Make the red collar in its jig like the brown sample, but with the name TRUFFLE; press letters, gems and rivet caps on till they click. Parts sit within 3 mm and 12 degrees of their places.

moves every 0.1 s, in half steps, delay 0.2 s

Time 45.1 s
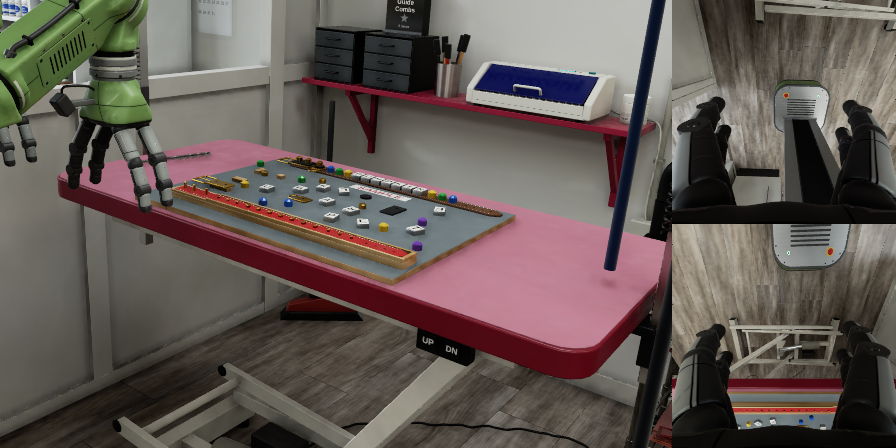C519 R427576496500600500419500558126t518426647i518574647m482574647r482426647e393540433 L365576542500600500581500442126t518574647i518426647m482426647r482574647e313539492

hold
B502499500
B509496500
R500500500 L500500500 B517493499
B526489499
B534486499
B541483499
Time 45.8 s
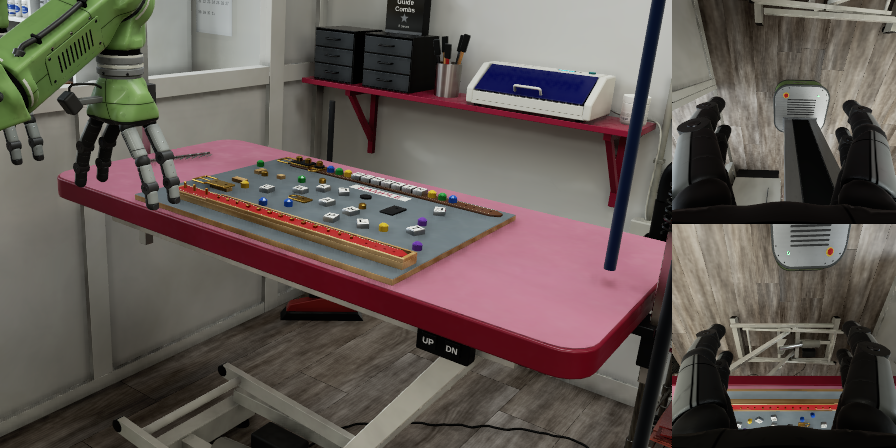C519 R430575498500600500419500558126t518426647i518574647m482574647r482426647e397540435 L368575545501600500581500442126t518574647i518426647m482426647r482574647e317539494

B547481499
B552479499
B555477498
B557475498
B560475498
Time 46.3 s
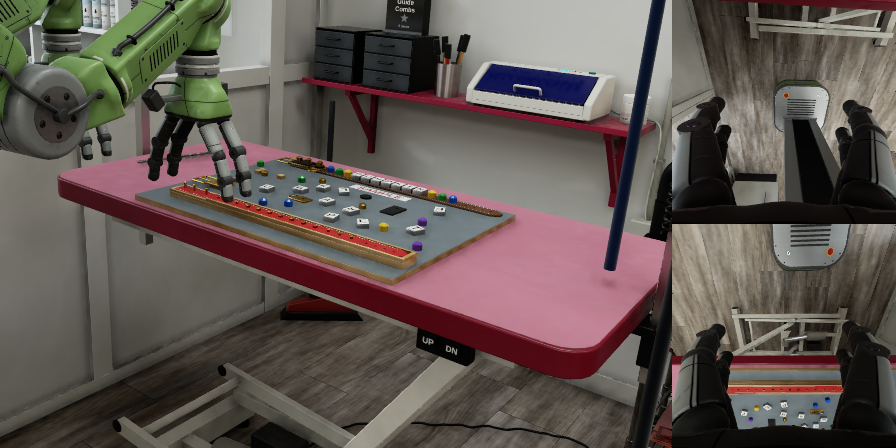C519 R454575513500600500419500559126t518426647i518574647m482574647r482426647e418540448 L392576559500600500581500441126t518574647i518426647m482426647r482574647e338539507

R502500498 B560475499
B559476499
B556477498
B553478498
B548480499
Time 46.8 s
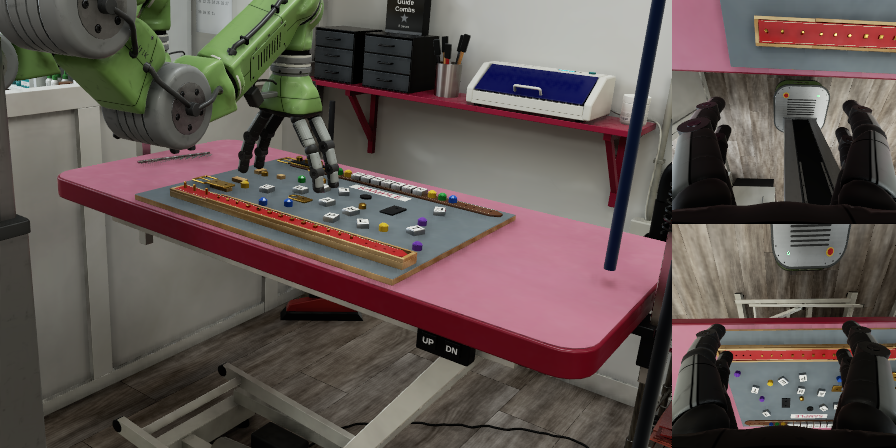C519 R485576531500600500419500559126t518426647i518574647m482574647r482426647e448540466 L423576578500600500581500441126t518574647i518426647m482426647r482574647e368539525

B542482499
B535485499
B528488499
B520492499
B511495500
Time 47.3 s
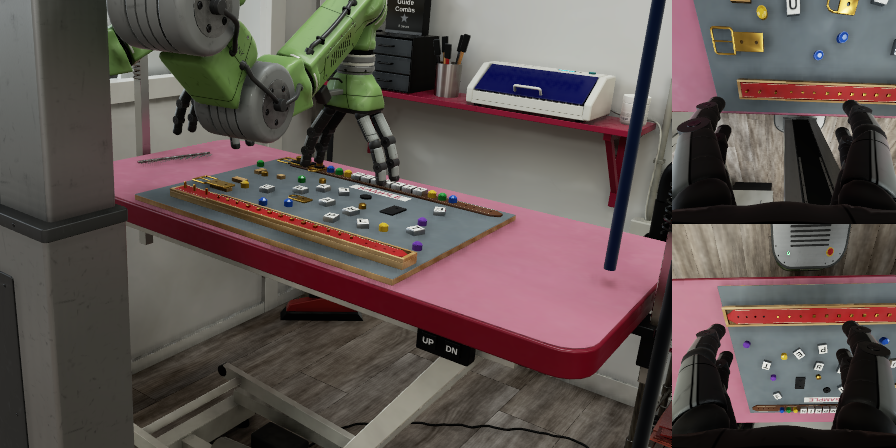C519 R508576543500600500420500560126t518426647i518574647m482574647r482426647e471540479 L446576591500600500580500441126t518574647i518426647m482426647r482574647e391539539

hold
hold
hold
hold
hold
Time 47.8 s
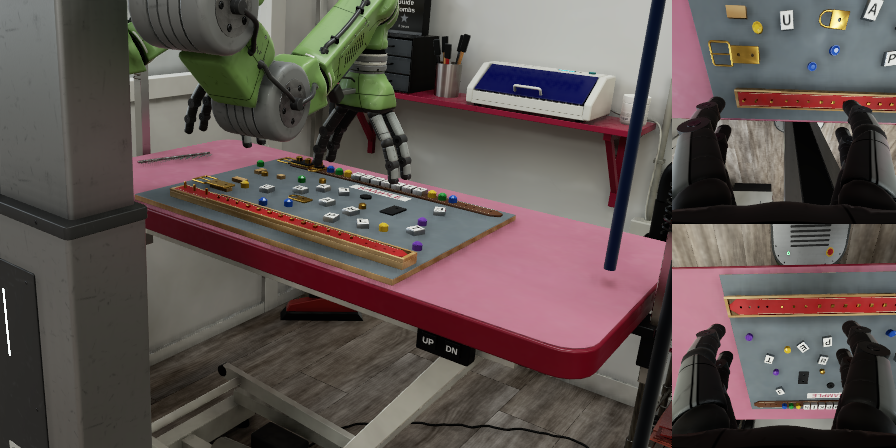C519 R511575545500600500420500560126t518426647i518574647m482574647r482426647e476540482 L449576592500600500580500440126t518574647i518426647m482426647r482574647e397539542

hold
hold
hold
hold
hold
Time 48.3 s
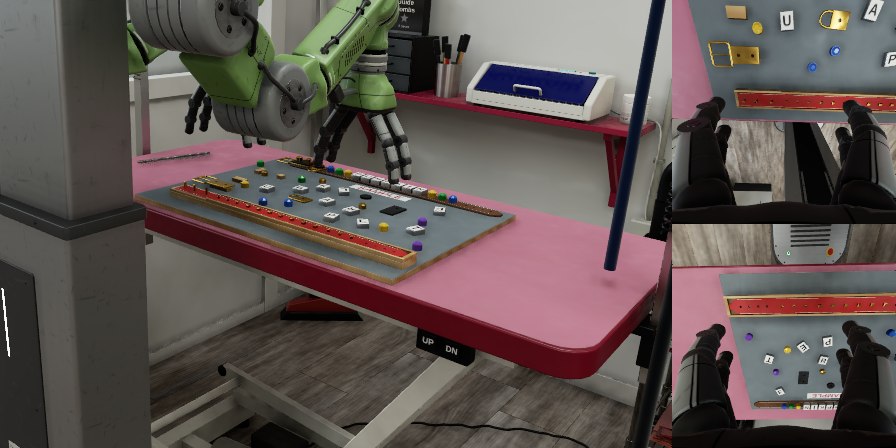C519 R511576546500600500420500560126t518426647i518574647m482574647r482426647e476540482 L449576593500600500580500440126t518574647i518426647m482426647r482574647e397539543

hold
hold
hold
hold
hold
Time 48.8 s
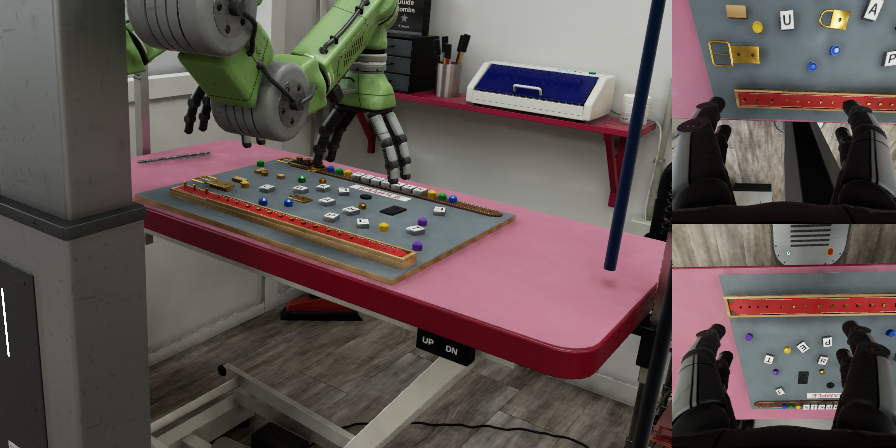C519 R511576545500600500420500560126t518426647i518574647m482574647r482426647e476540482 L449576593500600500580500440126t518574647i518426647m482426647r482574647e397539543

hold
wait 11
R510506510498508502500t500502500i500499500m500499500r500501500 L499502522500498500500t500498500i500502500m500502500r500498500
R521516525495520503500t500507500i500493500m500493500r500507500 L497504551500494500500t500493500i500507500m500507500r500493500
R533526542494530507500t500512500i500488500m500488500r500512500 L494506581500492500500t500488500i500512500m500512500r500488500
R545532555492538508500t500511500i500489500m500489500r500511500 L493508603500490500500t500489500i500511500m500511500r500489500
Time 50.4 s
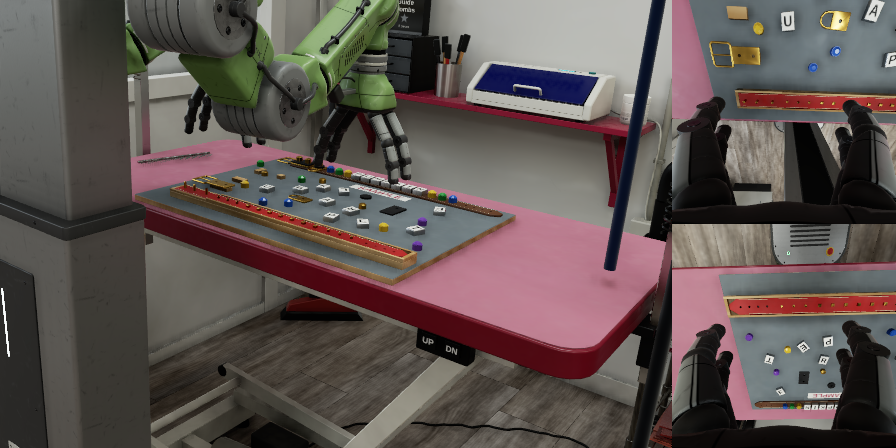C519 R512576546500600499421500561126t518427647i518573647m482573647r482427647e477540484 L449576594500600500581500441126t518574647i518427647m482427647r482574647e398539544

R552538567491546510500t500509499i500490499m500490499r500510499 L487510618502488500500t500491500i500511500m500511500r500489500
R556542576491554512500t500506500i500489500m500489500r500511500e560504588 L478510624502484500500t500494500i500511500m500511500r500489500
R560542579493556513500t500504500i500489500m500489500r500511500e566502587 L467510616502484498500t500495500i500511500m500511500r500489500e518500547
R560540579495556513500t500505500i500488500m500488500r500512500 L456508601502484498500t500495500i500511500m500511500r500489500
R560538579499556514500t500507500i500489497m500489497r500511497 L443506579502484500500t500494500i500511497m500511497r500489497
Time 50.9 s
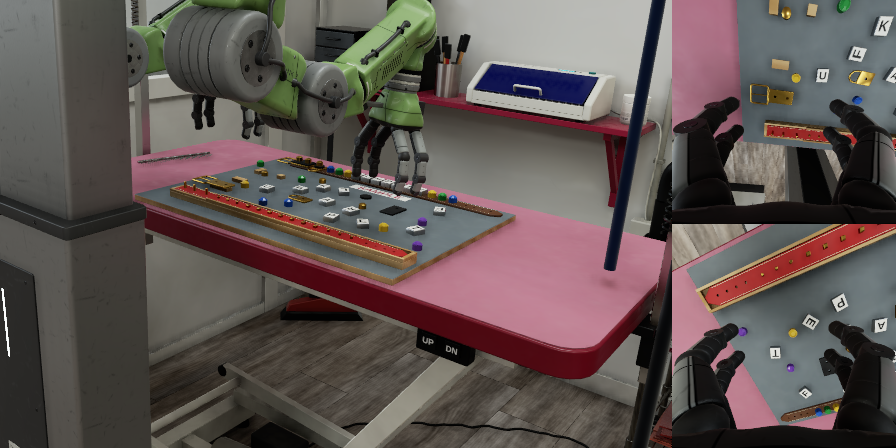C519 R524586562488599493450500587098t518442647i518557647m482557647r482444647e490542504 L447579622500600499587500450098t518558647i518444647m482444647r482556647e408539560

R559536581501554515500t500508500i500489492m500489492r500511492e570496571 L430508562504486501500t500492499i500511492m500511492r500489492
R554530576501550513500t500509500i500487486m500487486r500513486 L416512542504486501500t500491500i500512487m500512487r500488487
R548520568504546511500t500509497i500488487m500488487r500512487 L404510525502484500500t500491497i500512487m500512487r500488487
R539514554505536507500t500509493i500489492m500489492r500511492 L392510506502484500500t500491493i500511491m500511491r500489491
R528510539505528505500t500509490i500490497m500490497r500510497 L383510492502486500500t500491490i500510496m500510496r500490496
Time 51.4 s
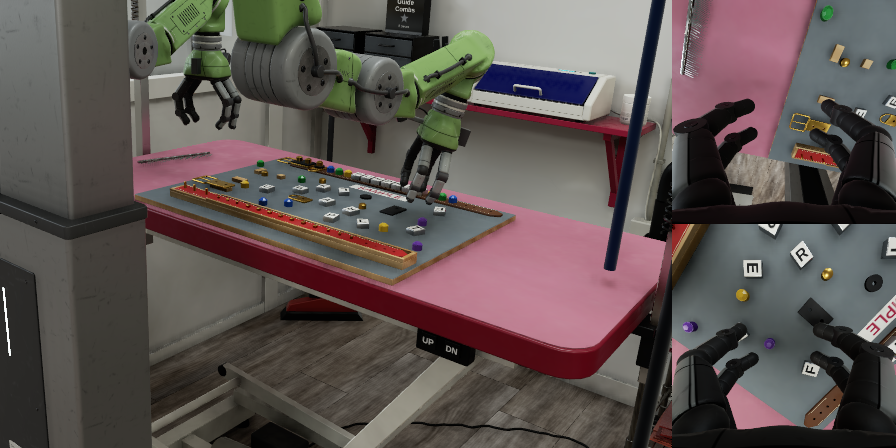C519 R540596584471596498498501600069t518453647i518537639m482537639r482463639e509541525 L431582644500600500593500463069t518547646i518462639m482462639r482538639e407538572

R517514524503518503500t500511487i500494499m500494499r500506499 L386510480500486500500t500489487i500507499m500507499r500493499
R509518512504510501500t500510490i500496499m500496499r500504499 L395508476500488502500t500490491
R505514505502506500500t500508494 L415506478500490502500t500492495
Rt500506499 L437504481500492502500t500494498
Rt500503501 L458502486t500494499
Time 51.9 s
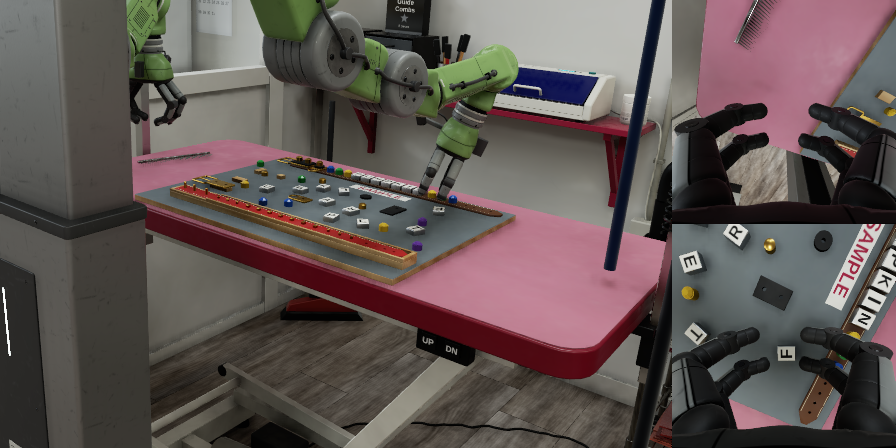C519 R547601594466594507521500598039t518469632i518524631m482524631r482476631e518540531 L401585643501600500597499476039t518531632i518476631m482476631r482524631e399540567

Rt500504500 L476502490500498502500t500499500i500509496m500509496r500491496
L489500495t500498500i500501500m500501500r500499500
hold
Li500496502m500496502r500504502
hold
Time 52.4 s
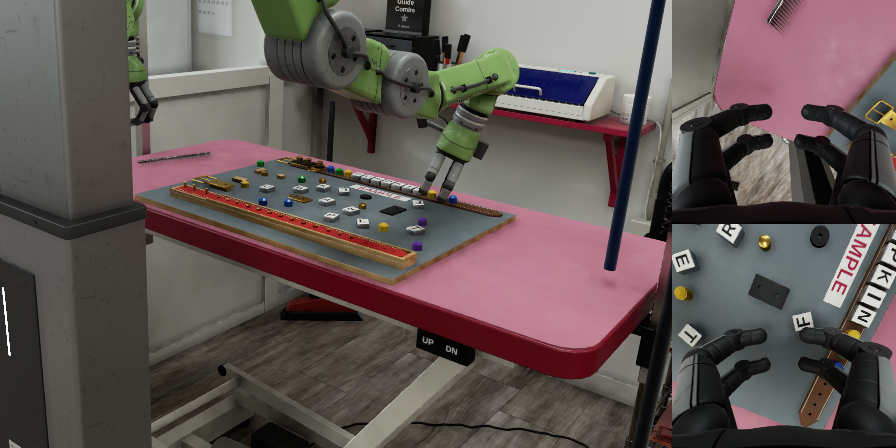C519 R548601595467594507522500598031t518477631i518523631m482523631r482477631e518540531 L390586640500600500598500480027t518524631i518481629m482481629r482519629e396540565

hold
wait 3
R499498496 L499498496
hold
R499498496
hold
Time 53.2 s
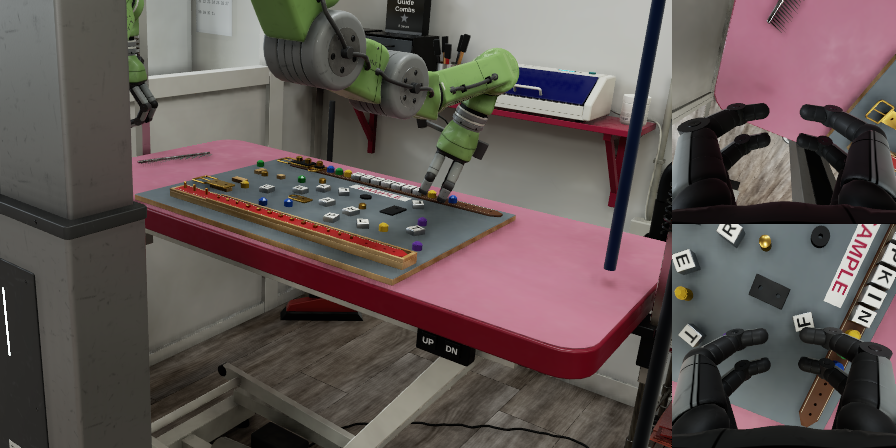C519 R548601594467594507522500598030t518477631i518523631m482523631r482477631e518540531 L390586640500600500598500480029t518523630i518477631m482477631r482523631e396540565

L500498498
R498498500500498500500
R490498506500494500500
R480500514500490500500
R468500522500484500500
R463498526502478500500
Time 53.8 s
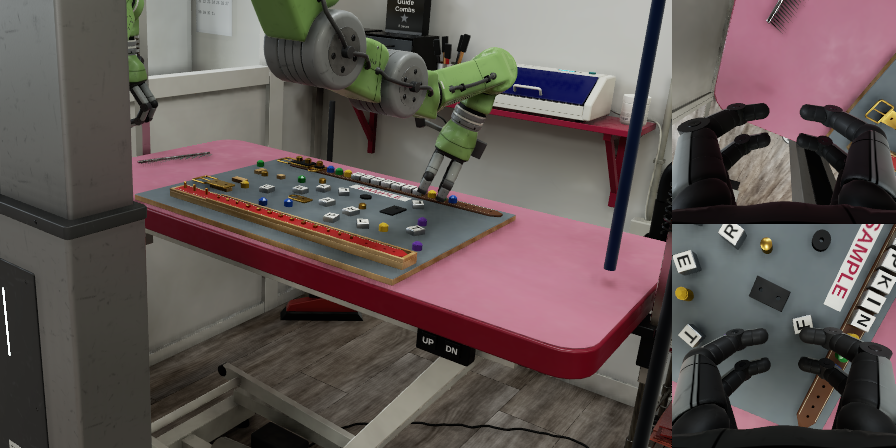C519 R546601595466594506519500598030t518477631i518523631m482523631r482477631e518540532 L390585640500600500598500480029t518523630i518477631m482477631r482523631e396540565

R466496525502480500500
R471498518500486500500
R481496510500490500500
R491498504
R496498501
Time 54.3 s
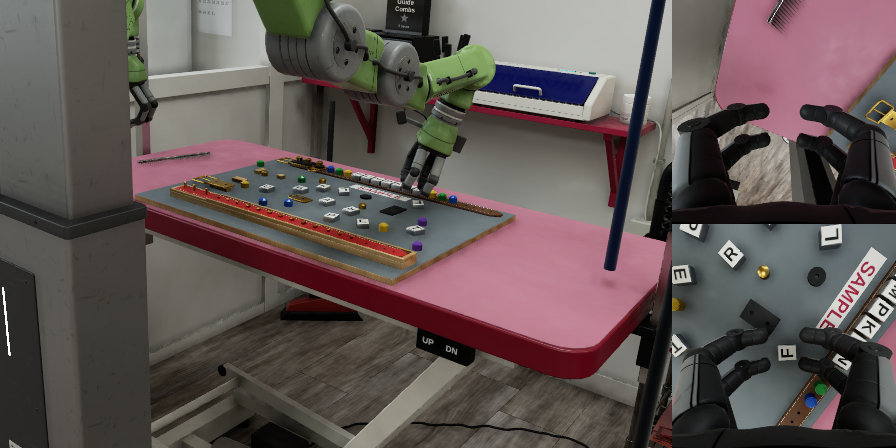C519 R538601602466594501503500600030t518477631i518523631m482523631r482477631e515537538 L390586640500600500598500480029t518523630i518477631m482477631r482523631e396540565

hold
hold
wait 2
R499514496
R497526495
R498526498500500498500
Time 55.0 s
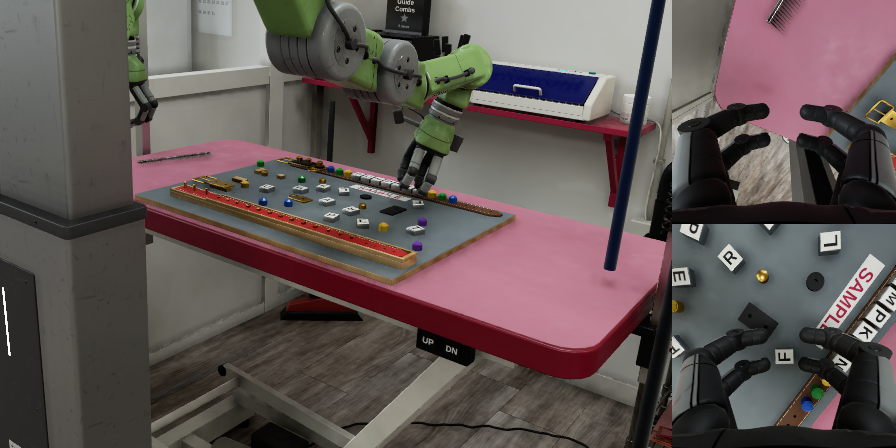C519 R537601603466594501502500600030t518477631i518523631m482523631r482477631e515537539 L390585640500600500598500480029t518523630i518477631m482477631r482523631e396540565

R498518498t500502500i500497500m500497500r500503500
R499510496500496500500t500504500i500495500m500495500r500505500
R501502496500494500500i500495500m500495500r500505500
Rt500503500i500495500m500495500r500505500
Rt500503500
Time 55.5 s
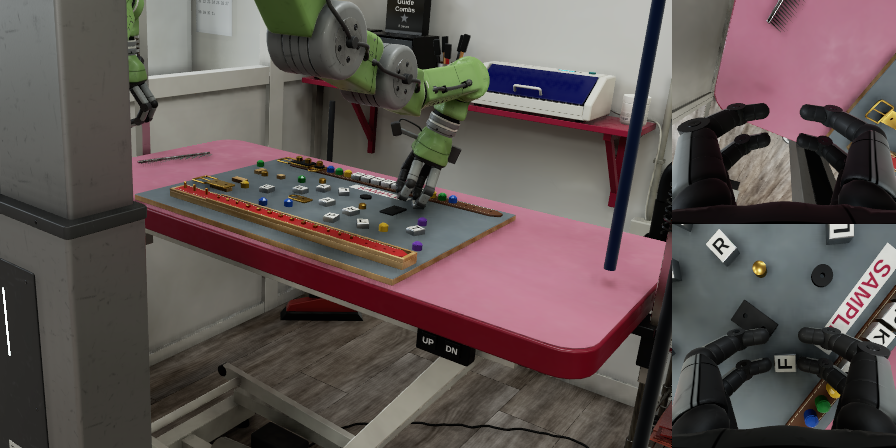C519 R537607602466594500501500600026t518479631i518521630m482521630r482479630e515538539 L390585640500600500598500480029t518523630i518477631m482477631r482523631e396540565

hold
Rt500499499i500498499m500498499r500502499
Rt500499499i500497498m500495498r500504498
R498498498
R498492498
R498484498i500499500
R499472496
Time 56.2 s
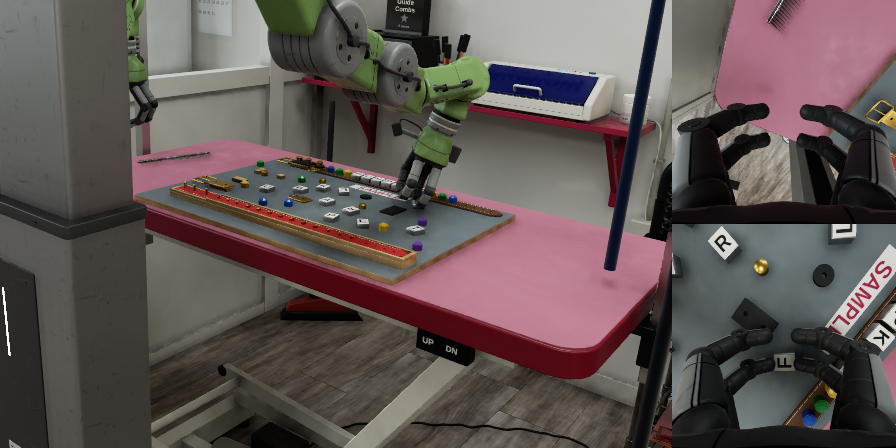C519 R537607602466594500499500600017t518482630i518514629m482518631r482482631e515538539 L390585640500600500598500480029t518523630i518477631m482477631r482523631e396540565

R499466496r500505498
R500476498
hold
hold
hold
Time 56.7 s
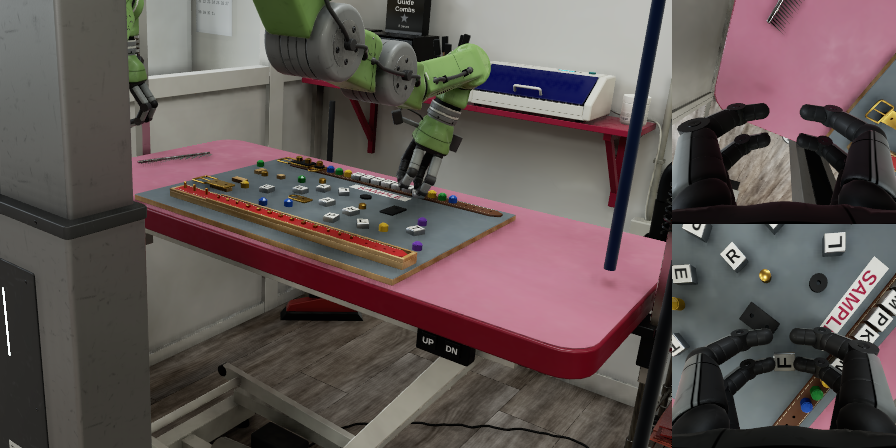C519 R537601602466594500499500600016t518482630i518514629m482518631r482482631e514537539 L390585640500600500598500480029t518523630i518477631m482477631r482523631e396540565

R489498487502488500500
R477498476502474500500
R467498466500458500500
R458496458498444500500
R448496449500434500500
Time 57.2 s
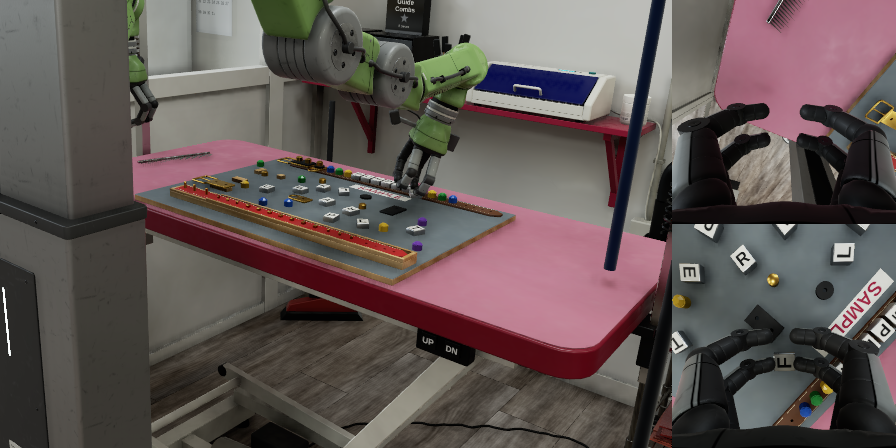C519 R535601600466594497490499599016t518482630i518514629m482518631r482482631e513538537 L390585640500600500598500480029t518523630i518477631m482477631r482523631e396540565

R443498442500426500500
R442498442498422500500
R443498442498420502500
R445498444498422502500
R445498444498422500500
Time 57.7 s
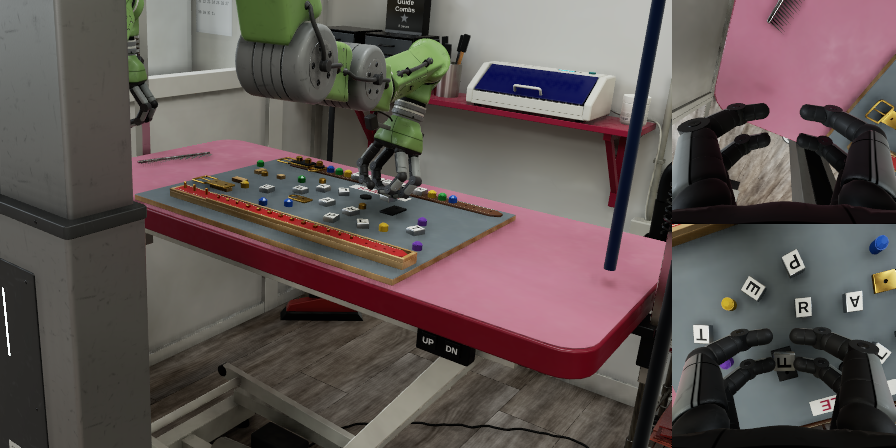C519 R521601587475594478433500575016t518482630i518513629m482518631r482482631e501538531 L390585640500600500598500480029t518523630i518477631m482477631r482523631e396540565

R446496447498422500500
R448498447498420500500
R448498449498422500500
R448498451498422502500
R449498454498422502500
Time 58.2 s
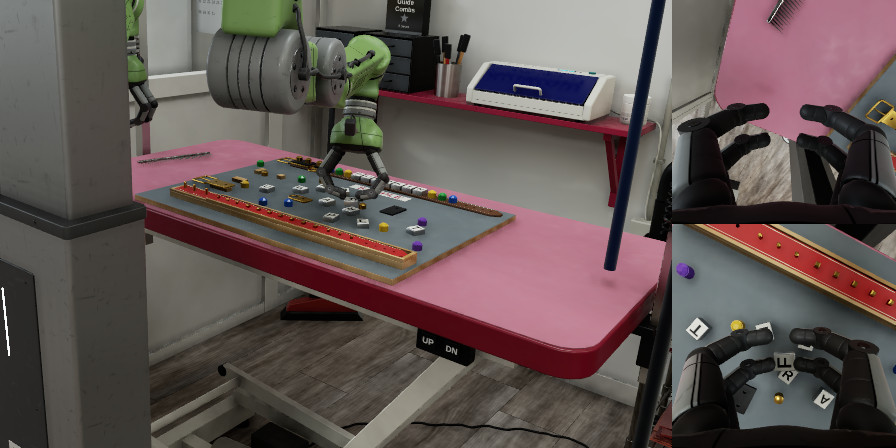C519 R507600572497594467401500510016t518482630i518513629m482518631r482482631e487536519 L390586640500600500598500480029t518523630i518477631m482477631r482523631e396540565

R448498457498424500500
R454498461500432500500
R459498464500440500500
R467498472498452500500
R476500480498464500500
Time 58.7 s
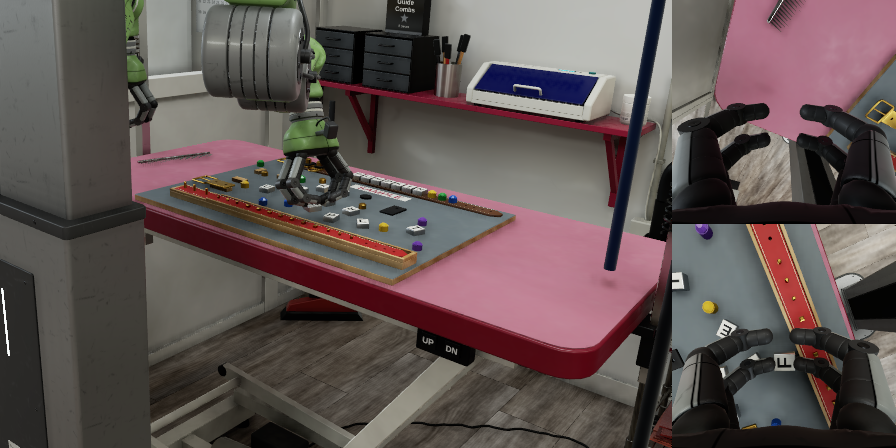C519 R494599561520594473418501442016t518482630i518513629m482518631r482482631e478536501 L390586640500600500598500480029t518523630i518477631m482477631r482523631e396540565

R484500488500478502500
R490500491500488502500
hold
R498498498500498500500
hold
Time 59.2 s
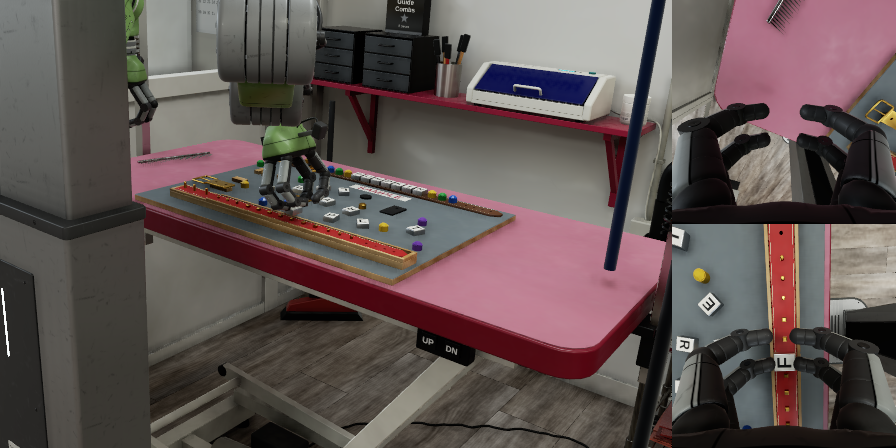C519 R487599557527594480439500420016t518482630i518513629m482518631r482482631e477539493 L390585640500600500598500480029t518523630i518477631m482477631r482523631e396540565

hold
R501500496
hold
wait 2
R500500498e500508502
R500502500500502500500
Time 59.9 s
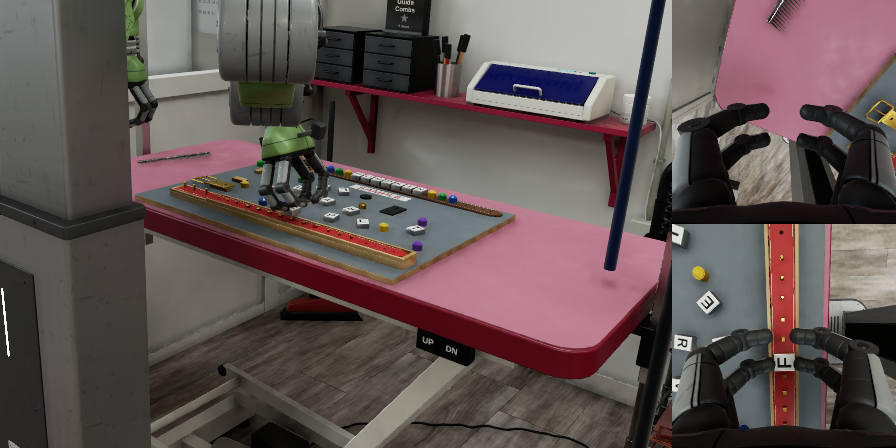C519 R487599557527594480440500420016t518482630i518513629m482518631r482482631e477539493 L390585640500600500598500480029t518523630i518477631m482477631r482523631e396540565

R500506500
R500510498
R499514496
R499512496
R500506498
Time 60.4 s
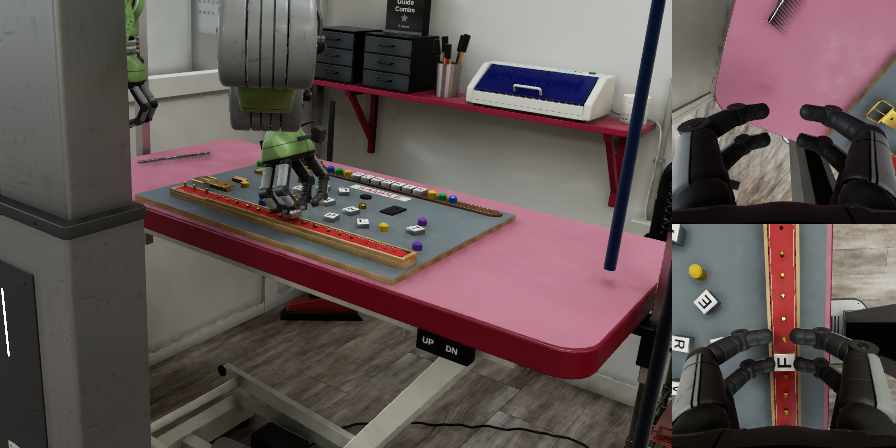C519 R487601557527594479439500420016t518482630i518513629m482518631r482482631e477541493 L390586640500600500598500480029t518523630i518477631m482477631r482523631e396540565

R500502498
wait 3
Ri500501500m500496498r500504498
Rt500498500i500505501m500500499r500500499
Rt500495501i500509502m500504500r500496500
Rt500495501i500509502m500506500r500494500
hold
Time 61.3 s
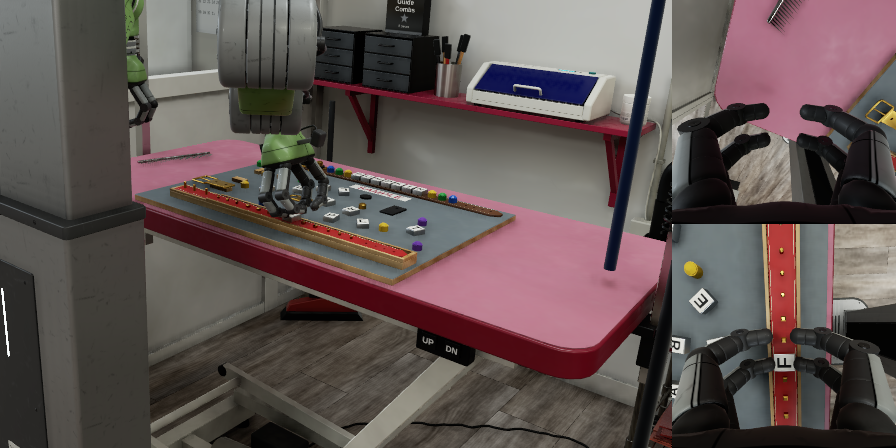C519 R487602557527594480439500420017t518481630i518515629m482518631r482482631e477542493 L390585640500600500598500480029t518523630i518477631m482477631r482523631e396540565

Rt500498500i500503500
hold
hold
R500492498
R500478498
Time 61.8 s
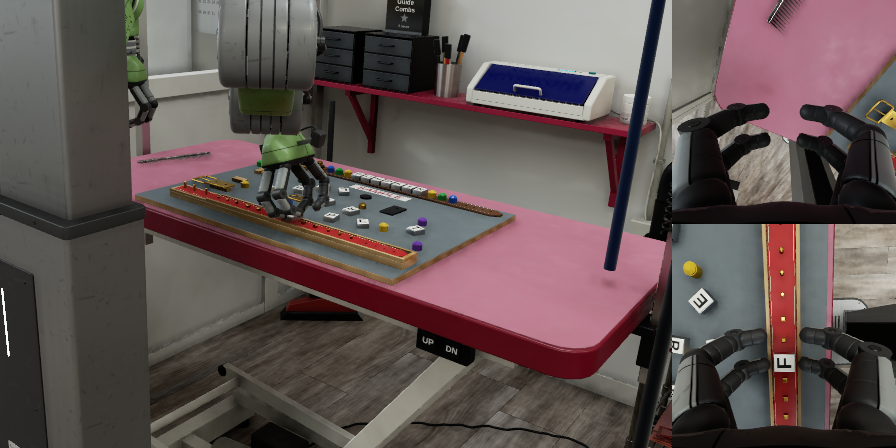C519 R487603557527594479439500420031t518476630i518523631m482524631r482476631e477542493 L390585640500600500598500480029t518523630i518477631m482477631r482523631e396540565

R498478508500502500500t500506500i500495500m500495500r500505500
R496488526500508500500
R493498550500514500500t500502500i500498500m500498500r500502500
R489502573500520500500t500501499i500498498m500497498r500503498
R486500589500524500500t500499500i500499500m500499500r500502500
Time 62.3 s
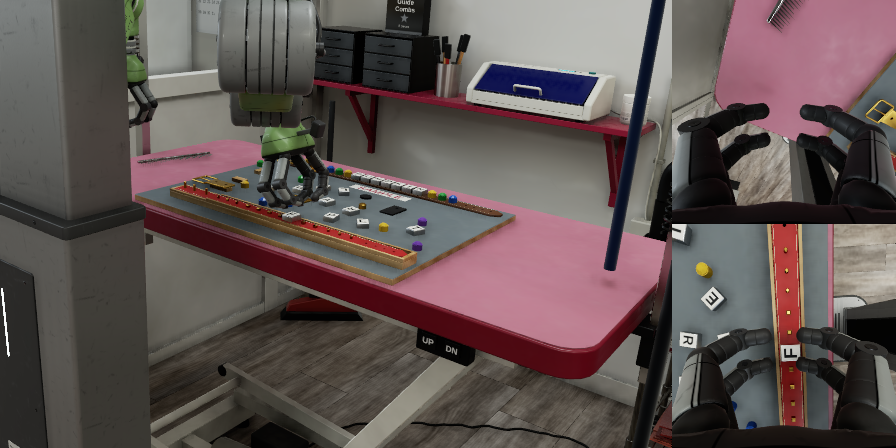C519 R487599561526594478436500423023t518481630i518520631m482520631r482480631e477540496 L390585640500600500598500480029t518523630i518477631m482477631r482523631e396540565

R485498593502526500500t500499500i500498500m500498500r500502500
R487498583502524500500t500501499i500496499m500496499r500504499
R489498565502520500500t500501500i500499500m500499500r500501500
R494502544504512501500t500503500i500497499m500497499r500504499
R497510524504508501500t500501501i500502501m500502501r500498501
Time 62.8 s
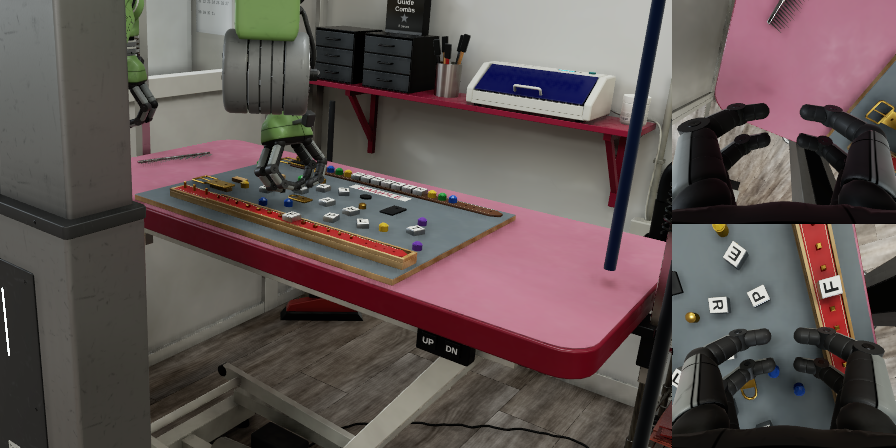C519 R483600585521594472421499439020t518481630i518517630m482517630r482483630e475538523 L390586640500600500598500480029t518523630i518477631m482477631r482523631e396540565

R498510510t500500501
R499504504
hold
hold
hold
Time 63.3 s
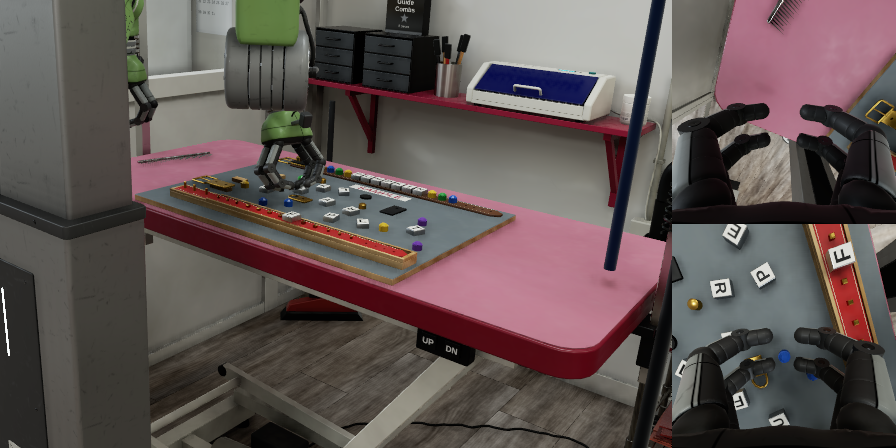C519 R483601590520594472418500443021t518482631i518518630m482518630r482482630e475538531 L390585640500600500598500480029t518523630i518477631m482477631r482523631e396540565

hold
R500514498500502500500
R500526500500506500500
R500526500
R500520498t500503500i500498500m500497500r500503500
R501510496500496500500t500506500i500495500m500495500r500505500
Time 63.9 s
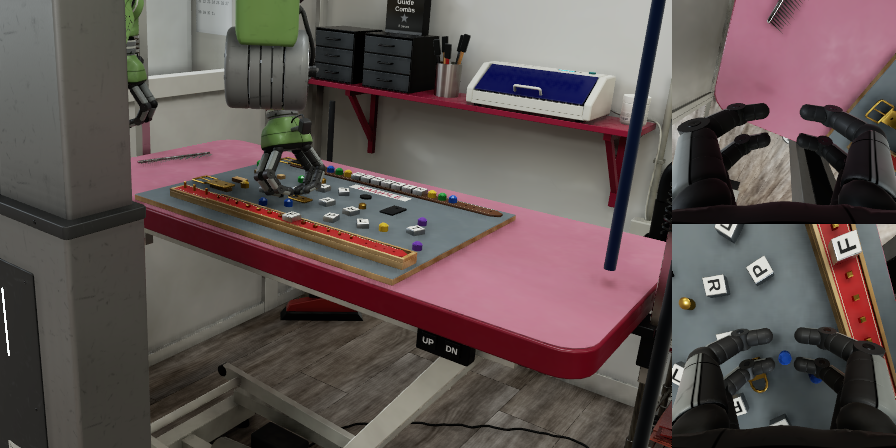C519 R483605590519594471417500445021t518482631i518518630m482518630r482482630e475540531 L390585640500600500598500480029t518523630i518477631m482477631r482523631e396540565

R500502498500494500500
Rt500504500i500495500m500495500r500505500
Rt500499499i500498499m500498499r500502499
R501498496t500500499i500498499m500497499r500503499
Rm500497498r500503498
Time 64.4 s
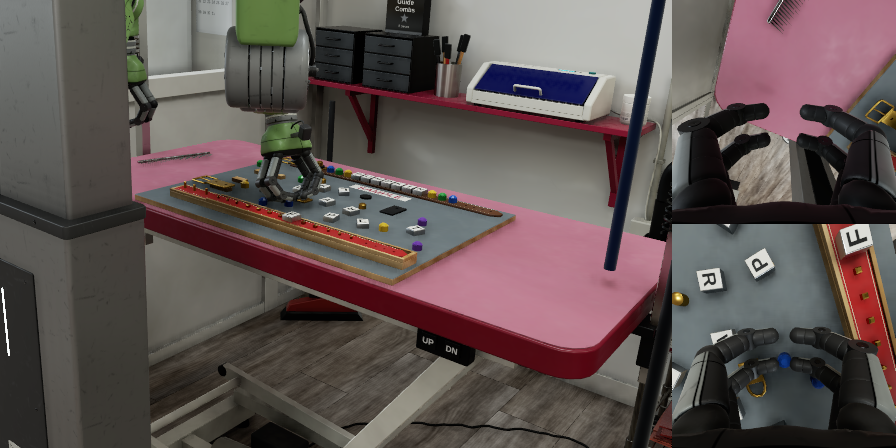C519 R483607591520594472418500443010t518488631i518513630m482514631r482486631e475542531 L390585640500600500598500480029t518523630i518477631m482477631r482523631e396540565

hold
hold
R500492498
R500484498
R500472498
R501466496
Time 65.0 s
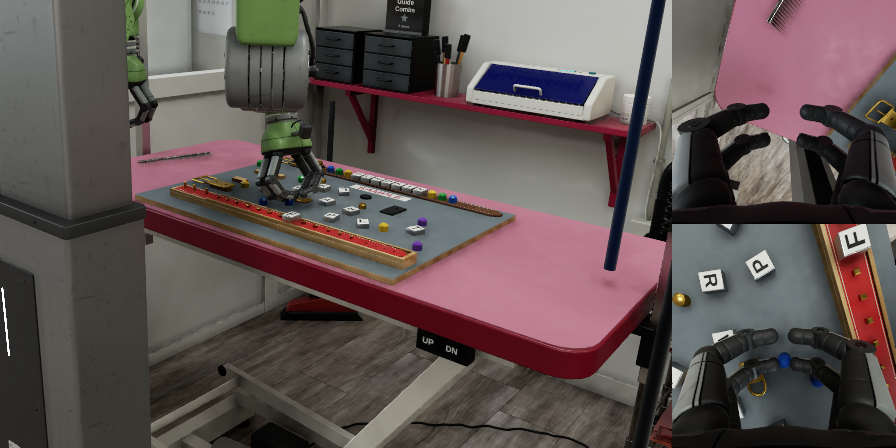C519 R483606591520594472418500443009t518487630i518512629m482514630r482486630e475541531 L390586640500600500598500480029t518523630i518477631m482477631r482523631e396540565

R499478496
hold
R500498498
hold
hold
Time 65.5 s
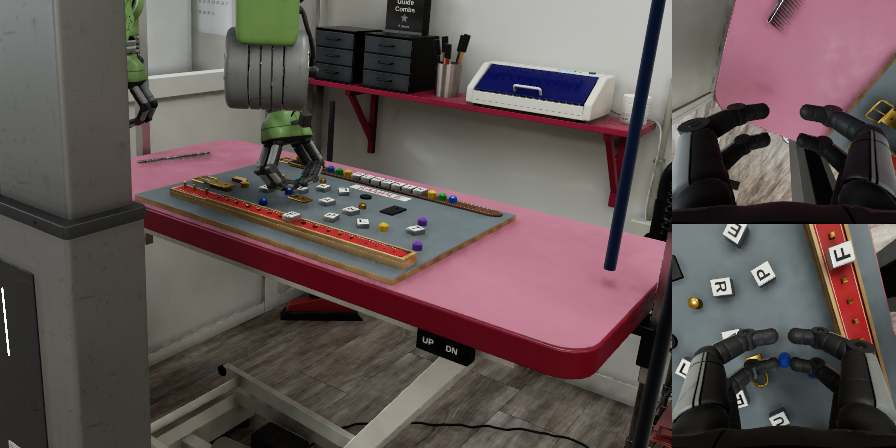C519 R482601590520594472418500443009t518487630i518512629m482514630r482486630e475539531 L390585640500600500598500480029t518523630i518477631m482477631r482523631e396540565

hold
R511492480
R521486460
R533490438
R543496420
R555500404500500500500
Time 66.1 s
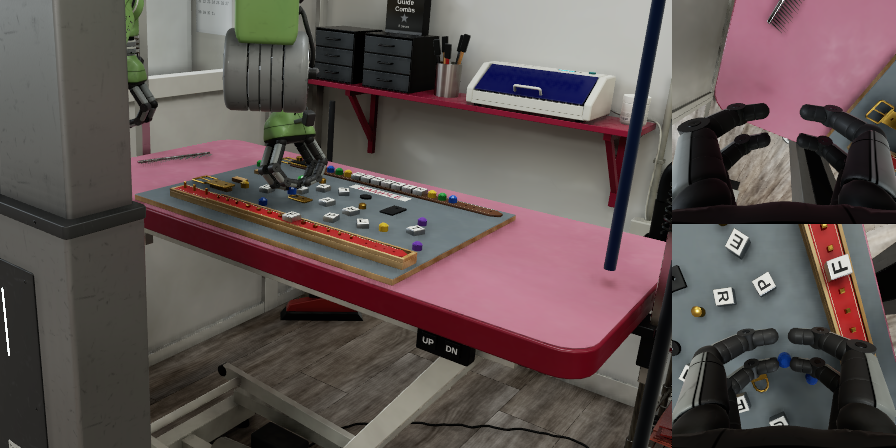C519 R485600587520594472418500443009t518487630i518512629m482514630r482486630e476538527 L390586640500600500598500480029t518523630i518477631m482477631r482523631e396540565

R561500395
R562500389e509522399 Le500498502
R560500391
R556500400
R551500411
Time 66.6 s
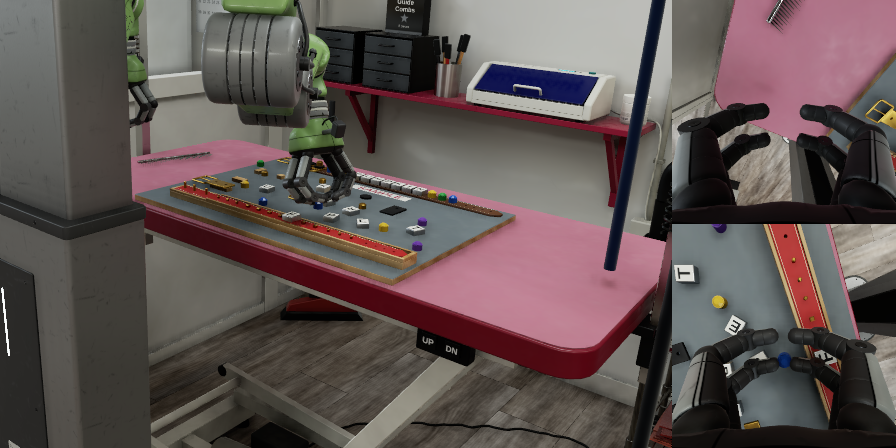C519 R499599561519594473418500443009t518487630i518512629m482514630r482486630e479542501 L390585640500600500598500480029t518523630i518477631m482477631r482523631e396540565

R539502429
R528500447
R519502463
R511502478
hold
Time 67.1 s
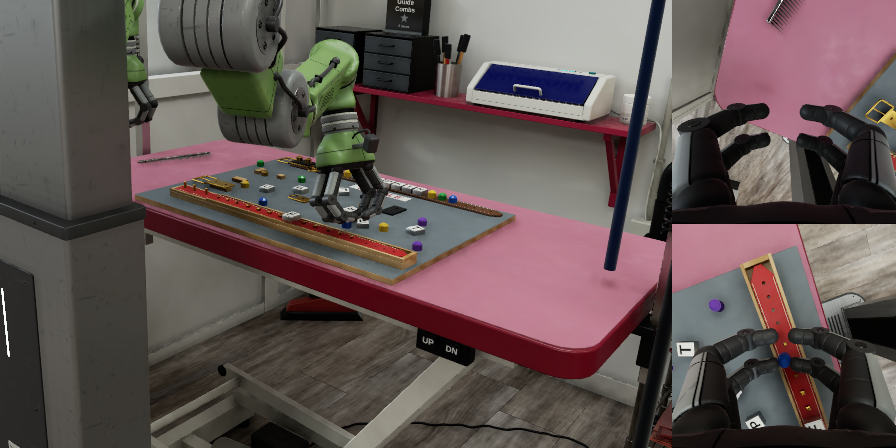C519 R510599540519594473418500443009t518487630i518512629m482514630r482486630e477543483 L390585640500600500598500480029t518523630i518477631m482477631r482523631e396540565

R501500496
hold
hold
R500500498
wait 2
R500504498
R500510498
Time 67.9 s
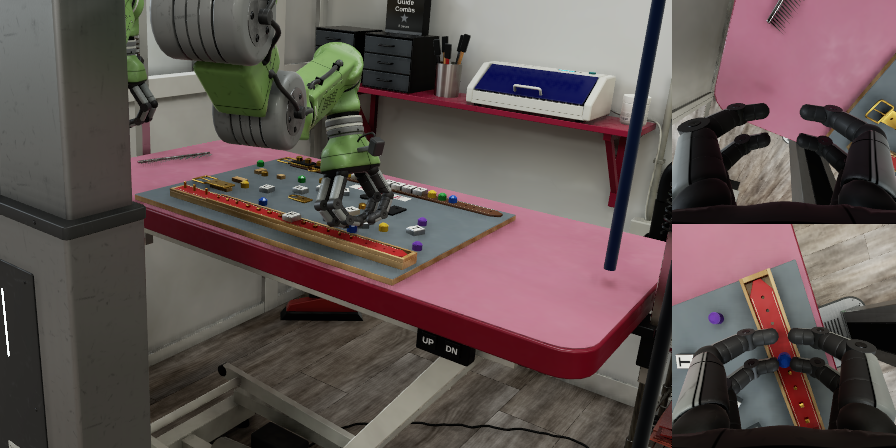C519 R512600537519594472418500443009t518487630i518512629m482514630r482486630e476543481 L390585640500600500598500480029t518523630i518477631m482477631r482523631e396540565

R500512498e500518500 Le500498500
R500512498
hold
hold
hold
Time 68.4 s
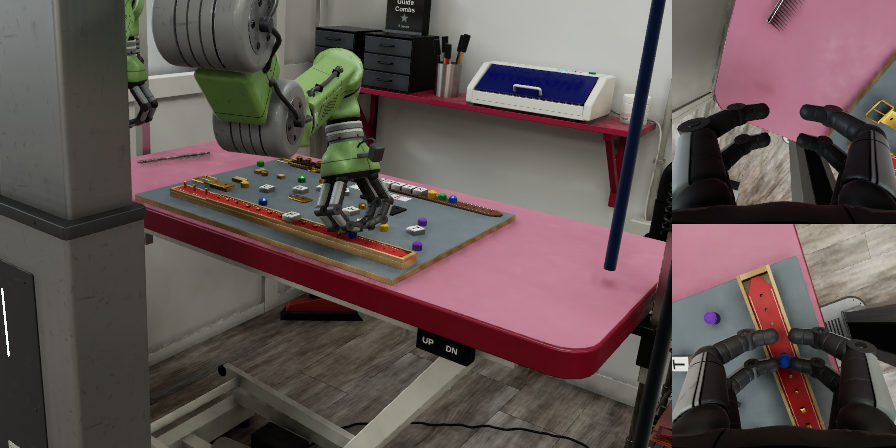C519 R512602537519594472418500443009t518487630i518512629m482514630r482486630e476546481 L390585640500600500598500480029t518523630i518477631m482477631r482523631e396540565

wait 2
Rt500499500m500498499r500502499
Rt500497500i500503500m500501499r500499499
Rt500494501i500506501m500504500r500495500
Ri500507501m500505500r500494500
Rt500496501m500505501r500495501
Rt500498500
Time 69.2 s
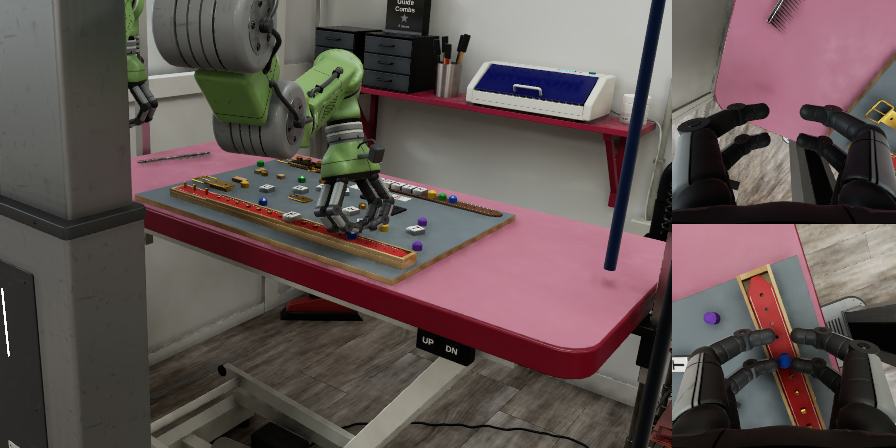C519 R512602537519594472418500443016t518483630i518516630m482516630r482484630e476546481 L390585640500600500598500480029t518523630i518477631m482477631r482523631e396540565

hold
hold
R498492498
R498480498e500498500 Le500498500
R505478507500498500500
R514488522500494500500
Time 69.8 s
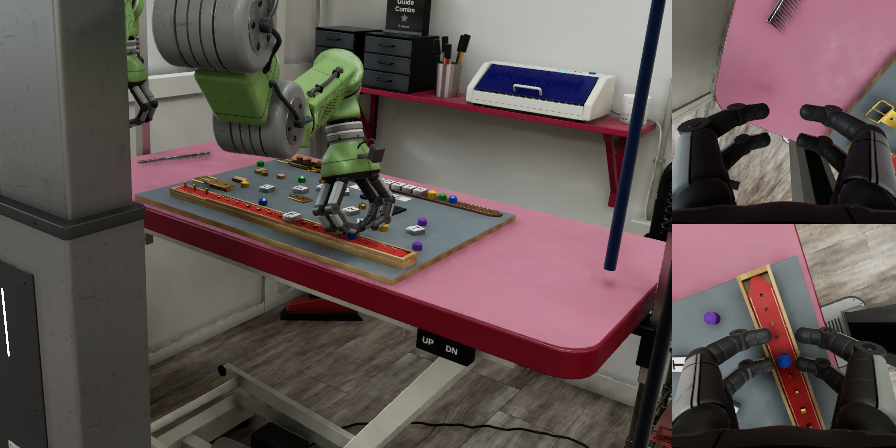C519 R512602537519594472418500443023t518480631i518519631m482519631r482481631e476546481 L390585640500600500598500480029t518523630i518477631m482477631r482523631e396540565

R524496538500490500500
R535498555500486500500
R543500565500484500500
R544500569502484498500
R539498564502484498500
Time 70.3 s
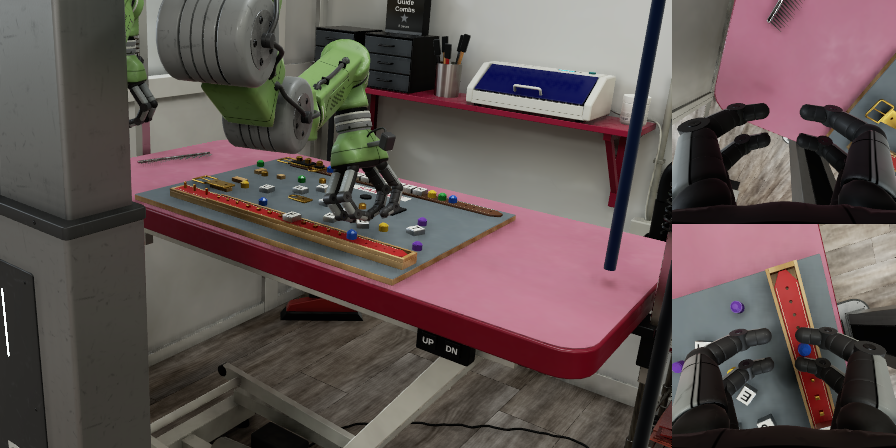C519 R517599545521594473422500437023t518480631i518519631m482520631r482481631e479546489 L390585640500600500598500480029t518523630i518477631m482477631r482523631e396539565

R530498548502486498500
R522504532502490500500
R512512519
R506512510502498498500
hold
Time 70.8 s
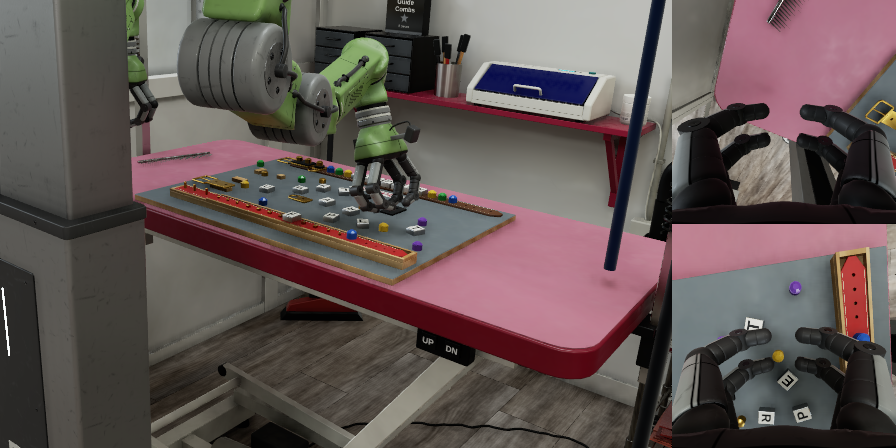C519 R527600560524594476431499428023t518480631i518519631m482520631r482481631e484546503 L390586640500600500598500480029t518523630i518477631m482477631r482523631e396539565

R500502498
hold
hold
hold
R500512498500502500500e502496502
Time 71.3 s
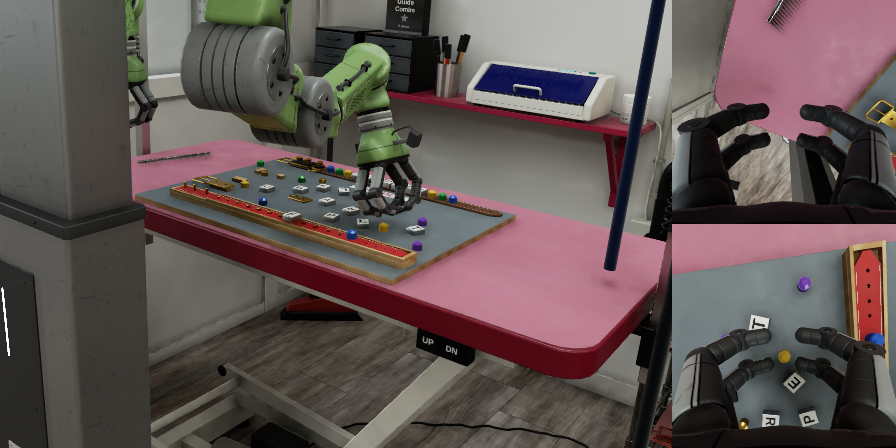C519 R528601562525594477431500427023t518480631i518519631m482520631r482481631e485548504 L390585640500600500598500480029t518523630i518477631m482477631r482523631e396539565

R500526500500504500500
R498526500
R498520498t500504500i500497500m500497500r500503500
R500510498500498500500t500506500i500495500m500495500r500505500
R500502498500496500500m500495500r500505500
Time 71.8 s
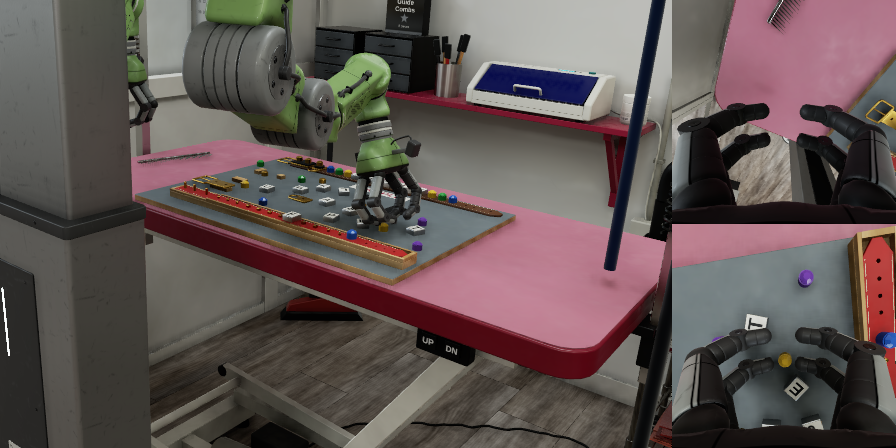C519 R527606562525594476430500428023t518481631i518519631m482520631r482481631e485548505 L390585640500600500598500480029t518523630i518477631m482477631r482523631e396539565

R500498498t500504500i500495500m500495500r500505500
R500498498500498500500i500496500m500496500r500504500
Rt500498499i500499499m500498499r500501499
R500500498t500500499i500497498m500496498r500504498
Ri500498499
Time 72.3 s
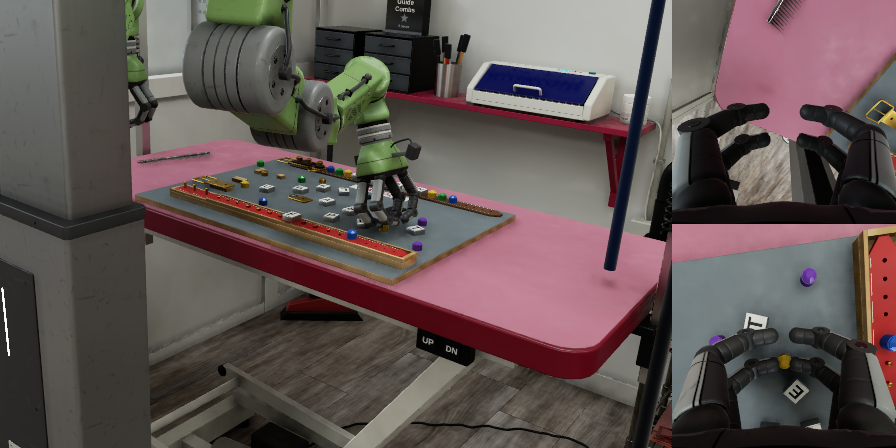C519 R528607562525594476432500427009t518487631i518513631m482514631r482487631e485549504 L390585640500600500598500480029t518523630i518477631m482477631r482523631e396539565

R498498498i500497499
R498492498
R500484498i500499500
R501474496
R499468496
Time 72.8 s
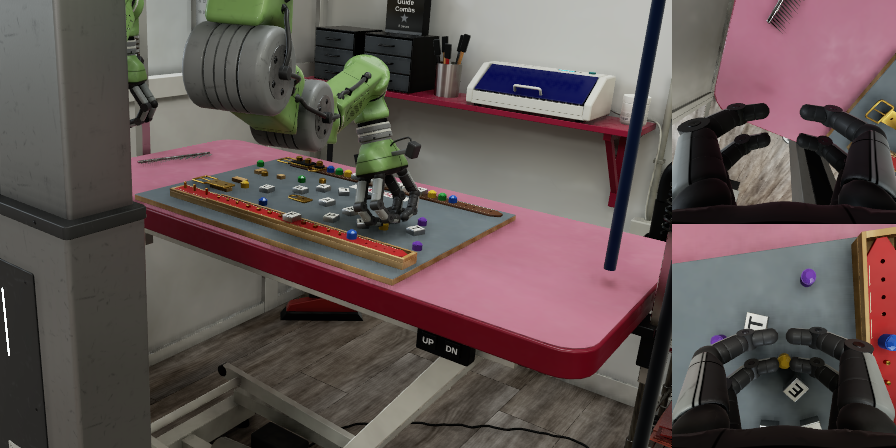C519 R527606562525594477432500427007t518487630i518510629m482513631r482486631e485549504 L390585640500600500598500480029t518523630i518477631m482477631r482523631e396539565

R500476498
hold
hold
hold
R486492489502498500500e493488486
R468484476502496500500e484486470
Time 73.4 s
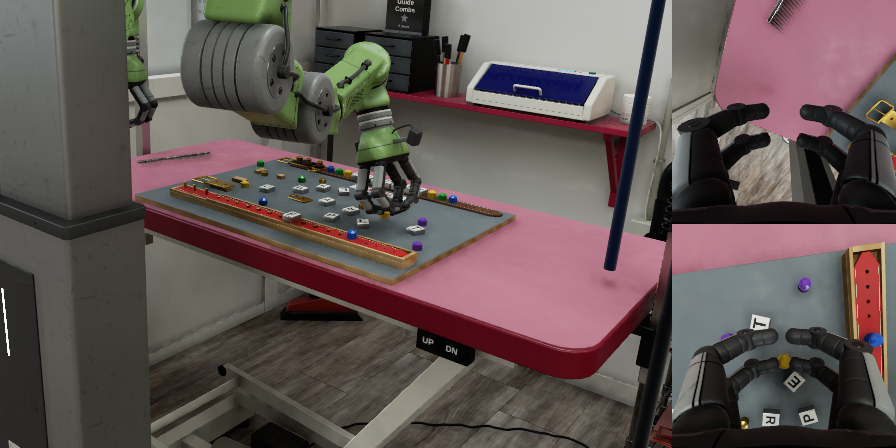C519 R528601562525594476432500427007t518487630i518510629m482513631r482486631e485546504 L390585640500600500598500480029t518523630i518477631m482477631r482523631e396539565

R451488462500494500500
R439498451500492500500
R434500448500492500500e477508437
R434498448500492502500e483510441
R444500457498494502500
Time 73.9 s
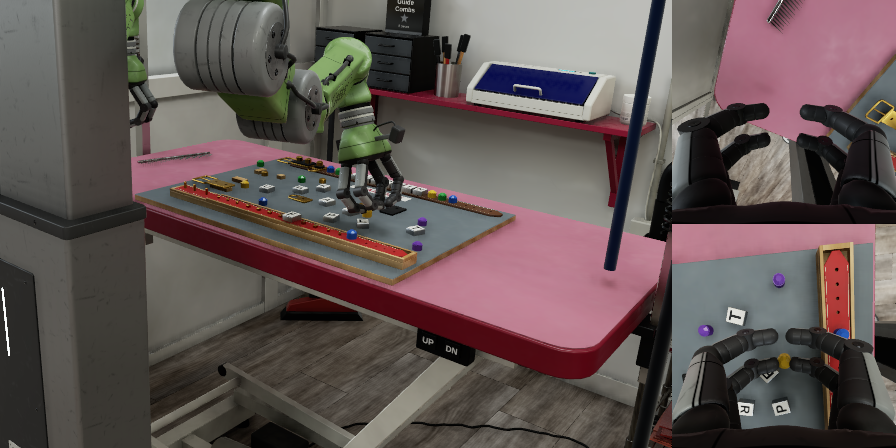C519 R518599555526594479435501424007t518487630i518510629m482513631r482486631e480545494 L390586640500600500598500480029t518523630i518477631m482477631r482523631e396538565

R460500468498496500500
R474504480
R484506488500498502500
R493504494
hold
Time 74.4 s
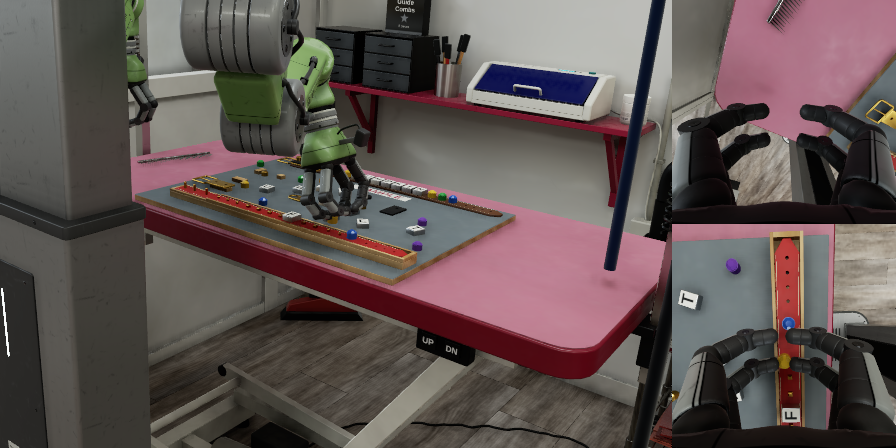C519 R504599546528594480439501421007t518487630i518510629m482513631r482486631e477546482 L390585640500600500598500480029t518523630i518477631m482477631r482523631e396539565

hold
hold
hold
R499504496
R499510496
R500512498
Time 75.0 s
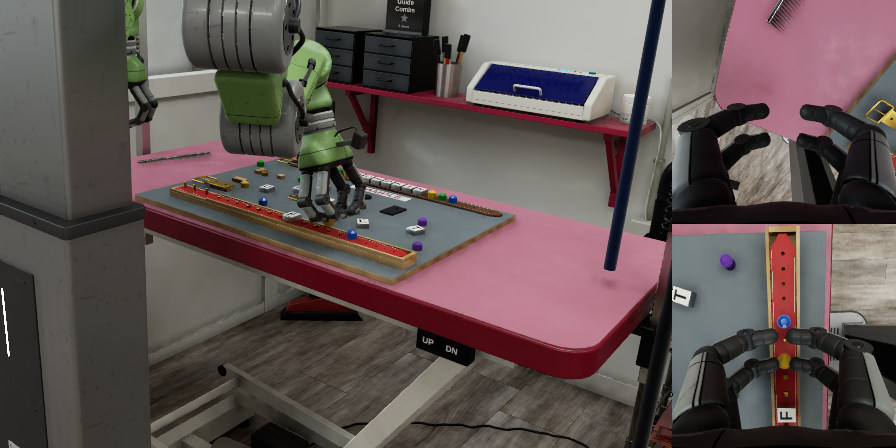C519 R503600545527594480440500420007t518487630i518510629m482513631r482486631e477546482 L390585640500600500598500480029t518523630i518477631m482477631r482523631e396539565

R500510500
R500506498
hold
hold
hold
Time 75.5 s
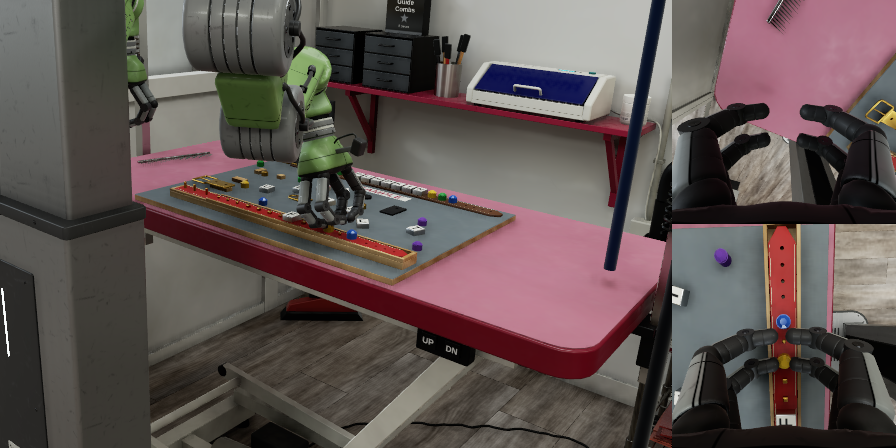C519 R503602545527594480440500420007t518487630i518510629m482513631r482486631e477547481 L390585640500600500598500480029t518523630i518477631m482477631r482523631e396539565

hold
Ri500501500m500497498r500503498
Rt500497500i500505501m500501499r500500499
Rt500494501i500508502m500505500r500496500
Rt500494501i500509501m500506500r500494500
hold
Ri500503500
hold
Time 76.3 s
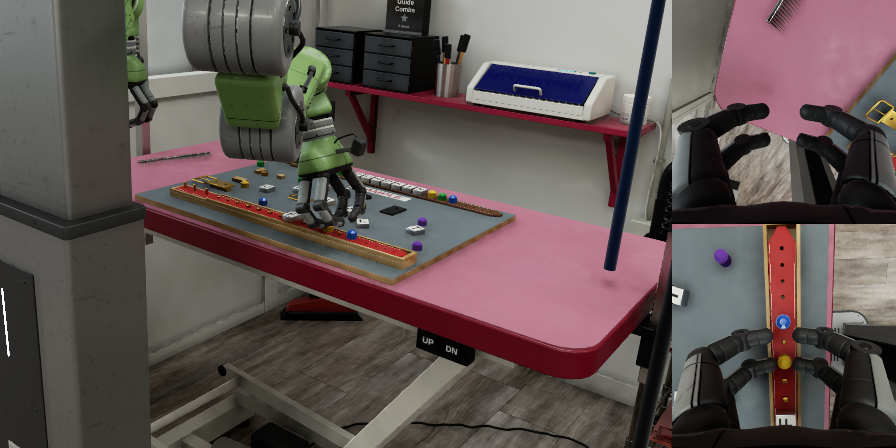C519 R503602545527594480440500420020t518481631i518518630m482518630r482483630e477547481 L390585640500600500598500480029t518523630i518477631m482477631r482523631e396539565

hold
R500492498
R500480498
R508478502500502500500t500497500i500504500m500504500r500496500
R523486507500506500500
R542496514500512500500t500497500m500503500r500497500
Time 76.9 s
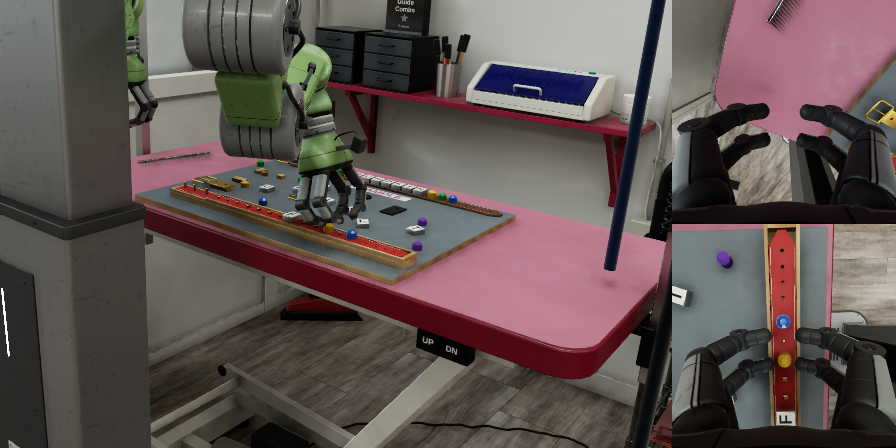C519 R503601545527594480440500420023t518480631i518519630m482519631r482481631e477546481 L390585640500600500598500480029t518523630i518477631m482477631r482523631e396539565

R563500522500518500500
R577500530500520500500
R589498535500524498500
R590498535500524498500
R585498534500522498500
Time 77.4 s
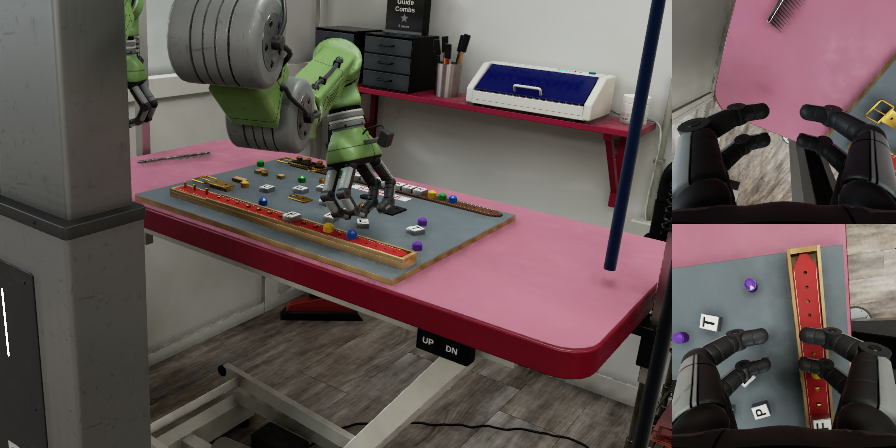C519 R517599550524594476430499428030t518477631i518523630m482523631r482477631e479546491 L390585640500600500598500480029t518523630i518477631m482477631r482523631e396539565

R570498526502518498500
R553498520502514498500
R536504512502510498500
R521512507500506498500
R512514503
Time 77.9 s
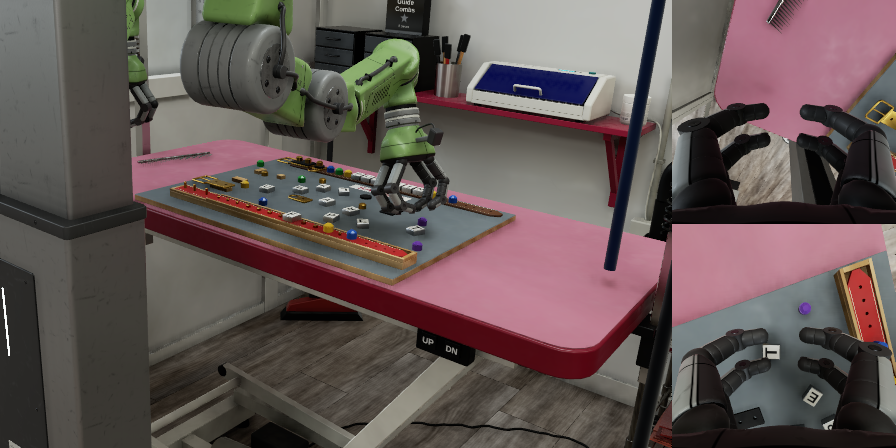C519 R537599558519594472418499443030t518477631i518523630m482523631r482477631e489545507 L390586640500600500598500480029t518523630i518477631m482477631r482523631e396539565

hold
hold
hold
hold
hold
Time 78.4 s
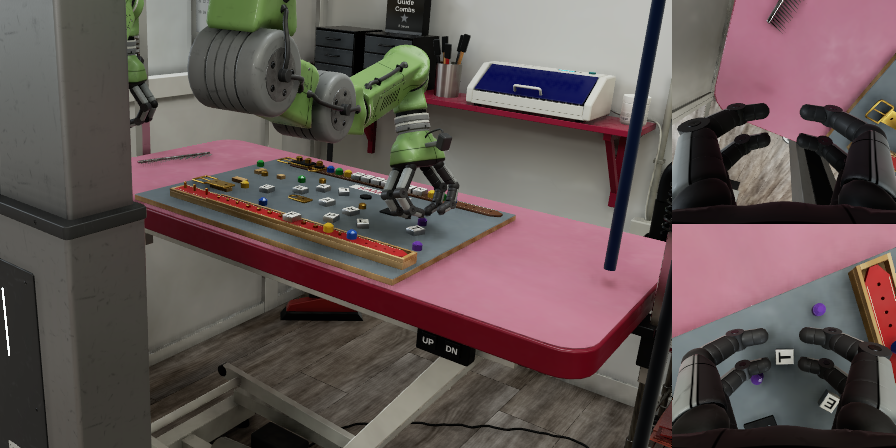C519 R541601559519594471416500445030t518477631i518523630m482523631r482477631e491546510 L390585640500600500598500480029t518523630i518477631m482477631r482523631e396539565

R498514500502502500500
R498528500
R500526498e502502502
R500518498t500505500i500497500m500497500r500503500
R500510498500498500500t500507500i500495500m500495500r500505500
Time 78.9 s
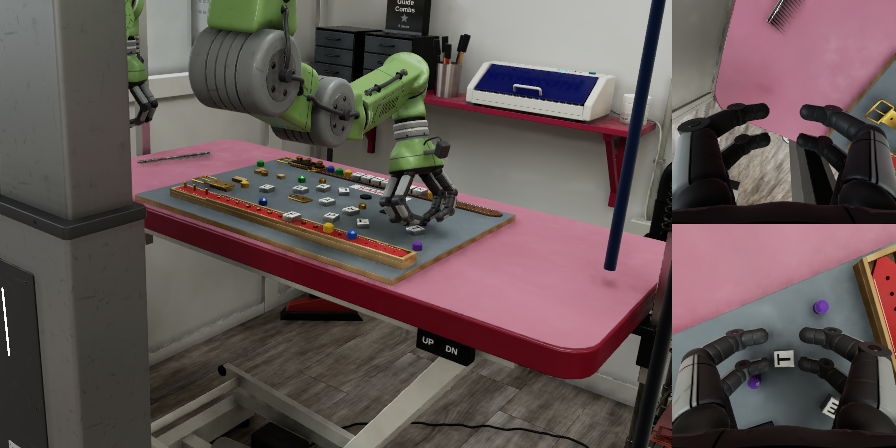C519 R540605559518594471416500446030t518477631i518523630m482523631r482477631e491548510 L390585640500600500598500480029t518523630i518477631m482477631r482523631e396539565

R500502498500496500500m500495500r500505500
R500498498500496500500i500495500m500495500r500505500
Rt500499499i500498499m500498499r500502499
Rt500500498i500497498m500497498r500503498
Rt500501499i500497498m500495498r500505498
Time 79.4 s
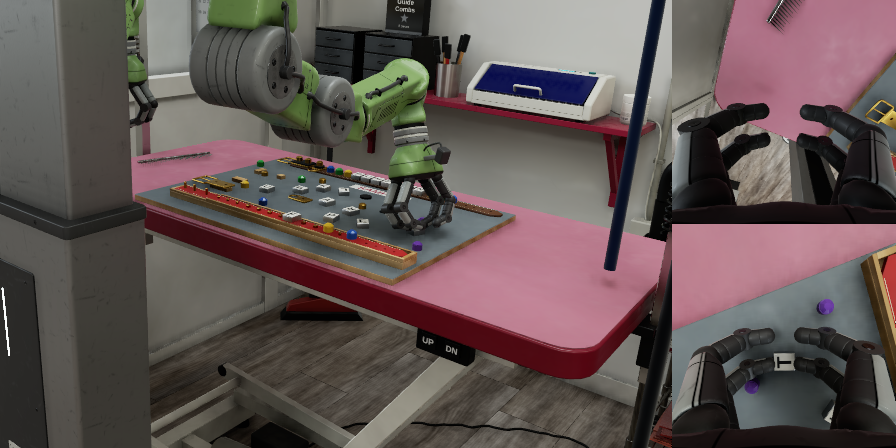C519 R541607559519594472417500444018t518484631i518518630m482518631r482482631e491548510 L390585640500600500598500480029t518523630i518477631m482477631r482523631e396538565

Ri500497499
R500498498
R500492498
R500484498
R498474498
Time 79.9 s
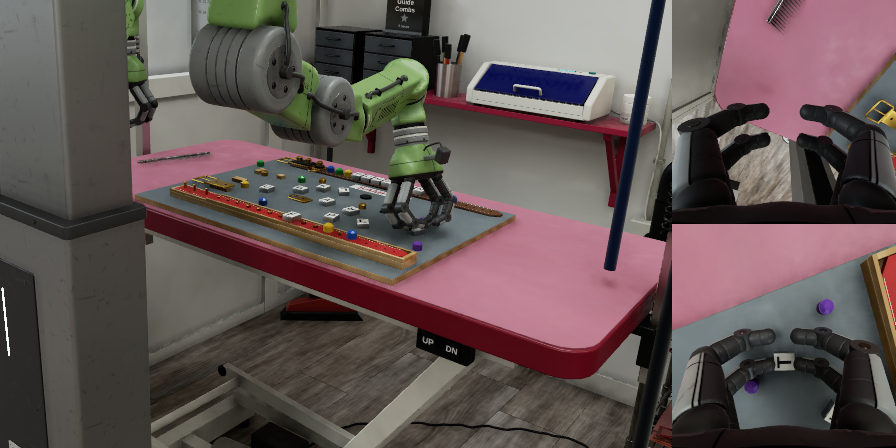C519 R541607559519594471417500444014t518485629i518514629m482518631r482482631e491548510 L390585640500600500598500480029t518523630i518477631m482477631r482523631e396538565

R498468498
R498476498
hold
hold
hold
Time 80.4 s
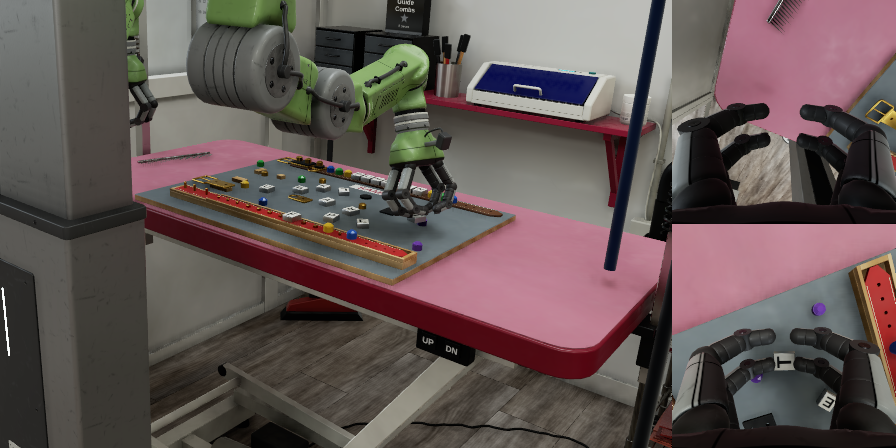C519 R540601559519594472417500444013t518485629i518514628m482518631r482482631e491545509 L390585640500600500598500480029t518523630i518477631m482477631r482523631e396538565

hold
R481492502500498500500
R458486505500494500500
R433490507502490498500
R411496511500488500500
R392498514500486500500
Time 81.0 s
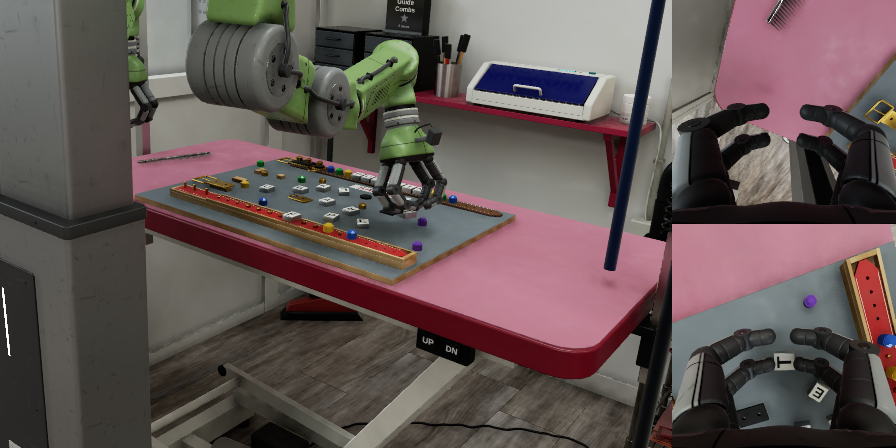C519 R535599561520594472419500442013t518485629i518514628m482518631r482482631e489544509 L390585640500600500598500480029t518523630i518477631m482477631r482523631e396538565

R383500518500486500500
R377502519500484502500
R377500519500484502500
R375500517500484502500
R377500517500484502500
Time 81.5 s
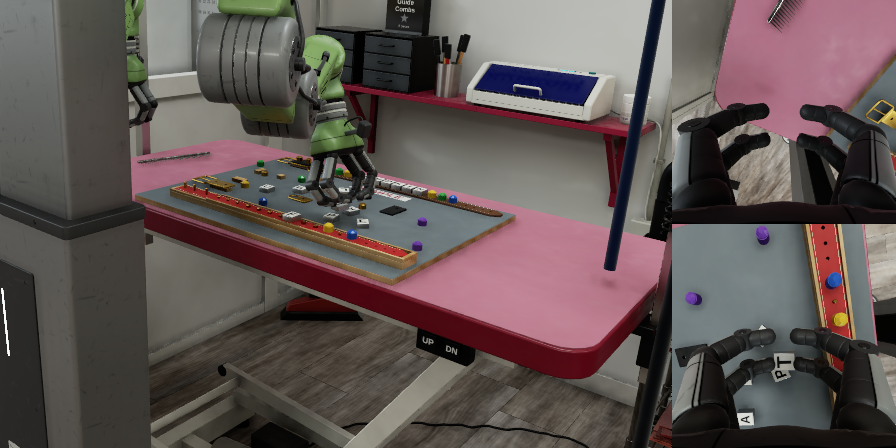C519 R504599566525594475428501431013t518485629i518514628m482518631r482482631e481545505 L390585640500600500598500480029t518523630i518477631m482477631r482523631e396538565

R385498517502486502500
R398498516502488502500
R422498511500490502500e477488519
R443498507500492502500e482488516
R464498504e490494510
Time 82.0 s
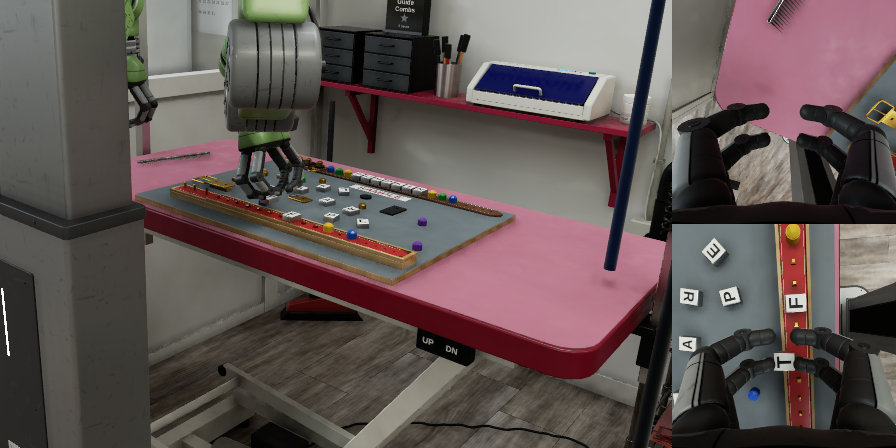C519 R474599572528594479438501422013t518485629i518514628m482518631r482482631e473544509 L390586640500600500598500480029t518523630i518477631m482477631r482523631e396538565

R480500499502498502500e495500505
R490498500e497500503
Re500500502
R500498498
hold
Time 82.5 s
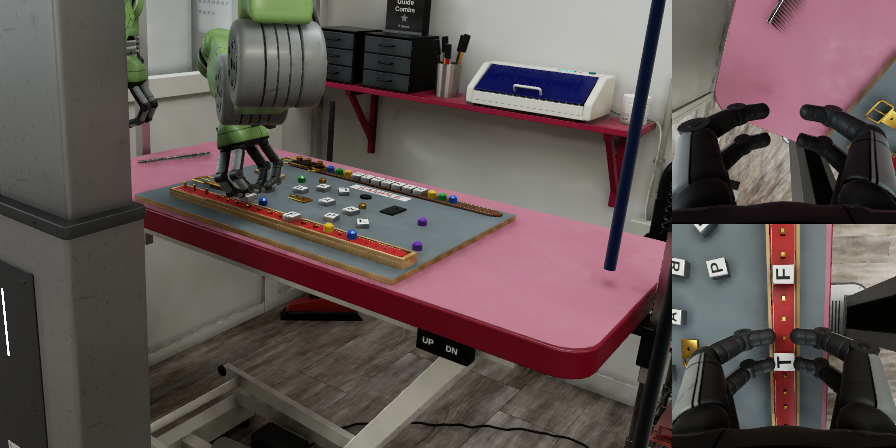C519 R466599573528594480440501420013t518485629i518514628m482518631r482482631e470543511 L390585640500600500598500480029t518523630i518477631m482477631r482523631e396538565

hold
R500500498
R500504498
R500506498
R500510498
R500512498
R501512496
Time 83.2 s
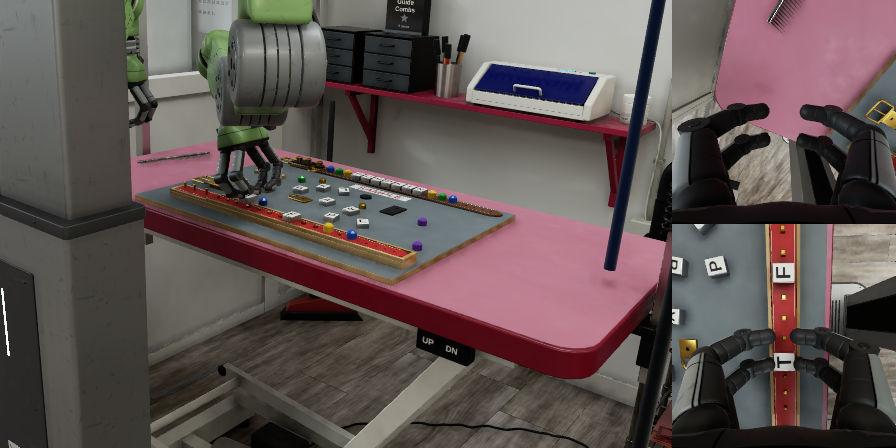C519 R466600573528594480440501420013t518485629i518514628m482518631r482482631e470543511 L390585640500600500598500480029t518523630i518477631m482477631r482523631e396538565

hold
hold
hold
hold
hold
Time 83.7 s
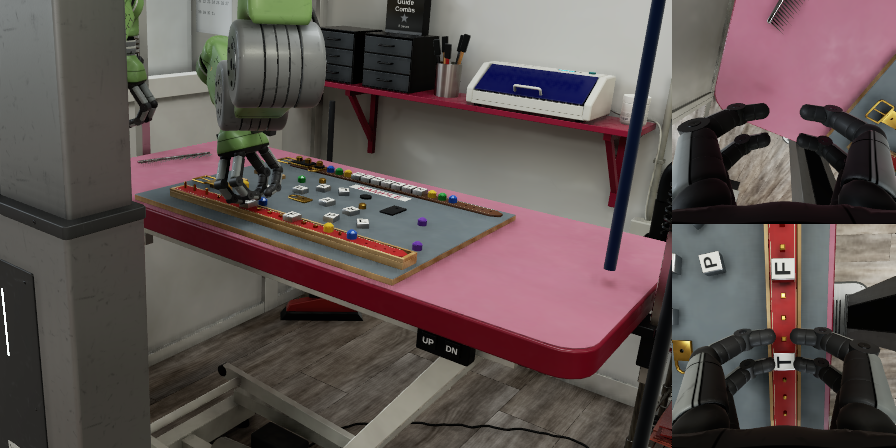C519 R466602573528594480440501420013t518485629i518514628m482518631r482482631e470545511 L390586640500600500598500480029t518523630i518477631m482477631r482523631e396538565

Rt500499500i500501500m500497498r500504498
Rt500496501i500505501m500500499r500500499
Rt500493501i500509502m500505500r500496500
Rt500493501i500509502m500506500r500494500
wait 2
Rt500499500
hold
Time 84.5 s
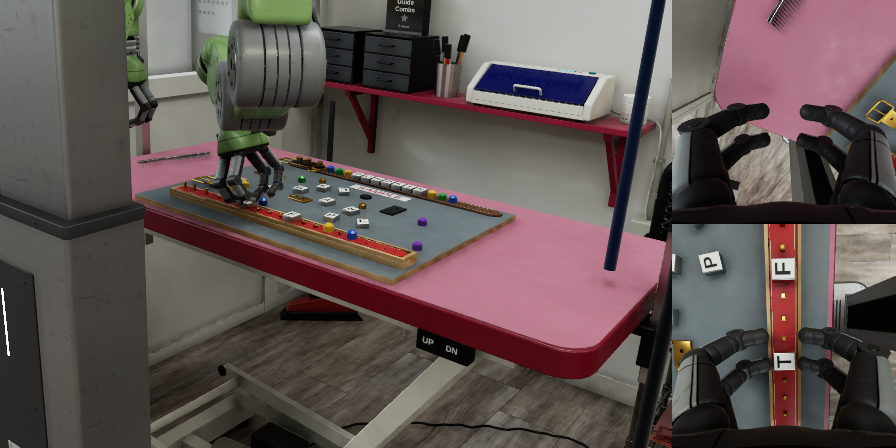C519 R467602573528594480440501420030t518477631i518523630m482523630r482477631e470545511 L390585640500600500598500480029t518523630i518477631m482477631r482523631e396538565

R500492498
R500480498
R503478505500494500500
R511488517498482500500
R519496533500468500500
R526502547500454500500
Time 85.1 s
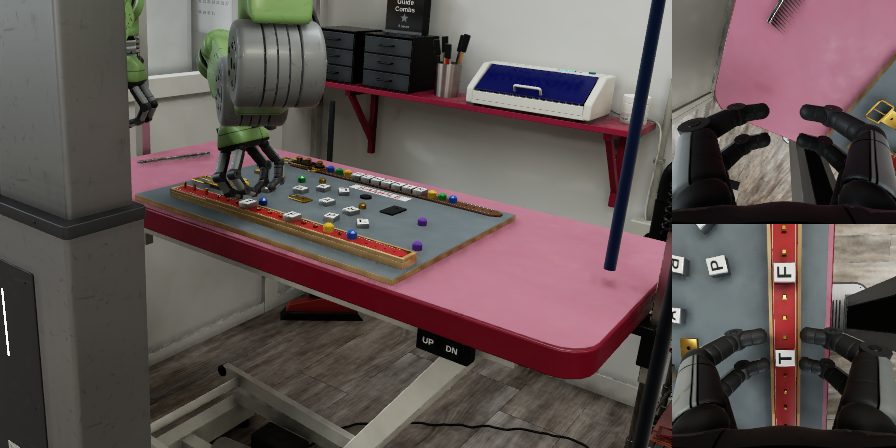C519 R467599574528594481442501419032t518476631i518524631m482524630r482476631e470543511 L390585640500600500598500480029t518523630i518477631m482477631r482523631e396538565

R531502560500442500500
R535500570502434500500
R536498576502428500500
R536496578502426500500
R535498580502426500500
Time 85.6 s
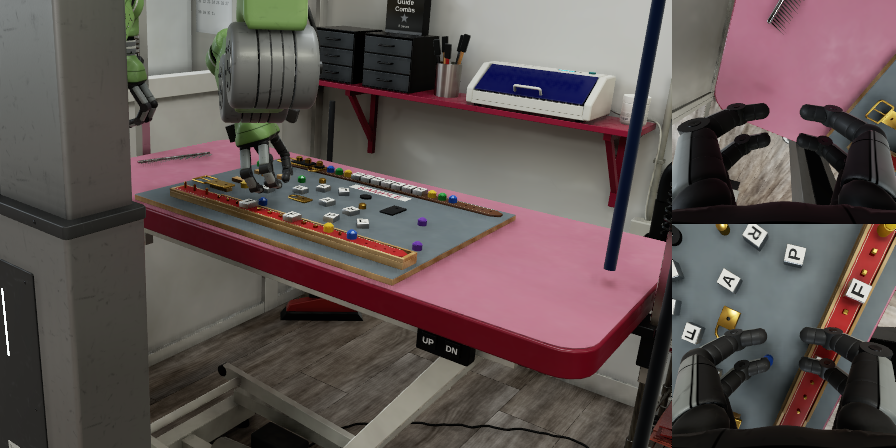C519 R474600588534594494484499401032t518476631i518524631m482524630r482476631e470543517 L390586640500600500598500480029t518523630i518477631m482477631r482523631e396538565

R534498577502426500500
R531498573504430501500
R526498565504436501500
R521498554502446500500
R517498541502458500500
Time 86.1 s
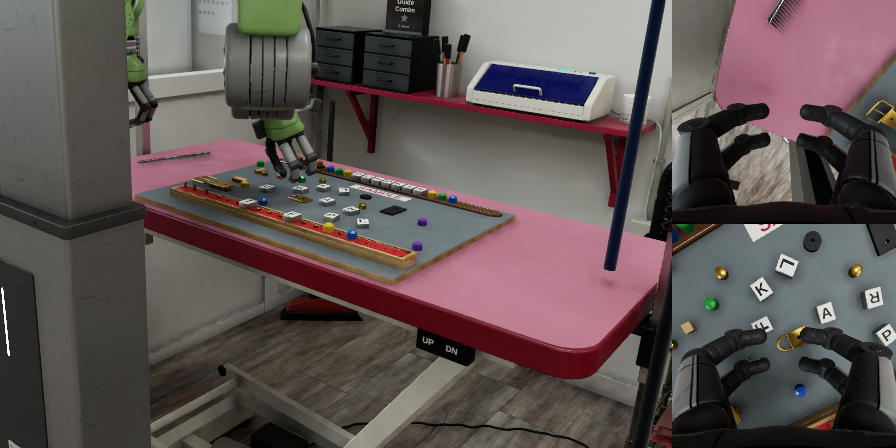C519 R484599610530594516549499413032t518476631i518524631m482524630r482476631e473543524 L390586640500600500598500480029t518523630i518477631m482477631r482523631e396538565

R512502527504472501500
R507508516504482501500
R503510507502490500500
hold
hold
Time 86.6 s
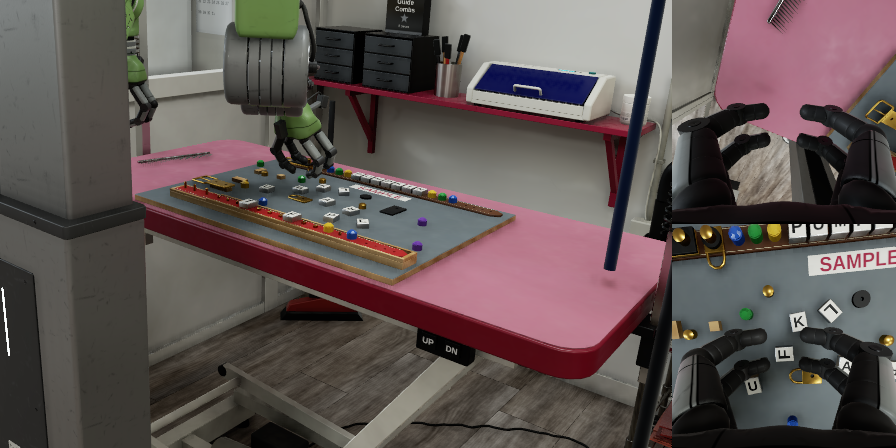C519 R488600621522594526576500435032t518476631i518524631m482524630r482476631e476542528 L390586640500600500598500480029t518523630i518477631m482477631r482523631e396538565

hold
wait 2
R500514498500502500500
R498526498500504500500
R499526496
R500518498t500504500i500497500m500497500r500503500
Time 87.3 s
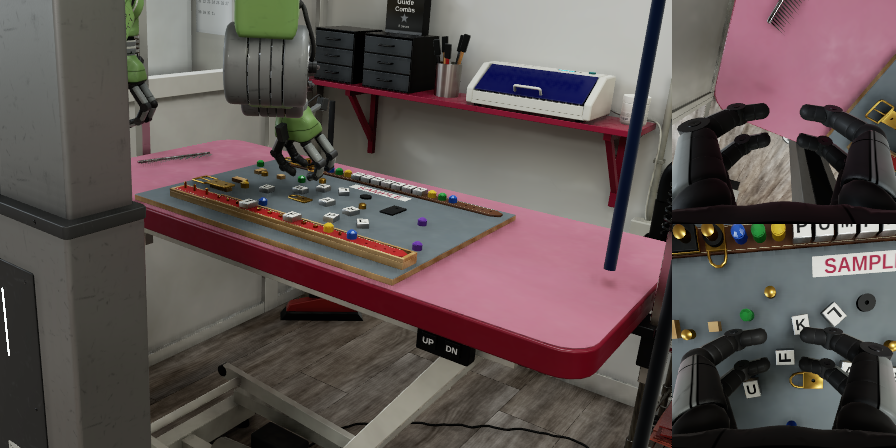C519 R488602622521594526577500436032t518476631i518524631m482524630r482476631e476543528 L390585640500600500598500480029t518523630i518477631m482477631r482523631e396538565

R500510498500498498500t500506500i500495500m500495500r500505500
R500500498500494500500i500495500r500505500
Rt500503500i500495500m500495500r500505500
R501498496i500496500m500496500r500504500
Rt500502500
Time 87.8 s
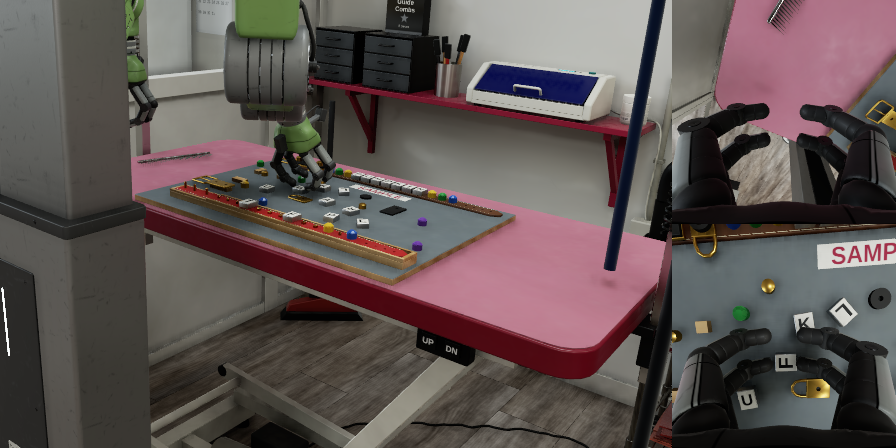C519 R487607622522594526577500437023t518481630i518520631m482520630r482480631e476544528 L390586640500600500598500480029t518523630i518477631m482477631r482523631e396538565

Rt500499499i500498499m500498499r500502499
Rt500500499i500497498m500496498r500504498
hold
R500492498
R500484498
R500472498
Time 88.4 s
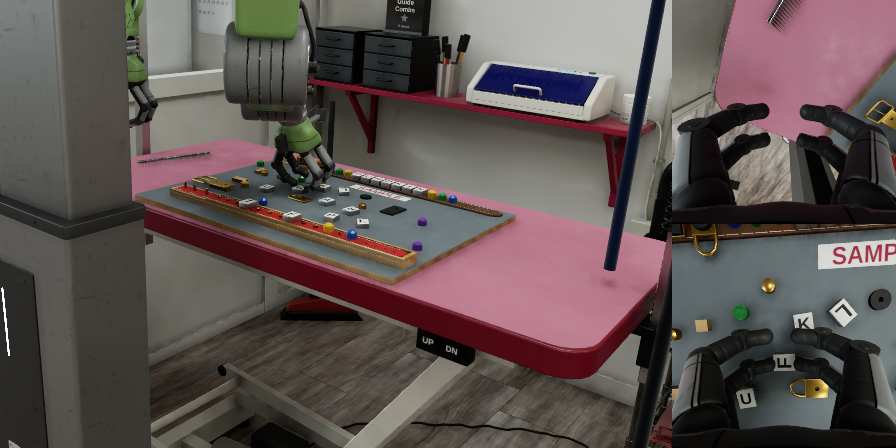C519 R488607622521594526578500437016t518482630i518514629m482518631r482482631e476544528 L390586640500600500598500480029t518523630i518477631m482477631r482523631e396538565

R501466496
R500476498
hold
hold
R500492482500512500500
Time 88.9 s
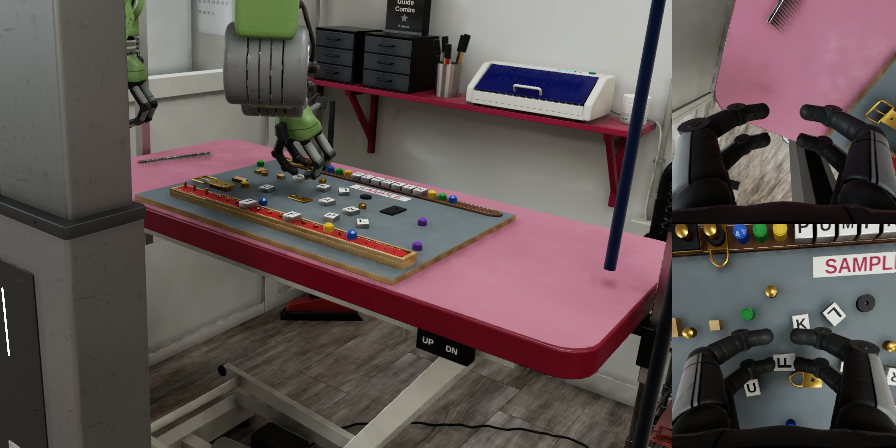C519 R488601622521594527578500437016t518482630i518514629m482518631r482482631e476542528 L390585640500600500598500480029t518523630i518477631m482477631r482523631e396538565

R498486463500526498500e495496478 Le500502502
R499490442500540498500
R498496428500552500500
R497500413500564500500
R498500403500572500500
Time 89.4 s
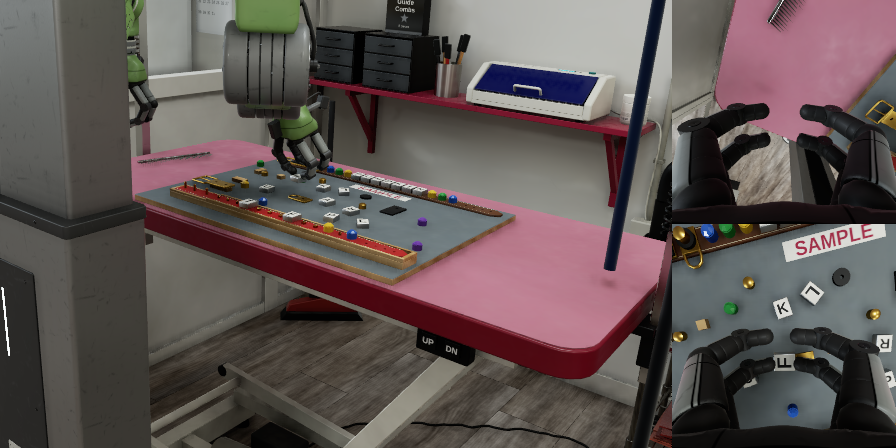C519 R487599613527594521562500421015t518482630i518514629m482518631r482482631e475542523 L390586640500600500598500480029t518523630i518477631m482477631r482523631e396538565

R496500399498574500500
R494500398498574500500
R493500398498574500500
R493500398498574500500
R491500406498568502500
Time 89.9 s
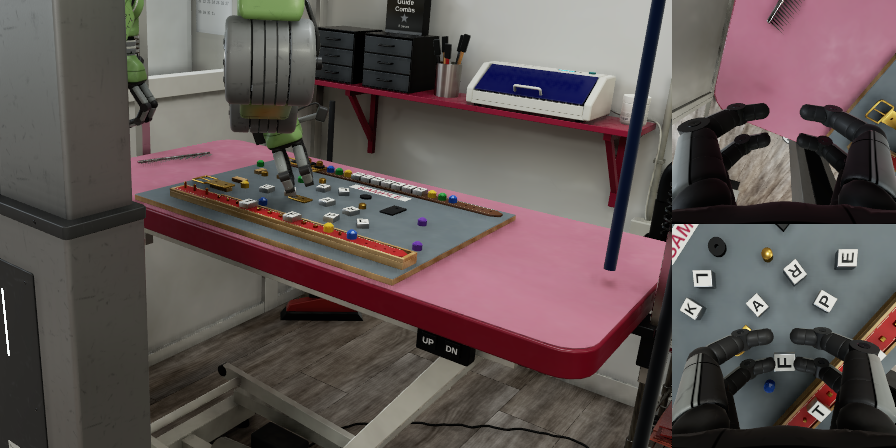C519 R486599586534594501500501400015t518482630i518514629m482518631r482482631e474545510 L390586640500600500598500480029t518523630i518477631m482477631r482523631e396538565

R490500418498560502500
R492500435498550500500
R493500449498538500500
R495498466498524500500
R498500481498512500500
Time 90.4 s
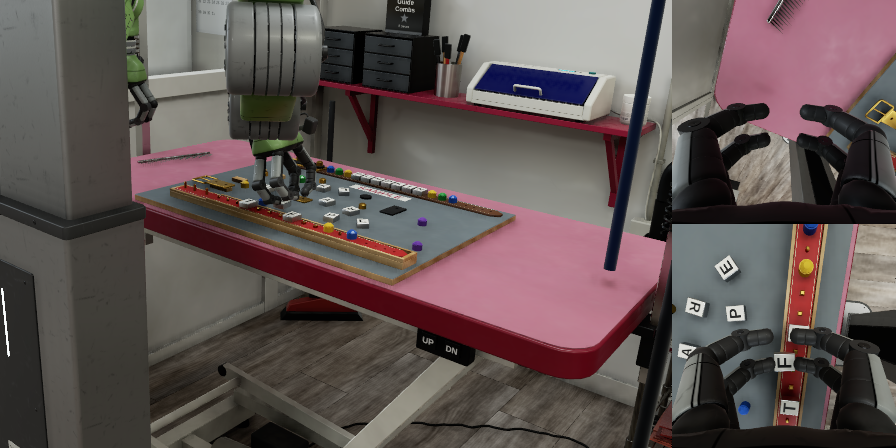C519 R483599565529594483447501415015t518482630i518514629m482518631r482482631e475545499 L390585640500600500598500480029t518523630i518477631m482477631r482523631e396538565

R500500492498506500500
hold
hold
hold
R499498496
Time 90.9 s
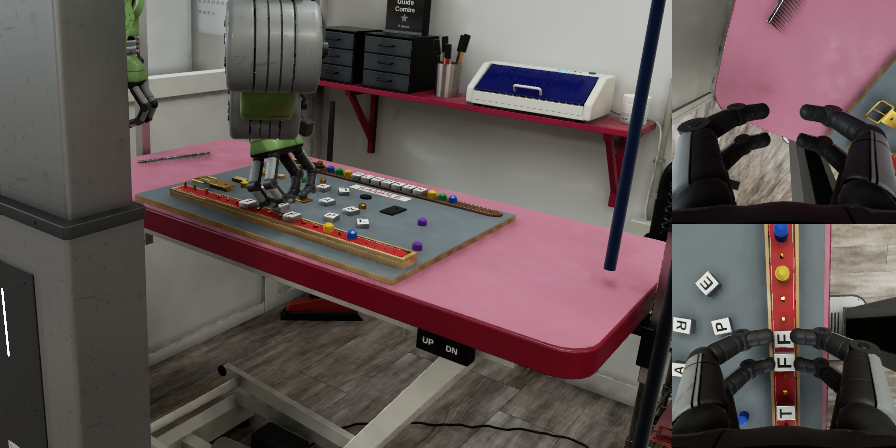C519 R482599561528594479440500420015t518482630i518514629m482518631r482482631e476544498 L390586640500600500598500480029t518523630i518477631m482477631r482523631e396538565

hold
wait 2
R500502498
R503504497
R501506496
R500510498
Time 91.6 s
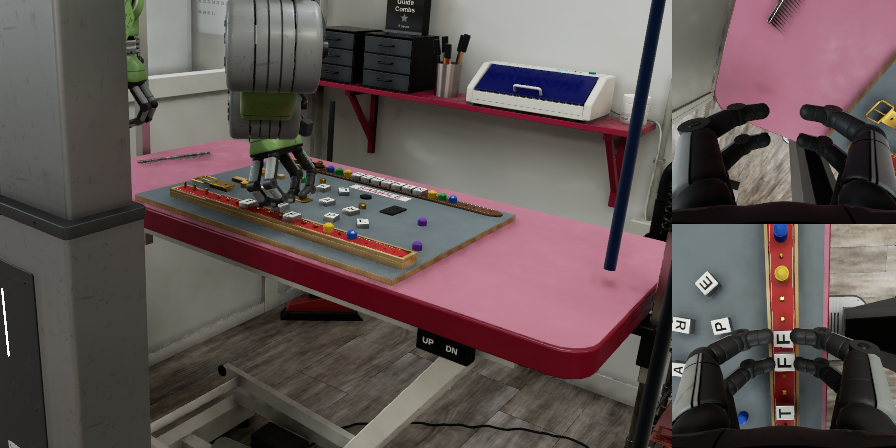C519 R482599561528594479440500420015t518482630i518514629m482518631r482482631e476544498 L390586640500600500598500480029t518523630i518477631m482477631r482523631e396538565

R500512498
R501512496
hold
hold
hold
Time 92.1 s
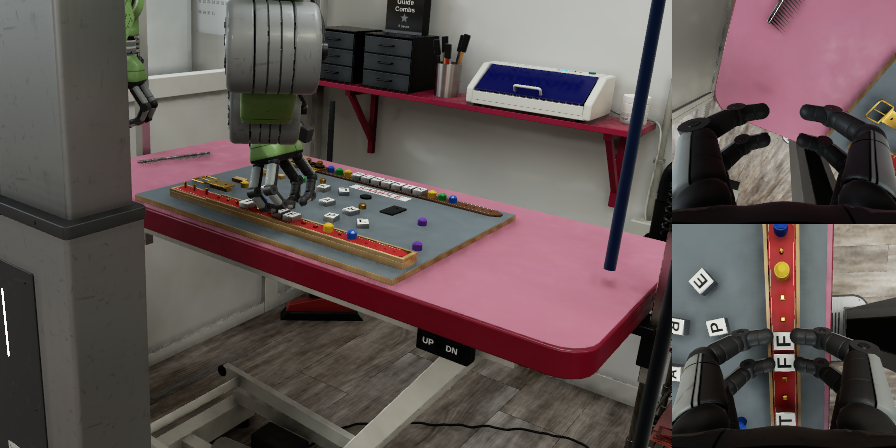C519 R482602561528594479440500420015t518482630i518514629m482518631r482482631e476546497 L390585640500600500598500480029t518523630i518477631m482477631r482523631e396538565

R500500498
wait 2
Rt500499500i500501500m500497498
Rt500497500i500504501m500500499r500500499
Rt500495501i500509502m500504500r500496500
Rt500495501i500509502m500506500r500494500
hold
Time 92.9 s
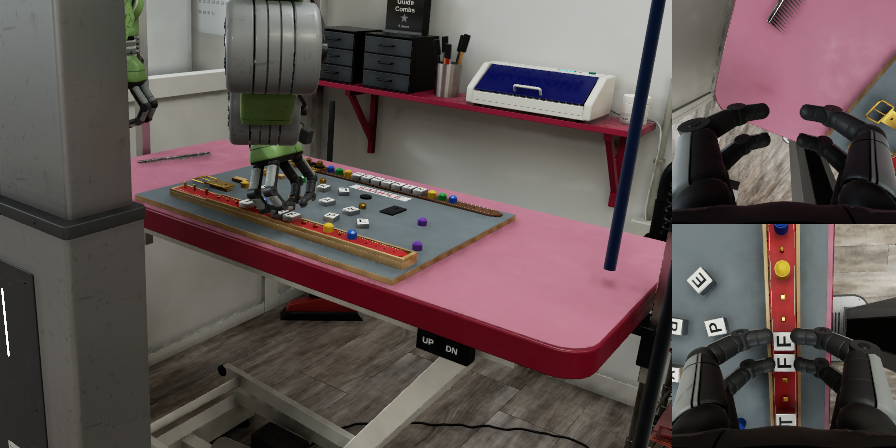C519 R482602561528594479440500420018t518481630i518515629m482518630r482482631e476546497 L390586640500600500598500480029t518523630i518477631m482477631r482523631e396538565

hold
Rt500499500
hold
R500492498
R500480498
R501478506502498502500
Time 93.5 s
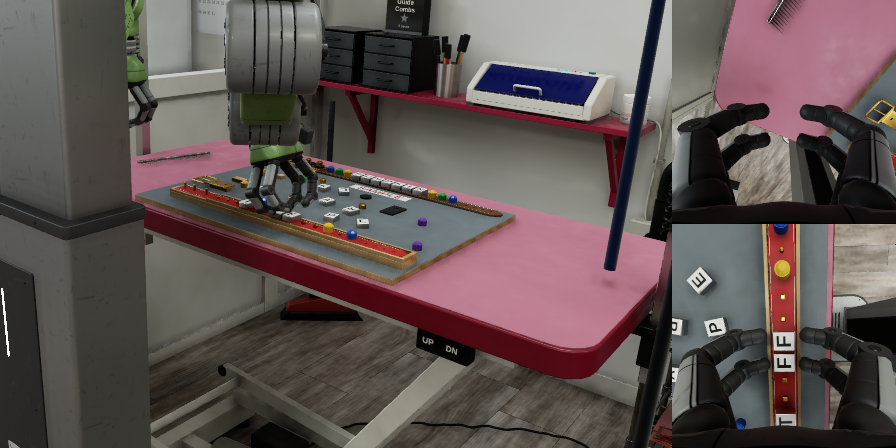C519 R482602561528594479440500420032t518476631i518524631m482524630r482476631e476546497 L390585640500600500598500480029t518523630i518477631m482477631r482523631e396538565

R503492523505498507500
R503502548506498510500
R505504569509498512500
R507504588512498517500
R507504602516496520500
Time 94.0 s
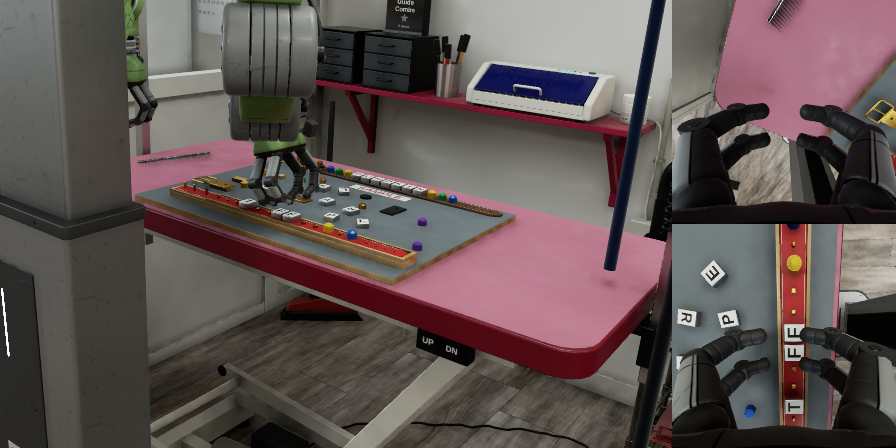C519 R483600567524595482441500419032t518476631i518524631m482524630r482476631e476546502 L390585640500600500598500480029t518523630i518477631m482477631r482523631e396538565

R507502606516496520500e510500572
R507498596516496520500e514490567
R506500579514498518500e514494555 Le500500502
R505506561511498513500
R503512542508498508500
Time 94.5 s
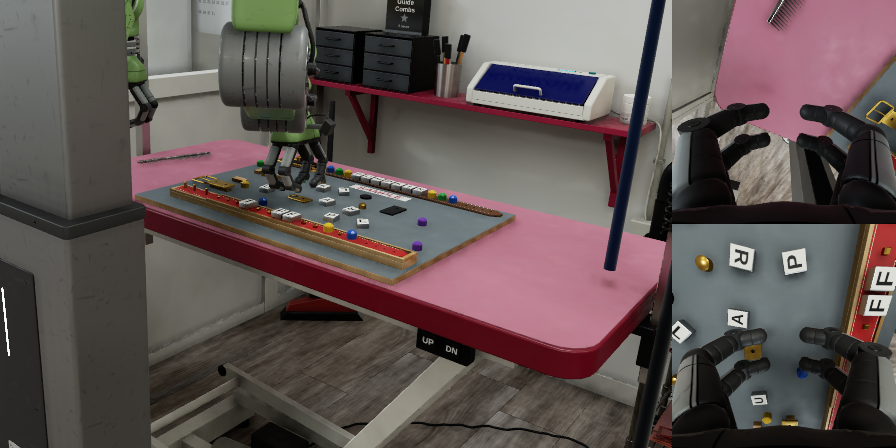C519 R484601594508599494443499418032t518476631i518524631m482524630r482476631e478546520 L390586640500600500598500480029t518523630i518477631m482477631r482523631e396539565

R501518525507500506500
R502516511
R502506502
R500500498502500500500
hold
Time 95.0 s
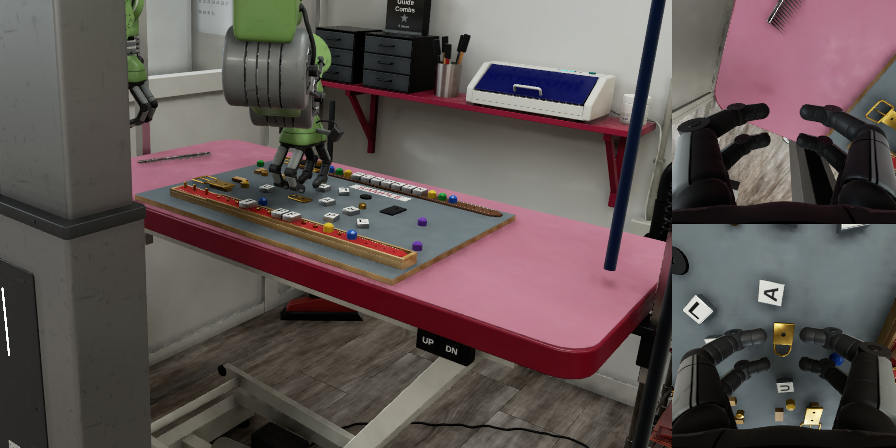C519 R485605605500600499444500417032t518476631i518524631m482524630r482476631e480546528 L390586640500600500598500480029t518523630i518477631m482477631r482523631e396538565

hold
hold
R501506496500512500500
R501516496500522500500
R501520496500516500500
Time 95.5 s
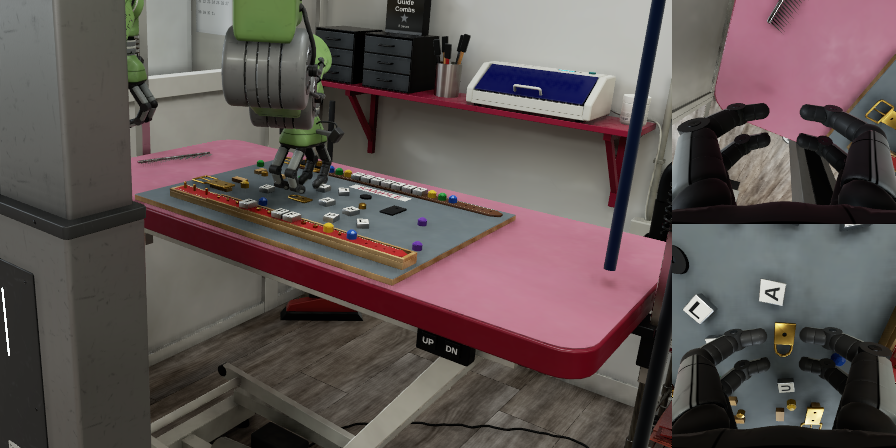C519 R485605605500600500443500418032t518476631i518524631m482524630r482476631e480547528 L390585640500600500598500480029t518523630i518477631m482477631r482523631e396538565

R500518498
R500516498
R500510498
R500506498
R500500498
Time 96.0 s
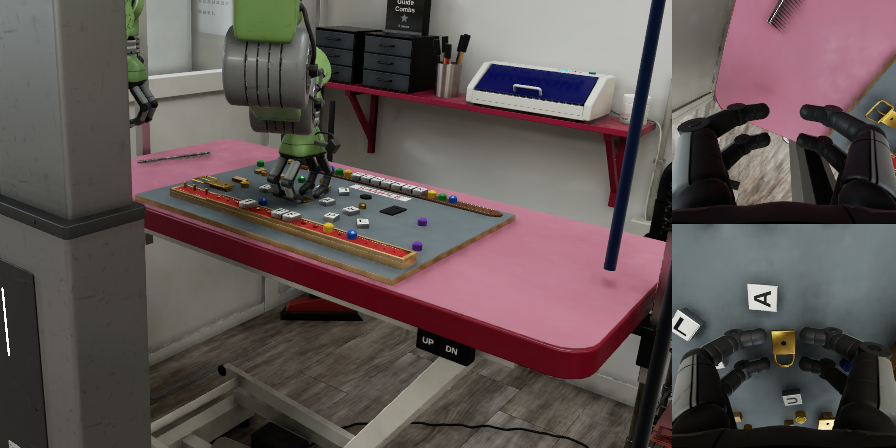C519 R485610605500600500435500424032t518476631i518524631m482524630r482476631e480549528 L390586640500600500598500480029t518523630i518477631m482477631r482523631e396538565

hold
Rt500504500i500497500m500498500r500503500
Rt500506500i500495500m500495500r500505500
Ri500495500
Rt500503500i500495500m500495500r500505500
Rt500502500i500495500m500495500r500505500
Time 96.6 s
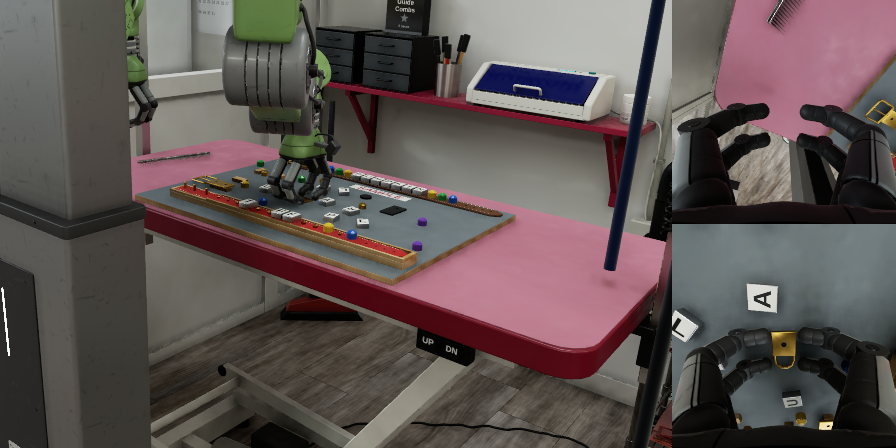C519 R485611605500600500436500424024t518480631i518521631m482521630r482479630e480549528 L390586640500600500598500480029t518523630i518477631m482477631r482523631e396538565

Rt500497500i500500499m500495500
Rt500500499i500496498m500498499r500503499
Rt500502498i500494497m500496497r500505497
Rt500504498i500493497m500495496r500506496
R500492498m500494496
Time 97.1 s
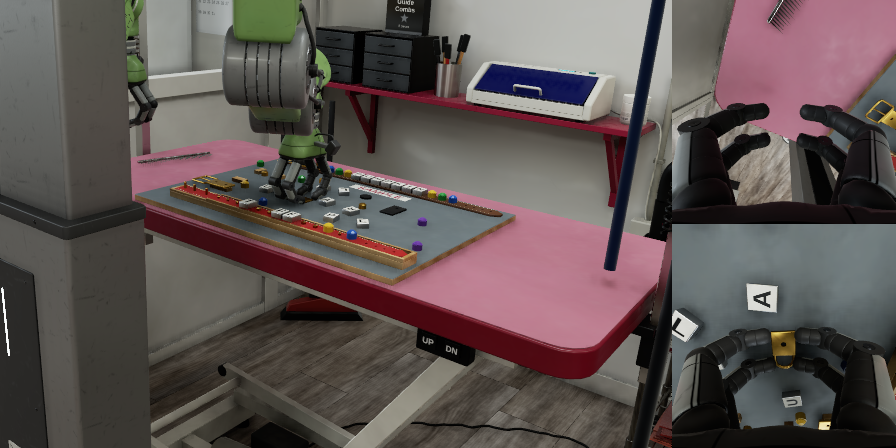C519 R485611605500600500436500424022t518480630i518518630m482517631r482483631e480549528 L390585640500600500598500480029t518523630i518477631m482477631r482523631e396538565

R500484498i500492497m500493497r500507496
R500472498t500504498m500492497r500508496
R501466496t500505497i500491496m500492496r500509495
R501476496i500490495m500491495r500510495
Rt500506497m500490495r500511495
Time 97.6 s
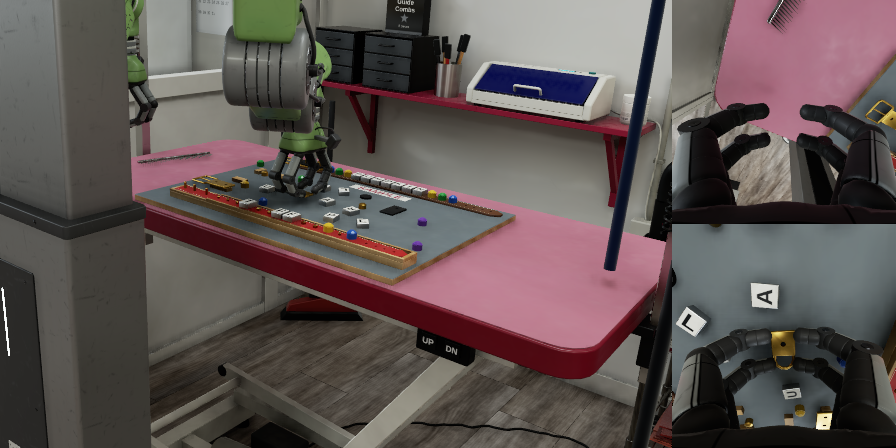C519 R485607605500600500436500424020t518481630i518517630m482517630r482483630e480548528 L390586640500600500598500480029t518523630i518477631m482477631r482523631e396538565

R500498498i500489494r500512494
Rt500507497i500488494m500489494
Rt500508496i500487493m500488493r500513493
hold
R493490494500494500500i500485492m500487493r500514492
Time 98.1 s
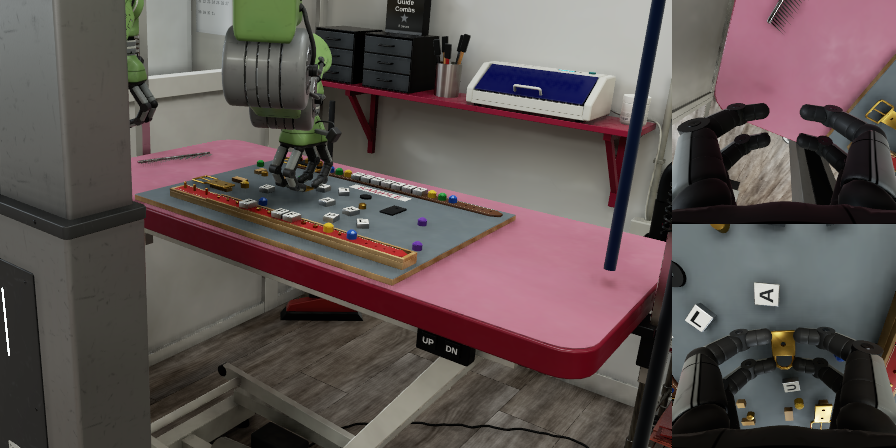C519 R485605605500600500436500424020t518481630i518517630m482517630r482483630e480547528 L390586640500600500598500480029t518523630i518477631m482477631r482523631e396538565

R482478490500482500500
R465476484500466500500
R450486478500452500500
R437496471500440500500
R427498469500430502500
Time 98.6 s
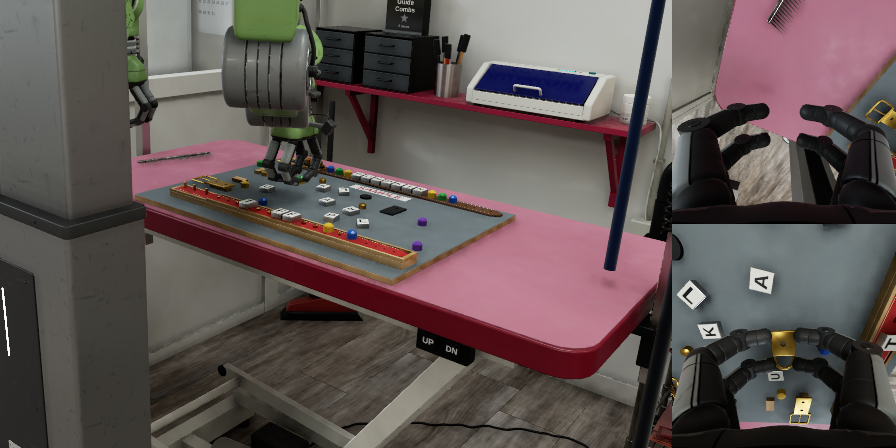C519 R480601603500600500451500413020t518481630i518517630m482517630r482483630e479546526 L390586640500600500598500480029t518523630i518477631m482477631r482523631e396538565

R421498468500424502500
R422500466500424500500
R420500465500422500500
R420498465500422502500
R425498469500428502500
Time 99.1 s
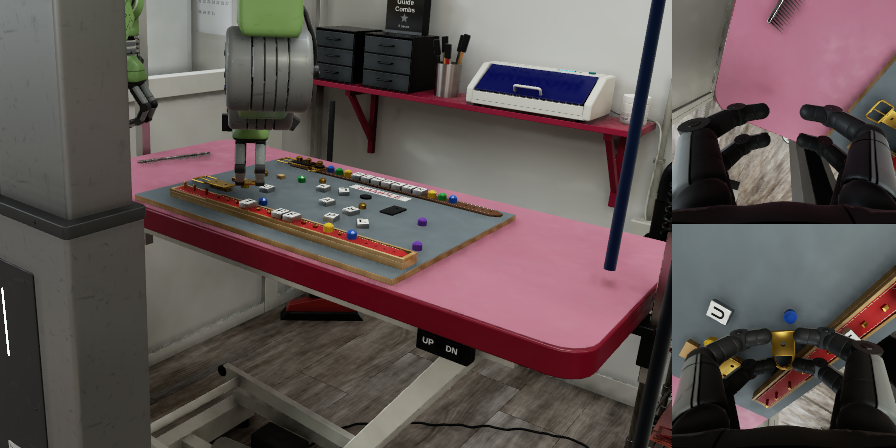C519 R459601595501600500516500401020t518481630i518517630m482517630r482483630e472546520 L390586640500600500598500480029t518523630i518477631m482477631r482523631e396538565

R433500470500436500500
R444498475500446500500
R457498480500458502500
R471502485500470502500
R482504490500482502500
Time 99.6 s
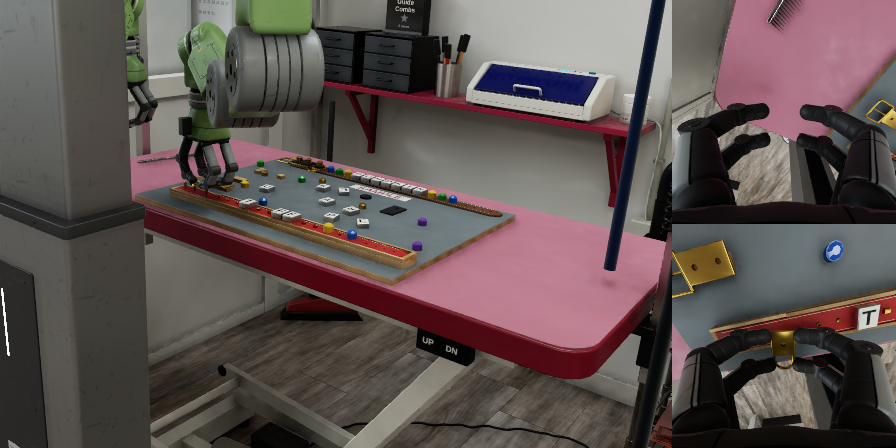C519 R440601588501600500570500429020t518481630i518517630m482517630r482483630e467545516 L390586640500600500598500480029t518523630i518477631m482477631r482523631e396538565

R491504494500490502500
hold
hold
R500498498
hold
hold
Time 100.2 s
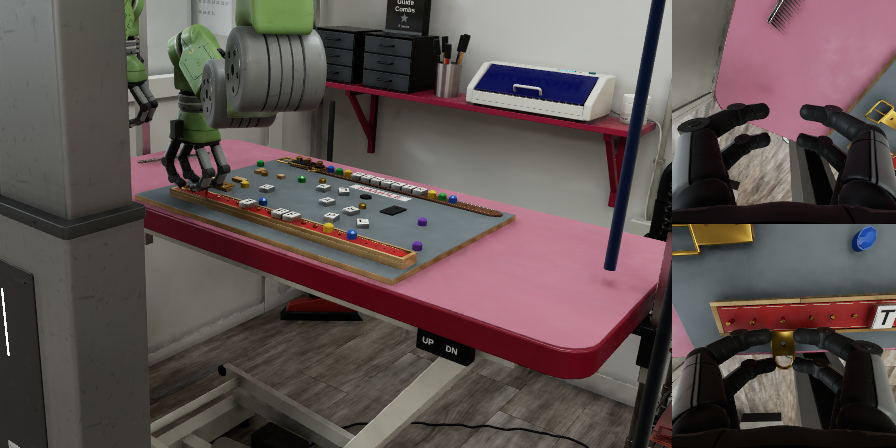C519 R437602587500600500579500438020t518481630i518517630m482517630r482483630e465545515 L390586640500600500598500480029t518523630i518477631m482477631r482523631e396538565

hold
R510496510502498498500
R519494523502494498500
R518498520500494500500
R509506512500496500500
R505506503
R502504498
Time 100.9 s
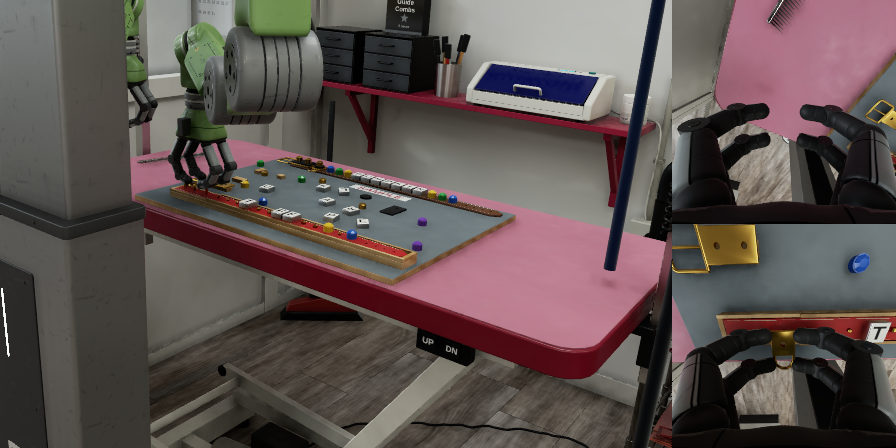C519 R440601590500600500580500441020t518481630i518517630m482517630r482483630e466544518 L390585640500600500598500480029t518523630i518477631m482477631r482523631e396538565

R501506496
R498508498
R498512498
R500518498
R500512498
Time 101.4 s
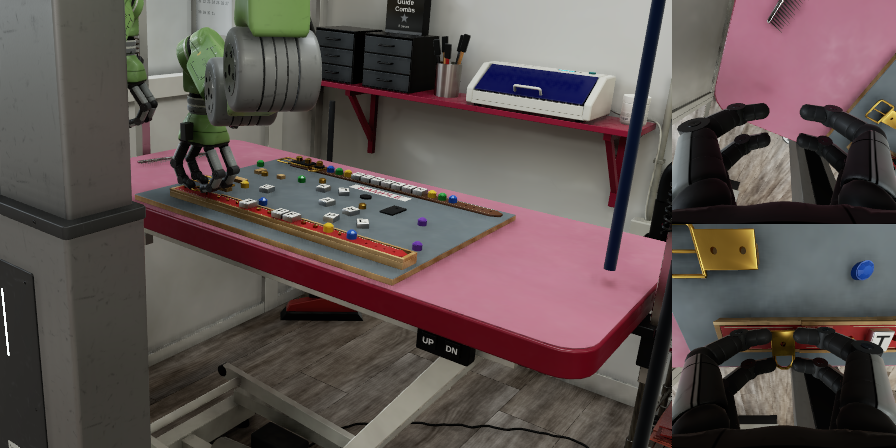C519 R440604591500600500581500441020t518481630i518517630m482517630r482483630e466545518 L390585640500600500598500480029t518523630i518477631m482477631r482523631e396538565

hold
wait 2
Rt500509495i500485491m500488494r500514493
hold
hold
Rt500504498i500492496m500494497r500507497
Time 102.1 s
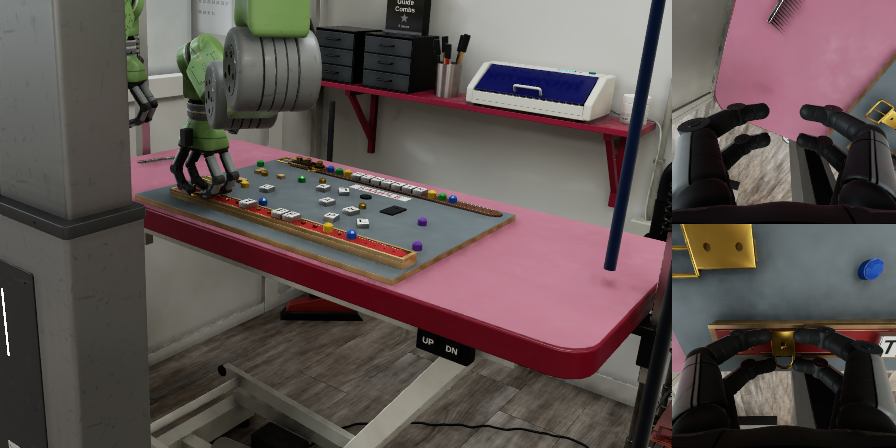C519 R440606591500600500581500441020t518481630i518517630m482517630r482483630e466546518 L390586640500600500598500480029t518523630i518477631m482477631r482523631e396538565

Rt500499500i500499500m500499500r500501500
Ri500501500m500501500r500499500
Rt500498500i500502500m500502500r500498500
Rt500497500i500503500m500503500r500497500
Rt500496500i500505500m500505500r500495500
Rt500496500i500506500m500506500r500494500
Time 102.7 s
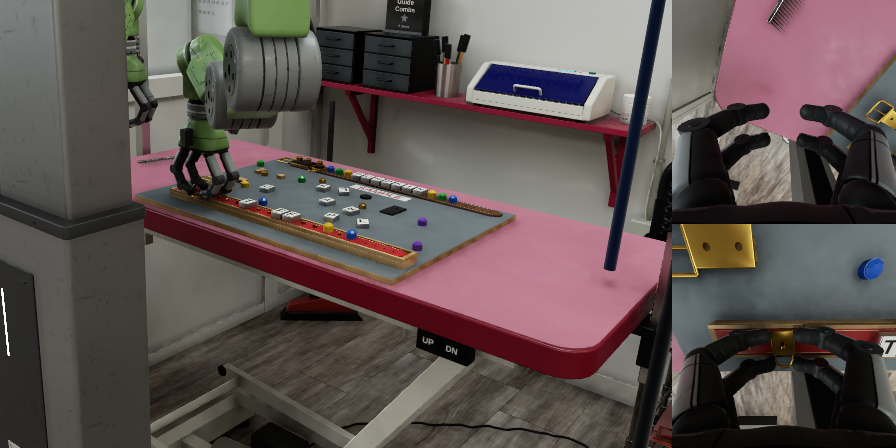C519 R440606591500600500581500441022t518480630i518518630m482517630r482482631e466546518 L390586640500600500598500480029t518523630i518477631m482477631r482523631e396538565

Rt500497501m500505500
Rr500497500
hold
hold
Rm500501501
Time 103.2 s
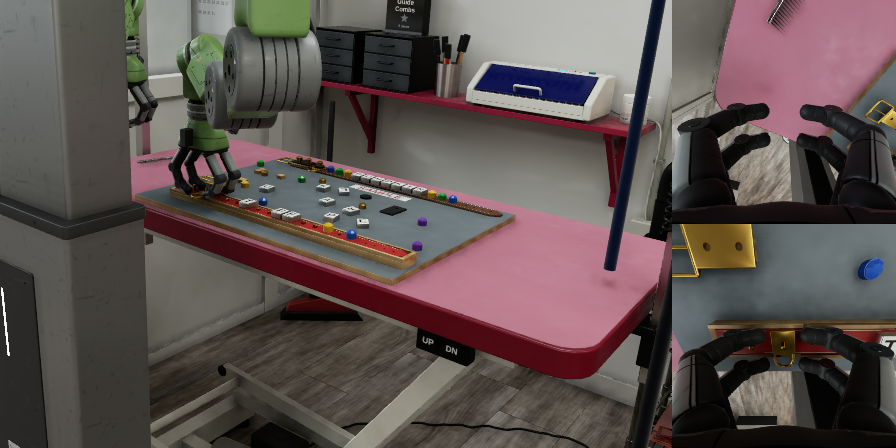C519 R440606591500600500581500441034t518475631i518525630m482524630r482475631e466546518 L390586640500600500598500480029t518523630i518477631m482477631r482523631e396538565

R500488498
R500468498m500502501
R500466498m500501500
R501482496
hold
R500498498
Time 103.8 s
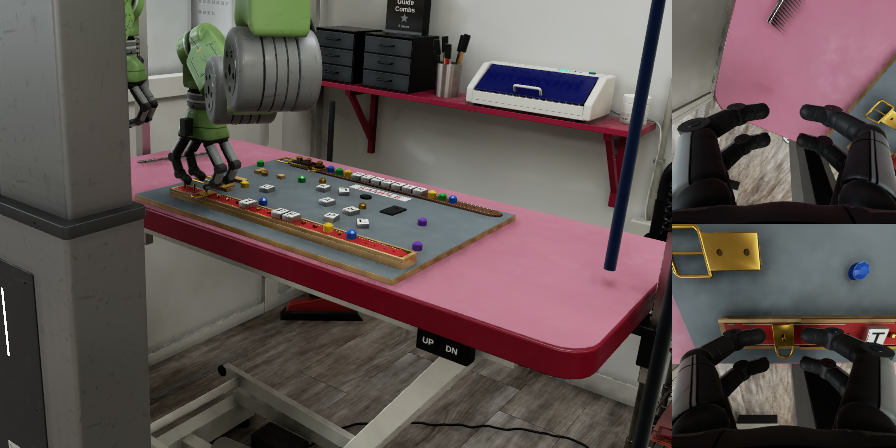C519 R440601591500600500581500441034t518475631i518525630m482525631r482475631e466544518 L390585640500600500598500480029t518523630i518477631m482477631r482523631e396538565

hold
hold
R508498512502500498500t500503500i500498501m500497500r500503500
R516498530507500495500t500505500i500496501m500495500r500505500
R524498549512500492500t500505500i500495501m500495500r500505500
R531498562517500489500i500495500m500495500r500504500
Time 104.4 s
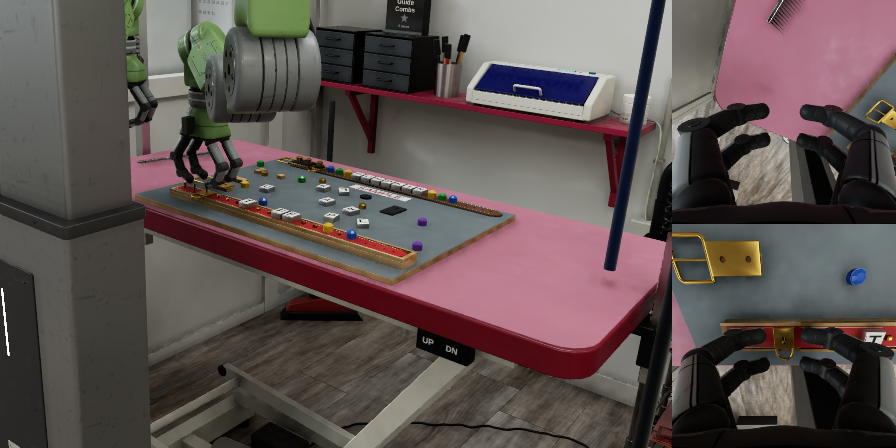C519 R441601594501600502581500441032t518476631i518524631m482524631r482476631e466543519 L390585640500600500598500480029t518523630i518477631m482477631r482523631e396538565

R538496574520500486500t500502500
R545494582522502486500t500500499i500496498m500496498r500504498e498486536
R541494579522502486500t500499500i500499500m500499500r500501500e498488534 Le500496500
R537494570519502488500t500501499i500497499m500497499r500503499
R529494554517500489500t500501501i500501501m500501501r500499501
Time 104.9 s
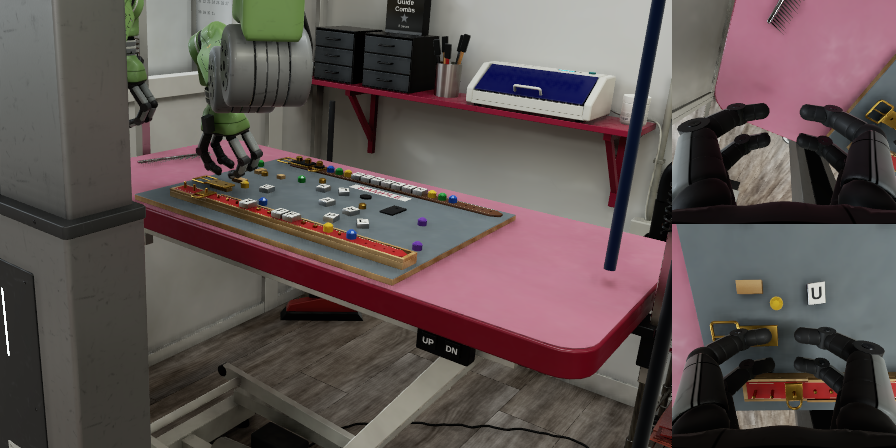C519 R452600613512598516580500441021t518480630i518518630m482518630r482482630e465542528 L390585640500600500598500480029t518523630i518477631m482477631r482523631e396538565

R522494540512500492500t500502500
R515504524510500494500
R509510512i500501500
R503508503
hold
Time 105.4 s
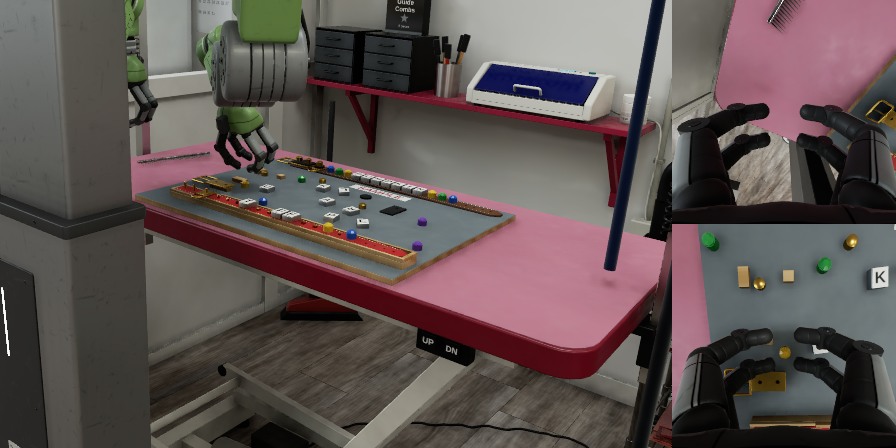C519 R458601626520594527580500440020t518482631i518518631m482518631r482482631e465541534 L390586640500600500598500480029t518523630i518477631m482477631r482523631e396538564

hold
hold
hold
R500514498500504500500
R501526496502506500500
R501526496502504500500
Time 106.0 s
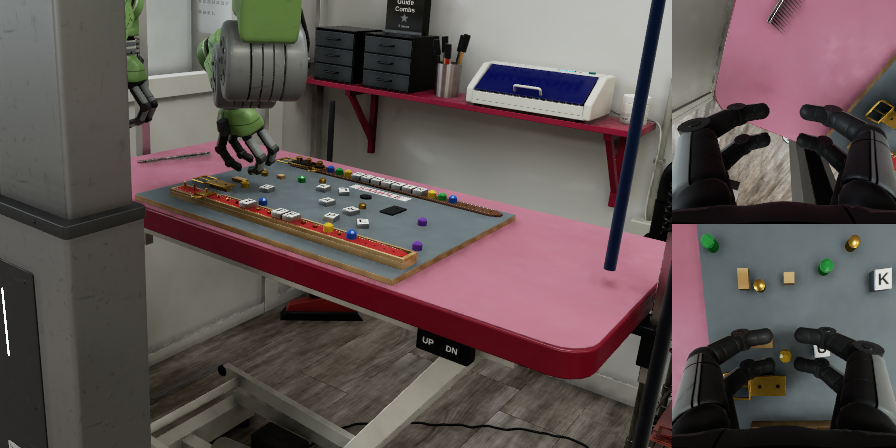C519 R458601626520594527580500440021t518482630i518518631m482518631r482482631e465541534 L390585640500600500598500480029t518523630i518477631m482477631r482523631e396538564

R501518496t500503500i500497500m500497500r500503500
R500508498500498500500t500505500i500495500m500495500r500505500
R500502498500496500500i500495500m500495500r500505500
Rt500504500i500495500m500495500r500505500
R500498498500498500500t500499500i500498499m500498499r500502499
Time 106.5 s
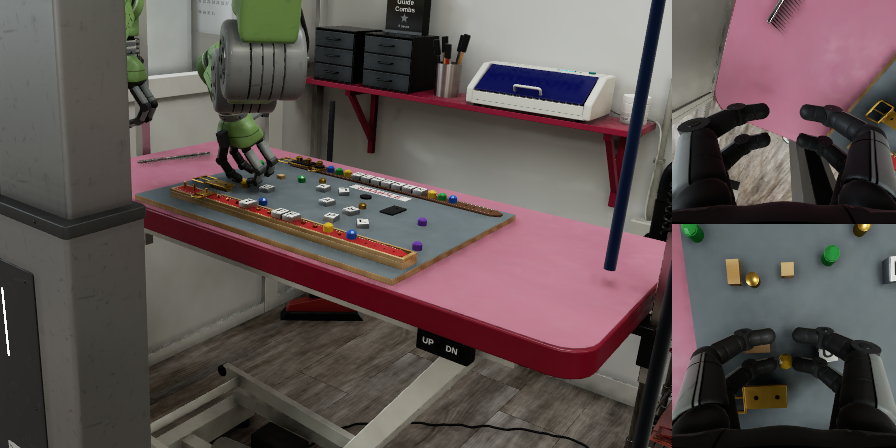C519 R459607626521594527579500439014t518485630i518515631m482515631r482485631e465543534 L390585640500600500598500480029t518523630i518477631m482477631r482523631e396538564

Rt500500499i500497498m500497498r500503498
hold
hold
hold
R501492496
R501484496
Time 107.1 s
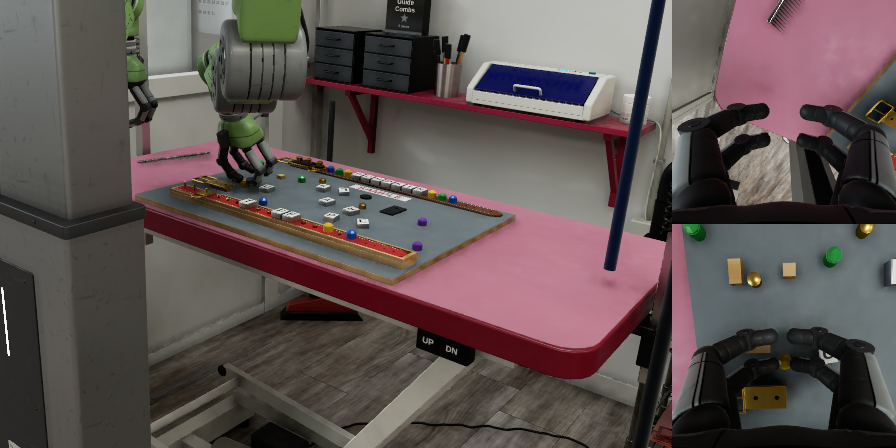C519 R459607626520594527580500440008t518487630i518511629m482514631r482486631e465543534 L390586640500600500598500480029t518523630i518477631m482477631r482523631e396538565

R499472496
R501466496
R500476498
hold
hold
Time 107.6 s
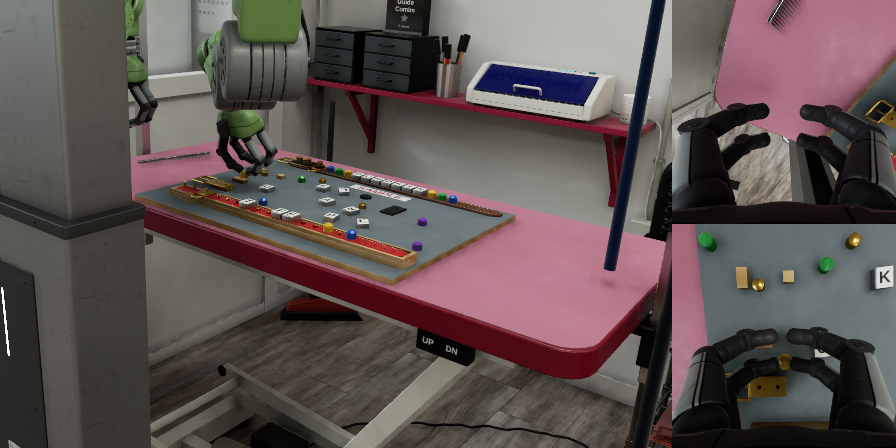C519 R459601626520594527580500440008t518487629i518511629m482514631r482486631e465542534 L390585640500600500598500480029t518523630i518477631m482477631r482523631e396538564

hold
R502492482500512500500
R506486464500526500500
R508488446500540498500
R510496430500552498500
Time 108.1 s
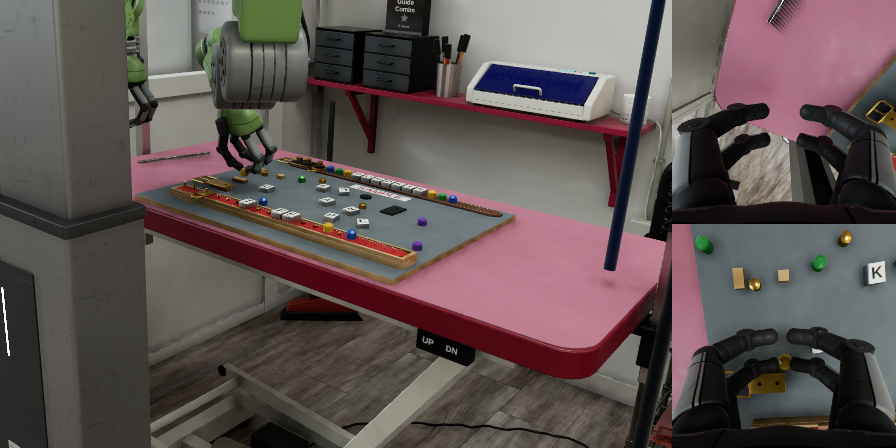C519 R459600624522594526576500435008t518487629i518511629m482514631r482486631e465541533 L390586640500600500598500480029t518523630i518477631m482477631r482523631e396538565

R509500416500564500500
R509500408500570500500
R508500403498574500500
R510500404498574500500
R506500409498570500500
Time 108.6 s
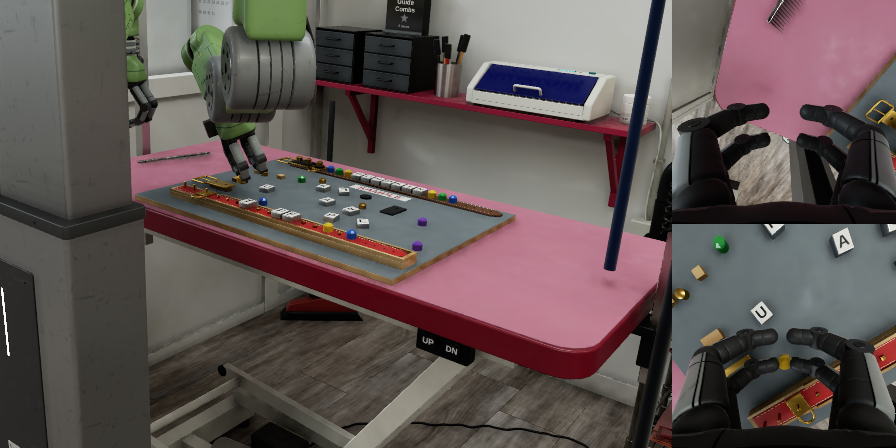C519 R461599603532594512531501405008t518487629i518511629m482514631r482487630e465544523 L390585640500600500598500480029t518523630i518477631m482477631r482523631e396538565

R504500419498562500500
R502500437498548500500
R502500453498536500500
R501502467498524500500
R501502480498514500500
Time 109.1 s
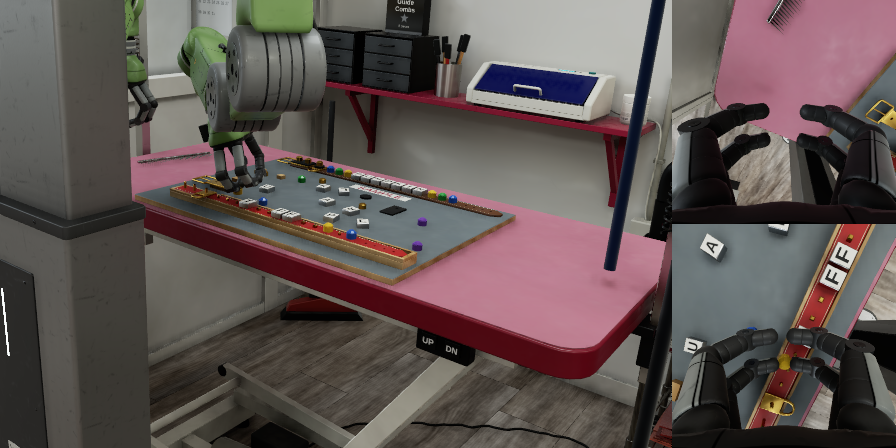C519 R462599582533594493476501403008t518487629i518511629m482514631r482487630e467546514 L390585640500600500598500480029t518523630i518477631m482477631r482523631e396538565

R500502490
hold
hold
hold
hold
R500504498
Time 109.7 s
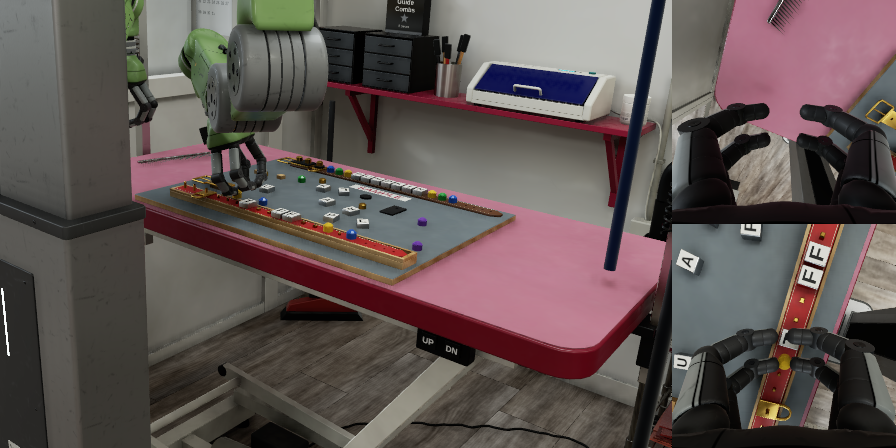C519 R462600578532594489468500405008t518487629i518511629m482514631r482487630e468546513 L390586640500600500598500480029t518523630i518477631m482477631r482523631e396538565

R500510500
R500512500
R500510498
hold
R500500498
hold
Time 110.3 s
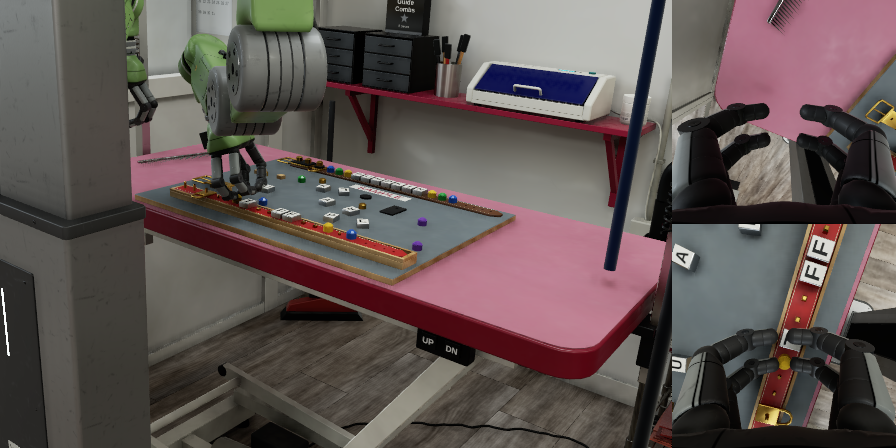C519 R462602579533594489468500405008t518487629i518511629m482514631r482487630e468547513 L390586640500600500598500480029t518523630i518477631m482477631r482523631e396538565

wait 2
Rt500499500i500501500r500502498
Rt500497500i500504501m500501499r500499499
Rt500495501i500508502m500504500r500495500
Rt500495501i500508501m500506500r500494500
Rr500495501
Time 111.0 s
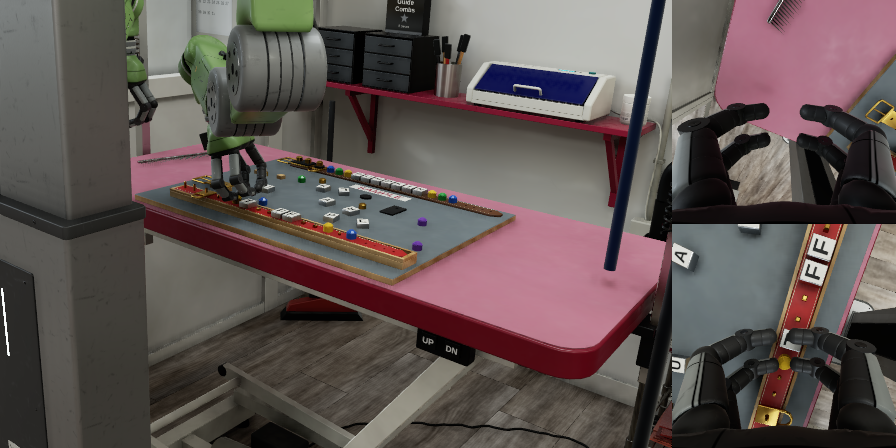C519 R462602579532594489468500405012t518485630i518513629m482514630r482486630e468547513 L390586640500600500598500480029t518523630i518477631m482477631r482523631e396538565

Ri500503500
hold
hold
R501492496
R501480496
R505476503500498500500
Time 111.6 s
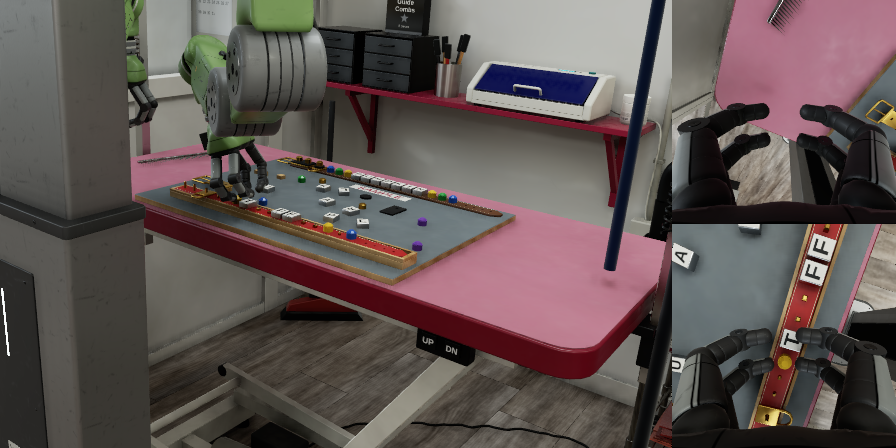C519 R462602579532594489468500405023t518481630i518520630m482520630r482481631e468547513 L390585640500600500598500480029t518523630i518477631m482477631r482523631e396538565

R515486516500494500500
R525496532500486500500
R536500547500480500500
R538498550500478500500
R530498540500482500500
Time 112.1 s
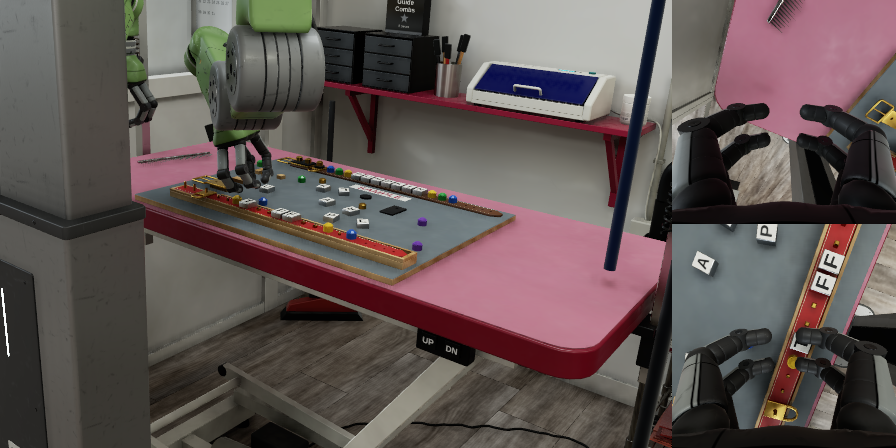C519 R465599583533594491473500404023t518481630i518520630m482520630r482481631e468545515 L390585640500600500598500480029t518523630i518477631m482477631r482523631e396538565

R520504527502488500500
R513512515502492500500
R507512506
R504508501
hold
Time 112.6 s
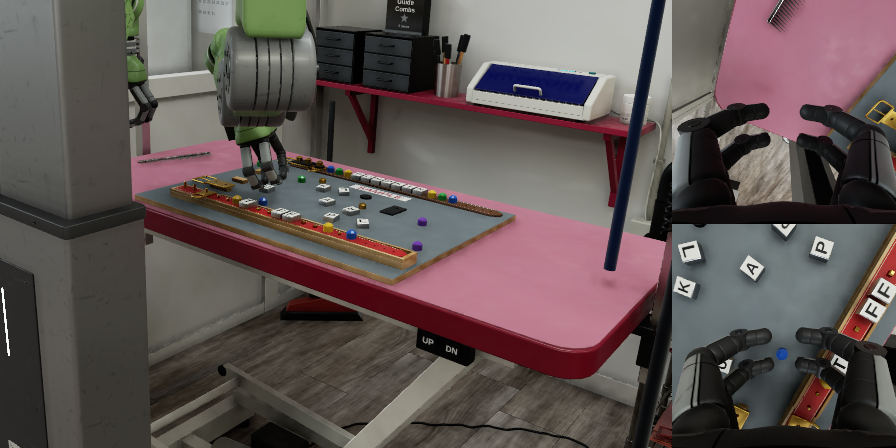C519 R472600593534594495487499401023t518481630i518520630m482520630r482481631e469545521 L390586640500600500598500480029t518523630i518477631m482477631r482523631e396538565

R500498498
hold
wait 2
R498512498
R498526500500504500500
R498526500
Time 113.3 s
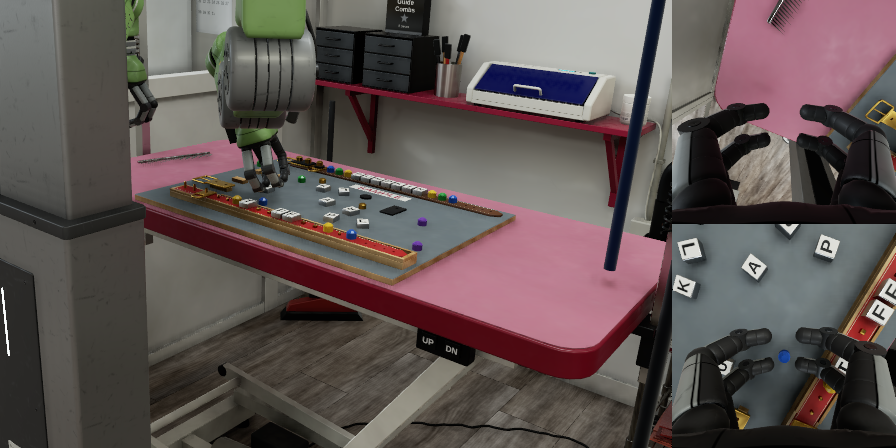C519 R473601593534594495487500401023t518481630i518520630m482520630r482481631e469546521 L390585640500600500598500480029t518523630i518477631m482477631r482523631e396538565

R500520498t500504500i500498500m500497500r500503500
R500510498502496500500t500506500i500495500m500495500r500505500
R500500498502494500500r500505500
Rt500503500i500495500m500495500r500505500
Rt500502500i500495500m500496500r500504500
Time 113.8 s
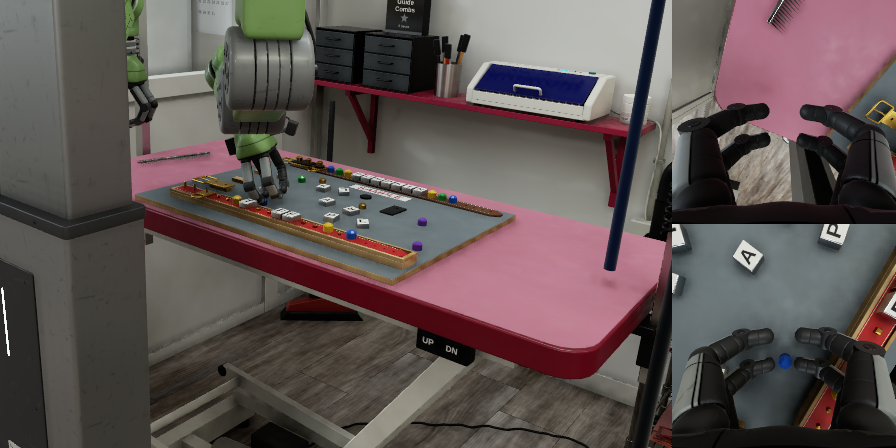C519 R473607594534594495486500401018t518484631i518518630m482518630r482483631e469548521 L390586640500600500598500480029t518523630i518477631m482477631r482523631e396538565

Rt500499499i500499499m500498499r500502499
Rt500500499i500498499m500497498r500503498
hold
hold
R501492496m500497499
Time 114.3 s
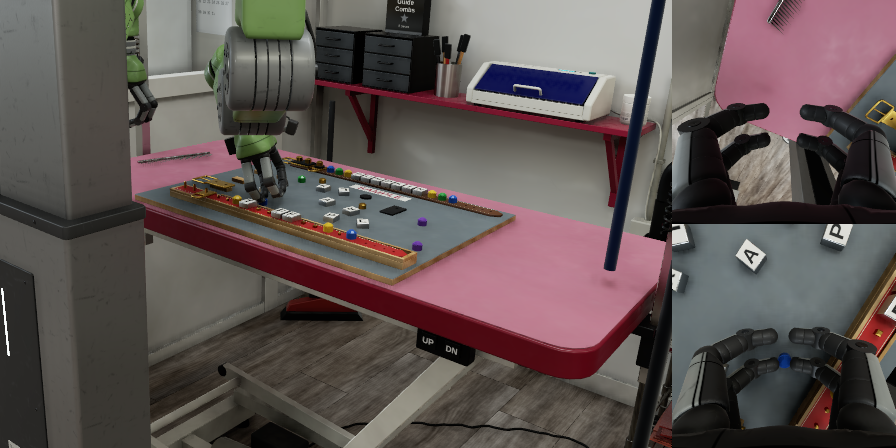C519 R473607594534594496488500401010t518487630i518513630m482514630r482487631e469548521 L390586640500600500598500480029t518523630i518477631m482477631r482523631e396538565

R501484496
R500468498
R498456498
R500466498
hold
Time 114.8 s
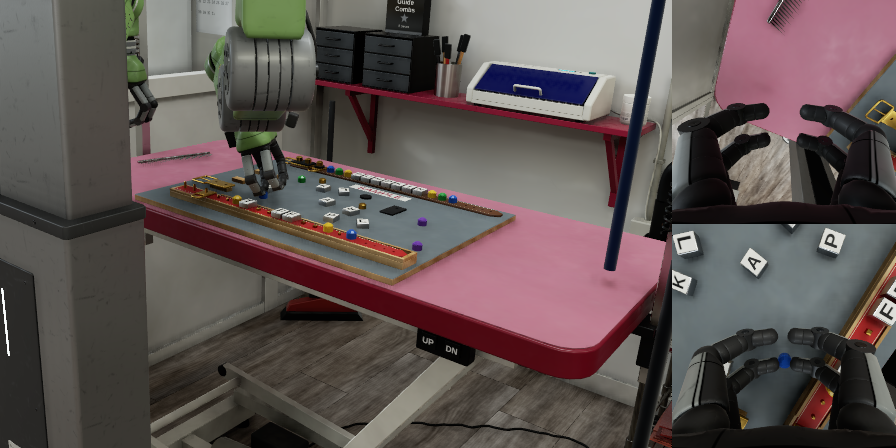C519 R473602594534594496488500401009t518487630i518512629m482514631r482487630e469547521 L390585640500600500598500480029t518523630i518477631m482477631r482523631e396538565

hold
hold
R482498490500514500500
R461496481500528500500
R439496470500544500500
R425498462500554500500
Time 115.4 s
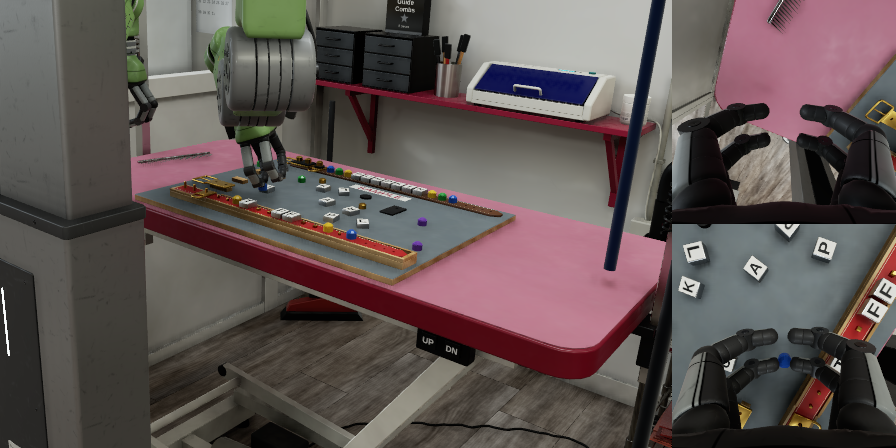C519 R471599593534594495484500401009t518487630i518512629m482514631r482487630e468545521 L390585640500600500598500480029t518523630i518477631m482477631r482523631e396538565

R431498468500550500500
R448500476500538500500e483484512
R467502482500526500500e488484509
R480504487500516502500e494492507
R492504492e497500503
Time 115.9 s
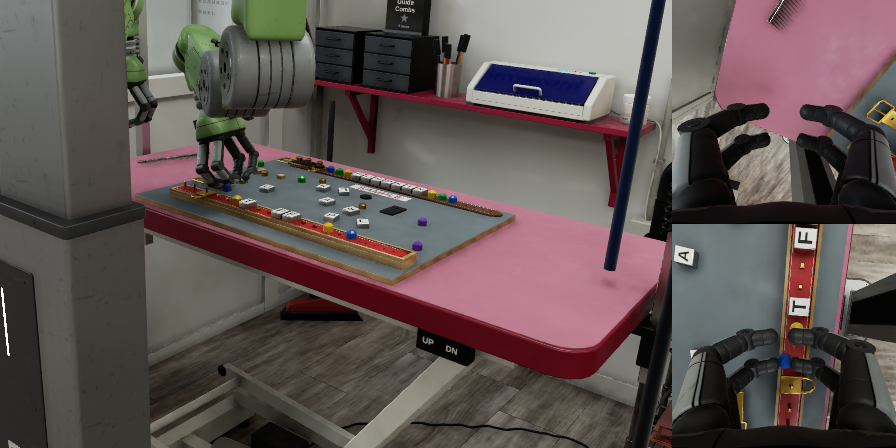C519 R454599586529594482446501416009t518487630i518512629m482514631r482487630e463542525 L390586640500600500598500480029t518523630i518477631m482477631r482523631e396538565

Re500500502
hold
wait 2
R500504498
R500508500
R500510500
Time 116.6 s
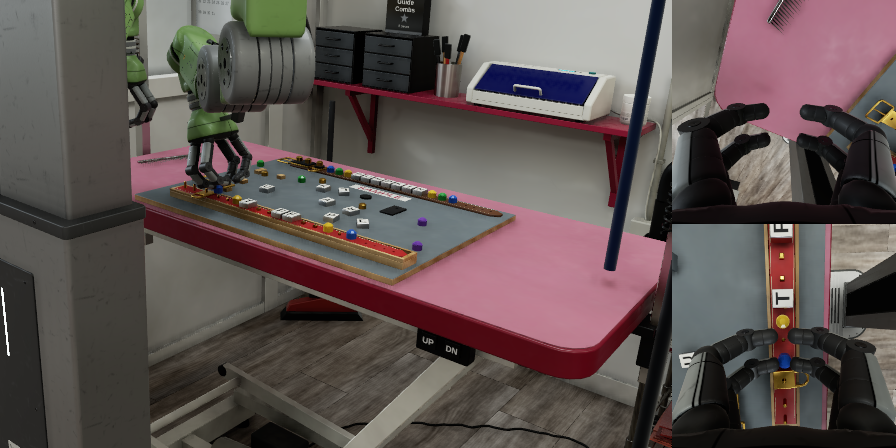C519 R451600584527594479440500420009t518487630i518512629m482514631r482487630e462541525 L390586640500600500598500480029t518523630i518477631m482477631r482523631e396537564

R500510498
hold
hold
R500500498t500501500i500499500m500496499r500504499
hold
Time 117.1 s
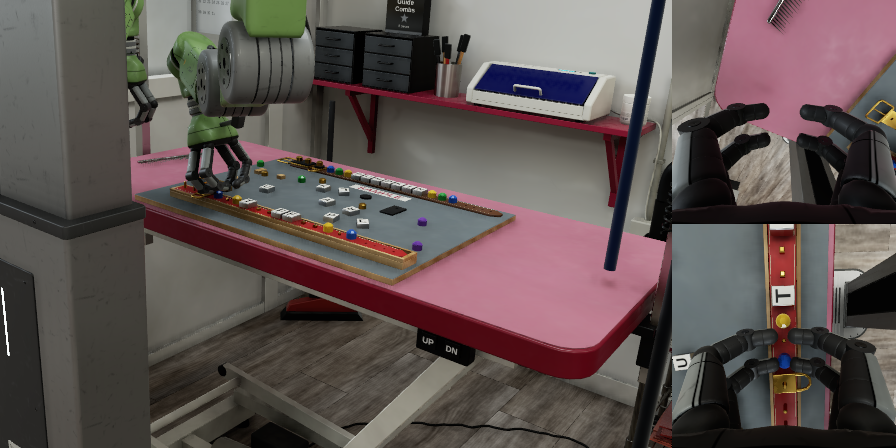C519 R451602585527594479440500420009t518487630i518512629m482514631r482487630e462543525 L390586640500600500598500480029t518523630i518477631m482477631r482523631e396537564

hold
Rm500496498r500504498
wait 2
Rm500497498r500503498
Rt500497500i500504500m500501499r500499499
Rt500494501i500507501m500504500r500495500
Rt500493501i500508501m500506500r500494500
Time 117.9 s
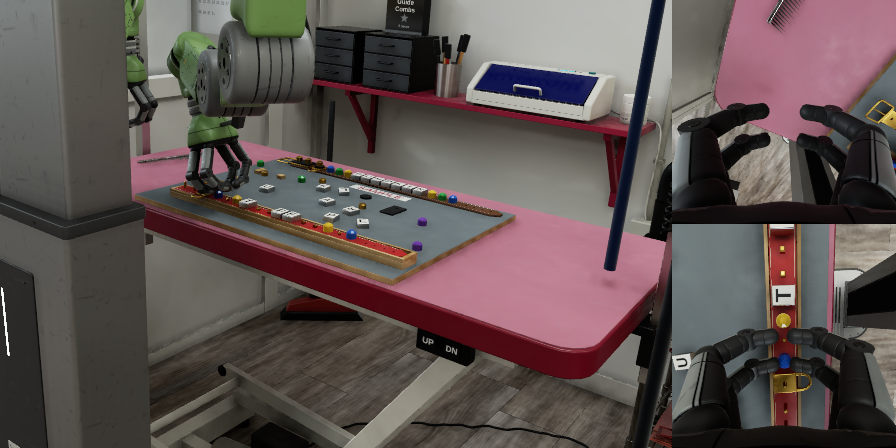C519 R451602585527594480440500420007t518488630i518511629m482514631r482487631e462543525 L390586640500600500598500480029t518523630i518477631m482477631r482523631e396537564

hold
hold
hold
hold
R501490496
R501478496
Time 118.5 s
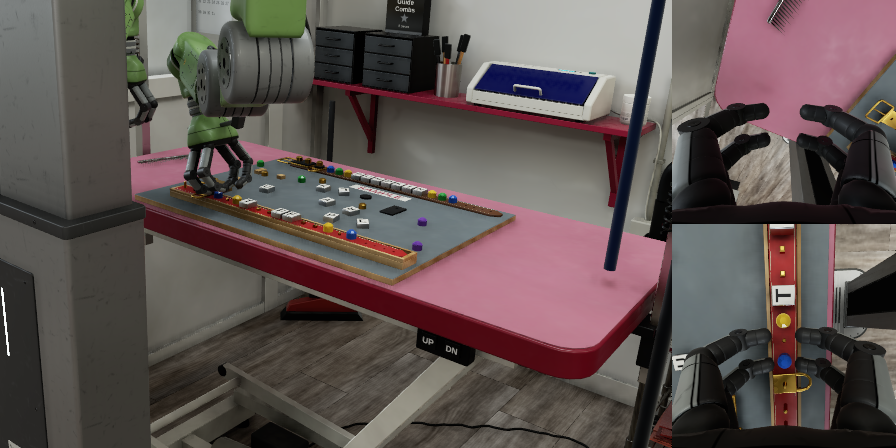C519 R451602585527594480440500420023t518480631i518519630m482519630r482481630e462543525 L390585640500600500598500480029t518523630i518477631m482477631r482523631e396537564

R505476505t500497500i500504500m500503500r500496500
R514488518500498500500
R523496532500496500500m500503500
R533500544500494500500
R542498559500492500500
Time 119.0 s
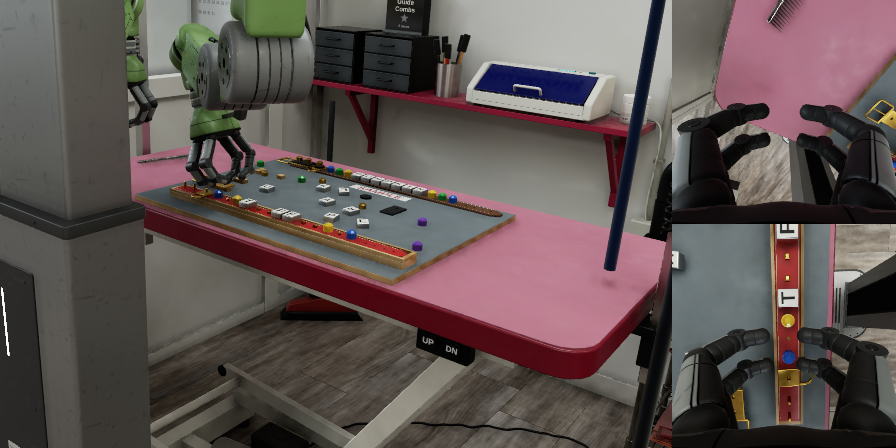C519 R453599587527594480440500420028t518478631i518522630m482521630r482478631e462540527 L390585640500600500598500480029t518523630i518477631m482477631r482523631e396537564

R548498568500492500500
R548498570502492500500
R545498564502492500500
R539498552502492498500
R530498540502494498500
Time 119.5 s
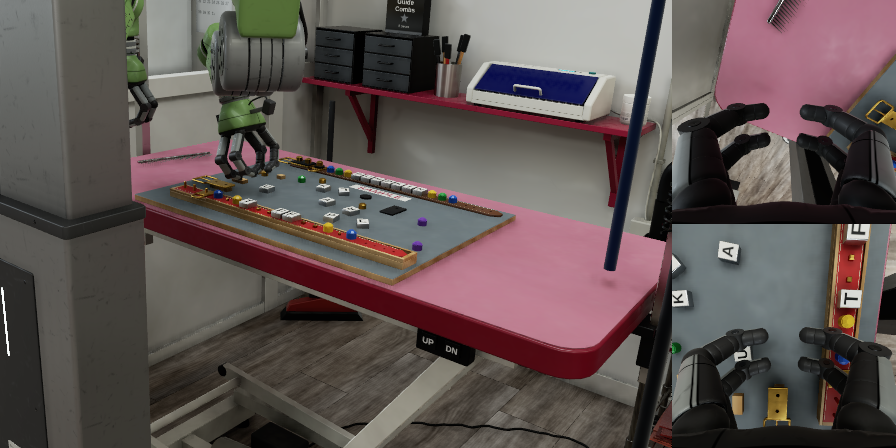C519 R464599603529594480446499416030t518477631i518523630m482523631r482477631e464537540 L390586640500600500598500480029t518523630i518477631m482477631r482523631e396537564

R519502527
R511512515502498500500
R507514506
hold
hold
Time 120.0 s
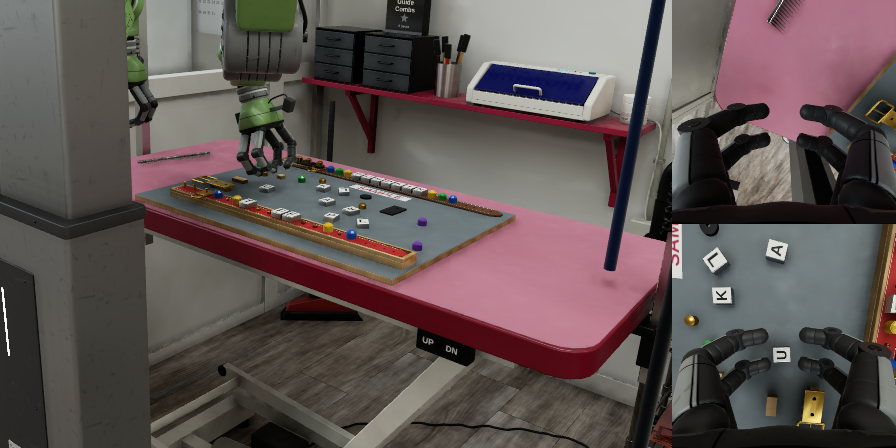C519 R471600613530594482449499414030t518477631i518523630m482523631r482477631e466533549 L390586640500600500598500480029t518523630i518477631m482477631r482523631e396537564

hold
hold
hold
R500512498502502500500
R500526498
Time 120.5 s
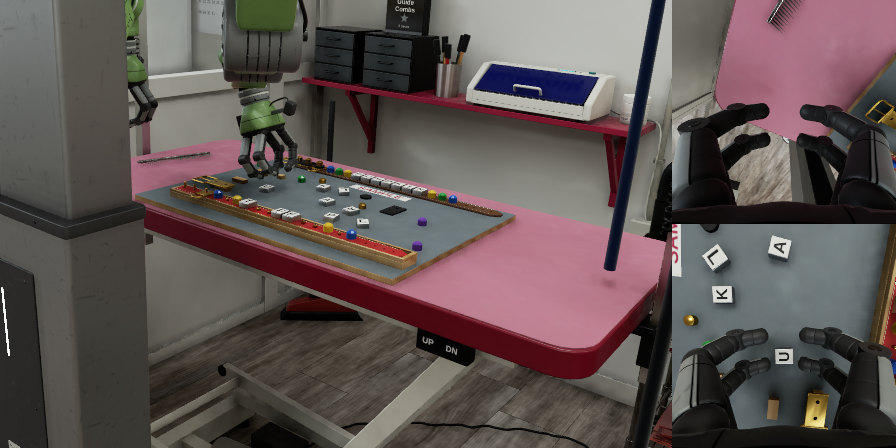C519 R472601614530594482450500414030t518477631i518523630m482523631r482477631e466533549 L390585640500600500598500480029t518523630i518477631m482477631r482523631e396537564

R501526496
R501518496t500504500i500497500m500497500r500503500
R500508498500498500500t500507500i500495500m500495500r500505500
R500500498500496500500t500506500r500505500
Ri500495500m500495500r500505500
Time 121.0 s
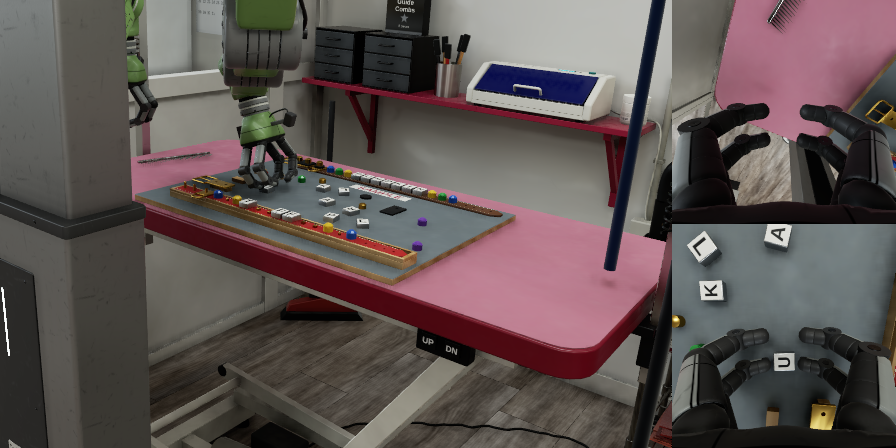C519 R472607614530594482449500414027t518479631i518522630m482522631r482478631e466535549 L390586640500600500598500480029t518523630i518477631m482477631r482523631e396537564

Rt500499499i500498499m500498499r500502499
Rt500498500i500498500m500498500r500502500
Rt500498500i500499500m500498499r500502499
Rt500501499i500496499m500495498r500505498
hold
R500492498
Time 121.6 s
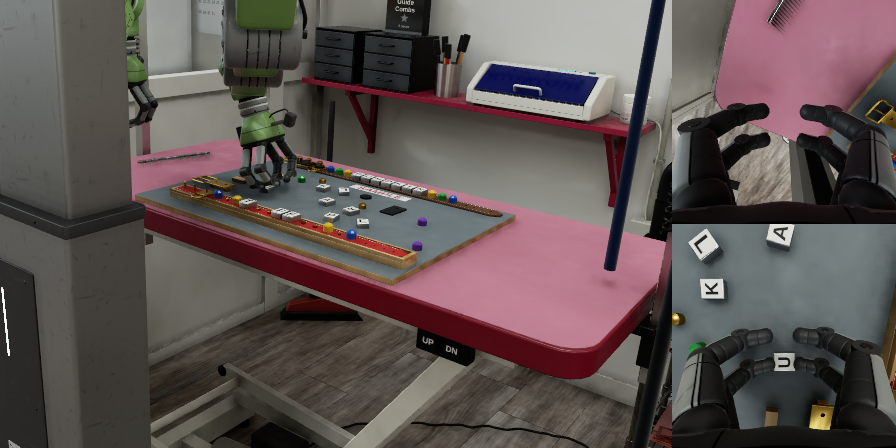C519 R472607614530594483450500413019t518482630i518516630m482518631r482482631e466535549 L390586640500600500598500480029t518523630i518477631m482477631r482523631e396537564

R500484498
R501472496
R501466496
R499476496
hold
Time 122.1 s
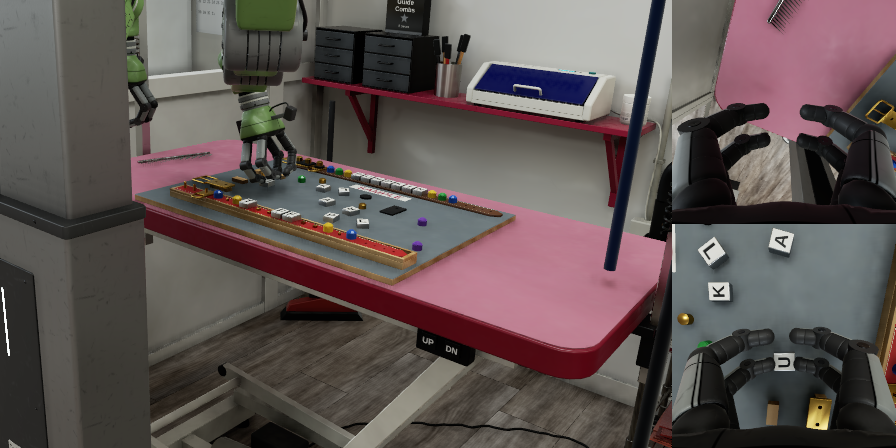C519 R472603614530594483450500413014t518483629i518513629m482518631r482482631e466535549 L390586640500600500598500480029t518523630i518477631m482477631r482523631e396537564

hold
hold
R505490479
R509482453502502500500
R511488427500506500500
R512496404500508500500
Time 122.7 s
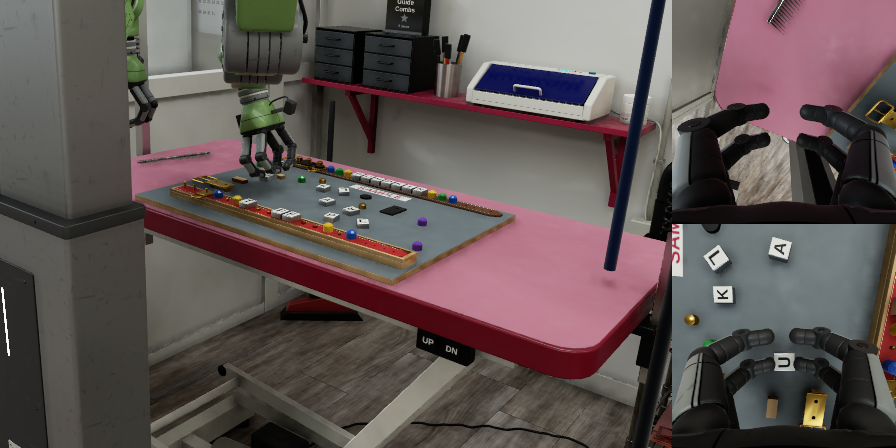C519 R472600613530594483450500413014t518483629i518513629m482518631r482482631e467535547 L390586640500600500598500480029t518523630i518477631m482477631r482523631e396537564

R514500386500508500500
R516500374498510500500
R515500380496510499500
R514500394496508499500
R511500416498506500500
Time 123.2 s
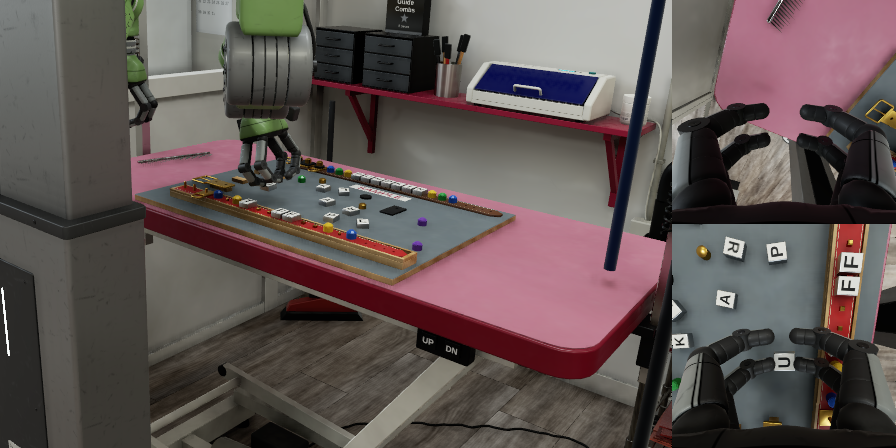C519 R475599587528594483445501417014t518483629i518513629m482518631r482482631e471543522 L390585640500600500598500480029t518523630i518477631m482477631r482523631e396537564

R508500438498506500500
R505502458
R504504474
hold
R501500494
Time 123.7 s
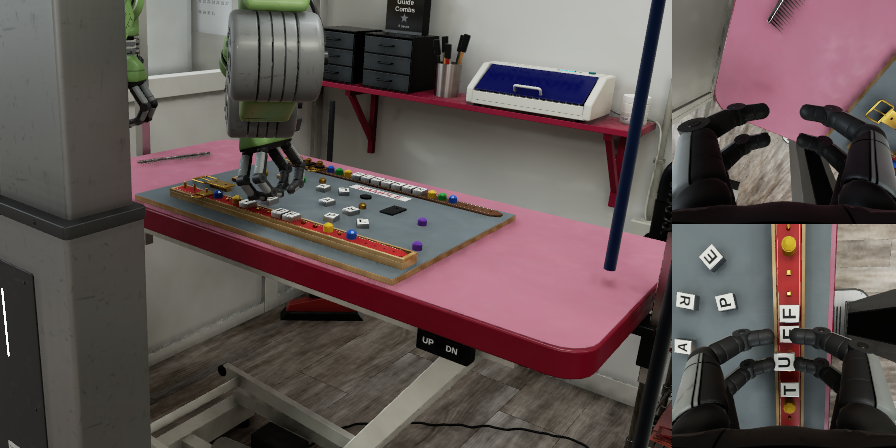C519 R477599567527594481440501420014t518483629i518513629m482518631r482482631e474545503 L390585640500600500598500480029t518523630i518477631m482477631r482523631e396537565

hold
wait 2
R501500496
R501504496
R499508496
R498510498
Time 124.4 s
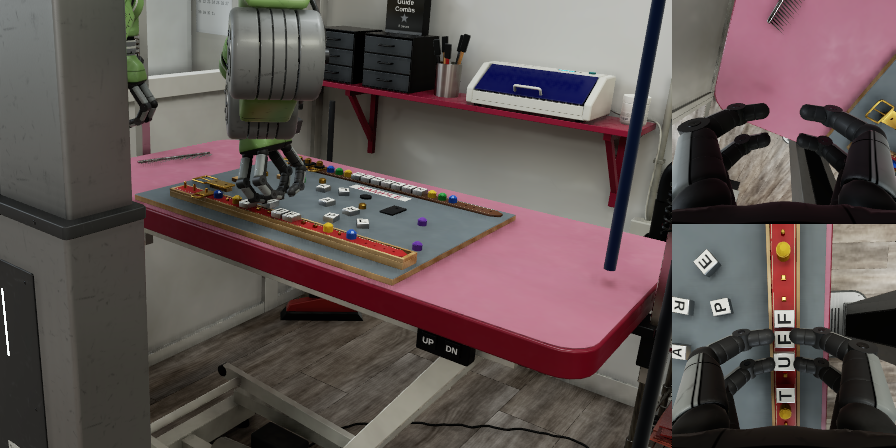C519 R477599565527594480440500420014t518483629i518513629m482518631r482482631e474545502 L390585640500600500598500480029t518523630i518477631m482477631r482523631e396537565

R500510498500500500500
R502510498
R500506498
hold
hold
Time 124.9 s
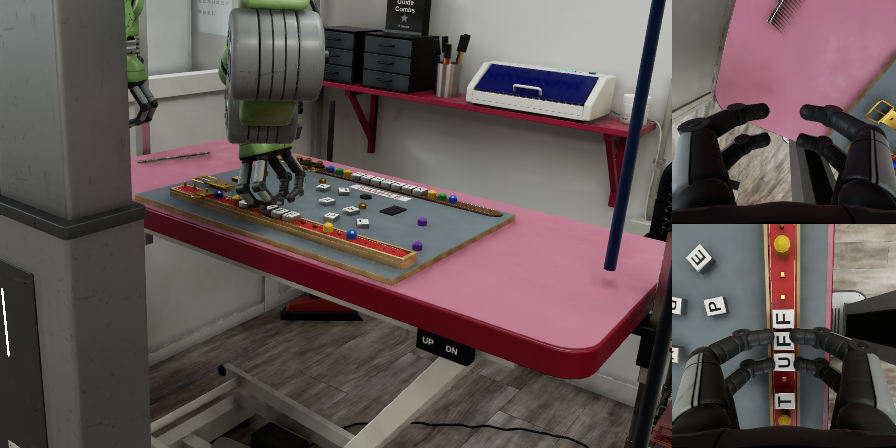C519 R477602565527594480440500420014t518483629i518513629m482518631r482482631e474547502 L390585640500600500598500480029t518523630i518477631m482477631r482523631e396537565

hold
hold
Ri500501500m500496498r500504498
Rt500497501i500505501m500500499r500500499
Rt500494502i500509502m500504500r500496500
Rt500493501i500510501m500506500r500494500
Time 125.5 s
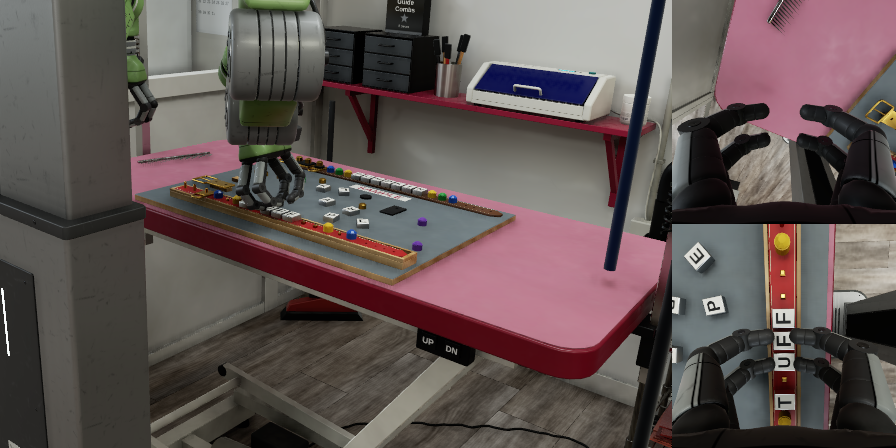C519 R477602565527594480440500420014t518483629i518514629m482518631r482482631e474547502 L390586640500600500598500480029t518523630i518477631m482477631r482523631e396537565

hold
hold
Ri500501500
hold
R500492498
R500478498
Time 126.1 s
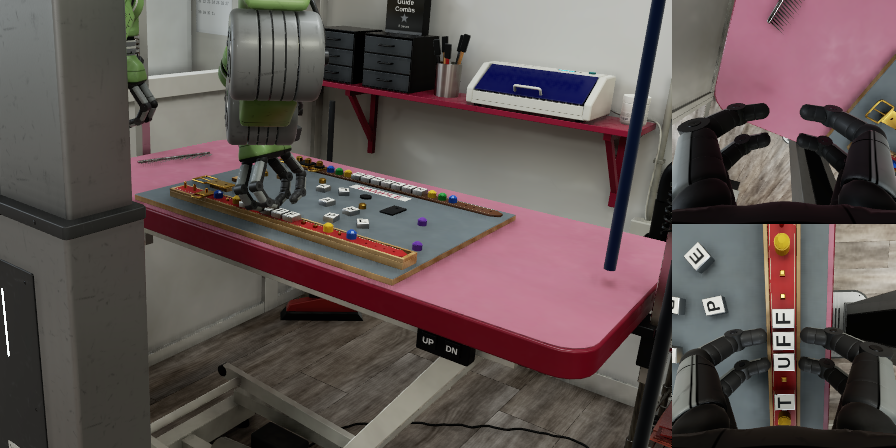C519 R477602565527594480440500420032t518476630i518524630m482524631r482476631e474547502 L390586640500600500598500480029t518523630i518477631m482477631r482523631e396537565

R507478504t500502500i500498500m500498500r500502500
R519490515t500504499i500496498m500495498r500505498
R534498532500498502500t500501500i500499500m500499500r500501500e504490528 Le500502500
R547500548502496502500t500503500i500496499m500496499r500504499
R558502560503496503500t500499501i500500501m500501501r500499501
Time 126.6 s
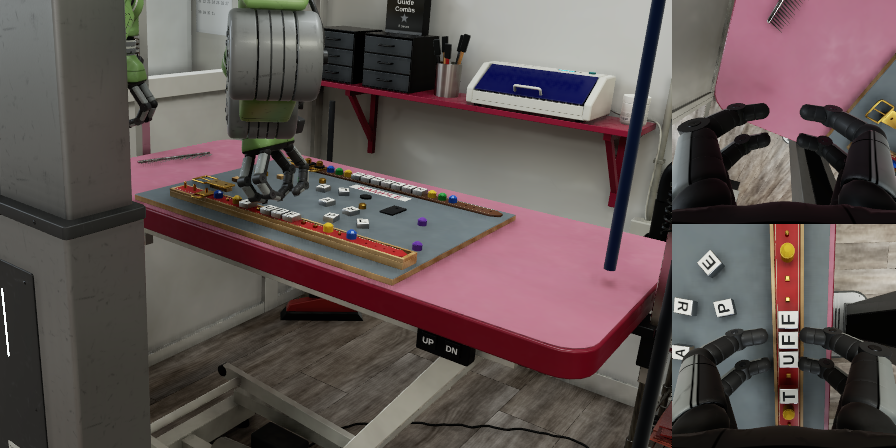C519 R479599567527594480440500420029t518478630i518522630m482522630r482478630e474545503 L390585640500600500598500480029t518523630i518477631m482477631r482523631e396537565

R566502568503496503500
R573498574503494503500t500499500
R575498577505494503500
R575498577505494503500
R575498577505494503500i500501500
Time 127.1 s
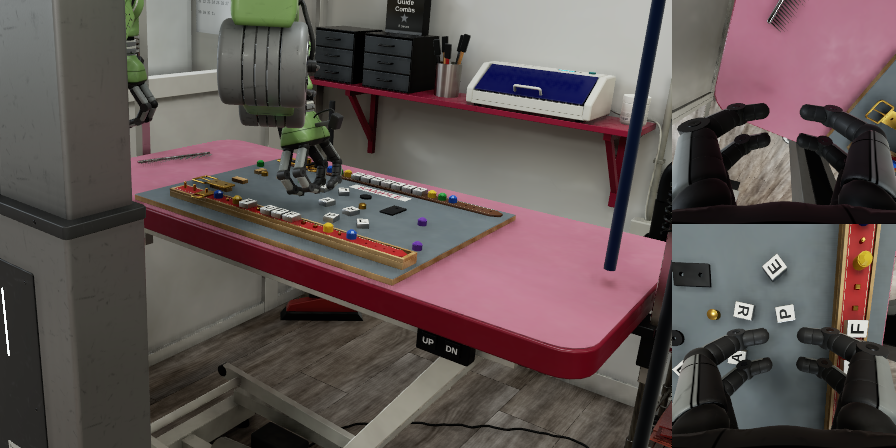C519 R495600584525595481443499418027t518478631i518521630m482521630r482478631e478544518 L390586640500600500598500480029t518523630i518477631m482477631r482523631e396537565

R569498573
R563498566504496501500
R554500553506496501500
R540504540506496501500
R529510527
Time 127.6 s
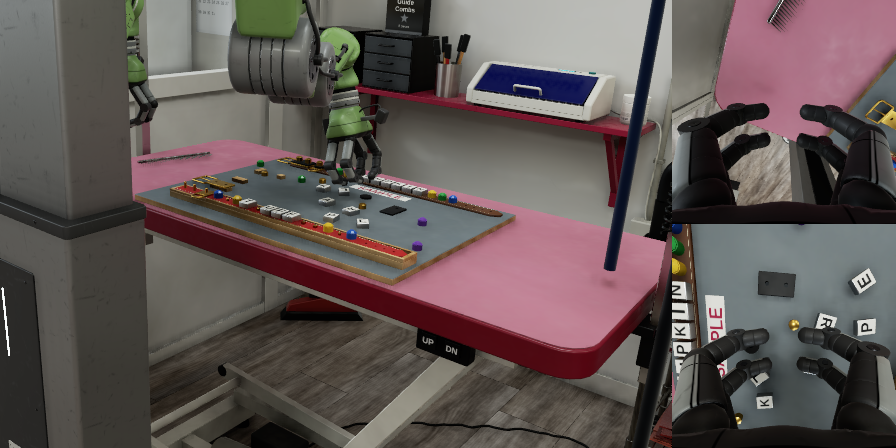C519 R515600604523596484447499415028t518478630i518522630m482522631r482478631e487538537 L390586640500600500598500480029t518523630i518477631m482477631r482523631e396537564

R517518516502498500500
R509516506
R502506500
hold
hold
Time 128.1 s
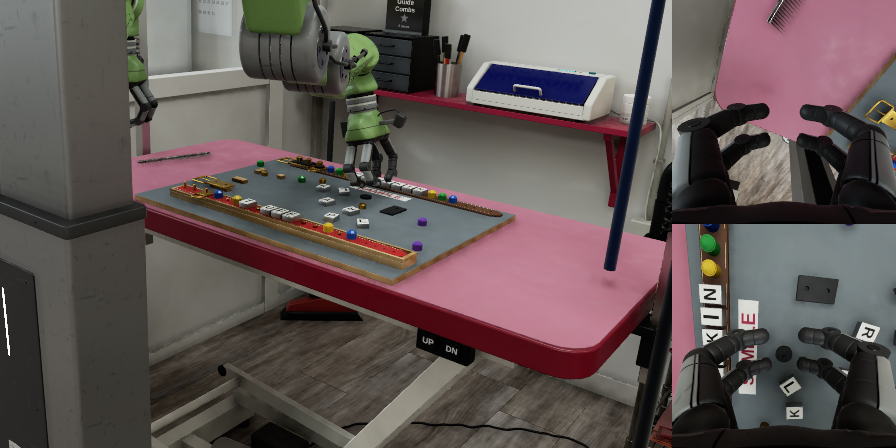C519 R522603611522597486448499414028t518478630i518522630m482522631r482478631e491536545 L390585640500600500598500480029t518523630i518477631m482477631r482523631e396537564

hold
hold
R500514498500502500500
R500528498500504500500
R498526498502504500500
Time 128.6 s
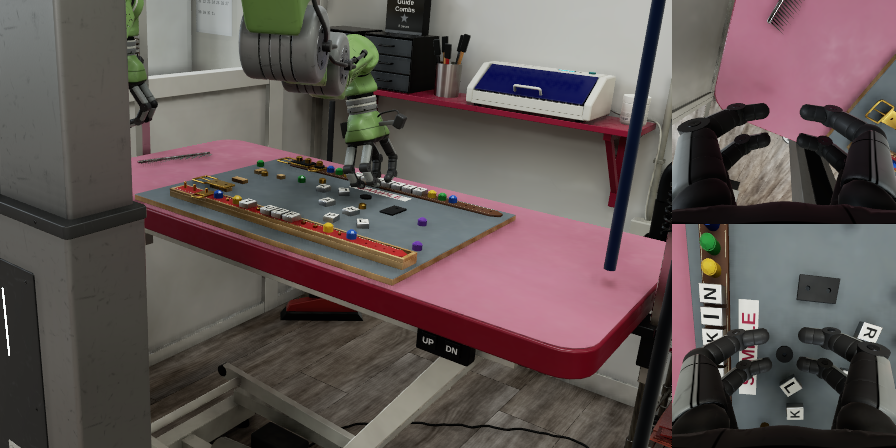C519 R522604611522597487448500414028t518478630i518522630m482522631r482478631e491536544 L390585640500600500598500480029t518523630i518477631m482477631r482523631e396537564

R499518496t500503500i500497500m500497500r500503500
R501508496500498500500t500505500i500495500m500495500r500505500
R500500498500496500500m500495500r500505500
R500498498t500503500i500495500m500496500r500505500
Rt500502500m500497500r500503500
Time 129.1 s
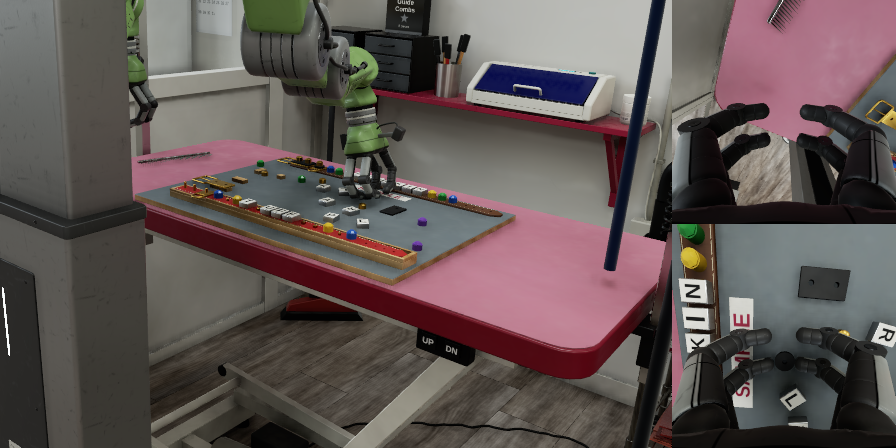C519 R522609611522597486447500415021t518482630i518519630m482519631r482481631e491538545 L390585640500600500598500480029t518523630i518477631m482477631r482523631e396537564

Rt500498499i500499499m500498499r500502499
Rt500499499i500498498m500496498r500504498
hold
Rt500501500i500498499r500504498
R500492498
R500484498
R500472498
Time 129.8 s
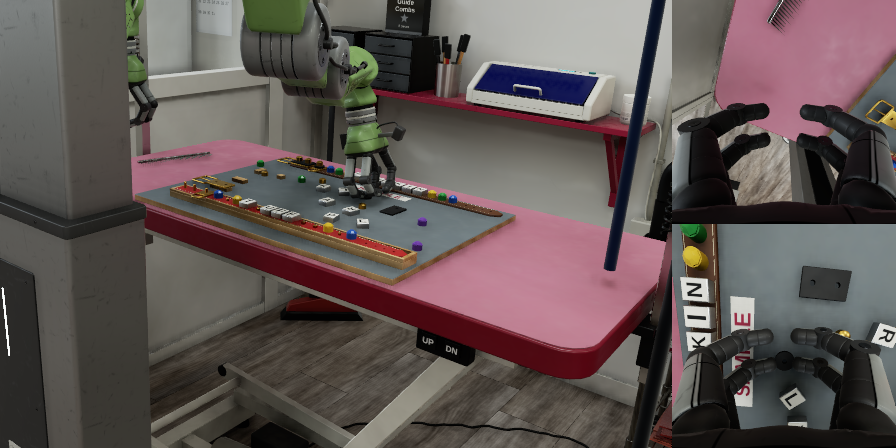C519 R522609611522597487448500415016t518483629i518514629m482517631r482483631e491538545 L390586640500600500598500480029t518523630i518477631m482477631r482523631e396537564

R501466496
R499476496
hold
hold
hold
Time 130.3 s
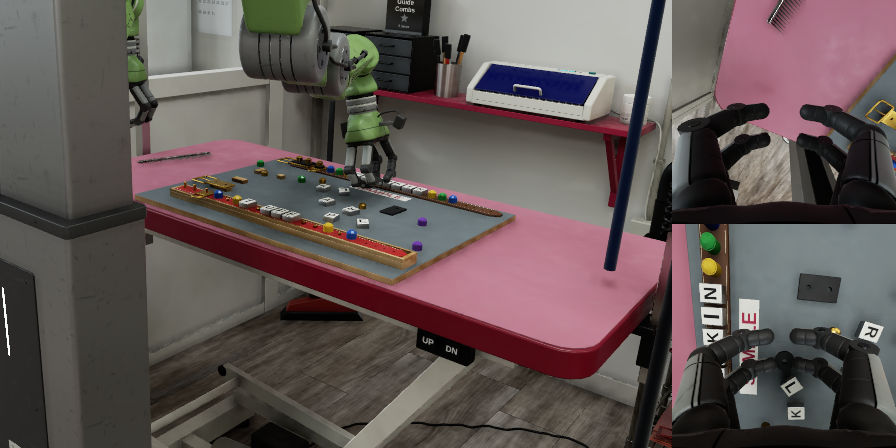C519 R522603611522597487448500415014t518483630i518514629m482517631r482483631e491536544 L390585640500600500598500480029t518523630i518477631m482477631r482523631e396537564

R485484493
R464470486
R441478478
R424492472500502500500
R409498467500504500500
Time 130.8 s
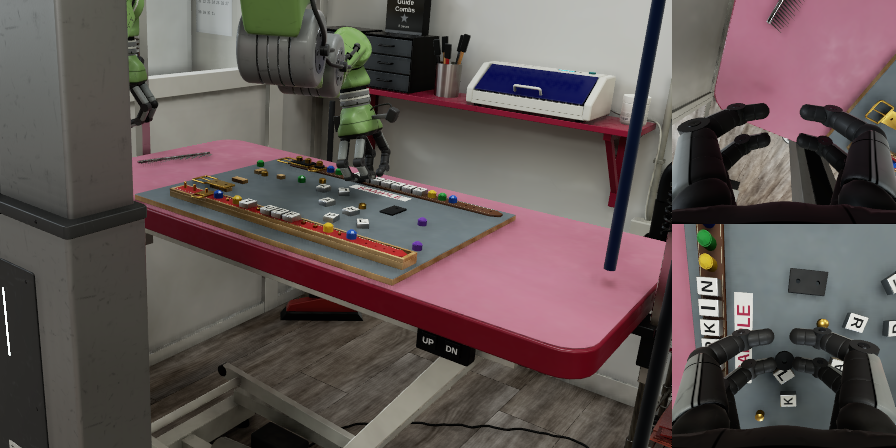C519 R516599610522597487448501415014t518483630i518514629m482517631r482483631e489536543 L390586640500600500598500480029t518523630i518477631m482477631r482523631e396537564

R397500464500506502500
R393500465
R391500465498504502500
R392498463498506500500
R393498463
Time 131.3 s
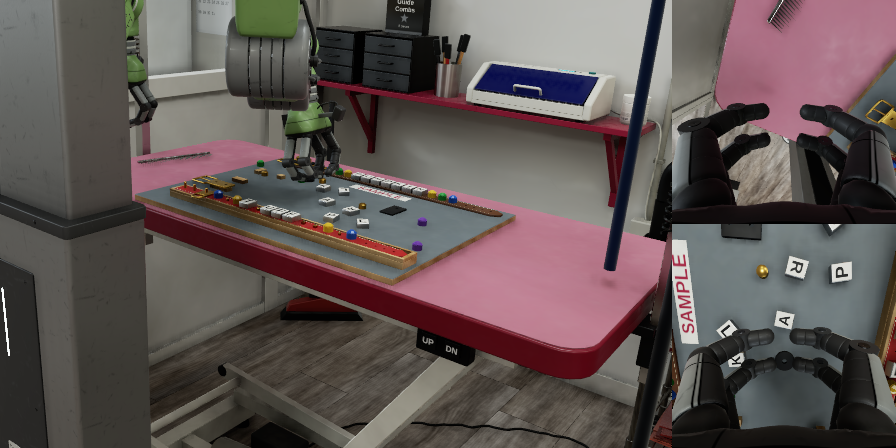C519 R490599602522597487445501416014t518483630i518514629m482517631r482483631e478541534 L390586640500600500598500480029t518523630i518477631m482477631r482523631e396537564

R393500465500504502500
R393500465500506502500
R403500466
R416498471500504502500
R434498477
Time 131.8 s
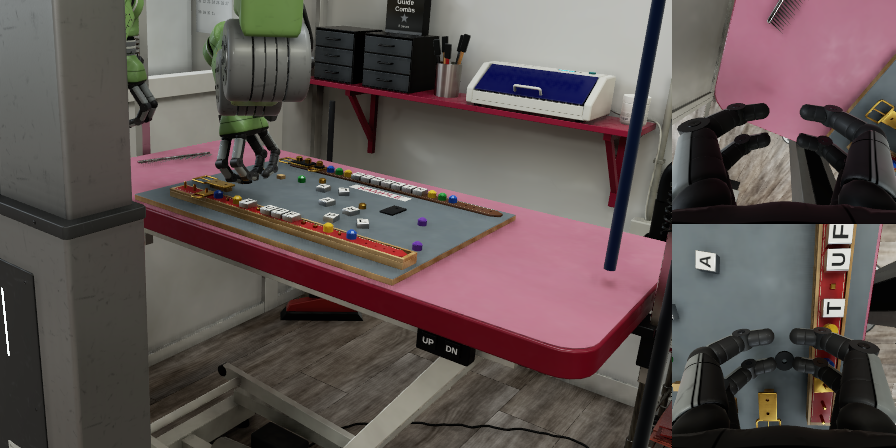C519 R460599594522597485442501419014t518483630i518514629m482517631r482483631e467543528 L390585640500600500598500480029t518523630i518477631m482477631r482523631e396537564

R451500483500502502500
R468502489
R481504492
hold
R499500496
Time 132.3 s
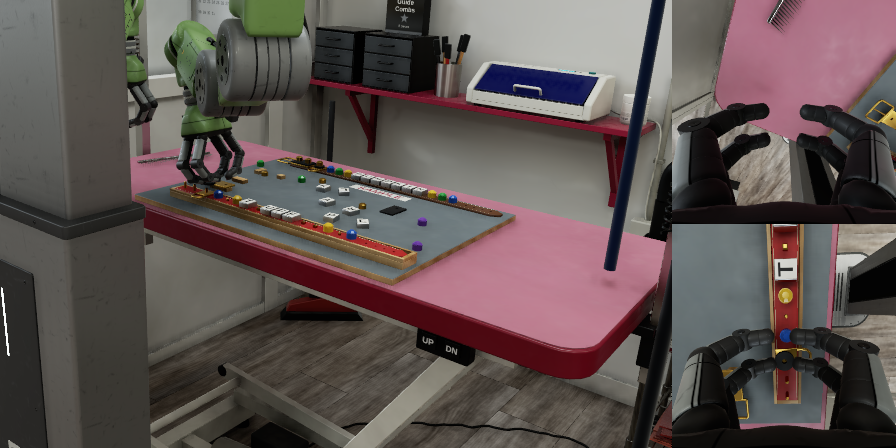C519 R446600589521597485440500420014t518483630i518514629m482517631r482483631e461543527 L390586640500600500598500480029t518523630i518477631m482477631r482523631e396537564

hold
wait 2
R500504500
R500508500
R500508498
R500510498
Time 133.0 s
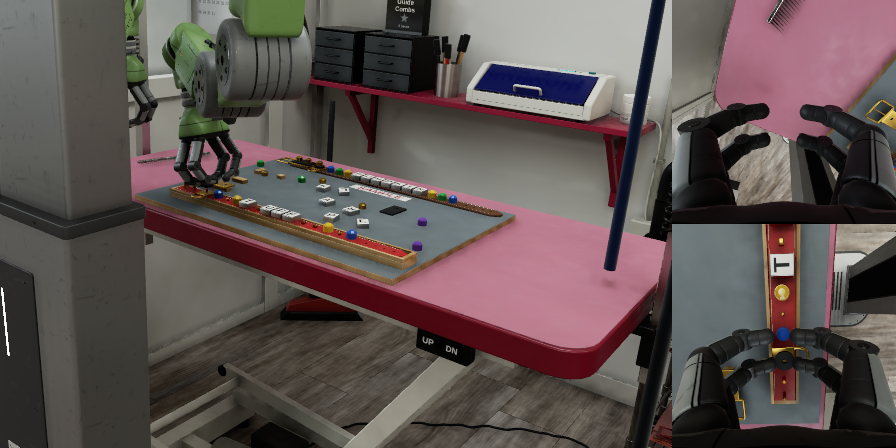C519 R445601589520597484440500420014t518483630i518514629m482517631r482483631e461544527 L390585640500600500598500480029t518523630i518477631m482477631r482523631e396537564

R500510498
R500510498
R501506496
hold
hold
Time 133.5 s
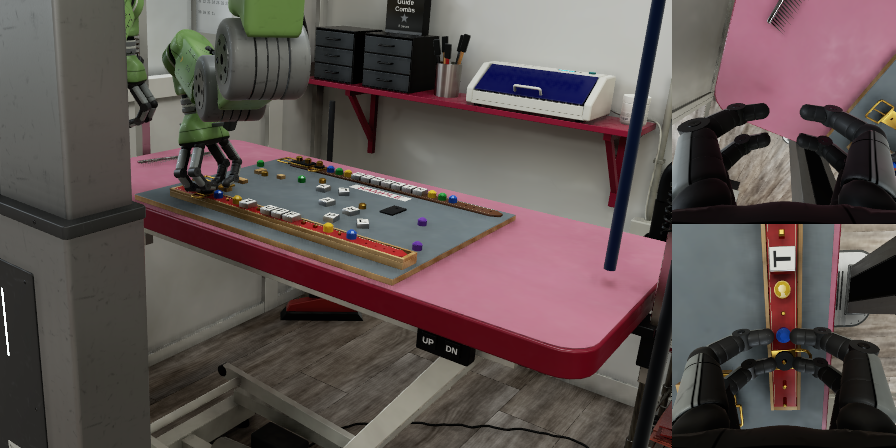C519 R445604589521597484440500420014t518483630i518514629m482517631r482483631e461545527 L390585640500600500598500480029t518523630i518477631m482477631r482523631e396537564

hold
hold
Rt500499500i500501500m500497498r500503498
Rt500497500i500504501m500500499r500499499
Rt500495501i500508502m500505500r500495500
Rt500495501i500508502m500506500r500494500
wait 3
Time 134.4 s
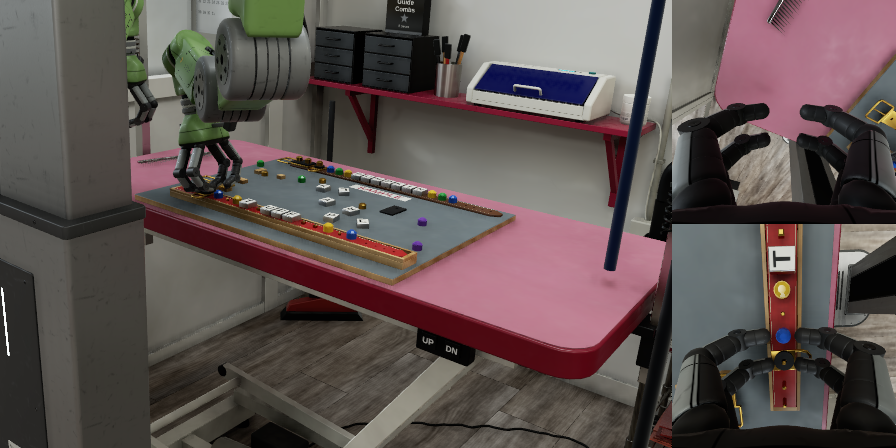C519 R445604589520597485440500420025t518479630i518520630m482520630r482480630e461545527 L390586640500600500598500480029t518523630i518477631m482477631r482523631e396537564

Ri500501500
R500488498
R500468498
R500466498
R501482496
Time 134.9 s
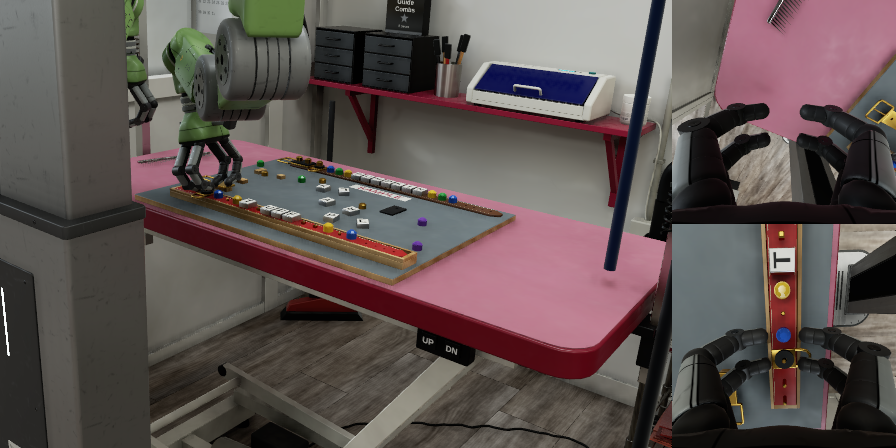C519 R445602589521597485440500420030t518477631i518523631m482523630r482477630e461545527 L390586640500600500598500480029t518523630i518477631m482477631r482523631e396537564

hold
R500498498
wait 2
R501502515503502503500t500497500i500503500m500503500r500497500e499496512
R500506535505502507500e501496523
R500508555508500512500
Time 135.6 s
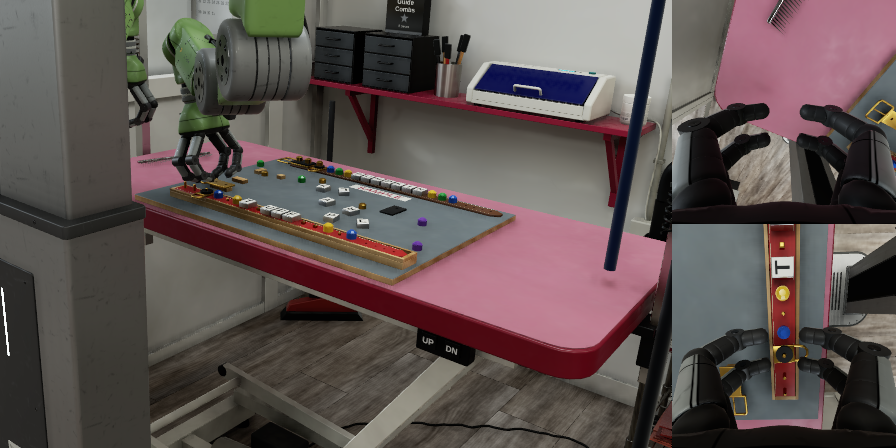C519 R445598589521597485440500420030t518477631i518523631m482523630r482477630e461542527 L390586640500600500598500480029t518523630i518477631m482477631r482523631e396537564

R499506569513500515500
R499500578514500518500
R499502578514500518500
R500508564513500515500
R501514548511502513500
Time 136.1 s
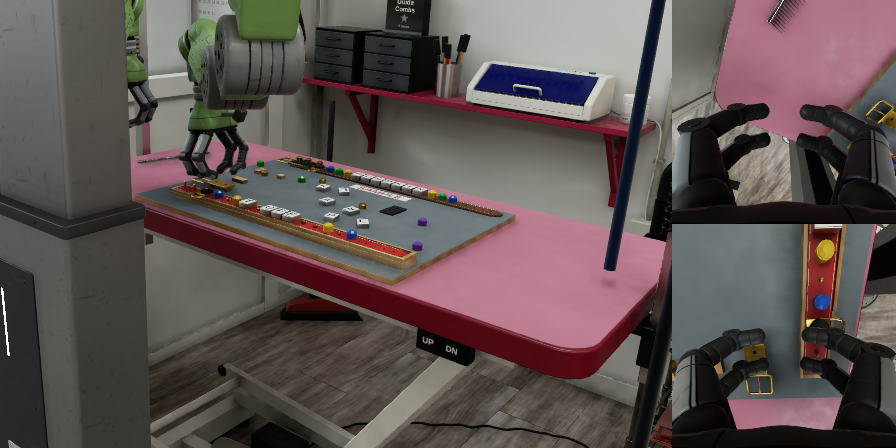C519 R445600606510599492439499420036t518474631i518526631m482526630r482474630e461542537 L390586640500600500598500480029t518523630i518477631m482477631r482523631e396538565

R500518529508500508500
R500518516505500505500
hold
R500502500
hold
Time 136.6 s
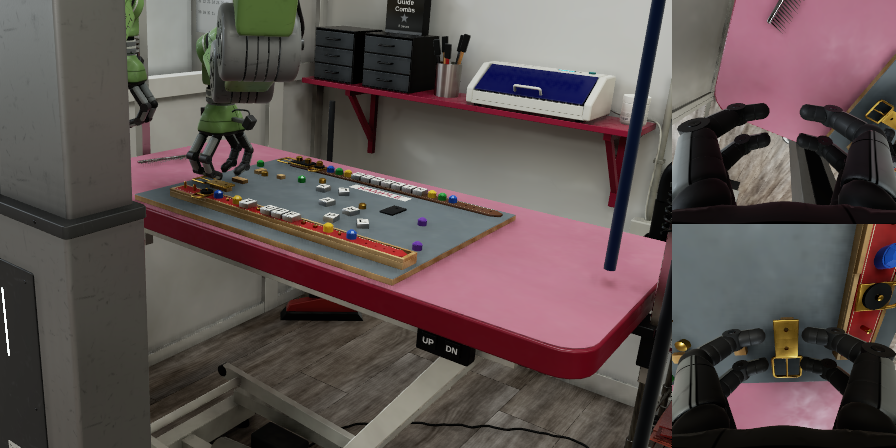C519 R444605618500600499439499421036t518474631i518526631m482526630r482474630e463541543 L390586640500600500598500480029t518523630i518477631m482477631r482523631e396538564

hold
hold
R498506491
R497514487500498500500
R498518489
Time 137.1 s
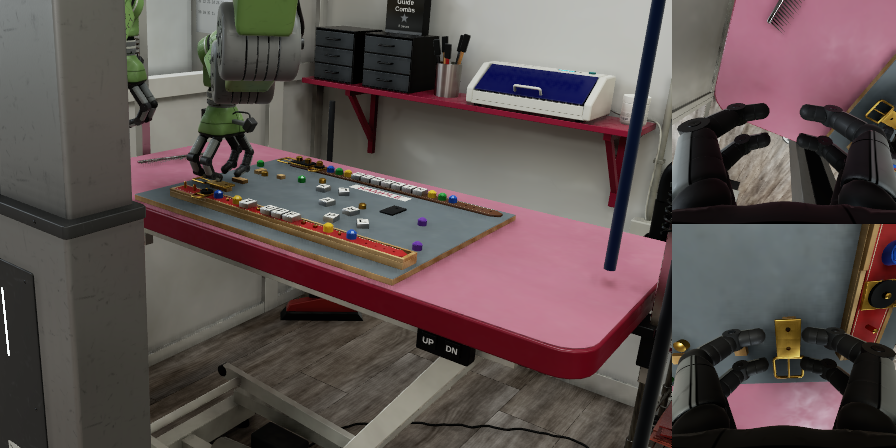C519 R444605618500600500439500421036t518474631i518526631m482526630r482474630e463541543 L390585640500600500598500480029t518523630i518477631m482477631r482523631e396538564

R499518496
R500516498
R502510498
hold
R501500496
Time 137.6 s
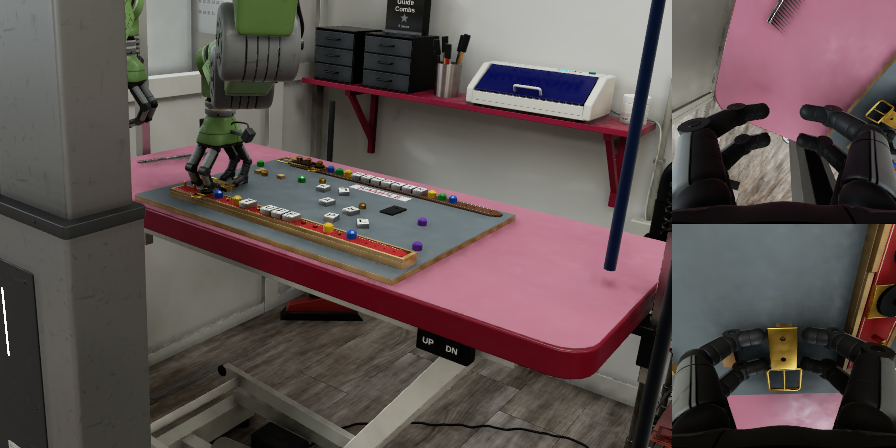C519 R444610617500600499440500420036t518474631i518526631m482526630r482474630e463543542 L390585640500600500598500480029t518523630i518477631m482477631r482523631e396538564

Rt500505500i500497500m500497500r500503500
Rt500507500i500495500m500495500r500505500
Ri500495500
Ri500495500m500495500r500505500
Rt500497500i500499500m500499500r500501500
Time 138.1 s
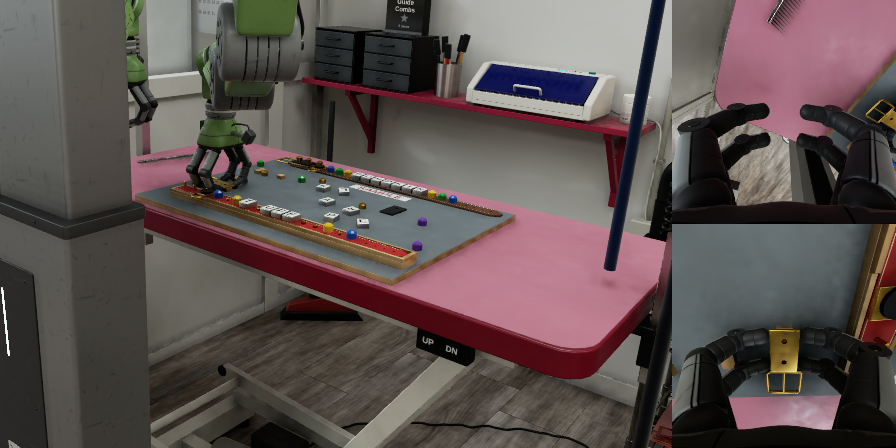C519 R444611617500600500440500420028t518479631i518523631m482523630r482477630e463543542 L390585640500600500598500480029t518523630i518477631m482477631r482523631e396538564

Rt500505496i500487494m500488494r500512494
Rt500513492i500477486m500478487r500522487
Rt500519489i500472481m500472481r500528481
Ri500474483m500474483
R502490500t500513494i500479487m500478487r500522487
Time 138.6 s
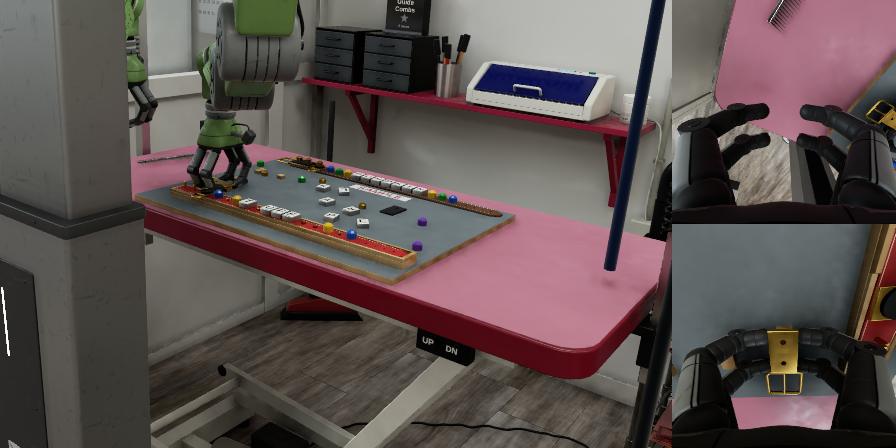C519 R444611617500600500440500420024t518480629i518519629m482519629r482479630e463543542 L390586640500600500598500480029t518523630i518477631m482477631r482523631e396538564

R502482500t500510496i500482490m500482490r500519490
R502468500502500500500t500509495m500482490r500518490
R502456500t500507495i500486491m500486491r500515491
R500460500t500503496i500491494m500491494r500510493
Rt500494505i500511508m500509506r500490506
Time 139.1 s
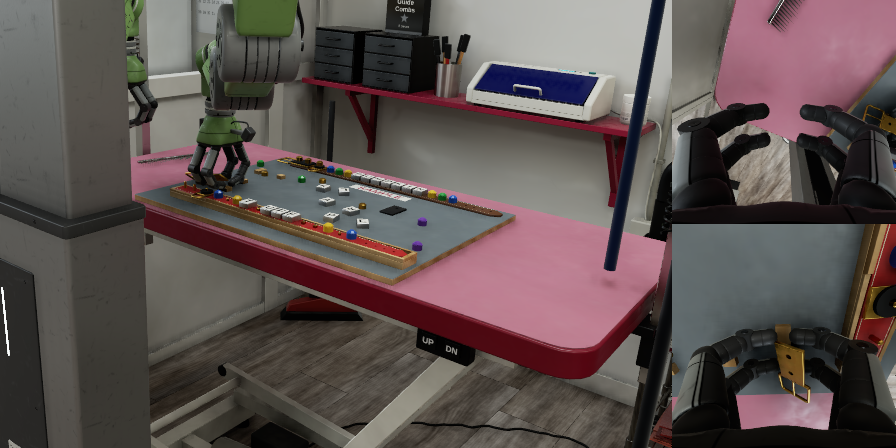C519 R444608617500600500440500420000t518490626i518505624m482509626r482492626e463543542 L390586640500600500598500480029t518523630i518477631m482477631r482523631e396538564

Rt500494505i500512508m500510506
Rt500495504
Rm500505502
R500498498r500498501
hold
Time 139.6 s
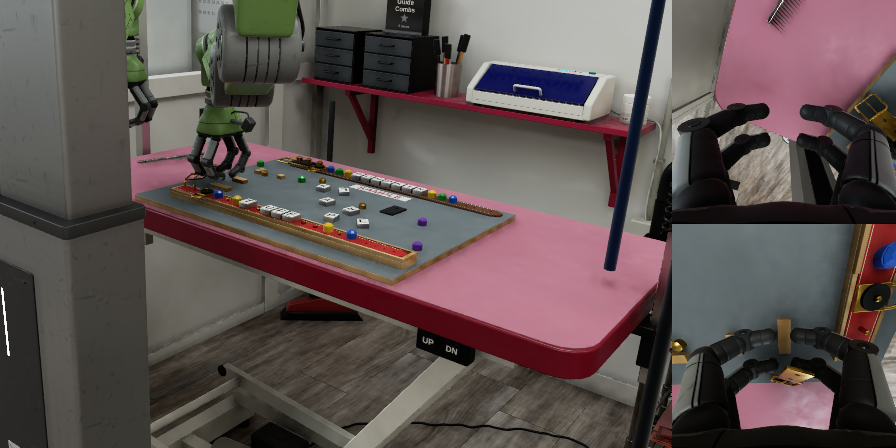C519 R444605617500600500440500420014t518485630i518515630m482515630r482485630e463542542 L390585640500600500598500480029t518523630i518477631m482477631r482523631e396538565

R501498496
hold
Rm500499500
hold
R502500498502500498500
R507500497507500495500
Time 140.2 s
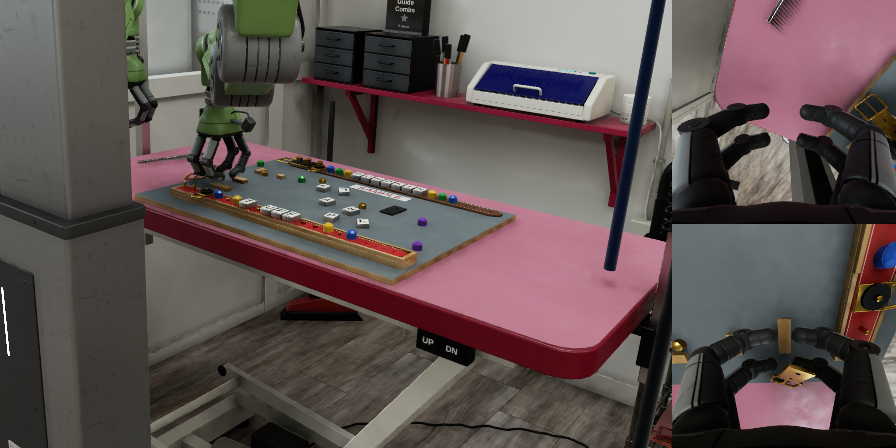C519 R444605617500600500440500420016t518484630i518516631m482517631r482484630e463542542 L390585640500600500598500480029t518523630i518477631m482477631r482523631e396538564

R509500498512500491500
R511502498517500488500
R513504497522500485500
R515506497524500483500
R515504497522500485500
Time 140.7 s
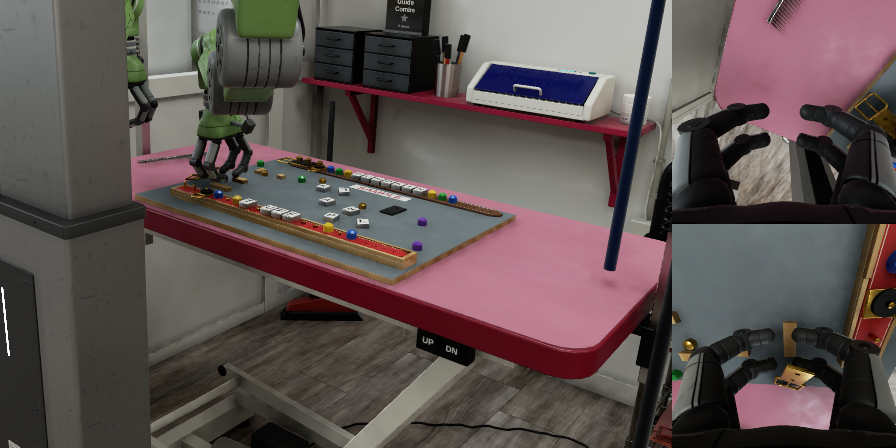C519 R446605618506599508440510421016t518484630i518516631m482516631r482484630e463545538 L390586640500600500598500480029t518523630i518477631m482477631r482523631e396538564

R513502497520500486500
R514502493517500488500
R515502489512500491500
R515500487508500494500
R516498485
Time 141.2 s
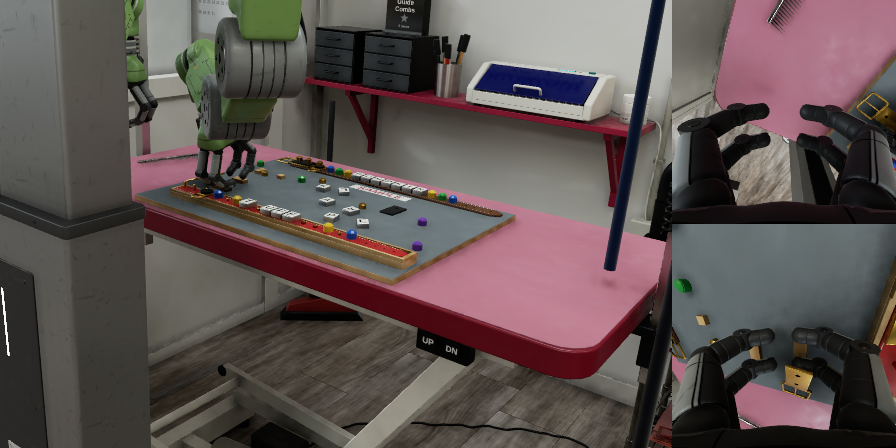C519 R450606618520594527443534425016t518484630i518516631m482516631r482484630e463553528 L390586640500600500598500480029t518523630i518477631m482477631r482523631e396538565

R516500485
R518500486
R518500486
R518498486
R518498486
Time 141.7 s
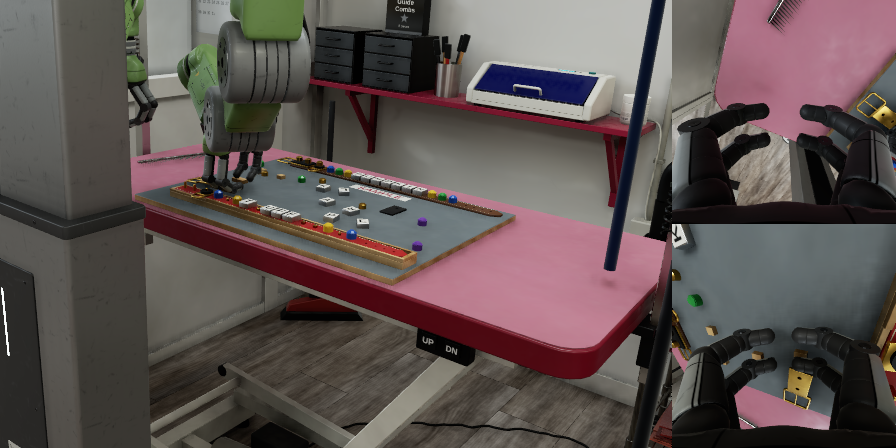C519 R454607614523593530444538426016t518484630i518516631m482516631r482484630e465555523 L390585640500600500598500480029t518523630i518477631m482477631r482523631e396538565

R518498486
R518498486
R516500485
R516500485
R518500486
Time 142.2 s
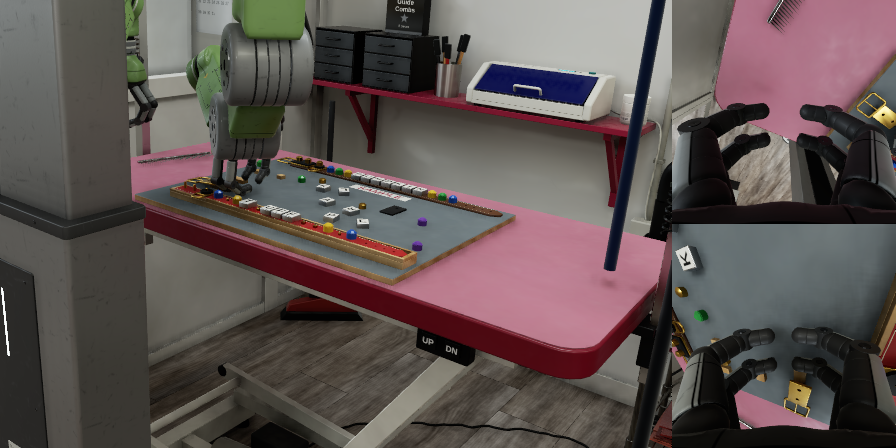C519 R459607611523593530444538426016t518484630i518516631m482516631r482484630e467557519 L390585640500600500598500480029t518523630i518477631m482477631r482523631e396538565

R517498488
R518498486
R516498485
R515500487
R510498490
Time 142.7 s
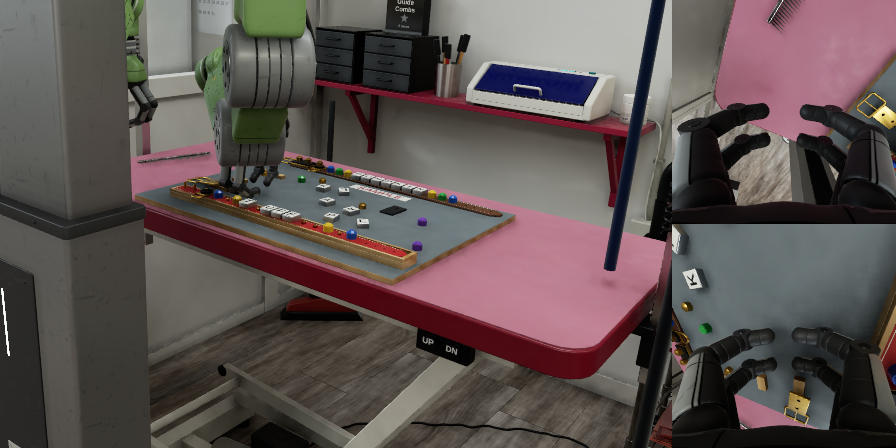C519 R463607608523593530444537426016t518484630i518516631m482516631r482484630e469559515 L390586640500600500598500480029t518523630i518477631m482477631r482523631e396538565

hold
R502498498
hold
hold
hold
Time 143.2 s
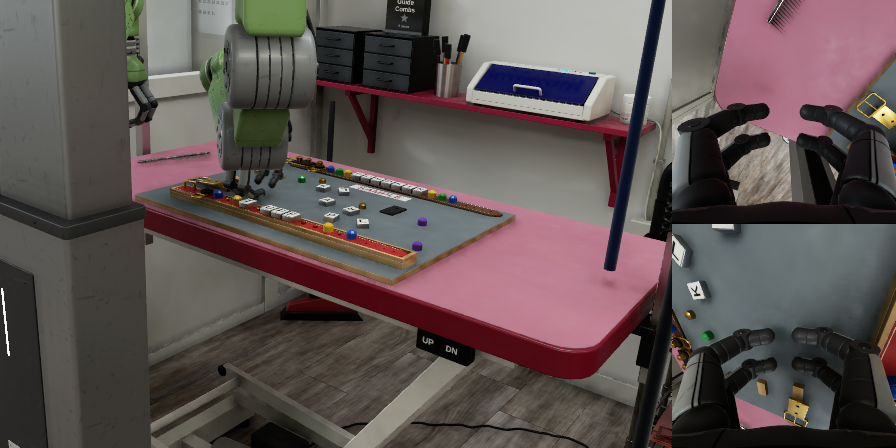C519 R465607606523593530444538426016t518484630i518516631m482516631r482484630e470559513 L390585640500600500598500480029t518523630i518477631m482477631r482523631e396538565

R489490504495500503500t500495500i500505500m500505500r500495500
R477482511491502504500t500490501i500510500m500510500r500490500
R463486518485504505500
R451496524480506508500t500495500
R441498532475508509500i500503500
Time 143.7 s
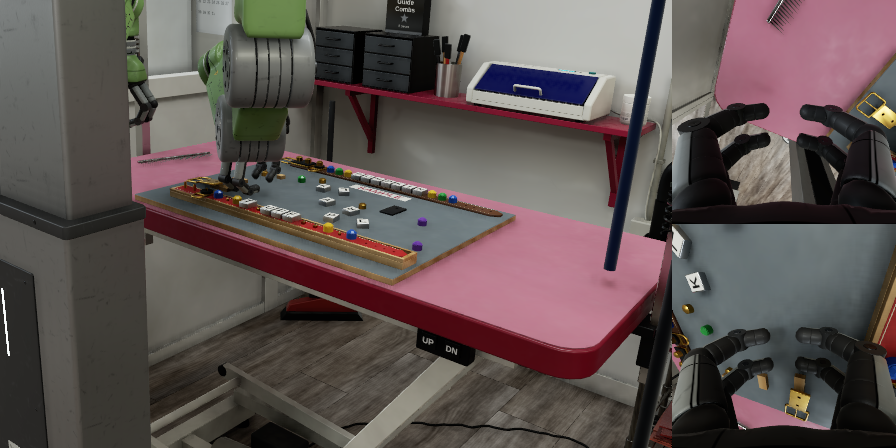C519 R462605608521594525443533425029t518477631i518522631m482522631r482478631e469557517 L390585640500600500598500480029t518523630i518477631m482477631r482523631e396538565

R437496533473510510500
R440492531475510511500
R447490527477508509500
R458488521484506509500
R470488516488504508500
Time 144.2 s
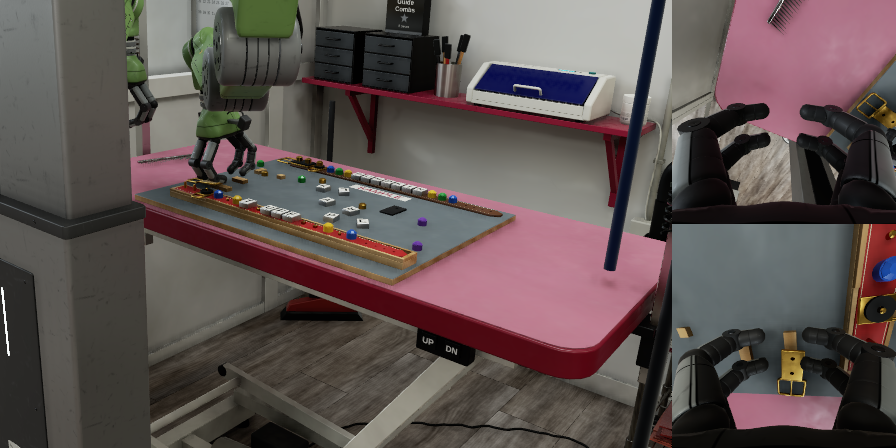C519 R446604616514599501435510425036t518474631i518526631m482526631r482474631e461543540 L390586640500600500598500480029t518523630i518477631m482477631r482523631e396538565

R482492508493504505500
R489494504497502503500
hold
hold
hold
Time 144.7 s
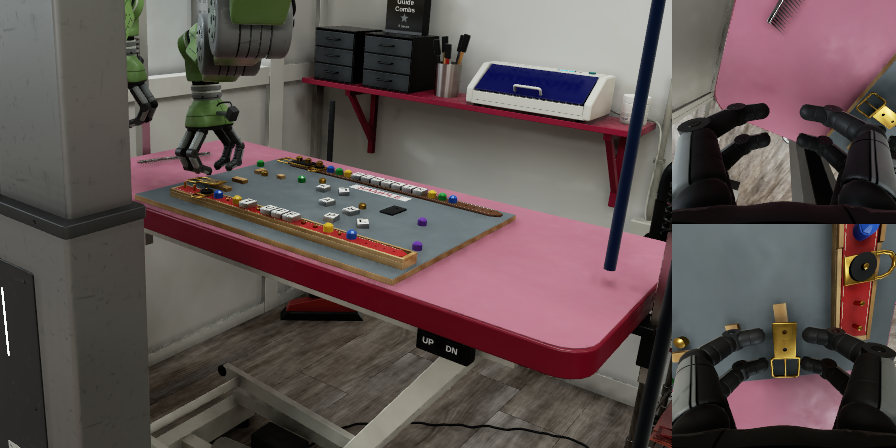C519 R440603620510599491432500427036t518474631i518526631m482526631r482474631e457532552 L390586640500600500598500480029t518523630i518477631m482477631r482523631e396538564

hold
hold
R501512496
R501526494
R501526494
R501518496
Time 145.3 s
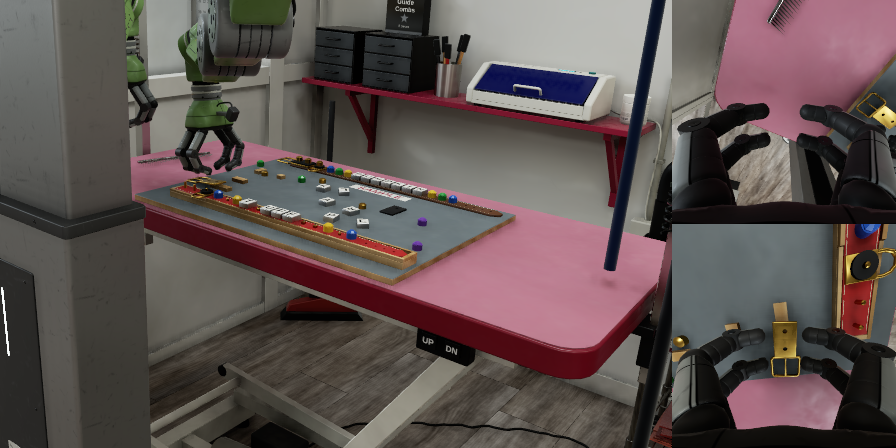C519 R440604620509599491432500427036t518474631i518526631m482526631r482474631e457532552 L390585640500600500598500480029t518523630i518477631m482477631r482523631e396538564

hold
R501502494
R501498496
Rt500504500i500497500m500497500r500503500
Rt500507500i500492500m500495500r500505500
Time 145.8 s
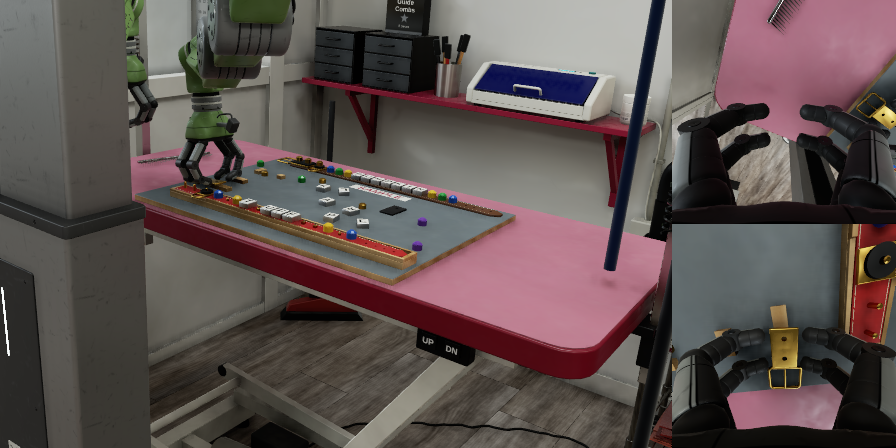C519 R440608619509599491432500427036t518474631i518526631m482526631r482474631e457533552 L390586640500600500598500480029t518523630i518477631m482477631r482523631e396538564

Rt500506500i500495500m500495500r500505500
Rt500503500i500495500m500495500r500505500
Rt500496500i500500499m500495500r500505500
Rt500497500i500499500m500499500r500501500
R501498496t500501499i500494498m500494497r500505498
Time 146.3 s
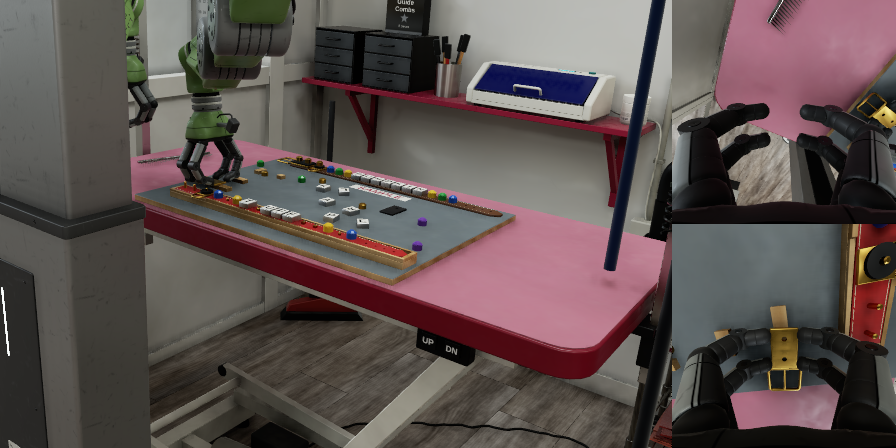C519 R440608619509599491432500427025t518480631i518521631m482521631r482479631e457533552 L390586640500600500598500480029t518523630i518477631m482477631r482523631e396538564

R501494496502500502500t500503498r500505497
R501486496505500505500t500504498i500494498m500494497r500506497
R500472498510500510500i500494498m500493497r500507497
R503464497515500516500t500504499i500493497m500492497r500508497
R503474497511500513500t500505498i500492496m500491496r500509496
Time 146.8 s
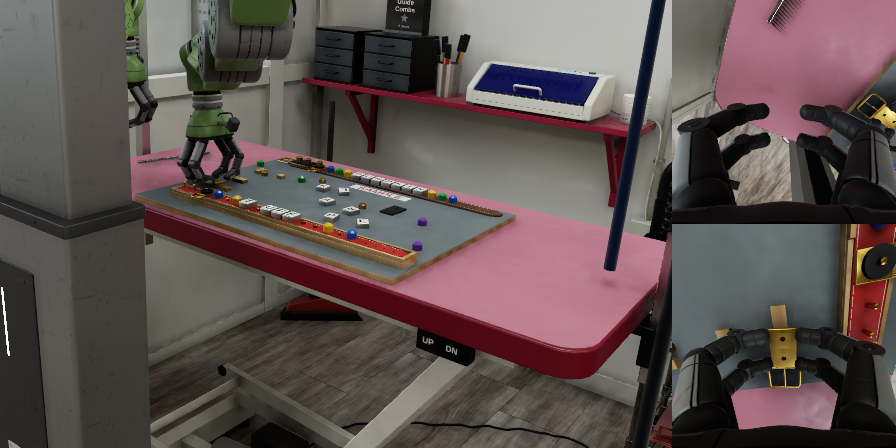C519 R440607619508599493432500427024t518479630i518519630m482519631r482480631e458535550 L390586640500600500598500480029t518523630i518477631m482477631r482523631e396538564

Ri500491496r500510496
Rt500506497m500490495r500511495
Ri500490495m500489495r500512494
R497498495t500507497i500489495m500488494r500513494
R490492481t500508496i500488494
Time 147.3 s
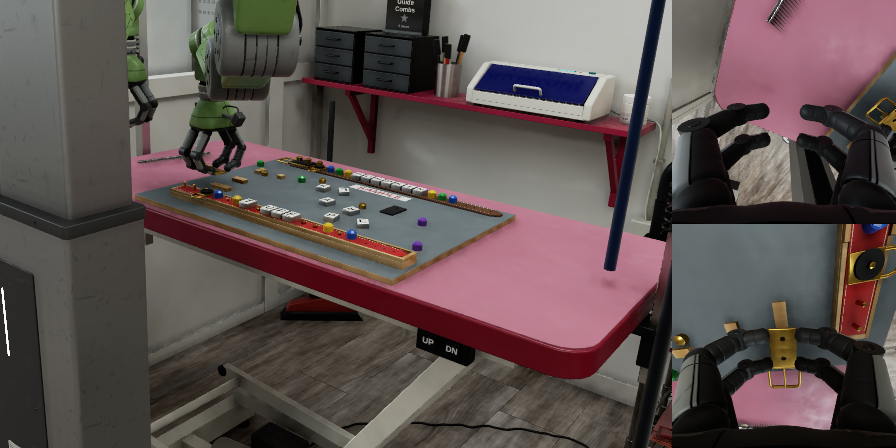C519 R440602620500600500432500427024t518479630i518519630m482519631r482480631e461540545 L390585640500600500598500480029t518523630i518477631m482477631r482523631e396538565

R479488465500496500500i500487494m500487493r500514493
R465490445500494500500t500509496i500486493m500486493r500515492
R458496433500492500500
R461498438498492500500t500510495i500485492m500484492r500517491
R469500454498494500500i500484491m500483491
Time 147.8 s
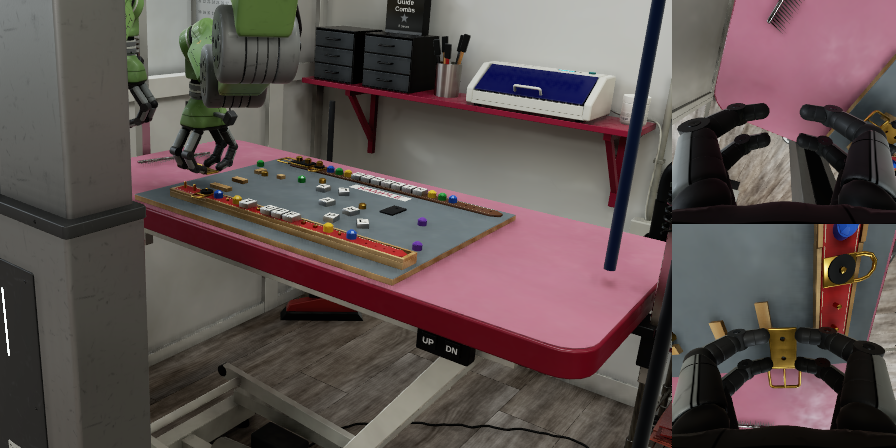C519 R435601613500600500434500425024t518479630i518519630m482519631r482480631e459543539 L390586640500600500598500480029t518523630i518477631m482477631r482523631e396538564

R482502471t500511494i500483491r500518490
R490504481i500482490m500482490r500519490
R494502490t500512494m500481490r500520489
R499500496t500512493i500481489m500480489
Rt500513493i500480489r500521488
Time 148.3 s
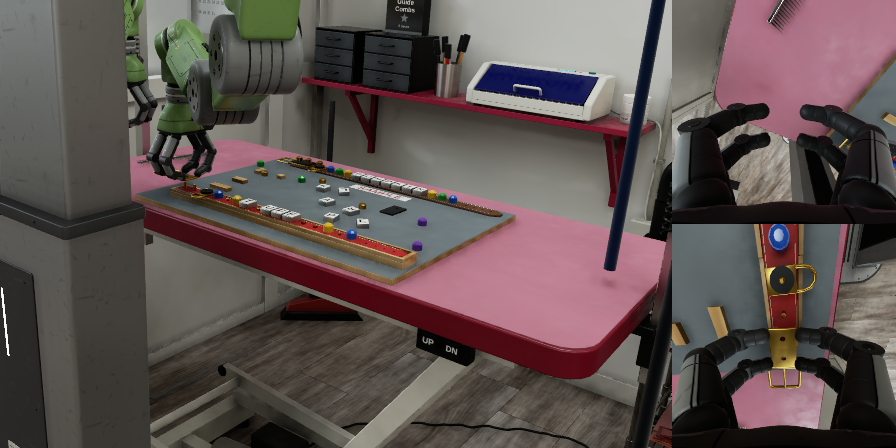C519 R428602603500600500437500422024t518479631i518519630m482519631r482480631e458547532 L390586640500600500598500480029t518523630i518477631m482477631r482523631e396538565

Ri500479488m500479488r500522487
Rt500514492i500479487m500478487r500523486
hold
Rt500515491i500477486m500477486r500524485
hold
R503498495t500516491i500476485m500476485r500526484
R513496487502498500500
R525494479t500517490i500475484m500474484r500527483
R523498481500498500500i500474483m500474483r500527482
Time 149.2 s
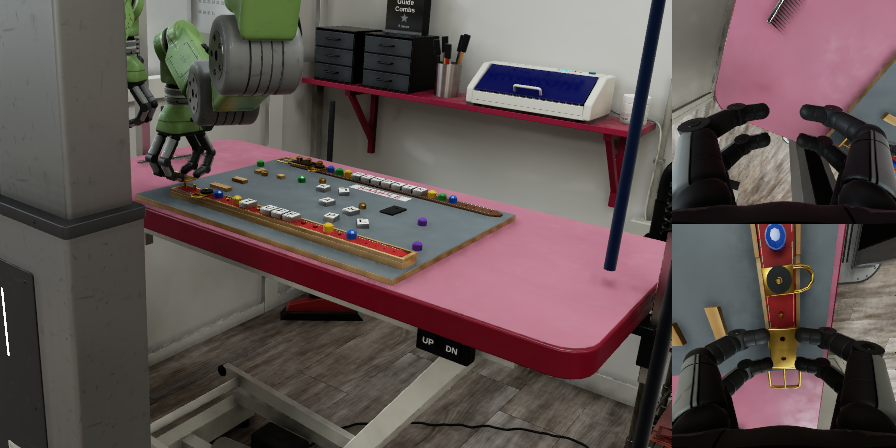C519 R428602602500600500437500422024t518479631i518519630m482519631r482480631e458548531 L390586640500600500598500480029t518523630i518477631m482477631r482523631e396538565

R515506487t500518489i500473482m500473482r500528481
R508506494
R503504497
R500506498
R500510498
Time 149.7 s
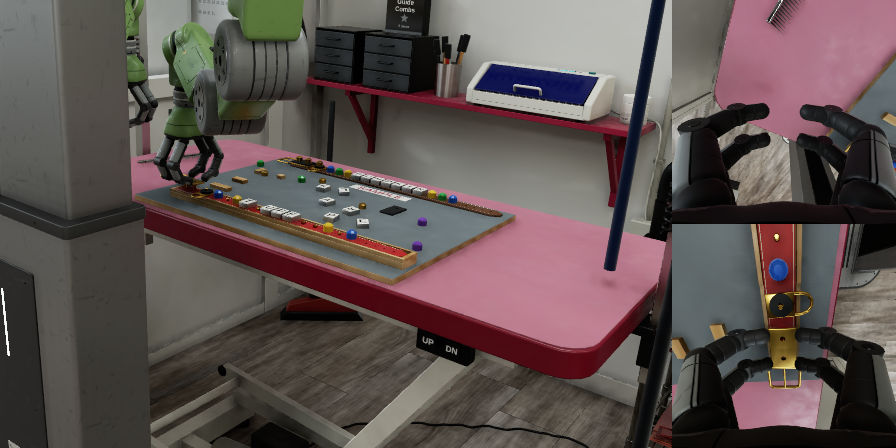C519 R432602599500600500438500421024t518479631i518519630m482519631r482480631e461550527 L390585640500600500598500480029t518523630i518477631m482477631r482523631e396538565

R500514498
R501516496
R501510496
hold
Rm500473483r500528482
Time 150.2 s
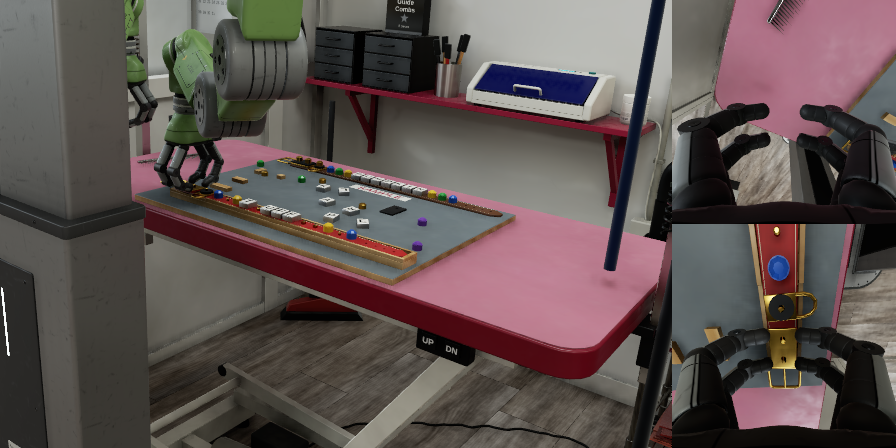C519 R432606599500600500438500421024t518479631i518519630m482519630r482480631e461551527 L390586640500600500598500480029t518523630i518477631m482477631r482523631e396538565

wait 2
Rt500510495i500485492m500485493r500516492
Rt500499500i500499500m500499500r500501500
Ri500501500m500501500r500499500
R500502498t500498500i500502500m500502500r500498500
Rt500497500i500503500m500503500r500497500
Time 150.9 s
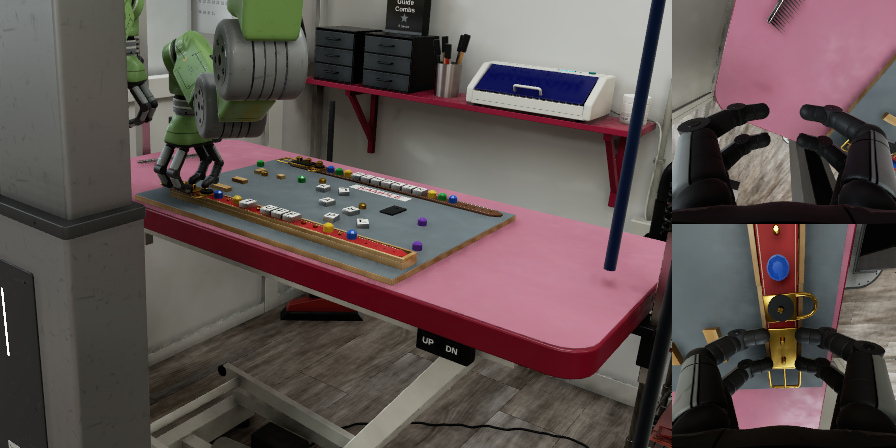C519 R432606599500600500438500421024t518479631i518519631m482519631r482480631e461551527 L390585640500600500598500480029t518523630i518477631m482477631r482523631e396538565

Rt500496500i500503500m500504500r500496500
Rt500495500i500507500m500507500r500494500
Rt500497500m500505500r500496500
hold
hold
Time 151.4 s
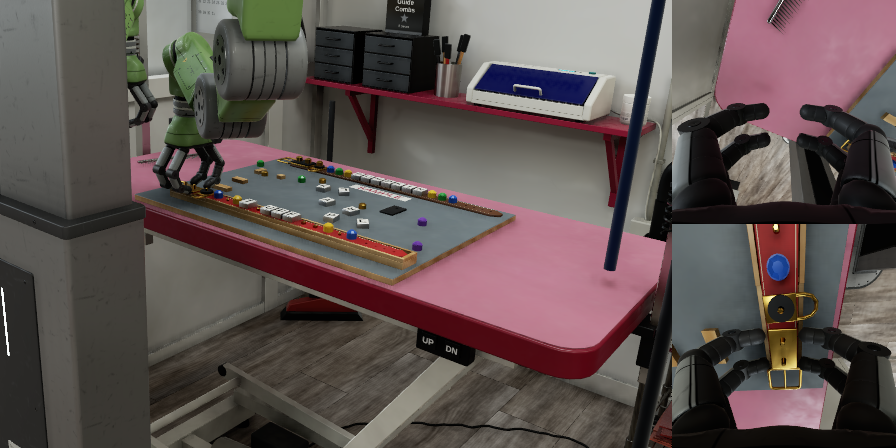C519 R432606599500600500438500421035t518473631i518524631m482525631r482474631e461551527 L390586640500600500598500480029t518523630i518477631m482477631r482523631e396538565

hold
hold
R500488498
R500468498
R499464496
hold
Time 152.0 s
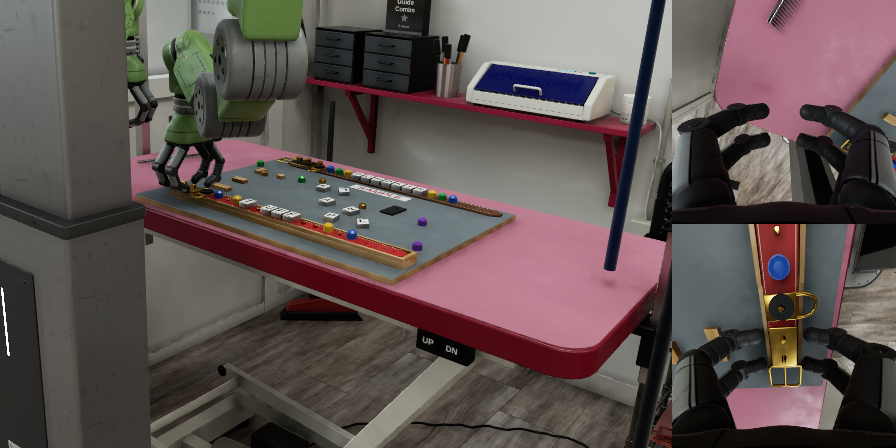C519 R432605599500600500438500422039t518473631i518527631m482527631r482473631e461551527 L390586640500600500598500480029t518523630i518477631m482477631r482523631e396538565

R501496496
hold
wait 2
R516496502500514498500t500502500i500499500m500499500r500501500
R534494506498530498500t500507498i500493497m500493497r500507497
R551496510498546498500t500504500i500498500m500497500r500503500
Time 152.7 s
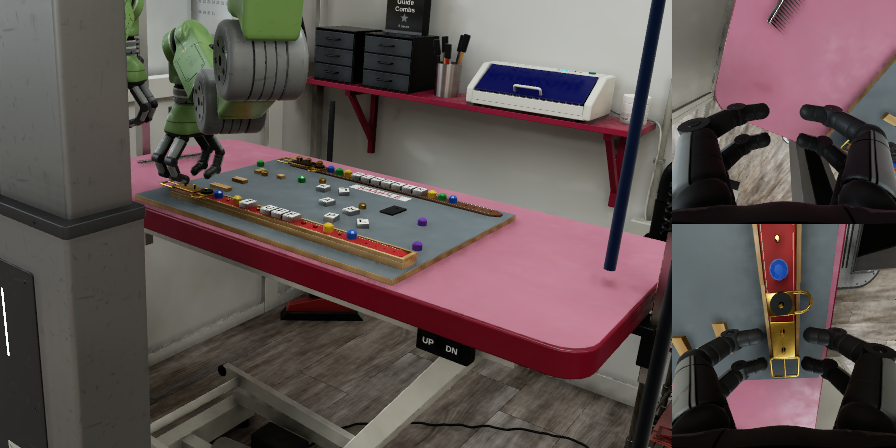C519 R432601599500600500438500421039t518473631i518527631m482527631r482473631e460550528 L390586640500600500598500480029t518523630i518477631m482477631r482523631e396538565

R565498513497560497500t500502499i500496498m500496498r500505498
R579498514495572497500t500507497i500488495m500488495r500512495
R587498516495582497500t500499500i500498500m500498500r500502500
R586498518494584499500t500504499i500492498m500492498r500507498
R586496520494584499500t500496503i500506504m500507504r500493504
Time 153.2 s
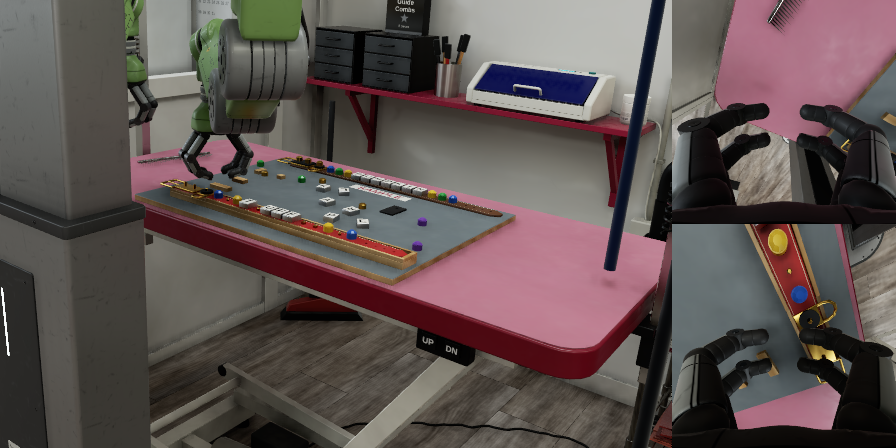C519 R447600602501600497409500459026t518479629i518521628m482520628r482480628e466550530 L390585640500600500598500480029t518523630i518477631m482477631r482523631e396538565

R584498517494586499500
R584498519496586501500
R581498521495586503500
R581496523495586503500m500501500r500499500
R581496525495584503500
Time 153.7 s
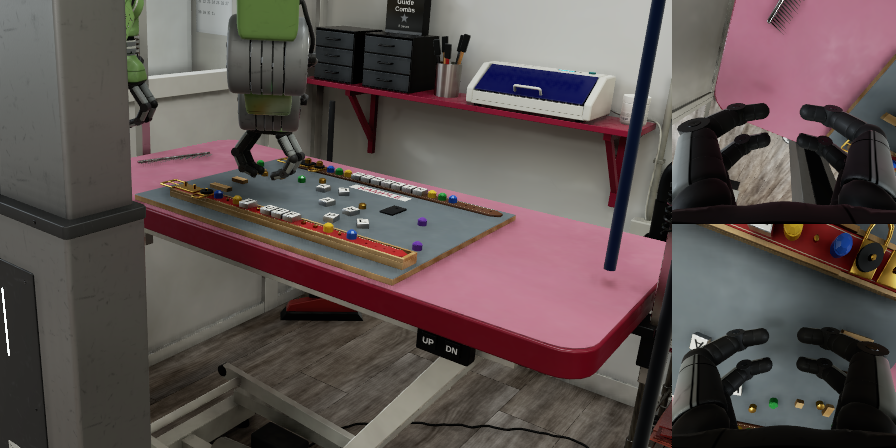C519 R470600607496600491407500538028t518478631i518522631m482522631r482478631e476549536 L390586640500600500598500480029t518523630i518477631m482477631r482523631e396538565

R580496526497584503500
R572496527499578504500
R564496525499568504500
R551498518500554502500
R538500513500540502500
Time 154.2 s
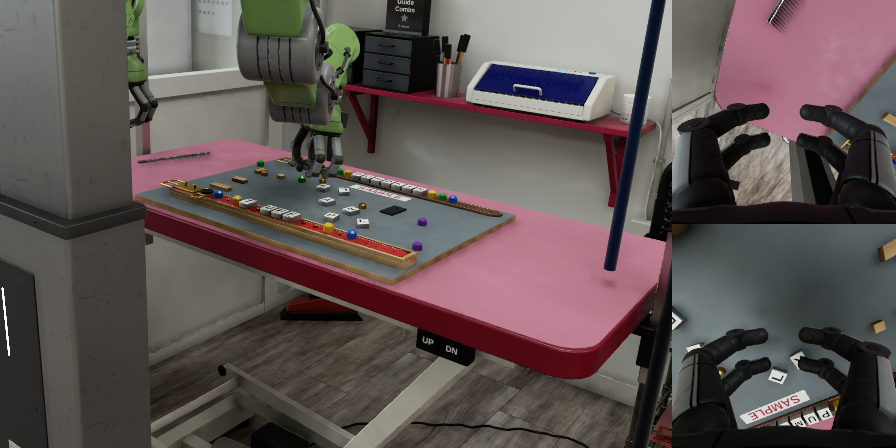C519 R492600614486599494462500592030t518477631i518523631m482523631r482477631e487547542 L390586640500600500598500480029t518523630i518477631m482477631r482523631e396538564

R525508508502528500500
R514514503502516500500
R506510499
R502502498
hold
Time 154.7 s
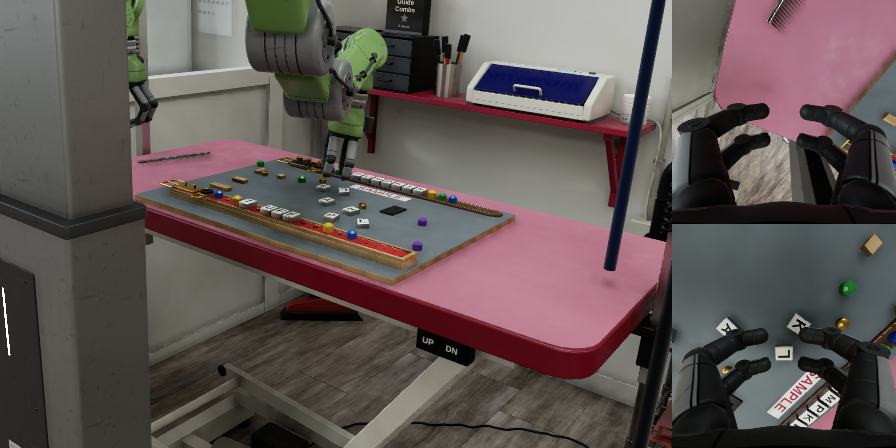C519 R501602618483598499496500600030t518477631i518523631m482523631r482477631e493546544 L390586640500600500598500480029t518523630i518477631m482477631r482523631e396538564

hold
hold
R500512498500502500500
R501526496500504500500
R501528496
R501520496t500504500i500497500m500497500r500503500
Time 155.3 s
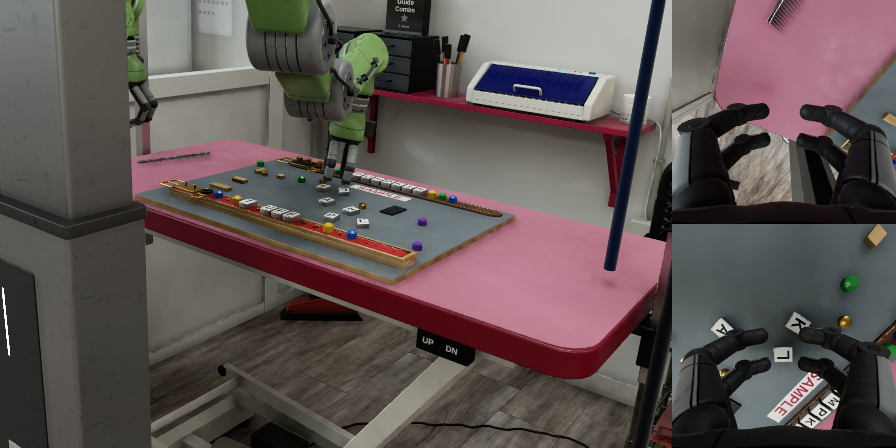C519 R501604618483598499497500600030t518477631i518523631m482523631r482477631e493546544 L390585640500600500598500480029t518523630i518477631m482477631r482523631e396538564

R499508496500498500500t500506500i500495500m500495500r500505500
R499502496500496500500i500495500m500495500r500505500
Ri500495500m500495500r500505500
Rt500499499i500498499m500498499r500502499
Rt500500498i500496498m500496498r500504498
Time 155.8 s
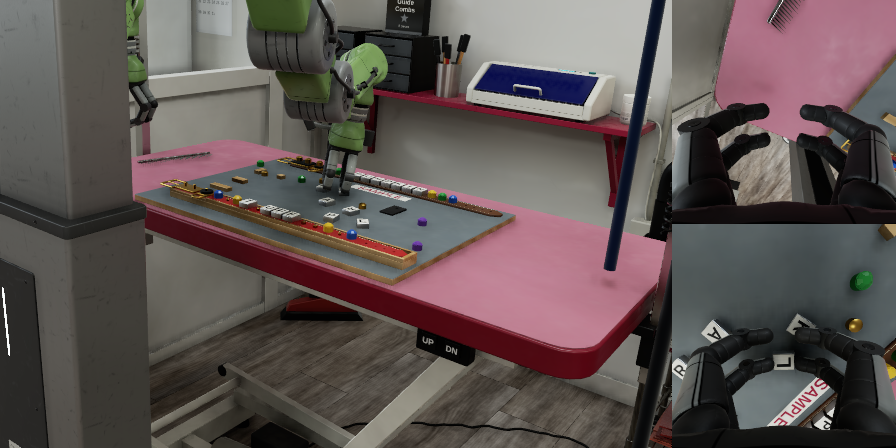C519 R501608618483598499496500600020t518483631i518518631m482518631r482481631e493546544 L390585640500600500598500480029t518523630i518477631m482477631r482523631e396538564

hold
Rt500502499i500497499m500495498r500505498
hold
R501492496
R501484496
R500472498
R500466498
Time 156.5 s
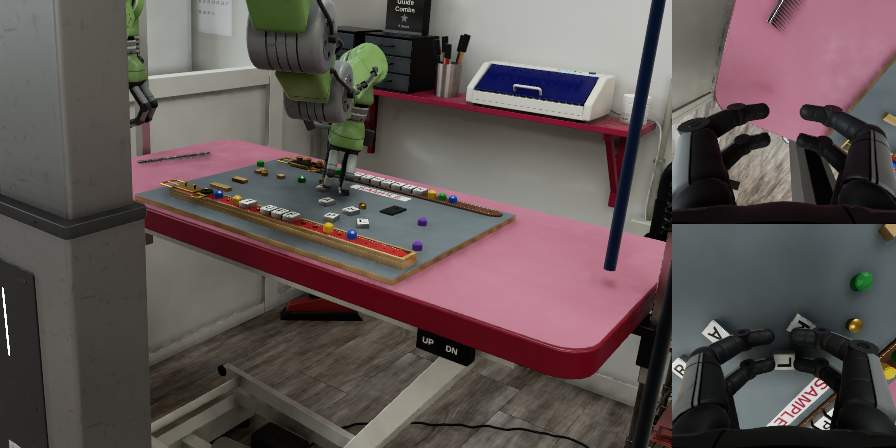C519 R501607618483598499496500600014t518484629i518513629m482518631r482482631e493546544 L390586640500600500598500480029t518523630i518477631m482477631r482523631e396538564

R500476498
R501490496500498500500
hold
R500498498
R499498496500498500500
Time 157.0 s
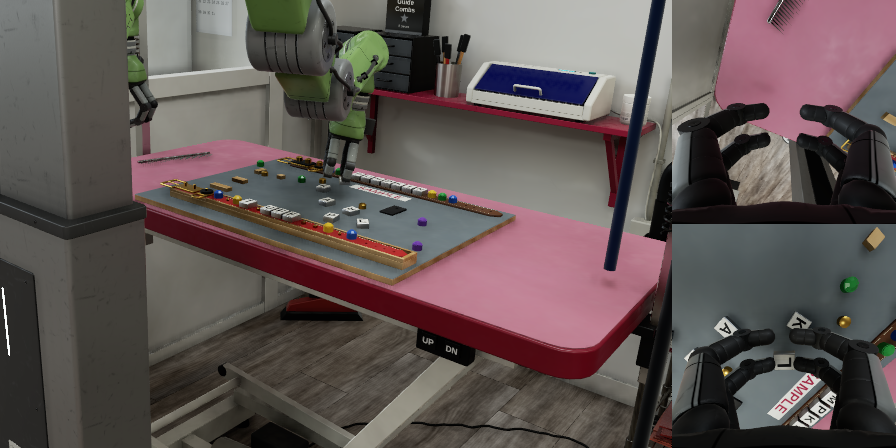C519 R501602618483598499496500600013t518484629i518513629m482518631r482482631e493546544 L390586640500600500598500480029t518523630i518477631m482477631r482523631e396538564

R496490483500488500500
R493484468500472500500
R491488449500454500500
R488494434500440500500
R487500421500428500500
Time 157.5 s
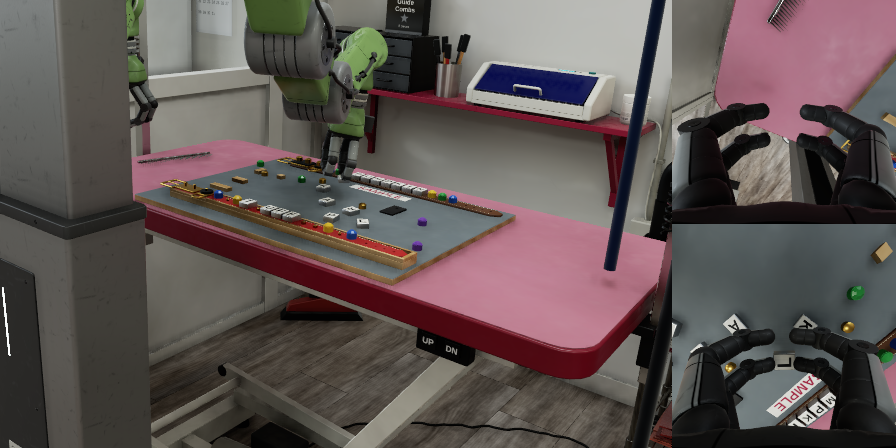C519 R501600615483599497485500599013t518484629i518513629m482518631r482482631e492547542 L390586640500600500598500480029t518523630i518477631m482477631r482523631e396538564

R487500413498418500500
R489500411498412500500
R489500411498412500500
R491500414498412500500
R492502416498412500500
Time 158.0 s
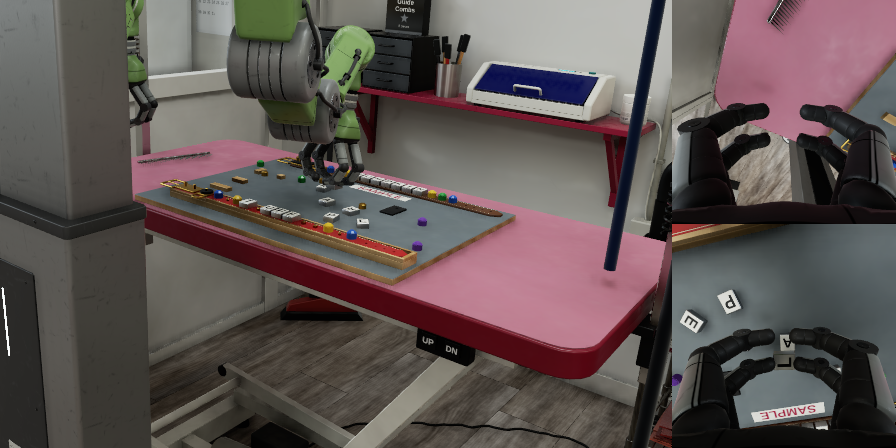C519 R497600594489599488426499567013t518484629i518513629m482518631r482482631e487552528 L390585640500600500598500480029t518523630i518477631m482477631r482523631e396538565

R494502417496412499500
R494500419496412499500
R493500423498412500500
R492502426498416500500
R493502433498422500500
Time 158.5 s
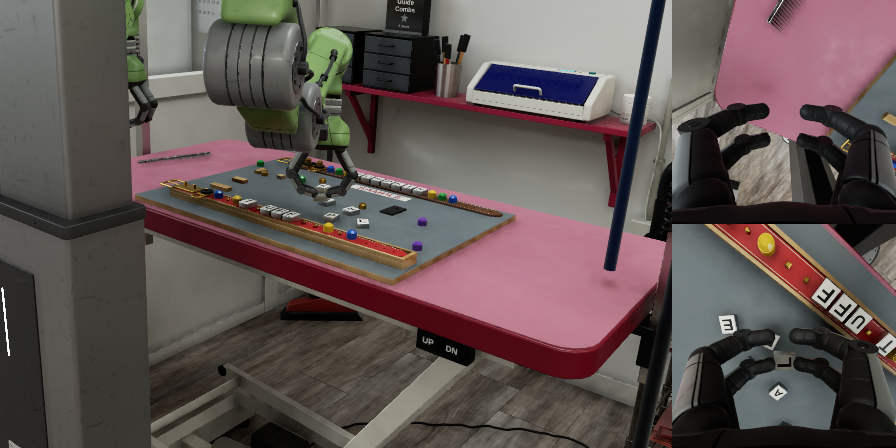C519 R495600572502599484400500491013t518484629i518513629m482518631r482482631e481550507 L390585640500600500598500480029t518523630i518477631m482477631r482523631e396538565

R493500443498430500500
R494500455498446500500
R495500466498460500500
R497502479498474500500
R499504487500486500500
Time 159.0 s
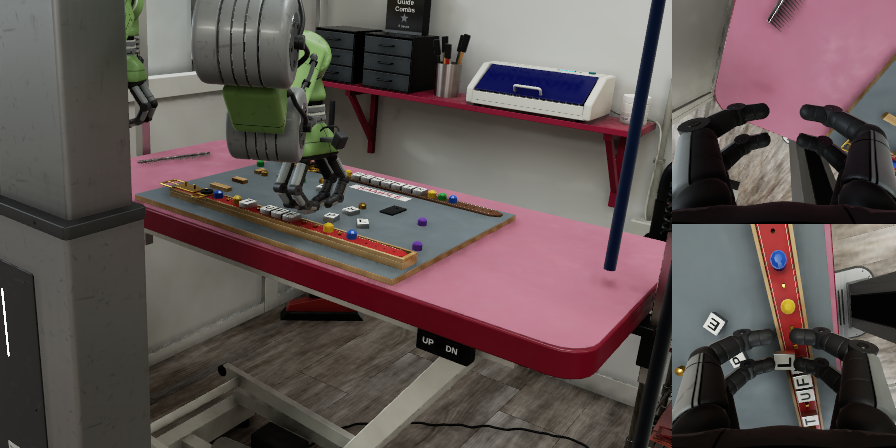C519 R493600556512599488429501430013t518484629i518513629m482518631r482482631e478549488 L390585640500600500598500480029t518523630i518477631m482477631r482523631e396538565

R499502494500494500500
hold
hold
hold
hold
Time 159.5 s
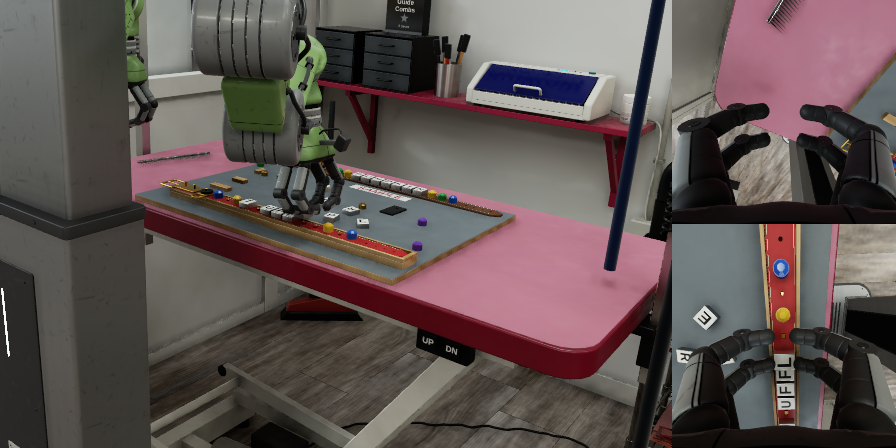C519 R492600553514598489439500421013t518484629i518513629m482518631r482482631e477549484 L390585640500600500598500480029t518523630i518477631m482477631r482523631e396538565

R501502496500498500500
R501504496
R500506498
R500508498
R500512498
R500510498
R498506498
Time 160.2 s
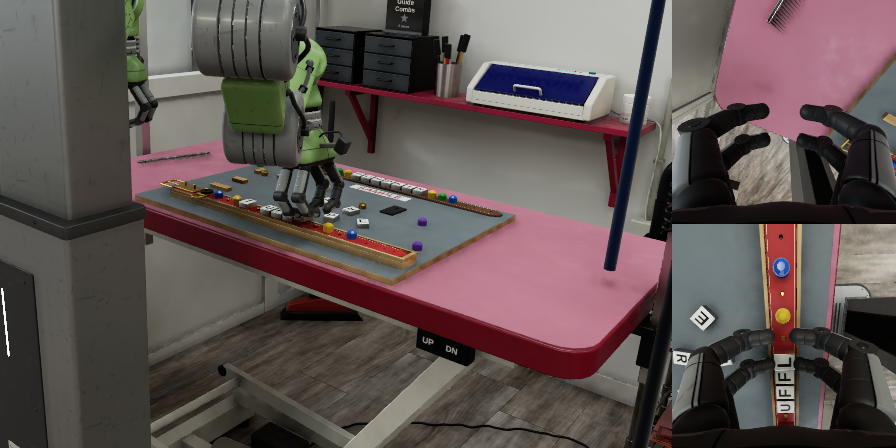C519 R493602553514598489440500420013t518484629i518513629m482518631r482482631e477550484 L390585640500600500598500480029t518523630i518477631m482477631r482523631e396538565

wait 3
R500500498
hold
hold
Rt500499500i500501500m500496498r500504498
Rt500496501i500505501m500500499r500500499
Rt500493502i500509502m500504500r500496500
Rt500493501i500510501m500506500r500494500
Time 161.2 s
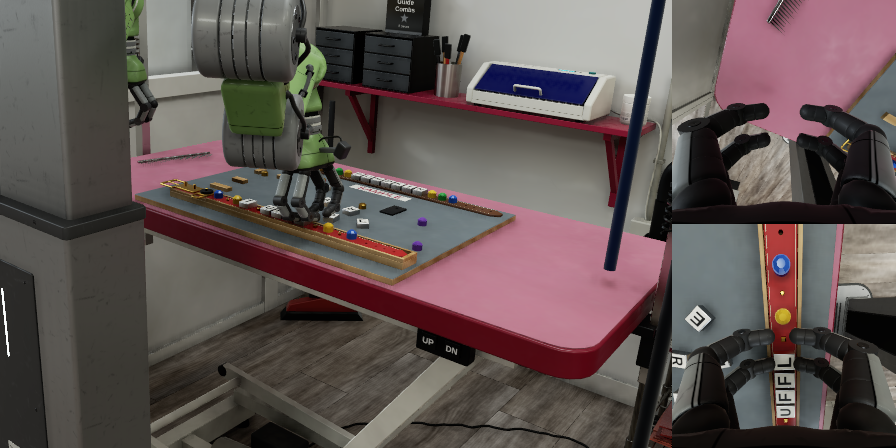C519 R493603553514598489440500420014t518484629i518514629m482518631r482482631e477550483 L390585640500600500598500480029t518523630i518477631m482477631r482523631e396538565

Ri500507501
hold
hold
hold
R500492498
R500478498
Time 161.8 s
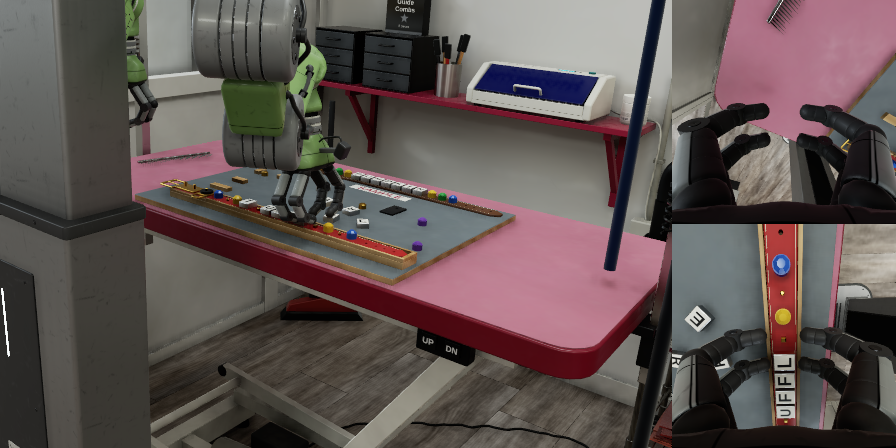C519 R493603553514598489440500420032t518476630i518524631m482524631r482476631e477551483 L390585640500600500598500480029t518523630i518477631m482477631r482523631e396538565

R508476502500494500500
R524486512498482498500
R544494524495468493500
R561496537494454488500
R572498543495446487500
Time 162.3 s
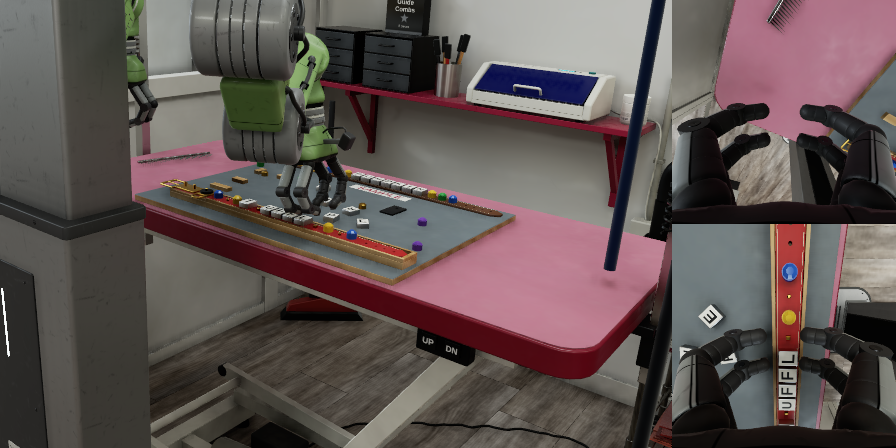C519 R495600554515598490445500417032t518476630i518524631m482524631r482476631e477549485 L390585640500600500598500480029t518523630i518477631m482477631r482523631e396538565

R575496548497442485500
R566496542499448485500
R553498530501458488500
R534504520502470492500
R522512513503482495500
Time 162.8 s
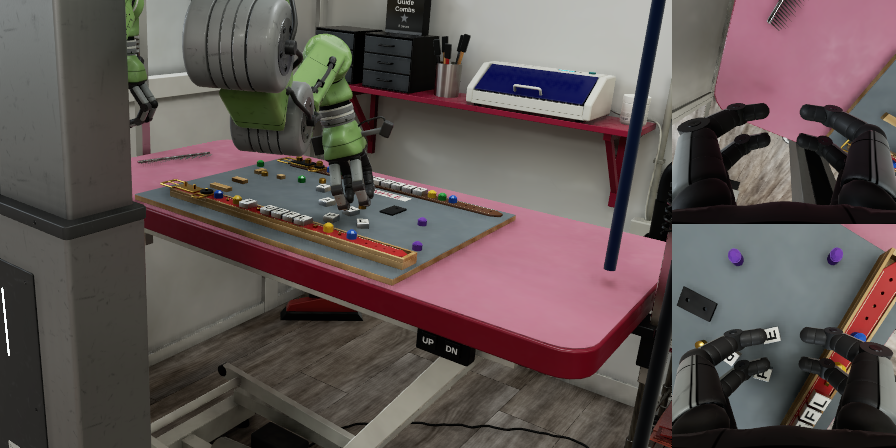C519 R514599566530595496489499401032t518476630i518524631m482524631r482476631e479548493 L390586640500600500598500480029t518523630i518477631m482477631r482523631e396538565

R511514505503490497500
R504506501
R500500498500500500500
hold
hold
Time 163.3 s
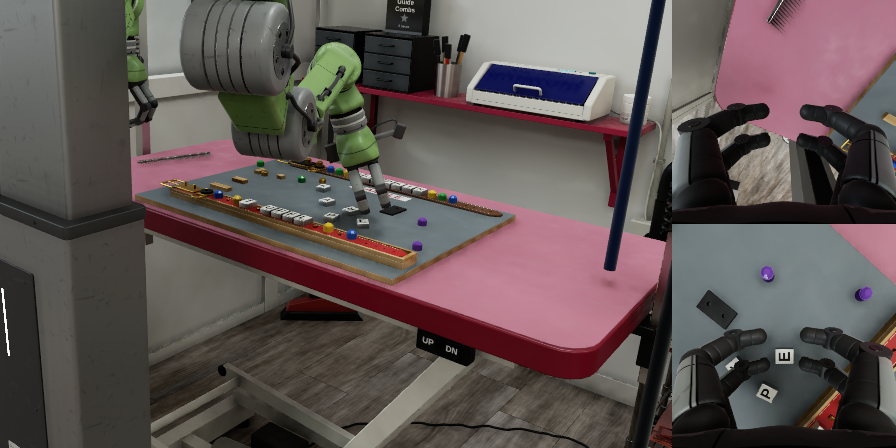C519 R520601570534594502505500400032t518476630i518524631m482524631r482476631e480550494 L390585640500600500598500480029t518523630i518477631m482477631r482523631e396538565

R498500498
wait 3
R500514498
R500526498
R500526498
R498520498t500505500i500497500m500497500r500503500
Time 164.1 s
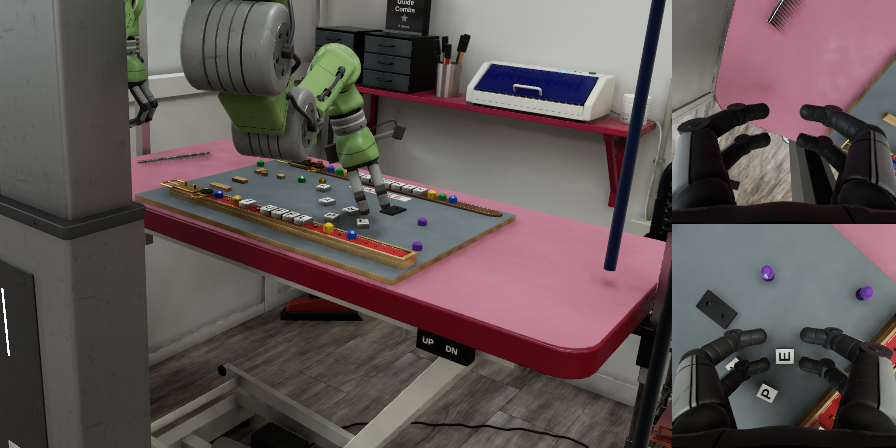C519 R519602570534594502505500400032t518476630i518524631m482524631r482476631e480550494 L390585640500600500598500480029t518523630i518477631m482477631r482523631e396538565

R498510498500502500500t500507500i500495500m500495500r500505500
R500502498500504500500i500495500m500495500r500505500
R500498498i500495500m500495500r500505500
Ri500496500m500496500r500504500
Rt500501500
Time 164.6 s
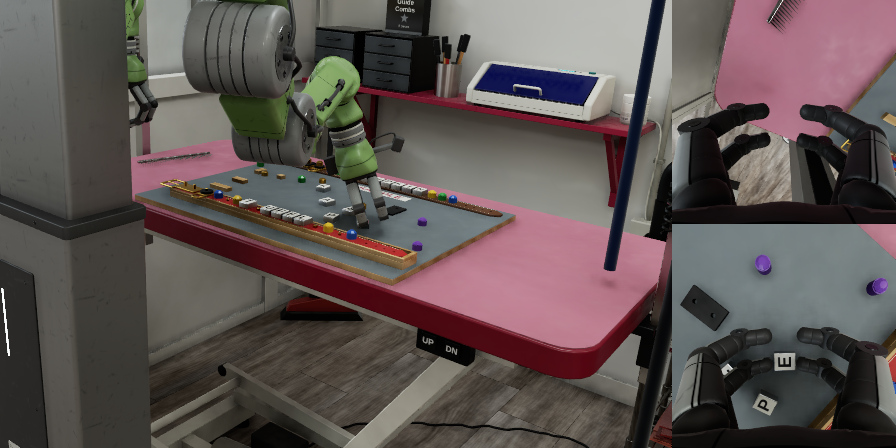C519 R520607570534594501503500400022t518482630i518520631m482520631r482480631e480552494 L390585640500600500598500480029t518523630i518477631m482477631r482523631e396538565

Rt500498500i500498499m500497499r500502499
Rt500499499i500497498m500496497r500504497
hold
R500494498m500496498
R500484498
R500472498
R501468496
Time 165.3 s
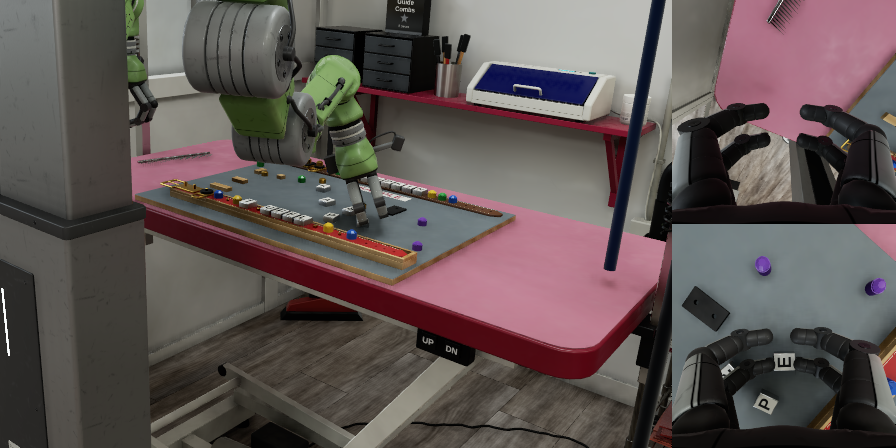C519 R520606570534594501503500400016t518482629i518514629m482518630r482482630e480551494 L390585640500600500598500480029t518523630i518477631m482477631r482523631e396538565

R499478496
R498492498
hold
hold
R489490487500512500500
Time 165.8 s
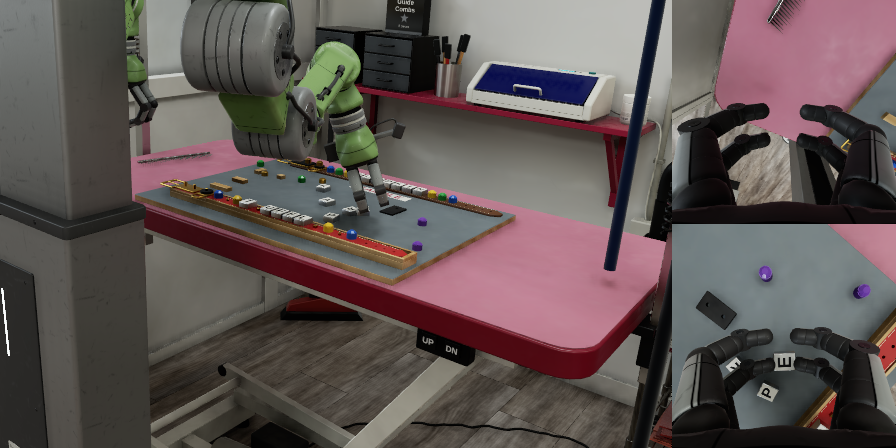C519 R519601570534594501503500400016t518482629i518514629m482518631r482482630e480550494 L390585640500600500598500480029t518523630i518477631m482477631r482523631e396538565

R476484472500526500500
R459488456500540500500
R446494447500550500500
R440500441500556500500
R440500441500556500500
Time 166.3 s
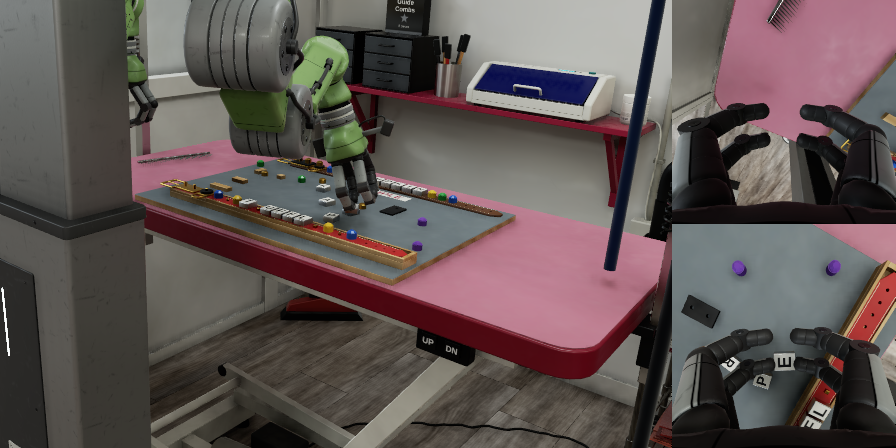C519 R513599563534594494481500402016t518482629i518514629m482518631r482482630e479549492 L390585640500600500598500480029t518523630i518477631m482477631r482523631e396538565

R450500450500548502500
R463500463500536502500
R475502476498524502500
R485502484498514500500e500484498 Le500502500
hold
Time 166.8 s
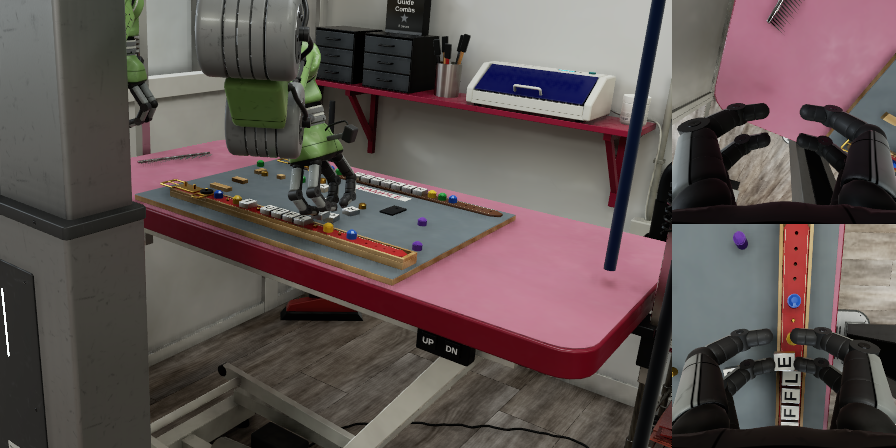C519 R499599551528594481442501418016t518482629i518514629m482518631r482482630e478547486 L390585640500600500598500480029t518523630i518477631m482477631r482523631e396538565

hold
hold
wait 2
R499502496
R499504496500502502500
R498508498
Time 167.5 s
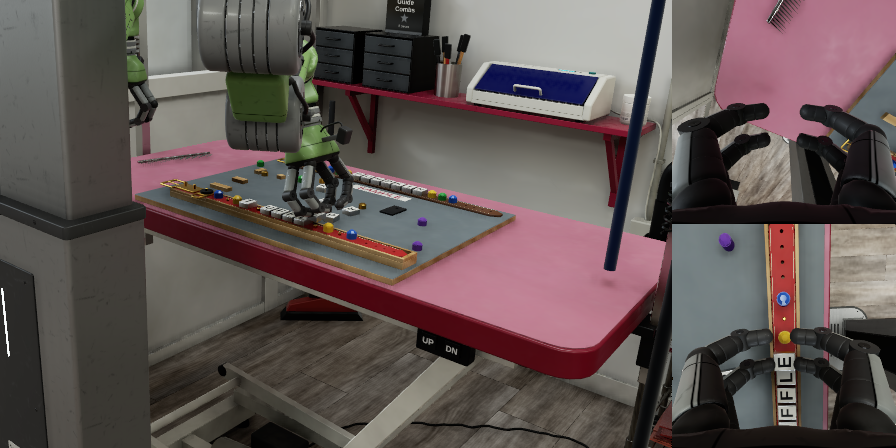C519 R498599550528594479439500421016t518482629i518514629m482518631r482482630e478545486 L390585640500600500598500480029t518523630i518477631m482477631r482523631e396538565

R500510498500500500500
R500512498
R500510498
hold
Rr500504499
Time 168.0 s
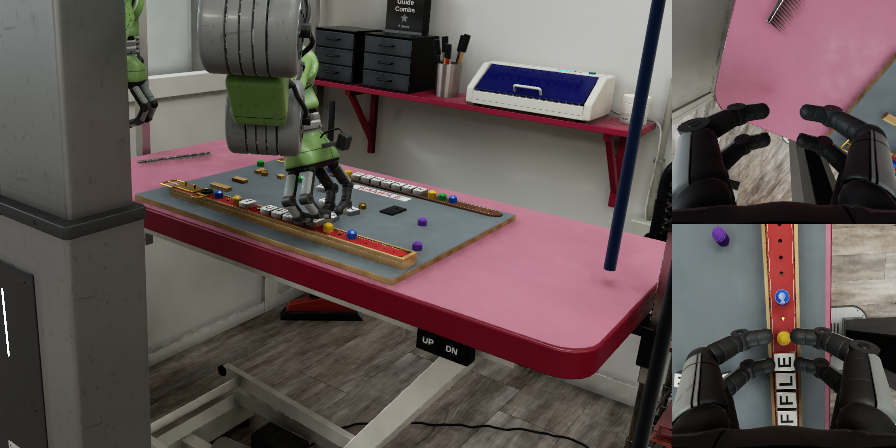C519 R498602549527594479439500421016t518482629i518514629m482518631r482482630e478547486 L390585640500600500598500480029t518523630i518477631m482477631r482523631e396538565

R498500498
hold
hold
hold
Rt500499501i500502501m500498499r500502499
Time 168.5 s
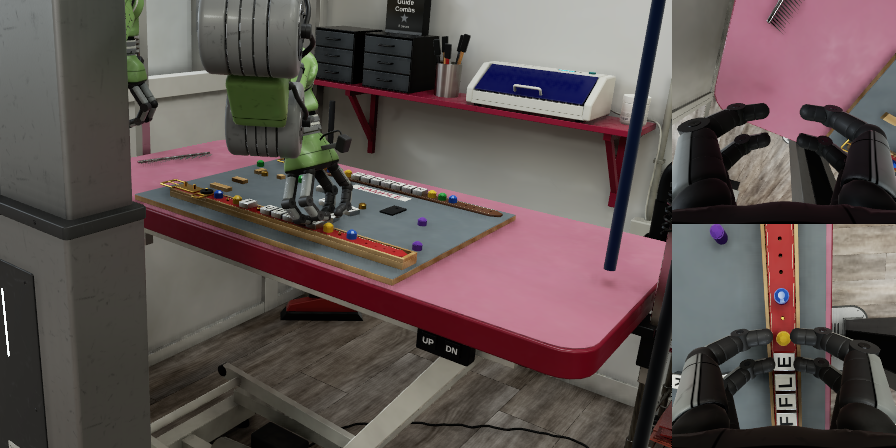C519 R498602549527594479439500421016t518482629i518514629m482518631r482482631e478547486 L390585640500600500598500480029t518523630i518477631m482477631r482523631e396538565

Rt500496501i500507501m500503499r500497499
Rt500494501i500509502m500506500r500494500
Ri500508501
hold
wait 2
R500496498
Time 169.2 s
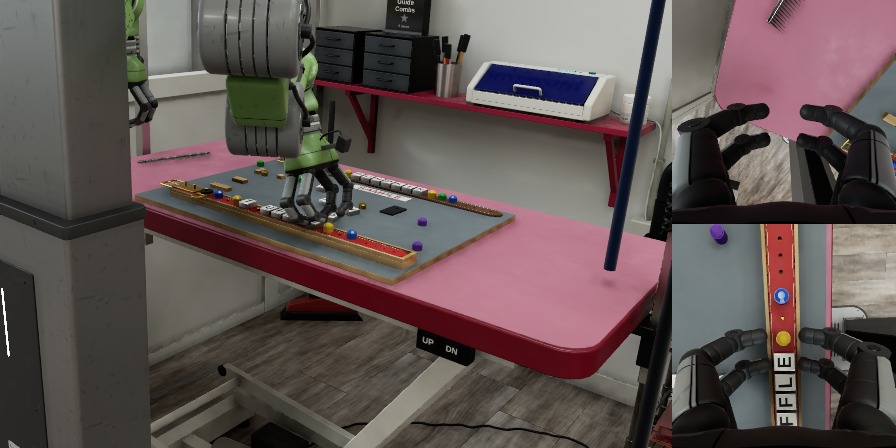C519 R498602549527594479439500421031t518476630i518523630m482523630r482477630e478547486 L390585640500600500598500480029t518523630i518477631m482477631r482523631e396538565

R500486498
R502476500t500504500i500497500m500497500r500503500
R508482510500504500500t500506500i500495500m500495500r500505500
R513492525500510500500r500505500
R520498546500516500500t500503500i500496500m500496500r500504500
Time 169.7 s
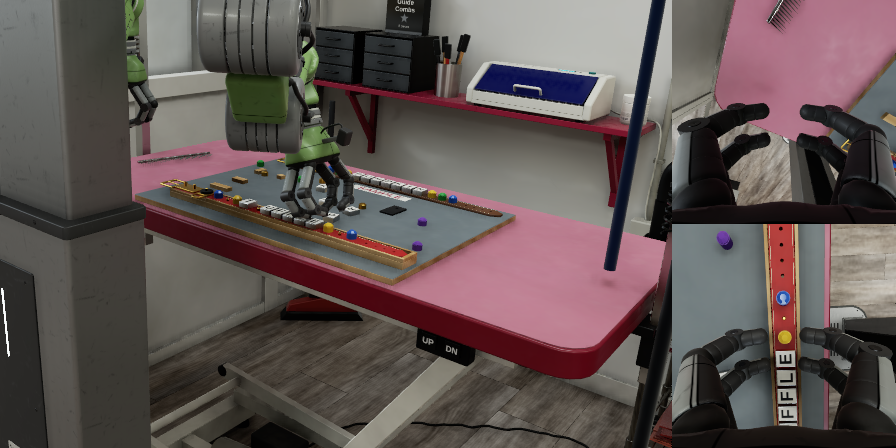C519 R498599550527594479438500421029t518478631i518523630m482523631r482477631e478546486 L390585640500600500598500480029t518523630i518477631m482477631r482523631e396538565

R529500560500522500500t500500499i500497499m500497499r500503499
R535500574502526500500t500499500i500498500m500499500r500501500
R539498583502528500500m500499500r500501500
R538498585502530498500t500502500i500496499m500496499r500504499
R538496585502530498500t500501500i500499500m500499500r500501500
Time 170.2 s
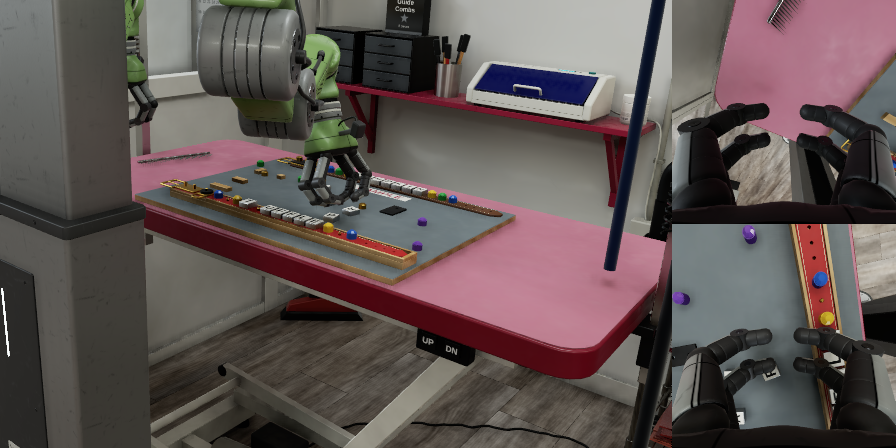C519 R505599565522594474424499435021t518481630i518517630m482518630r482482630e480545503 L390585640500600500598500480029t518523630i518477631m482477631r482523631e396538565

R536496578502526500500t500501500i500501500m500501500r500499500
R532498567502522500500i500502501m500502501r500498501
R523502552502518498500
R518504539502514498500
R511512523504510501500
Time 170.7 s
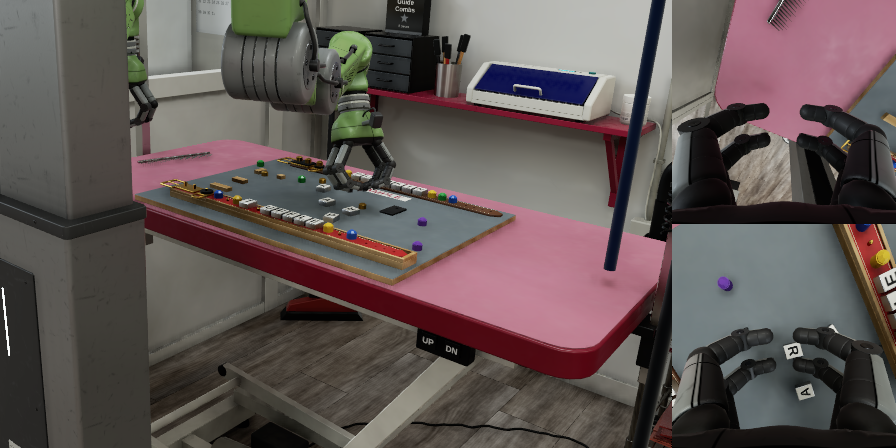C519 R515599586515594468410499455019t518482630i518517630m482517630r482483630e488541529 L390586640500600500598500480029t518523630i518477631m482477631r482523631e396538565

R508516512
R503512503502502498500
hold
hold
hold
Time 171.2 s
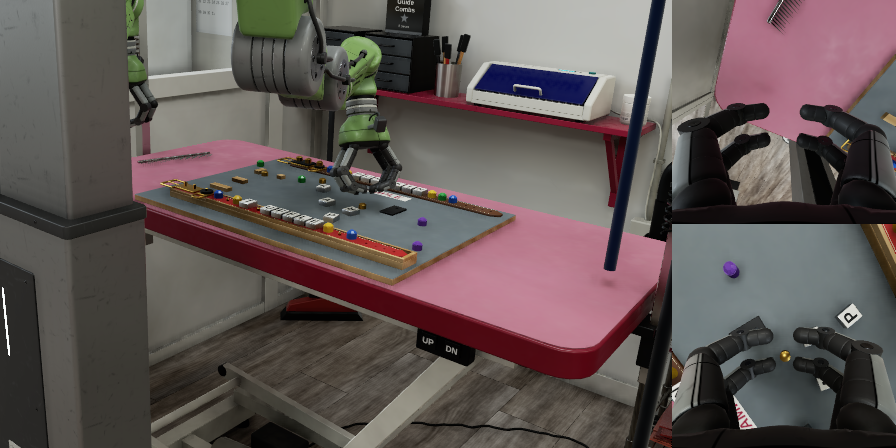C519 R517602592513594468408500462019t518482630i518517631m482518631r482483631e490540536 L390585640500600500598500480029t518523630i518477631m482477631r482523631e396538565

hold
R498514498500502500500
R498526498500504500500
R498526498
R500518498t500503500i500497500m500497500r500503500
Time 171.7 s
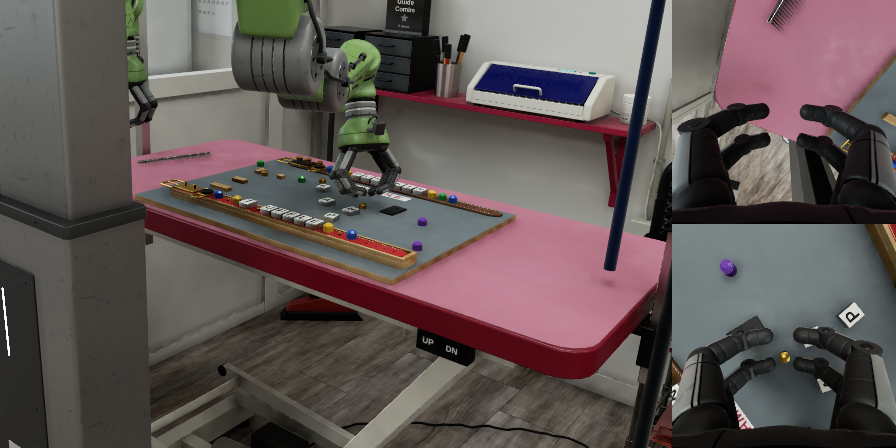C519 R517604591513594468407500462019t518482630i518517631m482518631r482483631e490541536 L390585640500600500598500480029t518523630i518477631m482477631r482523631e396538565

R500510498502498500500t500506500i500495500m500495500r500505500
R500502498502496500500i500495500m500495500r500505500
R501500496500496500500t500504500i500495500m500495500r500505500
Rt500499500i500498499m500498499r500502499
Rt500500499i500498498m500497498r500503498
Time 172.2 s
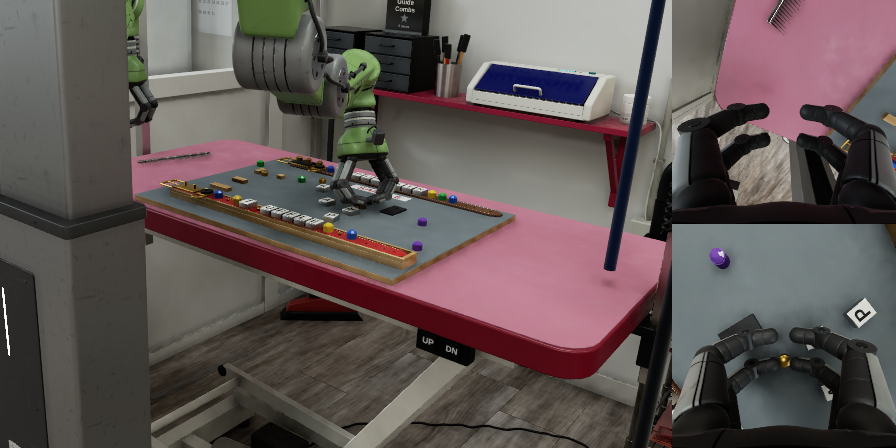C519 R517608592513594469408500461009t518488630i518513631m482513631r482487631e490543536 L390585640500600500598500480029t518523630i518477631m482477631r482523631e396538565

hold
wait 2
R498492498
R498484498
R501472496
R501466496
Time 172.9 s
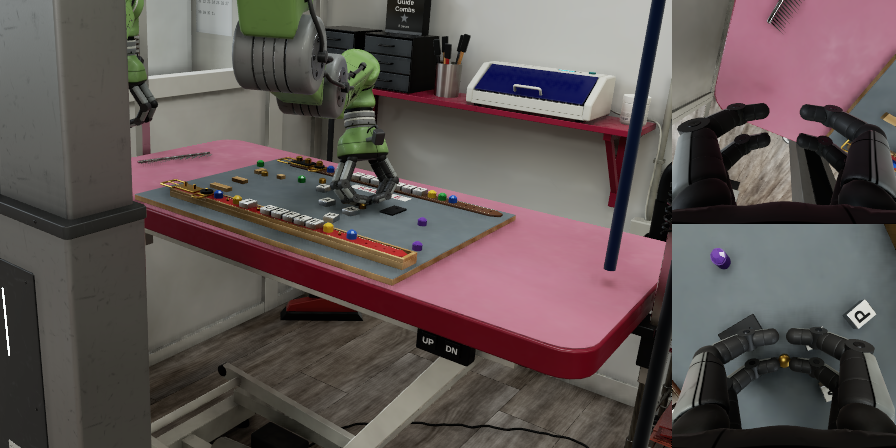C519 R517607592513594469408500461007t518488629i518510629m482513630r482487631e490543536 L390586640500600500598500480029t518523630i518477631m482477631r482523631e396538565

R500476498
hold
hold
hold
R481488496500496500500
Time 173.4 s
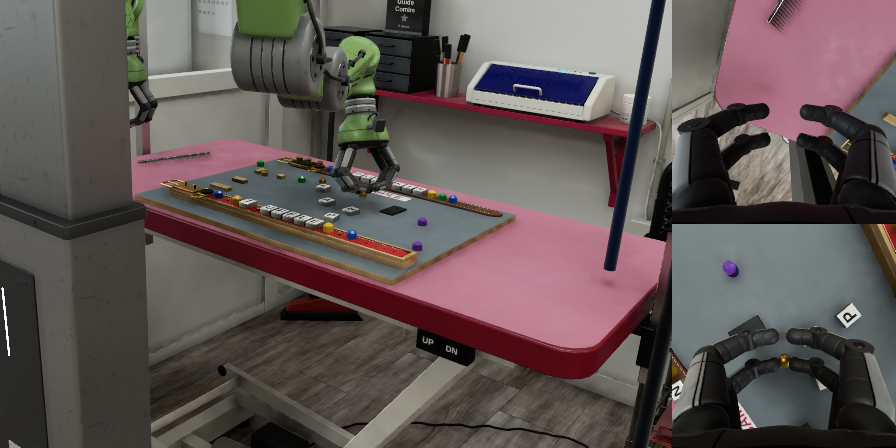C519 R517602592513594469408500461006t518488629i518510629m482513630r482487631e490541536 L390585640500600500598500480029t518523630i518477631m482477631r482523631e396538565

R459478493500492500500
R434482491500486500500
R414492491500482500500
R397498491500478500500
R385500492500476502500
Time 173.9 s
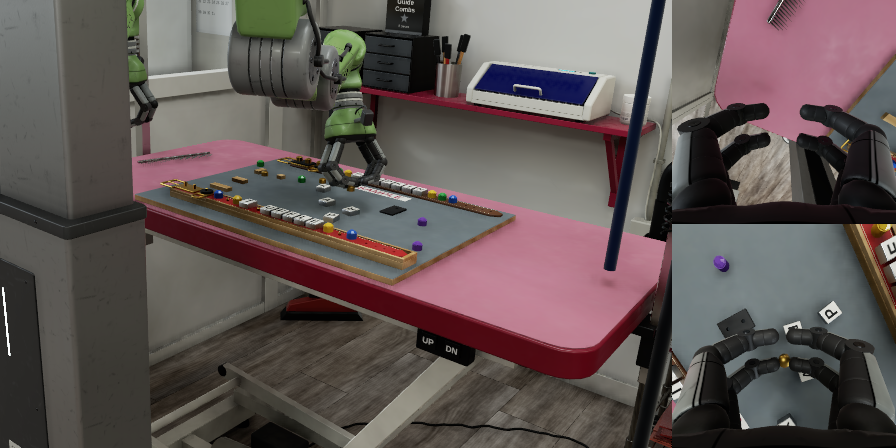C519 R509599591515594470410500455006t518488629i518510629m482513630r482487631e486540534 L390585640500600500598500480029t518523630i518477631m482477631r482523631e396538565

R381500491500476502500
R379500491500476502500
R379498491500476500500
R381498489500476500500
R391498492500478502500
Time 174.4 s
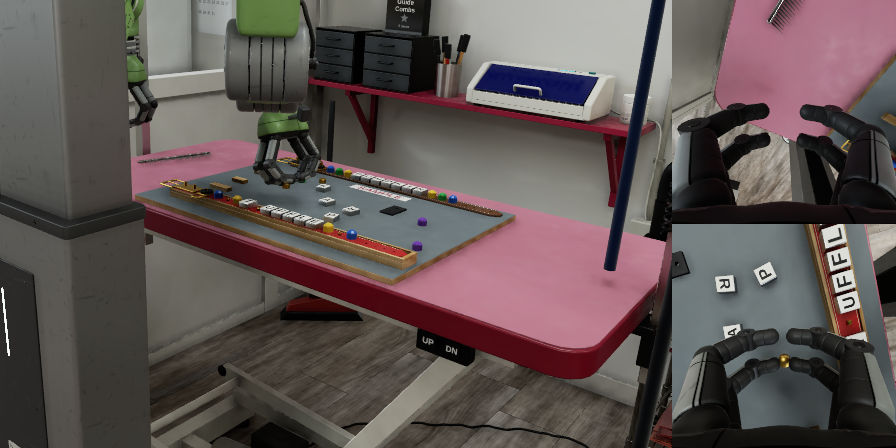C519 R478599590522594474423500437006t518488629i518510629m482513630r482487631e473541530 L390586640500600500598500480029t518523630i518477631m482477631r482523631e396538565

R405498493500480502500
R424498493500484502500
R444498495502488502500
R466498496502492502500
R481498496
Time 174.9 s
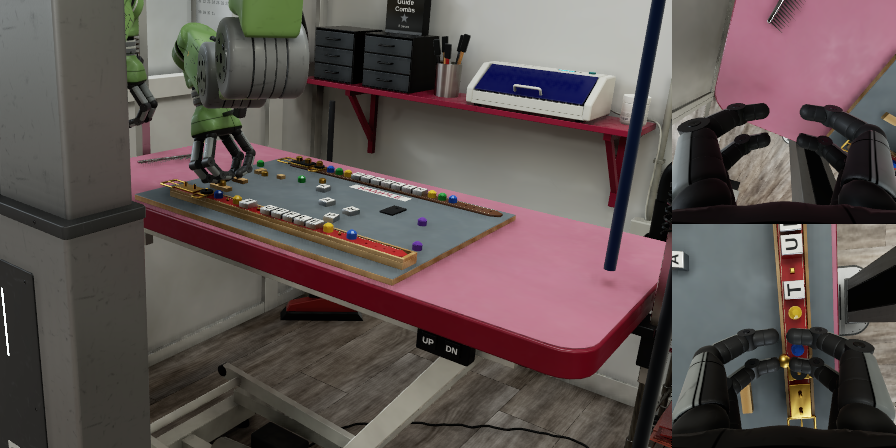C519 R450599589527594478437500423006t518488629i518510629m482513630r482487631e460540531 L390586640500600500598500480029t518523630i518477631m482477631r482523631e396538565

hold
R498498498
hold
hold
hold
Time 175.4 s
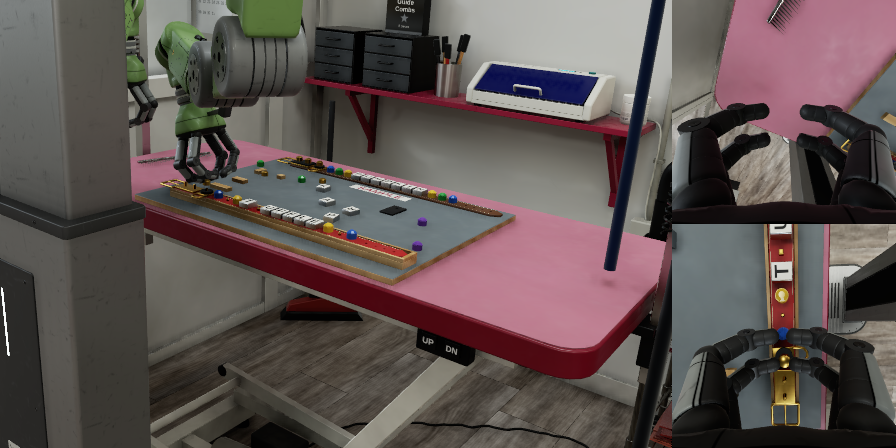C519 R445599589527594479440500420006t518488629i518510629m482513630r482487631e458540531 L390585640500600500598500480029t518523630i518477631m482477631r482523631e396538565

R502502498
R502508498
R502510498
R500510498
hold
hold
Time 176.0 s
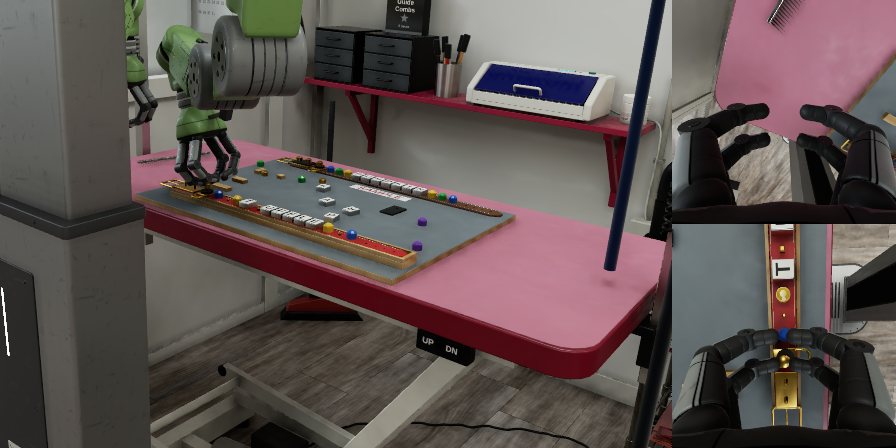C519 R445600589527594479439500420006t518488629i518510629m482513630r482487631e458541531 L390585640500600500598500480029t518523630i518477631m482477631r482523631e396538565

hold
hold
hold
Rt500499500m500498499r500502499
Rt500497500i500503501m500501499r500499499
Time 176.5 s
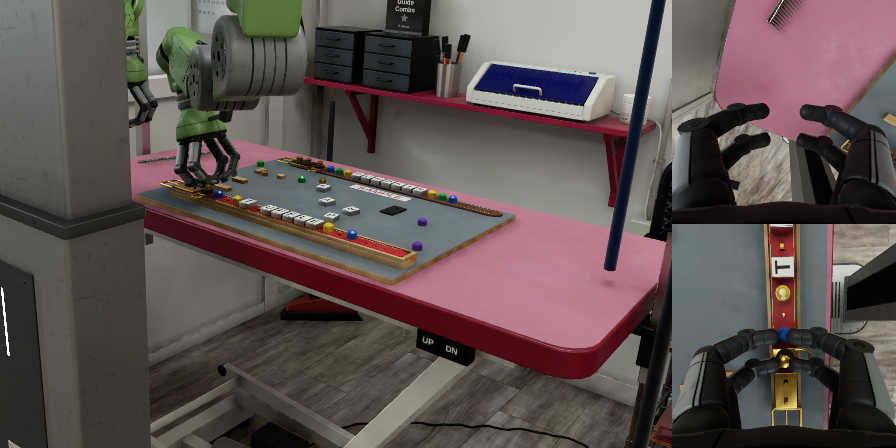C519 R445601589527594479440500420006t518488629i518510629m482513630r482487630e458542531 L390586640500600500598500480029t518523630i518477631m482477631r482523631e396538565

Rt500495501i500507502m500504500r500495500
Rt500495501i500508501m500506500r500494500
Ri500506501m500505501
hold
hold
hold
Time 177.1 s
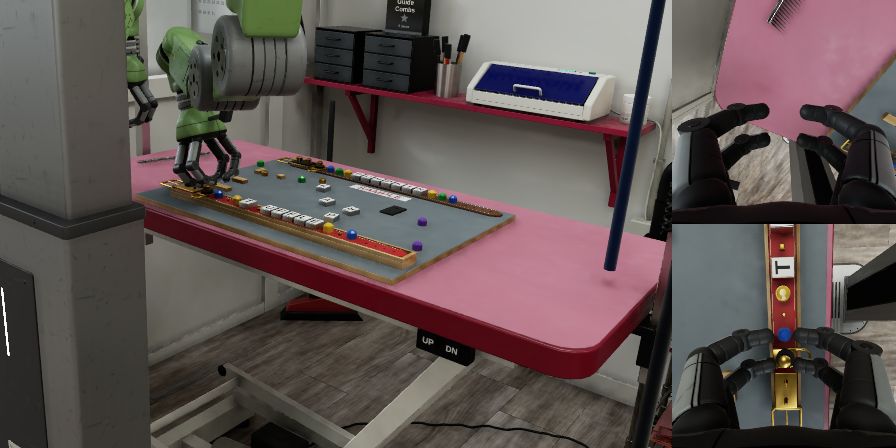C519 R445601589527594479440500420019t518482630i518517630m482518630r482482630e458542531 L390586640500600500598500480029t518523630i518477631m482477631r482523631e396538565

R501492496
R501478496
R513476499500494500500t500495500i500505500m500505500r500495500
R531488501502484502500t500492500i500508500m500508500r500493500
R555498502503472505500
R579500506505462507500i500504500m500504500
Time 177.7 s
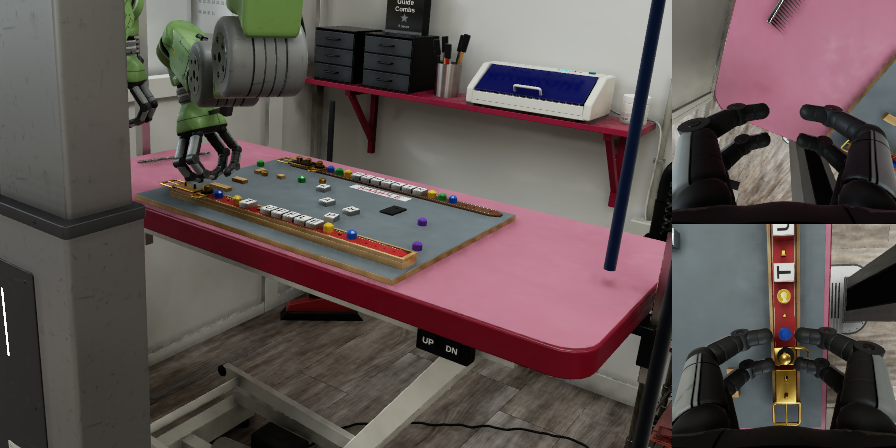C519 R446598590527594480441500419023t518481630i518519631m482519631r482481630e459540531 L390586640500600500598500480029t518523630i518477631m482477631r482523631e396538565

R599502508504452511500r500498500
R613504509503442513500
R619502509503438513500
R621502509503438513500
R619502507501436513500
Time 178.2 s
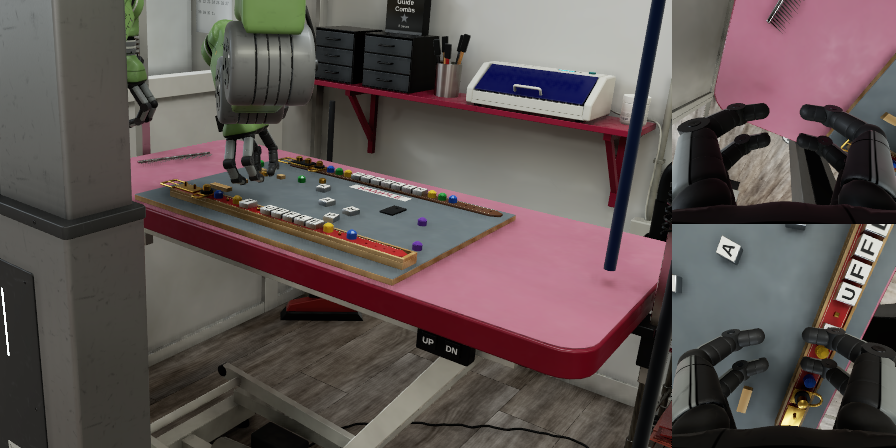C519 R468598592524597493477499403036t518474630i518526631m482526631r482474630e470545521 L390585640500600500598500480029t518523630i518477631m482477631r482523631e396538565

R618502506499436512500
R618500504497436512500
R618500502495438511500
R613500501493440511500
R603500499494446509500
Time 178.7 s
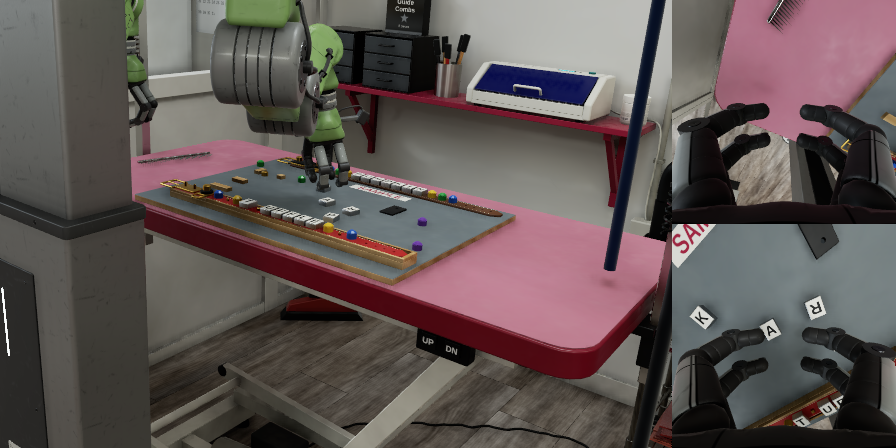C519 R501599594511599504536500407036t518474630i518526631m482526631r482474630e482546516 L390585640500600500598500480029t518523630i518477631m482477631r482523631e396538565

R587504497494454507500
R566514497495464503500
R544522498498476502500
R525524498498486502500
R515518497500492500500
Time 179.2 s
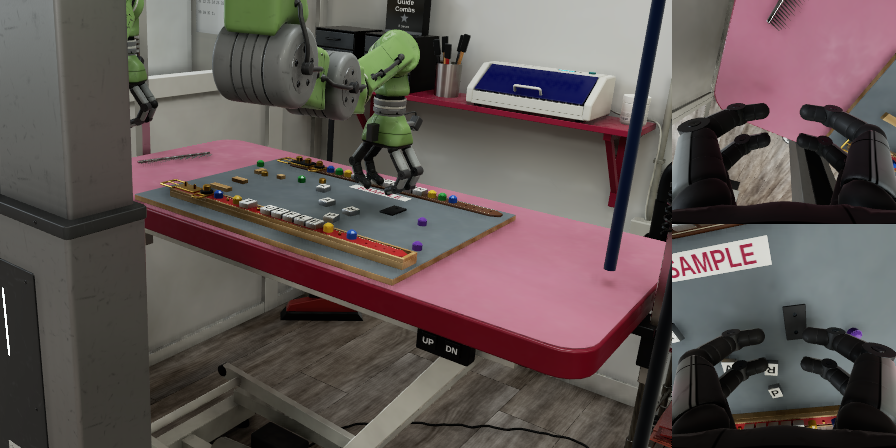C519 R526601594500600501574500432036t518474630i518526631m482526631r482474630e494541523 L390585640500600500598500480029t518523630i518477631m482477631r482523631e396538565

hold
hold
hold
hold
hold
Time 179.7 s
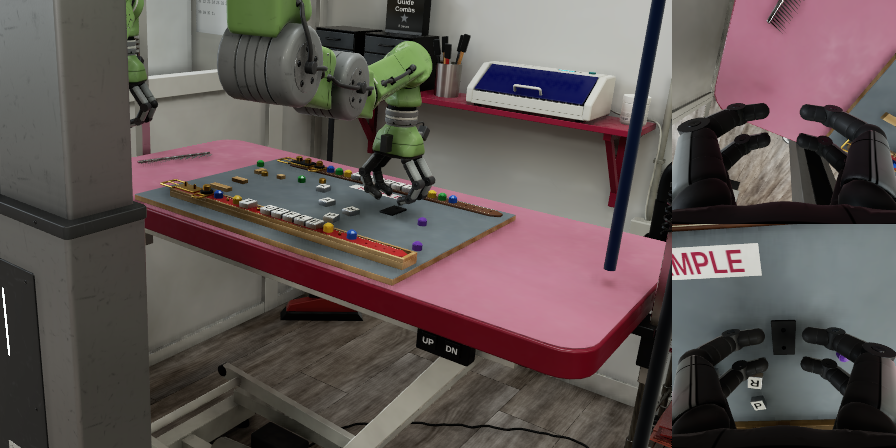C519 R530605594500600500579500438036t518474630i518526631m482526631r482474630e497541524 L390585640500600500598500480029t518523630i518477631m482477631r482523631e396538565

R498514500
R496528499500502500500
R498526498
R499520496
hold
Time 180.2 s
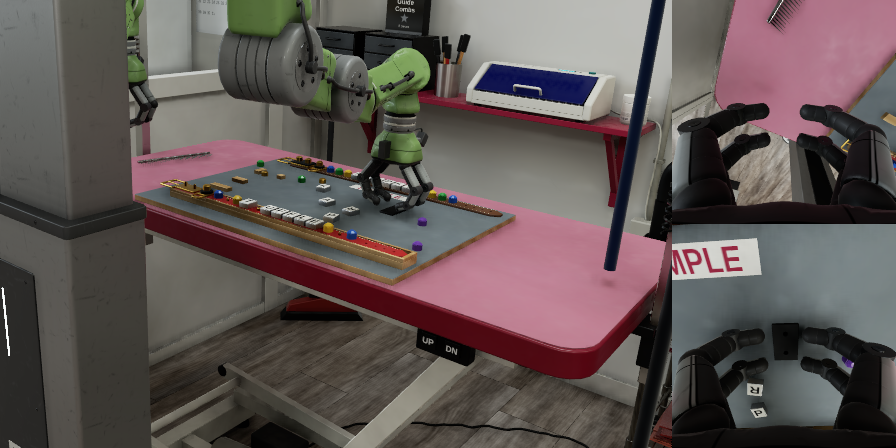C519 R529609594500600500578500437036t518474630i518526631m482526631r482474630e496542524 L390585640500600500598500480029t518523630i518477631m482477631r482523631e396538565

hold
hold
R500500498t500504500i500497500m500497500r500503500
Rt500506500i500492500m500492500r500508500
Ri500495500m500495500r500507500
Rt500503500i500495500m500495500
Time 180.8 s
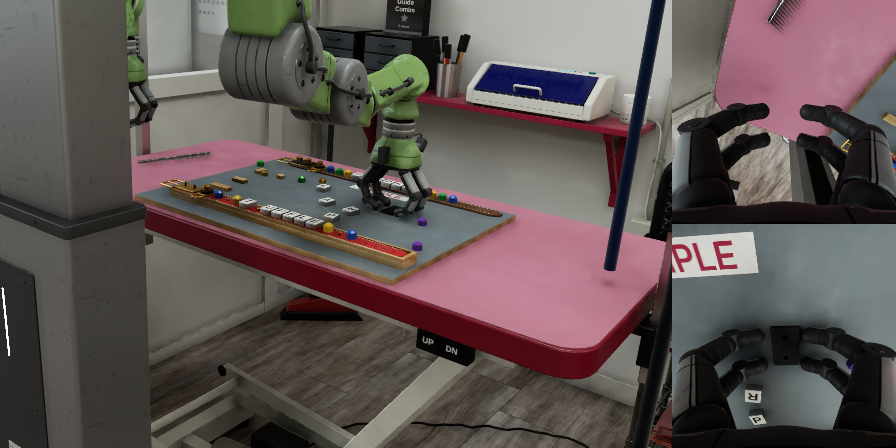C519 R529611594500600500578500437035t518475630i518526630m482526631r482474630e496543524 L390585640500600500598500480029t518523630i518477631m482477631r482523631e396538565

Rt500497500i500499500m500499500r500501500
Rt500500498i500494497m500494497r500505497
R500498498
R500492498t500503499i500494498m500493498r500507498
R500484498r500507498
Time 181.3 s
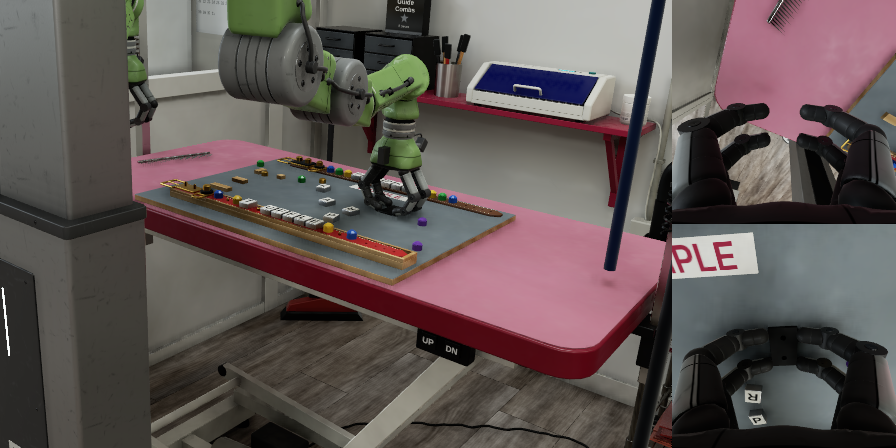C519 R530611594500600500578500437026t518477630i518520630m482521631r482480631e496543524 L390585640500600500598500480029t518523630i518477631m482477631r482523631e396538565

R500472498t500504499i500494498m500493497r500508497
R498466498i500493497m500492496r500509496
R500476498t500505498i500492496m500491496r500510495
Rm500490496r500511495
R500498498t500506497i500491495m500490495r500512494
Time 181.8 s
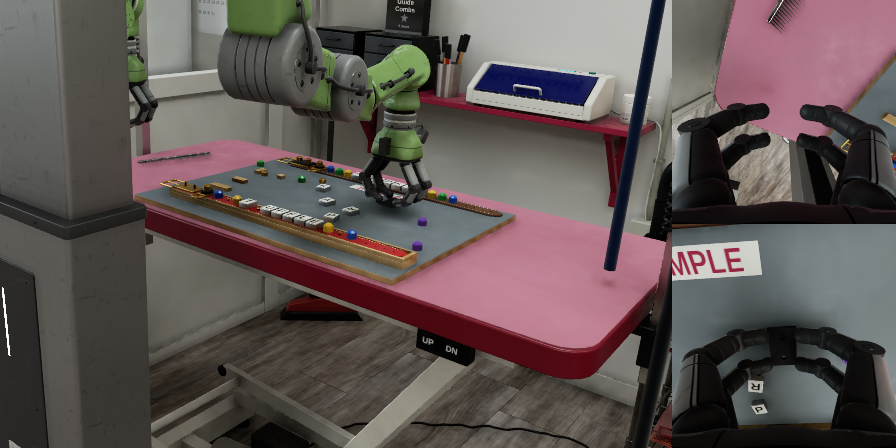C519 R530605594500600500578500437024t518478630i518518630m482520631r482480631e496541524 L390585640500600500598500480029t518523630i518477631m482477631r482523631e396538565

Ri500490495m500489495r500513494
R497496497t500507497i500489495m500488494r500514493
R480480498500508500500i500488494r500515493
R459464499500518500500t500508496i500487493m500487493r500516492
R434470499500530500500i500486493m500486493
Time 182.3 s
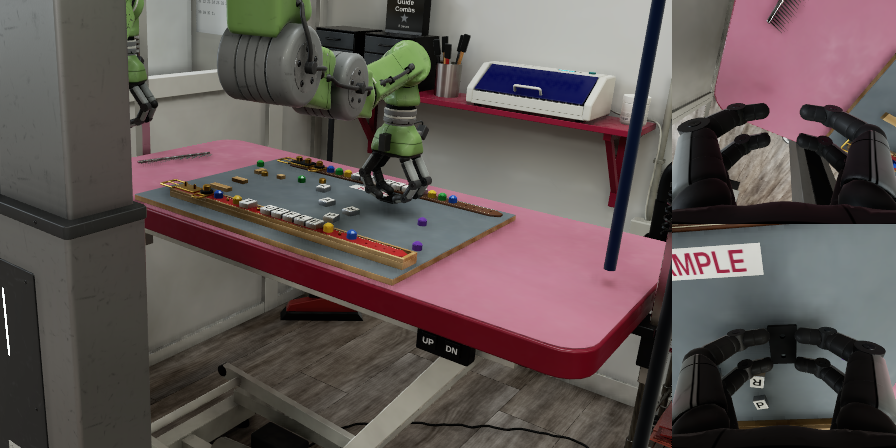C519 R529604594500600500578500437024t518479630i518519630m482519630r482480631e496541524 L390586640500600500598500480029t518523630i518477631m482477631r482523631e396538565

R414486499500540500500i500485492m500485492r500517491
R397496501500548500500t500509495i500484492m500484492r500518490
R387498503500552500500
R381500502500554502500t500510495i500483491m500483491r500520489
R381500502500556502500t500511494i500482490m500482490
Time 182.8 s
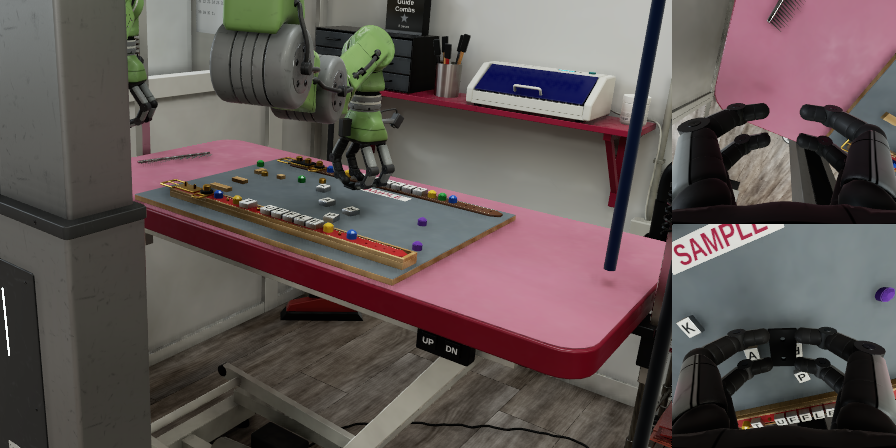C519 R510599595501600500555500417024t518479630i518519630m482519630r482479631e488543521 L390585640500600500598500480029t518523630i518477631m482477631r482523631e396538565

R381500502500556502500i500481490m500481490r500521488
R381500502500556502500
R381500502500556502500t500512493i500480488m500480488r500523486
R381498502502554500500
R381498502502554500500
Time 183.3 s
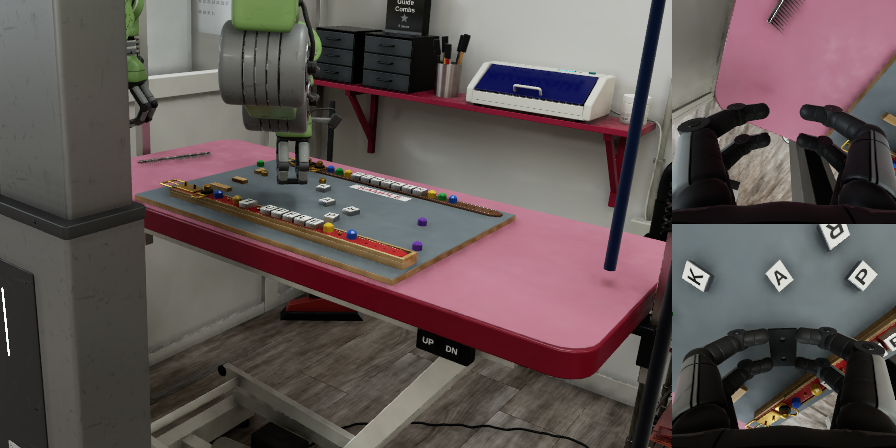C519 R477599596501600500506500400024t518479630i518519630m482519631r482479631e477547520 L390586640500600500598500480029t518523630i518477631m482477631r482523631e396538565

R383498502500556502500
R393498502500552502500
R405498501502544502500
R426498500502534502500
R447500500502526502500
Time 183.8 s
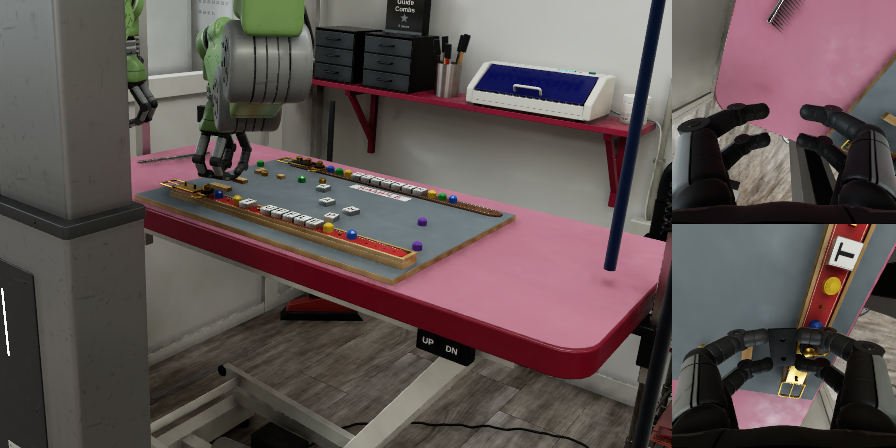C519 R445599598501600499457500410024t518479630i518519630m482519631r482479631e466548525 L390585640500600500598500480029t518523630i518477631m482477631r482523631e396538565

R466508498502518502500
R480516498500510502500
R492512498
hold
R501500496502500500500
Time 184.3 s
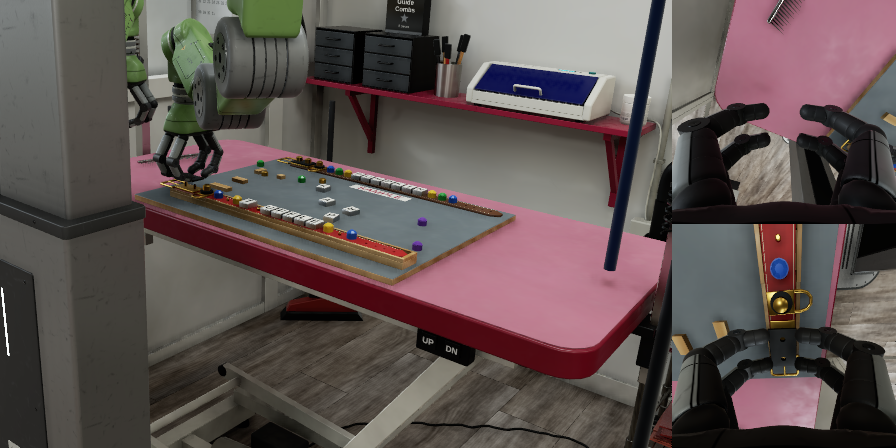C519 R431601599500600500438500421024t518479630i518519630m482519631r482479631e460548528 L390585640500600500598500480029t518523630i518477631m482477631r482523631e396538565

hold
hold
hold
R502502498500498500500
R505508497500496500500
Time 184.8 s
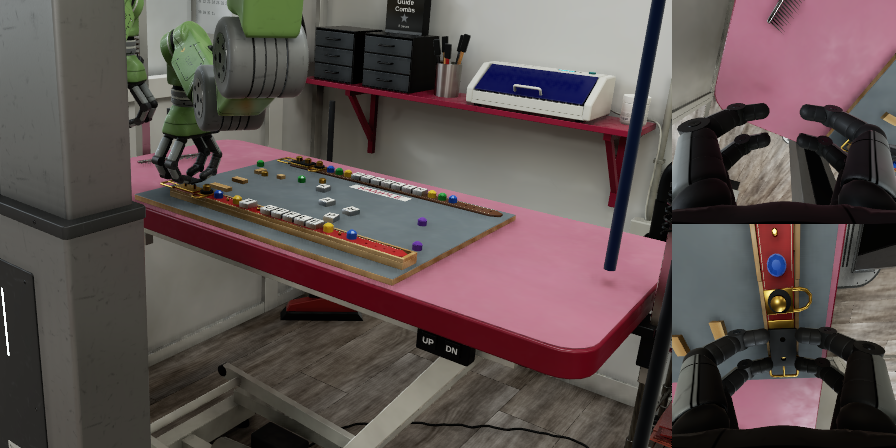C519 R431602599500600500438500422024t518479630i518519630m482519631r482479631e460548528 L390585640500600500598500480029t518523630i518477631m482477631r482523631e396538565

R505510497500496500500
R503510497
R501514496
R501518496r500522487
R501520496
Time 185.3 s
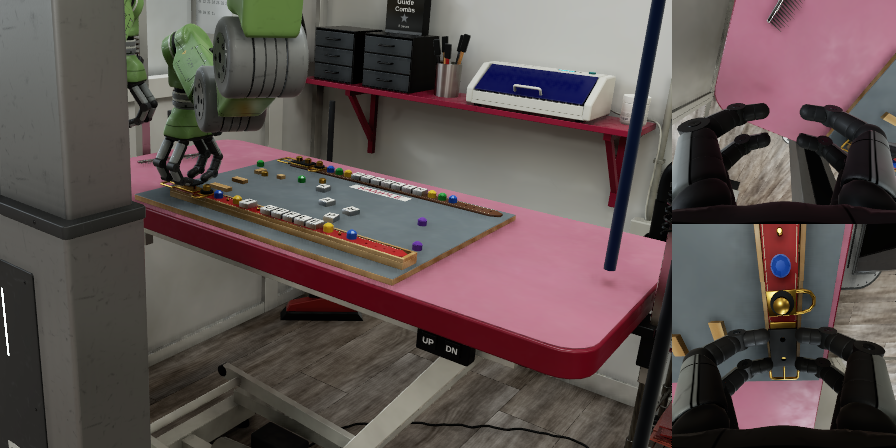C519 R432603599500600501440500420024t518479630i518519630m482519630r482479630e460549527 L390585640500600500598500480029t518523630i518477631m482477631r482523631e396538565

hold
hold
hold
hold
hold
R503504495
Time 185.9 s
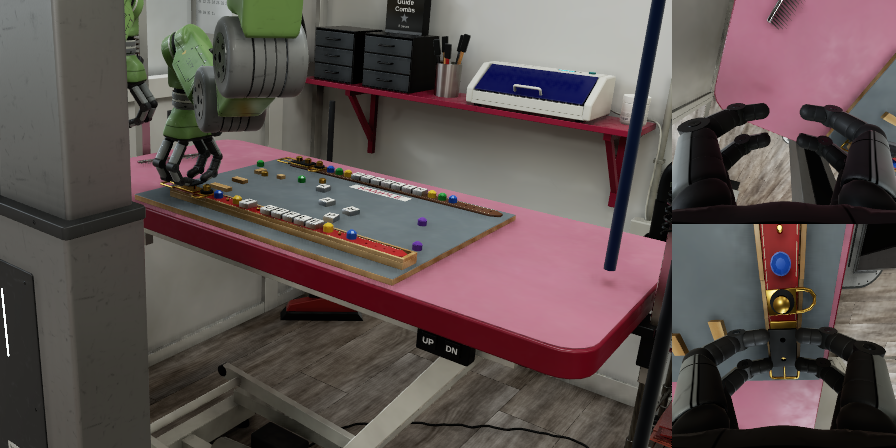C519 R431603599499600501440501420024t518479630i518519630m482519630r482479630e460549528 L390585640500600500598500480029t518523630i518477631m482477631r482523631e396538565

R503494495
R503490497
hold
hold
hold
hold
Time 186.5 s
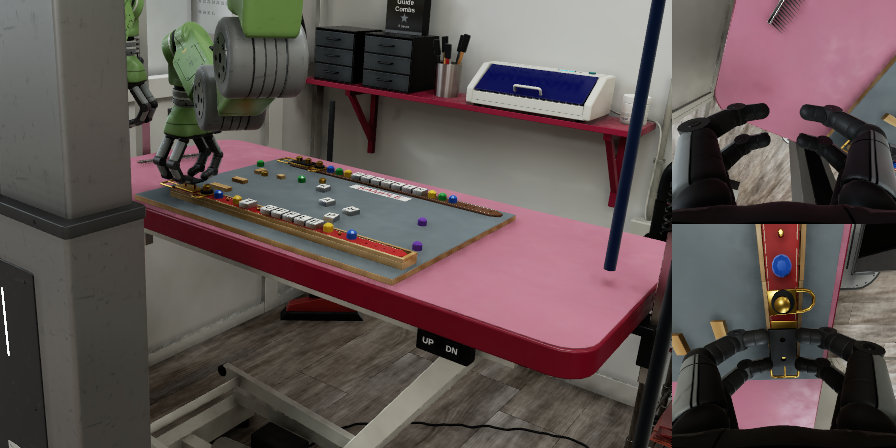C519 R432602599500600500440500420024t518479630i518519630m482519630r482479630e460549528 L390586640500600500598500480029t518523630i518477631m482477631r482523631e396538565

hold
hold
R501504496500502500500
R499508496
R499510496
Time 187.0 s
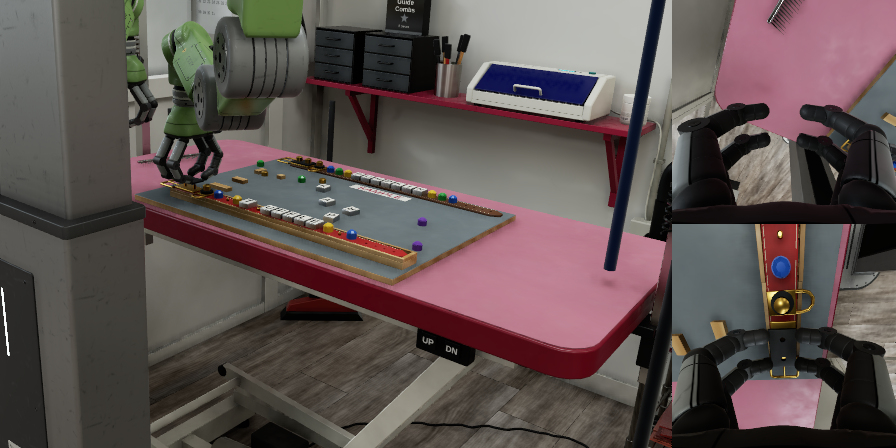C519 R432602599500600500440500420024t518479630i518519630m482519630r482479630e460548528 L390586640500600500598500480029t518523630i518477631m482477631r482523631e396538565

R500510498
R500514498
R500518498
R500520498
hold
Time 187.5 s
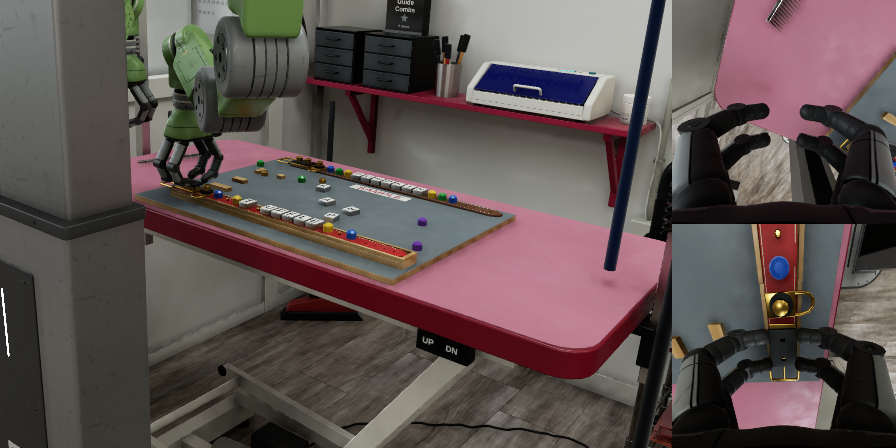C519 R432603599499600501439500421024t518479630i518519630m482519630r482479630e460549528 L390585640500600500598500480029t518523630i518477631m482477631r482523631e396538565

hold
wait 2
R498504498
R498494498
R500486500
R498486498
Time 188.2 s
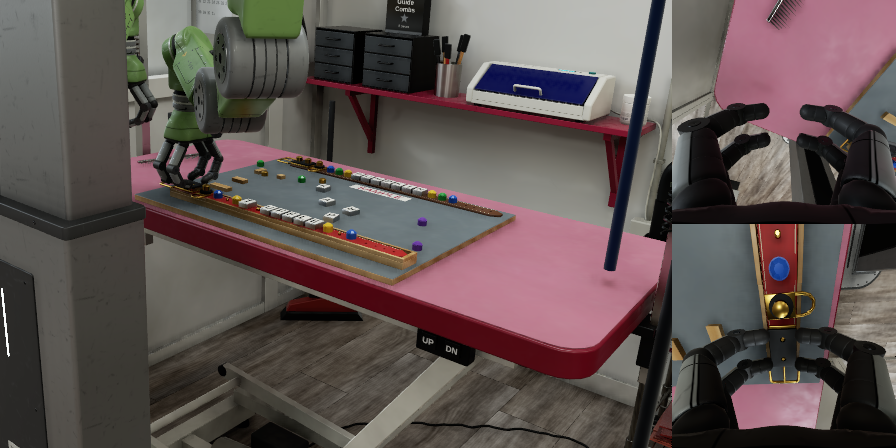C519 R432604599500600500439500421024t518479630i518519630m482519630r482479630e460549528 L390586640500600500598500480029t518523630i518477631m482477631r482523631e396538565

hold
hold
hold
hold
hold
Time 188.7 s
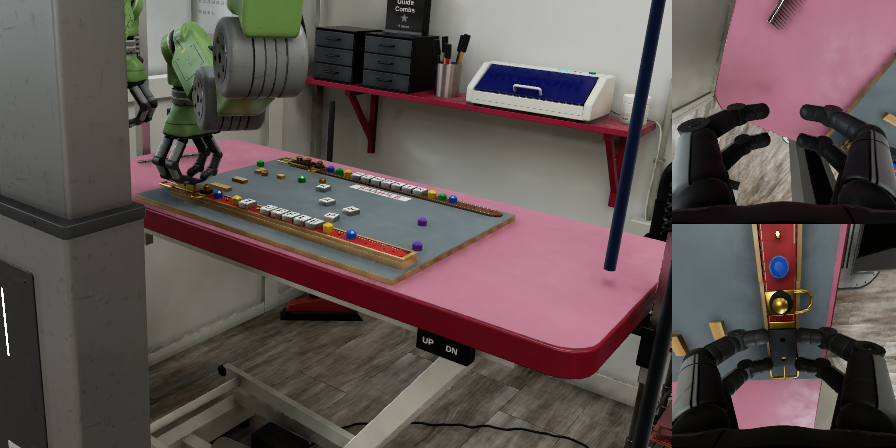C519 R431602599500600500439500421024t518479630i518519630m482519630r482479630e460549528 L390585640500600500598500480029t518523630i518477631m482477631r482523631e396538565

hold
R500504498
R500508498
R500510498
R500512498
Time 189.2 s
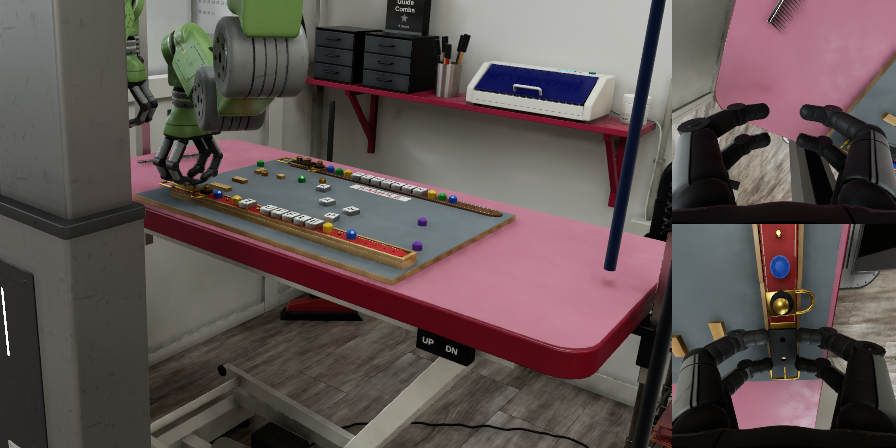C519 R432603599500600500439500421024t518479630i518519630m482519630r482479630e460549528 L390585640500600500598500480029t518523630i518477631m482477631r482523631e396538565

R501516496
R501520496
R501522496
hold
hold
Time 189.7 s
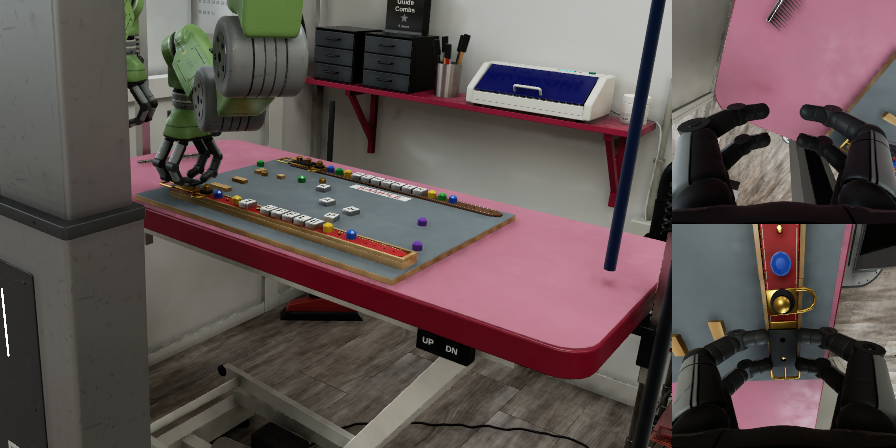C519 R431603600499600501439500421024t518479630i518519629m482519630r482479630e460549528 L390585640500600500598500480029t518523630i518477631m482477631r482523631e396538565

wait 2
R503506495
R503494495
R503492497
hold
R501496494
hold
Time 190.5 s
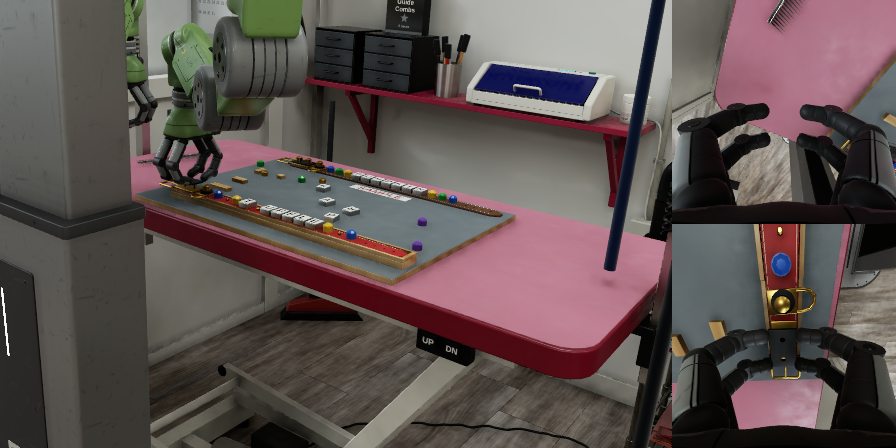C519 R431603600500600500439500421024t518479630i518519630m482519630r482479630e460549528 L390586640500600500598500480029t518523630i518477631m482477631r482523631e396538565

hold
hold
hold
R501502496500502500500
R499504494
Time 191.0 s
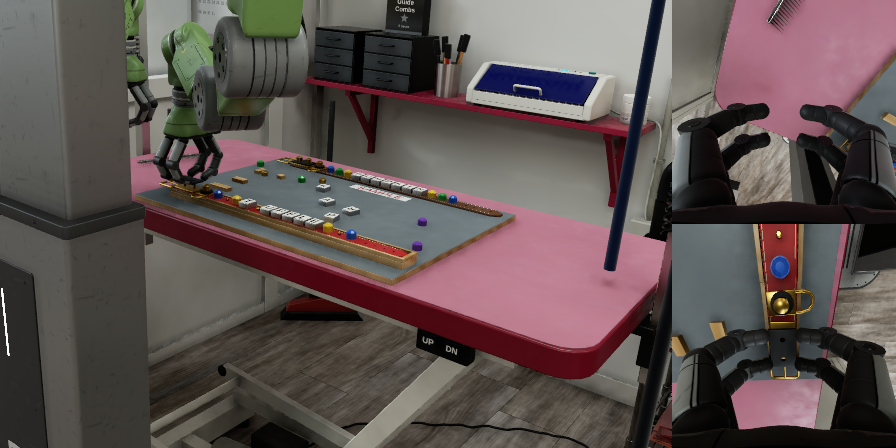C519 R432602599500600500439500421024t518479630i518519630m482519630r482479630e460549528 L390585640500600500598500480029t518523630i518477631m482477631r482523631e396538565

R499504494
R501504496
R501506496
R501510496
R501516496
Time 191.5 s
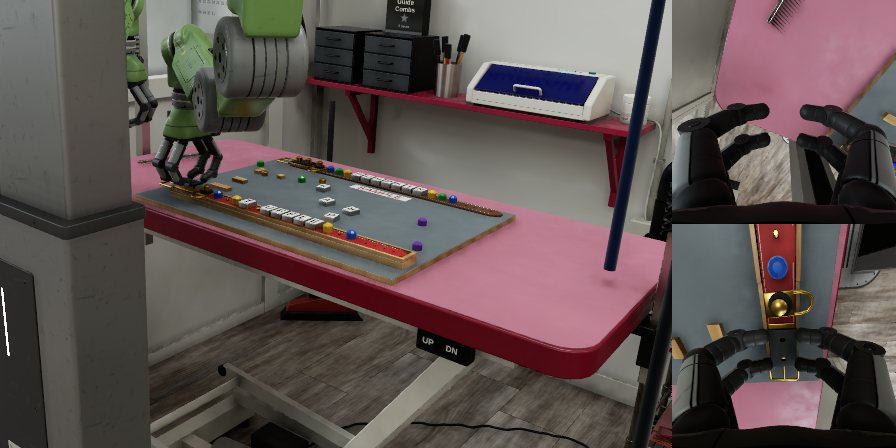C519 R432603599500600500438500421024t518479630i518519630m482519630r482479630e460549527 L390585640500600500598500480029t518523630i518477631m482477631r482523631e396538565

R501520496
R501520496
hold
hold
hold
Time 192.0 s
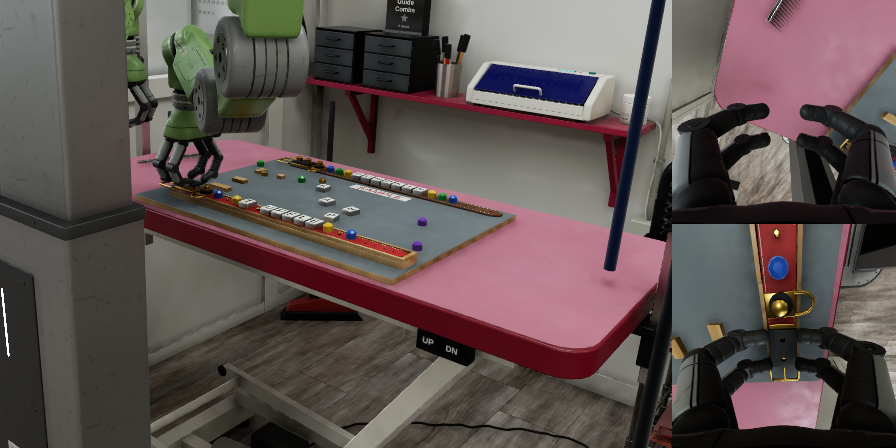C519 R432603599499600501438500421024t518479629i518519629m482519630r482479630e460549527 L390585640500600500598500480029t518523630i518477631m482477631r482523631e396538565

hold
R501510496
R500500498
R502494498
R502492498
R503494497
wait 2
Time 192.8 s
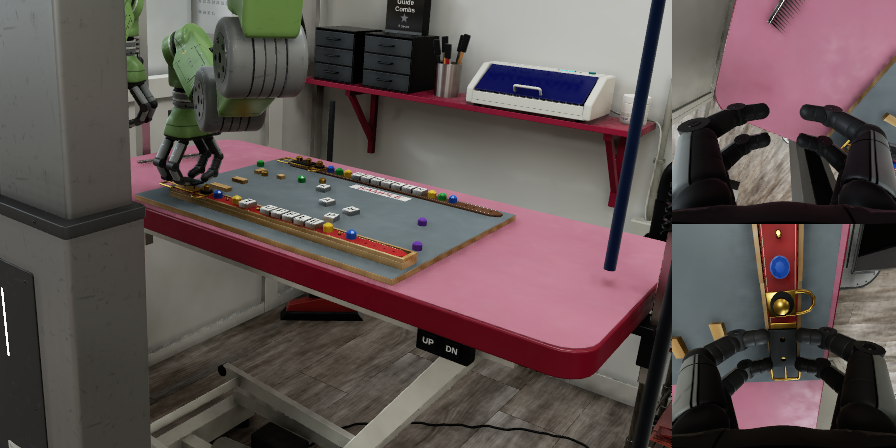C519 R432603599500600500438500421024t518479630i518519630m482519630r482479630e460549528 L390586640500600500598500480029t518523630i518477631m482477631r482523631e396538565

hold
R500498498
hold
hold
hold
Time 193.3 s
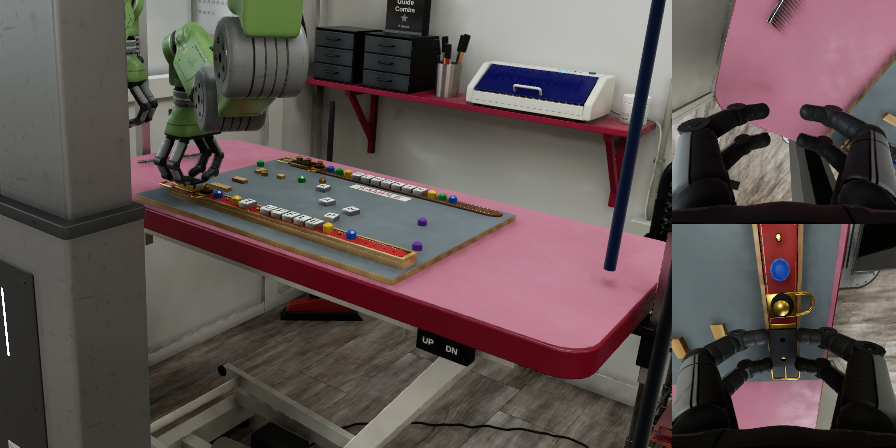C519 R432602599500600500438500421024t518479630i518519630m482519630r482479630e461549528 L390585640500600500598500480029t518523630i518477631m482477631r482523631e396538565

R498500498
hold
R498502498
R501504496
R501504496
R500504498
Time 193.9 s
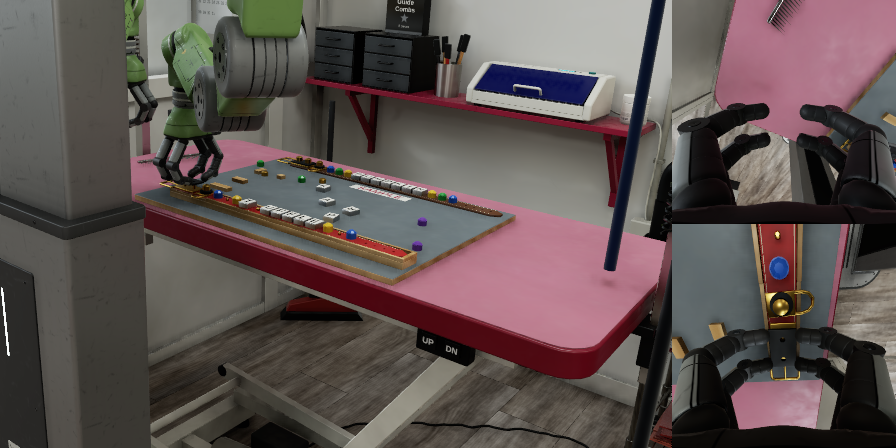C519 R432603599500600500438500421024t518479630i518519630m482519630r482479630e460549528 L390585640500600500598500480029t518523630i518477631m482477631r482523631e396538565

R500502498
hold
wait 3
R501502496
R501506496
R500508498
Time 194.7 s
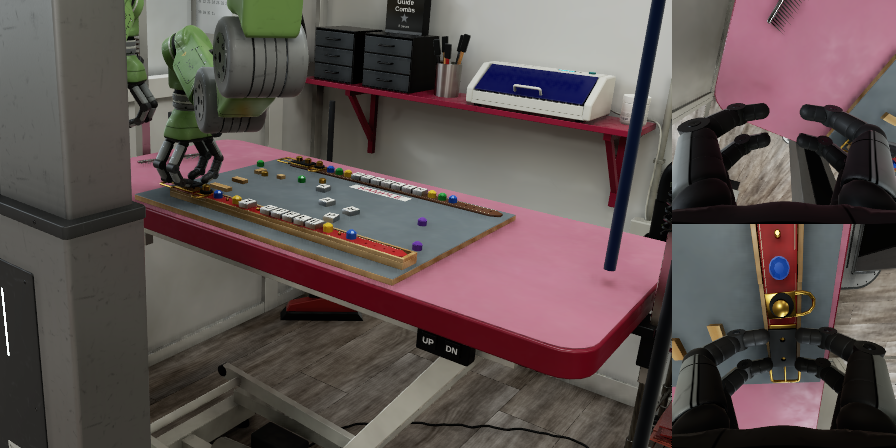C519 R432604599500600500438500421024t518479630i518519630m482519630r482479630e460549528 L390585640500600500598500480029t518523630i518477631m482477631r482523631e396538565

R500506498
hold
hold
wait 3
Rt500507497i500489496m500489496r500512495
Rt501500500i500499500m500499500r500501500
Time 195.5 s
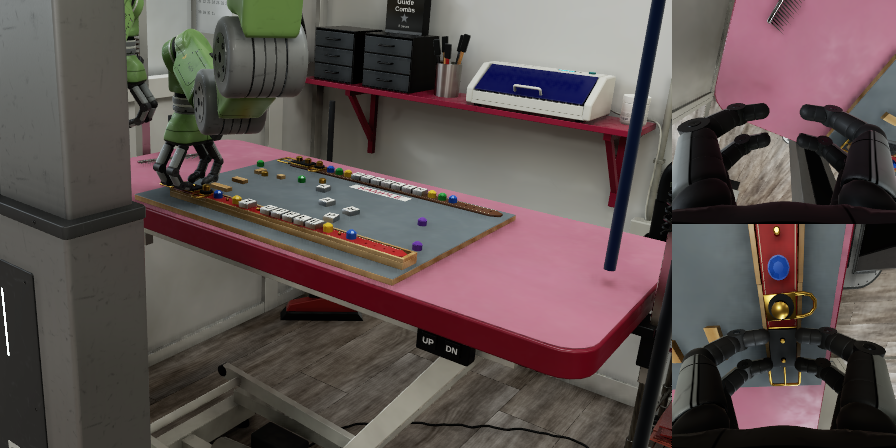C519 R432605599500600500438500421024t518479630i518519630m482519630r482479630e461550527 L390585640500600500598500480029t518523630i518477631m482477631r482523631e396538565

Rt500499500i500501500m500501500r500499500
Rt500498500i500502500m500502500r500498500
Rt499497500i500503500m500503500r500497500
Rt500496500i500503500m500503500r500496500
Rt500495500i500506500m500506500r500495500
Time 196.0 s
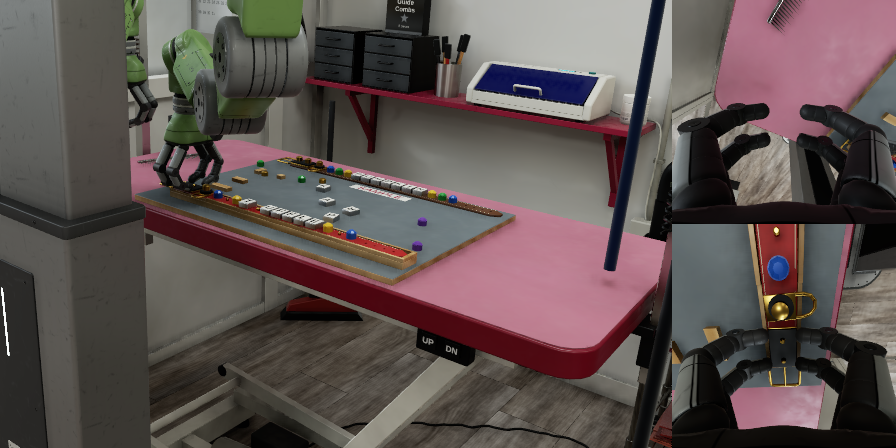C519 R432605599500600500438500421027t518477630i518520630m482520630r482478630e461550527 L390586640500600500598500480029t518523630i518477631m482477631r482523631e396538565

Rt500497500
hold
Ri500502500
hold
hold
R500488498
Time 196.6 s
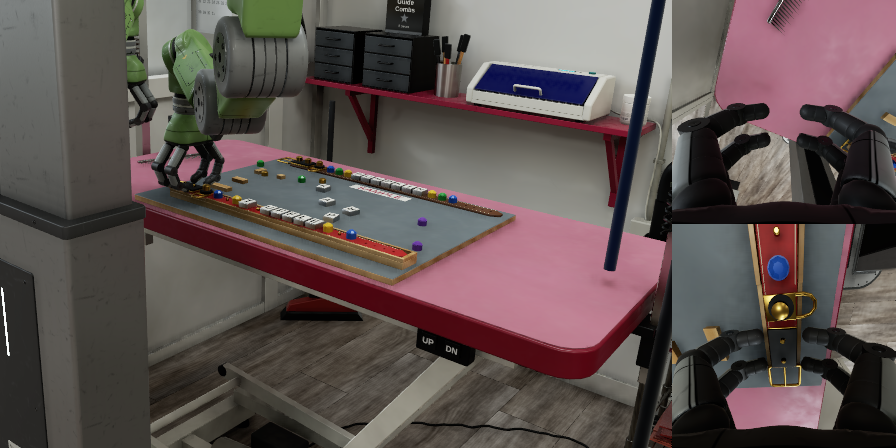C519 R432605599500600500438500421038t518473630i518526630m482527630r482473630e461550527 L390585640500600500598500480029t518523630i518477631m482477631r482523631e396538565

R498468498
R498466498
R501482496
hold
hold
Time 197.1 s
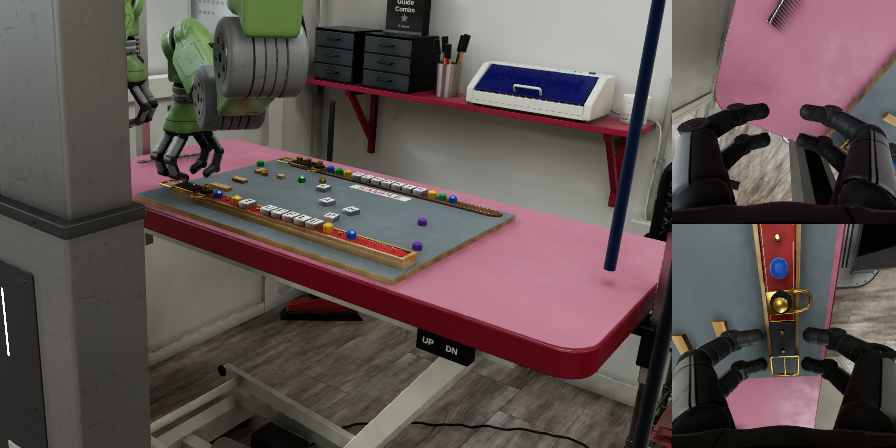C519 R432600599500600500438500421038t518473630i518527630m482527630r482473630e460548528 L390585640500600500598500480029t518523630i518477631m482477631r482523631e396538565

hold
hold
R517494508498490498500t500506500i500495500m500495500r500505500
R538492521497478495500
R562492535496464491500m500495500r500505500
R580496543496452489500i500495500m500495500r500505500
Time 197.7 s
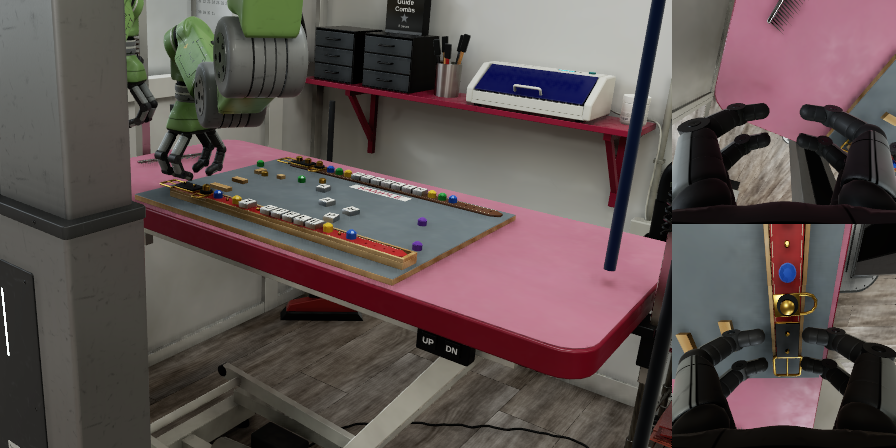C519 R434599600501600499443500418033t518476630i518525630m482525630r482475630e461547528 L390585640500600500598500480029t518523630i518477631m482477631r482523631e396538565

R594498554497444487500t500501500i500495500m500495500r500505500
R607496563498438483500t500502500
R612494567498434481500t500503500
R614494569500432482500t500499500e528468539
R611496570504434482500t500502499i500494498m500494498r500506498e531474534
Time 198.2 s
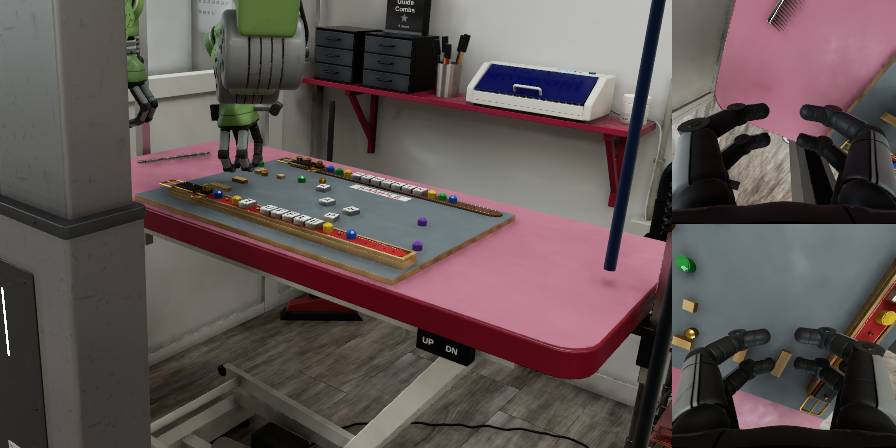C519 R459599615514599498489500401022t518480630i518518630m482518630r482482630e465540539 L390586640500600500598500480029t518523630i518477631m482477631r482523631e396538565

R607494572506434483500t500501500i500500501m500500501r500501500e535480528
R600494566507438485500t500504499i500496498m500496498r500504498
R587494559509446488500t500501501i500503501m500503501r500497501
R565500548509458490500
R547508535508468494500
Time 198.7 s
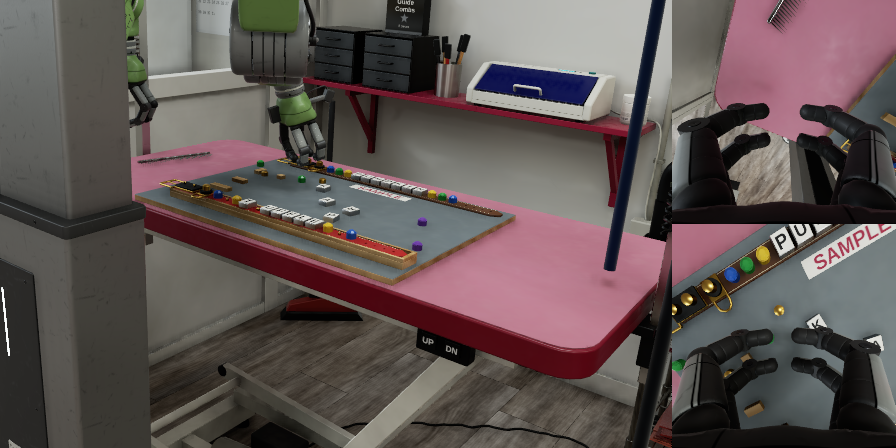C519 R489598634525596512547499412016t518483629i518515629m482515629r482485629e475533548 L390586640500600500598500480029t518523630i518477631m482477631r482523631e396538564

R530516521507480495500r500499501
R516520510505488497500
R507514504
hold
hold
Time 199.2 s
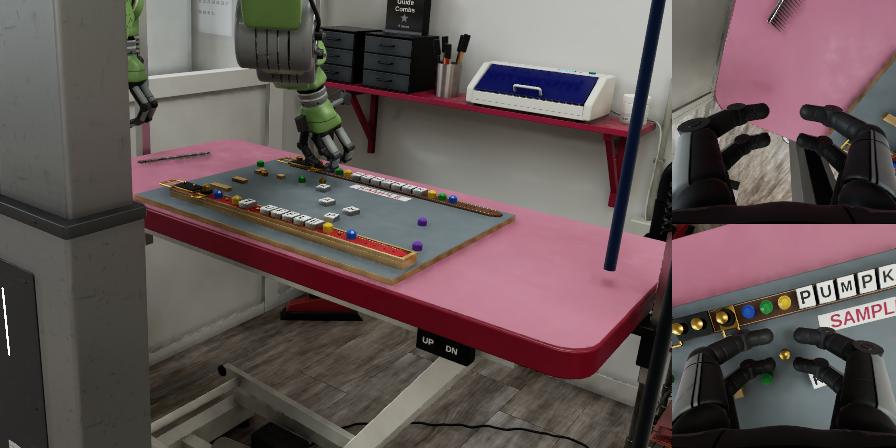C519 R499602641526594522565499424019t518482631i518518630m482518630r482482631e480533550 L390586640500600500598500480029t518523630i518477631m482477631r482523631e396538564

hold
hold
R499512496500502500500
R499526496500504500500
R501526496
R501518496t500503500i500497500m500497500r500503500
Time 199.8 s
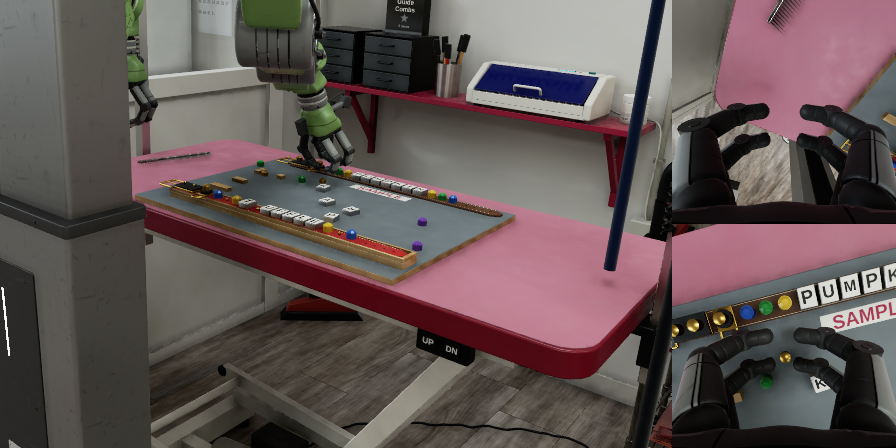C519 R499604641526594522564500424019t518482631i518518630m482518630r482482631e480533551 L390585640500600500598500480029t518523630i518477631m482477631r482523631e396538564

R501508496502498500500t500506500i500495500m500495500r500505500
R500500498502496500500r500505500
R501498496500496500500t500504500i500495500m500495500r500505500
Rt500499499i500499499m500499499r500502499
Rt500500499i500497499m500497499r500503498
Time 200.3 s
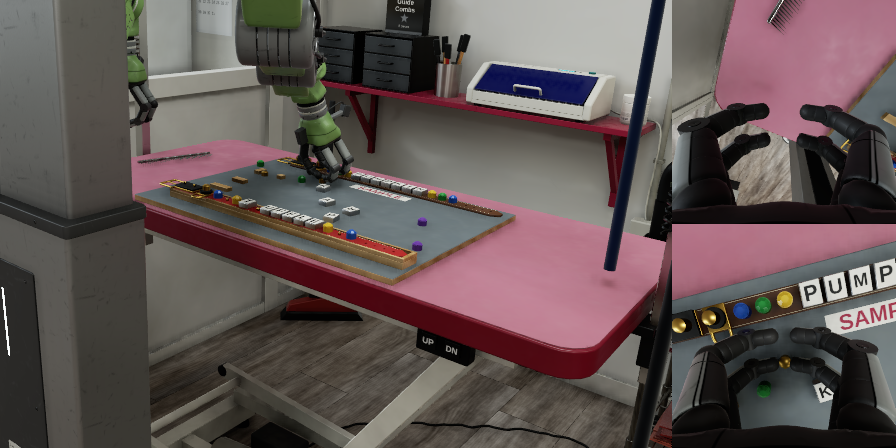C519 R499607641526594523565500424010t518488631i518513630m482513631r482487631e480535551 L390585640500600500598500480029t518523630i518477631m482477631r482523631e396538564

Rm500497498
Rr500504498
Rt500501500m500496499
R500492498
R500484498
R498472498m500496498
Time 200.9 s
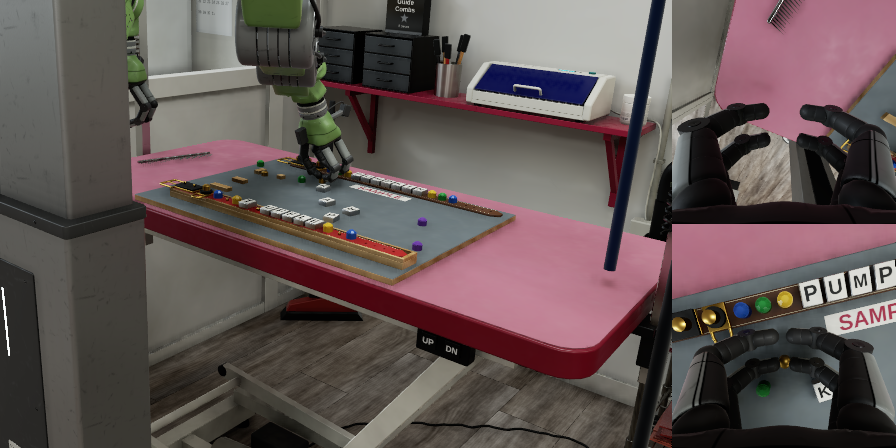C519 R499607641526594522566500425006t518488630i518510629m482513630r482488631e480534551 L390586640500600500598500480029t518523630i518477631m482477631r482523631e396538564

R499466496
R501474496
hold
hold
hold
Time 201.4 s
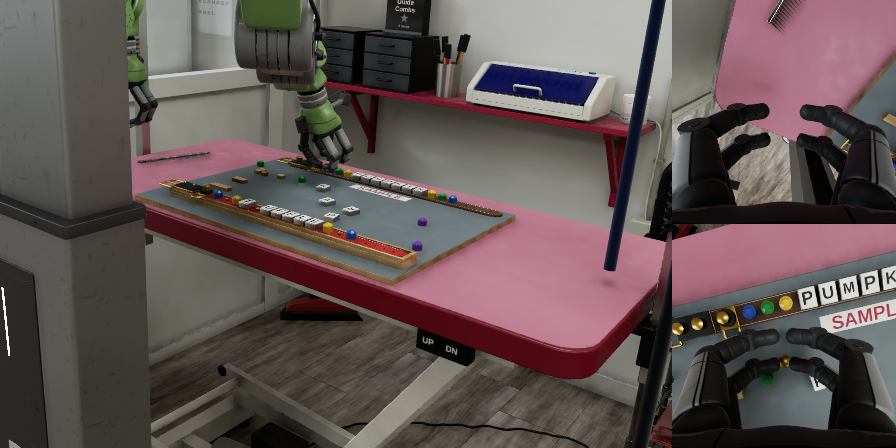C519 R499601641526594523566500425005t518489630i518510629m482513631r482488631e480534550 L390585640500600500598500480029t518523630i518477631m482477631r482523631e396538564

R485484484500510500500
R466470470500522500500
R447476455500536500500
R431490441500548500500
R418498430500556500500
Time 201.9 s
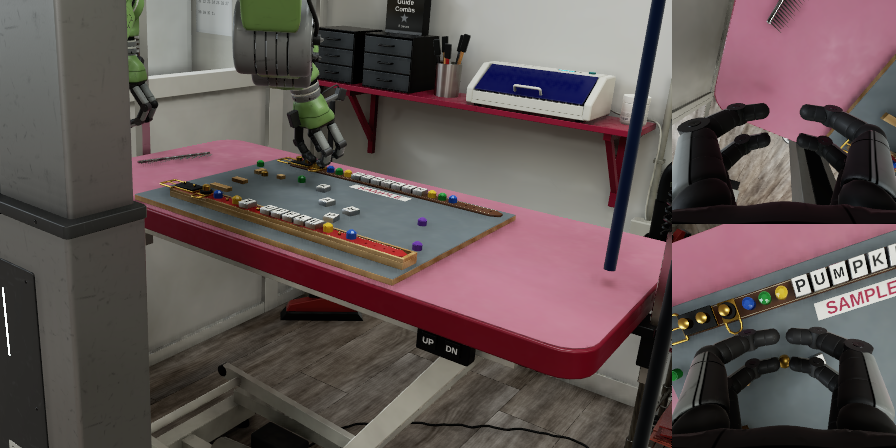C519 R494598637528594520557500418005t518489630i518510629m482513631r482488631e478534548 L390586640500600500598500480029t518523630i518477631m482477631r482523631e396538564

R407498421500562500500
R402500418500566500500
R400500418498568500500
R398500417498568502500
R398500417498568502500
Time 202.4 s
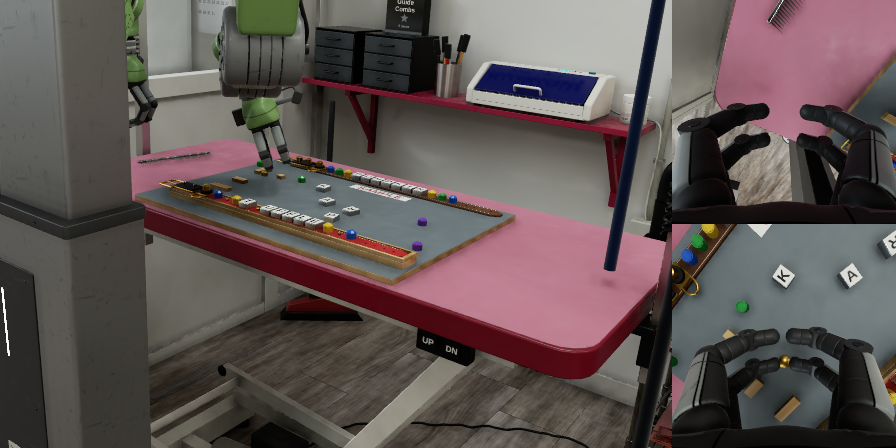C519 R470597618534594503505501400005t518489630i518510629m482513631r482488631e466538541 L390586640500600500598500480029t518523630i518477631m482477631r482523631e396538565

R405498423498562500500
R415498433498554500500
R434500446500542502500
R450500460500532502500
R467504472498522502500
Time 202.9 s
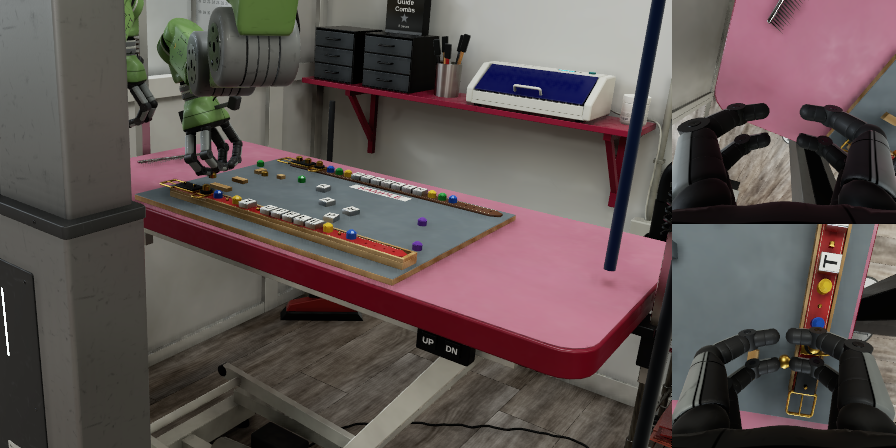C519 R445597599531594484452501412005t518489630i518510629m482513631r482488631e456538538 L390585640500600500598500480029t518523630i518477631m482477631r482523631e396538565

R481506483498514502500
R492506490
hold
hold
hold
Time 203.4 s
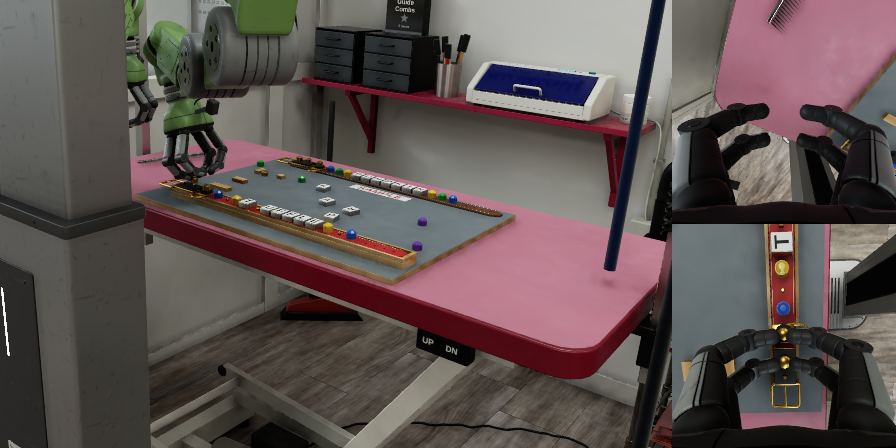C519 R438599594527594479440500420005t518489630i518510629m482513631r482488631e454538537 L390586640500600500598500480029t518523630i518477631m482477631r482523631e396538565

hold
R500502498
R500506498
R500508498
R500508498
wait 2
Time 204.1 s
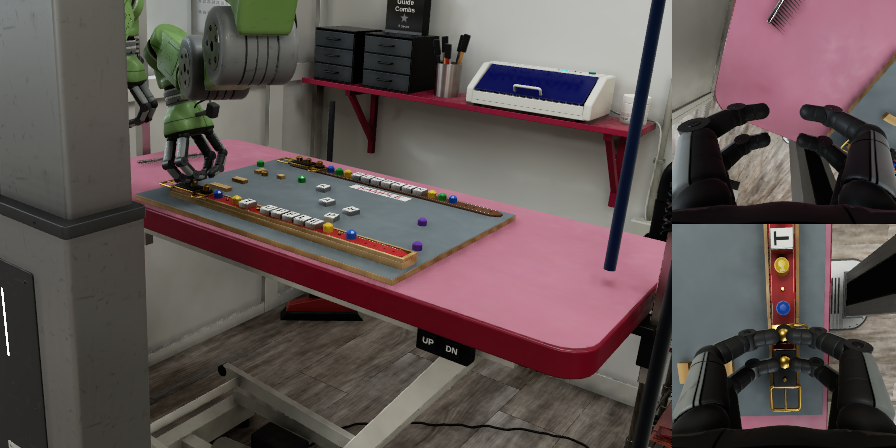C519 R438601594527594479440500420005t518489630i518510629m482513631r482488631e454539537 L390586640500600500598500480029t518523630i518477631m482477631r482523631e396538565

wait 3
Rm500497499r500503499
Rt500497500i500504500m500501499r500499499
Rt500494501i500507501m500504500r500495500
Rt500493501i500508501m500506500r500494500
hold
Rt500498500
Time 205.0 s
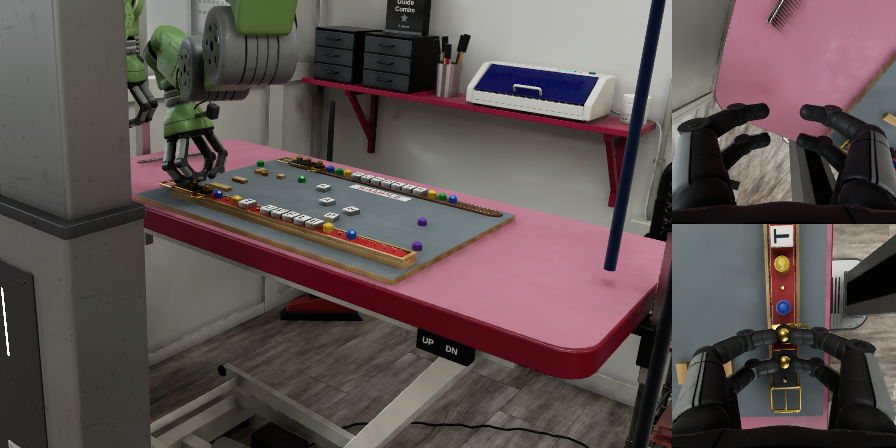C519 R438601594527594479440500420011t518486630i518513630m482514630r482487630e454539537 L390586640500600500598500480029t518523630i518477631m482477631r482523631e396538565

Rm500501500
hold
R501488496
R501468496
R500466498
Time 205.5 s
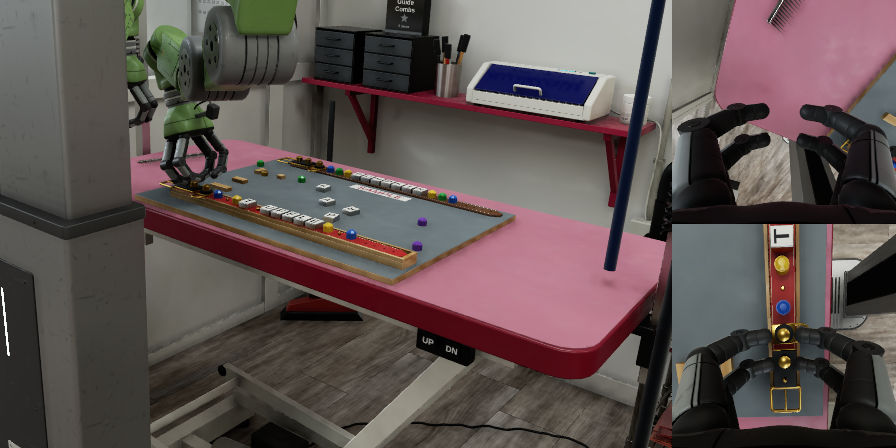C519 R438601594527594479440500420021t518481630i518518630m482519631r482482631e454539537 L390586640500600500598500480029t518523630i518477631m482477631r482523631e396538565

R501482496
hold
hold
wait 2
R523498497502504500500 Lt500498500i500501500m500501500r500499500
R550496497504510501500 L504498499t500493498i500508497m500508497r500492497
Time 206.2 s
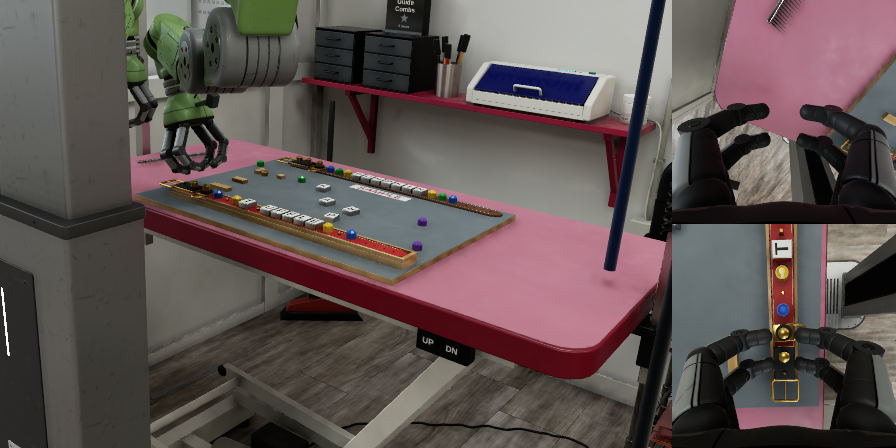C519 R438596594527594479440500420021t518481630i518518630m482519631r482482631e454537537 L390586640500600500598500480029t518523630i518477631m482477631r482523631e396538565

R577496495503516503500 L521502507502492500500t500497500i500502500m500502500r500498500
R600494494503520505500 L542508516506482499500t500497499i500506498m500506498r500494498
R621492493503526505500 L564514527511474498500t500492496i500513493m500513493r500487493
R631490491503528503500 L580518535513466499500t500501500i500502500m500502500r500498500
R632490487505530503500e561490475 L595520542516458502500t500502502i500496503m500496503r500504503
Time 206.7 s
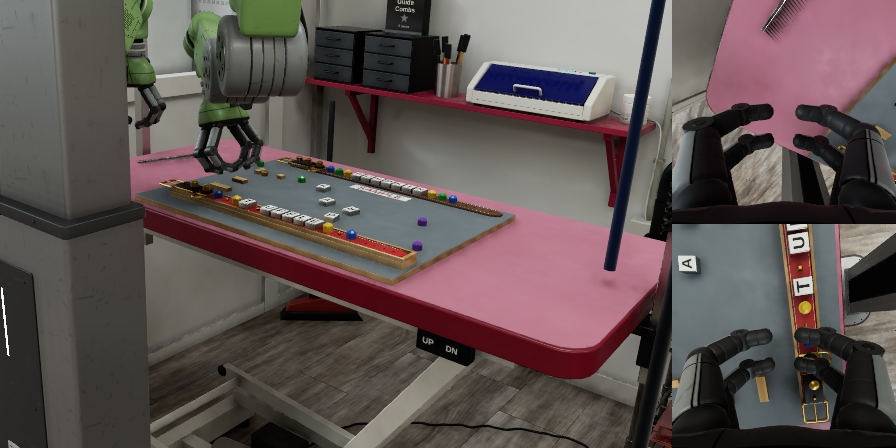C519 R457595593522595479430500429021t518481630i518518630m482519631r482482631e463539533 L396587643500600503599500489019t518518629i518483629m482483629r482517629e397540565

R631492483505530503500 L606524547518454502500
R628492478505528503500 L610524550518452502500
R625492473506528501500 L610524550518450502500
R620490468506530501500 L608522547519450504500
R615490463506530501500 L607522545517452506500
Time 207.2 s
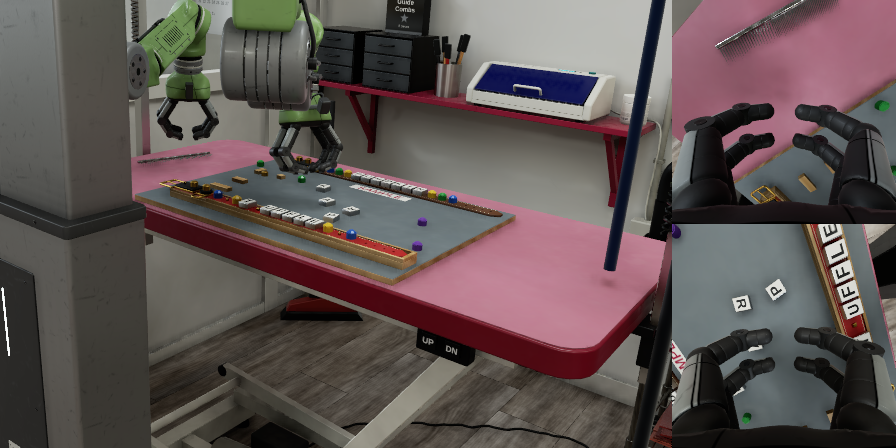C519 R492593589511597479413500451021t518481630i518518630m482519631r482482631e479539525 L423594656494599515596501529020t518518630i518482631m482482631r482518631e405547572

R609490455506528501500 L597520541515456507500
R604492448506528501500 L586516536515460507500
R599492443506530501500 L568512528511468507500
R595492435506530499500 L549506519507476504500
R588490430506528499500 L530502511506486501500
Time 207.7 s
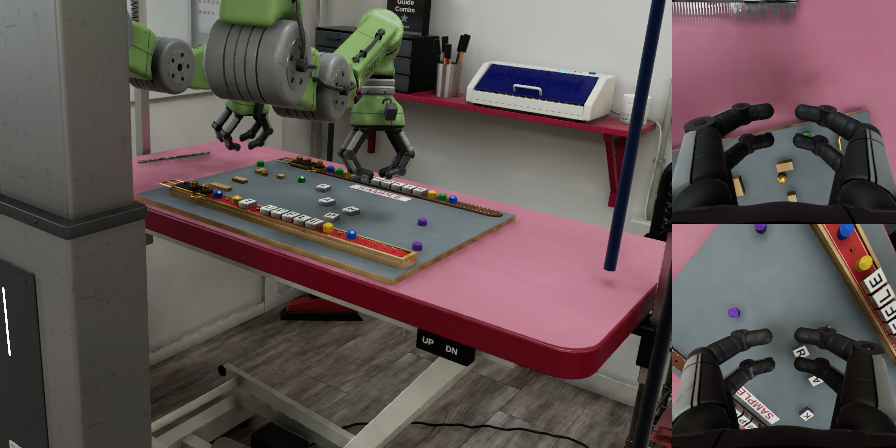C519 R522590577503599484403500477021t518481630i518518630m482519631r482482631e490541517 L449600667479595523575501566020t518518631i518482631m482482631r482518631e421545585

R583490425506528499500 L516502504504492501500
R578490417506530499500 L506500501
R576490411507530497500 L502498500
R571492405507530497500
R567492403507528497500
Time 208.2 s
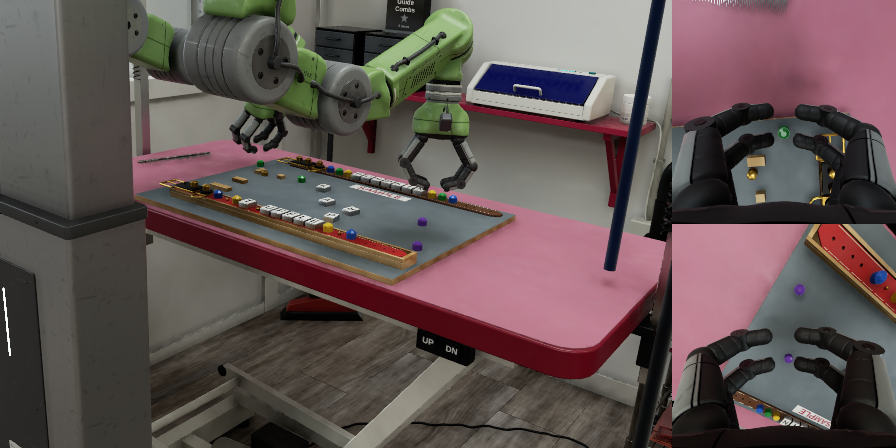C519 R546588556499600490400499505021t518481630i518518630m482519631r482482631e496543507 L455601670475594523568500573020t518518631i518482631m482482631r482518631e428541590

R564492400505528497500
R560492399504528499500
R553492403504526499500
R545494412505524497500
R535494428503520497500
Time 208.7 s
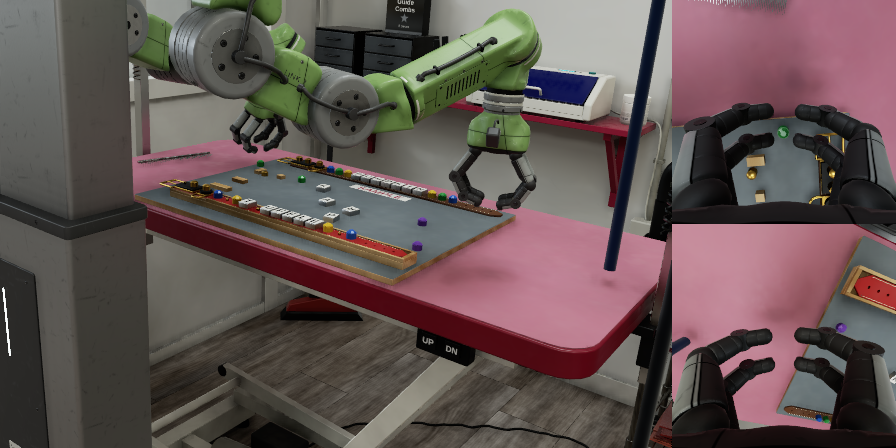C519 R563586529498600498405499532021t518481630i518518630m482519631r482482631e498544497 L455601670475594523568500573020t518518631i518482631m482482631r482518631e428541590

R527494447500514498500
R518496467500508498500
R508498481500504498500
R502498492
hold
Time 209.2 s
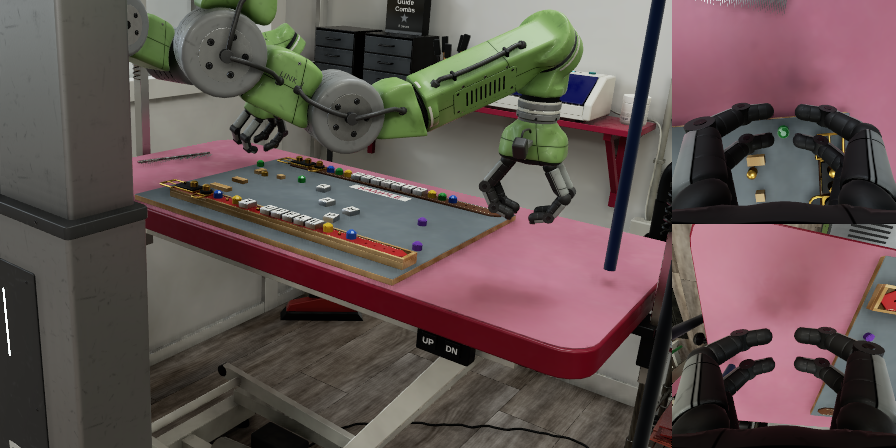C519 R571585514500600501411500545021t518481630i518518630m482519631r482482631e500544492 L456601669475594523568500573020t518518631i518482631m482482631r482518631e428541590

hold
hold
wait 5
L498514498500502500500e500516500
L500528498500504500500e500518498
L500526498500504500500
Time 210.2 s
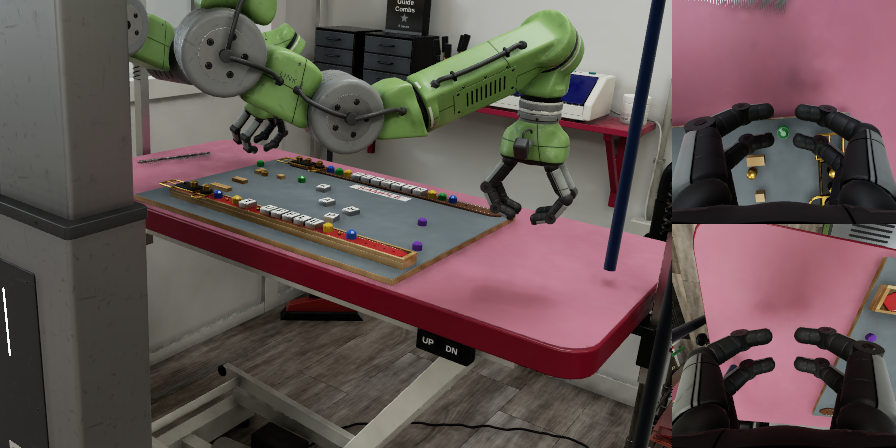C519 R571585514500600500411500545021t518481630i518518630m482519631r482482631e500545492 L456601670475594523569500573020t518518631i518482631m482482631r482518631e428541590

R498498500 L498516500t500496500i500503500m500503500r500497500
L497510497500498500500t500494500i500505500m500505500r500495500
L498502498502496500500t500494500i500505500m500505500r500495500
L498498498500496500500t500500499i500501499m500501499r500499499
Lt500500499i500503498m500503498r500497498
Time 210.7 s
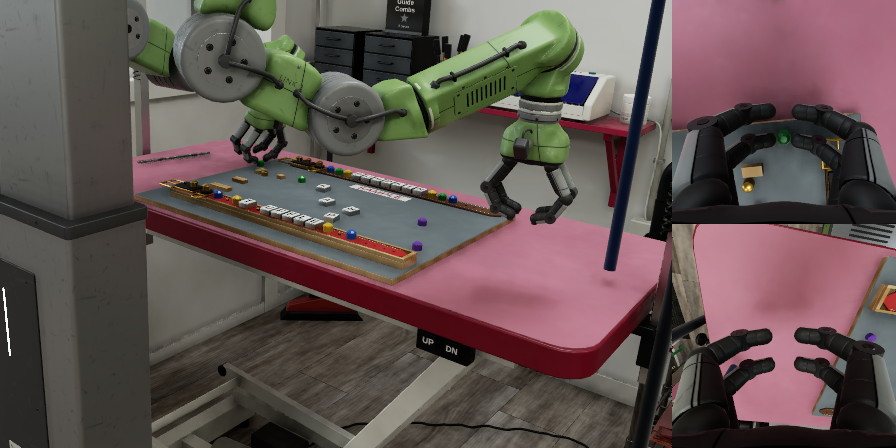C519 R571585514500600500411500545021t518481630i518518630m482519631r482482631e500545492 L456607669475594524569500572013t518514631i518485631m482485631r482515631e428544590

Lt500500501i500502500m500502500r500498500
L498500500t500501500i500502500m500502500r500498500
Lt500500499i500502499m500502499r500498499
Lt500500499r500498499
L498494500i500501499
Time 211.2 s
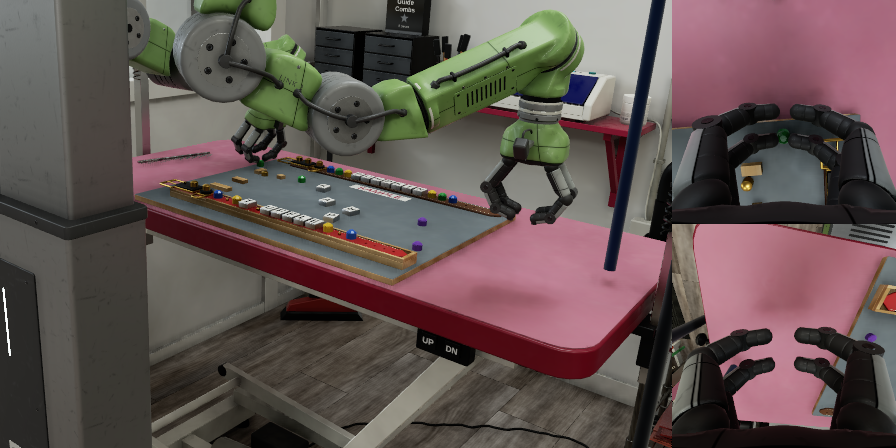C519 R571585514500600500411500545021t518481630i518518630m482519631r482482631e500545492 L456607669475594523568500573009t518513630i518488630m482487630r482513630e429544590

L498484500
L498472498
L498466498
L498476498
hold
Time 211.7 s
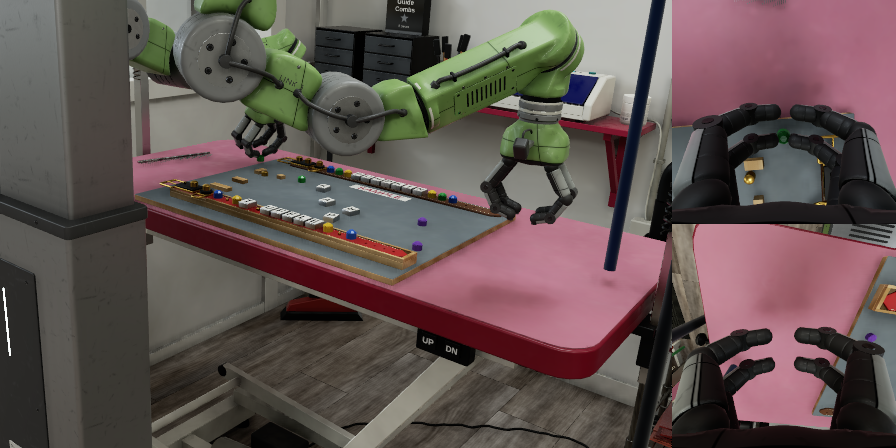C519 R571585514500600500411500545021t518481630i518518630m482519631r482482631e500545492 L456603669475594523568500573008t518513629i518489629m482487630r482513630e429543590

hold
hold
hold
hold
L496498499
hold
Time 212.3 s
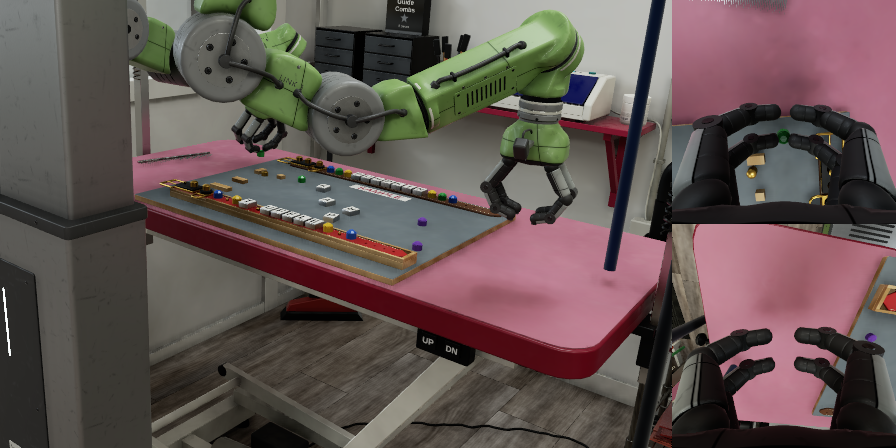C519 R571585514500600500411500545021t518481630i518518630m482519631r482482631e500545492 L456601669475594523568500573008t518513629i518489629m482487630r482513630e429543590

hold
hold
L496486481
L495474458502498498500
L492480435
R497498497 L490492416500496500500
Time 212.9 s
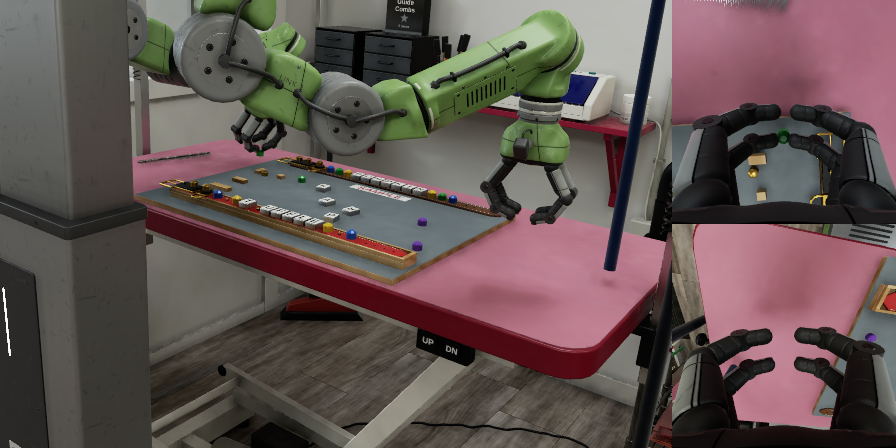C519 R571585514500600500411500545021t518481630i518518630m482519631r482482631e500545492 L455600668475594523568500573008t518513629i518489629m482487630r482513630e428543589

L490498401
L488500389498496502500
L487502384498494502500
L487502384
L488502382500496502500
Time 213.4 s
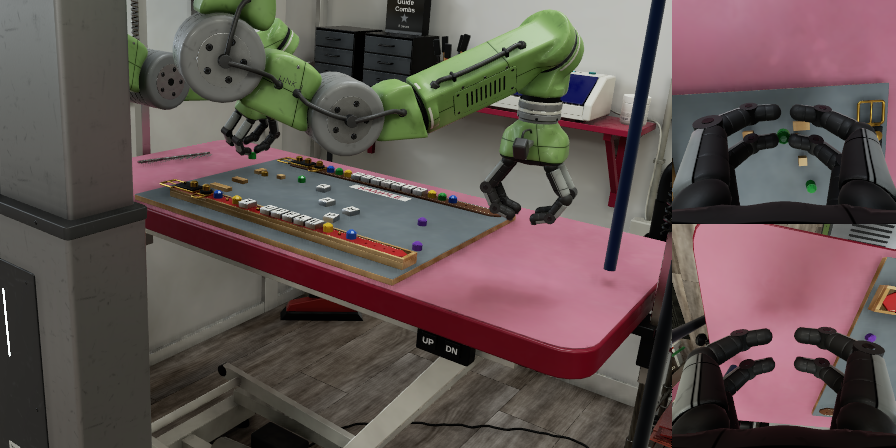C519 R571585514500600500411500545021t518481630i518518630m482519631r482482631e500545492 L453597645475594524566499575008t518513629i518489629m482487630r482513630e420550571

L488502382498494502500
L488500382498494502500
L489500387498494502500
L489502395
L490502408498496500500
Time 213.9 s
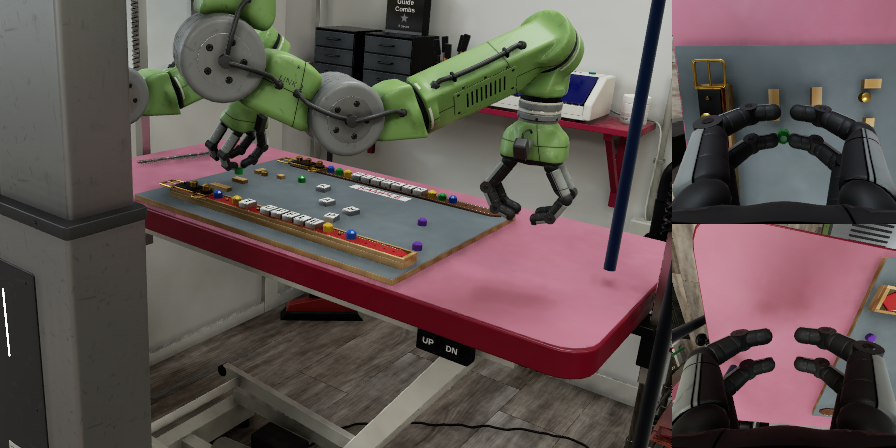C519 R571585514500600500411500545021t518481630i518518630m482519631r482482631e500545492 L449597613474594523563499578008t518513629i518489629m482487630r482513630e407553551

L493502424
L492502445
L494510464498498502500
L497516479
L498512489
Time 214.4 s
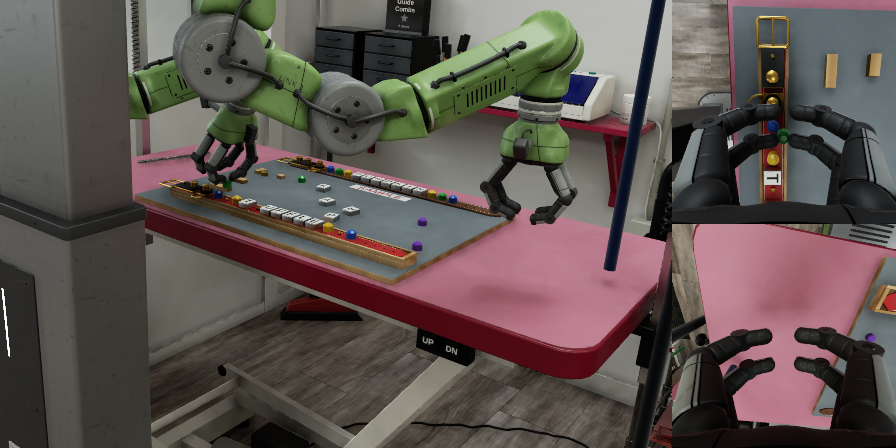C519 R571585514500600500411500545021t518481630i518518630m482519631r482482631e500545492 L447597591473594522561499579008t518513629i518489629m482487630r482513630e396552543

hold
hold
hold
hold
L501494496
L506492493
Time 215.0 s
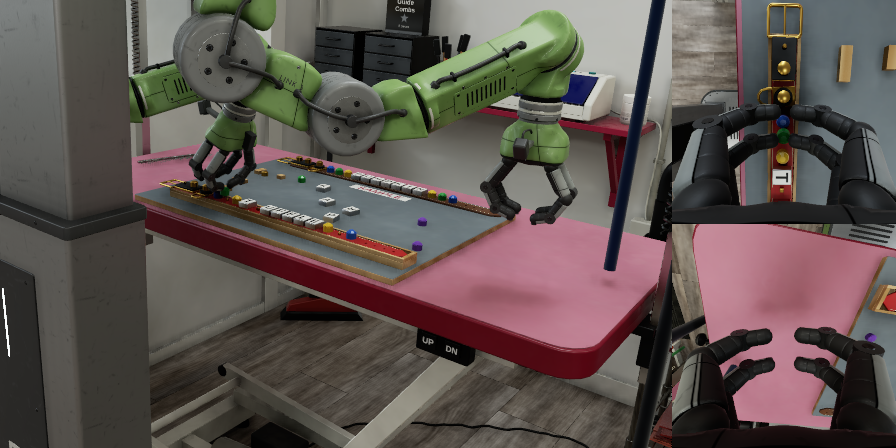C519 R571585514500600500411500545021t518481630i518518630m482519631r482482631e500545492 L447600588473594521560500580008t518513629i518489629m482487630r482513630e395553542

L506500493
L503508495
L501508496
L498506500
L496508499
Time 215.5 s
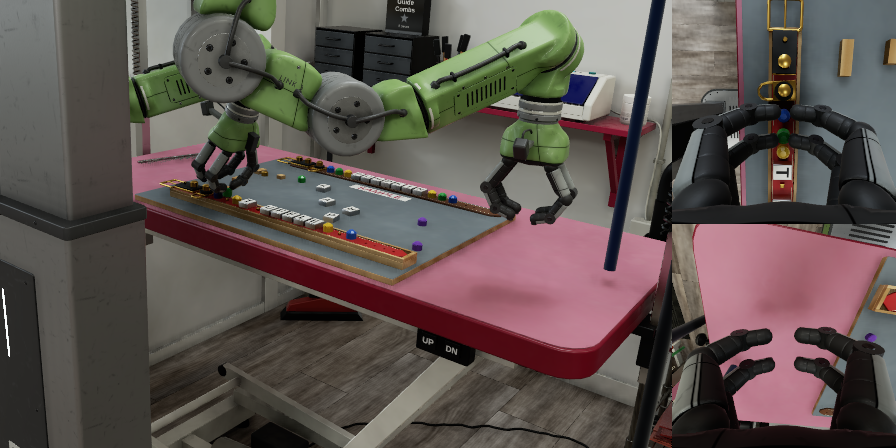C519 R571585514500600500411500545021t518481630i518518630m482519631r482482631e500545492 L448600587472594521561500580008t518513629i518489629m482487630r482513630e396553543

L496512499
hold
hold
hold
hold
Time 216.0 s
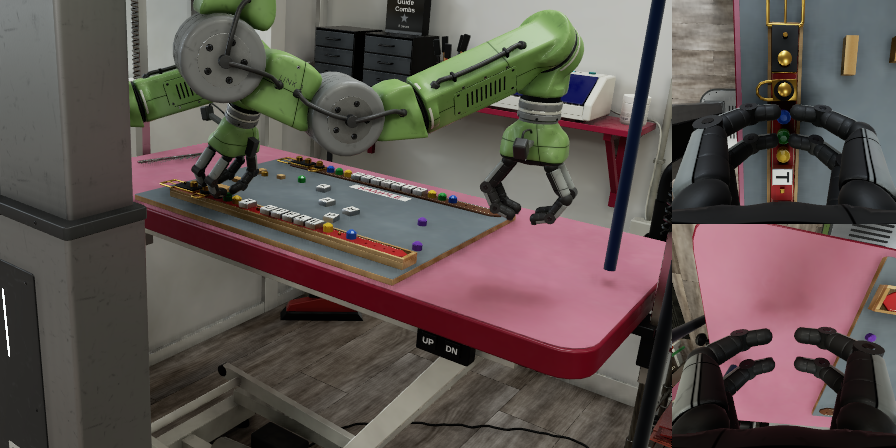C519 R571585514500600500411500545021t518481630i518518630m482519631r482482631e500545492 L448602587473594521561500580008t518513629i518489629m482487630r482513630e396554543

hold
Li500499500
Lt500503501i500496501m500498500r500502500
Lt500505501i500493502m500495501r500505501
Lt500506501i500493502m500494501r500506501
Li500495501
Lr500503500
hold
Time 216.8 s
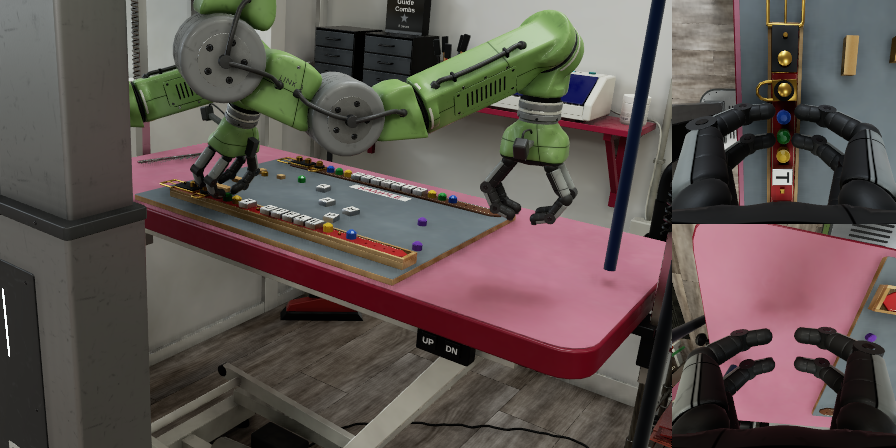C519 R571585514500600500411500545021t518481630i518518630m482519631r482482631e500545492 L448602587473594521560500580020t518518631i518483631m482482630r482517631e396554543

hold
L498492500
L498480498
L503474507500498500500
Re500502500 L513480525e522480511
L526488549500498498500e542484522
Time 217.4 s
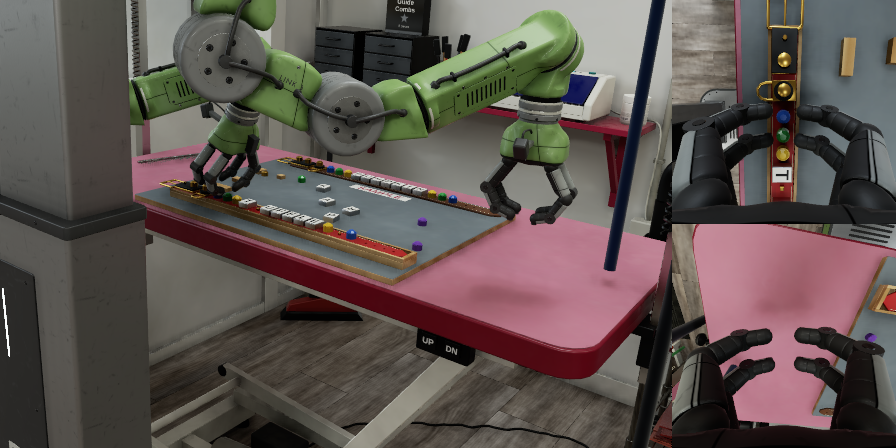C519 R571585514500600500411500545021t518481630i518518630m482519631r482482631e500545492 L448600587473594521560500580023t518520631i518481631m482481631r482520631e396553543

L538496568500496500500
L546498586500494500500
L555498601500494498500
L559498608502496498500
L561496610502496498500
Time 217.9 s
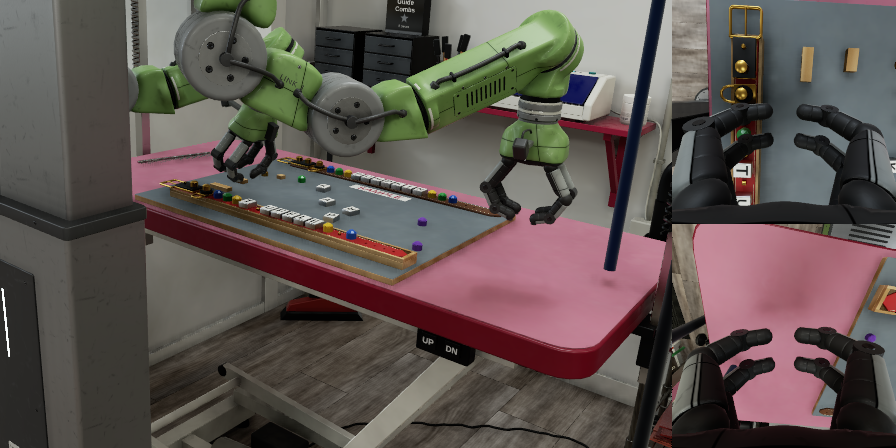C519 R571585514500600500411500545021t518481630i518518630m482519631r482482631e500545492 L457598601471594519557501582023t518520631i518481631m482481631r482520631e409550550

L556496603502494498500
L552496596
L543500580501498496500
L532504559501498496500
L522510540503498497500
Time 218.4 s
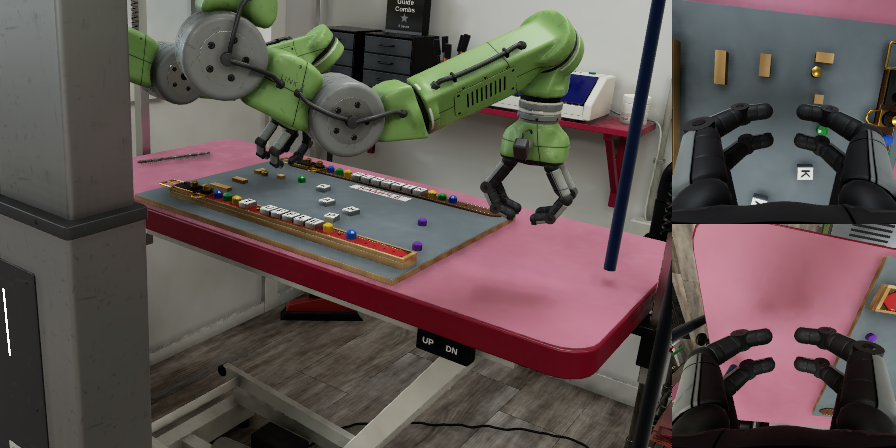C519 R571585514500600500411500545021t518481630i518518630m482519631r482482631e500545492 L473597630470594518553501585023t518520631i518481631m482481631r482520631e432545571

L513518524
L506516512
L501508504
hold
hold
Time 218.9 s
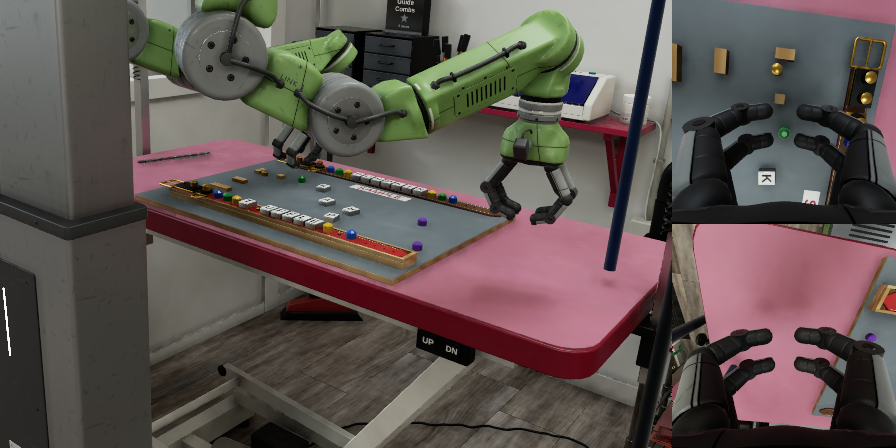C519 R571585514500600500411500545021t518481630i518518630m482519631r482482631e500545492 L479601640471594518552500586023t518520631i518481631m482481631r482520631e439543579

hold
hold
L498512498500502500500
L498526498500504500500
L498526498
L498518498t500496500i500503500m500503500r500497500
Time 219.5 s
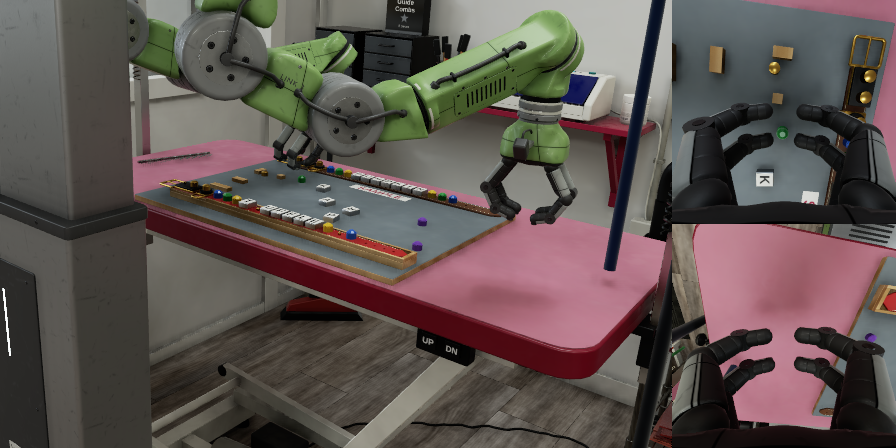C519 R571585514500600500411500545021t518481630i518518630m482519631r482482631e500545492 L480602640471594518552500585023t518520631i518481631m482481631r482520631e439543578

L496510499500498500500t500493500i500505500m500505500r500495500
L496502499500496500500t500494500i500505500m500505500r500495500
L498498500500496500500t500496500i500505500m500505500r500495500
Lt500501500i500501500m500501500r500498500
Lt500500499i500504498m500503498r500497498
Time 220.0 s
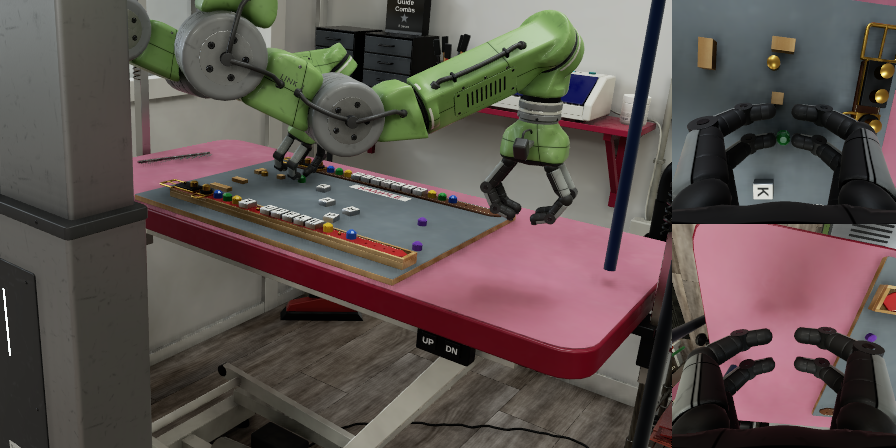C519 R571585514500600500411500545021t518481630i518518630m482519631r482482631e500545492 L480607640471594518552500585013t518514631i518485631m482485631r482516631e439545579

L497500497m500503498r500497498
Lt500499499m500504498
L496498499
L498492500
L498484500
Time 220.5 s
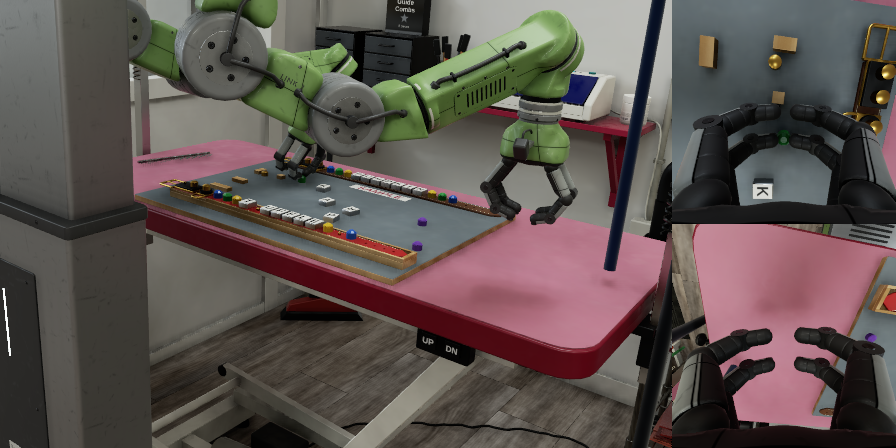C519 R571585514500600500411500545021t518481630i518518630m482519631r482482631e500545492 L480607640471594518551500586008t518513630i518489629m482487630r482514630e439545579

L498472500r500496499
L496466499
L496476499
hold
hold
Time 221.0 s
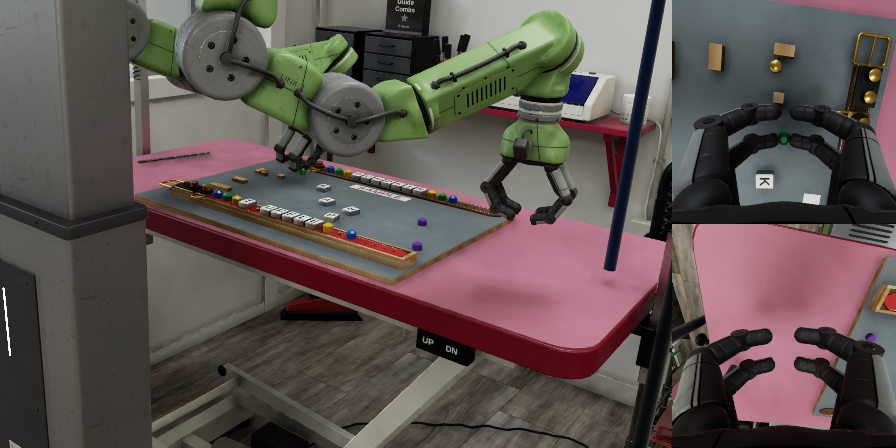C519 R571585514500600500411500545021t518481630i518518630m482519631r482482631e500545492 L480602640471594518551500586007t518513630i518490629m482487630r482514631e439543578

hold
L504490481
L509484459500502500500
L512488437
L516496420500502500500
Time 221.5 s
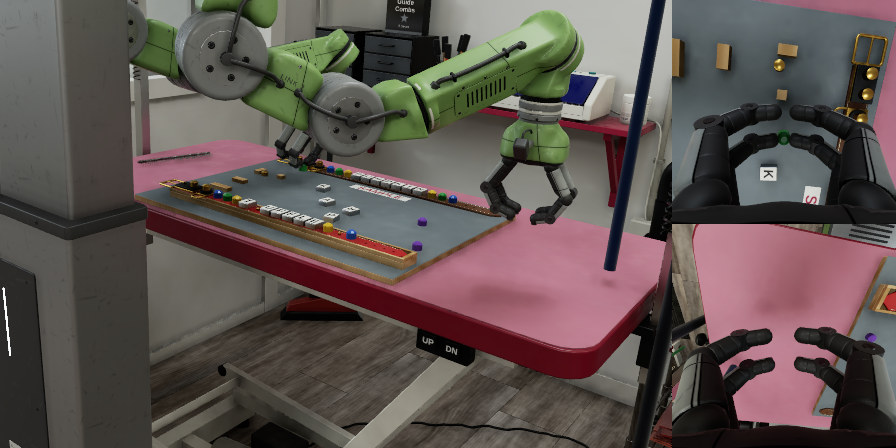C519 R571585514500600500411500545021t518481630i518518630m482519631r482482631e500545492 L480600637471594518552500586007t518513630i518490629m482487630r482514631e439543578

L520498402500504500500
L523500392
L525500389498502500500
L525500389498504500500
L523500388
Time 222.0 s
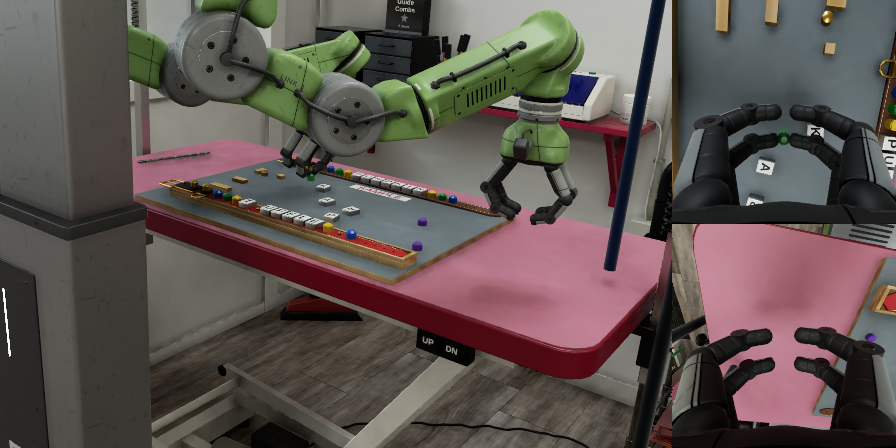C519 R571585514500600500411500545021t518481630i518518630m482519631r482482631e500545492 L486599612471594519554499584007t518513629i518490629m482487630r482514631e436546565

L523500388498504502500
L526500387
L525500389498502500500
L525498389500504500500
L523500388498504500500
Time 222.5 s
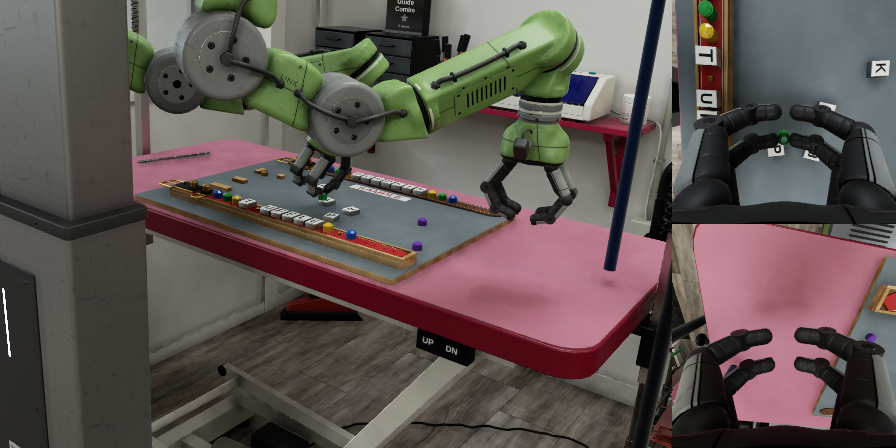C519 R571585514500600500411500545021t518481630i518518630m482519631r482482631e500545492 L492599582472594520557500582007t518513629i518490629m482487630r482514631e435547553

L521500398498502500500
L519500410498502500500
L514498429498502500500
L512498449
L505502468
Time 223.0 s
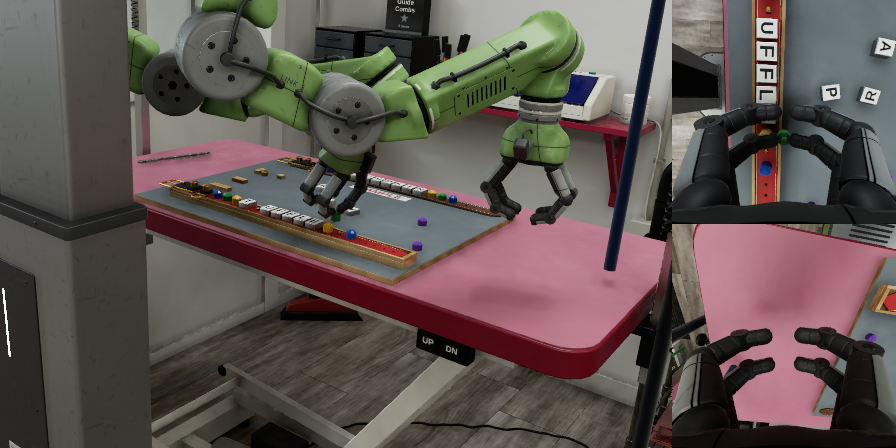C519 R571585514500600500411500545021t518481630i518518630m482519631r482482631e500545492 L498599554472594521560500580007t518513629i518490629m482487630r482514631e438546544

L502504480
hold
L498500498
hold
hold
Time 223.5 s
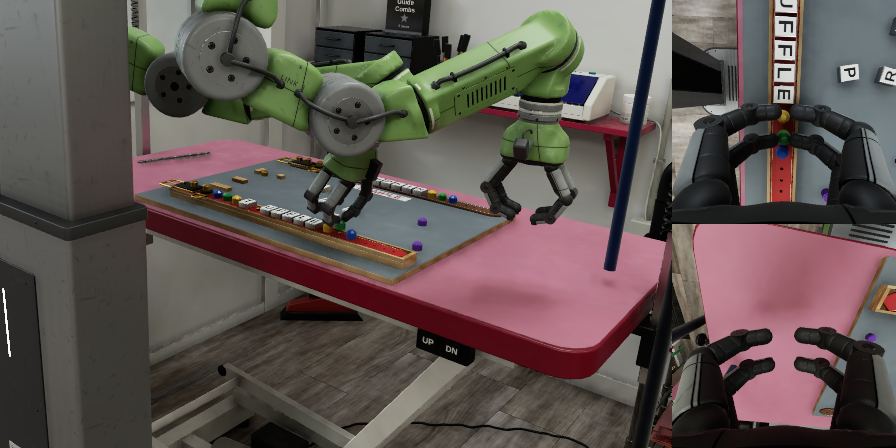C519 R571585514500600500411500545021t518481630i518518630m482519631r482482631e500545492 L500600548472594520560500580007t518513629i518490629m482487630r482514631e440545541

hold
L496504499500502500500
L496510499
L496512499
L496510499e498502500
Le498498500
hold
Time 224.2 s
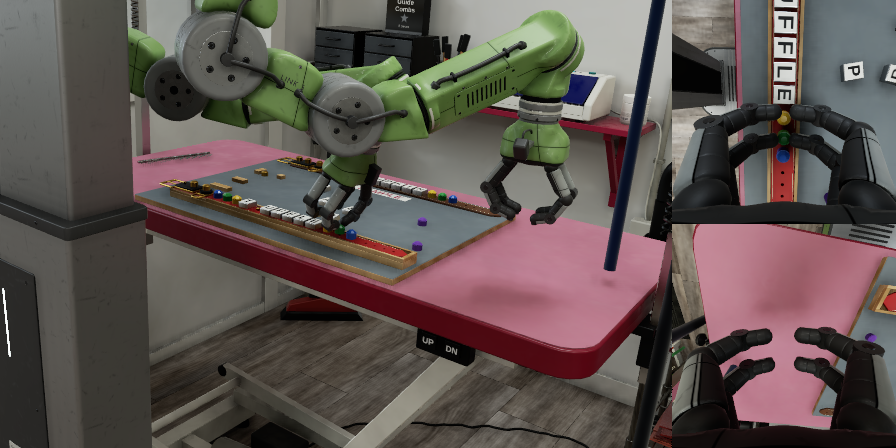C519 R571585514500600500411500545021t518481630i518518630m482519631r482482631e500545492 L500602548472594521560500580007t518513629i518490629m482487630r482514631e440547541

L498500500
hold
hold
Lm500503499r500497498
Lt500501500i500498500m500501499r500499498
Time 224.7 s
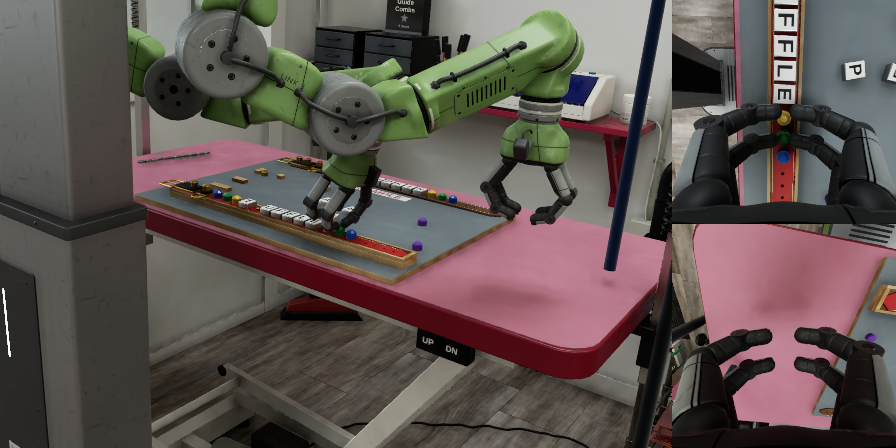C519 R571585514500600500411500545021t518481630i518518630m482519631r482482631e500545492 L500602548473594521560500580007t518513629i518490629m482487630r482514631e440547541

Lt500504501i500494501m500497500r500503499
Lt500506501i500491502m500494500r500505500
Lr500506501
hold
Lt500502500i500498500r500502500
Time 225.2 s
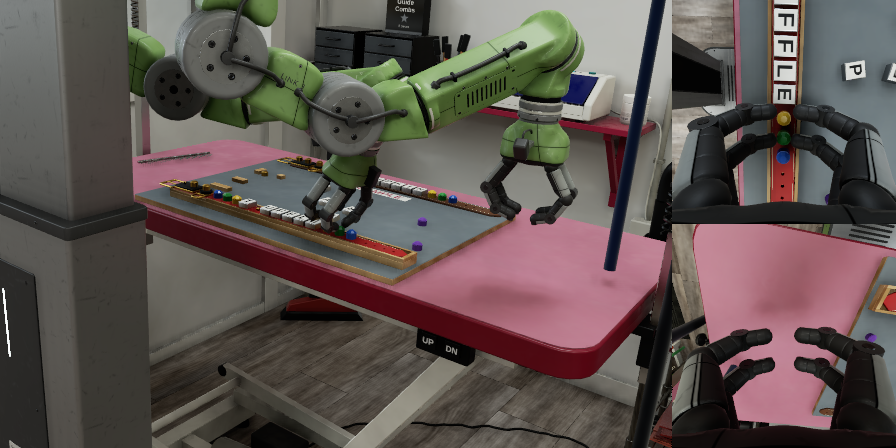C519 R571585514500600500411500545021t518481630i518518630m482519631r482482631e500545492 L500602548473594521560500580018t518517630i518483630m482483630r482517630e440547541

Lt500501500
hold
L496486501
L497474503t500502500i500498500m500497500r500502500
L500480518498502498500t500503500i500497500m500496500r500503500
L502492537497506495500t500503500i500497500r500503500
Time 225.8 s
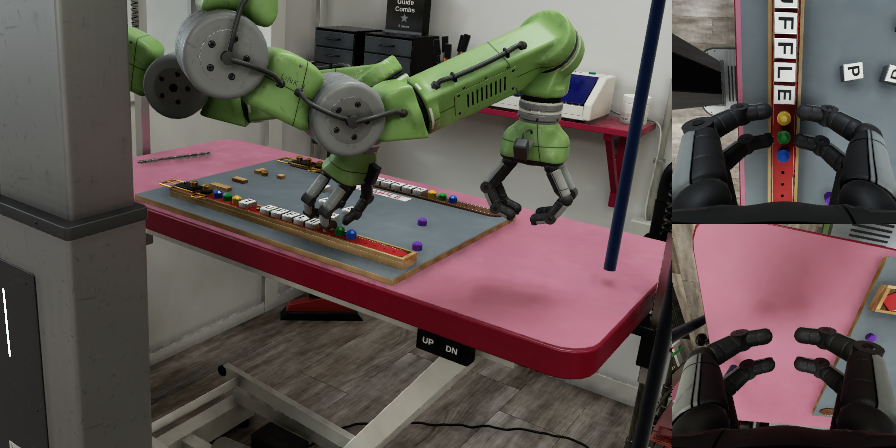C519 R571585514500600500411500545021t518481630i518518630m482519631r482482631e500545492 L500600548473594521560500580023t518520630i518480631m482481630r482520631e440546541

L505500559495508493500
L508500580495512493500
L511500597494514492500
L511500605492514490500
L509502603494514490500
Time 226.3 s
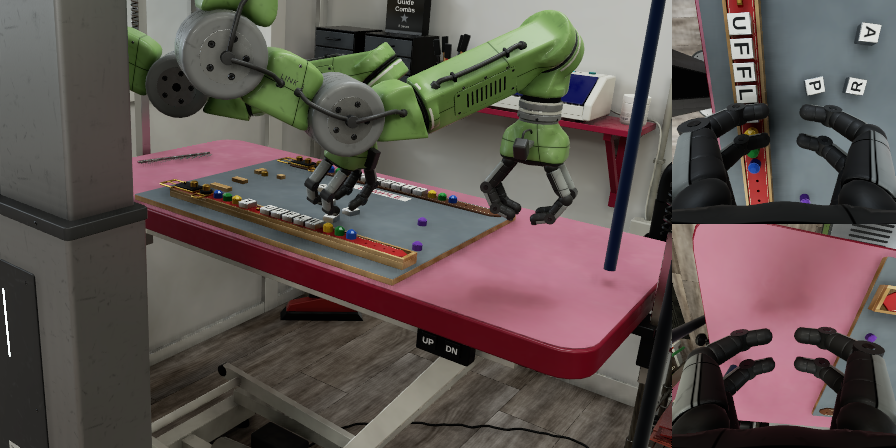C519 R571585514500600500411500545021t518481630i518518630m482519631r482482631e500545492 L502599563479596518566500575029t518523630i518477631m482477631r482523631e439547545

L508500590494514490500
L507498569495512493500
L505500550497508495500
L501510531498504498500
L500514518498502498500
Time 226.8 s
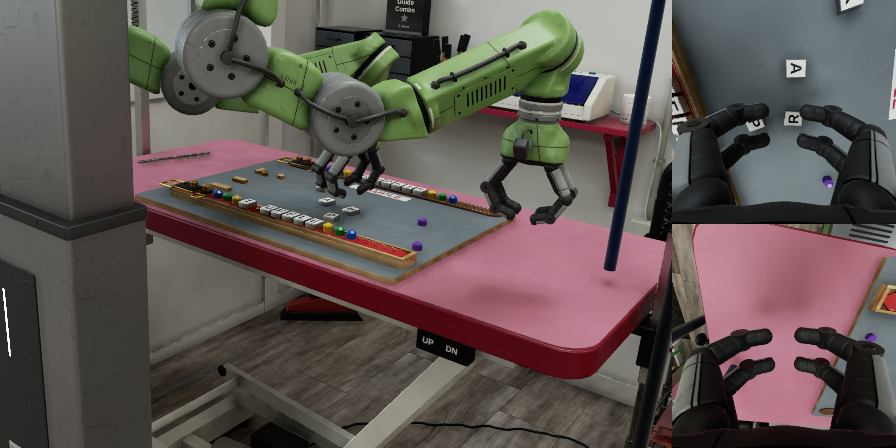C519 R571585514500600500411500545021t518481630i518518630m482519631r482482631e500545492 L506600587487598514575501566029t518523630i518477631m482477631r482523631e440547556

L498510508500502498500
L498502502
hold
hold
hold
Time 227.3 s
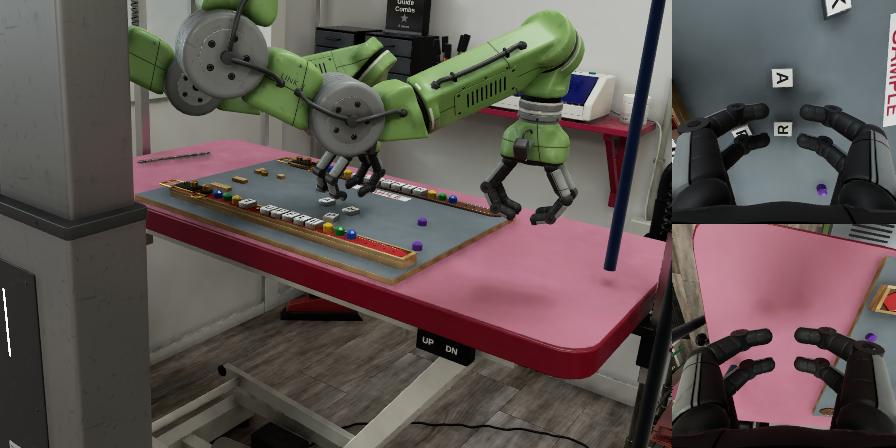C519 R571585514500600500411500545021t518481630i518518630m482519631r482482631e500545492 L506602590489598513576500565029t518523630i518477631m482477631r482523631e440548558

L496514499500498500500
L494528499500496500500
L496526499
L496518499t500495500i500503500m500503500r500497500
L498510500500502498500t500493500i500505500m500505500r500495500
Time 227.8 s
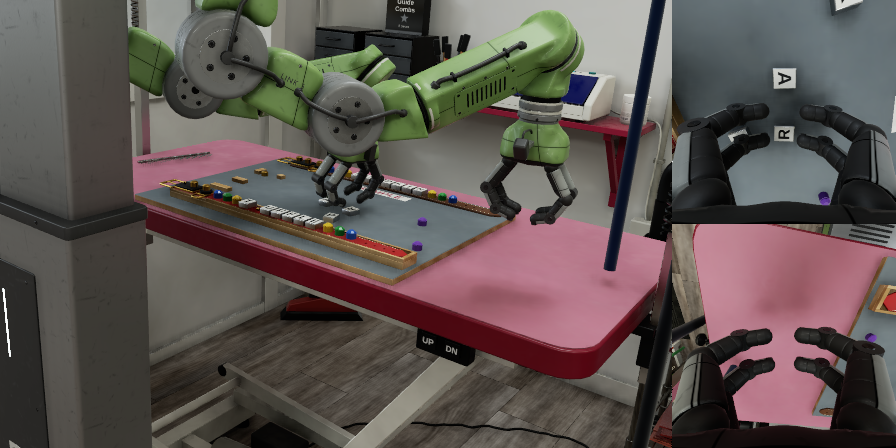C519 R571585514500600500411500545021t518481630i518518630m482519631r482482631e500545492 L506606590488598513575500566029t518523630i518477631m482477631r482523631e440549558

L498502500500504498500i500505500r500495500
L498498500500504500500i500505500m500505500r500495500
Lt500501500i500503499m500502499r500497499
Lt500500499i500503498m500504498r500496498
Lt500499499i500503498m500505498r500495498
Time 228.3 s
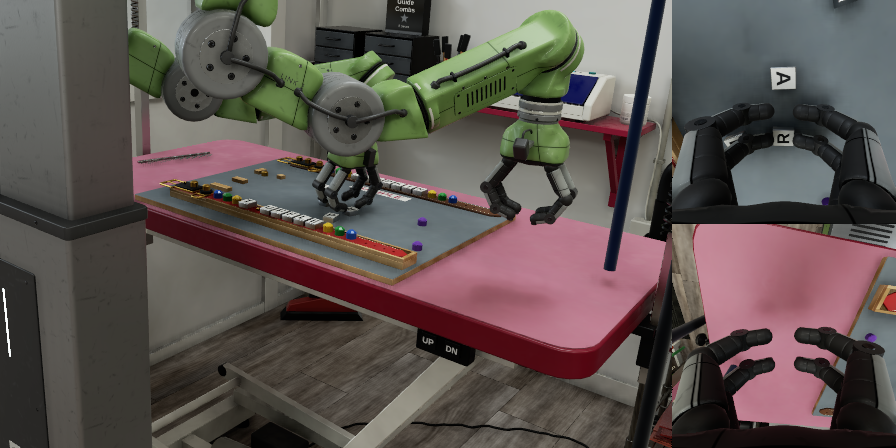C519 R571585514500600500411500545021t518481630i518518630m482519631r482482631e500545492 L506608590489598513576500565017t518516630i518483631m482482631r482518631e440550558

Li500503499
L496498501
L496492501
L498484500
L498474500
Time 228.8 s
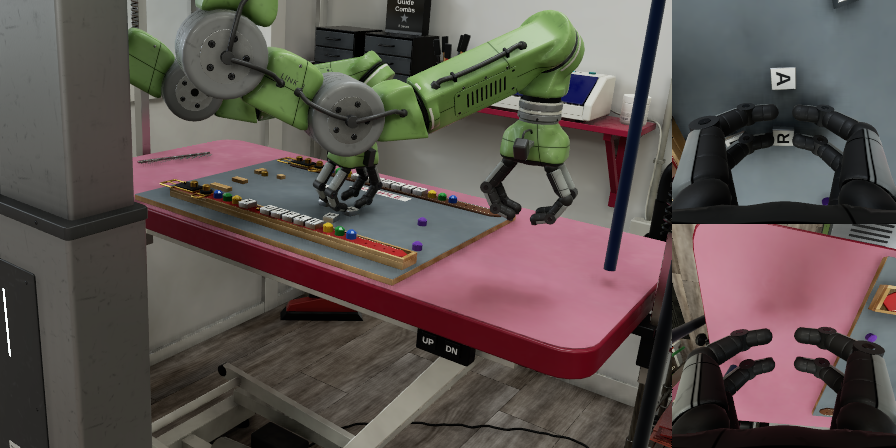C519 R571585514500600500411500545021t518481630i518518630m482519631r482482631e500545492 L506608590489598513576500565013t518515629i518487629m482482631r482518631e440550558

L496468499
L498476500t500501501i500497502m500503500r500498500
L498490500
hold
Lm500504499r500497499
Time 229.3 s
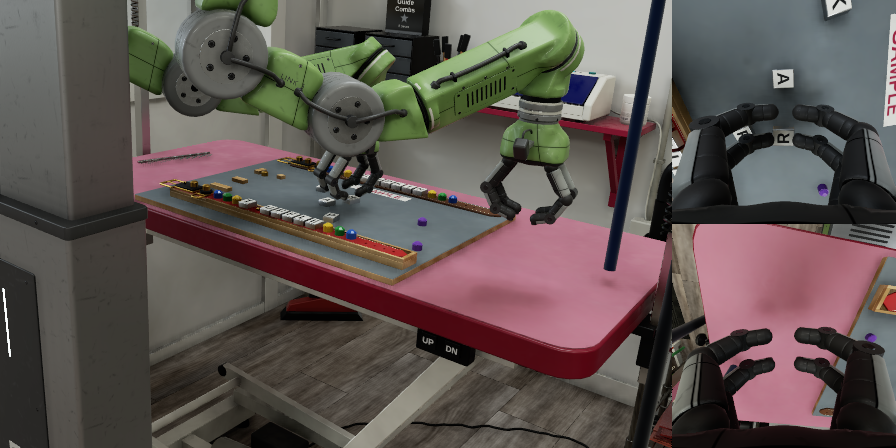C519 R571585514500600500411500545021t518481630i518518630m482519631r482482631e500545492 L506602590489598513576500565014t518516630i518486630m482482631r482518631e440548558

L496498499500498500500r500496498
L491490496500486500500
L481484492500472500500m500504498
L473486486500456500500m500505498r500495498
L467494482500440500500m500505497
L462498479500428500500
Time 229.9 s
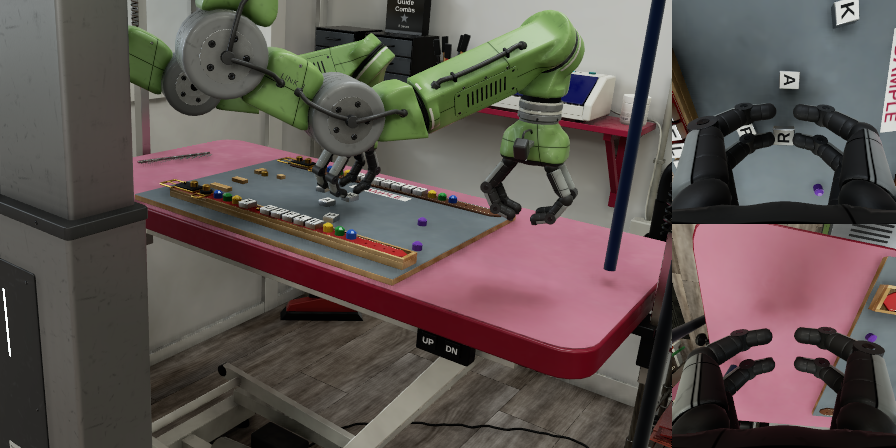C519 R571585514500600500411500545021t518481630i518518630m482519631r482482631e500545492 L504600590487598512569500572016t518516630i518484631m482482632r482518631e439548558

L458500476500420500500r500494497
L459500474500416500500m500506497
L461500473498414500500r500493497
L465500474498416500500
L467500476500416502500m500507496r500493496
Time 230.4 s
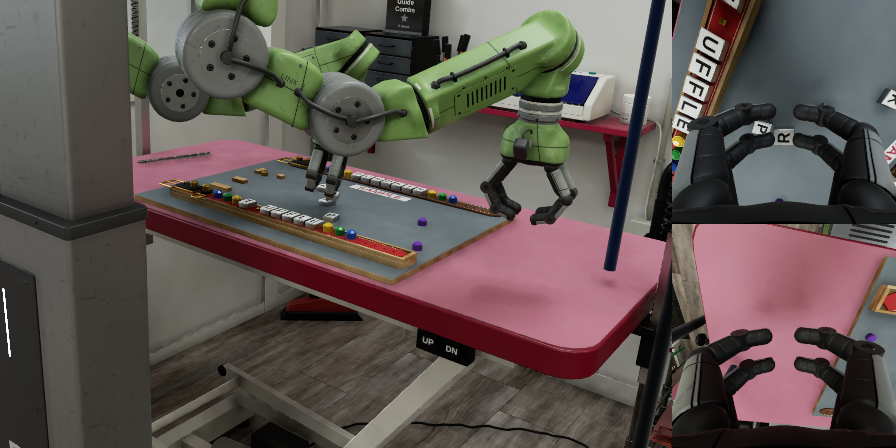C519 R571585514500600500411500545021t518481630i518518630m482519631r482482631e500545492 L494600584483599502508499600016t518516630i518484631m482482631r482518631e433551556

L467498476500416502500r500492496
L469498474498416500500
L470500477498416500500m500508496
L472500479500414500500r500491496
L473500482500416502500
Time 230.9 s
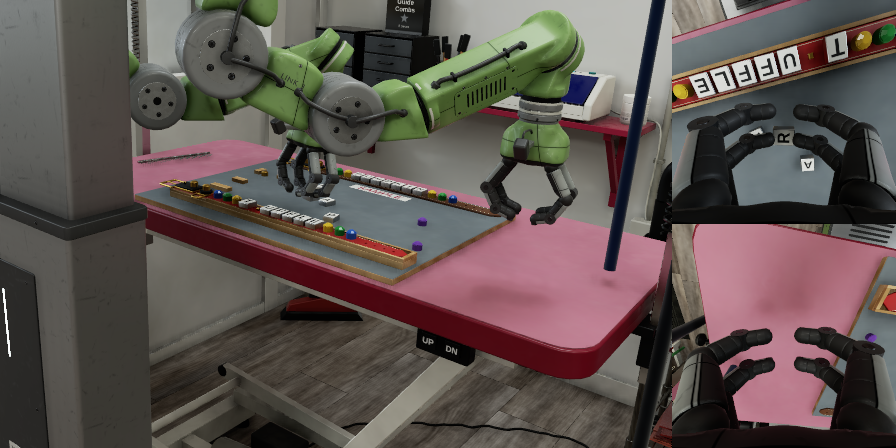C519 R571585514500600500411500545021t518481630i518518630m482519631r482482631e500545492 L486600576488599489434500575016t518516630i518484631m482482631r482518631e424554554

L473500482498416502500r500491495
L475500484498414500500m500509495r500490495
L474500486500414500500
L474500490500416500500m500510495
L474500490500418500500r500489495
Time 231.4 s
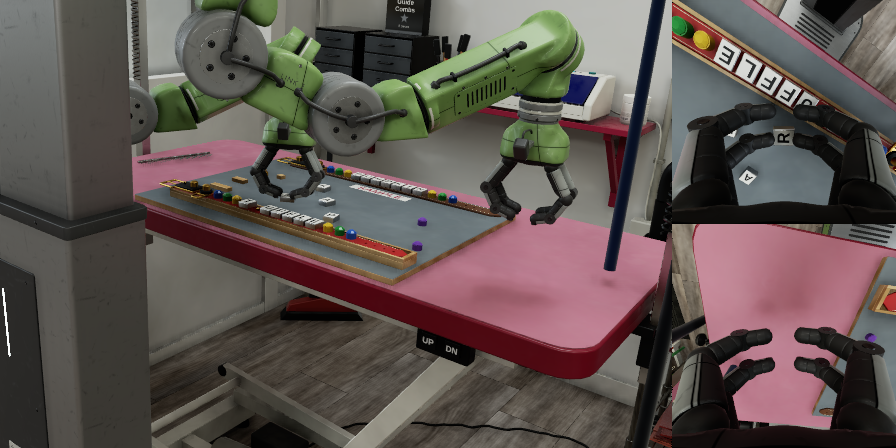C519 R571585514500600500411500545021t518481630i518518630m482519631r482482631e500545492 L479600571500598483400500504016t518516630i518484631m482482631r482518631e413561551

L477500493500422500500r500489494
L479500495498432500500
L482500498498446500500m500511494r500488494
L486500497500460500500
L490500498500474500500
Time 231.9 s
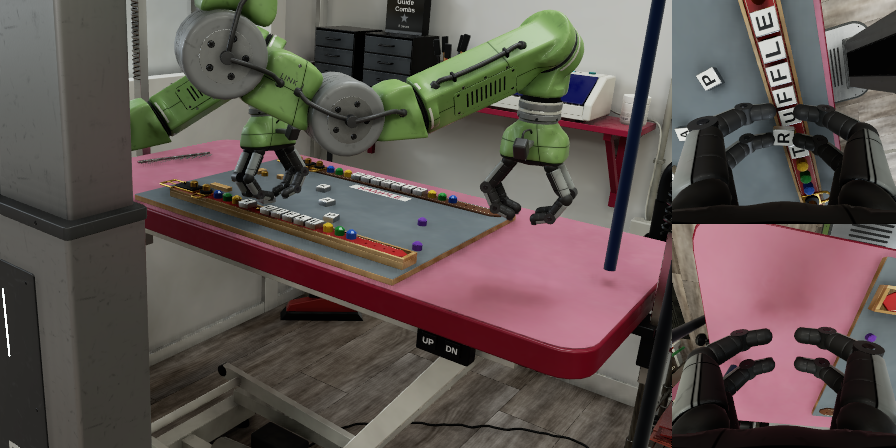C519 R571585514500600500411500545021t518481630i518518630m482519631r482482631e500545492 L474600569512598487424501436016t518516630i518484631m482482631r482518631e403569546

L492502498500486502500m500512494
L496502499500494502500r500487493
L498500500m500512493
Lm500513493e487472493
Lr500486493
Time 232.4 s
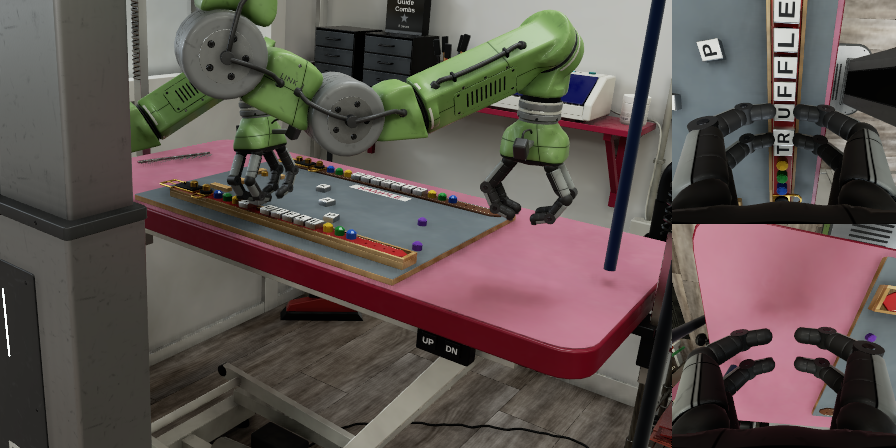C519 R571585514500600500411500545021t518481630i518518630m482519631r482482631e500545492 L471600569514598489440500420016t518516630i518484631m482482631r482518631e400570545

hold
Lr500486492
Lm500514492
Lr500485492
hold
Lm500515492
L498502498
L498506498r500484491
L498510500m500516491
L498512500500500498500
L498512500r500483491
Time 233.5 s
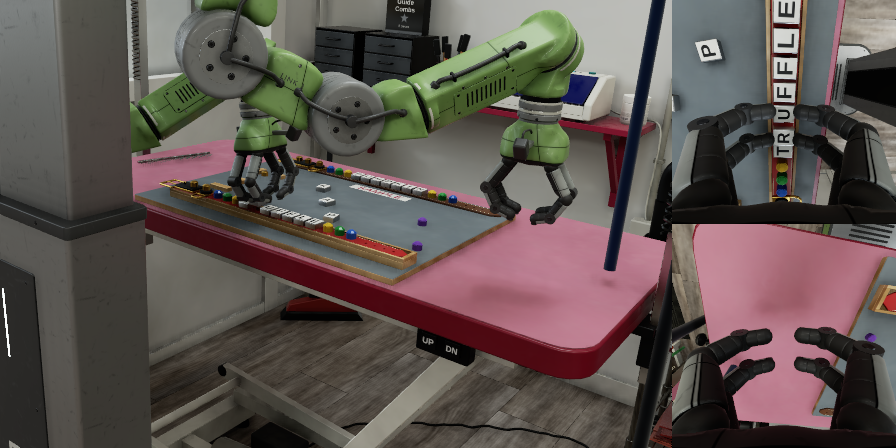C519 R571585514500600500411500545021t518481630i518518630m482519631r482482631e500545492 L472601569514598489440500420016t518516630i518484631m482482631r482518631e400570545

hold
L498502500m500517490r500483490
Lr500482490
hold
hold
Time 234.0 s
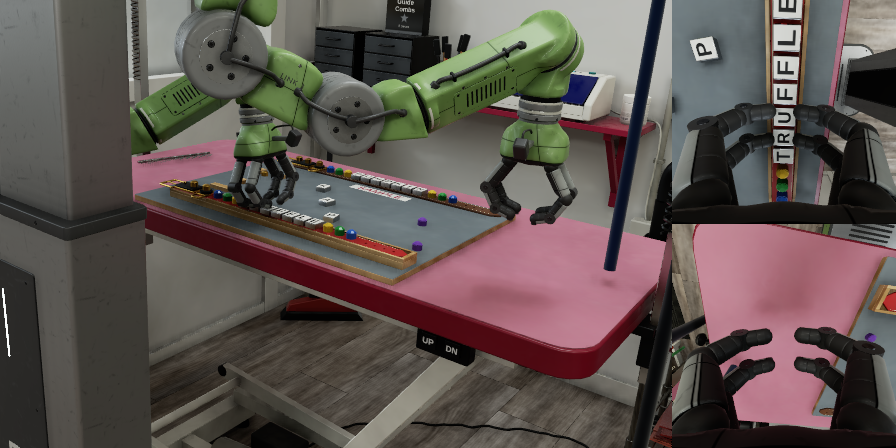C519 R571585514500600500411500545021t518481630i518518630m482519631r482482631e500545492 L472603569514598489440500420016t518516630i518484631m482482631r482518631e399571544

Lt500506500i500494500m500511491r500488491
Lt500508500i500492500m500509491r500491491
Lm500507492r500492492
Lt500503500m500507493r500493493
Lm500506495r500494495
Lm500505497r500495496
Lm500504498r500496498
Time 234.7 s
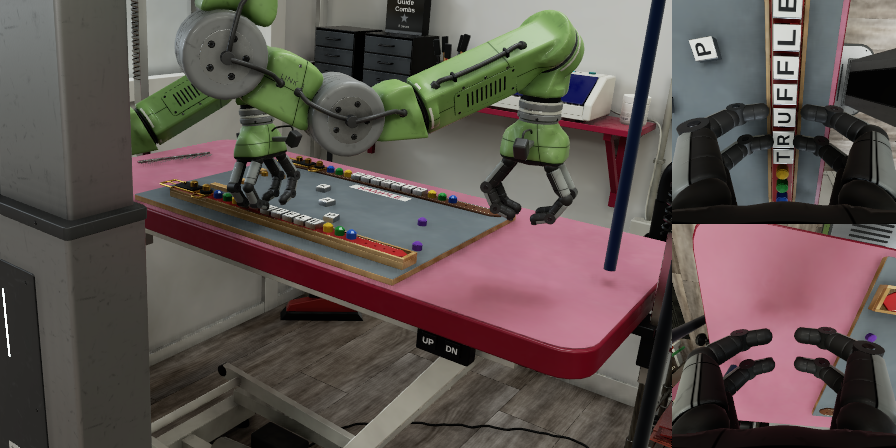C519 R571585514500600500411500545021t518481630i518518630m482519631r482482631e500545492 L472603569514598489440500420031t518524630i518477631m482481627r482518628e399571544

Lm500503499r500497499
L498492500m500502500r500498500
L498478500r500499500
L496476509t500493500i500505500m500498503r500502503
L494486527m500497503r500503503
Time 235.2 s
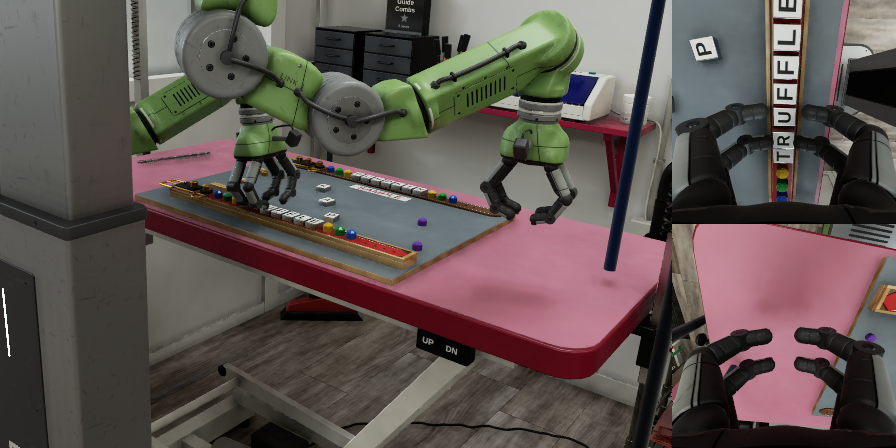C519 R571585514500600500411500545021t518481630i518518630m482519631r482482631e500545492 L472603569514598489440500420032t518524631i518476631m482481627r482518627e399571544

L494496552498502498500i500505500m500496503r500503503
L492498578497504495500t500500499i500502499m500502500r500498500
L490498598495504495500t500499499i500503498m500505499r500495499
L489496612495504493500t500500501i500501500m500504500r500497500
L487498618497504493500t500499500i500503500m500501500r500498500
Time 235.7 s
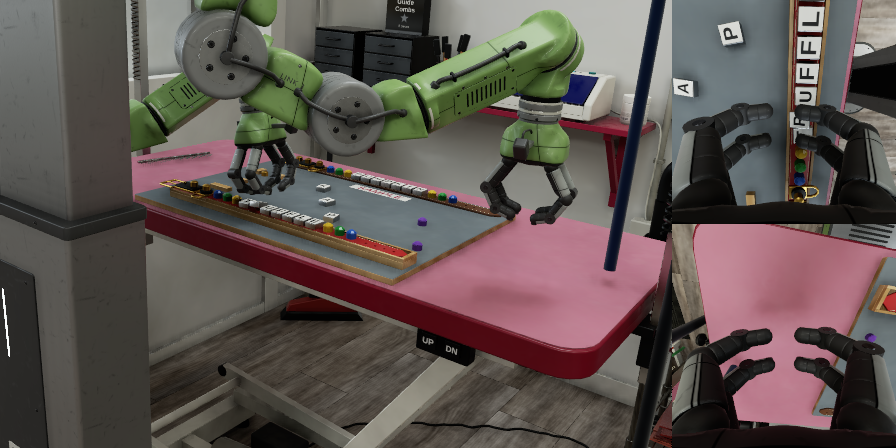C519 R571585514500600500411500545021t518481630i518518630m482519631r482482631e500545492 L471600580516598488439500421020t518518630i518481631m482479630r482521630e403570547

L487498622497506493500t500500501i500500501m500500501r500500501
L488496624497506493500t500499499i500502499m500503499r500497499
L488496624497504493500t500500501i500499501m500500501r500500501
L487496618497504495500
L488498606497504495500i500499501
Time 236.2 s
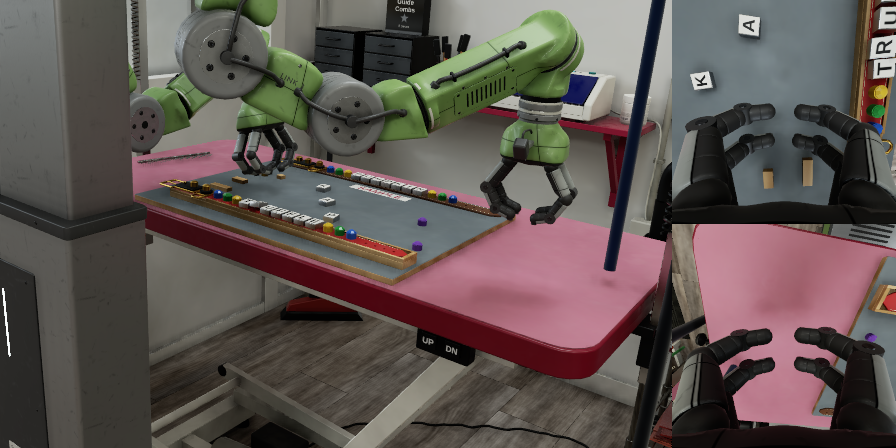C519 R571585514500600500411500545021t518481630i518518630m482519631r482482631e500545492 L469599612521596481435500424018t518517630i518483630m482483630r482517630e413565565

L490498588499504496500r500501500
L494498564499502496500
L496504544500502498500t500500499
L498514526
L499516512502500498500
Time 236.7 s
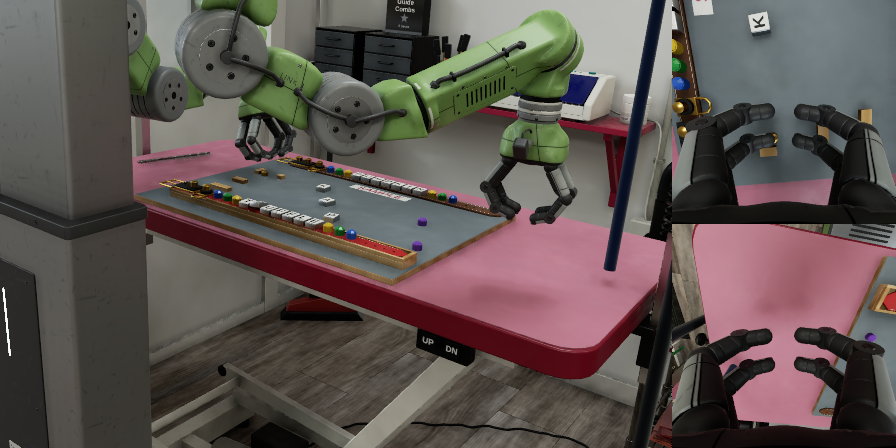C519 R571585514500600500411500545021t518481630i518518630m482519631r482482631e500545492 L467599639525594476432499427018t518517631i518483631m482483631r482517631e418557585

hold
L498500500
L498498500500500500500
Re502502500 Le502490502
hold
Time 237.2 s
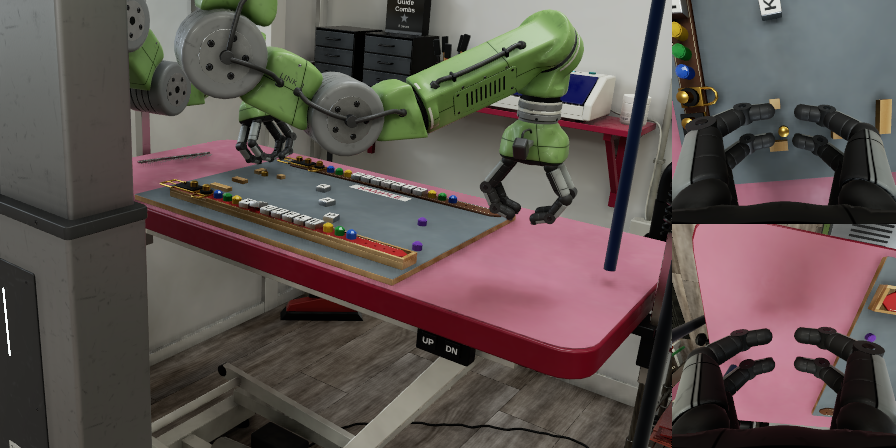C519 R571585514500600500411500545021t518481630i518518630m482519631r482482631e500545492 L467602643525594477432500427018t518517630i518483631m482483631r482518631e419556588

hold
hold
L498498498
L498506498500502500500e502514502
L499520496500504500500
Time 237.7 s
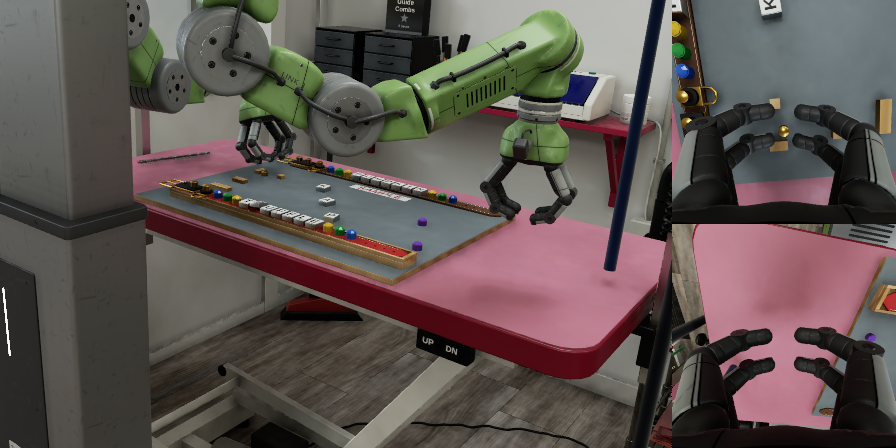C519 R571585514500600500411500545021t518481630i518518630m482519631r482482631e500545492 L467602643525594477432500427018t518517630i518483631m482483631r482518631e419554588

L499526496500504500500
L500520498
L498514498t500495500i500505500m500505500r500495500
L498504498500496500500
L498500498i500505500m500505500r500495500
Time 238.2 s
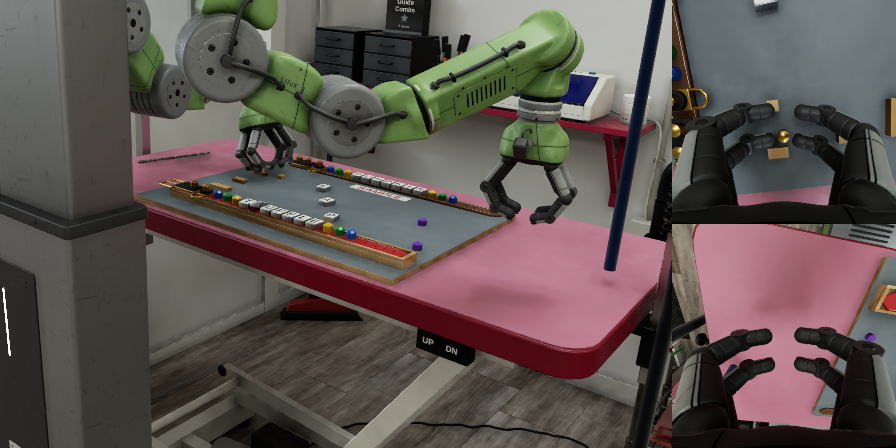C519 R571585514500600500411500545021t518481630i518518630m482519631r482482631e500546492 L467607642525594476430500429018t518517630i518483631m482483631r482518631e419557588

Lt500497500i500504500m500504500r500496500
Lt500500499i500503498m500503498r500497498
Lt500500499m500503498r500497498
hold
hold
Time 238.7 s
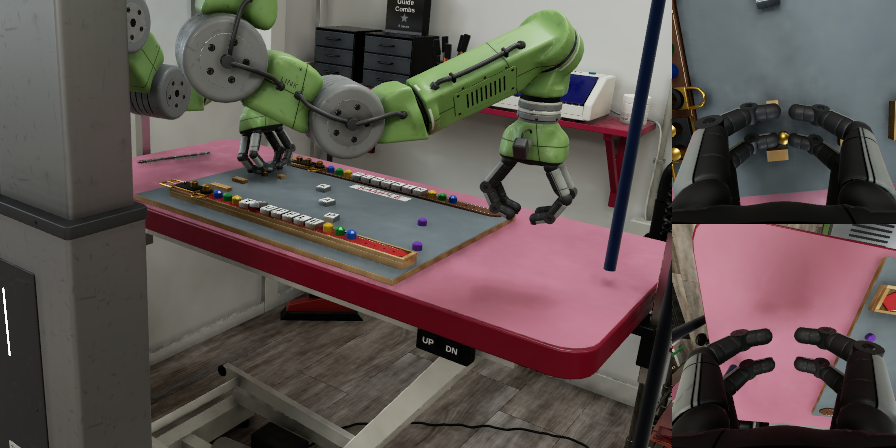C519 R571585514500600500411500545021t518481630i518518630m482519631r482482631e500546492 L467607642525594476431500427006t518512630i518490630m482487631r482513631e419557588

L498496498
L498488498
L498478500
L498468500500498500500
L498470500
L498484498
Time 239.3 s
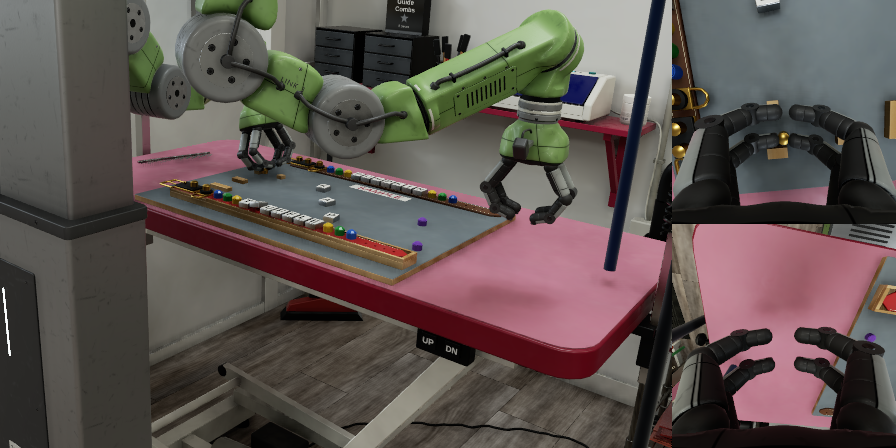C519 R571585514500600500411500545021t518481630i518518630m482519631r482482631e500546492 L467605642525594476431500427006t518512629i518490629m482487631r482513631e419557588

hold
hold
L490484490500514500500
L481470477500530500500
L471476465500546500500
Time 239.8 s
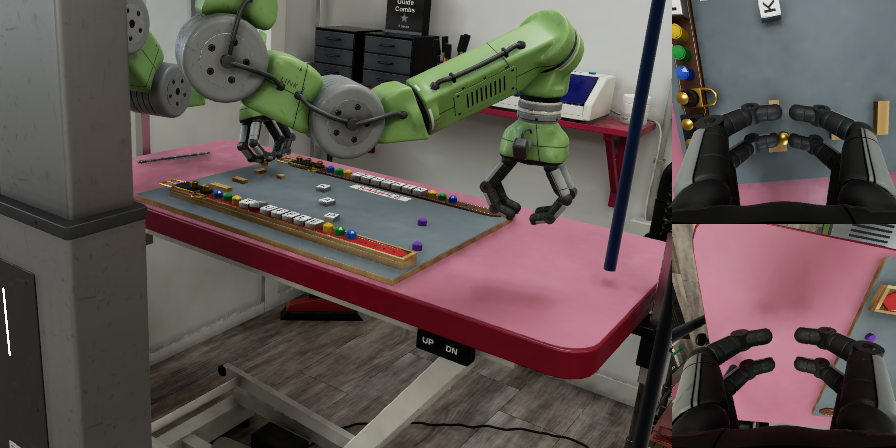C519 R571585514500600500411500545021t518481630i518518630m482519631r482482631e500546492 L467602642525594476432500427006t518512629i518490629m482487631r482513631e419556588

L463490455500560500500
L458498449500568500500
L453498446500574500500
L449500445500578502500
L447500445500582502500
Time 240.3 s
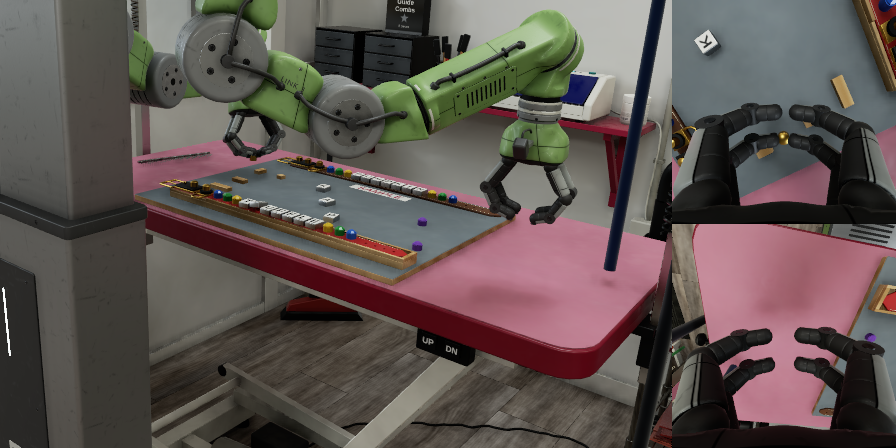C519 R571585514500600500411500545021t518481630i518518630m482519631r482482631e500546492 L459597633513594469407501464006t518512629i518490629m482487631r482513631e417550584

L445500444500586502500
L445500446500586502500
L446500449500586502500
L446500449498586502500
L448500451500586502500
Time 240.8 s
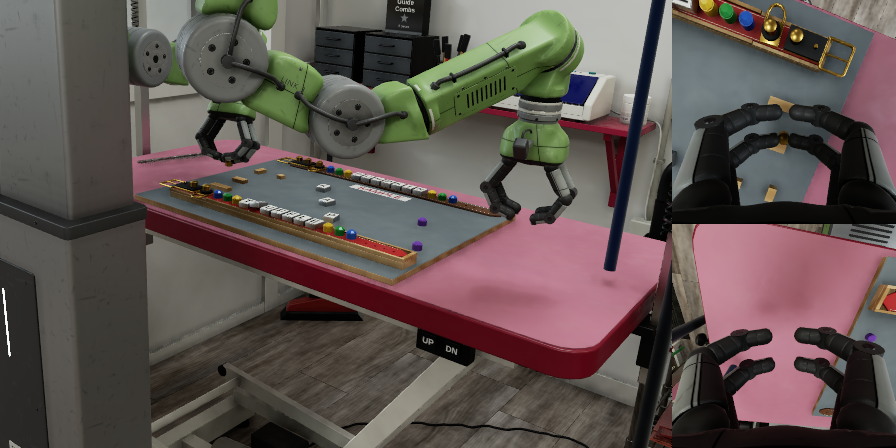C519 R571585514500600500411500545021t518481630i518518630m482519631r482482631e501546492 L444597618487594470408500539006t518512629i518490629m482487631r482513631e413540570

L449500454500586502500e465502428
Re502498500 L453500456500580502500e460518431
L459500462500572502500
L468502470500558502500
L476500478498544502500
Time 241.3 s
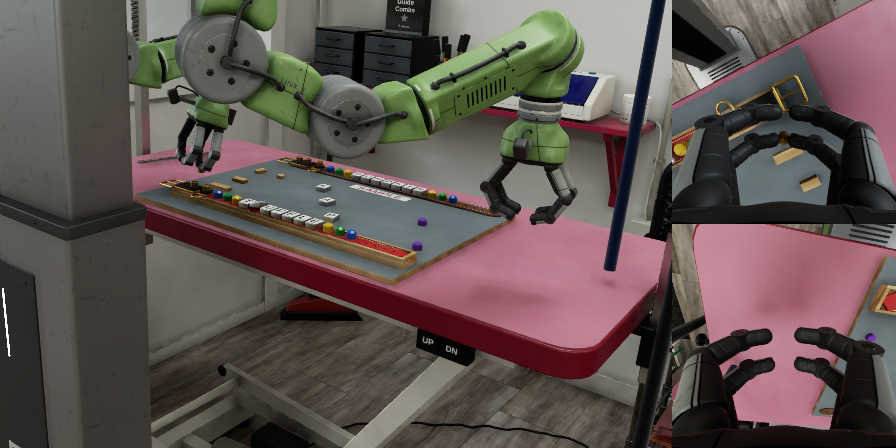C519 R571585514500600500411500545021t518481630i518518630m482519631r482482631e501546492 L430597607469594488464499593006t518512629i518490629m482487631r482513631e404539551

L483504484498530502500
L490510490500518500500
L493508494500508500500
L497502497
hold
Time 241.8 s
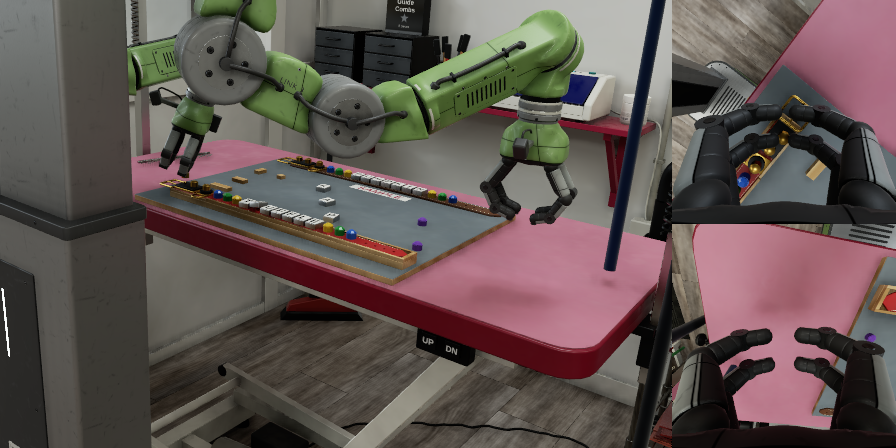C519 R571585514500600500411500545021t518481630i518518630m482519631r482482631e501546492 L424598602466594501501500600006t518512629i518490629m482487631r482513631e396540541

hold
hold
L498504498
L498508498
L498510498e500514500
L498508500
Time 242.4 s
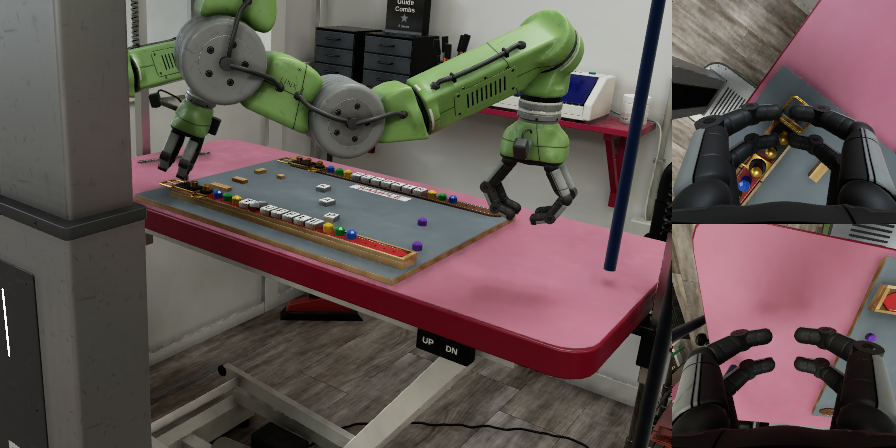C519 R571585514500600500411500545021t518481630i518518630m482519631r482482631e501546492 L424599601466594501502500600006t518512629i518490629m482487631r482513631e396540541

L498504500
hold
hold
hold
hold
Lm500502499r500498499
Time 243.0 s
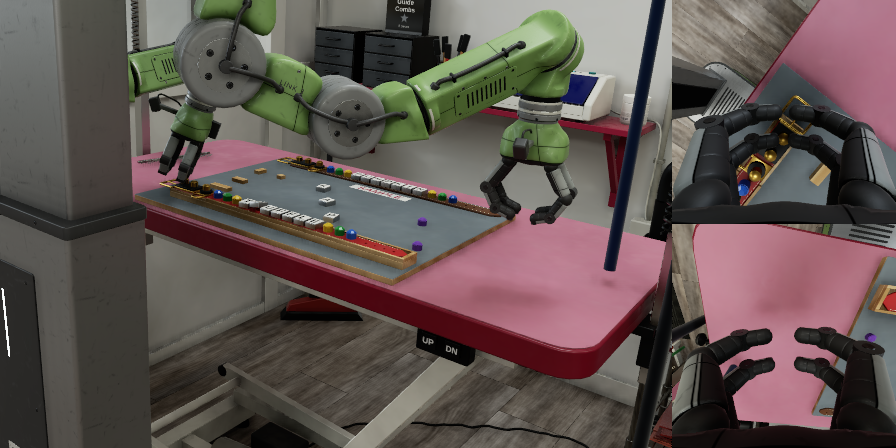C519 R571585514500600500411500545021t518481630i518518630m482519631r482482631e501546492 L424601601466594501502500600006t518512629i518490629m482488631r482513630e396543541

Lt500503500i500496501m500499499r500501499
Lt500506501i500493502m500495500r500505500
Lt500506501i500492501m500494500r500506500
Li500494501
hold
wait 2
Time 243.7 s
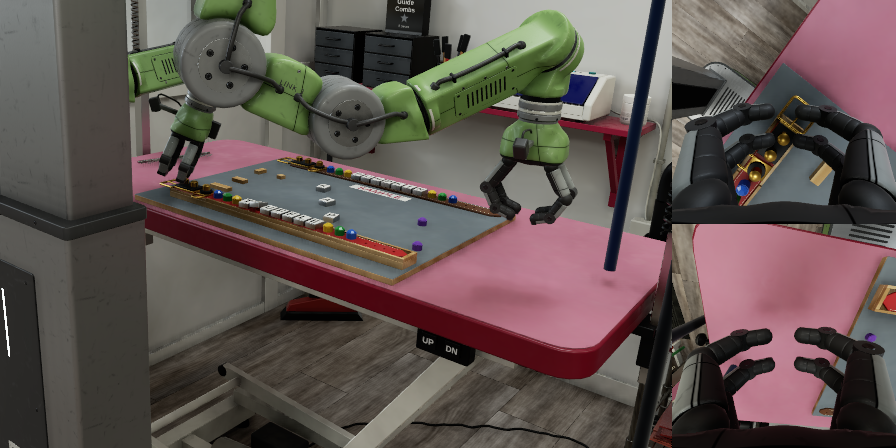C519 R571585514500600500411500545021t518481630i518518630m482519631r482482631e501546492 L424601601466594501502500600020t518518630i518482630m482482630r482518630e396543541

L498488500
L498470500
L498458498
L498454498
L498466500
L498484500
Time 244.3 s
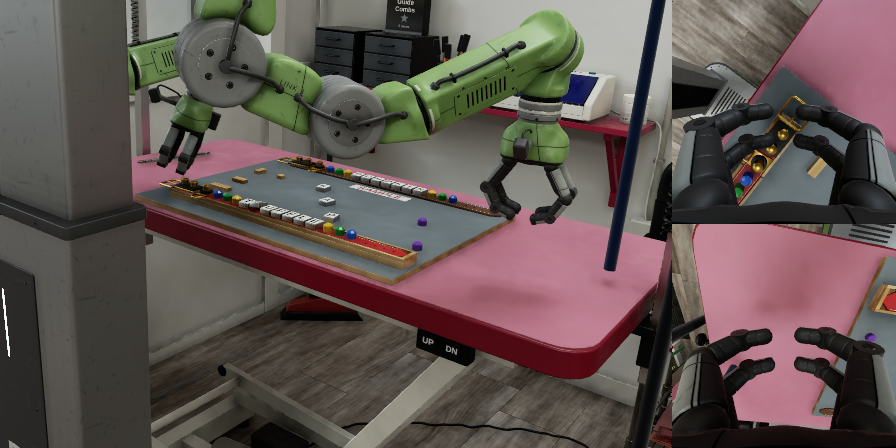C519 R571585514500600500411500545021t518481630i518518630m482519631r482482631e501546492 L424596601466594501502500600021t518519630i518482631m482482630r482519630e396540541

hold
hold
L515502489500506500500t500502500i500498500m500498500r500502500
L534504477500514500500t500504500i500495500m500495500r500504500
L555506465500524500500i500496500m500496500
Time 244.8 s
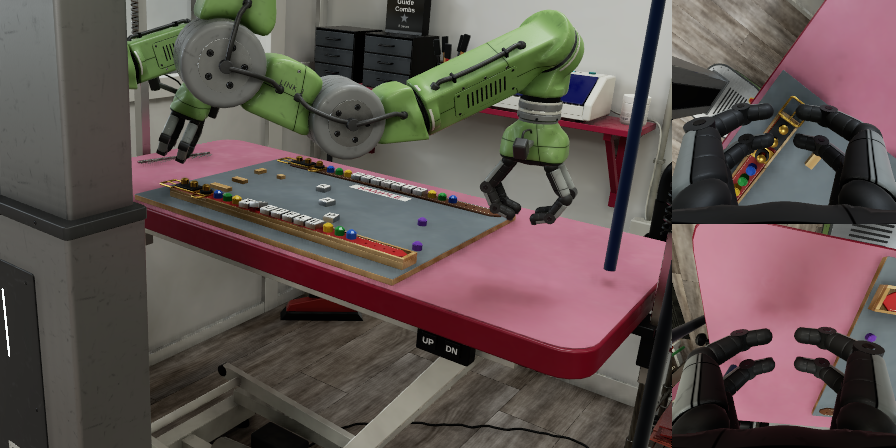C519 R571585514500600500411500545021t518481630i518518630m482519631r482482631e501546492 L424591601466594501502500600021t518519630i518482631m482482630r482519630e396540541

L572508455500532500500
L587510444500538500500
L596512438498542500500
L593512441498540498500
L584512447498536498500
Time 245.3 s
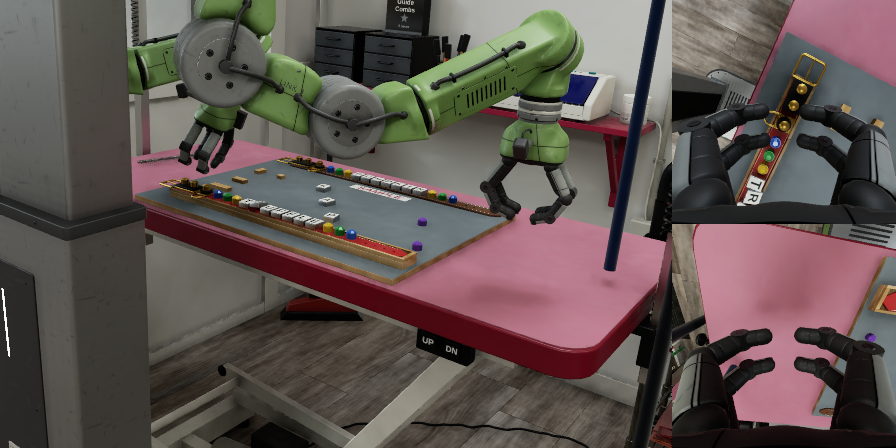C519 R571585514500600500411500545021t518481630i518518630m482519631r482482631e501546492 L440593591466594510526500596029t518523630i518477631m482477631r482522630e397541543

L567508458498530498500
L548504468498522498500
L531502480498514498500
L517502489498508498500
L505500495
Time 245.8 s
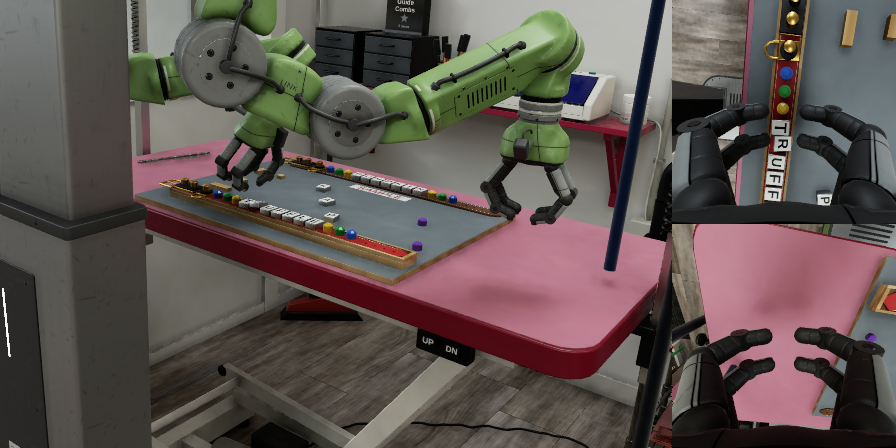C519 R571585514500600500411500545021t518481630i518518630m482519631r482482631e501546492 L461596578470594519554500584029t518523630i518477631m482477631r482523630e405543546

hold
hold
L498500500
hold
hold
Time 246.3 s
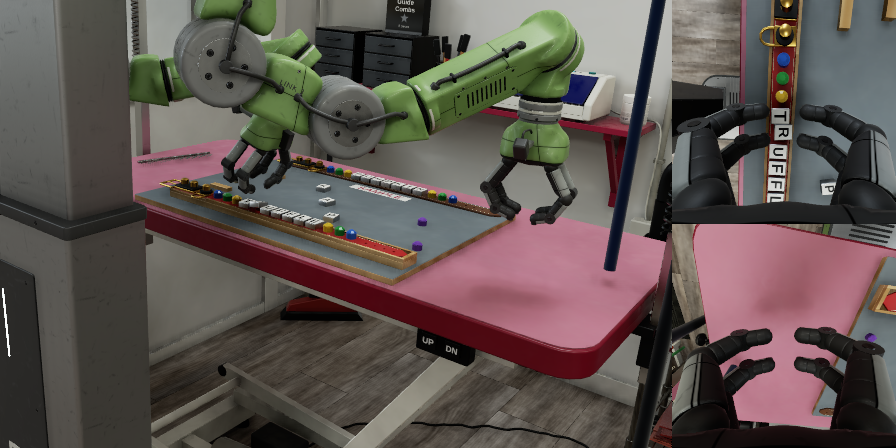C519 R571585514500600500411500545021t518481630i518518630m482519631r482482631e501546492 L463596577472594519557500582029t518523630i518477631m482477631r482523630e406543546

L499508504490502506500
Re500498500 L503516507481502512500e536498514
L501520504478500515500
L498522500478500514500
L496518499486500507500
L495512497t500496500i500503500m500503500r500497500
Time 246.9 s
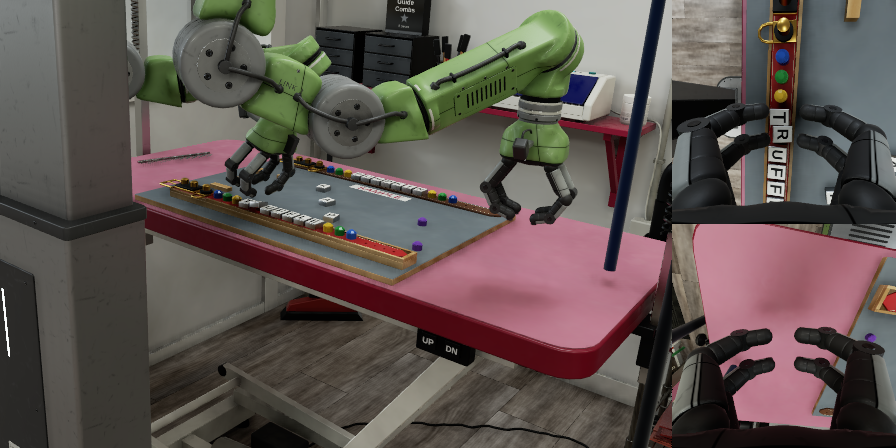C519 R571585514500600500411500545021t518481630i518518630m482519631r482482631e501546492 L464599577465593509557514581029t518523630i518477631m482477631r482523630e413543548

L495504497500498500500t500494500i500505500m500505500r500495500
L496500499502496500500i500505500m500505500
L498500500502496500500t500499500i500502500m500502500r500498500
Lt500500499i500503498m500503498r500497498
Lt500500499i500503498m500503498r500497498
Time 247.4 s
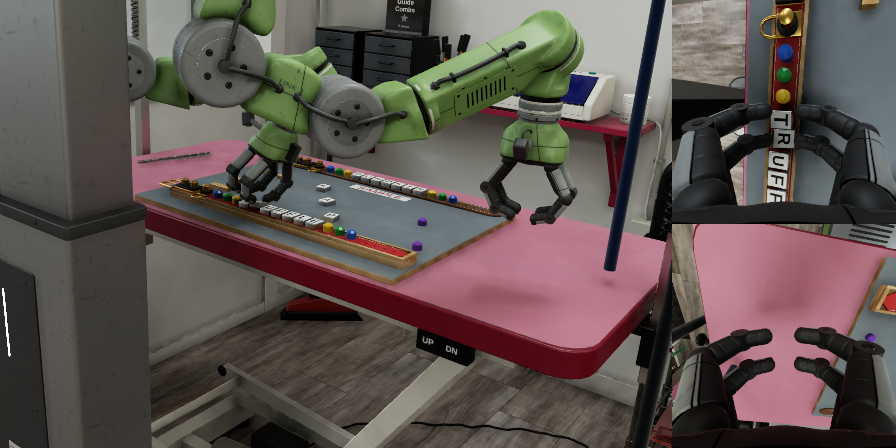C519 R571585514500600500411500545021t518481630i518518630m482519631r482482631e500546492 L463602577461592503555521581020t518518630i518481631m482481631r482519630e415542550

Lt500499499i500504498m500504498r500496498
Lm500504499r500496499
L496498499t500499500i500501500
L498494500505500495500
L498488498512500492500
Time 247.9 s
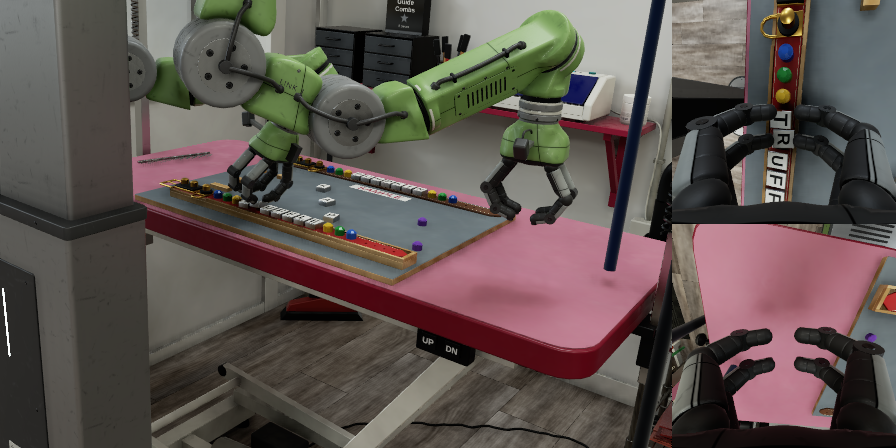C519 R571585514500600500411500545021t518481630i518518630m482519631r482482631e501546492 L463602577461592503555521581015t518517629i518485629m482482630r482518630e415543550

L497486495517500489500
L495486495519500488500
L495490495517500489500
L497490495512500492500
L497494497507500495500
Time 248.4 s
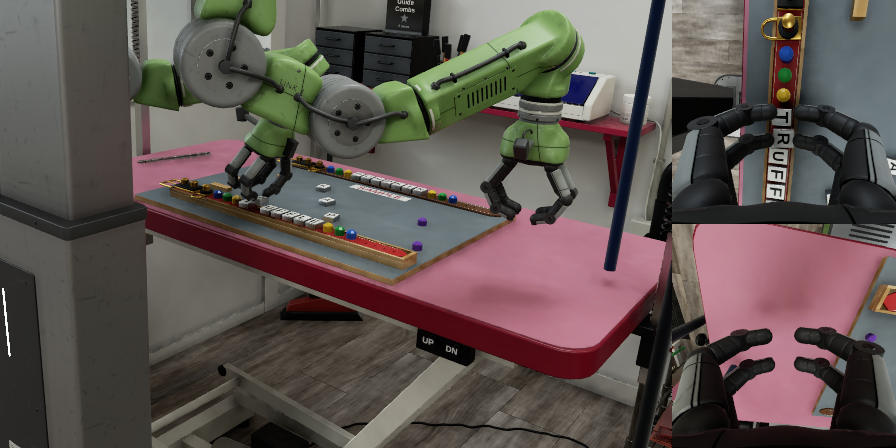C519 R571585514500600500411500545021t518481630i518518630m482519631r482482631e501546492 L463600576468594514556507583015t518516629i518485629m482482630r482518630e409545547

hold
L498500500
hold
hold
hold
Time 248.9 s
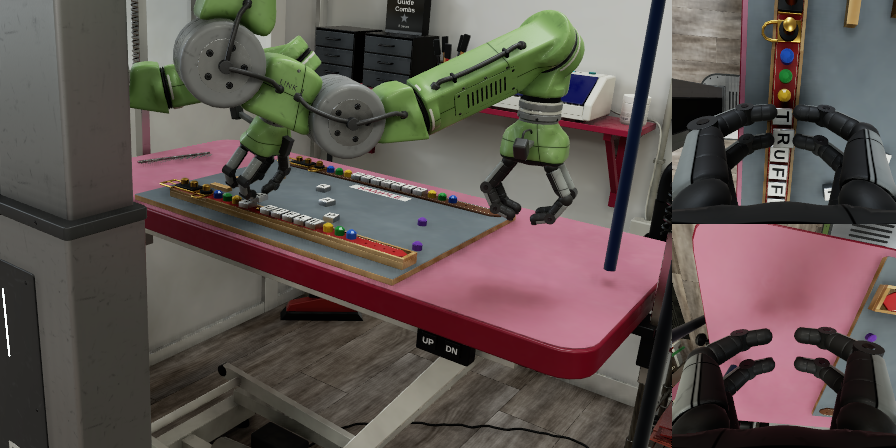C519 R571585514500600500411500545021t518481630i518518630m482519631r482482631e501546492 L463599576472594519556500583015t518516629i518485629m482482630r482518630e406546546

L498502498500508500500
L498504498500516500500
L498510498
L498514498
L498514500
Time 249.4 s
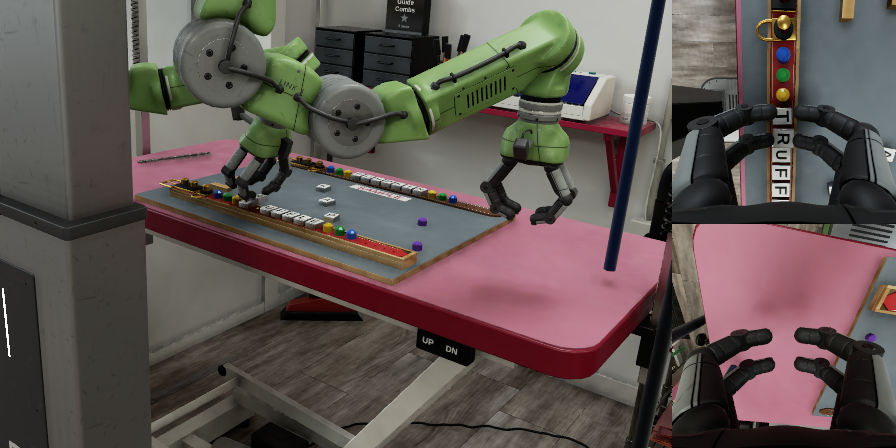C519 R571585514500600500411500545021t518481630i518518630m482519631r482482631e501546492 L463599576473594521561500579015t518516629i518485629m482482630r482518630e406547546

L498512500
hold
hold
hold
hold
hold
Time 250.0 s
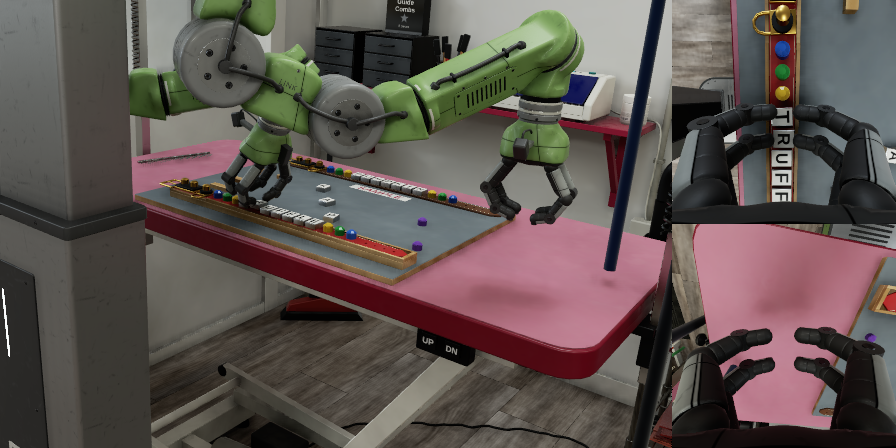C519 R571585514500600500411500545021t518481630i518518630m482519631r482482631e501546492 L464602576473594521561500579015t518516629i518485629m482482630r482518630e405549545

Lt500501500i500499500m500503499r500497499
Lt500503501i500496501m500499500r500501500
Lt500506501i500492502m500496501r500504500
Lt500507501i500492501m500494501r500506500
Li500494501
Lt500502500
hold
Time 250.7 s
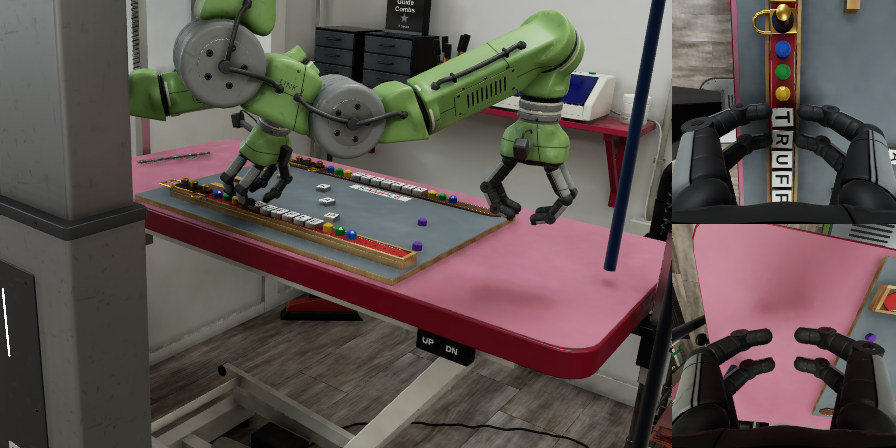C519 R571585514500600500411500545021t518481630i518518630m482519631r482482631e501546492 L464602576473594521561500579026t518522630i518479630m482479630r482521630e405549545

hold
L498488500
L498470500
L498454500
L498446500
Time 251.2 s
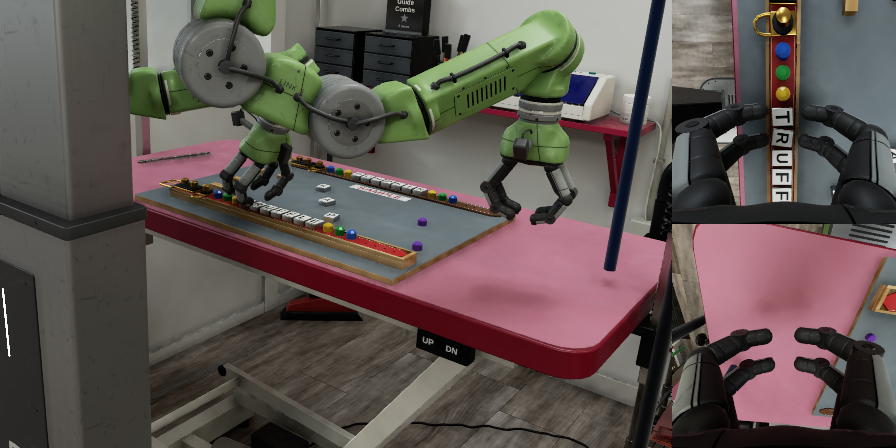C519 R571585514500600500411500545021t518481630i518518630m482519631r482482631e501546492 L464601576473594521562500579031t518524630i518476630m482476631r482524630e405548545

L496458499
L498480500
L498494500
hold
hold
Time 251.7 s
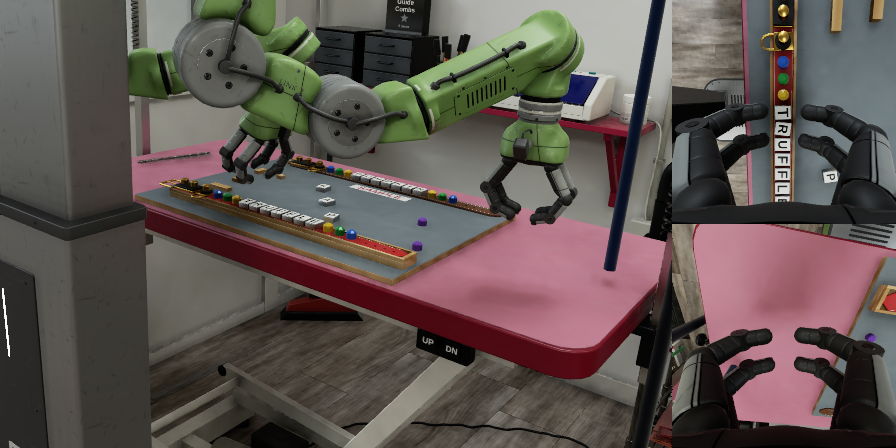C519 R571585514500600500411500545021t518481630i518518630m482519631r482482631e501546492 L463591576473594521562500579031t518524630i518476630m482476631r482524630e406542545

L498522500500510500500
L500542502500518500500
L500544502500520498500
L500536502500520498500
L500528500500514500500
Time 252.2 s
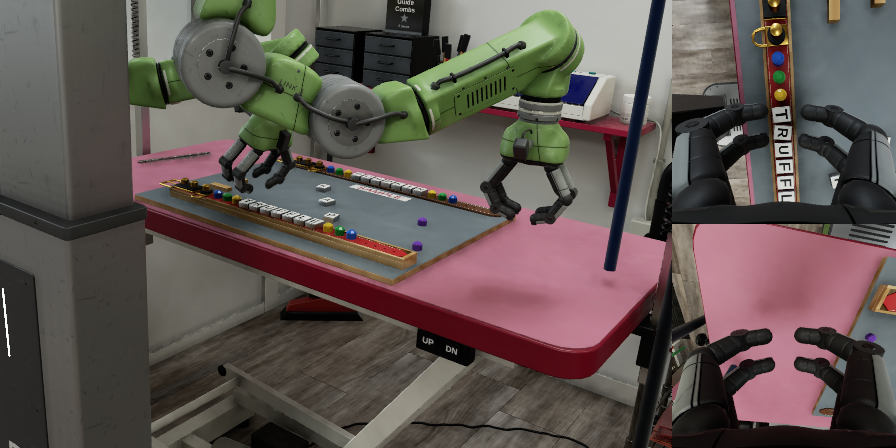C519 R571585514500600500411500545021t518481630i518518630m482519631r482482631e501546492 L464597576474594523568500573031t518524630i518476630m482476631r482524630e405545545

L498518500t500496500i500503500m500503500r500498500
L496510499500498498500t500493500i500505500m500505500r500495500
L496502499500494498500t500494500m500505500
Lt500497500i500505500m500505500r500495500
Lt500499500r500496500
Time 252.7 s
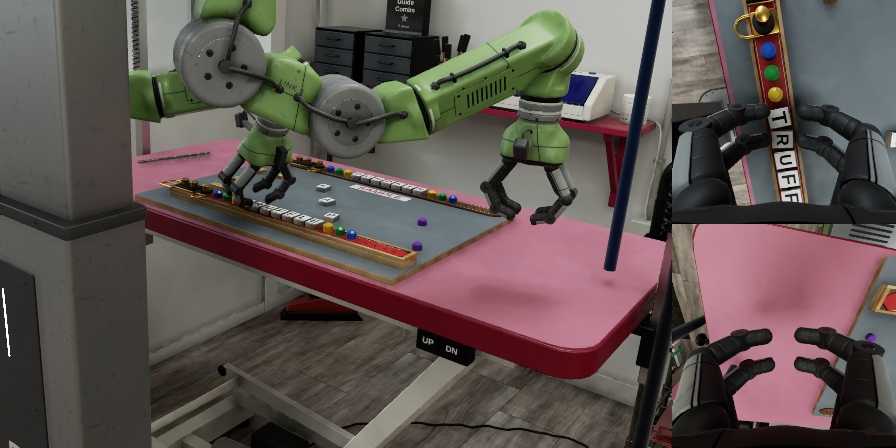C519 R571585514500600500411500545021t518481630i518518630m482519631r482482631e501546492 L464603576477594525573500569023t518519630i518479631m482479631r482522630e403549545

L498500500t500502499i500502499m500503499r500498499
Li500501499
Lt500500499i500502499m500504498r500498499
Lt500499500m500504499
hold
L498498500500498500500i500501500
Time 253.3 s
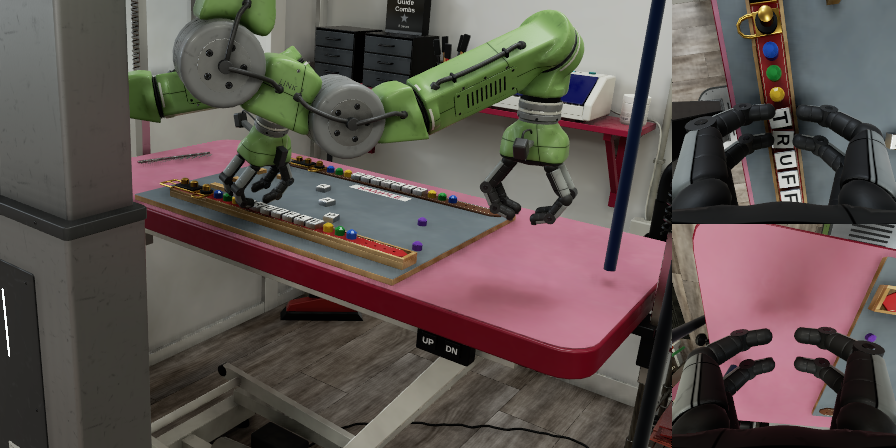C519 R571585514500600500411500545021t518481630i518518630m482519631r482482631e501546492 L464602576476594525572500569018t518518629i518484630m482482631r482518630e403549545

L498498500500492500500
L496500499500484500500
L497500497500478500500
L497500497500478500500
hold
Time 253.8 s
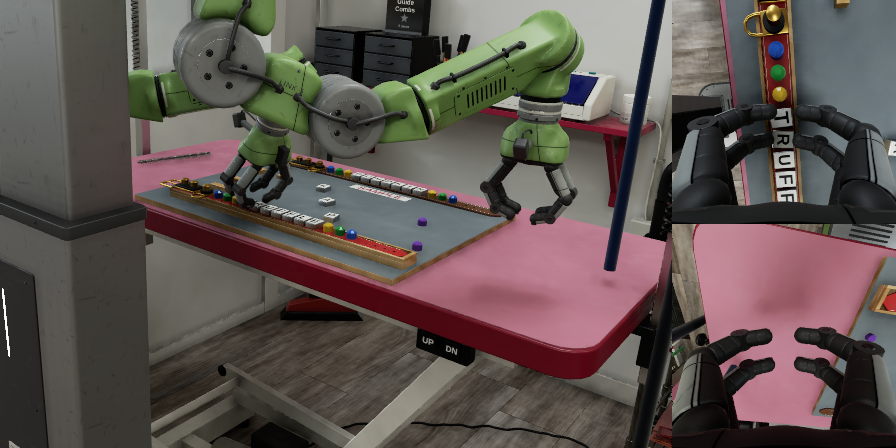C519 R571585514500600500411500545021t518481630i518518630m482519631r482482631e501546492 L464602576474594523566500575016t518518630i518485629m482482631r482518630e404549545

L498500500500496500500
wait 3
Li500499500m500503498r500499499
Lt500503501i500496501m500499499r500502500
Lt500505501i500492501m500496500r500505501
Lt500506501i500492501m500495500r500506501
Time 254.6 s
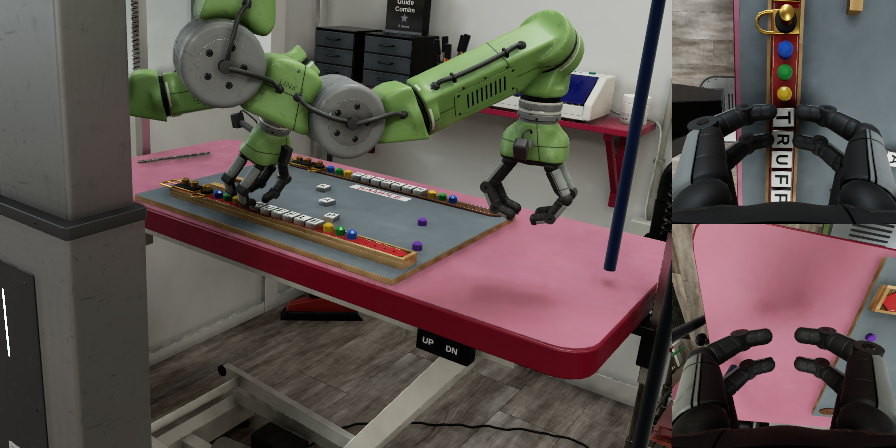C519 R571585514500600500411500545021t518481630i518518630m482519631r482482631e501546492 L463602576472594520560500580017t518518630i518485629m482482631r482518630e406549546

Lm500495500
Lm500497500
hold
hold
L496488499
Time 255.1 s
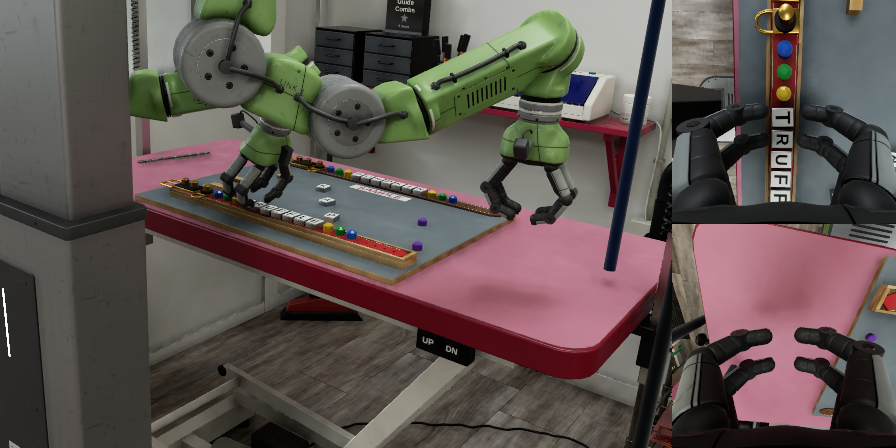C519 R571585514500600500411500545021t518481630i518518630m482519631r482482631e501546492 L464602576472594520560500580032t518524631i518476631m482476631r482524631e406549546

L496468499
L498454500
L498448500
L498458500
L498478500
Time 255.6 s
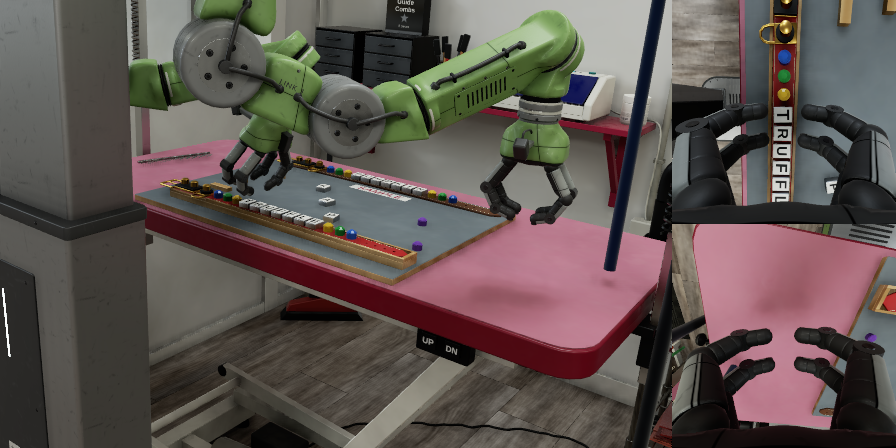C519 R571585514500600500411500545021t518481630i518518630m482519631r482482631e501546492 L463595576473594520560500580032t518524631i518476631m482476631r482524631e406545546

hold
hold
Rt500501500
Rt500506505i500498505m500495503r500502505
Rt500524509i500495516m500495516r500505516
Rt500540507i500492522m500492522r500508522
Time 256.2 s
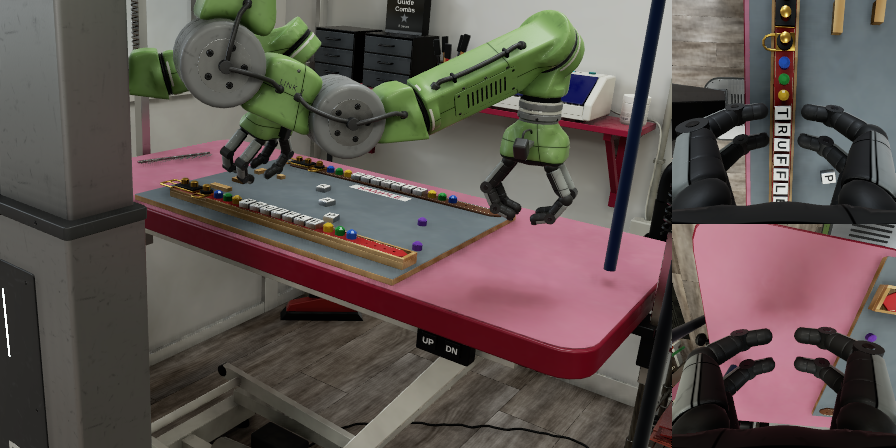C519 R571585514500600500411500545021t518481630i518518630m482519631r482482631e501546492 L463591576472594520560500580032t518524631i518476631m482476631r482524631e406541546

Rt500550496i500493518m500495519r500507518
Rt500538490i500492509m500493509r500508508
hold
Rt500516488i500488500m500495499
Rt498509492i500477496m500495496r500504496
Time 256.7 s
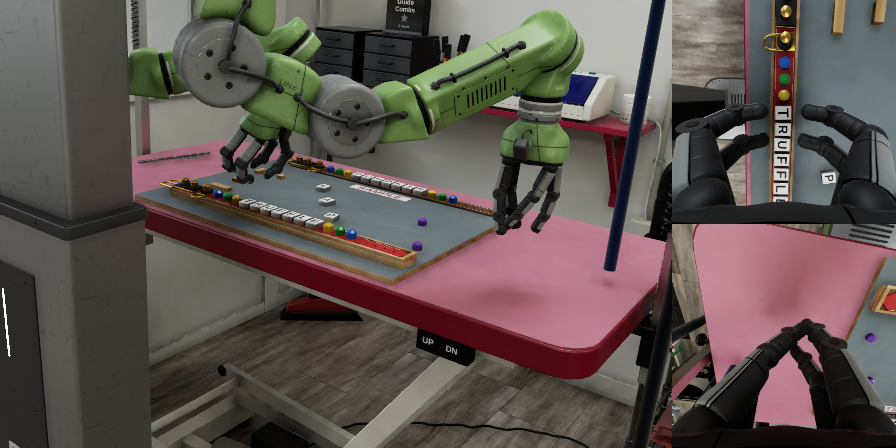C519 R571585514500600500411500545000t518522645i518530657m482514656r482486655e501546492 L463591576472594520560500580032t518524631i518476631m482476631r482524631e406541546

Rt494496499i500473485m500495484r500505484
Rt486482502i500476466m500499467r500504467
Rt485481501i500482456m500501459r500497459
Rt491484501i500490461m500504467r500495468
Rt495490500i500501482m500501483
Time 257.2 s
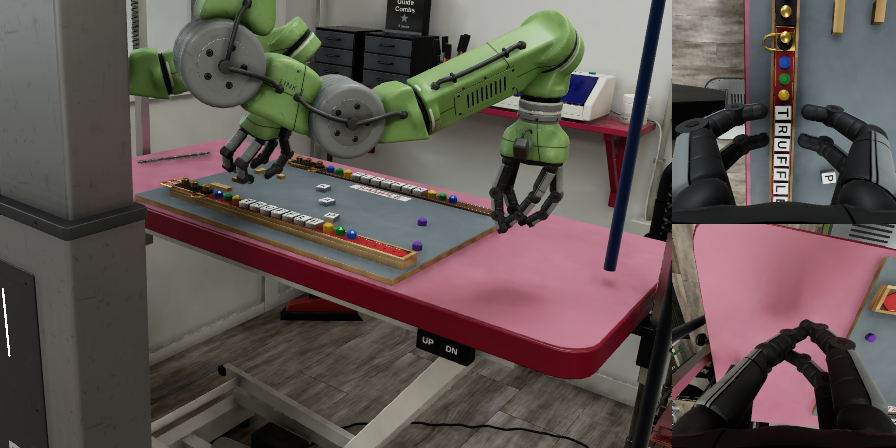C519 R571585514500600500411500545000t511517644i518523649m482506642r482494641e501546492 L463591576472594520560500580032t518524631i518476631m482476631r482524631e406541546

Ri500505497m500503497r500497497
Rt498498501i500502497m500503498r500498498
R497498503500502500500t499498502 L497500503
R494500525500506500500t500501500i500499497e500492508 L493498521500494498500
R490502551500510500500t500501500 L488496542499486496500
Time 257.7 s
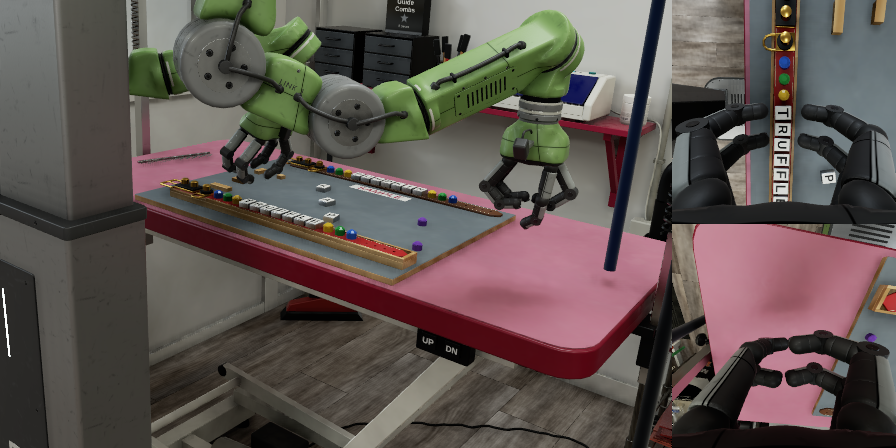C519 R571585514500600500411500545000t500498646i518513612m482510610r482489610e501546492 L463591576472594520560500580032t518524631i518476631m482476631r482524631e406541546

R483506574498514500500i500499499 L482496570497478495500
R474508586498520498500t500501500i500499499 L477496591497474495500
R460508587499524496500 L471494608497468493500
R444510582497528495500 L465494617498464491500
R431510568497528495500e468510513 L458492613498462489500
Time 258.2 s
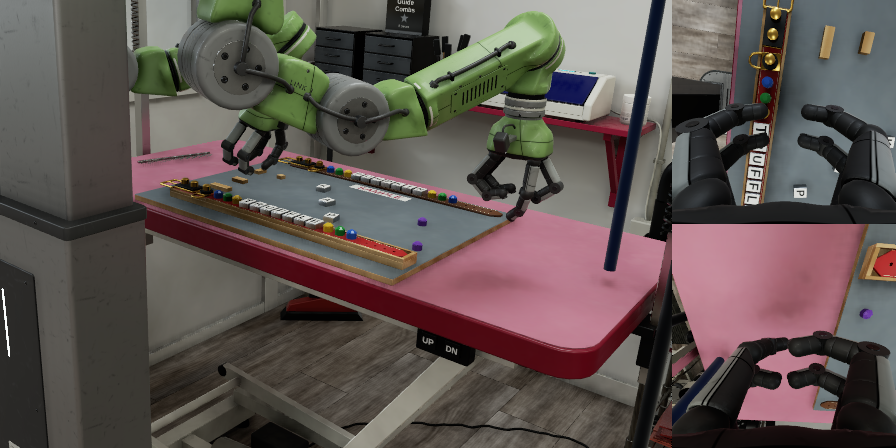C519 R568587529501600499416501555000t500499646i518512609m482511608r482489608e502547497 L461591590473595514547500588032t518524631i518476631m482476631r482524631e409542549

R422510554497528495500e460506503 L453492606500462490500
R410510535497528495500e455504492 L446492594500462490500
R401512520497528495500e450506478 L440492585500462490500e498492545
R388512505497528497500e444504465 L432492573502460490500e490490537
R379512489495528497500 L427492561504460491500
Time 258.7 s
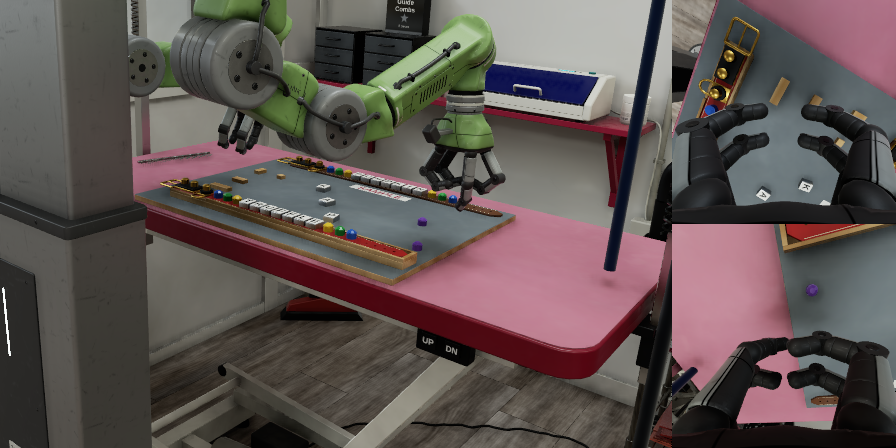C519 R550590546505600494434508575000t500500646i518511609m482511608r482489608e493550499 L450589620478598502513501599032t518524631i518476631m482476631r482524631e413542561

R382512479494526499500 L419492547504462491500
R391510475496524499500 L411492537504462491500
R413508476496518499500 L402494525504462493500
R435506481498514502500 L396494515504462493500
R458504486498510502500 L392492506504462493500
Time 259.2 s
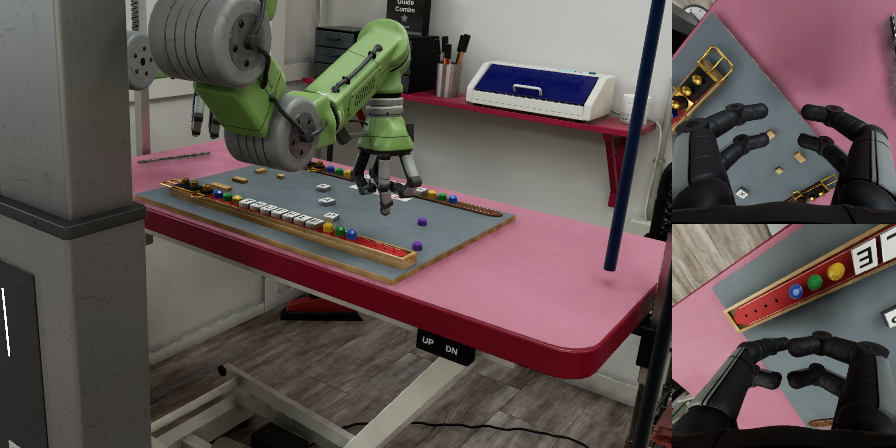C519 R519593545507599489455513588000t500500646i518511609m482511608r482489608e478551487 L430587636488599497476500597032t518524631i518476631m482476631r482524631e408542568

R476504490 L389492499504462493500
R489502495500502502500 L393494494505466495500
L404496488505470495500
L423496489505476497500
L443496491502482498500
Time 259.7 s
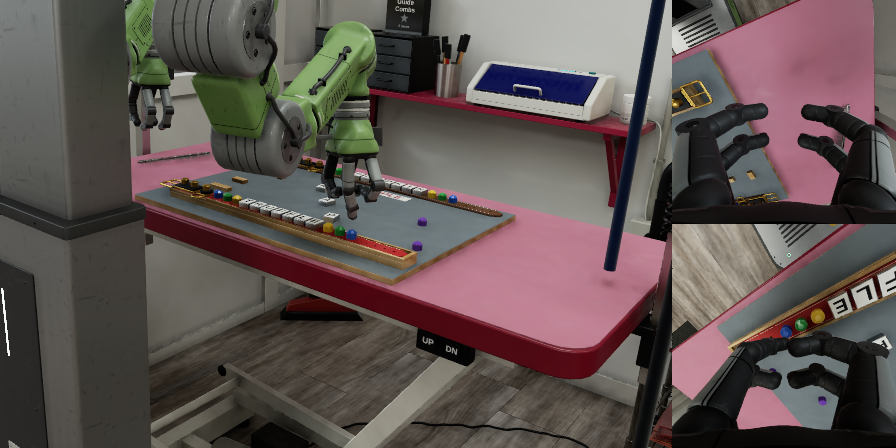C519 R508594542506599486462515591000t500500646i518511609m482511608r482489608e476552481 L401586639497600498444501583032t518524631i518476631m482476631r482524631e399544566

L463496493502488500500
L478496497502492500500
L490498498
hold
hold
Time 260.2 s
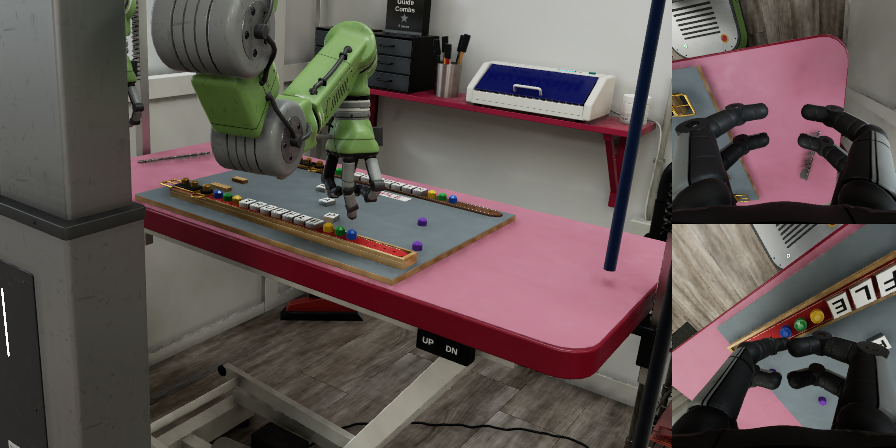C519 R508594542506599487462515591000t500500646i518511609m482511608r482489608e476552481 L387585637500600500431500573032t518524631i518476631m482476631r482524631e396545564

hold
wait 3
R501500496 L503498497
hold
hold
hold
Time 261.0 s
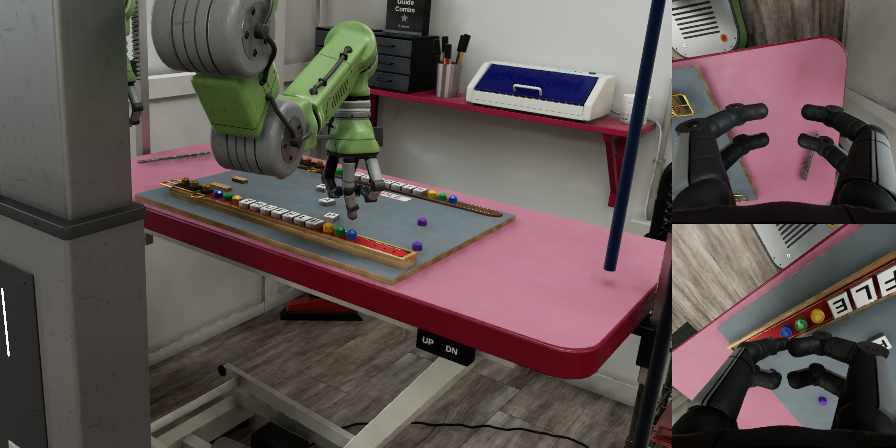C519 R508594542506599486462515591000t500500646i518511609m482511608r482489608e476552481 L387585637500600500431500573032t518524631i518476631m482476631r482524631e396545564

R500510498
R500520498
R498522498
R500522498e499506496
R500526498e497502495
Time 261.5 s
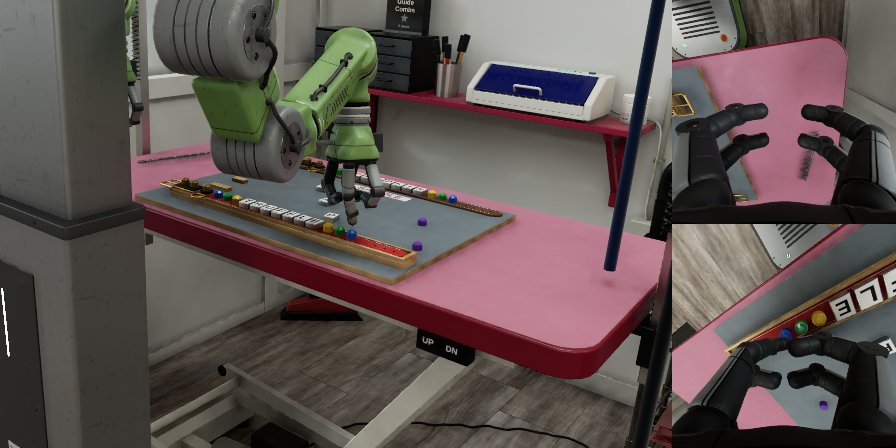C519 R509597542506599486462515591000t500500646i518511609m482511608r482489608e476553481 L387585637500600500431500573032t518524631i518476631m482476631r482524631e396545564

R499532496t500500501e497506493
R499532494t500500501e497510493
R499532496
Rt500498502
hold
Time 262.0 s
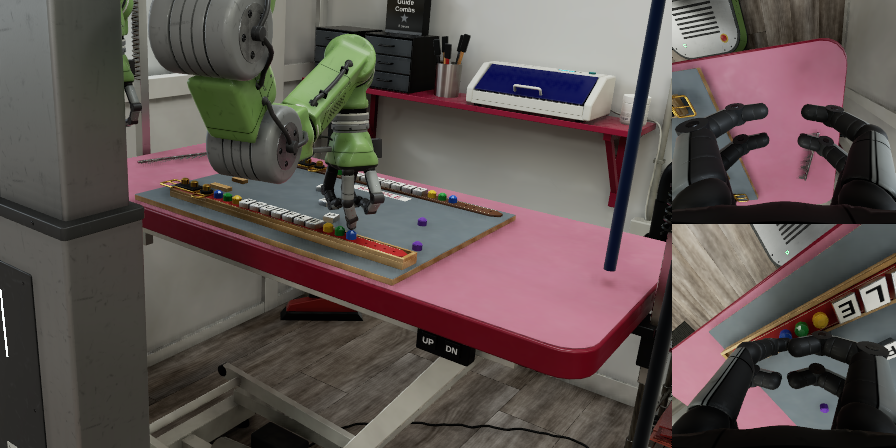C519 R509599541507599488462514591000t500502645i518511609m482511608r482489608e476553481 L386585636500600501431500573032t518524631i518476631m482476631r482524631e396545564

R498526498t500498503
R499504496
R496484499t500498503
R481484512t501496503
R467492519t500499501e505486507 Le500500500
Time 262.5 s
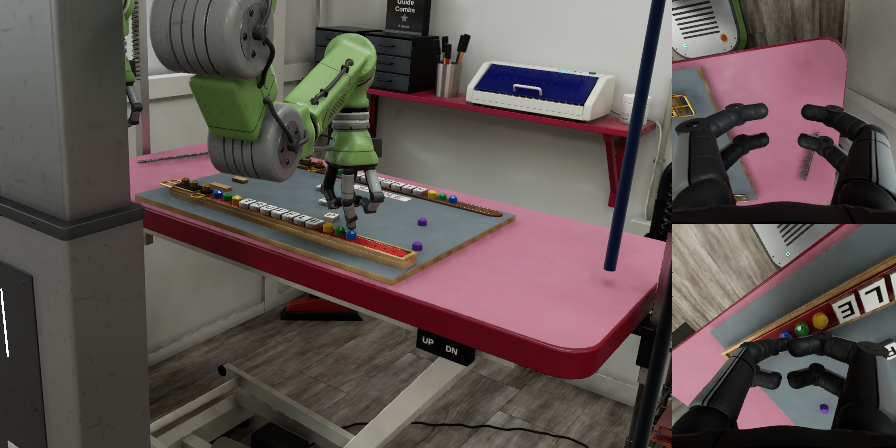C519 R508599541506599487462515591000t500502646i518511609m482511608r482489608e476553480 L386585637500600500431500573032t518524631i518476631m482476631r482524631e396545564

R475508513t500500499e503494505
R491516502
R498526498
R500534498t500501500
R501534496
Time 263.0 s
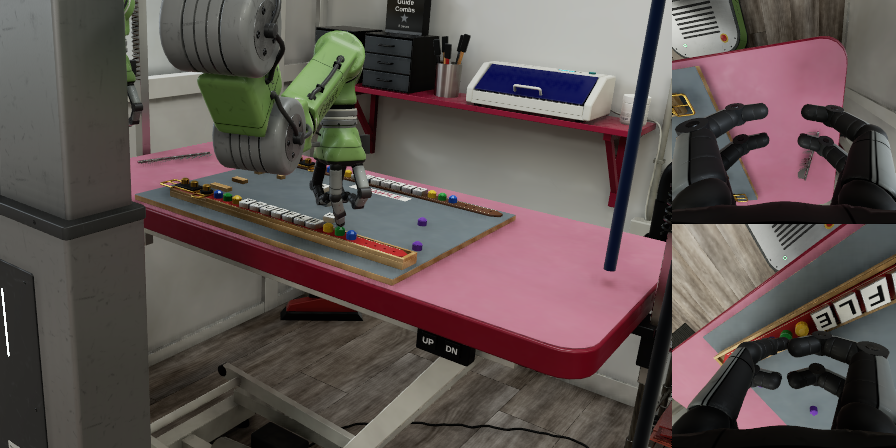C519 R504598545506599487462515591000t500499647i518511609m482511608r482489608e476551482 L386585637500600500431500573032t518524631i518476631m482476631r482524631e396545564

hold
Rt501502500
hold
R500530498
R500506498t501503501
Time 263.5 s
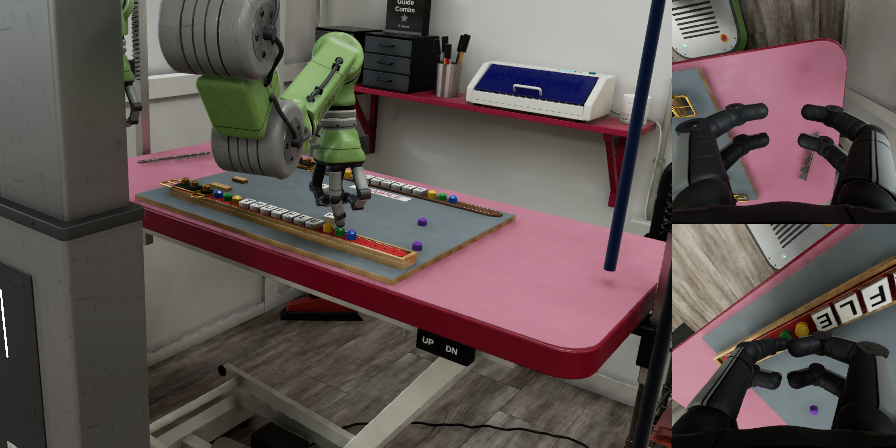C519 R504599545507599487462514591000t500499646i518511609m482511608r482489608e476552482 L386585636500600501431500573032t518524631i518476631m482476631r482524631e396545564

R498486500
R483484512
R468492523t499500500
R474506515t499499500e502494509 Le500502500
R489516502
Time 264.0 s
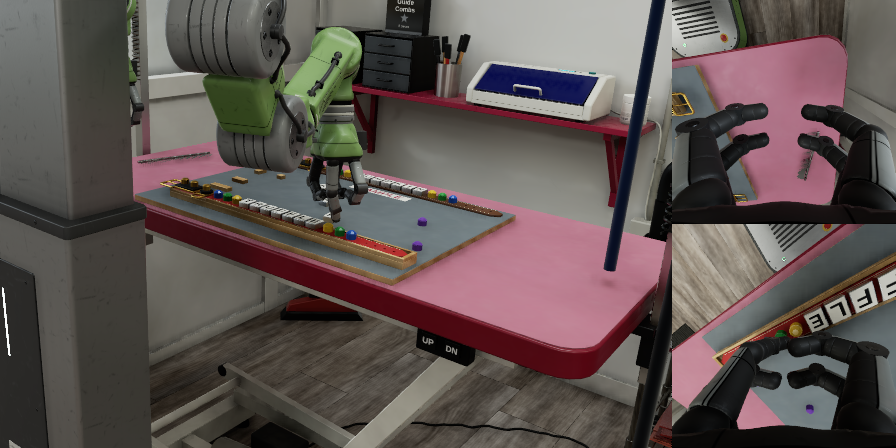C519 R501597547506599486462515591000t501502647i518511609m482511608r482489608e477551482 L387585638500600500431500573032t518524631i518476631m482476631r482524631e396545564

R498526498t500499500
R501532496
R501532496
R501532496t501499501
hold
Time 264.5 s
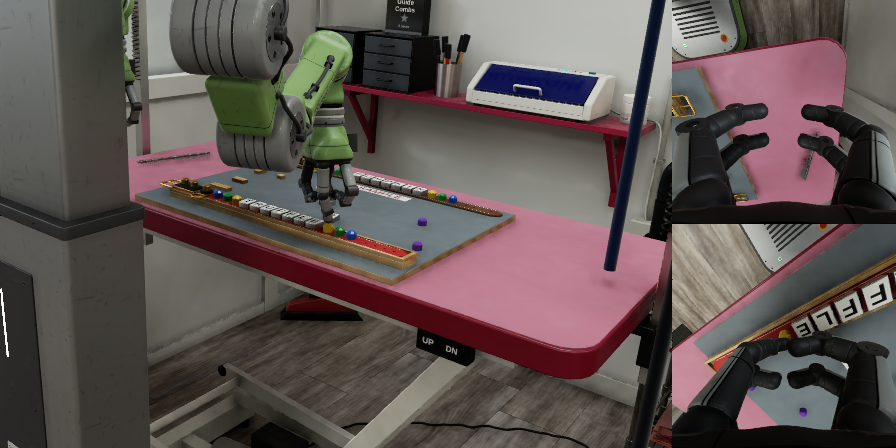C519 R499599549507599488462514591000t500501646i518511609m482511608r482489608e477551484 L386585637500600501431500573032t518524631i518476631m482476631r482524631e396545564

hold
R501506496
R498484498
R480486514t501498502
R462500524t500499501
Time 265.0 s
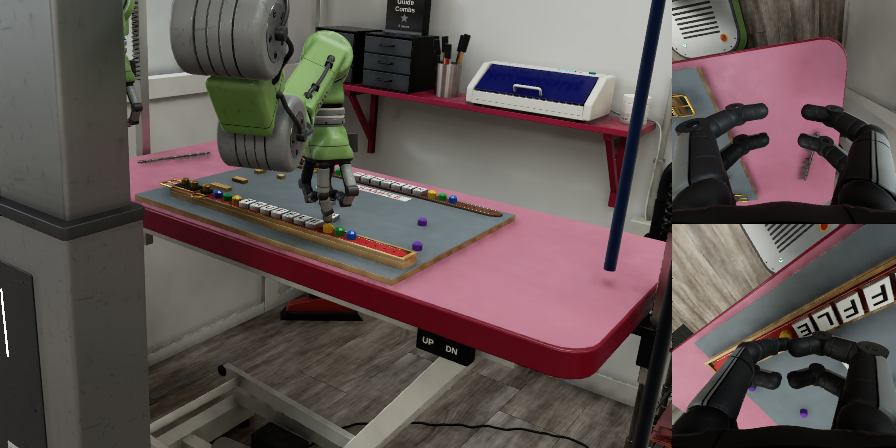C519 R499599549506599486462515591000t500501646i518511609m482511608r482489608e477551484 L386585637500600500431500573032t518524631i518476631m482476631r482524631e396546564

R470512516
R489518504t499501499
R500524498
R503532497
R503534497
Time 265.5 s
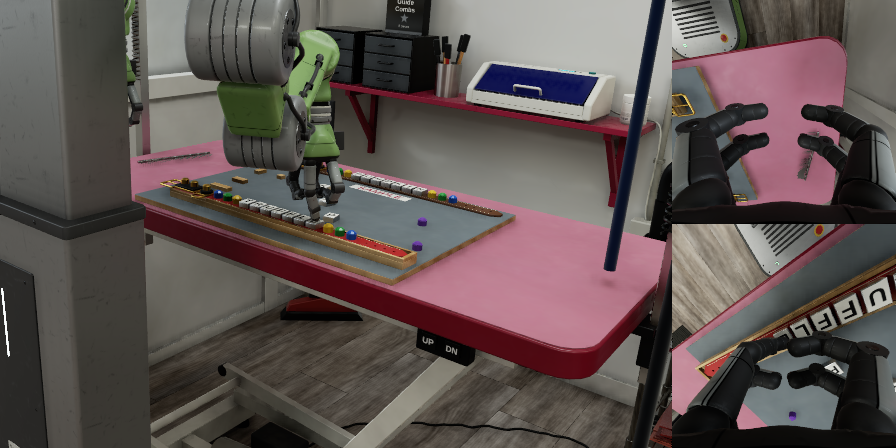C519 R493599553506599487462515591000t500499647i518511609m482511608r482489608e478551486 L386585637500600500431500573032t518524631i518476631m482476631r482524631e396545564

hold
Rt500502500
Rt501503500
R503528497t501503501
R503506497
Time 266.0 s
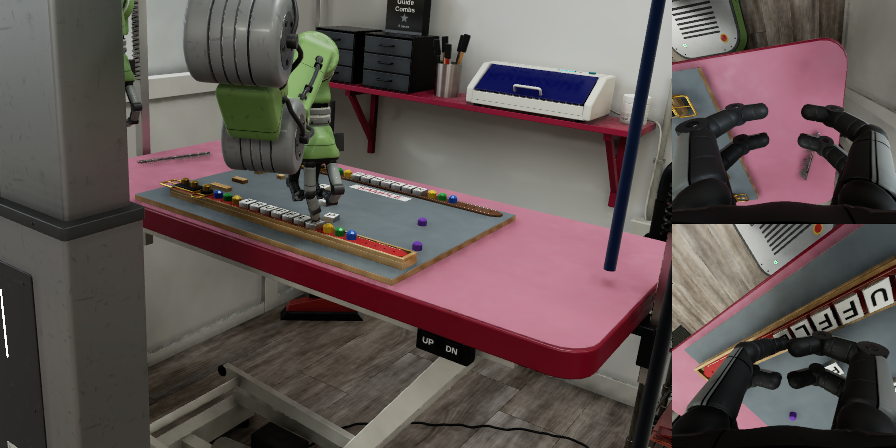C519 R493600553507599488462514591000t500498646i518511609m482511608r482489608e478552487 L386585636500600501431500573032t518524631i518476631m482476631r482524631e396546564

R498486500t501504501
R480484514
R466492525t500499500
R472508516
R489516504
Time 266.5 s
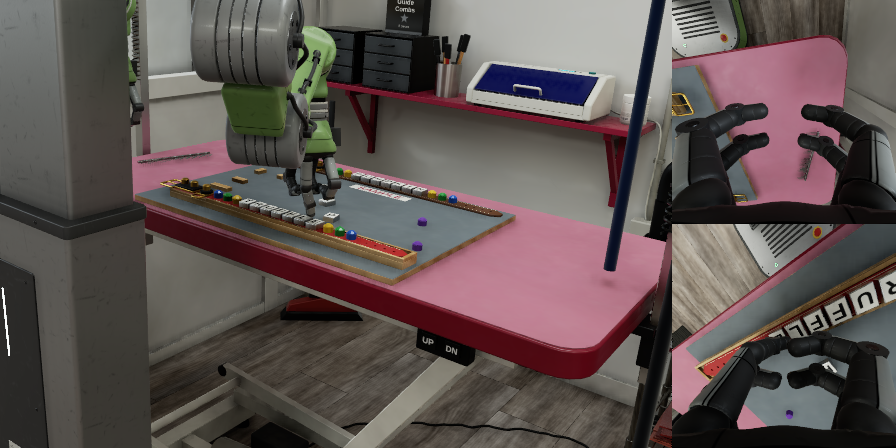C519 R491598555506599486462515591000t501502647i518511609m482511608r482489608e478551488 L387585638500600500431500573032t518524631i518476631m482476631r482524631e396546564

R500524498
R503532497
R503532495
R503532495
hold
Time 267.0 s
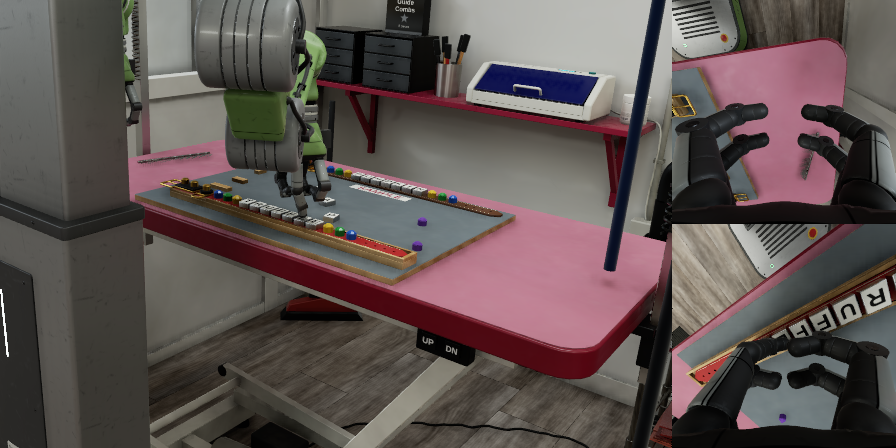C519 R488600557507599488462514591000t500500646i518511609m482511608r482489608e478553490 L386585636500600501431500573032t518524631i518476631m482476631r482524631e396545564

hold
R503506497
R500484498
R482482514t501498502
R466492525t500499500
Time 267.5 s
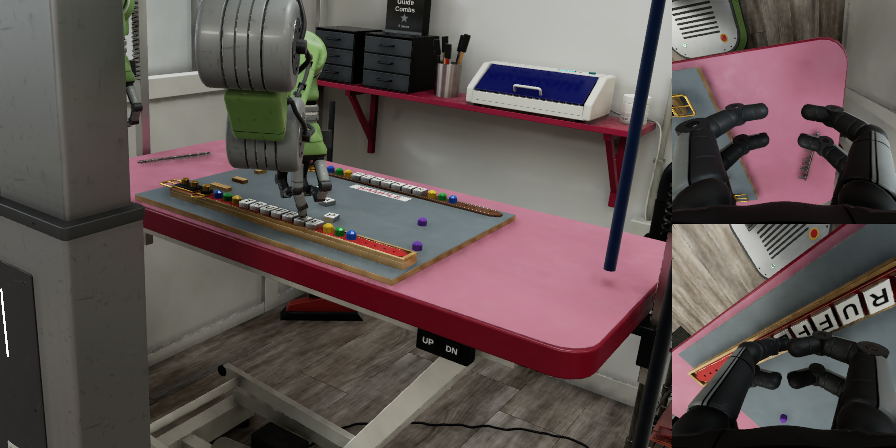C519 R488599557506599486462515591000t500501646i518511609m482511608r482489608e478553490 L386585637500600500431500573032t518524631i518476631m482476631r482524631e396546564

R472508514
R489518502
R500524498
R503532497t500501500
R503534495
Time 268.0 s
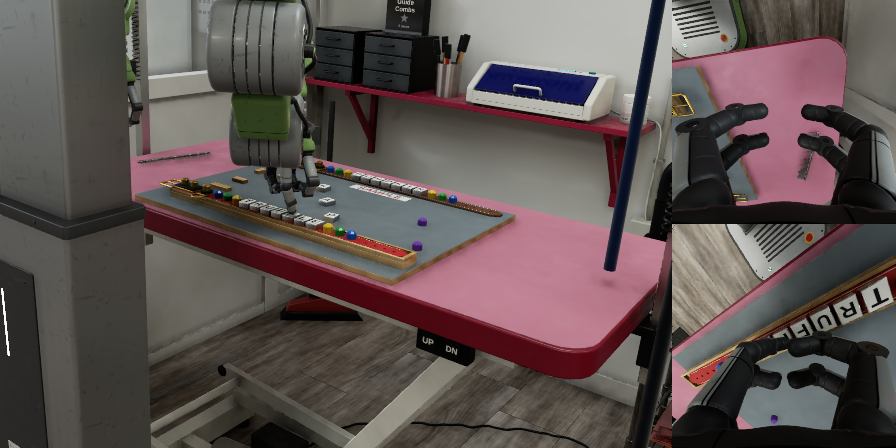C519 R483599561506599487462515591000t500499647i518511609m482511608r482489608e478553494 L386585637500600500431500573032t518524631i518476631m482476631r482524631e396545564

hold
Rt500502501
hold
R503528497t501503501
R503506497
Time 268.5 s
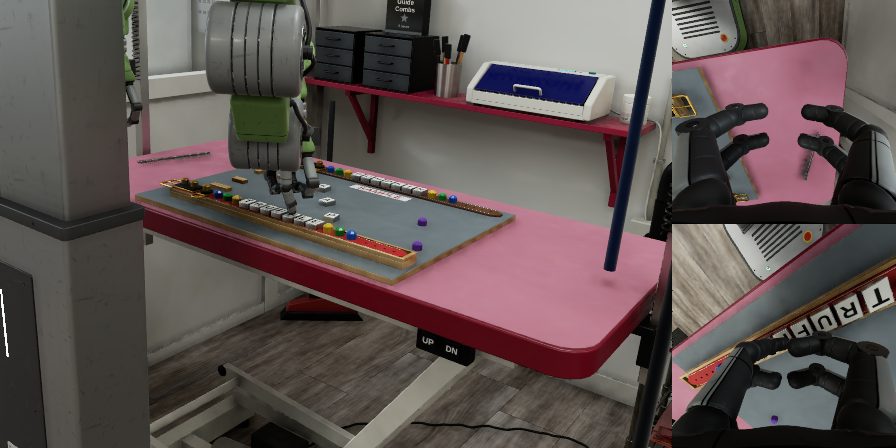C519 R483600561506599488462514591000t500499646i518511609m482511608r482489608e478554494 L386585636500600501431500573032t518524631i518476631m482476631r482524631e396546564

R500486498
R482484514
R466494525t500499500
R472508516
R489516502
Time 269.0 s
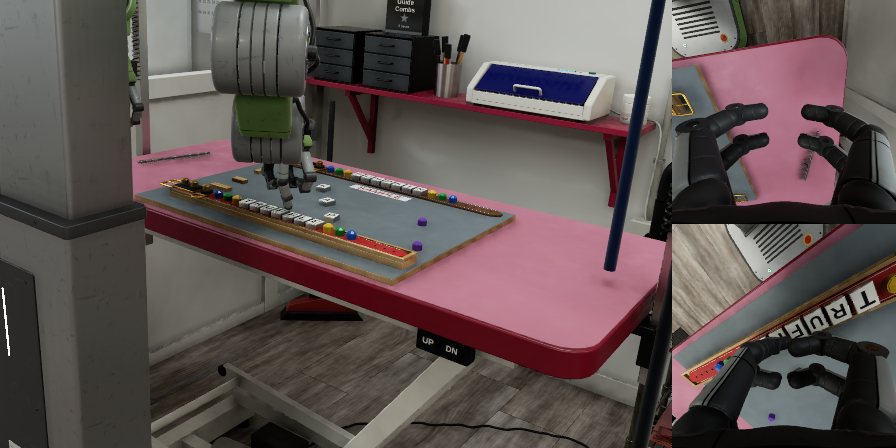C519 R480598563506599486462515591000t501502647i518511609m482511608r482489608e478552495 L387585638500600500431500573032t518524631i518476631m482476631r482524631e396546564

R499524496
R503532495t500499500
R503532495
R503532495
hold
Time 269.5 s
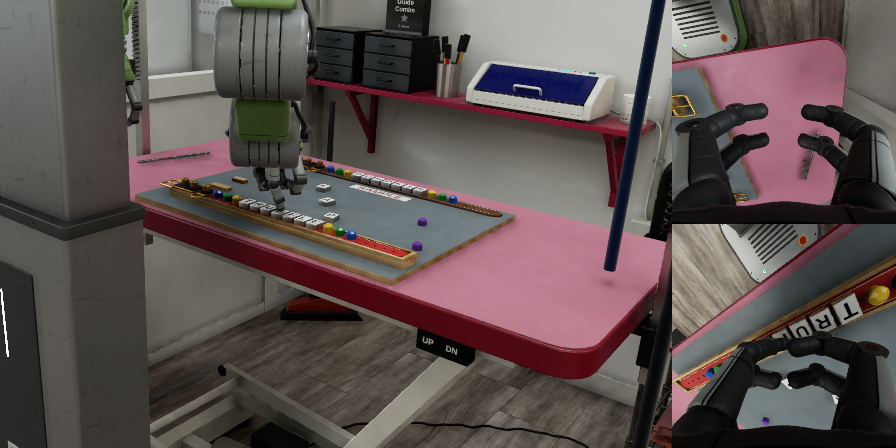C519 R478600565506599488462514591000t500501646i518511609m482511608r482489608e477554498 L386585636500600501431500573032t518524631i518476631m482476631r482524631e396545564

Rt500499502
R501526496
R503506495
R500484498
R481484512t501498502
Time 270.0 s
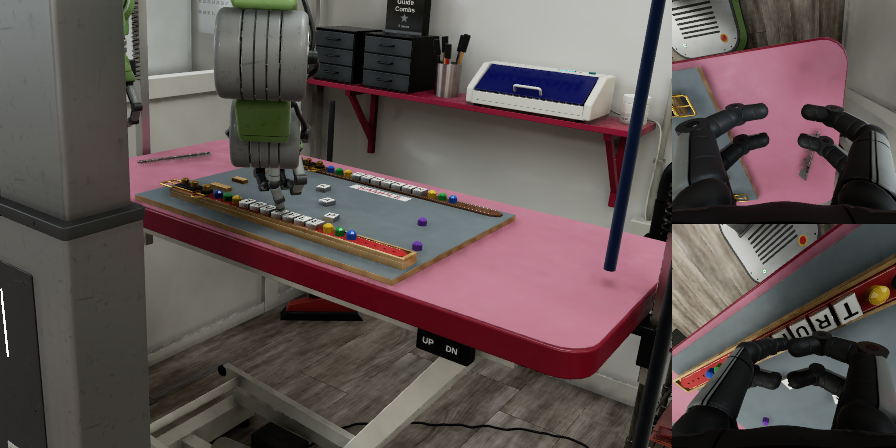C519 R478600565506599487462514591000t500501646i518511609m482511608r482489608e477554498 L386585637500600501431500573032t518524631i518476631m482476631r482524631e396546564

R466494523
R472508514t500500499
R489516502t500500499
R500524498
R503532497
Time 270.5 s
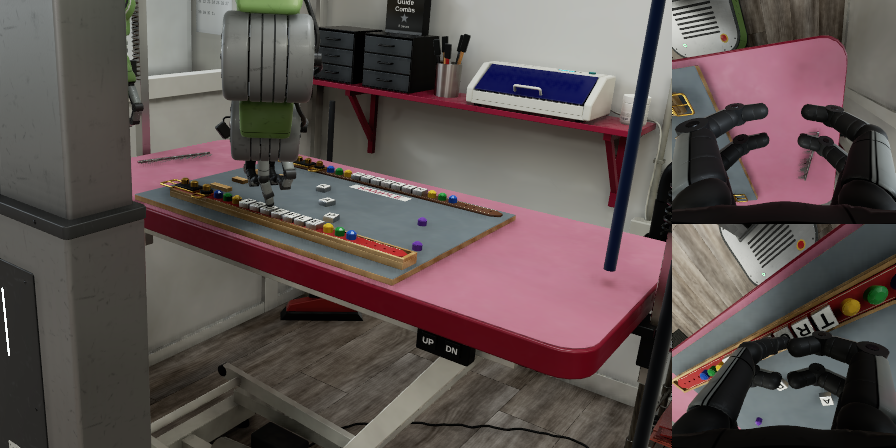C519 R472599569506599486462515591000t500500647i518511609m482511608r482489608e476553502 L386585637500600500431500573032t518524631i518476631m482476631r482524631e396545564

R503532495t500502500
Rt500502501
Rt500502501
Rt500502501
R503528497
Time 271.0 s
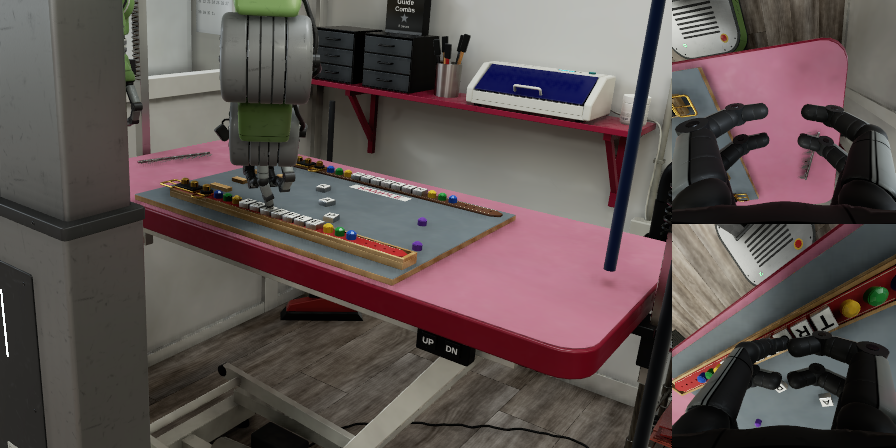C519 R472600569506599488462513591000t500499646i518511609m482511608r482489608e476554502 L386585636500600501431500573032t518524631i518476631m482476631r482524631e396545564

R505506495
R500486498
R482484514t501501501
R466492523t501500500
R472508514t500499500
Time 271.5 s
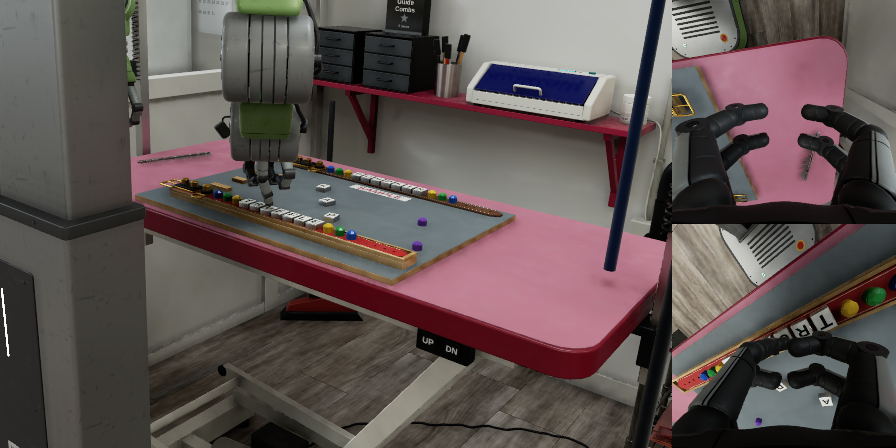C519 R472598569506599486462515591000t500501647i518511609m482511608r482489608e476553502 L387586637500600500431500573032t518524631i518476631m482476631r482524631e396546564

R489516502
R500524498
R503532497
R505534495
hold
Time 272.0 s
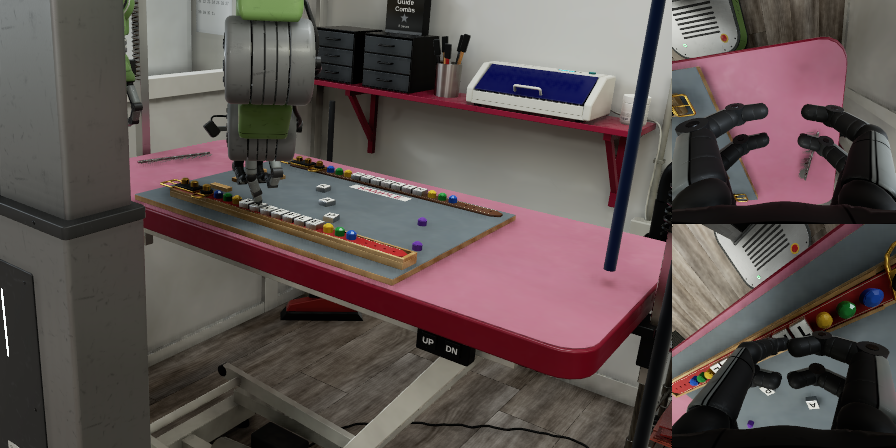C519 R467600573506599487462514591000t500500647i518511609m482511608r482489608e474554507 L386585637500600501431500573032t518524631i518476631m482476631r482524631e396545564

hold
Rt501500501
R505528495
R505506495
R502486498t501501501
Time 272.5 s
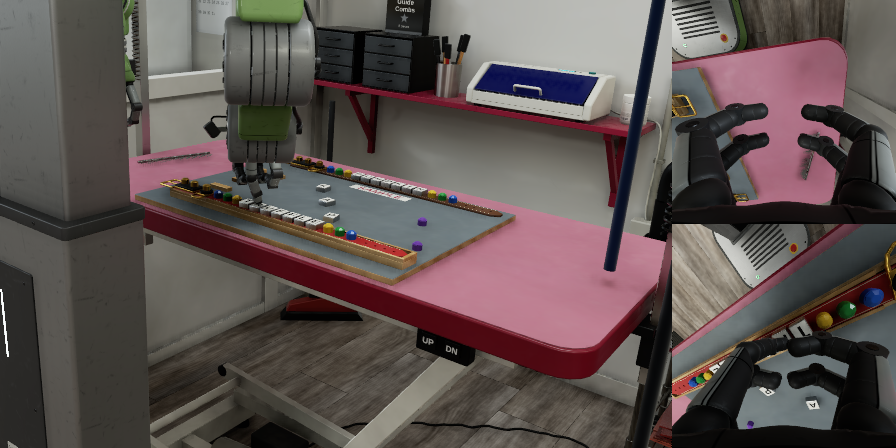C519 R467600573506599488462514591000t500499646i518511609m482511608r482489608e474555507 L386585636500600501431500573032t518524631i518476631m482476631r482524631e396546564

R483482512t501499502
R466492523
R474508515t499500500
R489516502
R501524496
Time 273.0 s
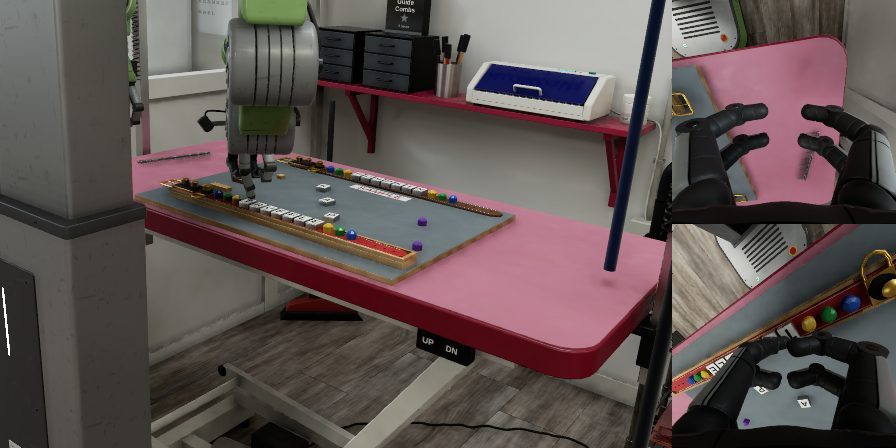C519 R463598576506599486462515591000t501500648i518511609m482511608r482489608e473553510 L387585638500600500431500573032t518524631i518476631m482476631r482524631e396546564

R503532495
R505534495
Rt501502499
hold
R503532497
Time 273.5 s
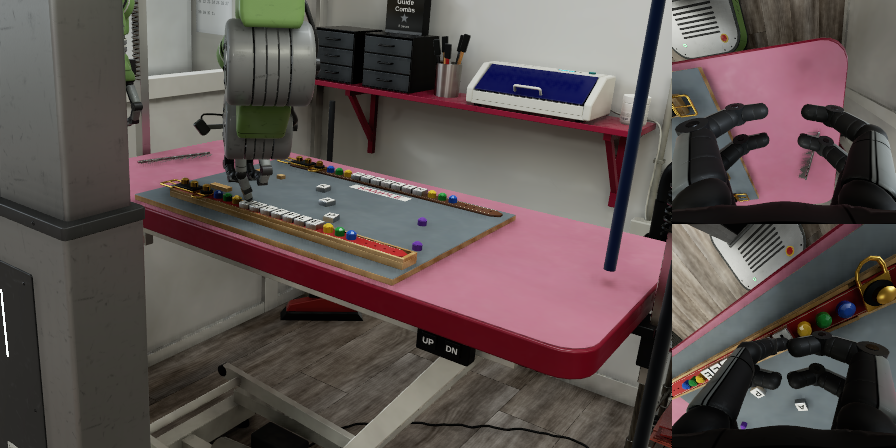C519 R462600576506599488462513591000t499499647i518511609m482511608r482489608e473555511 L387585636500600501431500573032t518524631i518476631m482476631r482524631e396545564

R503526495t501502500
R503502495t501502501
R498478498t501503501
R478476514
R464490525t499500500
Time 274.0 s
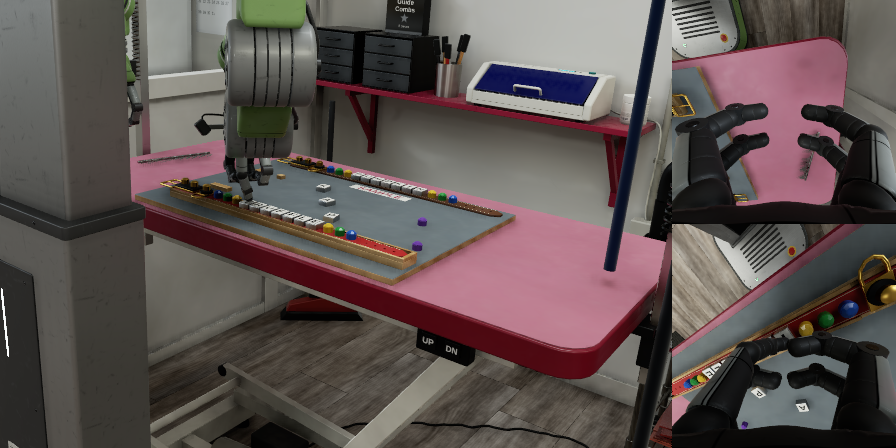C519 R462599576506599486462515591000t501500646i518511609m482511608r482489608e473554511 L387585637500600500431500573032t518524631i518476631m482476631r482524631e396546564

R472508516t499499500
R489516504
R500524498
R503532495
R506532493
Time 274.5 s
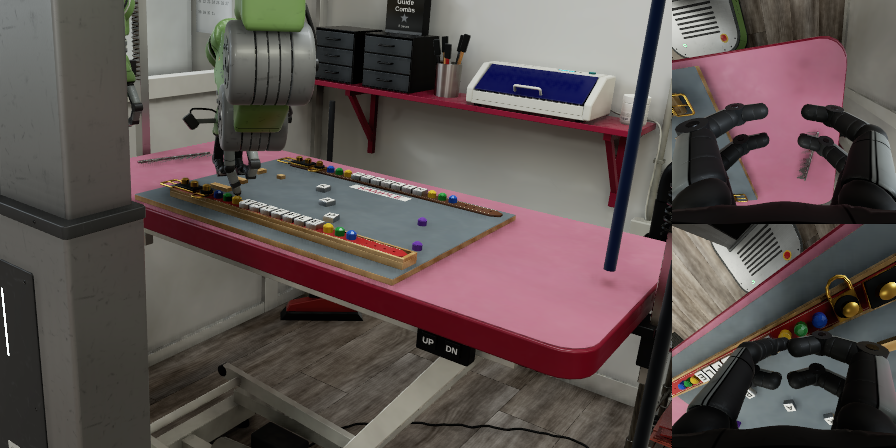C519 R456598581506599487462515591000t500500647i518511609m482511608r482489608e470553516 L386585637500600500431500573032t518524631i518476631m482476631r482524631e396545564

R505532495
hold
Rt501501501
R505528495
R506506493
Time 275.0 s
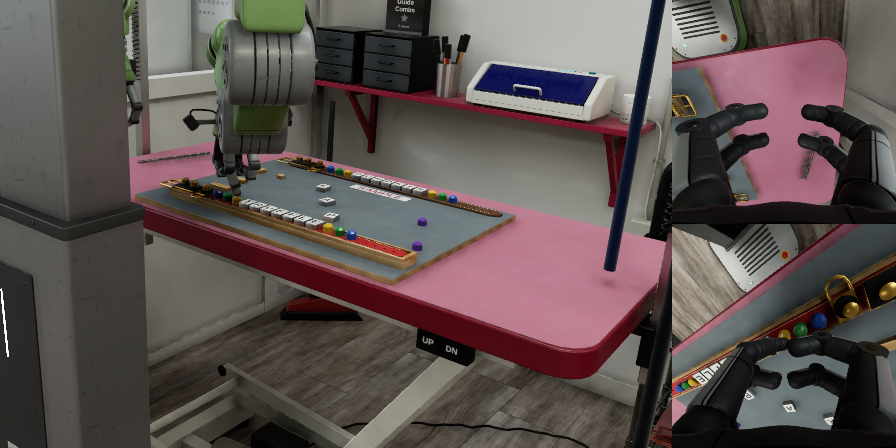C519 R456599581506599488462513591000t500499646i518511609m482511608r482489608e470554516 L387585636500600501431500573032t518524631i518476631m482476631r482524631e396545564

R501486496
R483484512
R468492522
R476506513t500499500
R492516500
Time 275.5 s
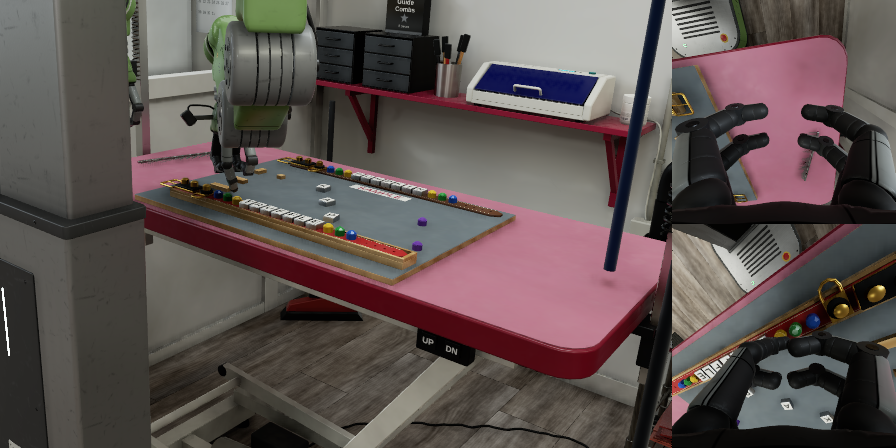C519 R454597583506599486462515591000t501501647i518511609m482511608r482489608e469552518 L387586638500600500431500573032t518524631i518476631m482476631r482524631e396546564

R501524496t499499500
R503532495
R503532495
hold
hold
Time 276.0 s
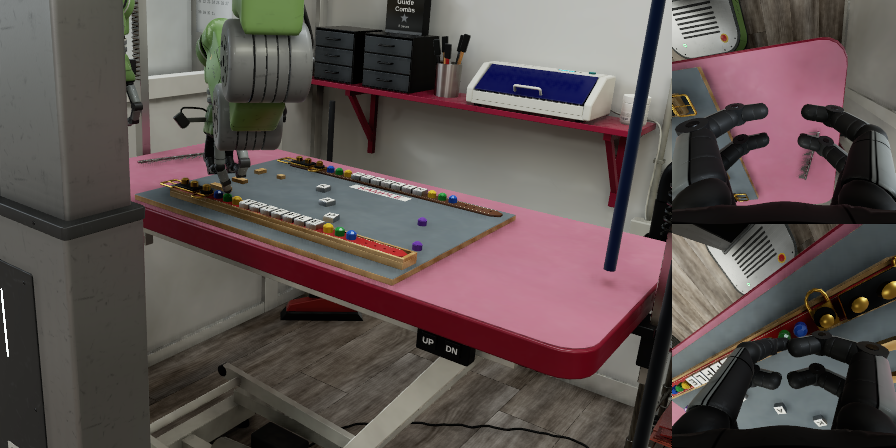C519 R452599585506599488462513591000t500500646i518511609m482511608r482489608e468554520 L387585636500600501431499573032t518524631i518476631m482476631r482524631e396545564

Rt501500501
R505526495
R506506493t501501501
R503486497
R483482511
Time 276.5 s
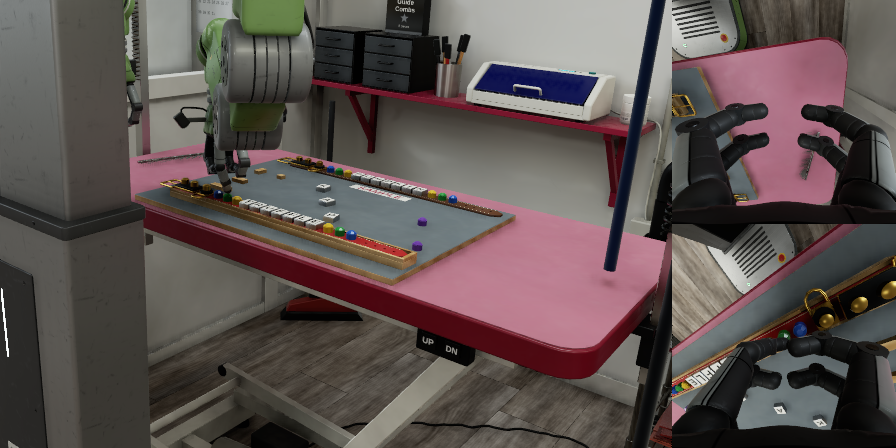C519 R452599585506599487462514591000t500500646i518511609m482511608r482489608e468554521 L386585637500600501431500573032t518524631i518476631m482476631r482524631e396546564

R469492520
R476508513
R491516502t499500500
R501524496
R503532495
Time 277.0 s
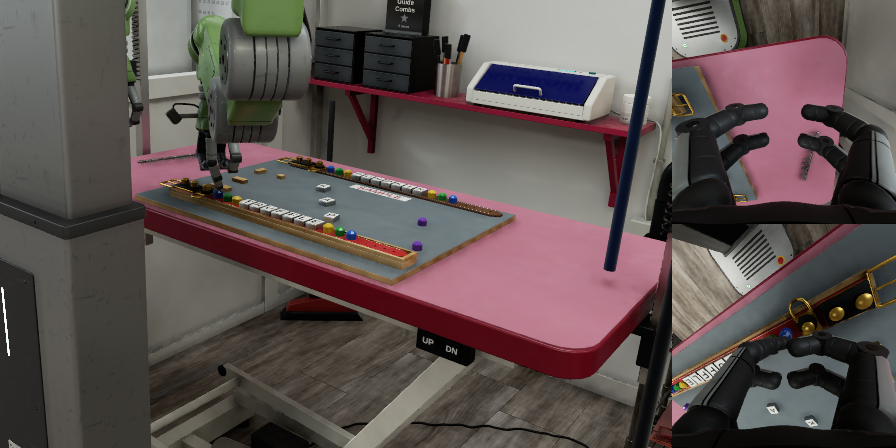C519 R447598588506599486462515591000t500500647i518511609m482511608r482489608e466552524 L386585637500600500431500573032t518524631i518476631m482476631r482524631e396545564

R503532495t501501500
hold
R505532495
Rt501502500
R504528493
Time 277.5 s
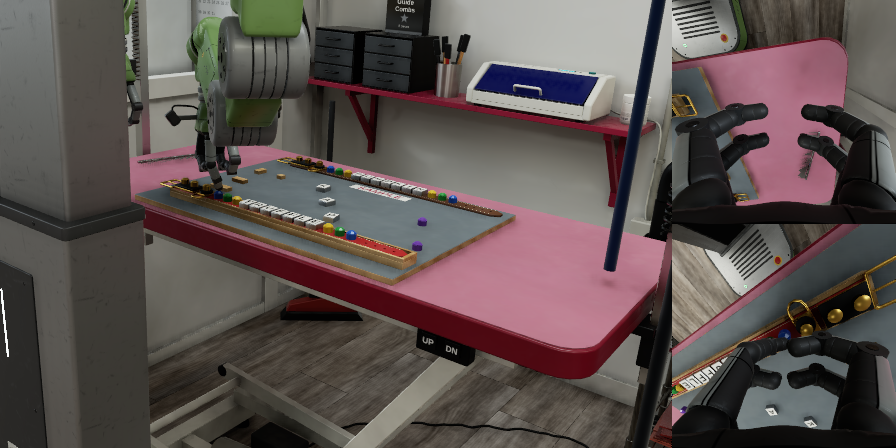C519 R447599588506599488462513591000t500499647i518511609m482511608r482489608e465553525 L387585636500600501431499573032t518524631i518476631m482476631r482524631e396545564

R504502493
R501476496t501504500
R478474515
R457490527t500499500
R467506519
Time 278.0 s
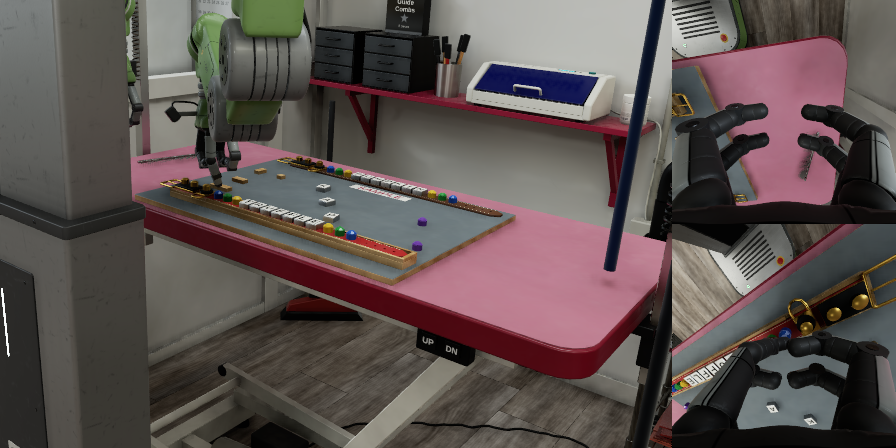C519 R446596589506599486462515591000t500501647i518511609m482511608r482489608e465552525 L387586638500600500431500573032t518524631i518476631m482476631r482524631e396546564

R489514504
R501524496
R503530495
R505530495t500500501
hold
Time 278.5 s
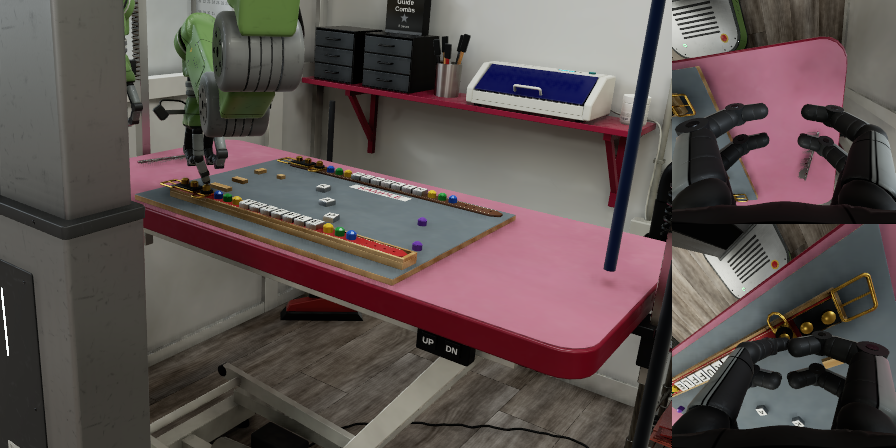C519 R440598593506599487462514591000t500500646i518511609m482511608r482489608e462551530 L386585637500600501431500573032t518524631i518476631m482476631r482524631e396545564

R505530495
hold
hold
R506530493t501501501
R506520493
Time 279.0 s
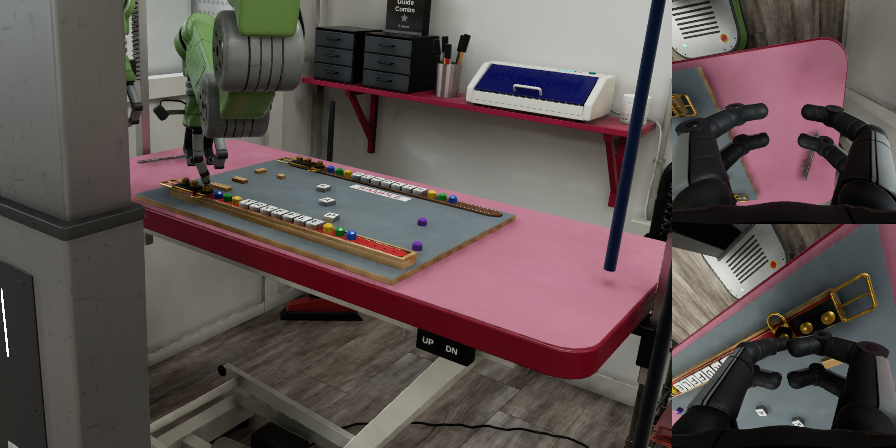C519 R440598593505599488462513591000t500500646i518511609m482511608r482489608e462552530 L386585637500600501431500573032t518524631i518476631m482476631r482524631e396546564

R506496493t501501502
R493482505
R466484523
R459498526t500499499
R476510513
R494520501
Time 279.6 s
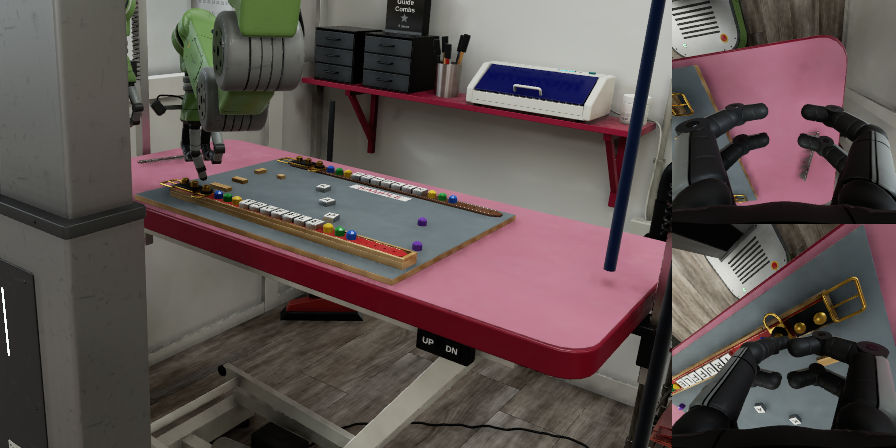C519 R437596596506599486462515591000t501501648i518511609m482511608r482489608e460549533 L387586638500600500431500573032t518524631i518476631m482476631r482524631e396546564

R501526496
R506532493t500501500
R506530493
Rt500501501
Rt500501501
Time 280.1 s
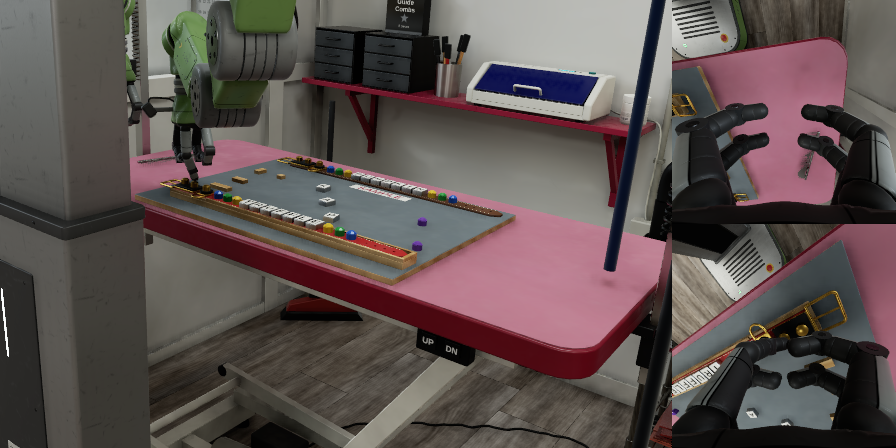C519 R434598598506599488462514591000t500499646i518511609m482511608r482489608e458549536 L387585637500600501431499573032t518524631i518476631m482476631r482524631e396545564

hold
R506520493
R506496493t501503501
R496482501
R473486519t501500501
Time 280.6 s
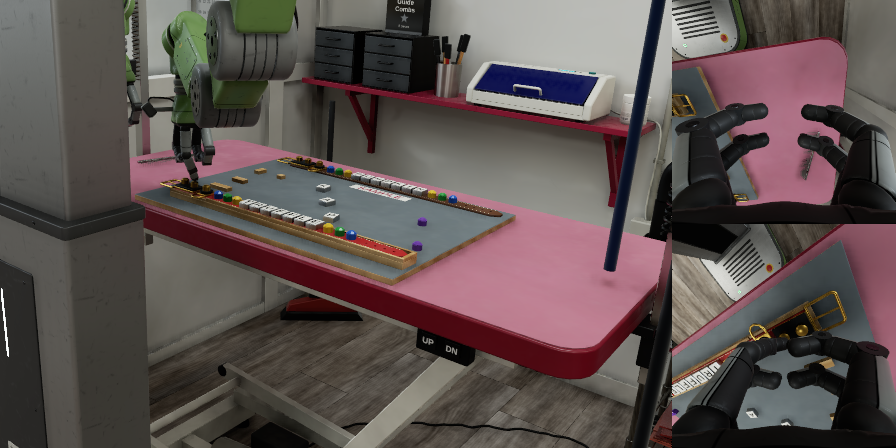C519 R434597598506599487462514591000t500500646i518511609m482511608r482489608e458549536 L386585637500600501431500573032t518524631i518476631m482476631r482524631e396546564

R467498519t500499500
R482510508
R496520499
R501526496
R505532495
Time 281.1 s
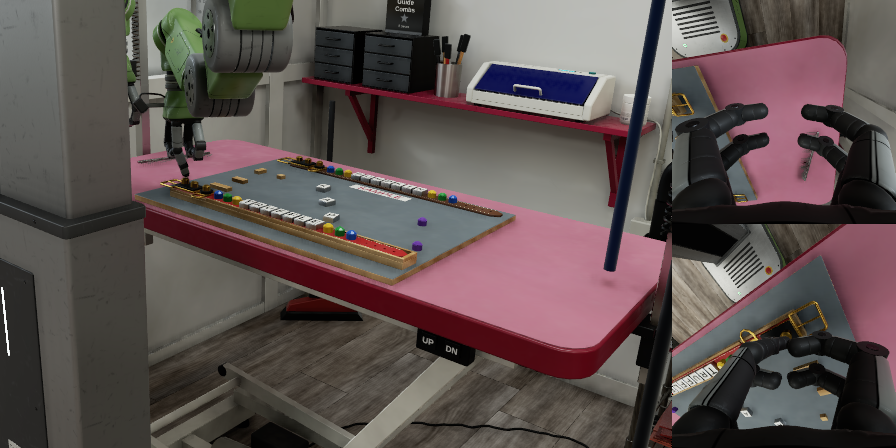C519 R429597602506599486462515591000t501501647i518511609m482511608r482489608e455546539 L386585637500600500431500573032t518524631i518476631m482476631r482524631e396545564

R505532495t501500500
hold
hold
hold
R506506491
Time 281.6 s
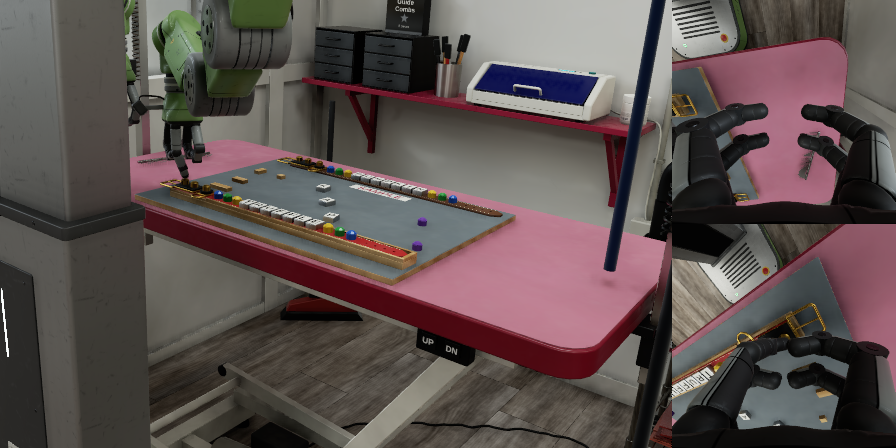C519 R429598602505599488462513591000t500500646i518511609m482511608r482489608e455546540 L387585636500600501431499573032t518524631i518476631m482476631r482524631e396545564

R508482492
R512466492502500502500t501500501
R519458488505500503500t500500501
R530452478507500504500
R534440475509500504500
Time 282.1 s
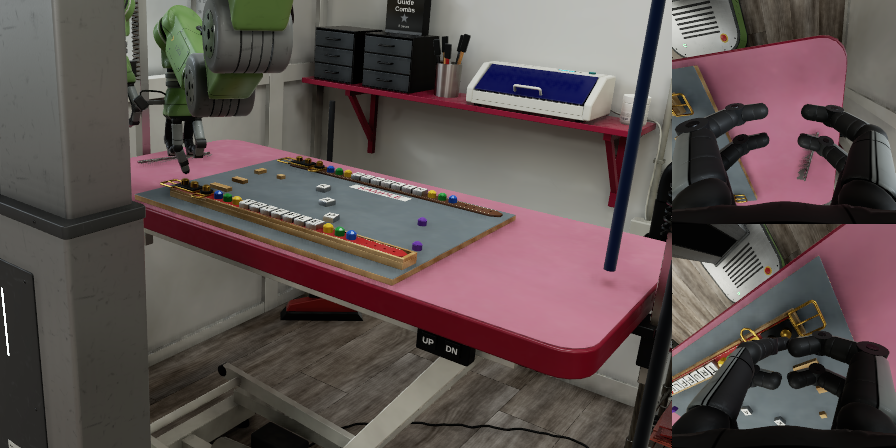C519 R430594602505599487462514591000t501500647i518511609m482511608r482489608e455546539 L386586638500600500431500573032t518524631i518476631m482476631r482524631e396546564

R538436476511500505500
R538436478511500505500
R533448481508500502500
R524462485504500501500
R514474491502500500500
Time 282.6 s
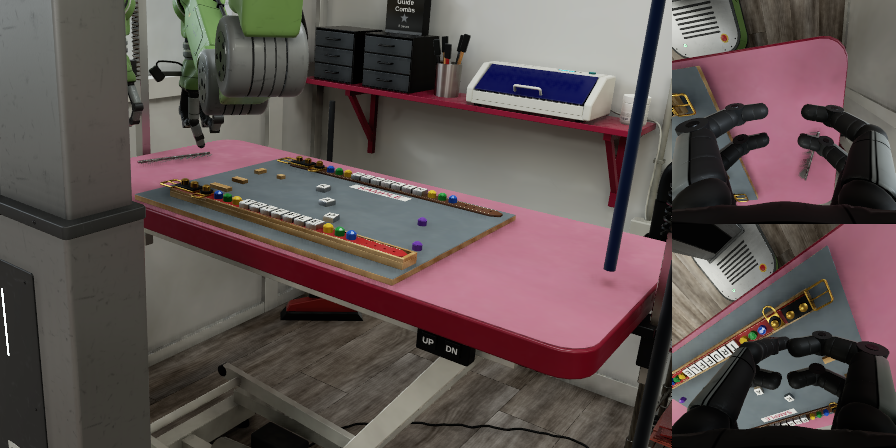C519 R439579596501600497461503592000t500500647i518511609m482511608r482489608e462542529 L387585637500600500431500573032t518524631i518476631m482476631r482524631e396545564

R510484494502500500500
hold
hold
hold
Rt501496501i500501504m500501504r500499504
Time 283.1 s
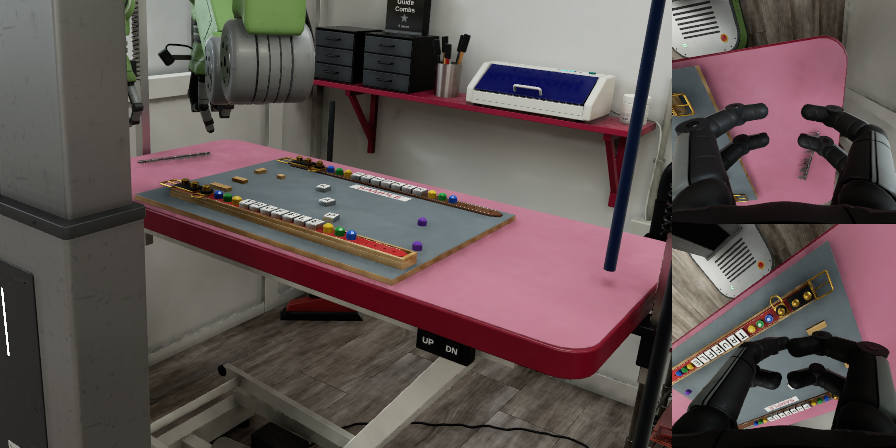C519 R442573594500600500461500592000t500500647i518511609m482511608r482489608e464538526 L386585637500600500431500573032t518524631i518476631m482476631r482524631e396545564

Rt505478506i500509521m500509521r500491521
Rt511454507i500533537m500533537r500467537
Rt515438500i500550533m500550533r500450533
R501498496t511450494i500552516m500552516r500448516
Rt506470492
Rt504488495r500484498
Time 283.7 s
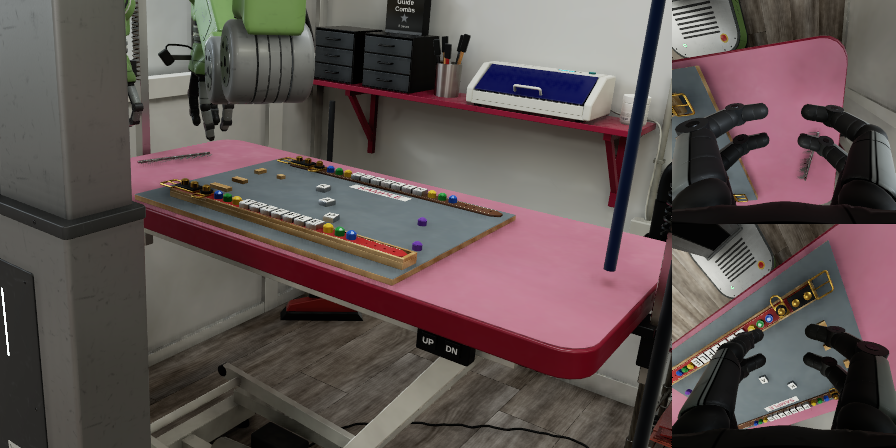C519 R442573594500600500461500592068t511456655i518540645m482540645r482460644e464538526 L387585637500600500431500573032t518524631i518476631m482476631r482524631e396545564

Ri500505499m500505499r500495499
hold
hold
hold
hold
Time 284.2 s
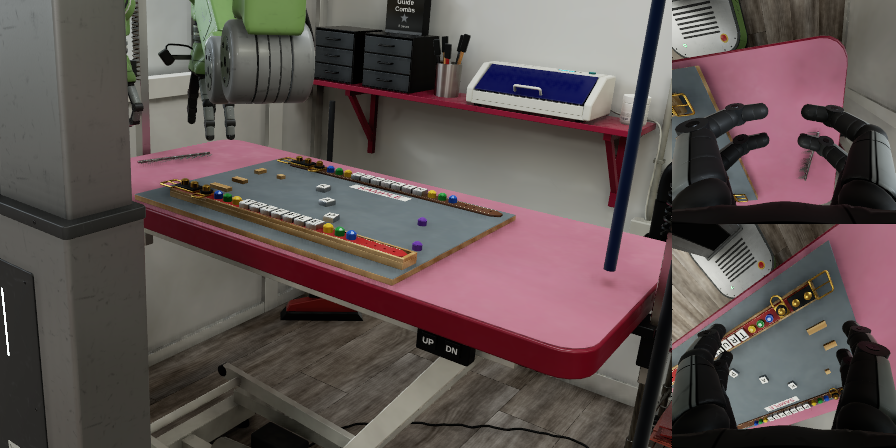C519 R442573594500600500461500592126t519427646i518574647m482574647r482426646e464538526 L387585637500600500431500573032t518524631i518476631m482476631r482524631e396545564

hold
hold
hold
hold
hold
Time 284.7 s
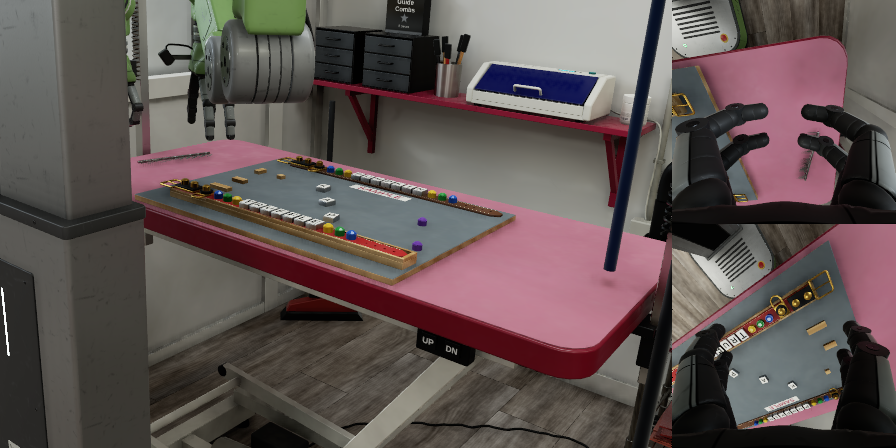C519 R442573594500600500461500592126t519426646i518574647m482574647r482426646e464538526 L387585637500600500431500573032t518524631i518476631m482476631r482524631e396545564

done
